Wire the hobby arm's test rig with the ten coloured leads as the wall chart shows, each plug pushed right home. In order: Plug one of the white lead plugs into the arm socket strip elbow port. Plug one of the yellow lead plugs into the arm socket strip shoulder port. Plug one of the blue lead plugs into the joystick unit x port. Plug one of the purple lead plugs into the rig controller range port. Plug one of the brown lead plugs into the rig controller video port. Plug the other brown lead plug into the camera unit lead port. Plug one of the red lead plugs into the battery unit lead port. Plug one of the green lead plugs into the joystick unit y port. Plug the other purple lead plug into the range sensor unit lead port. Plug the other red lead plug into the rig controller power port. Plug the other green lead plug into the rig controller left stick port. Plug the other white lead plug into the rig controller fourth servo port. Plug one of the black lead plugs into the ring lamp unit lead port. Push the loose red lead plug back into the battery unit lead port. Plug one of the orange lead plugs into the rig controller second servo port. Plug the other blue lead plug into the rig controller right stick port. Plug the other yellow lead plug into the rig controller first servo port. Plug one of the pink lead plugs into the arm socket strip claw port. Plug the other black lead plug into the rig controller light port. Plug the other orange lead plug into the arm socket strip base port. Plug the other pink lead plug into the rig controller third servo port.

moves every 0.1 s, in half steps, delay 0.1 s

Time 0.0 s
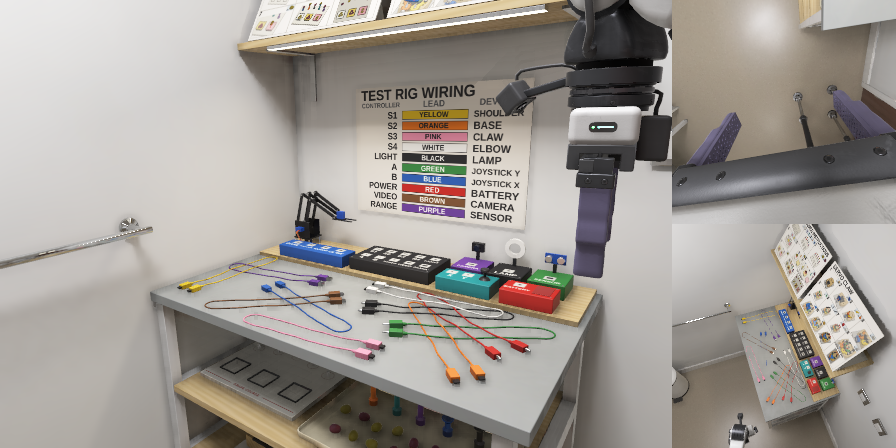C513 R559532353500600500553500585110e605507281

hold
R500494500
R500482500e500482500
R500464500e500464500
R500450500e500450500
R500444500e499448502
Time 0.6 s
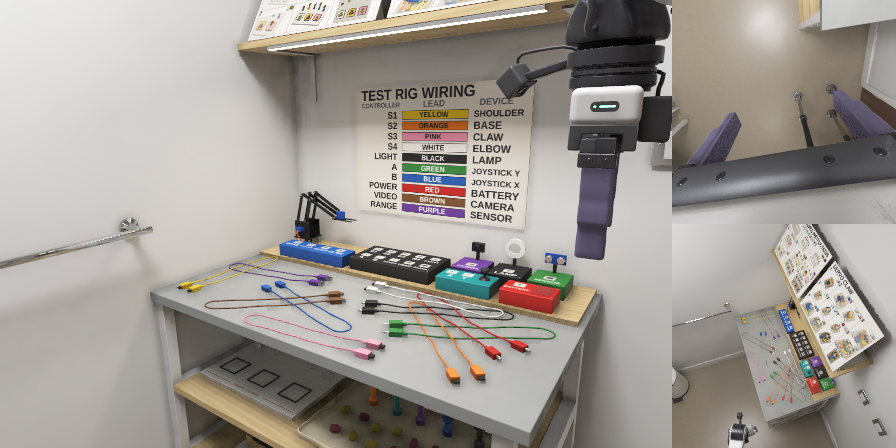C513 R559527353500600500553500585110e605503281

R500446500e499450502
R500452500e499454502
R500458500e500458500
R500468500e501462498
Re501478496
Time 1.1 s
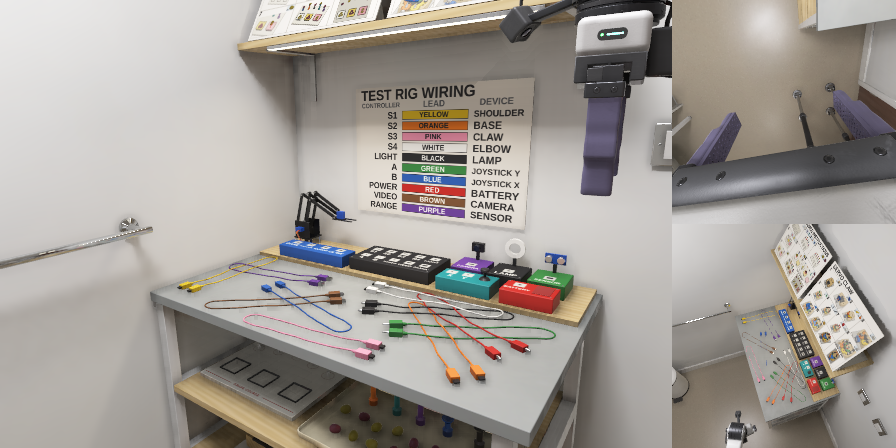C513 R559515353500600500553500585110e605491282

hold
hold
hold
hold
hold
B500501499
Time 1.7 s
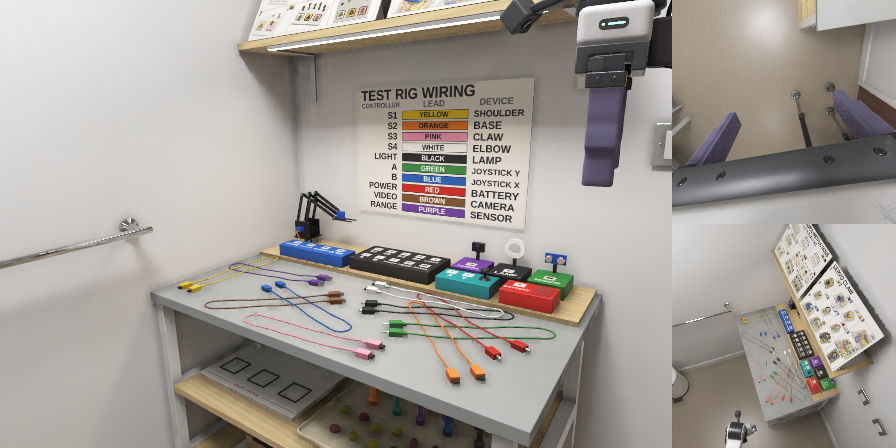C513 R559514353500600500553500585110e605488281

B500503497
B501506494
B502510490
B502513487
B503516483
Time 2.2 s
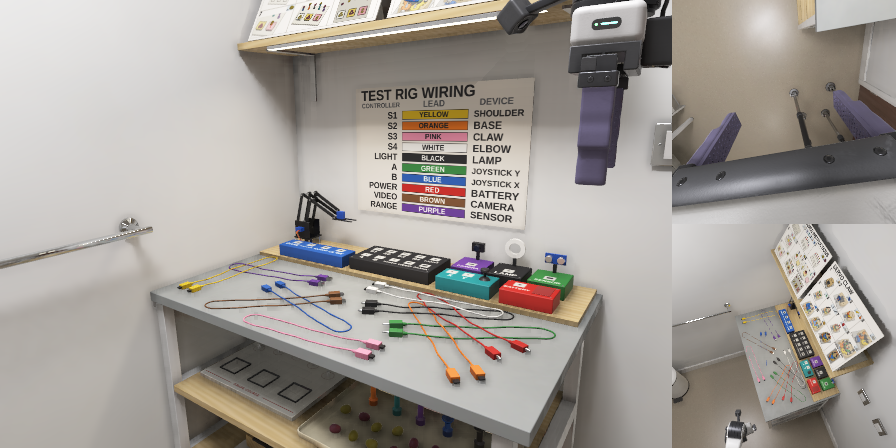C513 R558514354500600500554500584110e603488281

B503519481
B504522477
B504525475
B505528471
B505531469
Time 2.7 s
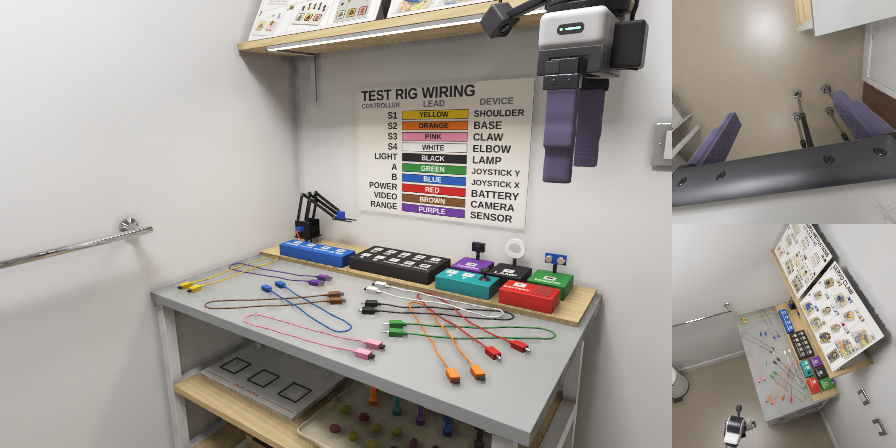C513 R554514358500600500561500580110e594488282

B506533466
B507535464
B507537461
B507539459
B508541457
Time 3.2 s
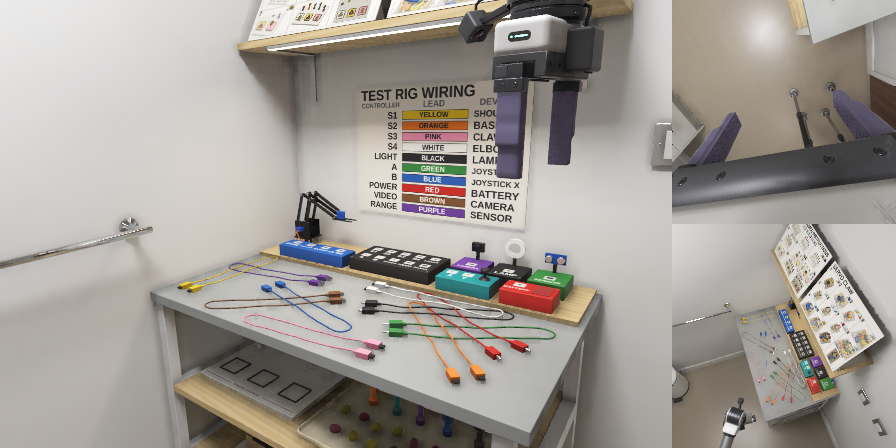C513 R548514365500600500570500571110e579488284

B508543456
B509545454
B509546453
B509547452
B509547451
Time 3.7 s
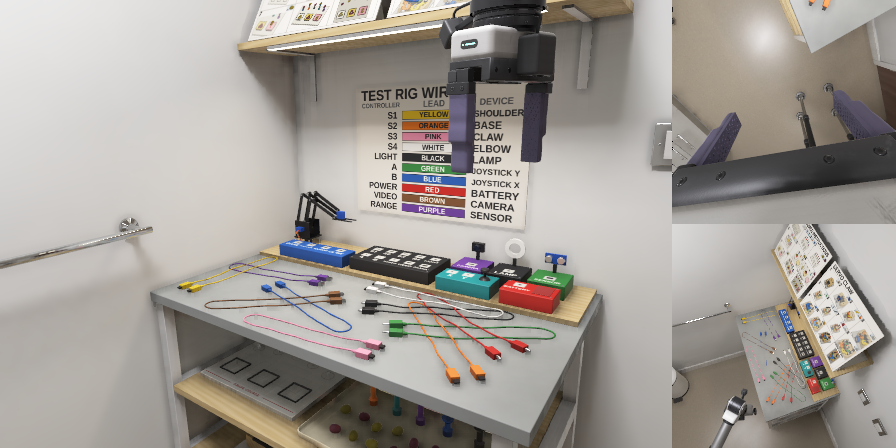C513 R543514374500600500581500559110e560488290

B509548450
B510549450
B509549450
B510549450
B509548450
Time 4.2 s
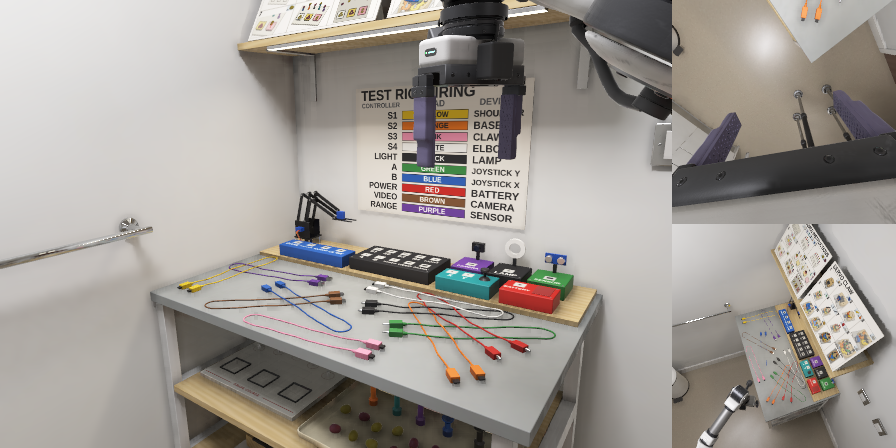C513 R538514385500600500590500544110e541488299

B510548450
B509547451
B509547452
B508546453
B508544455
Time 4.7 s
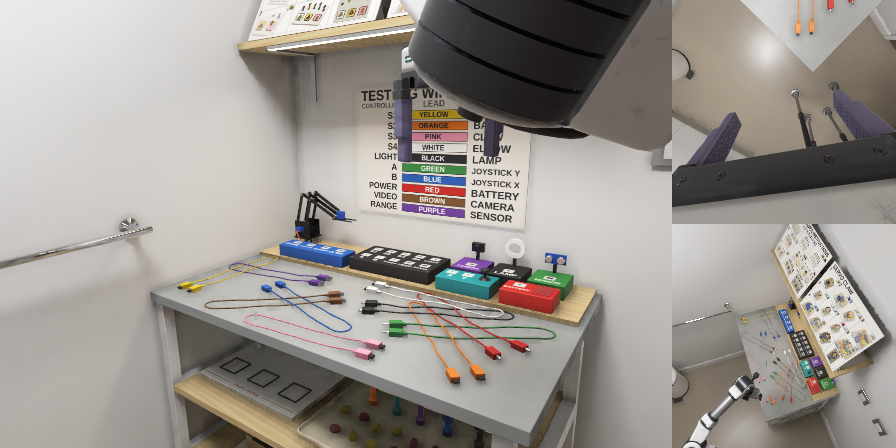C513 R536514397500600500596500528110e524488312

B508542456
B508541458
B508539460
B507537462
B506534464
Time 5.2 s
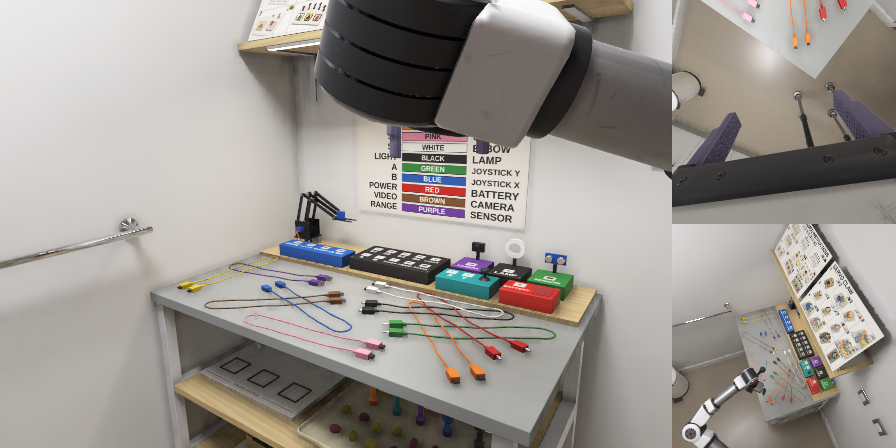C513 R535514408500600500599500514110e510488326

B505532467
B505530470
B505527473
B505524475
B504521478
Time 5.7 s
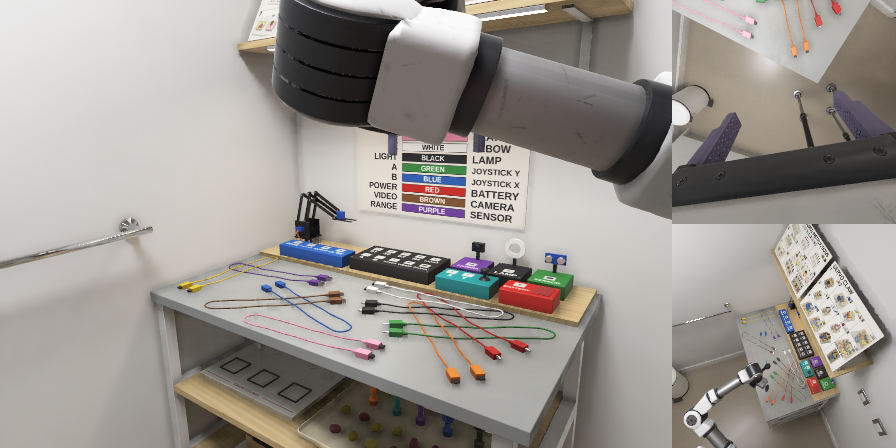C513 R536514415500600500600500504110e502488337

B503518481
B502515485
B502512488
B501509491
B501505494
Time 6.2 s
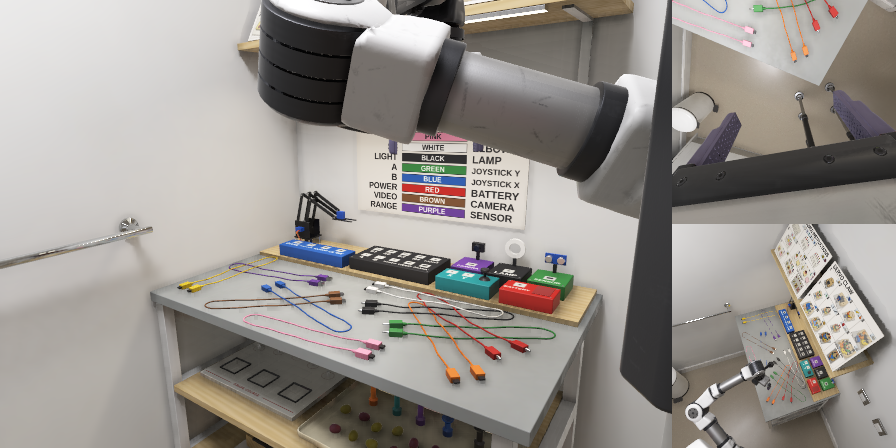C513 R536514420500600500600500497110e498488344

hold
B500502499
B500504499
B501506497
B502509496
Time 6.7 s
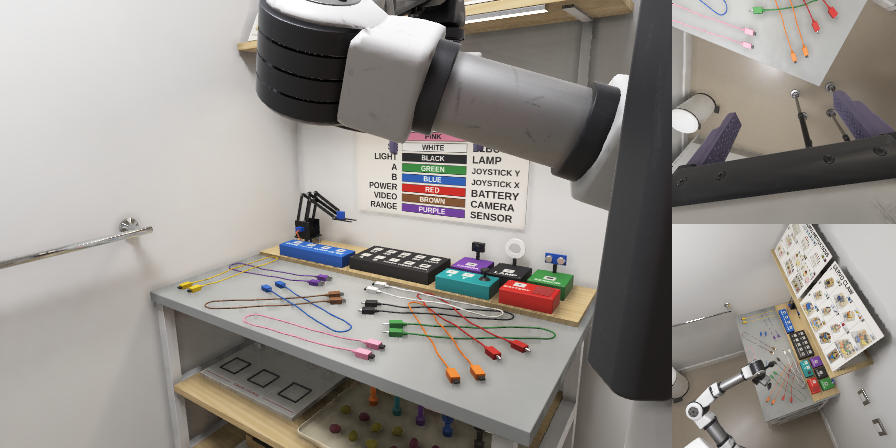C513 R536514420500600500600500496110e497488345

B502511495
B502514494
B503516493
B503519492
B504521491
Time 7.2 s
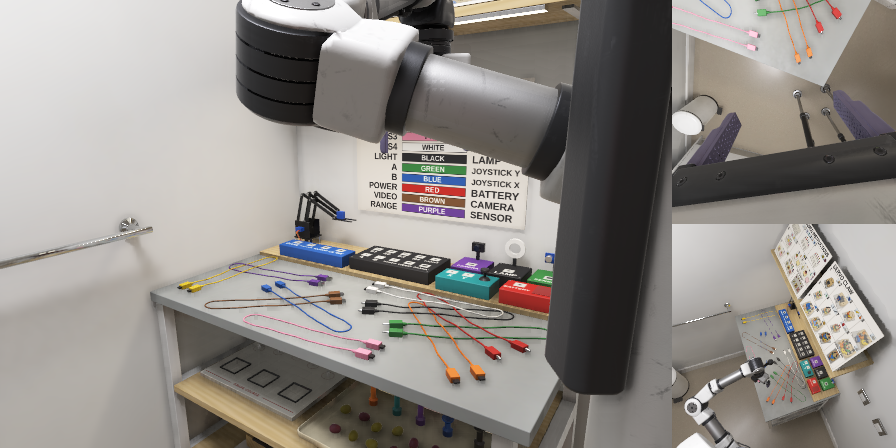C513 R533514422500600500600500494110e493488348

B504523489
B505525488
B505528487
B505530487
B505532486
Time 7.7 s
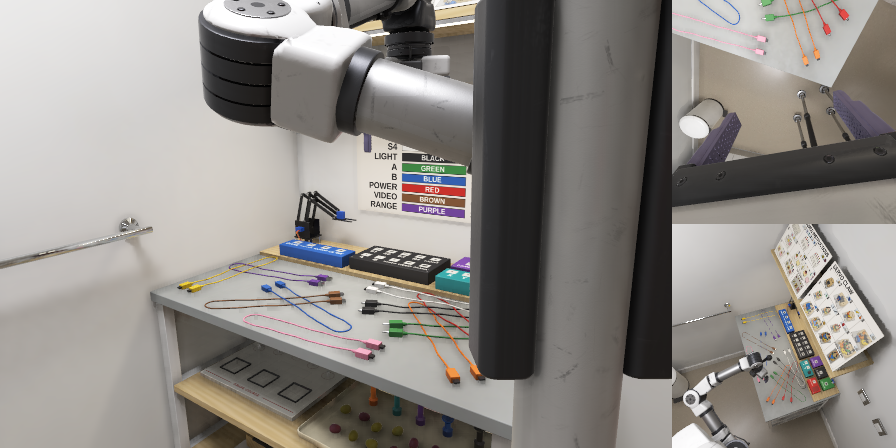C513 R527514427500600500600500490110e484488354

B506533485
B506535484
B507537483
B507539482
B508541482
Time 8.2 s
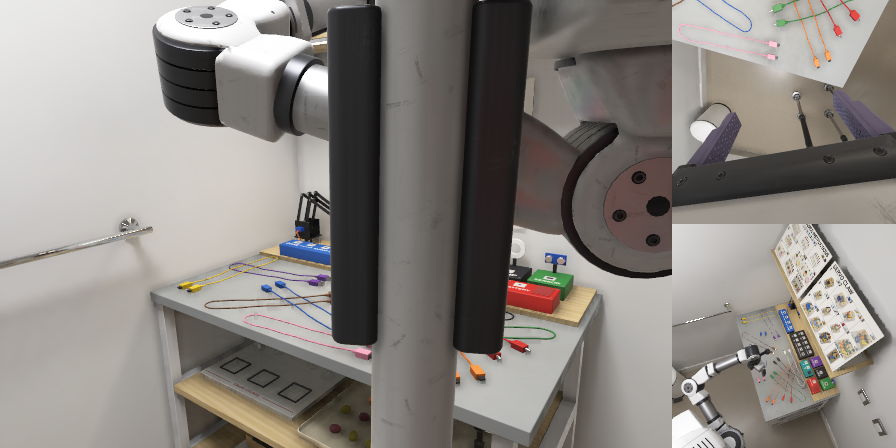C513 R519514434500600500599500485110e472488363

B508542481
B508543480
B508544480
B508546480
B508547479
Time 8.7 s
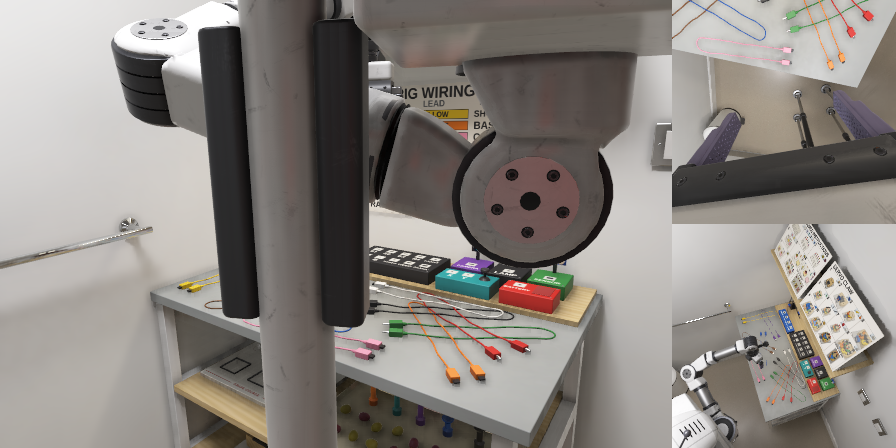C513 R509514443500600500598500478110e458488375

B509548478
B509548478
B509548478
B509549478
B509550478
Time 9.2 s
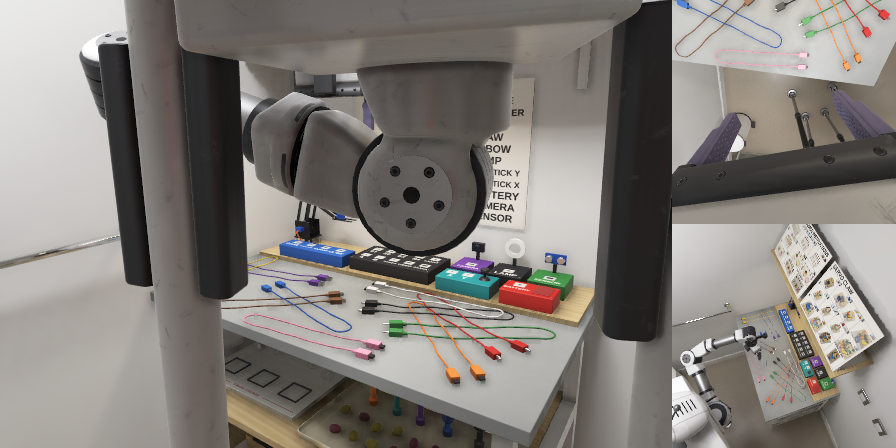C513 R498514453500600500596500471110e442488389

B509550477
B509550477
B510550477
B510550478
B509549478
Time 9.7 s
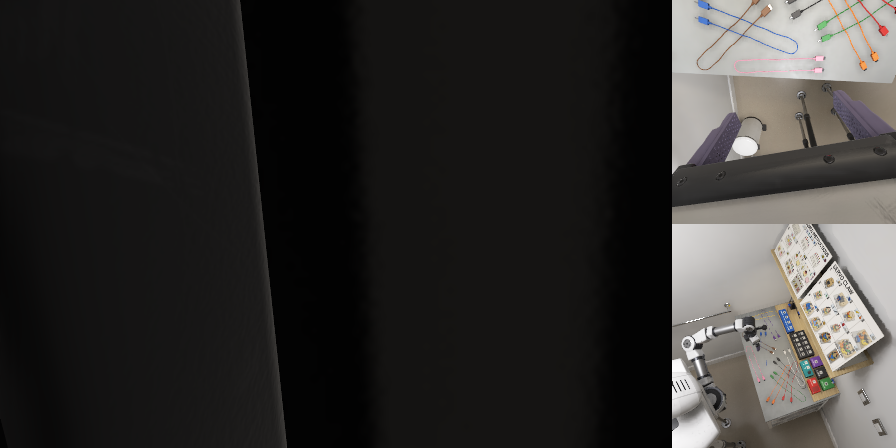C513 R489514465500600500593500463110e428488406

B509549478
B509548478
B509548478
B508547479
B508547479
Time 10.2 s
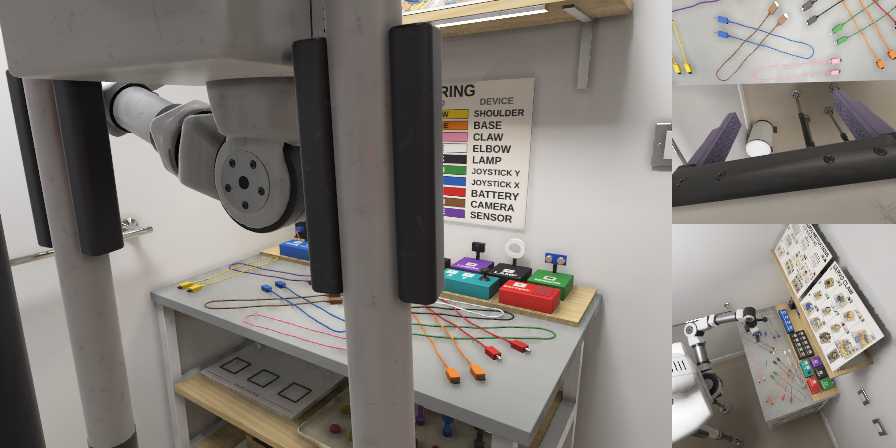C513 R480514478500600500590500456110e415488423

B508545480
B508544480
B508542481
B508541481
B508540482
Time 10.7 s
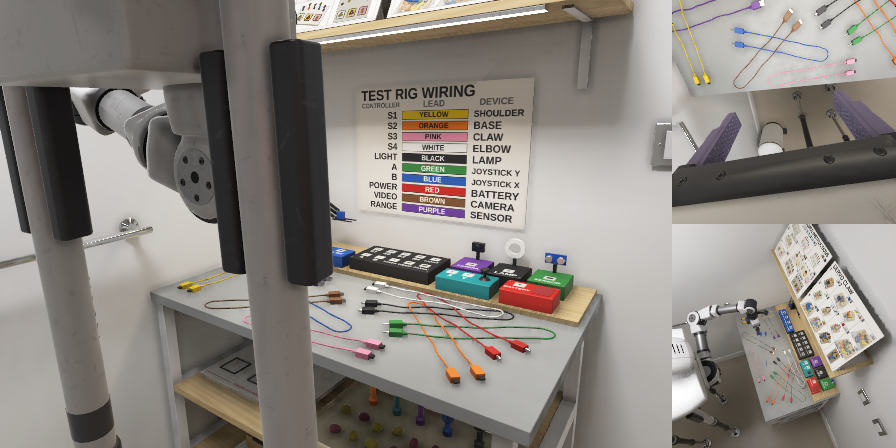C513 R473514489500600500587500450110e404488440

B507539482
B506537483
B506535484
B506533486
B506531486
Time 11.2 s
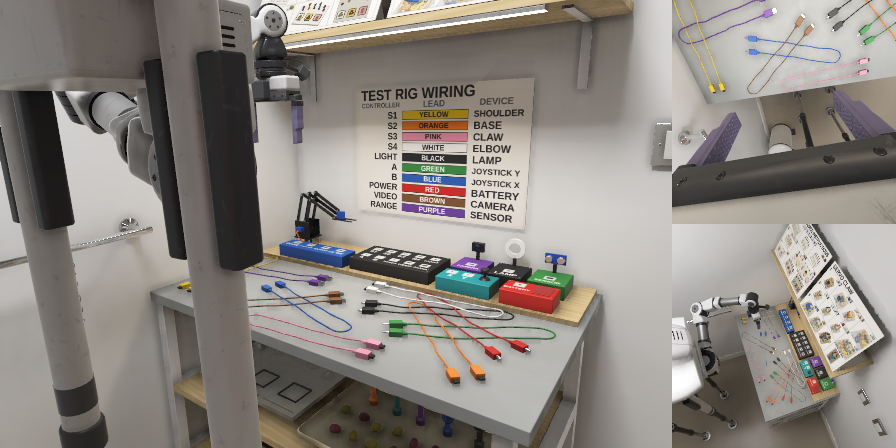C513 R468514500500600500583500445110e396488455

B505528487
B505526488
B504524489
B504523490
B503520491
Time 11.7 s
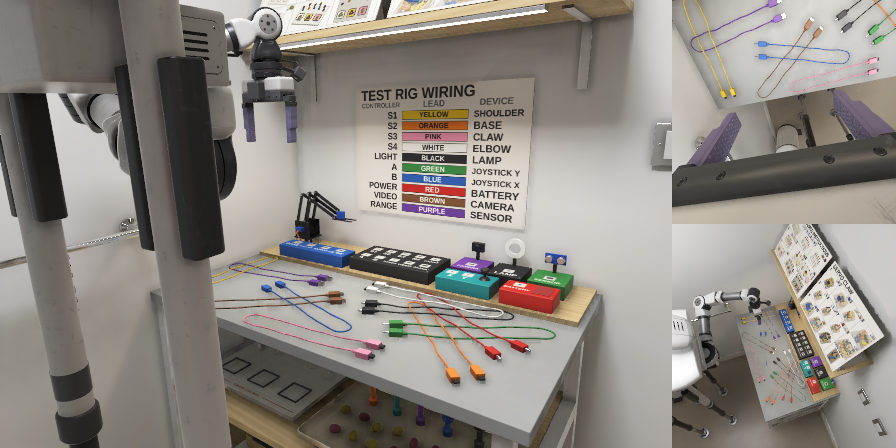C513 R465514507500600500581500441110e391488466

B503518492
B502515493
B502513494
B502510496
B502508497
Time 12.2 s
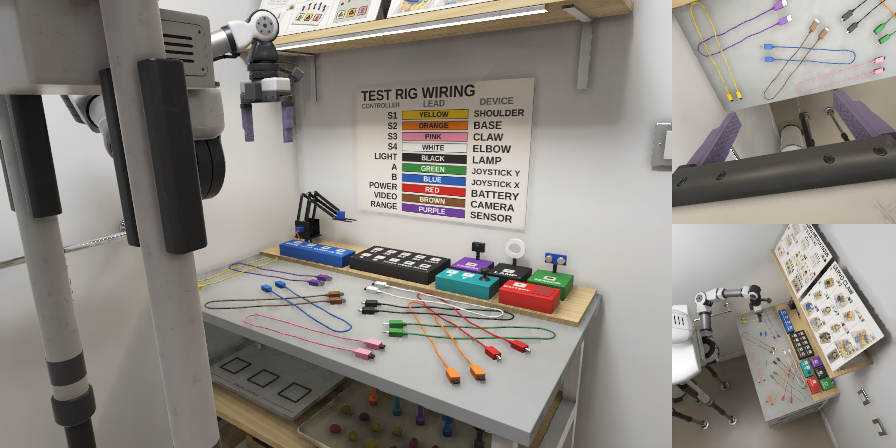C513 R463514512500600500579500439110e387488473

B501505498
hold
hold
hold
R502500501
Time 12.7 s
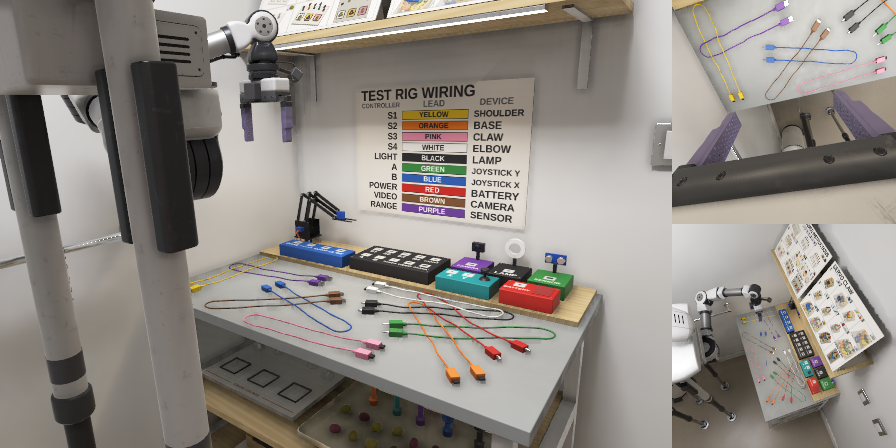C513 R462514513500600500579500439110e387488475

R506502500499500498500
R516506496497500495500e501502502
R527508494497500491500e503500503
R538510491495500488500e505498504
R548512487494498484500e506502506
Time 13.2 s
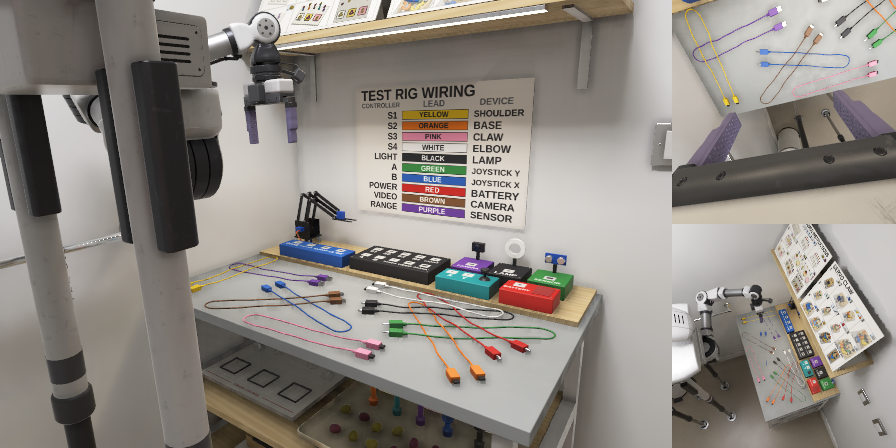C513 R466515512505600498579495439110e387489475

R557514484493498481500e506500506
R568514481490496476500e508500507
R578514478487494473500e512500510
R586512472483494472500e515502513
R591510467480492469500e515502513
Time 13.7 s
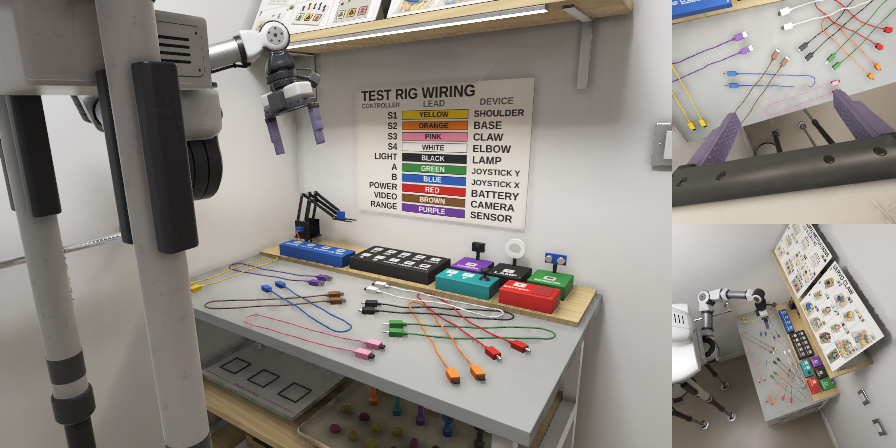C513 R483519507523597490579476443110e389488477

R599506463477488466500e514500510
R604500460474484463500e514500510
R606494459471482464500e517502513
R608488460467478463500e520506517
R610484460461474463500e520506517
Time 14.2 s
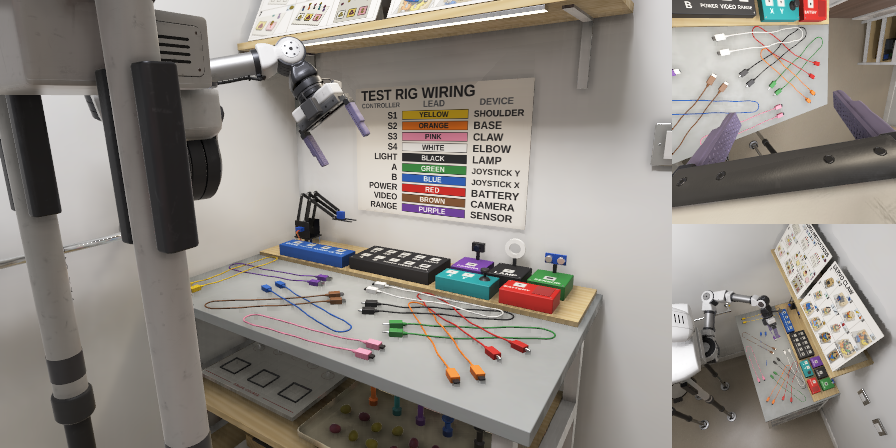C513 R508519498551582475573443461110e394488480

R609478466457470462500e519502514
R605474471453468463500e521502515
R601470483450462466500e523502515
R596470494447458469500e524504516
R589474508444454472500e524504516
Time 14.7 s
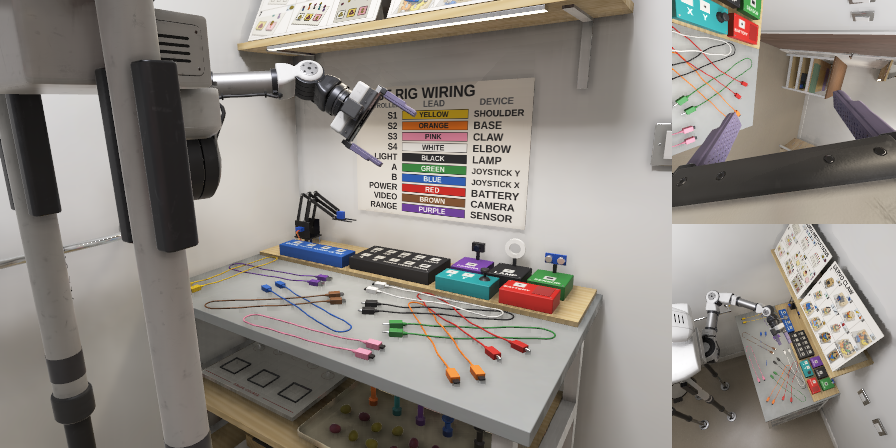C513 R535513491580551468556417509110e399488484

R583480523441450474500e524506516
R572490538440446478500e527504514
R562504552439444481500e527504514
R549518565438440485500e527502514
R536536574439436488500e529502515
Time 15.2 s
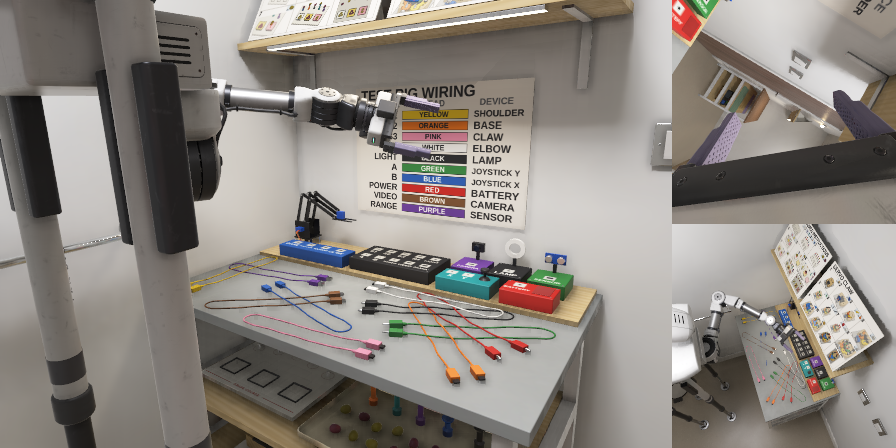C513 R553511500597522491522430568110e406489488

R520554579442434493500e529500513
R502572582442430497500e528502513
R484588581445428502500e530500511
R465602575450428506500e530498511
R446610569453426509500e533496510
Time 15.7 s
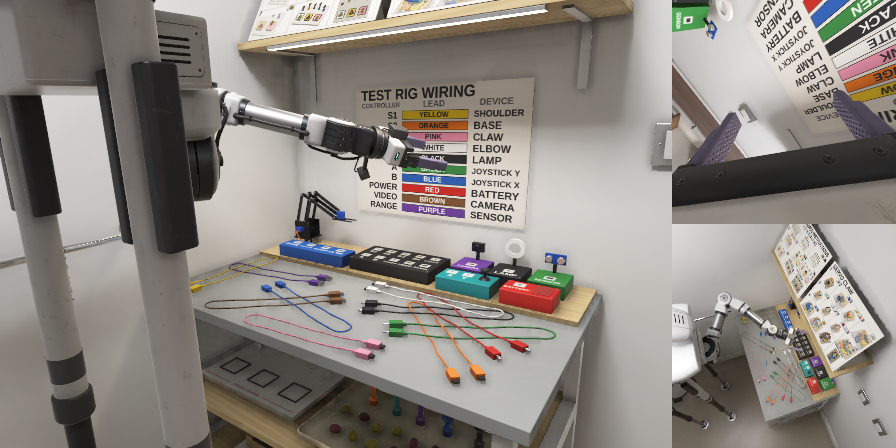C513 R555527519590525537471471591110e414490492

R431616561457424512500e536498511
R419618553459422513500e540500512
R412616542461418513500e552496514
R409610531461414511500e567494514
R415598520462408507500e581494514
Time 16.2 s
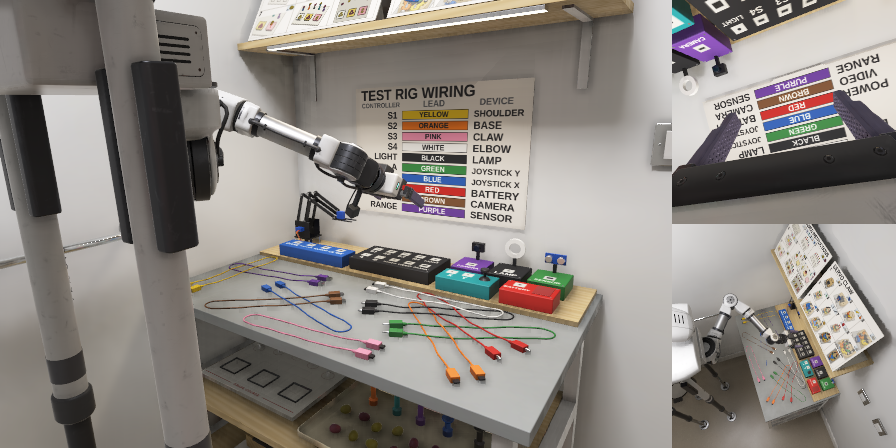C513 R536556533549551571419495559110e423490495

R434580509466404500500e594498514
R459558498473408494500e604498509
R483538487480414490500e606496503
R500522479488420486500e601496497
R511514472492428485500e597496492
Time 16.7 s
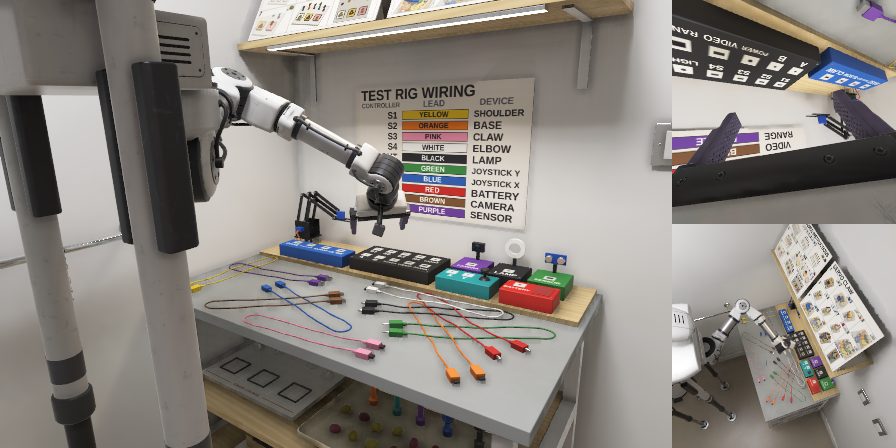C513 R525571533495569572401507486110e445489497

R516508467496434486500e587498489
R519502464500440487500e579500486
R520498462503444490500e572500484
R518496460502450492500e566500482
R520494462504456493500e558500482
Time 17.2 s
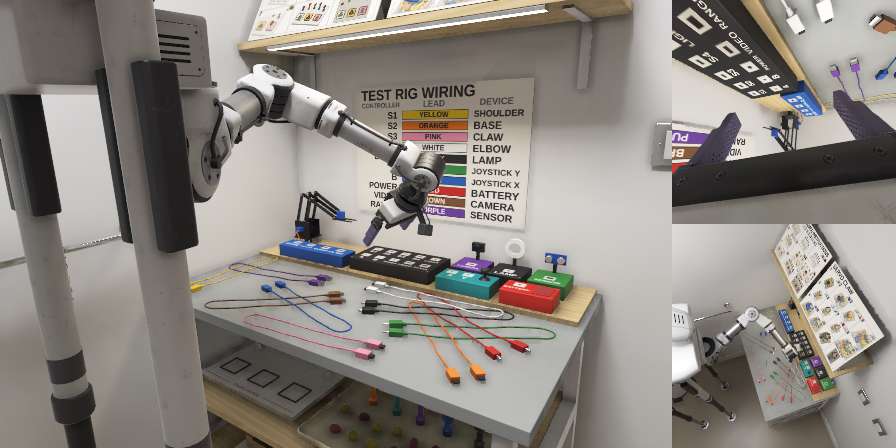C513 R529572524466572560424517437110e466489494

R517492463504462493500e549496482
R517492465506468495500e543500484
R513492471505474497500e536500486
R512494474502480499500e529500488
R508494481502484499500e519498491
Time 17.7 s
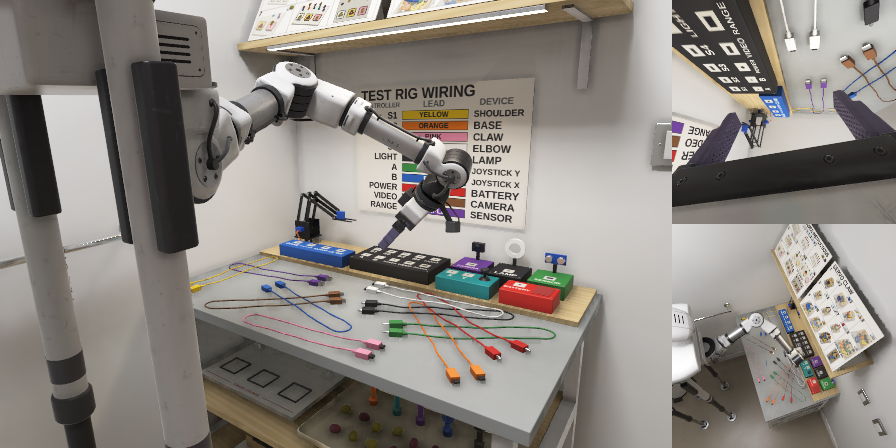C513 R533571516454572552445523420110e478489490

R506496487502490499500e514500494
hold
R501500498500498500500
R500500500
hold
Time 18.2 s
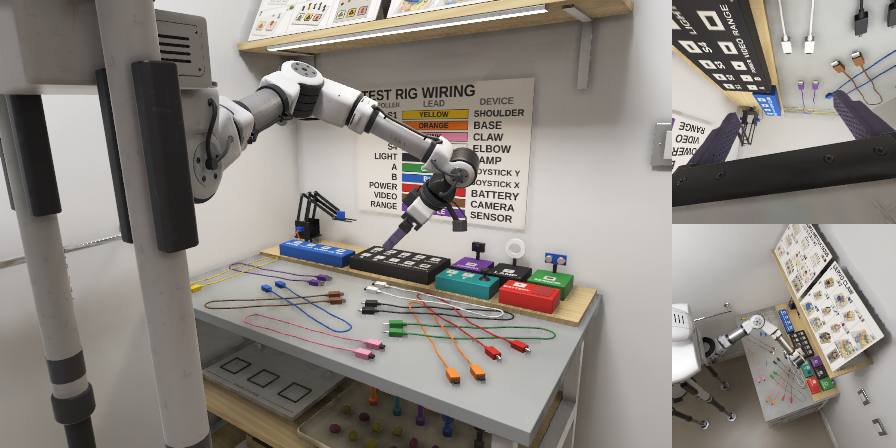C513 R534570513451572549452524416110e481489489

hold
R499514502500502500460
R497532503500502500460
R494562505500500500460
R491580508e510546507
R488586511498500499500e510548507
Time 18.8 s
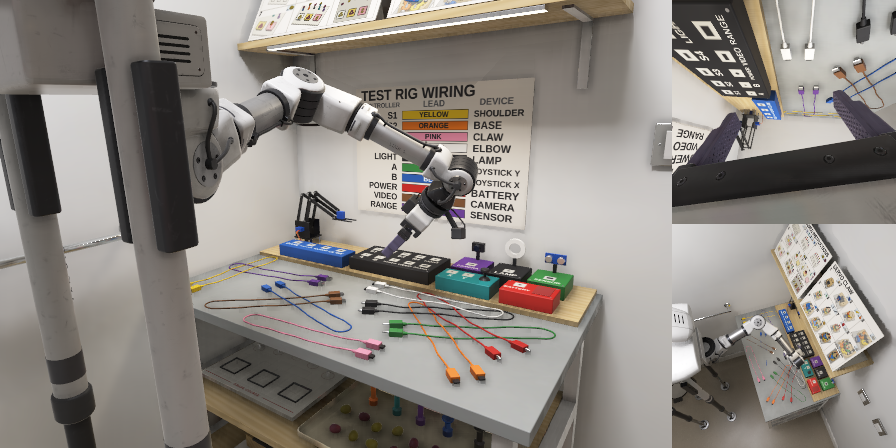C513 R534576514451572549452524416110e482493490

R488576513e504542507
R488554511e500530506
R489532507
R494514505500502500460
R497504503500502500460
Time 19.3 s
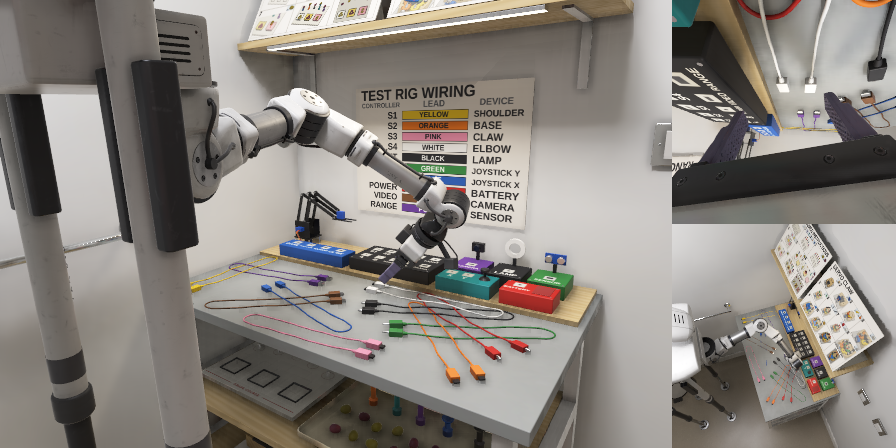C513 R531592517451572548452524416083e483502491

R500500500500500500460
R500498500500500500474
hold
hold
hold
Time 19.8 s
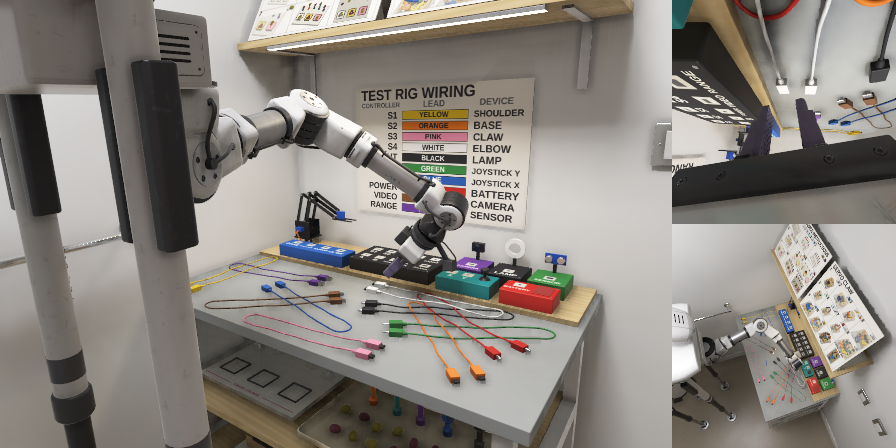C513 R530593517451572549451524416028e483502491

R494508506
R487516515500498500500
R478528525
R475534528
R477536522
R485534514502500499500
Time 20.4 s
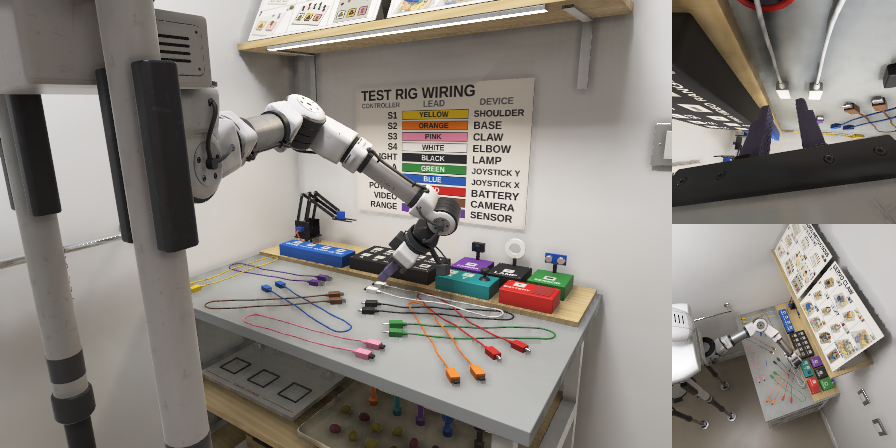C513 R527598521451572548452524416028e481505493

R494528506e492530506
R499520502e492532506
R500508500
R500508500498500499472
hold
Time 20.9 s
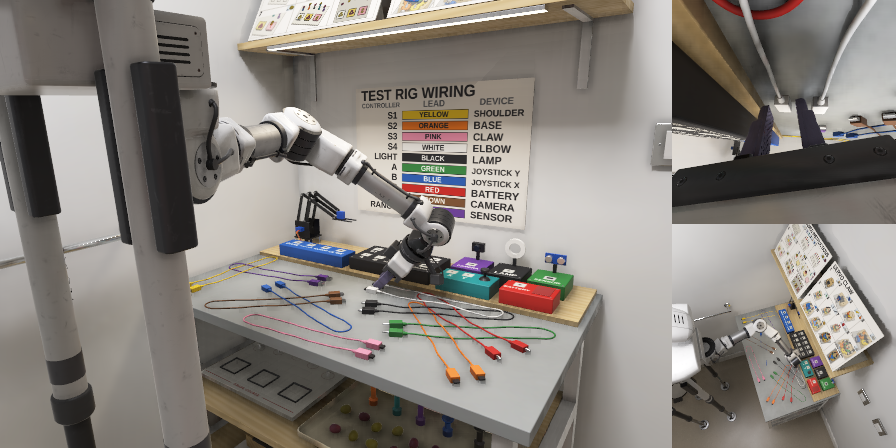C513 R525602523451572549452525416028e479511494

hold
hold
hold
hold
hold
hold
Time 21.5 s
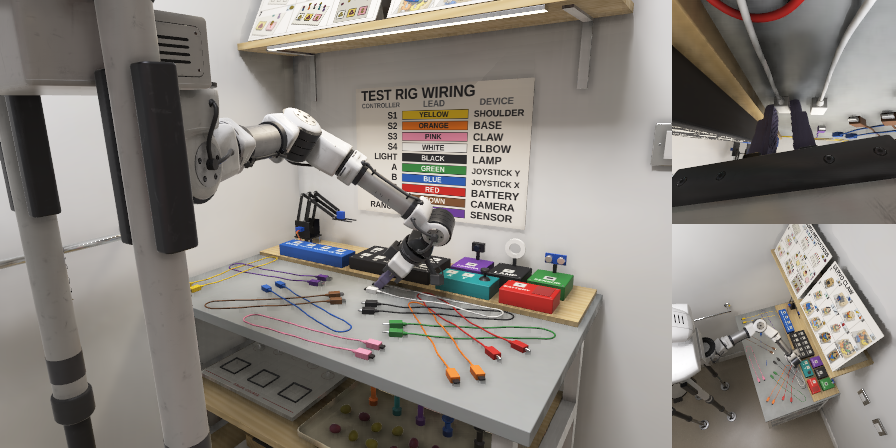C513 R525603523450572548452524415016e479511494

R501496502
R499486504501500498500
R493468510496496493500
R487454517491488487500
R473446534485478474500
R463452545478468462500
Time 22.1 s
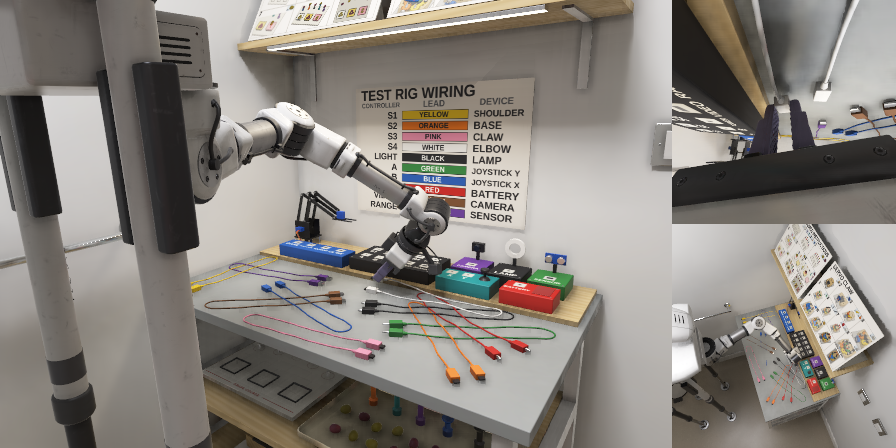C513 R524597525452576545456524413015e474507496

R453462557475462451500e374476522
R452468561479458446500e368486514
R450474562484456441500e364498507
R452478561489456440500e363512498
R452478561495456440500e366516489
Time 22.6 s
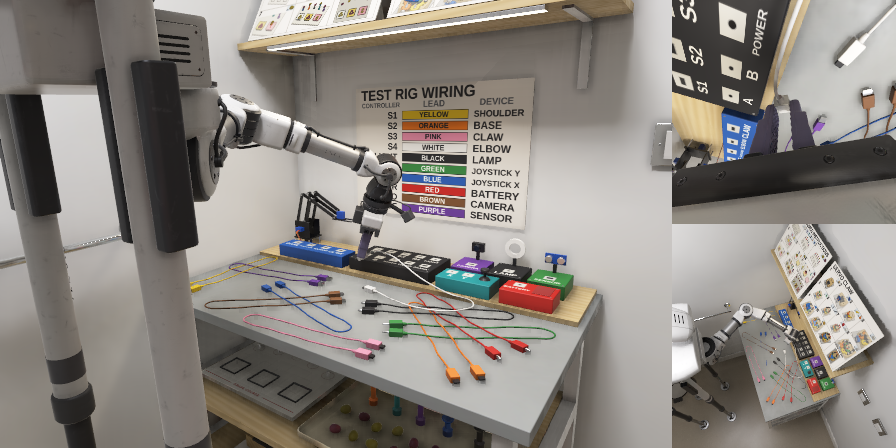C513 R514588537474594521490519402015e444502500

R452476561501456442500e372520480
R453478559505454441500e377528473
R455476559511454443500e379532463
R455478559517454444500e389530458
R455478558521454446500
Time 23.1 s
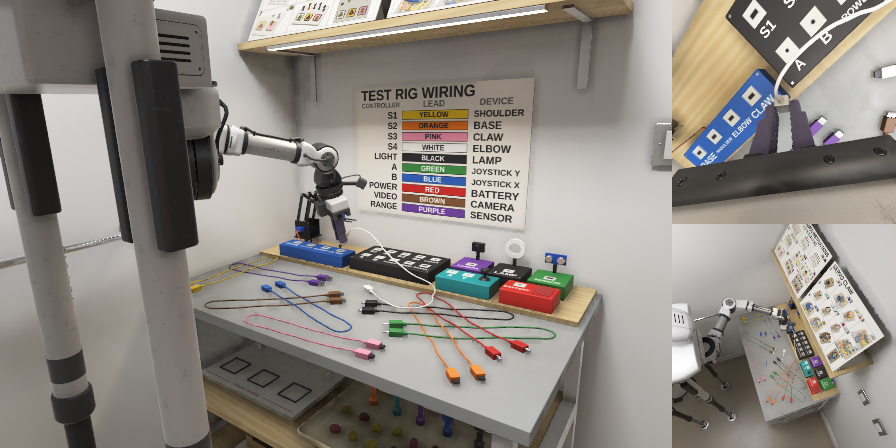C513 R501582553522595520540510409015e412508495

R455478558524454449500
R458482556527454454500
R468498551526460462500
R483514543521470471500e477562480
R496534532513484483500e498558493
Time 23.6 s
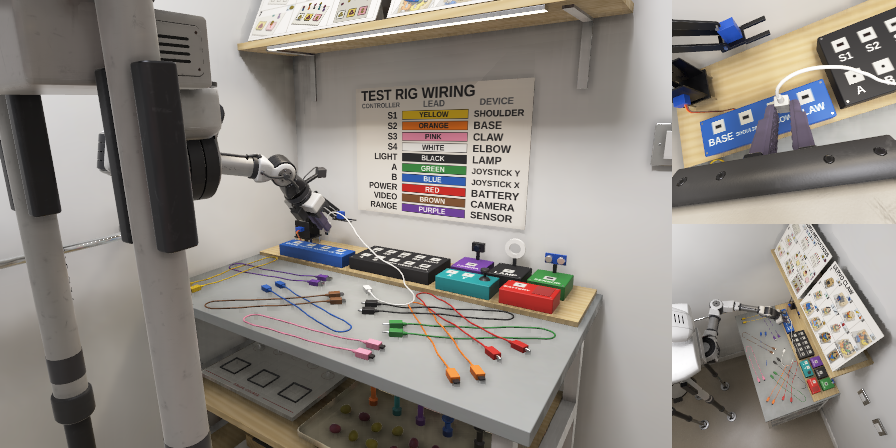C513 R490578568544574551574502433015e392519484

R504542522506492494500e508544500
R505538510e511530503
R503522505e506514502
R499508502
R500504500
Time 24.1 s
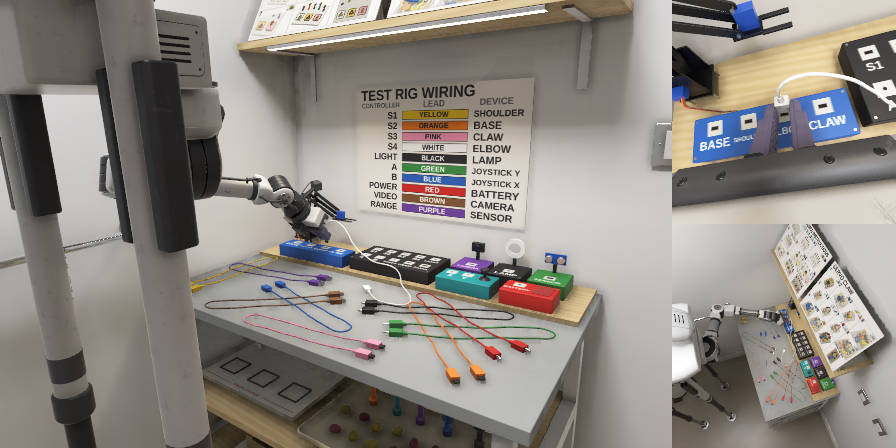C513 R490586573545567559580500439015e393528484

hold
hold
R499502502
R497504503501500498500
R494508505
R495510503
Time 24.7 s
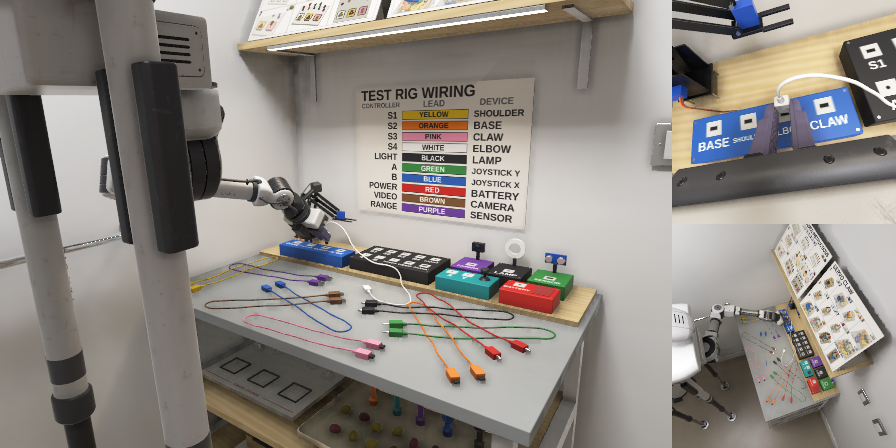C513 R490587573546567559580500439015e393529484

R498512501
R500512500
R500512500
R501510498
R501512498
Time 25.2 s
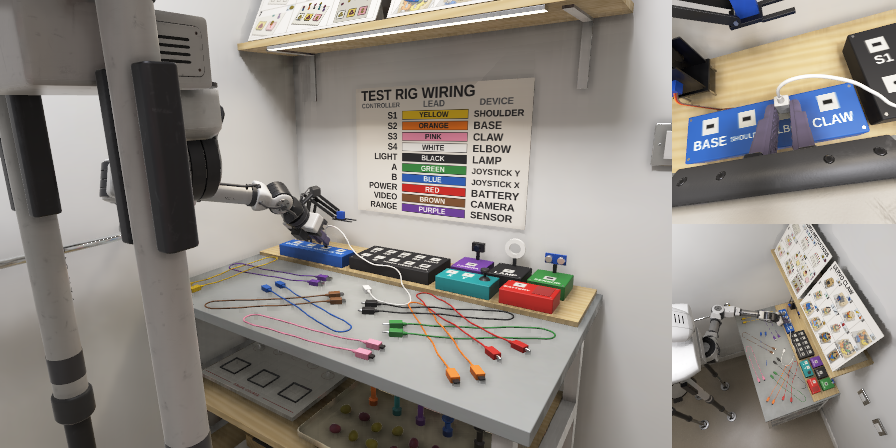C513 R489589574546566559580499439015e393531483

R500514500
R500518500
R500522500
R502524499
R502526499
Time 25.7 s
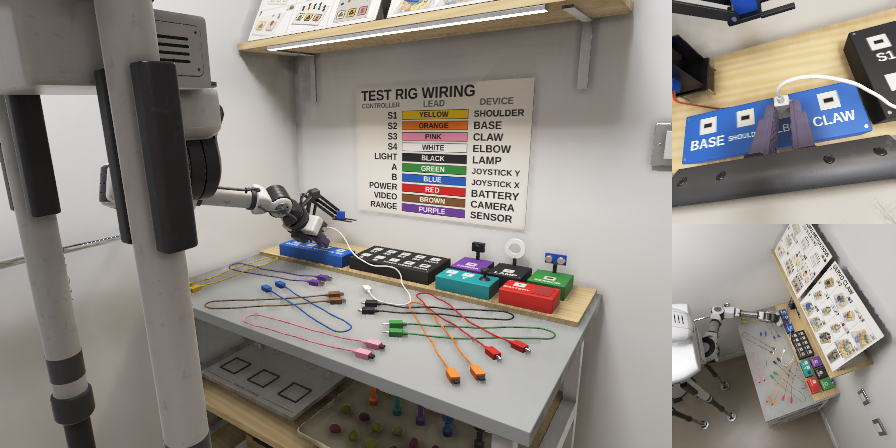C513 R489591574546565560580500439015e393533483

R502526499
R500502500498500501500
hold
hold
hold
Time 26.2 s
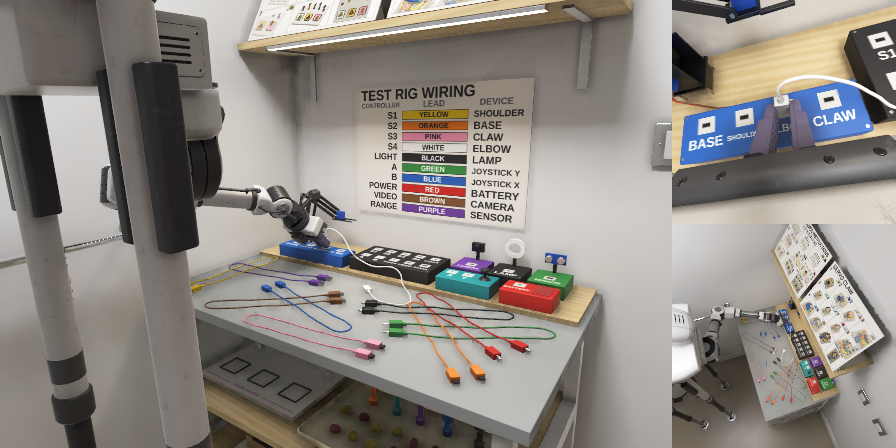C513 R489591574546566560580500439015e393533483

hold
hold
R502502499498500501515
R502502499498500501509
hold
hold
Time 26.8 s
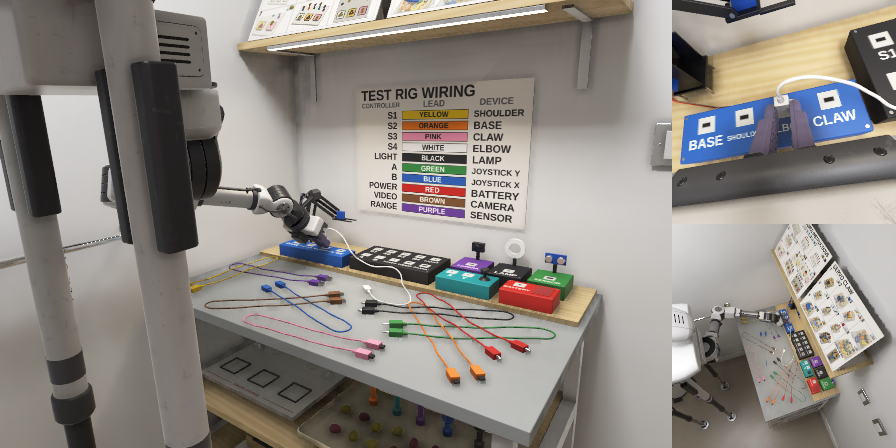C513 R489591574545566560580500440015e394533483

R500500500
hold
R498498499
R495492494
R488482486
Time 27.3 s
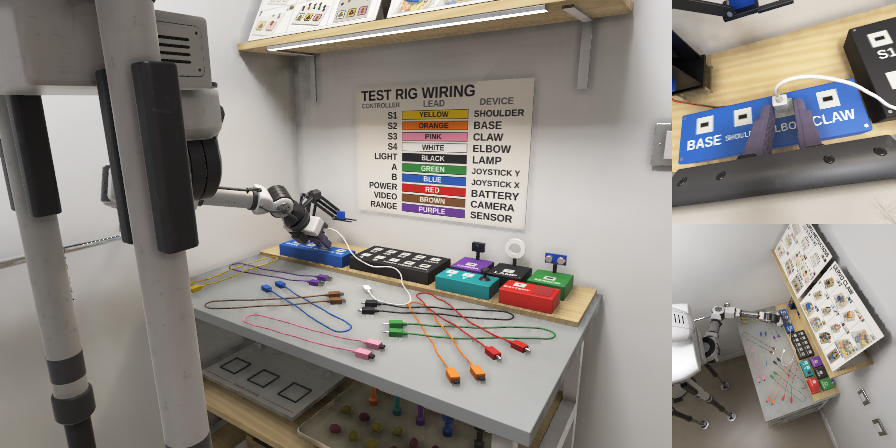C513 R489592573545567559580500440024e394533483

R478466470
R465454458498500501504
R451450449492500506500e449442468
R438458448482500511500e459418475
R423480450468500524500
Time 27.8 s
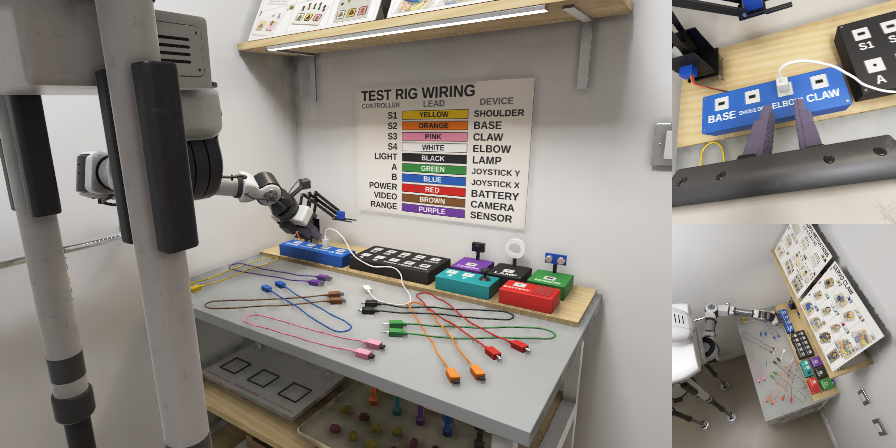C513 R481582564543570557580500440024e385527478

R414500453454500534500
R408514458445500542500
R406518457441502543500
R404520458441502545500
R404520458441502545500
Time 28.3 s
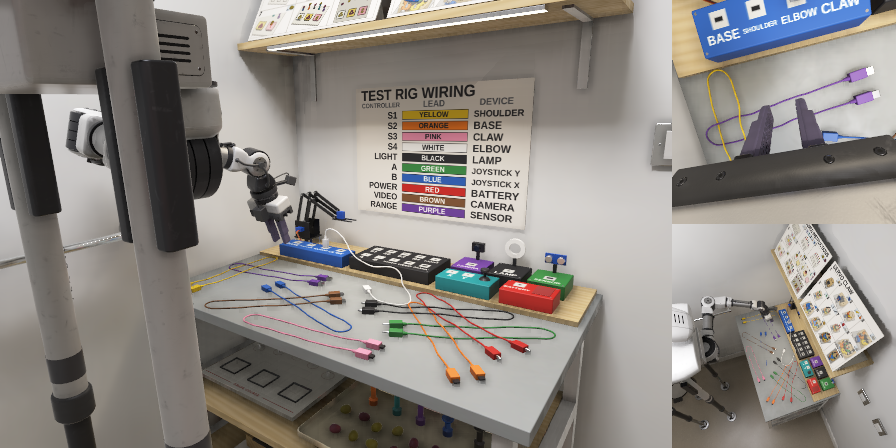C513 R459583553518596523580499440028e384507478

R404520458440502547500e555482540
R405520456440500547500e559492541
R404520458440500547500e563506542
R404520458441500545500e566522545
R404520458441502545500
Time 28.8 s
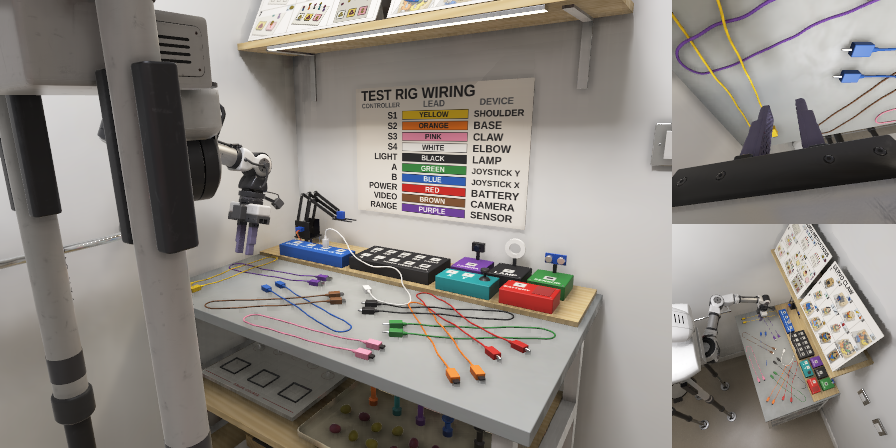C513 R435588542480594473580500440028e396504486

R408518458443502543500
R418518459450500539500
R434520463462500530500
R456518472478500518500
R476514482489502509500
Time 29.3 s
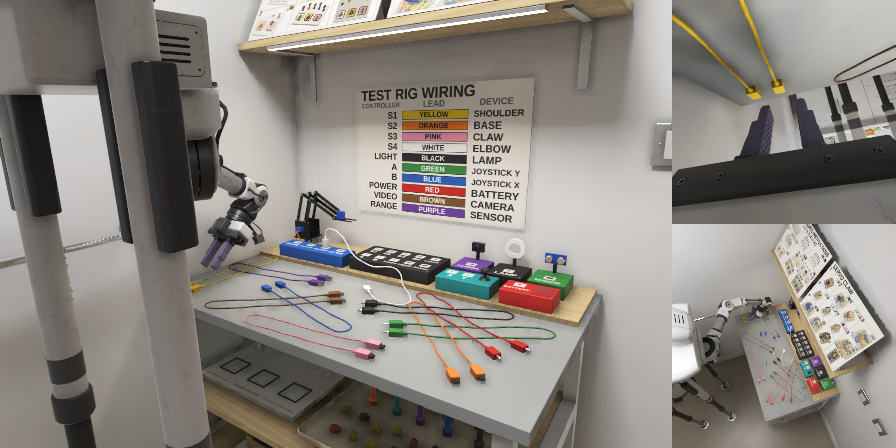C513 R415593533455566440580499440028e408514493

R490506493
hold
hold
hold
R495508494e497494497
R489516486502498501500
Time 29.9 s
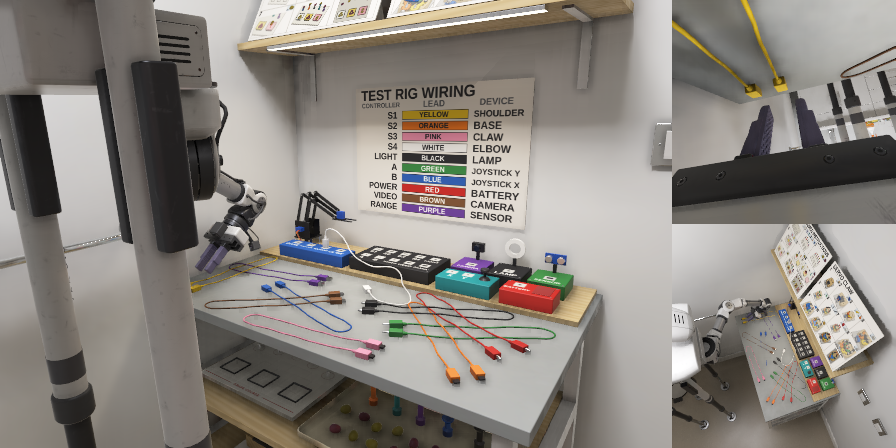C513 R413594531453563438579499439028e408516493

R484524478
R478530475502498499500
R483534480
R489532486
R497526495
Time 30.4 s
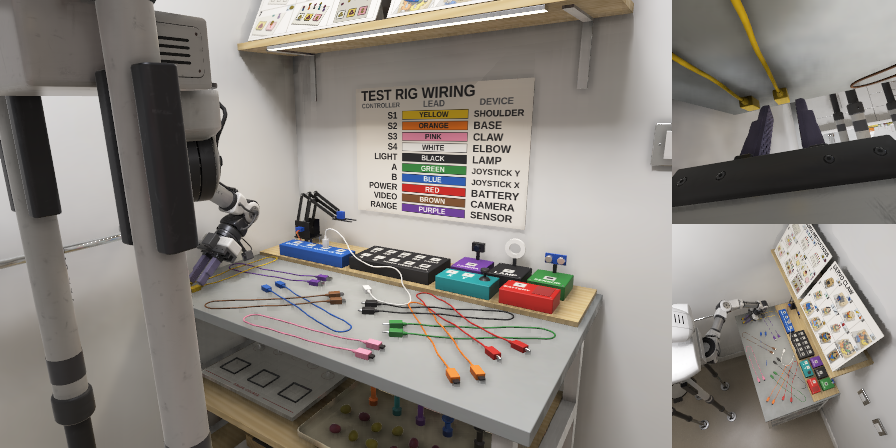C513 R409601527454564439580500440028e404517491

R499518498
hold
hold
R500502500500500500472
hold
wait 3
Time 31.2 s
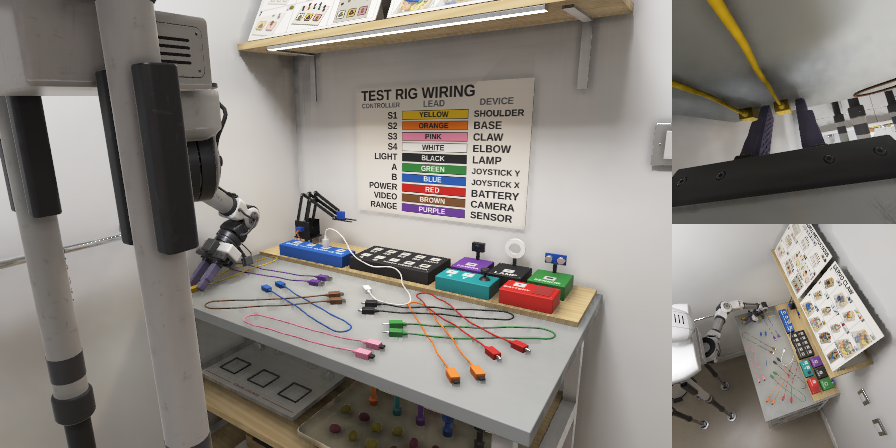C513 R409603526454564439580500440028e404520491

hold
hold
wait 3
R501494498
R504484501
R512470510506500495500
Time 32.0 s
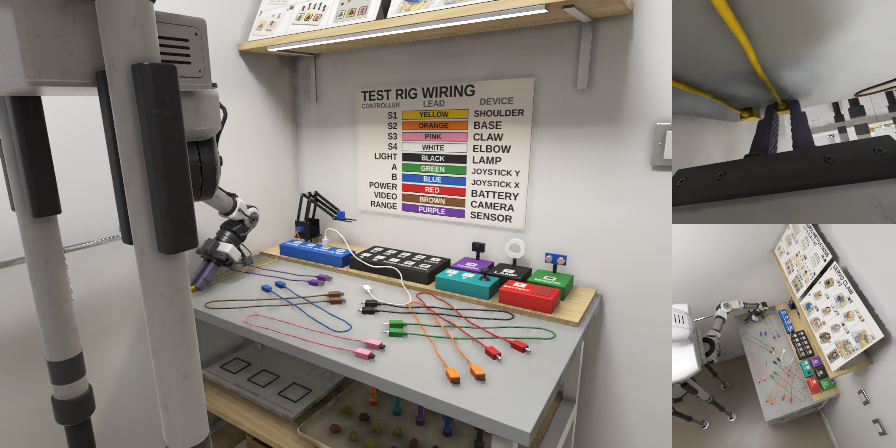C513 R409603526454564439580500440015e404520491

R525462520514500489500e491460495
R549462540527498479500e487454494
R571464557538498472500e483456488
R587468570546500464500e479458485
R596470577551500461500e476464482
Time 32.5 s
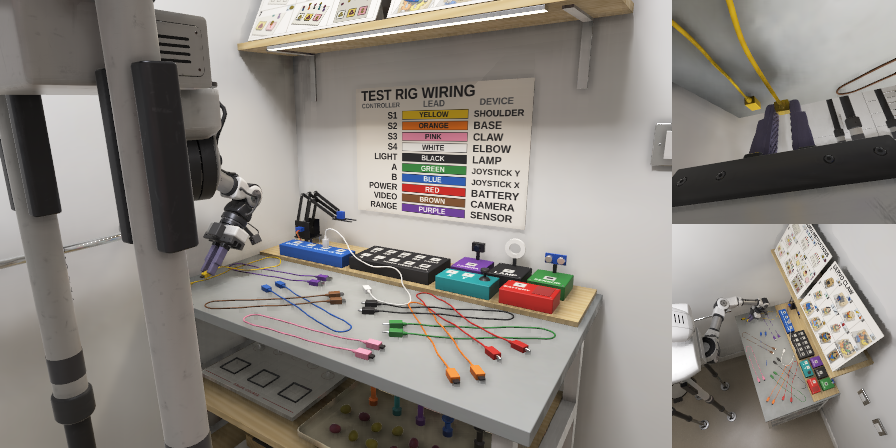C513 R418595533463579450581500441015e401511490

R599468580554500460500e474472482
R603470581555500458500e474482482
R603470581556500459500
R603468581556500459500
R602468583557500457500e477512487
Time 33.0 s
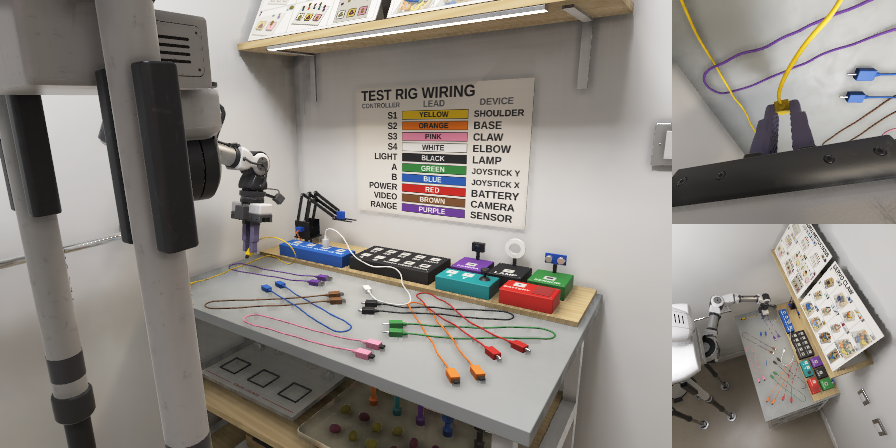C513 R442587553494600492580500440015e396505486

R604468584555500456500e482522490
R605470582555500456500e487530494
R602476579554500460500e496542501
R587492570546500466500e505546506
R572510557535500473500
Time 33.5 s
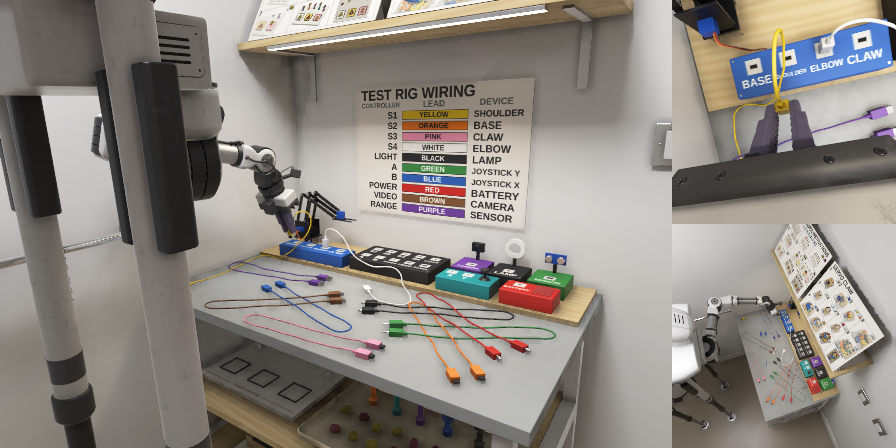C513 R468580573528588537580500440015e392511484

R546532541521500485500
R526542525
R509538513502500499500
R503526503
R499512502
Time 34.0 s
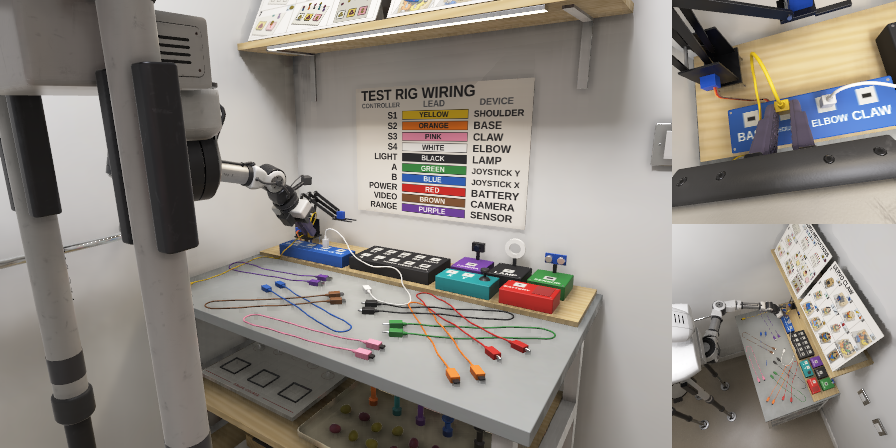C513 R479586582538577551580500440015e397521487

hold
hold
hold
R501502498e500494500
R501504498501498498500e500498500
R501508498
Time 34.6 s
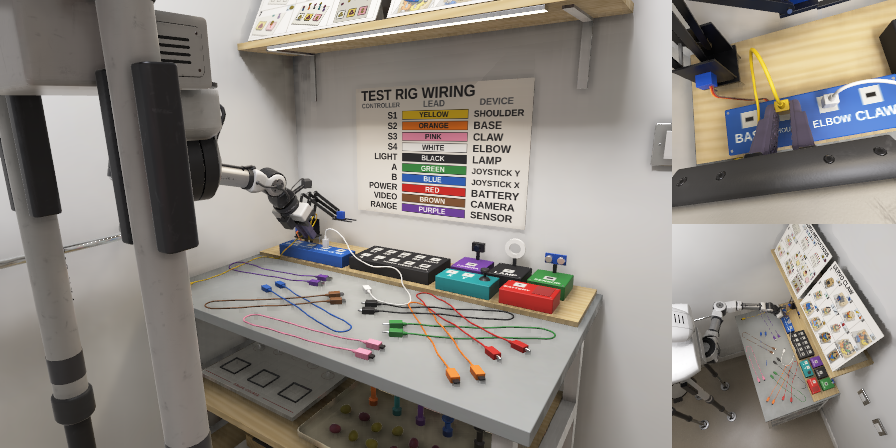C513 R479587583538577551580500440015e397521487

R500510500
R500512500
R500512500
R501512498
R500514500
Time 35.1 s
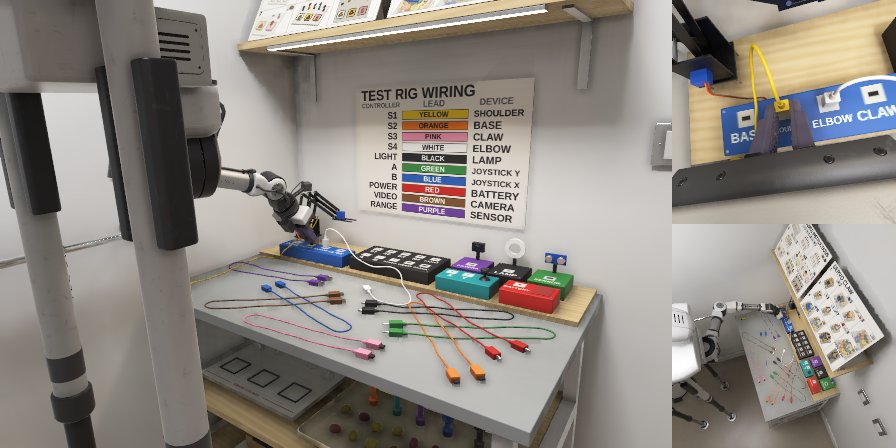C513 R479589583539576552581499441015e397523487

R500518500
R501522498
R501524498
R501524498
R500500500
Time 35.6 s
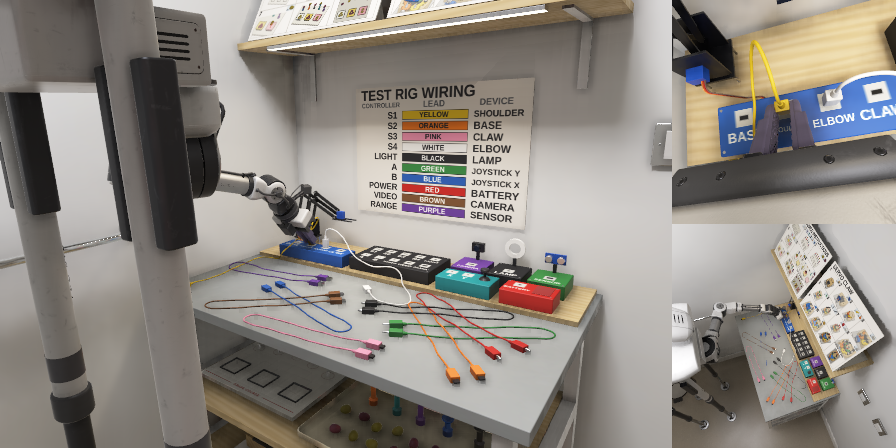C513 R479591583539575553581500441015e397524487

R500500500498500501500
hold
hold
hold
hold
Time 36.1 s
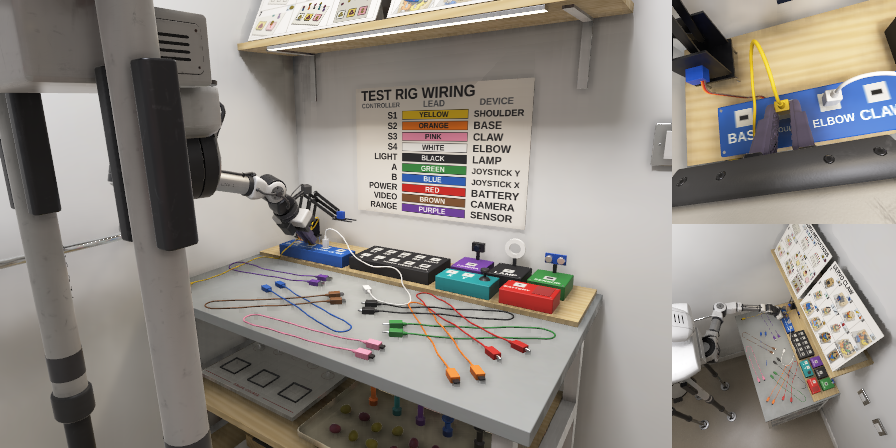C513 R479591583539576552581499441015e397524487

R501500498499500502514
R501500498499502502509
hold
R500500500498500499500
R498496499
R495492494
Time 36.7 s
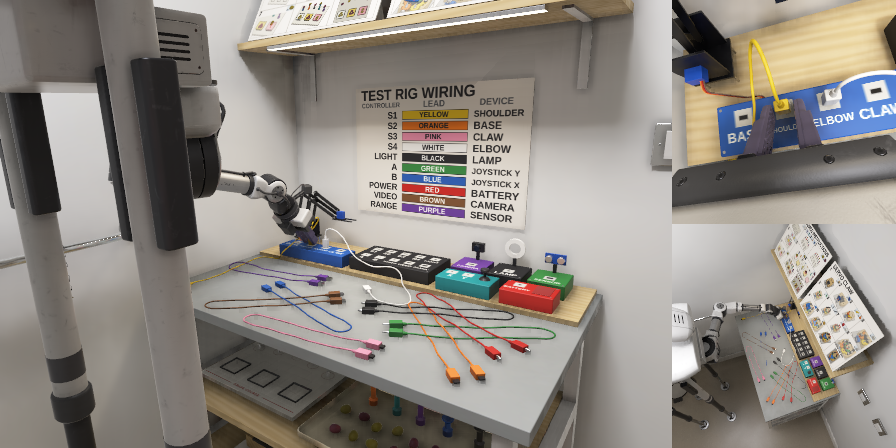C513 R479591582539577551580499441024e397524487

R489480486
R480462475
R473446465500502500504e459460475
R468442453497508503500
R470450447491516510500
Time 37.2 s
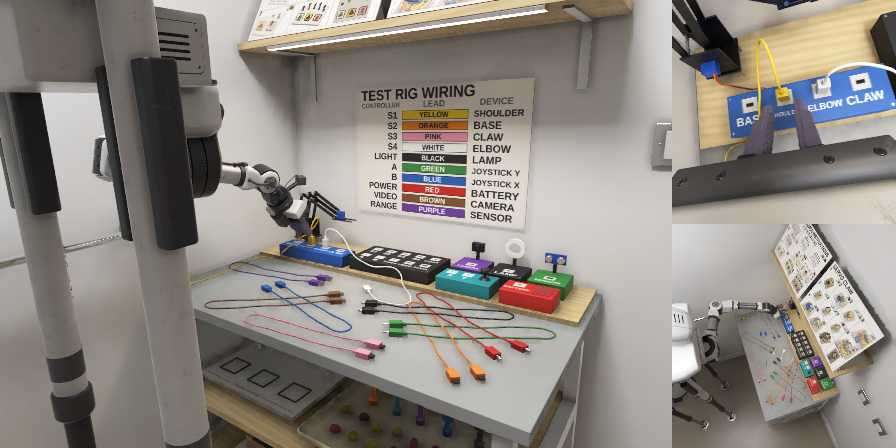C513 R475582577539577551580500440024e391520484

R476472442480528517500
R482492442473540525500
R485508439472550531500
R489514440473554536500
R489518440473556540500
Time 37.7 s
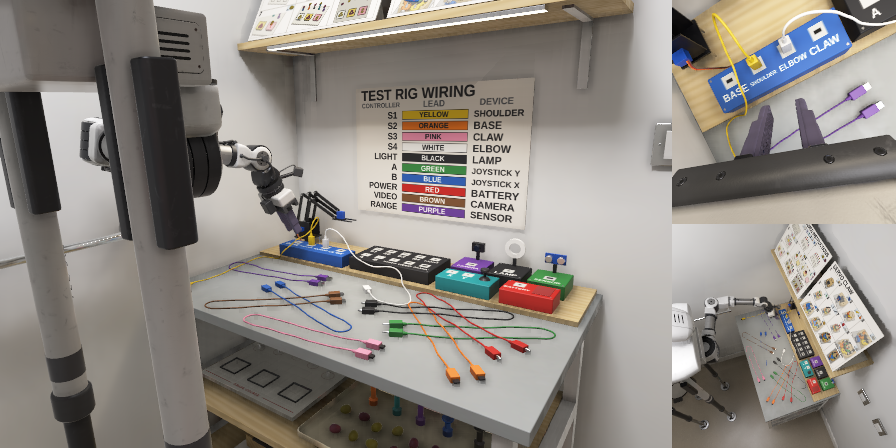C513 R469578562534591525558501419028e388511481

R491518441477556543500e547470531
R489516440482556545500e546460527
R489516438487554544500
R489516438492554546500
R489516440496554547500
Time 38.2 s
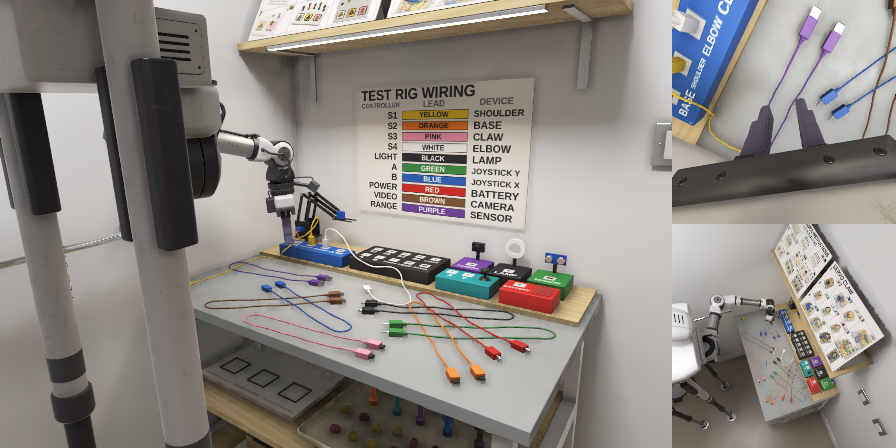C513 R466582547504600501515500401028e398504487

R488516442500554548500
R490514443504554547500e544458513
R491514441509554545500e545456511
R491514441514554544500e543458509
R489516440516554543500
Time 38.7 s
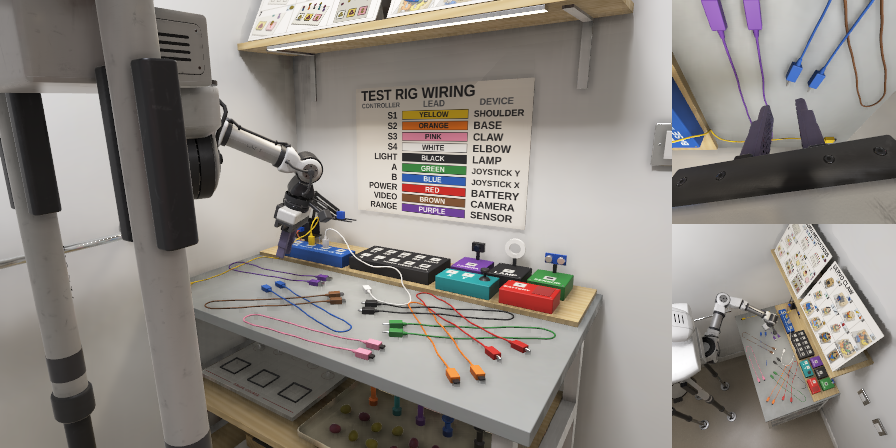C513 R464586532466593512467500405028e408494491

R489516438519554539500e532496512
R491514441524552537500e525514514
R492516443528550533500e535512517
R488518457525544527500
R488518471519534520500
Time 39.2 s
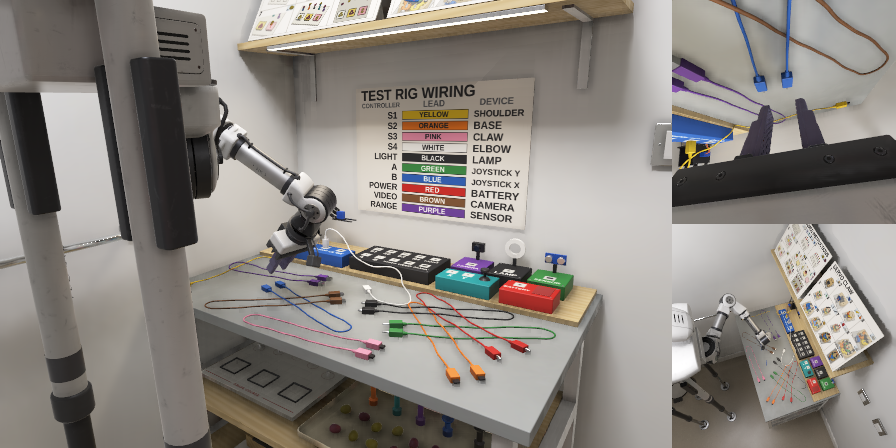C513 R461590518451572549429500430028e417493494

R489518488511520512500
R492514498505508506500
R493508502
R498502501500500500500
hold
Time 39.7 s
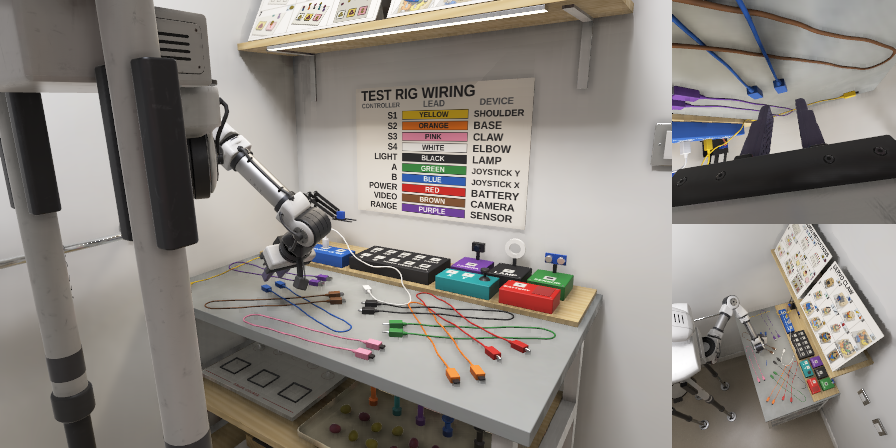C513 R459594515453565560421499439028e421495496

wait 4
R500502500
hold
R500502500
hold
hold
R496506507
R490512514502498501500
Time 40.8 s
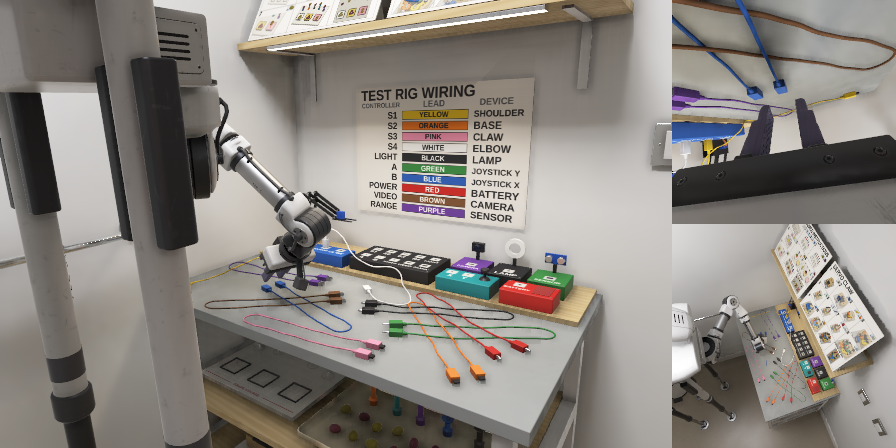C513 R459594516453565560421499439028e421495496

R484518524e477522499
R481522528e468534496
R481526530501498498500e472532496
R484528524e484524499
R490526518
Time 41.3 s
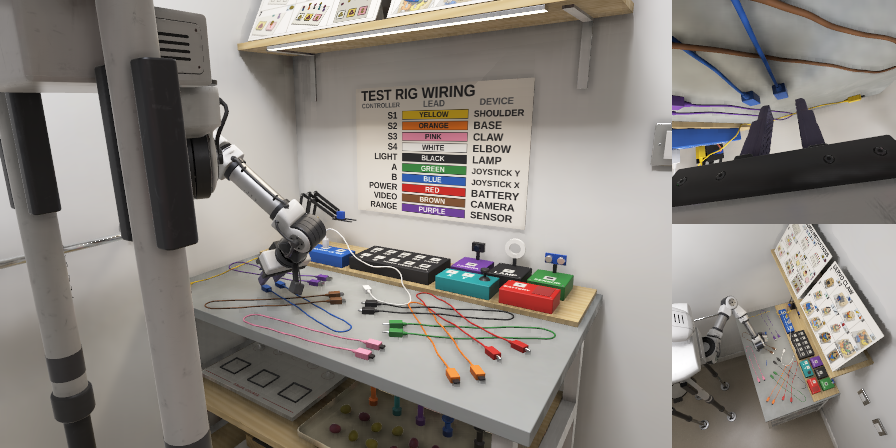C513 R455598520452564560421499438028e416500495

R493526508
R497520503502500501500
R498514499
R500506500
hold
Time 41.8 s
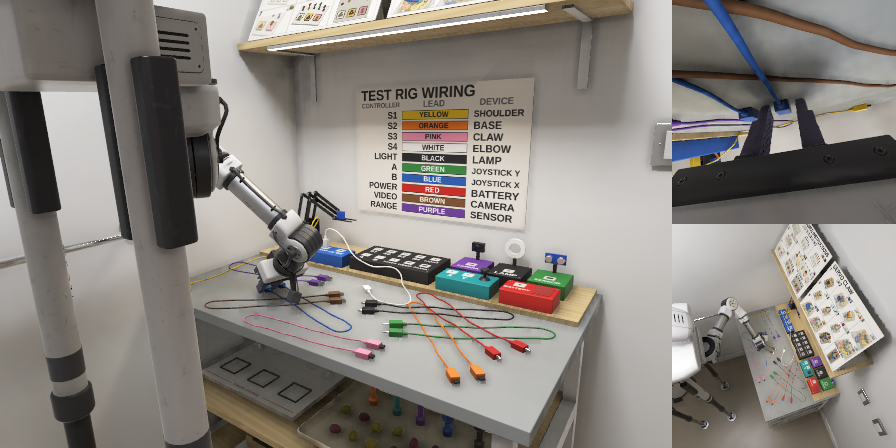C513 R453604524452564560422500438028e416505496

hold
R500504500498500499472
hold
hold
hold
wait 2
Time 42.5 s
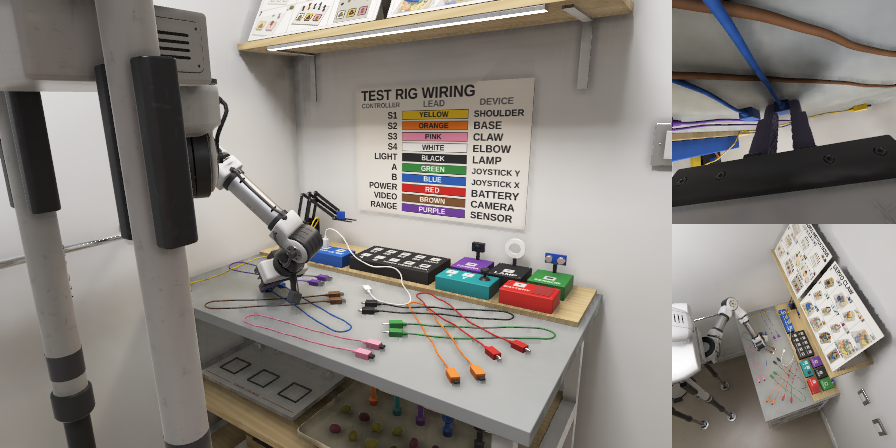C513 R453604524452564561422500438015e416505496

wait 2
R499496502
R500486500
R512472495500494500500
R529464486498484499500
R558466474497468497500
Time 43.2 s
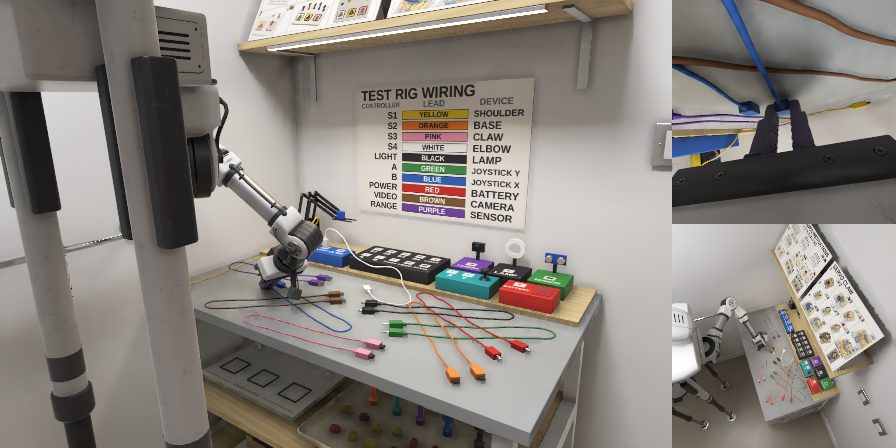C513 R454601523452564559423500437015e416503496

R580472464497456497500
R597478456497448497500e601530524
R602480452495444496500e626500519
R607480451495442494500e639474509
R609480450498440493500e625482500
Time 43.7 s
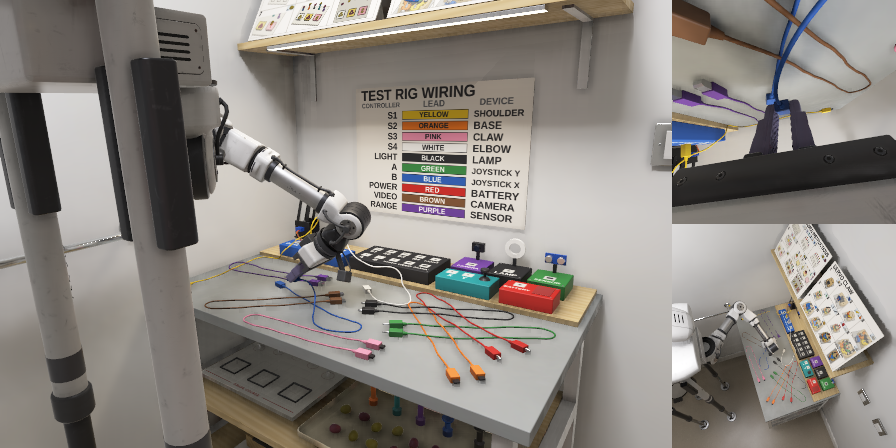C513 R474594514436568536451500413015e435507500

R609482450498440493500e611494494
R610482448498440493500e597504490
R610480448498440491500e585510488
R612480448501440490500e564530490
R609482458503442482500
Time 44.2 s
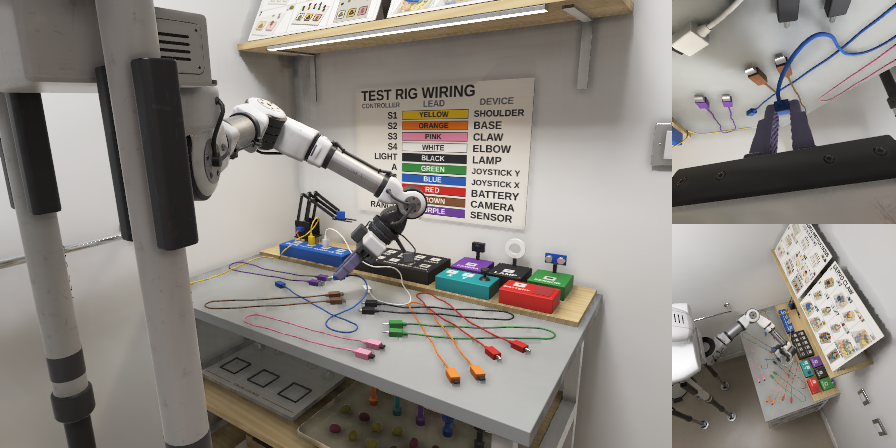C513 R502589501431572500501500400015e462505499

R605484469508444475500
R595484489514446462500
R588484506520450454500
R577484523528456448500e451472510
R572484532533462445500e443464508
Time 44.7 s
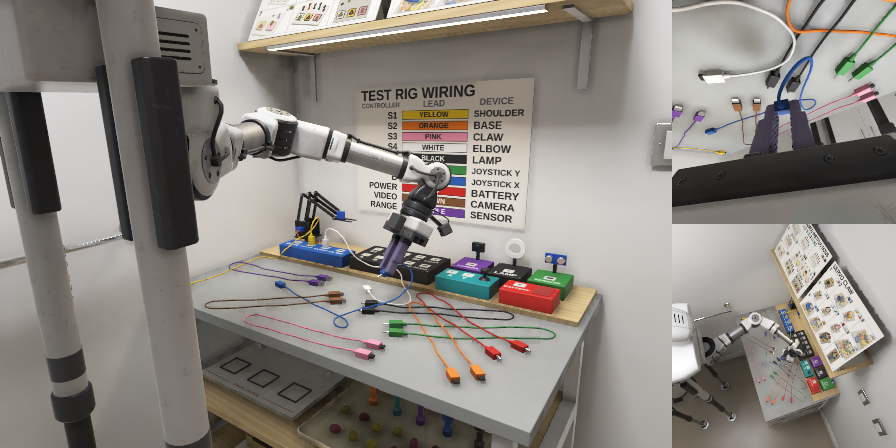C513 R528585495457588478547501412015e466509498

R572482538540470443500e444462506
R575480542545476442500e449466503
R577478542550480444500e465466500
R575480542552480447500e478468497
R576480540553482449500
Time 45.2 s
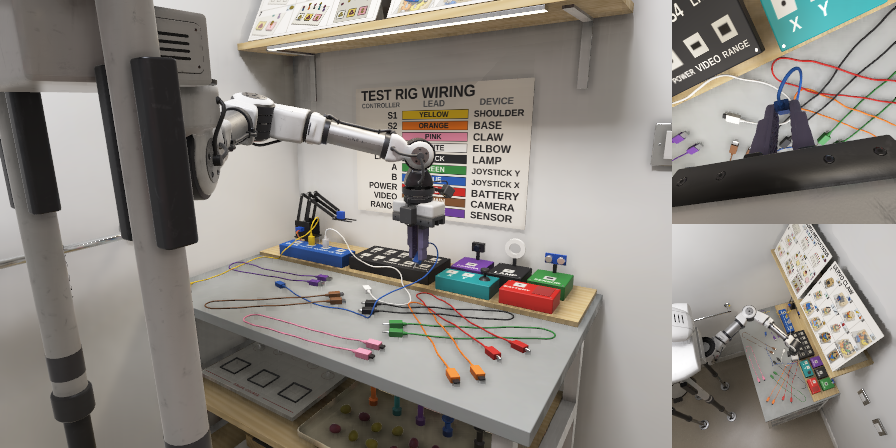C513 R547580503505600506569501428015e456500499

R576482540552484451500
R569496535546486458500
R557514534537490467500e532524499
R538534526525494480500
R523542520
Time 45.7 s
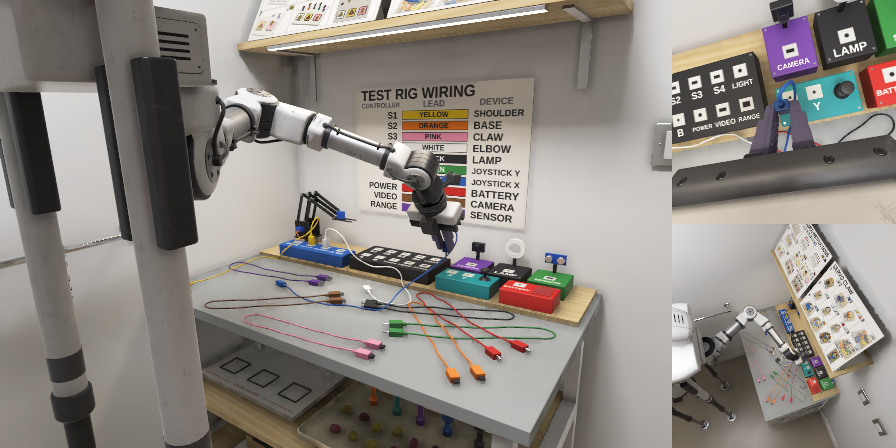C513 R564578513536582546580499439015e459500499

R509538511
R502522507
R499510502
R498504499
hold
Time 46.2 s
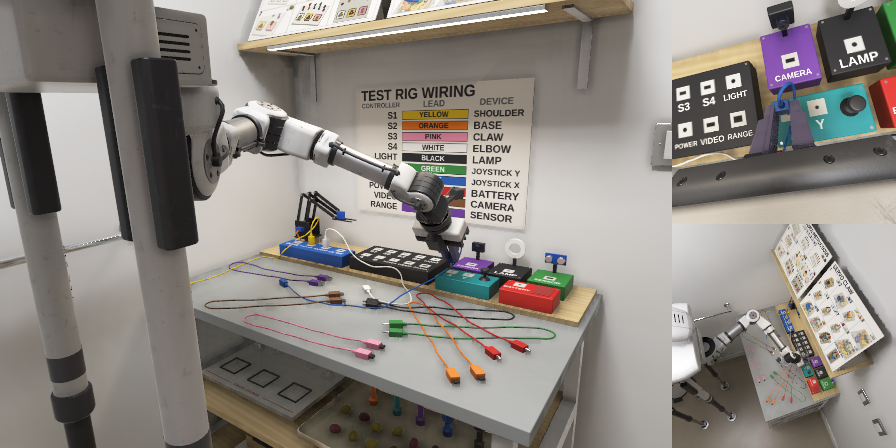C513 R567586516538578550580500440015e462506499

hold
hold
R501502498
R501506496502498499500
R501508496
R501510496
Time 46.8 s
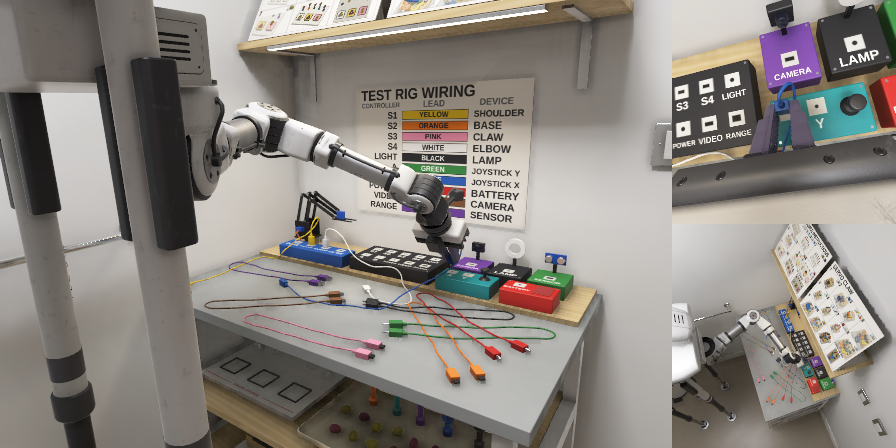C513 R567587515538577551580500441015e462507499

R501510498
R500512500e504502499
R500512500
R500514500
R501514498
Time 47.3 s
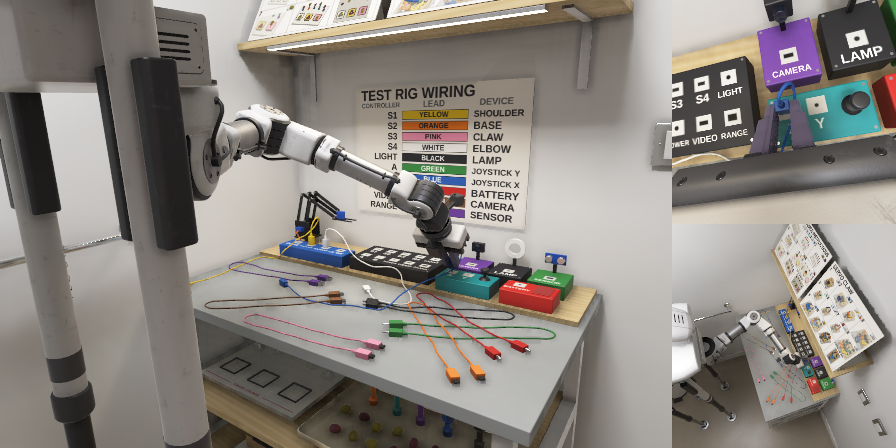C513 R567589515538576552581500441015e463508499

R501516498
R501516498
R501520498
R501522498
R501524498
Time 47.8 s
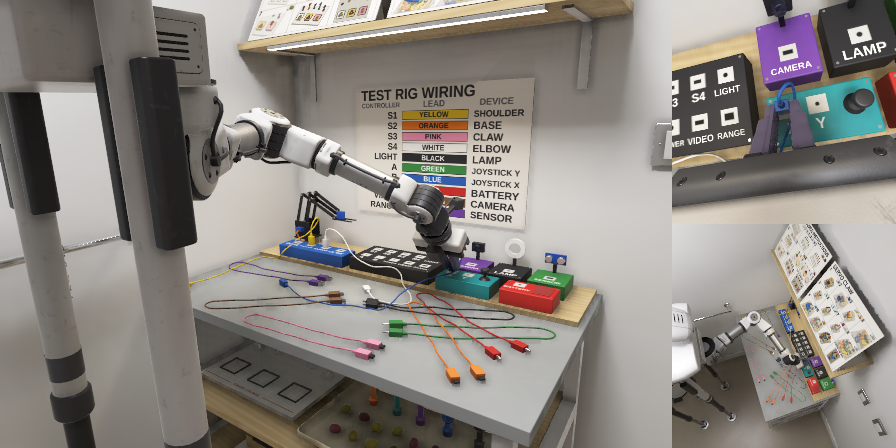C513 R567591515538576552581500441015e463510499

R500502500500500500500
R500500500498500501500
hold
hold
hold
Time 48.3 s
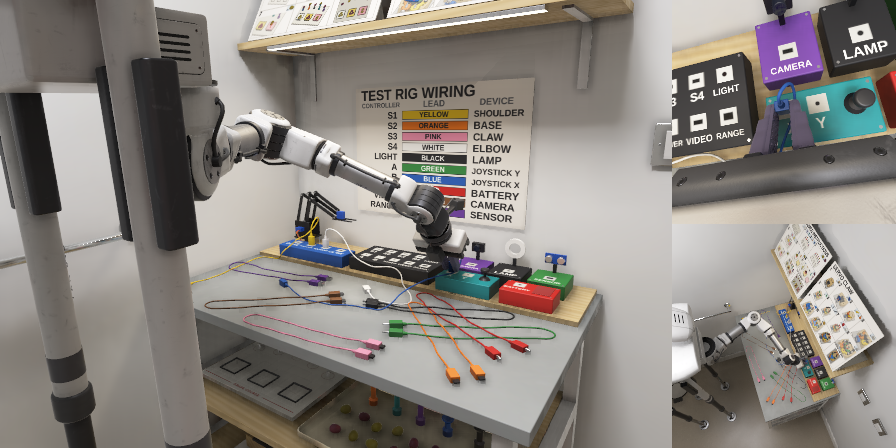C513 R567591515538577552581500441015e463510499

hold
R501500498500500500515
R501500498498500499509
hold
hold
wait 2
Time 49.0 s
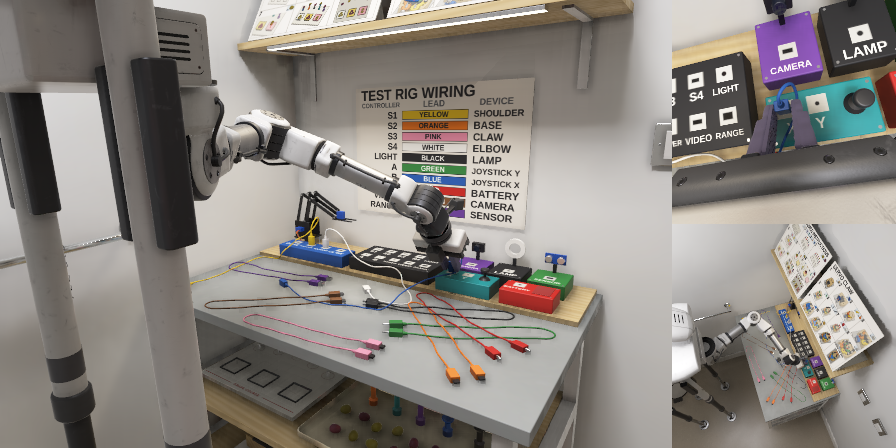C513 R567591515538577552581499441019e463510499

R500498500
R497492497
R490484491
R482466478
R474448467500500500504e479456500
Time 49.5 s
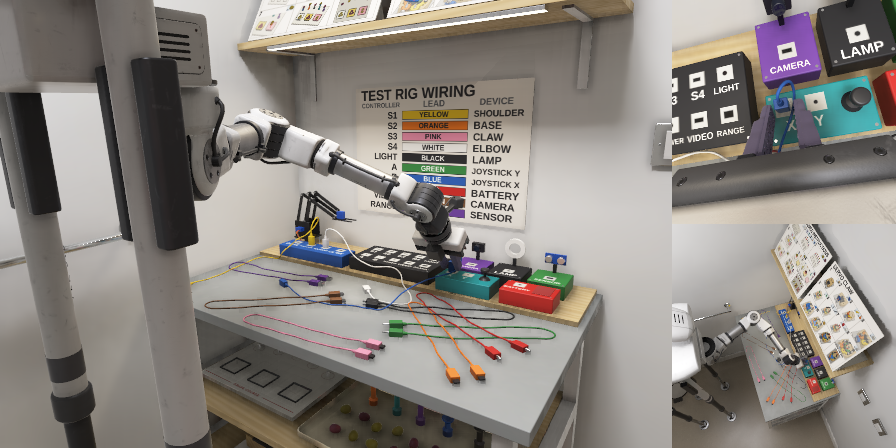C513 R567590514538577551581499441024e462510499

R460440465495494503500
R447446474489486507500
R432468496477472514500
R423490519467460519500e468482501
R414506537458450521500e466496502
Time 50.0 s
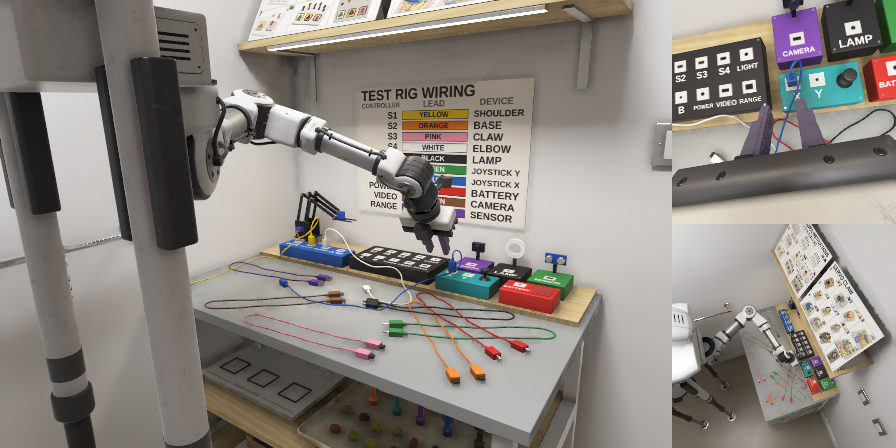C513 R557578507533580550584499446028e455499499

R410514542453448517500e459510504
R409516544450446512500e450522506
R409518544449446510500e448530505
R410518542448446505500e443536503
R410518542450446499500
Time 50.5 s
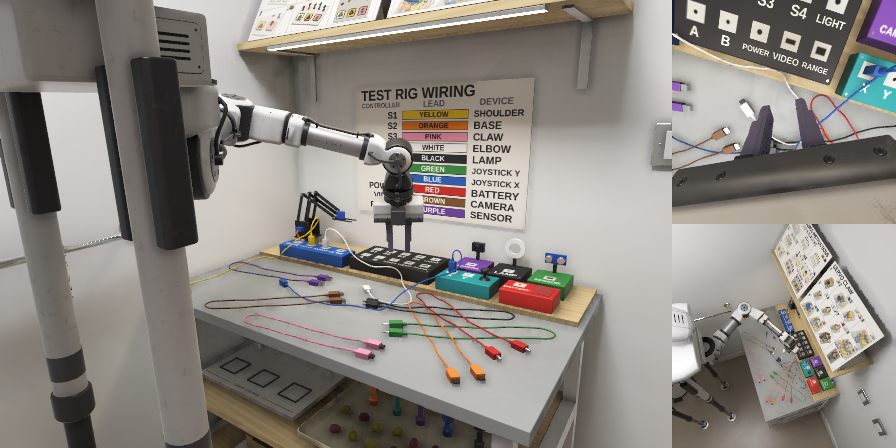C513 R534580517503598519600499491028e444502500

R410516542449446495500
R410516542450446491500
R410518542452446486500e421554486
R410518542454446480500e420552482
R412518542457446477500
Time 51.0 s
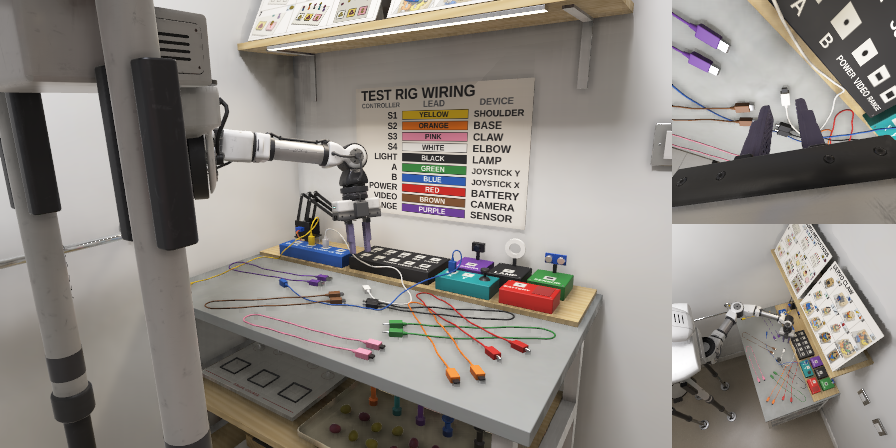C513 R511584528510597477592499538028e426515499

R412516542458446473500
R413518540462446468500
R413522540465446464500
R429526533472454469500e442564457
R449528524479462473500
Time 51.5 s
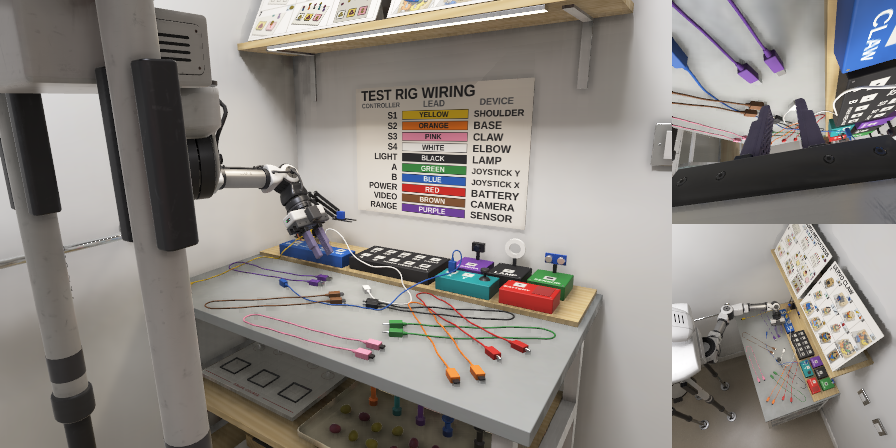C513 R489589539549577459565499576028e406532491

R476524511487476481500
R491518503492488491500
R502510501499496498500
hold
hold
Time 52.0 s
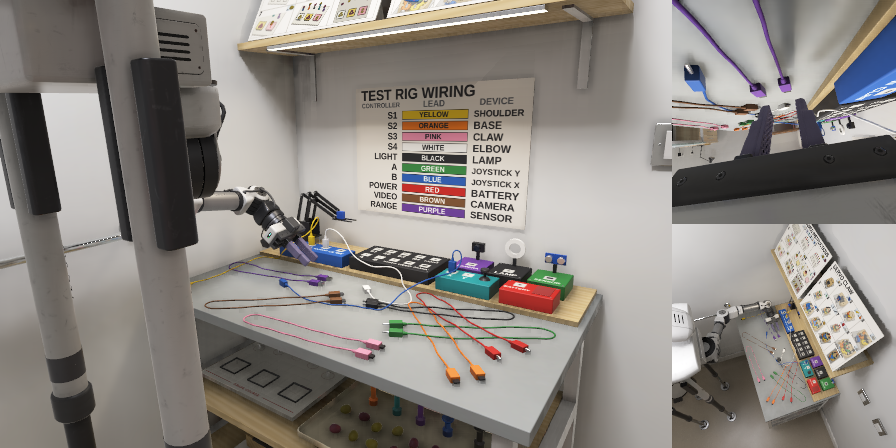C513 R482594542567564462549501587028e401541485

hold
R509506497
R519514491
R529524486
R533530487500498500500
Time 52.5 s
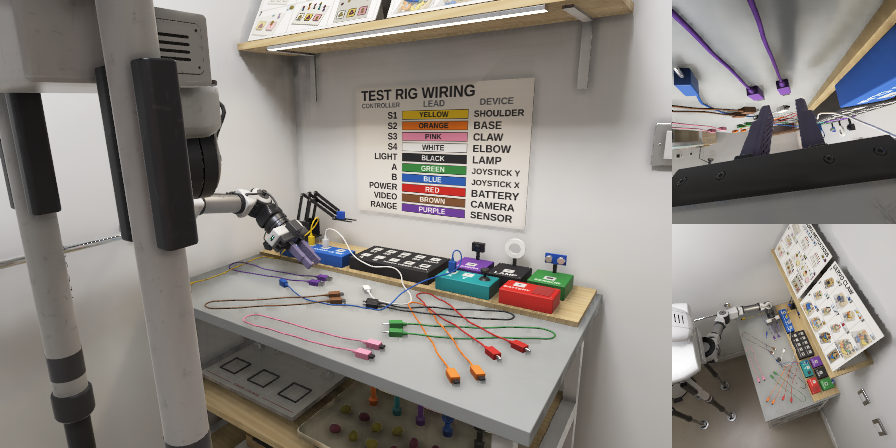C513 R484595541567564463548500588028e401542485

R528534490
R519534493
R507526496e506506500
R503518497
hold
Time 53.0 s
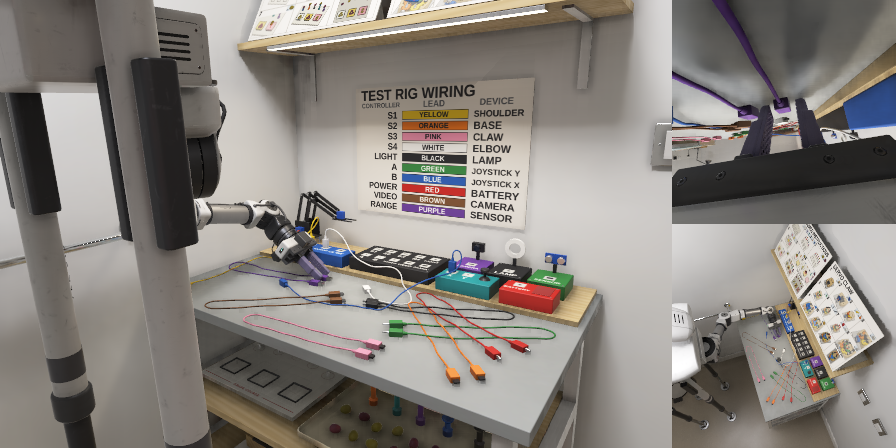C513 R489603539567564463548500588028e404546485

hold
hold
R500504500500500500472
hold
hold
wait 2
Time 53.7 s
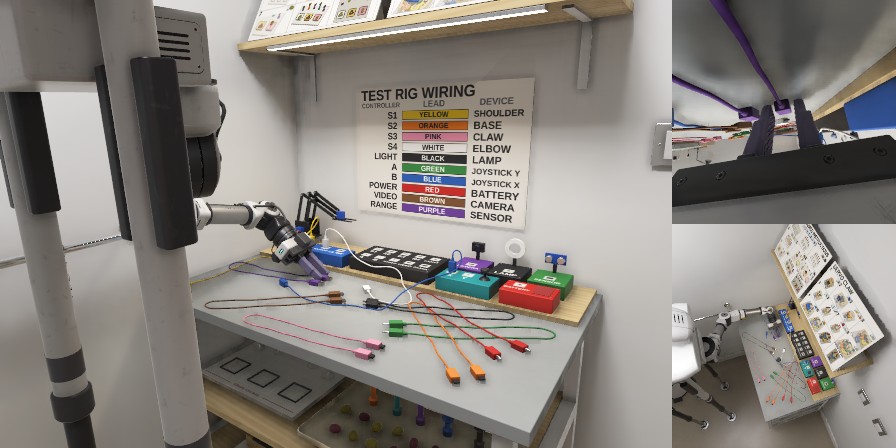C513 R489604539568564463547500588017e404546485

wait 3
R502496501
R502486499501502502500
R509468498505506506500
R516452496507512511500
R531444495513524519500
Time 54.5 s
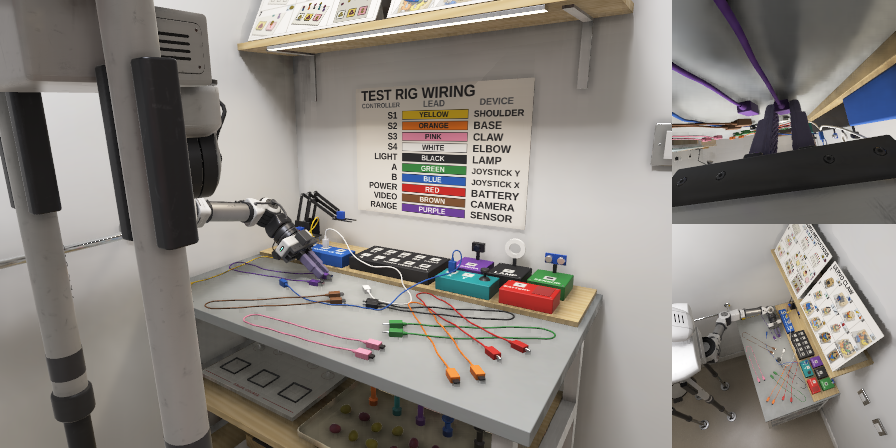C513 R490601539566565463549500587015e403544486

R545446491519536527500
R556458488526546531500e570418551
R561470485530550532500
R563478486534550531500
R562482488537550528500
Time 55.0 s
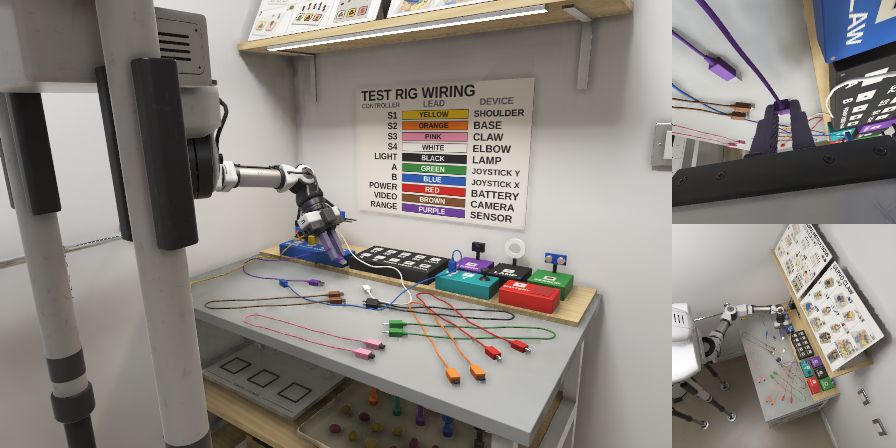C513 R501589536537584460574499568015e416527496

R563484486541552525500
R563484486542552521500e571442515
R565482486543552517500e564442509
R564482488545550511500e557446505
R565482486546550508500
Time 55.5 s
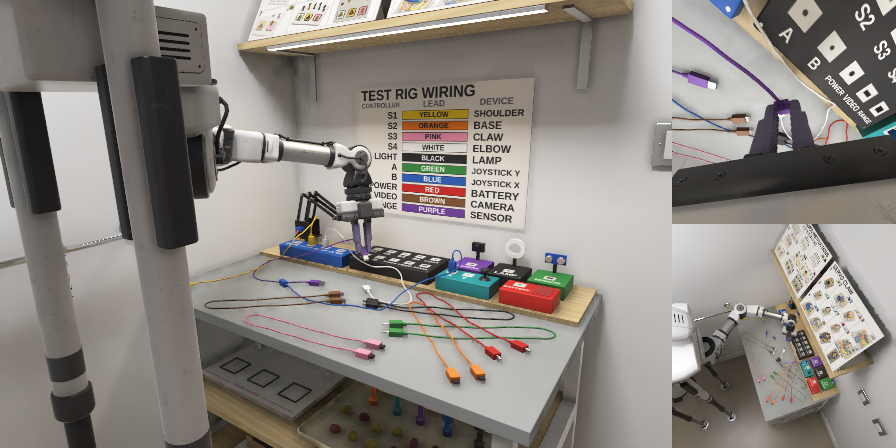C513 R517585532505599484596500529015e435512500

R565482486547552504500
R565482484546552499500
R565484484547552496500
R565482484547550491500e514468496
R565482484546550487500e507472496
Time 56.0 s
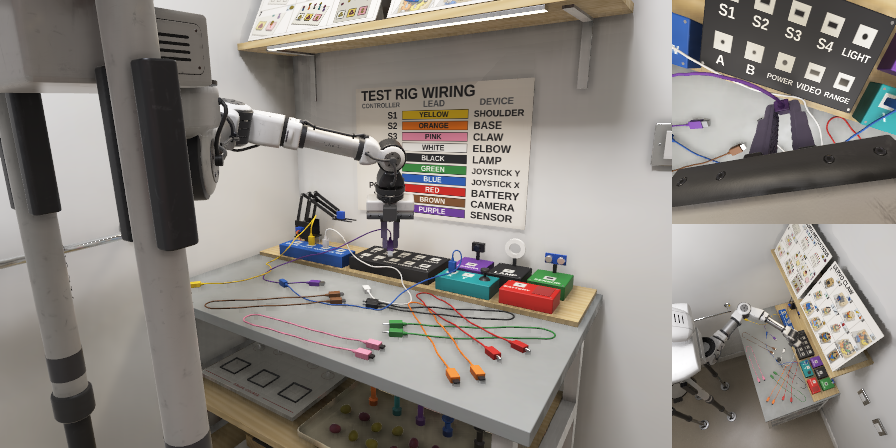C513 R534581529504597524599500484015e444503500

R563484486543550484500e499482498
R560490487539548481500e496496499
R554504495531540482500
R546520501521530485500
R531536507513516491500
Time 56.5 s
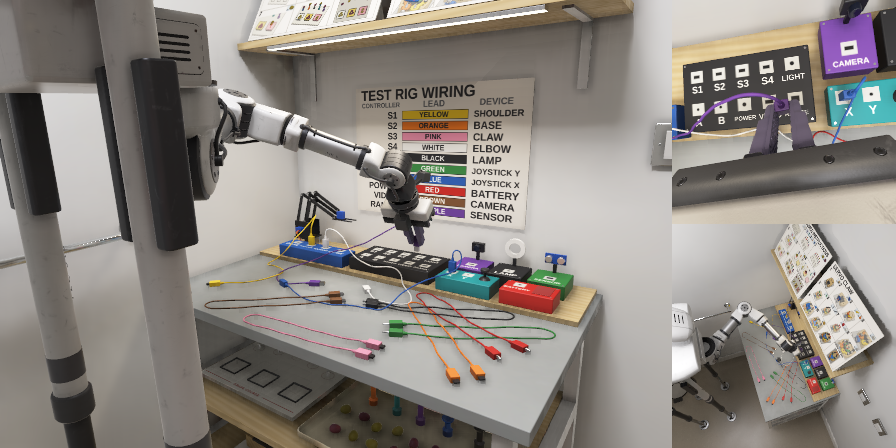C513 R548578526529583549586500448015e446500500

R518542510
R506534508
R501520504500500500500
R499510502
hold
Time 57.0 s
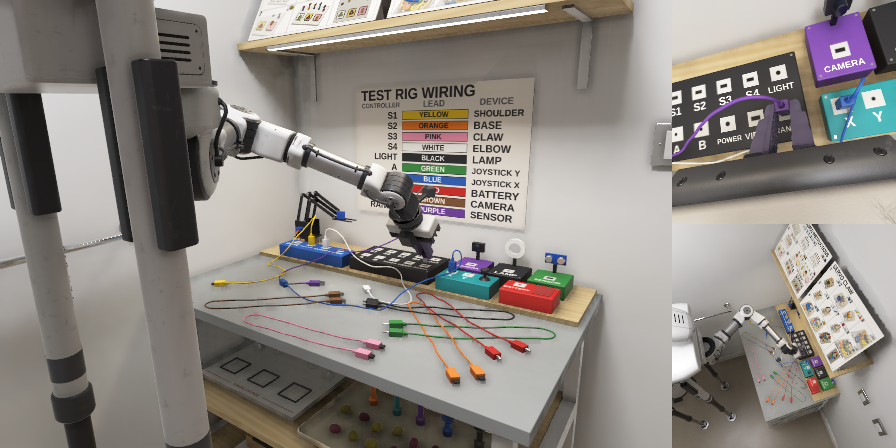C513 R553586528538577551580501440015e447508501

hold
hold
hold
R499502502498500499500e500494500
R499504504499500498500
R499506504499500498500
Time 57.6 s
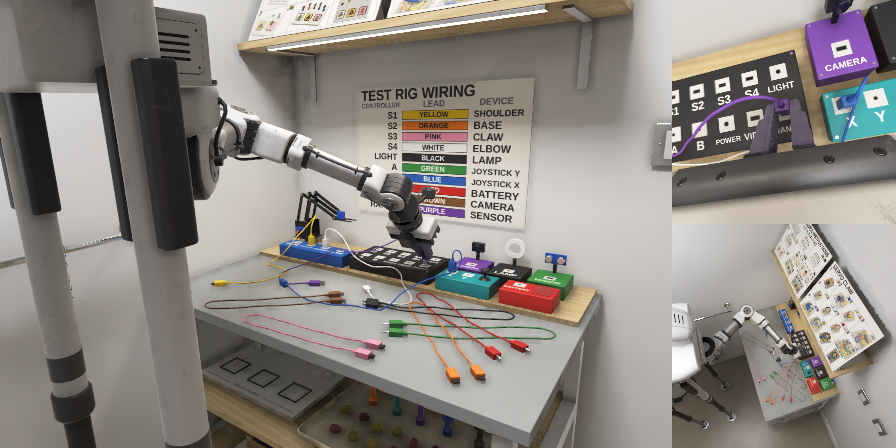C513 R553587528538577551580500440015e447508501

R498510501
R500512500
R501512498
R501512498
R500514500
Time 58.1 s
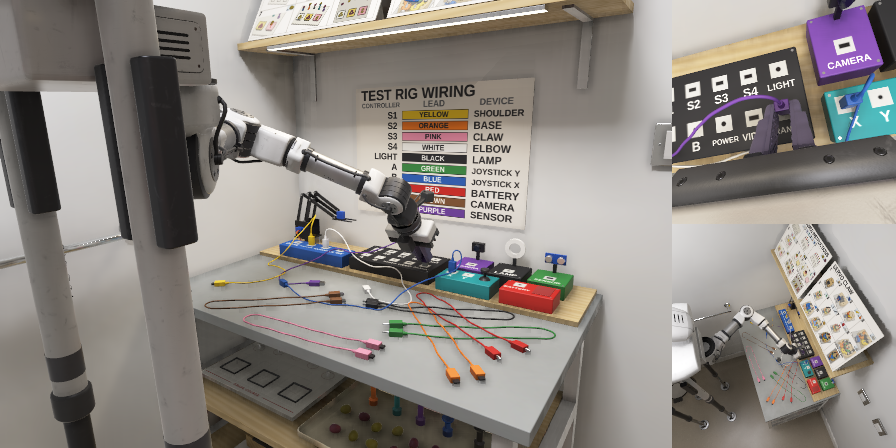C513 R553589528539577551580499440015e447509501

R500516500
R500516500
R500520500
R500522500
R500522500
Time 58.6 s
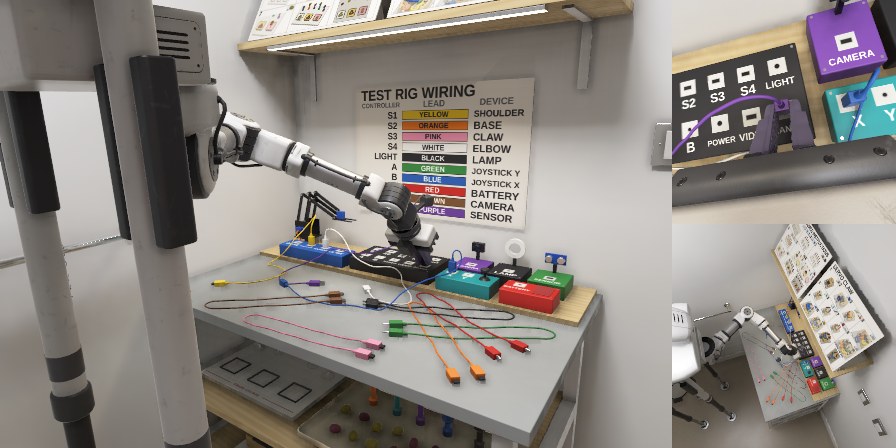C513 R553591528539576551580499440015e447511501

R500500500
R500498500498500501500
hold
hold
hold
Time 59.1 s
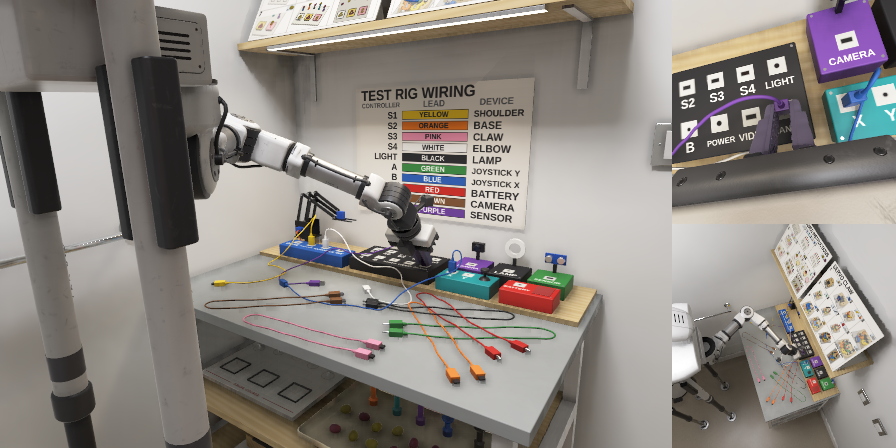C513 R553591528539577551580499440015e447512501

hold
R500498500500500500514
R500498500500500500509
hold
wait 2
R500500500
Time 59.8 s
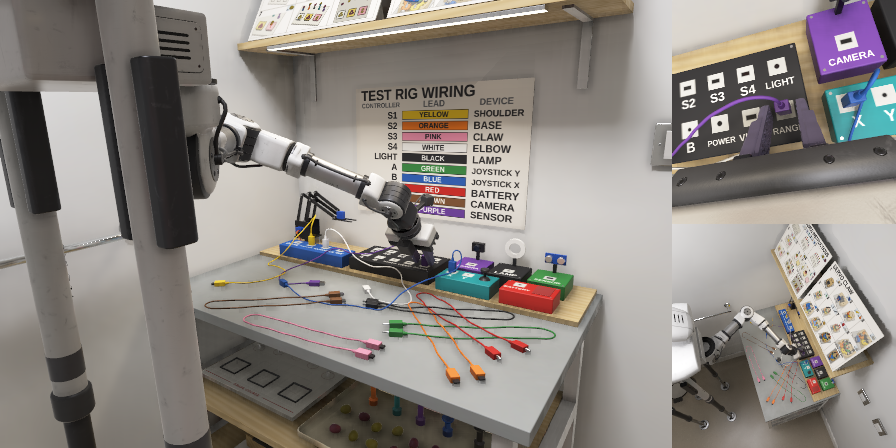C513 R553591528539577551580499440029e447512501

R499498498
R495490494
R489478486
R480460475e480466498
R471446464498498501504
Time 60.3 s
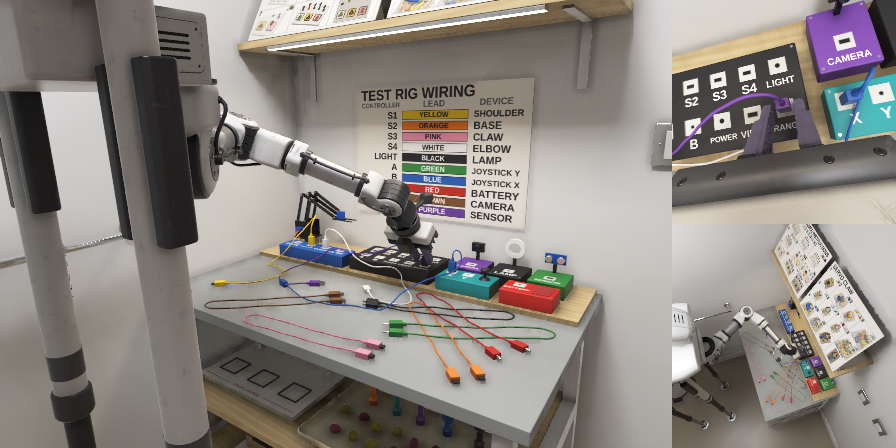C513 R552589527539577551580499440024e445510501

R462440459494490505500
R457450462488480507500
R450472472480464511500e497466495
R447494482471452514500e509480498
R447508488464444516500e515498500
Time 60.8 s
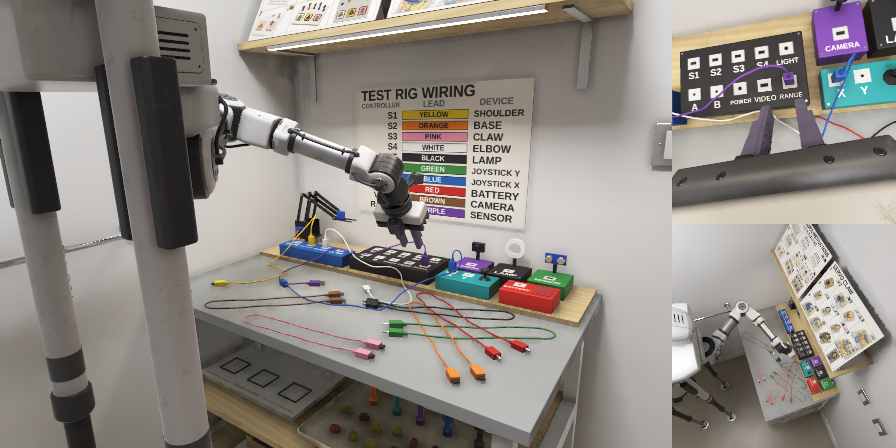C513 R542577518529582549587499451028e440500500

R445514490461440513500e506510502
R445516490458438508500e495518503
R445514490457438504500e480522502
R446514492458440500500e470526501
R446514492459440496500
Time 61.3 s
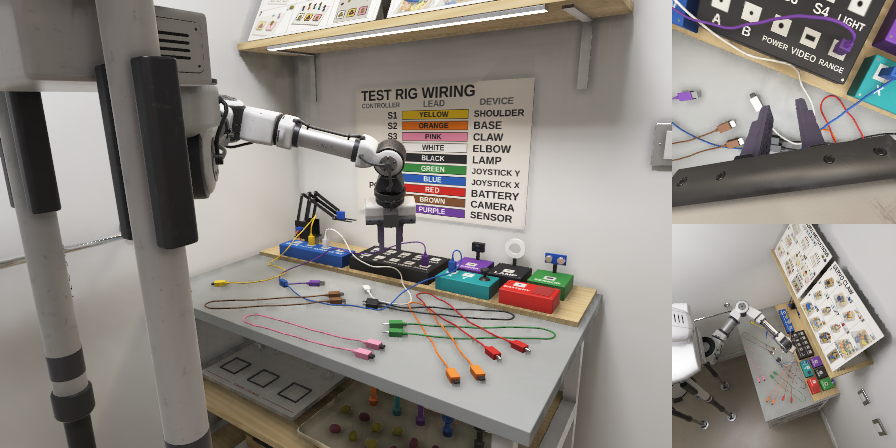C513 R529580515502597526600498501028e440502500

R445514490459440492500
R445514490460438486500
R447514490463440483500e414544487
R447514490465440479500e406542478
R447514490468440476500
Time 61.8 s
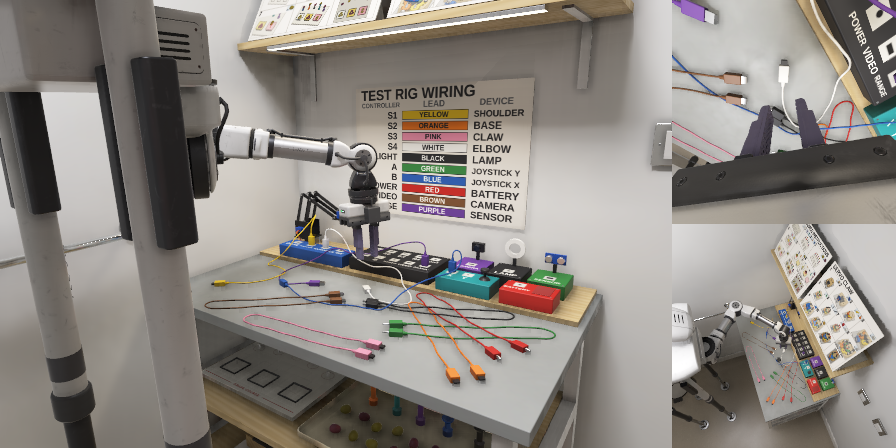C513 R515583513506599492586499552028e424512499

R447514490471440470500
R447512490474440467500
R447512490477440466500e383562425
R449512489480440463500e385562411
R449514489484440462500
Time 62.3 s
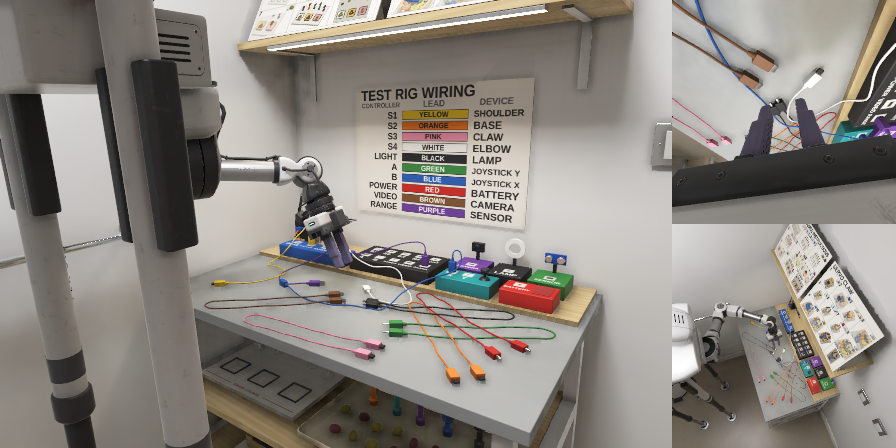C513 R501587510539590480547499588028e396526486

R447514490489440459500
R452512492493442460500
R464514493498450466500
R480516496499462475500
R494516498500478485500e485528452
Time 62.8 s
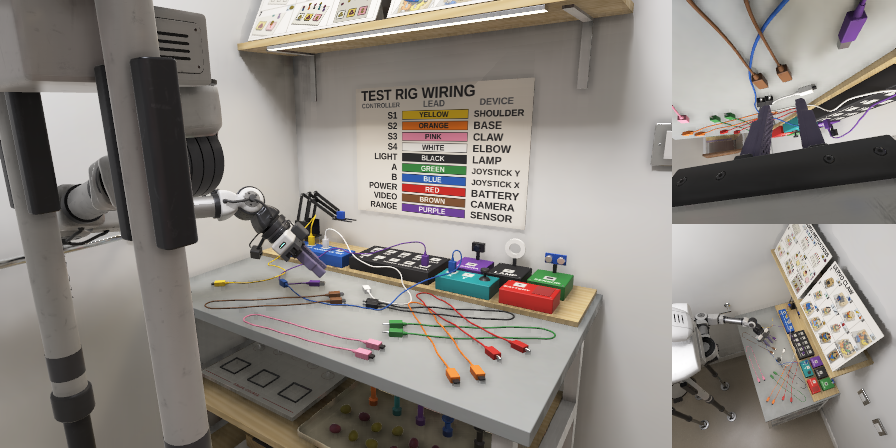C513 R490590508570572499502500600028e372544457

R502514499500490494500e497512482
R504508499e501504498
Re502502501
R500500500500500500500
hold
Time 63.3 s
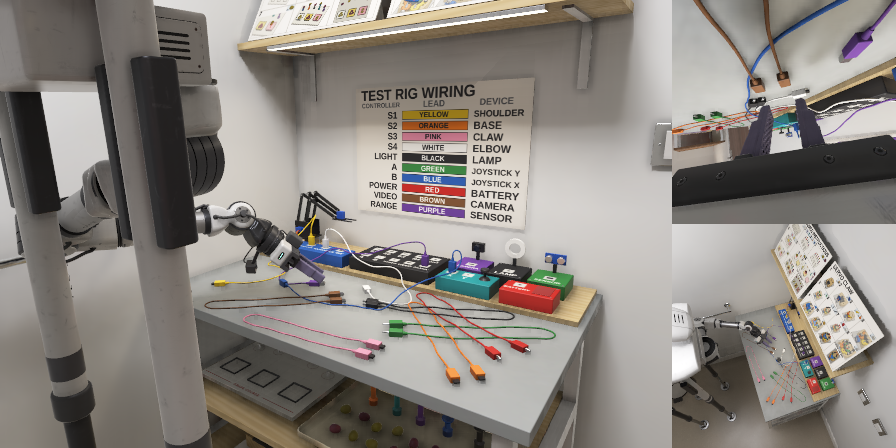C513 R489593508576565509488500599028e371548450

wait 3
R499502502
hold
R500502500
hold
hold
R504504501500500500503
R510510503
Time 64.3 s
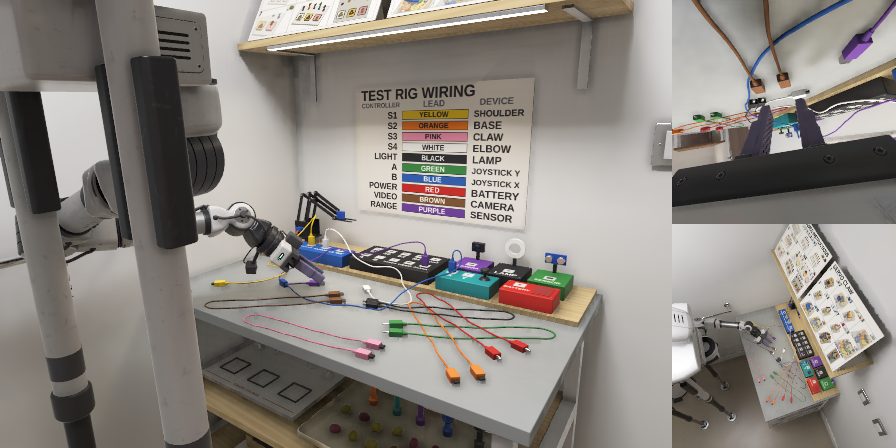C513 R489594508576565509488500599028e371548450

R518516503
R524522505
R525524506500500500496
R525524506
R519520506501498498500
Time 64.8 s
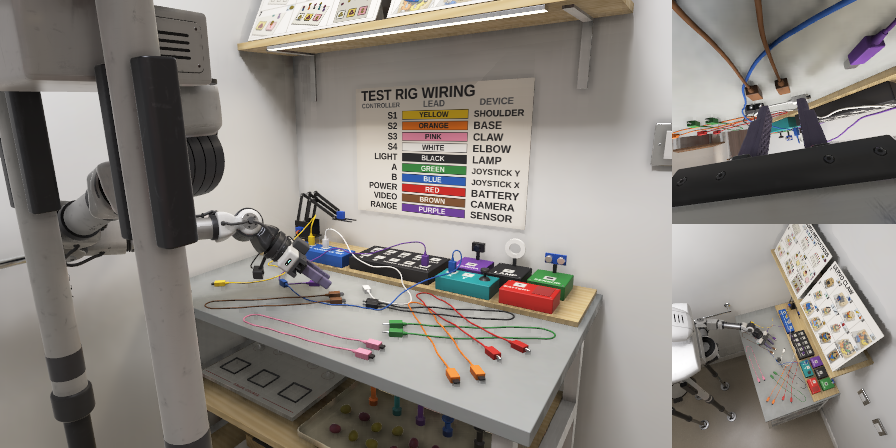C513 R493598509576565509488500599031e374551453

R513514504501498498506
R508506502
hold
hold
hold
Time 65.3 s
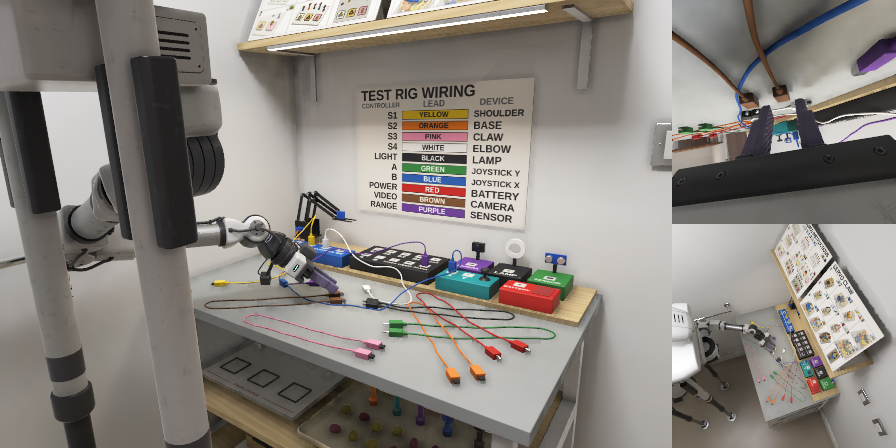C513 R496601510576564510487500599027e376553455

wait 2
R500502500
R500506500499500502500
R500510500e500494506
R500510500
R499510498
R501510498
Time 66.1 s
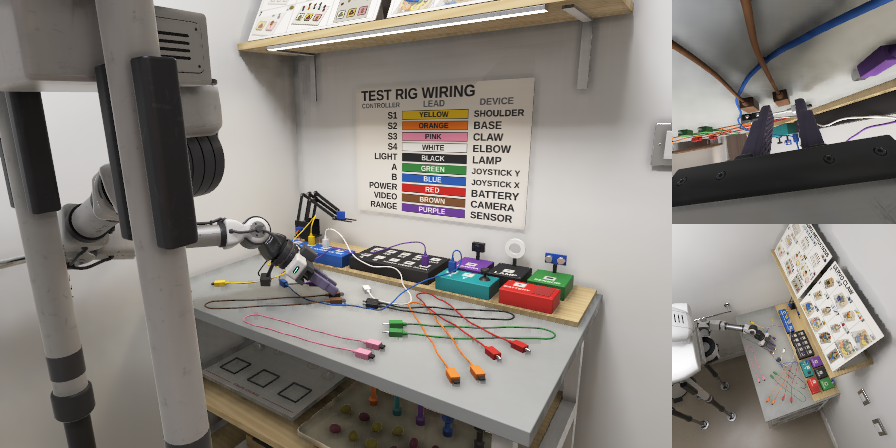C513 R496602510576565510487500599027e376553456

R500510500
R500510500
R500508500
hold
R500502500
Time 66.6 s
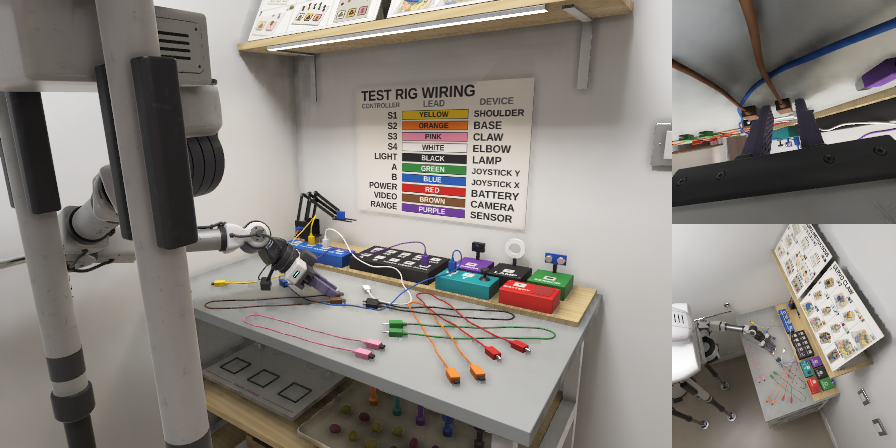C513 R496605510576565510487500599027e377554455

hold
hold
R500502500500500500473
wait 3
R501502502502500501500
hold
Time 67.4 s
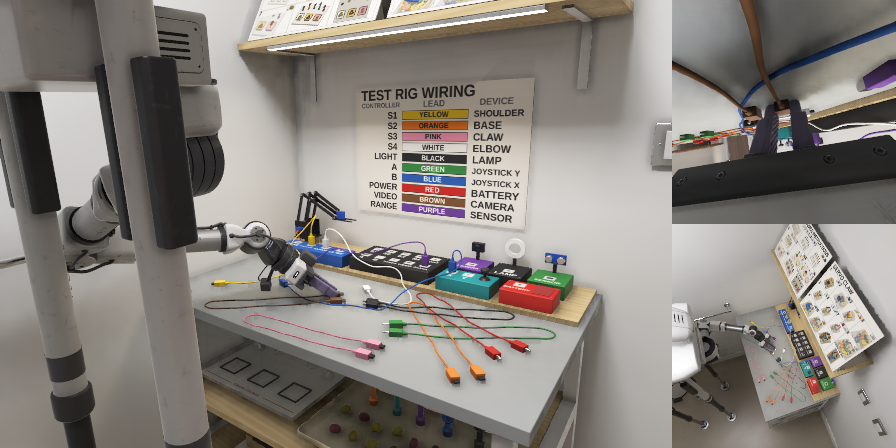C513 R496605509576564509487501599015e377554455

hold
R499494502
R501486502
R505472504500508506500
R511466503500518513500
R522468509501534523500
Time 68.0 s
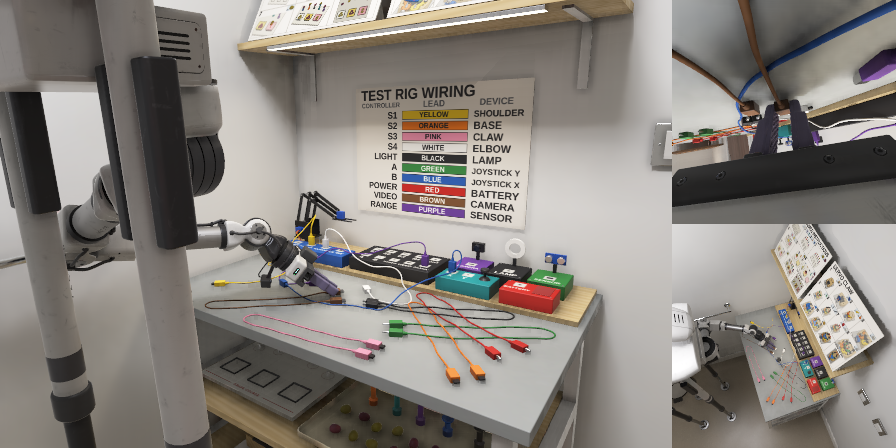C513 R496602510575565509489500599015e377552457

R531474516501546532500
R538478520505556537500
R540478520509560540500e601420614
R540478518513562539500e612418601
R542478521518560539500
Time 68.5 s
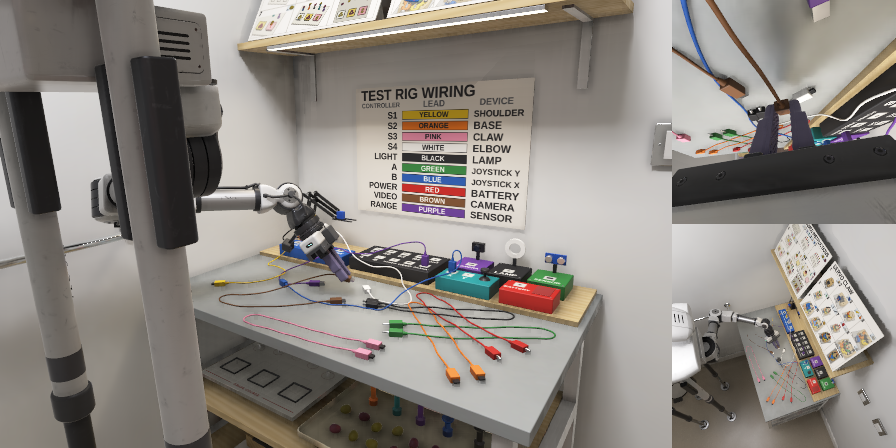C513 R504595514553583485529499596015e393537481

R542480521523560536500
R542478521525562535500
R540478520530562532500
R542480521533560529500e602440529
R542480521535560523500e588440518
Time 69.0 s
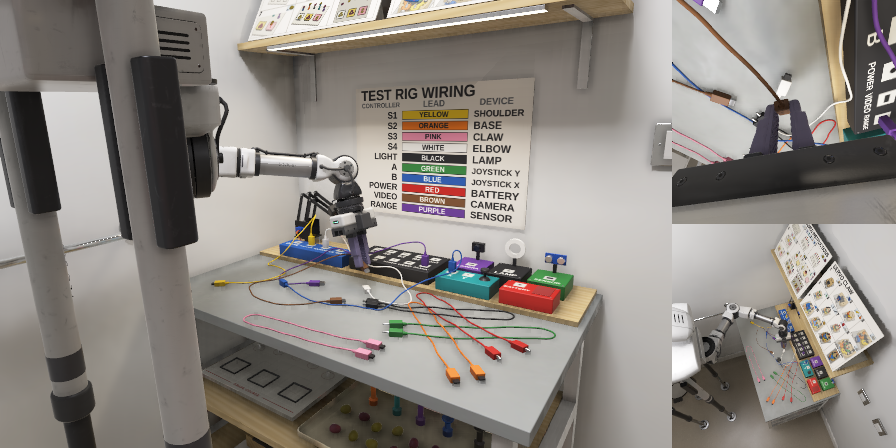C513 R515589519515597484575499567015e421520498

R542478521536562519500
R541478523539562516500
R542476521540562512500
R542478521542560506500e533462502
R542478519543560503500e517462499
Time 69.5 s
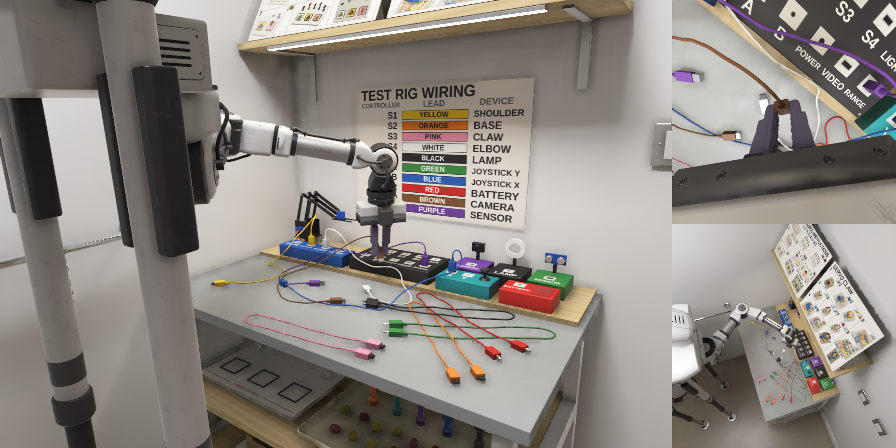C513 R526583524498599514598500519015e440508501

R544476520543562496500e505466497
R542482519540562493500e490480497
R542480521539562489500e476488497
R542488519536558484500e469498499
R540502520532550485500
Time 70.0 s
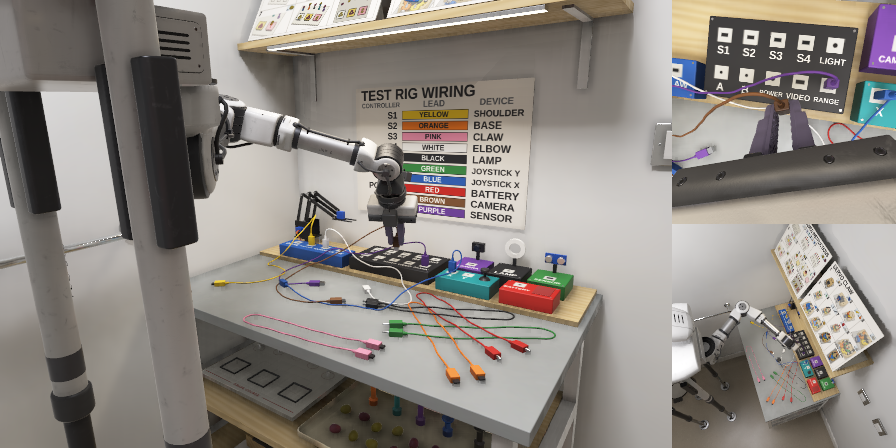C513 R537578529516588545594500465015e440501500

R533522521522538488500
R525540520513524491500
R516546517
R509536511
R505522504
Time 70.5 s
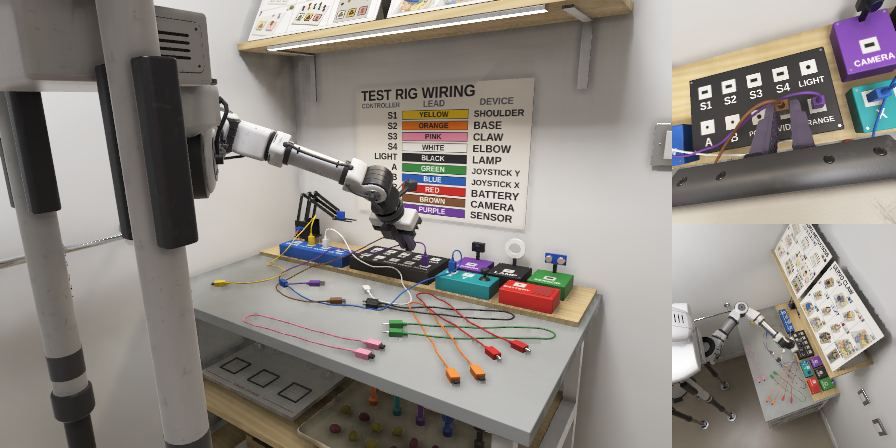C513 R544583534538577552580501440015e437508500

R500510500500500500500
R500504500
hold
hold
hold
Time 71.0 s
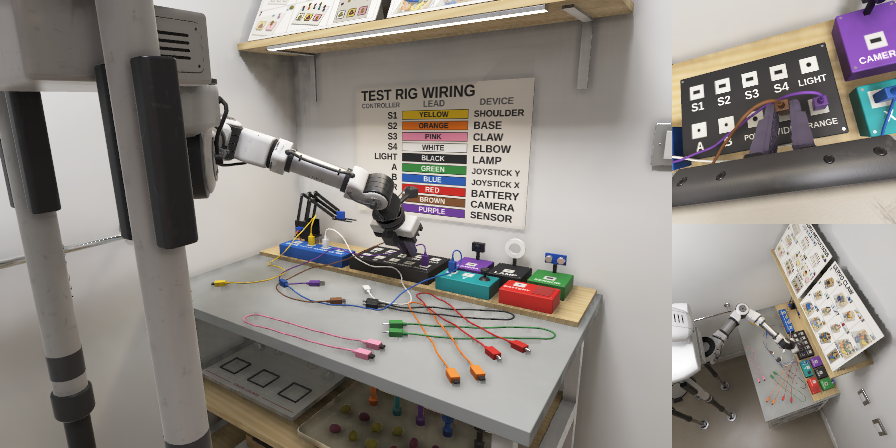C513 R545587535538577552580501440015e438511501

R500502500
R498506501499500498500e498498499
R498508501
R499510502
R501510498
R501512498
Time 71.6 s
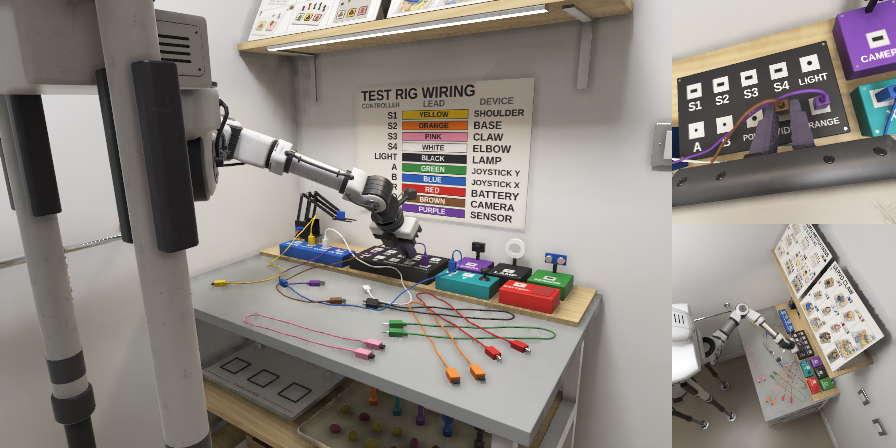C513 R544589535539576551580499440015e437511501

R500512500
R500516500
R500520500
R502520499
R502522499
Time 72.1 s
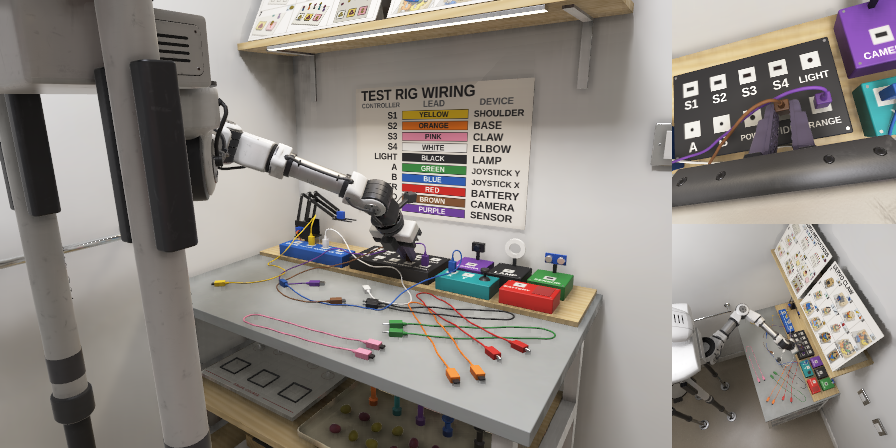C513 R544590535539576552580500440015e437513501

R502524499
R502524499
R502502501500500500500
R502502501498500501500
hold
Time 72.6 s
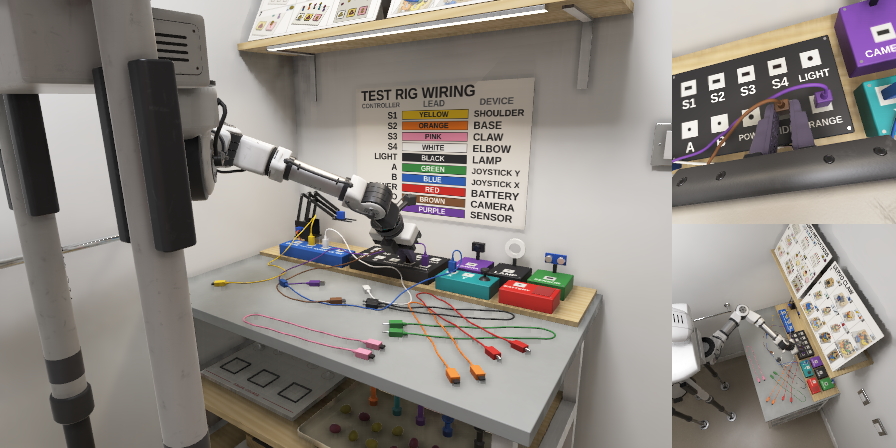C513 R544591535540575553580500440015e437514501

hold
hold
hold
R500502500
hold
hold
hold
R500500500
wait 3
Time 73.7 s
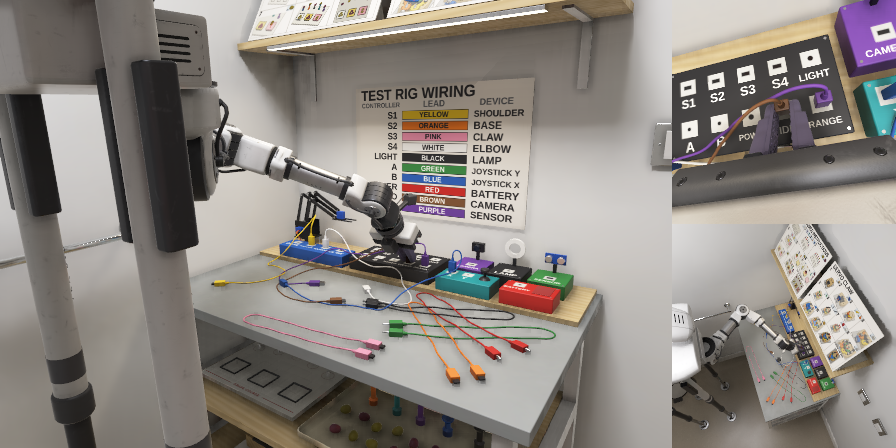C513 R544591535539576552580500440015e437514501

R500500500500500500515
R500500500500500500509
hold
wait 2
R499496498
R494490492
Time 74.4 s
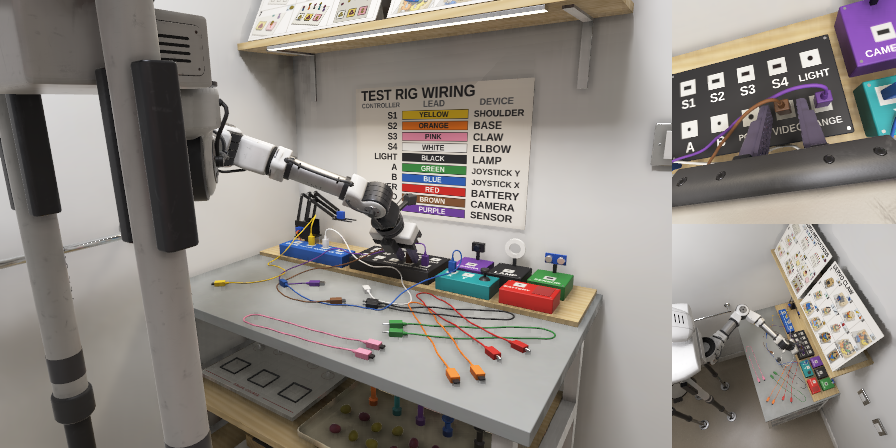C513 R544591535539576552580500440029e437514501

R487474481498500499500
R478456470498500499504
R468444461498496501500e471452493
R461442457494488505500
R458456458484476510500
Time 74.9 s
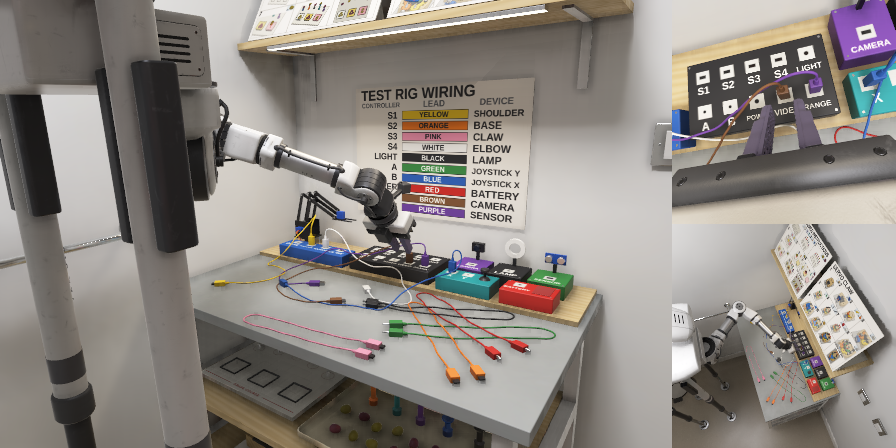C513 R539582528538577552581499442028e432508500

R454480465475462513500
R454500472466450515500e523482501
R455510476462444516500
R454512478459442513500
R453516477457440510500
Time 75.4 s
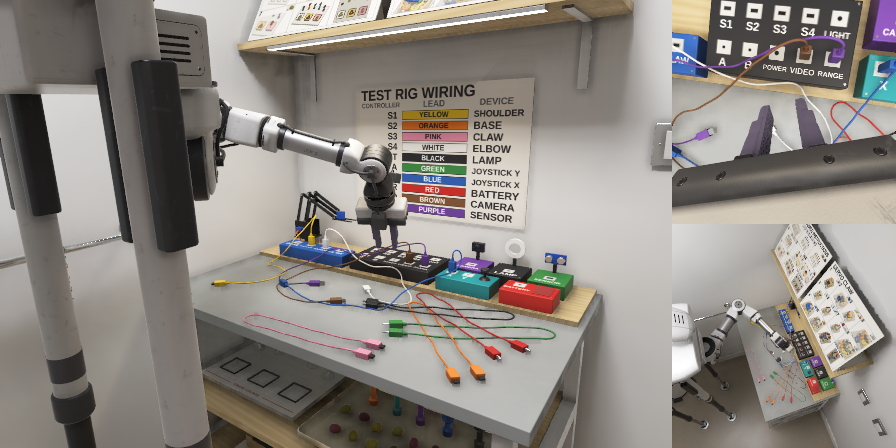C513 R529579521515589542596498471028e433501499

R453516477457440504500e491522502
R455514476458442500500
R453514475457442495500
R453514475459442492500
R454514478460440486500e433540488
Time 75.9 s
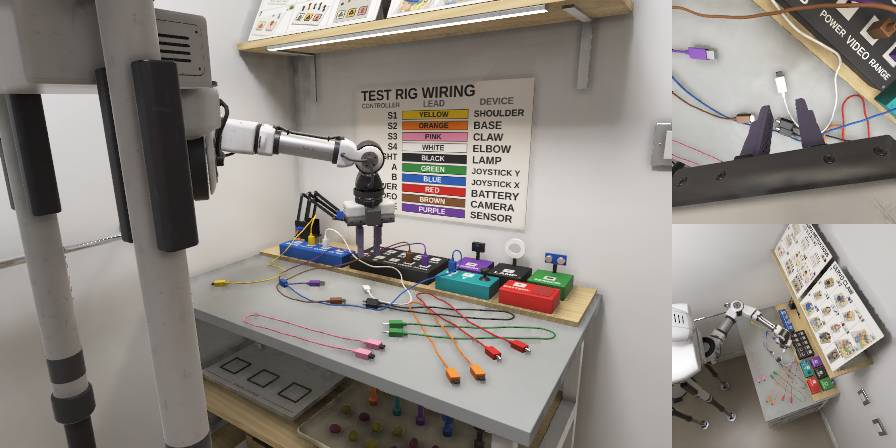C513 R516582514499600505596499527028e429508499

R454514478462442482500e422540481
R455512476465442479500
R455514476466442475500
R457512477469442470500
R457512477472442467500e389562433
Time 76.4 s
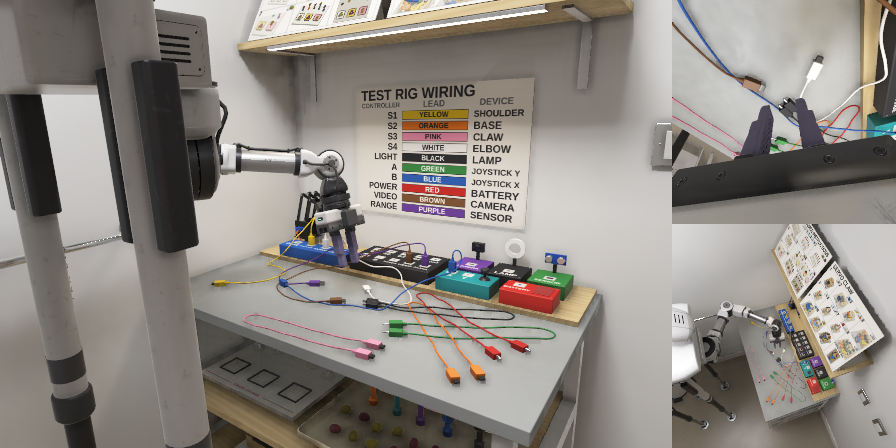C513 R505586508522595479570500571028e409519494

R458512475477442466500
R455512476479442465500
R455512476484442462500
R456512478487440461500e403574366
R465512479492446464500e424566371
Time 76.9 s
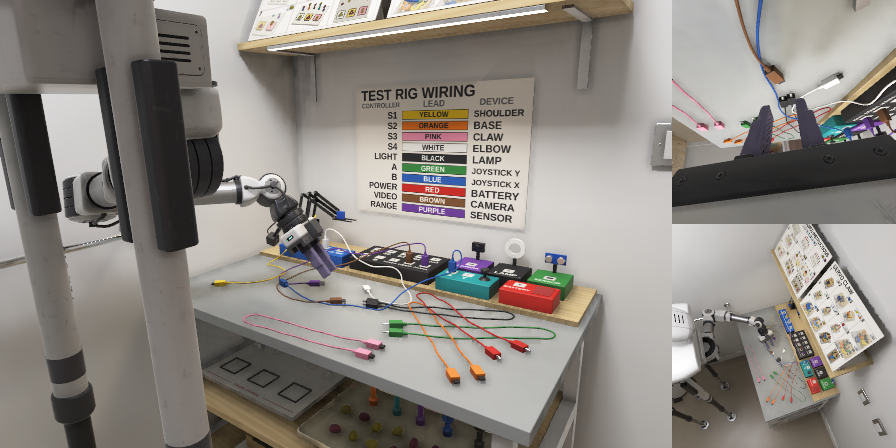C513 R494589503556581482531500595028e381537471

R476516482495456469500e449558386
R491516487498470479500
R502514494500484487500
R507510498499494496500
hold
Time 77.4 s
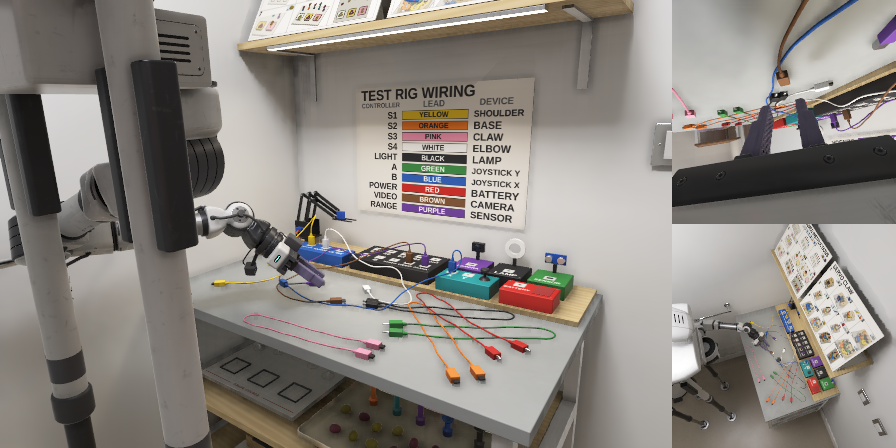C513 R489593499577564502497501600028e369549447

R500502500500500500500
hold
hold
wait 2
R500498500
R500496500
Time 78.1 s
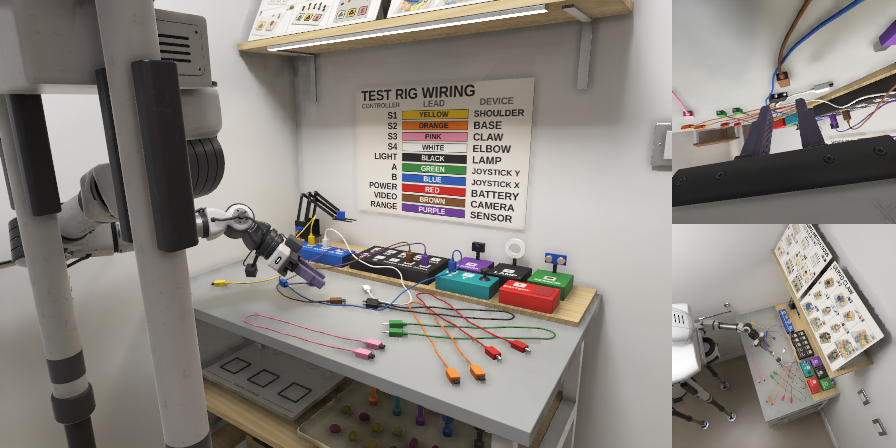C513 R489593499577564502496501600028e370550447

hold
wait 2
R504504501500500500496
R510508501
R518514501
R524518503500500500506
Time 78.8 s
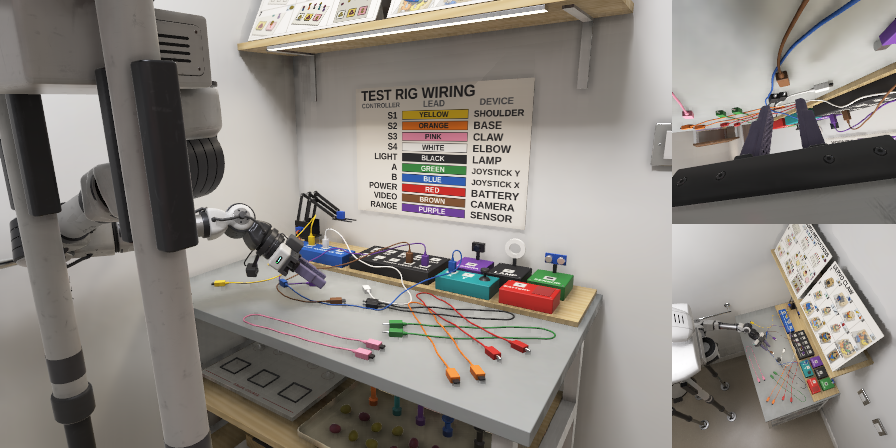C513 R490594499577564502496501600028e370550448

R526522504
R526522504
R520518502502498501500
R514512502
hold
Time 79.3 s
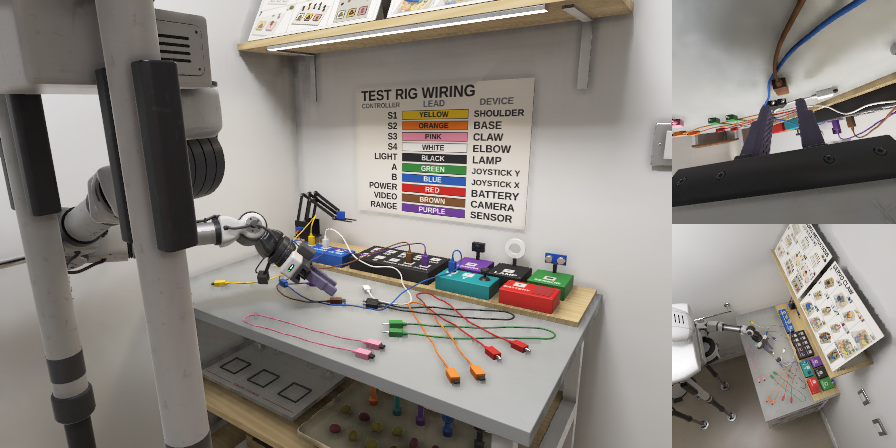C513 R496599500577564503496501600025e374554452

hold
R500500500
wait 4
R500502500
R500506500
R500510500
R500510500
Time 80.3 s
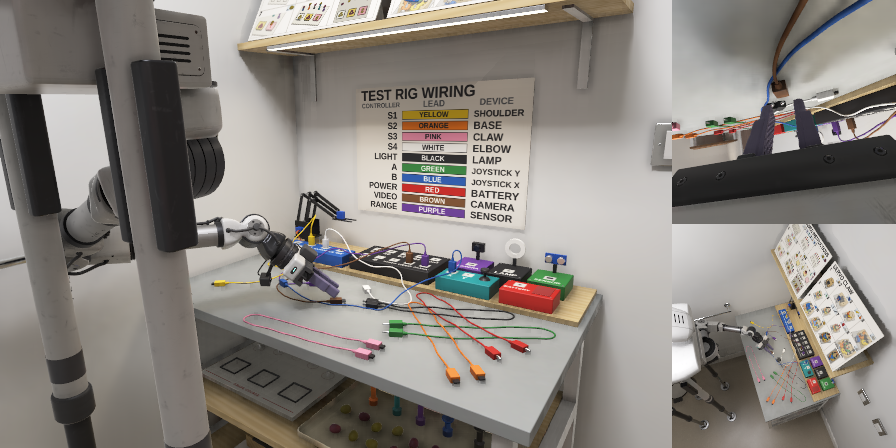C513 R497600500577564503496500600024e375554452

R500510500
R500510500
R498510499
R498508499
R500506500
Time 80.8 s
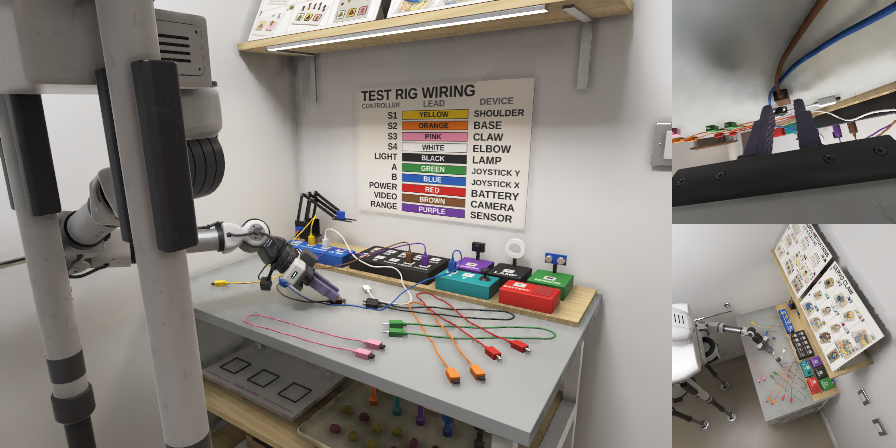C513 R497602500577564503496500600024e375556452

hold
hold
hold
hold
hold
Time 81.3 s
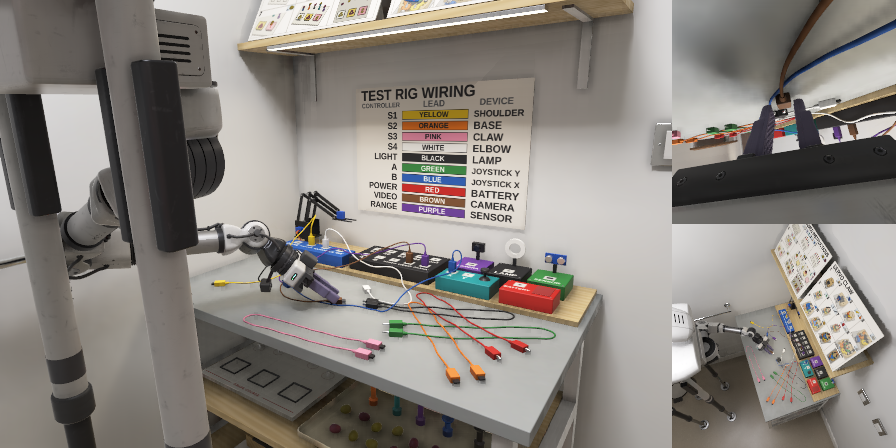C513 R497603500577564503496500600024e375556452

R500500500500502500476
hold
hold
hold
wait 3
R500494500
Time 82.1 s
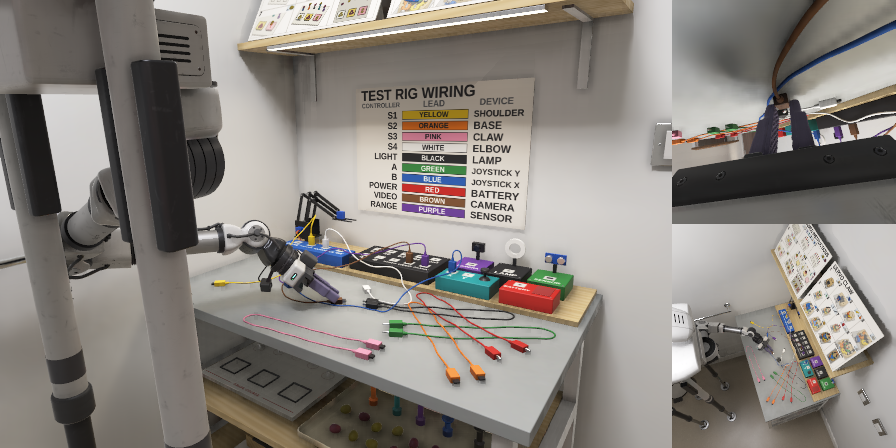C513 R497603500577564503496500600015e375556452

R498484501
R488468507501504502500
R473458515500510506500
R450454527500518515500
R430456539501526519500e488432532
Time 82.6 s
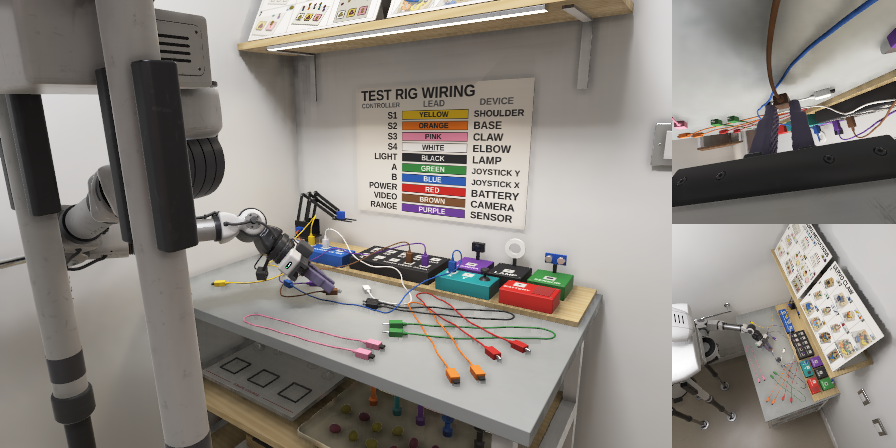C513 R494596502575566499501500600015e374552453

R413456547503532524500
R407454551505536525500
R408452556505536526500
R411448559505538525500
R416444562509538526500e518428545
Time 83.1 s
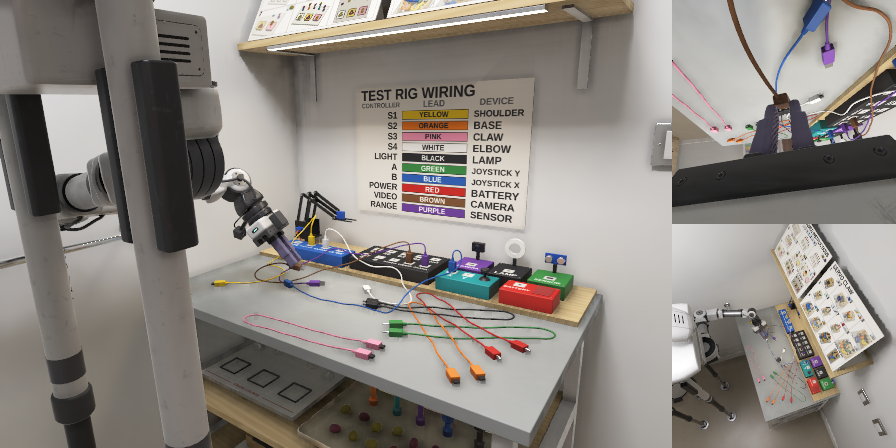C513 R472584514557580483529500596015e372536461

R423440567511538524500e523424547
R434436572511536524500e531424549
R448432574513536525500e539426551
R474428572516536524500e550432555
R501428565516536522500e560432556
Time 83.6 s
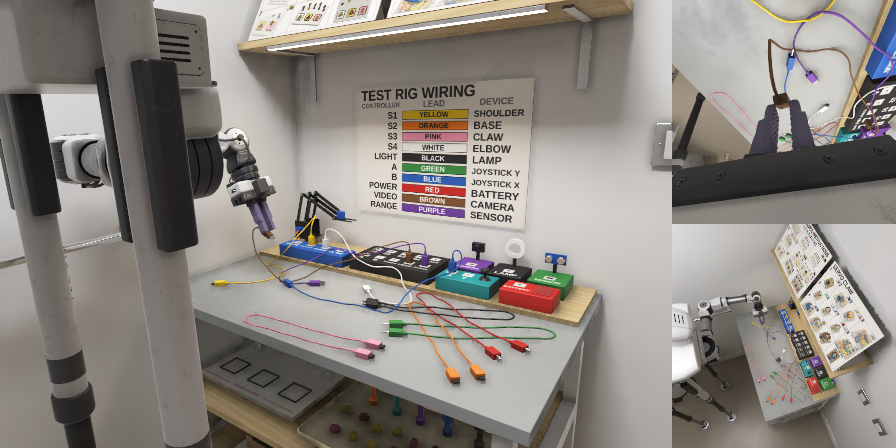C513 R457569529536590477556499583015e379518472

R537434551517536520500
R567444533519536520500
R592456513519536518500
R603468498521534515500
R607480484521534513500e569466534
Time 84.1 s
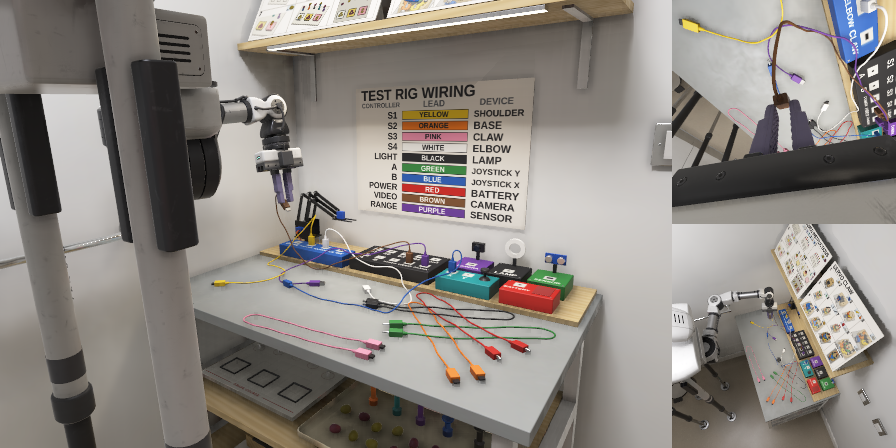C513 R470553540511598485581500559015e396503486

R609488479522534511500e569468529
R607496470522536511500e569474527
R607502463522534509500e568482525
R606508459523534507500e565482520
R604512454524534505500e568486518
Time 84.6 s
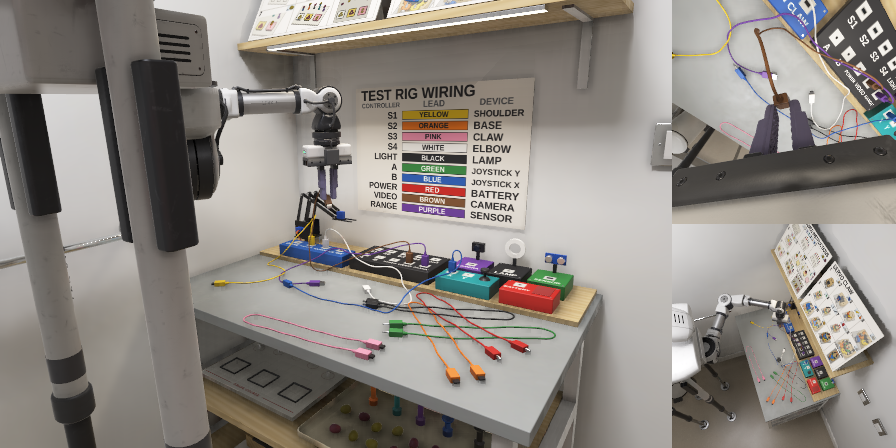C513 R497551533499600502595500532015e413496493

R602518452524536505500e568490516
R602520452524536503500e571492515
R604524454525536501500e578494513
R605526459525536499500e578500511
R609528464525536499500e579506509
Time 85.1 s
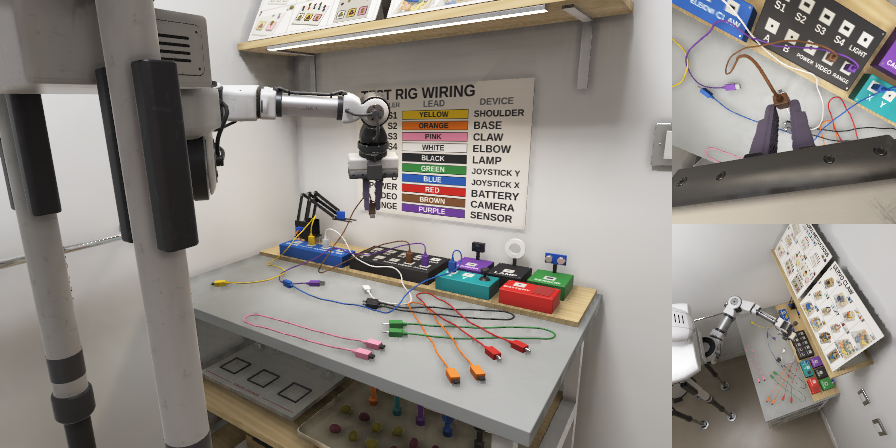C513 R523556521500597524600500502015e431494497

R611532473526536497500e584512507
R612536484525538495500e580516503
R612540496525538493500e577520500
R612542509526538491500
R611544519526538489500
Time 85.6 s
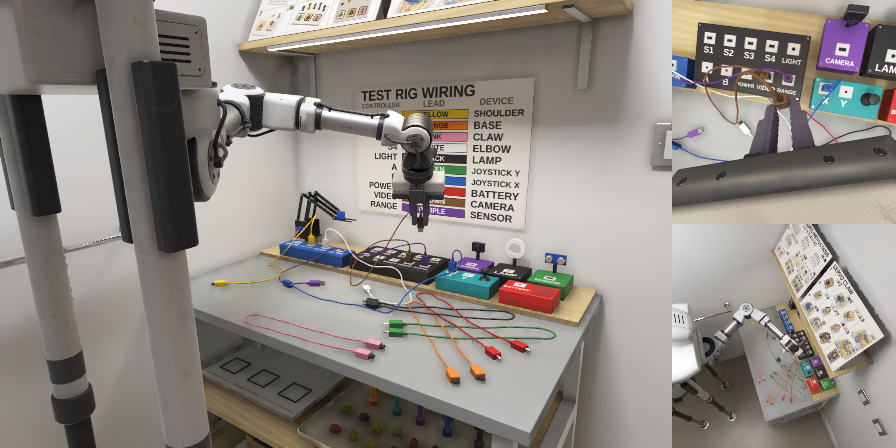C513 R551565517513590542595500470015e452497499

R608548529524538489500
R605550534522536488500e554546495
R590554535518530489500e548544494
R571556534514524489500
R544558528508514494500
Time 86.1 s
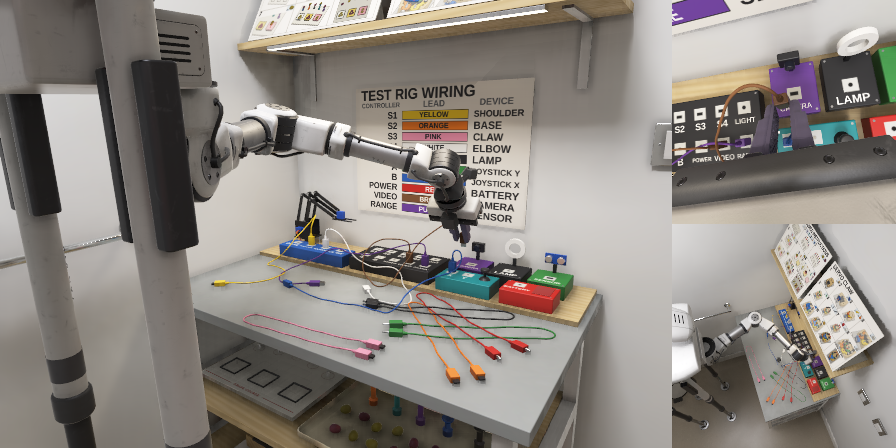C513 R577577524535579551583500444015e468507498

R523552520
R509538513
R502522507501500498500
R499510504
hold
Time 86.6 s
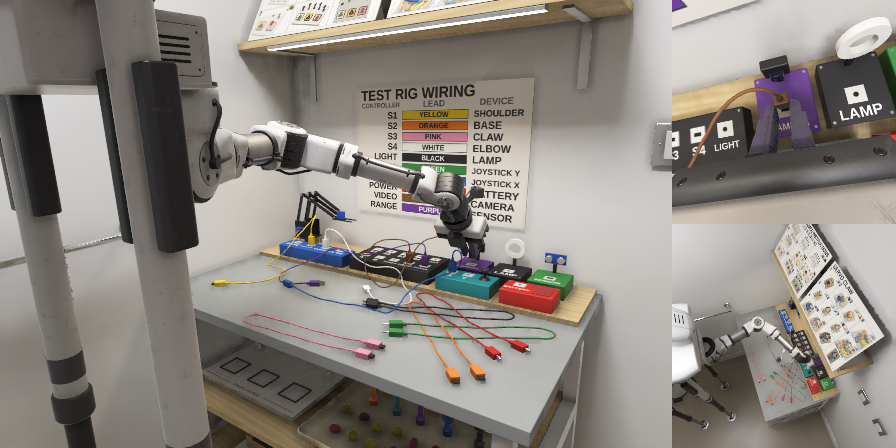C513 R582587527539577551580500440015e472516497

R500500500
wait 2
R500502500501500502500
R501504498500502506500e516490496
R502506499500504508500
R502508501
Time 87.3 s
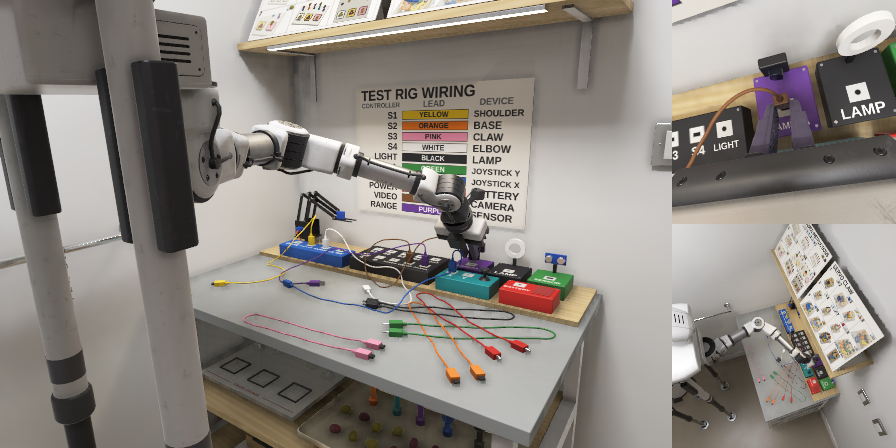C513 R582588527537577551579502439015e473516496

R501512498
R501512498
R500516500
R500520500
R500524500
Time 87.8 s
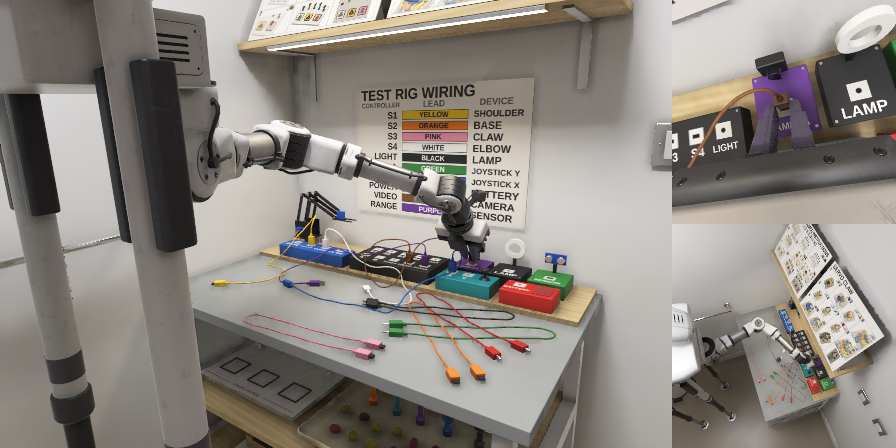C513 R582589527537577552579503439015e474516496

R502504501500500500500
R500504500498500501500
hold
hold
hold
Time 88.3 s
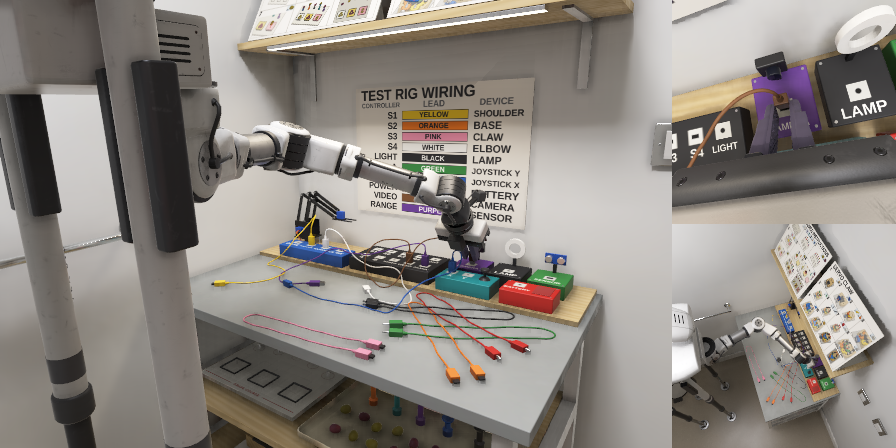C513 R582589527537577551579503439015e474516496

hold
R500504500499500502500
R498502499
R498500499
R496498499497498503500
R494498498492498506500
R497498497492498506500
hold
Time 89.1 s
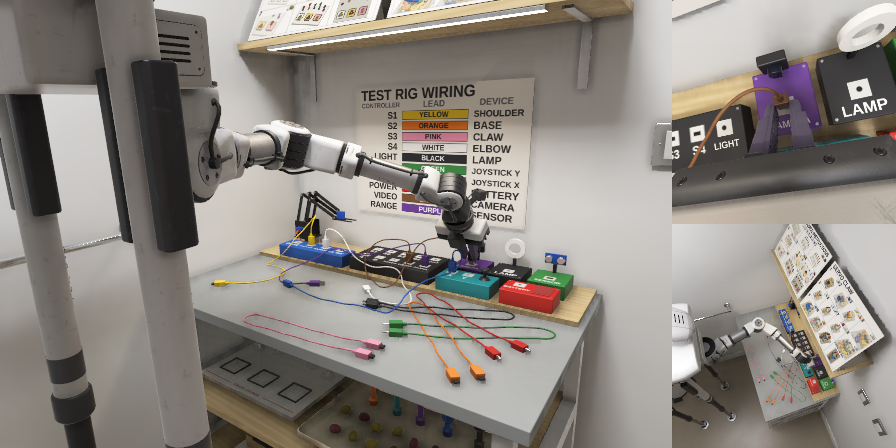C513 R581588527535580549579503439015e474516496

R501502498
R500506500
R500510500
R500512500
R500514500
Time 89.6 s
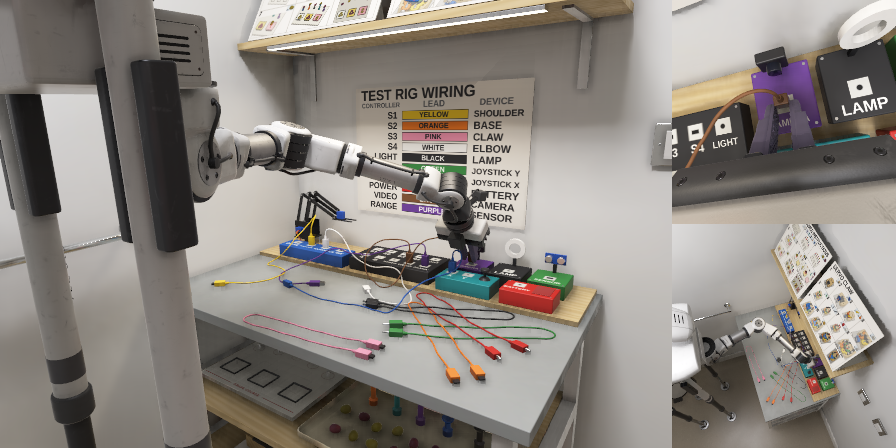C513 R581589526534580549580503439015e474516496

R498518499
R498520499
R498524499
R498524499
R500502500500500500500
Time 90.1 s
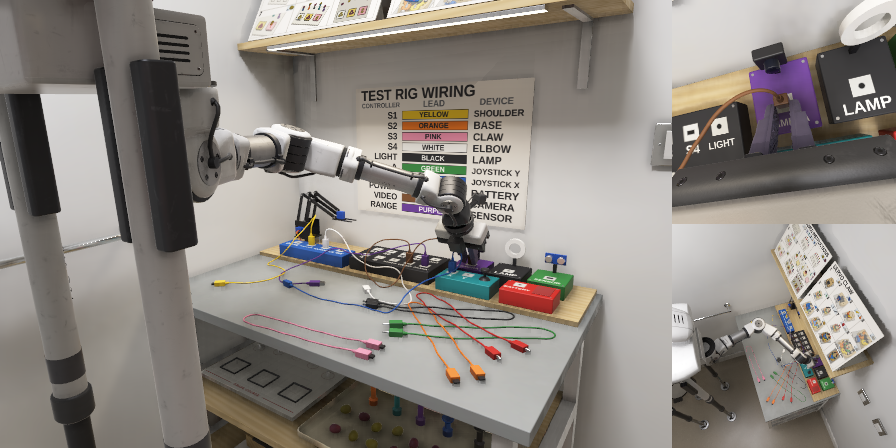C513 R581591526535580549579503439015e474518496

R500502500498500501500
R500502500497500503500
hold
hold
R500502500
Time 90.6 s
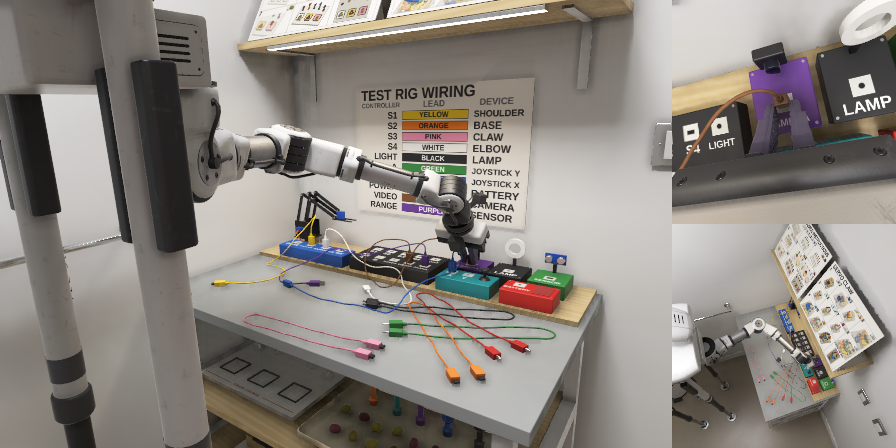C513 R581591526534580549579503439015e474518496

R500502500499500502514
R500502500499500502510
hold
hold
hold
hold
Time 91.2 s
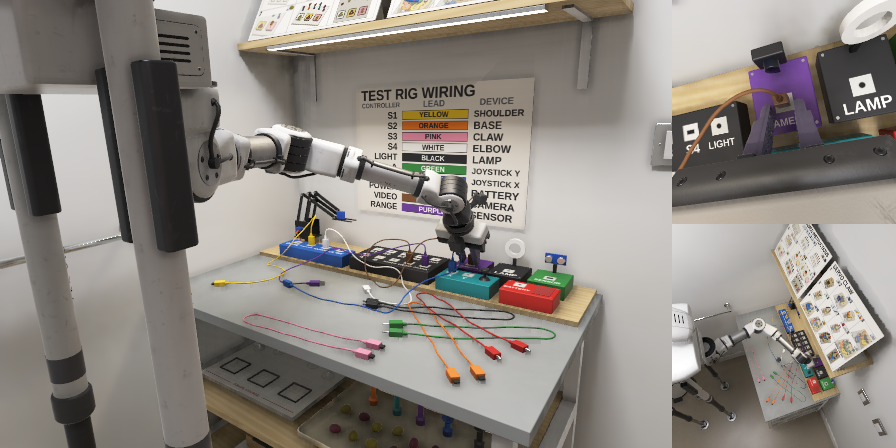C513 R581591526534581549579503439025e475518496

R498498499
R497492497
R492484491
R485464479
R476444468498500499503e474460509
R473436452493496504500e477452506
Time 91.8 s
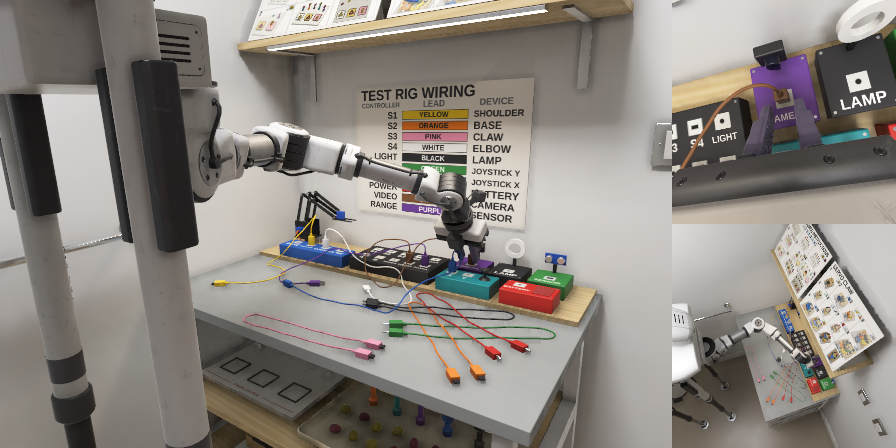C513 R580588524534581549579503439025e473516496

R470446439487490509500e494456500
R475472424474480517500e517474493
R478494414460470523500
R483514403450464527500
R485522399444460527500
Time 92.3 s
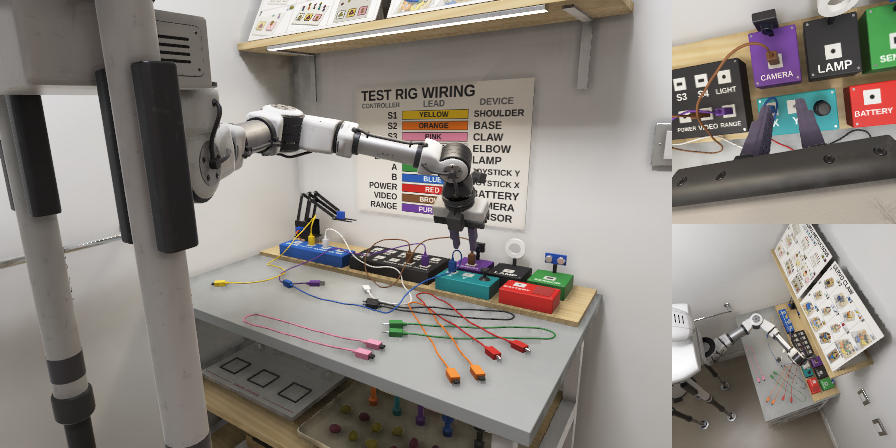C513 R573578508520591537586502449028e473508496

R485526397441460524500e538538486
R485526399440458519500e524544490
R485526399439460515500e512550495
R485526397436460512500
R485526397436460506500
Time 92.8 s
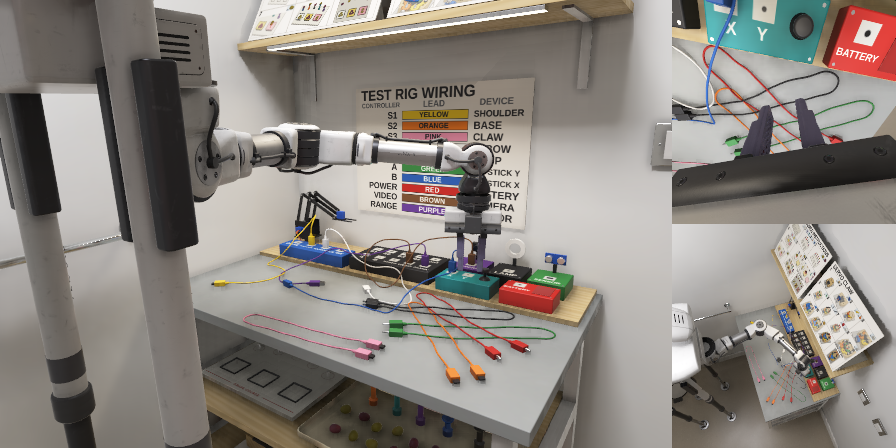C513 R569583483497600491598501481028e480517493

R485524399437460502500
R485524397436460497500e441592503
R485524397437462494500
R489524407447466490500
R493524419455472490500
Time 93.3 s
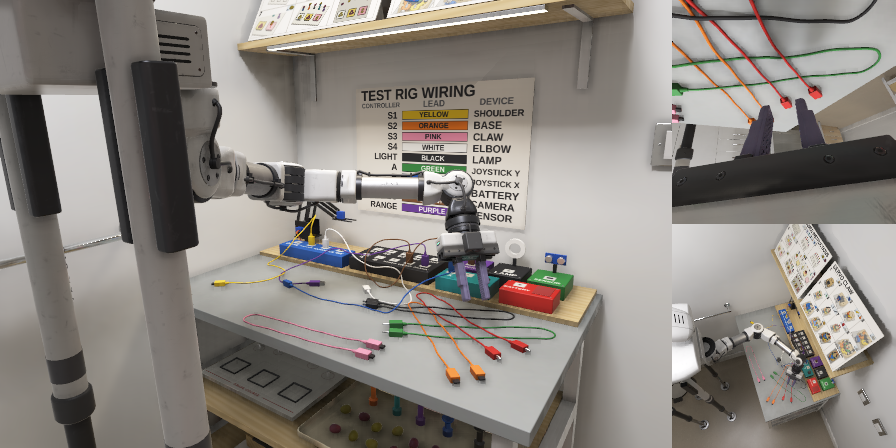C513 R565589457508580441599501515028e470539494

R499520441471480493500
R501516463485490495500
R501508482
R500504494498500499500
hold
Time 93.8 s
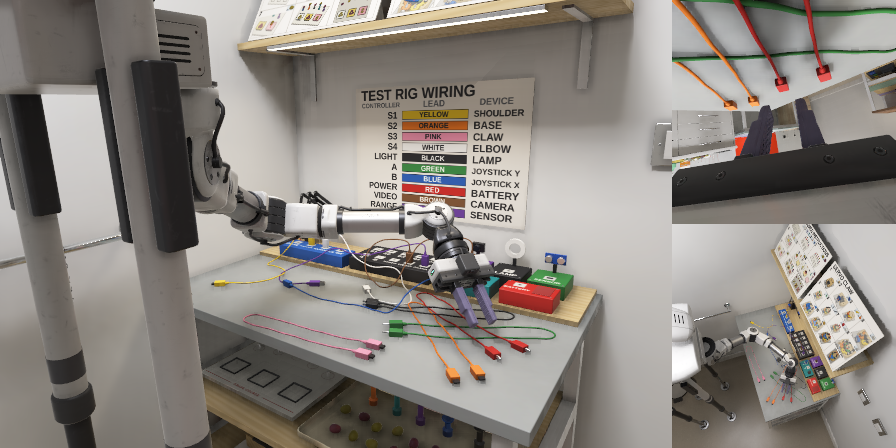C513 R565594444522564427596500529028e461554491

hold
hold
R504508493
R507516483500498500500
R509526471e508508494
R510530466502498499500
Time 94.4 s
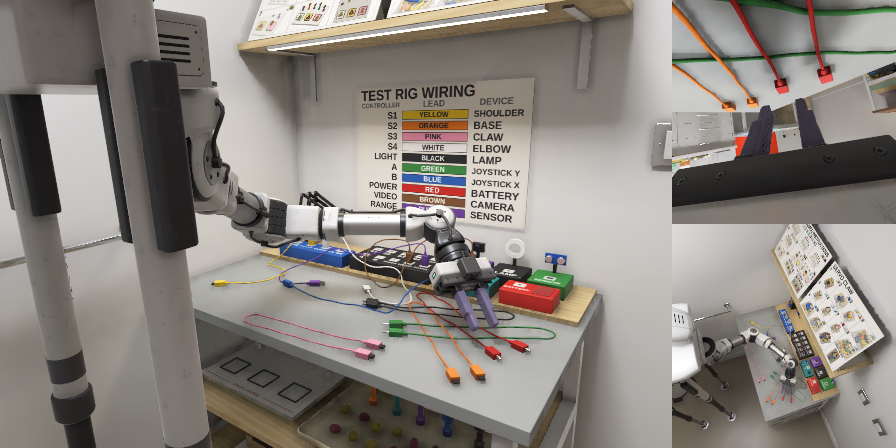C513 R565596442522564426596501529028e462555490

R509534471
R506534481
R502526492
R501516496
hold
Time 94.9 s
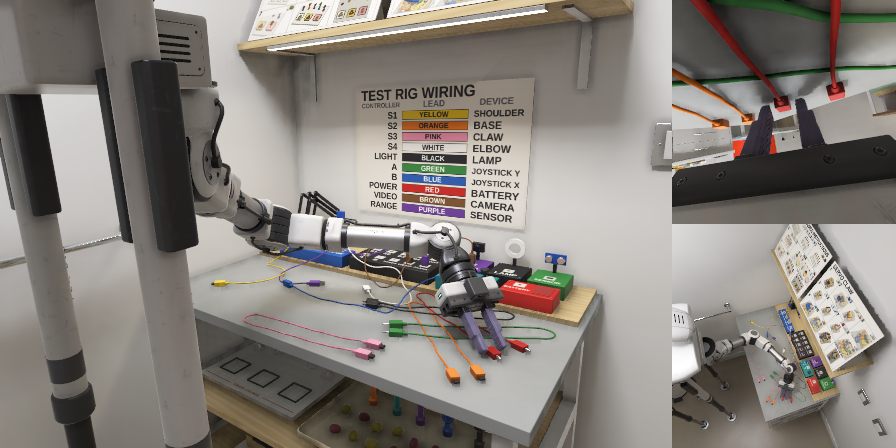C513 R567604437523565427595500530028e463558488

hold
R500504500500498500472
hold
hold
R504504501500500500500
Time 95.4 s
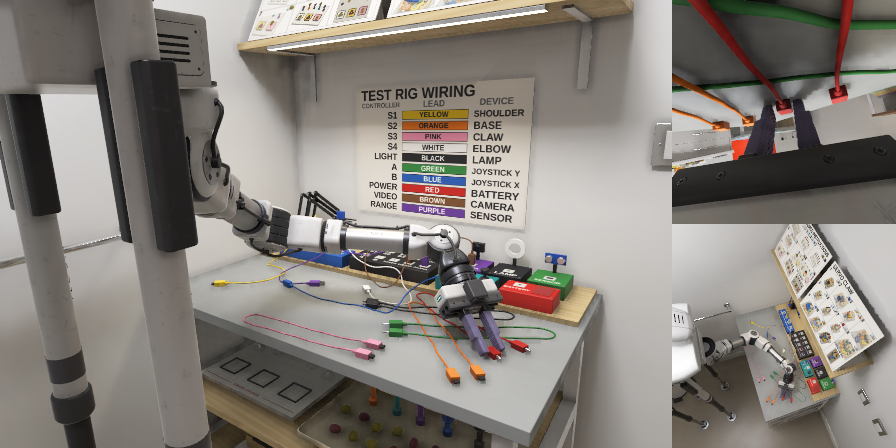C513 R567604437523564427595500531016e463559488

hold
hold
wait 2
R502496501
R502486501502500501500
R504472507506504502500
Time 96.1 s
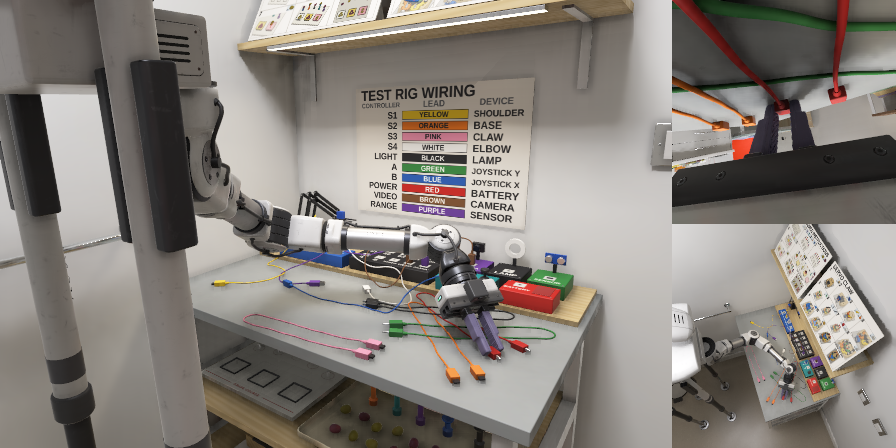C513 R567604437523564427595500530015e463559488

R509464517514510502500
R519464535529518507500e555424519
R527468550543526509500e577402515
R533468562552532509500e591392504
R539470566556534507500
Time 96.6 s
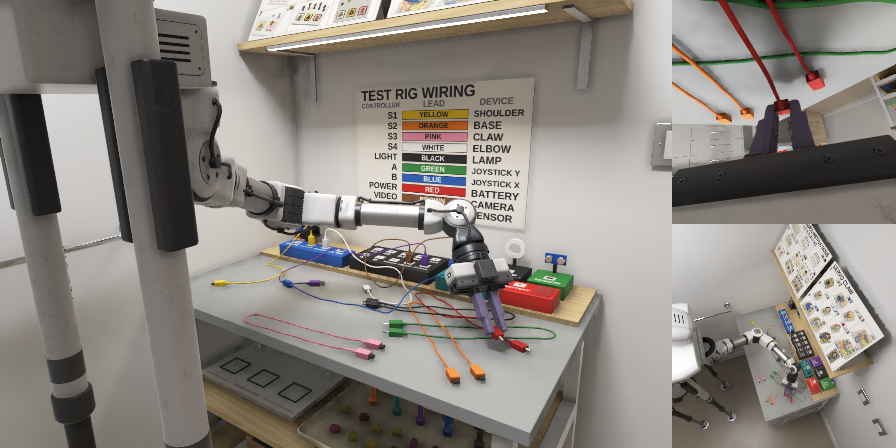C513 R570597441515575435598500522015e473545491

R540470568560534503500
R540472568561534500500
R537472570562536496500
R539472570561536493500e542426479
R539472570560536489500e532434483
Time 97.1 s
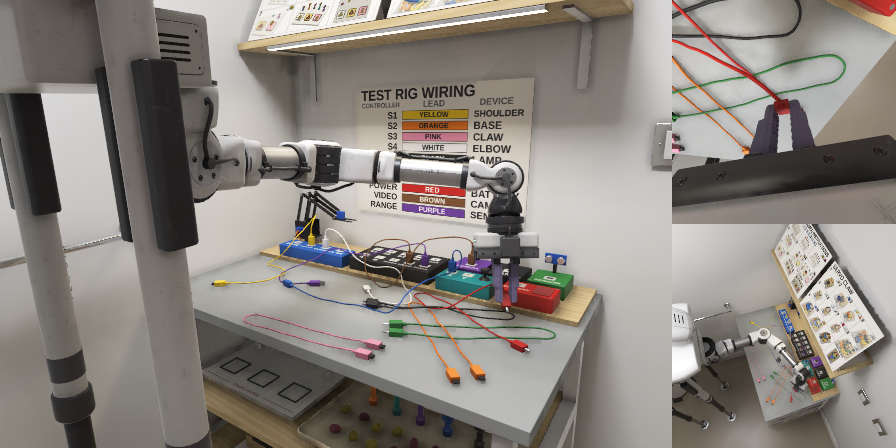C513 R579589458499597477600499492015e492523487

R540472568559536484500e518440489
R539472566558536482500e506450494
R538470568555536477500e498454499
R539474566552534474500e488462505
R537478564548534473500
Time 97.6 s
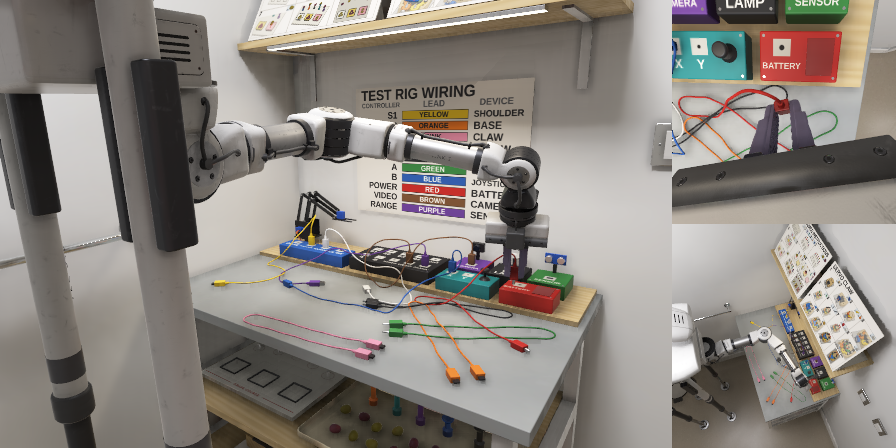C513 R590581477514594530591500458015e497509484

R533494556539528476500
R529514549529520481500
R523534534516510490500
R515542521507504496500
R506536508e507516496
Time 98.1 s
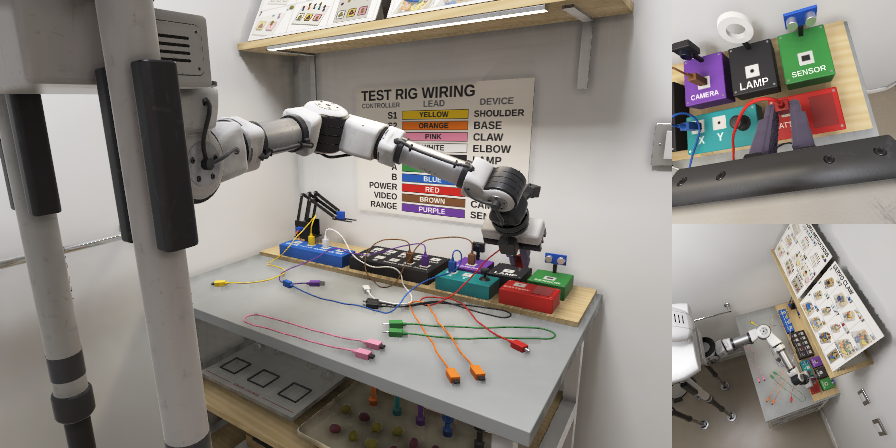C513 R598581490538577551580500441015e494508486

R501522502
hold
hold
hold
R500502500
R500506500498500499500
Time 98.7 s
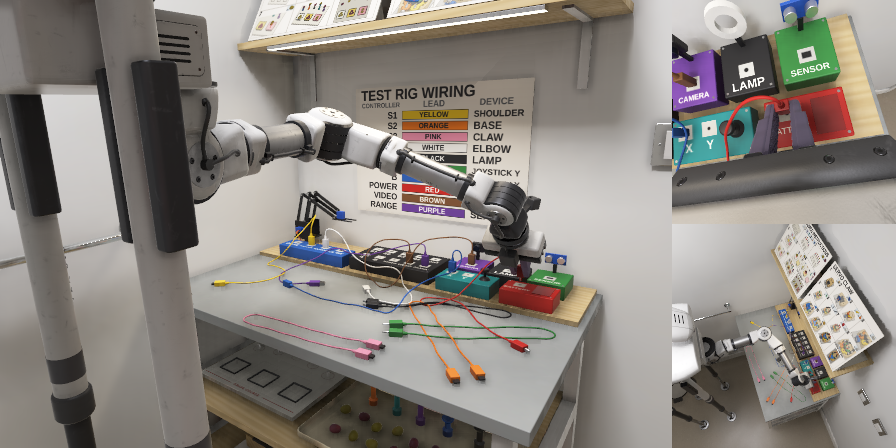C513 R599586491538576552580500440015e495510485

R500510500
R499510502499500498500
R500510500
R500510500
R500512500
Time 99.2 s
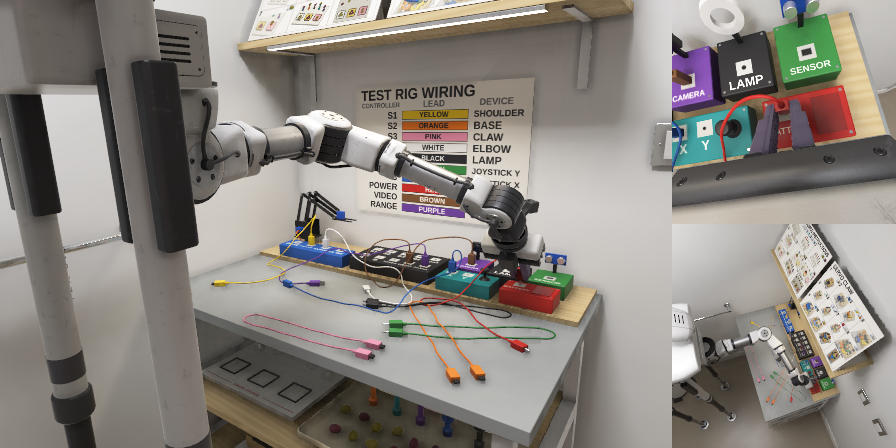C513 R599589491539576551580499440015e495512486

R502514501
R502516501
R502518501
R502520501498500501500
R502524501
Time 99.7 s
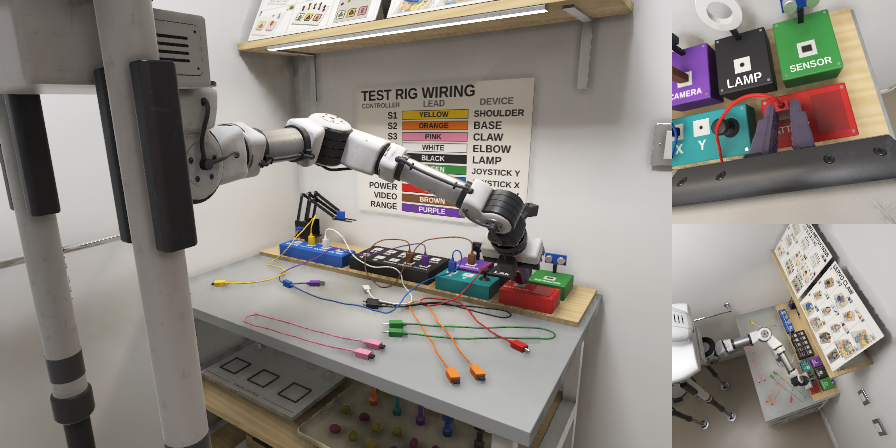C513 R599590491539576552580499440015e495513485

R502522501
R502502501500500500500
R502502501498500501500
hold
hold
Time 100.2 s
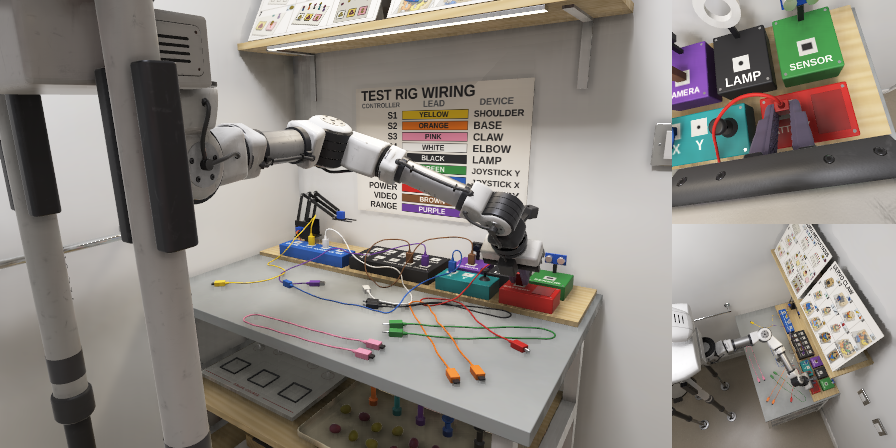C513 R599591491539576552580499440015e495514486

hold
hold
R500502500
hold
hold
hold
R500500500
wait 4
R500500500500500500515
R500500500500500500509
hold
hold
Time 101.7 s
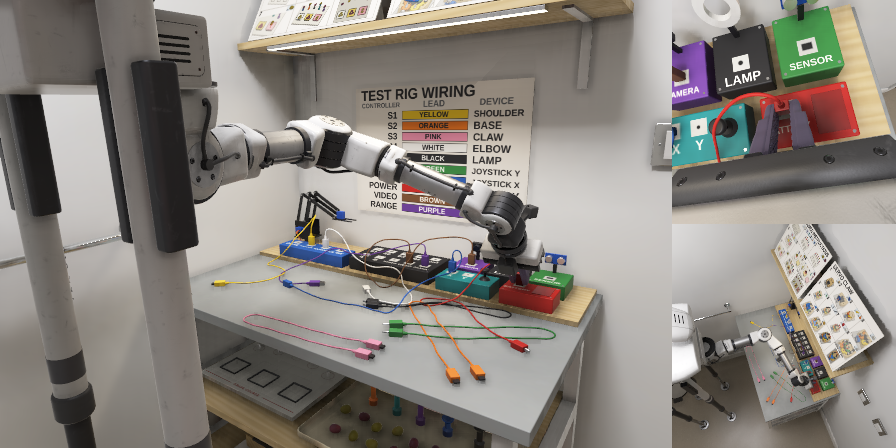C513 R599591491539576551580499440015e495514486

hold
hold
R499498498
R496490493
R488474484
R478454470
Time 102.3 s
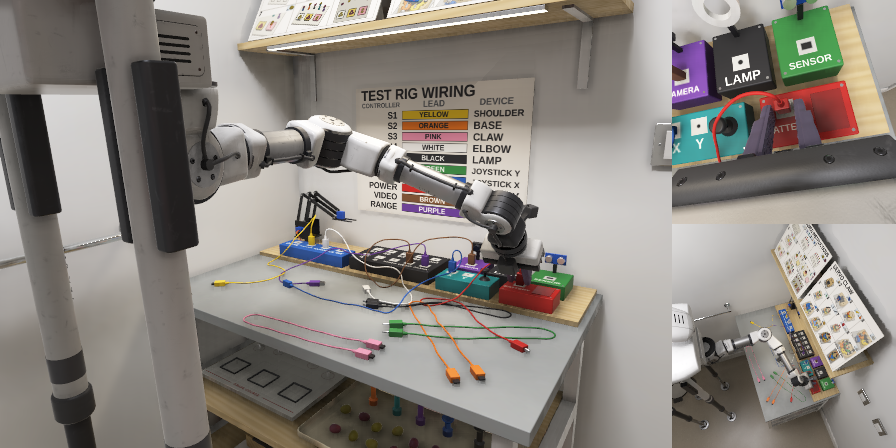C513 R598590491539577551580499440024e495514486

R467442459497502503504e476454511
R455442455489508507500e468452515
R445460460480516517500e456458520
R436486468468526530500
R430508477461532540500
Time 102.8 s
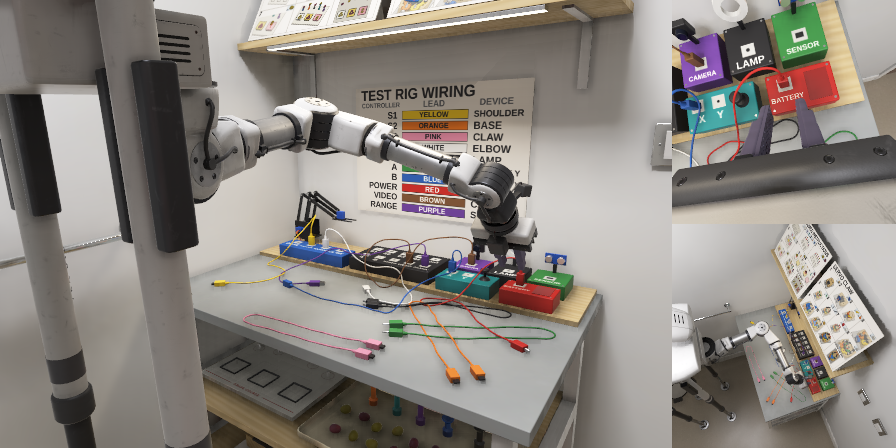C513 R589578481537582544577499436028e487504489

R427520480459536546500
R427524480460540550500
R427526480461540553500
R427524480464540556500
R425526479469540560500e536526486
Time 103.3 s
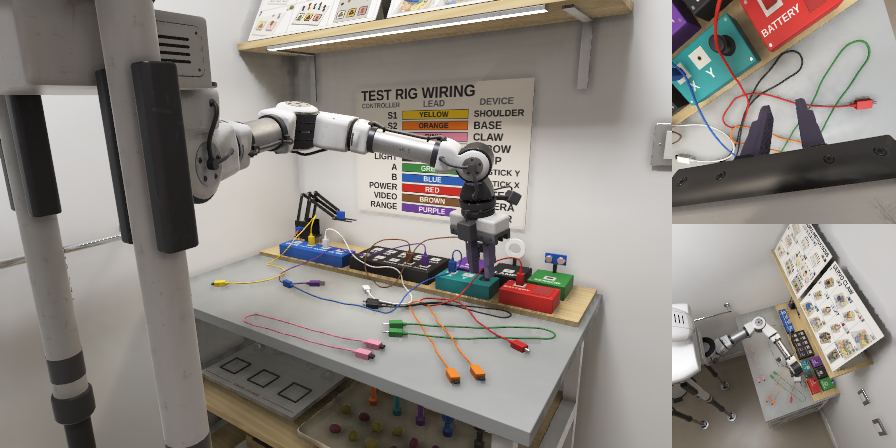C513 R571582476509599506554501416028e480507493

R425524479473540561500e551522478
R425524479477538562500e559526472
R425524479483538564500e562532467
R425524479487540565500e568522462
R427524480492538562500e568504454
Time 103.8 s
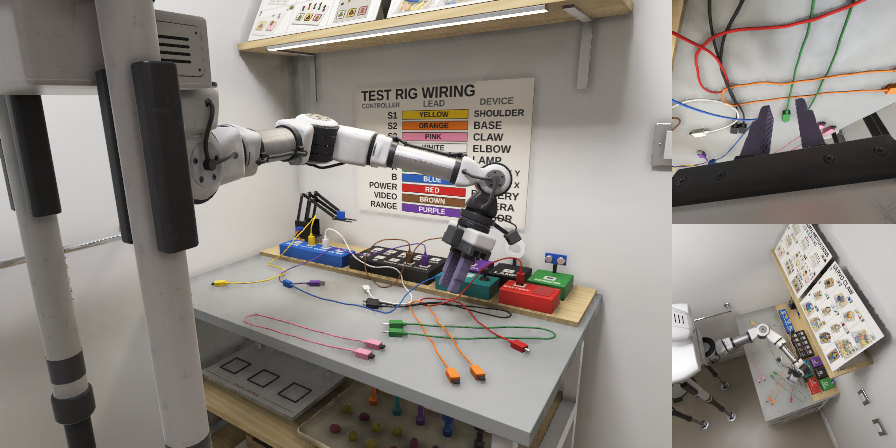C513 R553588471457590490523500403028e491514488

R432524484496534555500e562494454
R443524489498524541500e543504467
R459520496499514525500e517510486
R475514499499506510500
hold
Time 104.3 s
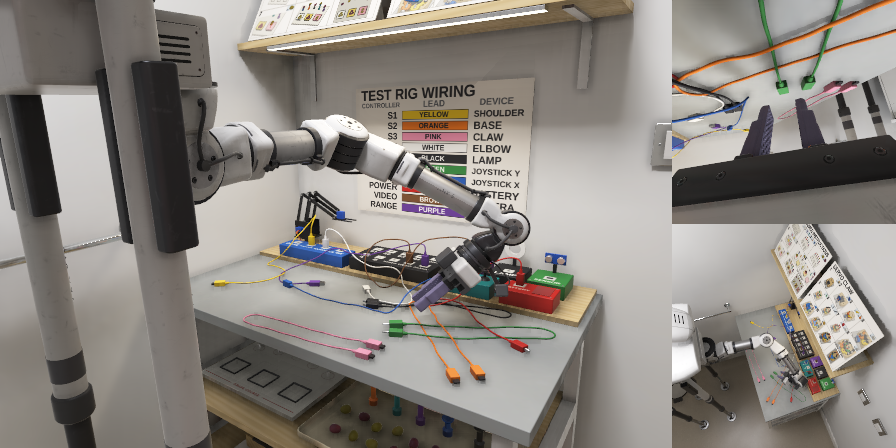C513 R538593467425566501499500400028e502515480

hold
R500500500
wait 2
R496502501
R491506502
R481512501
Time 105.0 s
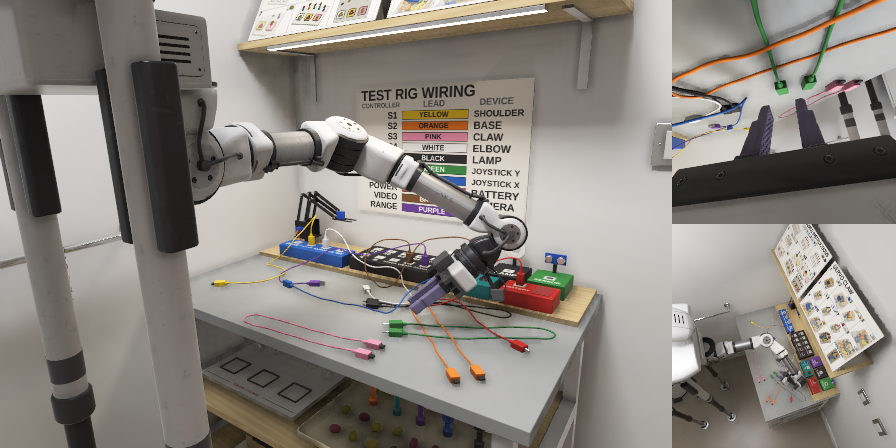C513 R536595467424565502497500400028e502515480

R475518501500502500500
R470520501
R472518502
R477514501
R484510499
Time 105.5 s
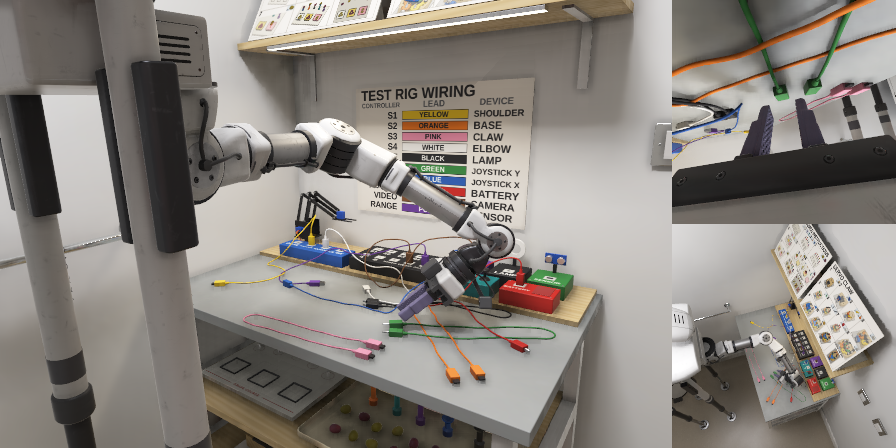C513 R530599468424564503496500400028e498516483

R492506500
hold
hold
hold
R500502500
R500506500501500502500
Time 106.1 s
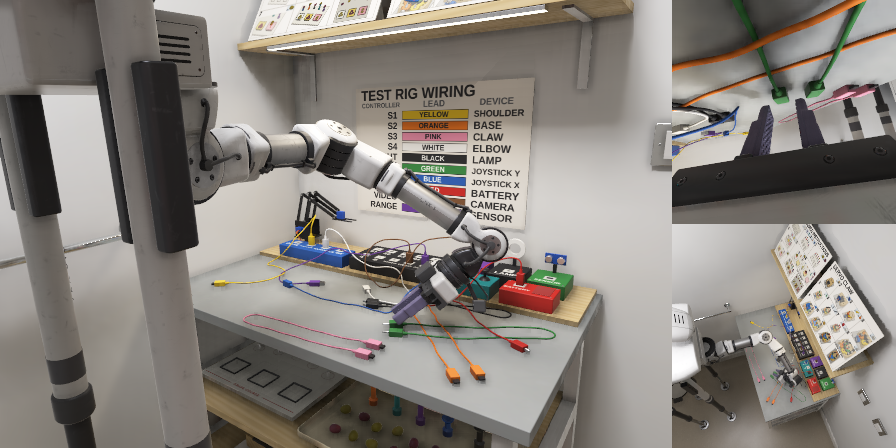C513 R528600468424564503496500400028e497517484

R500510500
R500510500
R500510500e503498497
R500510500
R500510500
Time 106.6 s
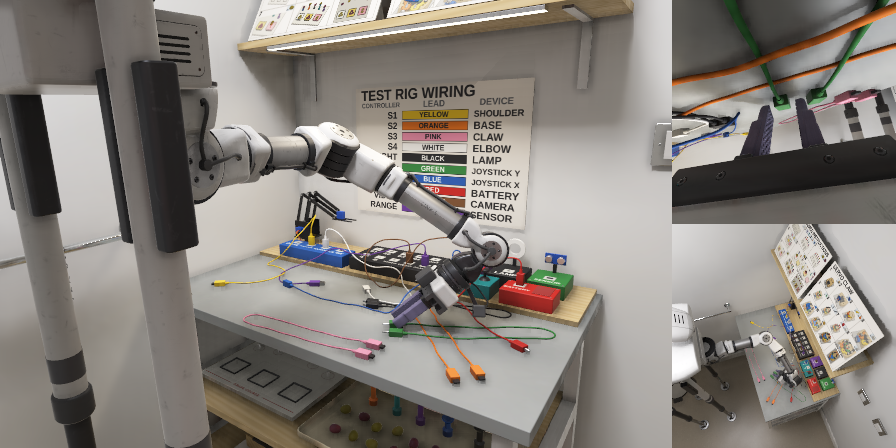C513 R528603468423564503496500400028e498518484

R500512500
R500508500
R500500500
hold
hold
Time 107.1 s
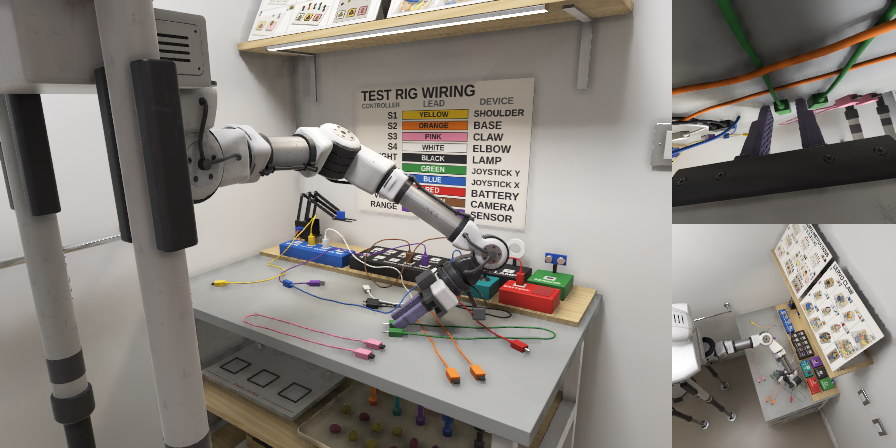C513 R528604468423563503496501400028e498519483

hold
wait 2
R501504498499502498472
R501506498
hold
hold
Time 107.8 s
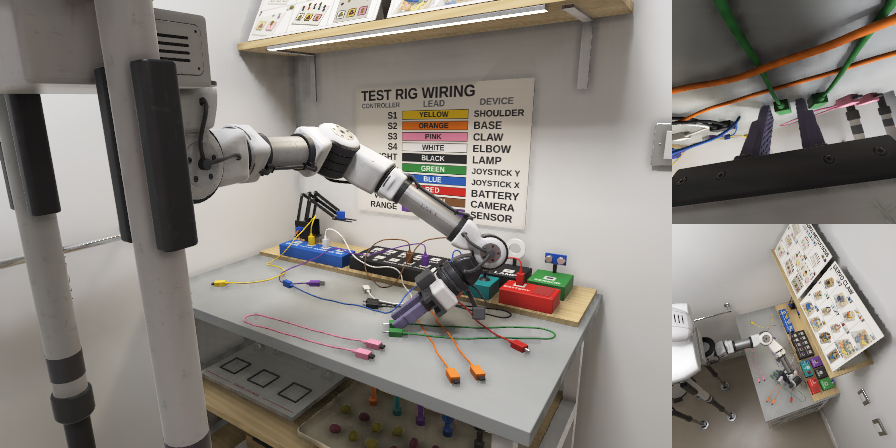C513 R528604468423564504495500400028e498519483

hold
hold
hold
R501498496
R501490498499498498500
R507474504500494494500
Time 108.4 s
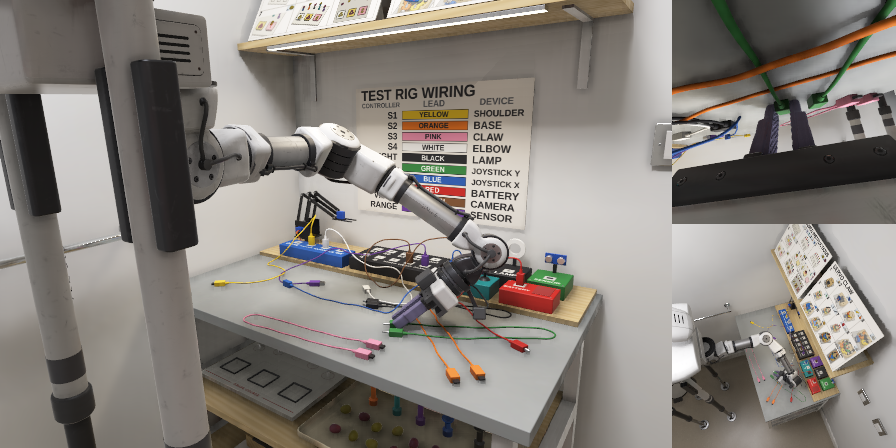C513 R528603468424564504495500400015e498519483

R513462512500490485500
R528460525500482471500
R543462538503474457500e444452533
R553466545505468447500e431450535
R558466549507464444500e425454534
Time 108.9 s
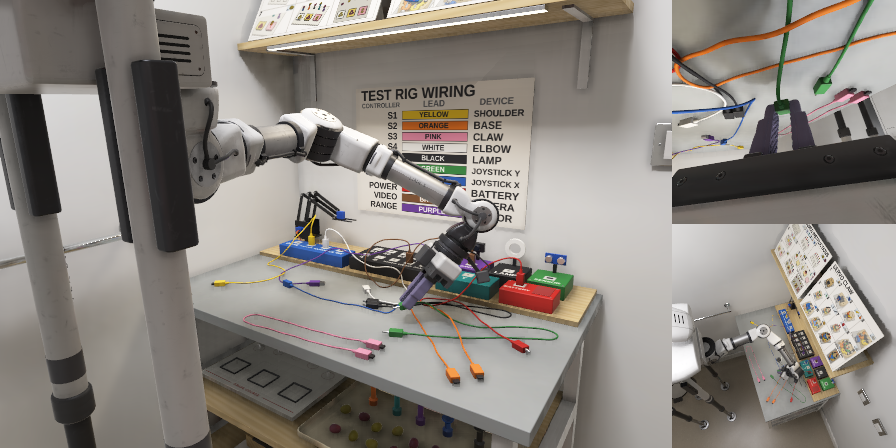C513 R534595474441580495510501400015e490511489

R560468550511464443500e424458529
R560468550515462442500
R560468550519464443500
R560466551523464444500
R560468550526464447500e450464508
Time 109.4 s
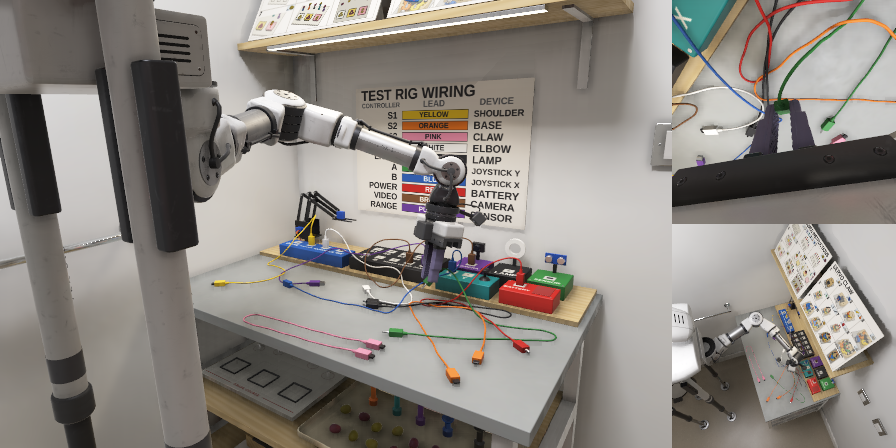C513 R549586486488599495541500409015e472501495

R560468550528464448500e462458501
R558468549532464449500
R558470549535464452500
R558476549541464456500
R556486548539466460500
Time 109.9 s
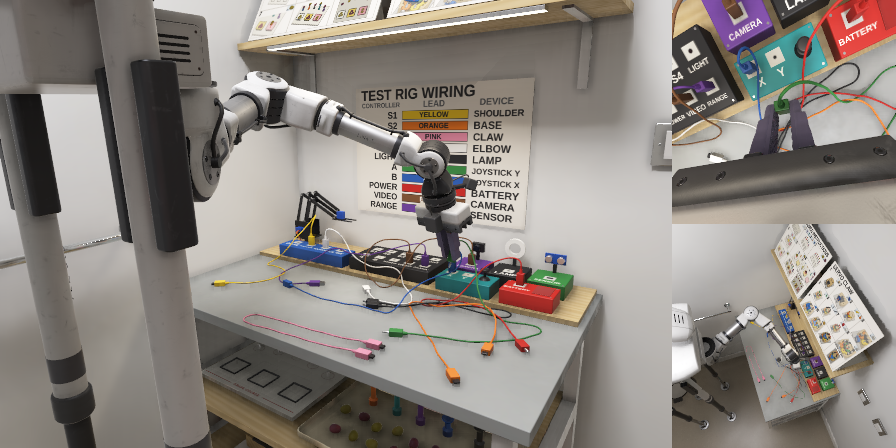C513 R564578499528593525567500426015e464492496

R552502543535472469500e538510493
R541522537525478478500e541528496
R529538528516488488500e536538498
R517546520508494494500e525540501
R507538511e512526502
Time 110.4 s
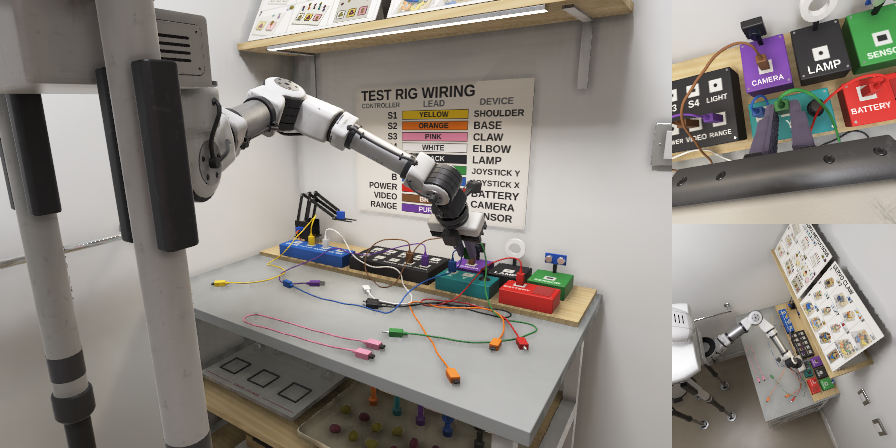C513 R575582508538578550580499440015e472495494

R503522503
R500510500
hold
hold
hold
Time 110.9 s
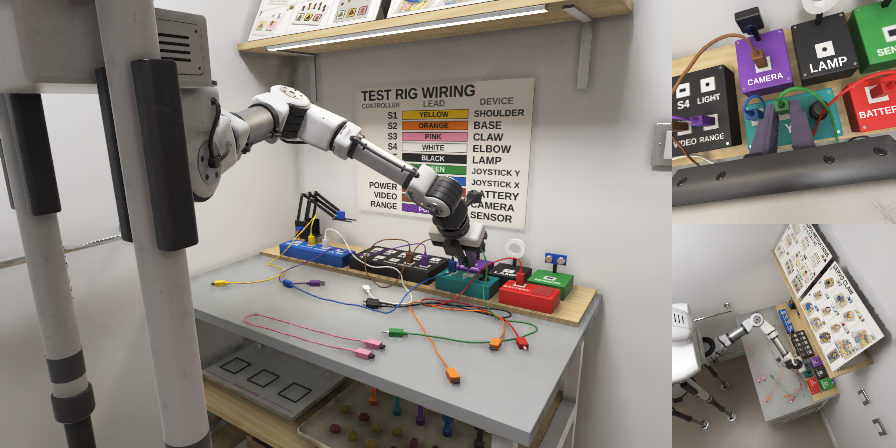C513 R575586509538577551580499441015e474499495

hold
R500502500
R501506502
R501508502501500498500
R502510501
R500510500
R500512500
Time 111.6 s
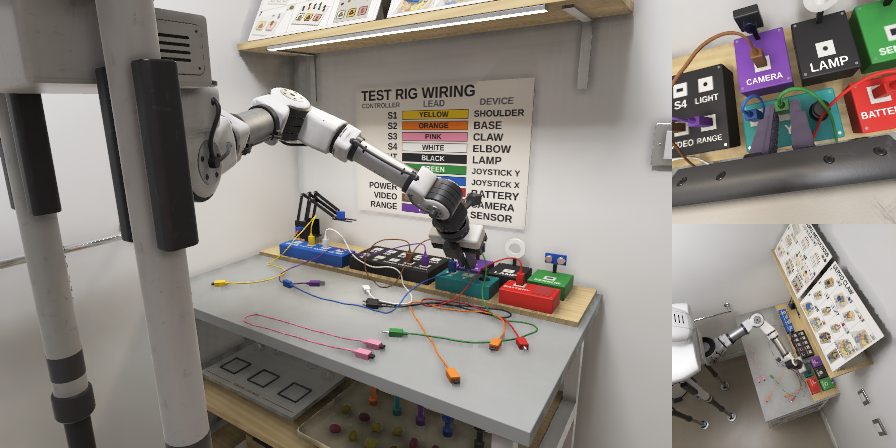C513 R575588509539577551580499441015e474501495

R500512500
R500514500
R500516500
R500516500
R500518500
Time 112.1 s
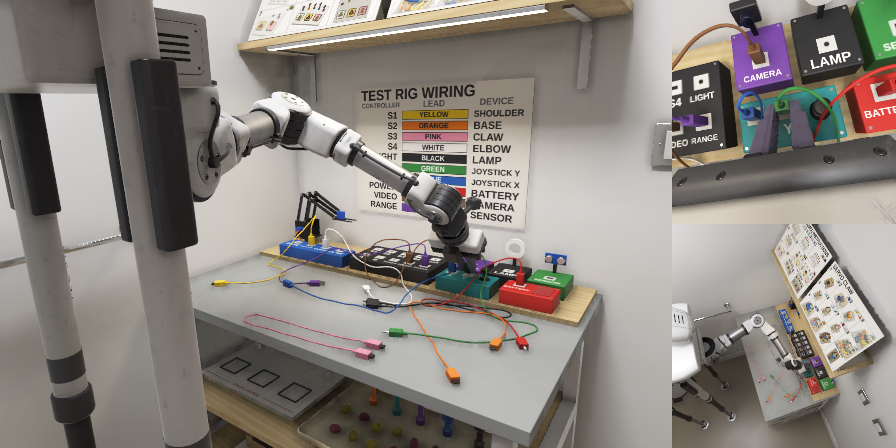C513 R575590509539576552581499441015e474503495

R500522500e507506498
R500524500
R500502500500500500500
R500502500498500501500
hold
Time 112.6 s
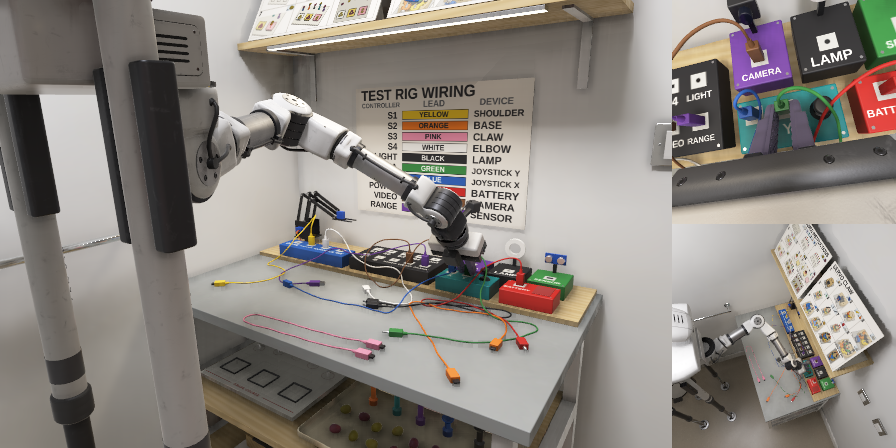C513 R575591509540575552581499441015e475503495

hold
hold
hold
R500502500500500500514
R500502500499500502509
hold
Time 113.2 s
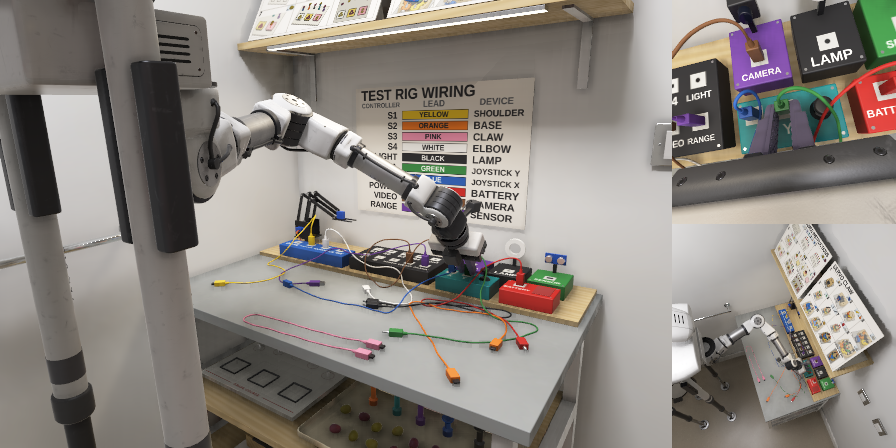C513 R575591509539576552581499441015e475503495

hold
hold
hold
hold
R497494497
R494486492
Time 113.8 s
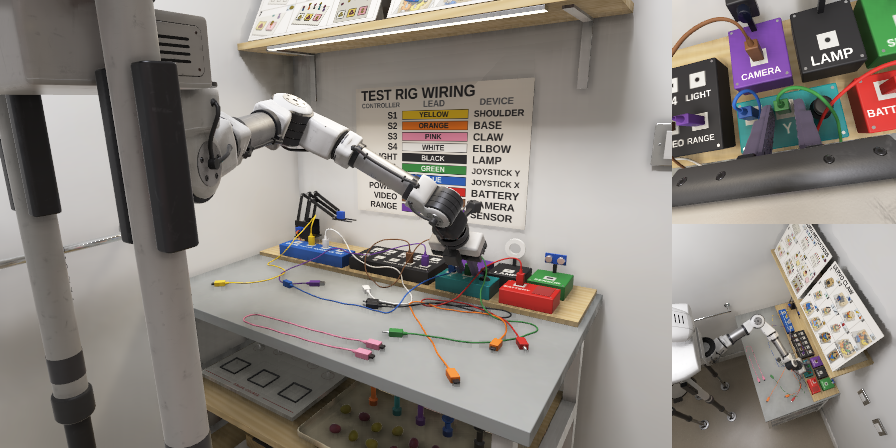C513 R575591509538577551581499441024e475503495

R485468479
R474450467500500500504
R461440463496494501500
R447442467490486505500e467448498
R433462486480470511500e469456499
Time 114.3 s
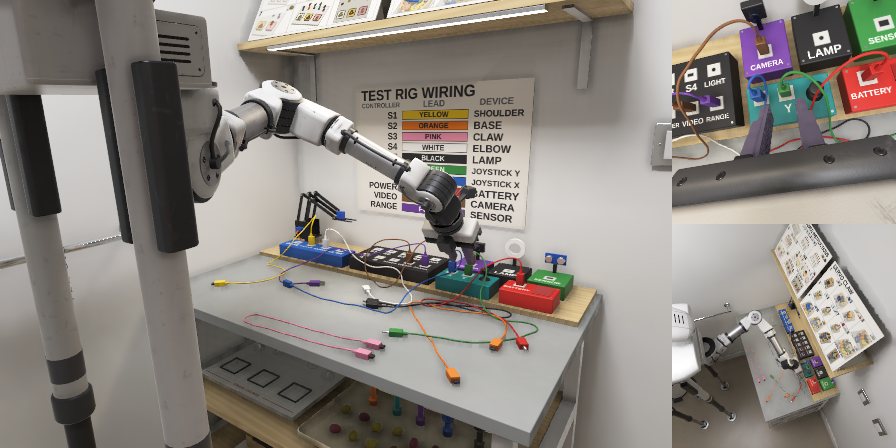C513 R569581503537578551582499443028e470497495

R420486507472456517500e470474501
R410506523463446518500e462496507
R405514530458442514500e450508512
R405516532455440511500e441518516
R405516532454438507500e433524515
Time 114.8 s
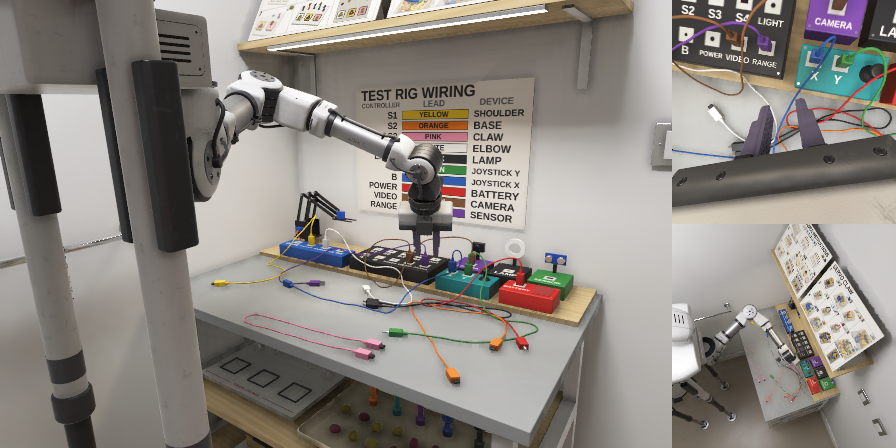C513 R548579505509593536598498480028e461491496

R405516530453440503500e423530514
R405516530455440497500e407534511
R405516530456440493500e398538507
R405516530457440489500e389544500
R407516530459440483500e383546492
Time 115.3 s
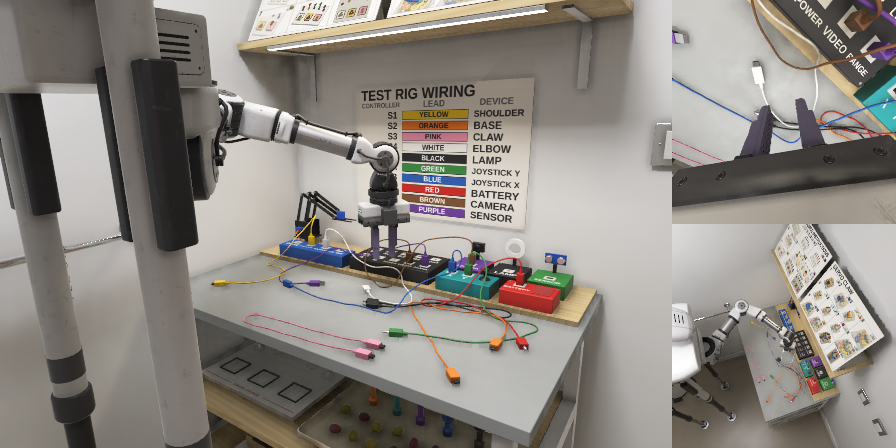C513 R524583513502600498595499533028e440499499

R408516529461440478500e376550481
R408516529464440474500e370552467
R408516529465442471500e373560457
R408516529468442467500e371566442
R407514530473440465500e371568428
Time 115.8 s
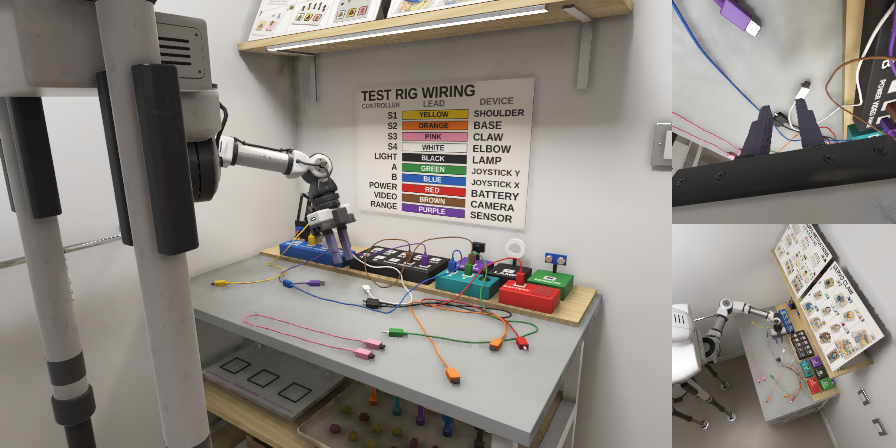C513 R501587521531592474565500576028e409512494

R408516529478440462500e379574415
R410514529483442459500e389578404
R423516527487446461500e411572406
R439520521490454465500e436568416
R467518513494470477500e465552443
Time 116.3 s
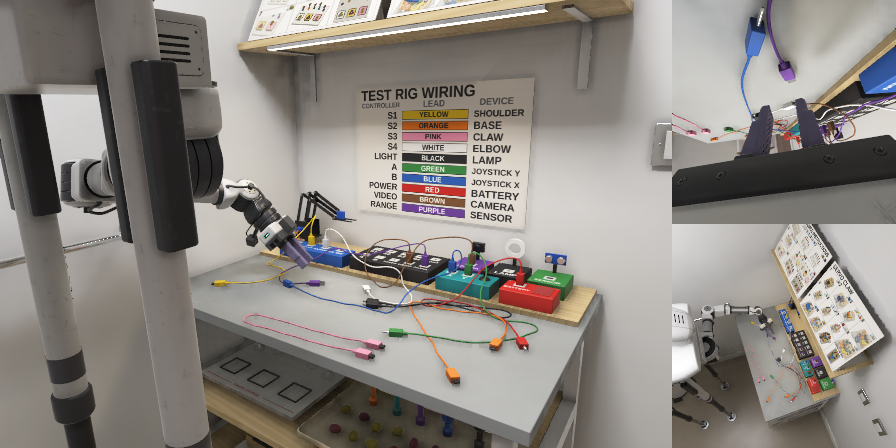C513 R479591528569571485521500598028e380530472

R489518507497484489500
hold
R502506501500498500500
hold
hold
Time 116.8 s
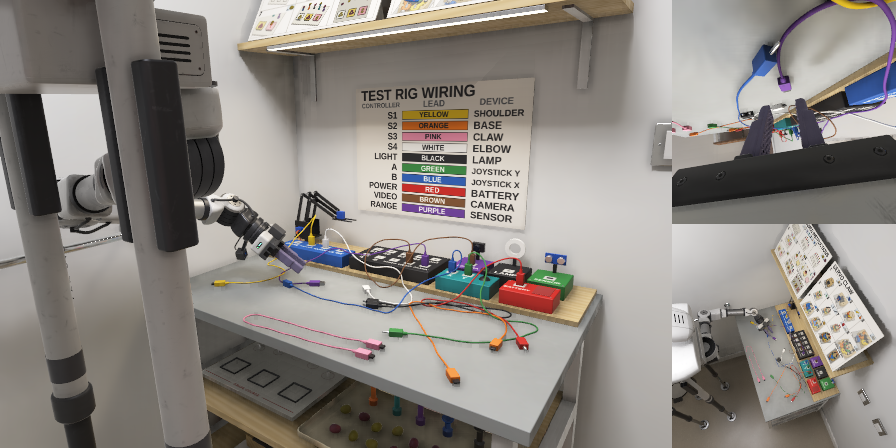C513 R476594529576565492510500599028e376538465

hold
R508508500
R519514499
R531526501501500498500
R535532502
R531536501
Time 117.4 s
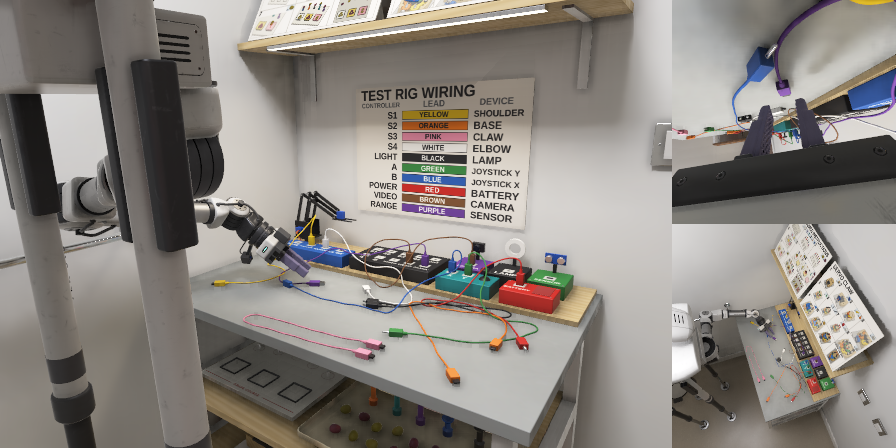C513 R480598529576564492510500599028e378539466

R519532499
R509524498
R502516499
R500508500
hold
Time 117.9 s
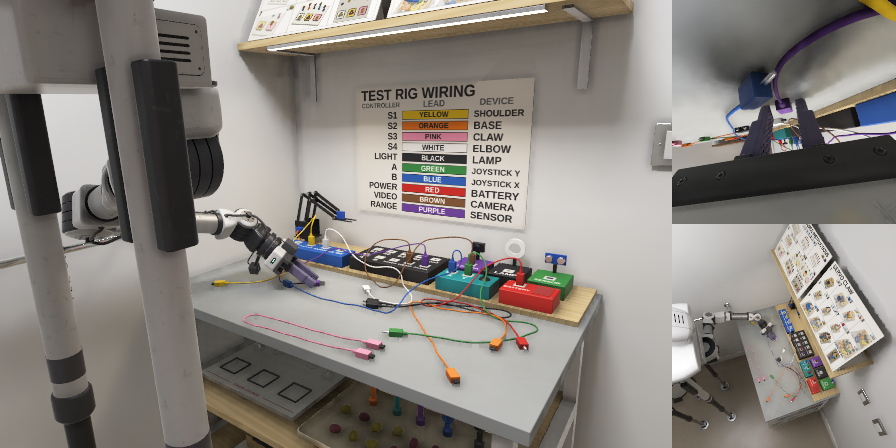C513 R484604529576564492510500599028e381544468

hold
R499500502500500500472
hold
hold
hold
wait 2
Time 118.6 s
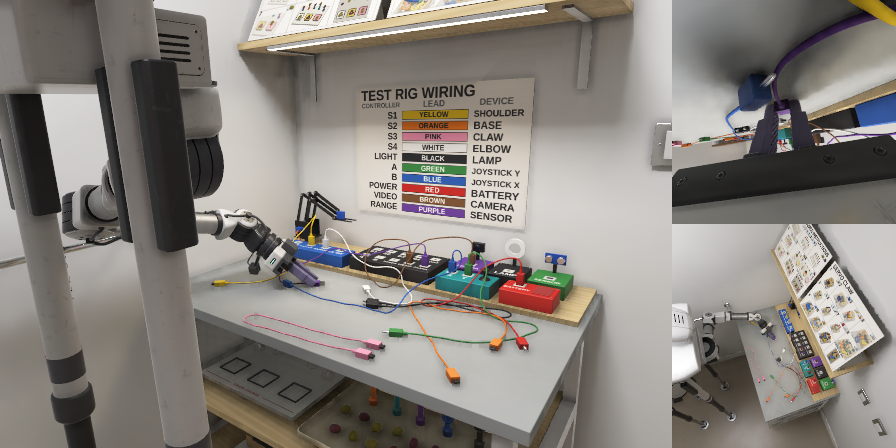C513 R484604529576564492510500599015e381544468

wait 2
R500492500
R502482499
R514468496501506504500
R531460493501514511500e518450539
R561460485504528520500
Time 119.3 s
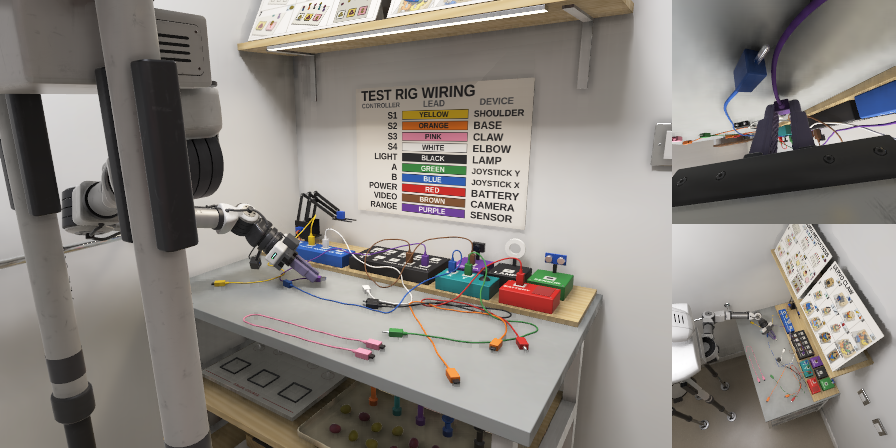C513 R485600529575566491512500599015e381542469

R584462479506538527500
R597466475509544532500
R599466478513546533500e614426587
R601468476515548532500e627426576
R601468476518548531500e633430563
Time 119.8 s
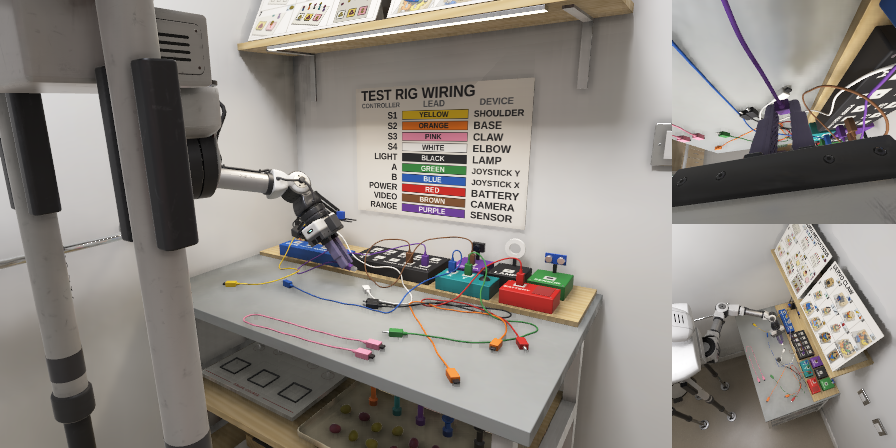C513 R505591524553581476542500591015e400525489

R603468477520546529500e639438551
R603468477523546526500e642442535
R603468477526546525500
R604472475528548523500
R605470477529548521500
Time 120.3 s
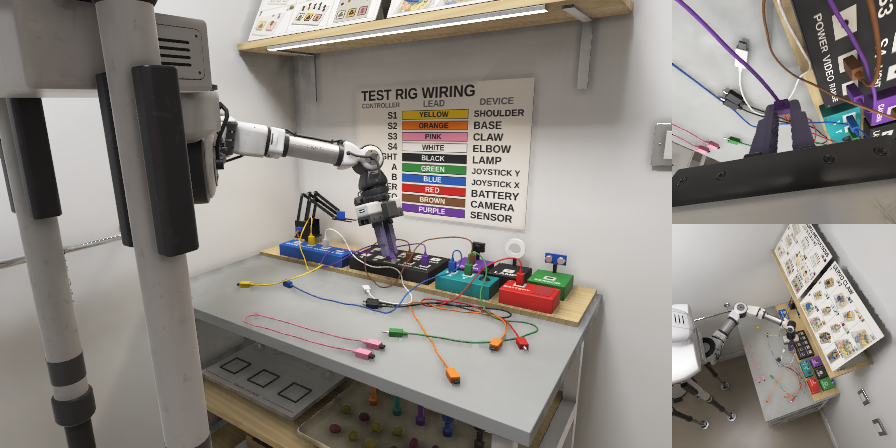C513 R534582517518596478577500563015e435510500

R606472476532548518500e640460486
R606474476533548514500e630464477
R608472476536550513500e625468467
R610478475536550511500e619478459
R614480474539550508500e613484453
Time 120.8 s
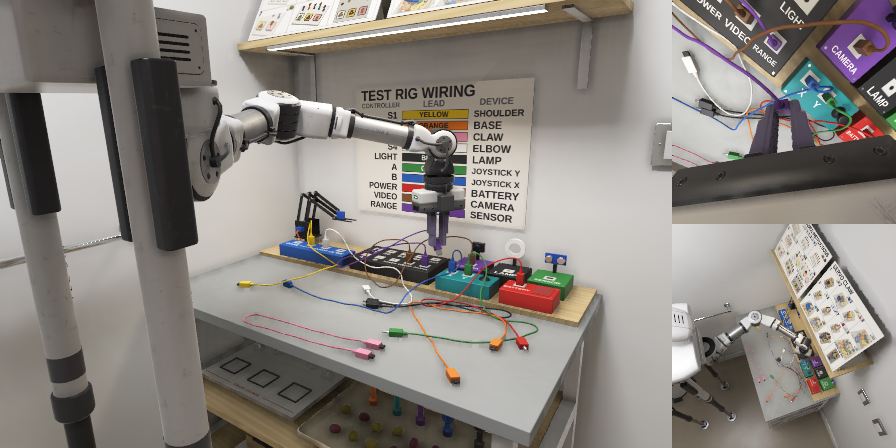C513 R560575511499600503597500525015e470501496

R617490473539552501500e601490451
R617496473540554498500e590496450
R619500473542556494500e580500451
R621504472542556492500e571506451
R624508471539556487500e562510454
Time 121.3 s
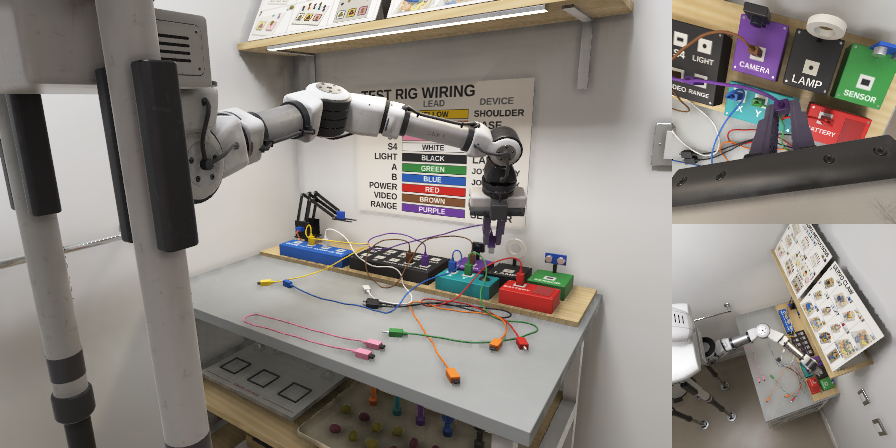C513 R587573504506594533599500484015e495499484

R623512473538556484500e555520458
R610524481532548483500e541530467
R589538489526538485500e535540473
R558550503514524489500e522544484
R533554510506512494500e519542487
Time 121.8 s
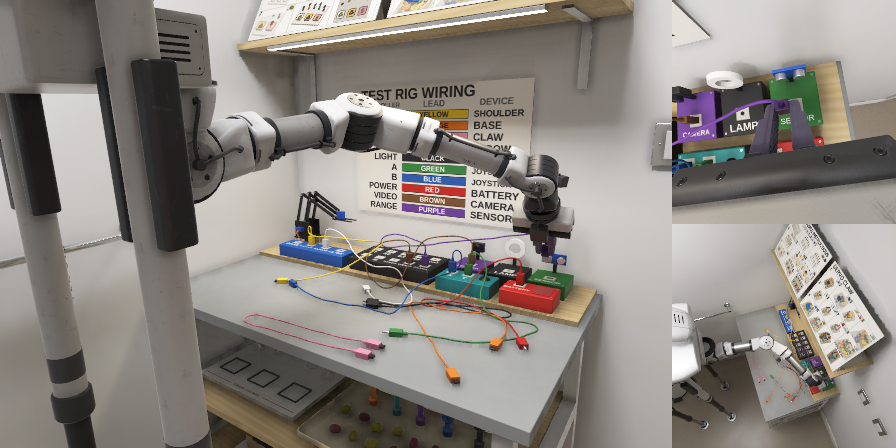C513 R617578499536578551582501442015e509505473

R511544512
R503528505
R499512502500500500500
hold
hold
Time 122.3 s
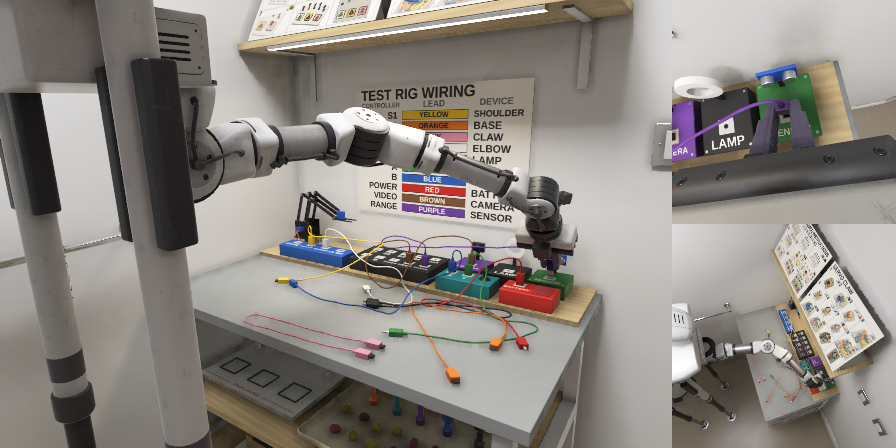C513 R620586500539577551580500440015e511511471

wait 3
R500502500
R501506498498500499500
R501508498
R501510498
R500510500
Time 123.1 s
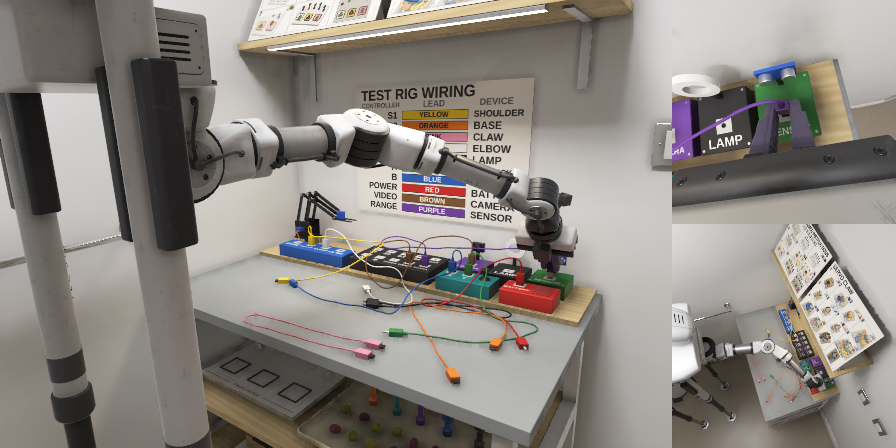C513 R620587500539577551580499440015e511512471

R500512500
R500514500
R500520500
R500524500
R500528500
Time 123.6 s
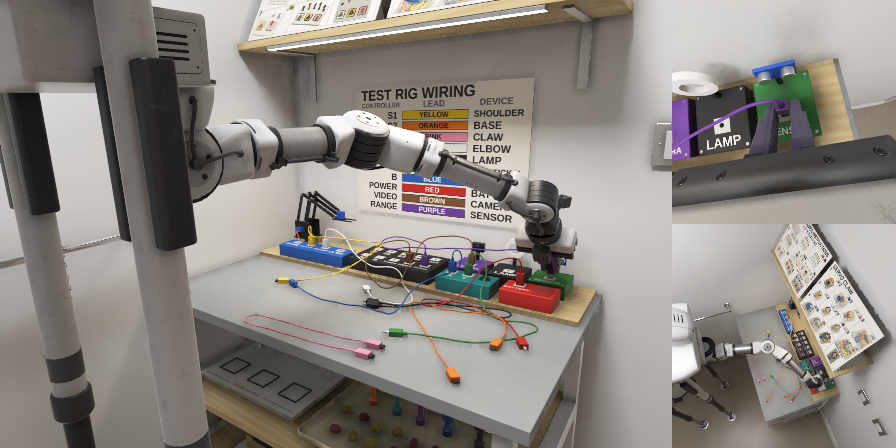C513 R620588500539576551580499440015e512513471

R502502501499500502500
hold
hold
hold
hold
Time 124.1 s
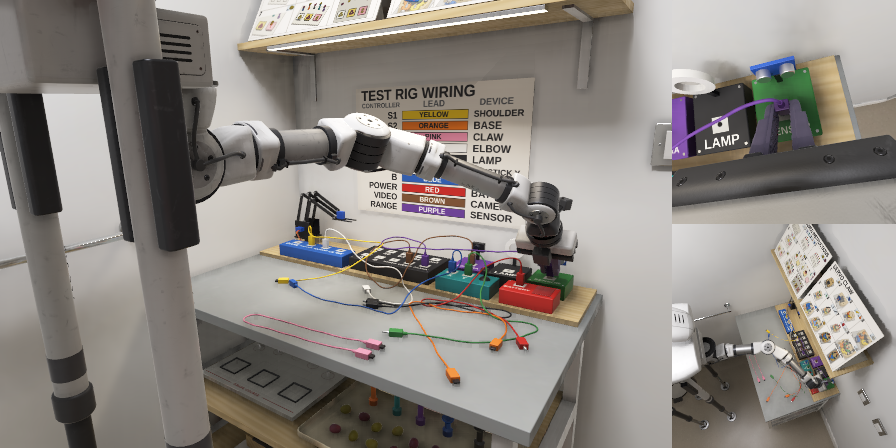C513 R620589500538577551580500441015e512514471

hold
hold
R501498502499500502500
R503498503497500511500
R503500503495500515500
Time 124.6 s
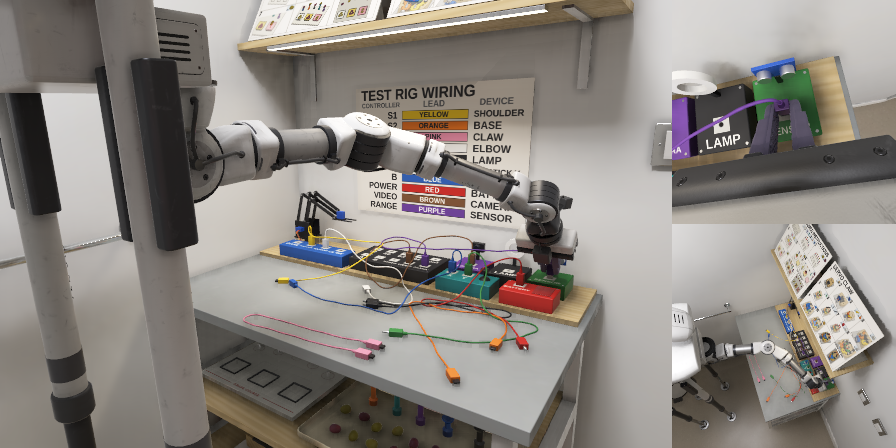C513 R620588500537578550580500440015e512514471

R504504501499500510500
R502510501
R500514500
R499518502
R501520502
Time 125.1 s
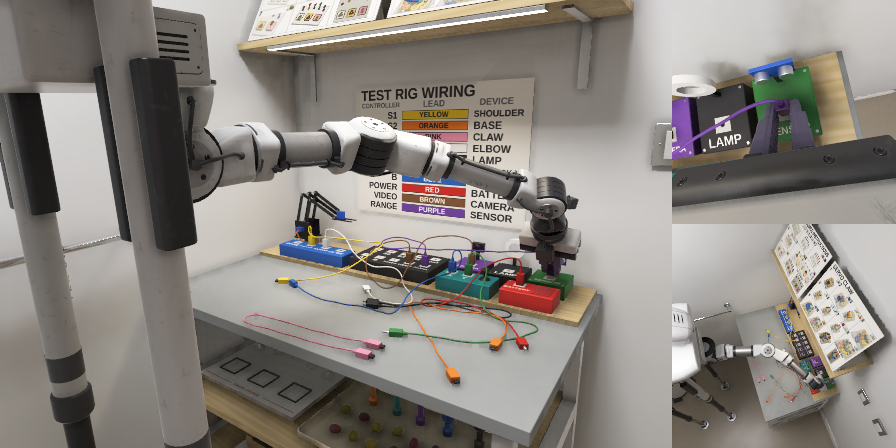C513 R620589500532581550580505441015e515516468

R501522502
R502526501
R502502501
hold
R501500502
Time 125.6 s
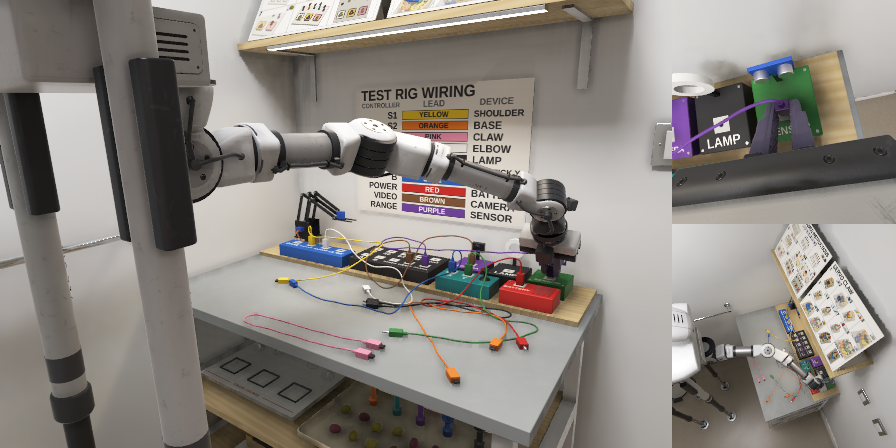C513 R620589500532581550580505441015e515516468

hold
hold
hold
R501500502501500498500
R500500500503500490500
R498502499504500487500
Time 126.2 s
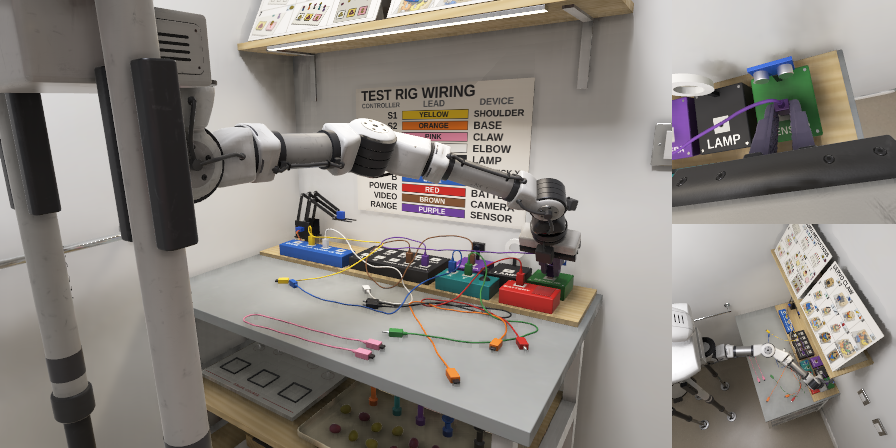C513 R620589500532581550580504440015e514516468

R498506499
R500510500
R500516500
R500520500
R500524500
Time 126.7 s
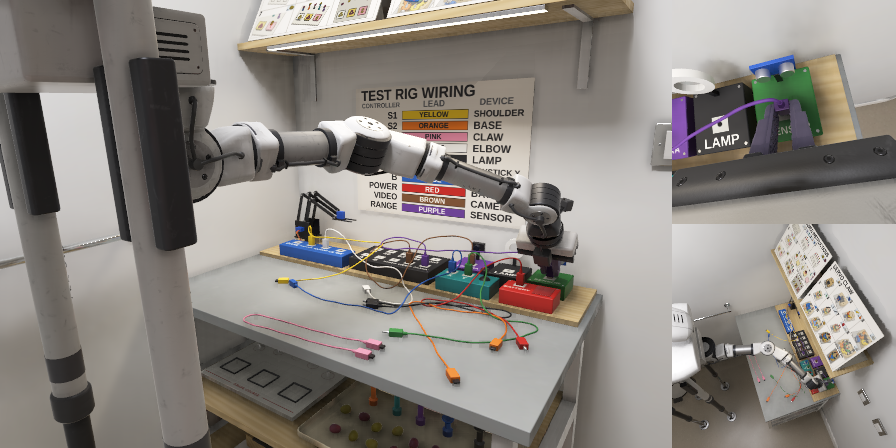C513 R620590500537577552581501441015e512515470

R500524500
R500526500
R500530500
R502504501499500502500
hold
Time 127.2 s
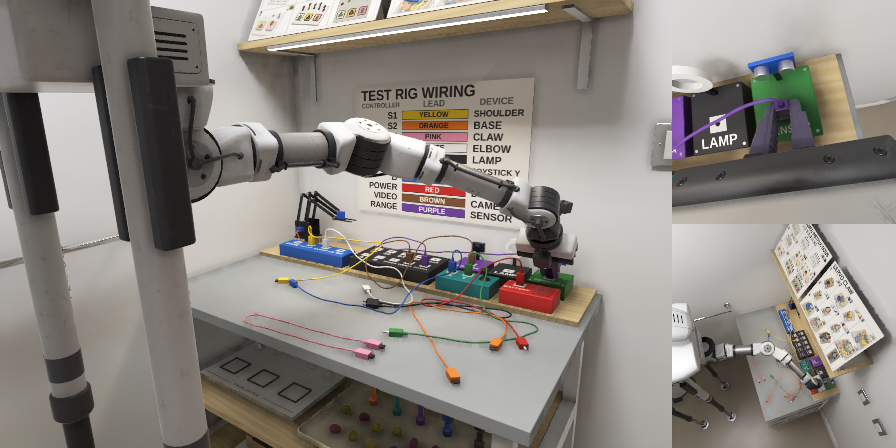C513 R619590500538576552581501441015e512516470

hold
hold
hold
hold
R500502500
hold
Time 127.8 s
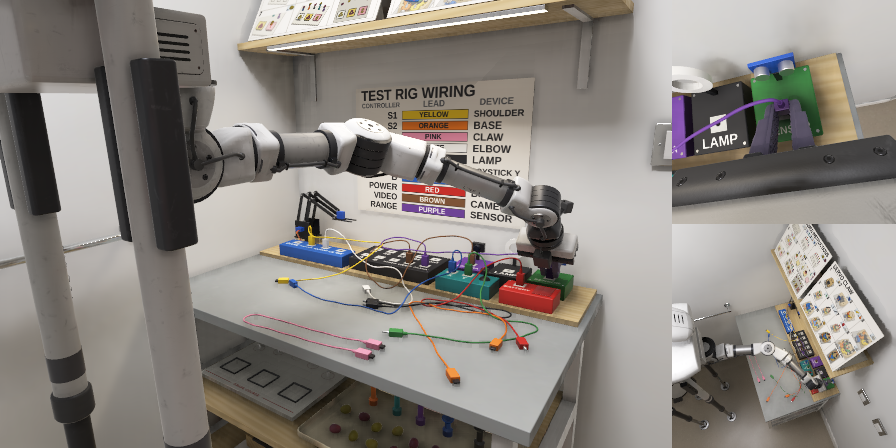C513 R619590500537577552581501441015e512516470

hold
hold
R500500500
hold
hold
hold
R500500500500500500514
R500500500500500500509
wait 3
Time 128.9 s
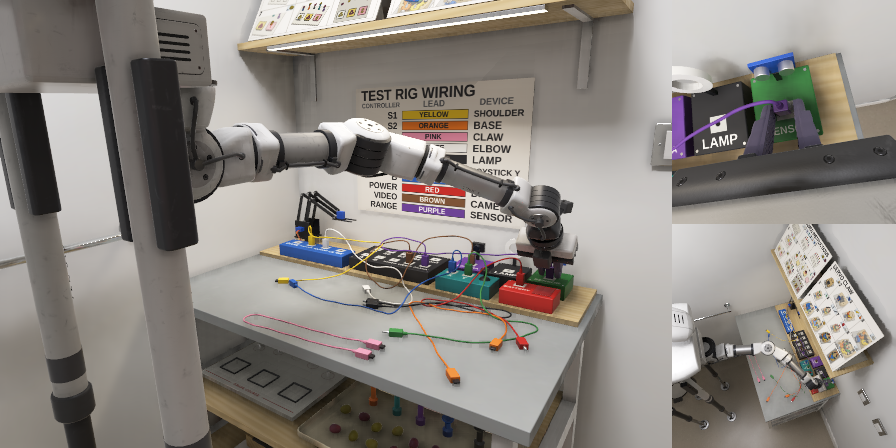C513 R620590500537577552581501441024e512516471

R499498498
R496492493
R488476484498500501500
R479456473498500499504
R472442460495498503500
R464442452492496506500e481446515
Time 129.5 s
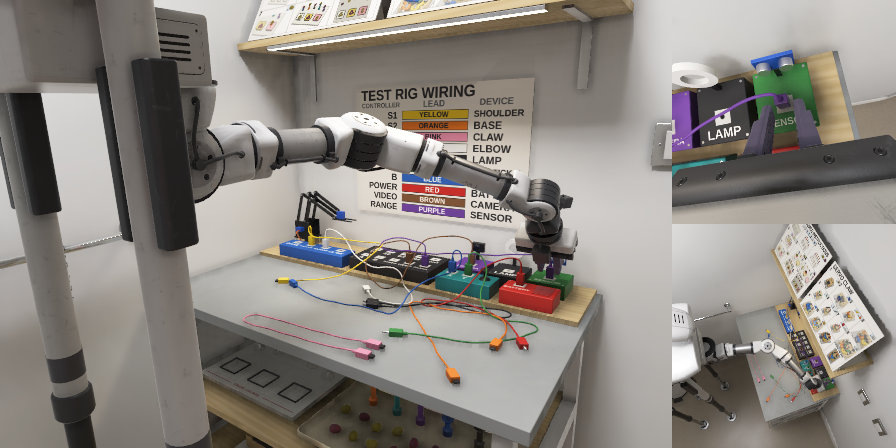C513 R617586497537578551581501441024e510512473

R461458449479492515500e489460507
R459480450466486521500e499486502
R459504448453480530500e506510494
R459518448446478532500
R459524448440478532500
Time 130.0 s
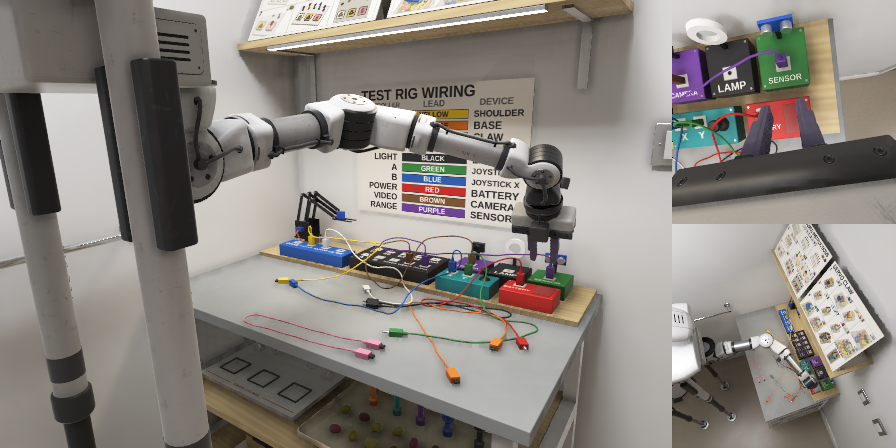C513 R607578484522591536586500448028e507505475

R457526447439478530500
R457526447437478527500
R457526447438476525500
R459528448437476523500e506552494
R459528448437478521500
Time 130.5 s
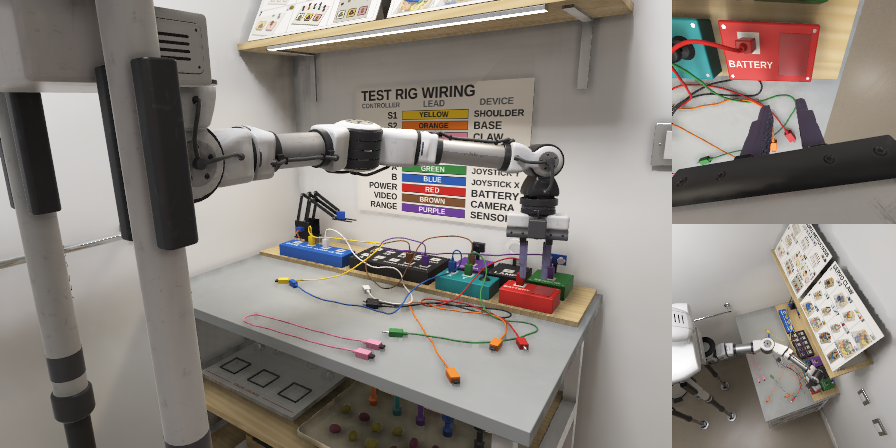C513 R597584471496599486594499466028e510517473

R459528448436478518500
R457526447435478516500
R461526449440480511500
R468526453452482508500
R479524460467488505500
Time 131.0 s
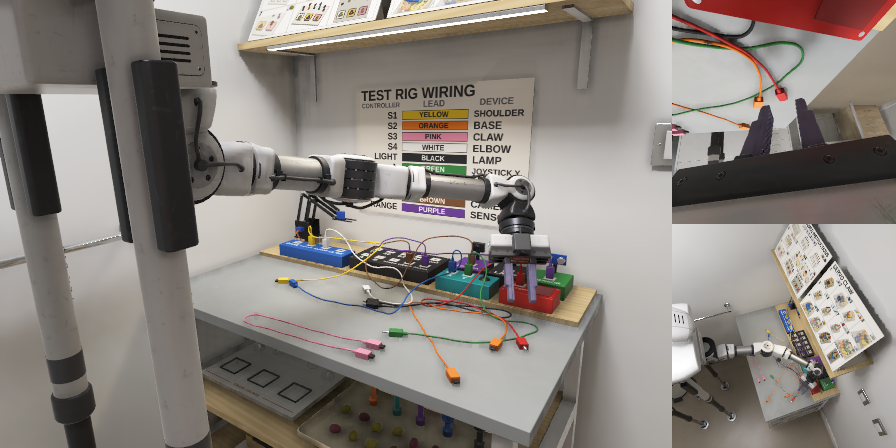C513 R587590458490576435599500484028e506533474

R487518473480494502500
R494510484
hold
hold
hold
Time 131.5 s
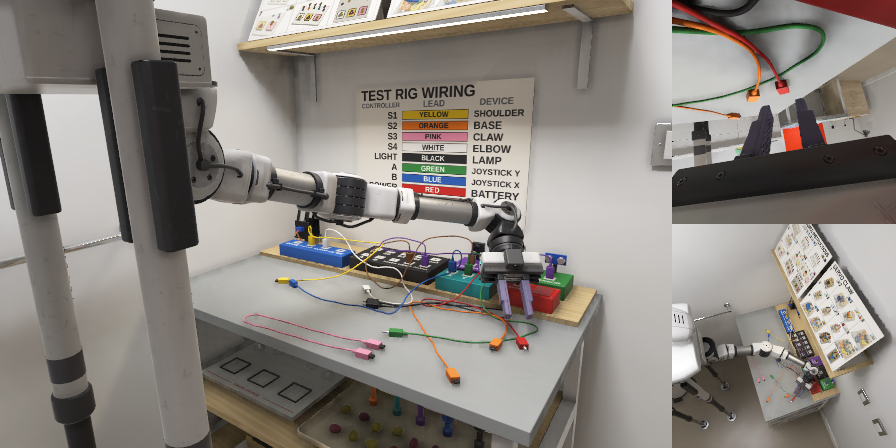C513 R584594452492564423599500489028e502541475

R498506491500498500500
R498514479e490502505
R497524468502498501500
R497528461502498501500
R497532468
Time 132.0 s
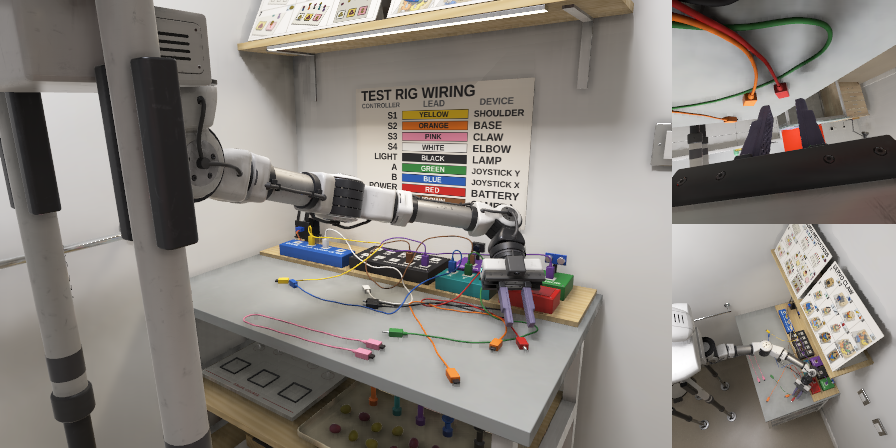C513 R584597448493564424600500491028e501541476

R498532479500498500500
R498526491
R499518498
R500508500
hold
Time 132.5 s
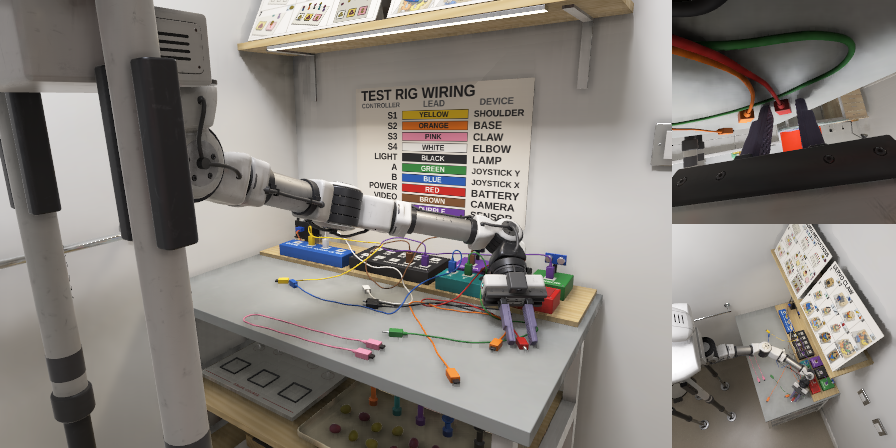C513 R583603444494564424600500492028e500545475

hold
R500504500500500500472
hold
hold
hold
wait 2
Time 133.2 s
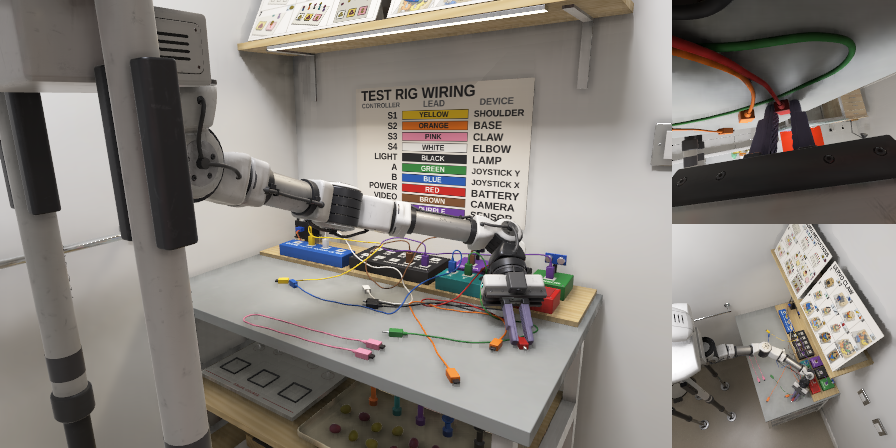C513 R583603444494564423600500492015e500545475

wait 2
R501496498
R500488500
R491470508502502501500
R478458523502504501500
R458454544504508499500e465470540
R440460561504514499500
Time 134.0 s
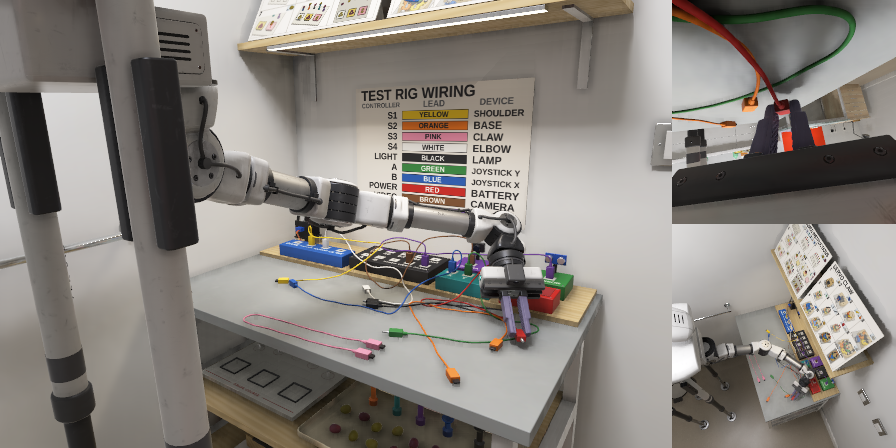C513 R582600445493565424600500491015e497543478

R423468575506516500500
R417476579506518500500
R414480585506518500500e445476538
R414484585506520500500e450472533
R413486587507520498500e445472531
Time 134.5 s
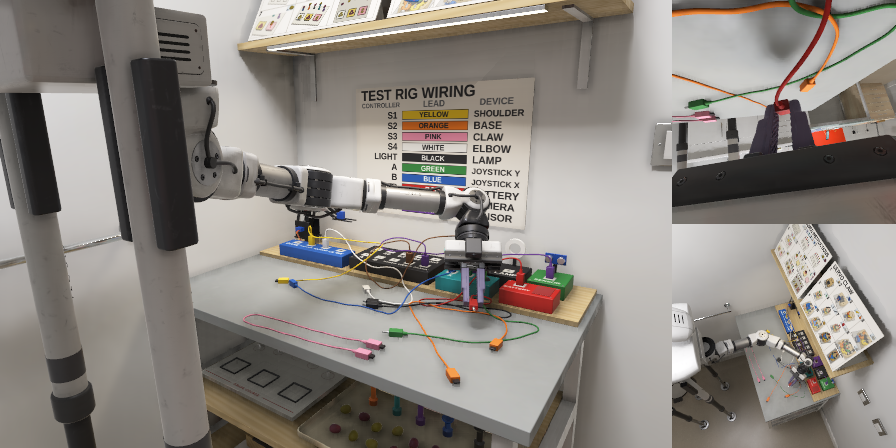C513 R565591462485569429598500479015e484537489

R414486585507520498500
R413486587509520498500
R415486587511520497500
R419486588519518493500e436462525
R428486587527518487500
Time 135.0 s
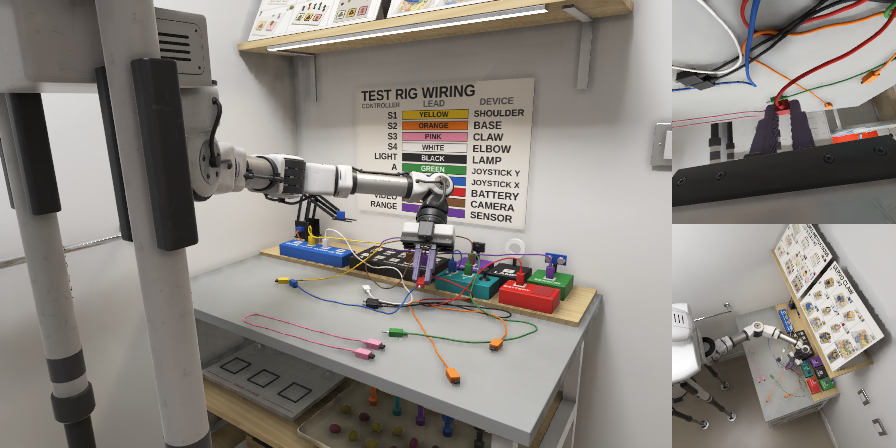C513 R541587485475575438592500462015e470532496

R446484582539518481500
R465486575547518475500
R483484570555516469500
R494484567561512464500e414456507
R500484563562510460500
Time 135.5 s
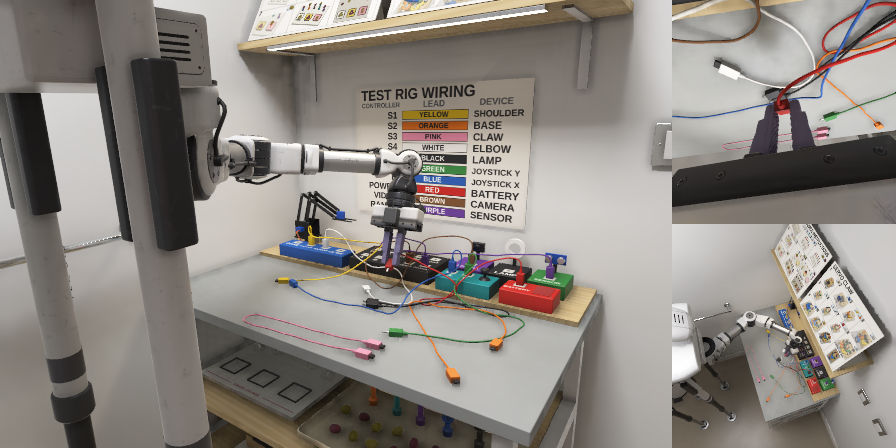C513 R529584505483594472586500448015e451521501

R500484563560508460500e409468497
R500486563560506460500e408482493
R500490563559506457500e414494488
R503498559556506459500
R505506560553506462500
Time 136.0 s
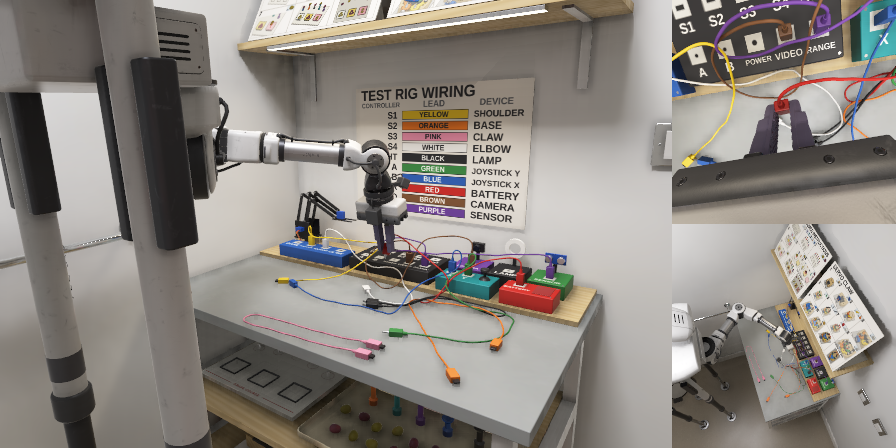C513 R528581521516596524582501443015e429514500

R516516559543504469500
R524524559530504478500
R529524555514502488500e515530500
R530522547506500495500e525514506
R524514532
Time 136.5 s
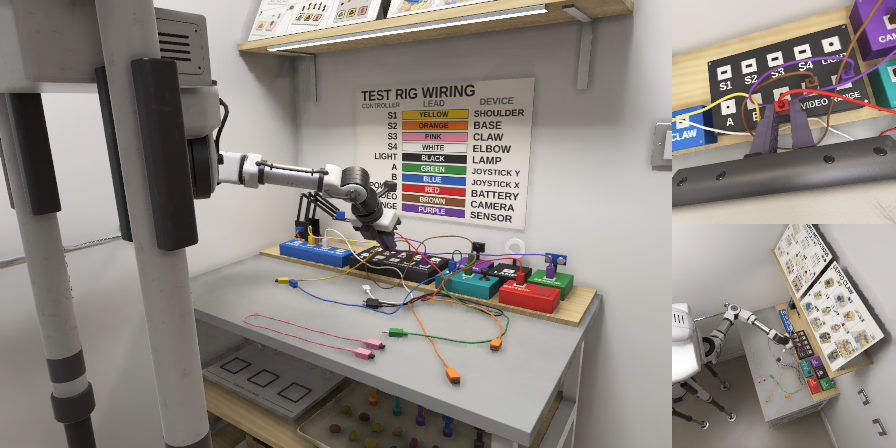C513 R532584535538577551580501439015e421523497

R513510519
hold
R501502504
hold
hold
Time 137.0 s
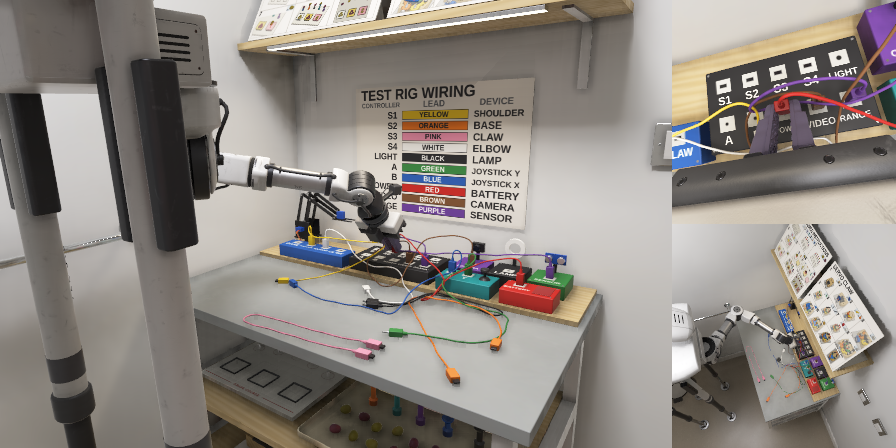C513 R536586541539576552580500440015e425524498

hold
hold
R497504503498500499500
R497508503
R497512503
R500512500498500499500
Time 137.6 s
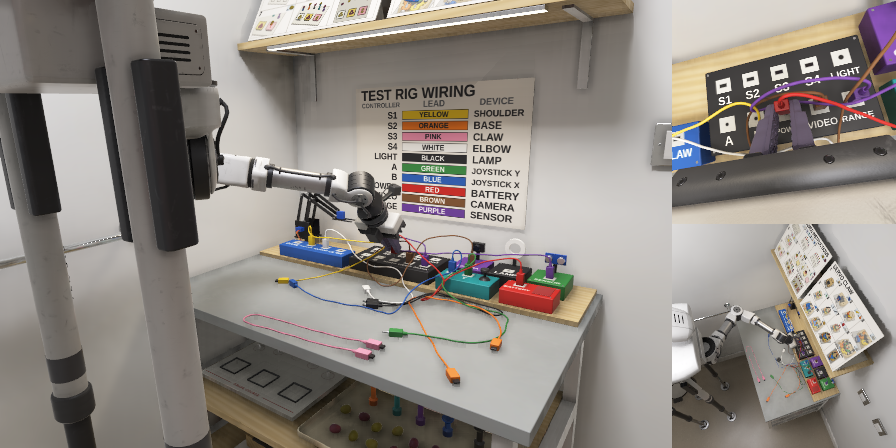C513 R535587541539577551580500440015e425525498

R500512500
R500510500
R500512500
R500512500
R500516500
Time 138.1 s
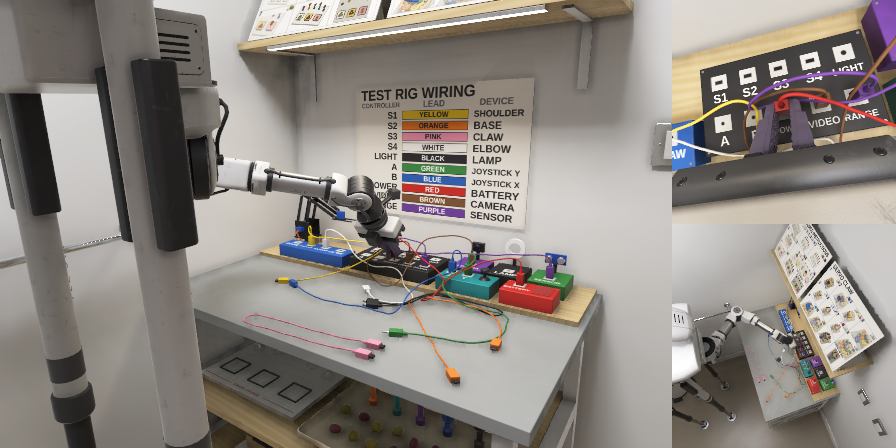C513 R535590541539577550580499440015e425527498

R500518500
R500520500
R500522500
R501522498
R501524498
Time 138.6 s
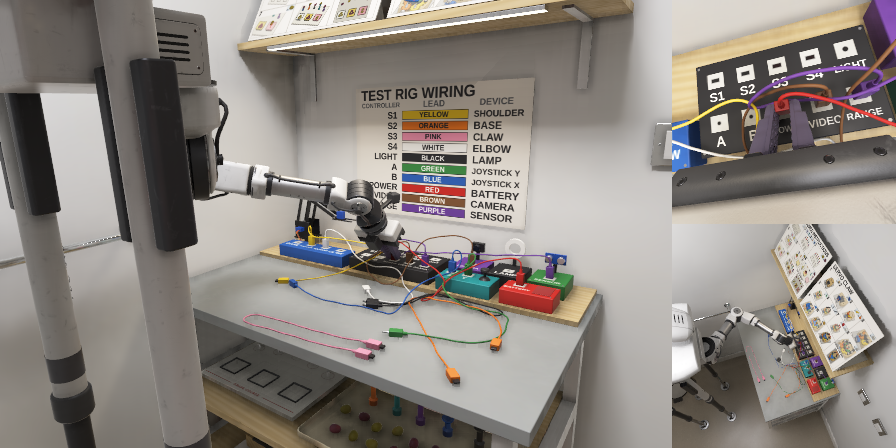C513 R535592541539576551580499440015e425529498

R502502501500500500500
R500502500498500501500
hold
hold
hold
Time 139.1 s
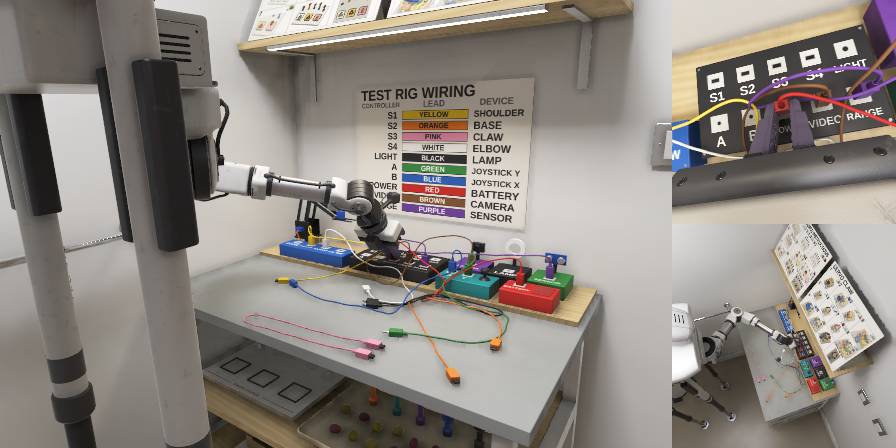C513 R535592541539576551580499440015e424529498

hold
R500502500499500502514
R500502500498500501509
hold
hold
hold
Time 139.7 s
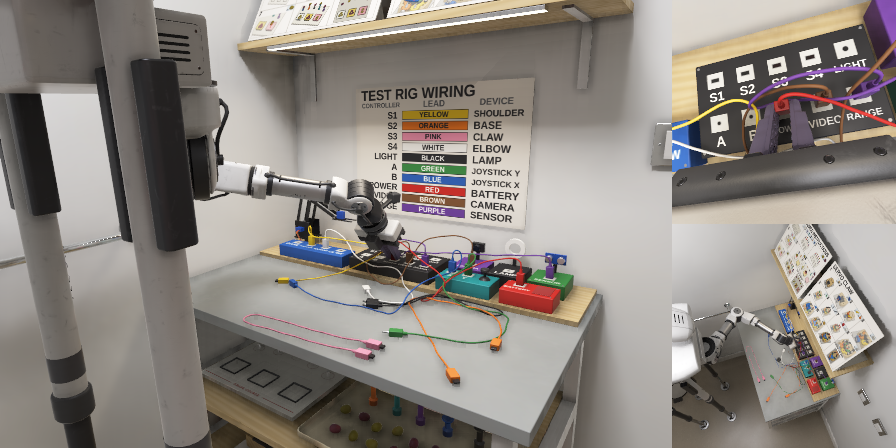C513 R535592541539577551580499440015e425529498

hold
hold
R499496496
R494488492
R487470481
R478452470500500500504
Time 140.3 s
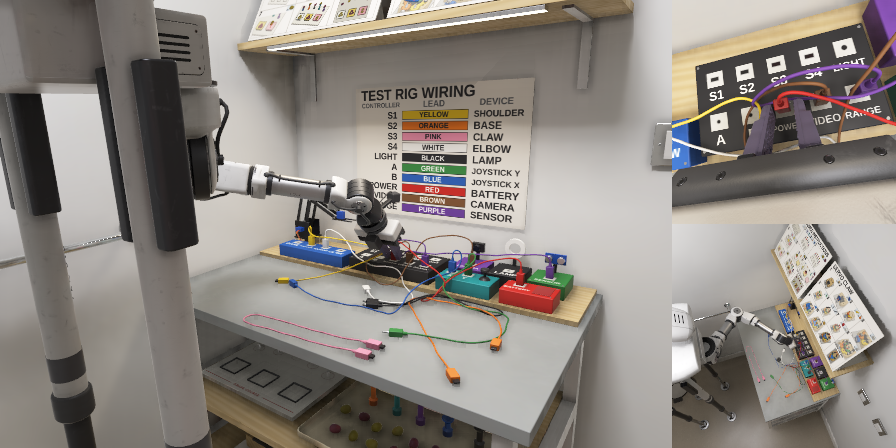C513 R535591541539577550580499440024e424528498

R472442456497502503500e466456496
R471442443493506508500e470442497
R482460430482516518500
R495484419471528527500
R506506412464536535500
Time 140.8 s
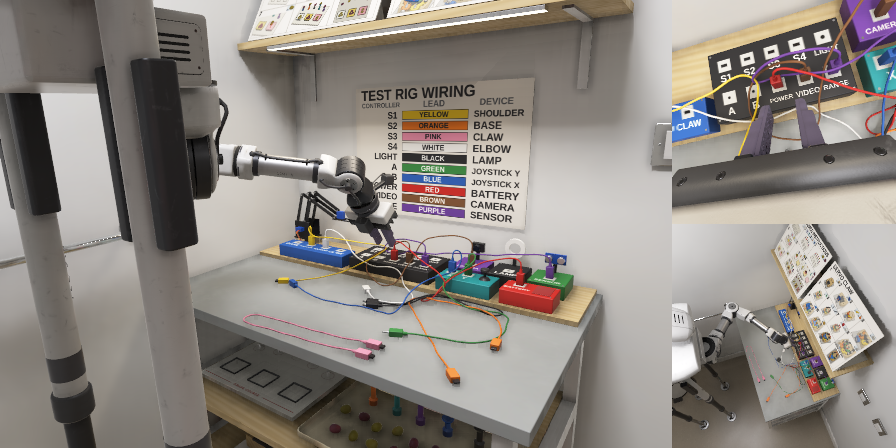C513 R529579528537582544577500436028e418518497

R512516405463540541500
R513518403465542546500
R513520403467542548500
R513520403470542551500
R513520402473542555500
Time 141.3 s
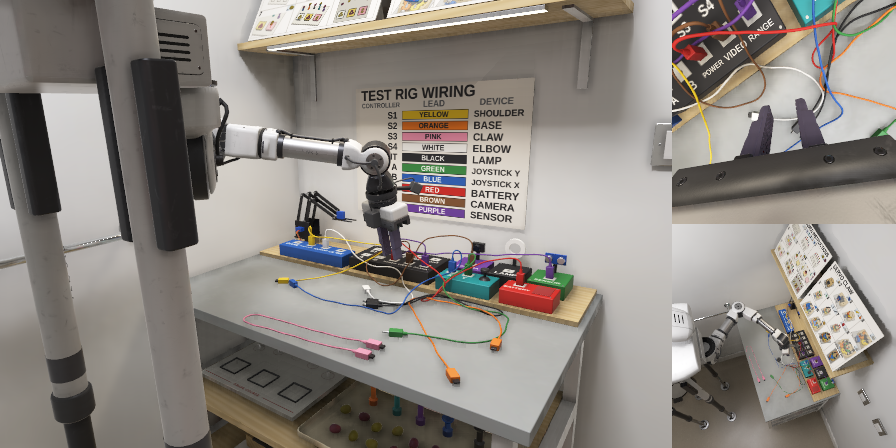C513 R531582505513599509551501414028e434511500

R513520403479542556500e635496495
R513520403483542556500e641498484
R512518405487540557500
R513518403491540558500
R513520403495542559500e658506439
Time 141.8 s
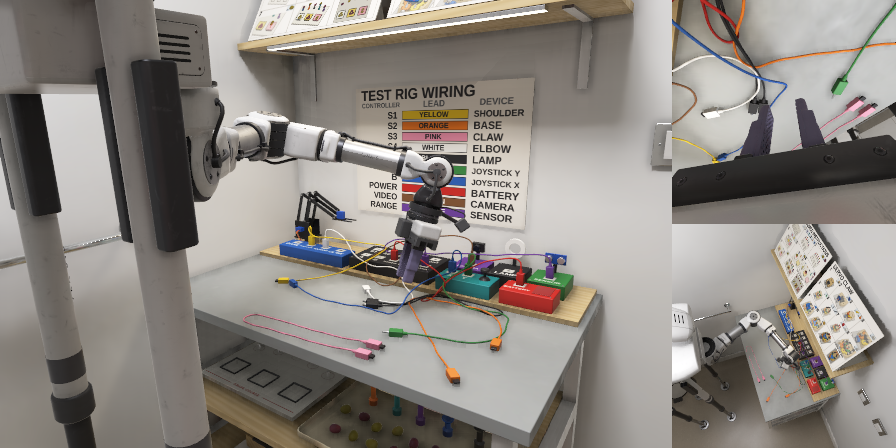C513 R534586481466594494517500401028e467511498

R512520405499542558500e660484419
R506518418503538551500e642474411
R499520433504530541500e610492418
R492520458502520528500e564510448
R490516478502510515500e531514474
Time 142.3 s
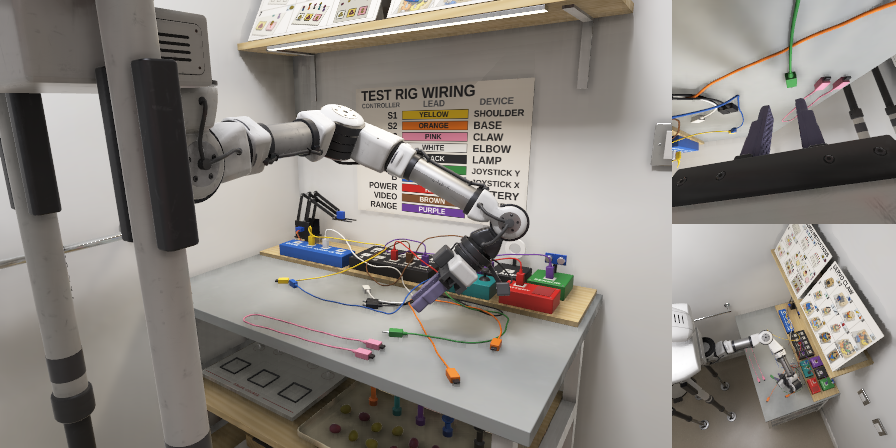C513 R536591459428569511484500401028e503510479

R492510493
R496504499
hold
hold
R491508502
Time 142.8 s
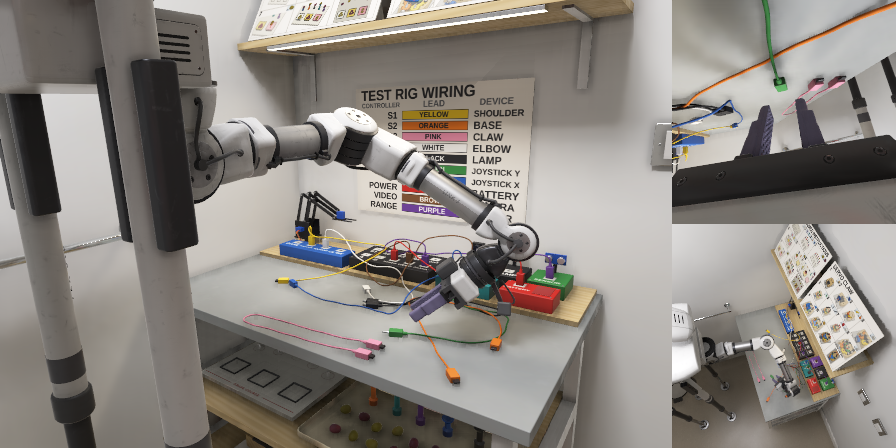C513 R535593456424564515480499402028e506511476

R480516504
R466526509
R462532509501502498500
R469536507
R480534504
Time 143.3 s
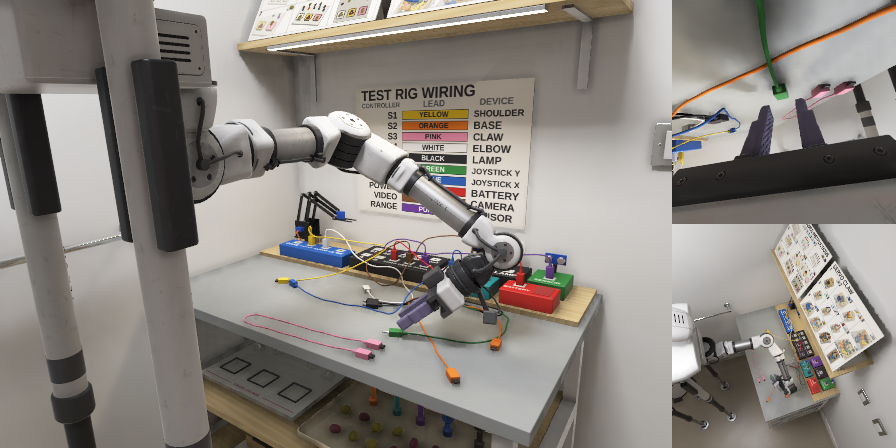C513 R528599458425564516479500402028e503513479

R491528502
R496520501
hold
hold
hold
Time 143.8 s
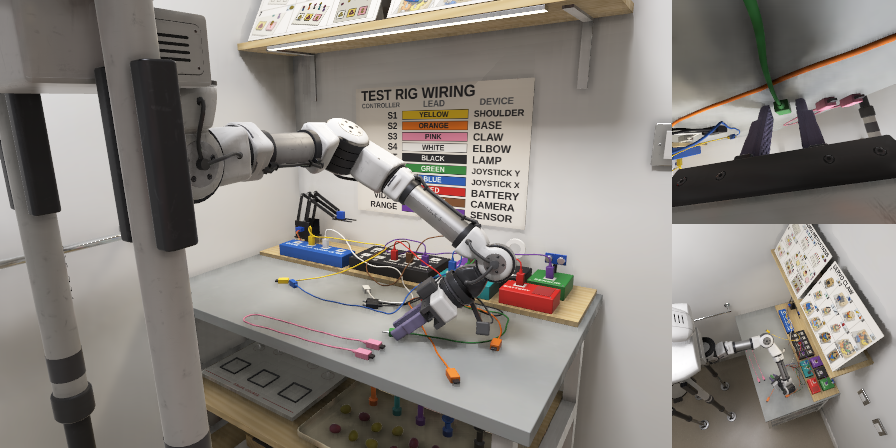C513 R527604458425564516479500402028e502516480

R500504500498500499472
hold
hold
hold
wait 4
R499496498
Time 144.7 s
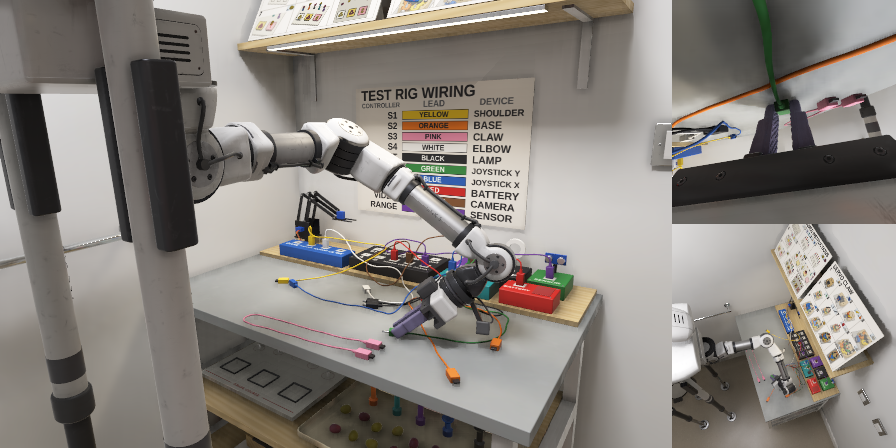C513 R527604459425564517479500402015e502516480

R498486499498498499500e496484505
R497472511498494493500e478466516
R493462529499488483500
R488466559497478470500
R485470583496468457500
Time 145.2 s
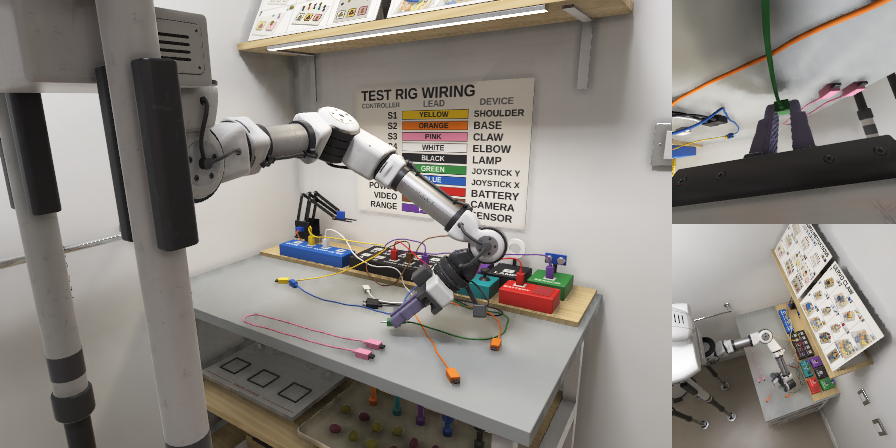C513 R526599461428568513482500402015e498511483

R480476601497462449500e353446566
R479478604500460444500e344448553
R480478609505458443500e342456538
R482478609509456442500e342466523
R479478611514456441500e345474509
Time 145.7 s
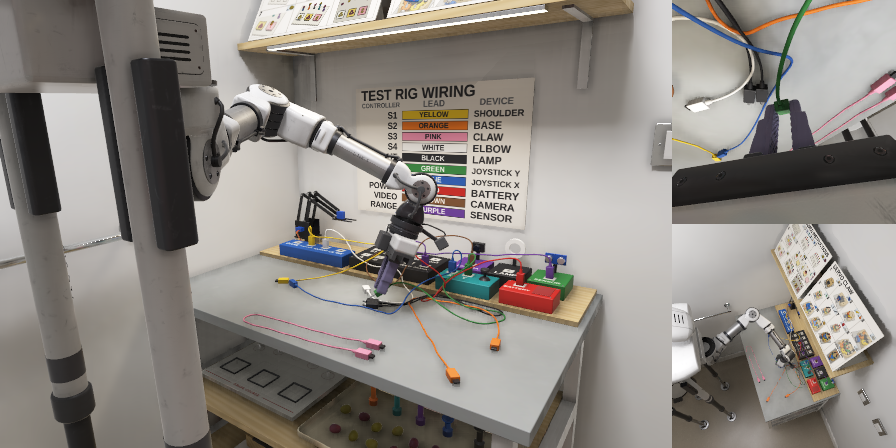C513 R521592488467594494518500402015e463498498

R478478613517458443500e353478497
R478478615523458444500
R480478615527456445500
R478478615533456447500
R480478615536456450500e411498475
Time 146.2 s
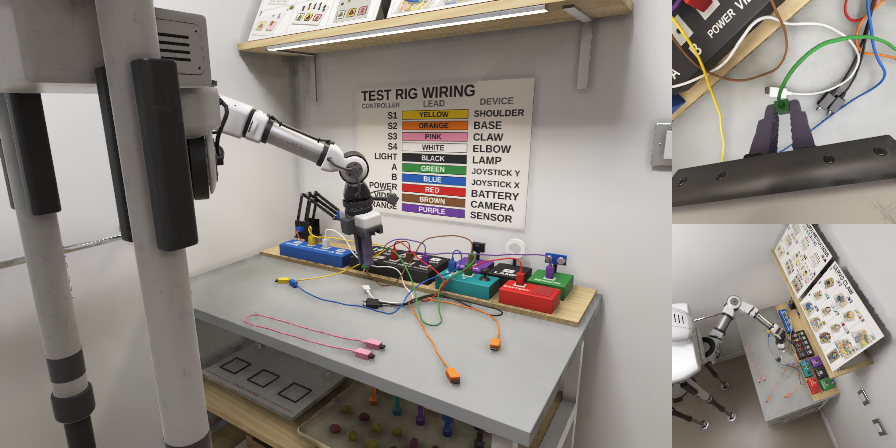C513 R515587517515598510554500416015e427494497

R480482613539458455500
R485486610537460459500
R499498600533468468500
R513508589523476478500e495558509
R527516571514488488500e522546517
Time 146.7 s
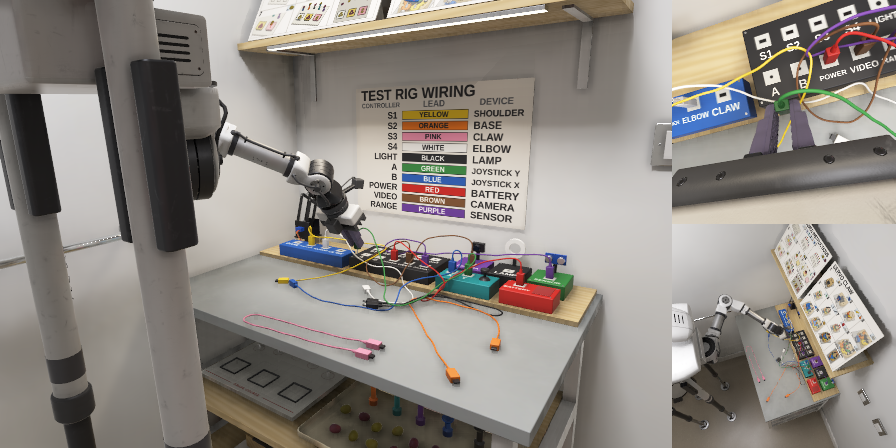C513 R511583542537582544577500436015e410499493

R532518554e535528517
R526516533502498501500
R516512517
R506504508
hold
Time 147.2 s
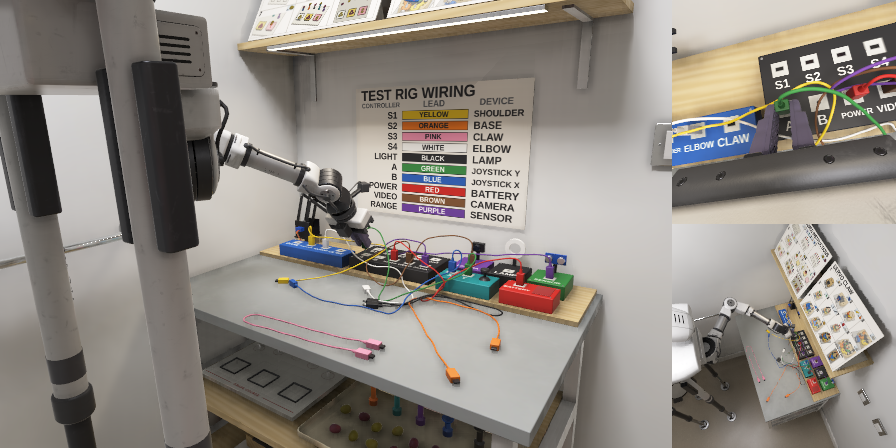C513 R517587554538577551580499440015e416506496

R500500500
hold
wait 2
R502500501
R505502504502500499500
R505502504
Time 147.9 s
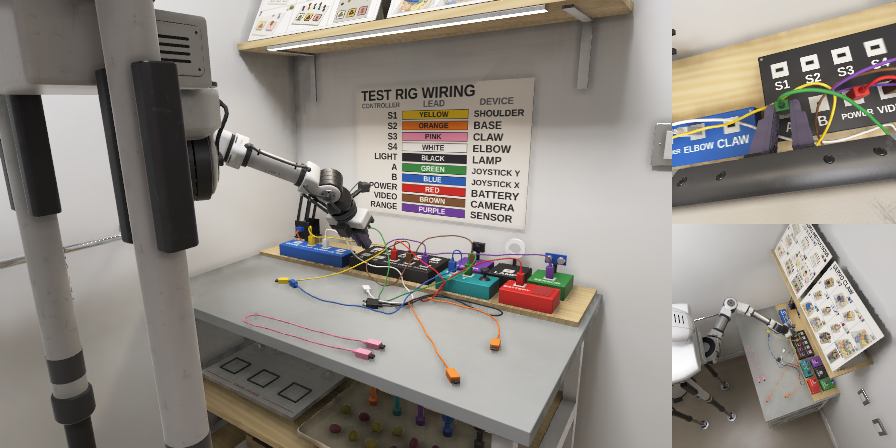C513 R518587554538577551580499440015e416506496

hold
R502502501
R500506500
R500510500
R500512500
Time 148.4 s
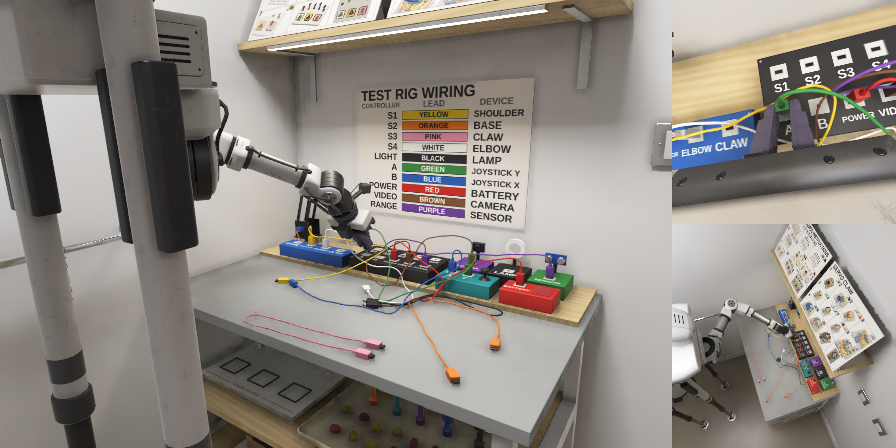C513 R518588555539576552580500440015e417508496

R500512500
R500516500
R502516501
R502516501
R502516501
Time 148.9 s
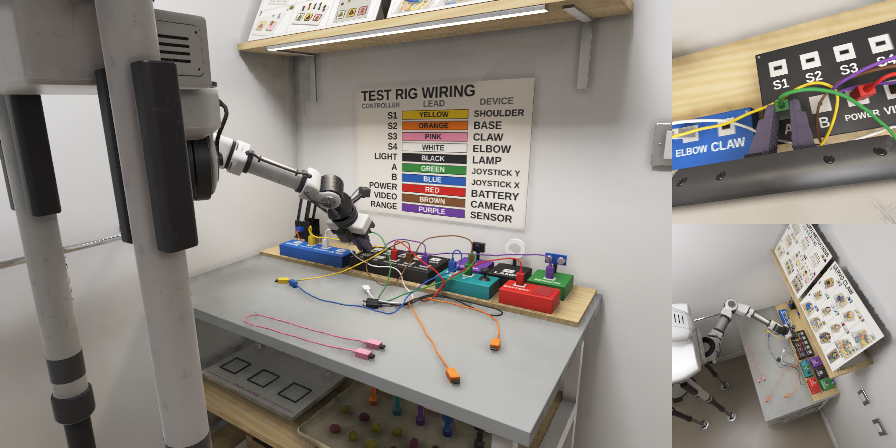C513 R518590555539576552580500440015e417510496

R502520501
R502524501
R502522501
R502502501
hold
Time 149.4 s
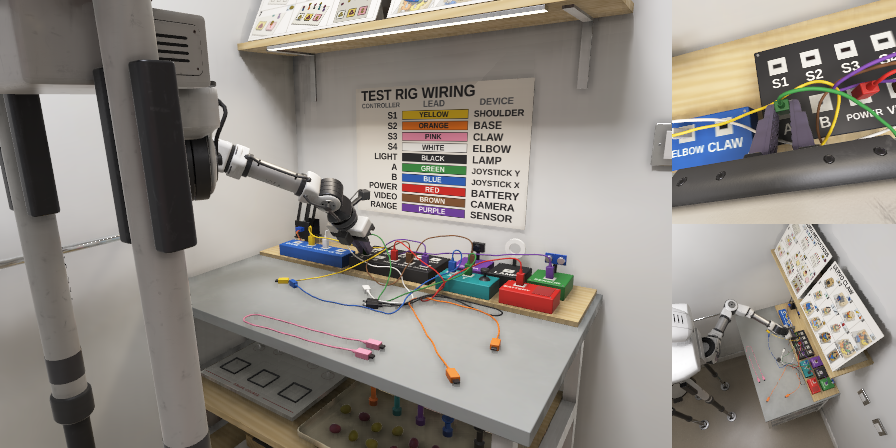C513 R518591555539576553580500441015e417512497

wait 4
R500502500
hold
hold
hold
R500500500
hold
hold
hold
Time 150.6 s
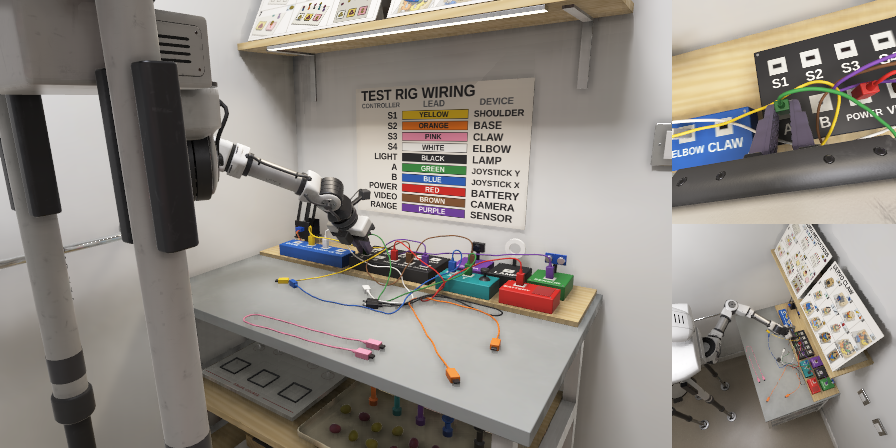C513 R518591555539576552580500440015e417511496

R500500500500500500515
R500500500500500500509
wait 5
R499496498
R494488492
R485470479
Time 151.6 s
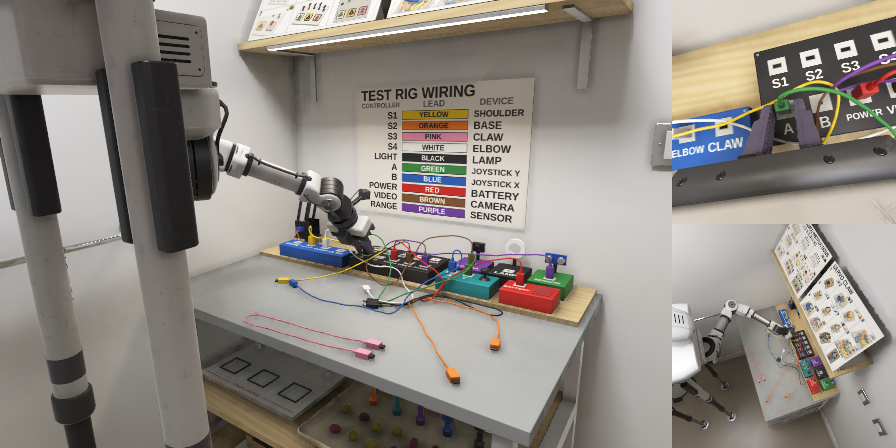C513 R518591555539576552580500440024e416511496

R476452468500502500504
R472440456498506501500e461440478
R468438453494512505500
R477456451488524513500
R486480456481538521500
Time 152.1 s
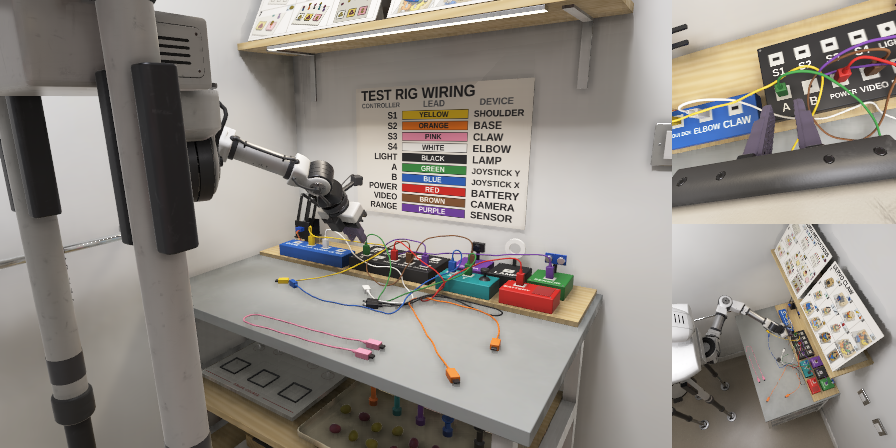C513 R512580546540577549578500437027e409500492

R499500462477550527500e525460501
R506510466476558530500
R509516463477562535500
R507518462480562538500
R509516463486562540500
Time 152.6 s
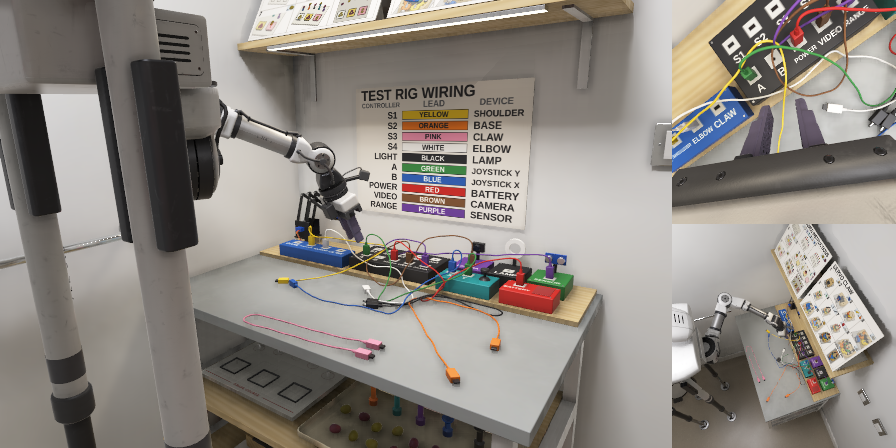C513 R511578536534592518545501411028e413493493

R509516465490562541500e575506523
R507516464495562543500e580496518
R506516466499562544500e586490513
R506514466504562543500e585488509
R506514466508560542500e582486504
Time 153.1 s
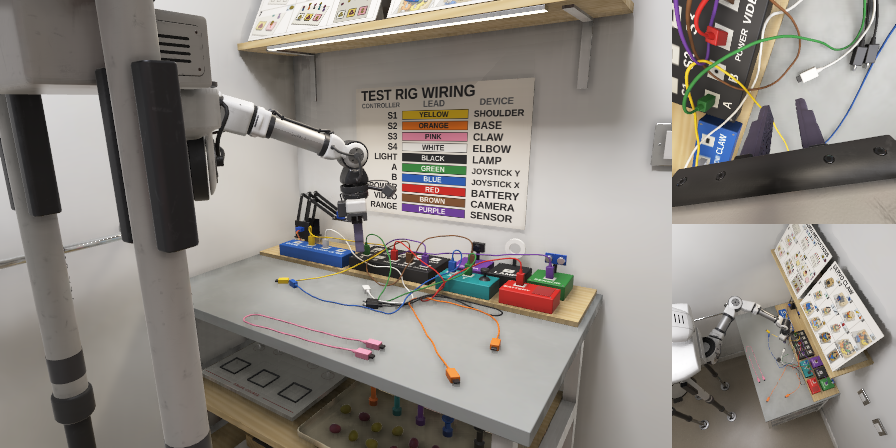C513 R513582527503600500493500400028e431494498

R507514464515560540500e578482498
R509516465518562537500e575482495
R509514465521562535500e561498498
R509514465525560535500e555506498
R509516465529560530500e551508497
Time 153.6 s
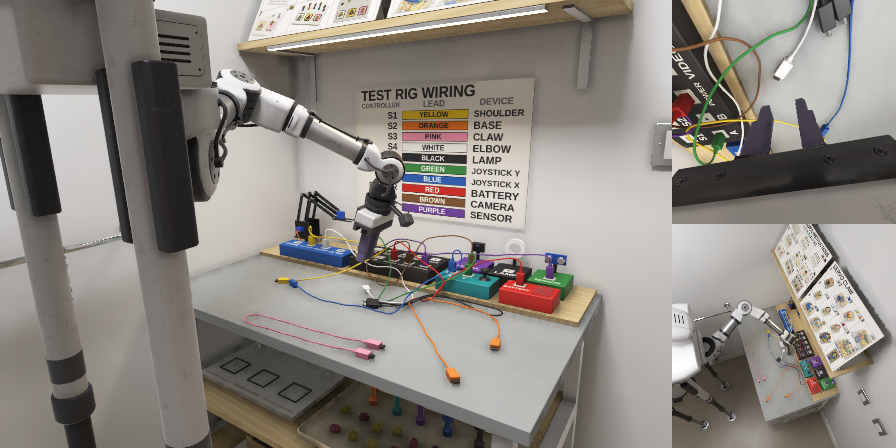C513 R515586519475596516447501415028e450491498

R509516465532560526500e547514497
R507514462535560523500e538518499
R509514463536560519500e531524501
R507516471533554514500e534520498
R506520481528546511500e530512497
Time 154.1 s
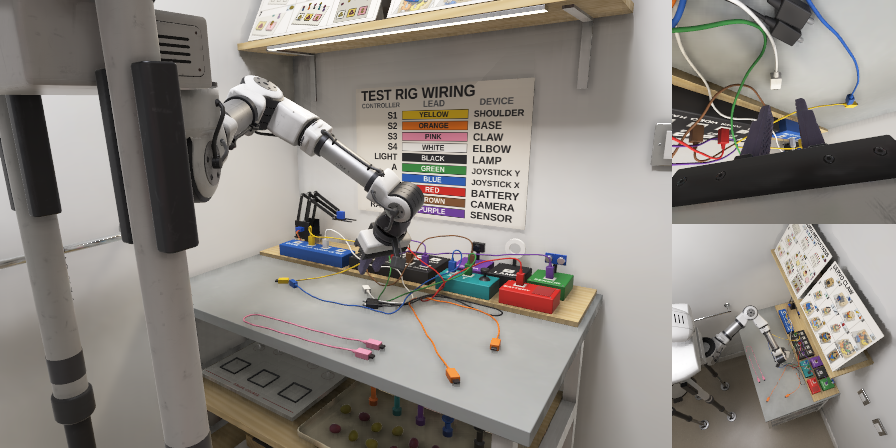C513 R517590509474576559409501459028e461495497

R502518494521532506500
R499516504511516503500
R498510508504506501500
hold
hold
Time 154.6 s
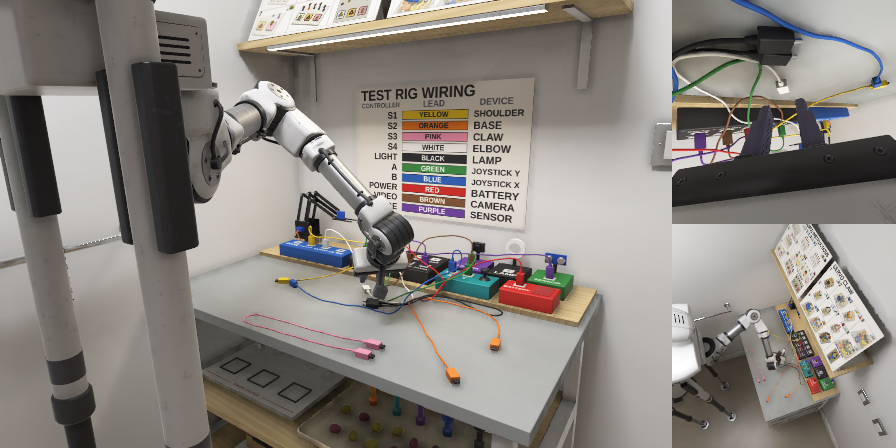C513 R518594508486564575402500482028e465497497

hold
R500504508
R497510516500498500500
R494518527
R494522534500496500500e483528509
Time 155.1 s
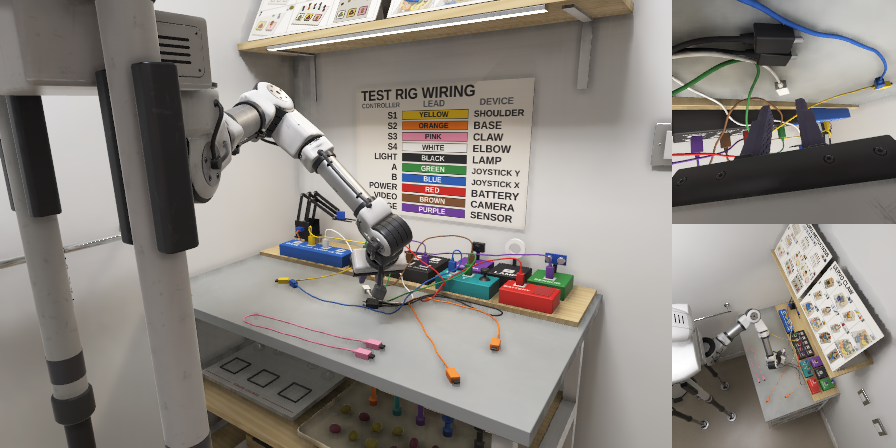C513 R517595510486564575402500481028e465498497

R493526536e476542511
R495528532e478540510
R496528520
R497526510500500500500
R499520504
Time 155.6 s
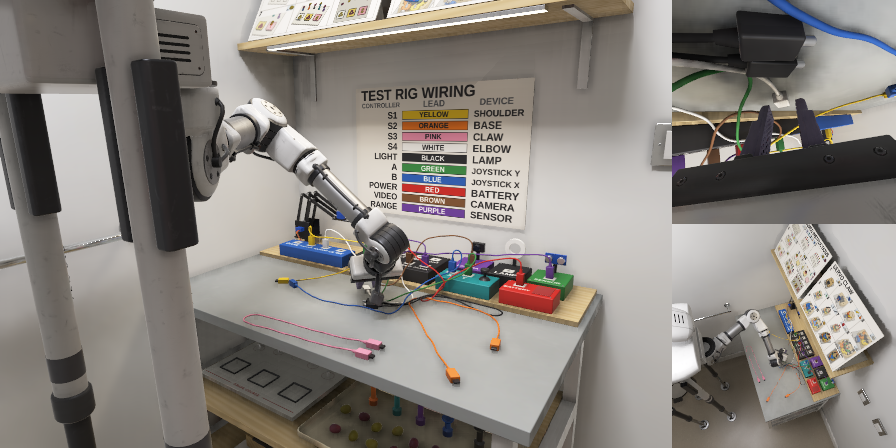C513 R516602517485565575402500480028e460505499

R499514502
hold
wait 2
R500504500500500500472
hold
hold
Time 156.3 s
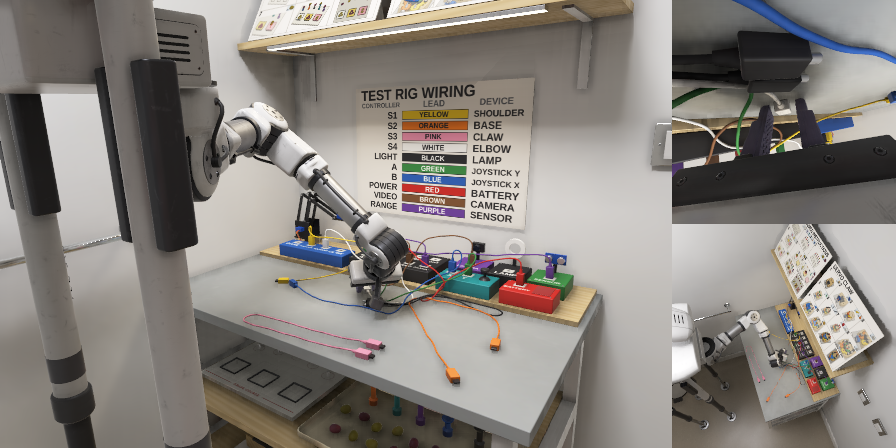C513 R516604518485564575402500480028e461508499

hold
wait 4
R498496499
R498486501498498501500
R503462505496494501500
R508442507490486497500
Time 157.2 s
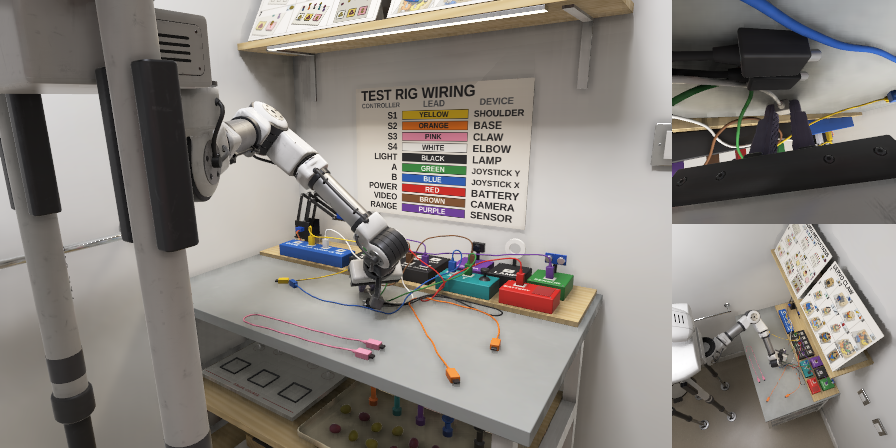C513 R516603518485564575402500480015e461507499

R517426513481470492500
R523424520474458490500e489468497
R528432525469448486500e492482498
R530448526466442481500e500502500
R530464526467438478500e501518502
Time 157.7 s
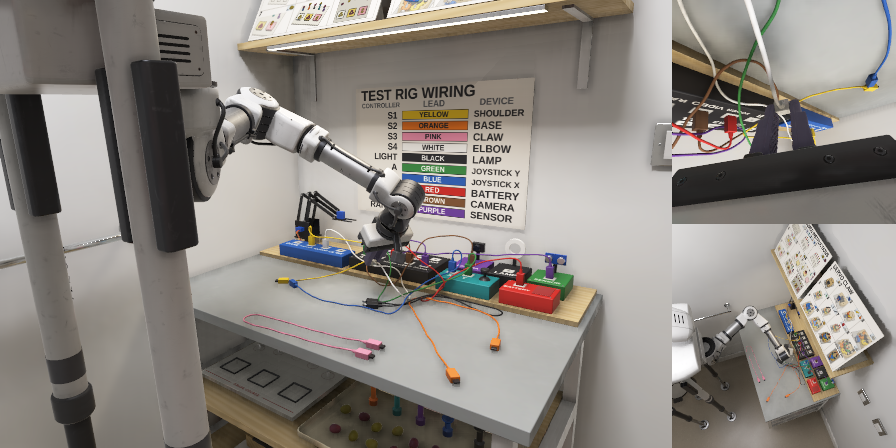C513 R520586521471577556411501454015e457499499

R532472524468438474500e505524504
R534476525474438469500
R534478525477438466500
R532480524480440463500
R532480524482440461500e480516504
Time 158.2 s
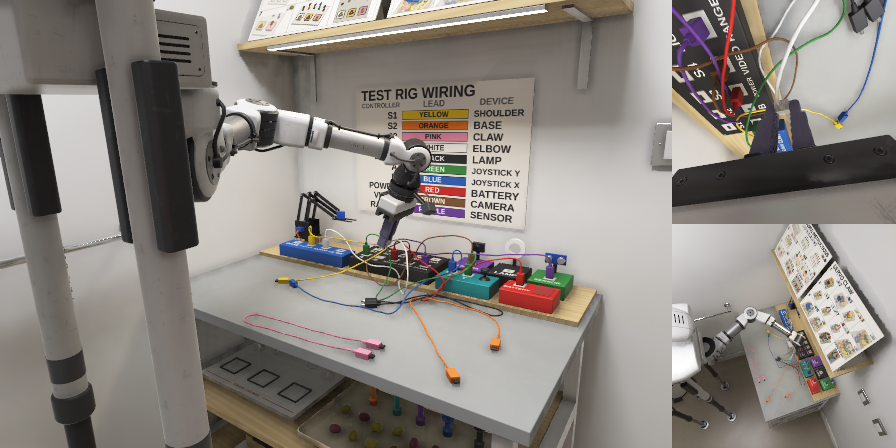C513 R528579527471594520444500417015e457505500

R532480524489438459500
R534478525494438458500
R532482524496440457500
R532486524500440458500
R532490524506440458500e449514503
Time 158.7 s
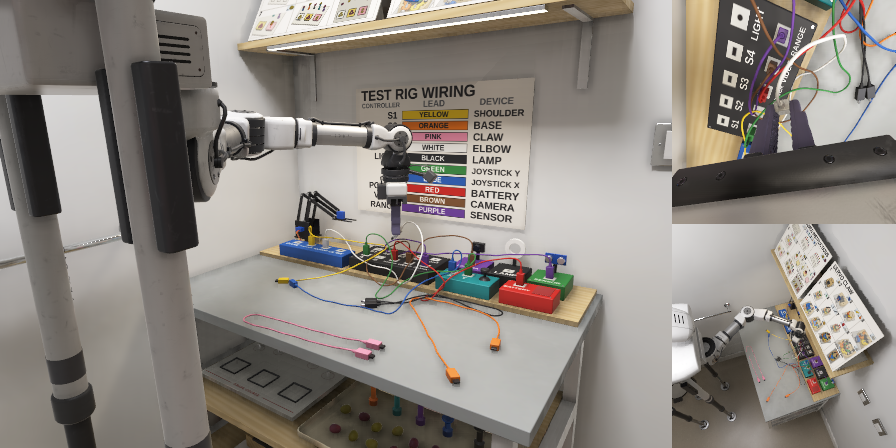C513 R536573533501600501494501400015e449510501

R535494523511438457500e450508499
R535496523515438458500
R533502522518440462500
R534506525523440465500
R532522524526442468500
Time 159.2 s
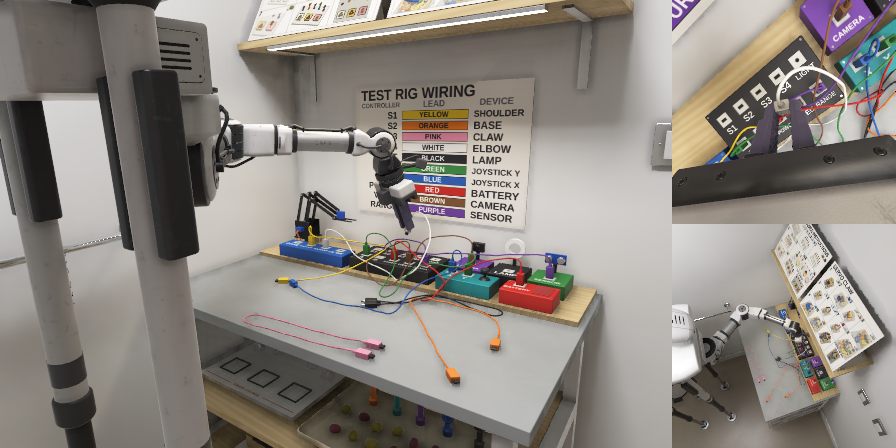C513 R545572539534592521551501414015e438513501

R533540522523450472500
R529556521519462479500
R521562519512478489500e527538500
R514556517506490495500
R507540511
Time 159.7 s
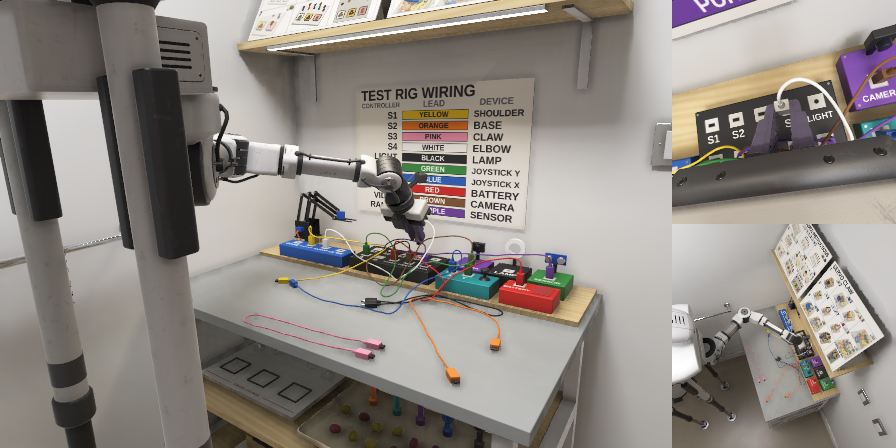C513 R552582545538578549579500439015e442521501

R503526503
R502510501
hold
hold
hold
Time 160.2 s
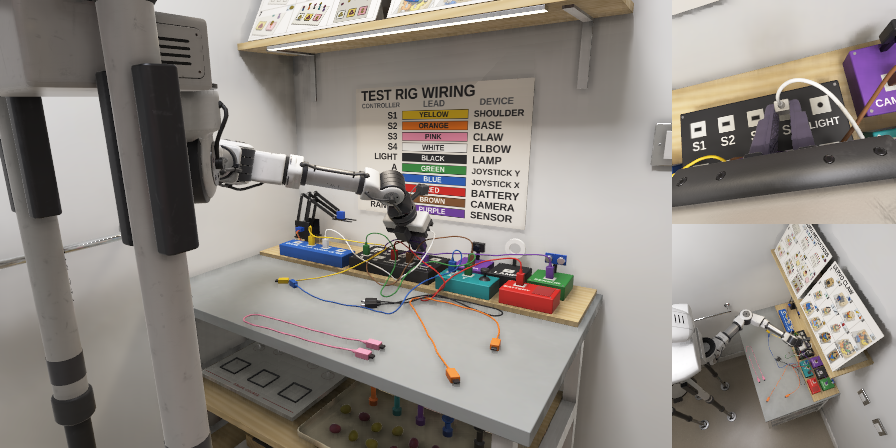C513 R553588547538577550580500440015e444524501

R500502500500498500500
R501504498501498498500
R501508498
R501510498
R500512500
R501512498
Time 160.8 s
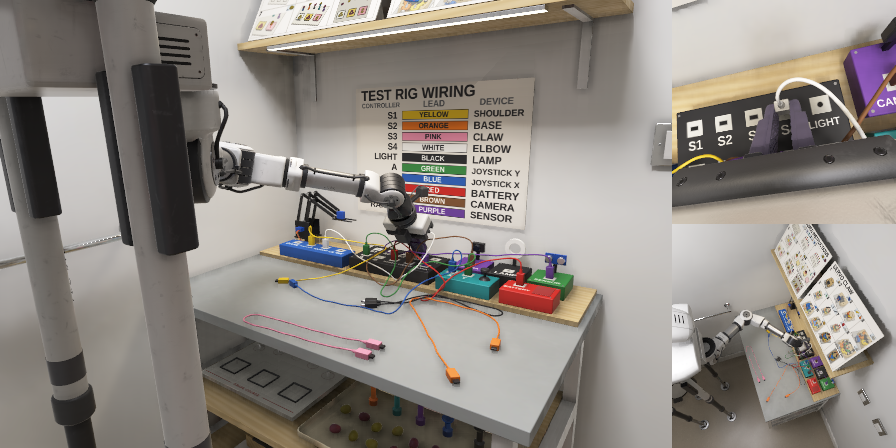C513 R553589547538577551581499441015e444526500

R498514499
R500518500
R500520500
R501522498
R501522498
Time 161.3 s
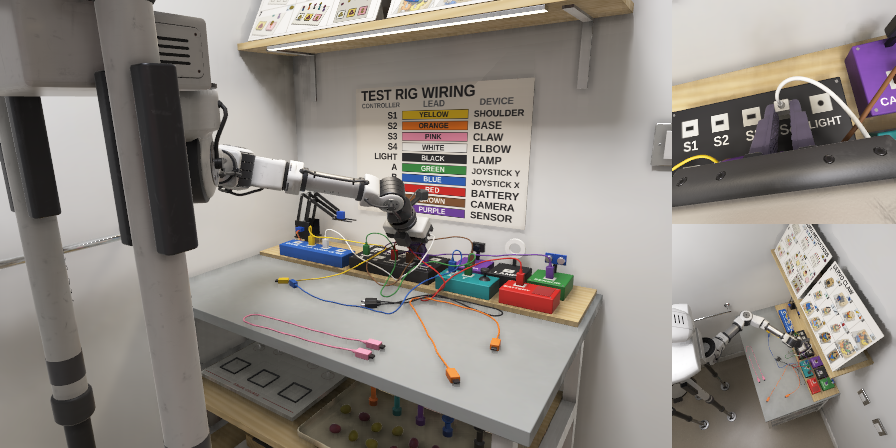C513 R553591547539576552581499441015e444527500

R501526498
R502502501500500500500
R500504500498500501500
hold
hold
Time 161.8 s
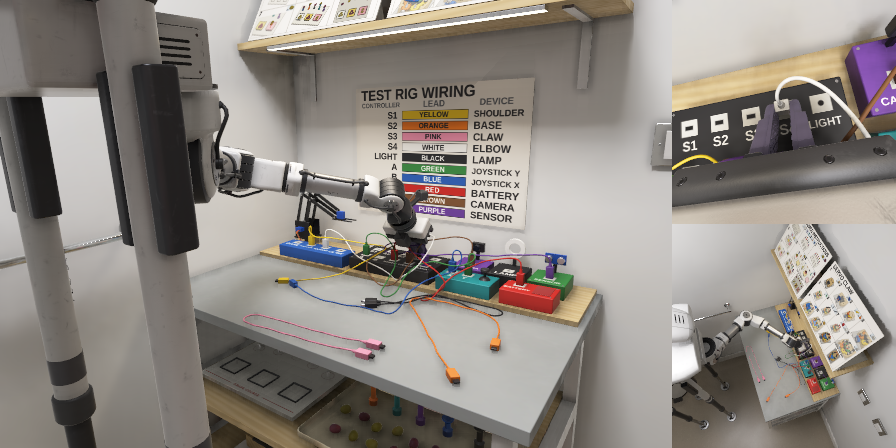C513 R553591547539576552581499441015e443528500

hold
hold
R500500500500500500500
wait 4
R500500500500500500515
R500500500500500500509
hold
hold
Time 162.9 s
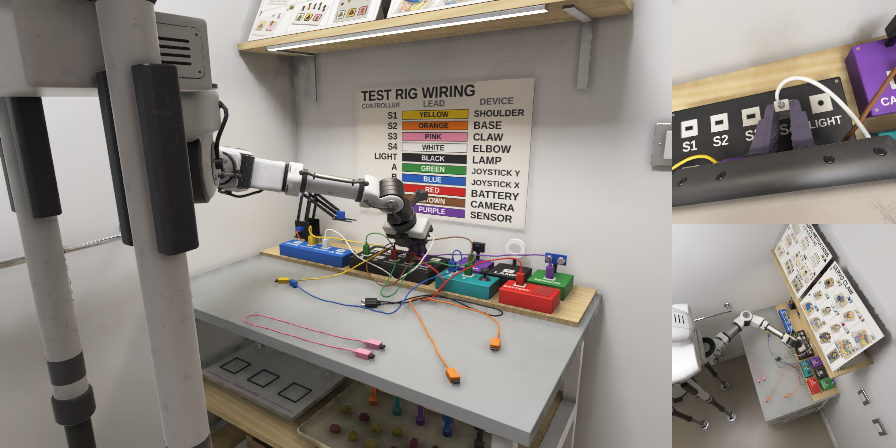C513 R553591547539576552581499441015e443528500

hold
hold
R499498498
R496492493499500502500
R488478484
R479458473
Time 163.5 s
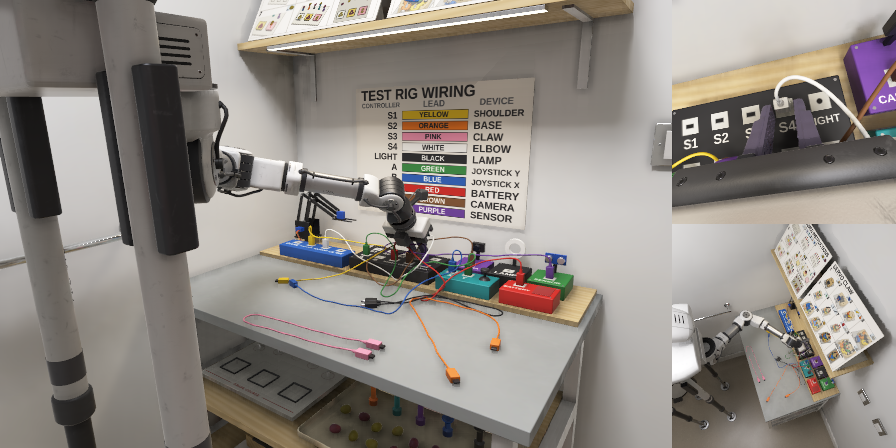C513 R553590546538577552581500441024e443528500

R468440461498500501504e458460502
R463430451498502501500e454452501
R464438447491506508500
R467458444481514515500
R471484445471522527500
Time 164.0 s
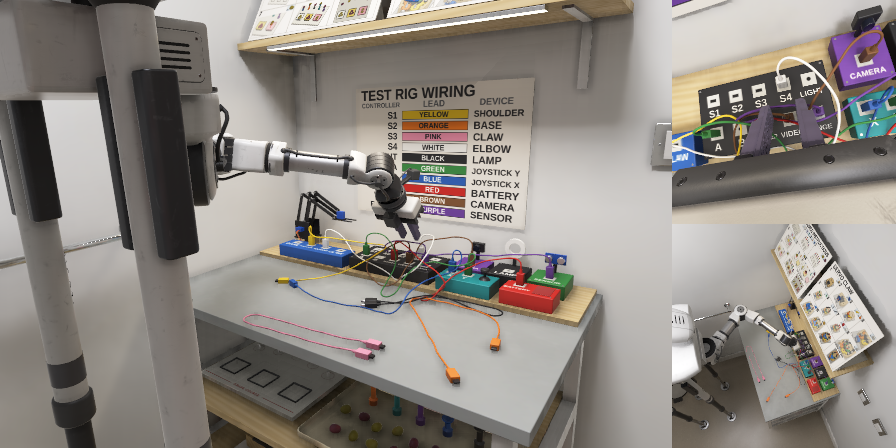C513 R545576534537580548579500439028e434519500

R473508446462528536500
R479522446458532544500
R479528444459534546500e557490505
R479528444460536549500e574492504
R478528443463534552500
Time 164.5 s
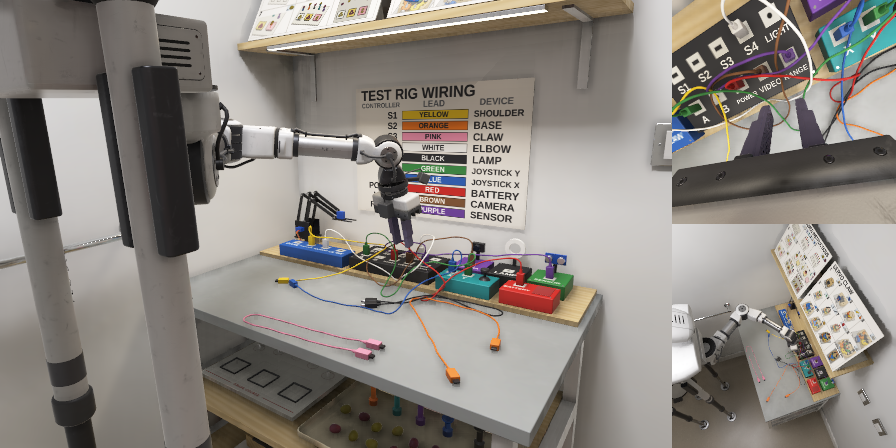C513 R539578522518597516563501422028e439513501

R477528445467534555500
R479526446471534556500
R477526445474534557500
R478526443478534558500
R477526445482534559500
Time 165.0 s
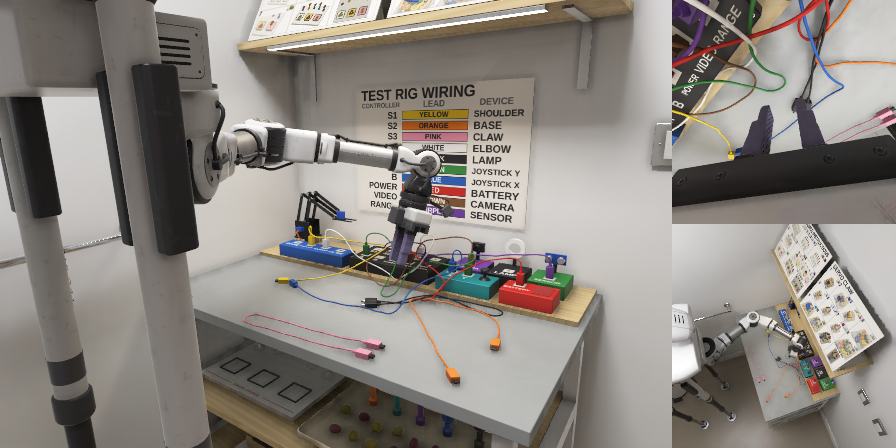C513 R533585507468594488534500406028e461514499

R477526445486534560500e622476457
R475526451489532557500e618462450
R476520461494526546500e591482456
R476524470496518532500
R480520483499510518500
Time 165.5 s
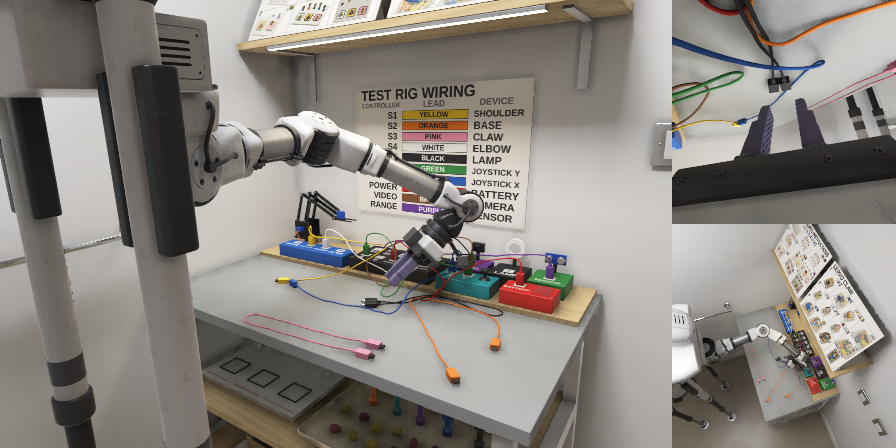C513 R527592494427568494508500400028e488513490

R485512493500506508500
R494504498499502502500
R498502499
hold
hold
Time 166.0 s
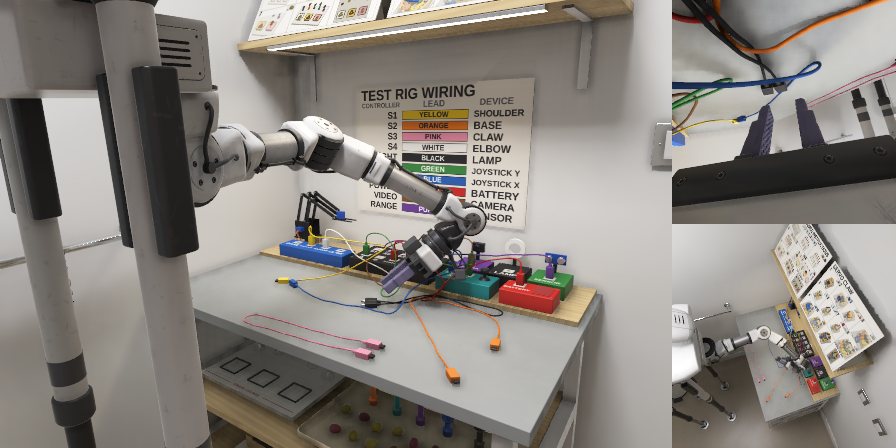C513 R525594493423564496505499400028e490515489

R494502500500500500492
R487504500
R475508499500498500500
R467510498
R461514497501498498500
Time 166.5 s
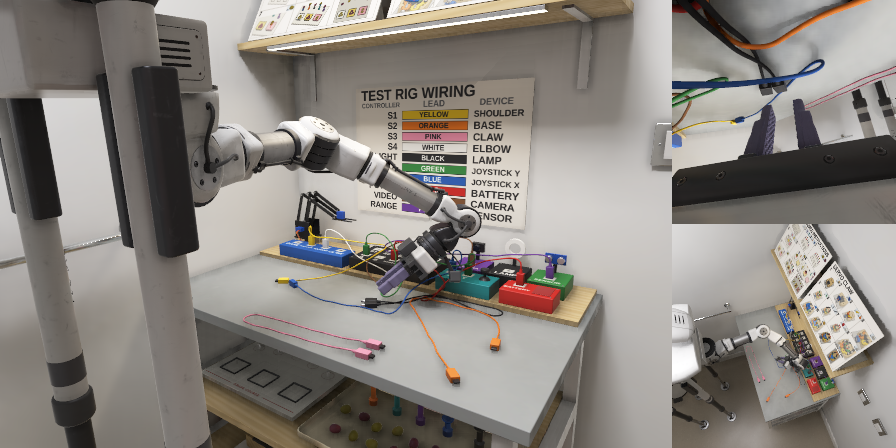C513 R521595493423564495506500400020e488515490

R459514498501496498500
R459514498e466492515
R463512499e476494511
R471510498500498500500e483494507
R480508498e486500506
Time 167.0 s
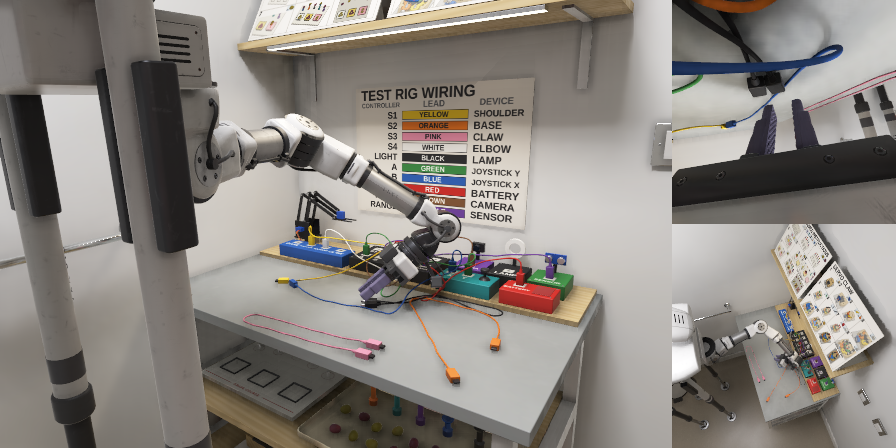C513 R512598492424564494507500400020e480514494

hold
R496500499
hold
hold
hold
R502502501
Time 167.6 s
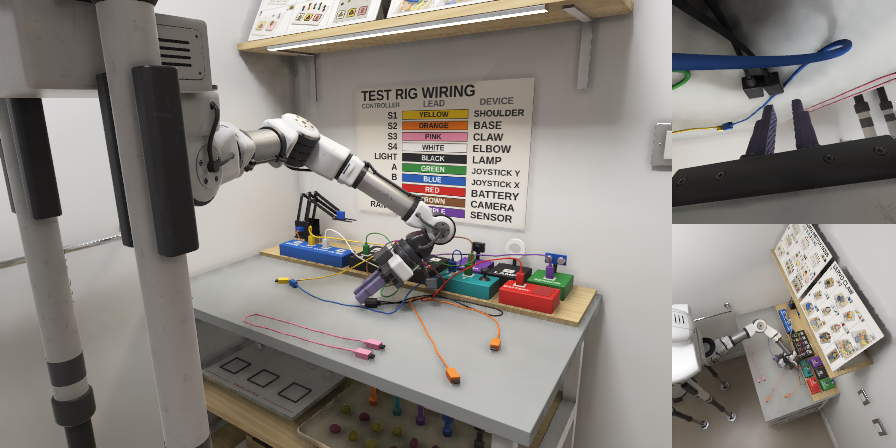C513 R510599492424564494508500400020e478514495

R502506501
R500508500
R500510500
R500510500
R500510500
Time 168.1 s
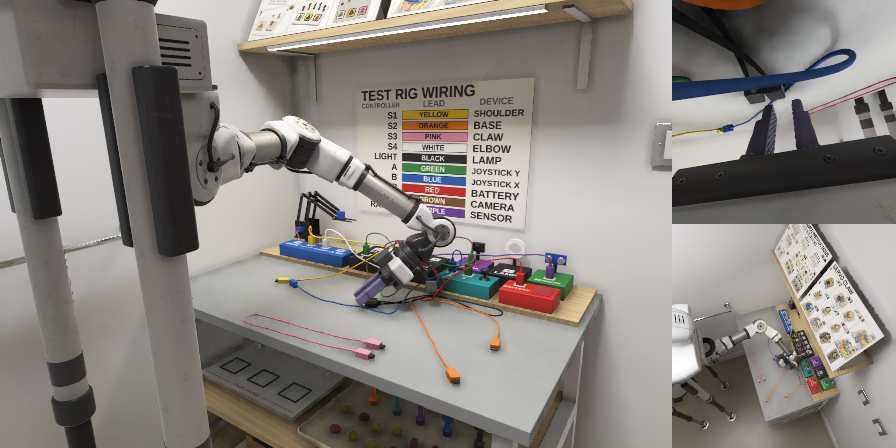C513 R510601492424564494508500400020e478515494

R500510500
R500510500
hold
R500504500
hold
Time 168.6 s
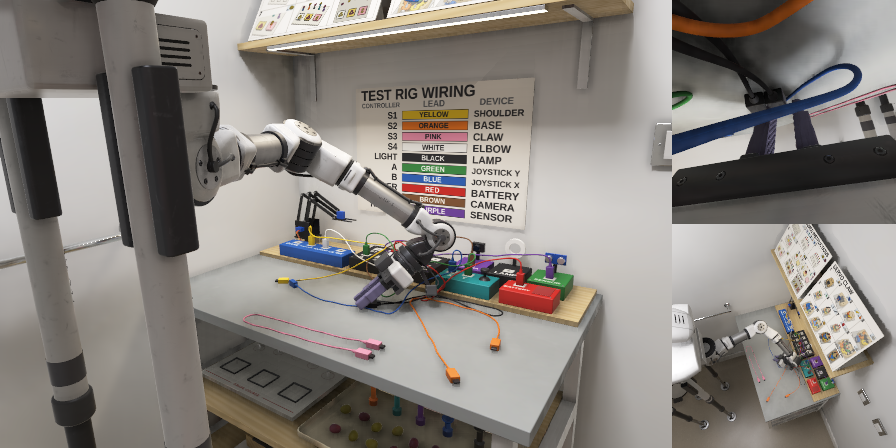C513 R510603492424564494508500400020e479517494

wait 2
R500498500500500500504
hold
R508496500
R516496503
R524496503
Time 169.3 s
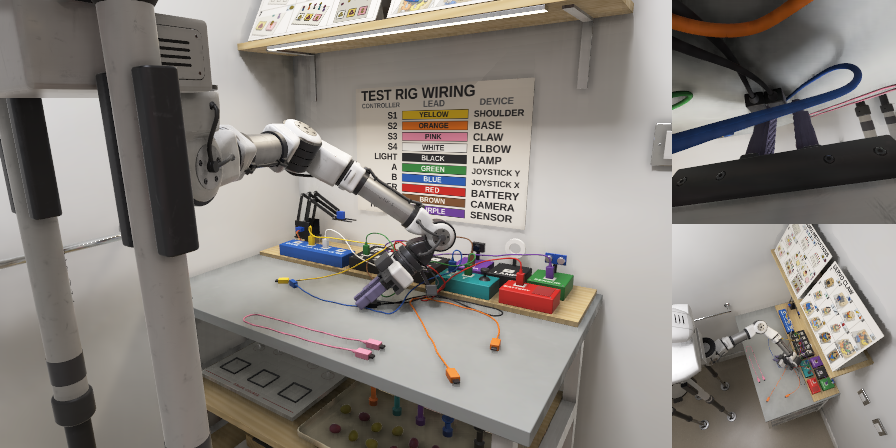C513 R510603492424564494508500400024e479517494

R526500504
R529502502
R524506503
R514510502
R506514500
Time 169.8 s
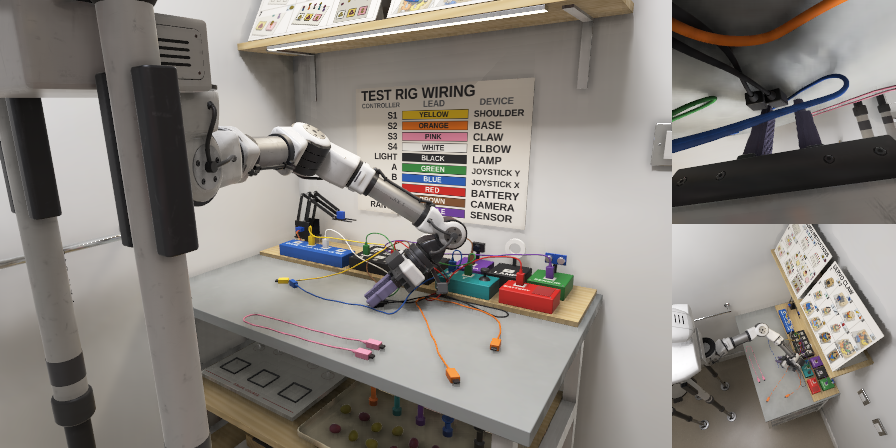C513 R516602493424564493508500400024e484518492

R502514501500502500476
R502514501
hold
hold
hold
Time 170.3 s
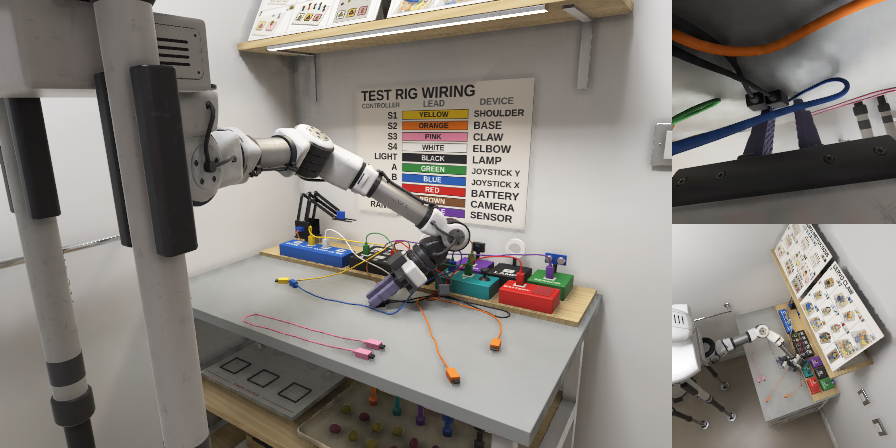C513 R517602493423563494508501400024e485519491

hold
hold
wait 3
R501506496
R495498494e493486504
R483492488499496498500
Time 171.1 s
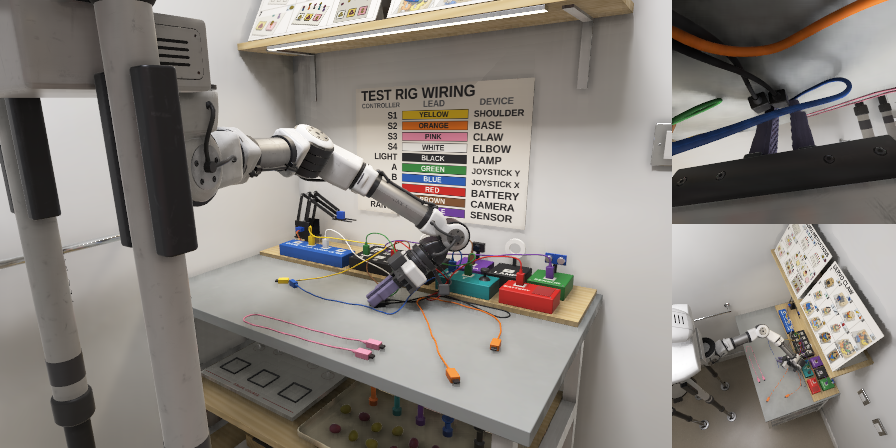C513 R517602493423563495508501400015e485519491

R468486482498490499500
R458488473500486500500
R452494467500484500500
R452504467500484500500e457492516
R459510471498486499500
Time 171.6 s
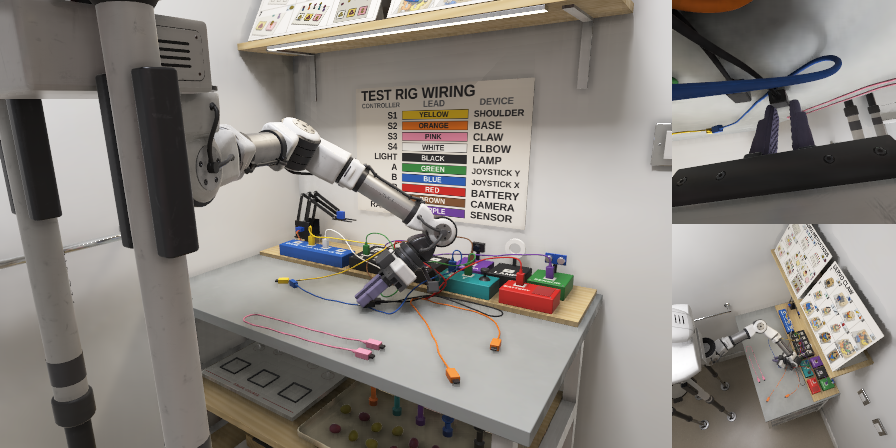C513 R509600488424564489515501401015e477515495

R472514481
R484514491499496502515
R492508498500498500509
hold
hold
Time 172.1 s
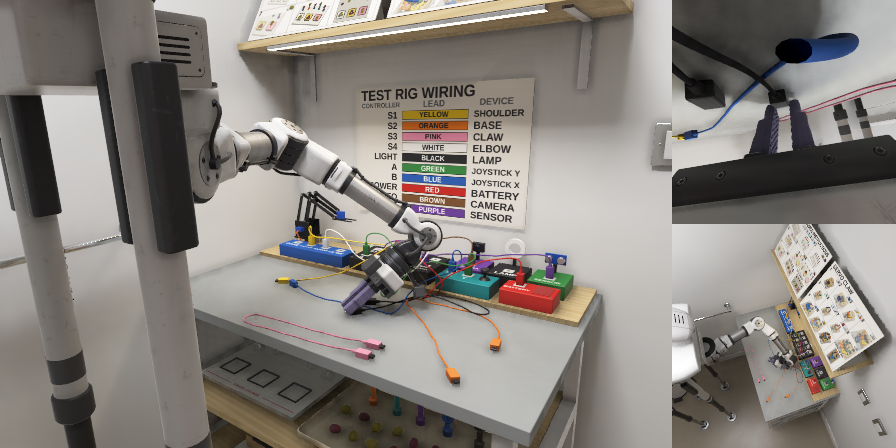C513 R503603484425564483522500403015e471515497

R502502501
R510500503
R516502503
R522504504499500498500
R522506504
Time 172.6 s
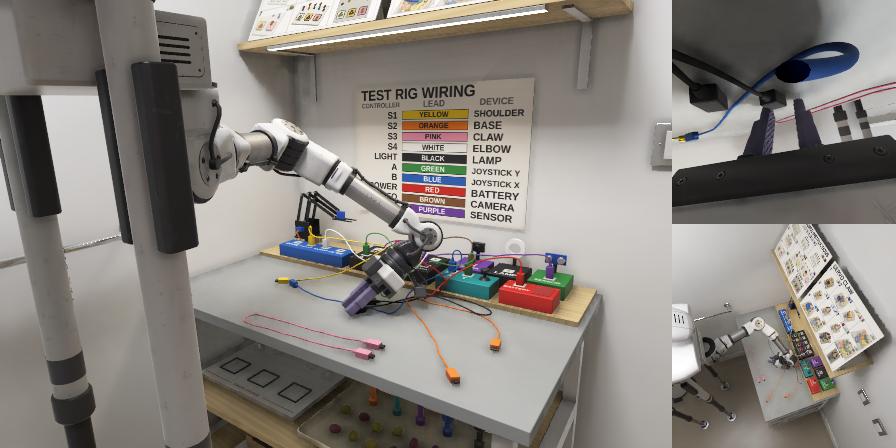C513 R504603484425564483522500403024e472516497

R517506505
R508508502
R506508502499500498476
hold
hold
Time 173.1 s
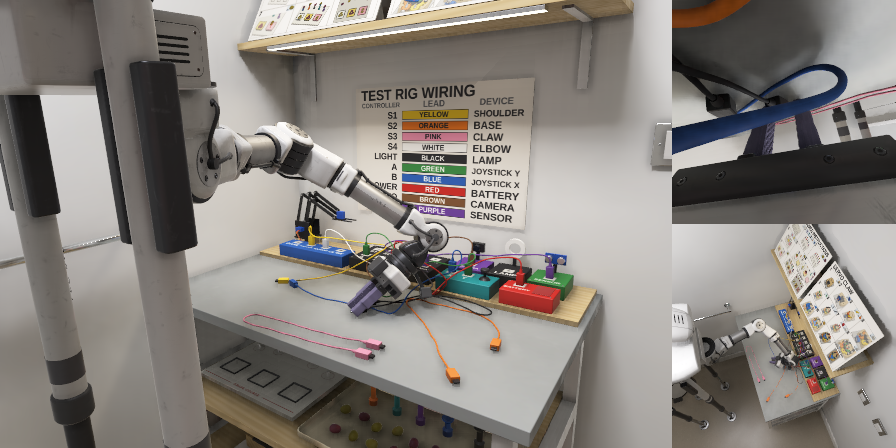C513 R506604485425564482523499403024e474518496

hold
hold
hold
hold
hold
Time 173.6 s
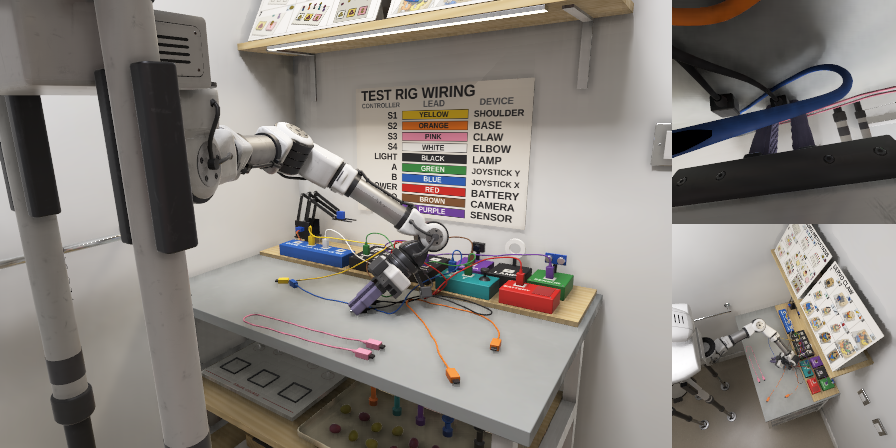C513 R507604486425564482523499403015e474518496

R503504497499500498517
R503500497
hold
R501498498
hold
hold
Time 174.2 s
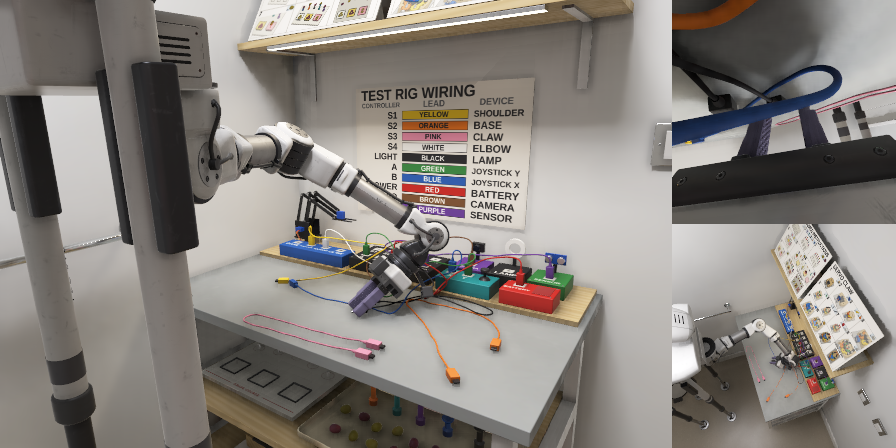C513 R507603485426565482523499403032e474518496

hold
R506500502500494500497
R511500503502486501495e507500498
R515500507501480502505
R515500507501480502500
R511502503500484500500
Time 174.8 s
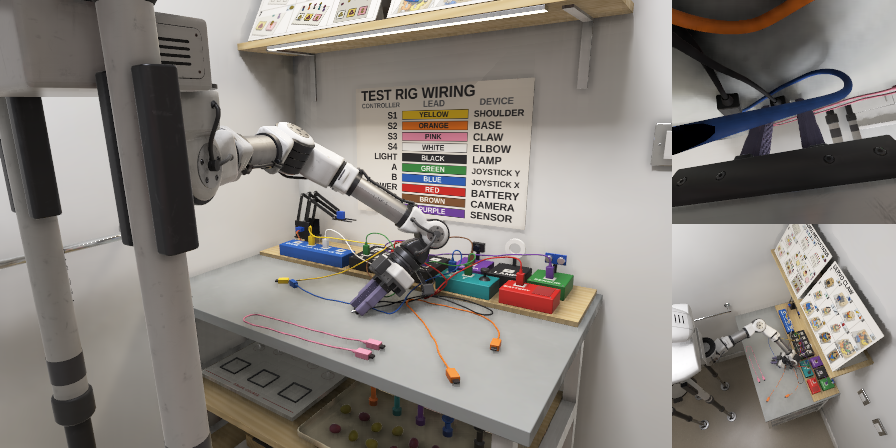C513 R509603486427565477530500405027e475518496

R506506502500492500500
hold
R500504500
hold
R500504500501500498473
hold
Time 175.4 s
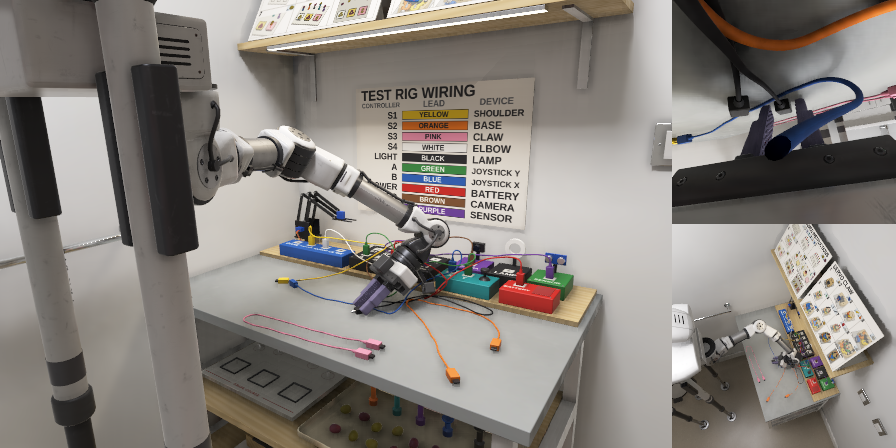C513 R510604486429564471537500407027e475520495

hold
R500504500500500500500
hold
hold
hold
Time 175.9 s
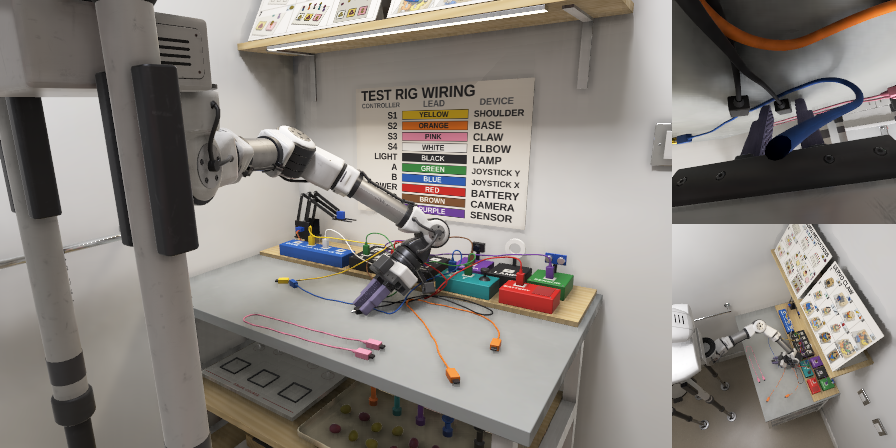C513 R510604486429564472537500407026e475520496

hold
hold
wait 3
R501496498
R503486497
R513472498501498498500
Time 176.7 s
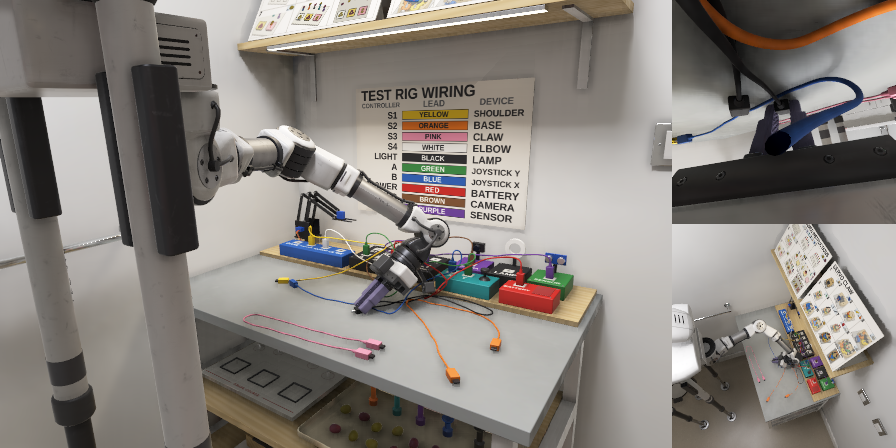C513 R511603486429564472537500407015e475520496

R529462494501494498500
R556460488502486494500e525482493
R581462481504480493500e540488485
R599466478507476492500e550494480
R608468476505474491500e556500475
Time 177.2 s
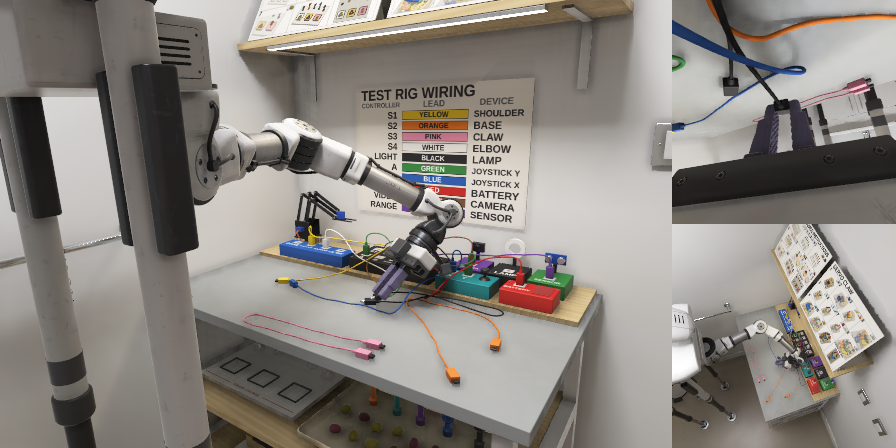C513 R521595484434567467545500411015e479516494

R610468475505474489500e561498470
R611468477507474490500
R609470485513476483500
R605474498520476477500
R597476519531478466500e513458491
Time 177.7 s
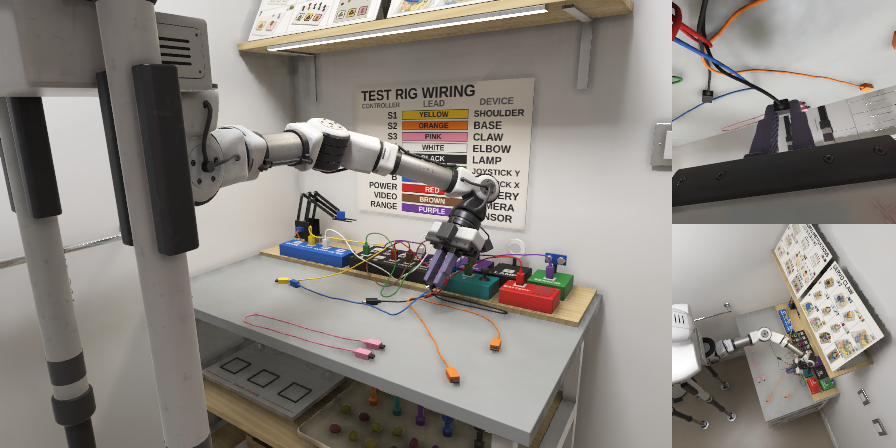C513 R551586478451577459565500424015e493516487

R590478535540482458500e493444502
R583478550547486454500e479438508
R579478557551488451500e472438510
R577480563552490451500e473440506
R575480564554494452500e477442501
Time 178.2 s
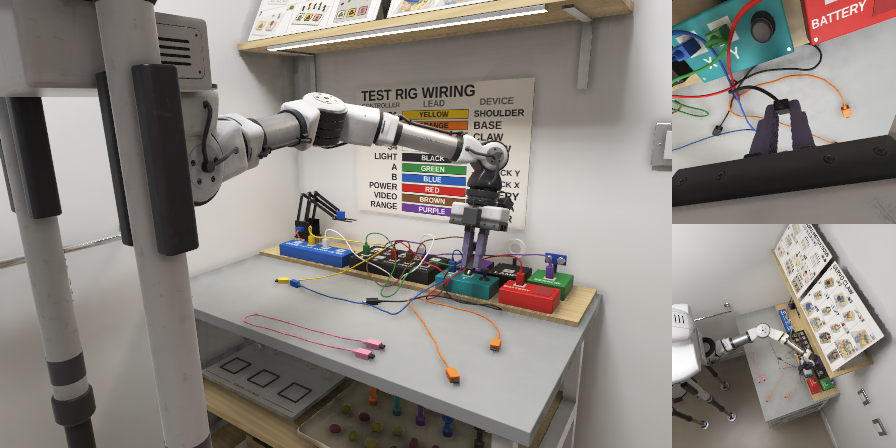C513 R573580488488598487575500434015e493503486

R574484566556494452500e487448496
R575490564556494452500e494458492
R573494564556496454500e501486496
R572500559553496457500e506514500
R563512553544498465500e512536502
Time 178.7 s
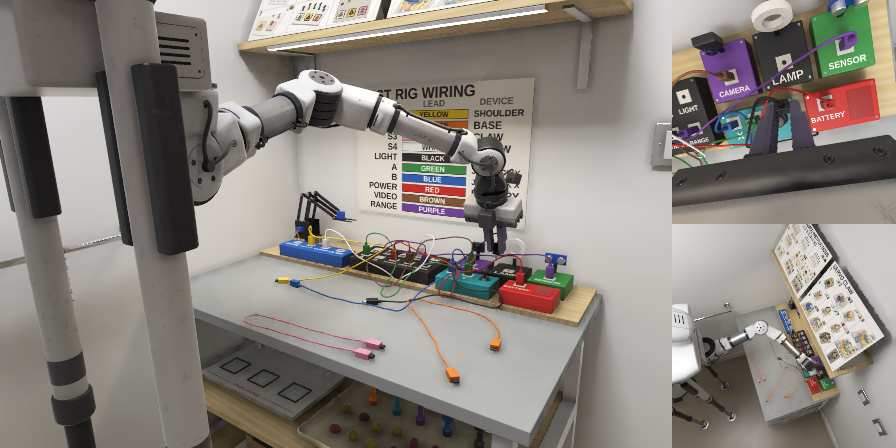C513 R590577503523593529579500438015e491493485

R551526545533498472500
R534540533522500484500
R519546520
R507538512
R502524507
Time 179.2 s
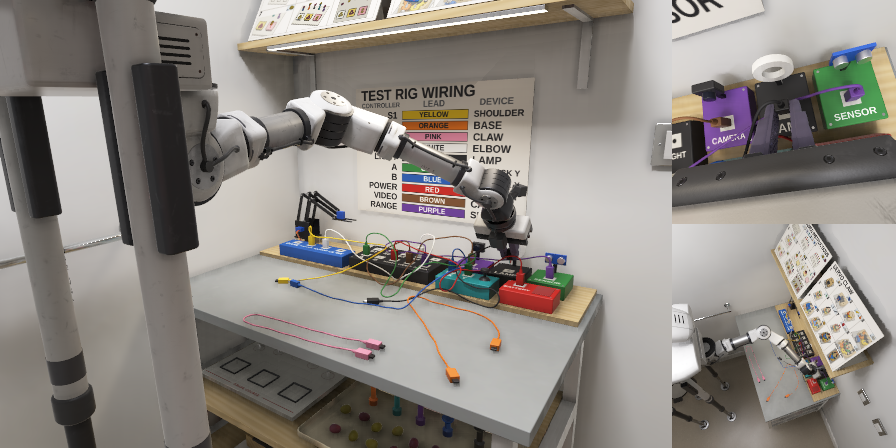C513 R601585513539577551580499440015e495503484

R500510500
hold
hold
hold
R499504502
R499508502501498498500
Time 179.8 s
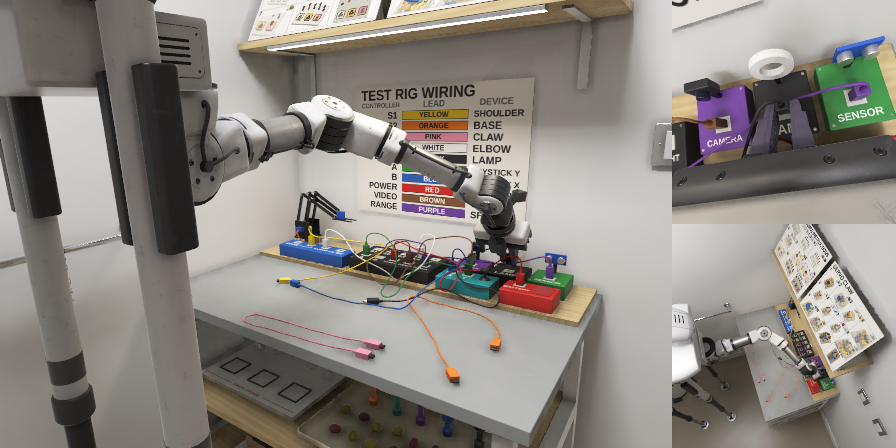C513 R601587513539577551580500440015e496505484

R499512504
R499512502
R500510500
R500512500
R500514500e507502496
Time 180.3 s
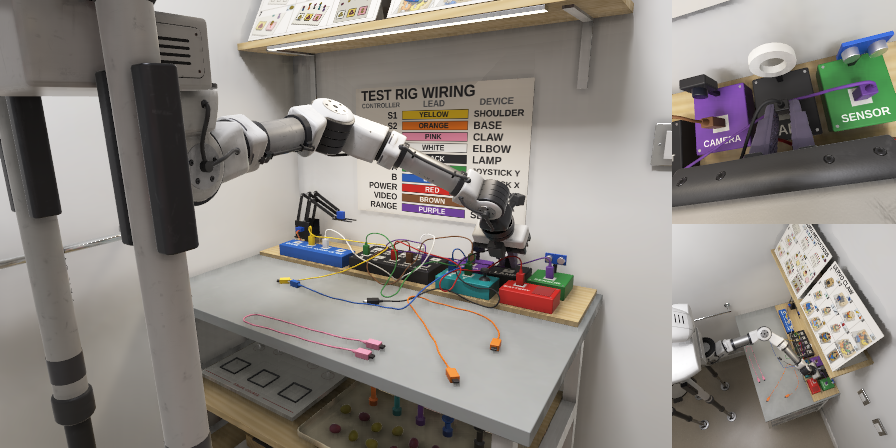C513 R601589514539576552580499440015e496507485

R500516500
R500516500
R500520500
R500524500
R500526500
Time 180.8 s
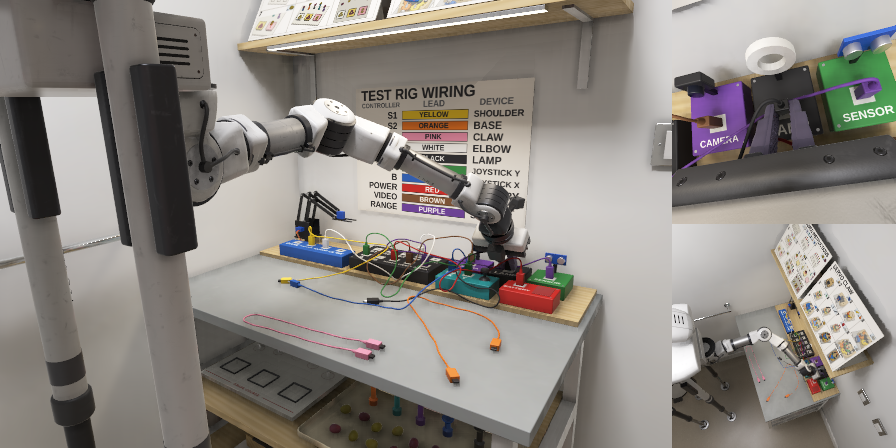C513 R601591514540576552580499440015e496507484

R500526500
R502502501499500502500
hold
hold
hold
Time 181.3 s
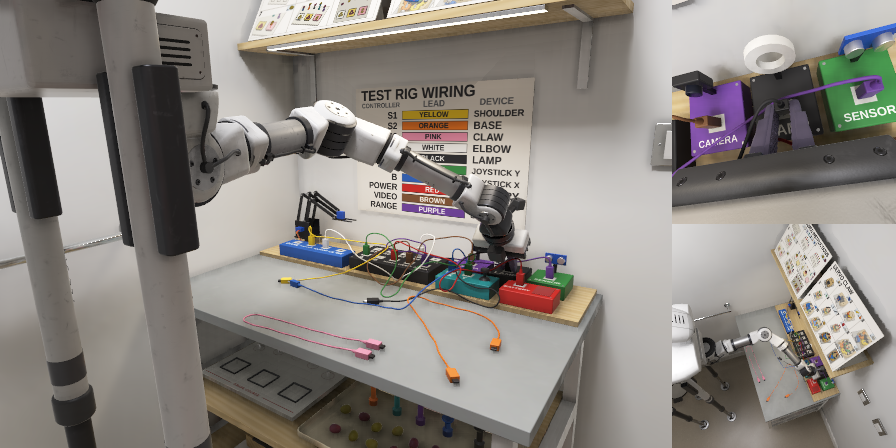C513 R601591514539576552580500440015e496508484

hold
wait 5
R500502500500500500514
R500502500500500500509
hold
hold
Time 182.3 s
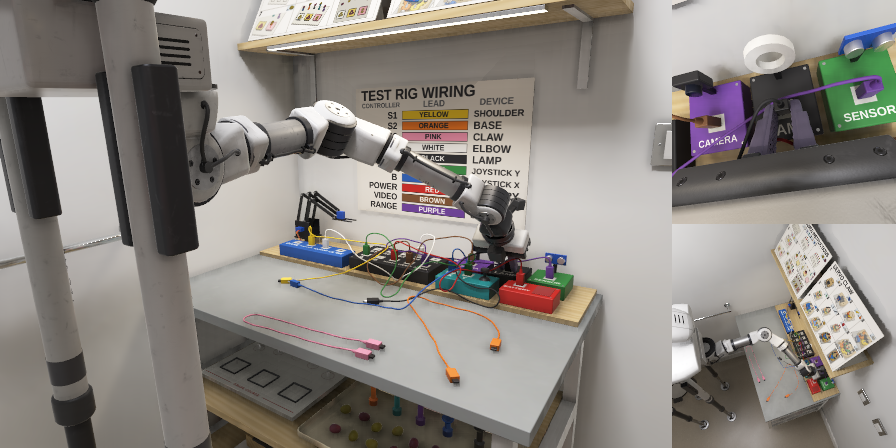C513 R601591514539576552580500440024e497508484

R500498500
R495490494
R488478486498500499500
R477458472
R469440457498500499504e472442508
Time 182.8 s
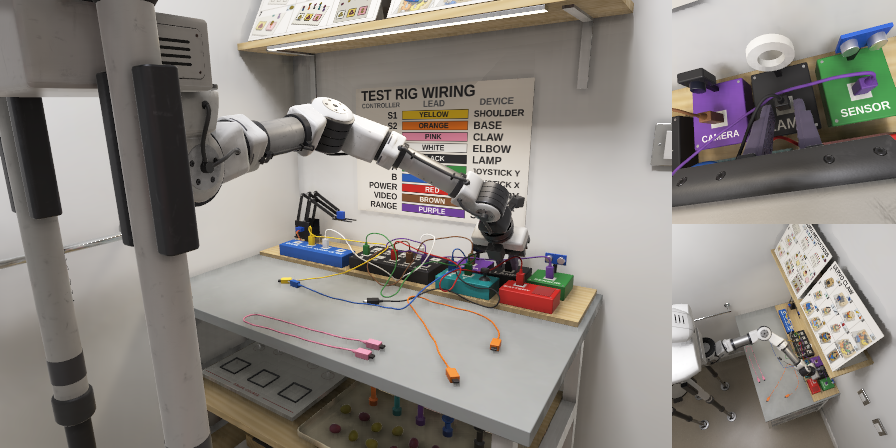C513 R599589512539576552580499441024e495506485

R462428445497498503500e470430503
R453434434489494507500e473434500
R445460421476486516500e477452499
R437488410461480524500e487476500
R434512401449476531500e494504505
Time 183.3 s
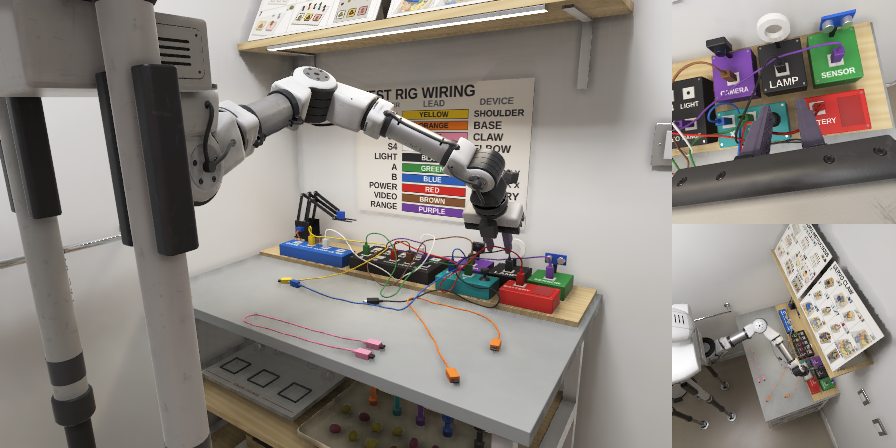C513 R588575496531584545584498446028e488492486

R431522396440472534500e495522509
R429528391436472533500e491538516
R427530390435470528500e483546522
R423530387434470526500e470558529
R427526388431470521500e457566533
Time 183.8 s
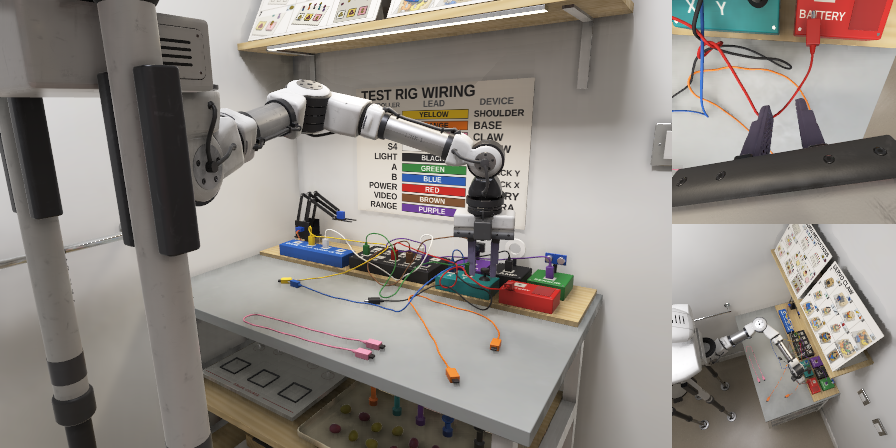C513 R571581470502600501595498468028e485497489

R431530391430470518500e450578533
R431530391429470514500e433588534
R431528391430472510500e422602531
R434524394434472505500e413608524
R444526402441476503500e421606512
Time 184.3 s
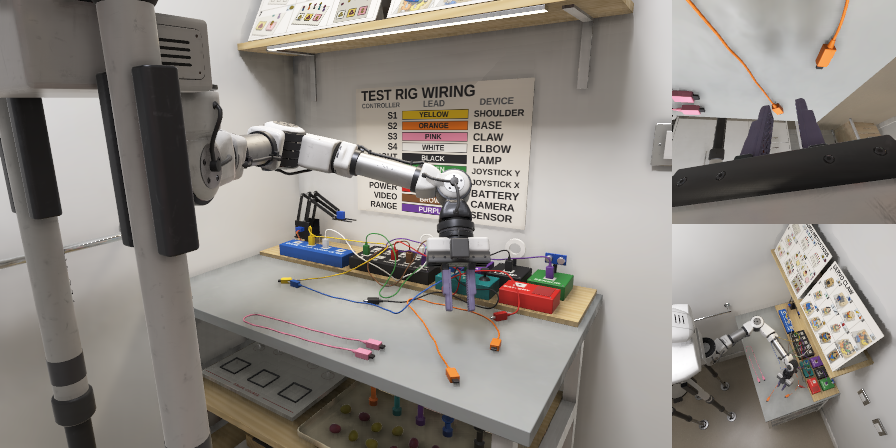C513 R553588443497583444600499493028e471516497

R456526418453480503500e434590503
R474520442470488501500
R490516465485494500500
R498508485
hold
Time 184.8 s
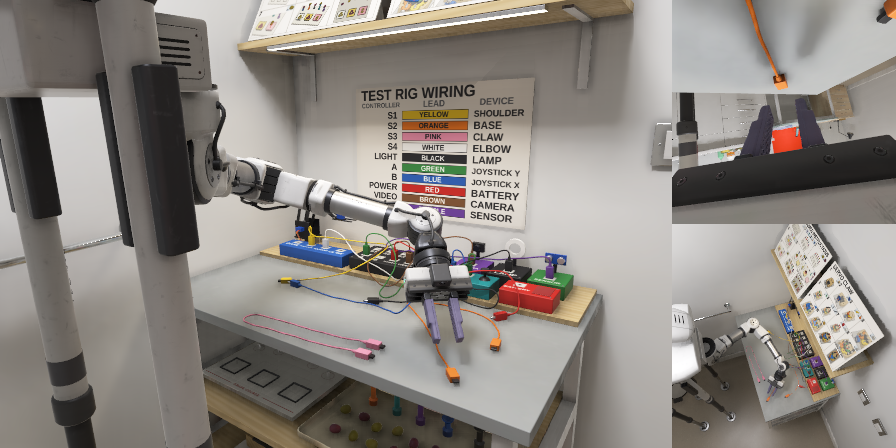C513 R545594427504564423600500505028e458535498

hold
B500499500
B500494500
B501486500
B502476500
B502468499
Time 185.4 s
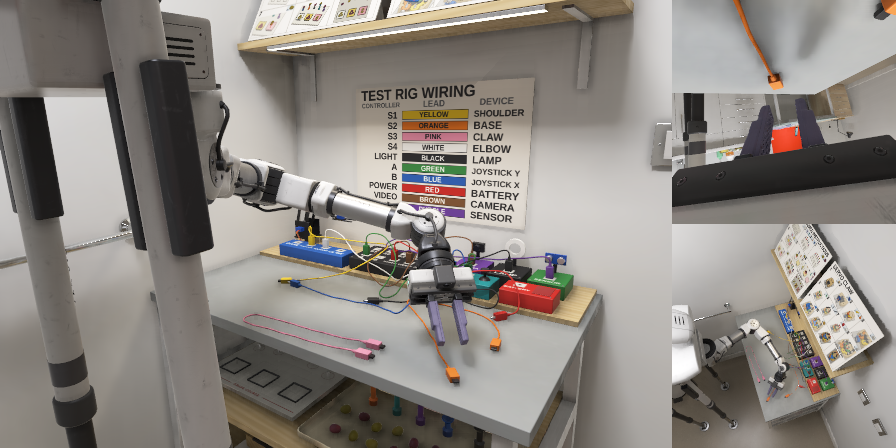C513 R547593426504564423600500505028e460535497

B502463499
B502461499
B502462500
B502465500
B502471500
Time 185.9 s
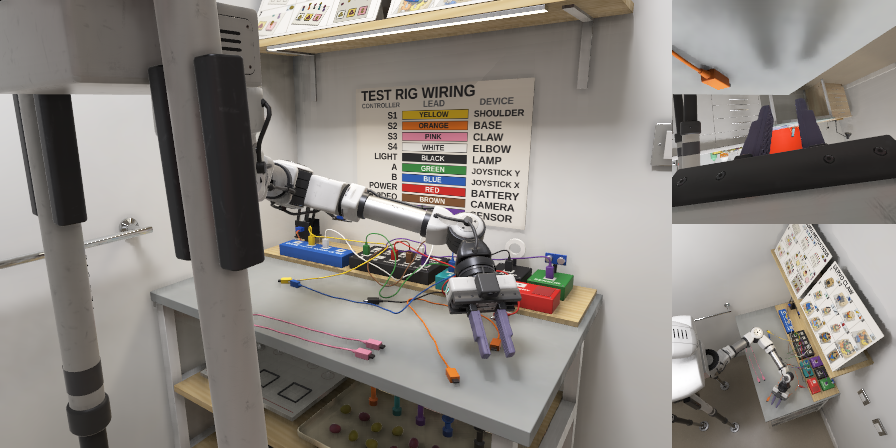C513 R563594415504564423600500505028e475535486

B502478499
B501487499
hold
hold
hold
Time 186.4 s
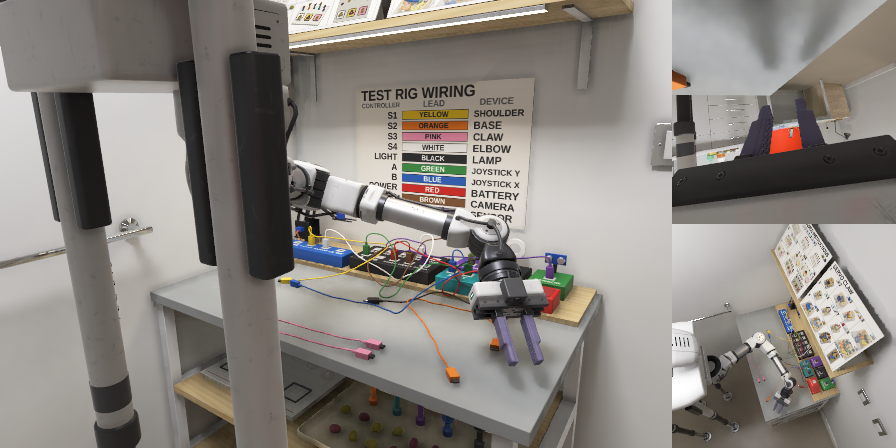C513 R570594410504564423600500505028e484535481

hold
hold
hold
hold
R504500514502508501500
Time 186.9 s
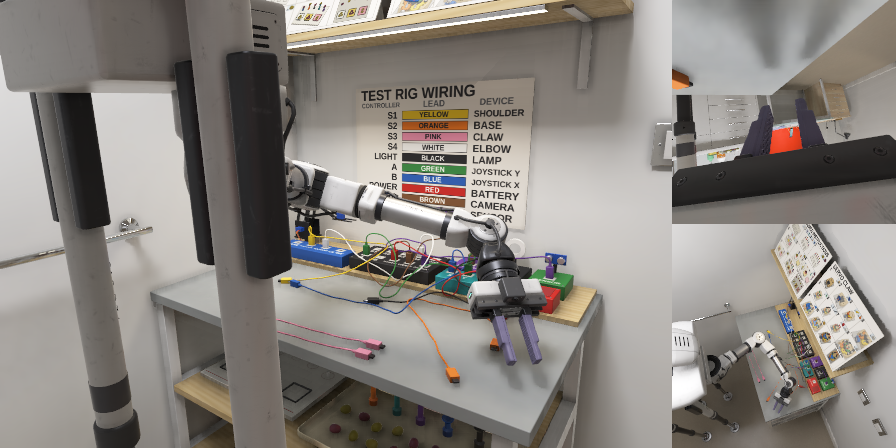C513 R570594410504564423600500505028e483535481

R511498533504518499500
R519498560509534498500
R526498581513548500500
R531496597515556498500e597468477
R533494604516560496500e605464469
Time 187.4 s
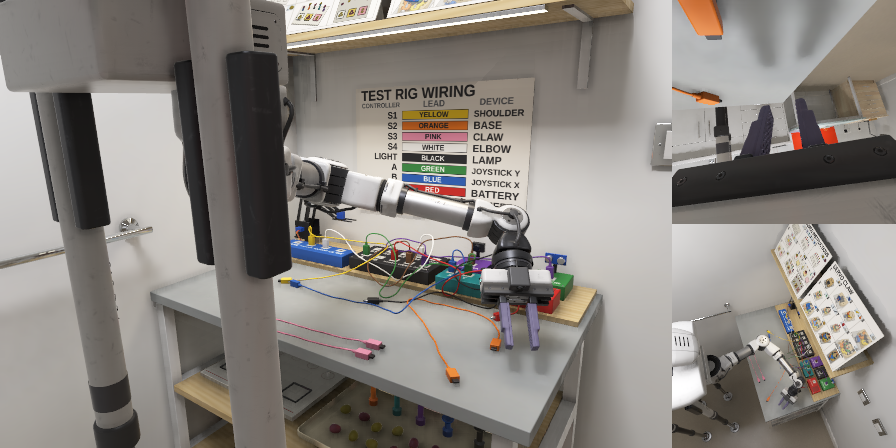C513 R574593423485568429598500479028e493533479

R533494610514562494500e603466462
R533494610514564494500
R535494613515566492500
R535494613514566489500
R535494613512566489500e583482439
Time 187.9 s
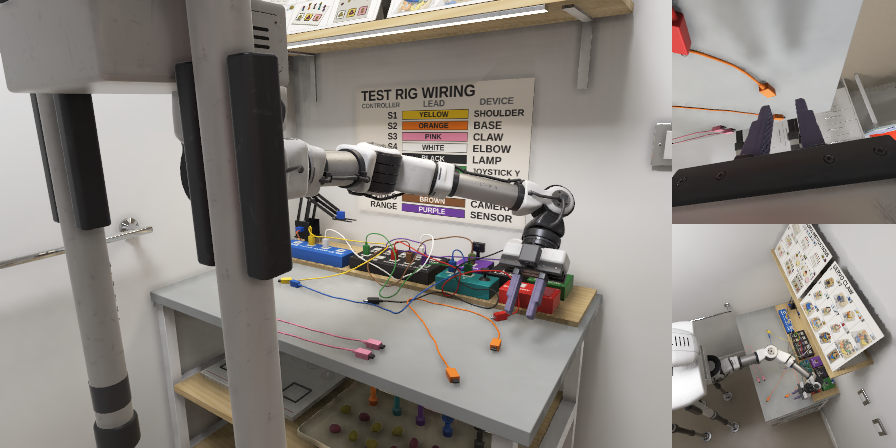C513 R583591450457577454573499431028e518526469

R533494610510564488500e577484438
R527498596510556488500e559488449
R517506574507546490500
R507512546506530494500
R499516523503516497500
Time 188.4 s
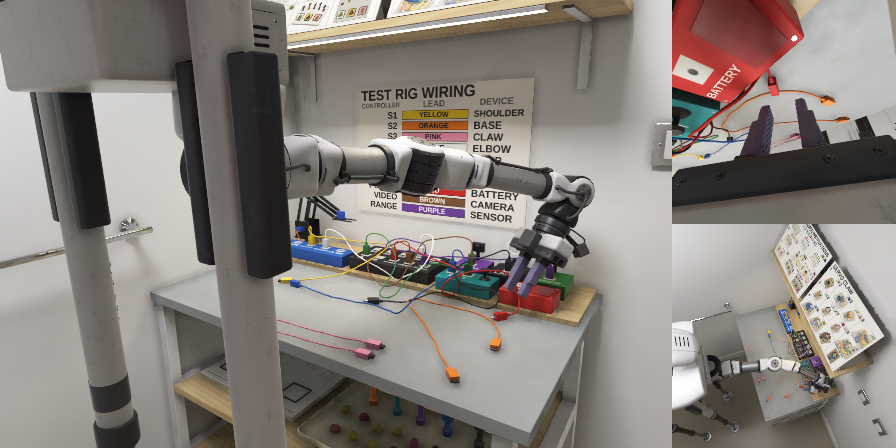C513 R589590472450584481534499406028e534524456

hold
hold
hold
R492510498
R485522495
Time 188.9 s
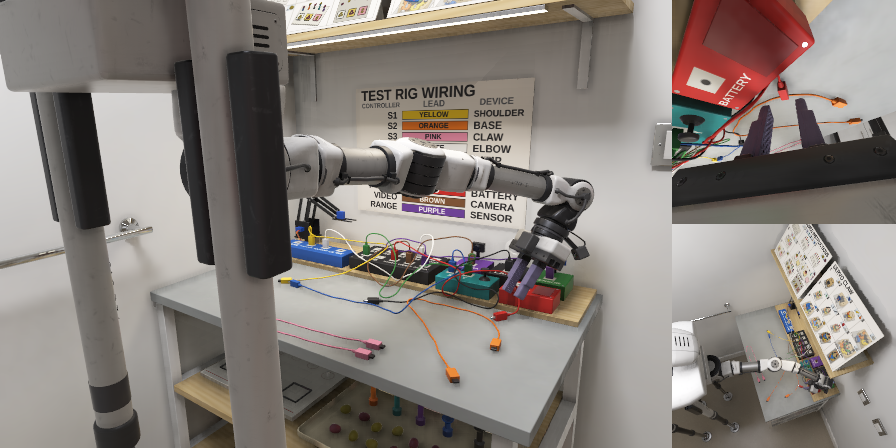C513 R589592474449585484530500405028e534524456

R475536492502498499500
R471540491
R477542493
R485538495
R494530498
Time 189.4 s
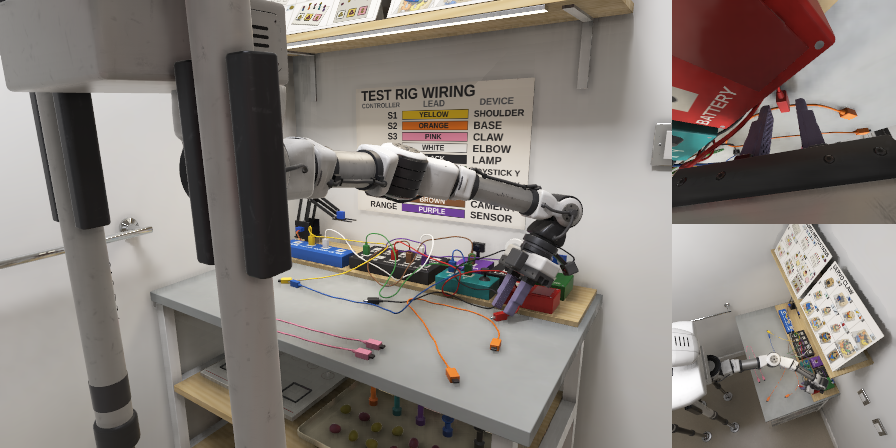C513 R583601472450585484531501405028e528527462

R496520499
R500508500
hold
hold
R500506500500500500472
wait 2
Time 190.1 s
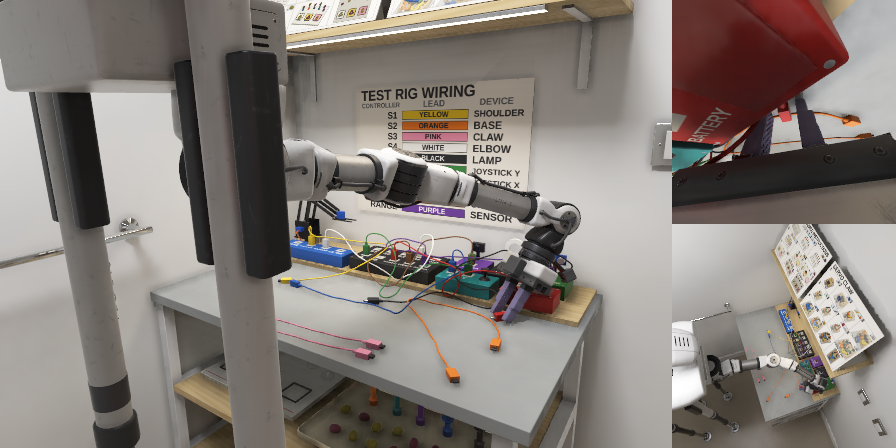C513 R583604472450585484531500405028e528529461

hold
hold
hold
hold
hold
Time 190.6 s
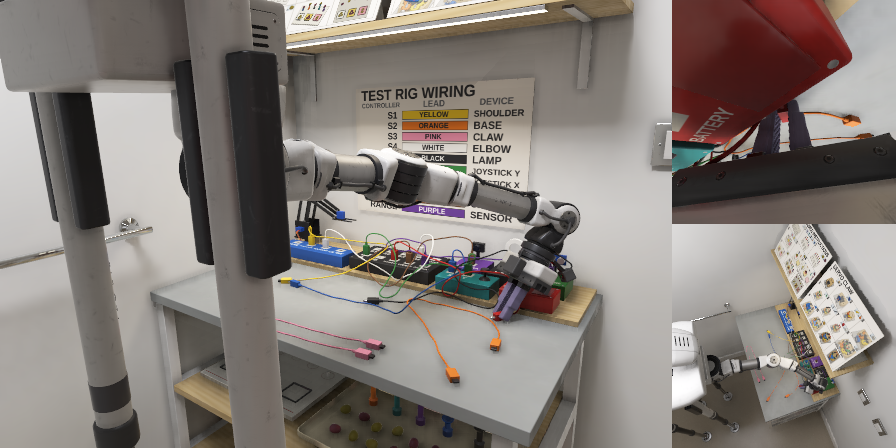C513 R583604472450585484531501405011e528529461

R501498498e504492501
R500488500e494486505
R504466501502498492500e479468521
R506448506507492483500e457454537
R513438512512486468500e429438554
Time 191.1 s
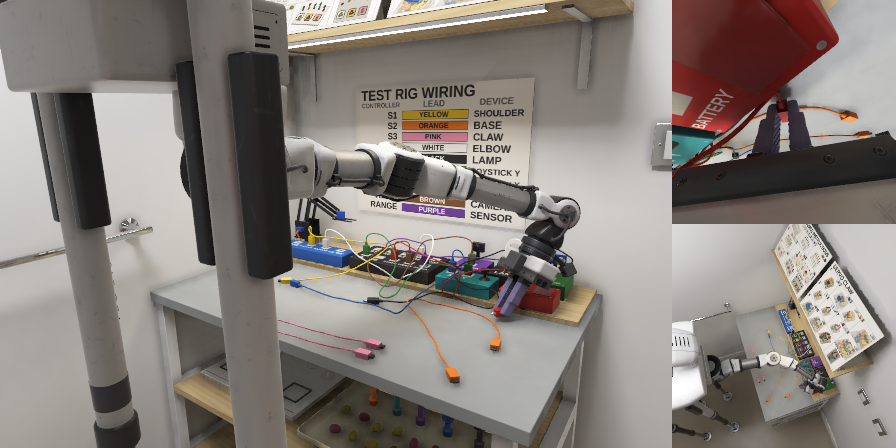C513 R583600473453587485532501405011e526526463

R518440518518482453500
R520450523523478444500
R522460523528476442500
R524470524531474440500e400460539
R524472524534474441500e408460529
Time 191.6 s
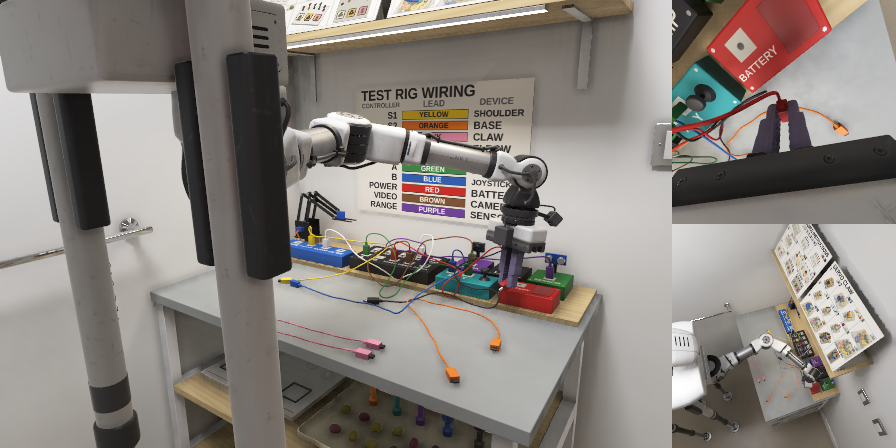C513 R587587477494600499549502413011e504512477

R524474524536476442500e425464519
R525474522540476445500e442470512
R523474522542476446500e460482507
R522476523545476449500e478496504
R524476524546476451500e493518504
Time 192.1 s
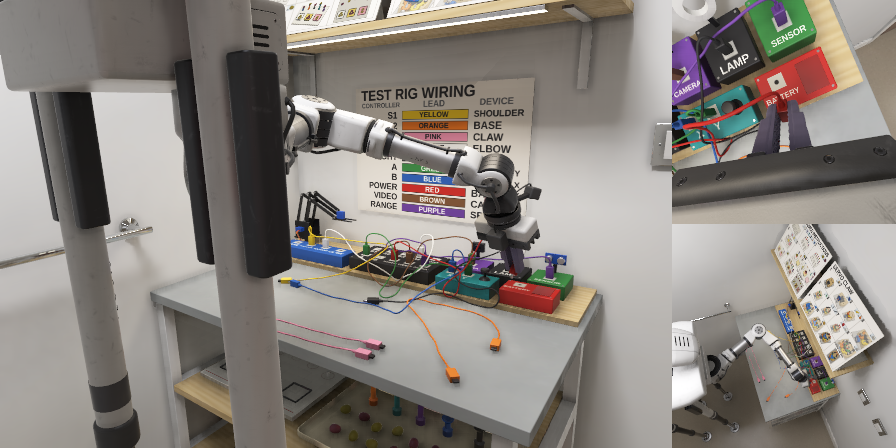C513 R593581484537586535567501426011e488504481

R524480524545476455500e512536502
R524494524539480462500e521546500
R522512523531484472500e526552497
R519530520519490485500e524548497
R514542517509496492500
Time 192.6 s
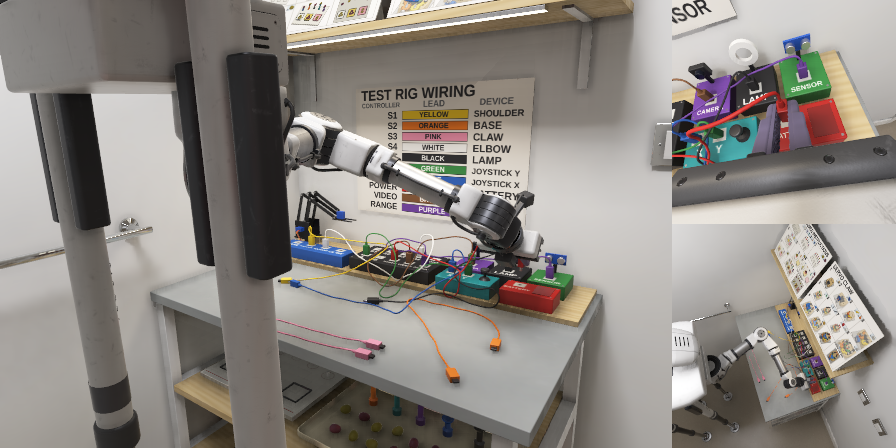C513 R599580489551555566579500439011e490512482

R507532511
R501524504e507510498
R499510502e507500498
Re502502499
hold
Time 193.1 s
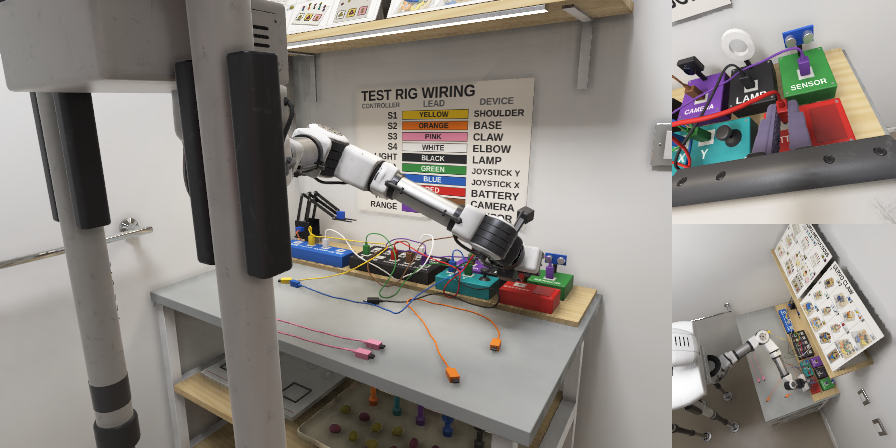C513 R600587491552552568580500440011e493518481

R500498500
hold
hold
R500498500
R497500503500498500500
R496504507500496500500
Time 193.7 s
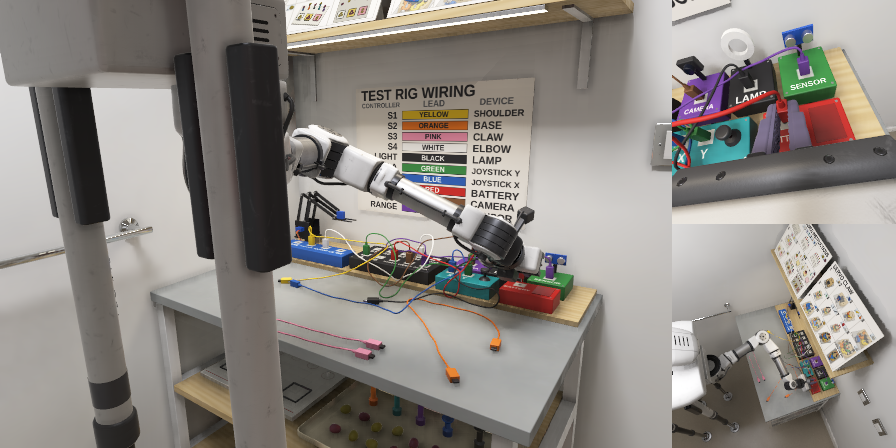C513 R600586491552553568580500439011e492519481

R496506507
R499506504
R500506500
R500508500
R500510500
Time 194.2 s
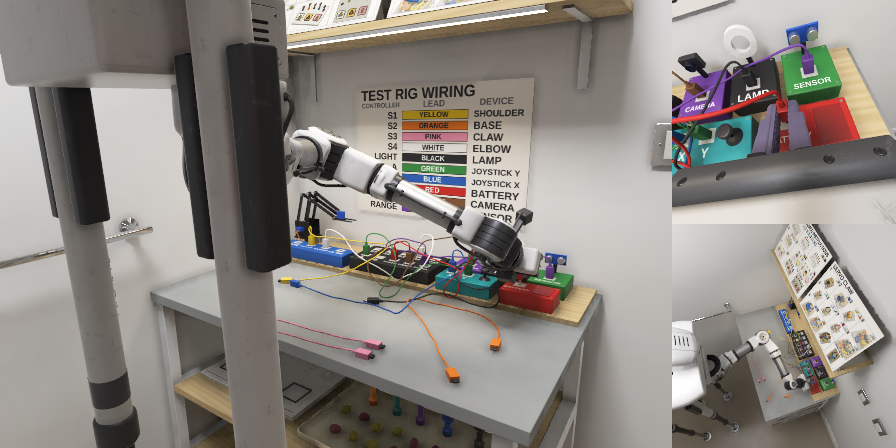C513 R599588492550553569581500441011e492520481

R500512500
R501512498
R501514498
R501518498
R500520500
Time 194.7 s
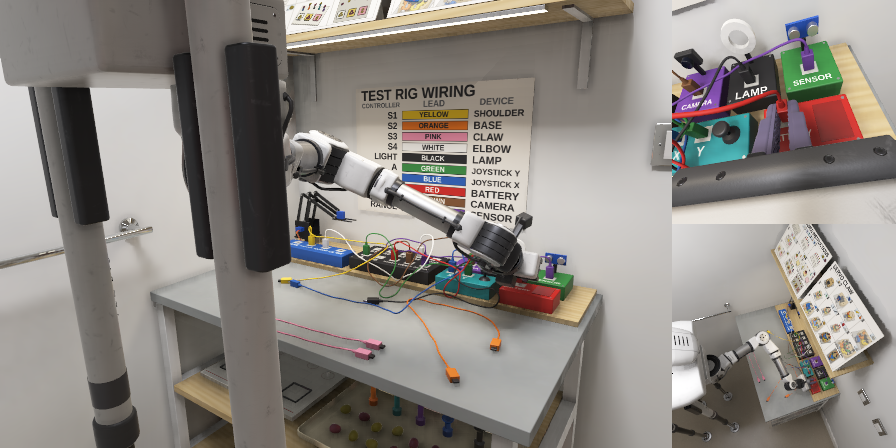C513 R599589493550552569581500441011e493522481

R500522500
R501522498e502506499
R501524498e507502498
R502502501500500500500
R500502500498500501500
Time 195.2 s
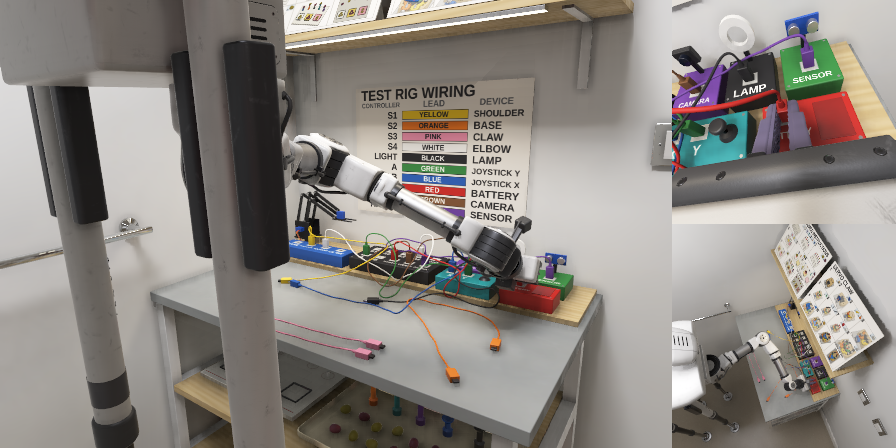C513 R599591492551551570581500441011e493523480

hold
hold
hold
hold
R500502500498500501514
R500500500498500501509
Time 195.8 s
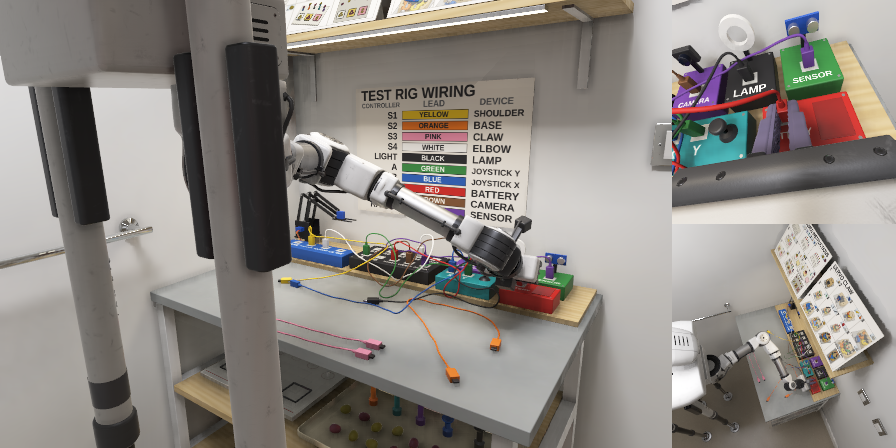C513 R599591493551551569581500441011e493522481

hold
hold
hold
R495496494
R491490487
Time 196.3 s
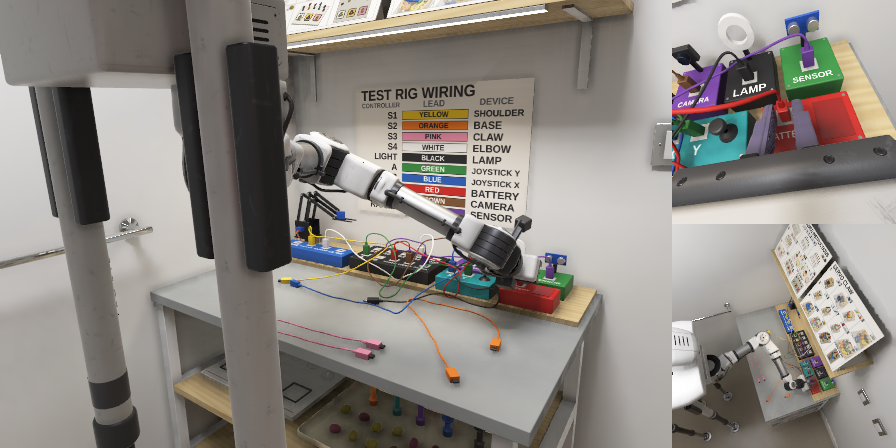C513 R599591492551552569581499441020e493522481

R480478471
R467466457499500502508
R455460442494498505500
R449460434487494509500e482470505
R445472433474488517500e489468503
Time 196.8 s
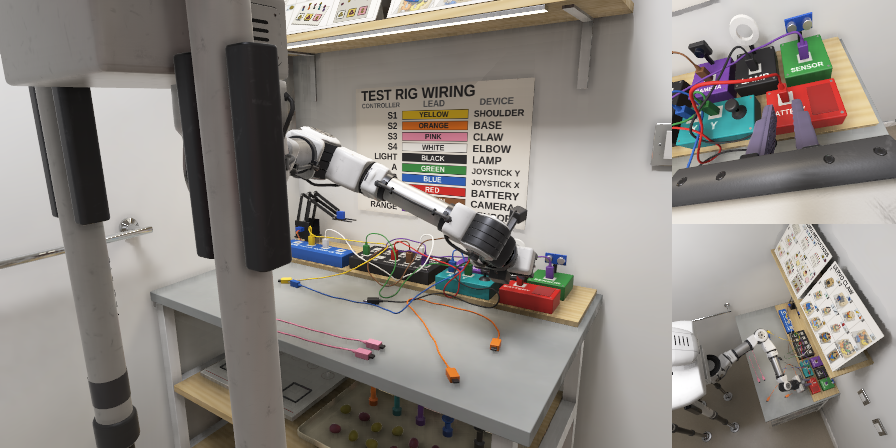C513 R591584482549555568581499442021e489519482

R446486436458482527500e495474503
R445502440448478532500e493492502
R445510440441476535500e491506502
R443514439438476533500e487520502
R444514437434476530500e480528502
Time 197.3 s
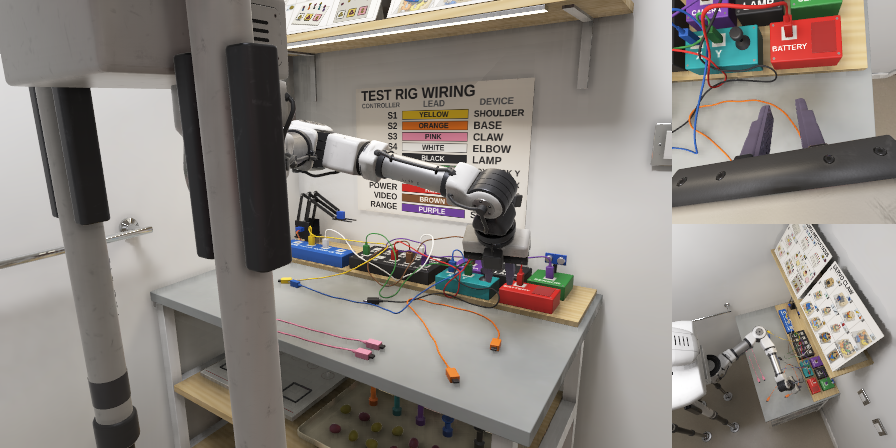C513 R577582466523586545590500456028e486515482

R444516437434474526500e477540501
R443514439434474524500e468548501
R444514437433476521500e458558500
R444512437430476518500e451566496
R444514437428474516500
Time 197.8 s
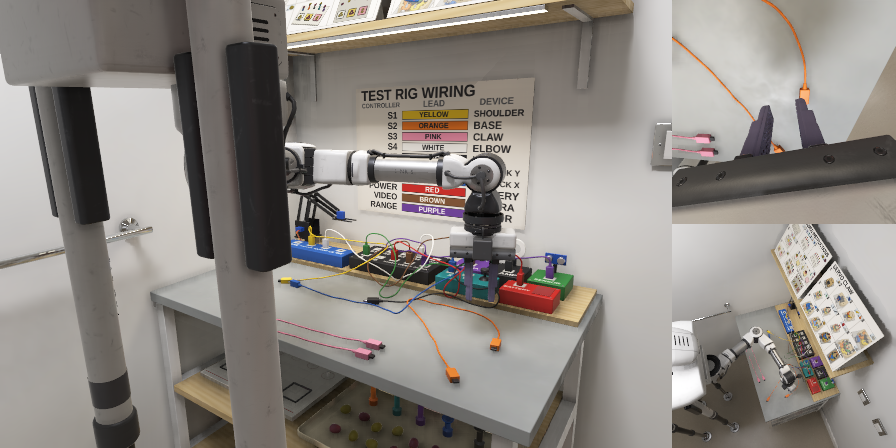C513 R563586451499600493597500476028e479525483

R444512437429474512500
R444514437431474508500
R446512438431476506500
R453514440438480504500e428584462
R462516445449482501500
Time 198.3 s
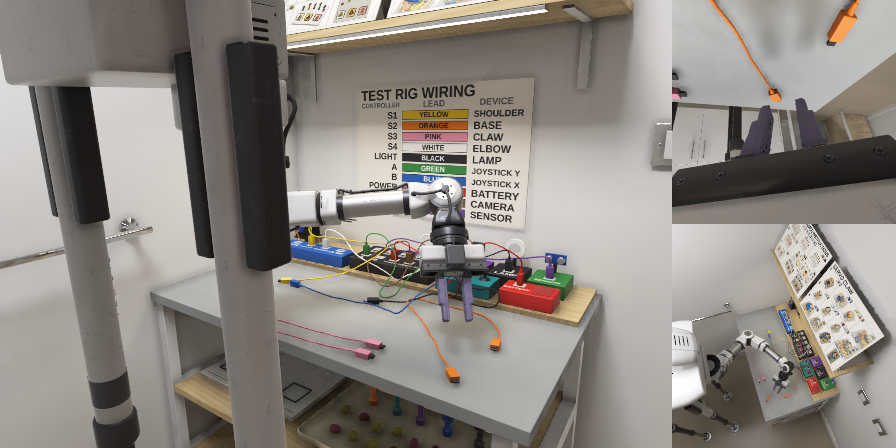C513 R549589435499578437600500498028e461547478

R475516457466488500500
R488514471483494501500
R496508484494498500500
hold
R500502500500500500500
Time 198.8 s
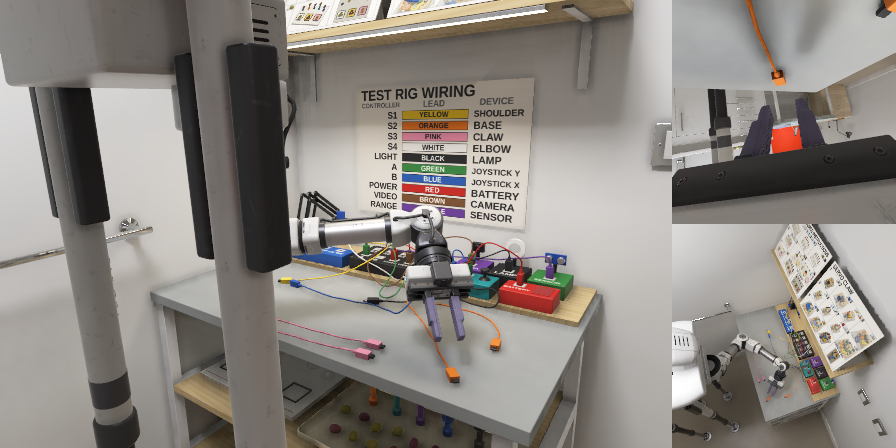C513 R545592427504563423600501505028e452558471

hold
R500500500
hold
hold
R500508494
R498518485
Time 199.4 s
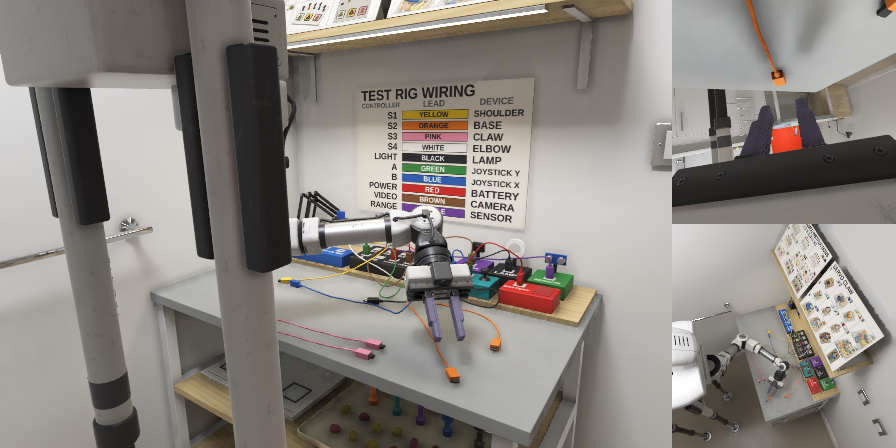C513 R545592427504563423600501505028e452559471

R499530475501498498500
R499538468
R500540471502498499500
R500538479
R499530489
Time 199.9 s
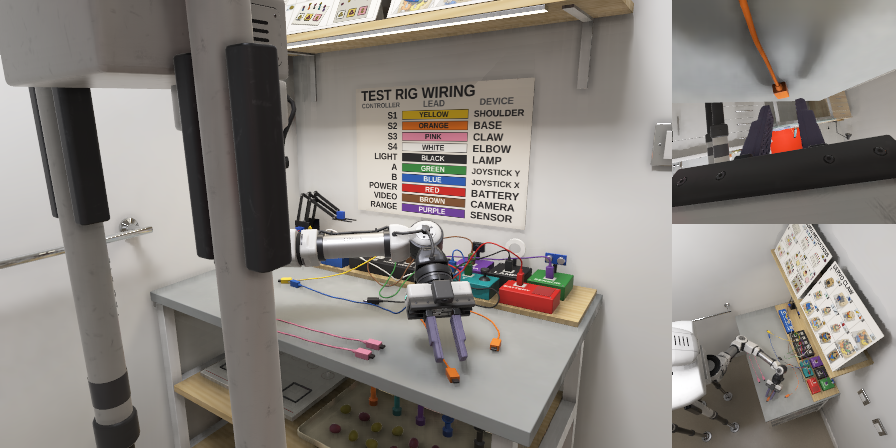C513 R544600421505564423600500507028e451563468

R499520496
R501510498
hold
hold
R500500500500500500472
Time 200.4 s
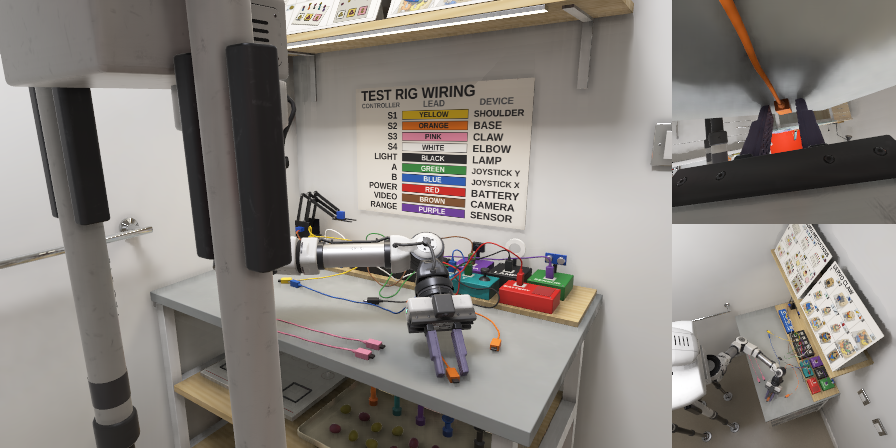C513 R545604420505564423600500507028e451565467

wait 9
R500502500
hold
hold
R500494500
R499486502
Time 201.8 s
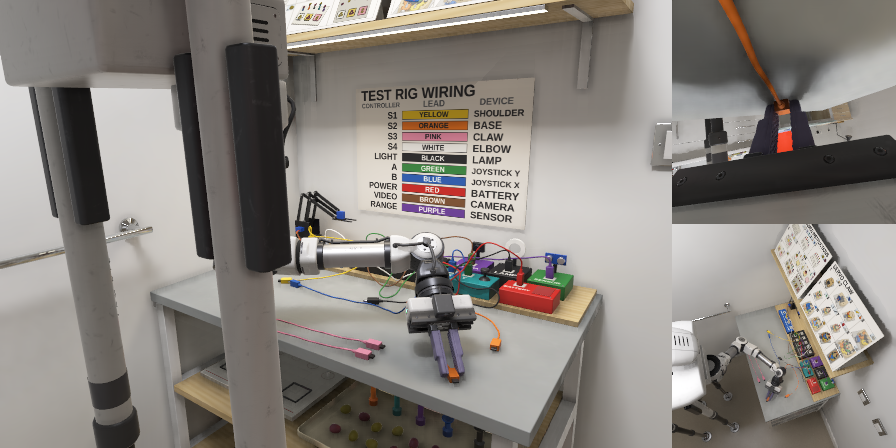C513 R544604420505564423600500507015e451565467

R493472510500502500500
R484464524502506501500
R468464551504510499500e484462518
R455470574506516500500
R444474590506520500500
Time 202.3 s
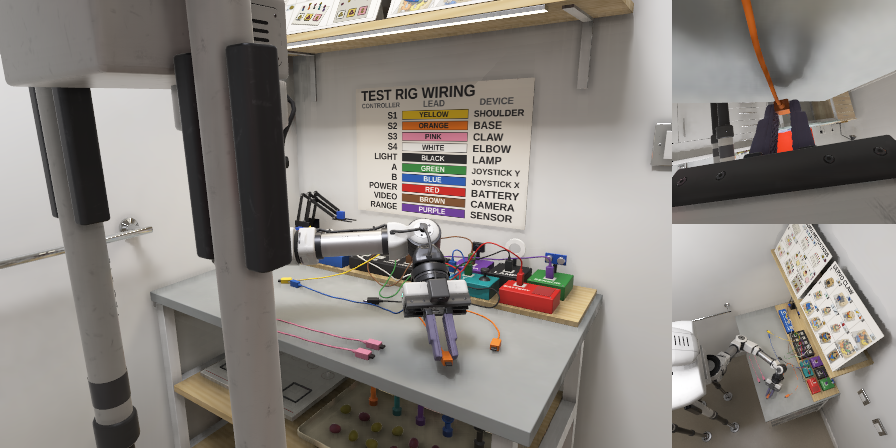C513 R541598425502565424600500503015e449560469

R440476595506522500500
R439478599506522500500
R437478598508522500500e482434524
R437478598508522500500e484410531
R437478598508522500500e488392532
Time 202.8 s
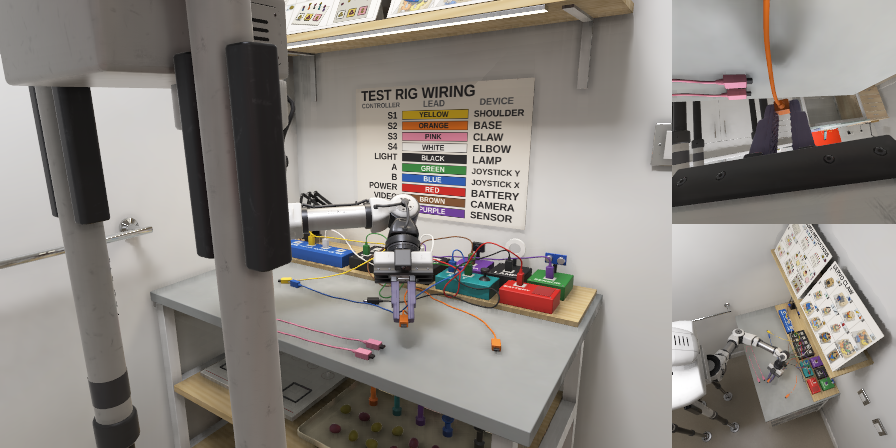C513 R527592448490570429599499485015e443549473

R436478600506522500500e492388527
R438478600509522498500e498392520
R444478602511522497500e500408513
R452478603516522494500e504416507
R471480608526522489500e506422506
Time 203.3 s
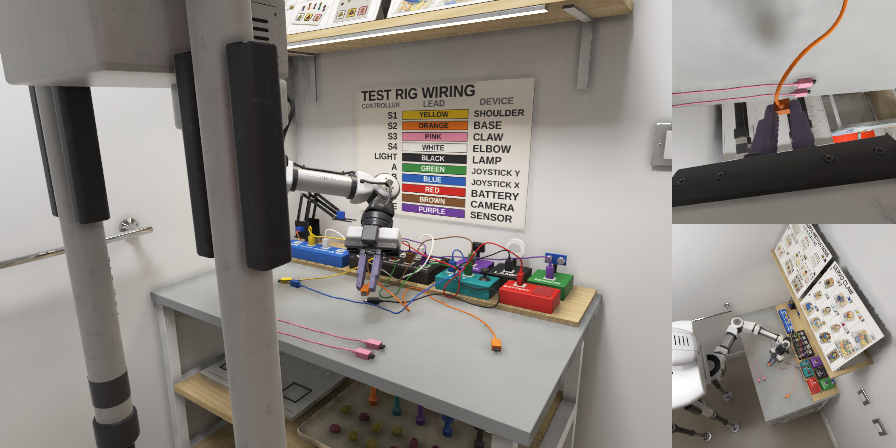C513 R512586473479575437594499467015e441523479

R491480614538520484500e500436500
R514480619549518477500e495450496
R531478620554516473500e489470495
R543476622557514469500e485488495
R548478619558512467500e481496494
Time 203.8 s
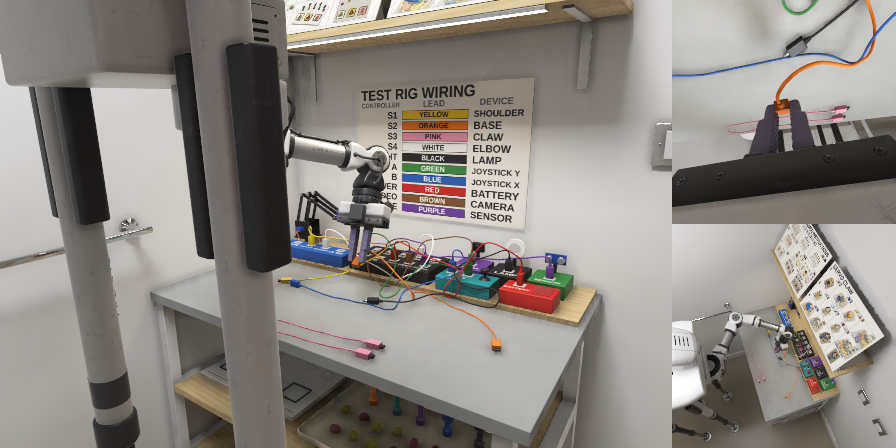C513 R511580502483593469587499451015e441508479

R551478620559510465500e478496491
R551476620557508463500e477504493
R551478620556506460500e475516492
R551482620556506460500e477526493
R549496615553506462500e483540495
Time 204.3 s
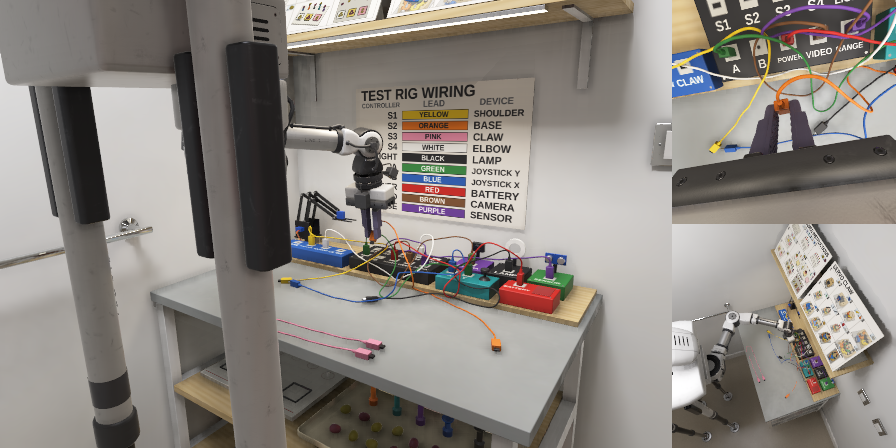C513 R523574532511598516583500444015e437508478

R545512606549506463500
R540536587540504470500
R535552569530502478500
R528558544517502486500e522552504
R518554524e520534504
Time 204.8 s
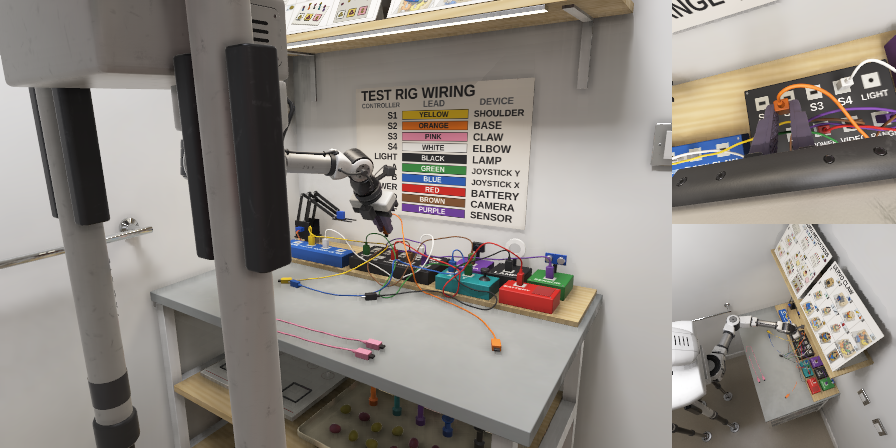C513 R533579557536579549580501440015e437521478

R510540509
R506524502
R502510501
hold
hold
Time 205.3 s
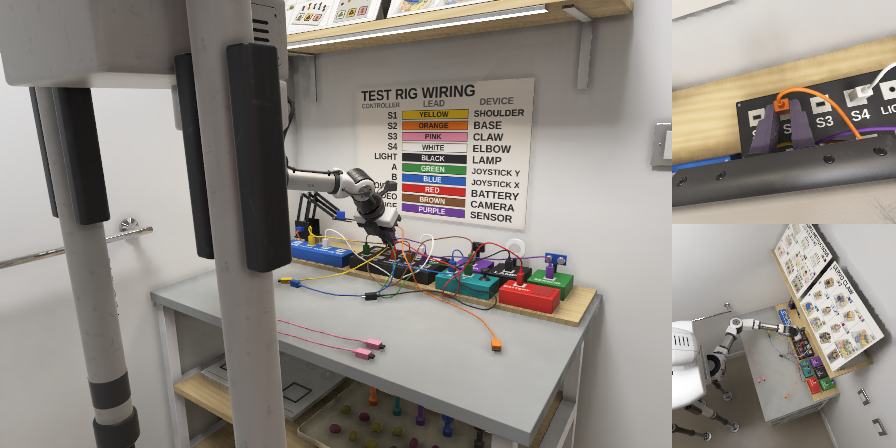C513 R535587560539577551580500440015e440527478

hold
R501502498
R502506499501498498500
R502510499
R502512499
R500512500498500499500
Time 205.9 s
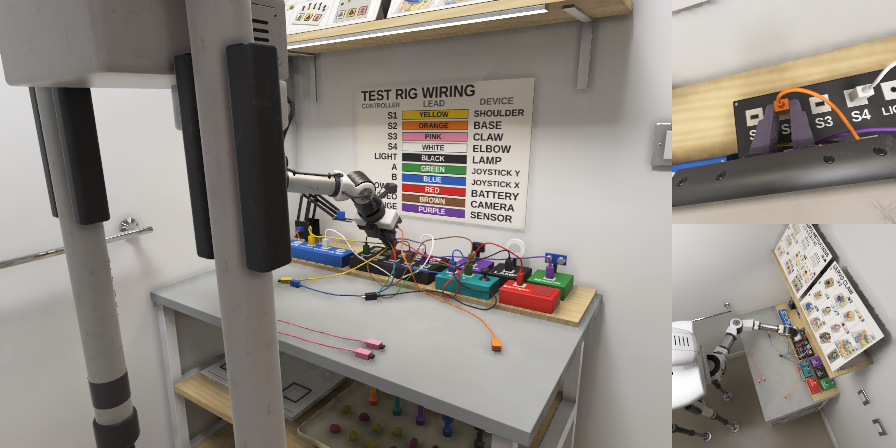C513 R536589560539576552580500441015e440528478

R500512500
R500512500
R500516500
R500520500
R501522498
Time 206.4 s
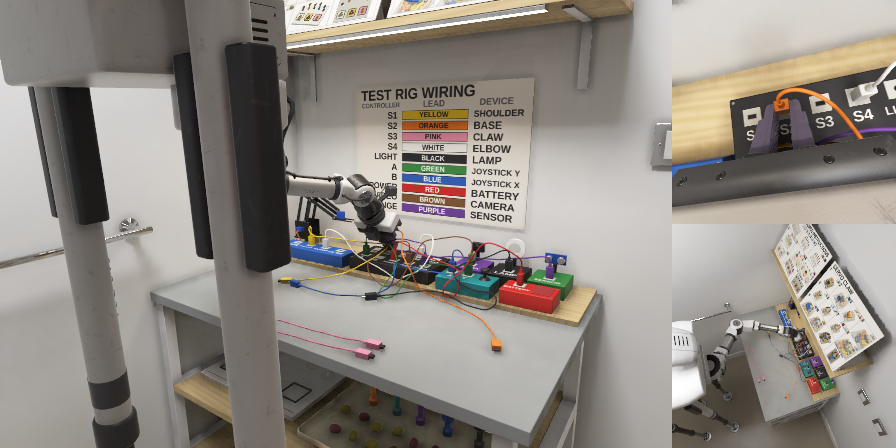C513 R536590560539576552580499440015e440529478

R501522498
R501522498
R501528498
R502502501500500500500
R500502500498500501500
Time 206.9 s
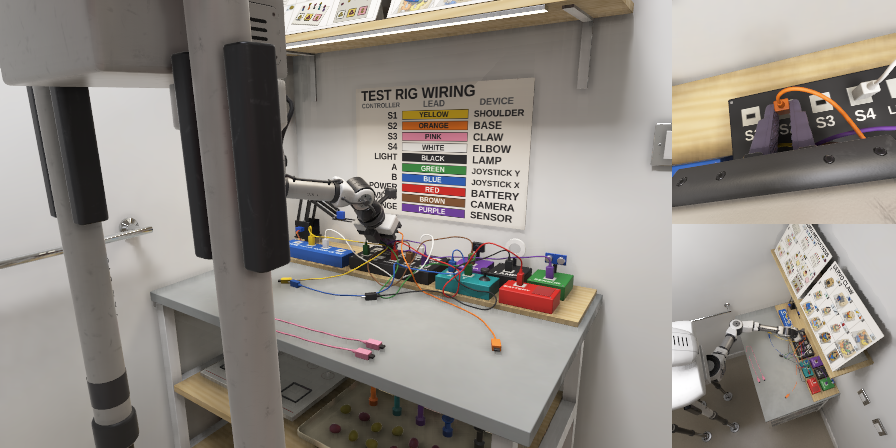C513 R536591560540575553580499441015e440531478

hold
hold
hold
hold
R500502500498500501514
R500502500498500501509
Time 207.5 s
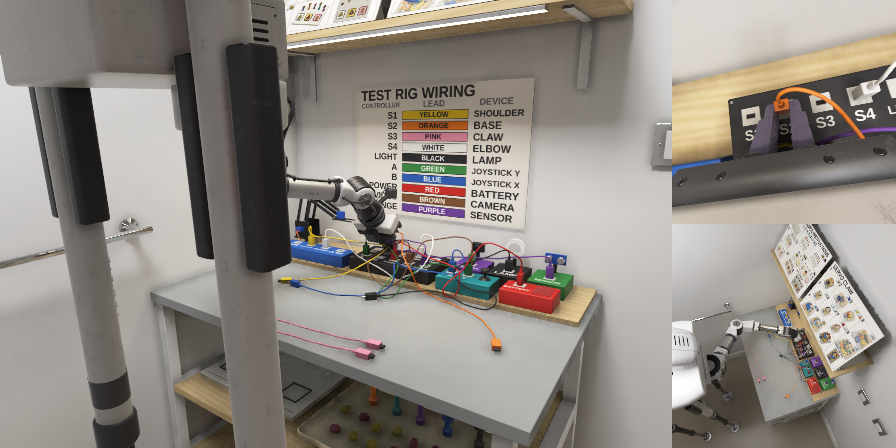C513 R536591560539576552580499441015e440531478

hold
hold
R501498498
R495492494
R491482489
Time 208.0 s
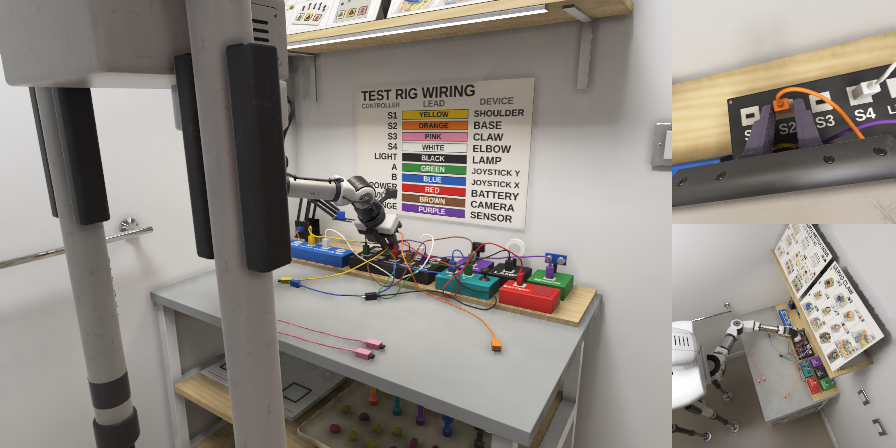C513 R536592560539577551580499441024e440530478

R482464478
R475444465500500500504e452466486
R464426454e439454480
R459420448500502500500e437450475
R455430449494510505500
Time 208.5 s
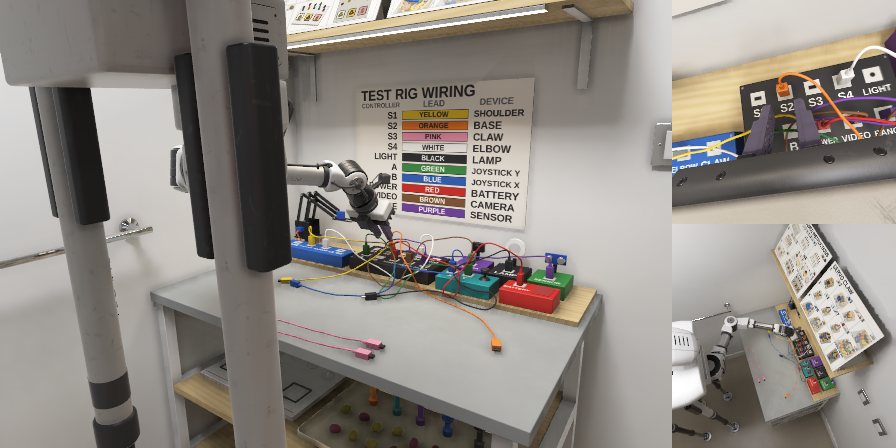C513 R529579552539577551580499441028e432524475

R454446453486518511500
R451472460477530522500
R452494467472542531500
R452508471468550536500
R452514471469554539500
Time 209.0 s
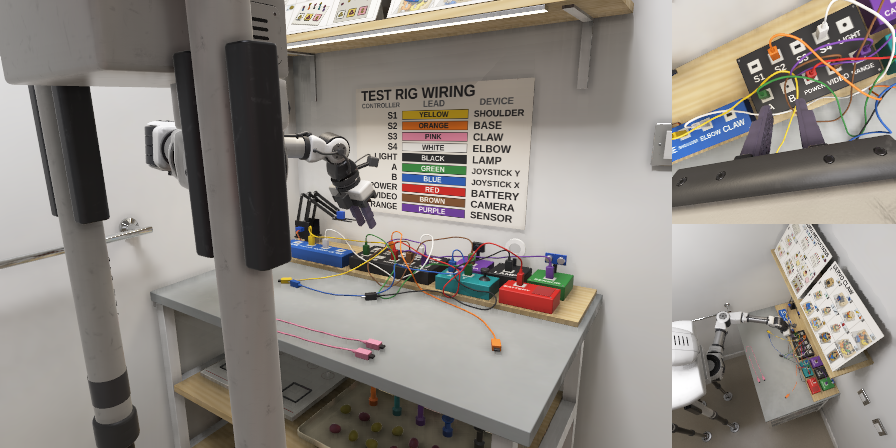C513 R519570542536587534568501426028e423513471

R452518473472554544500
R452520473478554546500
R452524473481552549500
R450526472485552550500e549472519
R450528472491554552500e545470516
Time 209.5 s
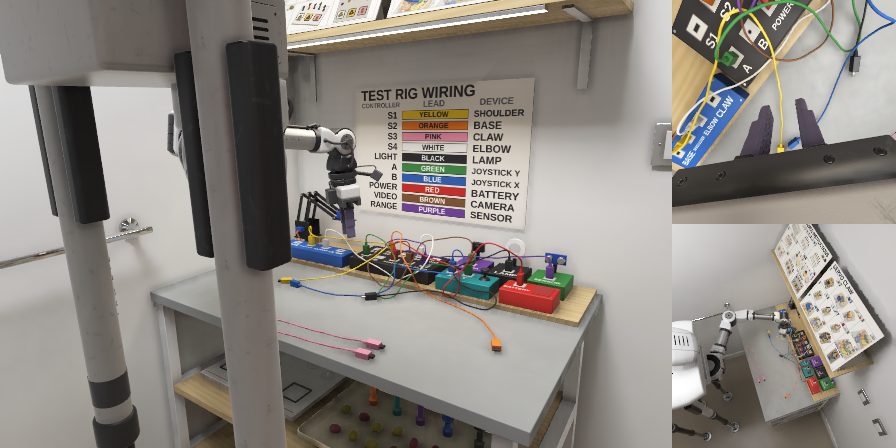C513 R507575535508600502528500404028e432508476

R452530473495554551500e538474512
R452530473501552551500e529474507
R452530473506552550500
R452530473510552549500
R452530473515552548500
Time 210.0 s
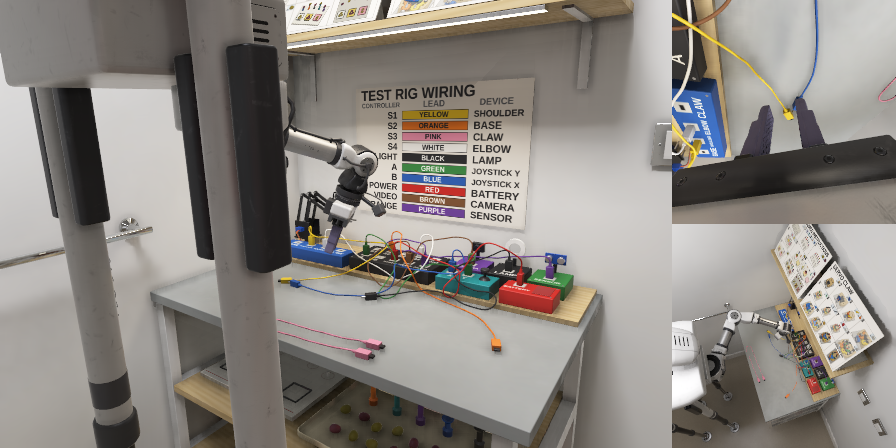C513 R494582528466594506482500402028e441501478

R452530473520552546500
R454530473521552542500e515478500
R456530478521544535500
R462530486519536529500
R472526496511522518500
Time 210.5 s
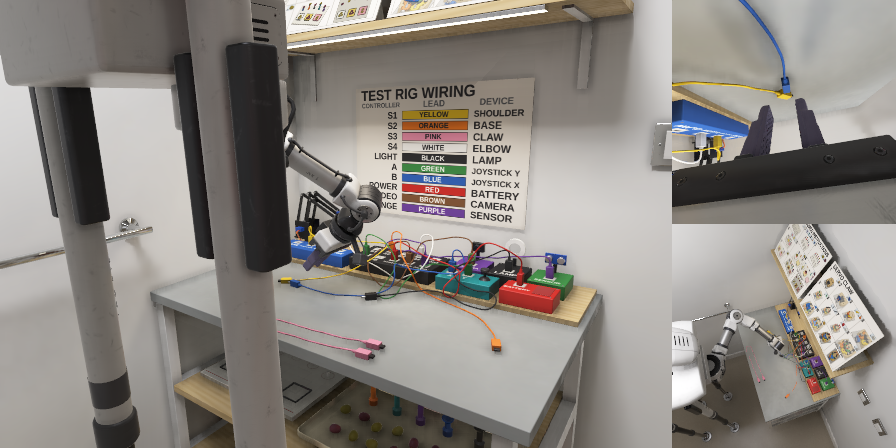C513 R481590522443570543439500420028e444496478

R480518502506510508500
R491508503
R496504501
R500500500500500500500
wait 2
R494506506
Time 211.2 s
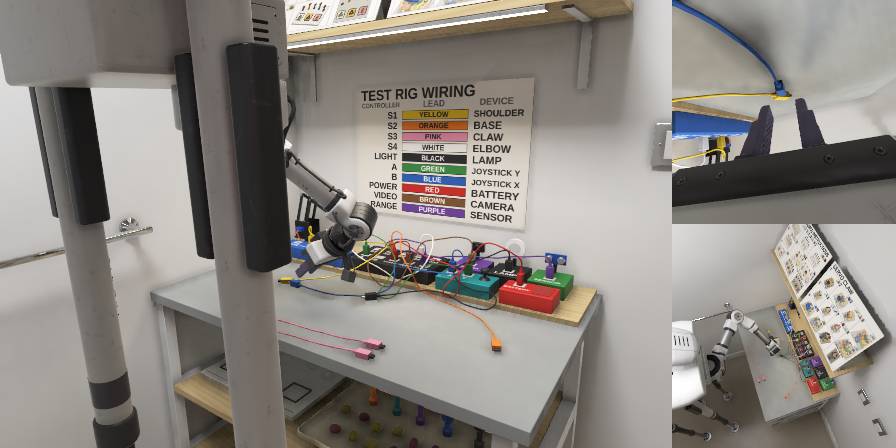C513 R478594522442564551434499425028e444498479

R488512513e482522499
R479520521e471536498
R475524526e474534496
R473528527e484524497
R477530522e492518500
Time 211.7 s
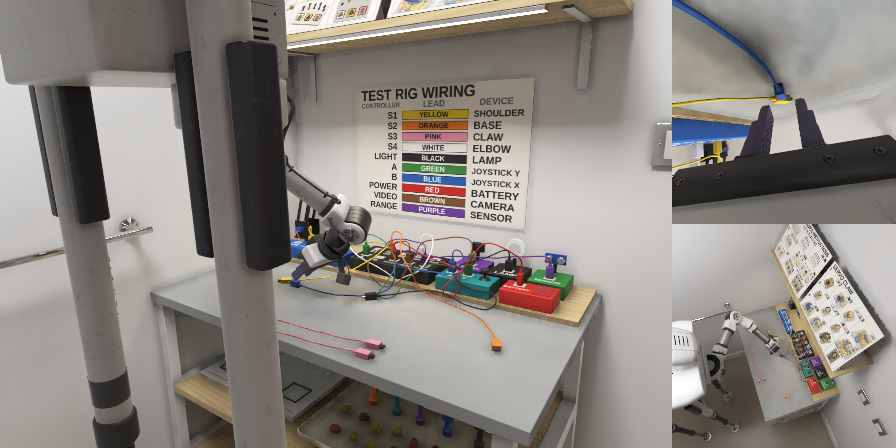C513 R474597526442564550434499425028e440503478

R485528516
R491526510
R497522503e496524501
R500514500e490524497
R500508500501498498500
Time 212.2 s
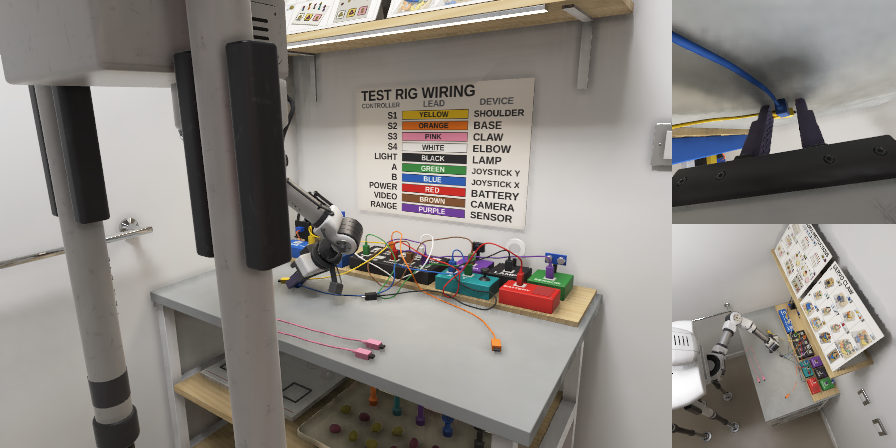C513 R470603529442564550434499425028e439508478

hold
R500508500498500499472
hold
hold
hold
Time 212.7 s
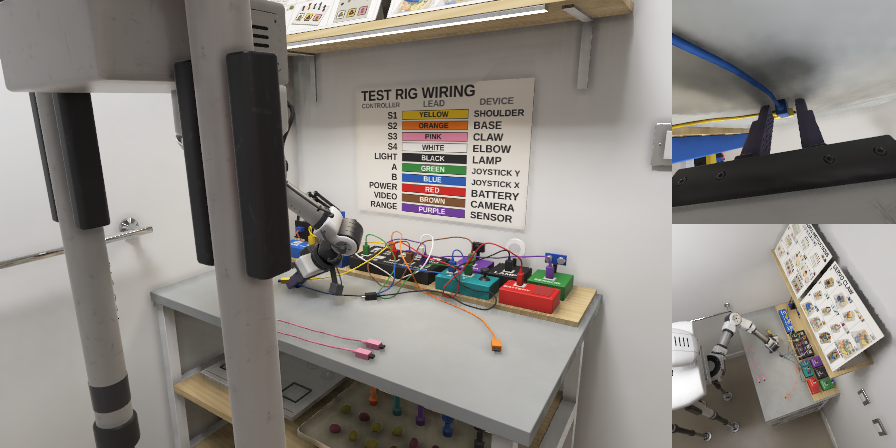C513 R470604529442564551434500425027e438510478

hold
hold
hold
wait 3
R497502497
R499490498496498499500
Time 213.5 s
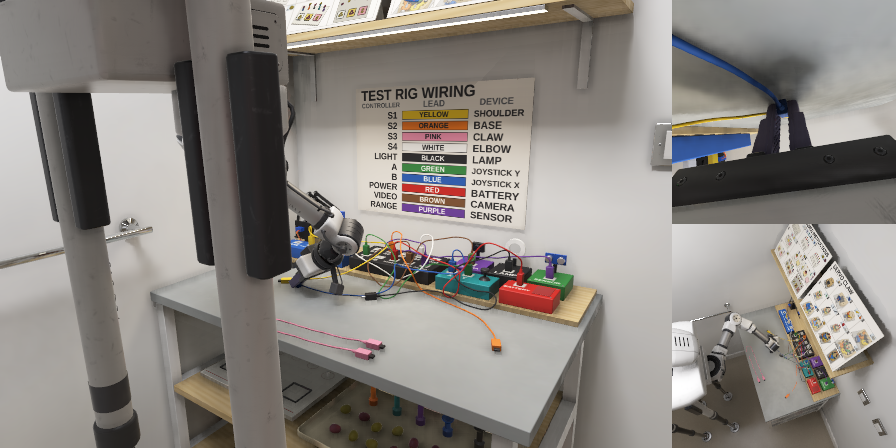C513 R471604530442564551434500425011e438510478

R506472500494490494500
R515456505491482487500
R533456510484468476500
R546462514479456466500
R554468514477448458500
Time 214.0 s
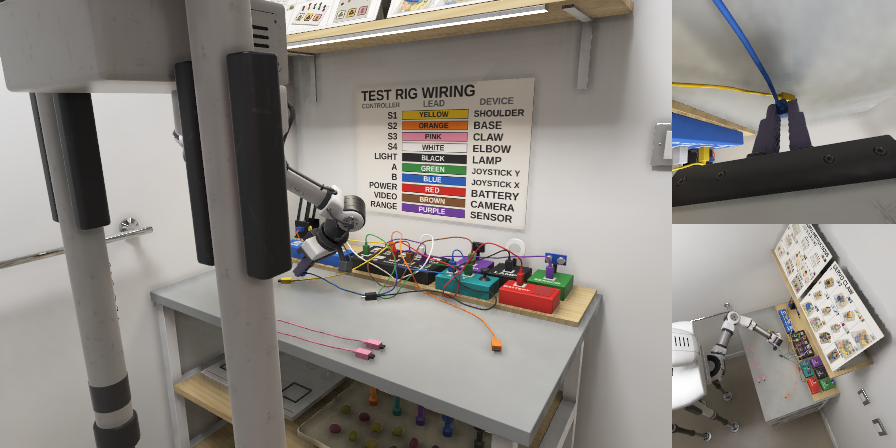C513 R474597530443572540443500418011e436507477

R557470513478446454500e505518504
R557470513483446451500e496518499
R558470515490446451500e492520498
R556470515494446450500e485524495
R556470515499446449500e476520491
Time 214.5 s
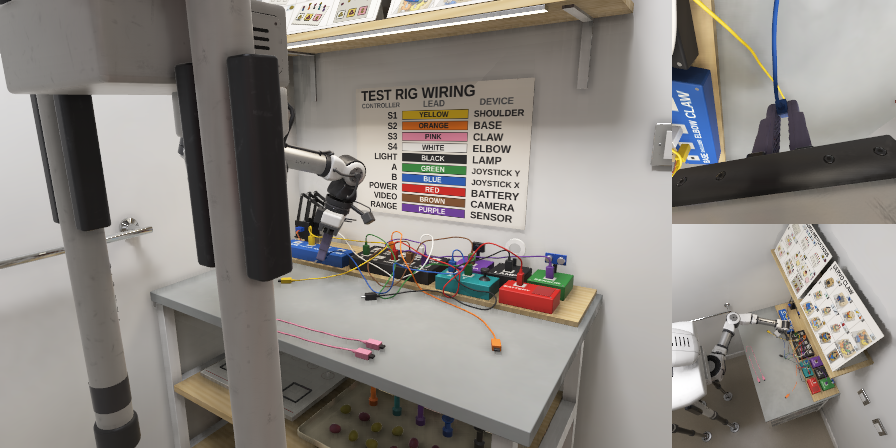C513 R488589533468595504486500401011e437511478

R557472513505446449500
R559470514509446448500
R559470514513446450500
R558470515519446451500e453528475
R560472514523448453500e452520473
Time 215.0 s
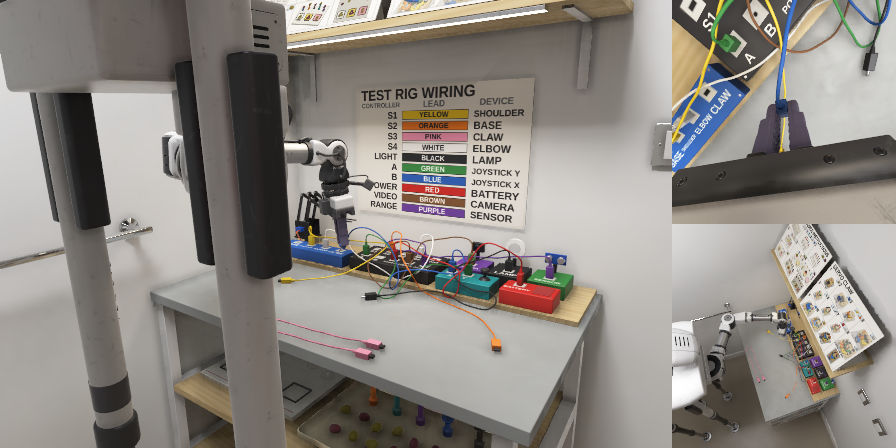C513 R504580537514599505538500407011e429518475

R560472514528448456500e459524475
R559482514531448459500e465530477
R559490514532450462500
R552512514528460471500
R545524516521470479500
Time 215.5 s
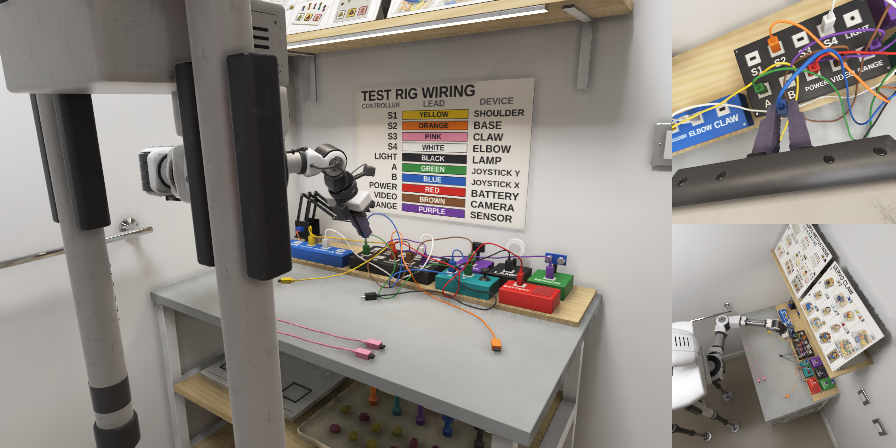C513 R519576541537583541574500433011e420524469

R535538517
R525538514e522524509
R514532510502498501500e517512507
R506522506
R501510502500500500500
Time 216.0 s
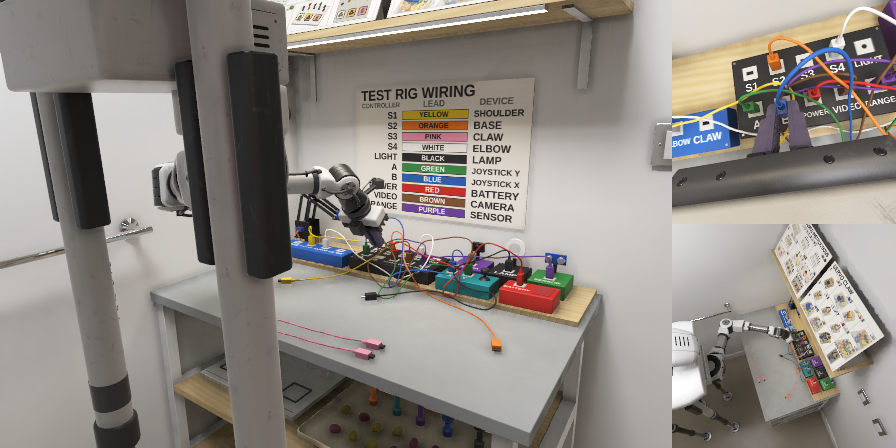C513 R525584544538578550581499441011e424532470

hold
hold
R500500500
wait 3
R500498500
hold
hold
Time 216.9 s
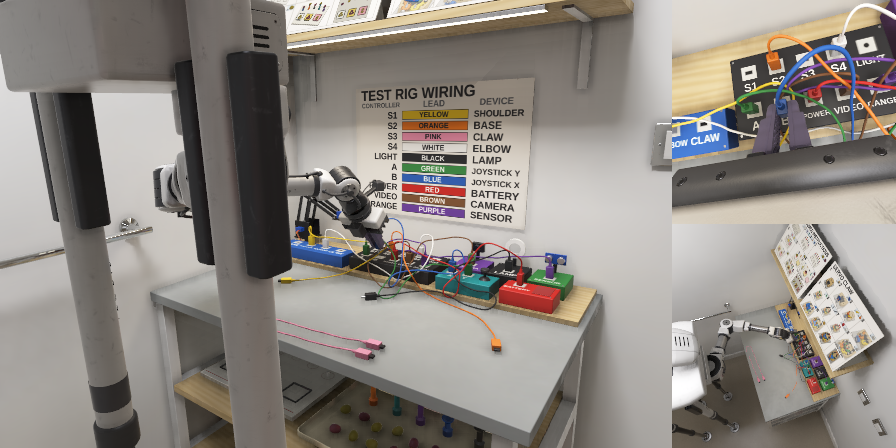C513 R525585545538578550580499440011e425533470

hold
R502504499
R504510499502500499500
R506516500
R506518500502502501500
R507514504
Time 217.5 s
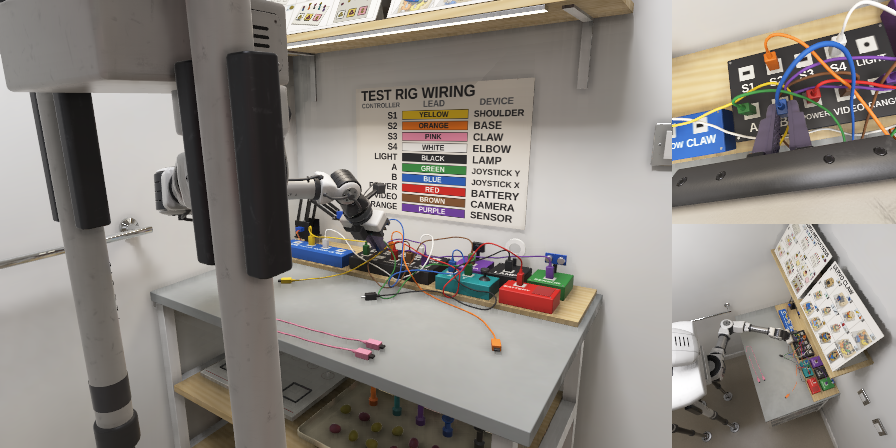C513 R526587545538577551580499440011e425534470

R509506511
R510502516
R508500515
R498500512
R491500510
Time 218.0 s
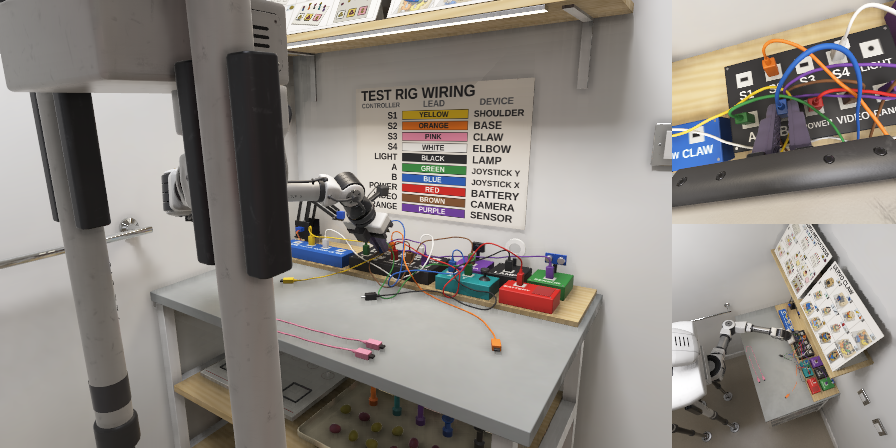C513 R528588547538577551580500440011e428535472

hold
hold
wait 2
R498500501500498500500
R497500503
R499504504
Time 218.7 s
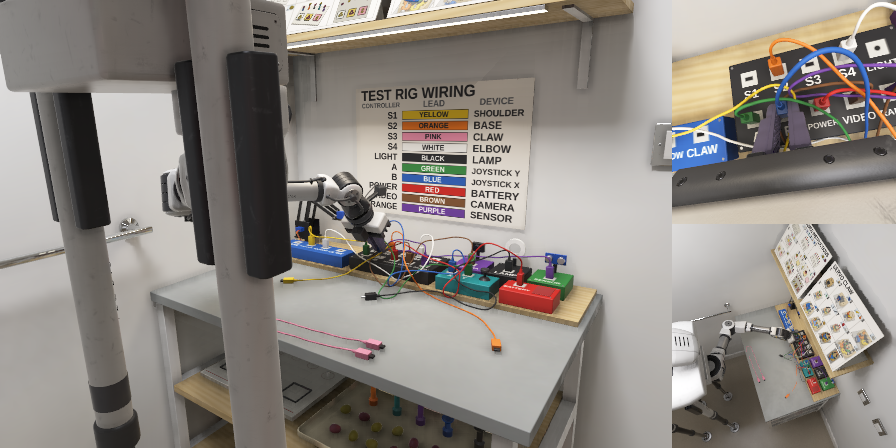C513 R527588548538577551580500440011e427535471

R499508502
R500510500
R500512500
R500516500498500499500
R499518502e502504501
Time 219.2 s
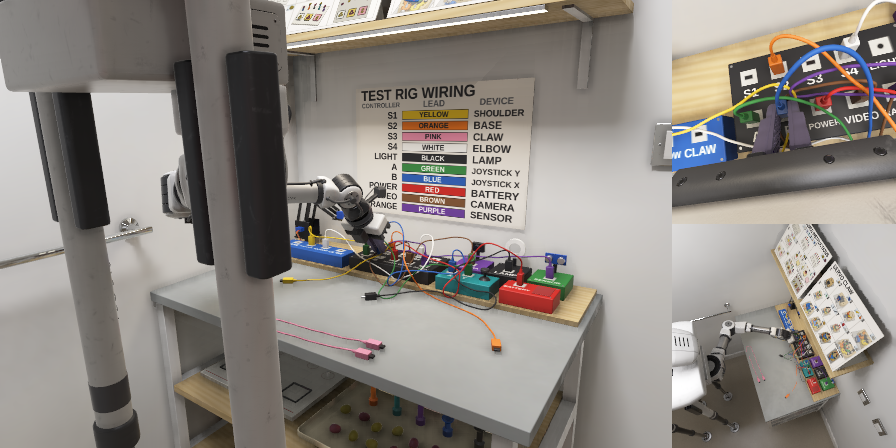C513 R527590549538577551580500440011e428536471

R499518502e502502501
R500518500
R502522501
R502524501
R502524501
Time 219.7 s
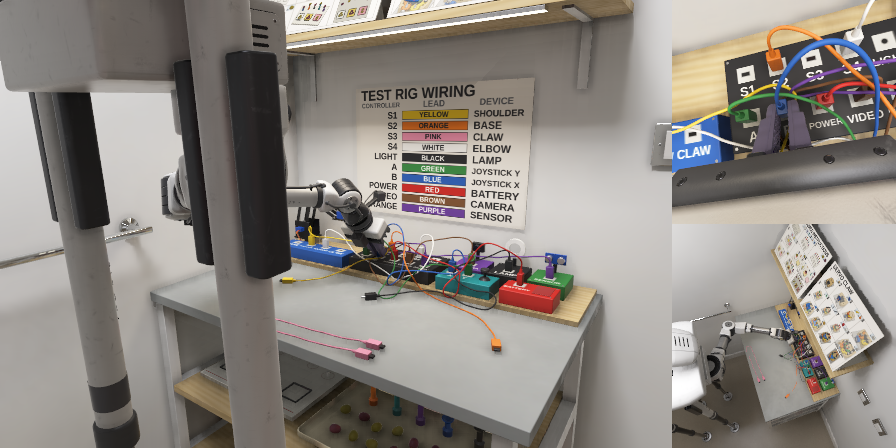C513 R527592549539577551580499440011e428537471

R499502502
hold
hold
hold
hold
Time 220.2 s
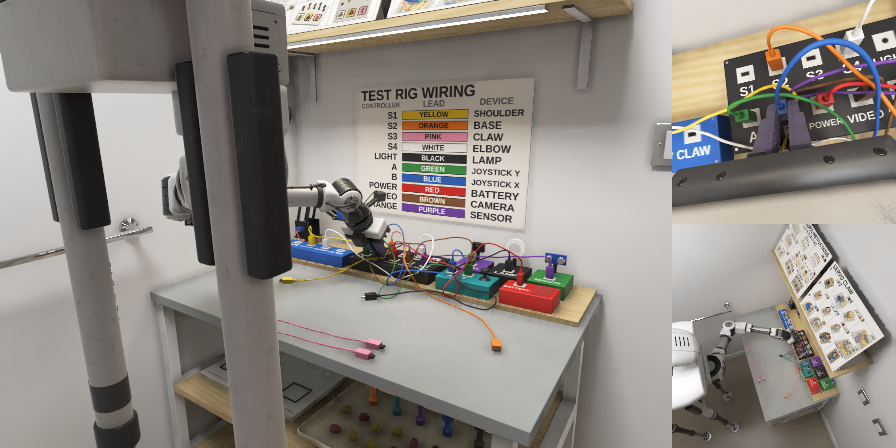C513 R527592549538577551580499440011e428537471

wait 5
R500502500500500500514
R500502500500500500509
hold
hold
hold
hold
R500498500
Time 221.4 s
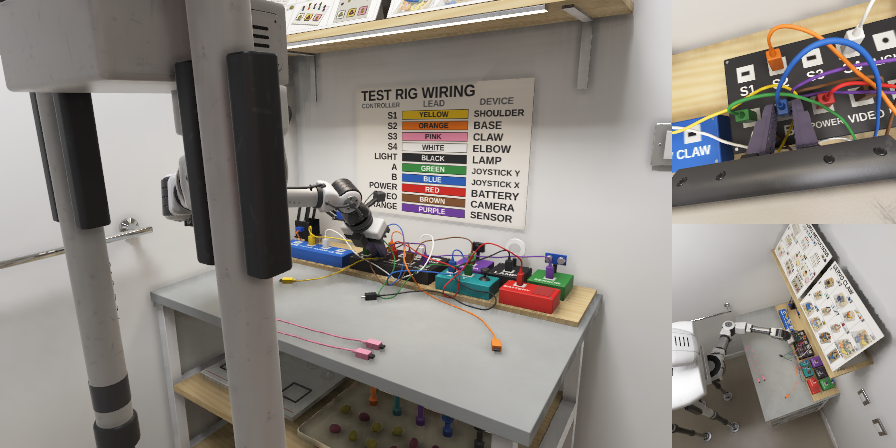C513 R527592549539577551580499440020e428537471

R497492497
R491482489
R482464476
R473444465500500500508
R463430455498500501500e450456479
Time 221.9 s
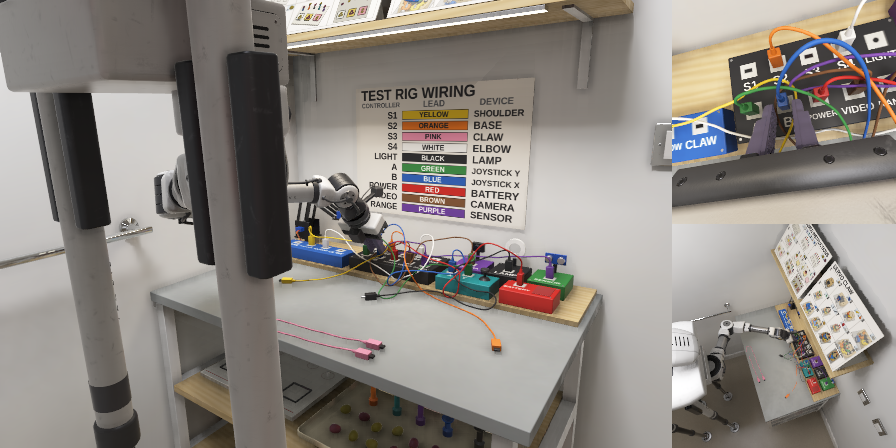C513 R524587545538577551580499440020e425536470

R458428454494504505500
R453446461486512512500
R449470470477522522500
R446496484467532534500
R446512492461538540500
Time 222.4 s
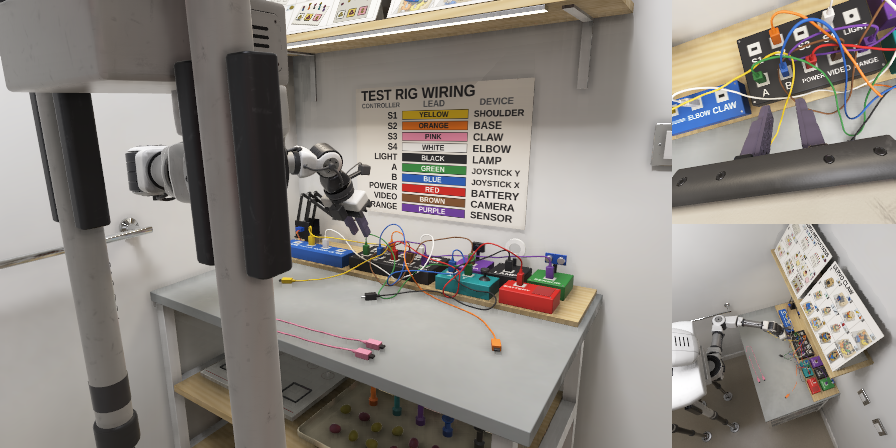C513 R513574536534586538574500433028e415524466

R447520496459540546500
R447520496462542549500
R447520496467542553500
R445520496471542556500
R445520496474540557500e581470535
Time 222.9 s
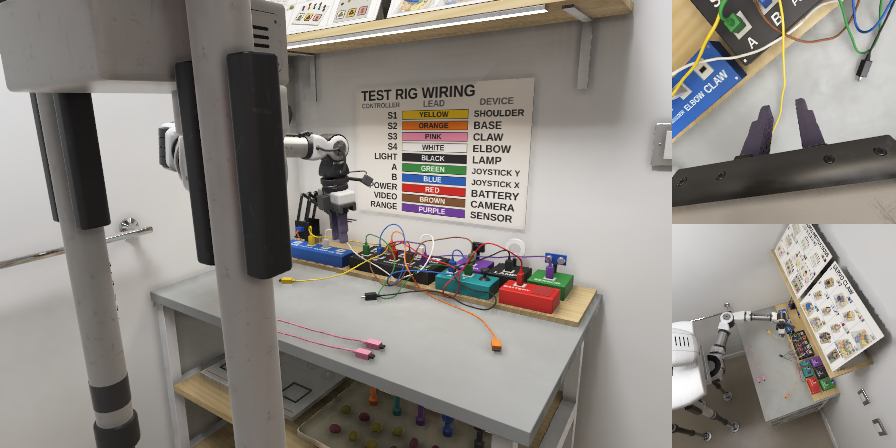C513 R500579534502600501546500411028e428514474

R444518498478540558500
R444518498484540560500
R444522498488542561500
R447528496494542563500
R446534498497540560500
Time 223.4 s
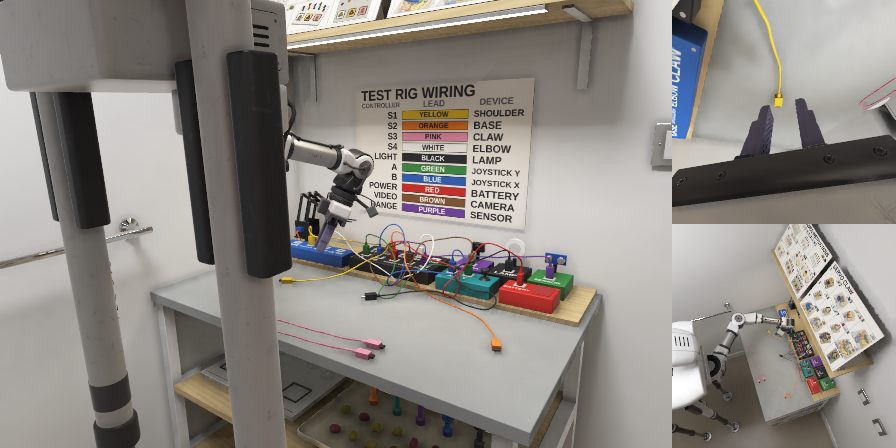C513 R487583534457590493515500401028e445509481

R450544499499534552500e541508508
R454548501502528540500
R466538500503518526500
R479524500500508513500
R489512501
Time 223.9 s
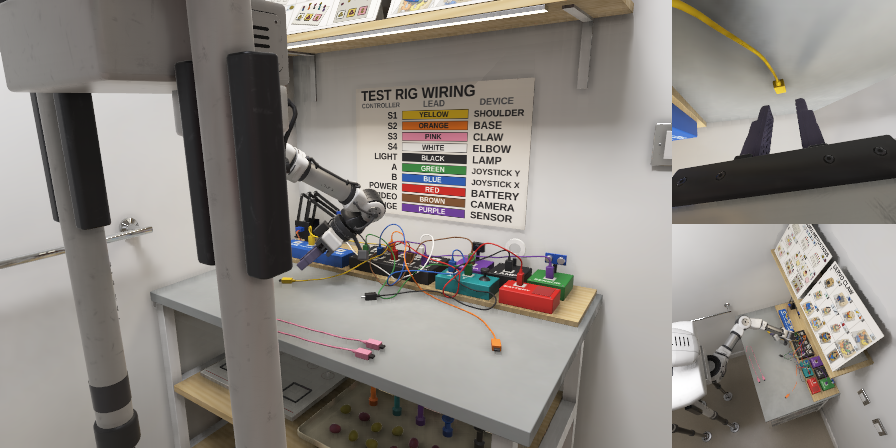C513 R475593534424565509488500401028e454512483

hold
hold
hold
R491506502500502500500
R480514504
R466522509500504500500
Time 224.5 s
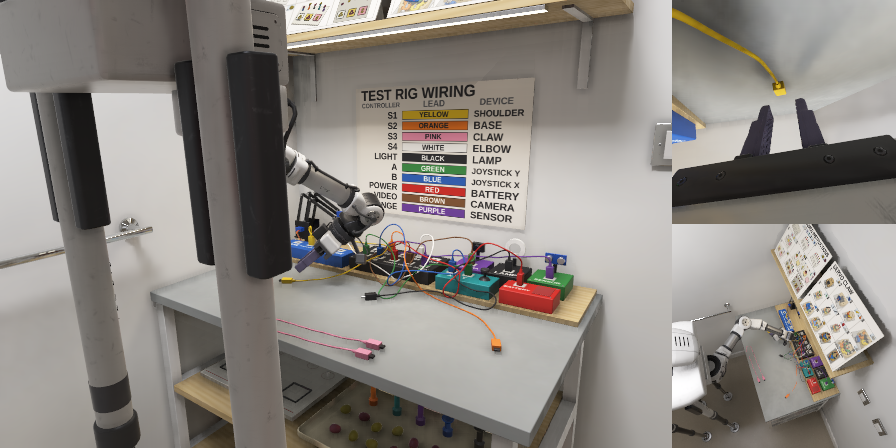C513 R473595534424564509488500401028e454513483

R462528509502504499500
R466532509
R478532504
R491526503
R498518501
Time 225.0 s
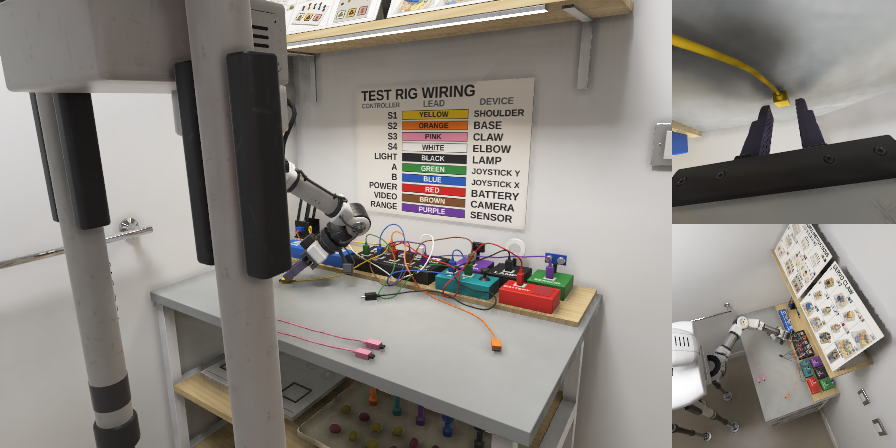C513 R466602536424564512485501401028e450516482

R500508500
hold
hold
R500504500498500499472
hold
hold
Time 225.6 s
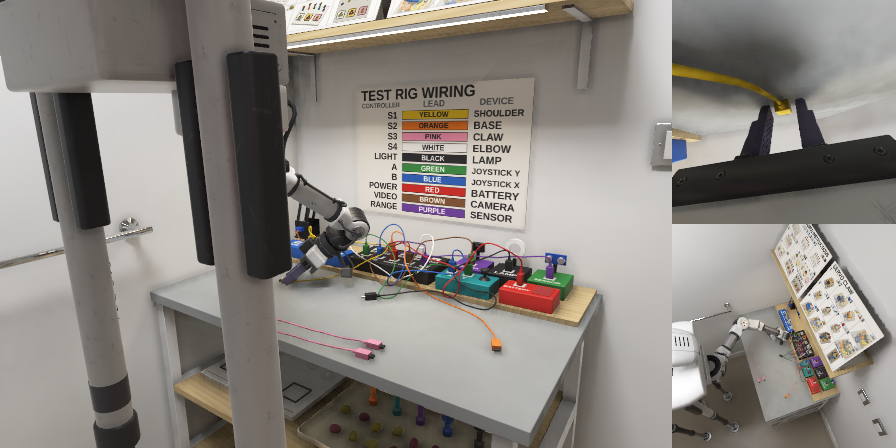C513 R465603536424564512486501401028e450518482

hold
hold
hold
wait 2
R499496498
R501484498
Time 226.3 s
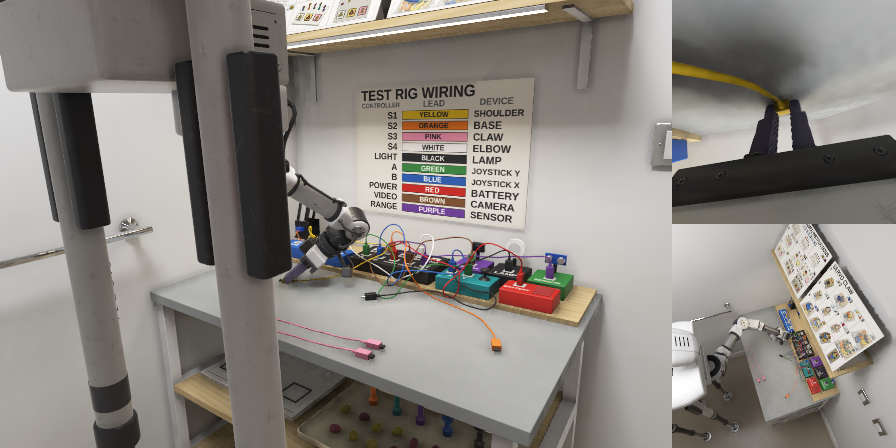C513 R465603536424564512485501401015e450518482

R509466505498496493500
R522450511499490483500e492466498
R540444520499478468500
R558446528499468456500
R569452535499462448500
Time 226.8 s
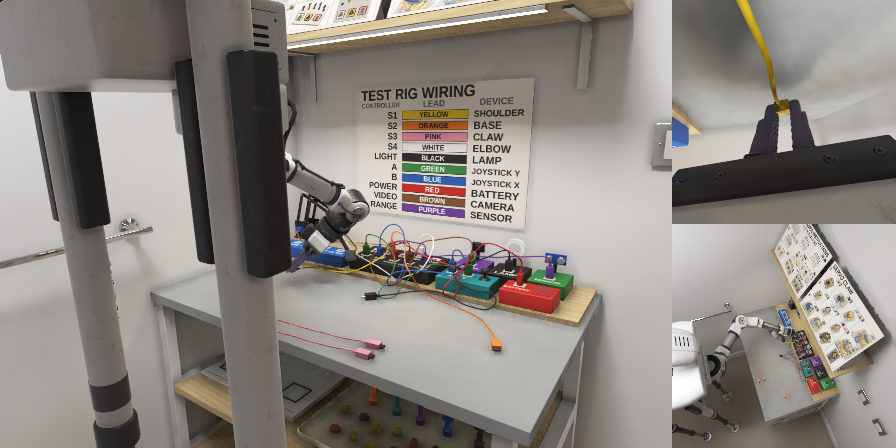C513 R469595538432573506492501400015e448512481

R573456537504462445500
R573458537509462444500e492496498
R573458535513460443500
R574458537517460444500
R574460537521460446500
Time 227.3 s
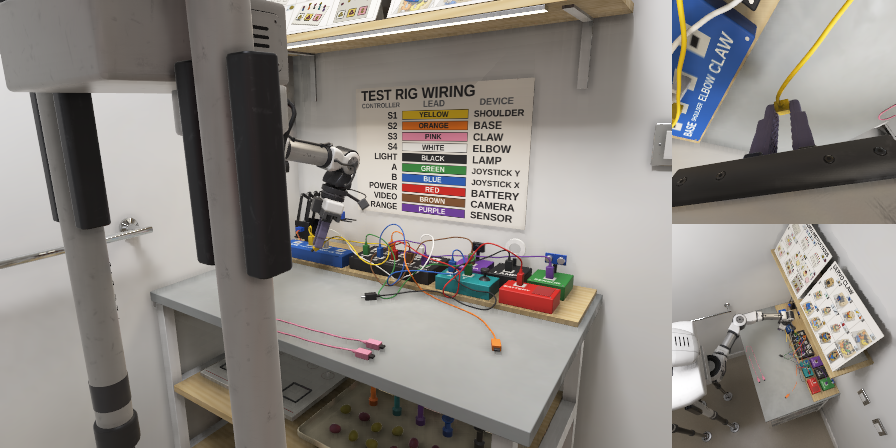C513 R488583547473596494526501403015e447512481

R574460537524462447500
R574460537526462447500e455508484
R577464536530462449500e455508484
R577472536535462452500
R575494535539462455500
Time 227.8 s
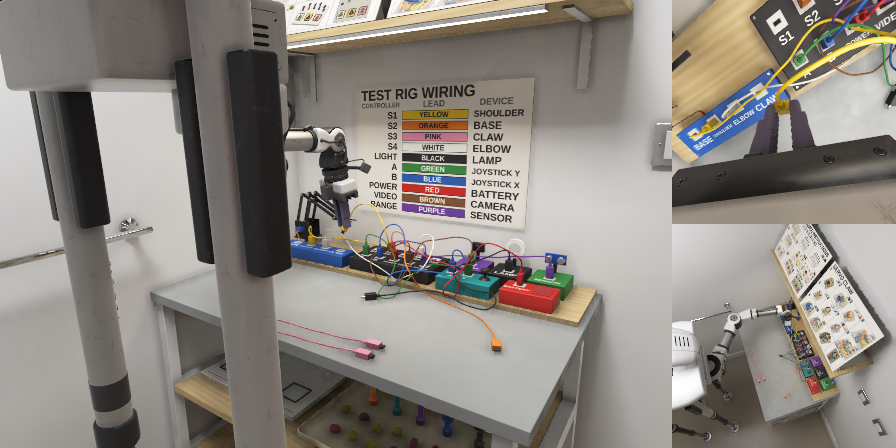C513 R506573556518598513557500418015e438514478

R575516535540462458500
R570544530534468464500
R562560523527478475500e508550500
R545566516517488486500e518542503
R530560511e522532504
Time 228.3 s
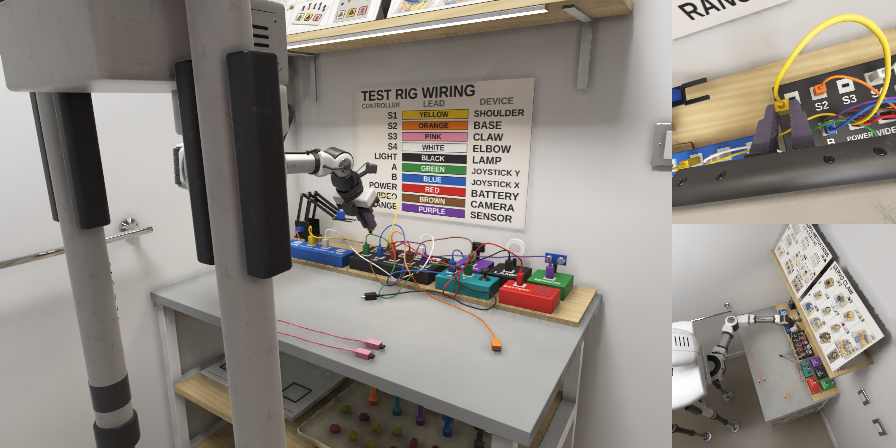C513 R523578564538580547579499438015e434524476

R515544507502498499500
R506526502
R502512501502500501500
hold
hold
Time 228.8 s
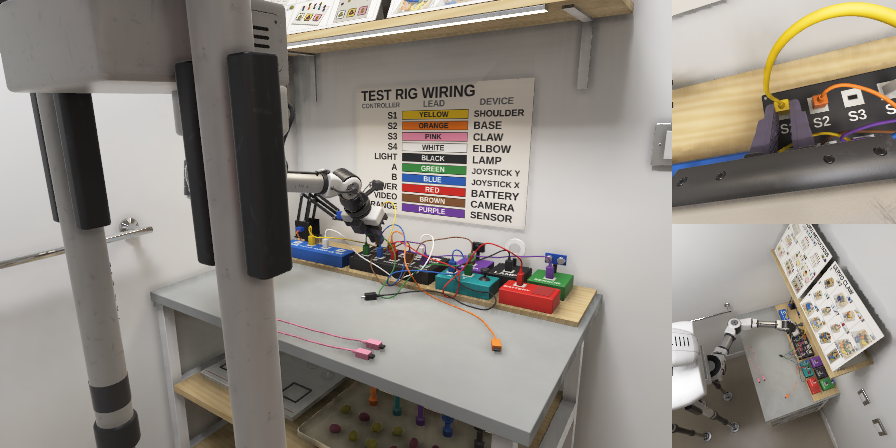C513 R527588566539577551580500440015e437530477

hold
R498500499
R498502501500498500500
R497506503
R499508502
R500510500
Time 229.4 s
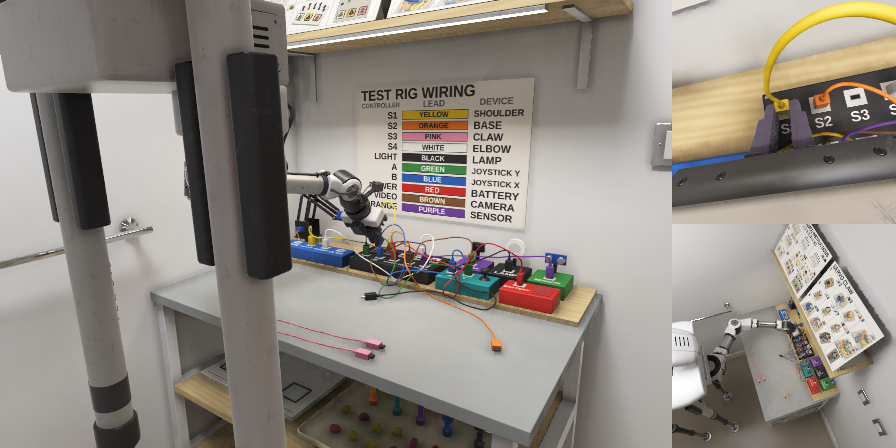C513 R527588567538577552581500441015e437530477

R500512500
R501514498
R500516500
R501520498
R501522498
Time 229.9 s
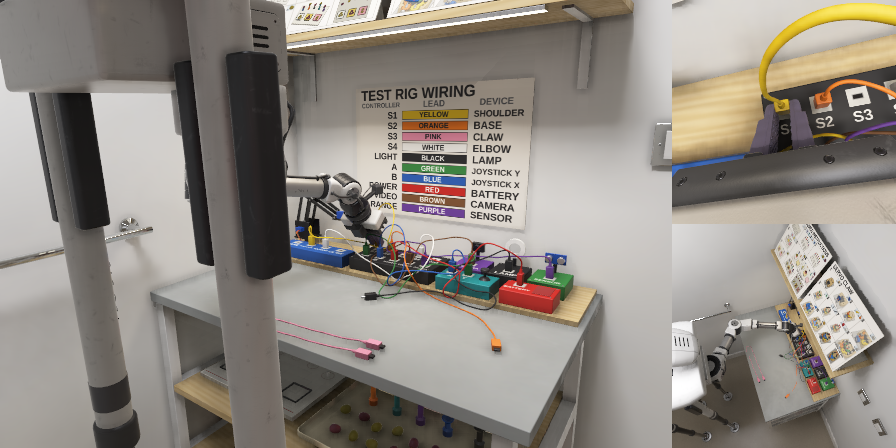C513 R527590567538576552581500441015e437531477

R501524498
R500522500
R500528500498500501500
R502504501500500500500
R500504500498500501500
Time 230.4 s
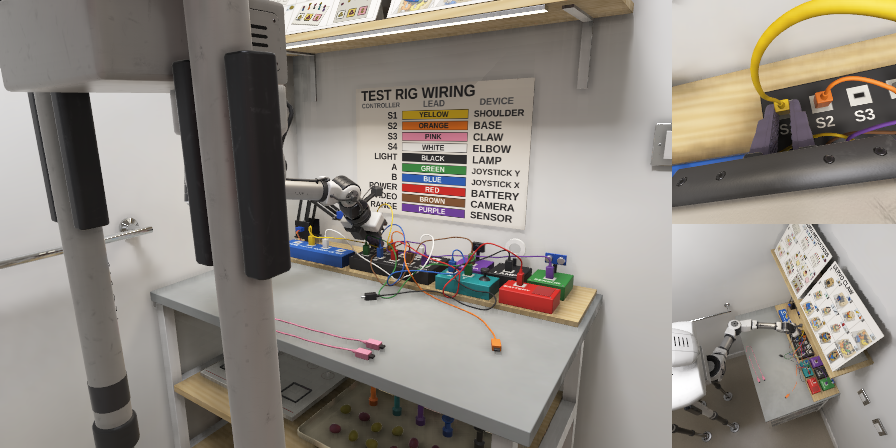C513 R527591567539575553581500441015e437533477

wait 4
R500502500500500500500
hold
hold
hold
R500500500
hold
hold
hold
R500500500500500500514
R500500500500500500509
hold
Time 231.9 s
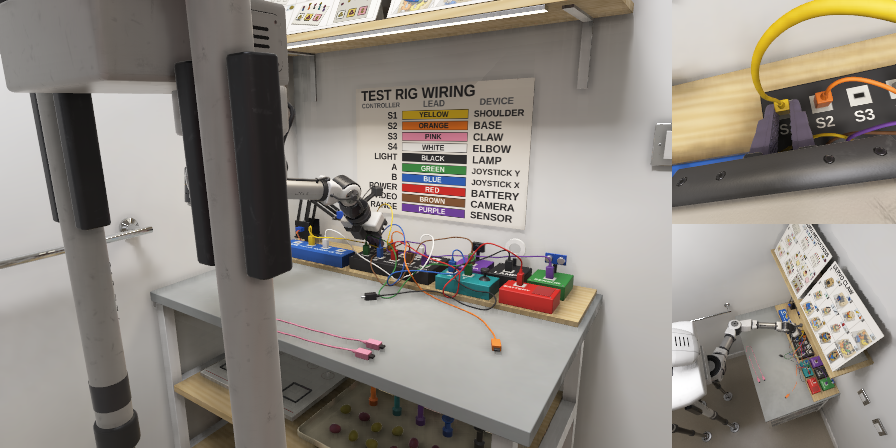C513 R527591567539576552581499441015e437533476

hold
hold
R499496498
R494490492499500502500
R485472481
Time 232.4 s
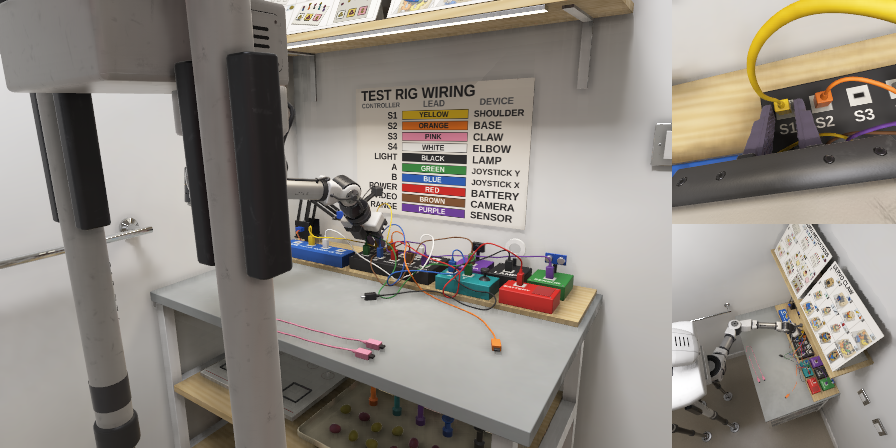C513 R527591567539576552581499441024e437533476

R474452467
R466432454e440460478
R460418444500500500504e431452471
R458414437498498501500e438450471
R458422433493494502500e441450467
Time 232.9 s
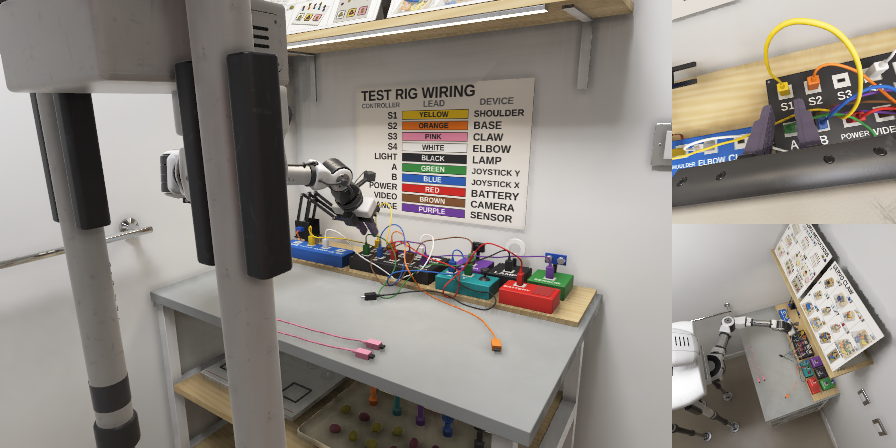C513 R520578558538576552581500441024e426525472

R464444424485484508500e462444480
R474476413475472513500
R486502402463460518500e514450508
R490522395454452520500e535460521
R491530391449448518500e542476525
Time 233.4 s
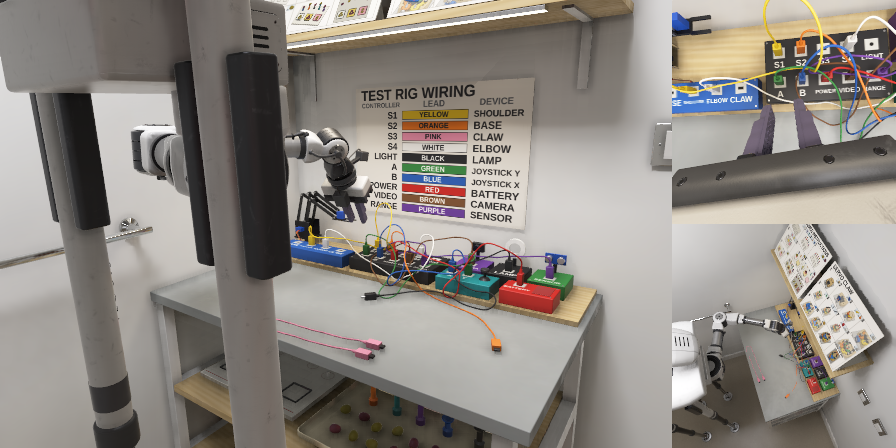C513 R513567540526584547588499453024e419513468

R492534389448446513500e537490522
R492536389447446509500e523506513
R492534389446446505500e512520508
R494530389444446500500e495534503
R494530388445446494500e481544492
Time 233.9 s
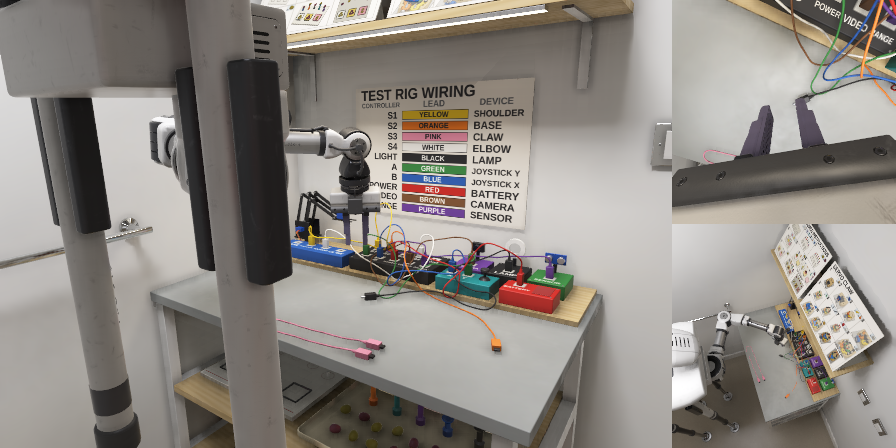C513 R510575510501600509600499501028e425512472

R492534387447446488500e461558476
R492534387448446484500e445572460
R494530388448446478500e433576444
R494532388451446475500e421586424
R494532389455446470500e415592401
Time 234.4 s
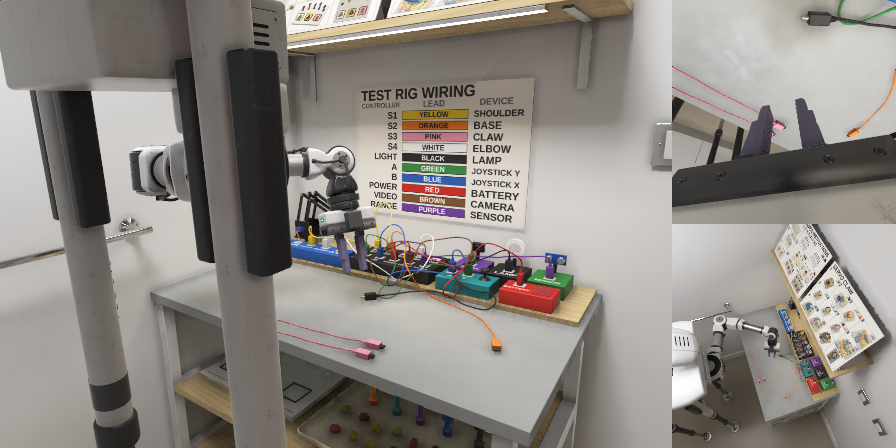C513 R508583482517593468589499546028e415526465

R496528390459446464500
R500528398464450466500
R504528409472458469500
R510526434480470477500
R512518460489484486500
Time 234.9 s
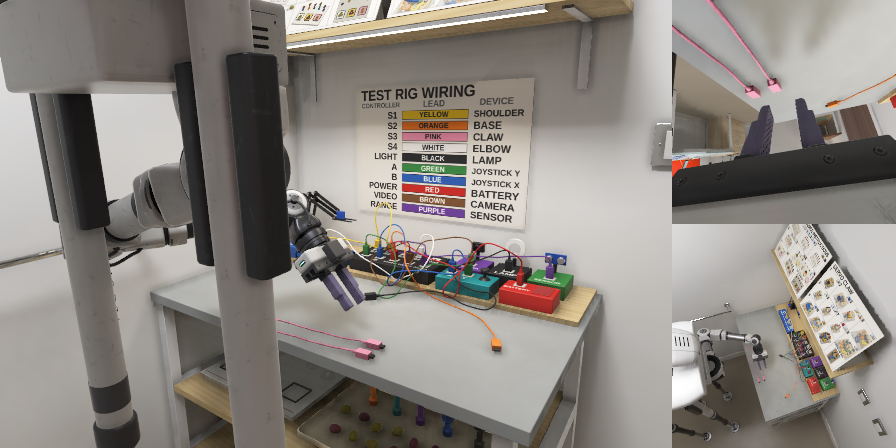C513 R507591456557570457560500580028e396548435

R510510482495494494500
R504506493
hold
hold
R500502500
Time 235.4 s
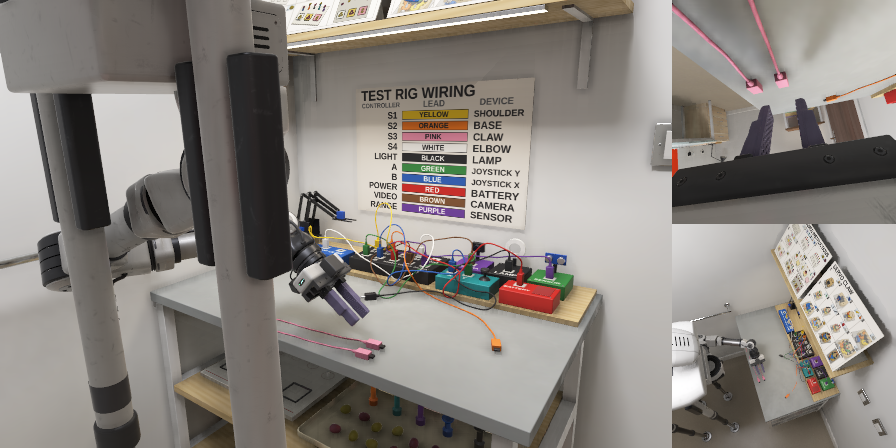C513 R509594451565564459554501584028e394554427

R507508498
R513518491
R523528486
R527536485
R522538488
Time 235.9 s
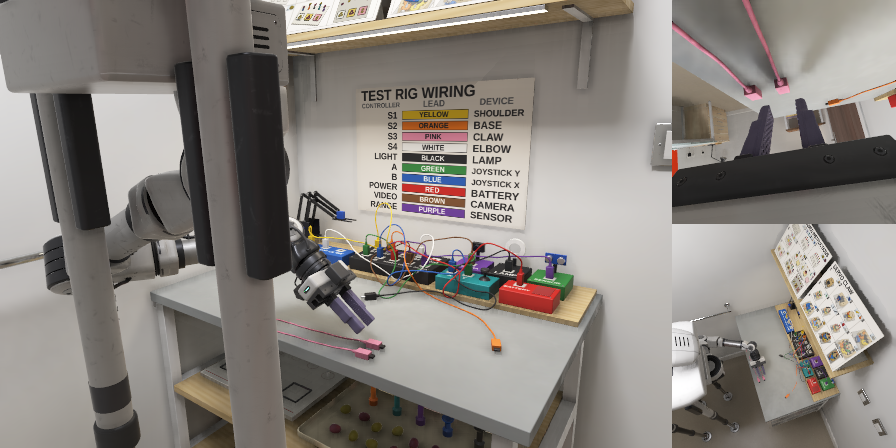C513 R511597449564564458554501584028e395555428

R515536492
R507526496
R502516499
R500508500
hold
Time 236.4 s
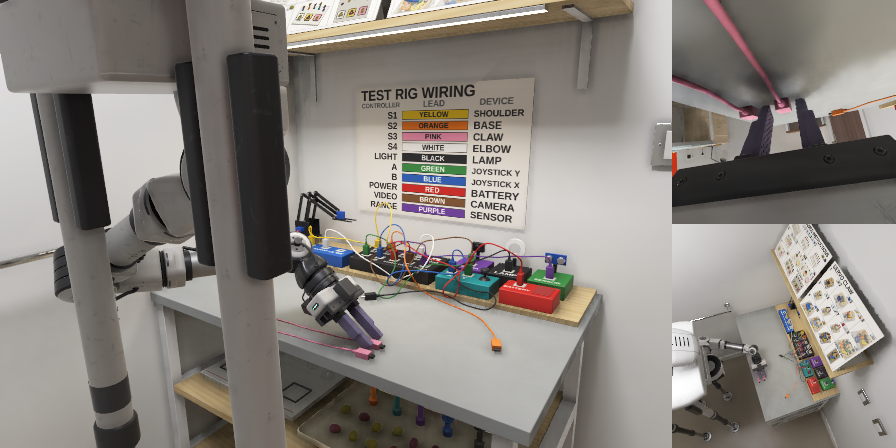C513 R514605447564564458554501584028e398559428

hold
R500500500502500501472
hold
hold
hold
hold
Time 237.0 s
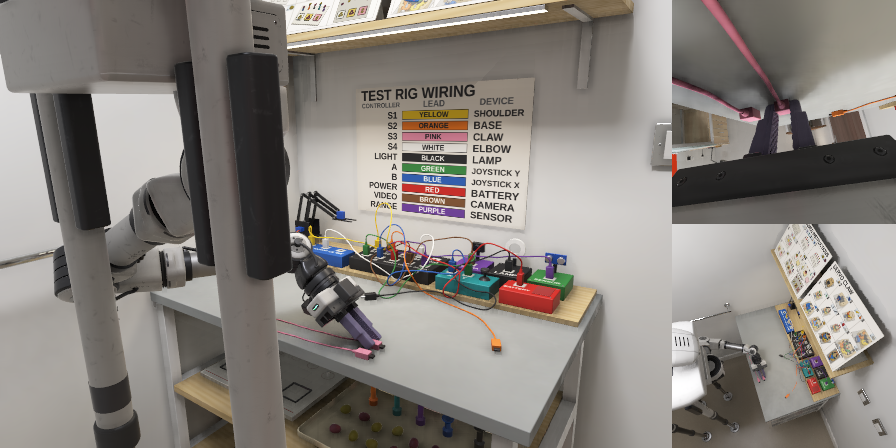C513 R515605447564565459554500584015e398559428

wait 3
R498490499
R498480501
R490470514500506500500
R479466529501518502500
R458472554503534505500
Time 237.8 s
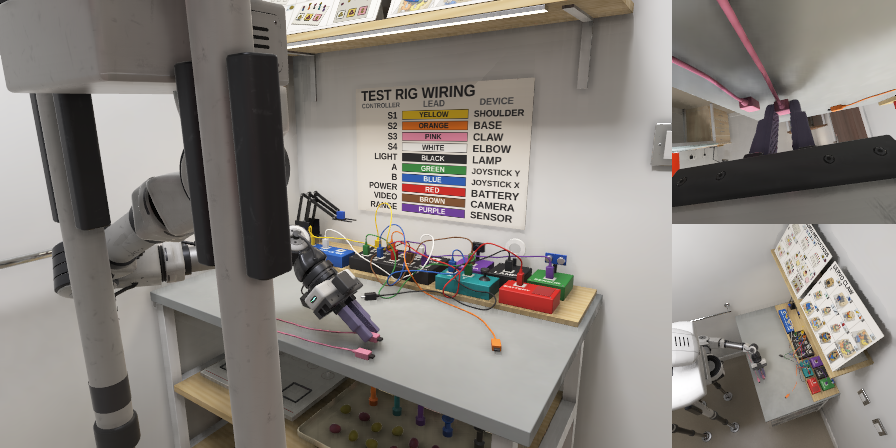C513 R513600449563565457556500583015e397558429

R444480573505546506500
R433484589505554506500
R430484592506558506500
R429486596506558506500e547444587
R427486595509560505500
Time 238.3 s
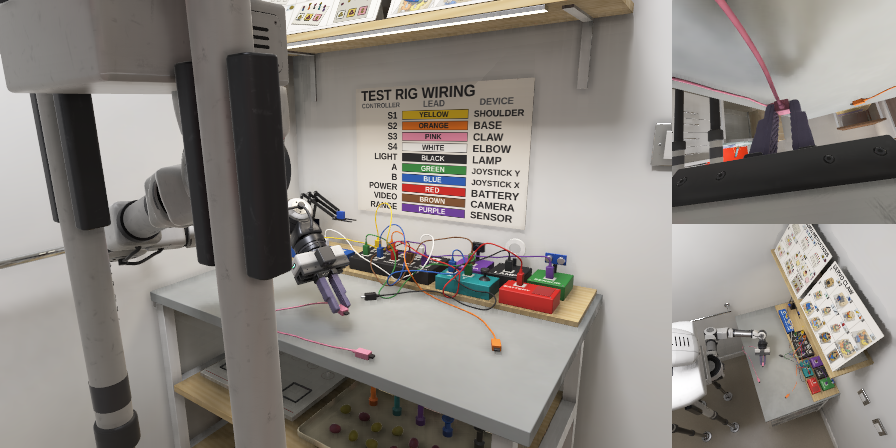C513 R499595469538569439585500552015e404549447

R427486597509560505500e553442574
R427484597510560503500e553420573
R429486602514560502500e556392571
R437484606522560503500e557384561
R455486606535556500500e543406538
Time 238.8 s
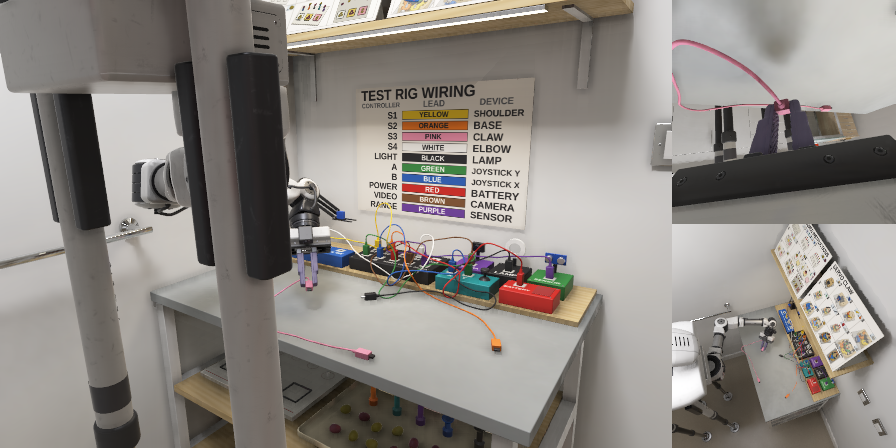C513 R481590494504576435600498504015e417530466

R476486601547552496500e523434520
R498488596555546490500
R515488590559540484500
R525486591563532477500
R529486592564526474500
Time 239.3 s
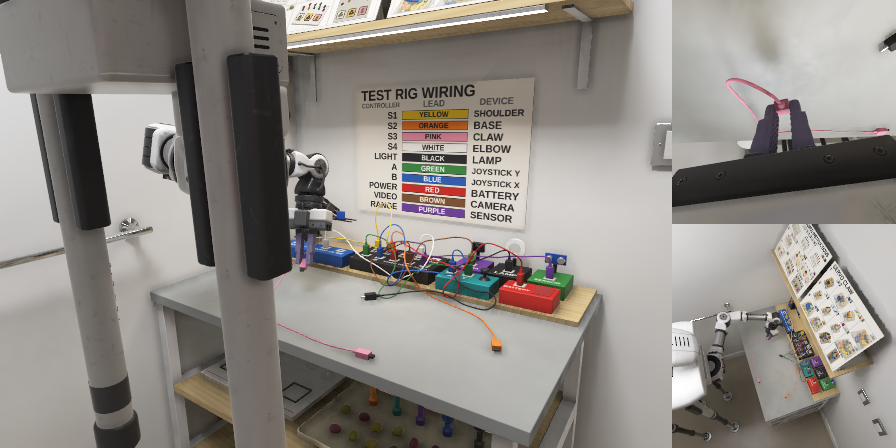C513 R479587515490594469594499467015e422515471

R530486595566520470500
R530486595564518467500
R531486597564518463500
R532488595564518461500
R533500591559516464500e472570469
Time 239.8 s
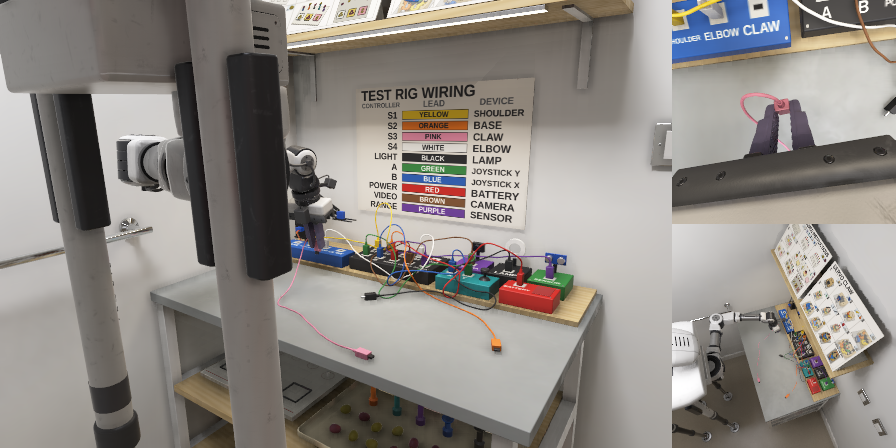C513 R487583541517595526585499447015e412519464

R534510588550514467500e491574481
R537520578535510475500e513558500
R539526566521504485500
R536522553
R532516541
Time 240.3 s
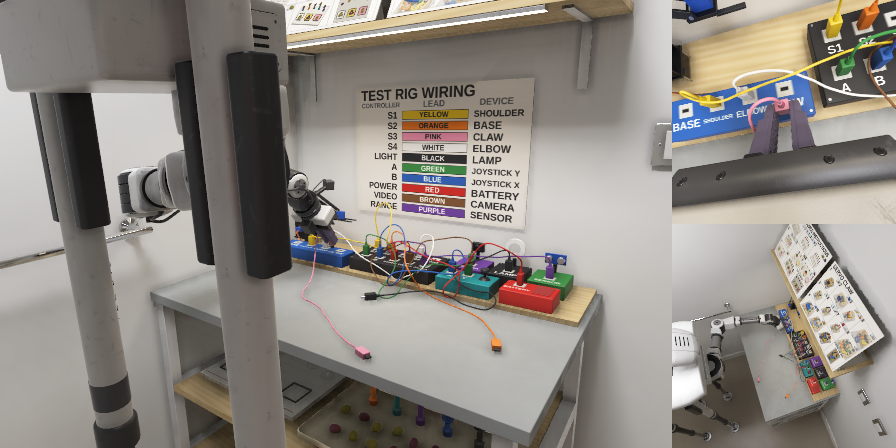C513 R496586561539577551580500440015e412533462

R521508527
R514504517
R506500508
hold
hold
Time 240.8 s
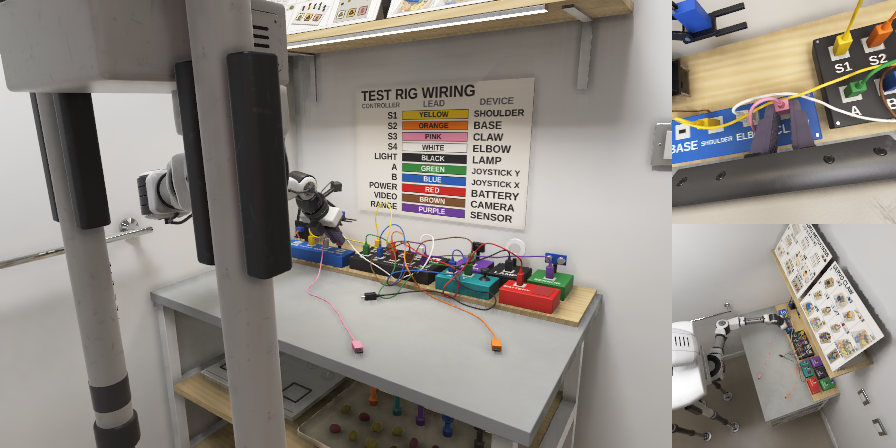C513 R500587566539576552580500440015e419535466

R500500500
R502504501501500498500
R504506499
hold
R502504501
R500506500
R500510500
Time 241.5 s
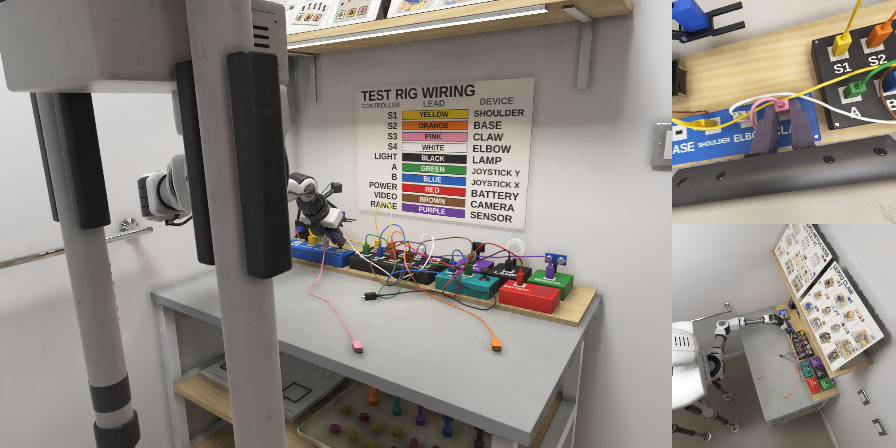C513 R500588566539576552580499440015e419536466

R500510500
R500512500
R500514500
R500516500
R500520500e502502501
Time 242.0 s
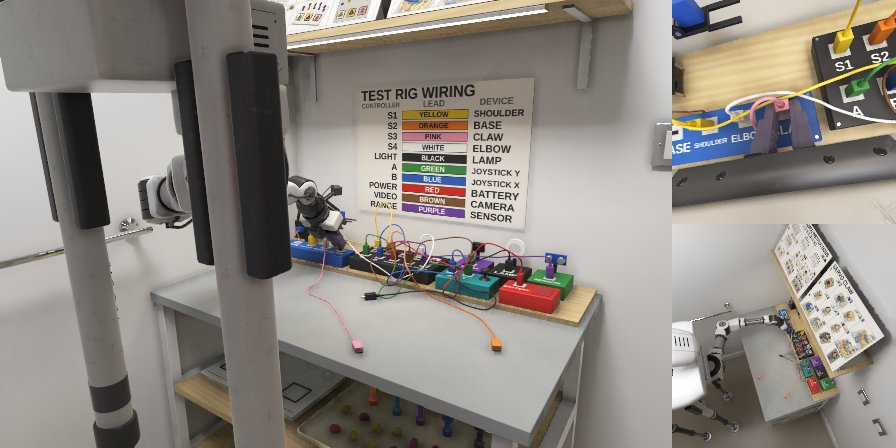C513 R500590566540575552580499440015e419537466

R500522500e502502501
R500524500e504504501
R500524500
R500528500
R499504502498500501500
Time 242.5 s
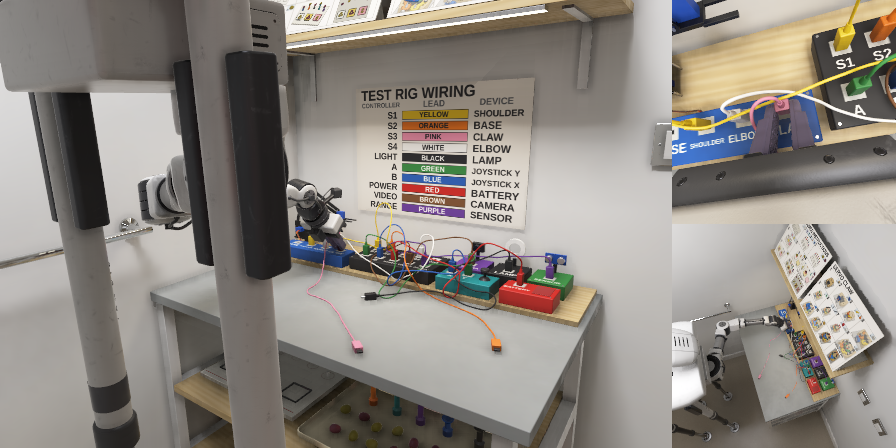C513 R500591566540575553580500440015e419538466

hold
hold
hold
hold
hold
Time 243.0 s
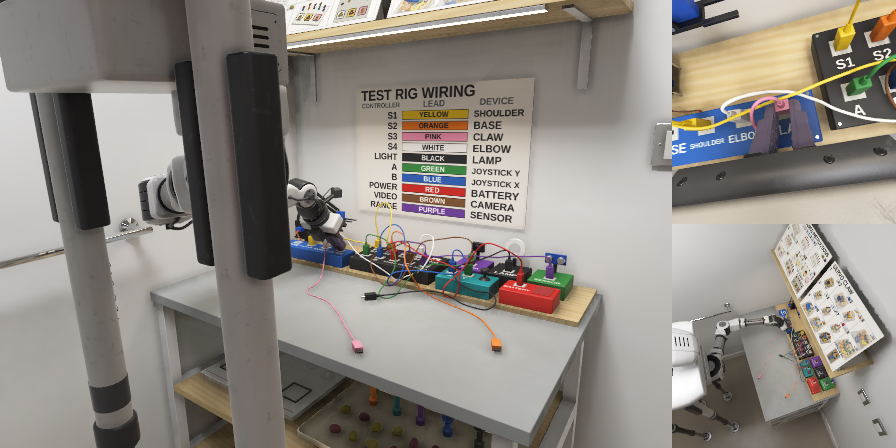C513 R500591566540575552580499440015e419538466

R500502500
hold
hold
hold
R500500500
hold
hold
hold
R500500500500500500515
R500500500500500500509
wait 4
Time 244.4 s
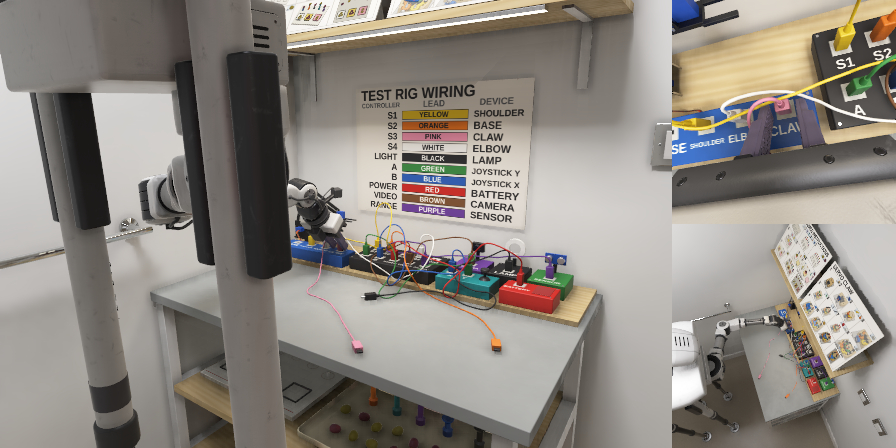C513 R500591566540575552580499440030e419538466

hold
R497496497
R492490491
R485472481
R476454470500500500504
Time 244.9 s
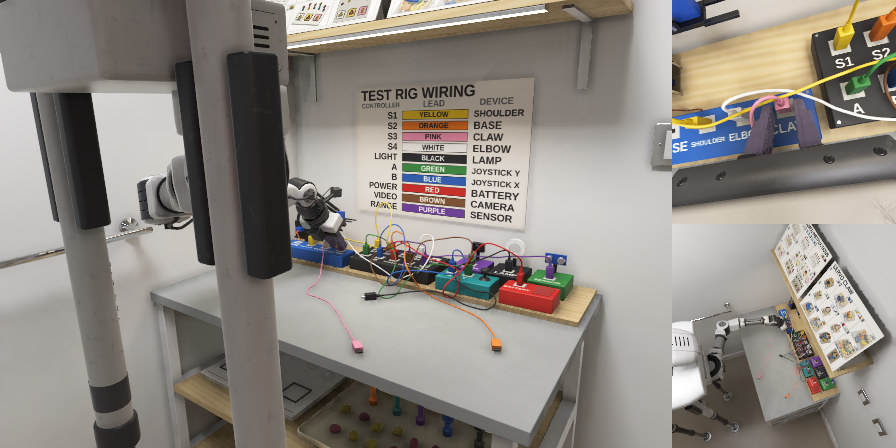C513 R500591566540575552580499440024e418537465

R467436457
R461426449498502501500e446456465
R471434443492506506500
R489452440483510514500
R515480438472518525500
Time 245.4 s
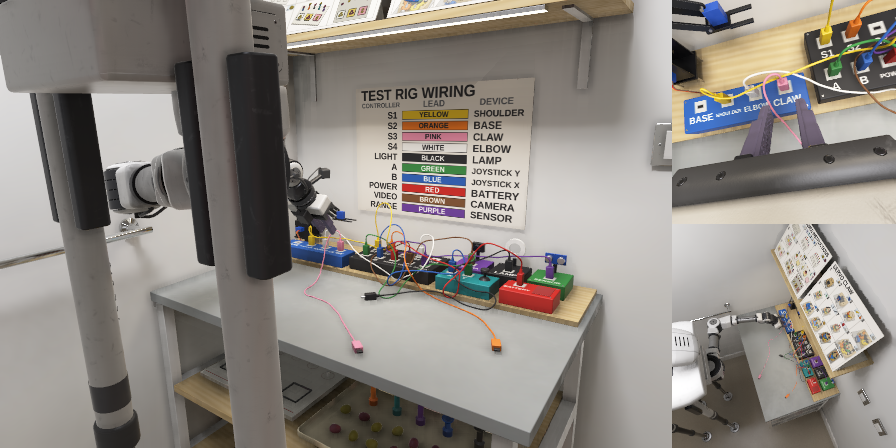C513 R492576554539577551579500439028e407529458

R534500435462526535500
R547516433456530541500e574438566
R551520434456532547500
R553520435458532550500
R554522433462532551500
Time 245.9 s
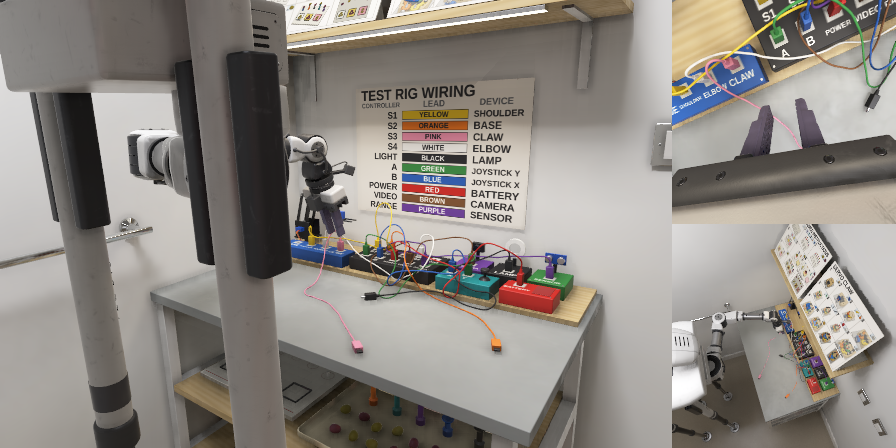C513 R500575538520596518565500424028e419515469

R552522432465532552500
R551520434469532555500e636480547
R551520434472532558500e645486538
R551520434474532559500e652500529
R549528433478530558500e654498515
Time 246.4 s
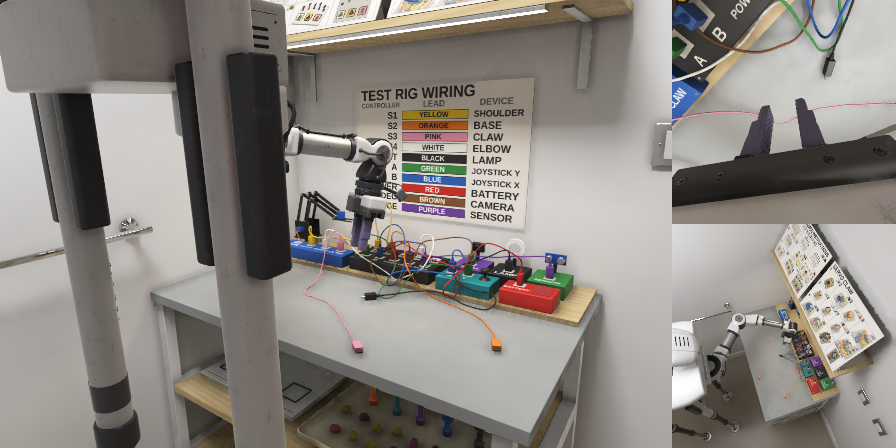C513 R512580523480598491544500410028e451509482

R547534435483530557500e659486500
R538542445487526550500e643504491
R525542458490520539500e604522488
R507540471494512525500
R496528484497508511500
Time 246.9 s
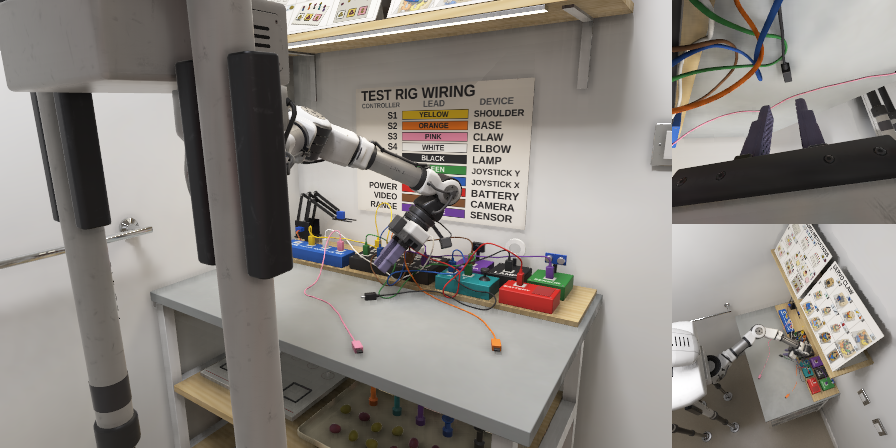C513 R524589507433573487519500402028e486511482

R495514494499502504500
R496506499
hold
hold
hold
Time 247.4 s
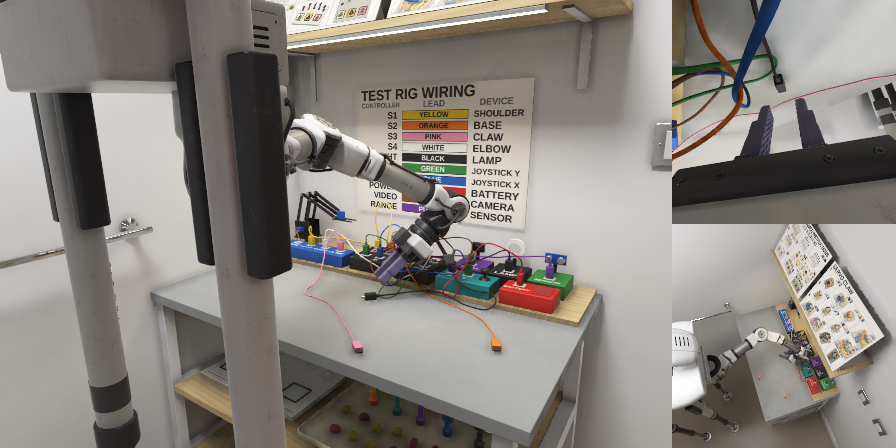C513 R523593505429569488516500401028e489514482

R494508498
R486520498
R478534497
R474540496501498498500
R478540496
R484536497
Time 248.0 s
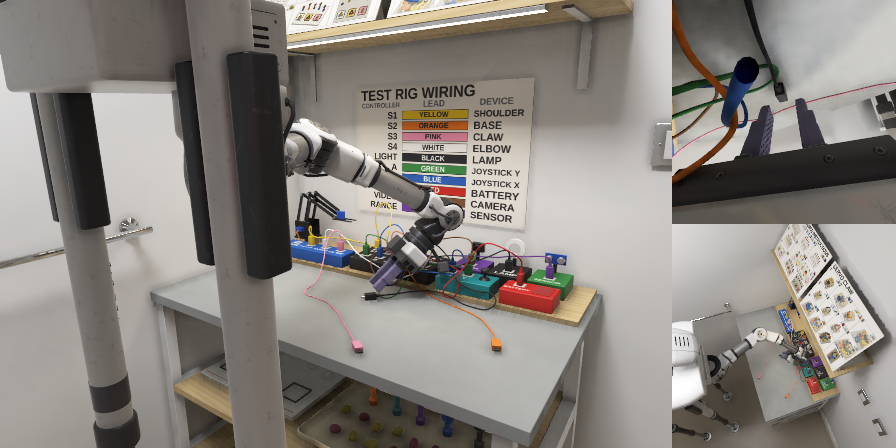C513 R520598504429569488516500401028e486517482

R494528498
R498518499
R500508500
R500508500500500500472
hold
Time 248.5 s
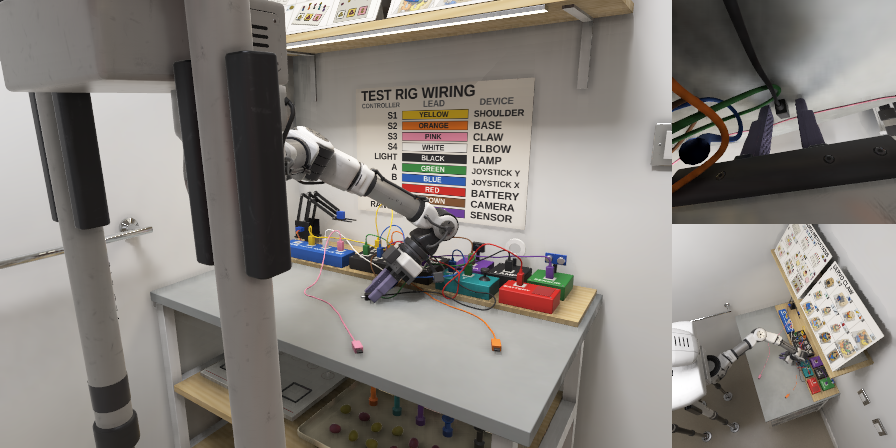C513 R517604504429569488517500401028e485520483

hold
hold
hold
hold
hold
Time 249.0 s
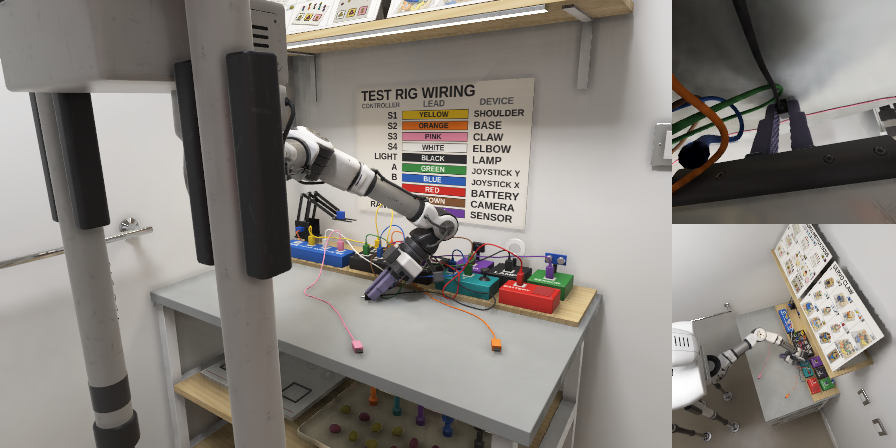C513 R517604504429569488517501402012e485520483

hold
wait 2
R499500496
R501488496499500498500e498482501
R502466501499498496500
R508444507502496492500
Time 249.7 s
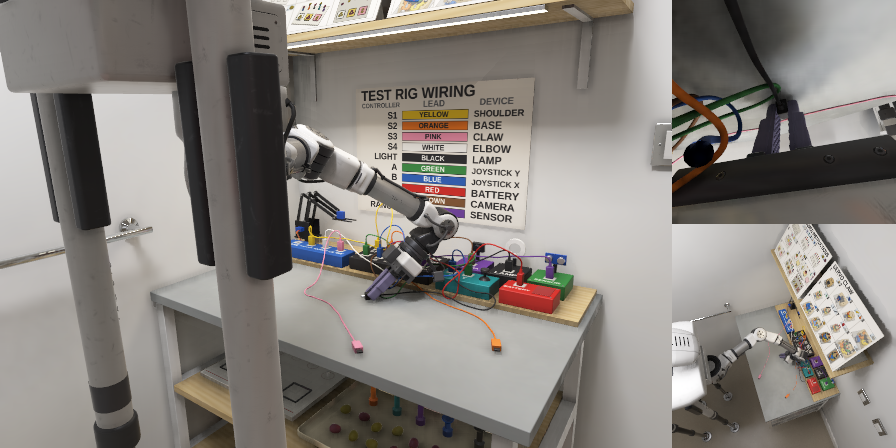C513 R517603504429570488517500401011e485519483

R520430517503490482500
R534422527507484469500
R547420537511478457500e452444500
R556424542516474448500e444446498
R563432546519472443500e442458497
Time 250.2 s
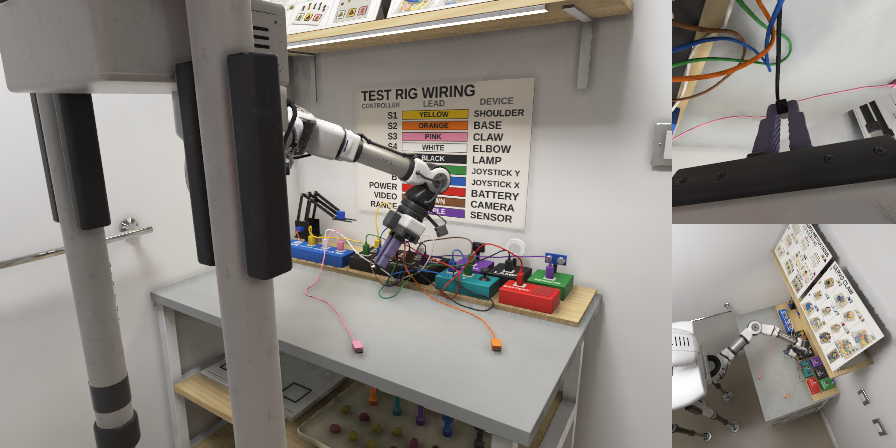C513 R525584510450585485529500404011e477507483

R567442549524470440500e436474497
R568452550526470441500e439482496
R568462550530468442500e439486494
R568472550534468443500
R570478551538470445500
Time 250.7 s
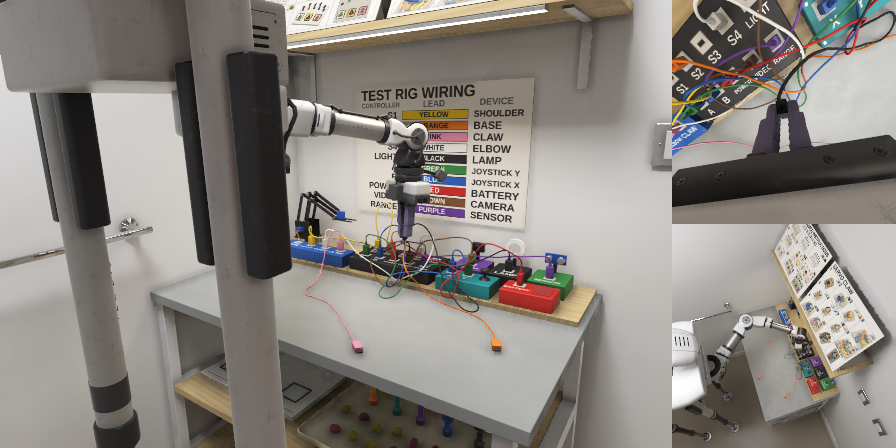C513 R542571522500600500553500415011e463500482

R570484551539470447500
R570490551542470450500e472502496
R568498550544470453500
R566506545544472457500
R557522540536478465500
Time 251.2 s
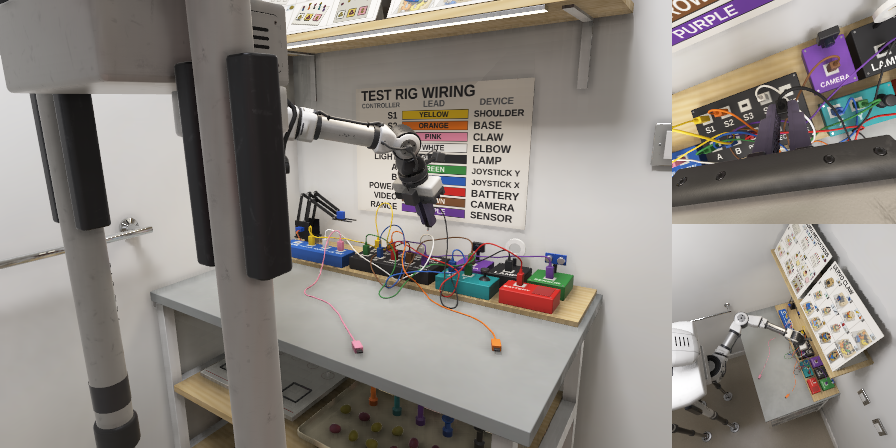C513 R558568535535585539574500433011e454501481

R545538532526486477500
R523556522514492488500e519546508
R504566507
R488566498
R483558493
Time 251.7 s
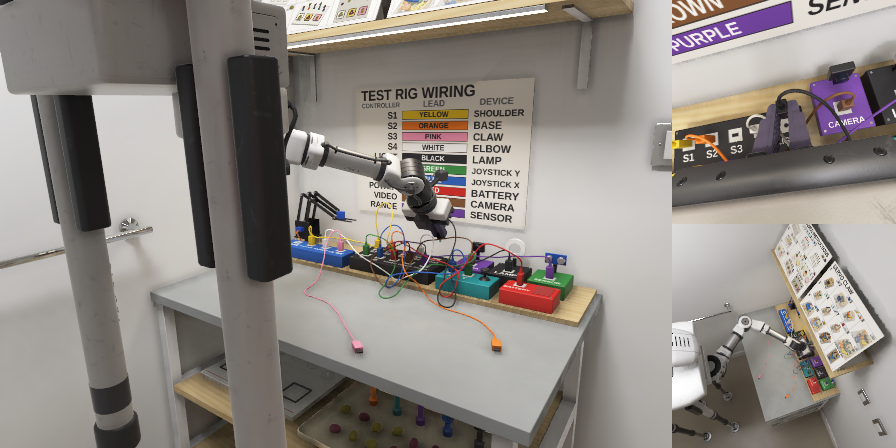C513 R565579541542572555580499440011e457510483

R485544493
R491530495
hold
hold
hold
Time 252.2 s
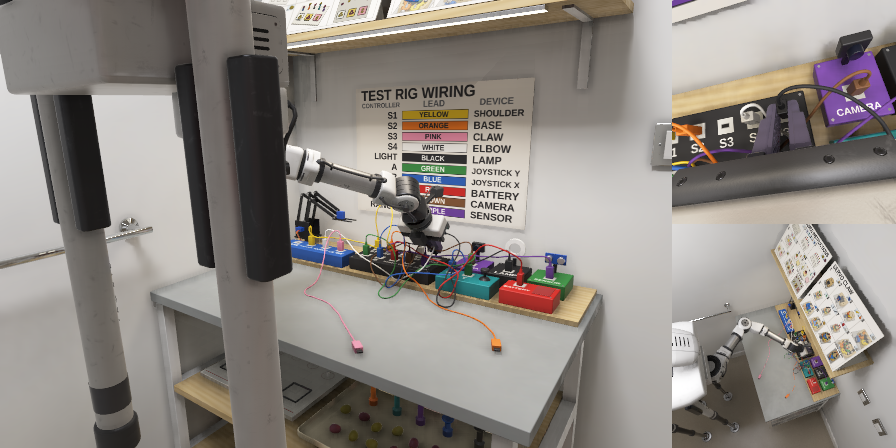C513 R563587540542572555580499440011e455517483

R500502500
R499506502
R499510504500498500500e503500503
R501510504
R501510502
R500512500
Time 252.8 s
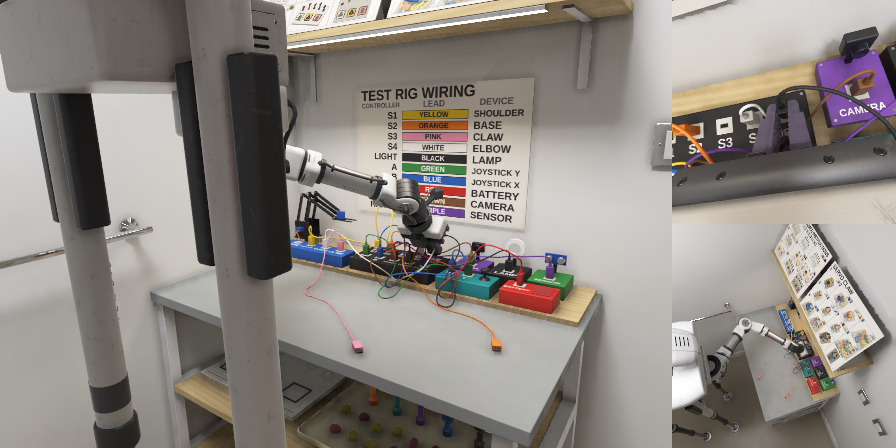C513 R563589541542572555580499441011e456517483

R499514498
R501514498500500500500
R501518498
R501520498
R501524498
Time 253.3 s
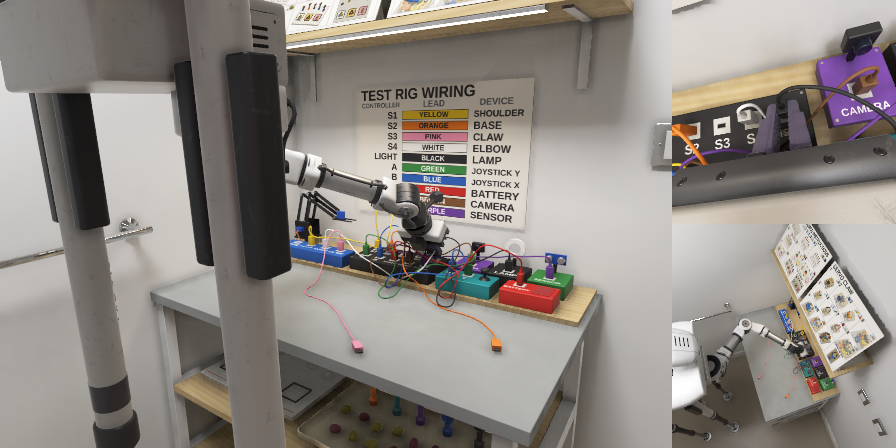C513 R562590541542571556580499441011e456519483

R501524498
R501524498
R502502501500500500500
R500504500498500501500
hold
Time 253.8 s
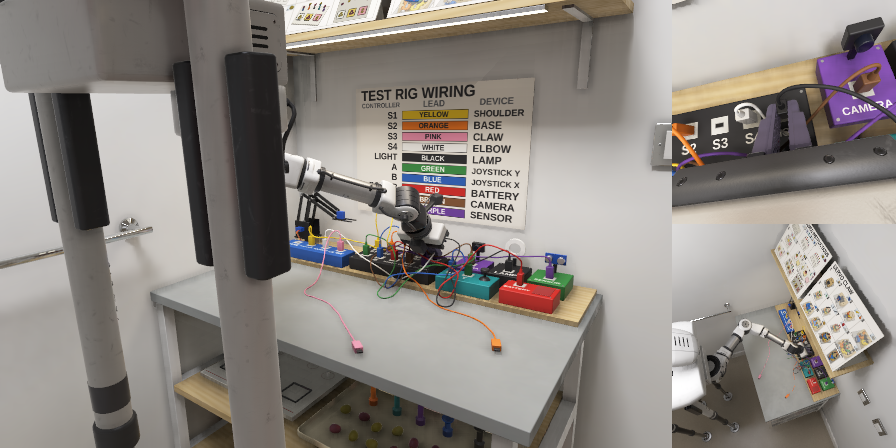C513 R562591541542571557580500441011e456521483

hold
hold
hold
R500502500500500500500
hold
hold
hold
R500500500
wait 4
R500500500500500500514
R500500500500500500509
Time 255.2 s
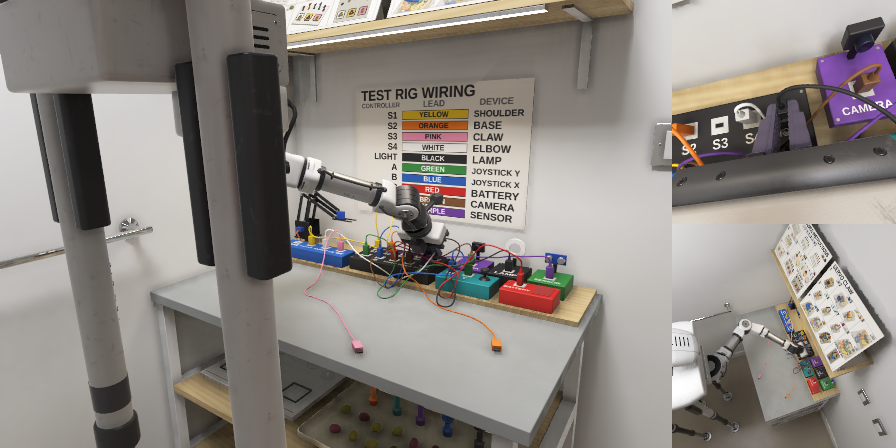C513 R562591541542571556580500441011e455521483

hold
hold
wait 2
R499498498
R494494492498500501500
R487480481
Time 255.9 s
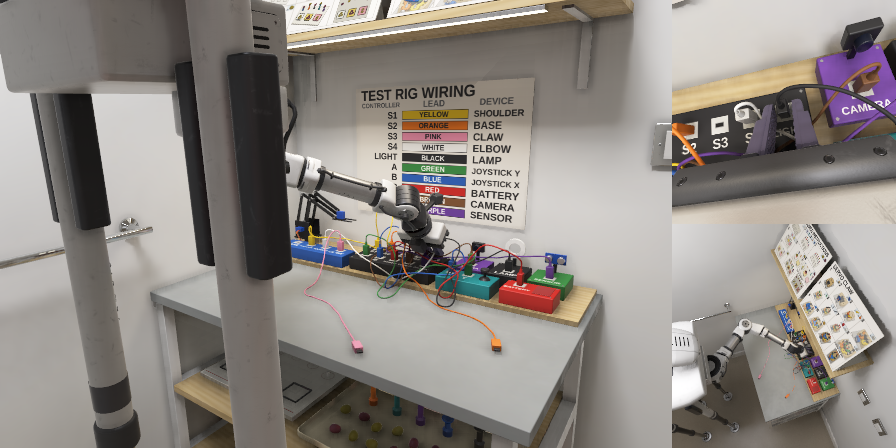C513 R562591540542571556580500440020e455521483

R476460468
R466442454e455456490
R458426445e446442486
R458422437496498501508e451434483
R465426429489496507500e467430484
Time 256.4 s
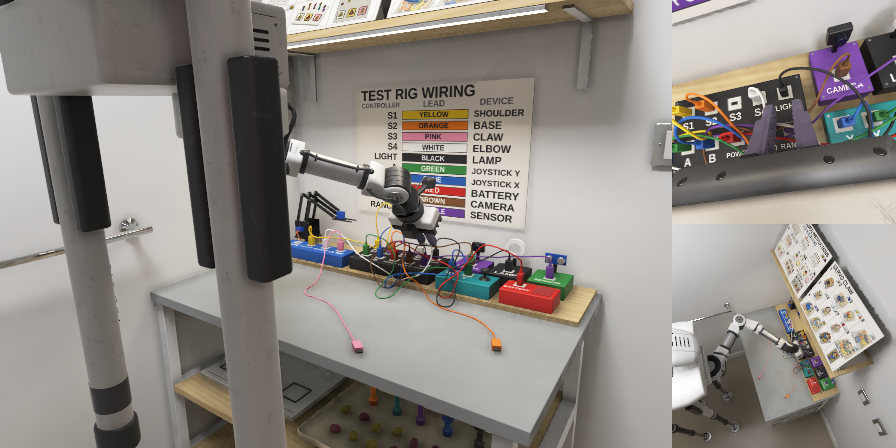C513 R555578530542572556580500441020e446512481

R482444421478494516500
R505470414463490526500
R524494407450486533500
R536512400441486536500e606480517
R540522395436484537500
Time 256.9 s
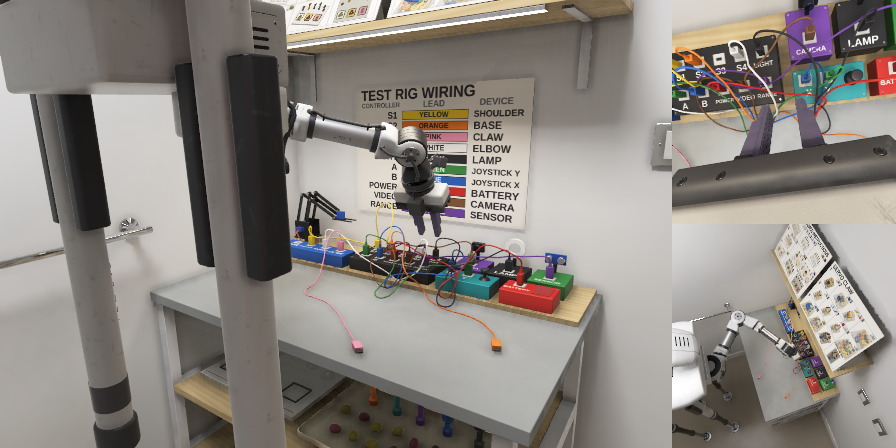C513 R554569509523591536585499448028e450498480

R541528393435484537500
R539530393433484534500
R538530395434484532500e601556505
R538530395434484530500e601562499
R538530395433484528500e590572494
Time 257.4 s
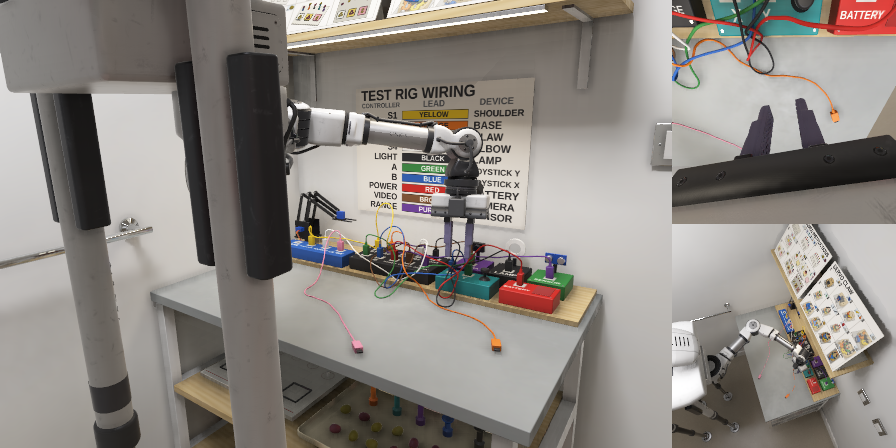C513 R564576482493598482592499460028e476505483

R538536396434484526500e581586489
R535546404437486523500e572592482
R530556413444488519500e559594478
R523558425456490514500e540582477
R512558439470492510500e527568481
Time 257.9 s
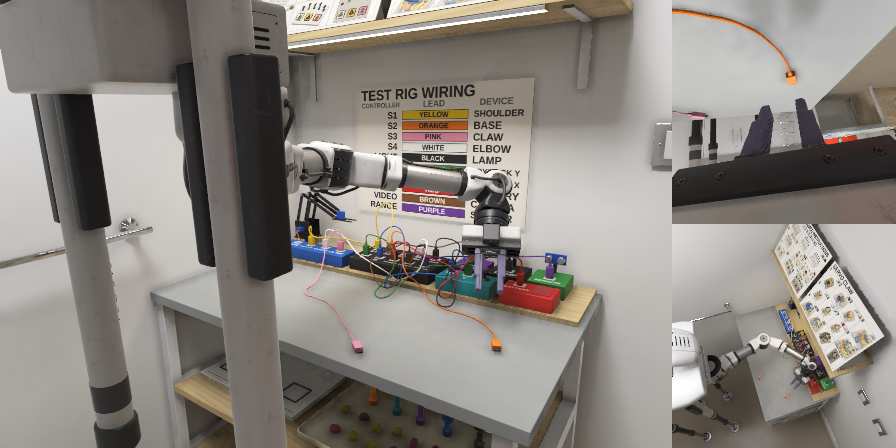C513 R572586458481572433596500472028e496525480

R506540460484496506500
R501520477493498502500
hold
R499502498
hold
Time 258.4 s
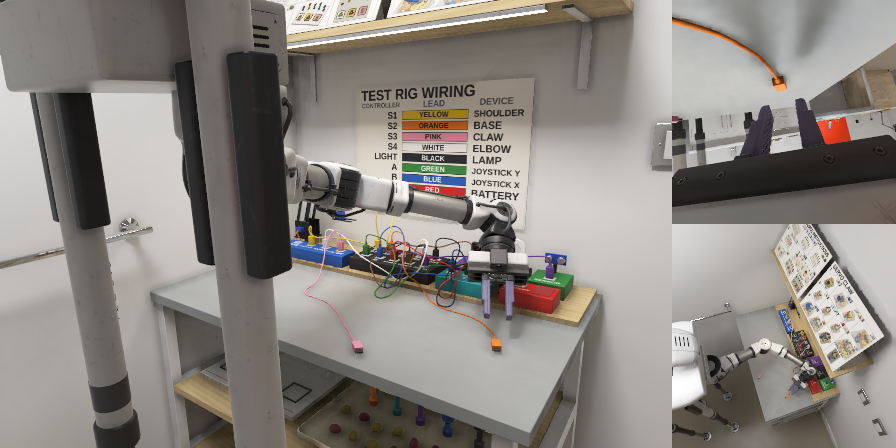C513 R573593451480563425597501475028e499535477

hold
R498508493501498498500
R494516484
R490526472501496498500
R489532467502496499500
R490536472
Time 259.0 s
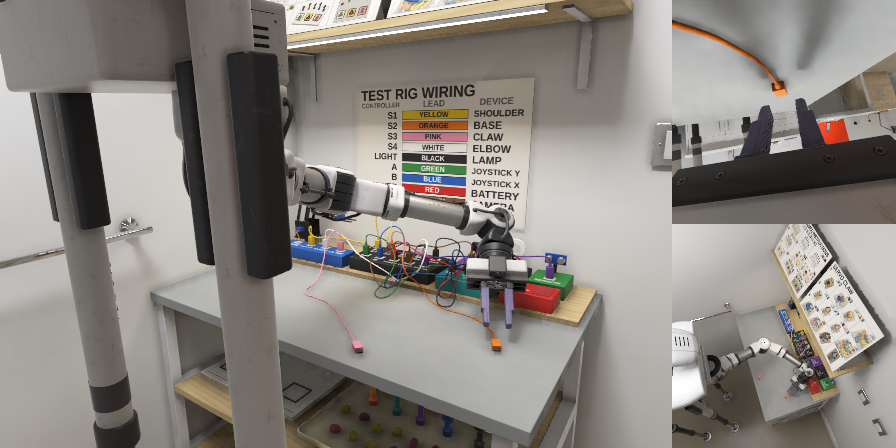C513 R572596448482564425597500476028e496537477

R493534481500498500500
R498526491
R499516496
R500508500
Re499492502
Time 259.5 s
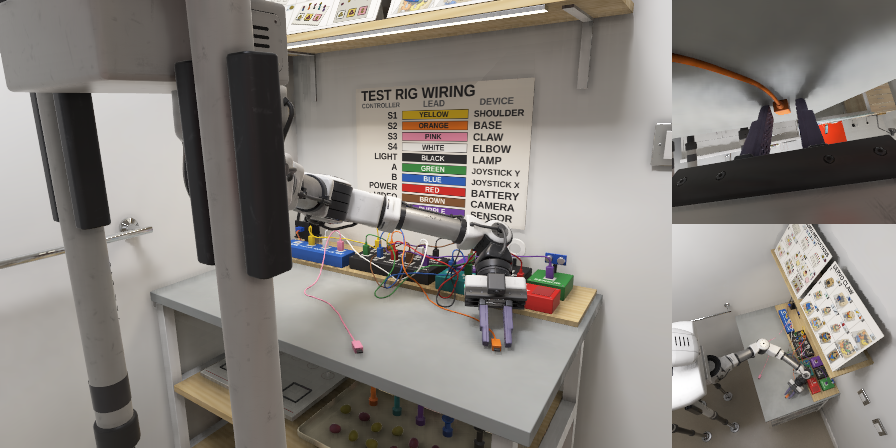C513 R571604443483564425598500478028e494541477

R500504500502500501472
hold
hold
hold
hold
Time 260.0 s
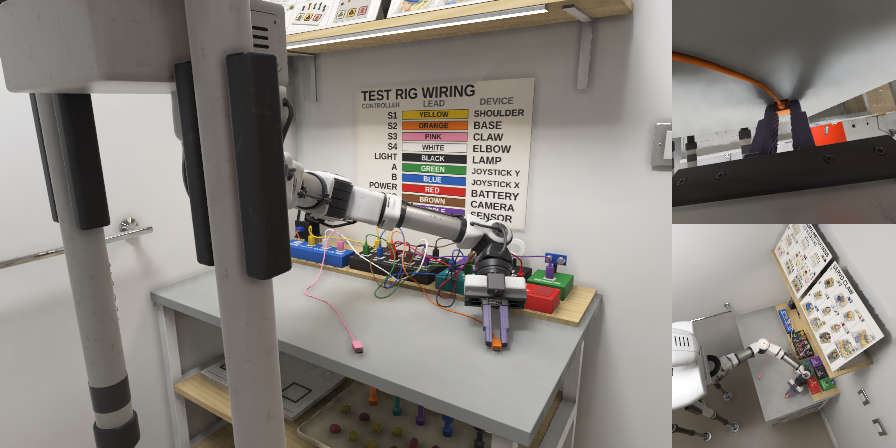C513 R571604444483564425598500478015e495540477

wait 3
R502494501
R499484502
R490464505501502498500
R478448510
R459432517502504499500
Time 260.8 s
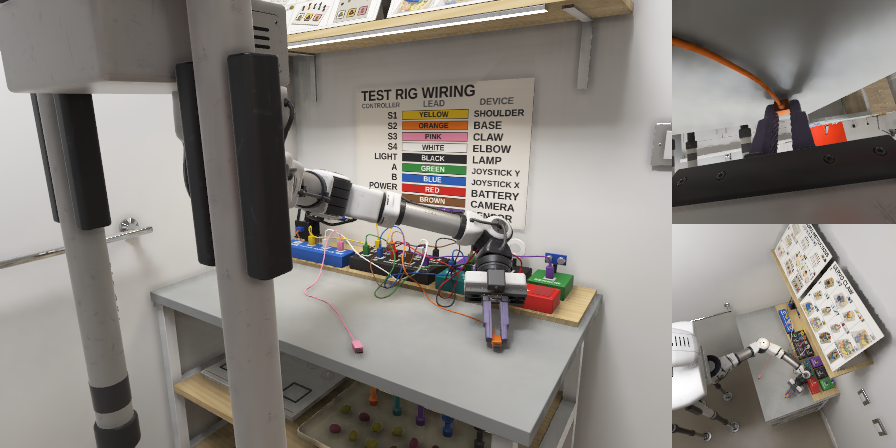C513 R570601444483565426597500478015e493539478

R441424524504508499500e443452522
R426420532504510499500e435442522
R420420536504510499500e428444518
R414424541504510499500e427446513
R414428543504512499500e429450508
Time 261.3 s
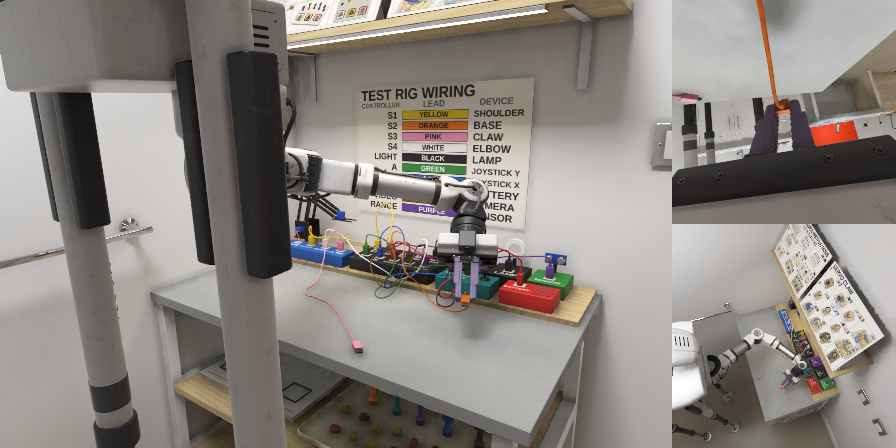C513 R555582450480568429596499472015e478527483

R412434549504512499500e428452503
R411440552504510499500e425456500
R407448558504510499500e428460495
R408450562504510499500e434442490
R407458566505512497500e441428486
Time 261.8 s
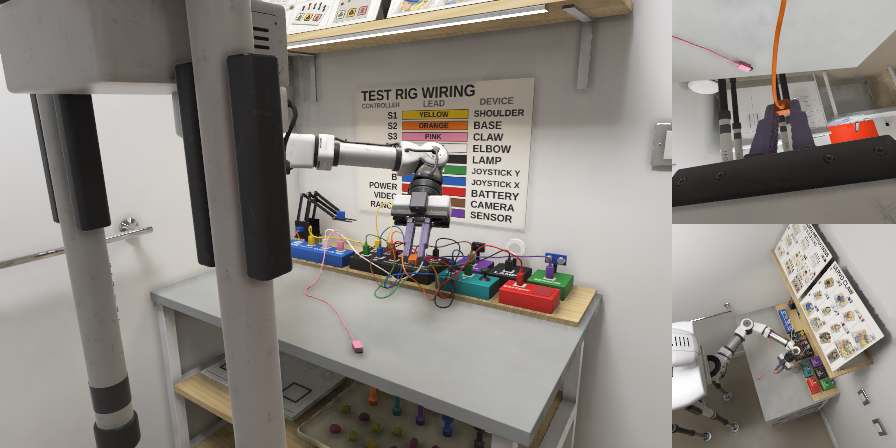C513 R533566462475571435593500464015e459515483

R408464570505512497500e447418482
R408470575507510498500e454418478
R411476580509510498500e459428475
R414480583514510494500e455452476
R416486585520512489500e447470476
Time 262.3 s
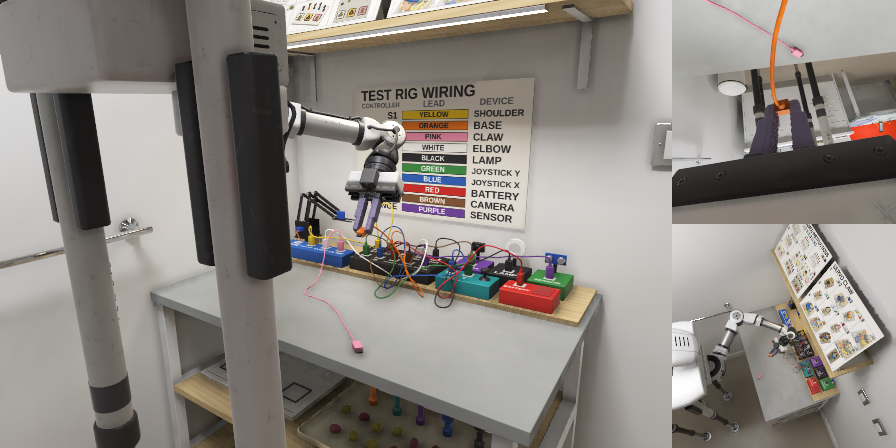C513 R510557480471575441589499455015e446496479

R418490590527510485500e438476471
R422496593532510483500e436482468
R426500599535510479500e433490465
R429504602539510476500e433496465
R433510605539506476500e437504466
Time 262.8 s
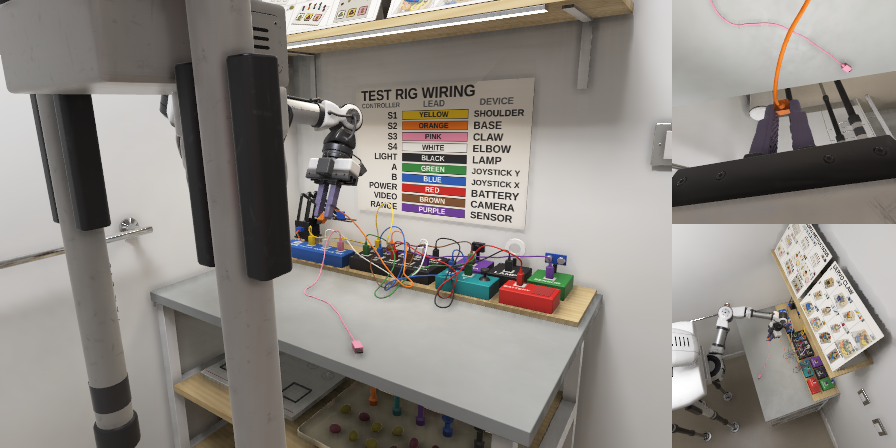C513 R490555503478590463585499447015e431491471

R438514607539504476500e440526471
R444520608539504476500
R452524611539504474500
R455528614539502474500
R459532615539502474500e469548486
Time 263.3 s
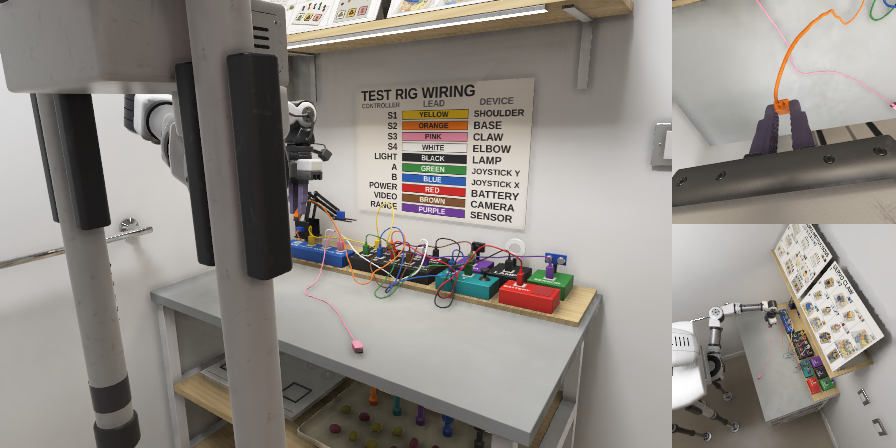C513 R476558527495599491582499443015e417497465

R465536615537502474500e478550491
R472538615538502472500e483562495
R478542615538502472500e493568502
R484546614537502474500
R492550615537502474500
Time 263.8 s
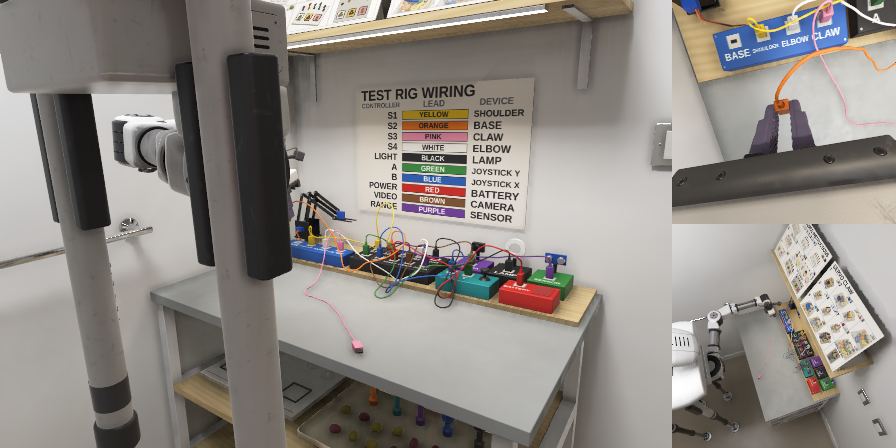C513 R465567559520595526581499441015e412511463

R500552611537502474500
R510556599532500478500
R518558585524500482500e555562527
R523556563514500489500
R521550542
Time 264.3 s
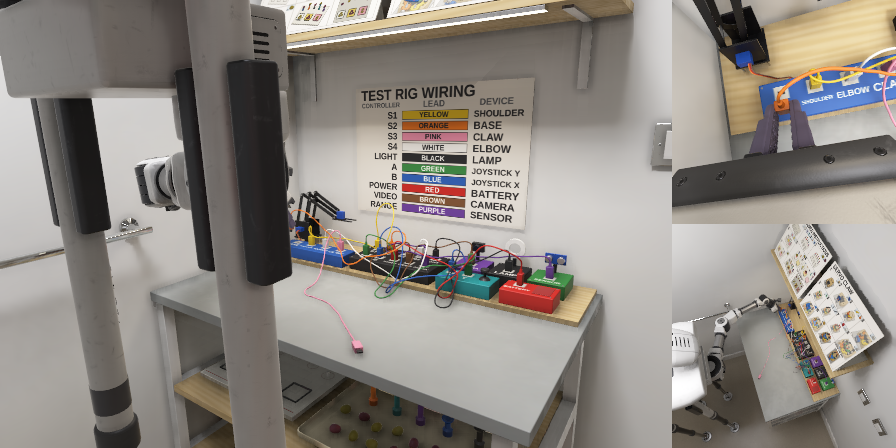C513 R464578583536580548580500440015e420530468

R516536522503498497500
R512522510
R506510502
hold
hold
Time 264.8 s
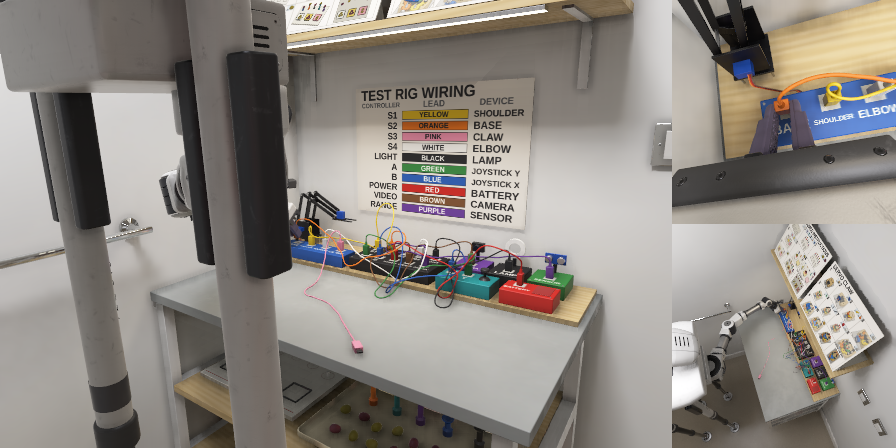C513 R468588591539576552580500440015e428535472

hold
hold
R502502499498500501500
R504504499
R504508499
R502510501
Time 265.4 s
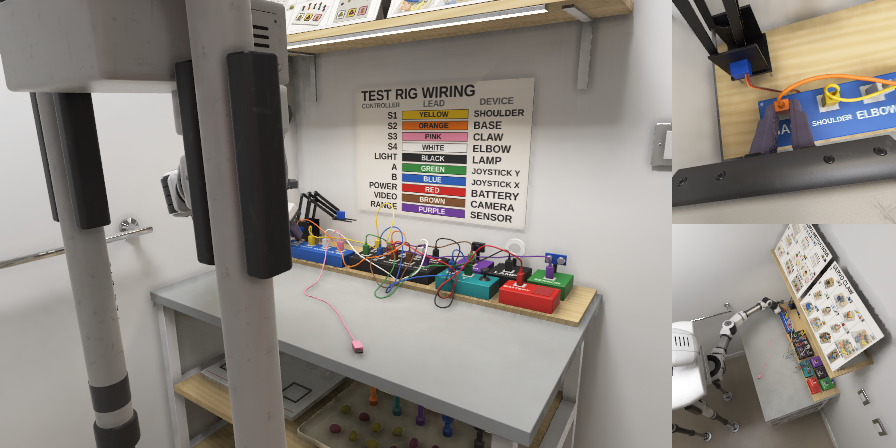C513 R468588591539577551580499440015e429535472

R500512500
R500512500
R501516498
R501520498
R501522498
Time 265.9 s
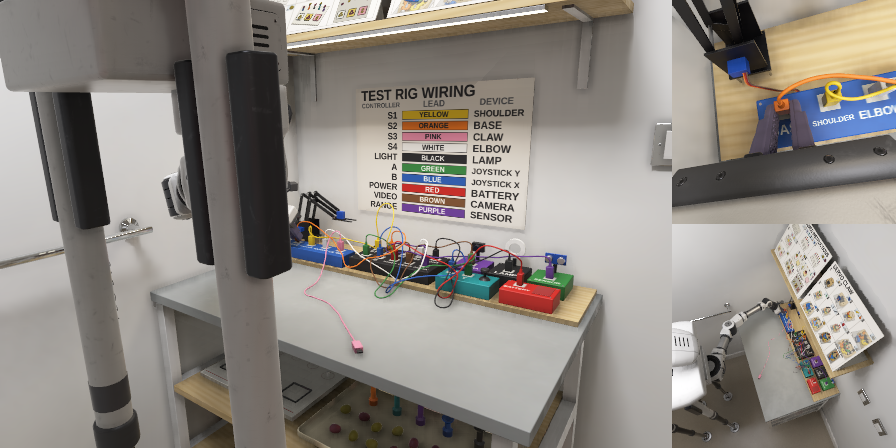C513 R468590591539576552580500440015e429536472

R501524498
R501524498
R501528498
R499504502500500500500
R500504500498500501500
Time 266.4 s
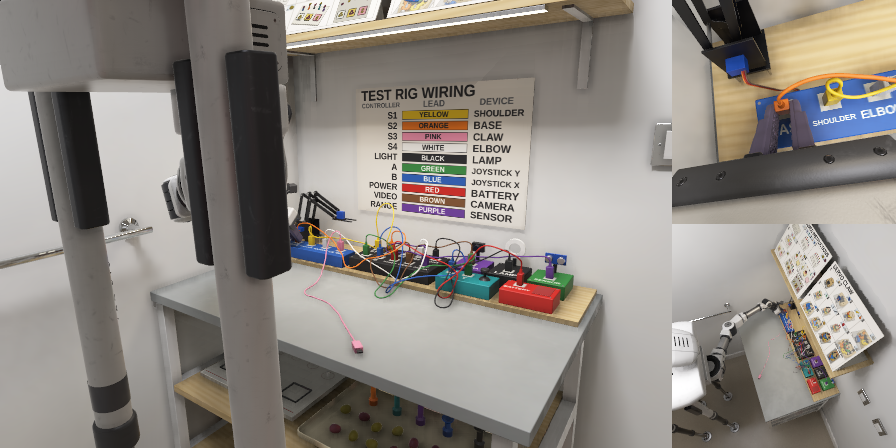C513 R468591591540575553580500440015e429538472

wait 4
R500502500500500500500
hold
hold
hold
R500500500
hold
hold
hold
R500500500500500500514
R500500500500500500509
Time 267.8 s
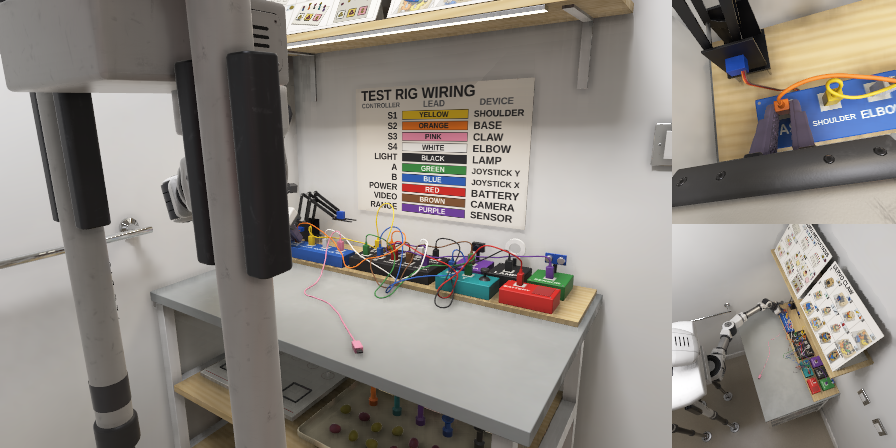C513 R468591591539576552580499440015e429538471

hold
hold
hold
R499496498
R494492492498500501500
R485476481
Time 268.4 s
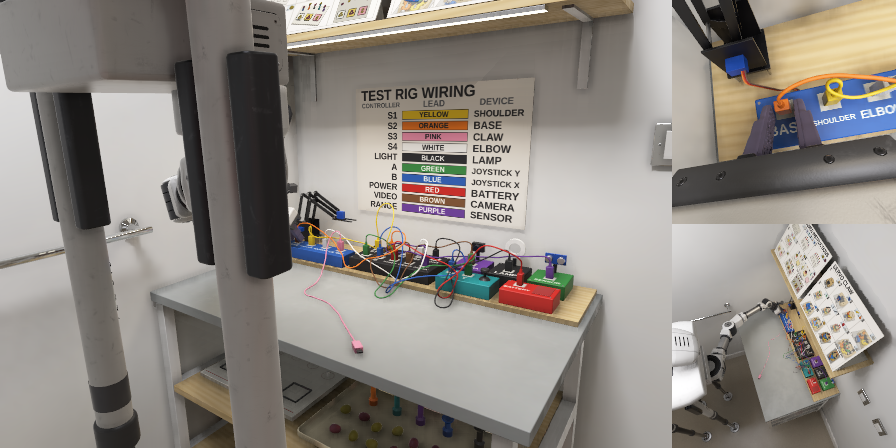C513 R468591591540576552580499440024e428537471

R476454470498500501504
R469436457
R467426444498500501500e427460459
R477438430492496506500
R496456417484490510500
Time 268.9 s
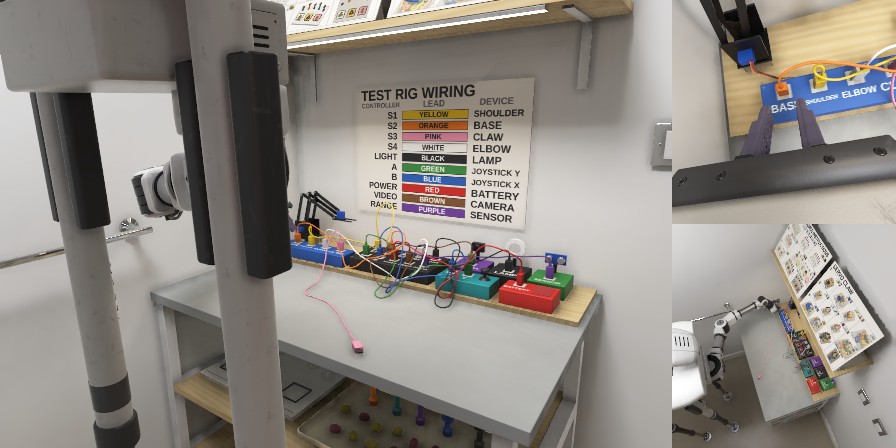C513 R462579582538577551580499440028e416532465

R518484405477486514500
R532504395469482518500e480442490
R541514387463478520500e494438500
R544516384460476521500e509444511
R544518382459478519500e516458515
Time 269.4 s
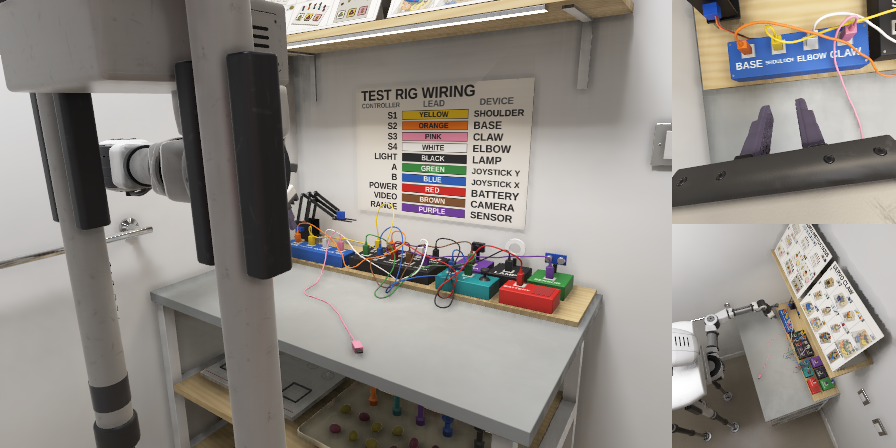C513 R465575561524589540586499450028e406518459

R546518384459478519500e520464517
R544520382457478516500e527476523
R547518380457476516500e528480523
R547518380456476514500e528490523
R547518380455476511500e528504523
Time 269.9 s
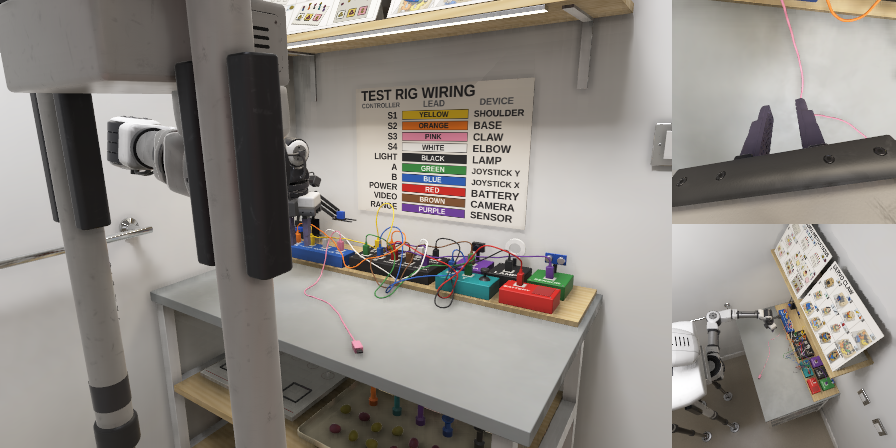C513 R477579529502600507596500470028e411510462

R547518380453476509500e523514520
R547518378454476507500e520516517
R547518378455476505500e517522513
R547518378453476503500
R547518378453476503500
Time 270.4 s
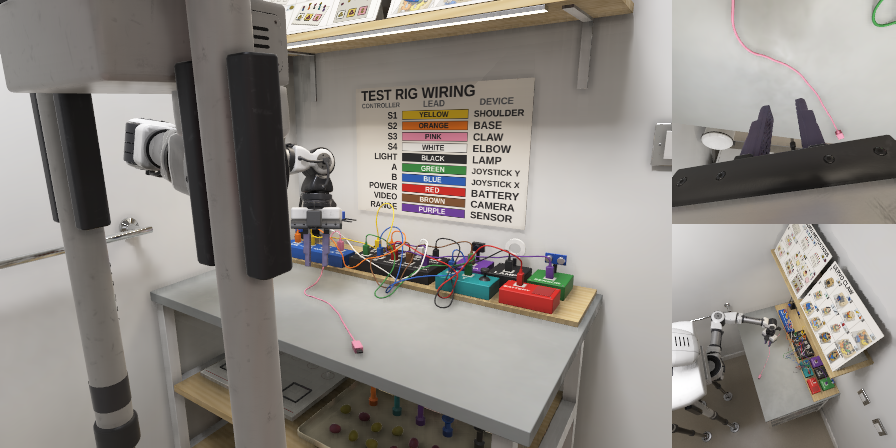C513 R488584499497595470600500491028e416512466

R547518378454476501500
R547518378454476499500e497554495
R547518380456476495500e495556490
R544516390460478494500e493554488
R538520401464482493500e489560482
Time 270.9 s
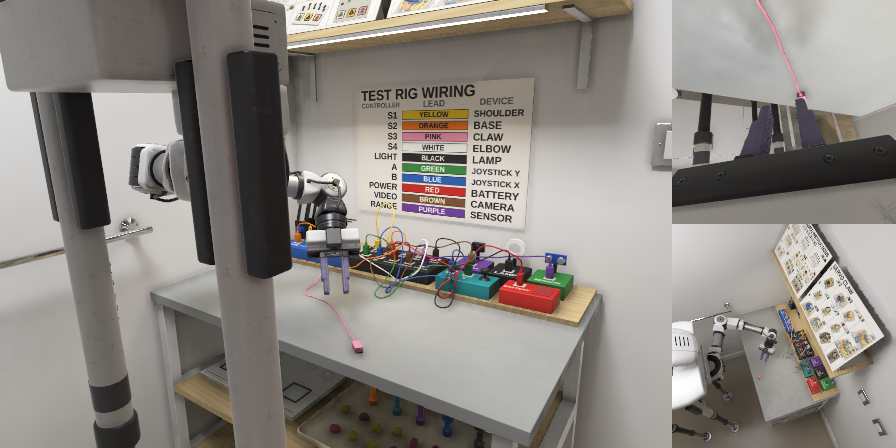C513 R499589469507577436599501512028e416525466

R529518425475486494500e492544485
R517516451486492498500e495532488
R509510476e499514496
R503506490498500499500
hold
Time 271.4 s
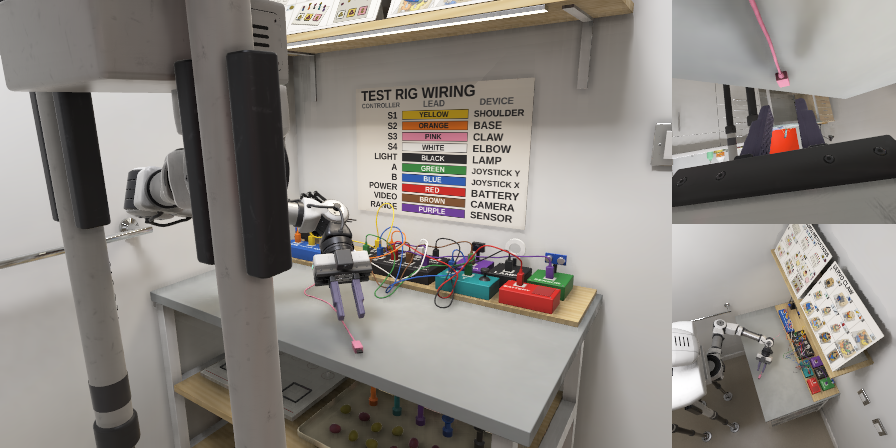C513 R505593452515564425598501521028e414534463

hold
hold
R504508493
R507516485
R508528475502498499500
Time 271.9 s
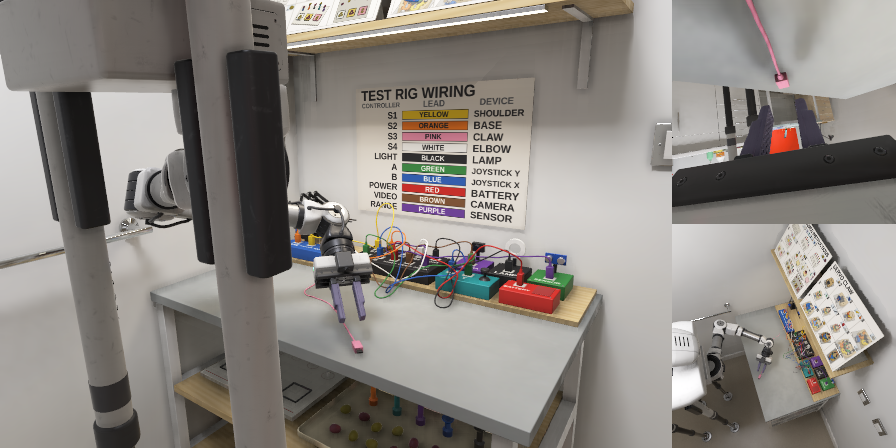C513 R505594451516563424598501521028e415535463

R509536471
R508538475
R505534485
R502526492
R501518496501500498500
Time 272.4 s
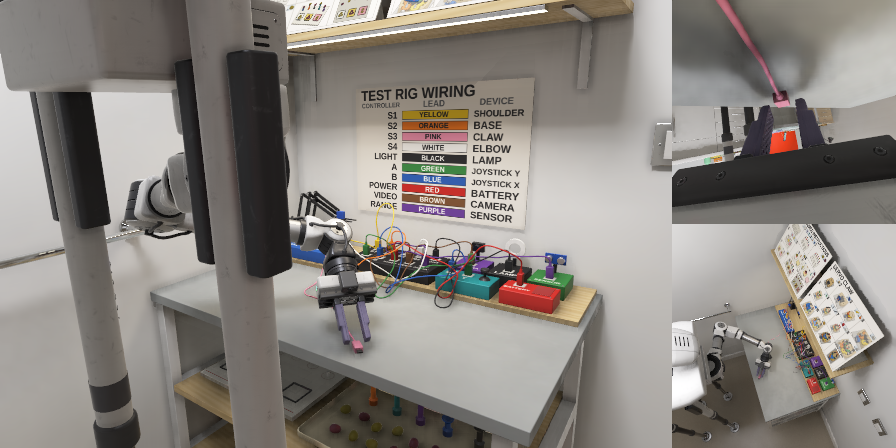C513 R507603446517564425598501522028e415540462

hold
hold
hold
R500500500500500500472
hold
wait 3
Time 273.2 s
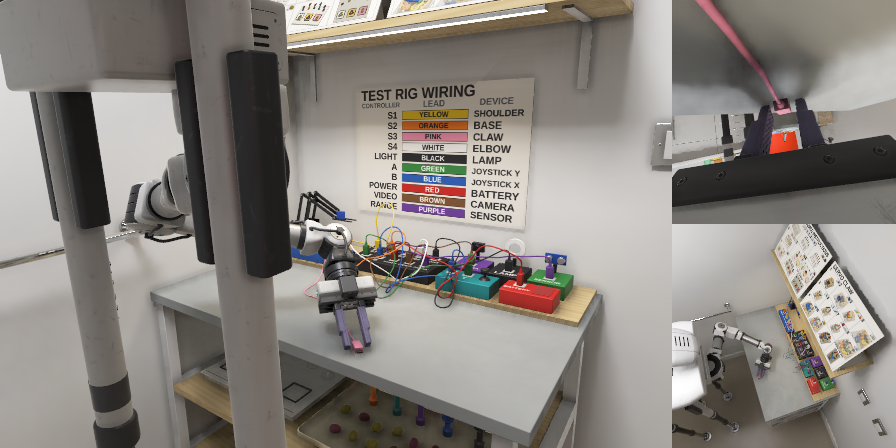C513 R507604445517564425598500522024e415541461

hold
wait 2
R500492500
R501480502502500501500
R504466516506504502500
R511456533512508502500e517460526
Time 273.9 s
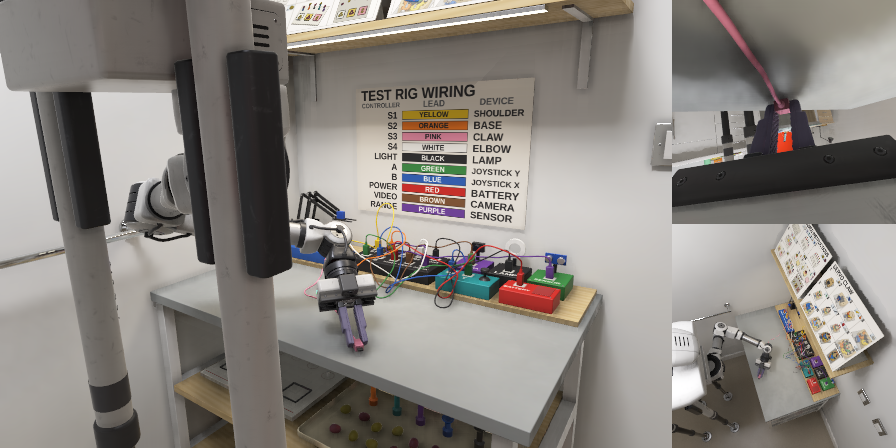C513 R507603446517564425598500522015e415540461

R521456561524514505500e535444542
R529458584536518507500e553432552
R535458598542522506500e565426553
R539458606545524503500
R538458608546526501500
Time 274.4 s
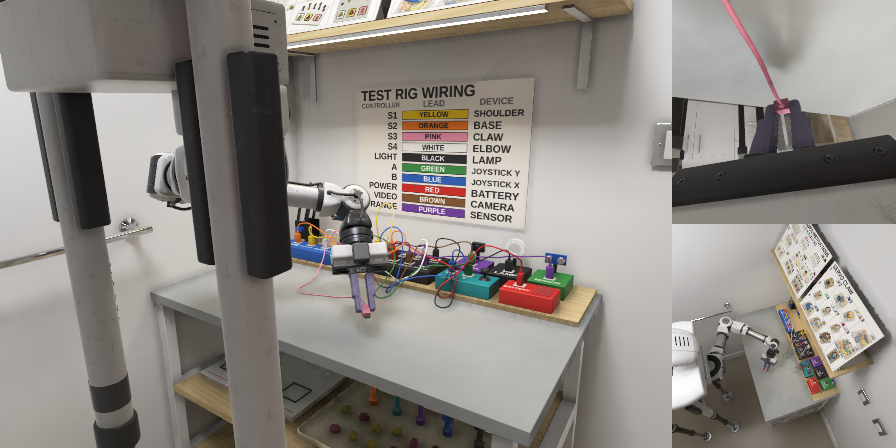C513 R513592461506580440600500509015e424526471

R538458610546526499500
R540458610547526497500e552436522
R542458611547526496500
R541458613548526494500
R539458612549526490500e527462506
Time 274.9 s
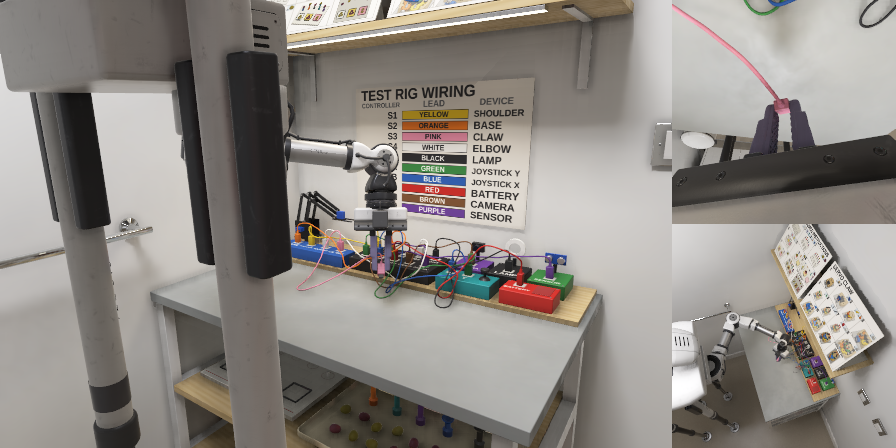C513 R523580489497597476599500486015e438511478

R539456614550526488500e520460502
R541456615548526485500e515468500
R541458615546526485500e508486500
R540462617546526480500e502496501
R542472615546528478500e496510501
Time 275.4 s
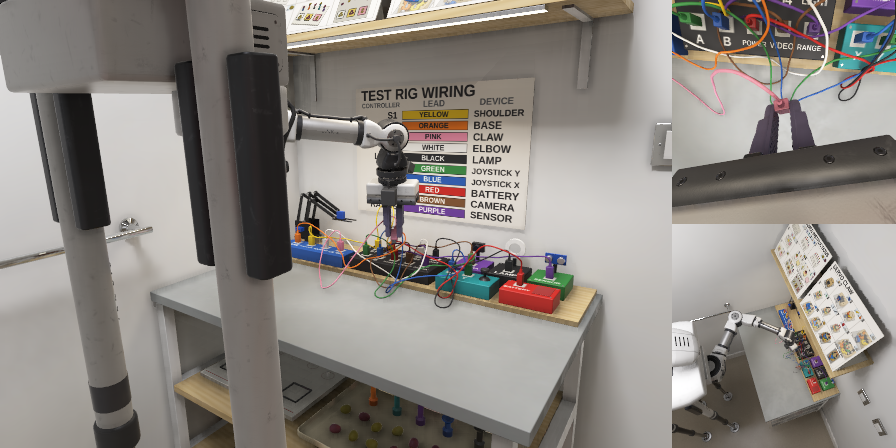C513 R534569517506598516593500464015e444503479

R542486617547528477500e492520500
R542504615543526475500e495540503
R538518608539524476500e495550503
R530536586529520480500
R521550563519512487500
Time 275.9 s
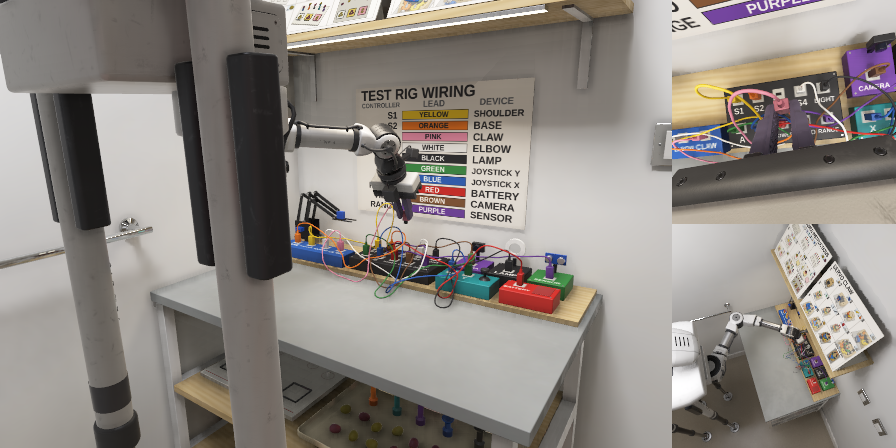C513 R544566545531583546583500444015e444509480

R508562536511506493500
R498570514
R488572498e493538496
R485564493e491530495
R487546494e496518499
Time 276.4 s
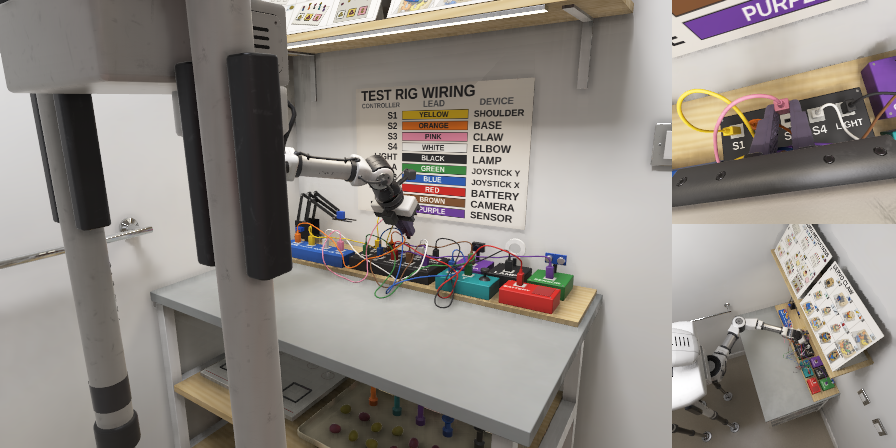C513 R546581554539577551579500439015e445521481

R493532496
R498514499
R499506498
hold
hold
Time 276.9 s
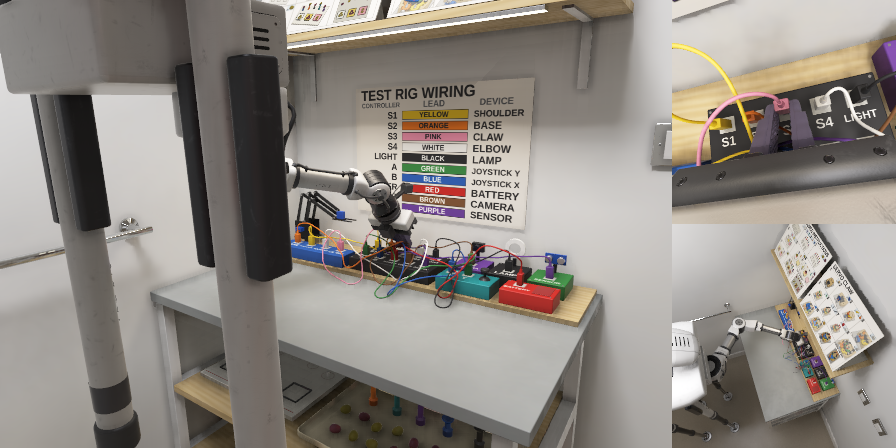C513 R545588553539577551579500439015e444524480

hold
R500502500498500499500
R500504500498498499500
R499508498498498499500
R499510498
R498512499
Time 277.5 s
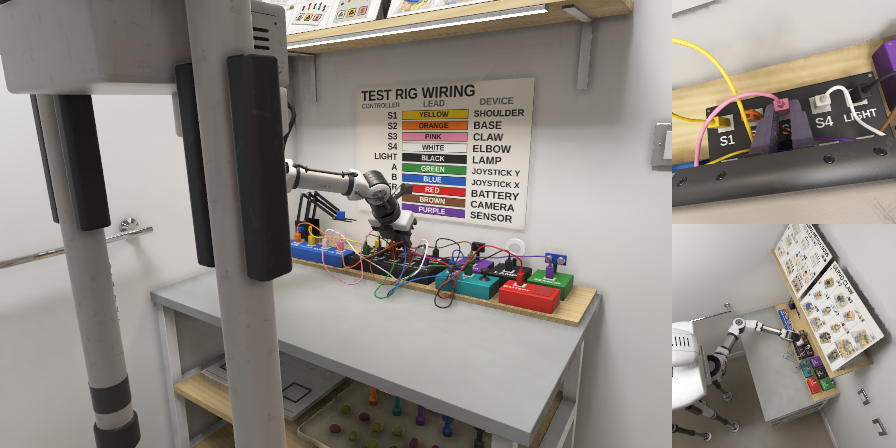C513 R544588553539577551580500440015e444525480

R500512500
R501514498
R501514498498500499500
R501518498
R500522500
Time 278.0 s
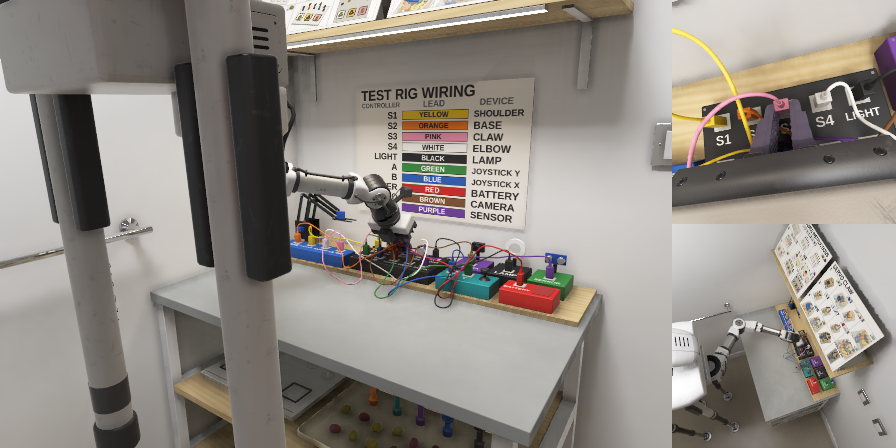C513 R544590553539576551580500440015e444527480

R500524500
R501524498
R500502500500500500500
R500502500498500501500
hold
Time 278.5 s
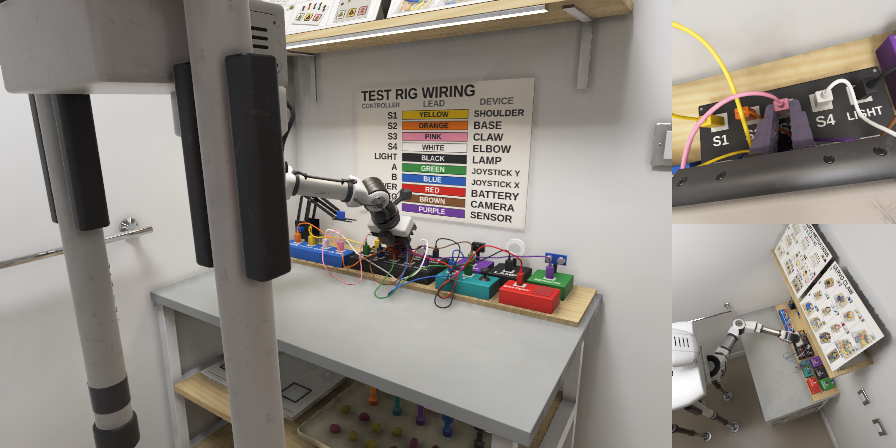C513 R544591553540576552580499440015e444528480

hold
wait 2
R500502500500500500514
R500502500500500500509
hold
hold
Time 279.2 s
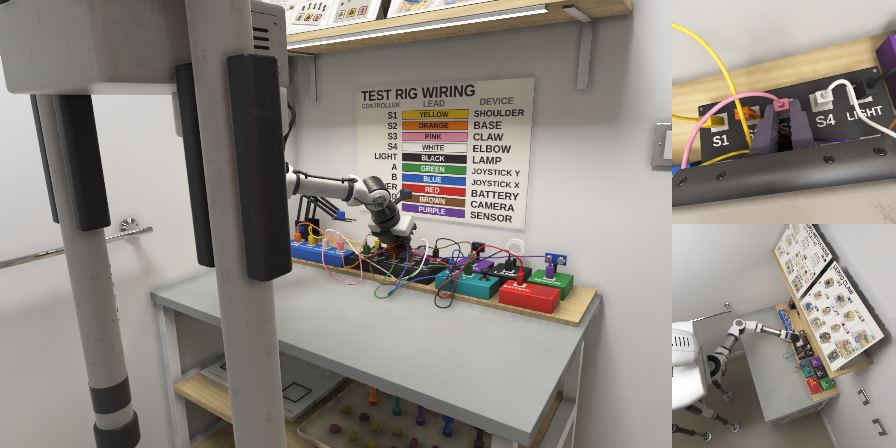C513 R544591553539577551580499440019e444528480

R499498498
R496492493
R489480486
R478458475
R470438462e453458488
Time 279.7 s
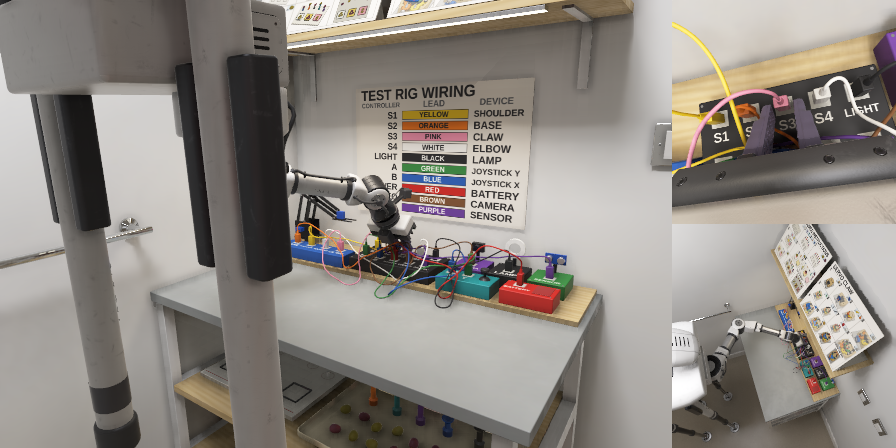C513 R544590552539577551580499440024e443527479

R461420450e439448480
R456412445500500500516e436444476
R450406443e436440470
R445412446498500499536e434442463
R436412462
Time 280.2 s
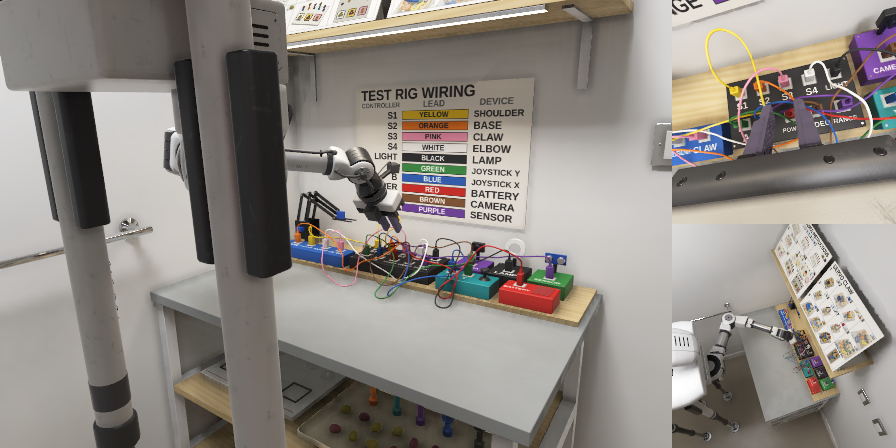C513 R534571539539577551580499440024e428515474

R423422477
R412422492
R406428501
R405432505e439466440
R410436506
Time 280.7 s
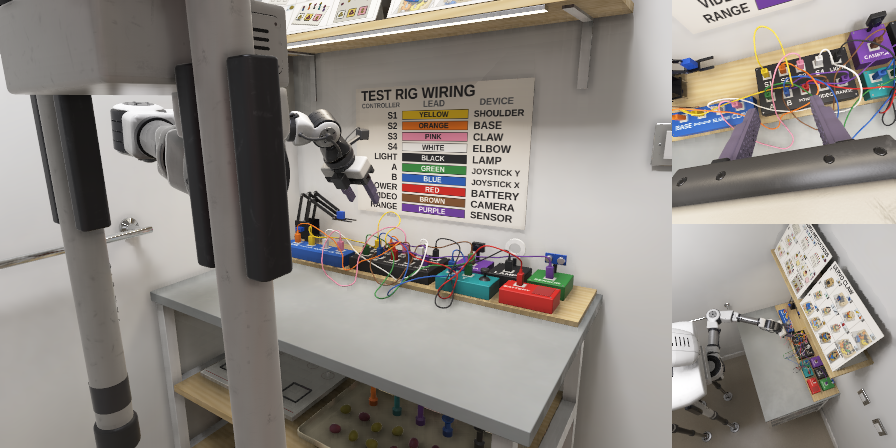C513 R514551534539577551580499440060e411504461

R430450504
R453468503
R479484502
R493494502
hold
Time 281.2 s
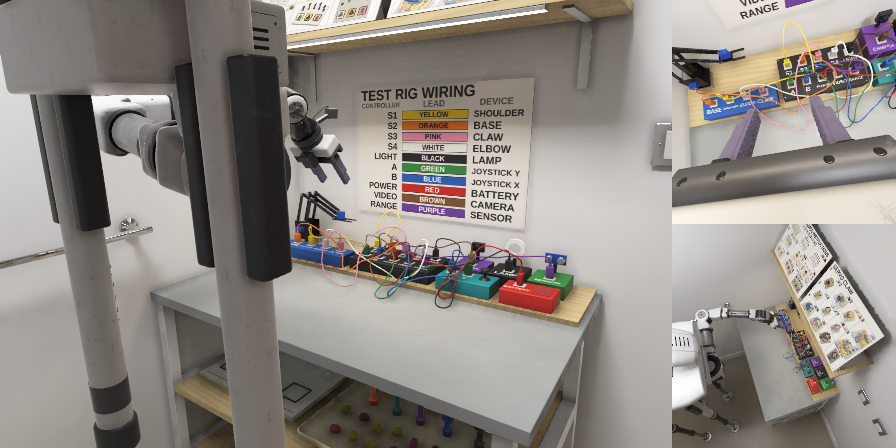C513 R499540534540577550580498440060e402500452

hold
hold
hold
hold
hold
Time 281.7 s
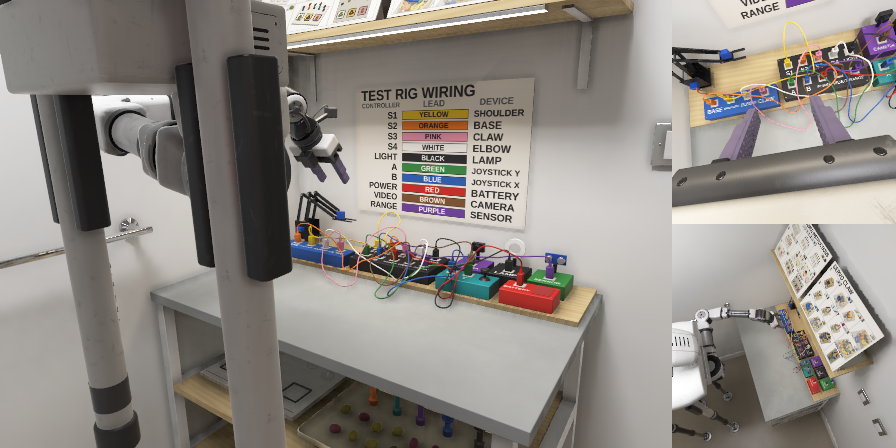C513 R499540534540577550580498440060e402500452

hold
hold
hold
hold
hold
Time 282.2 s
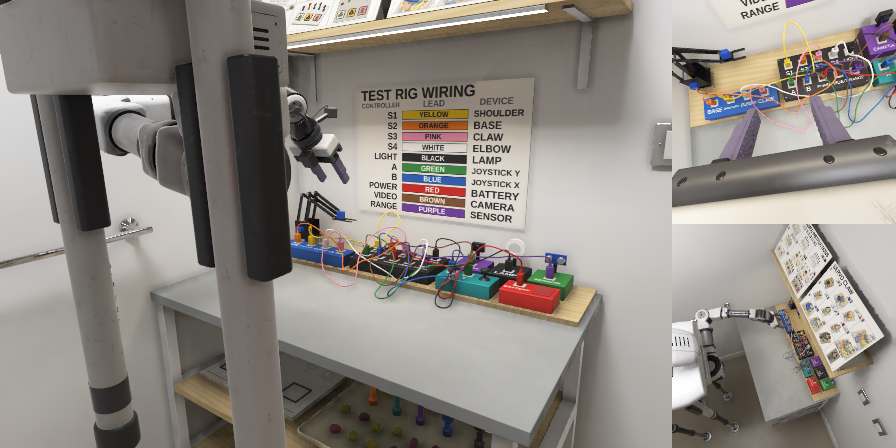C513 R499540534539577550580498440060e402500452

done
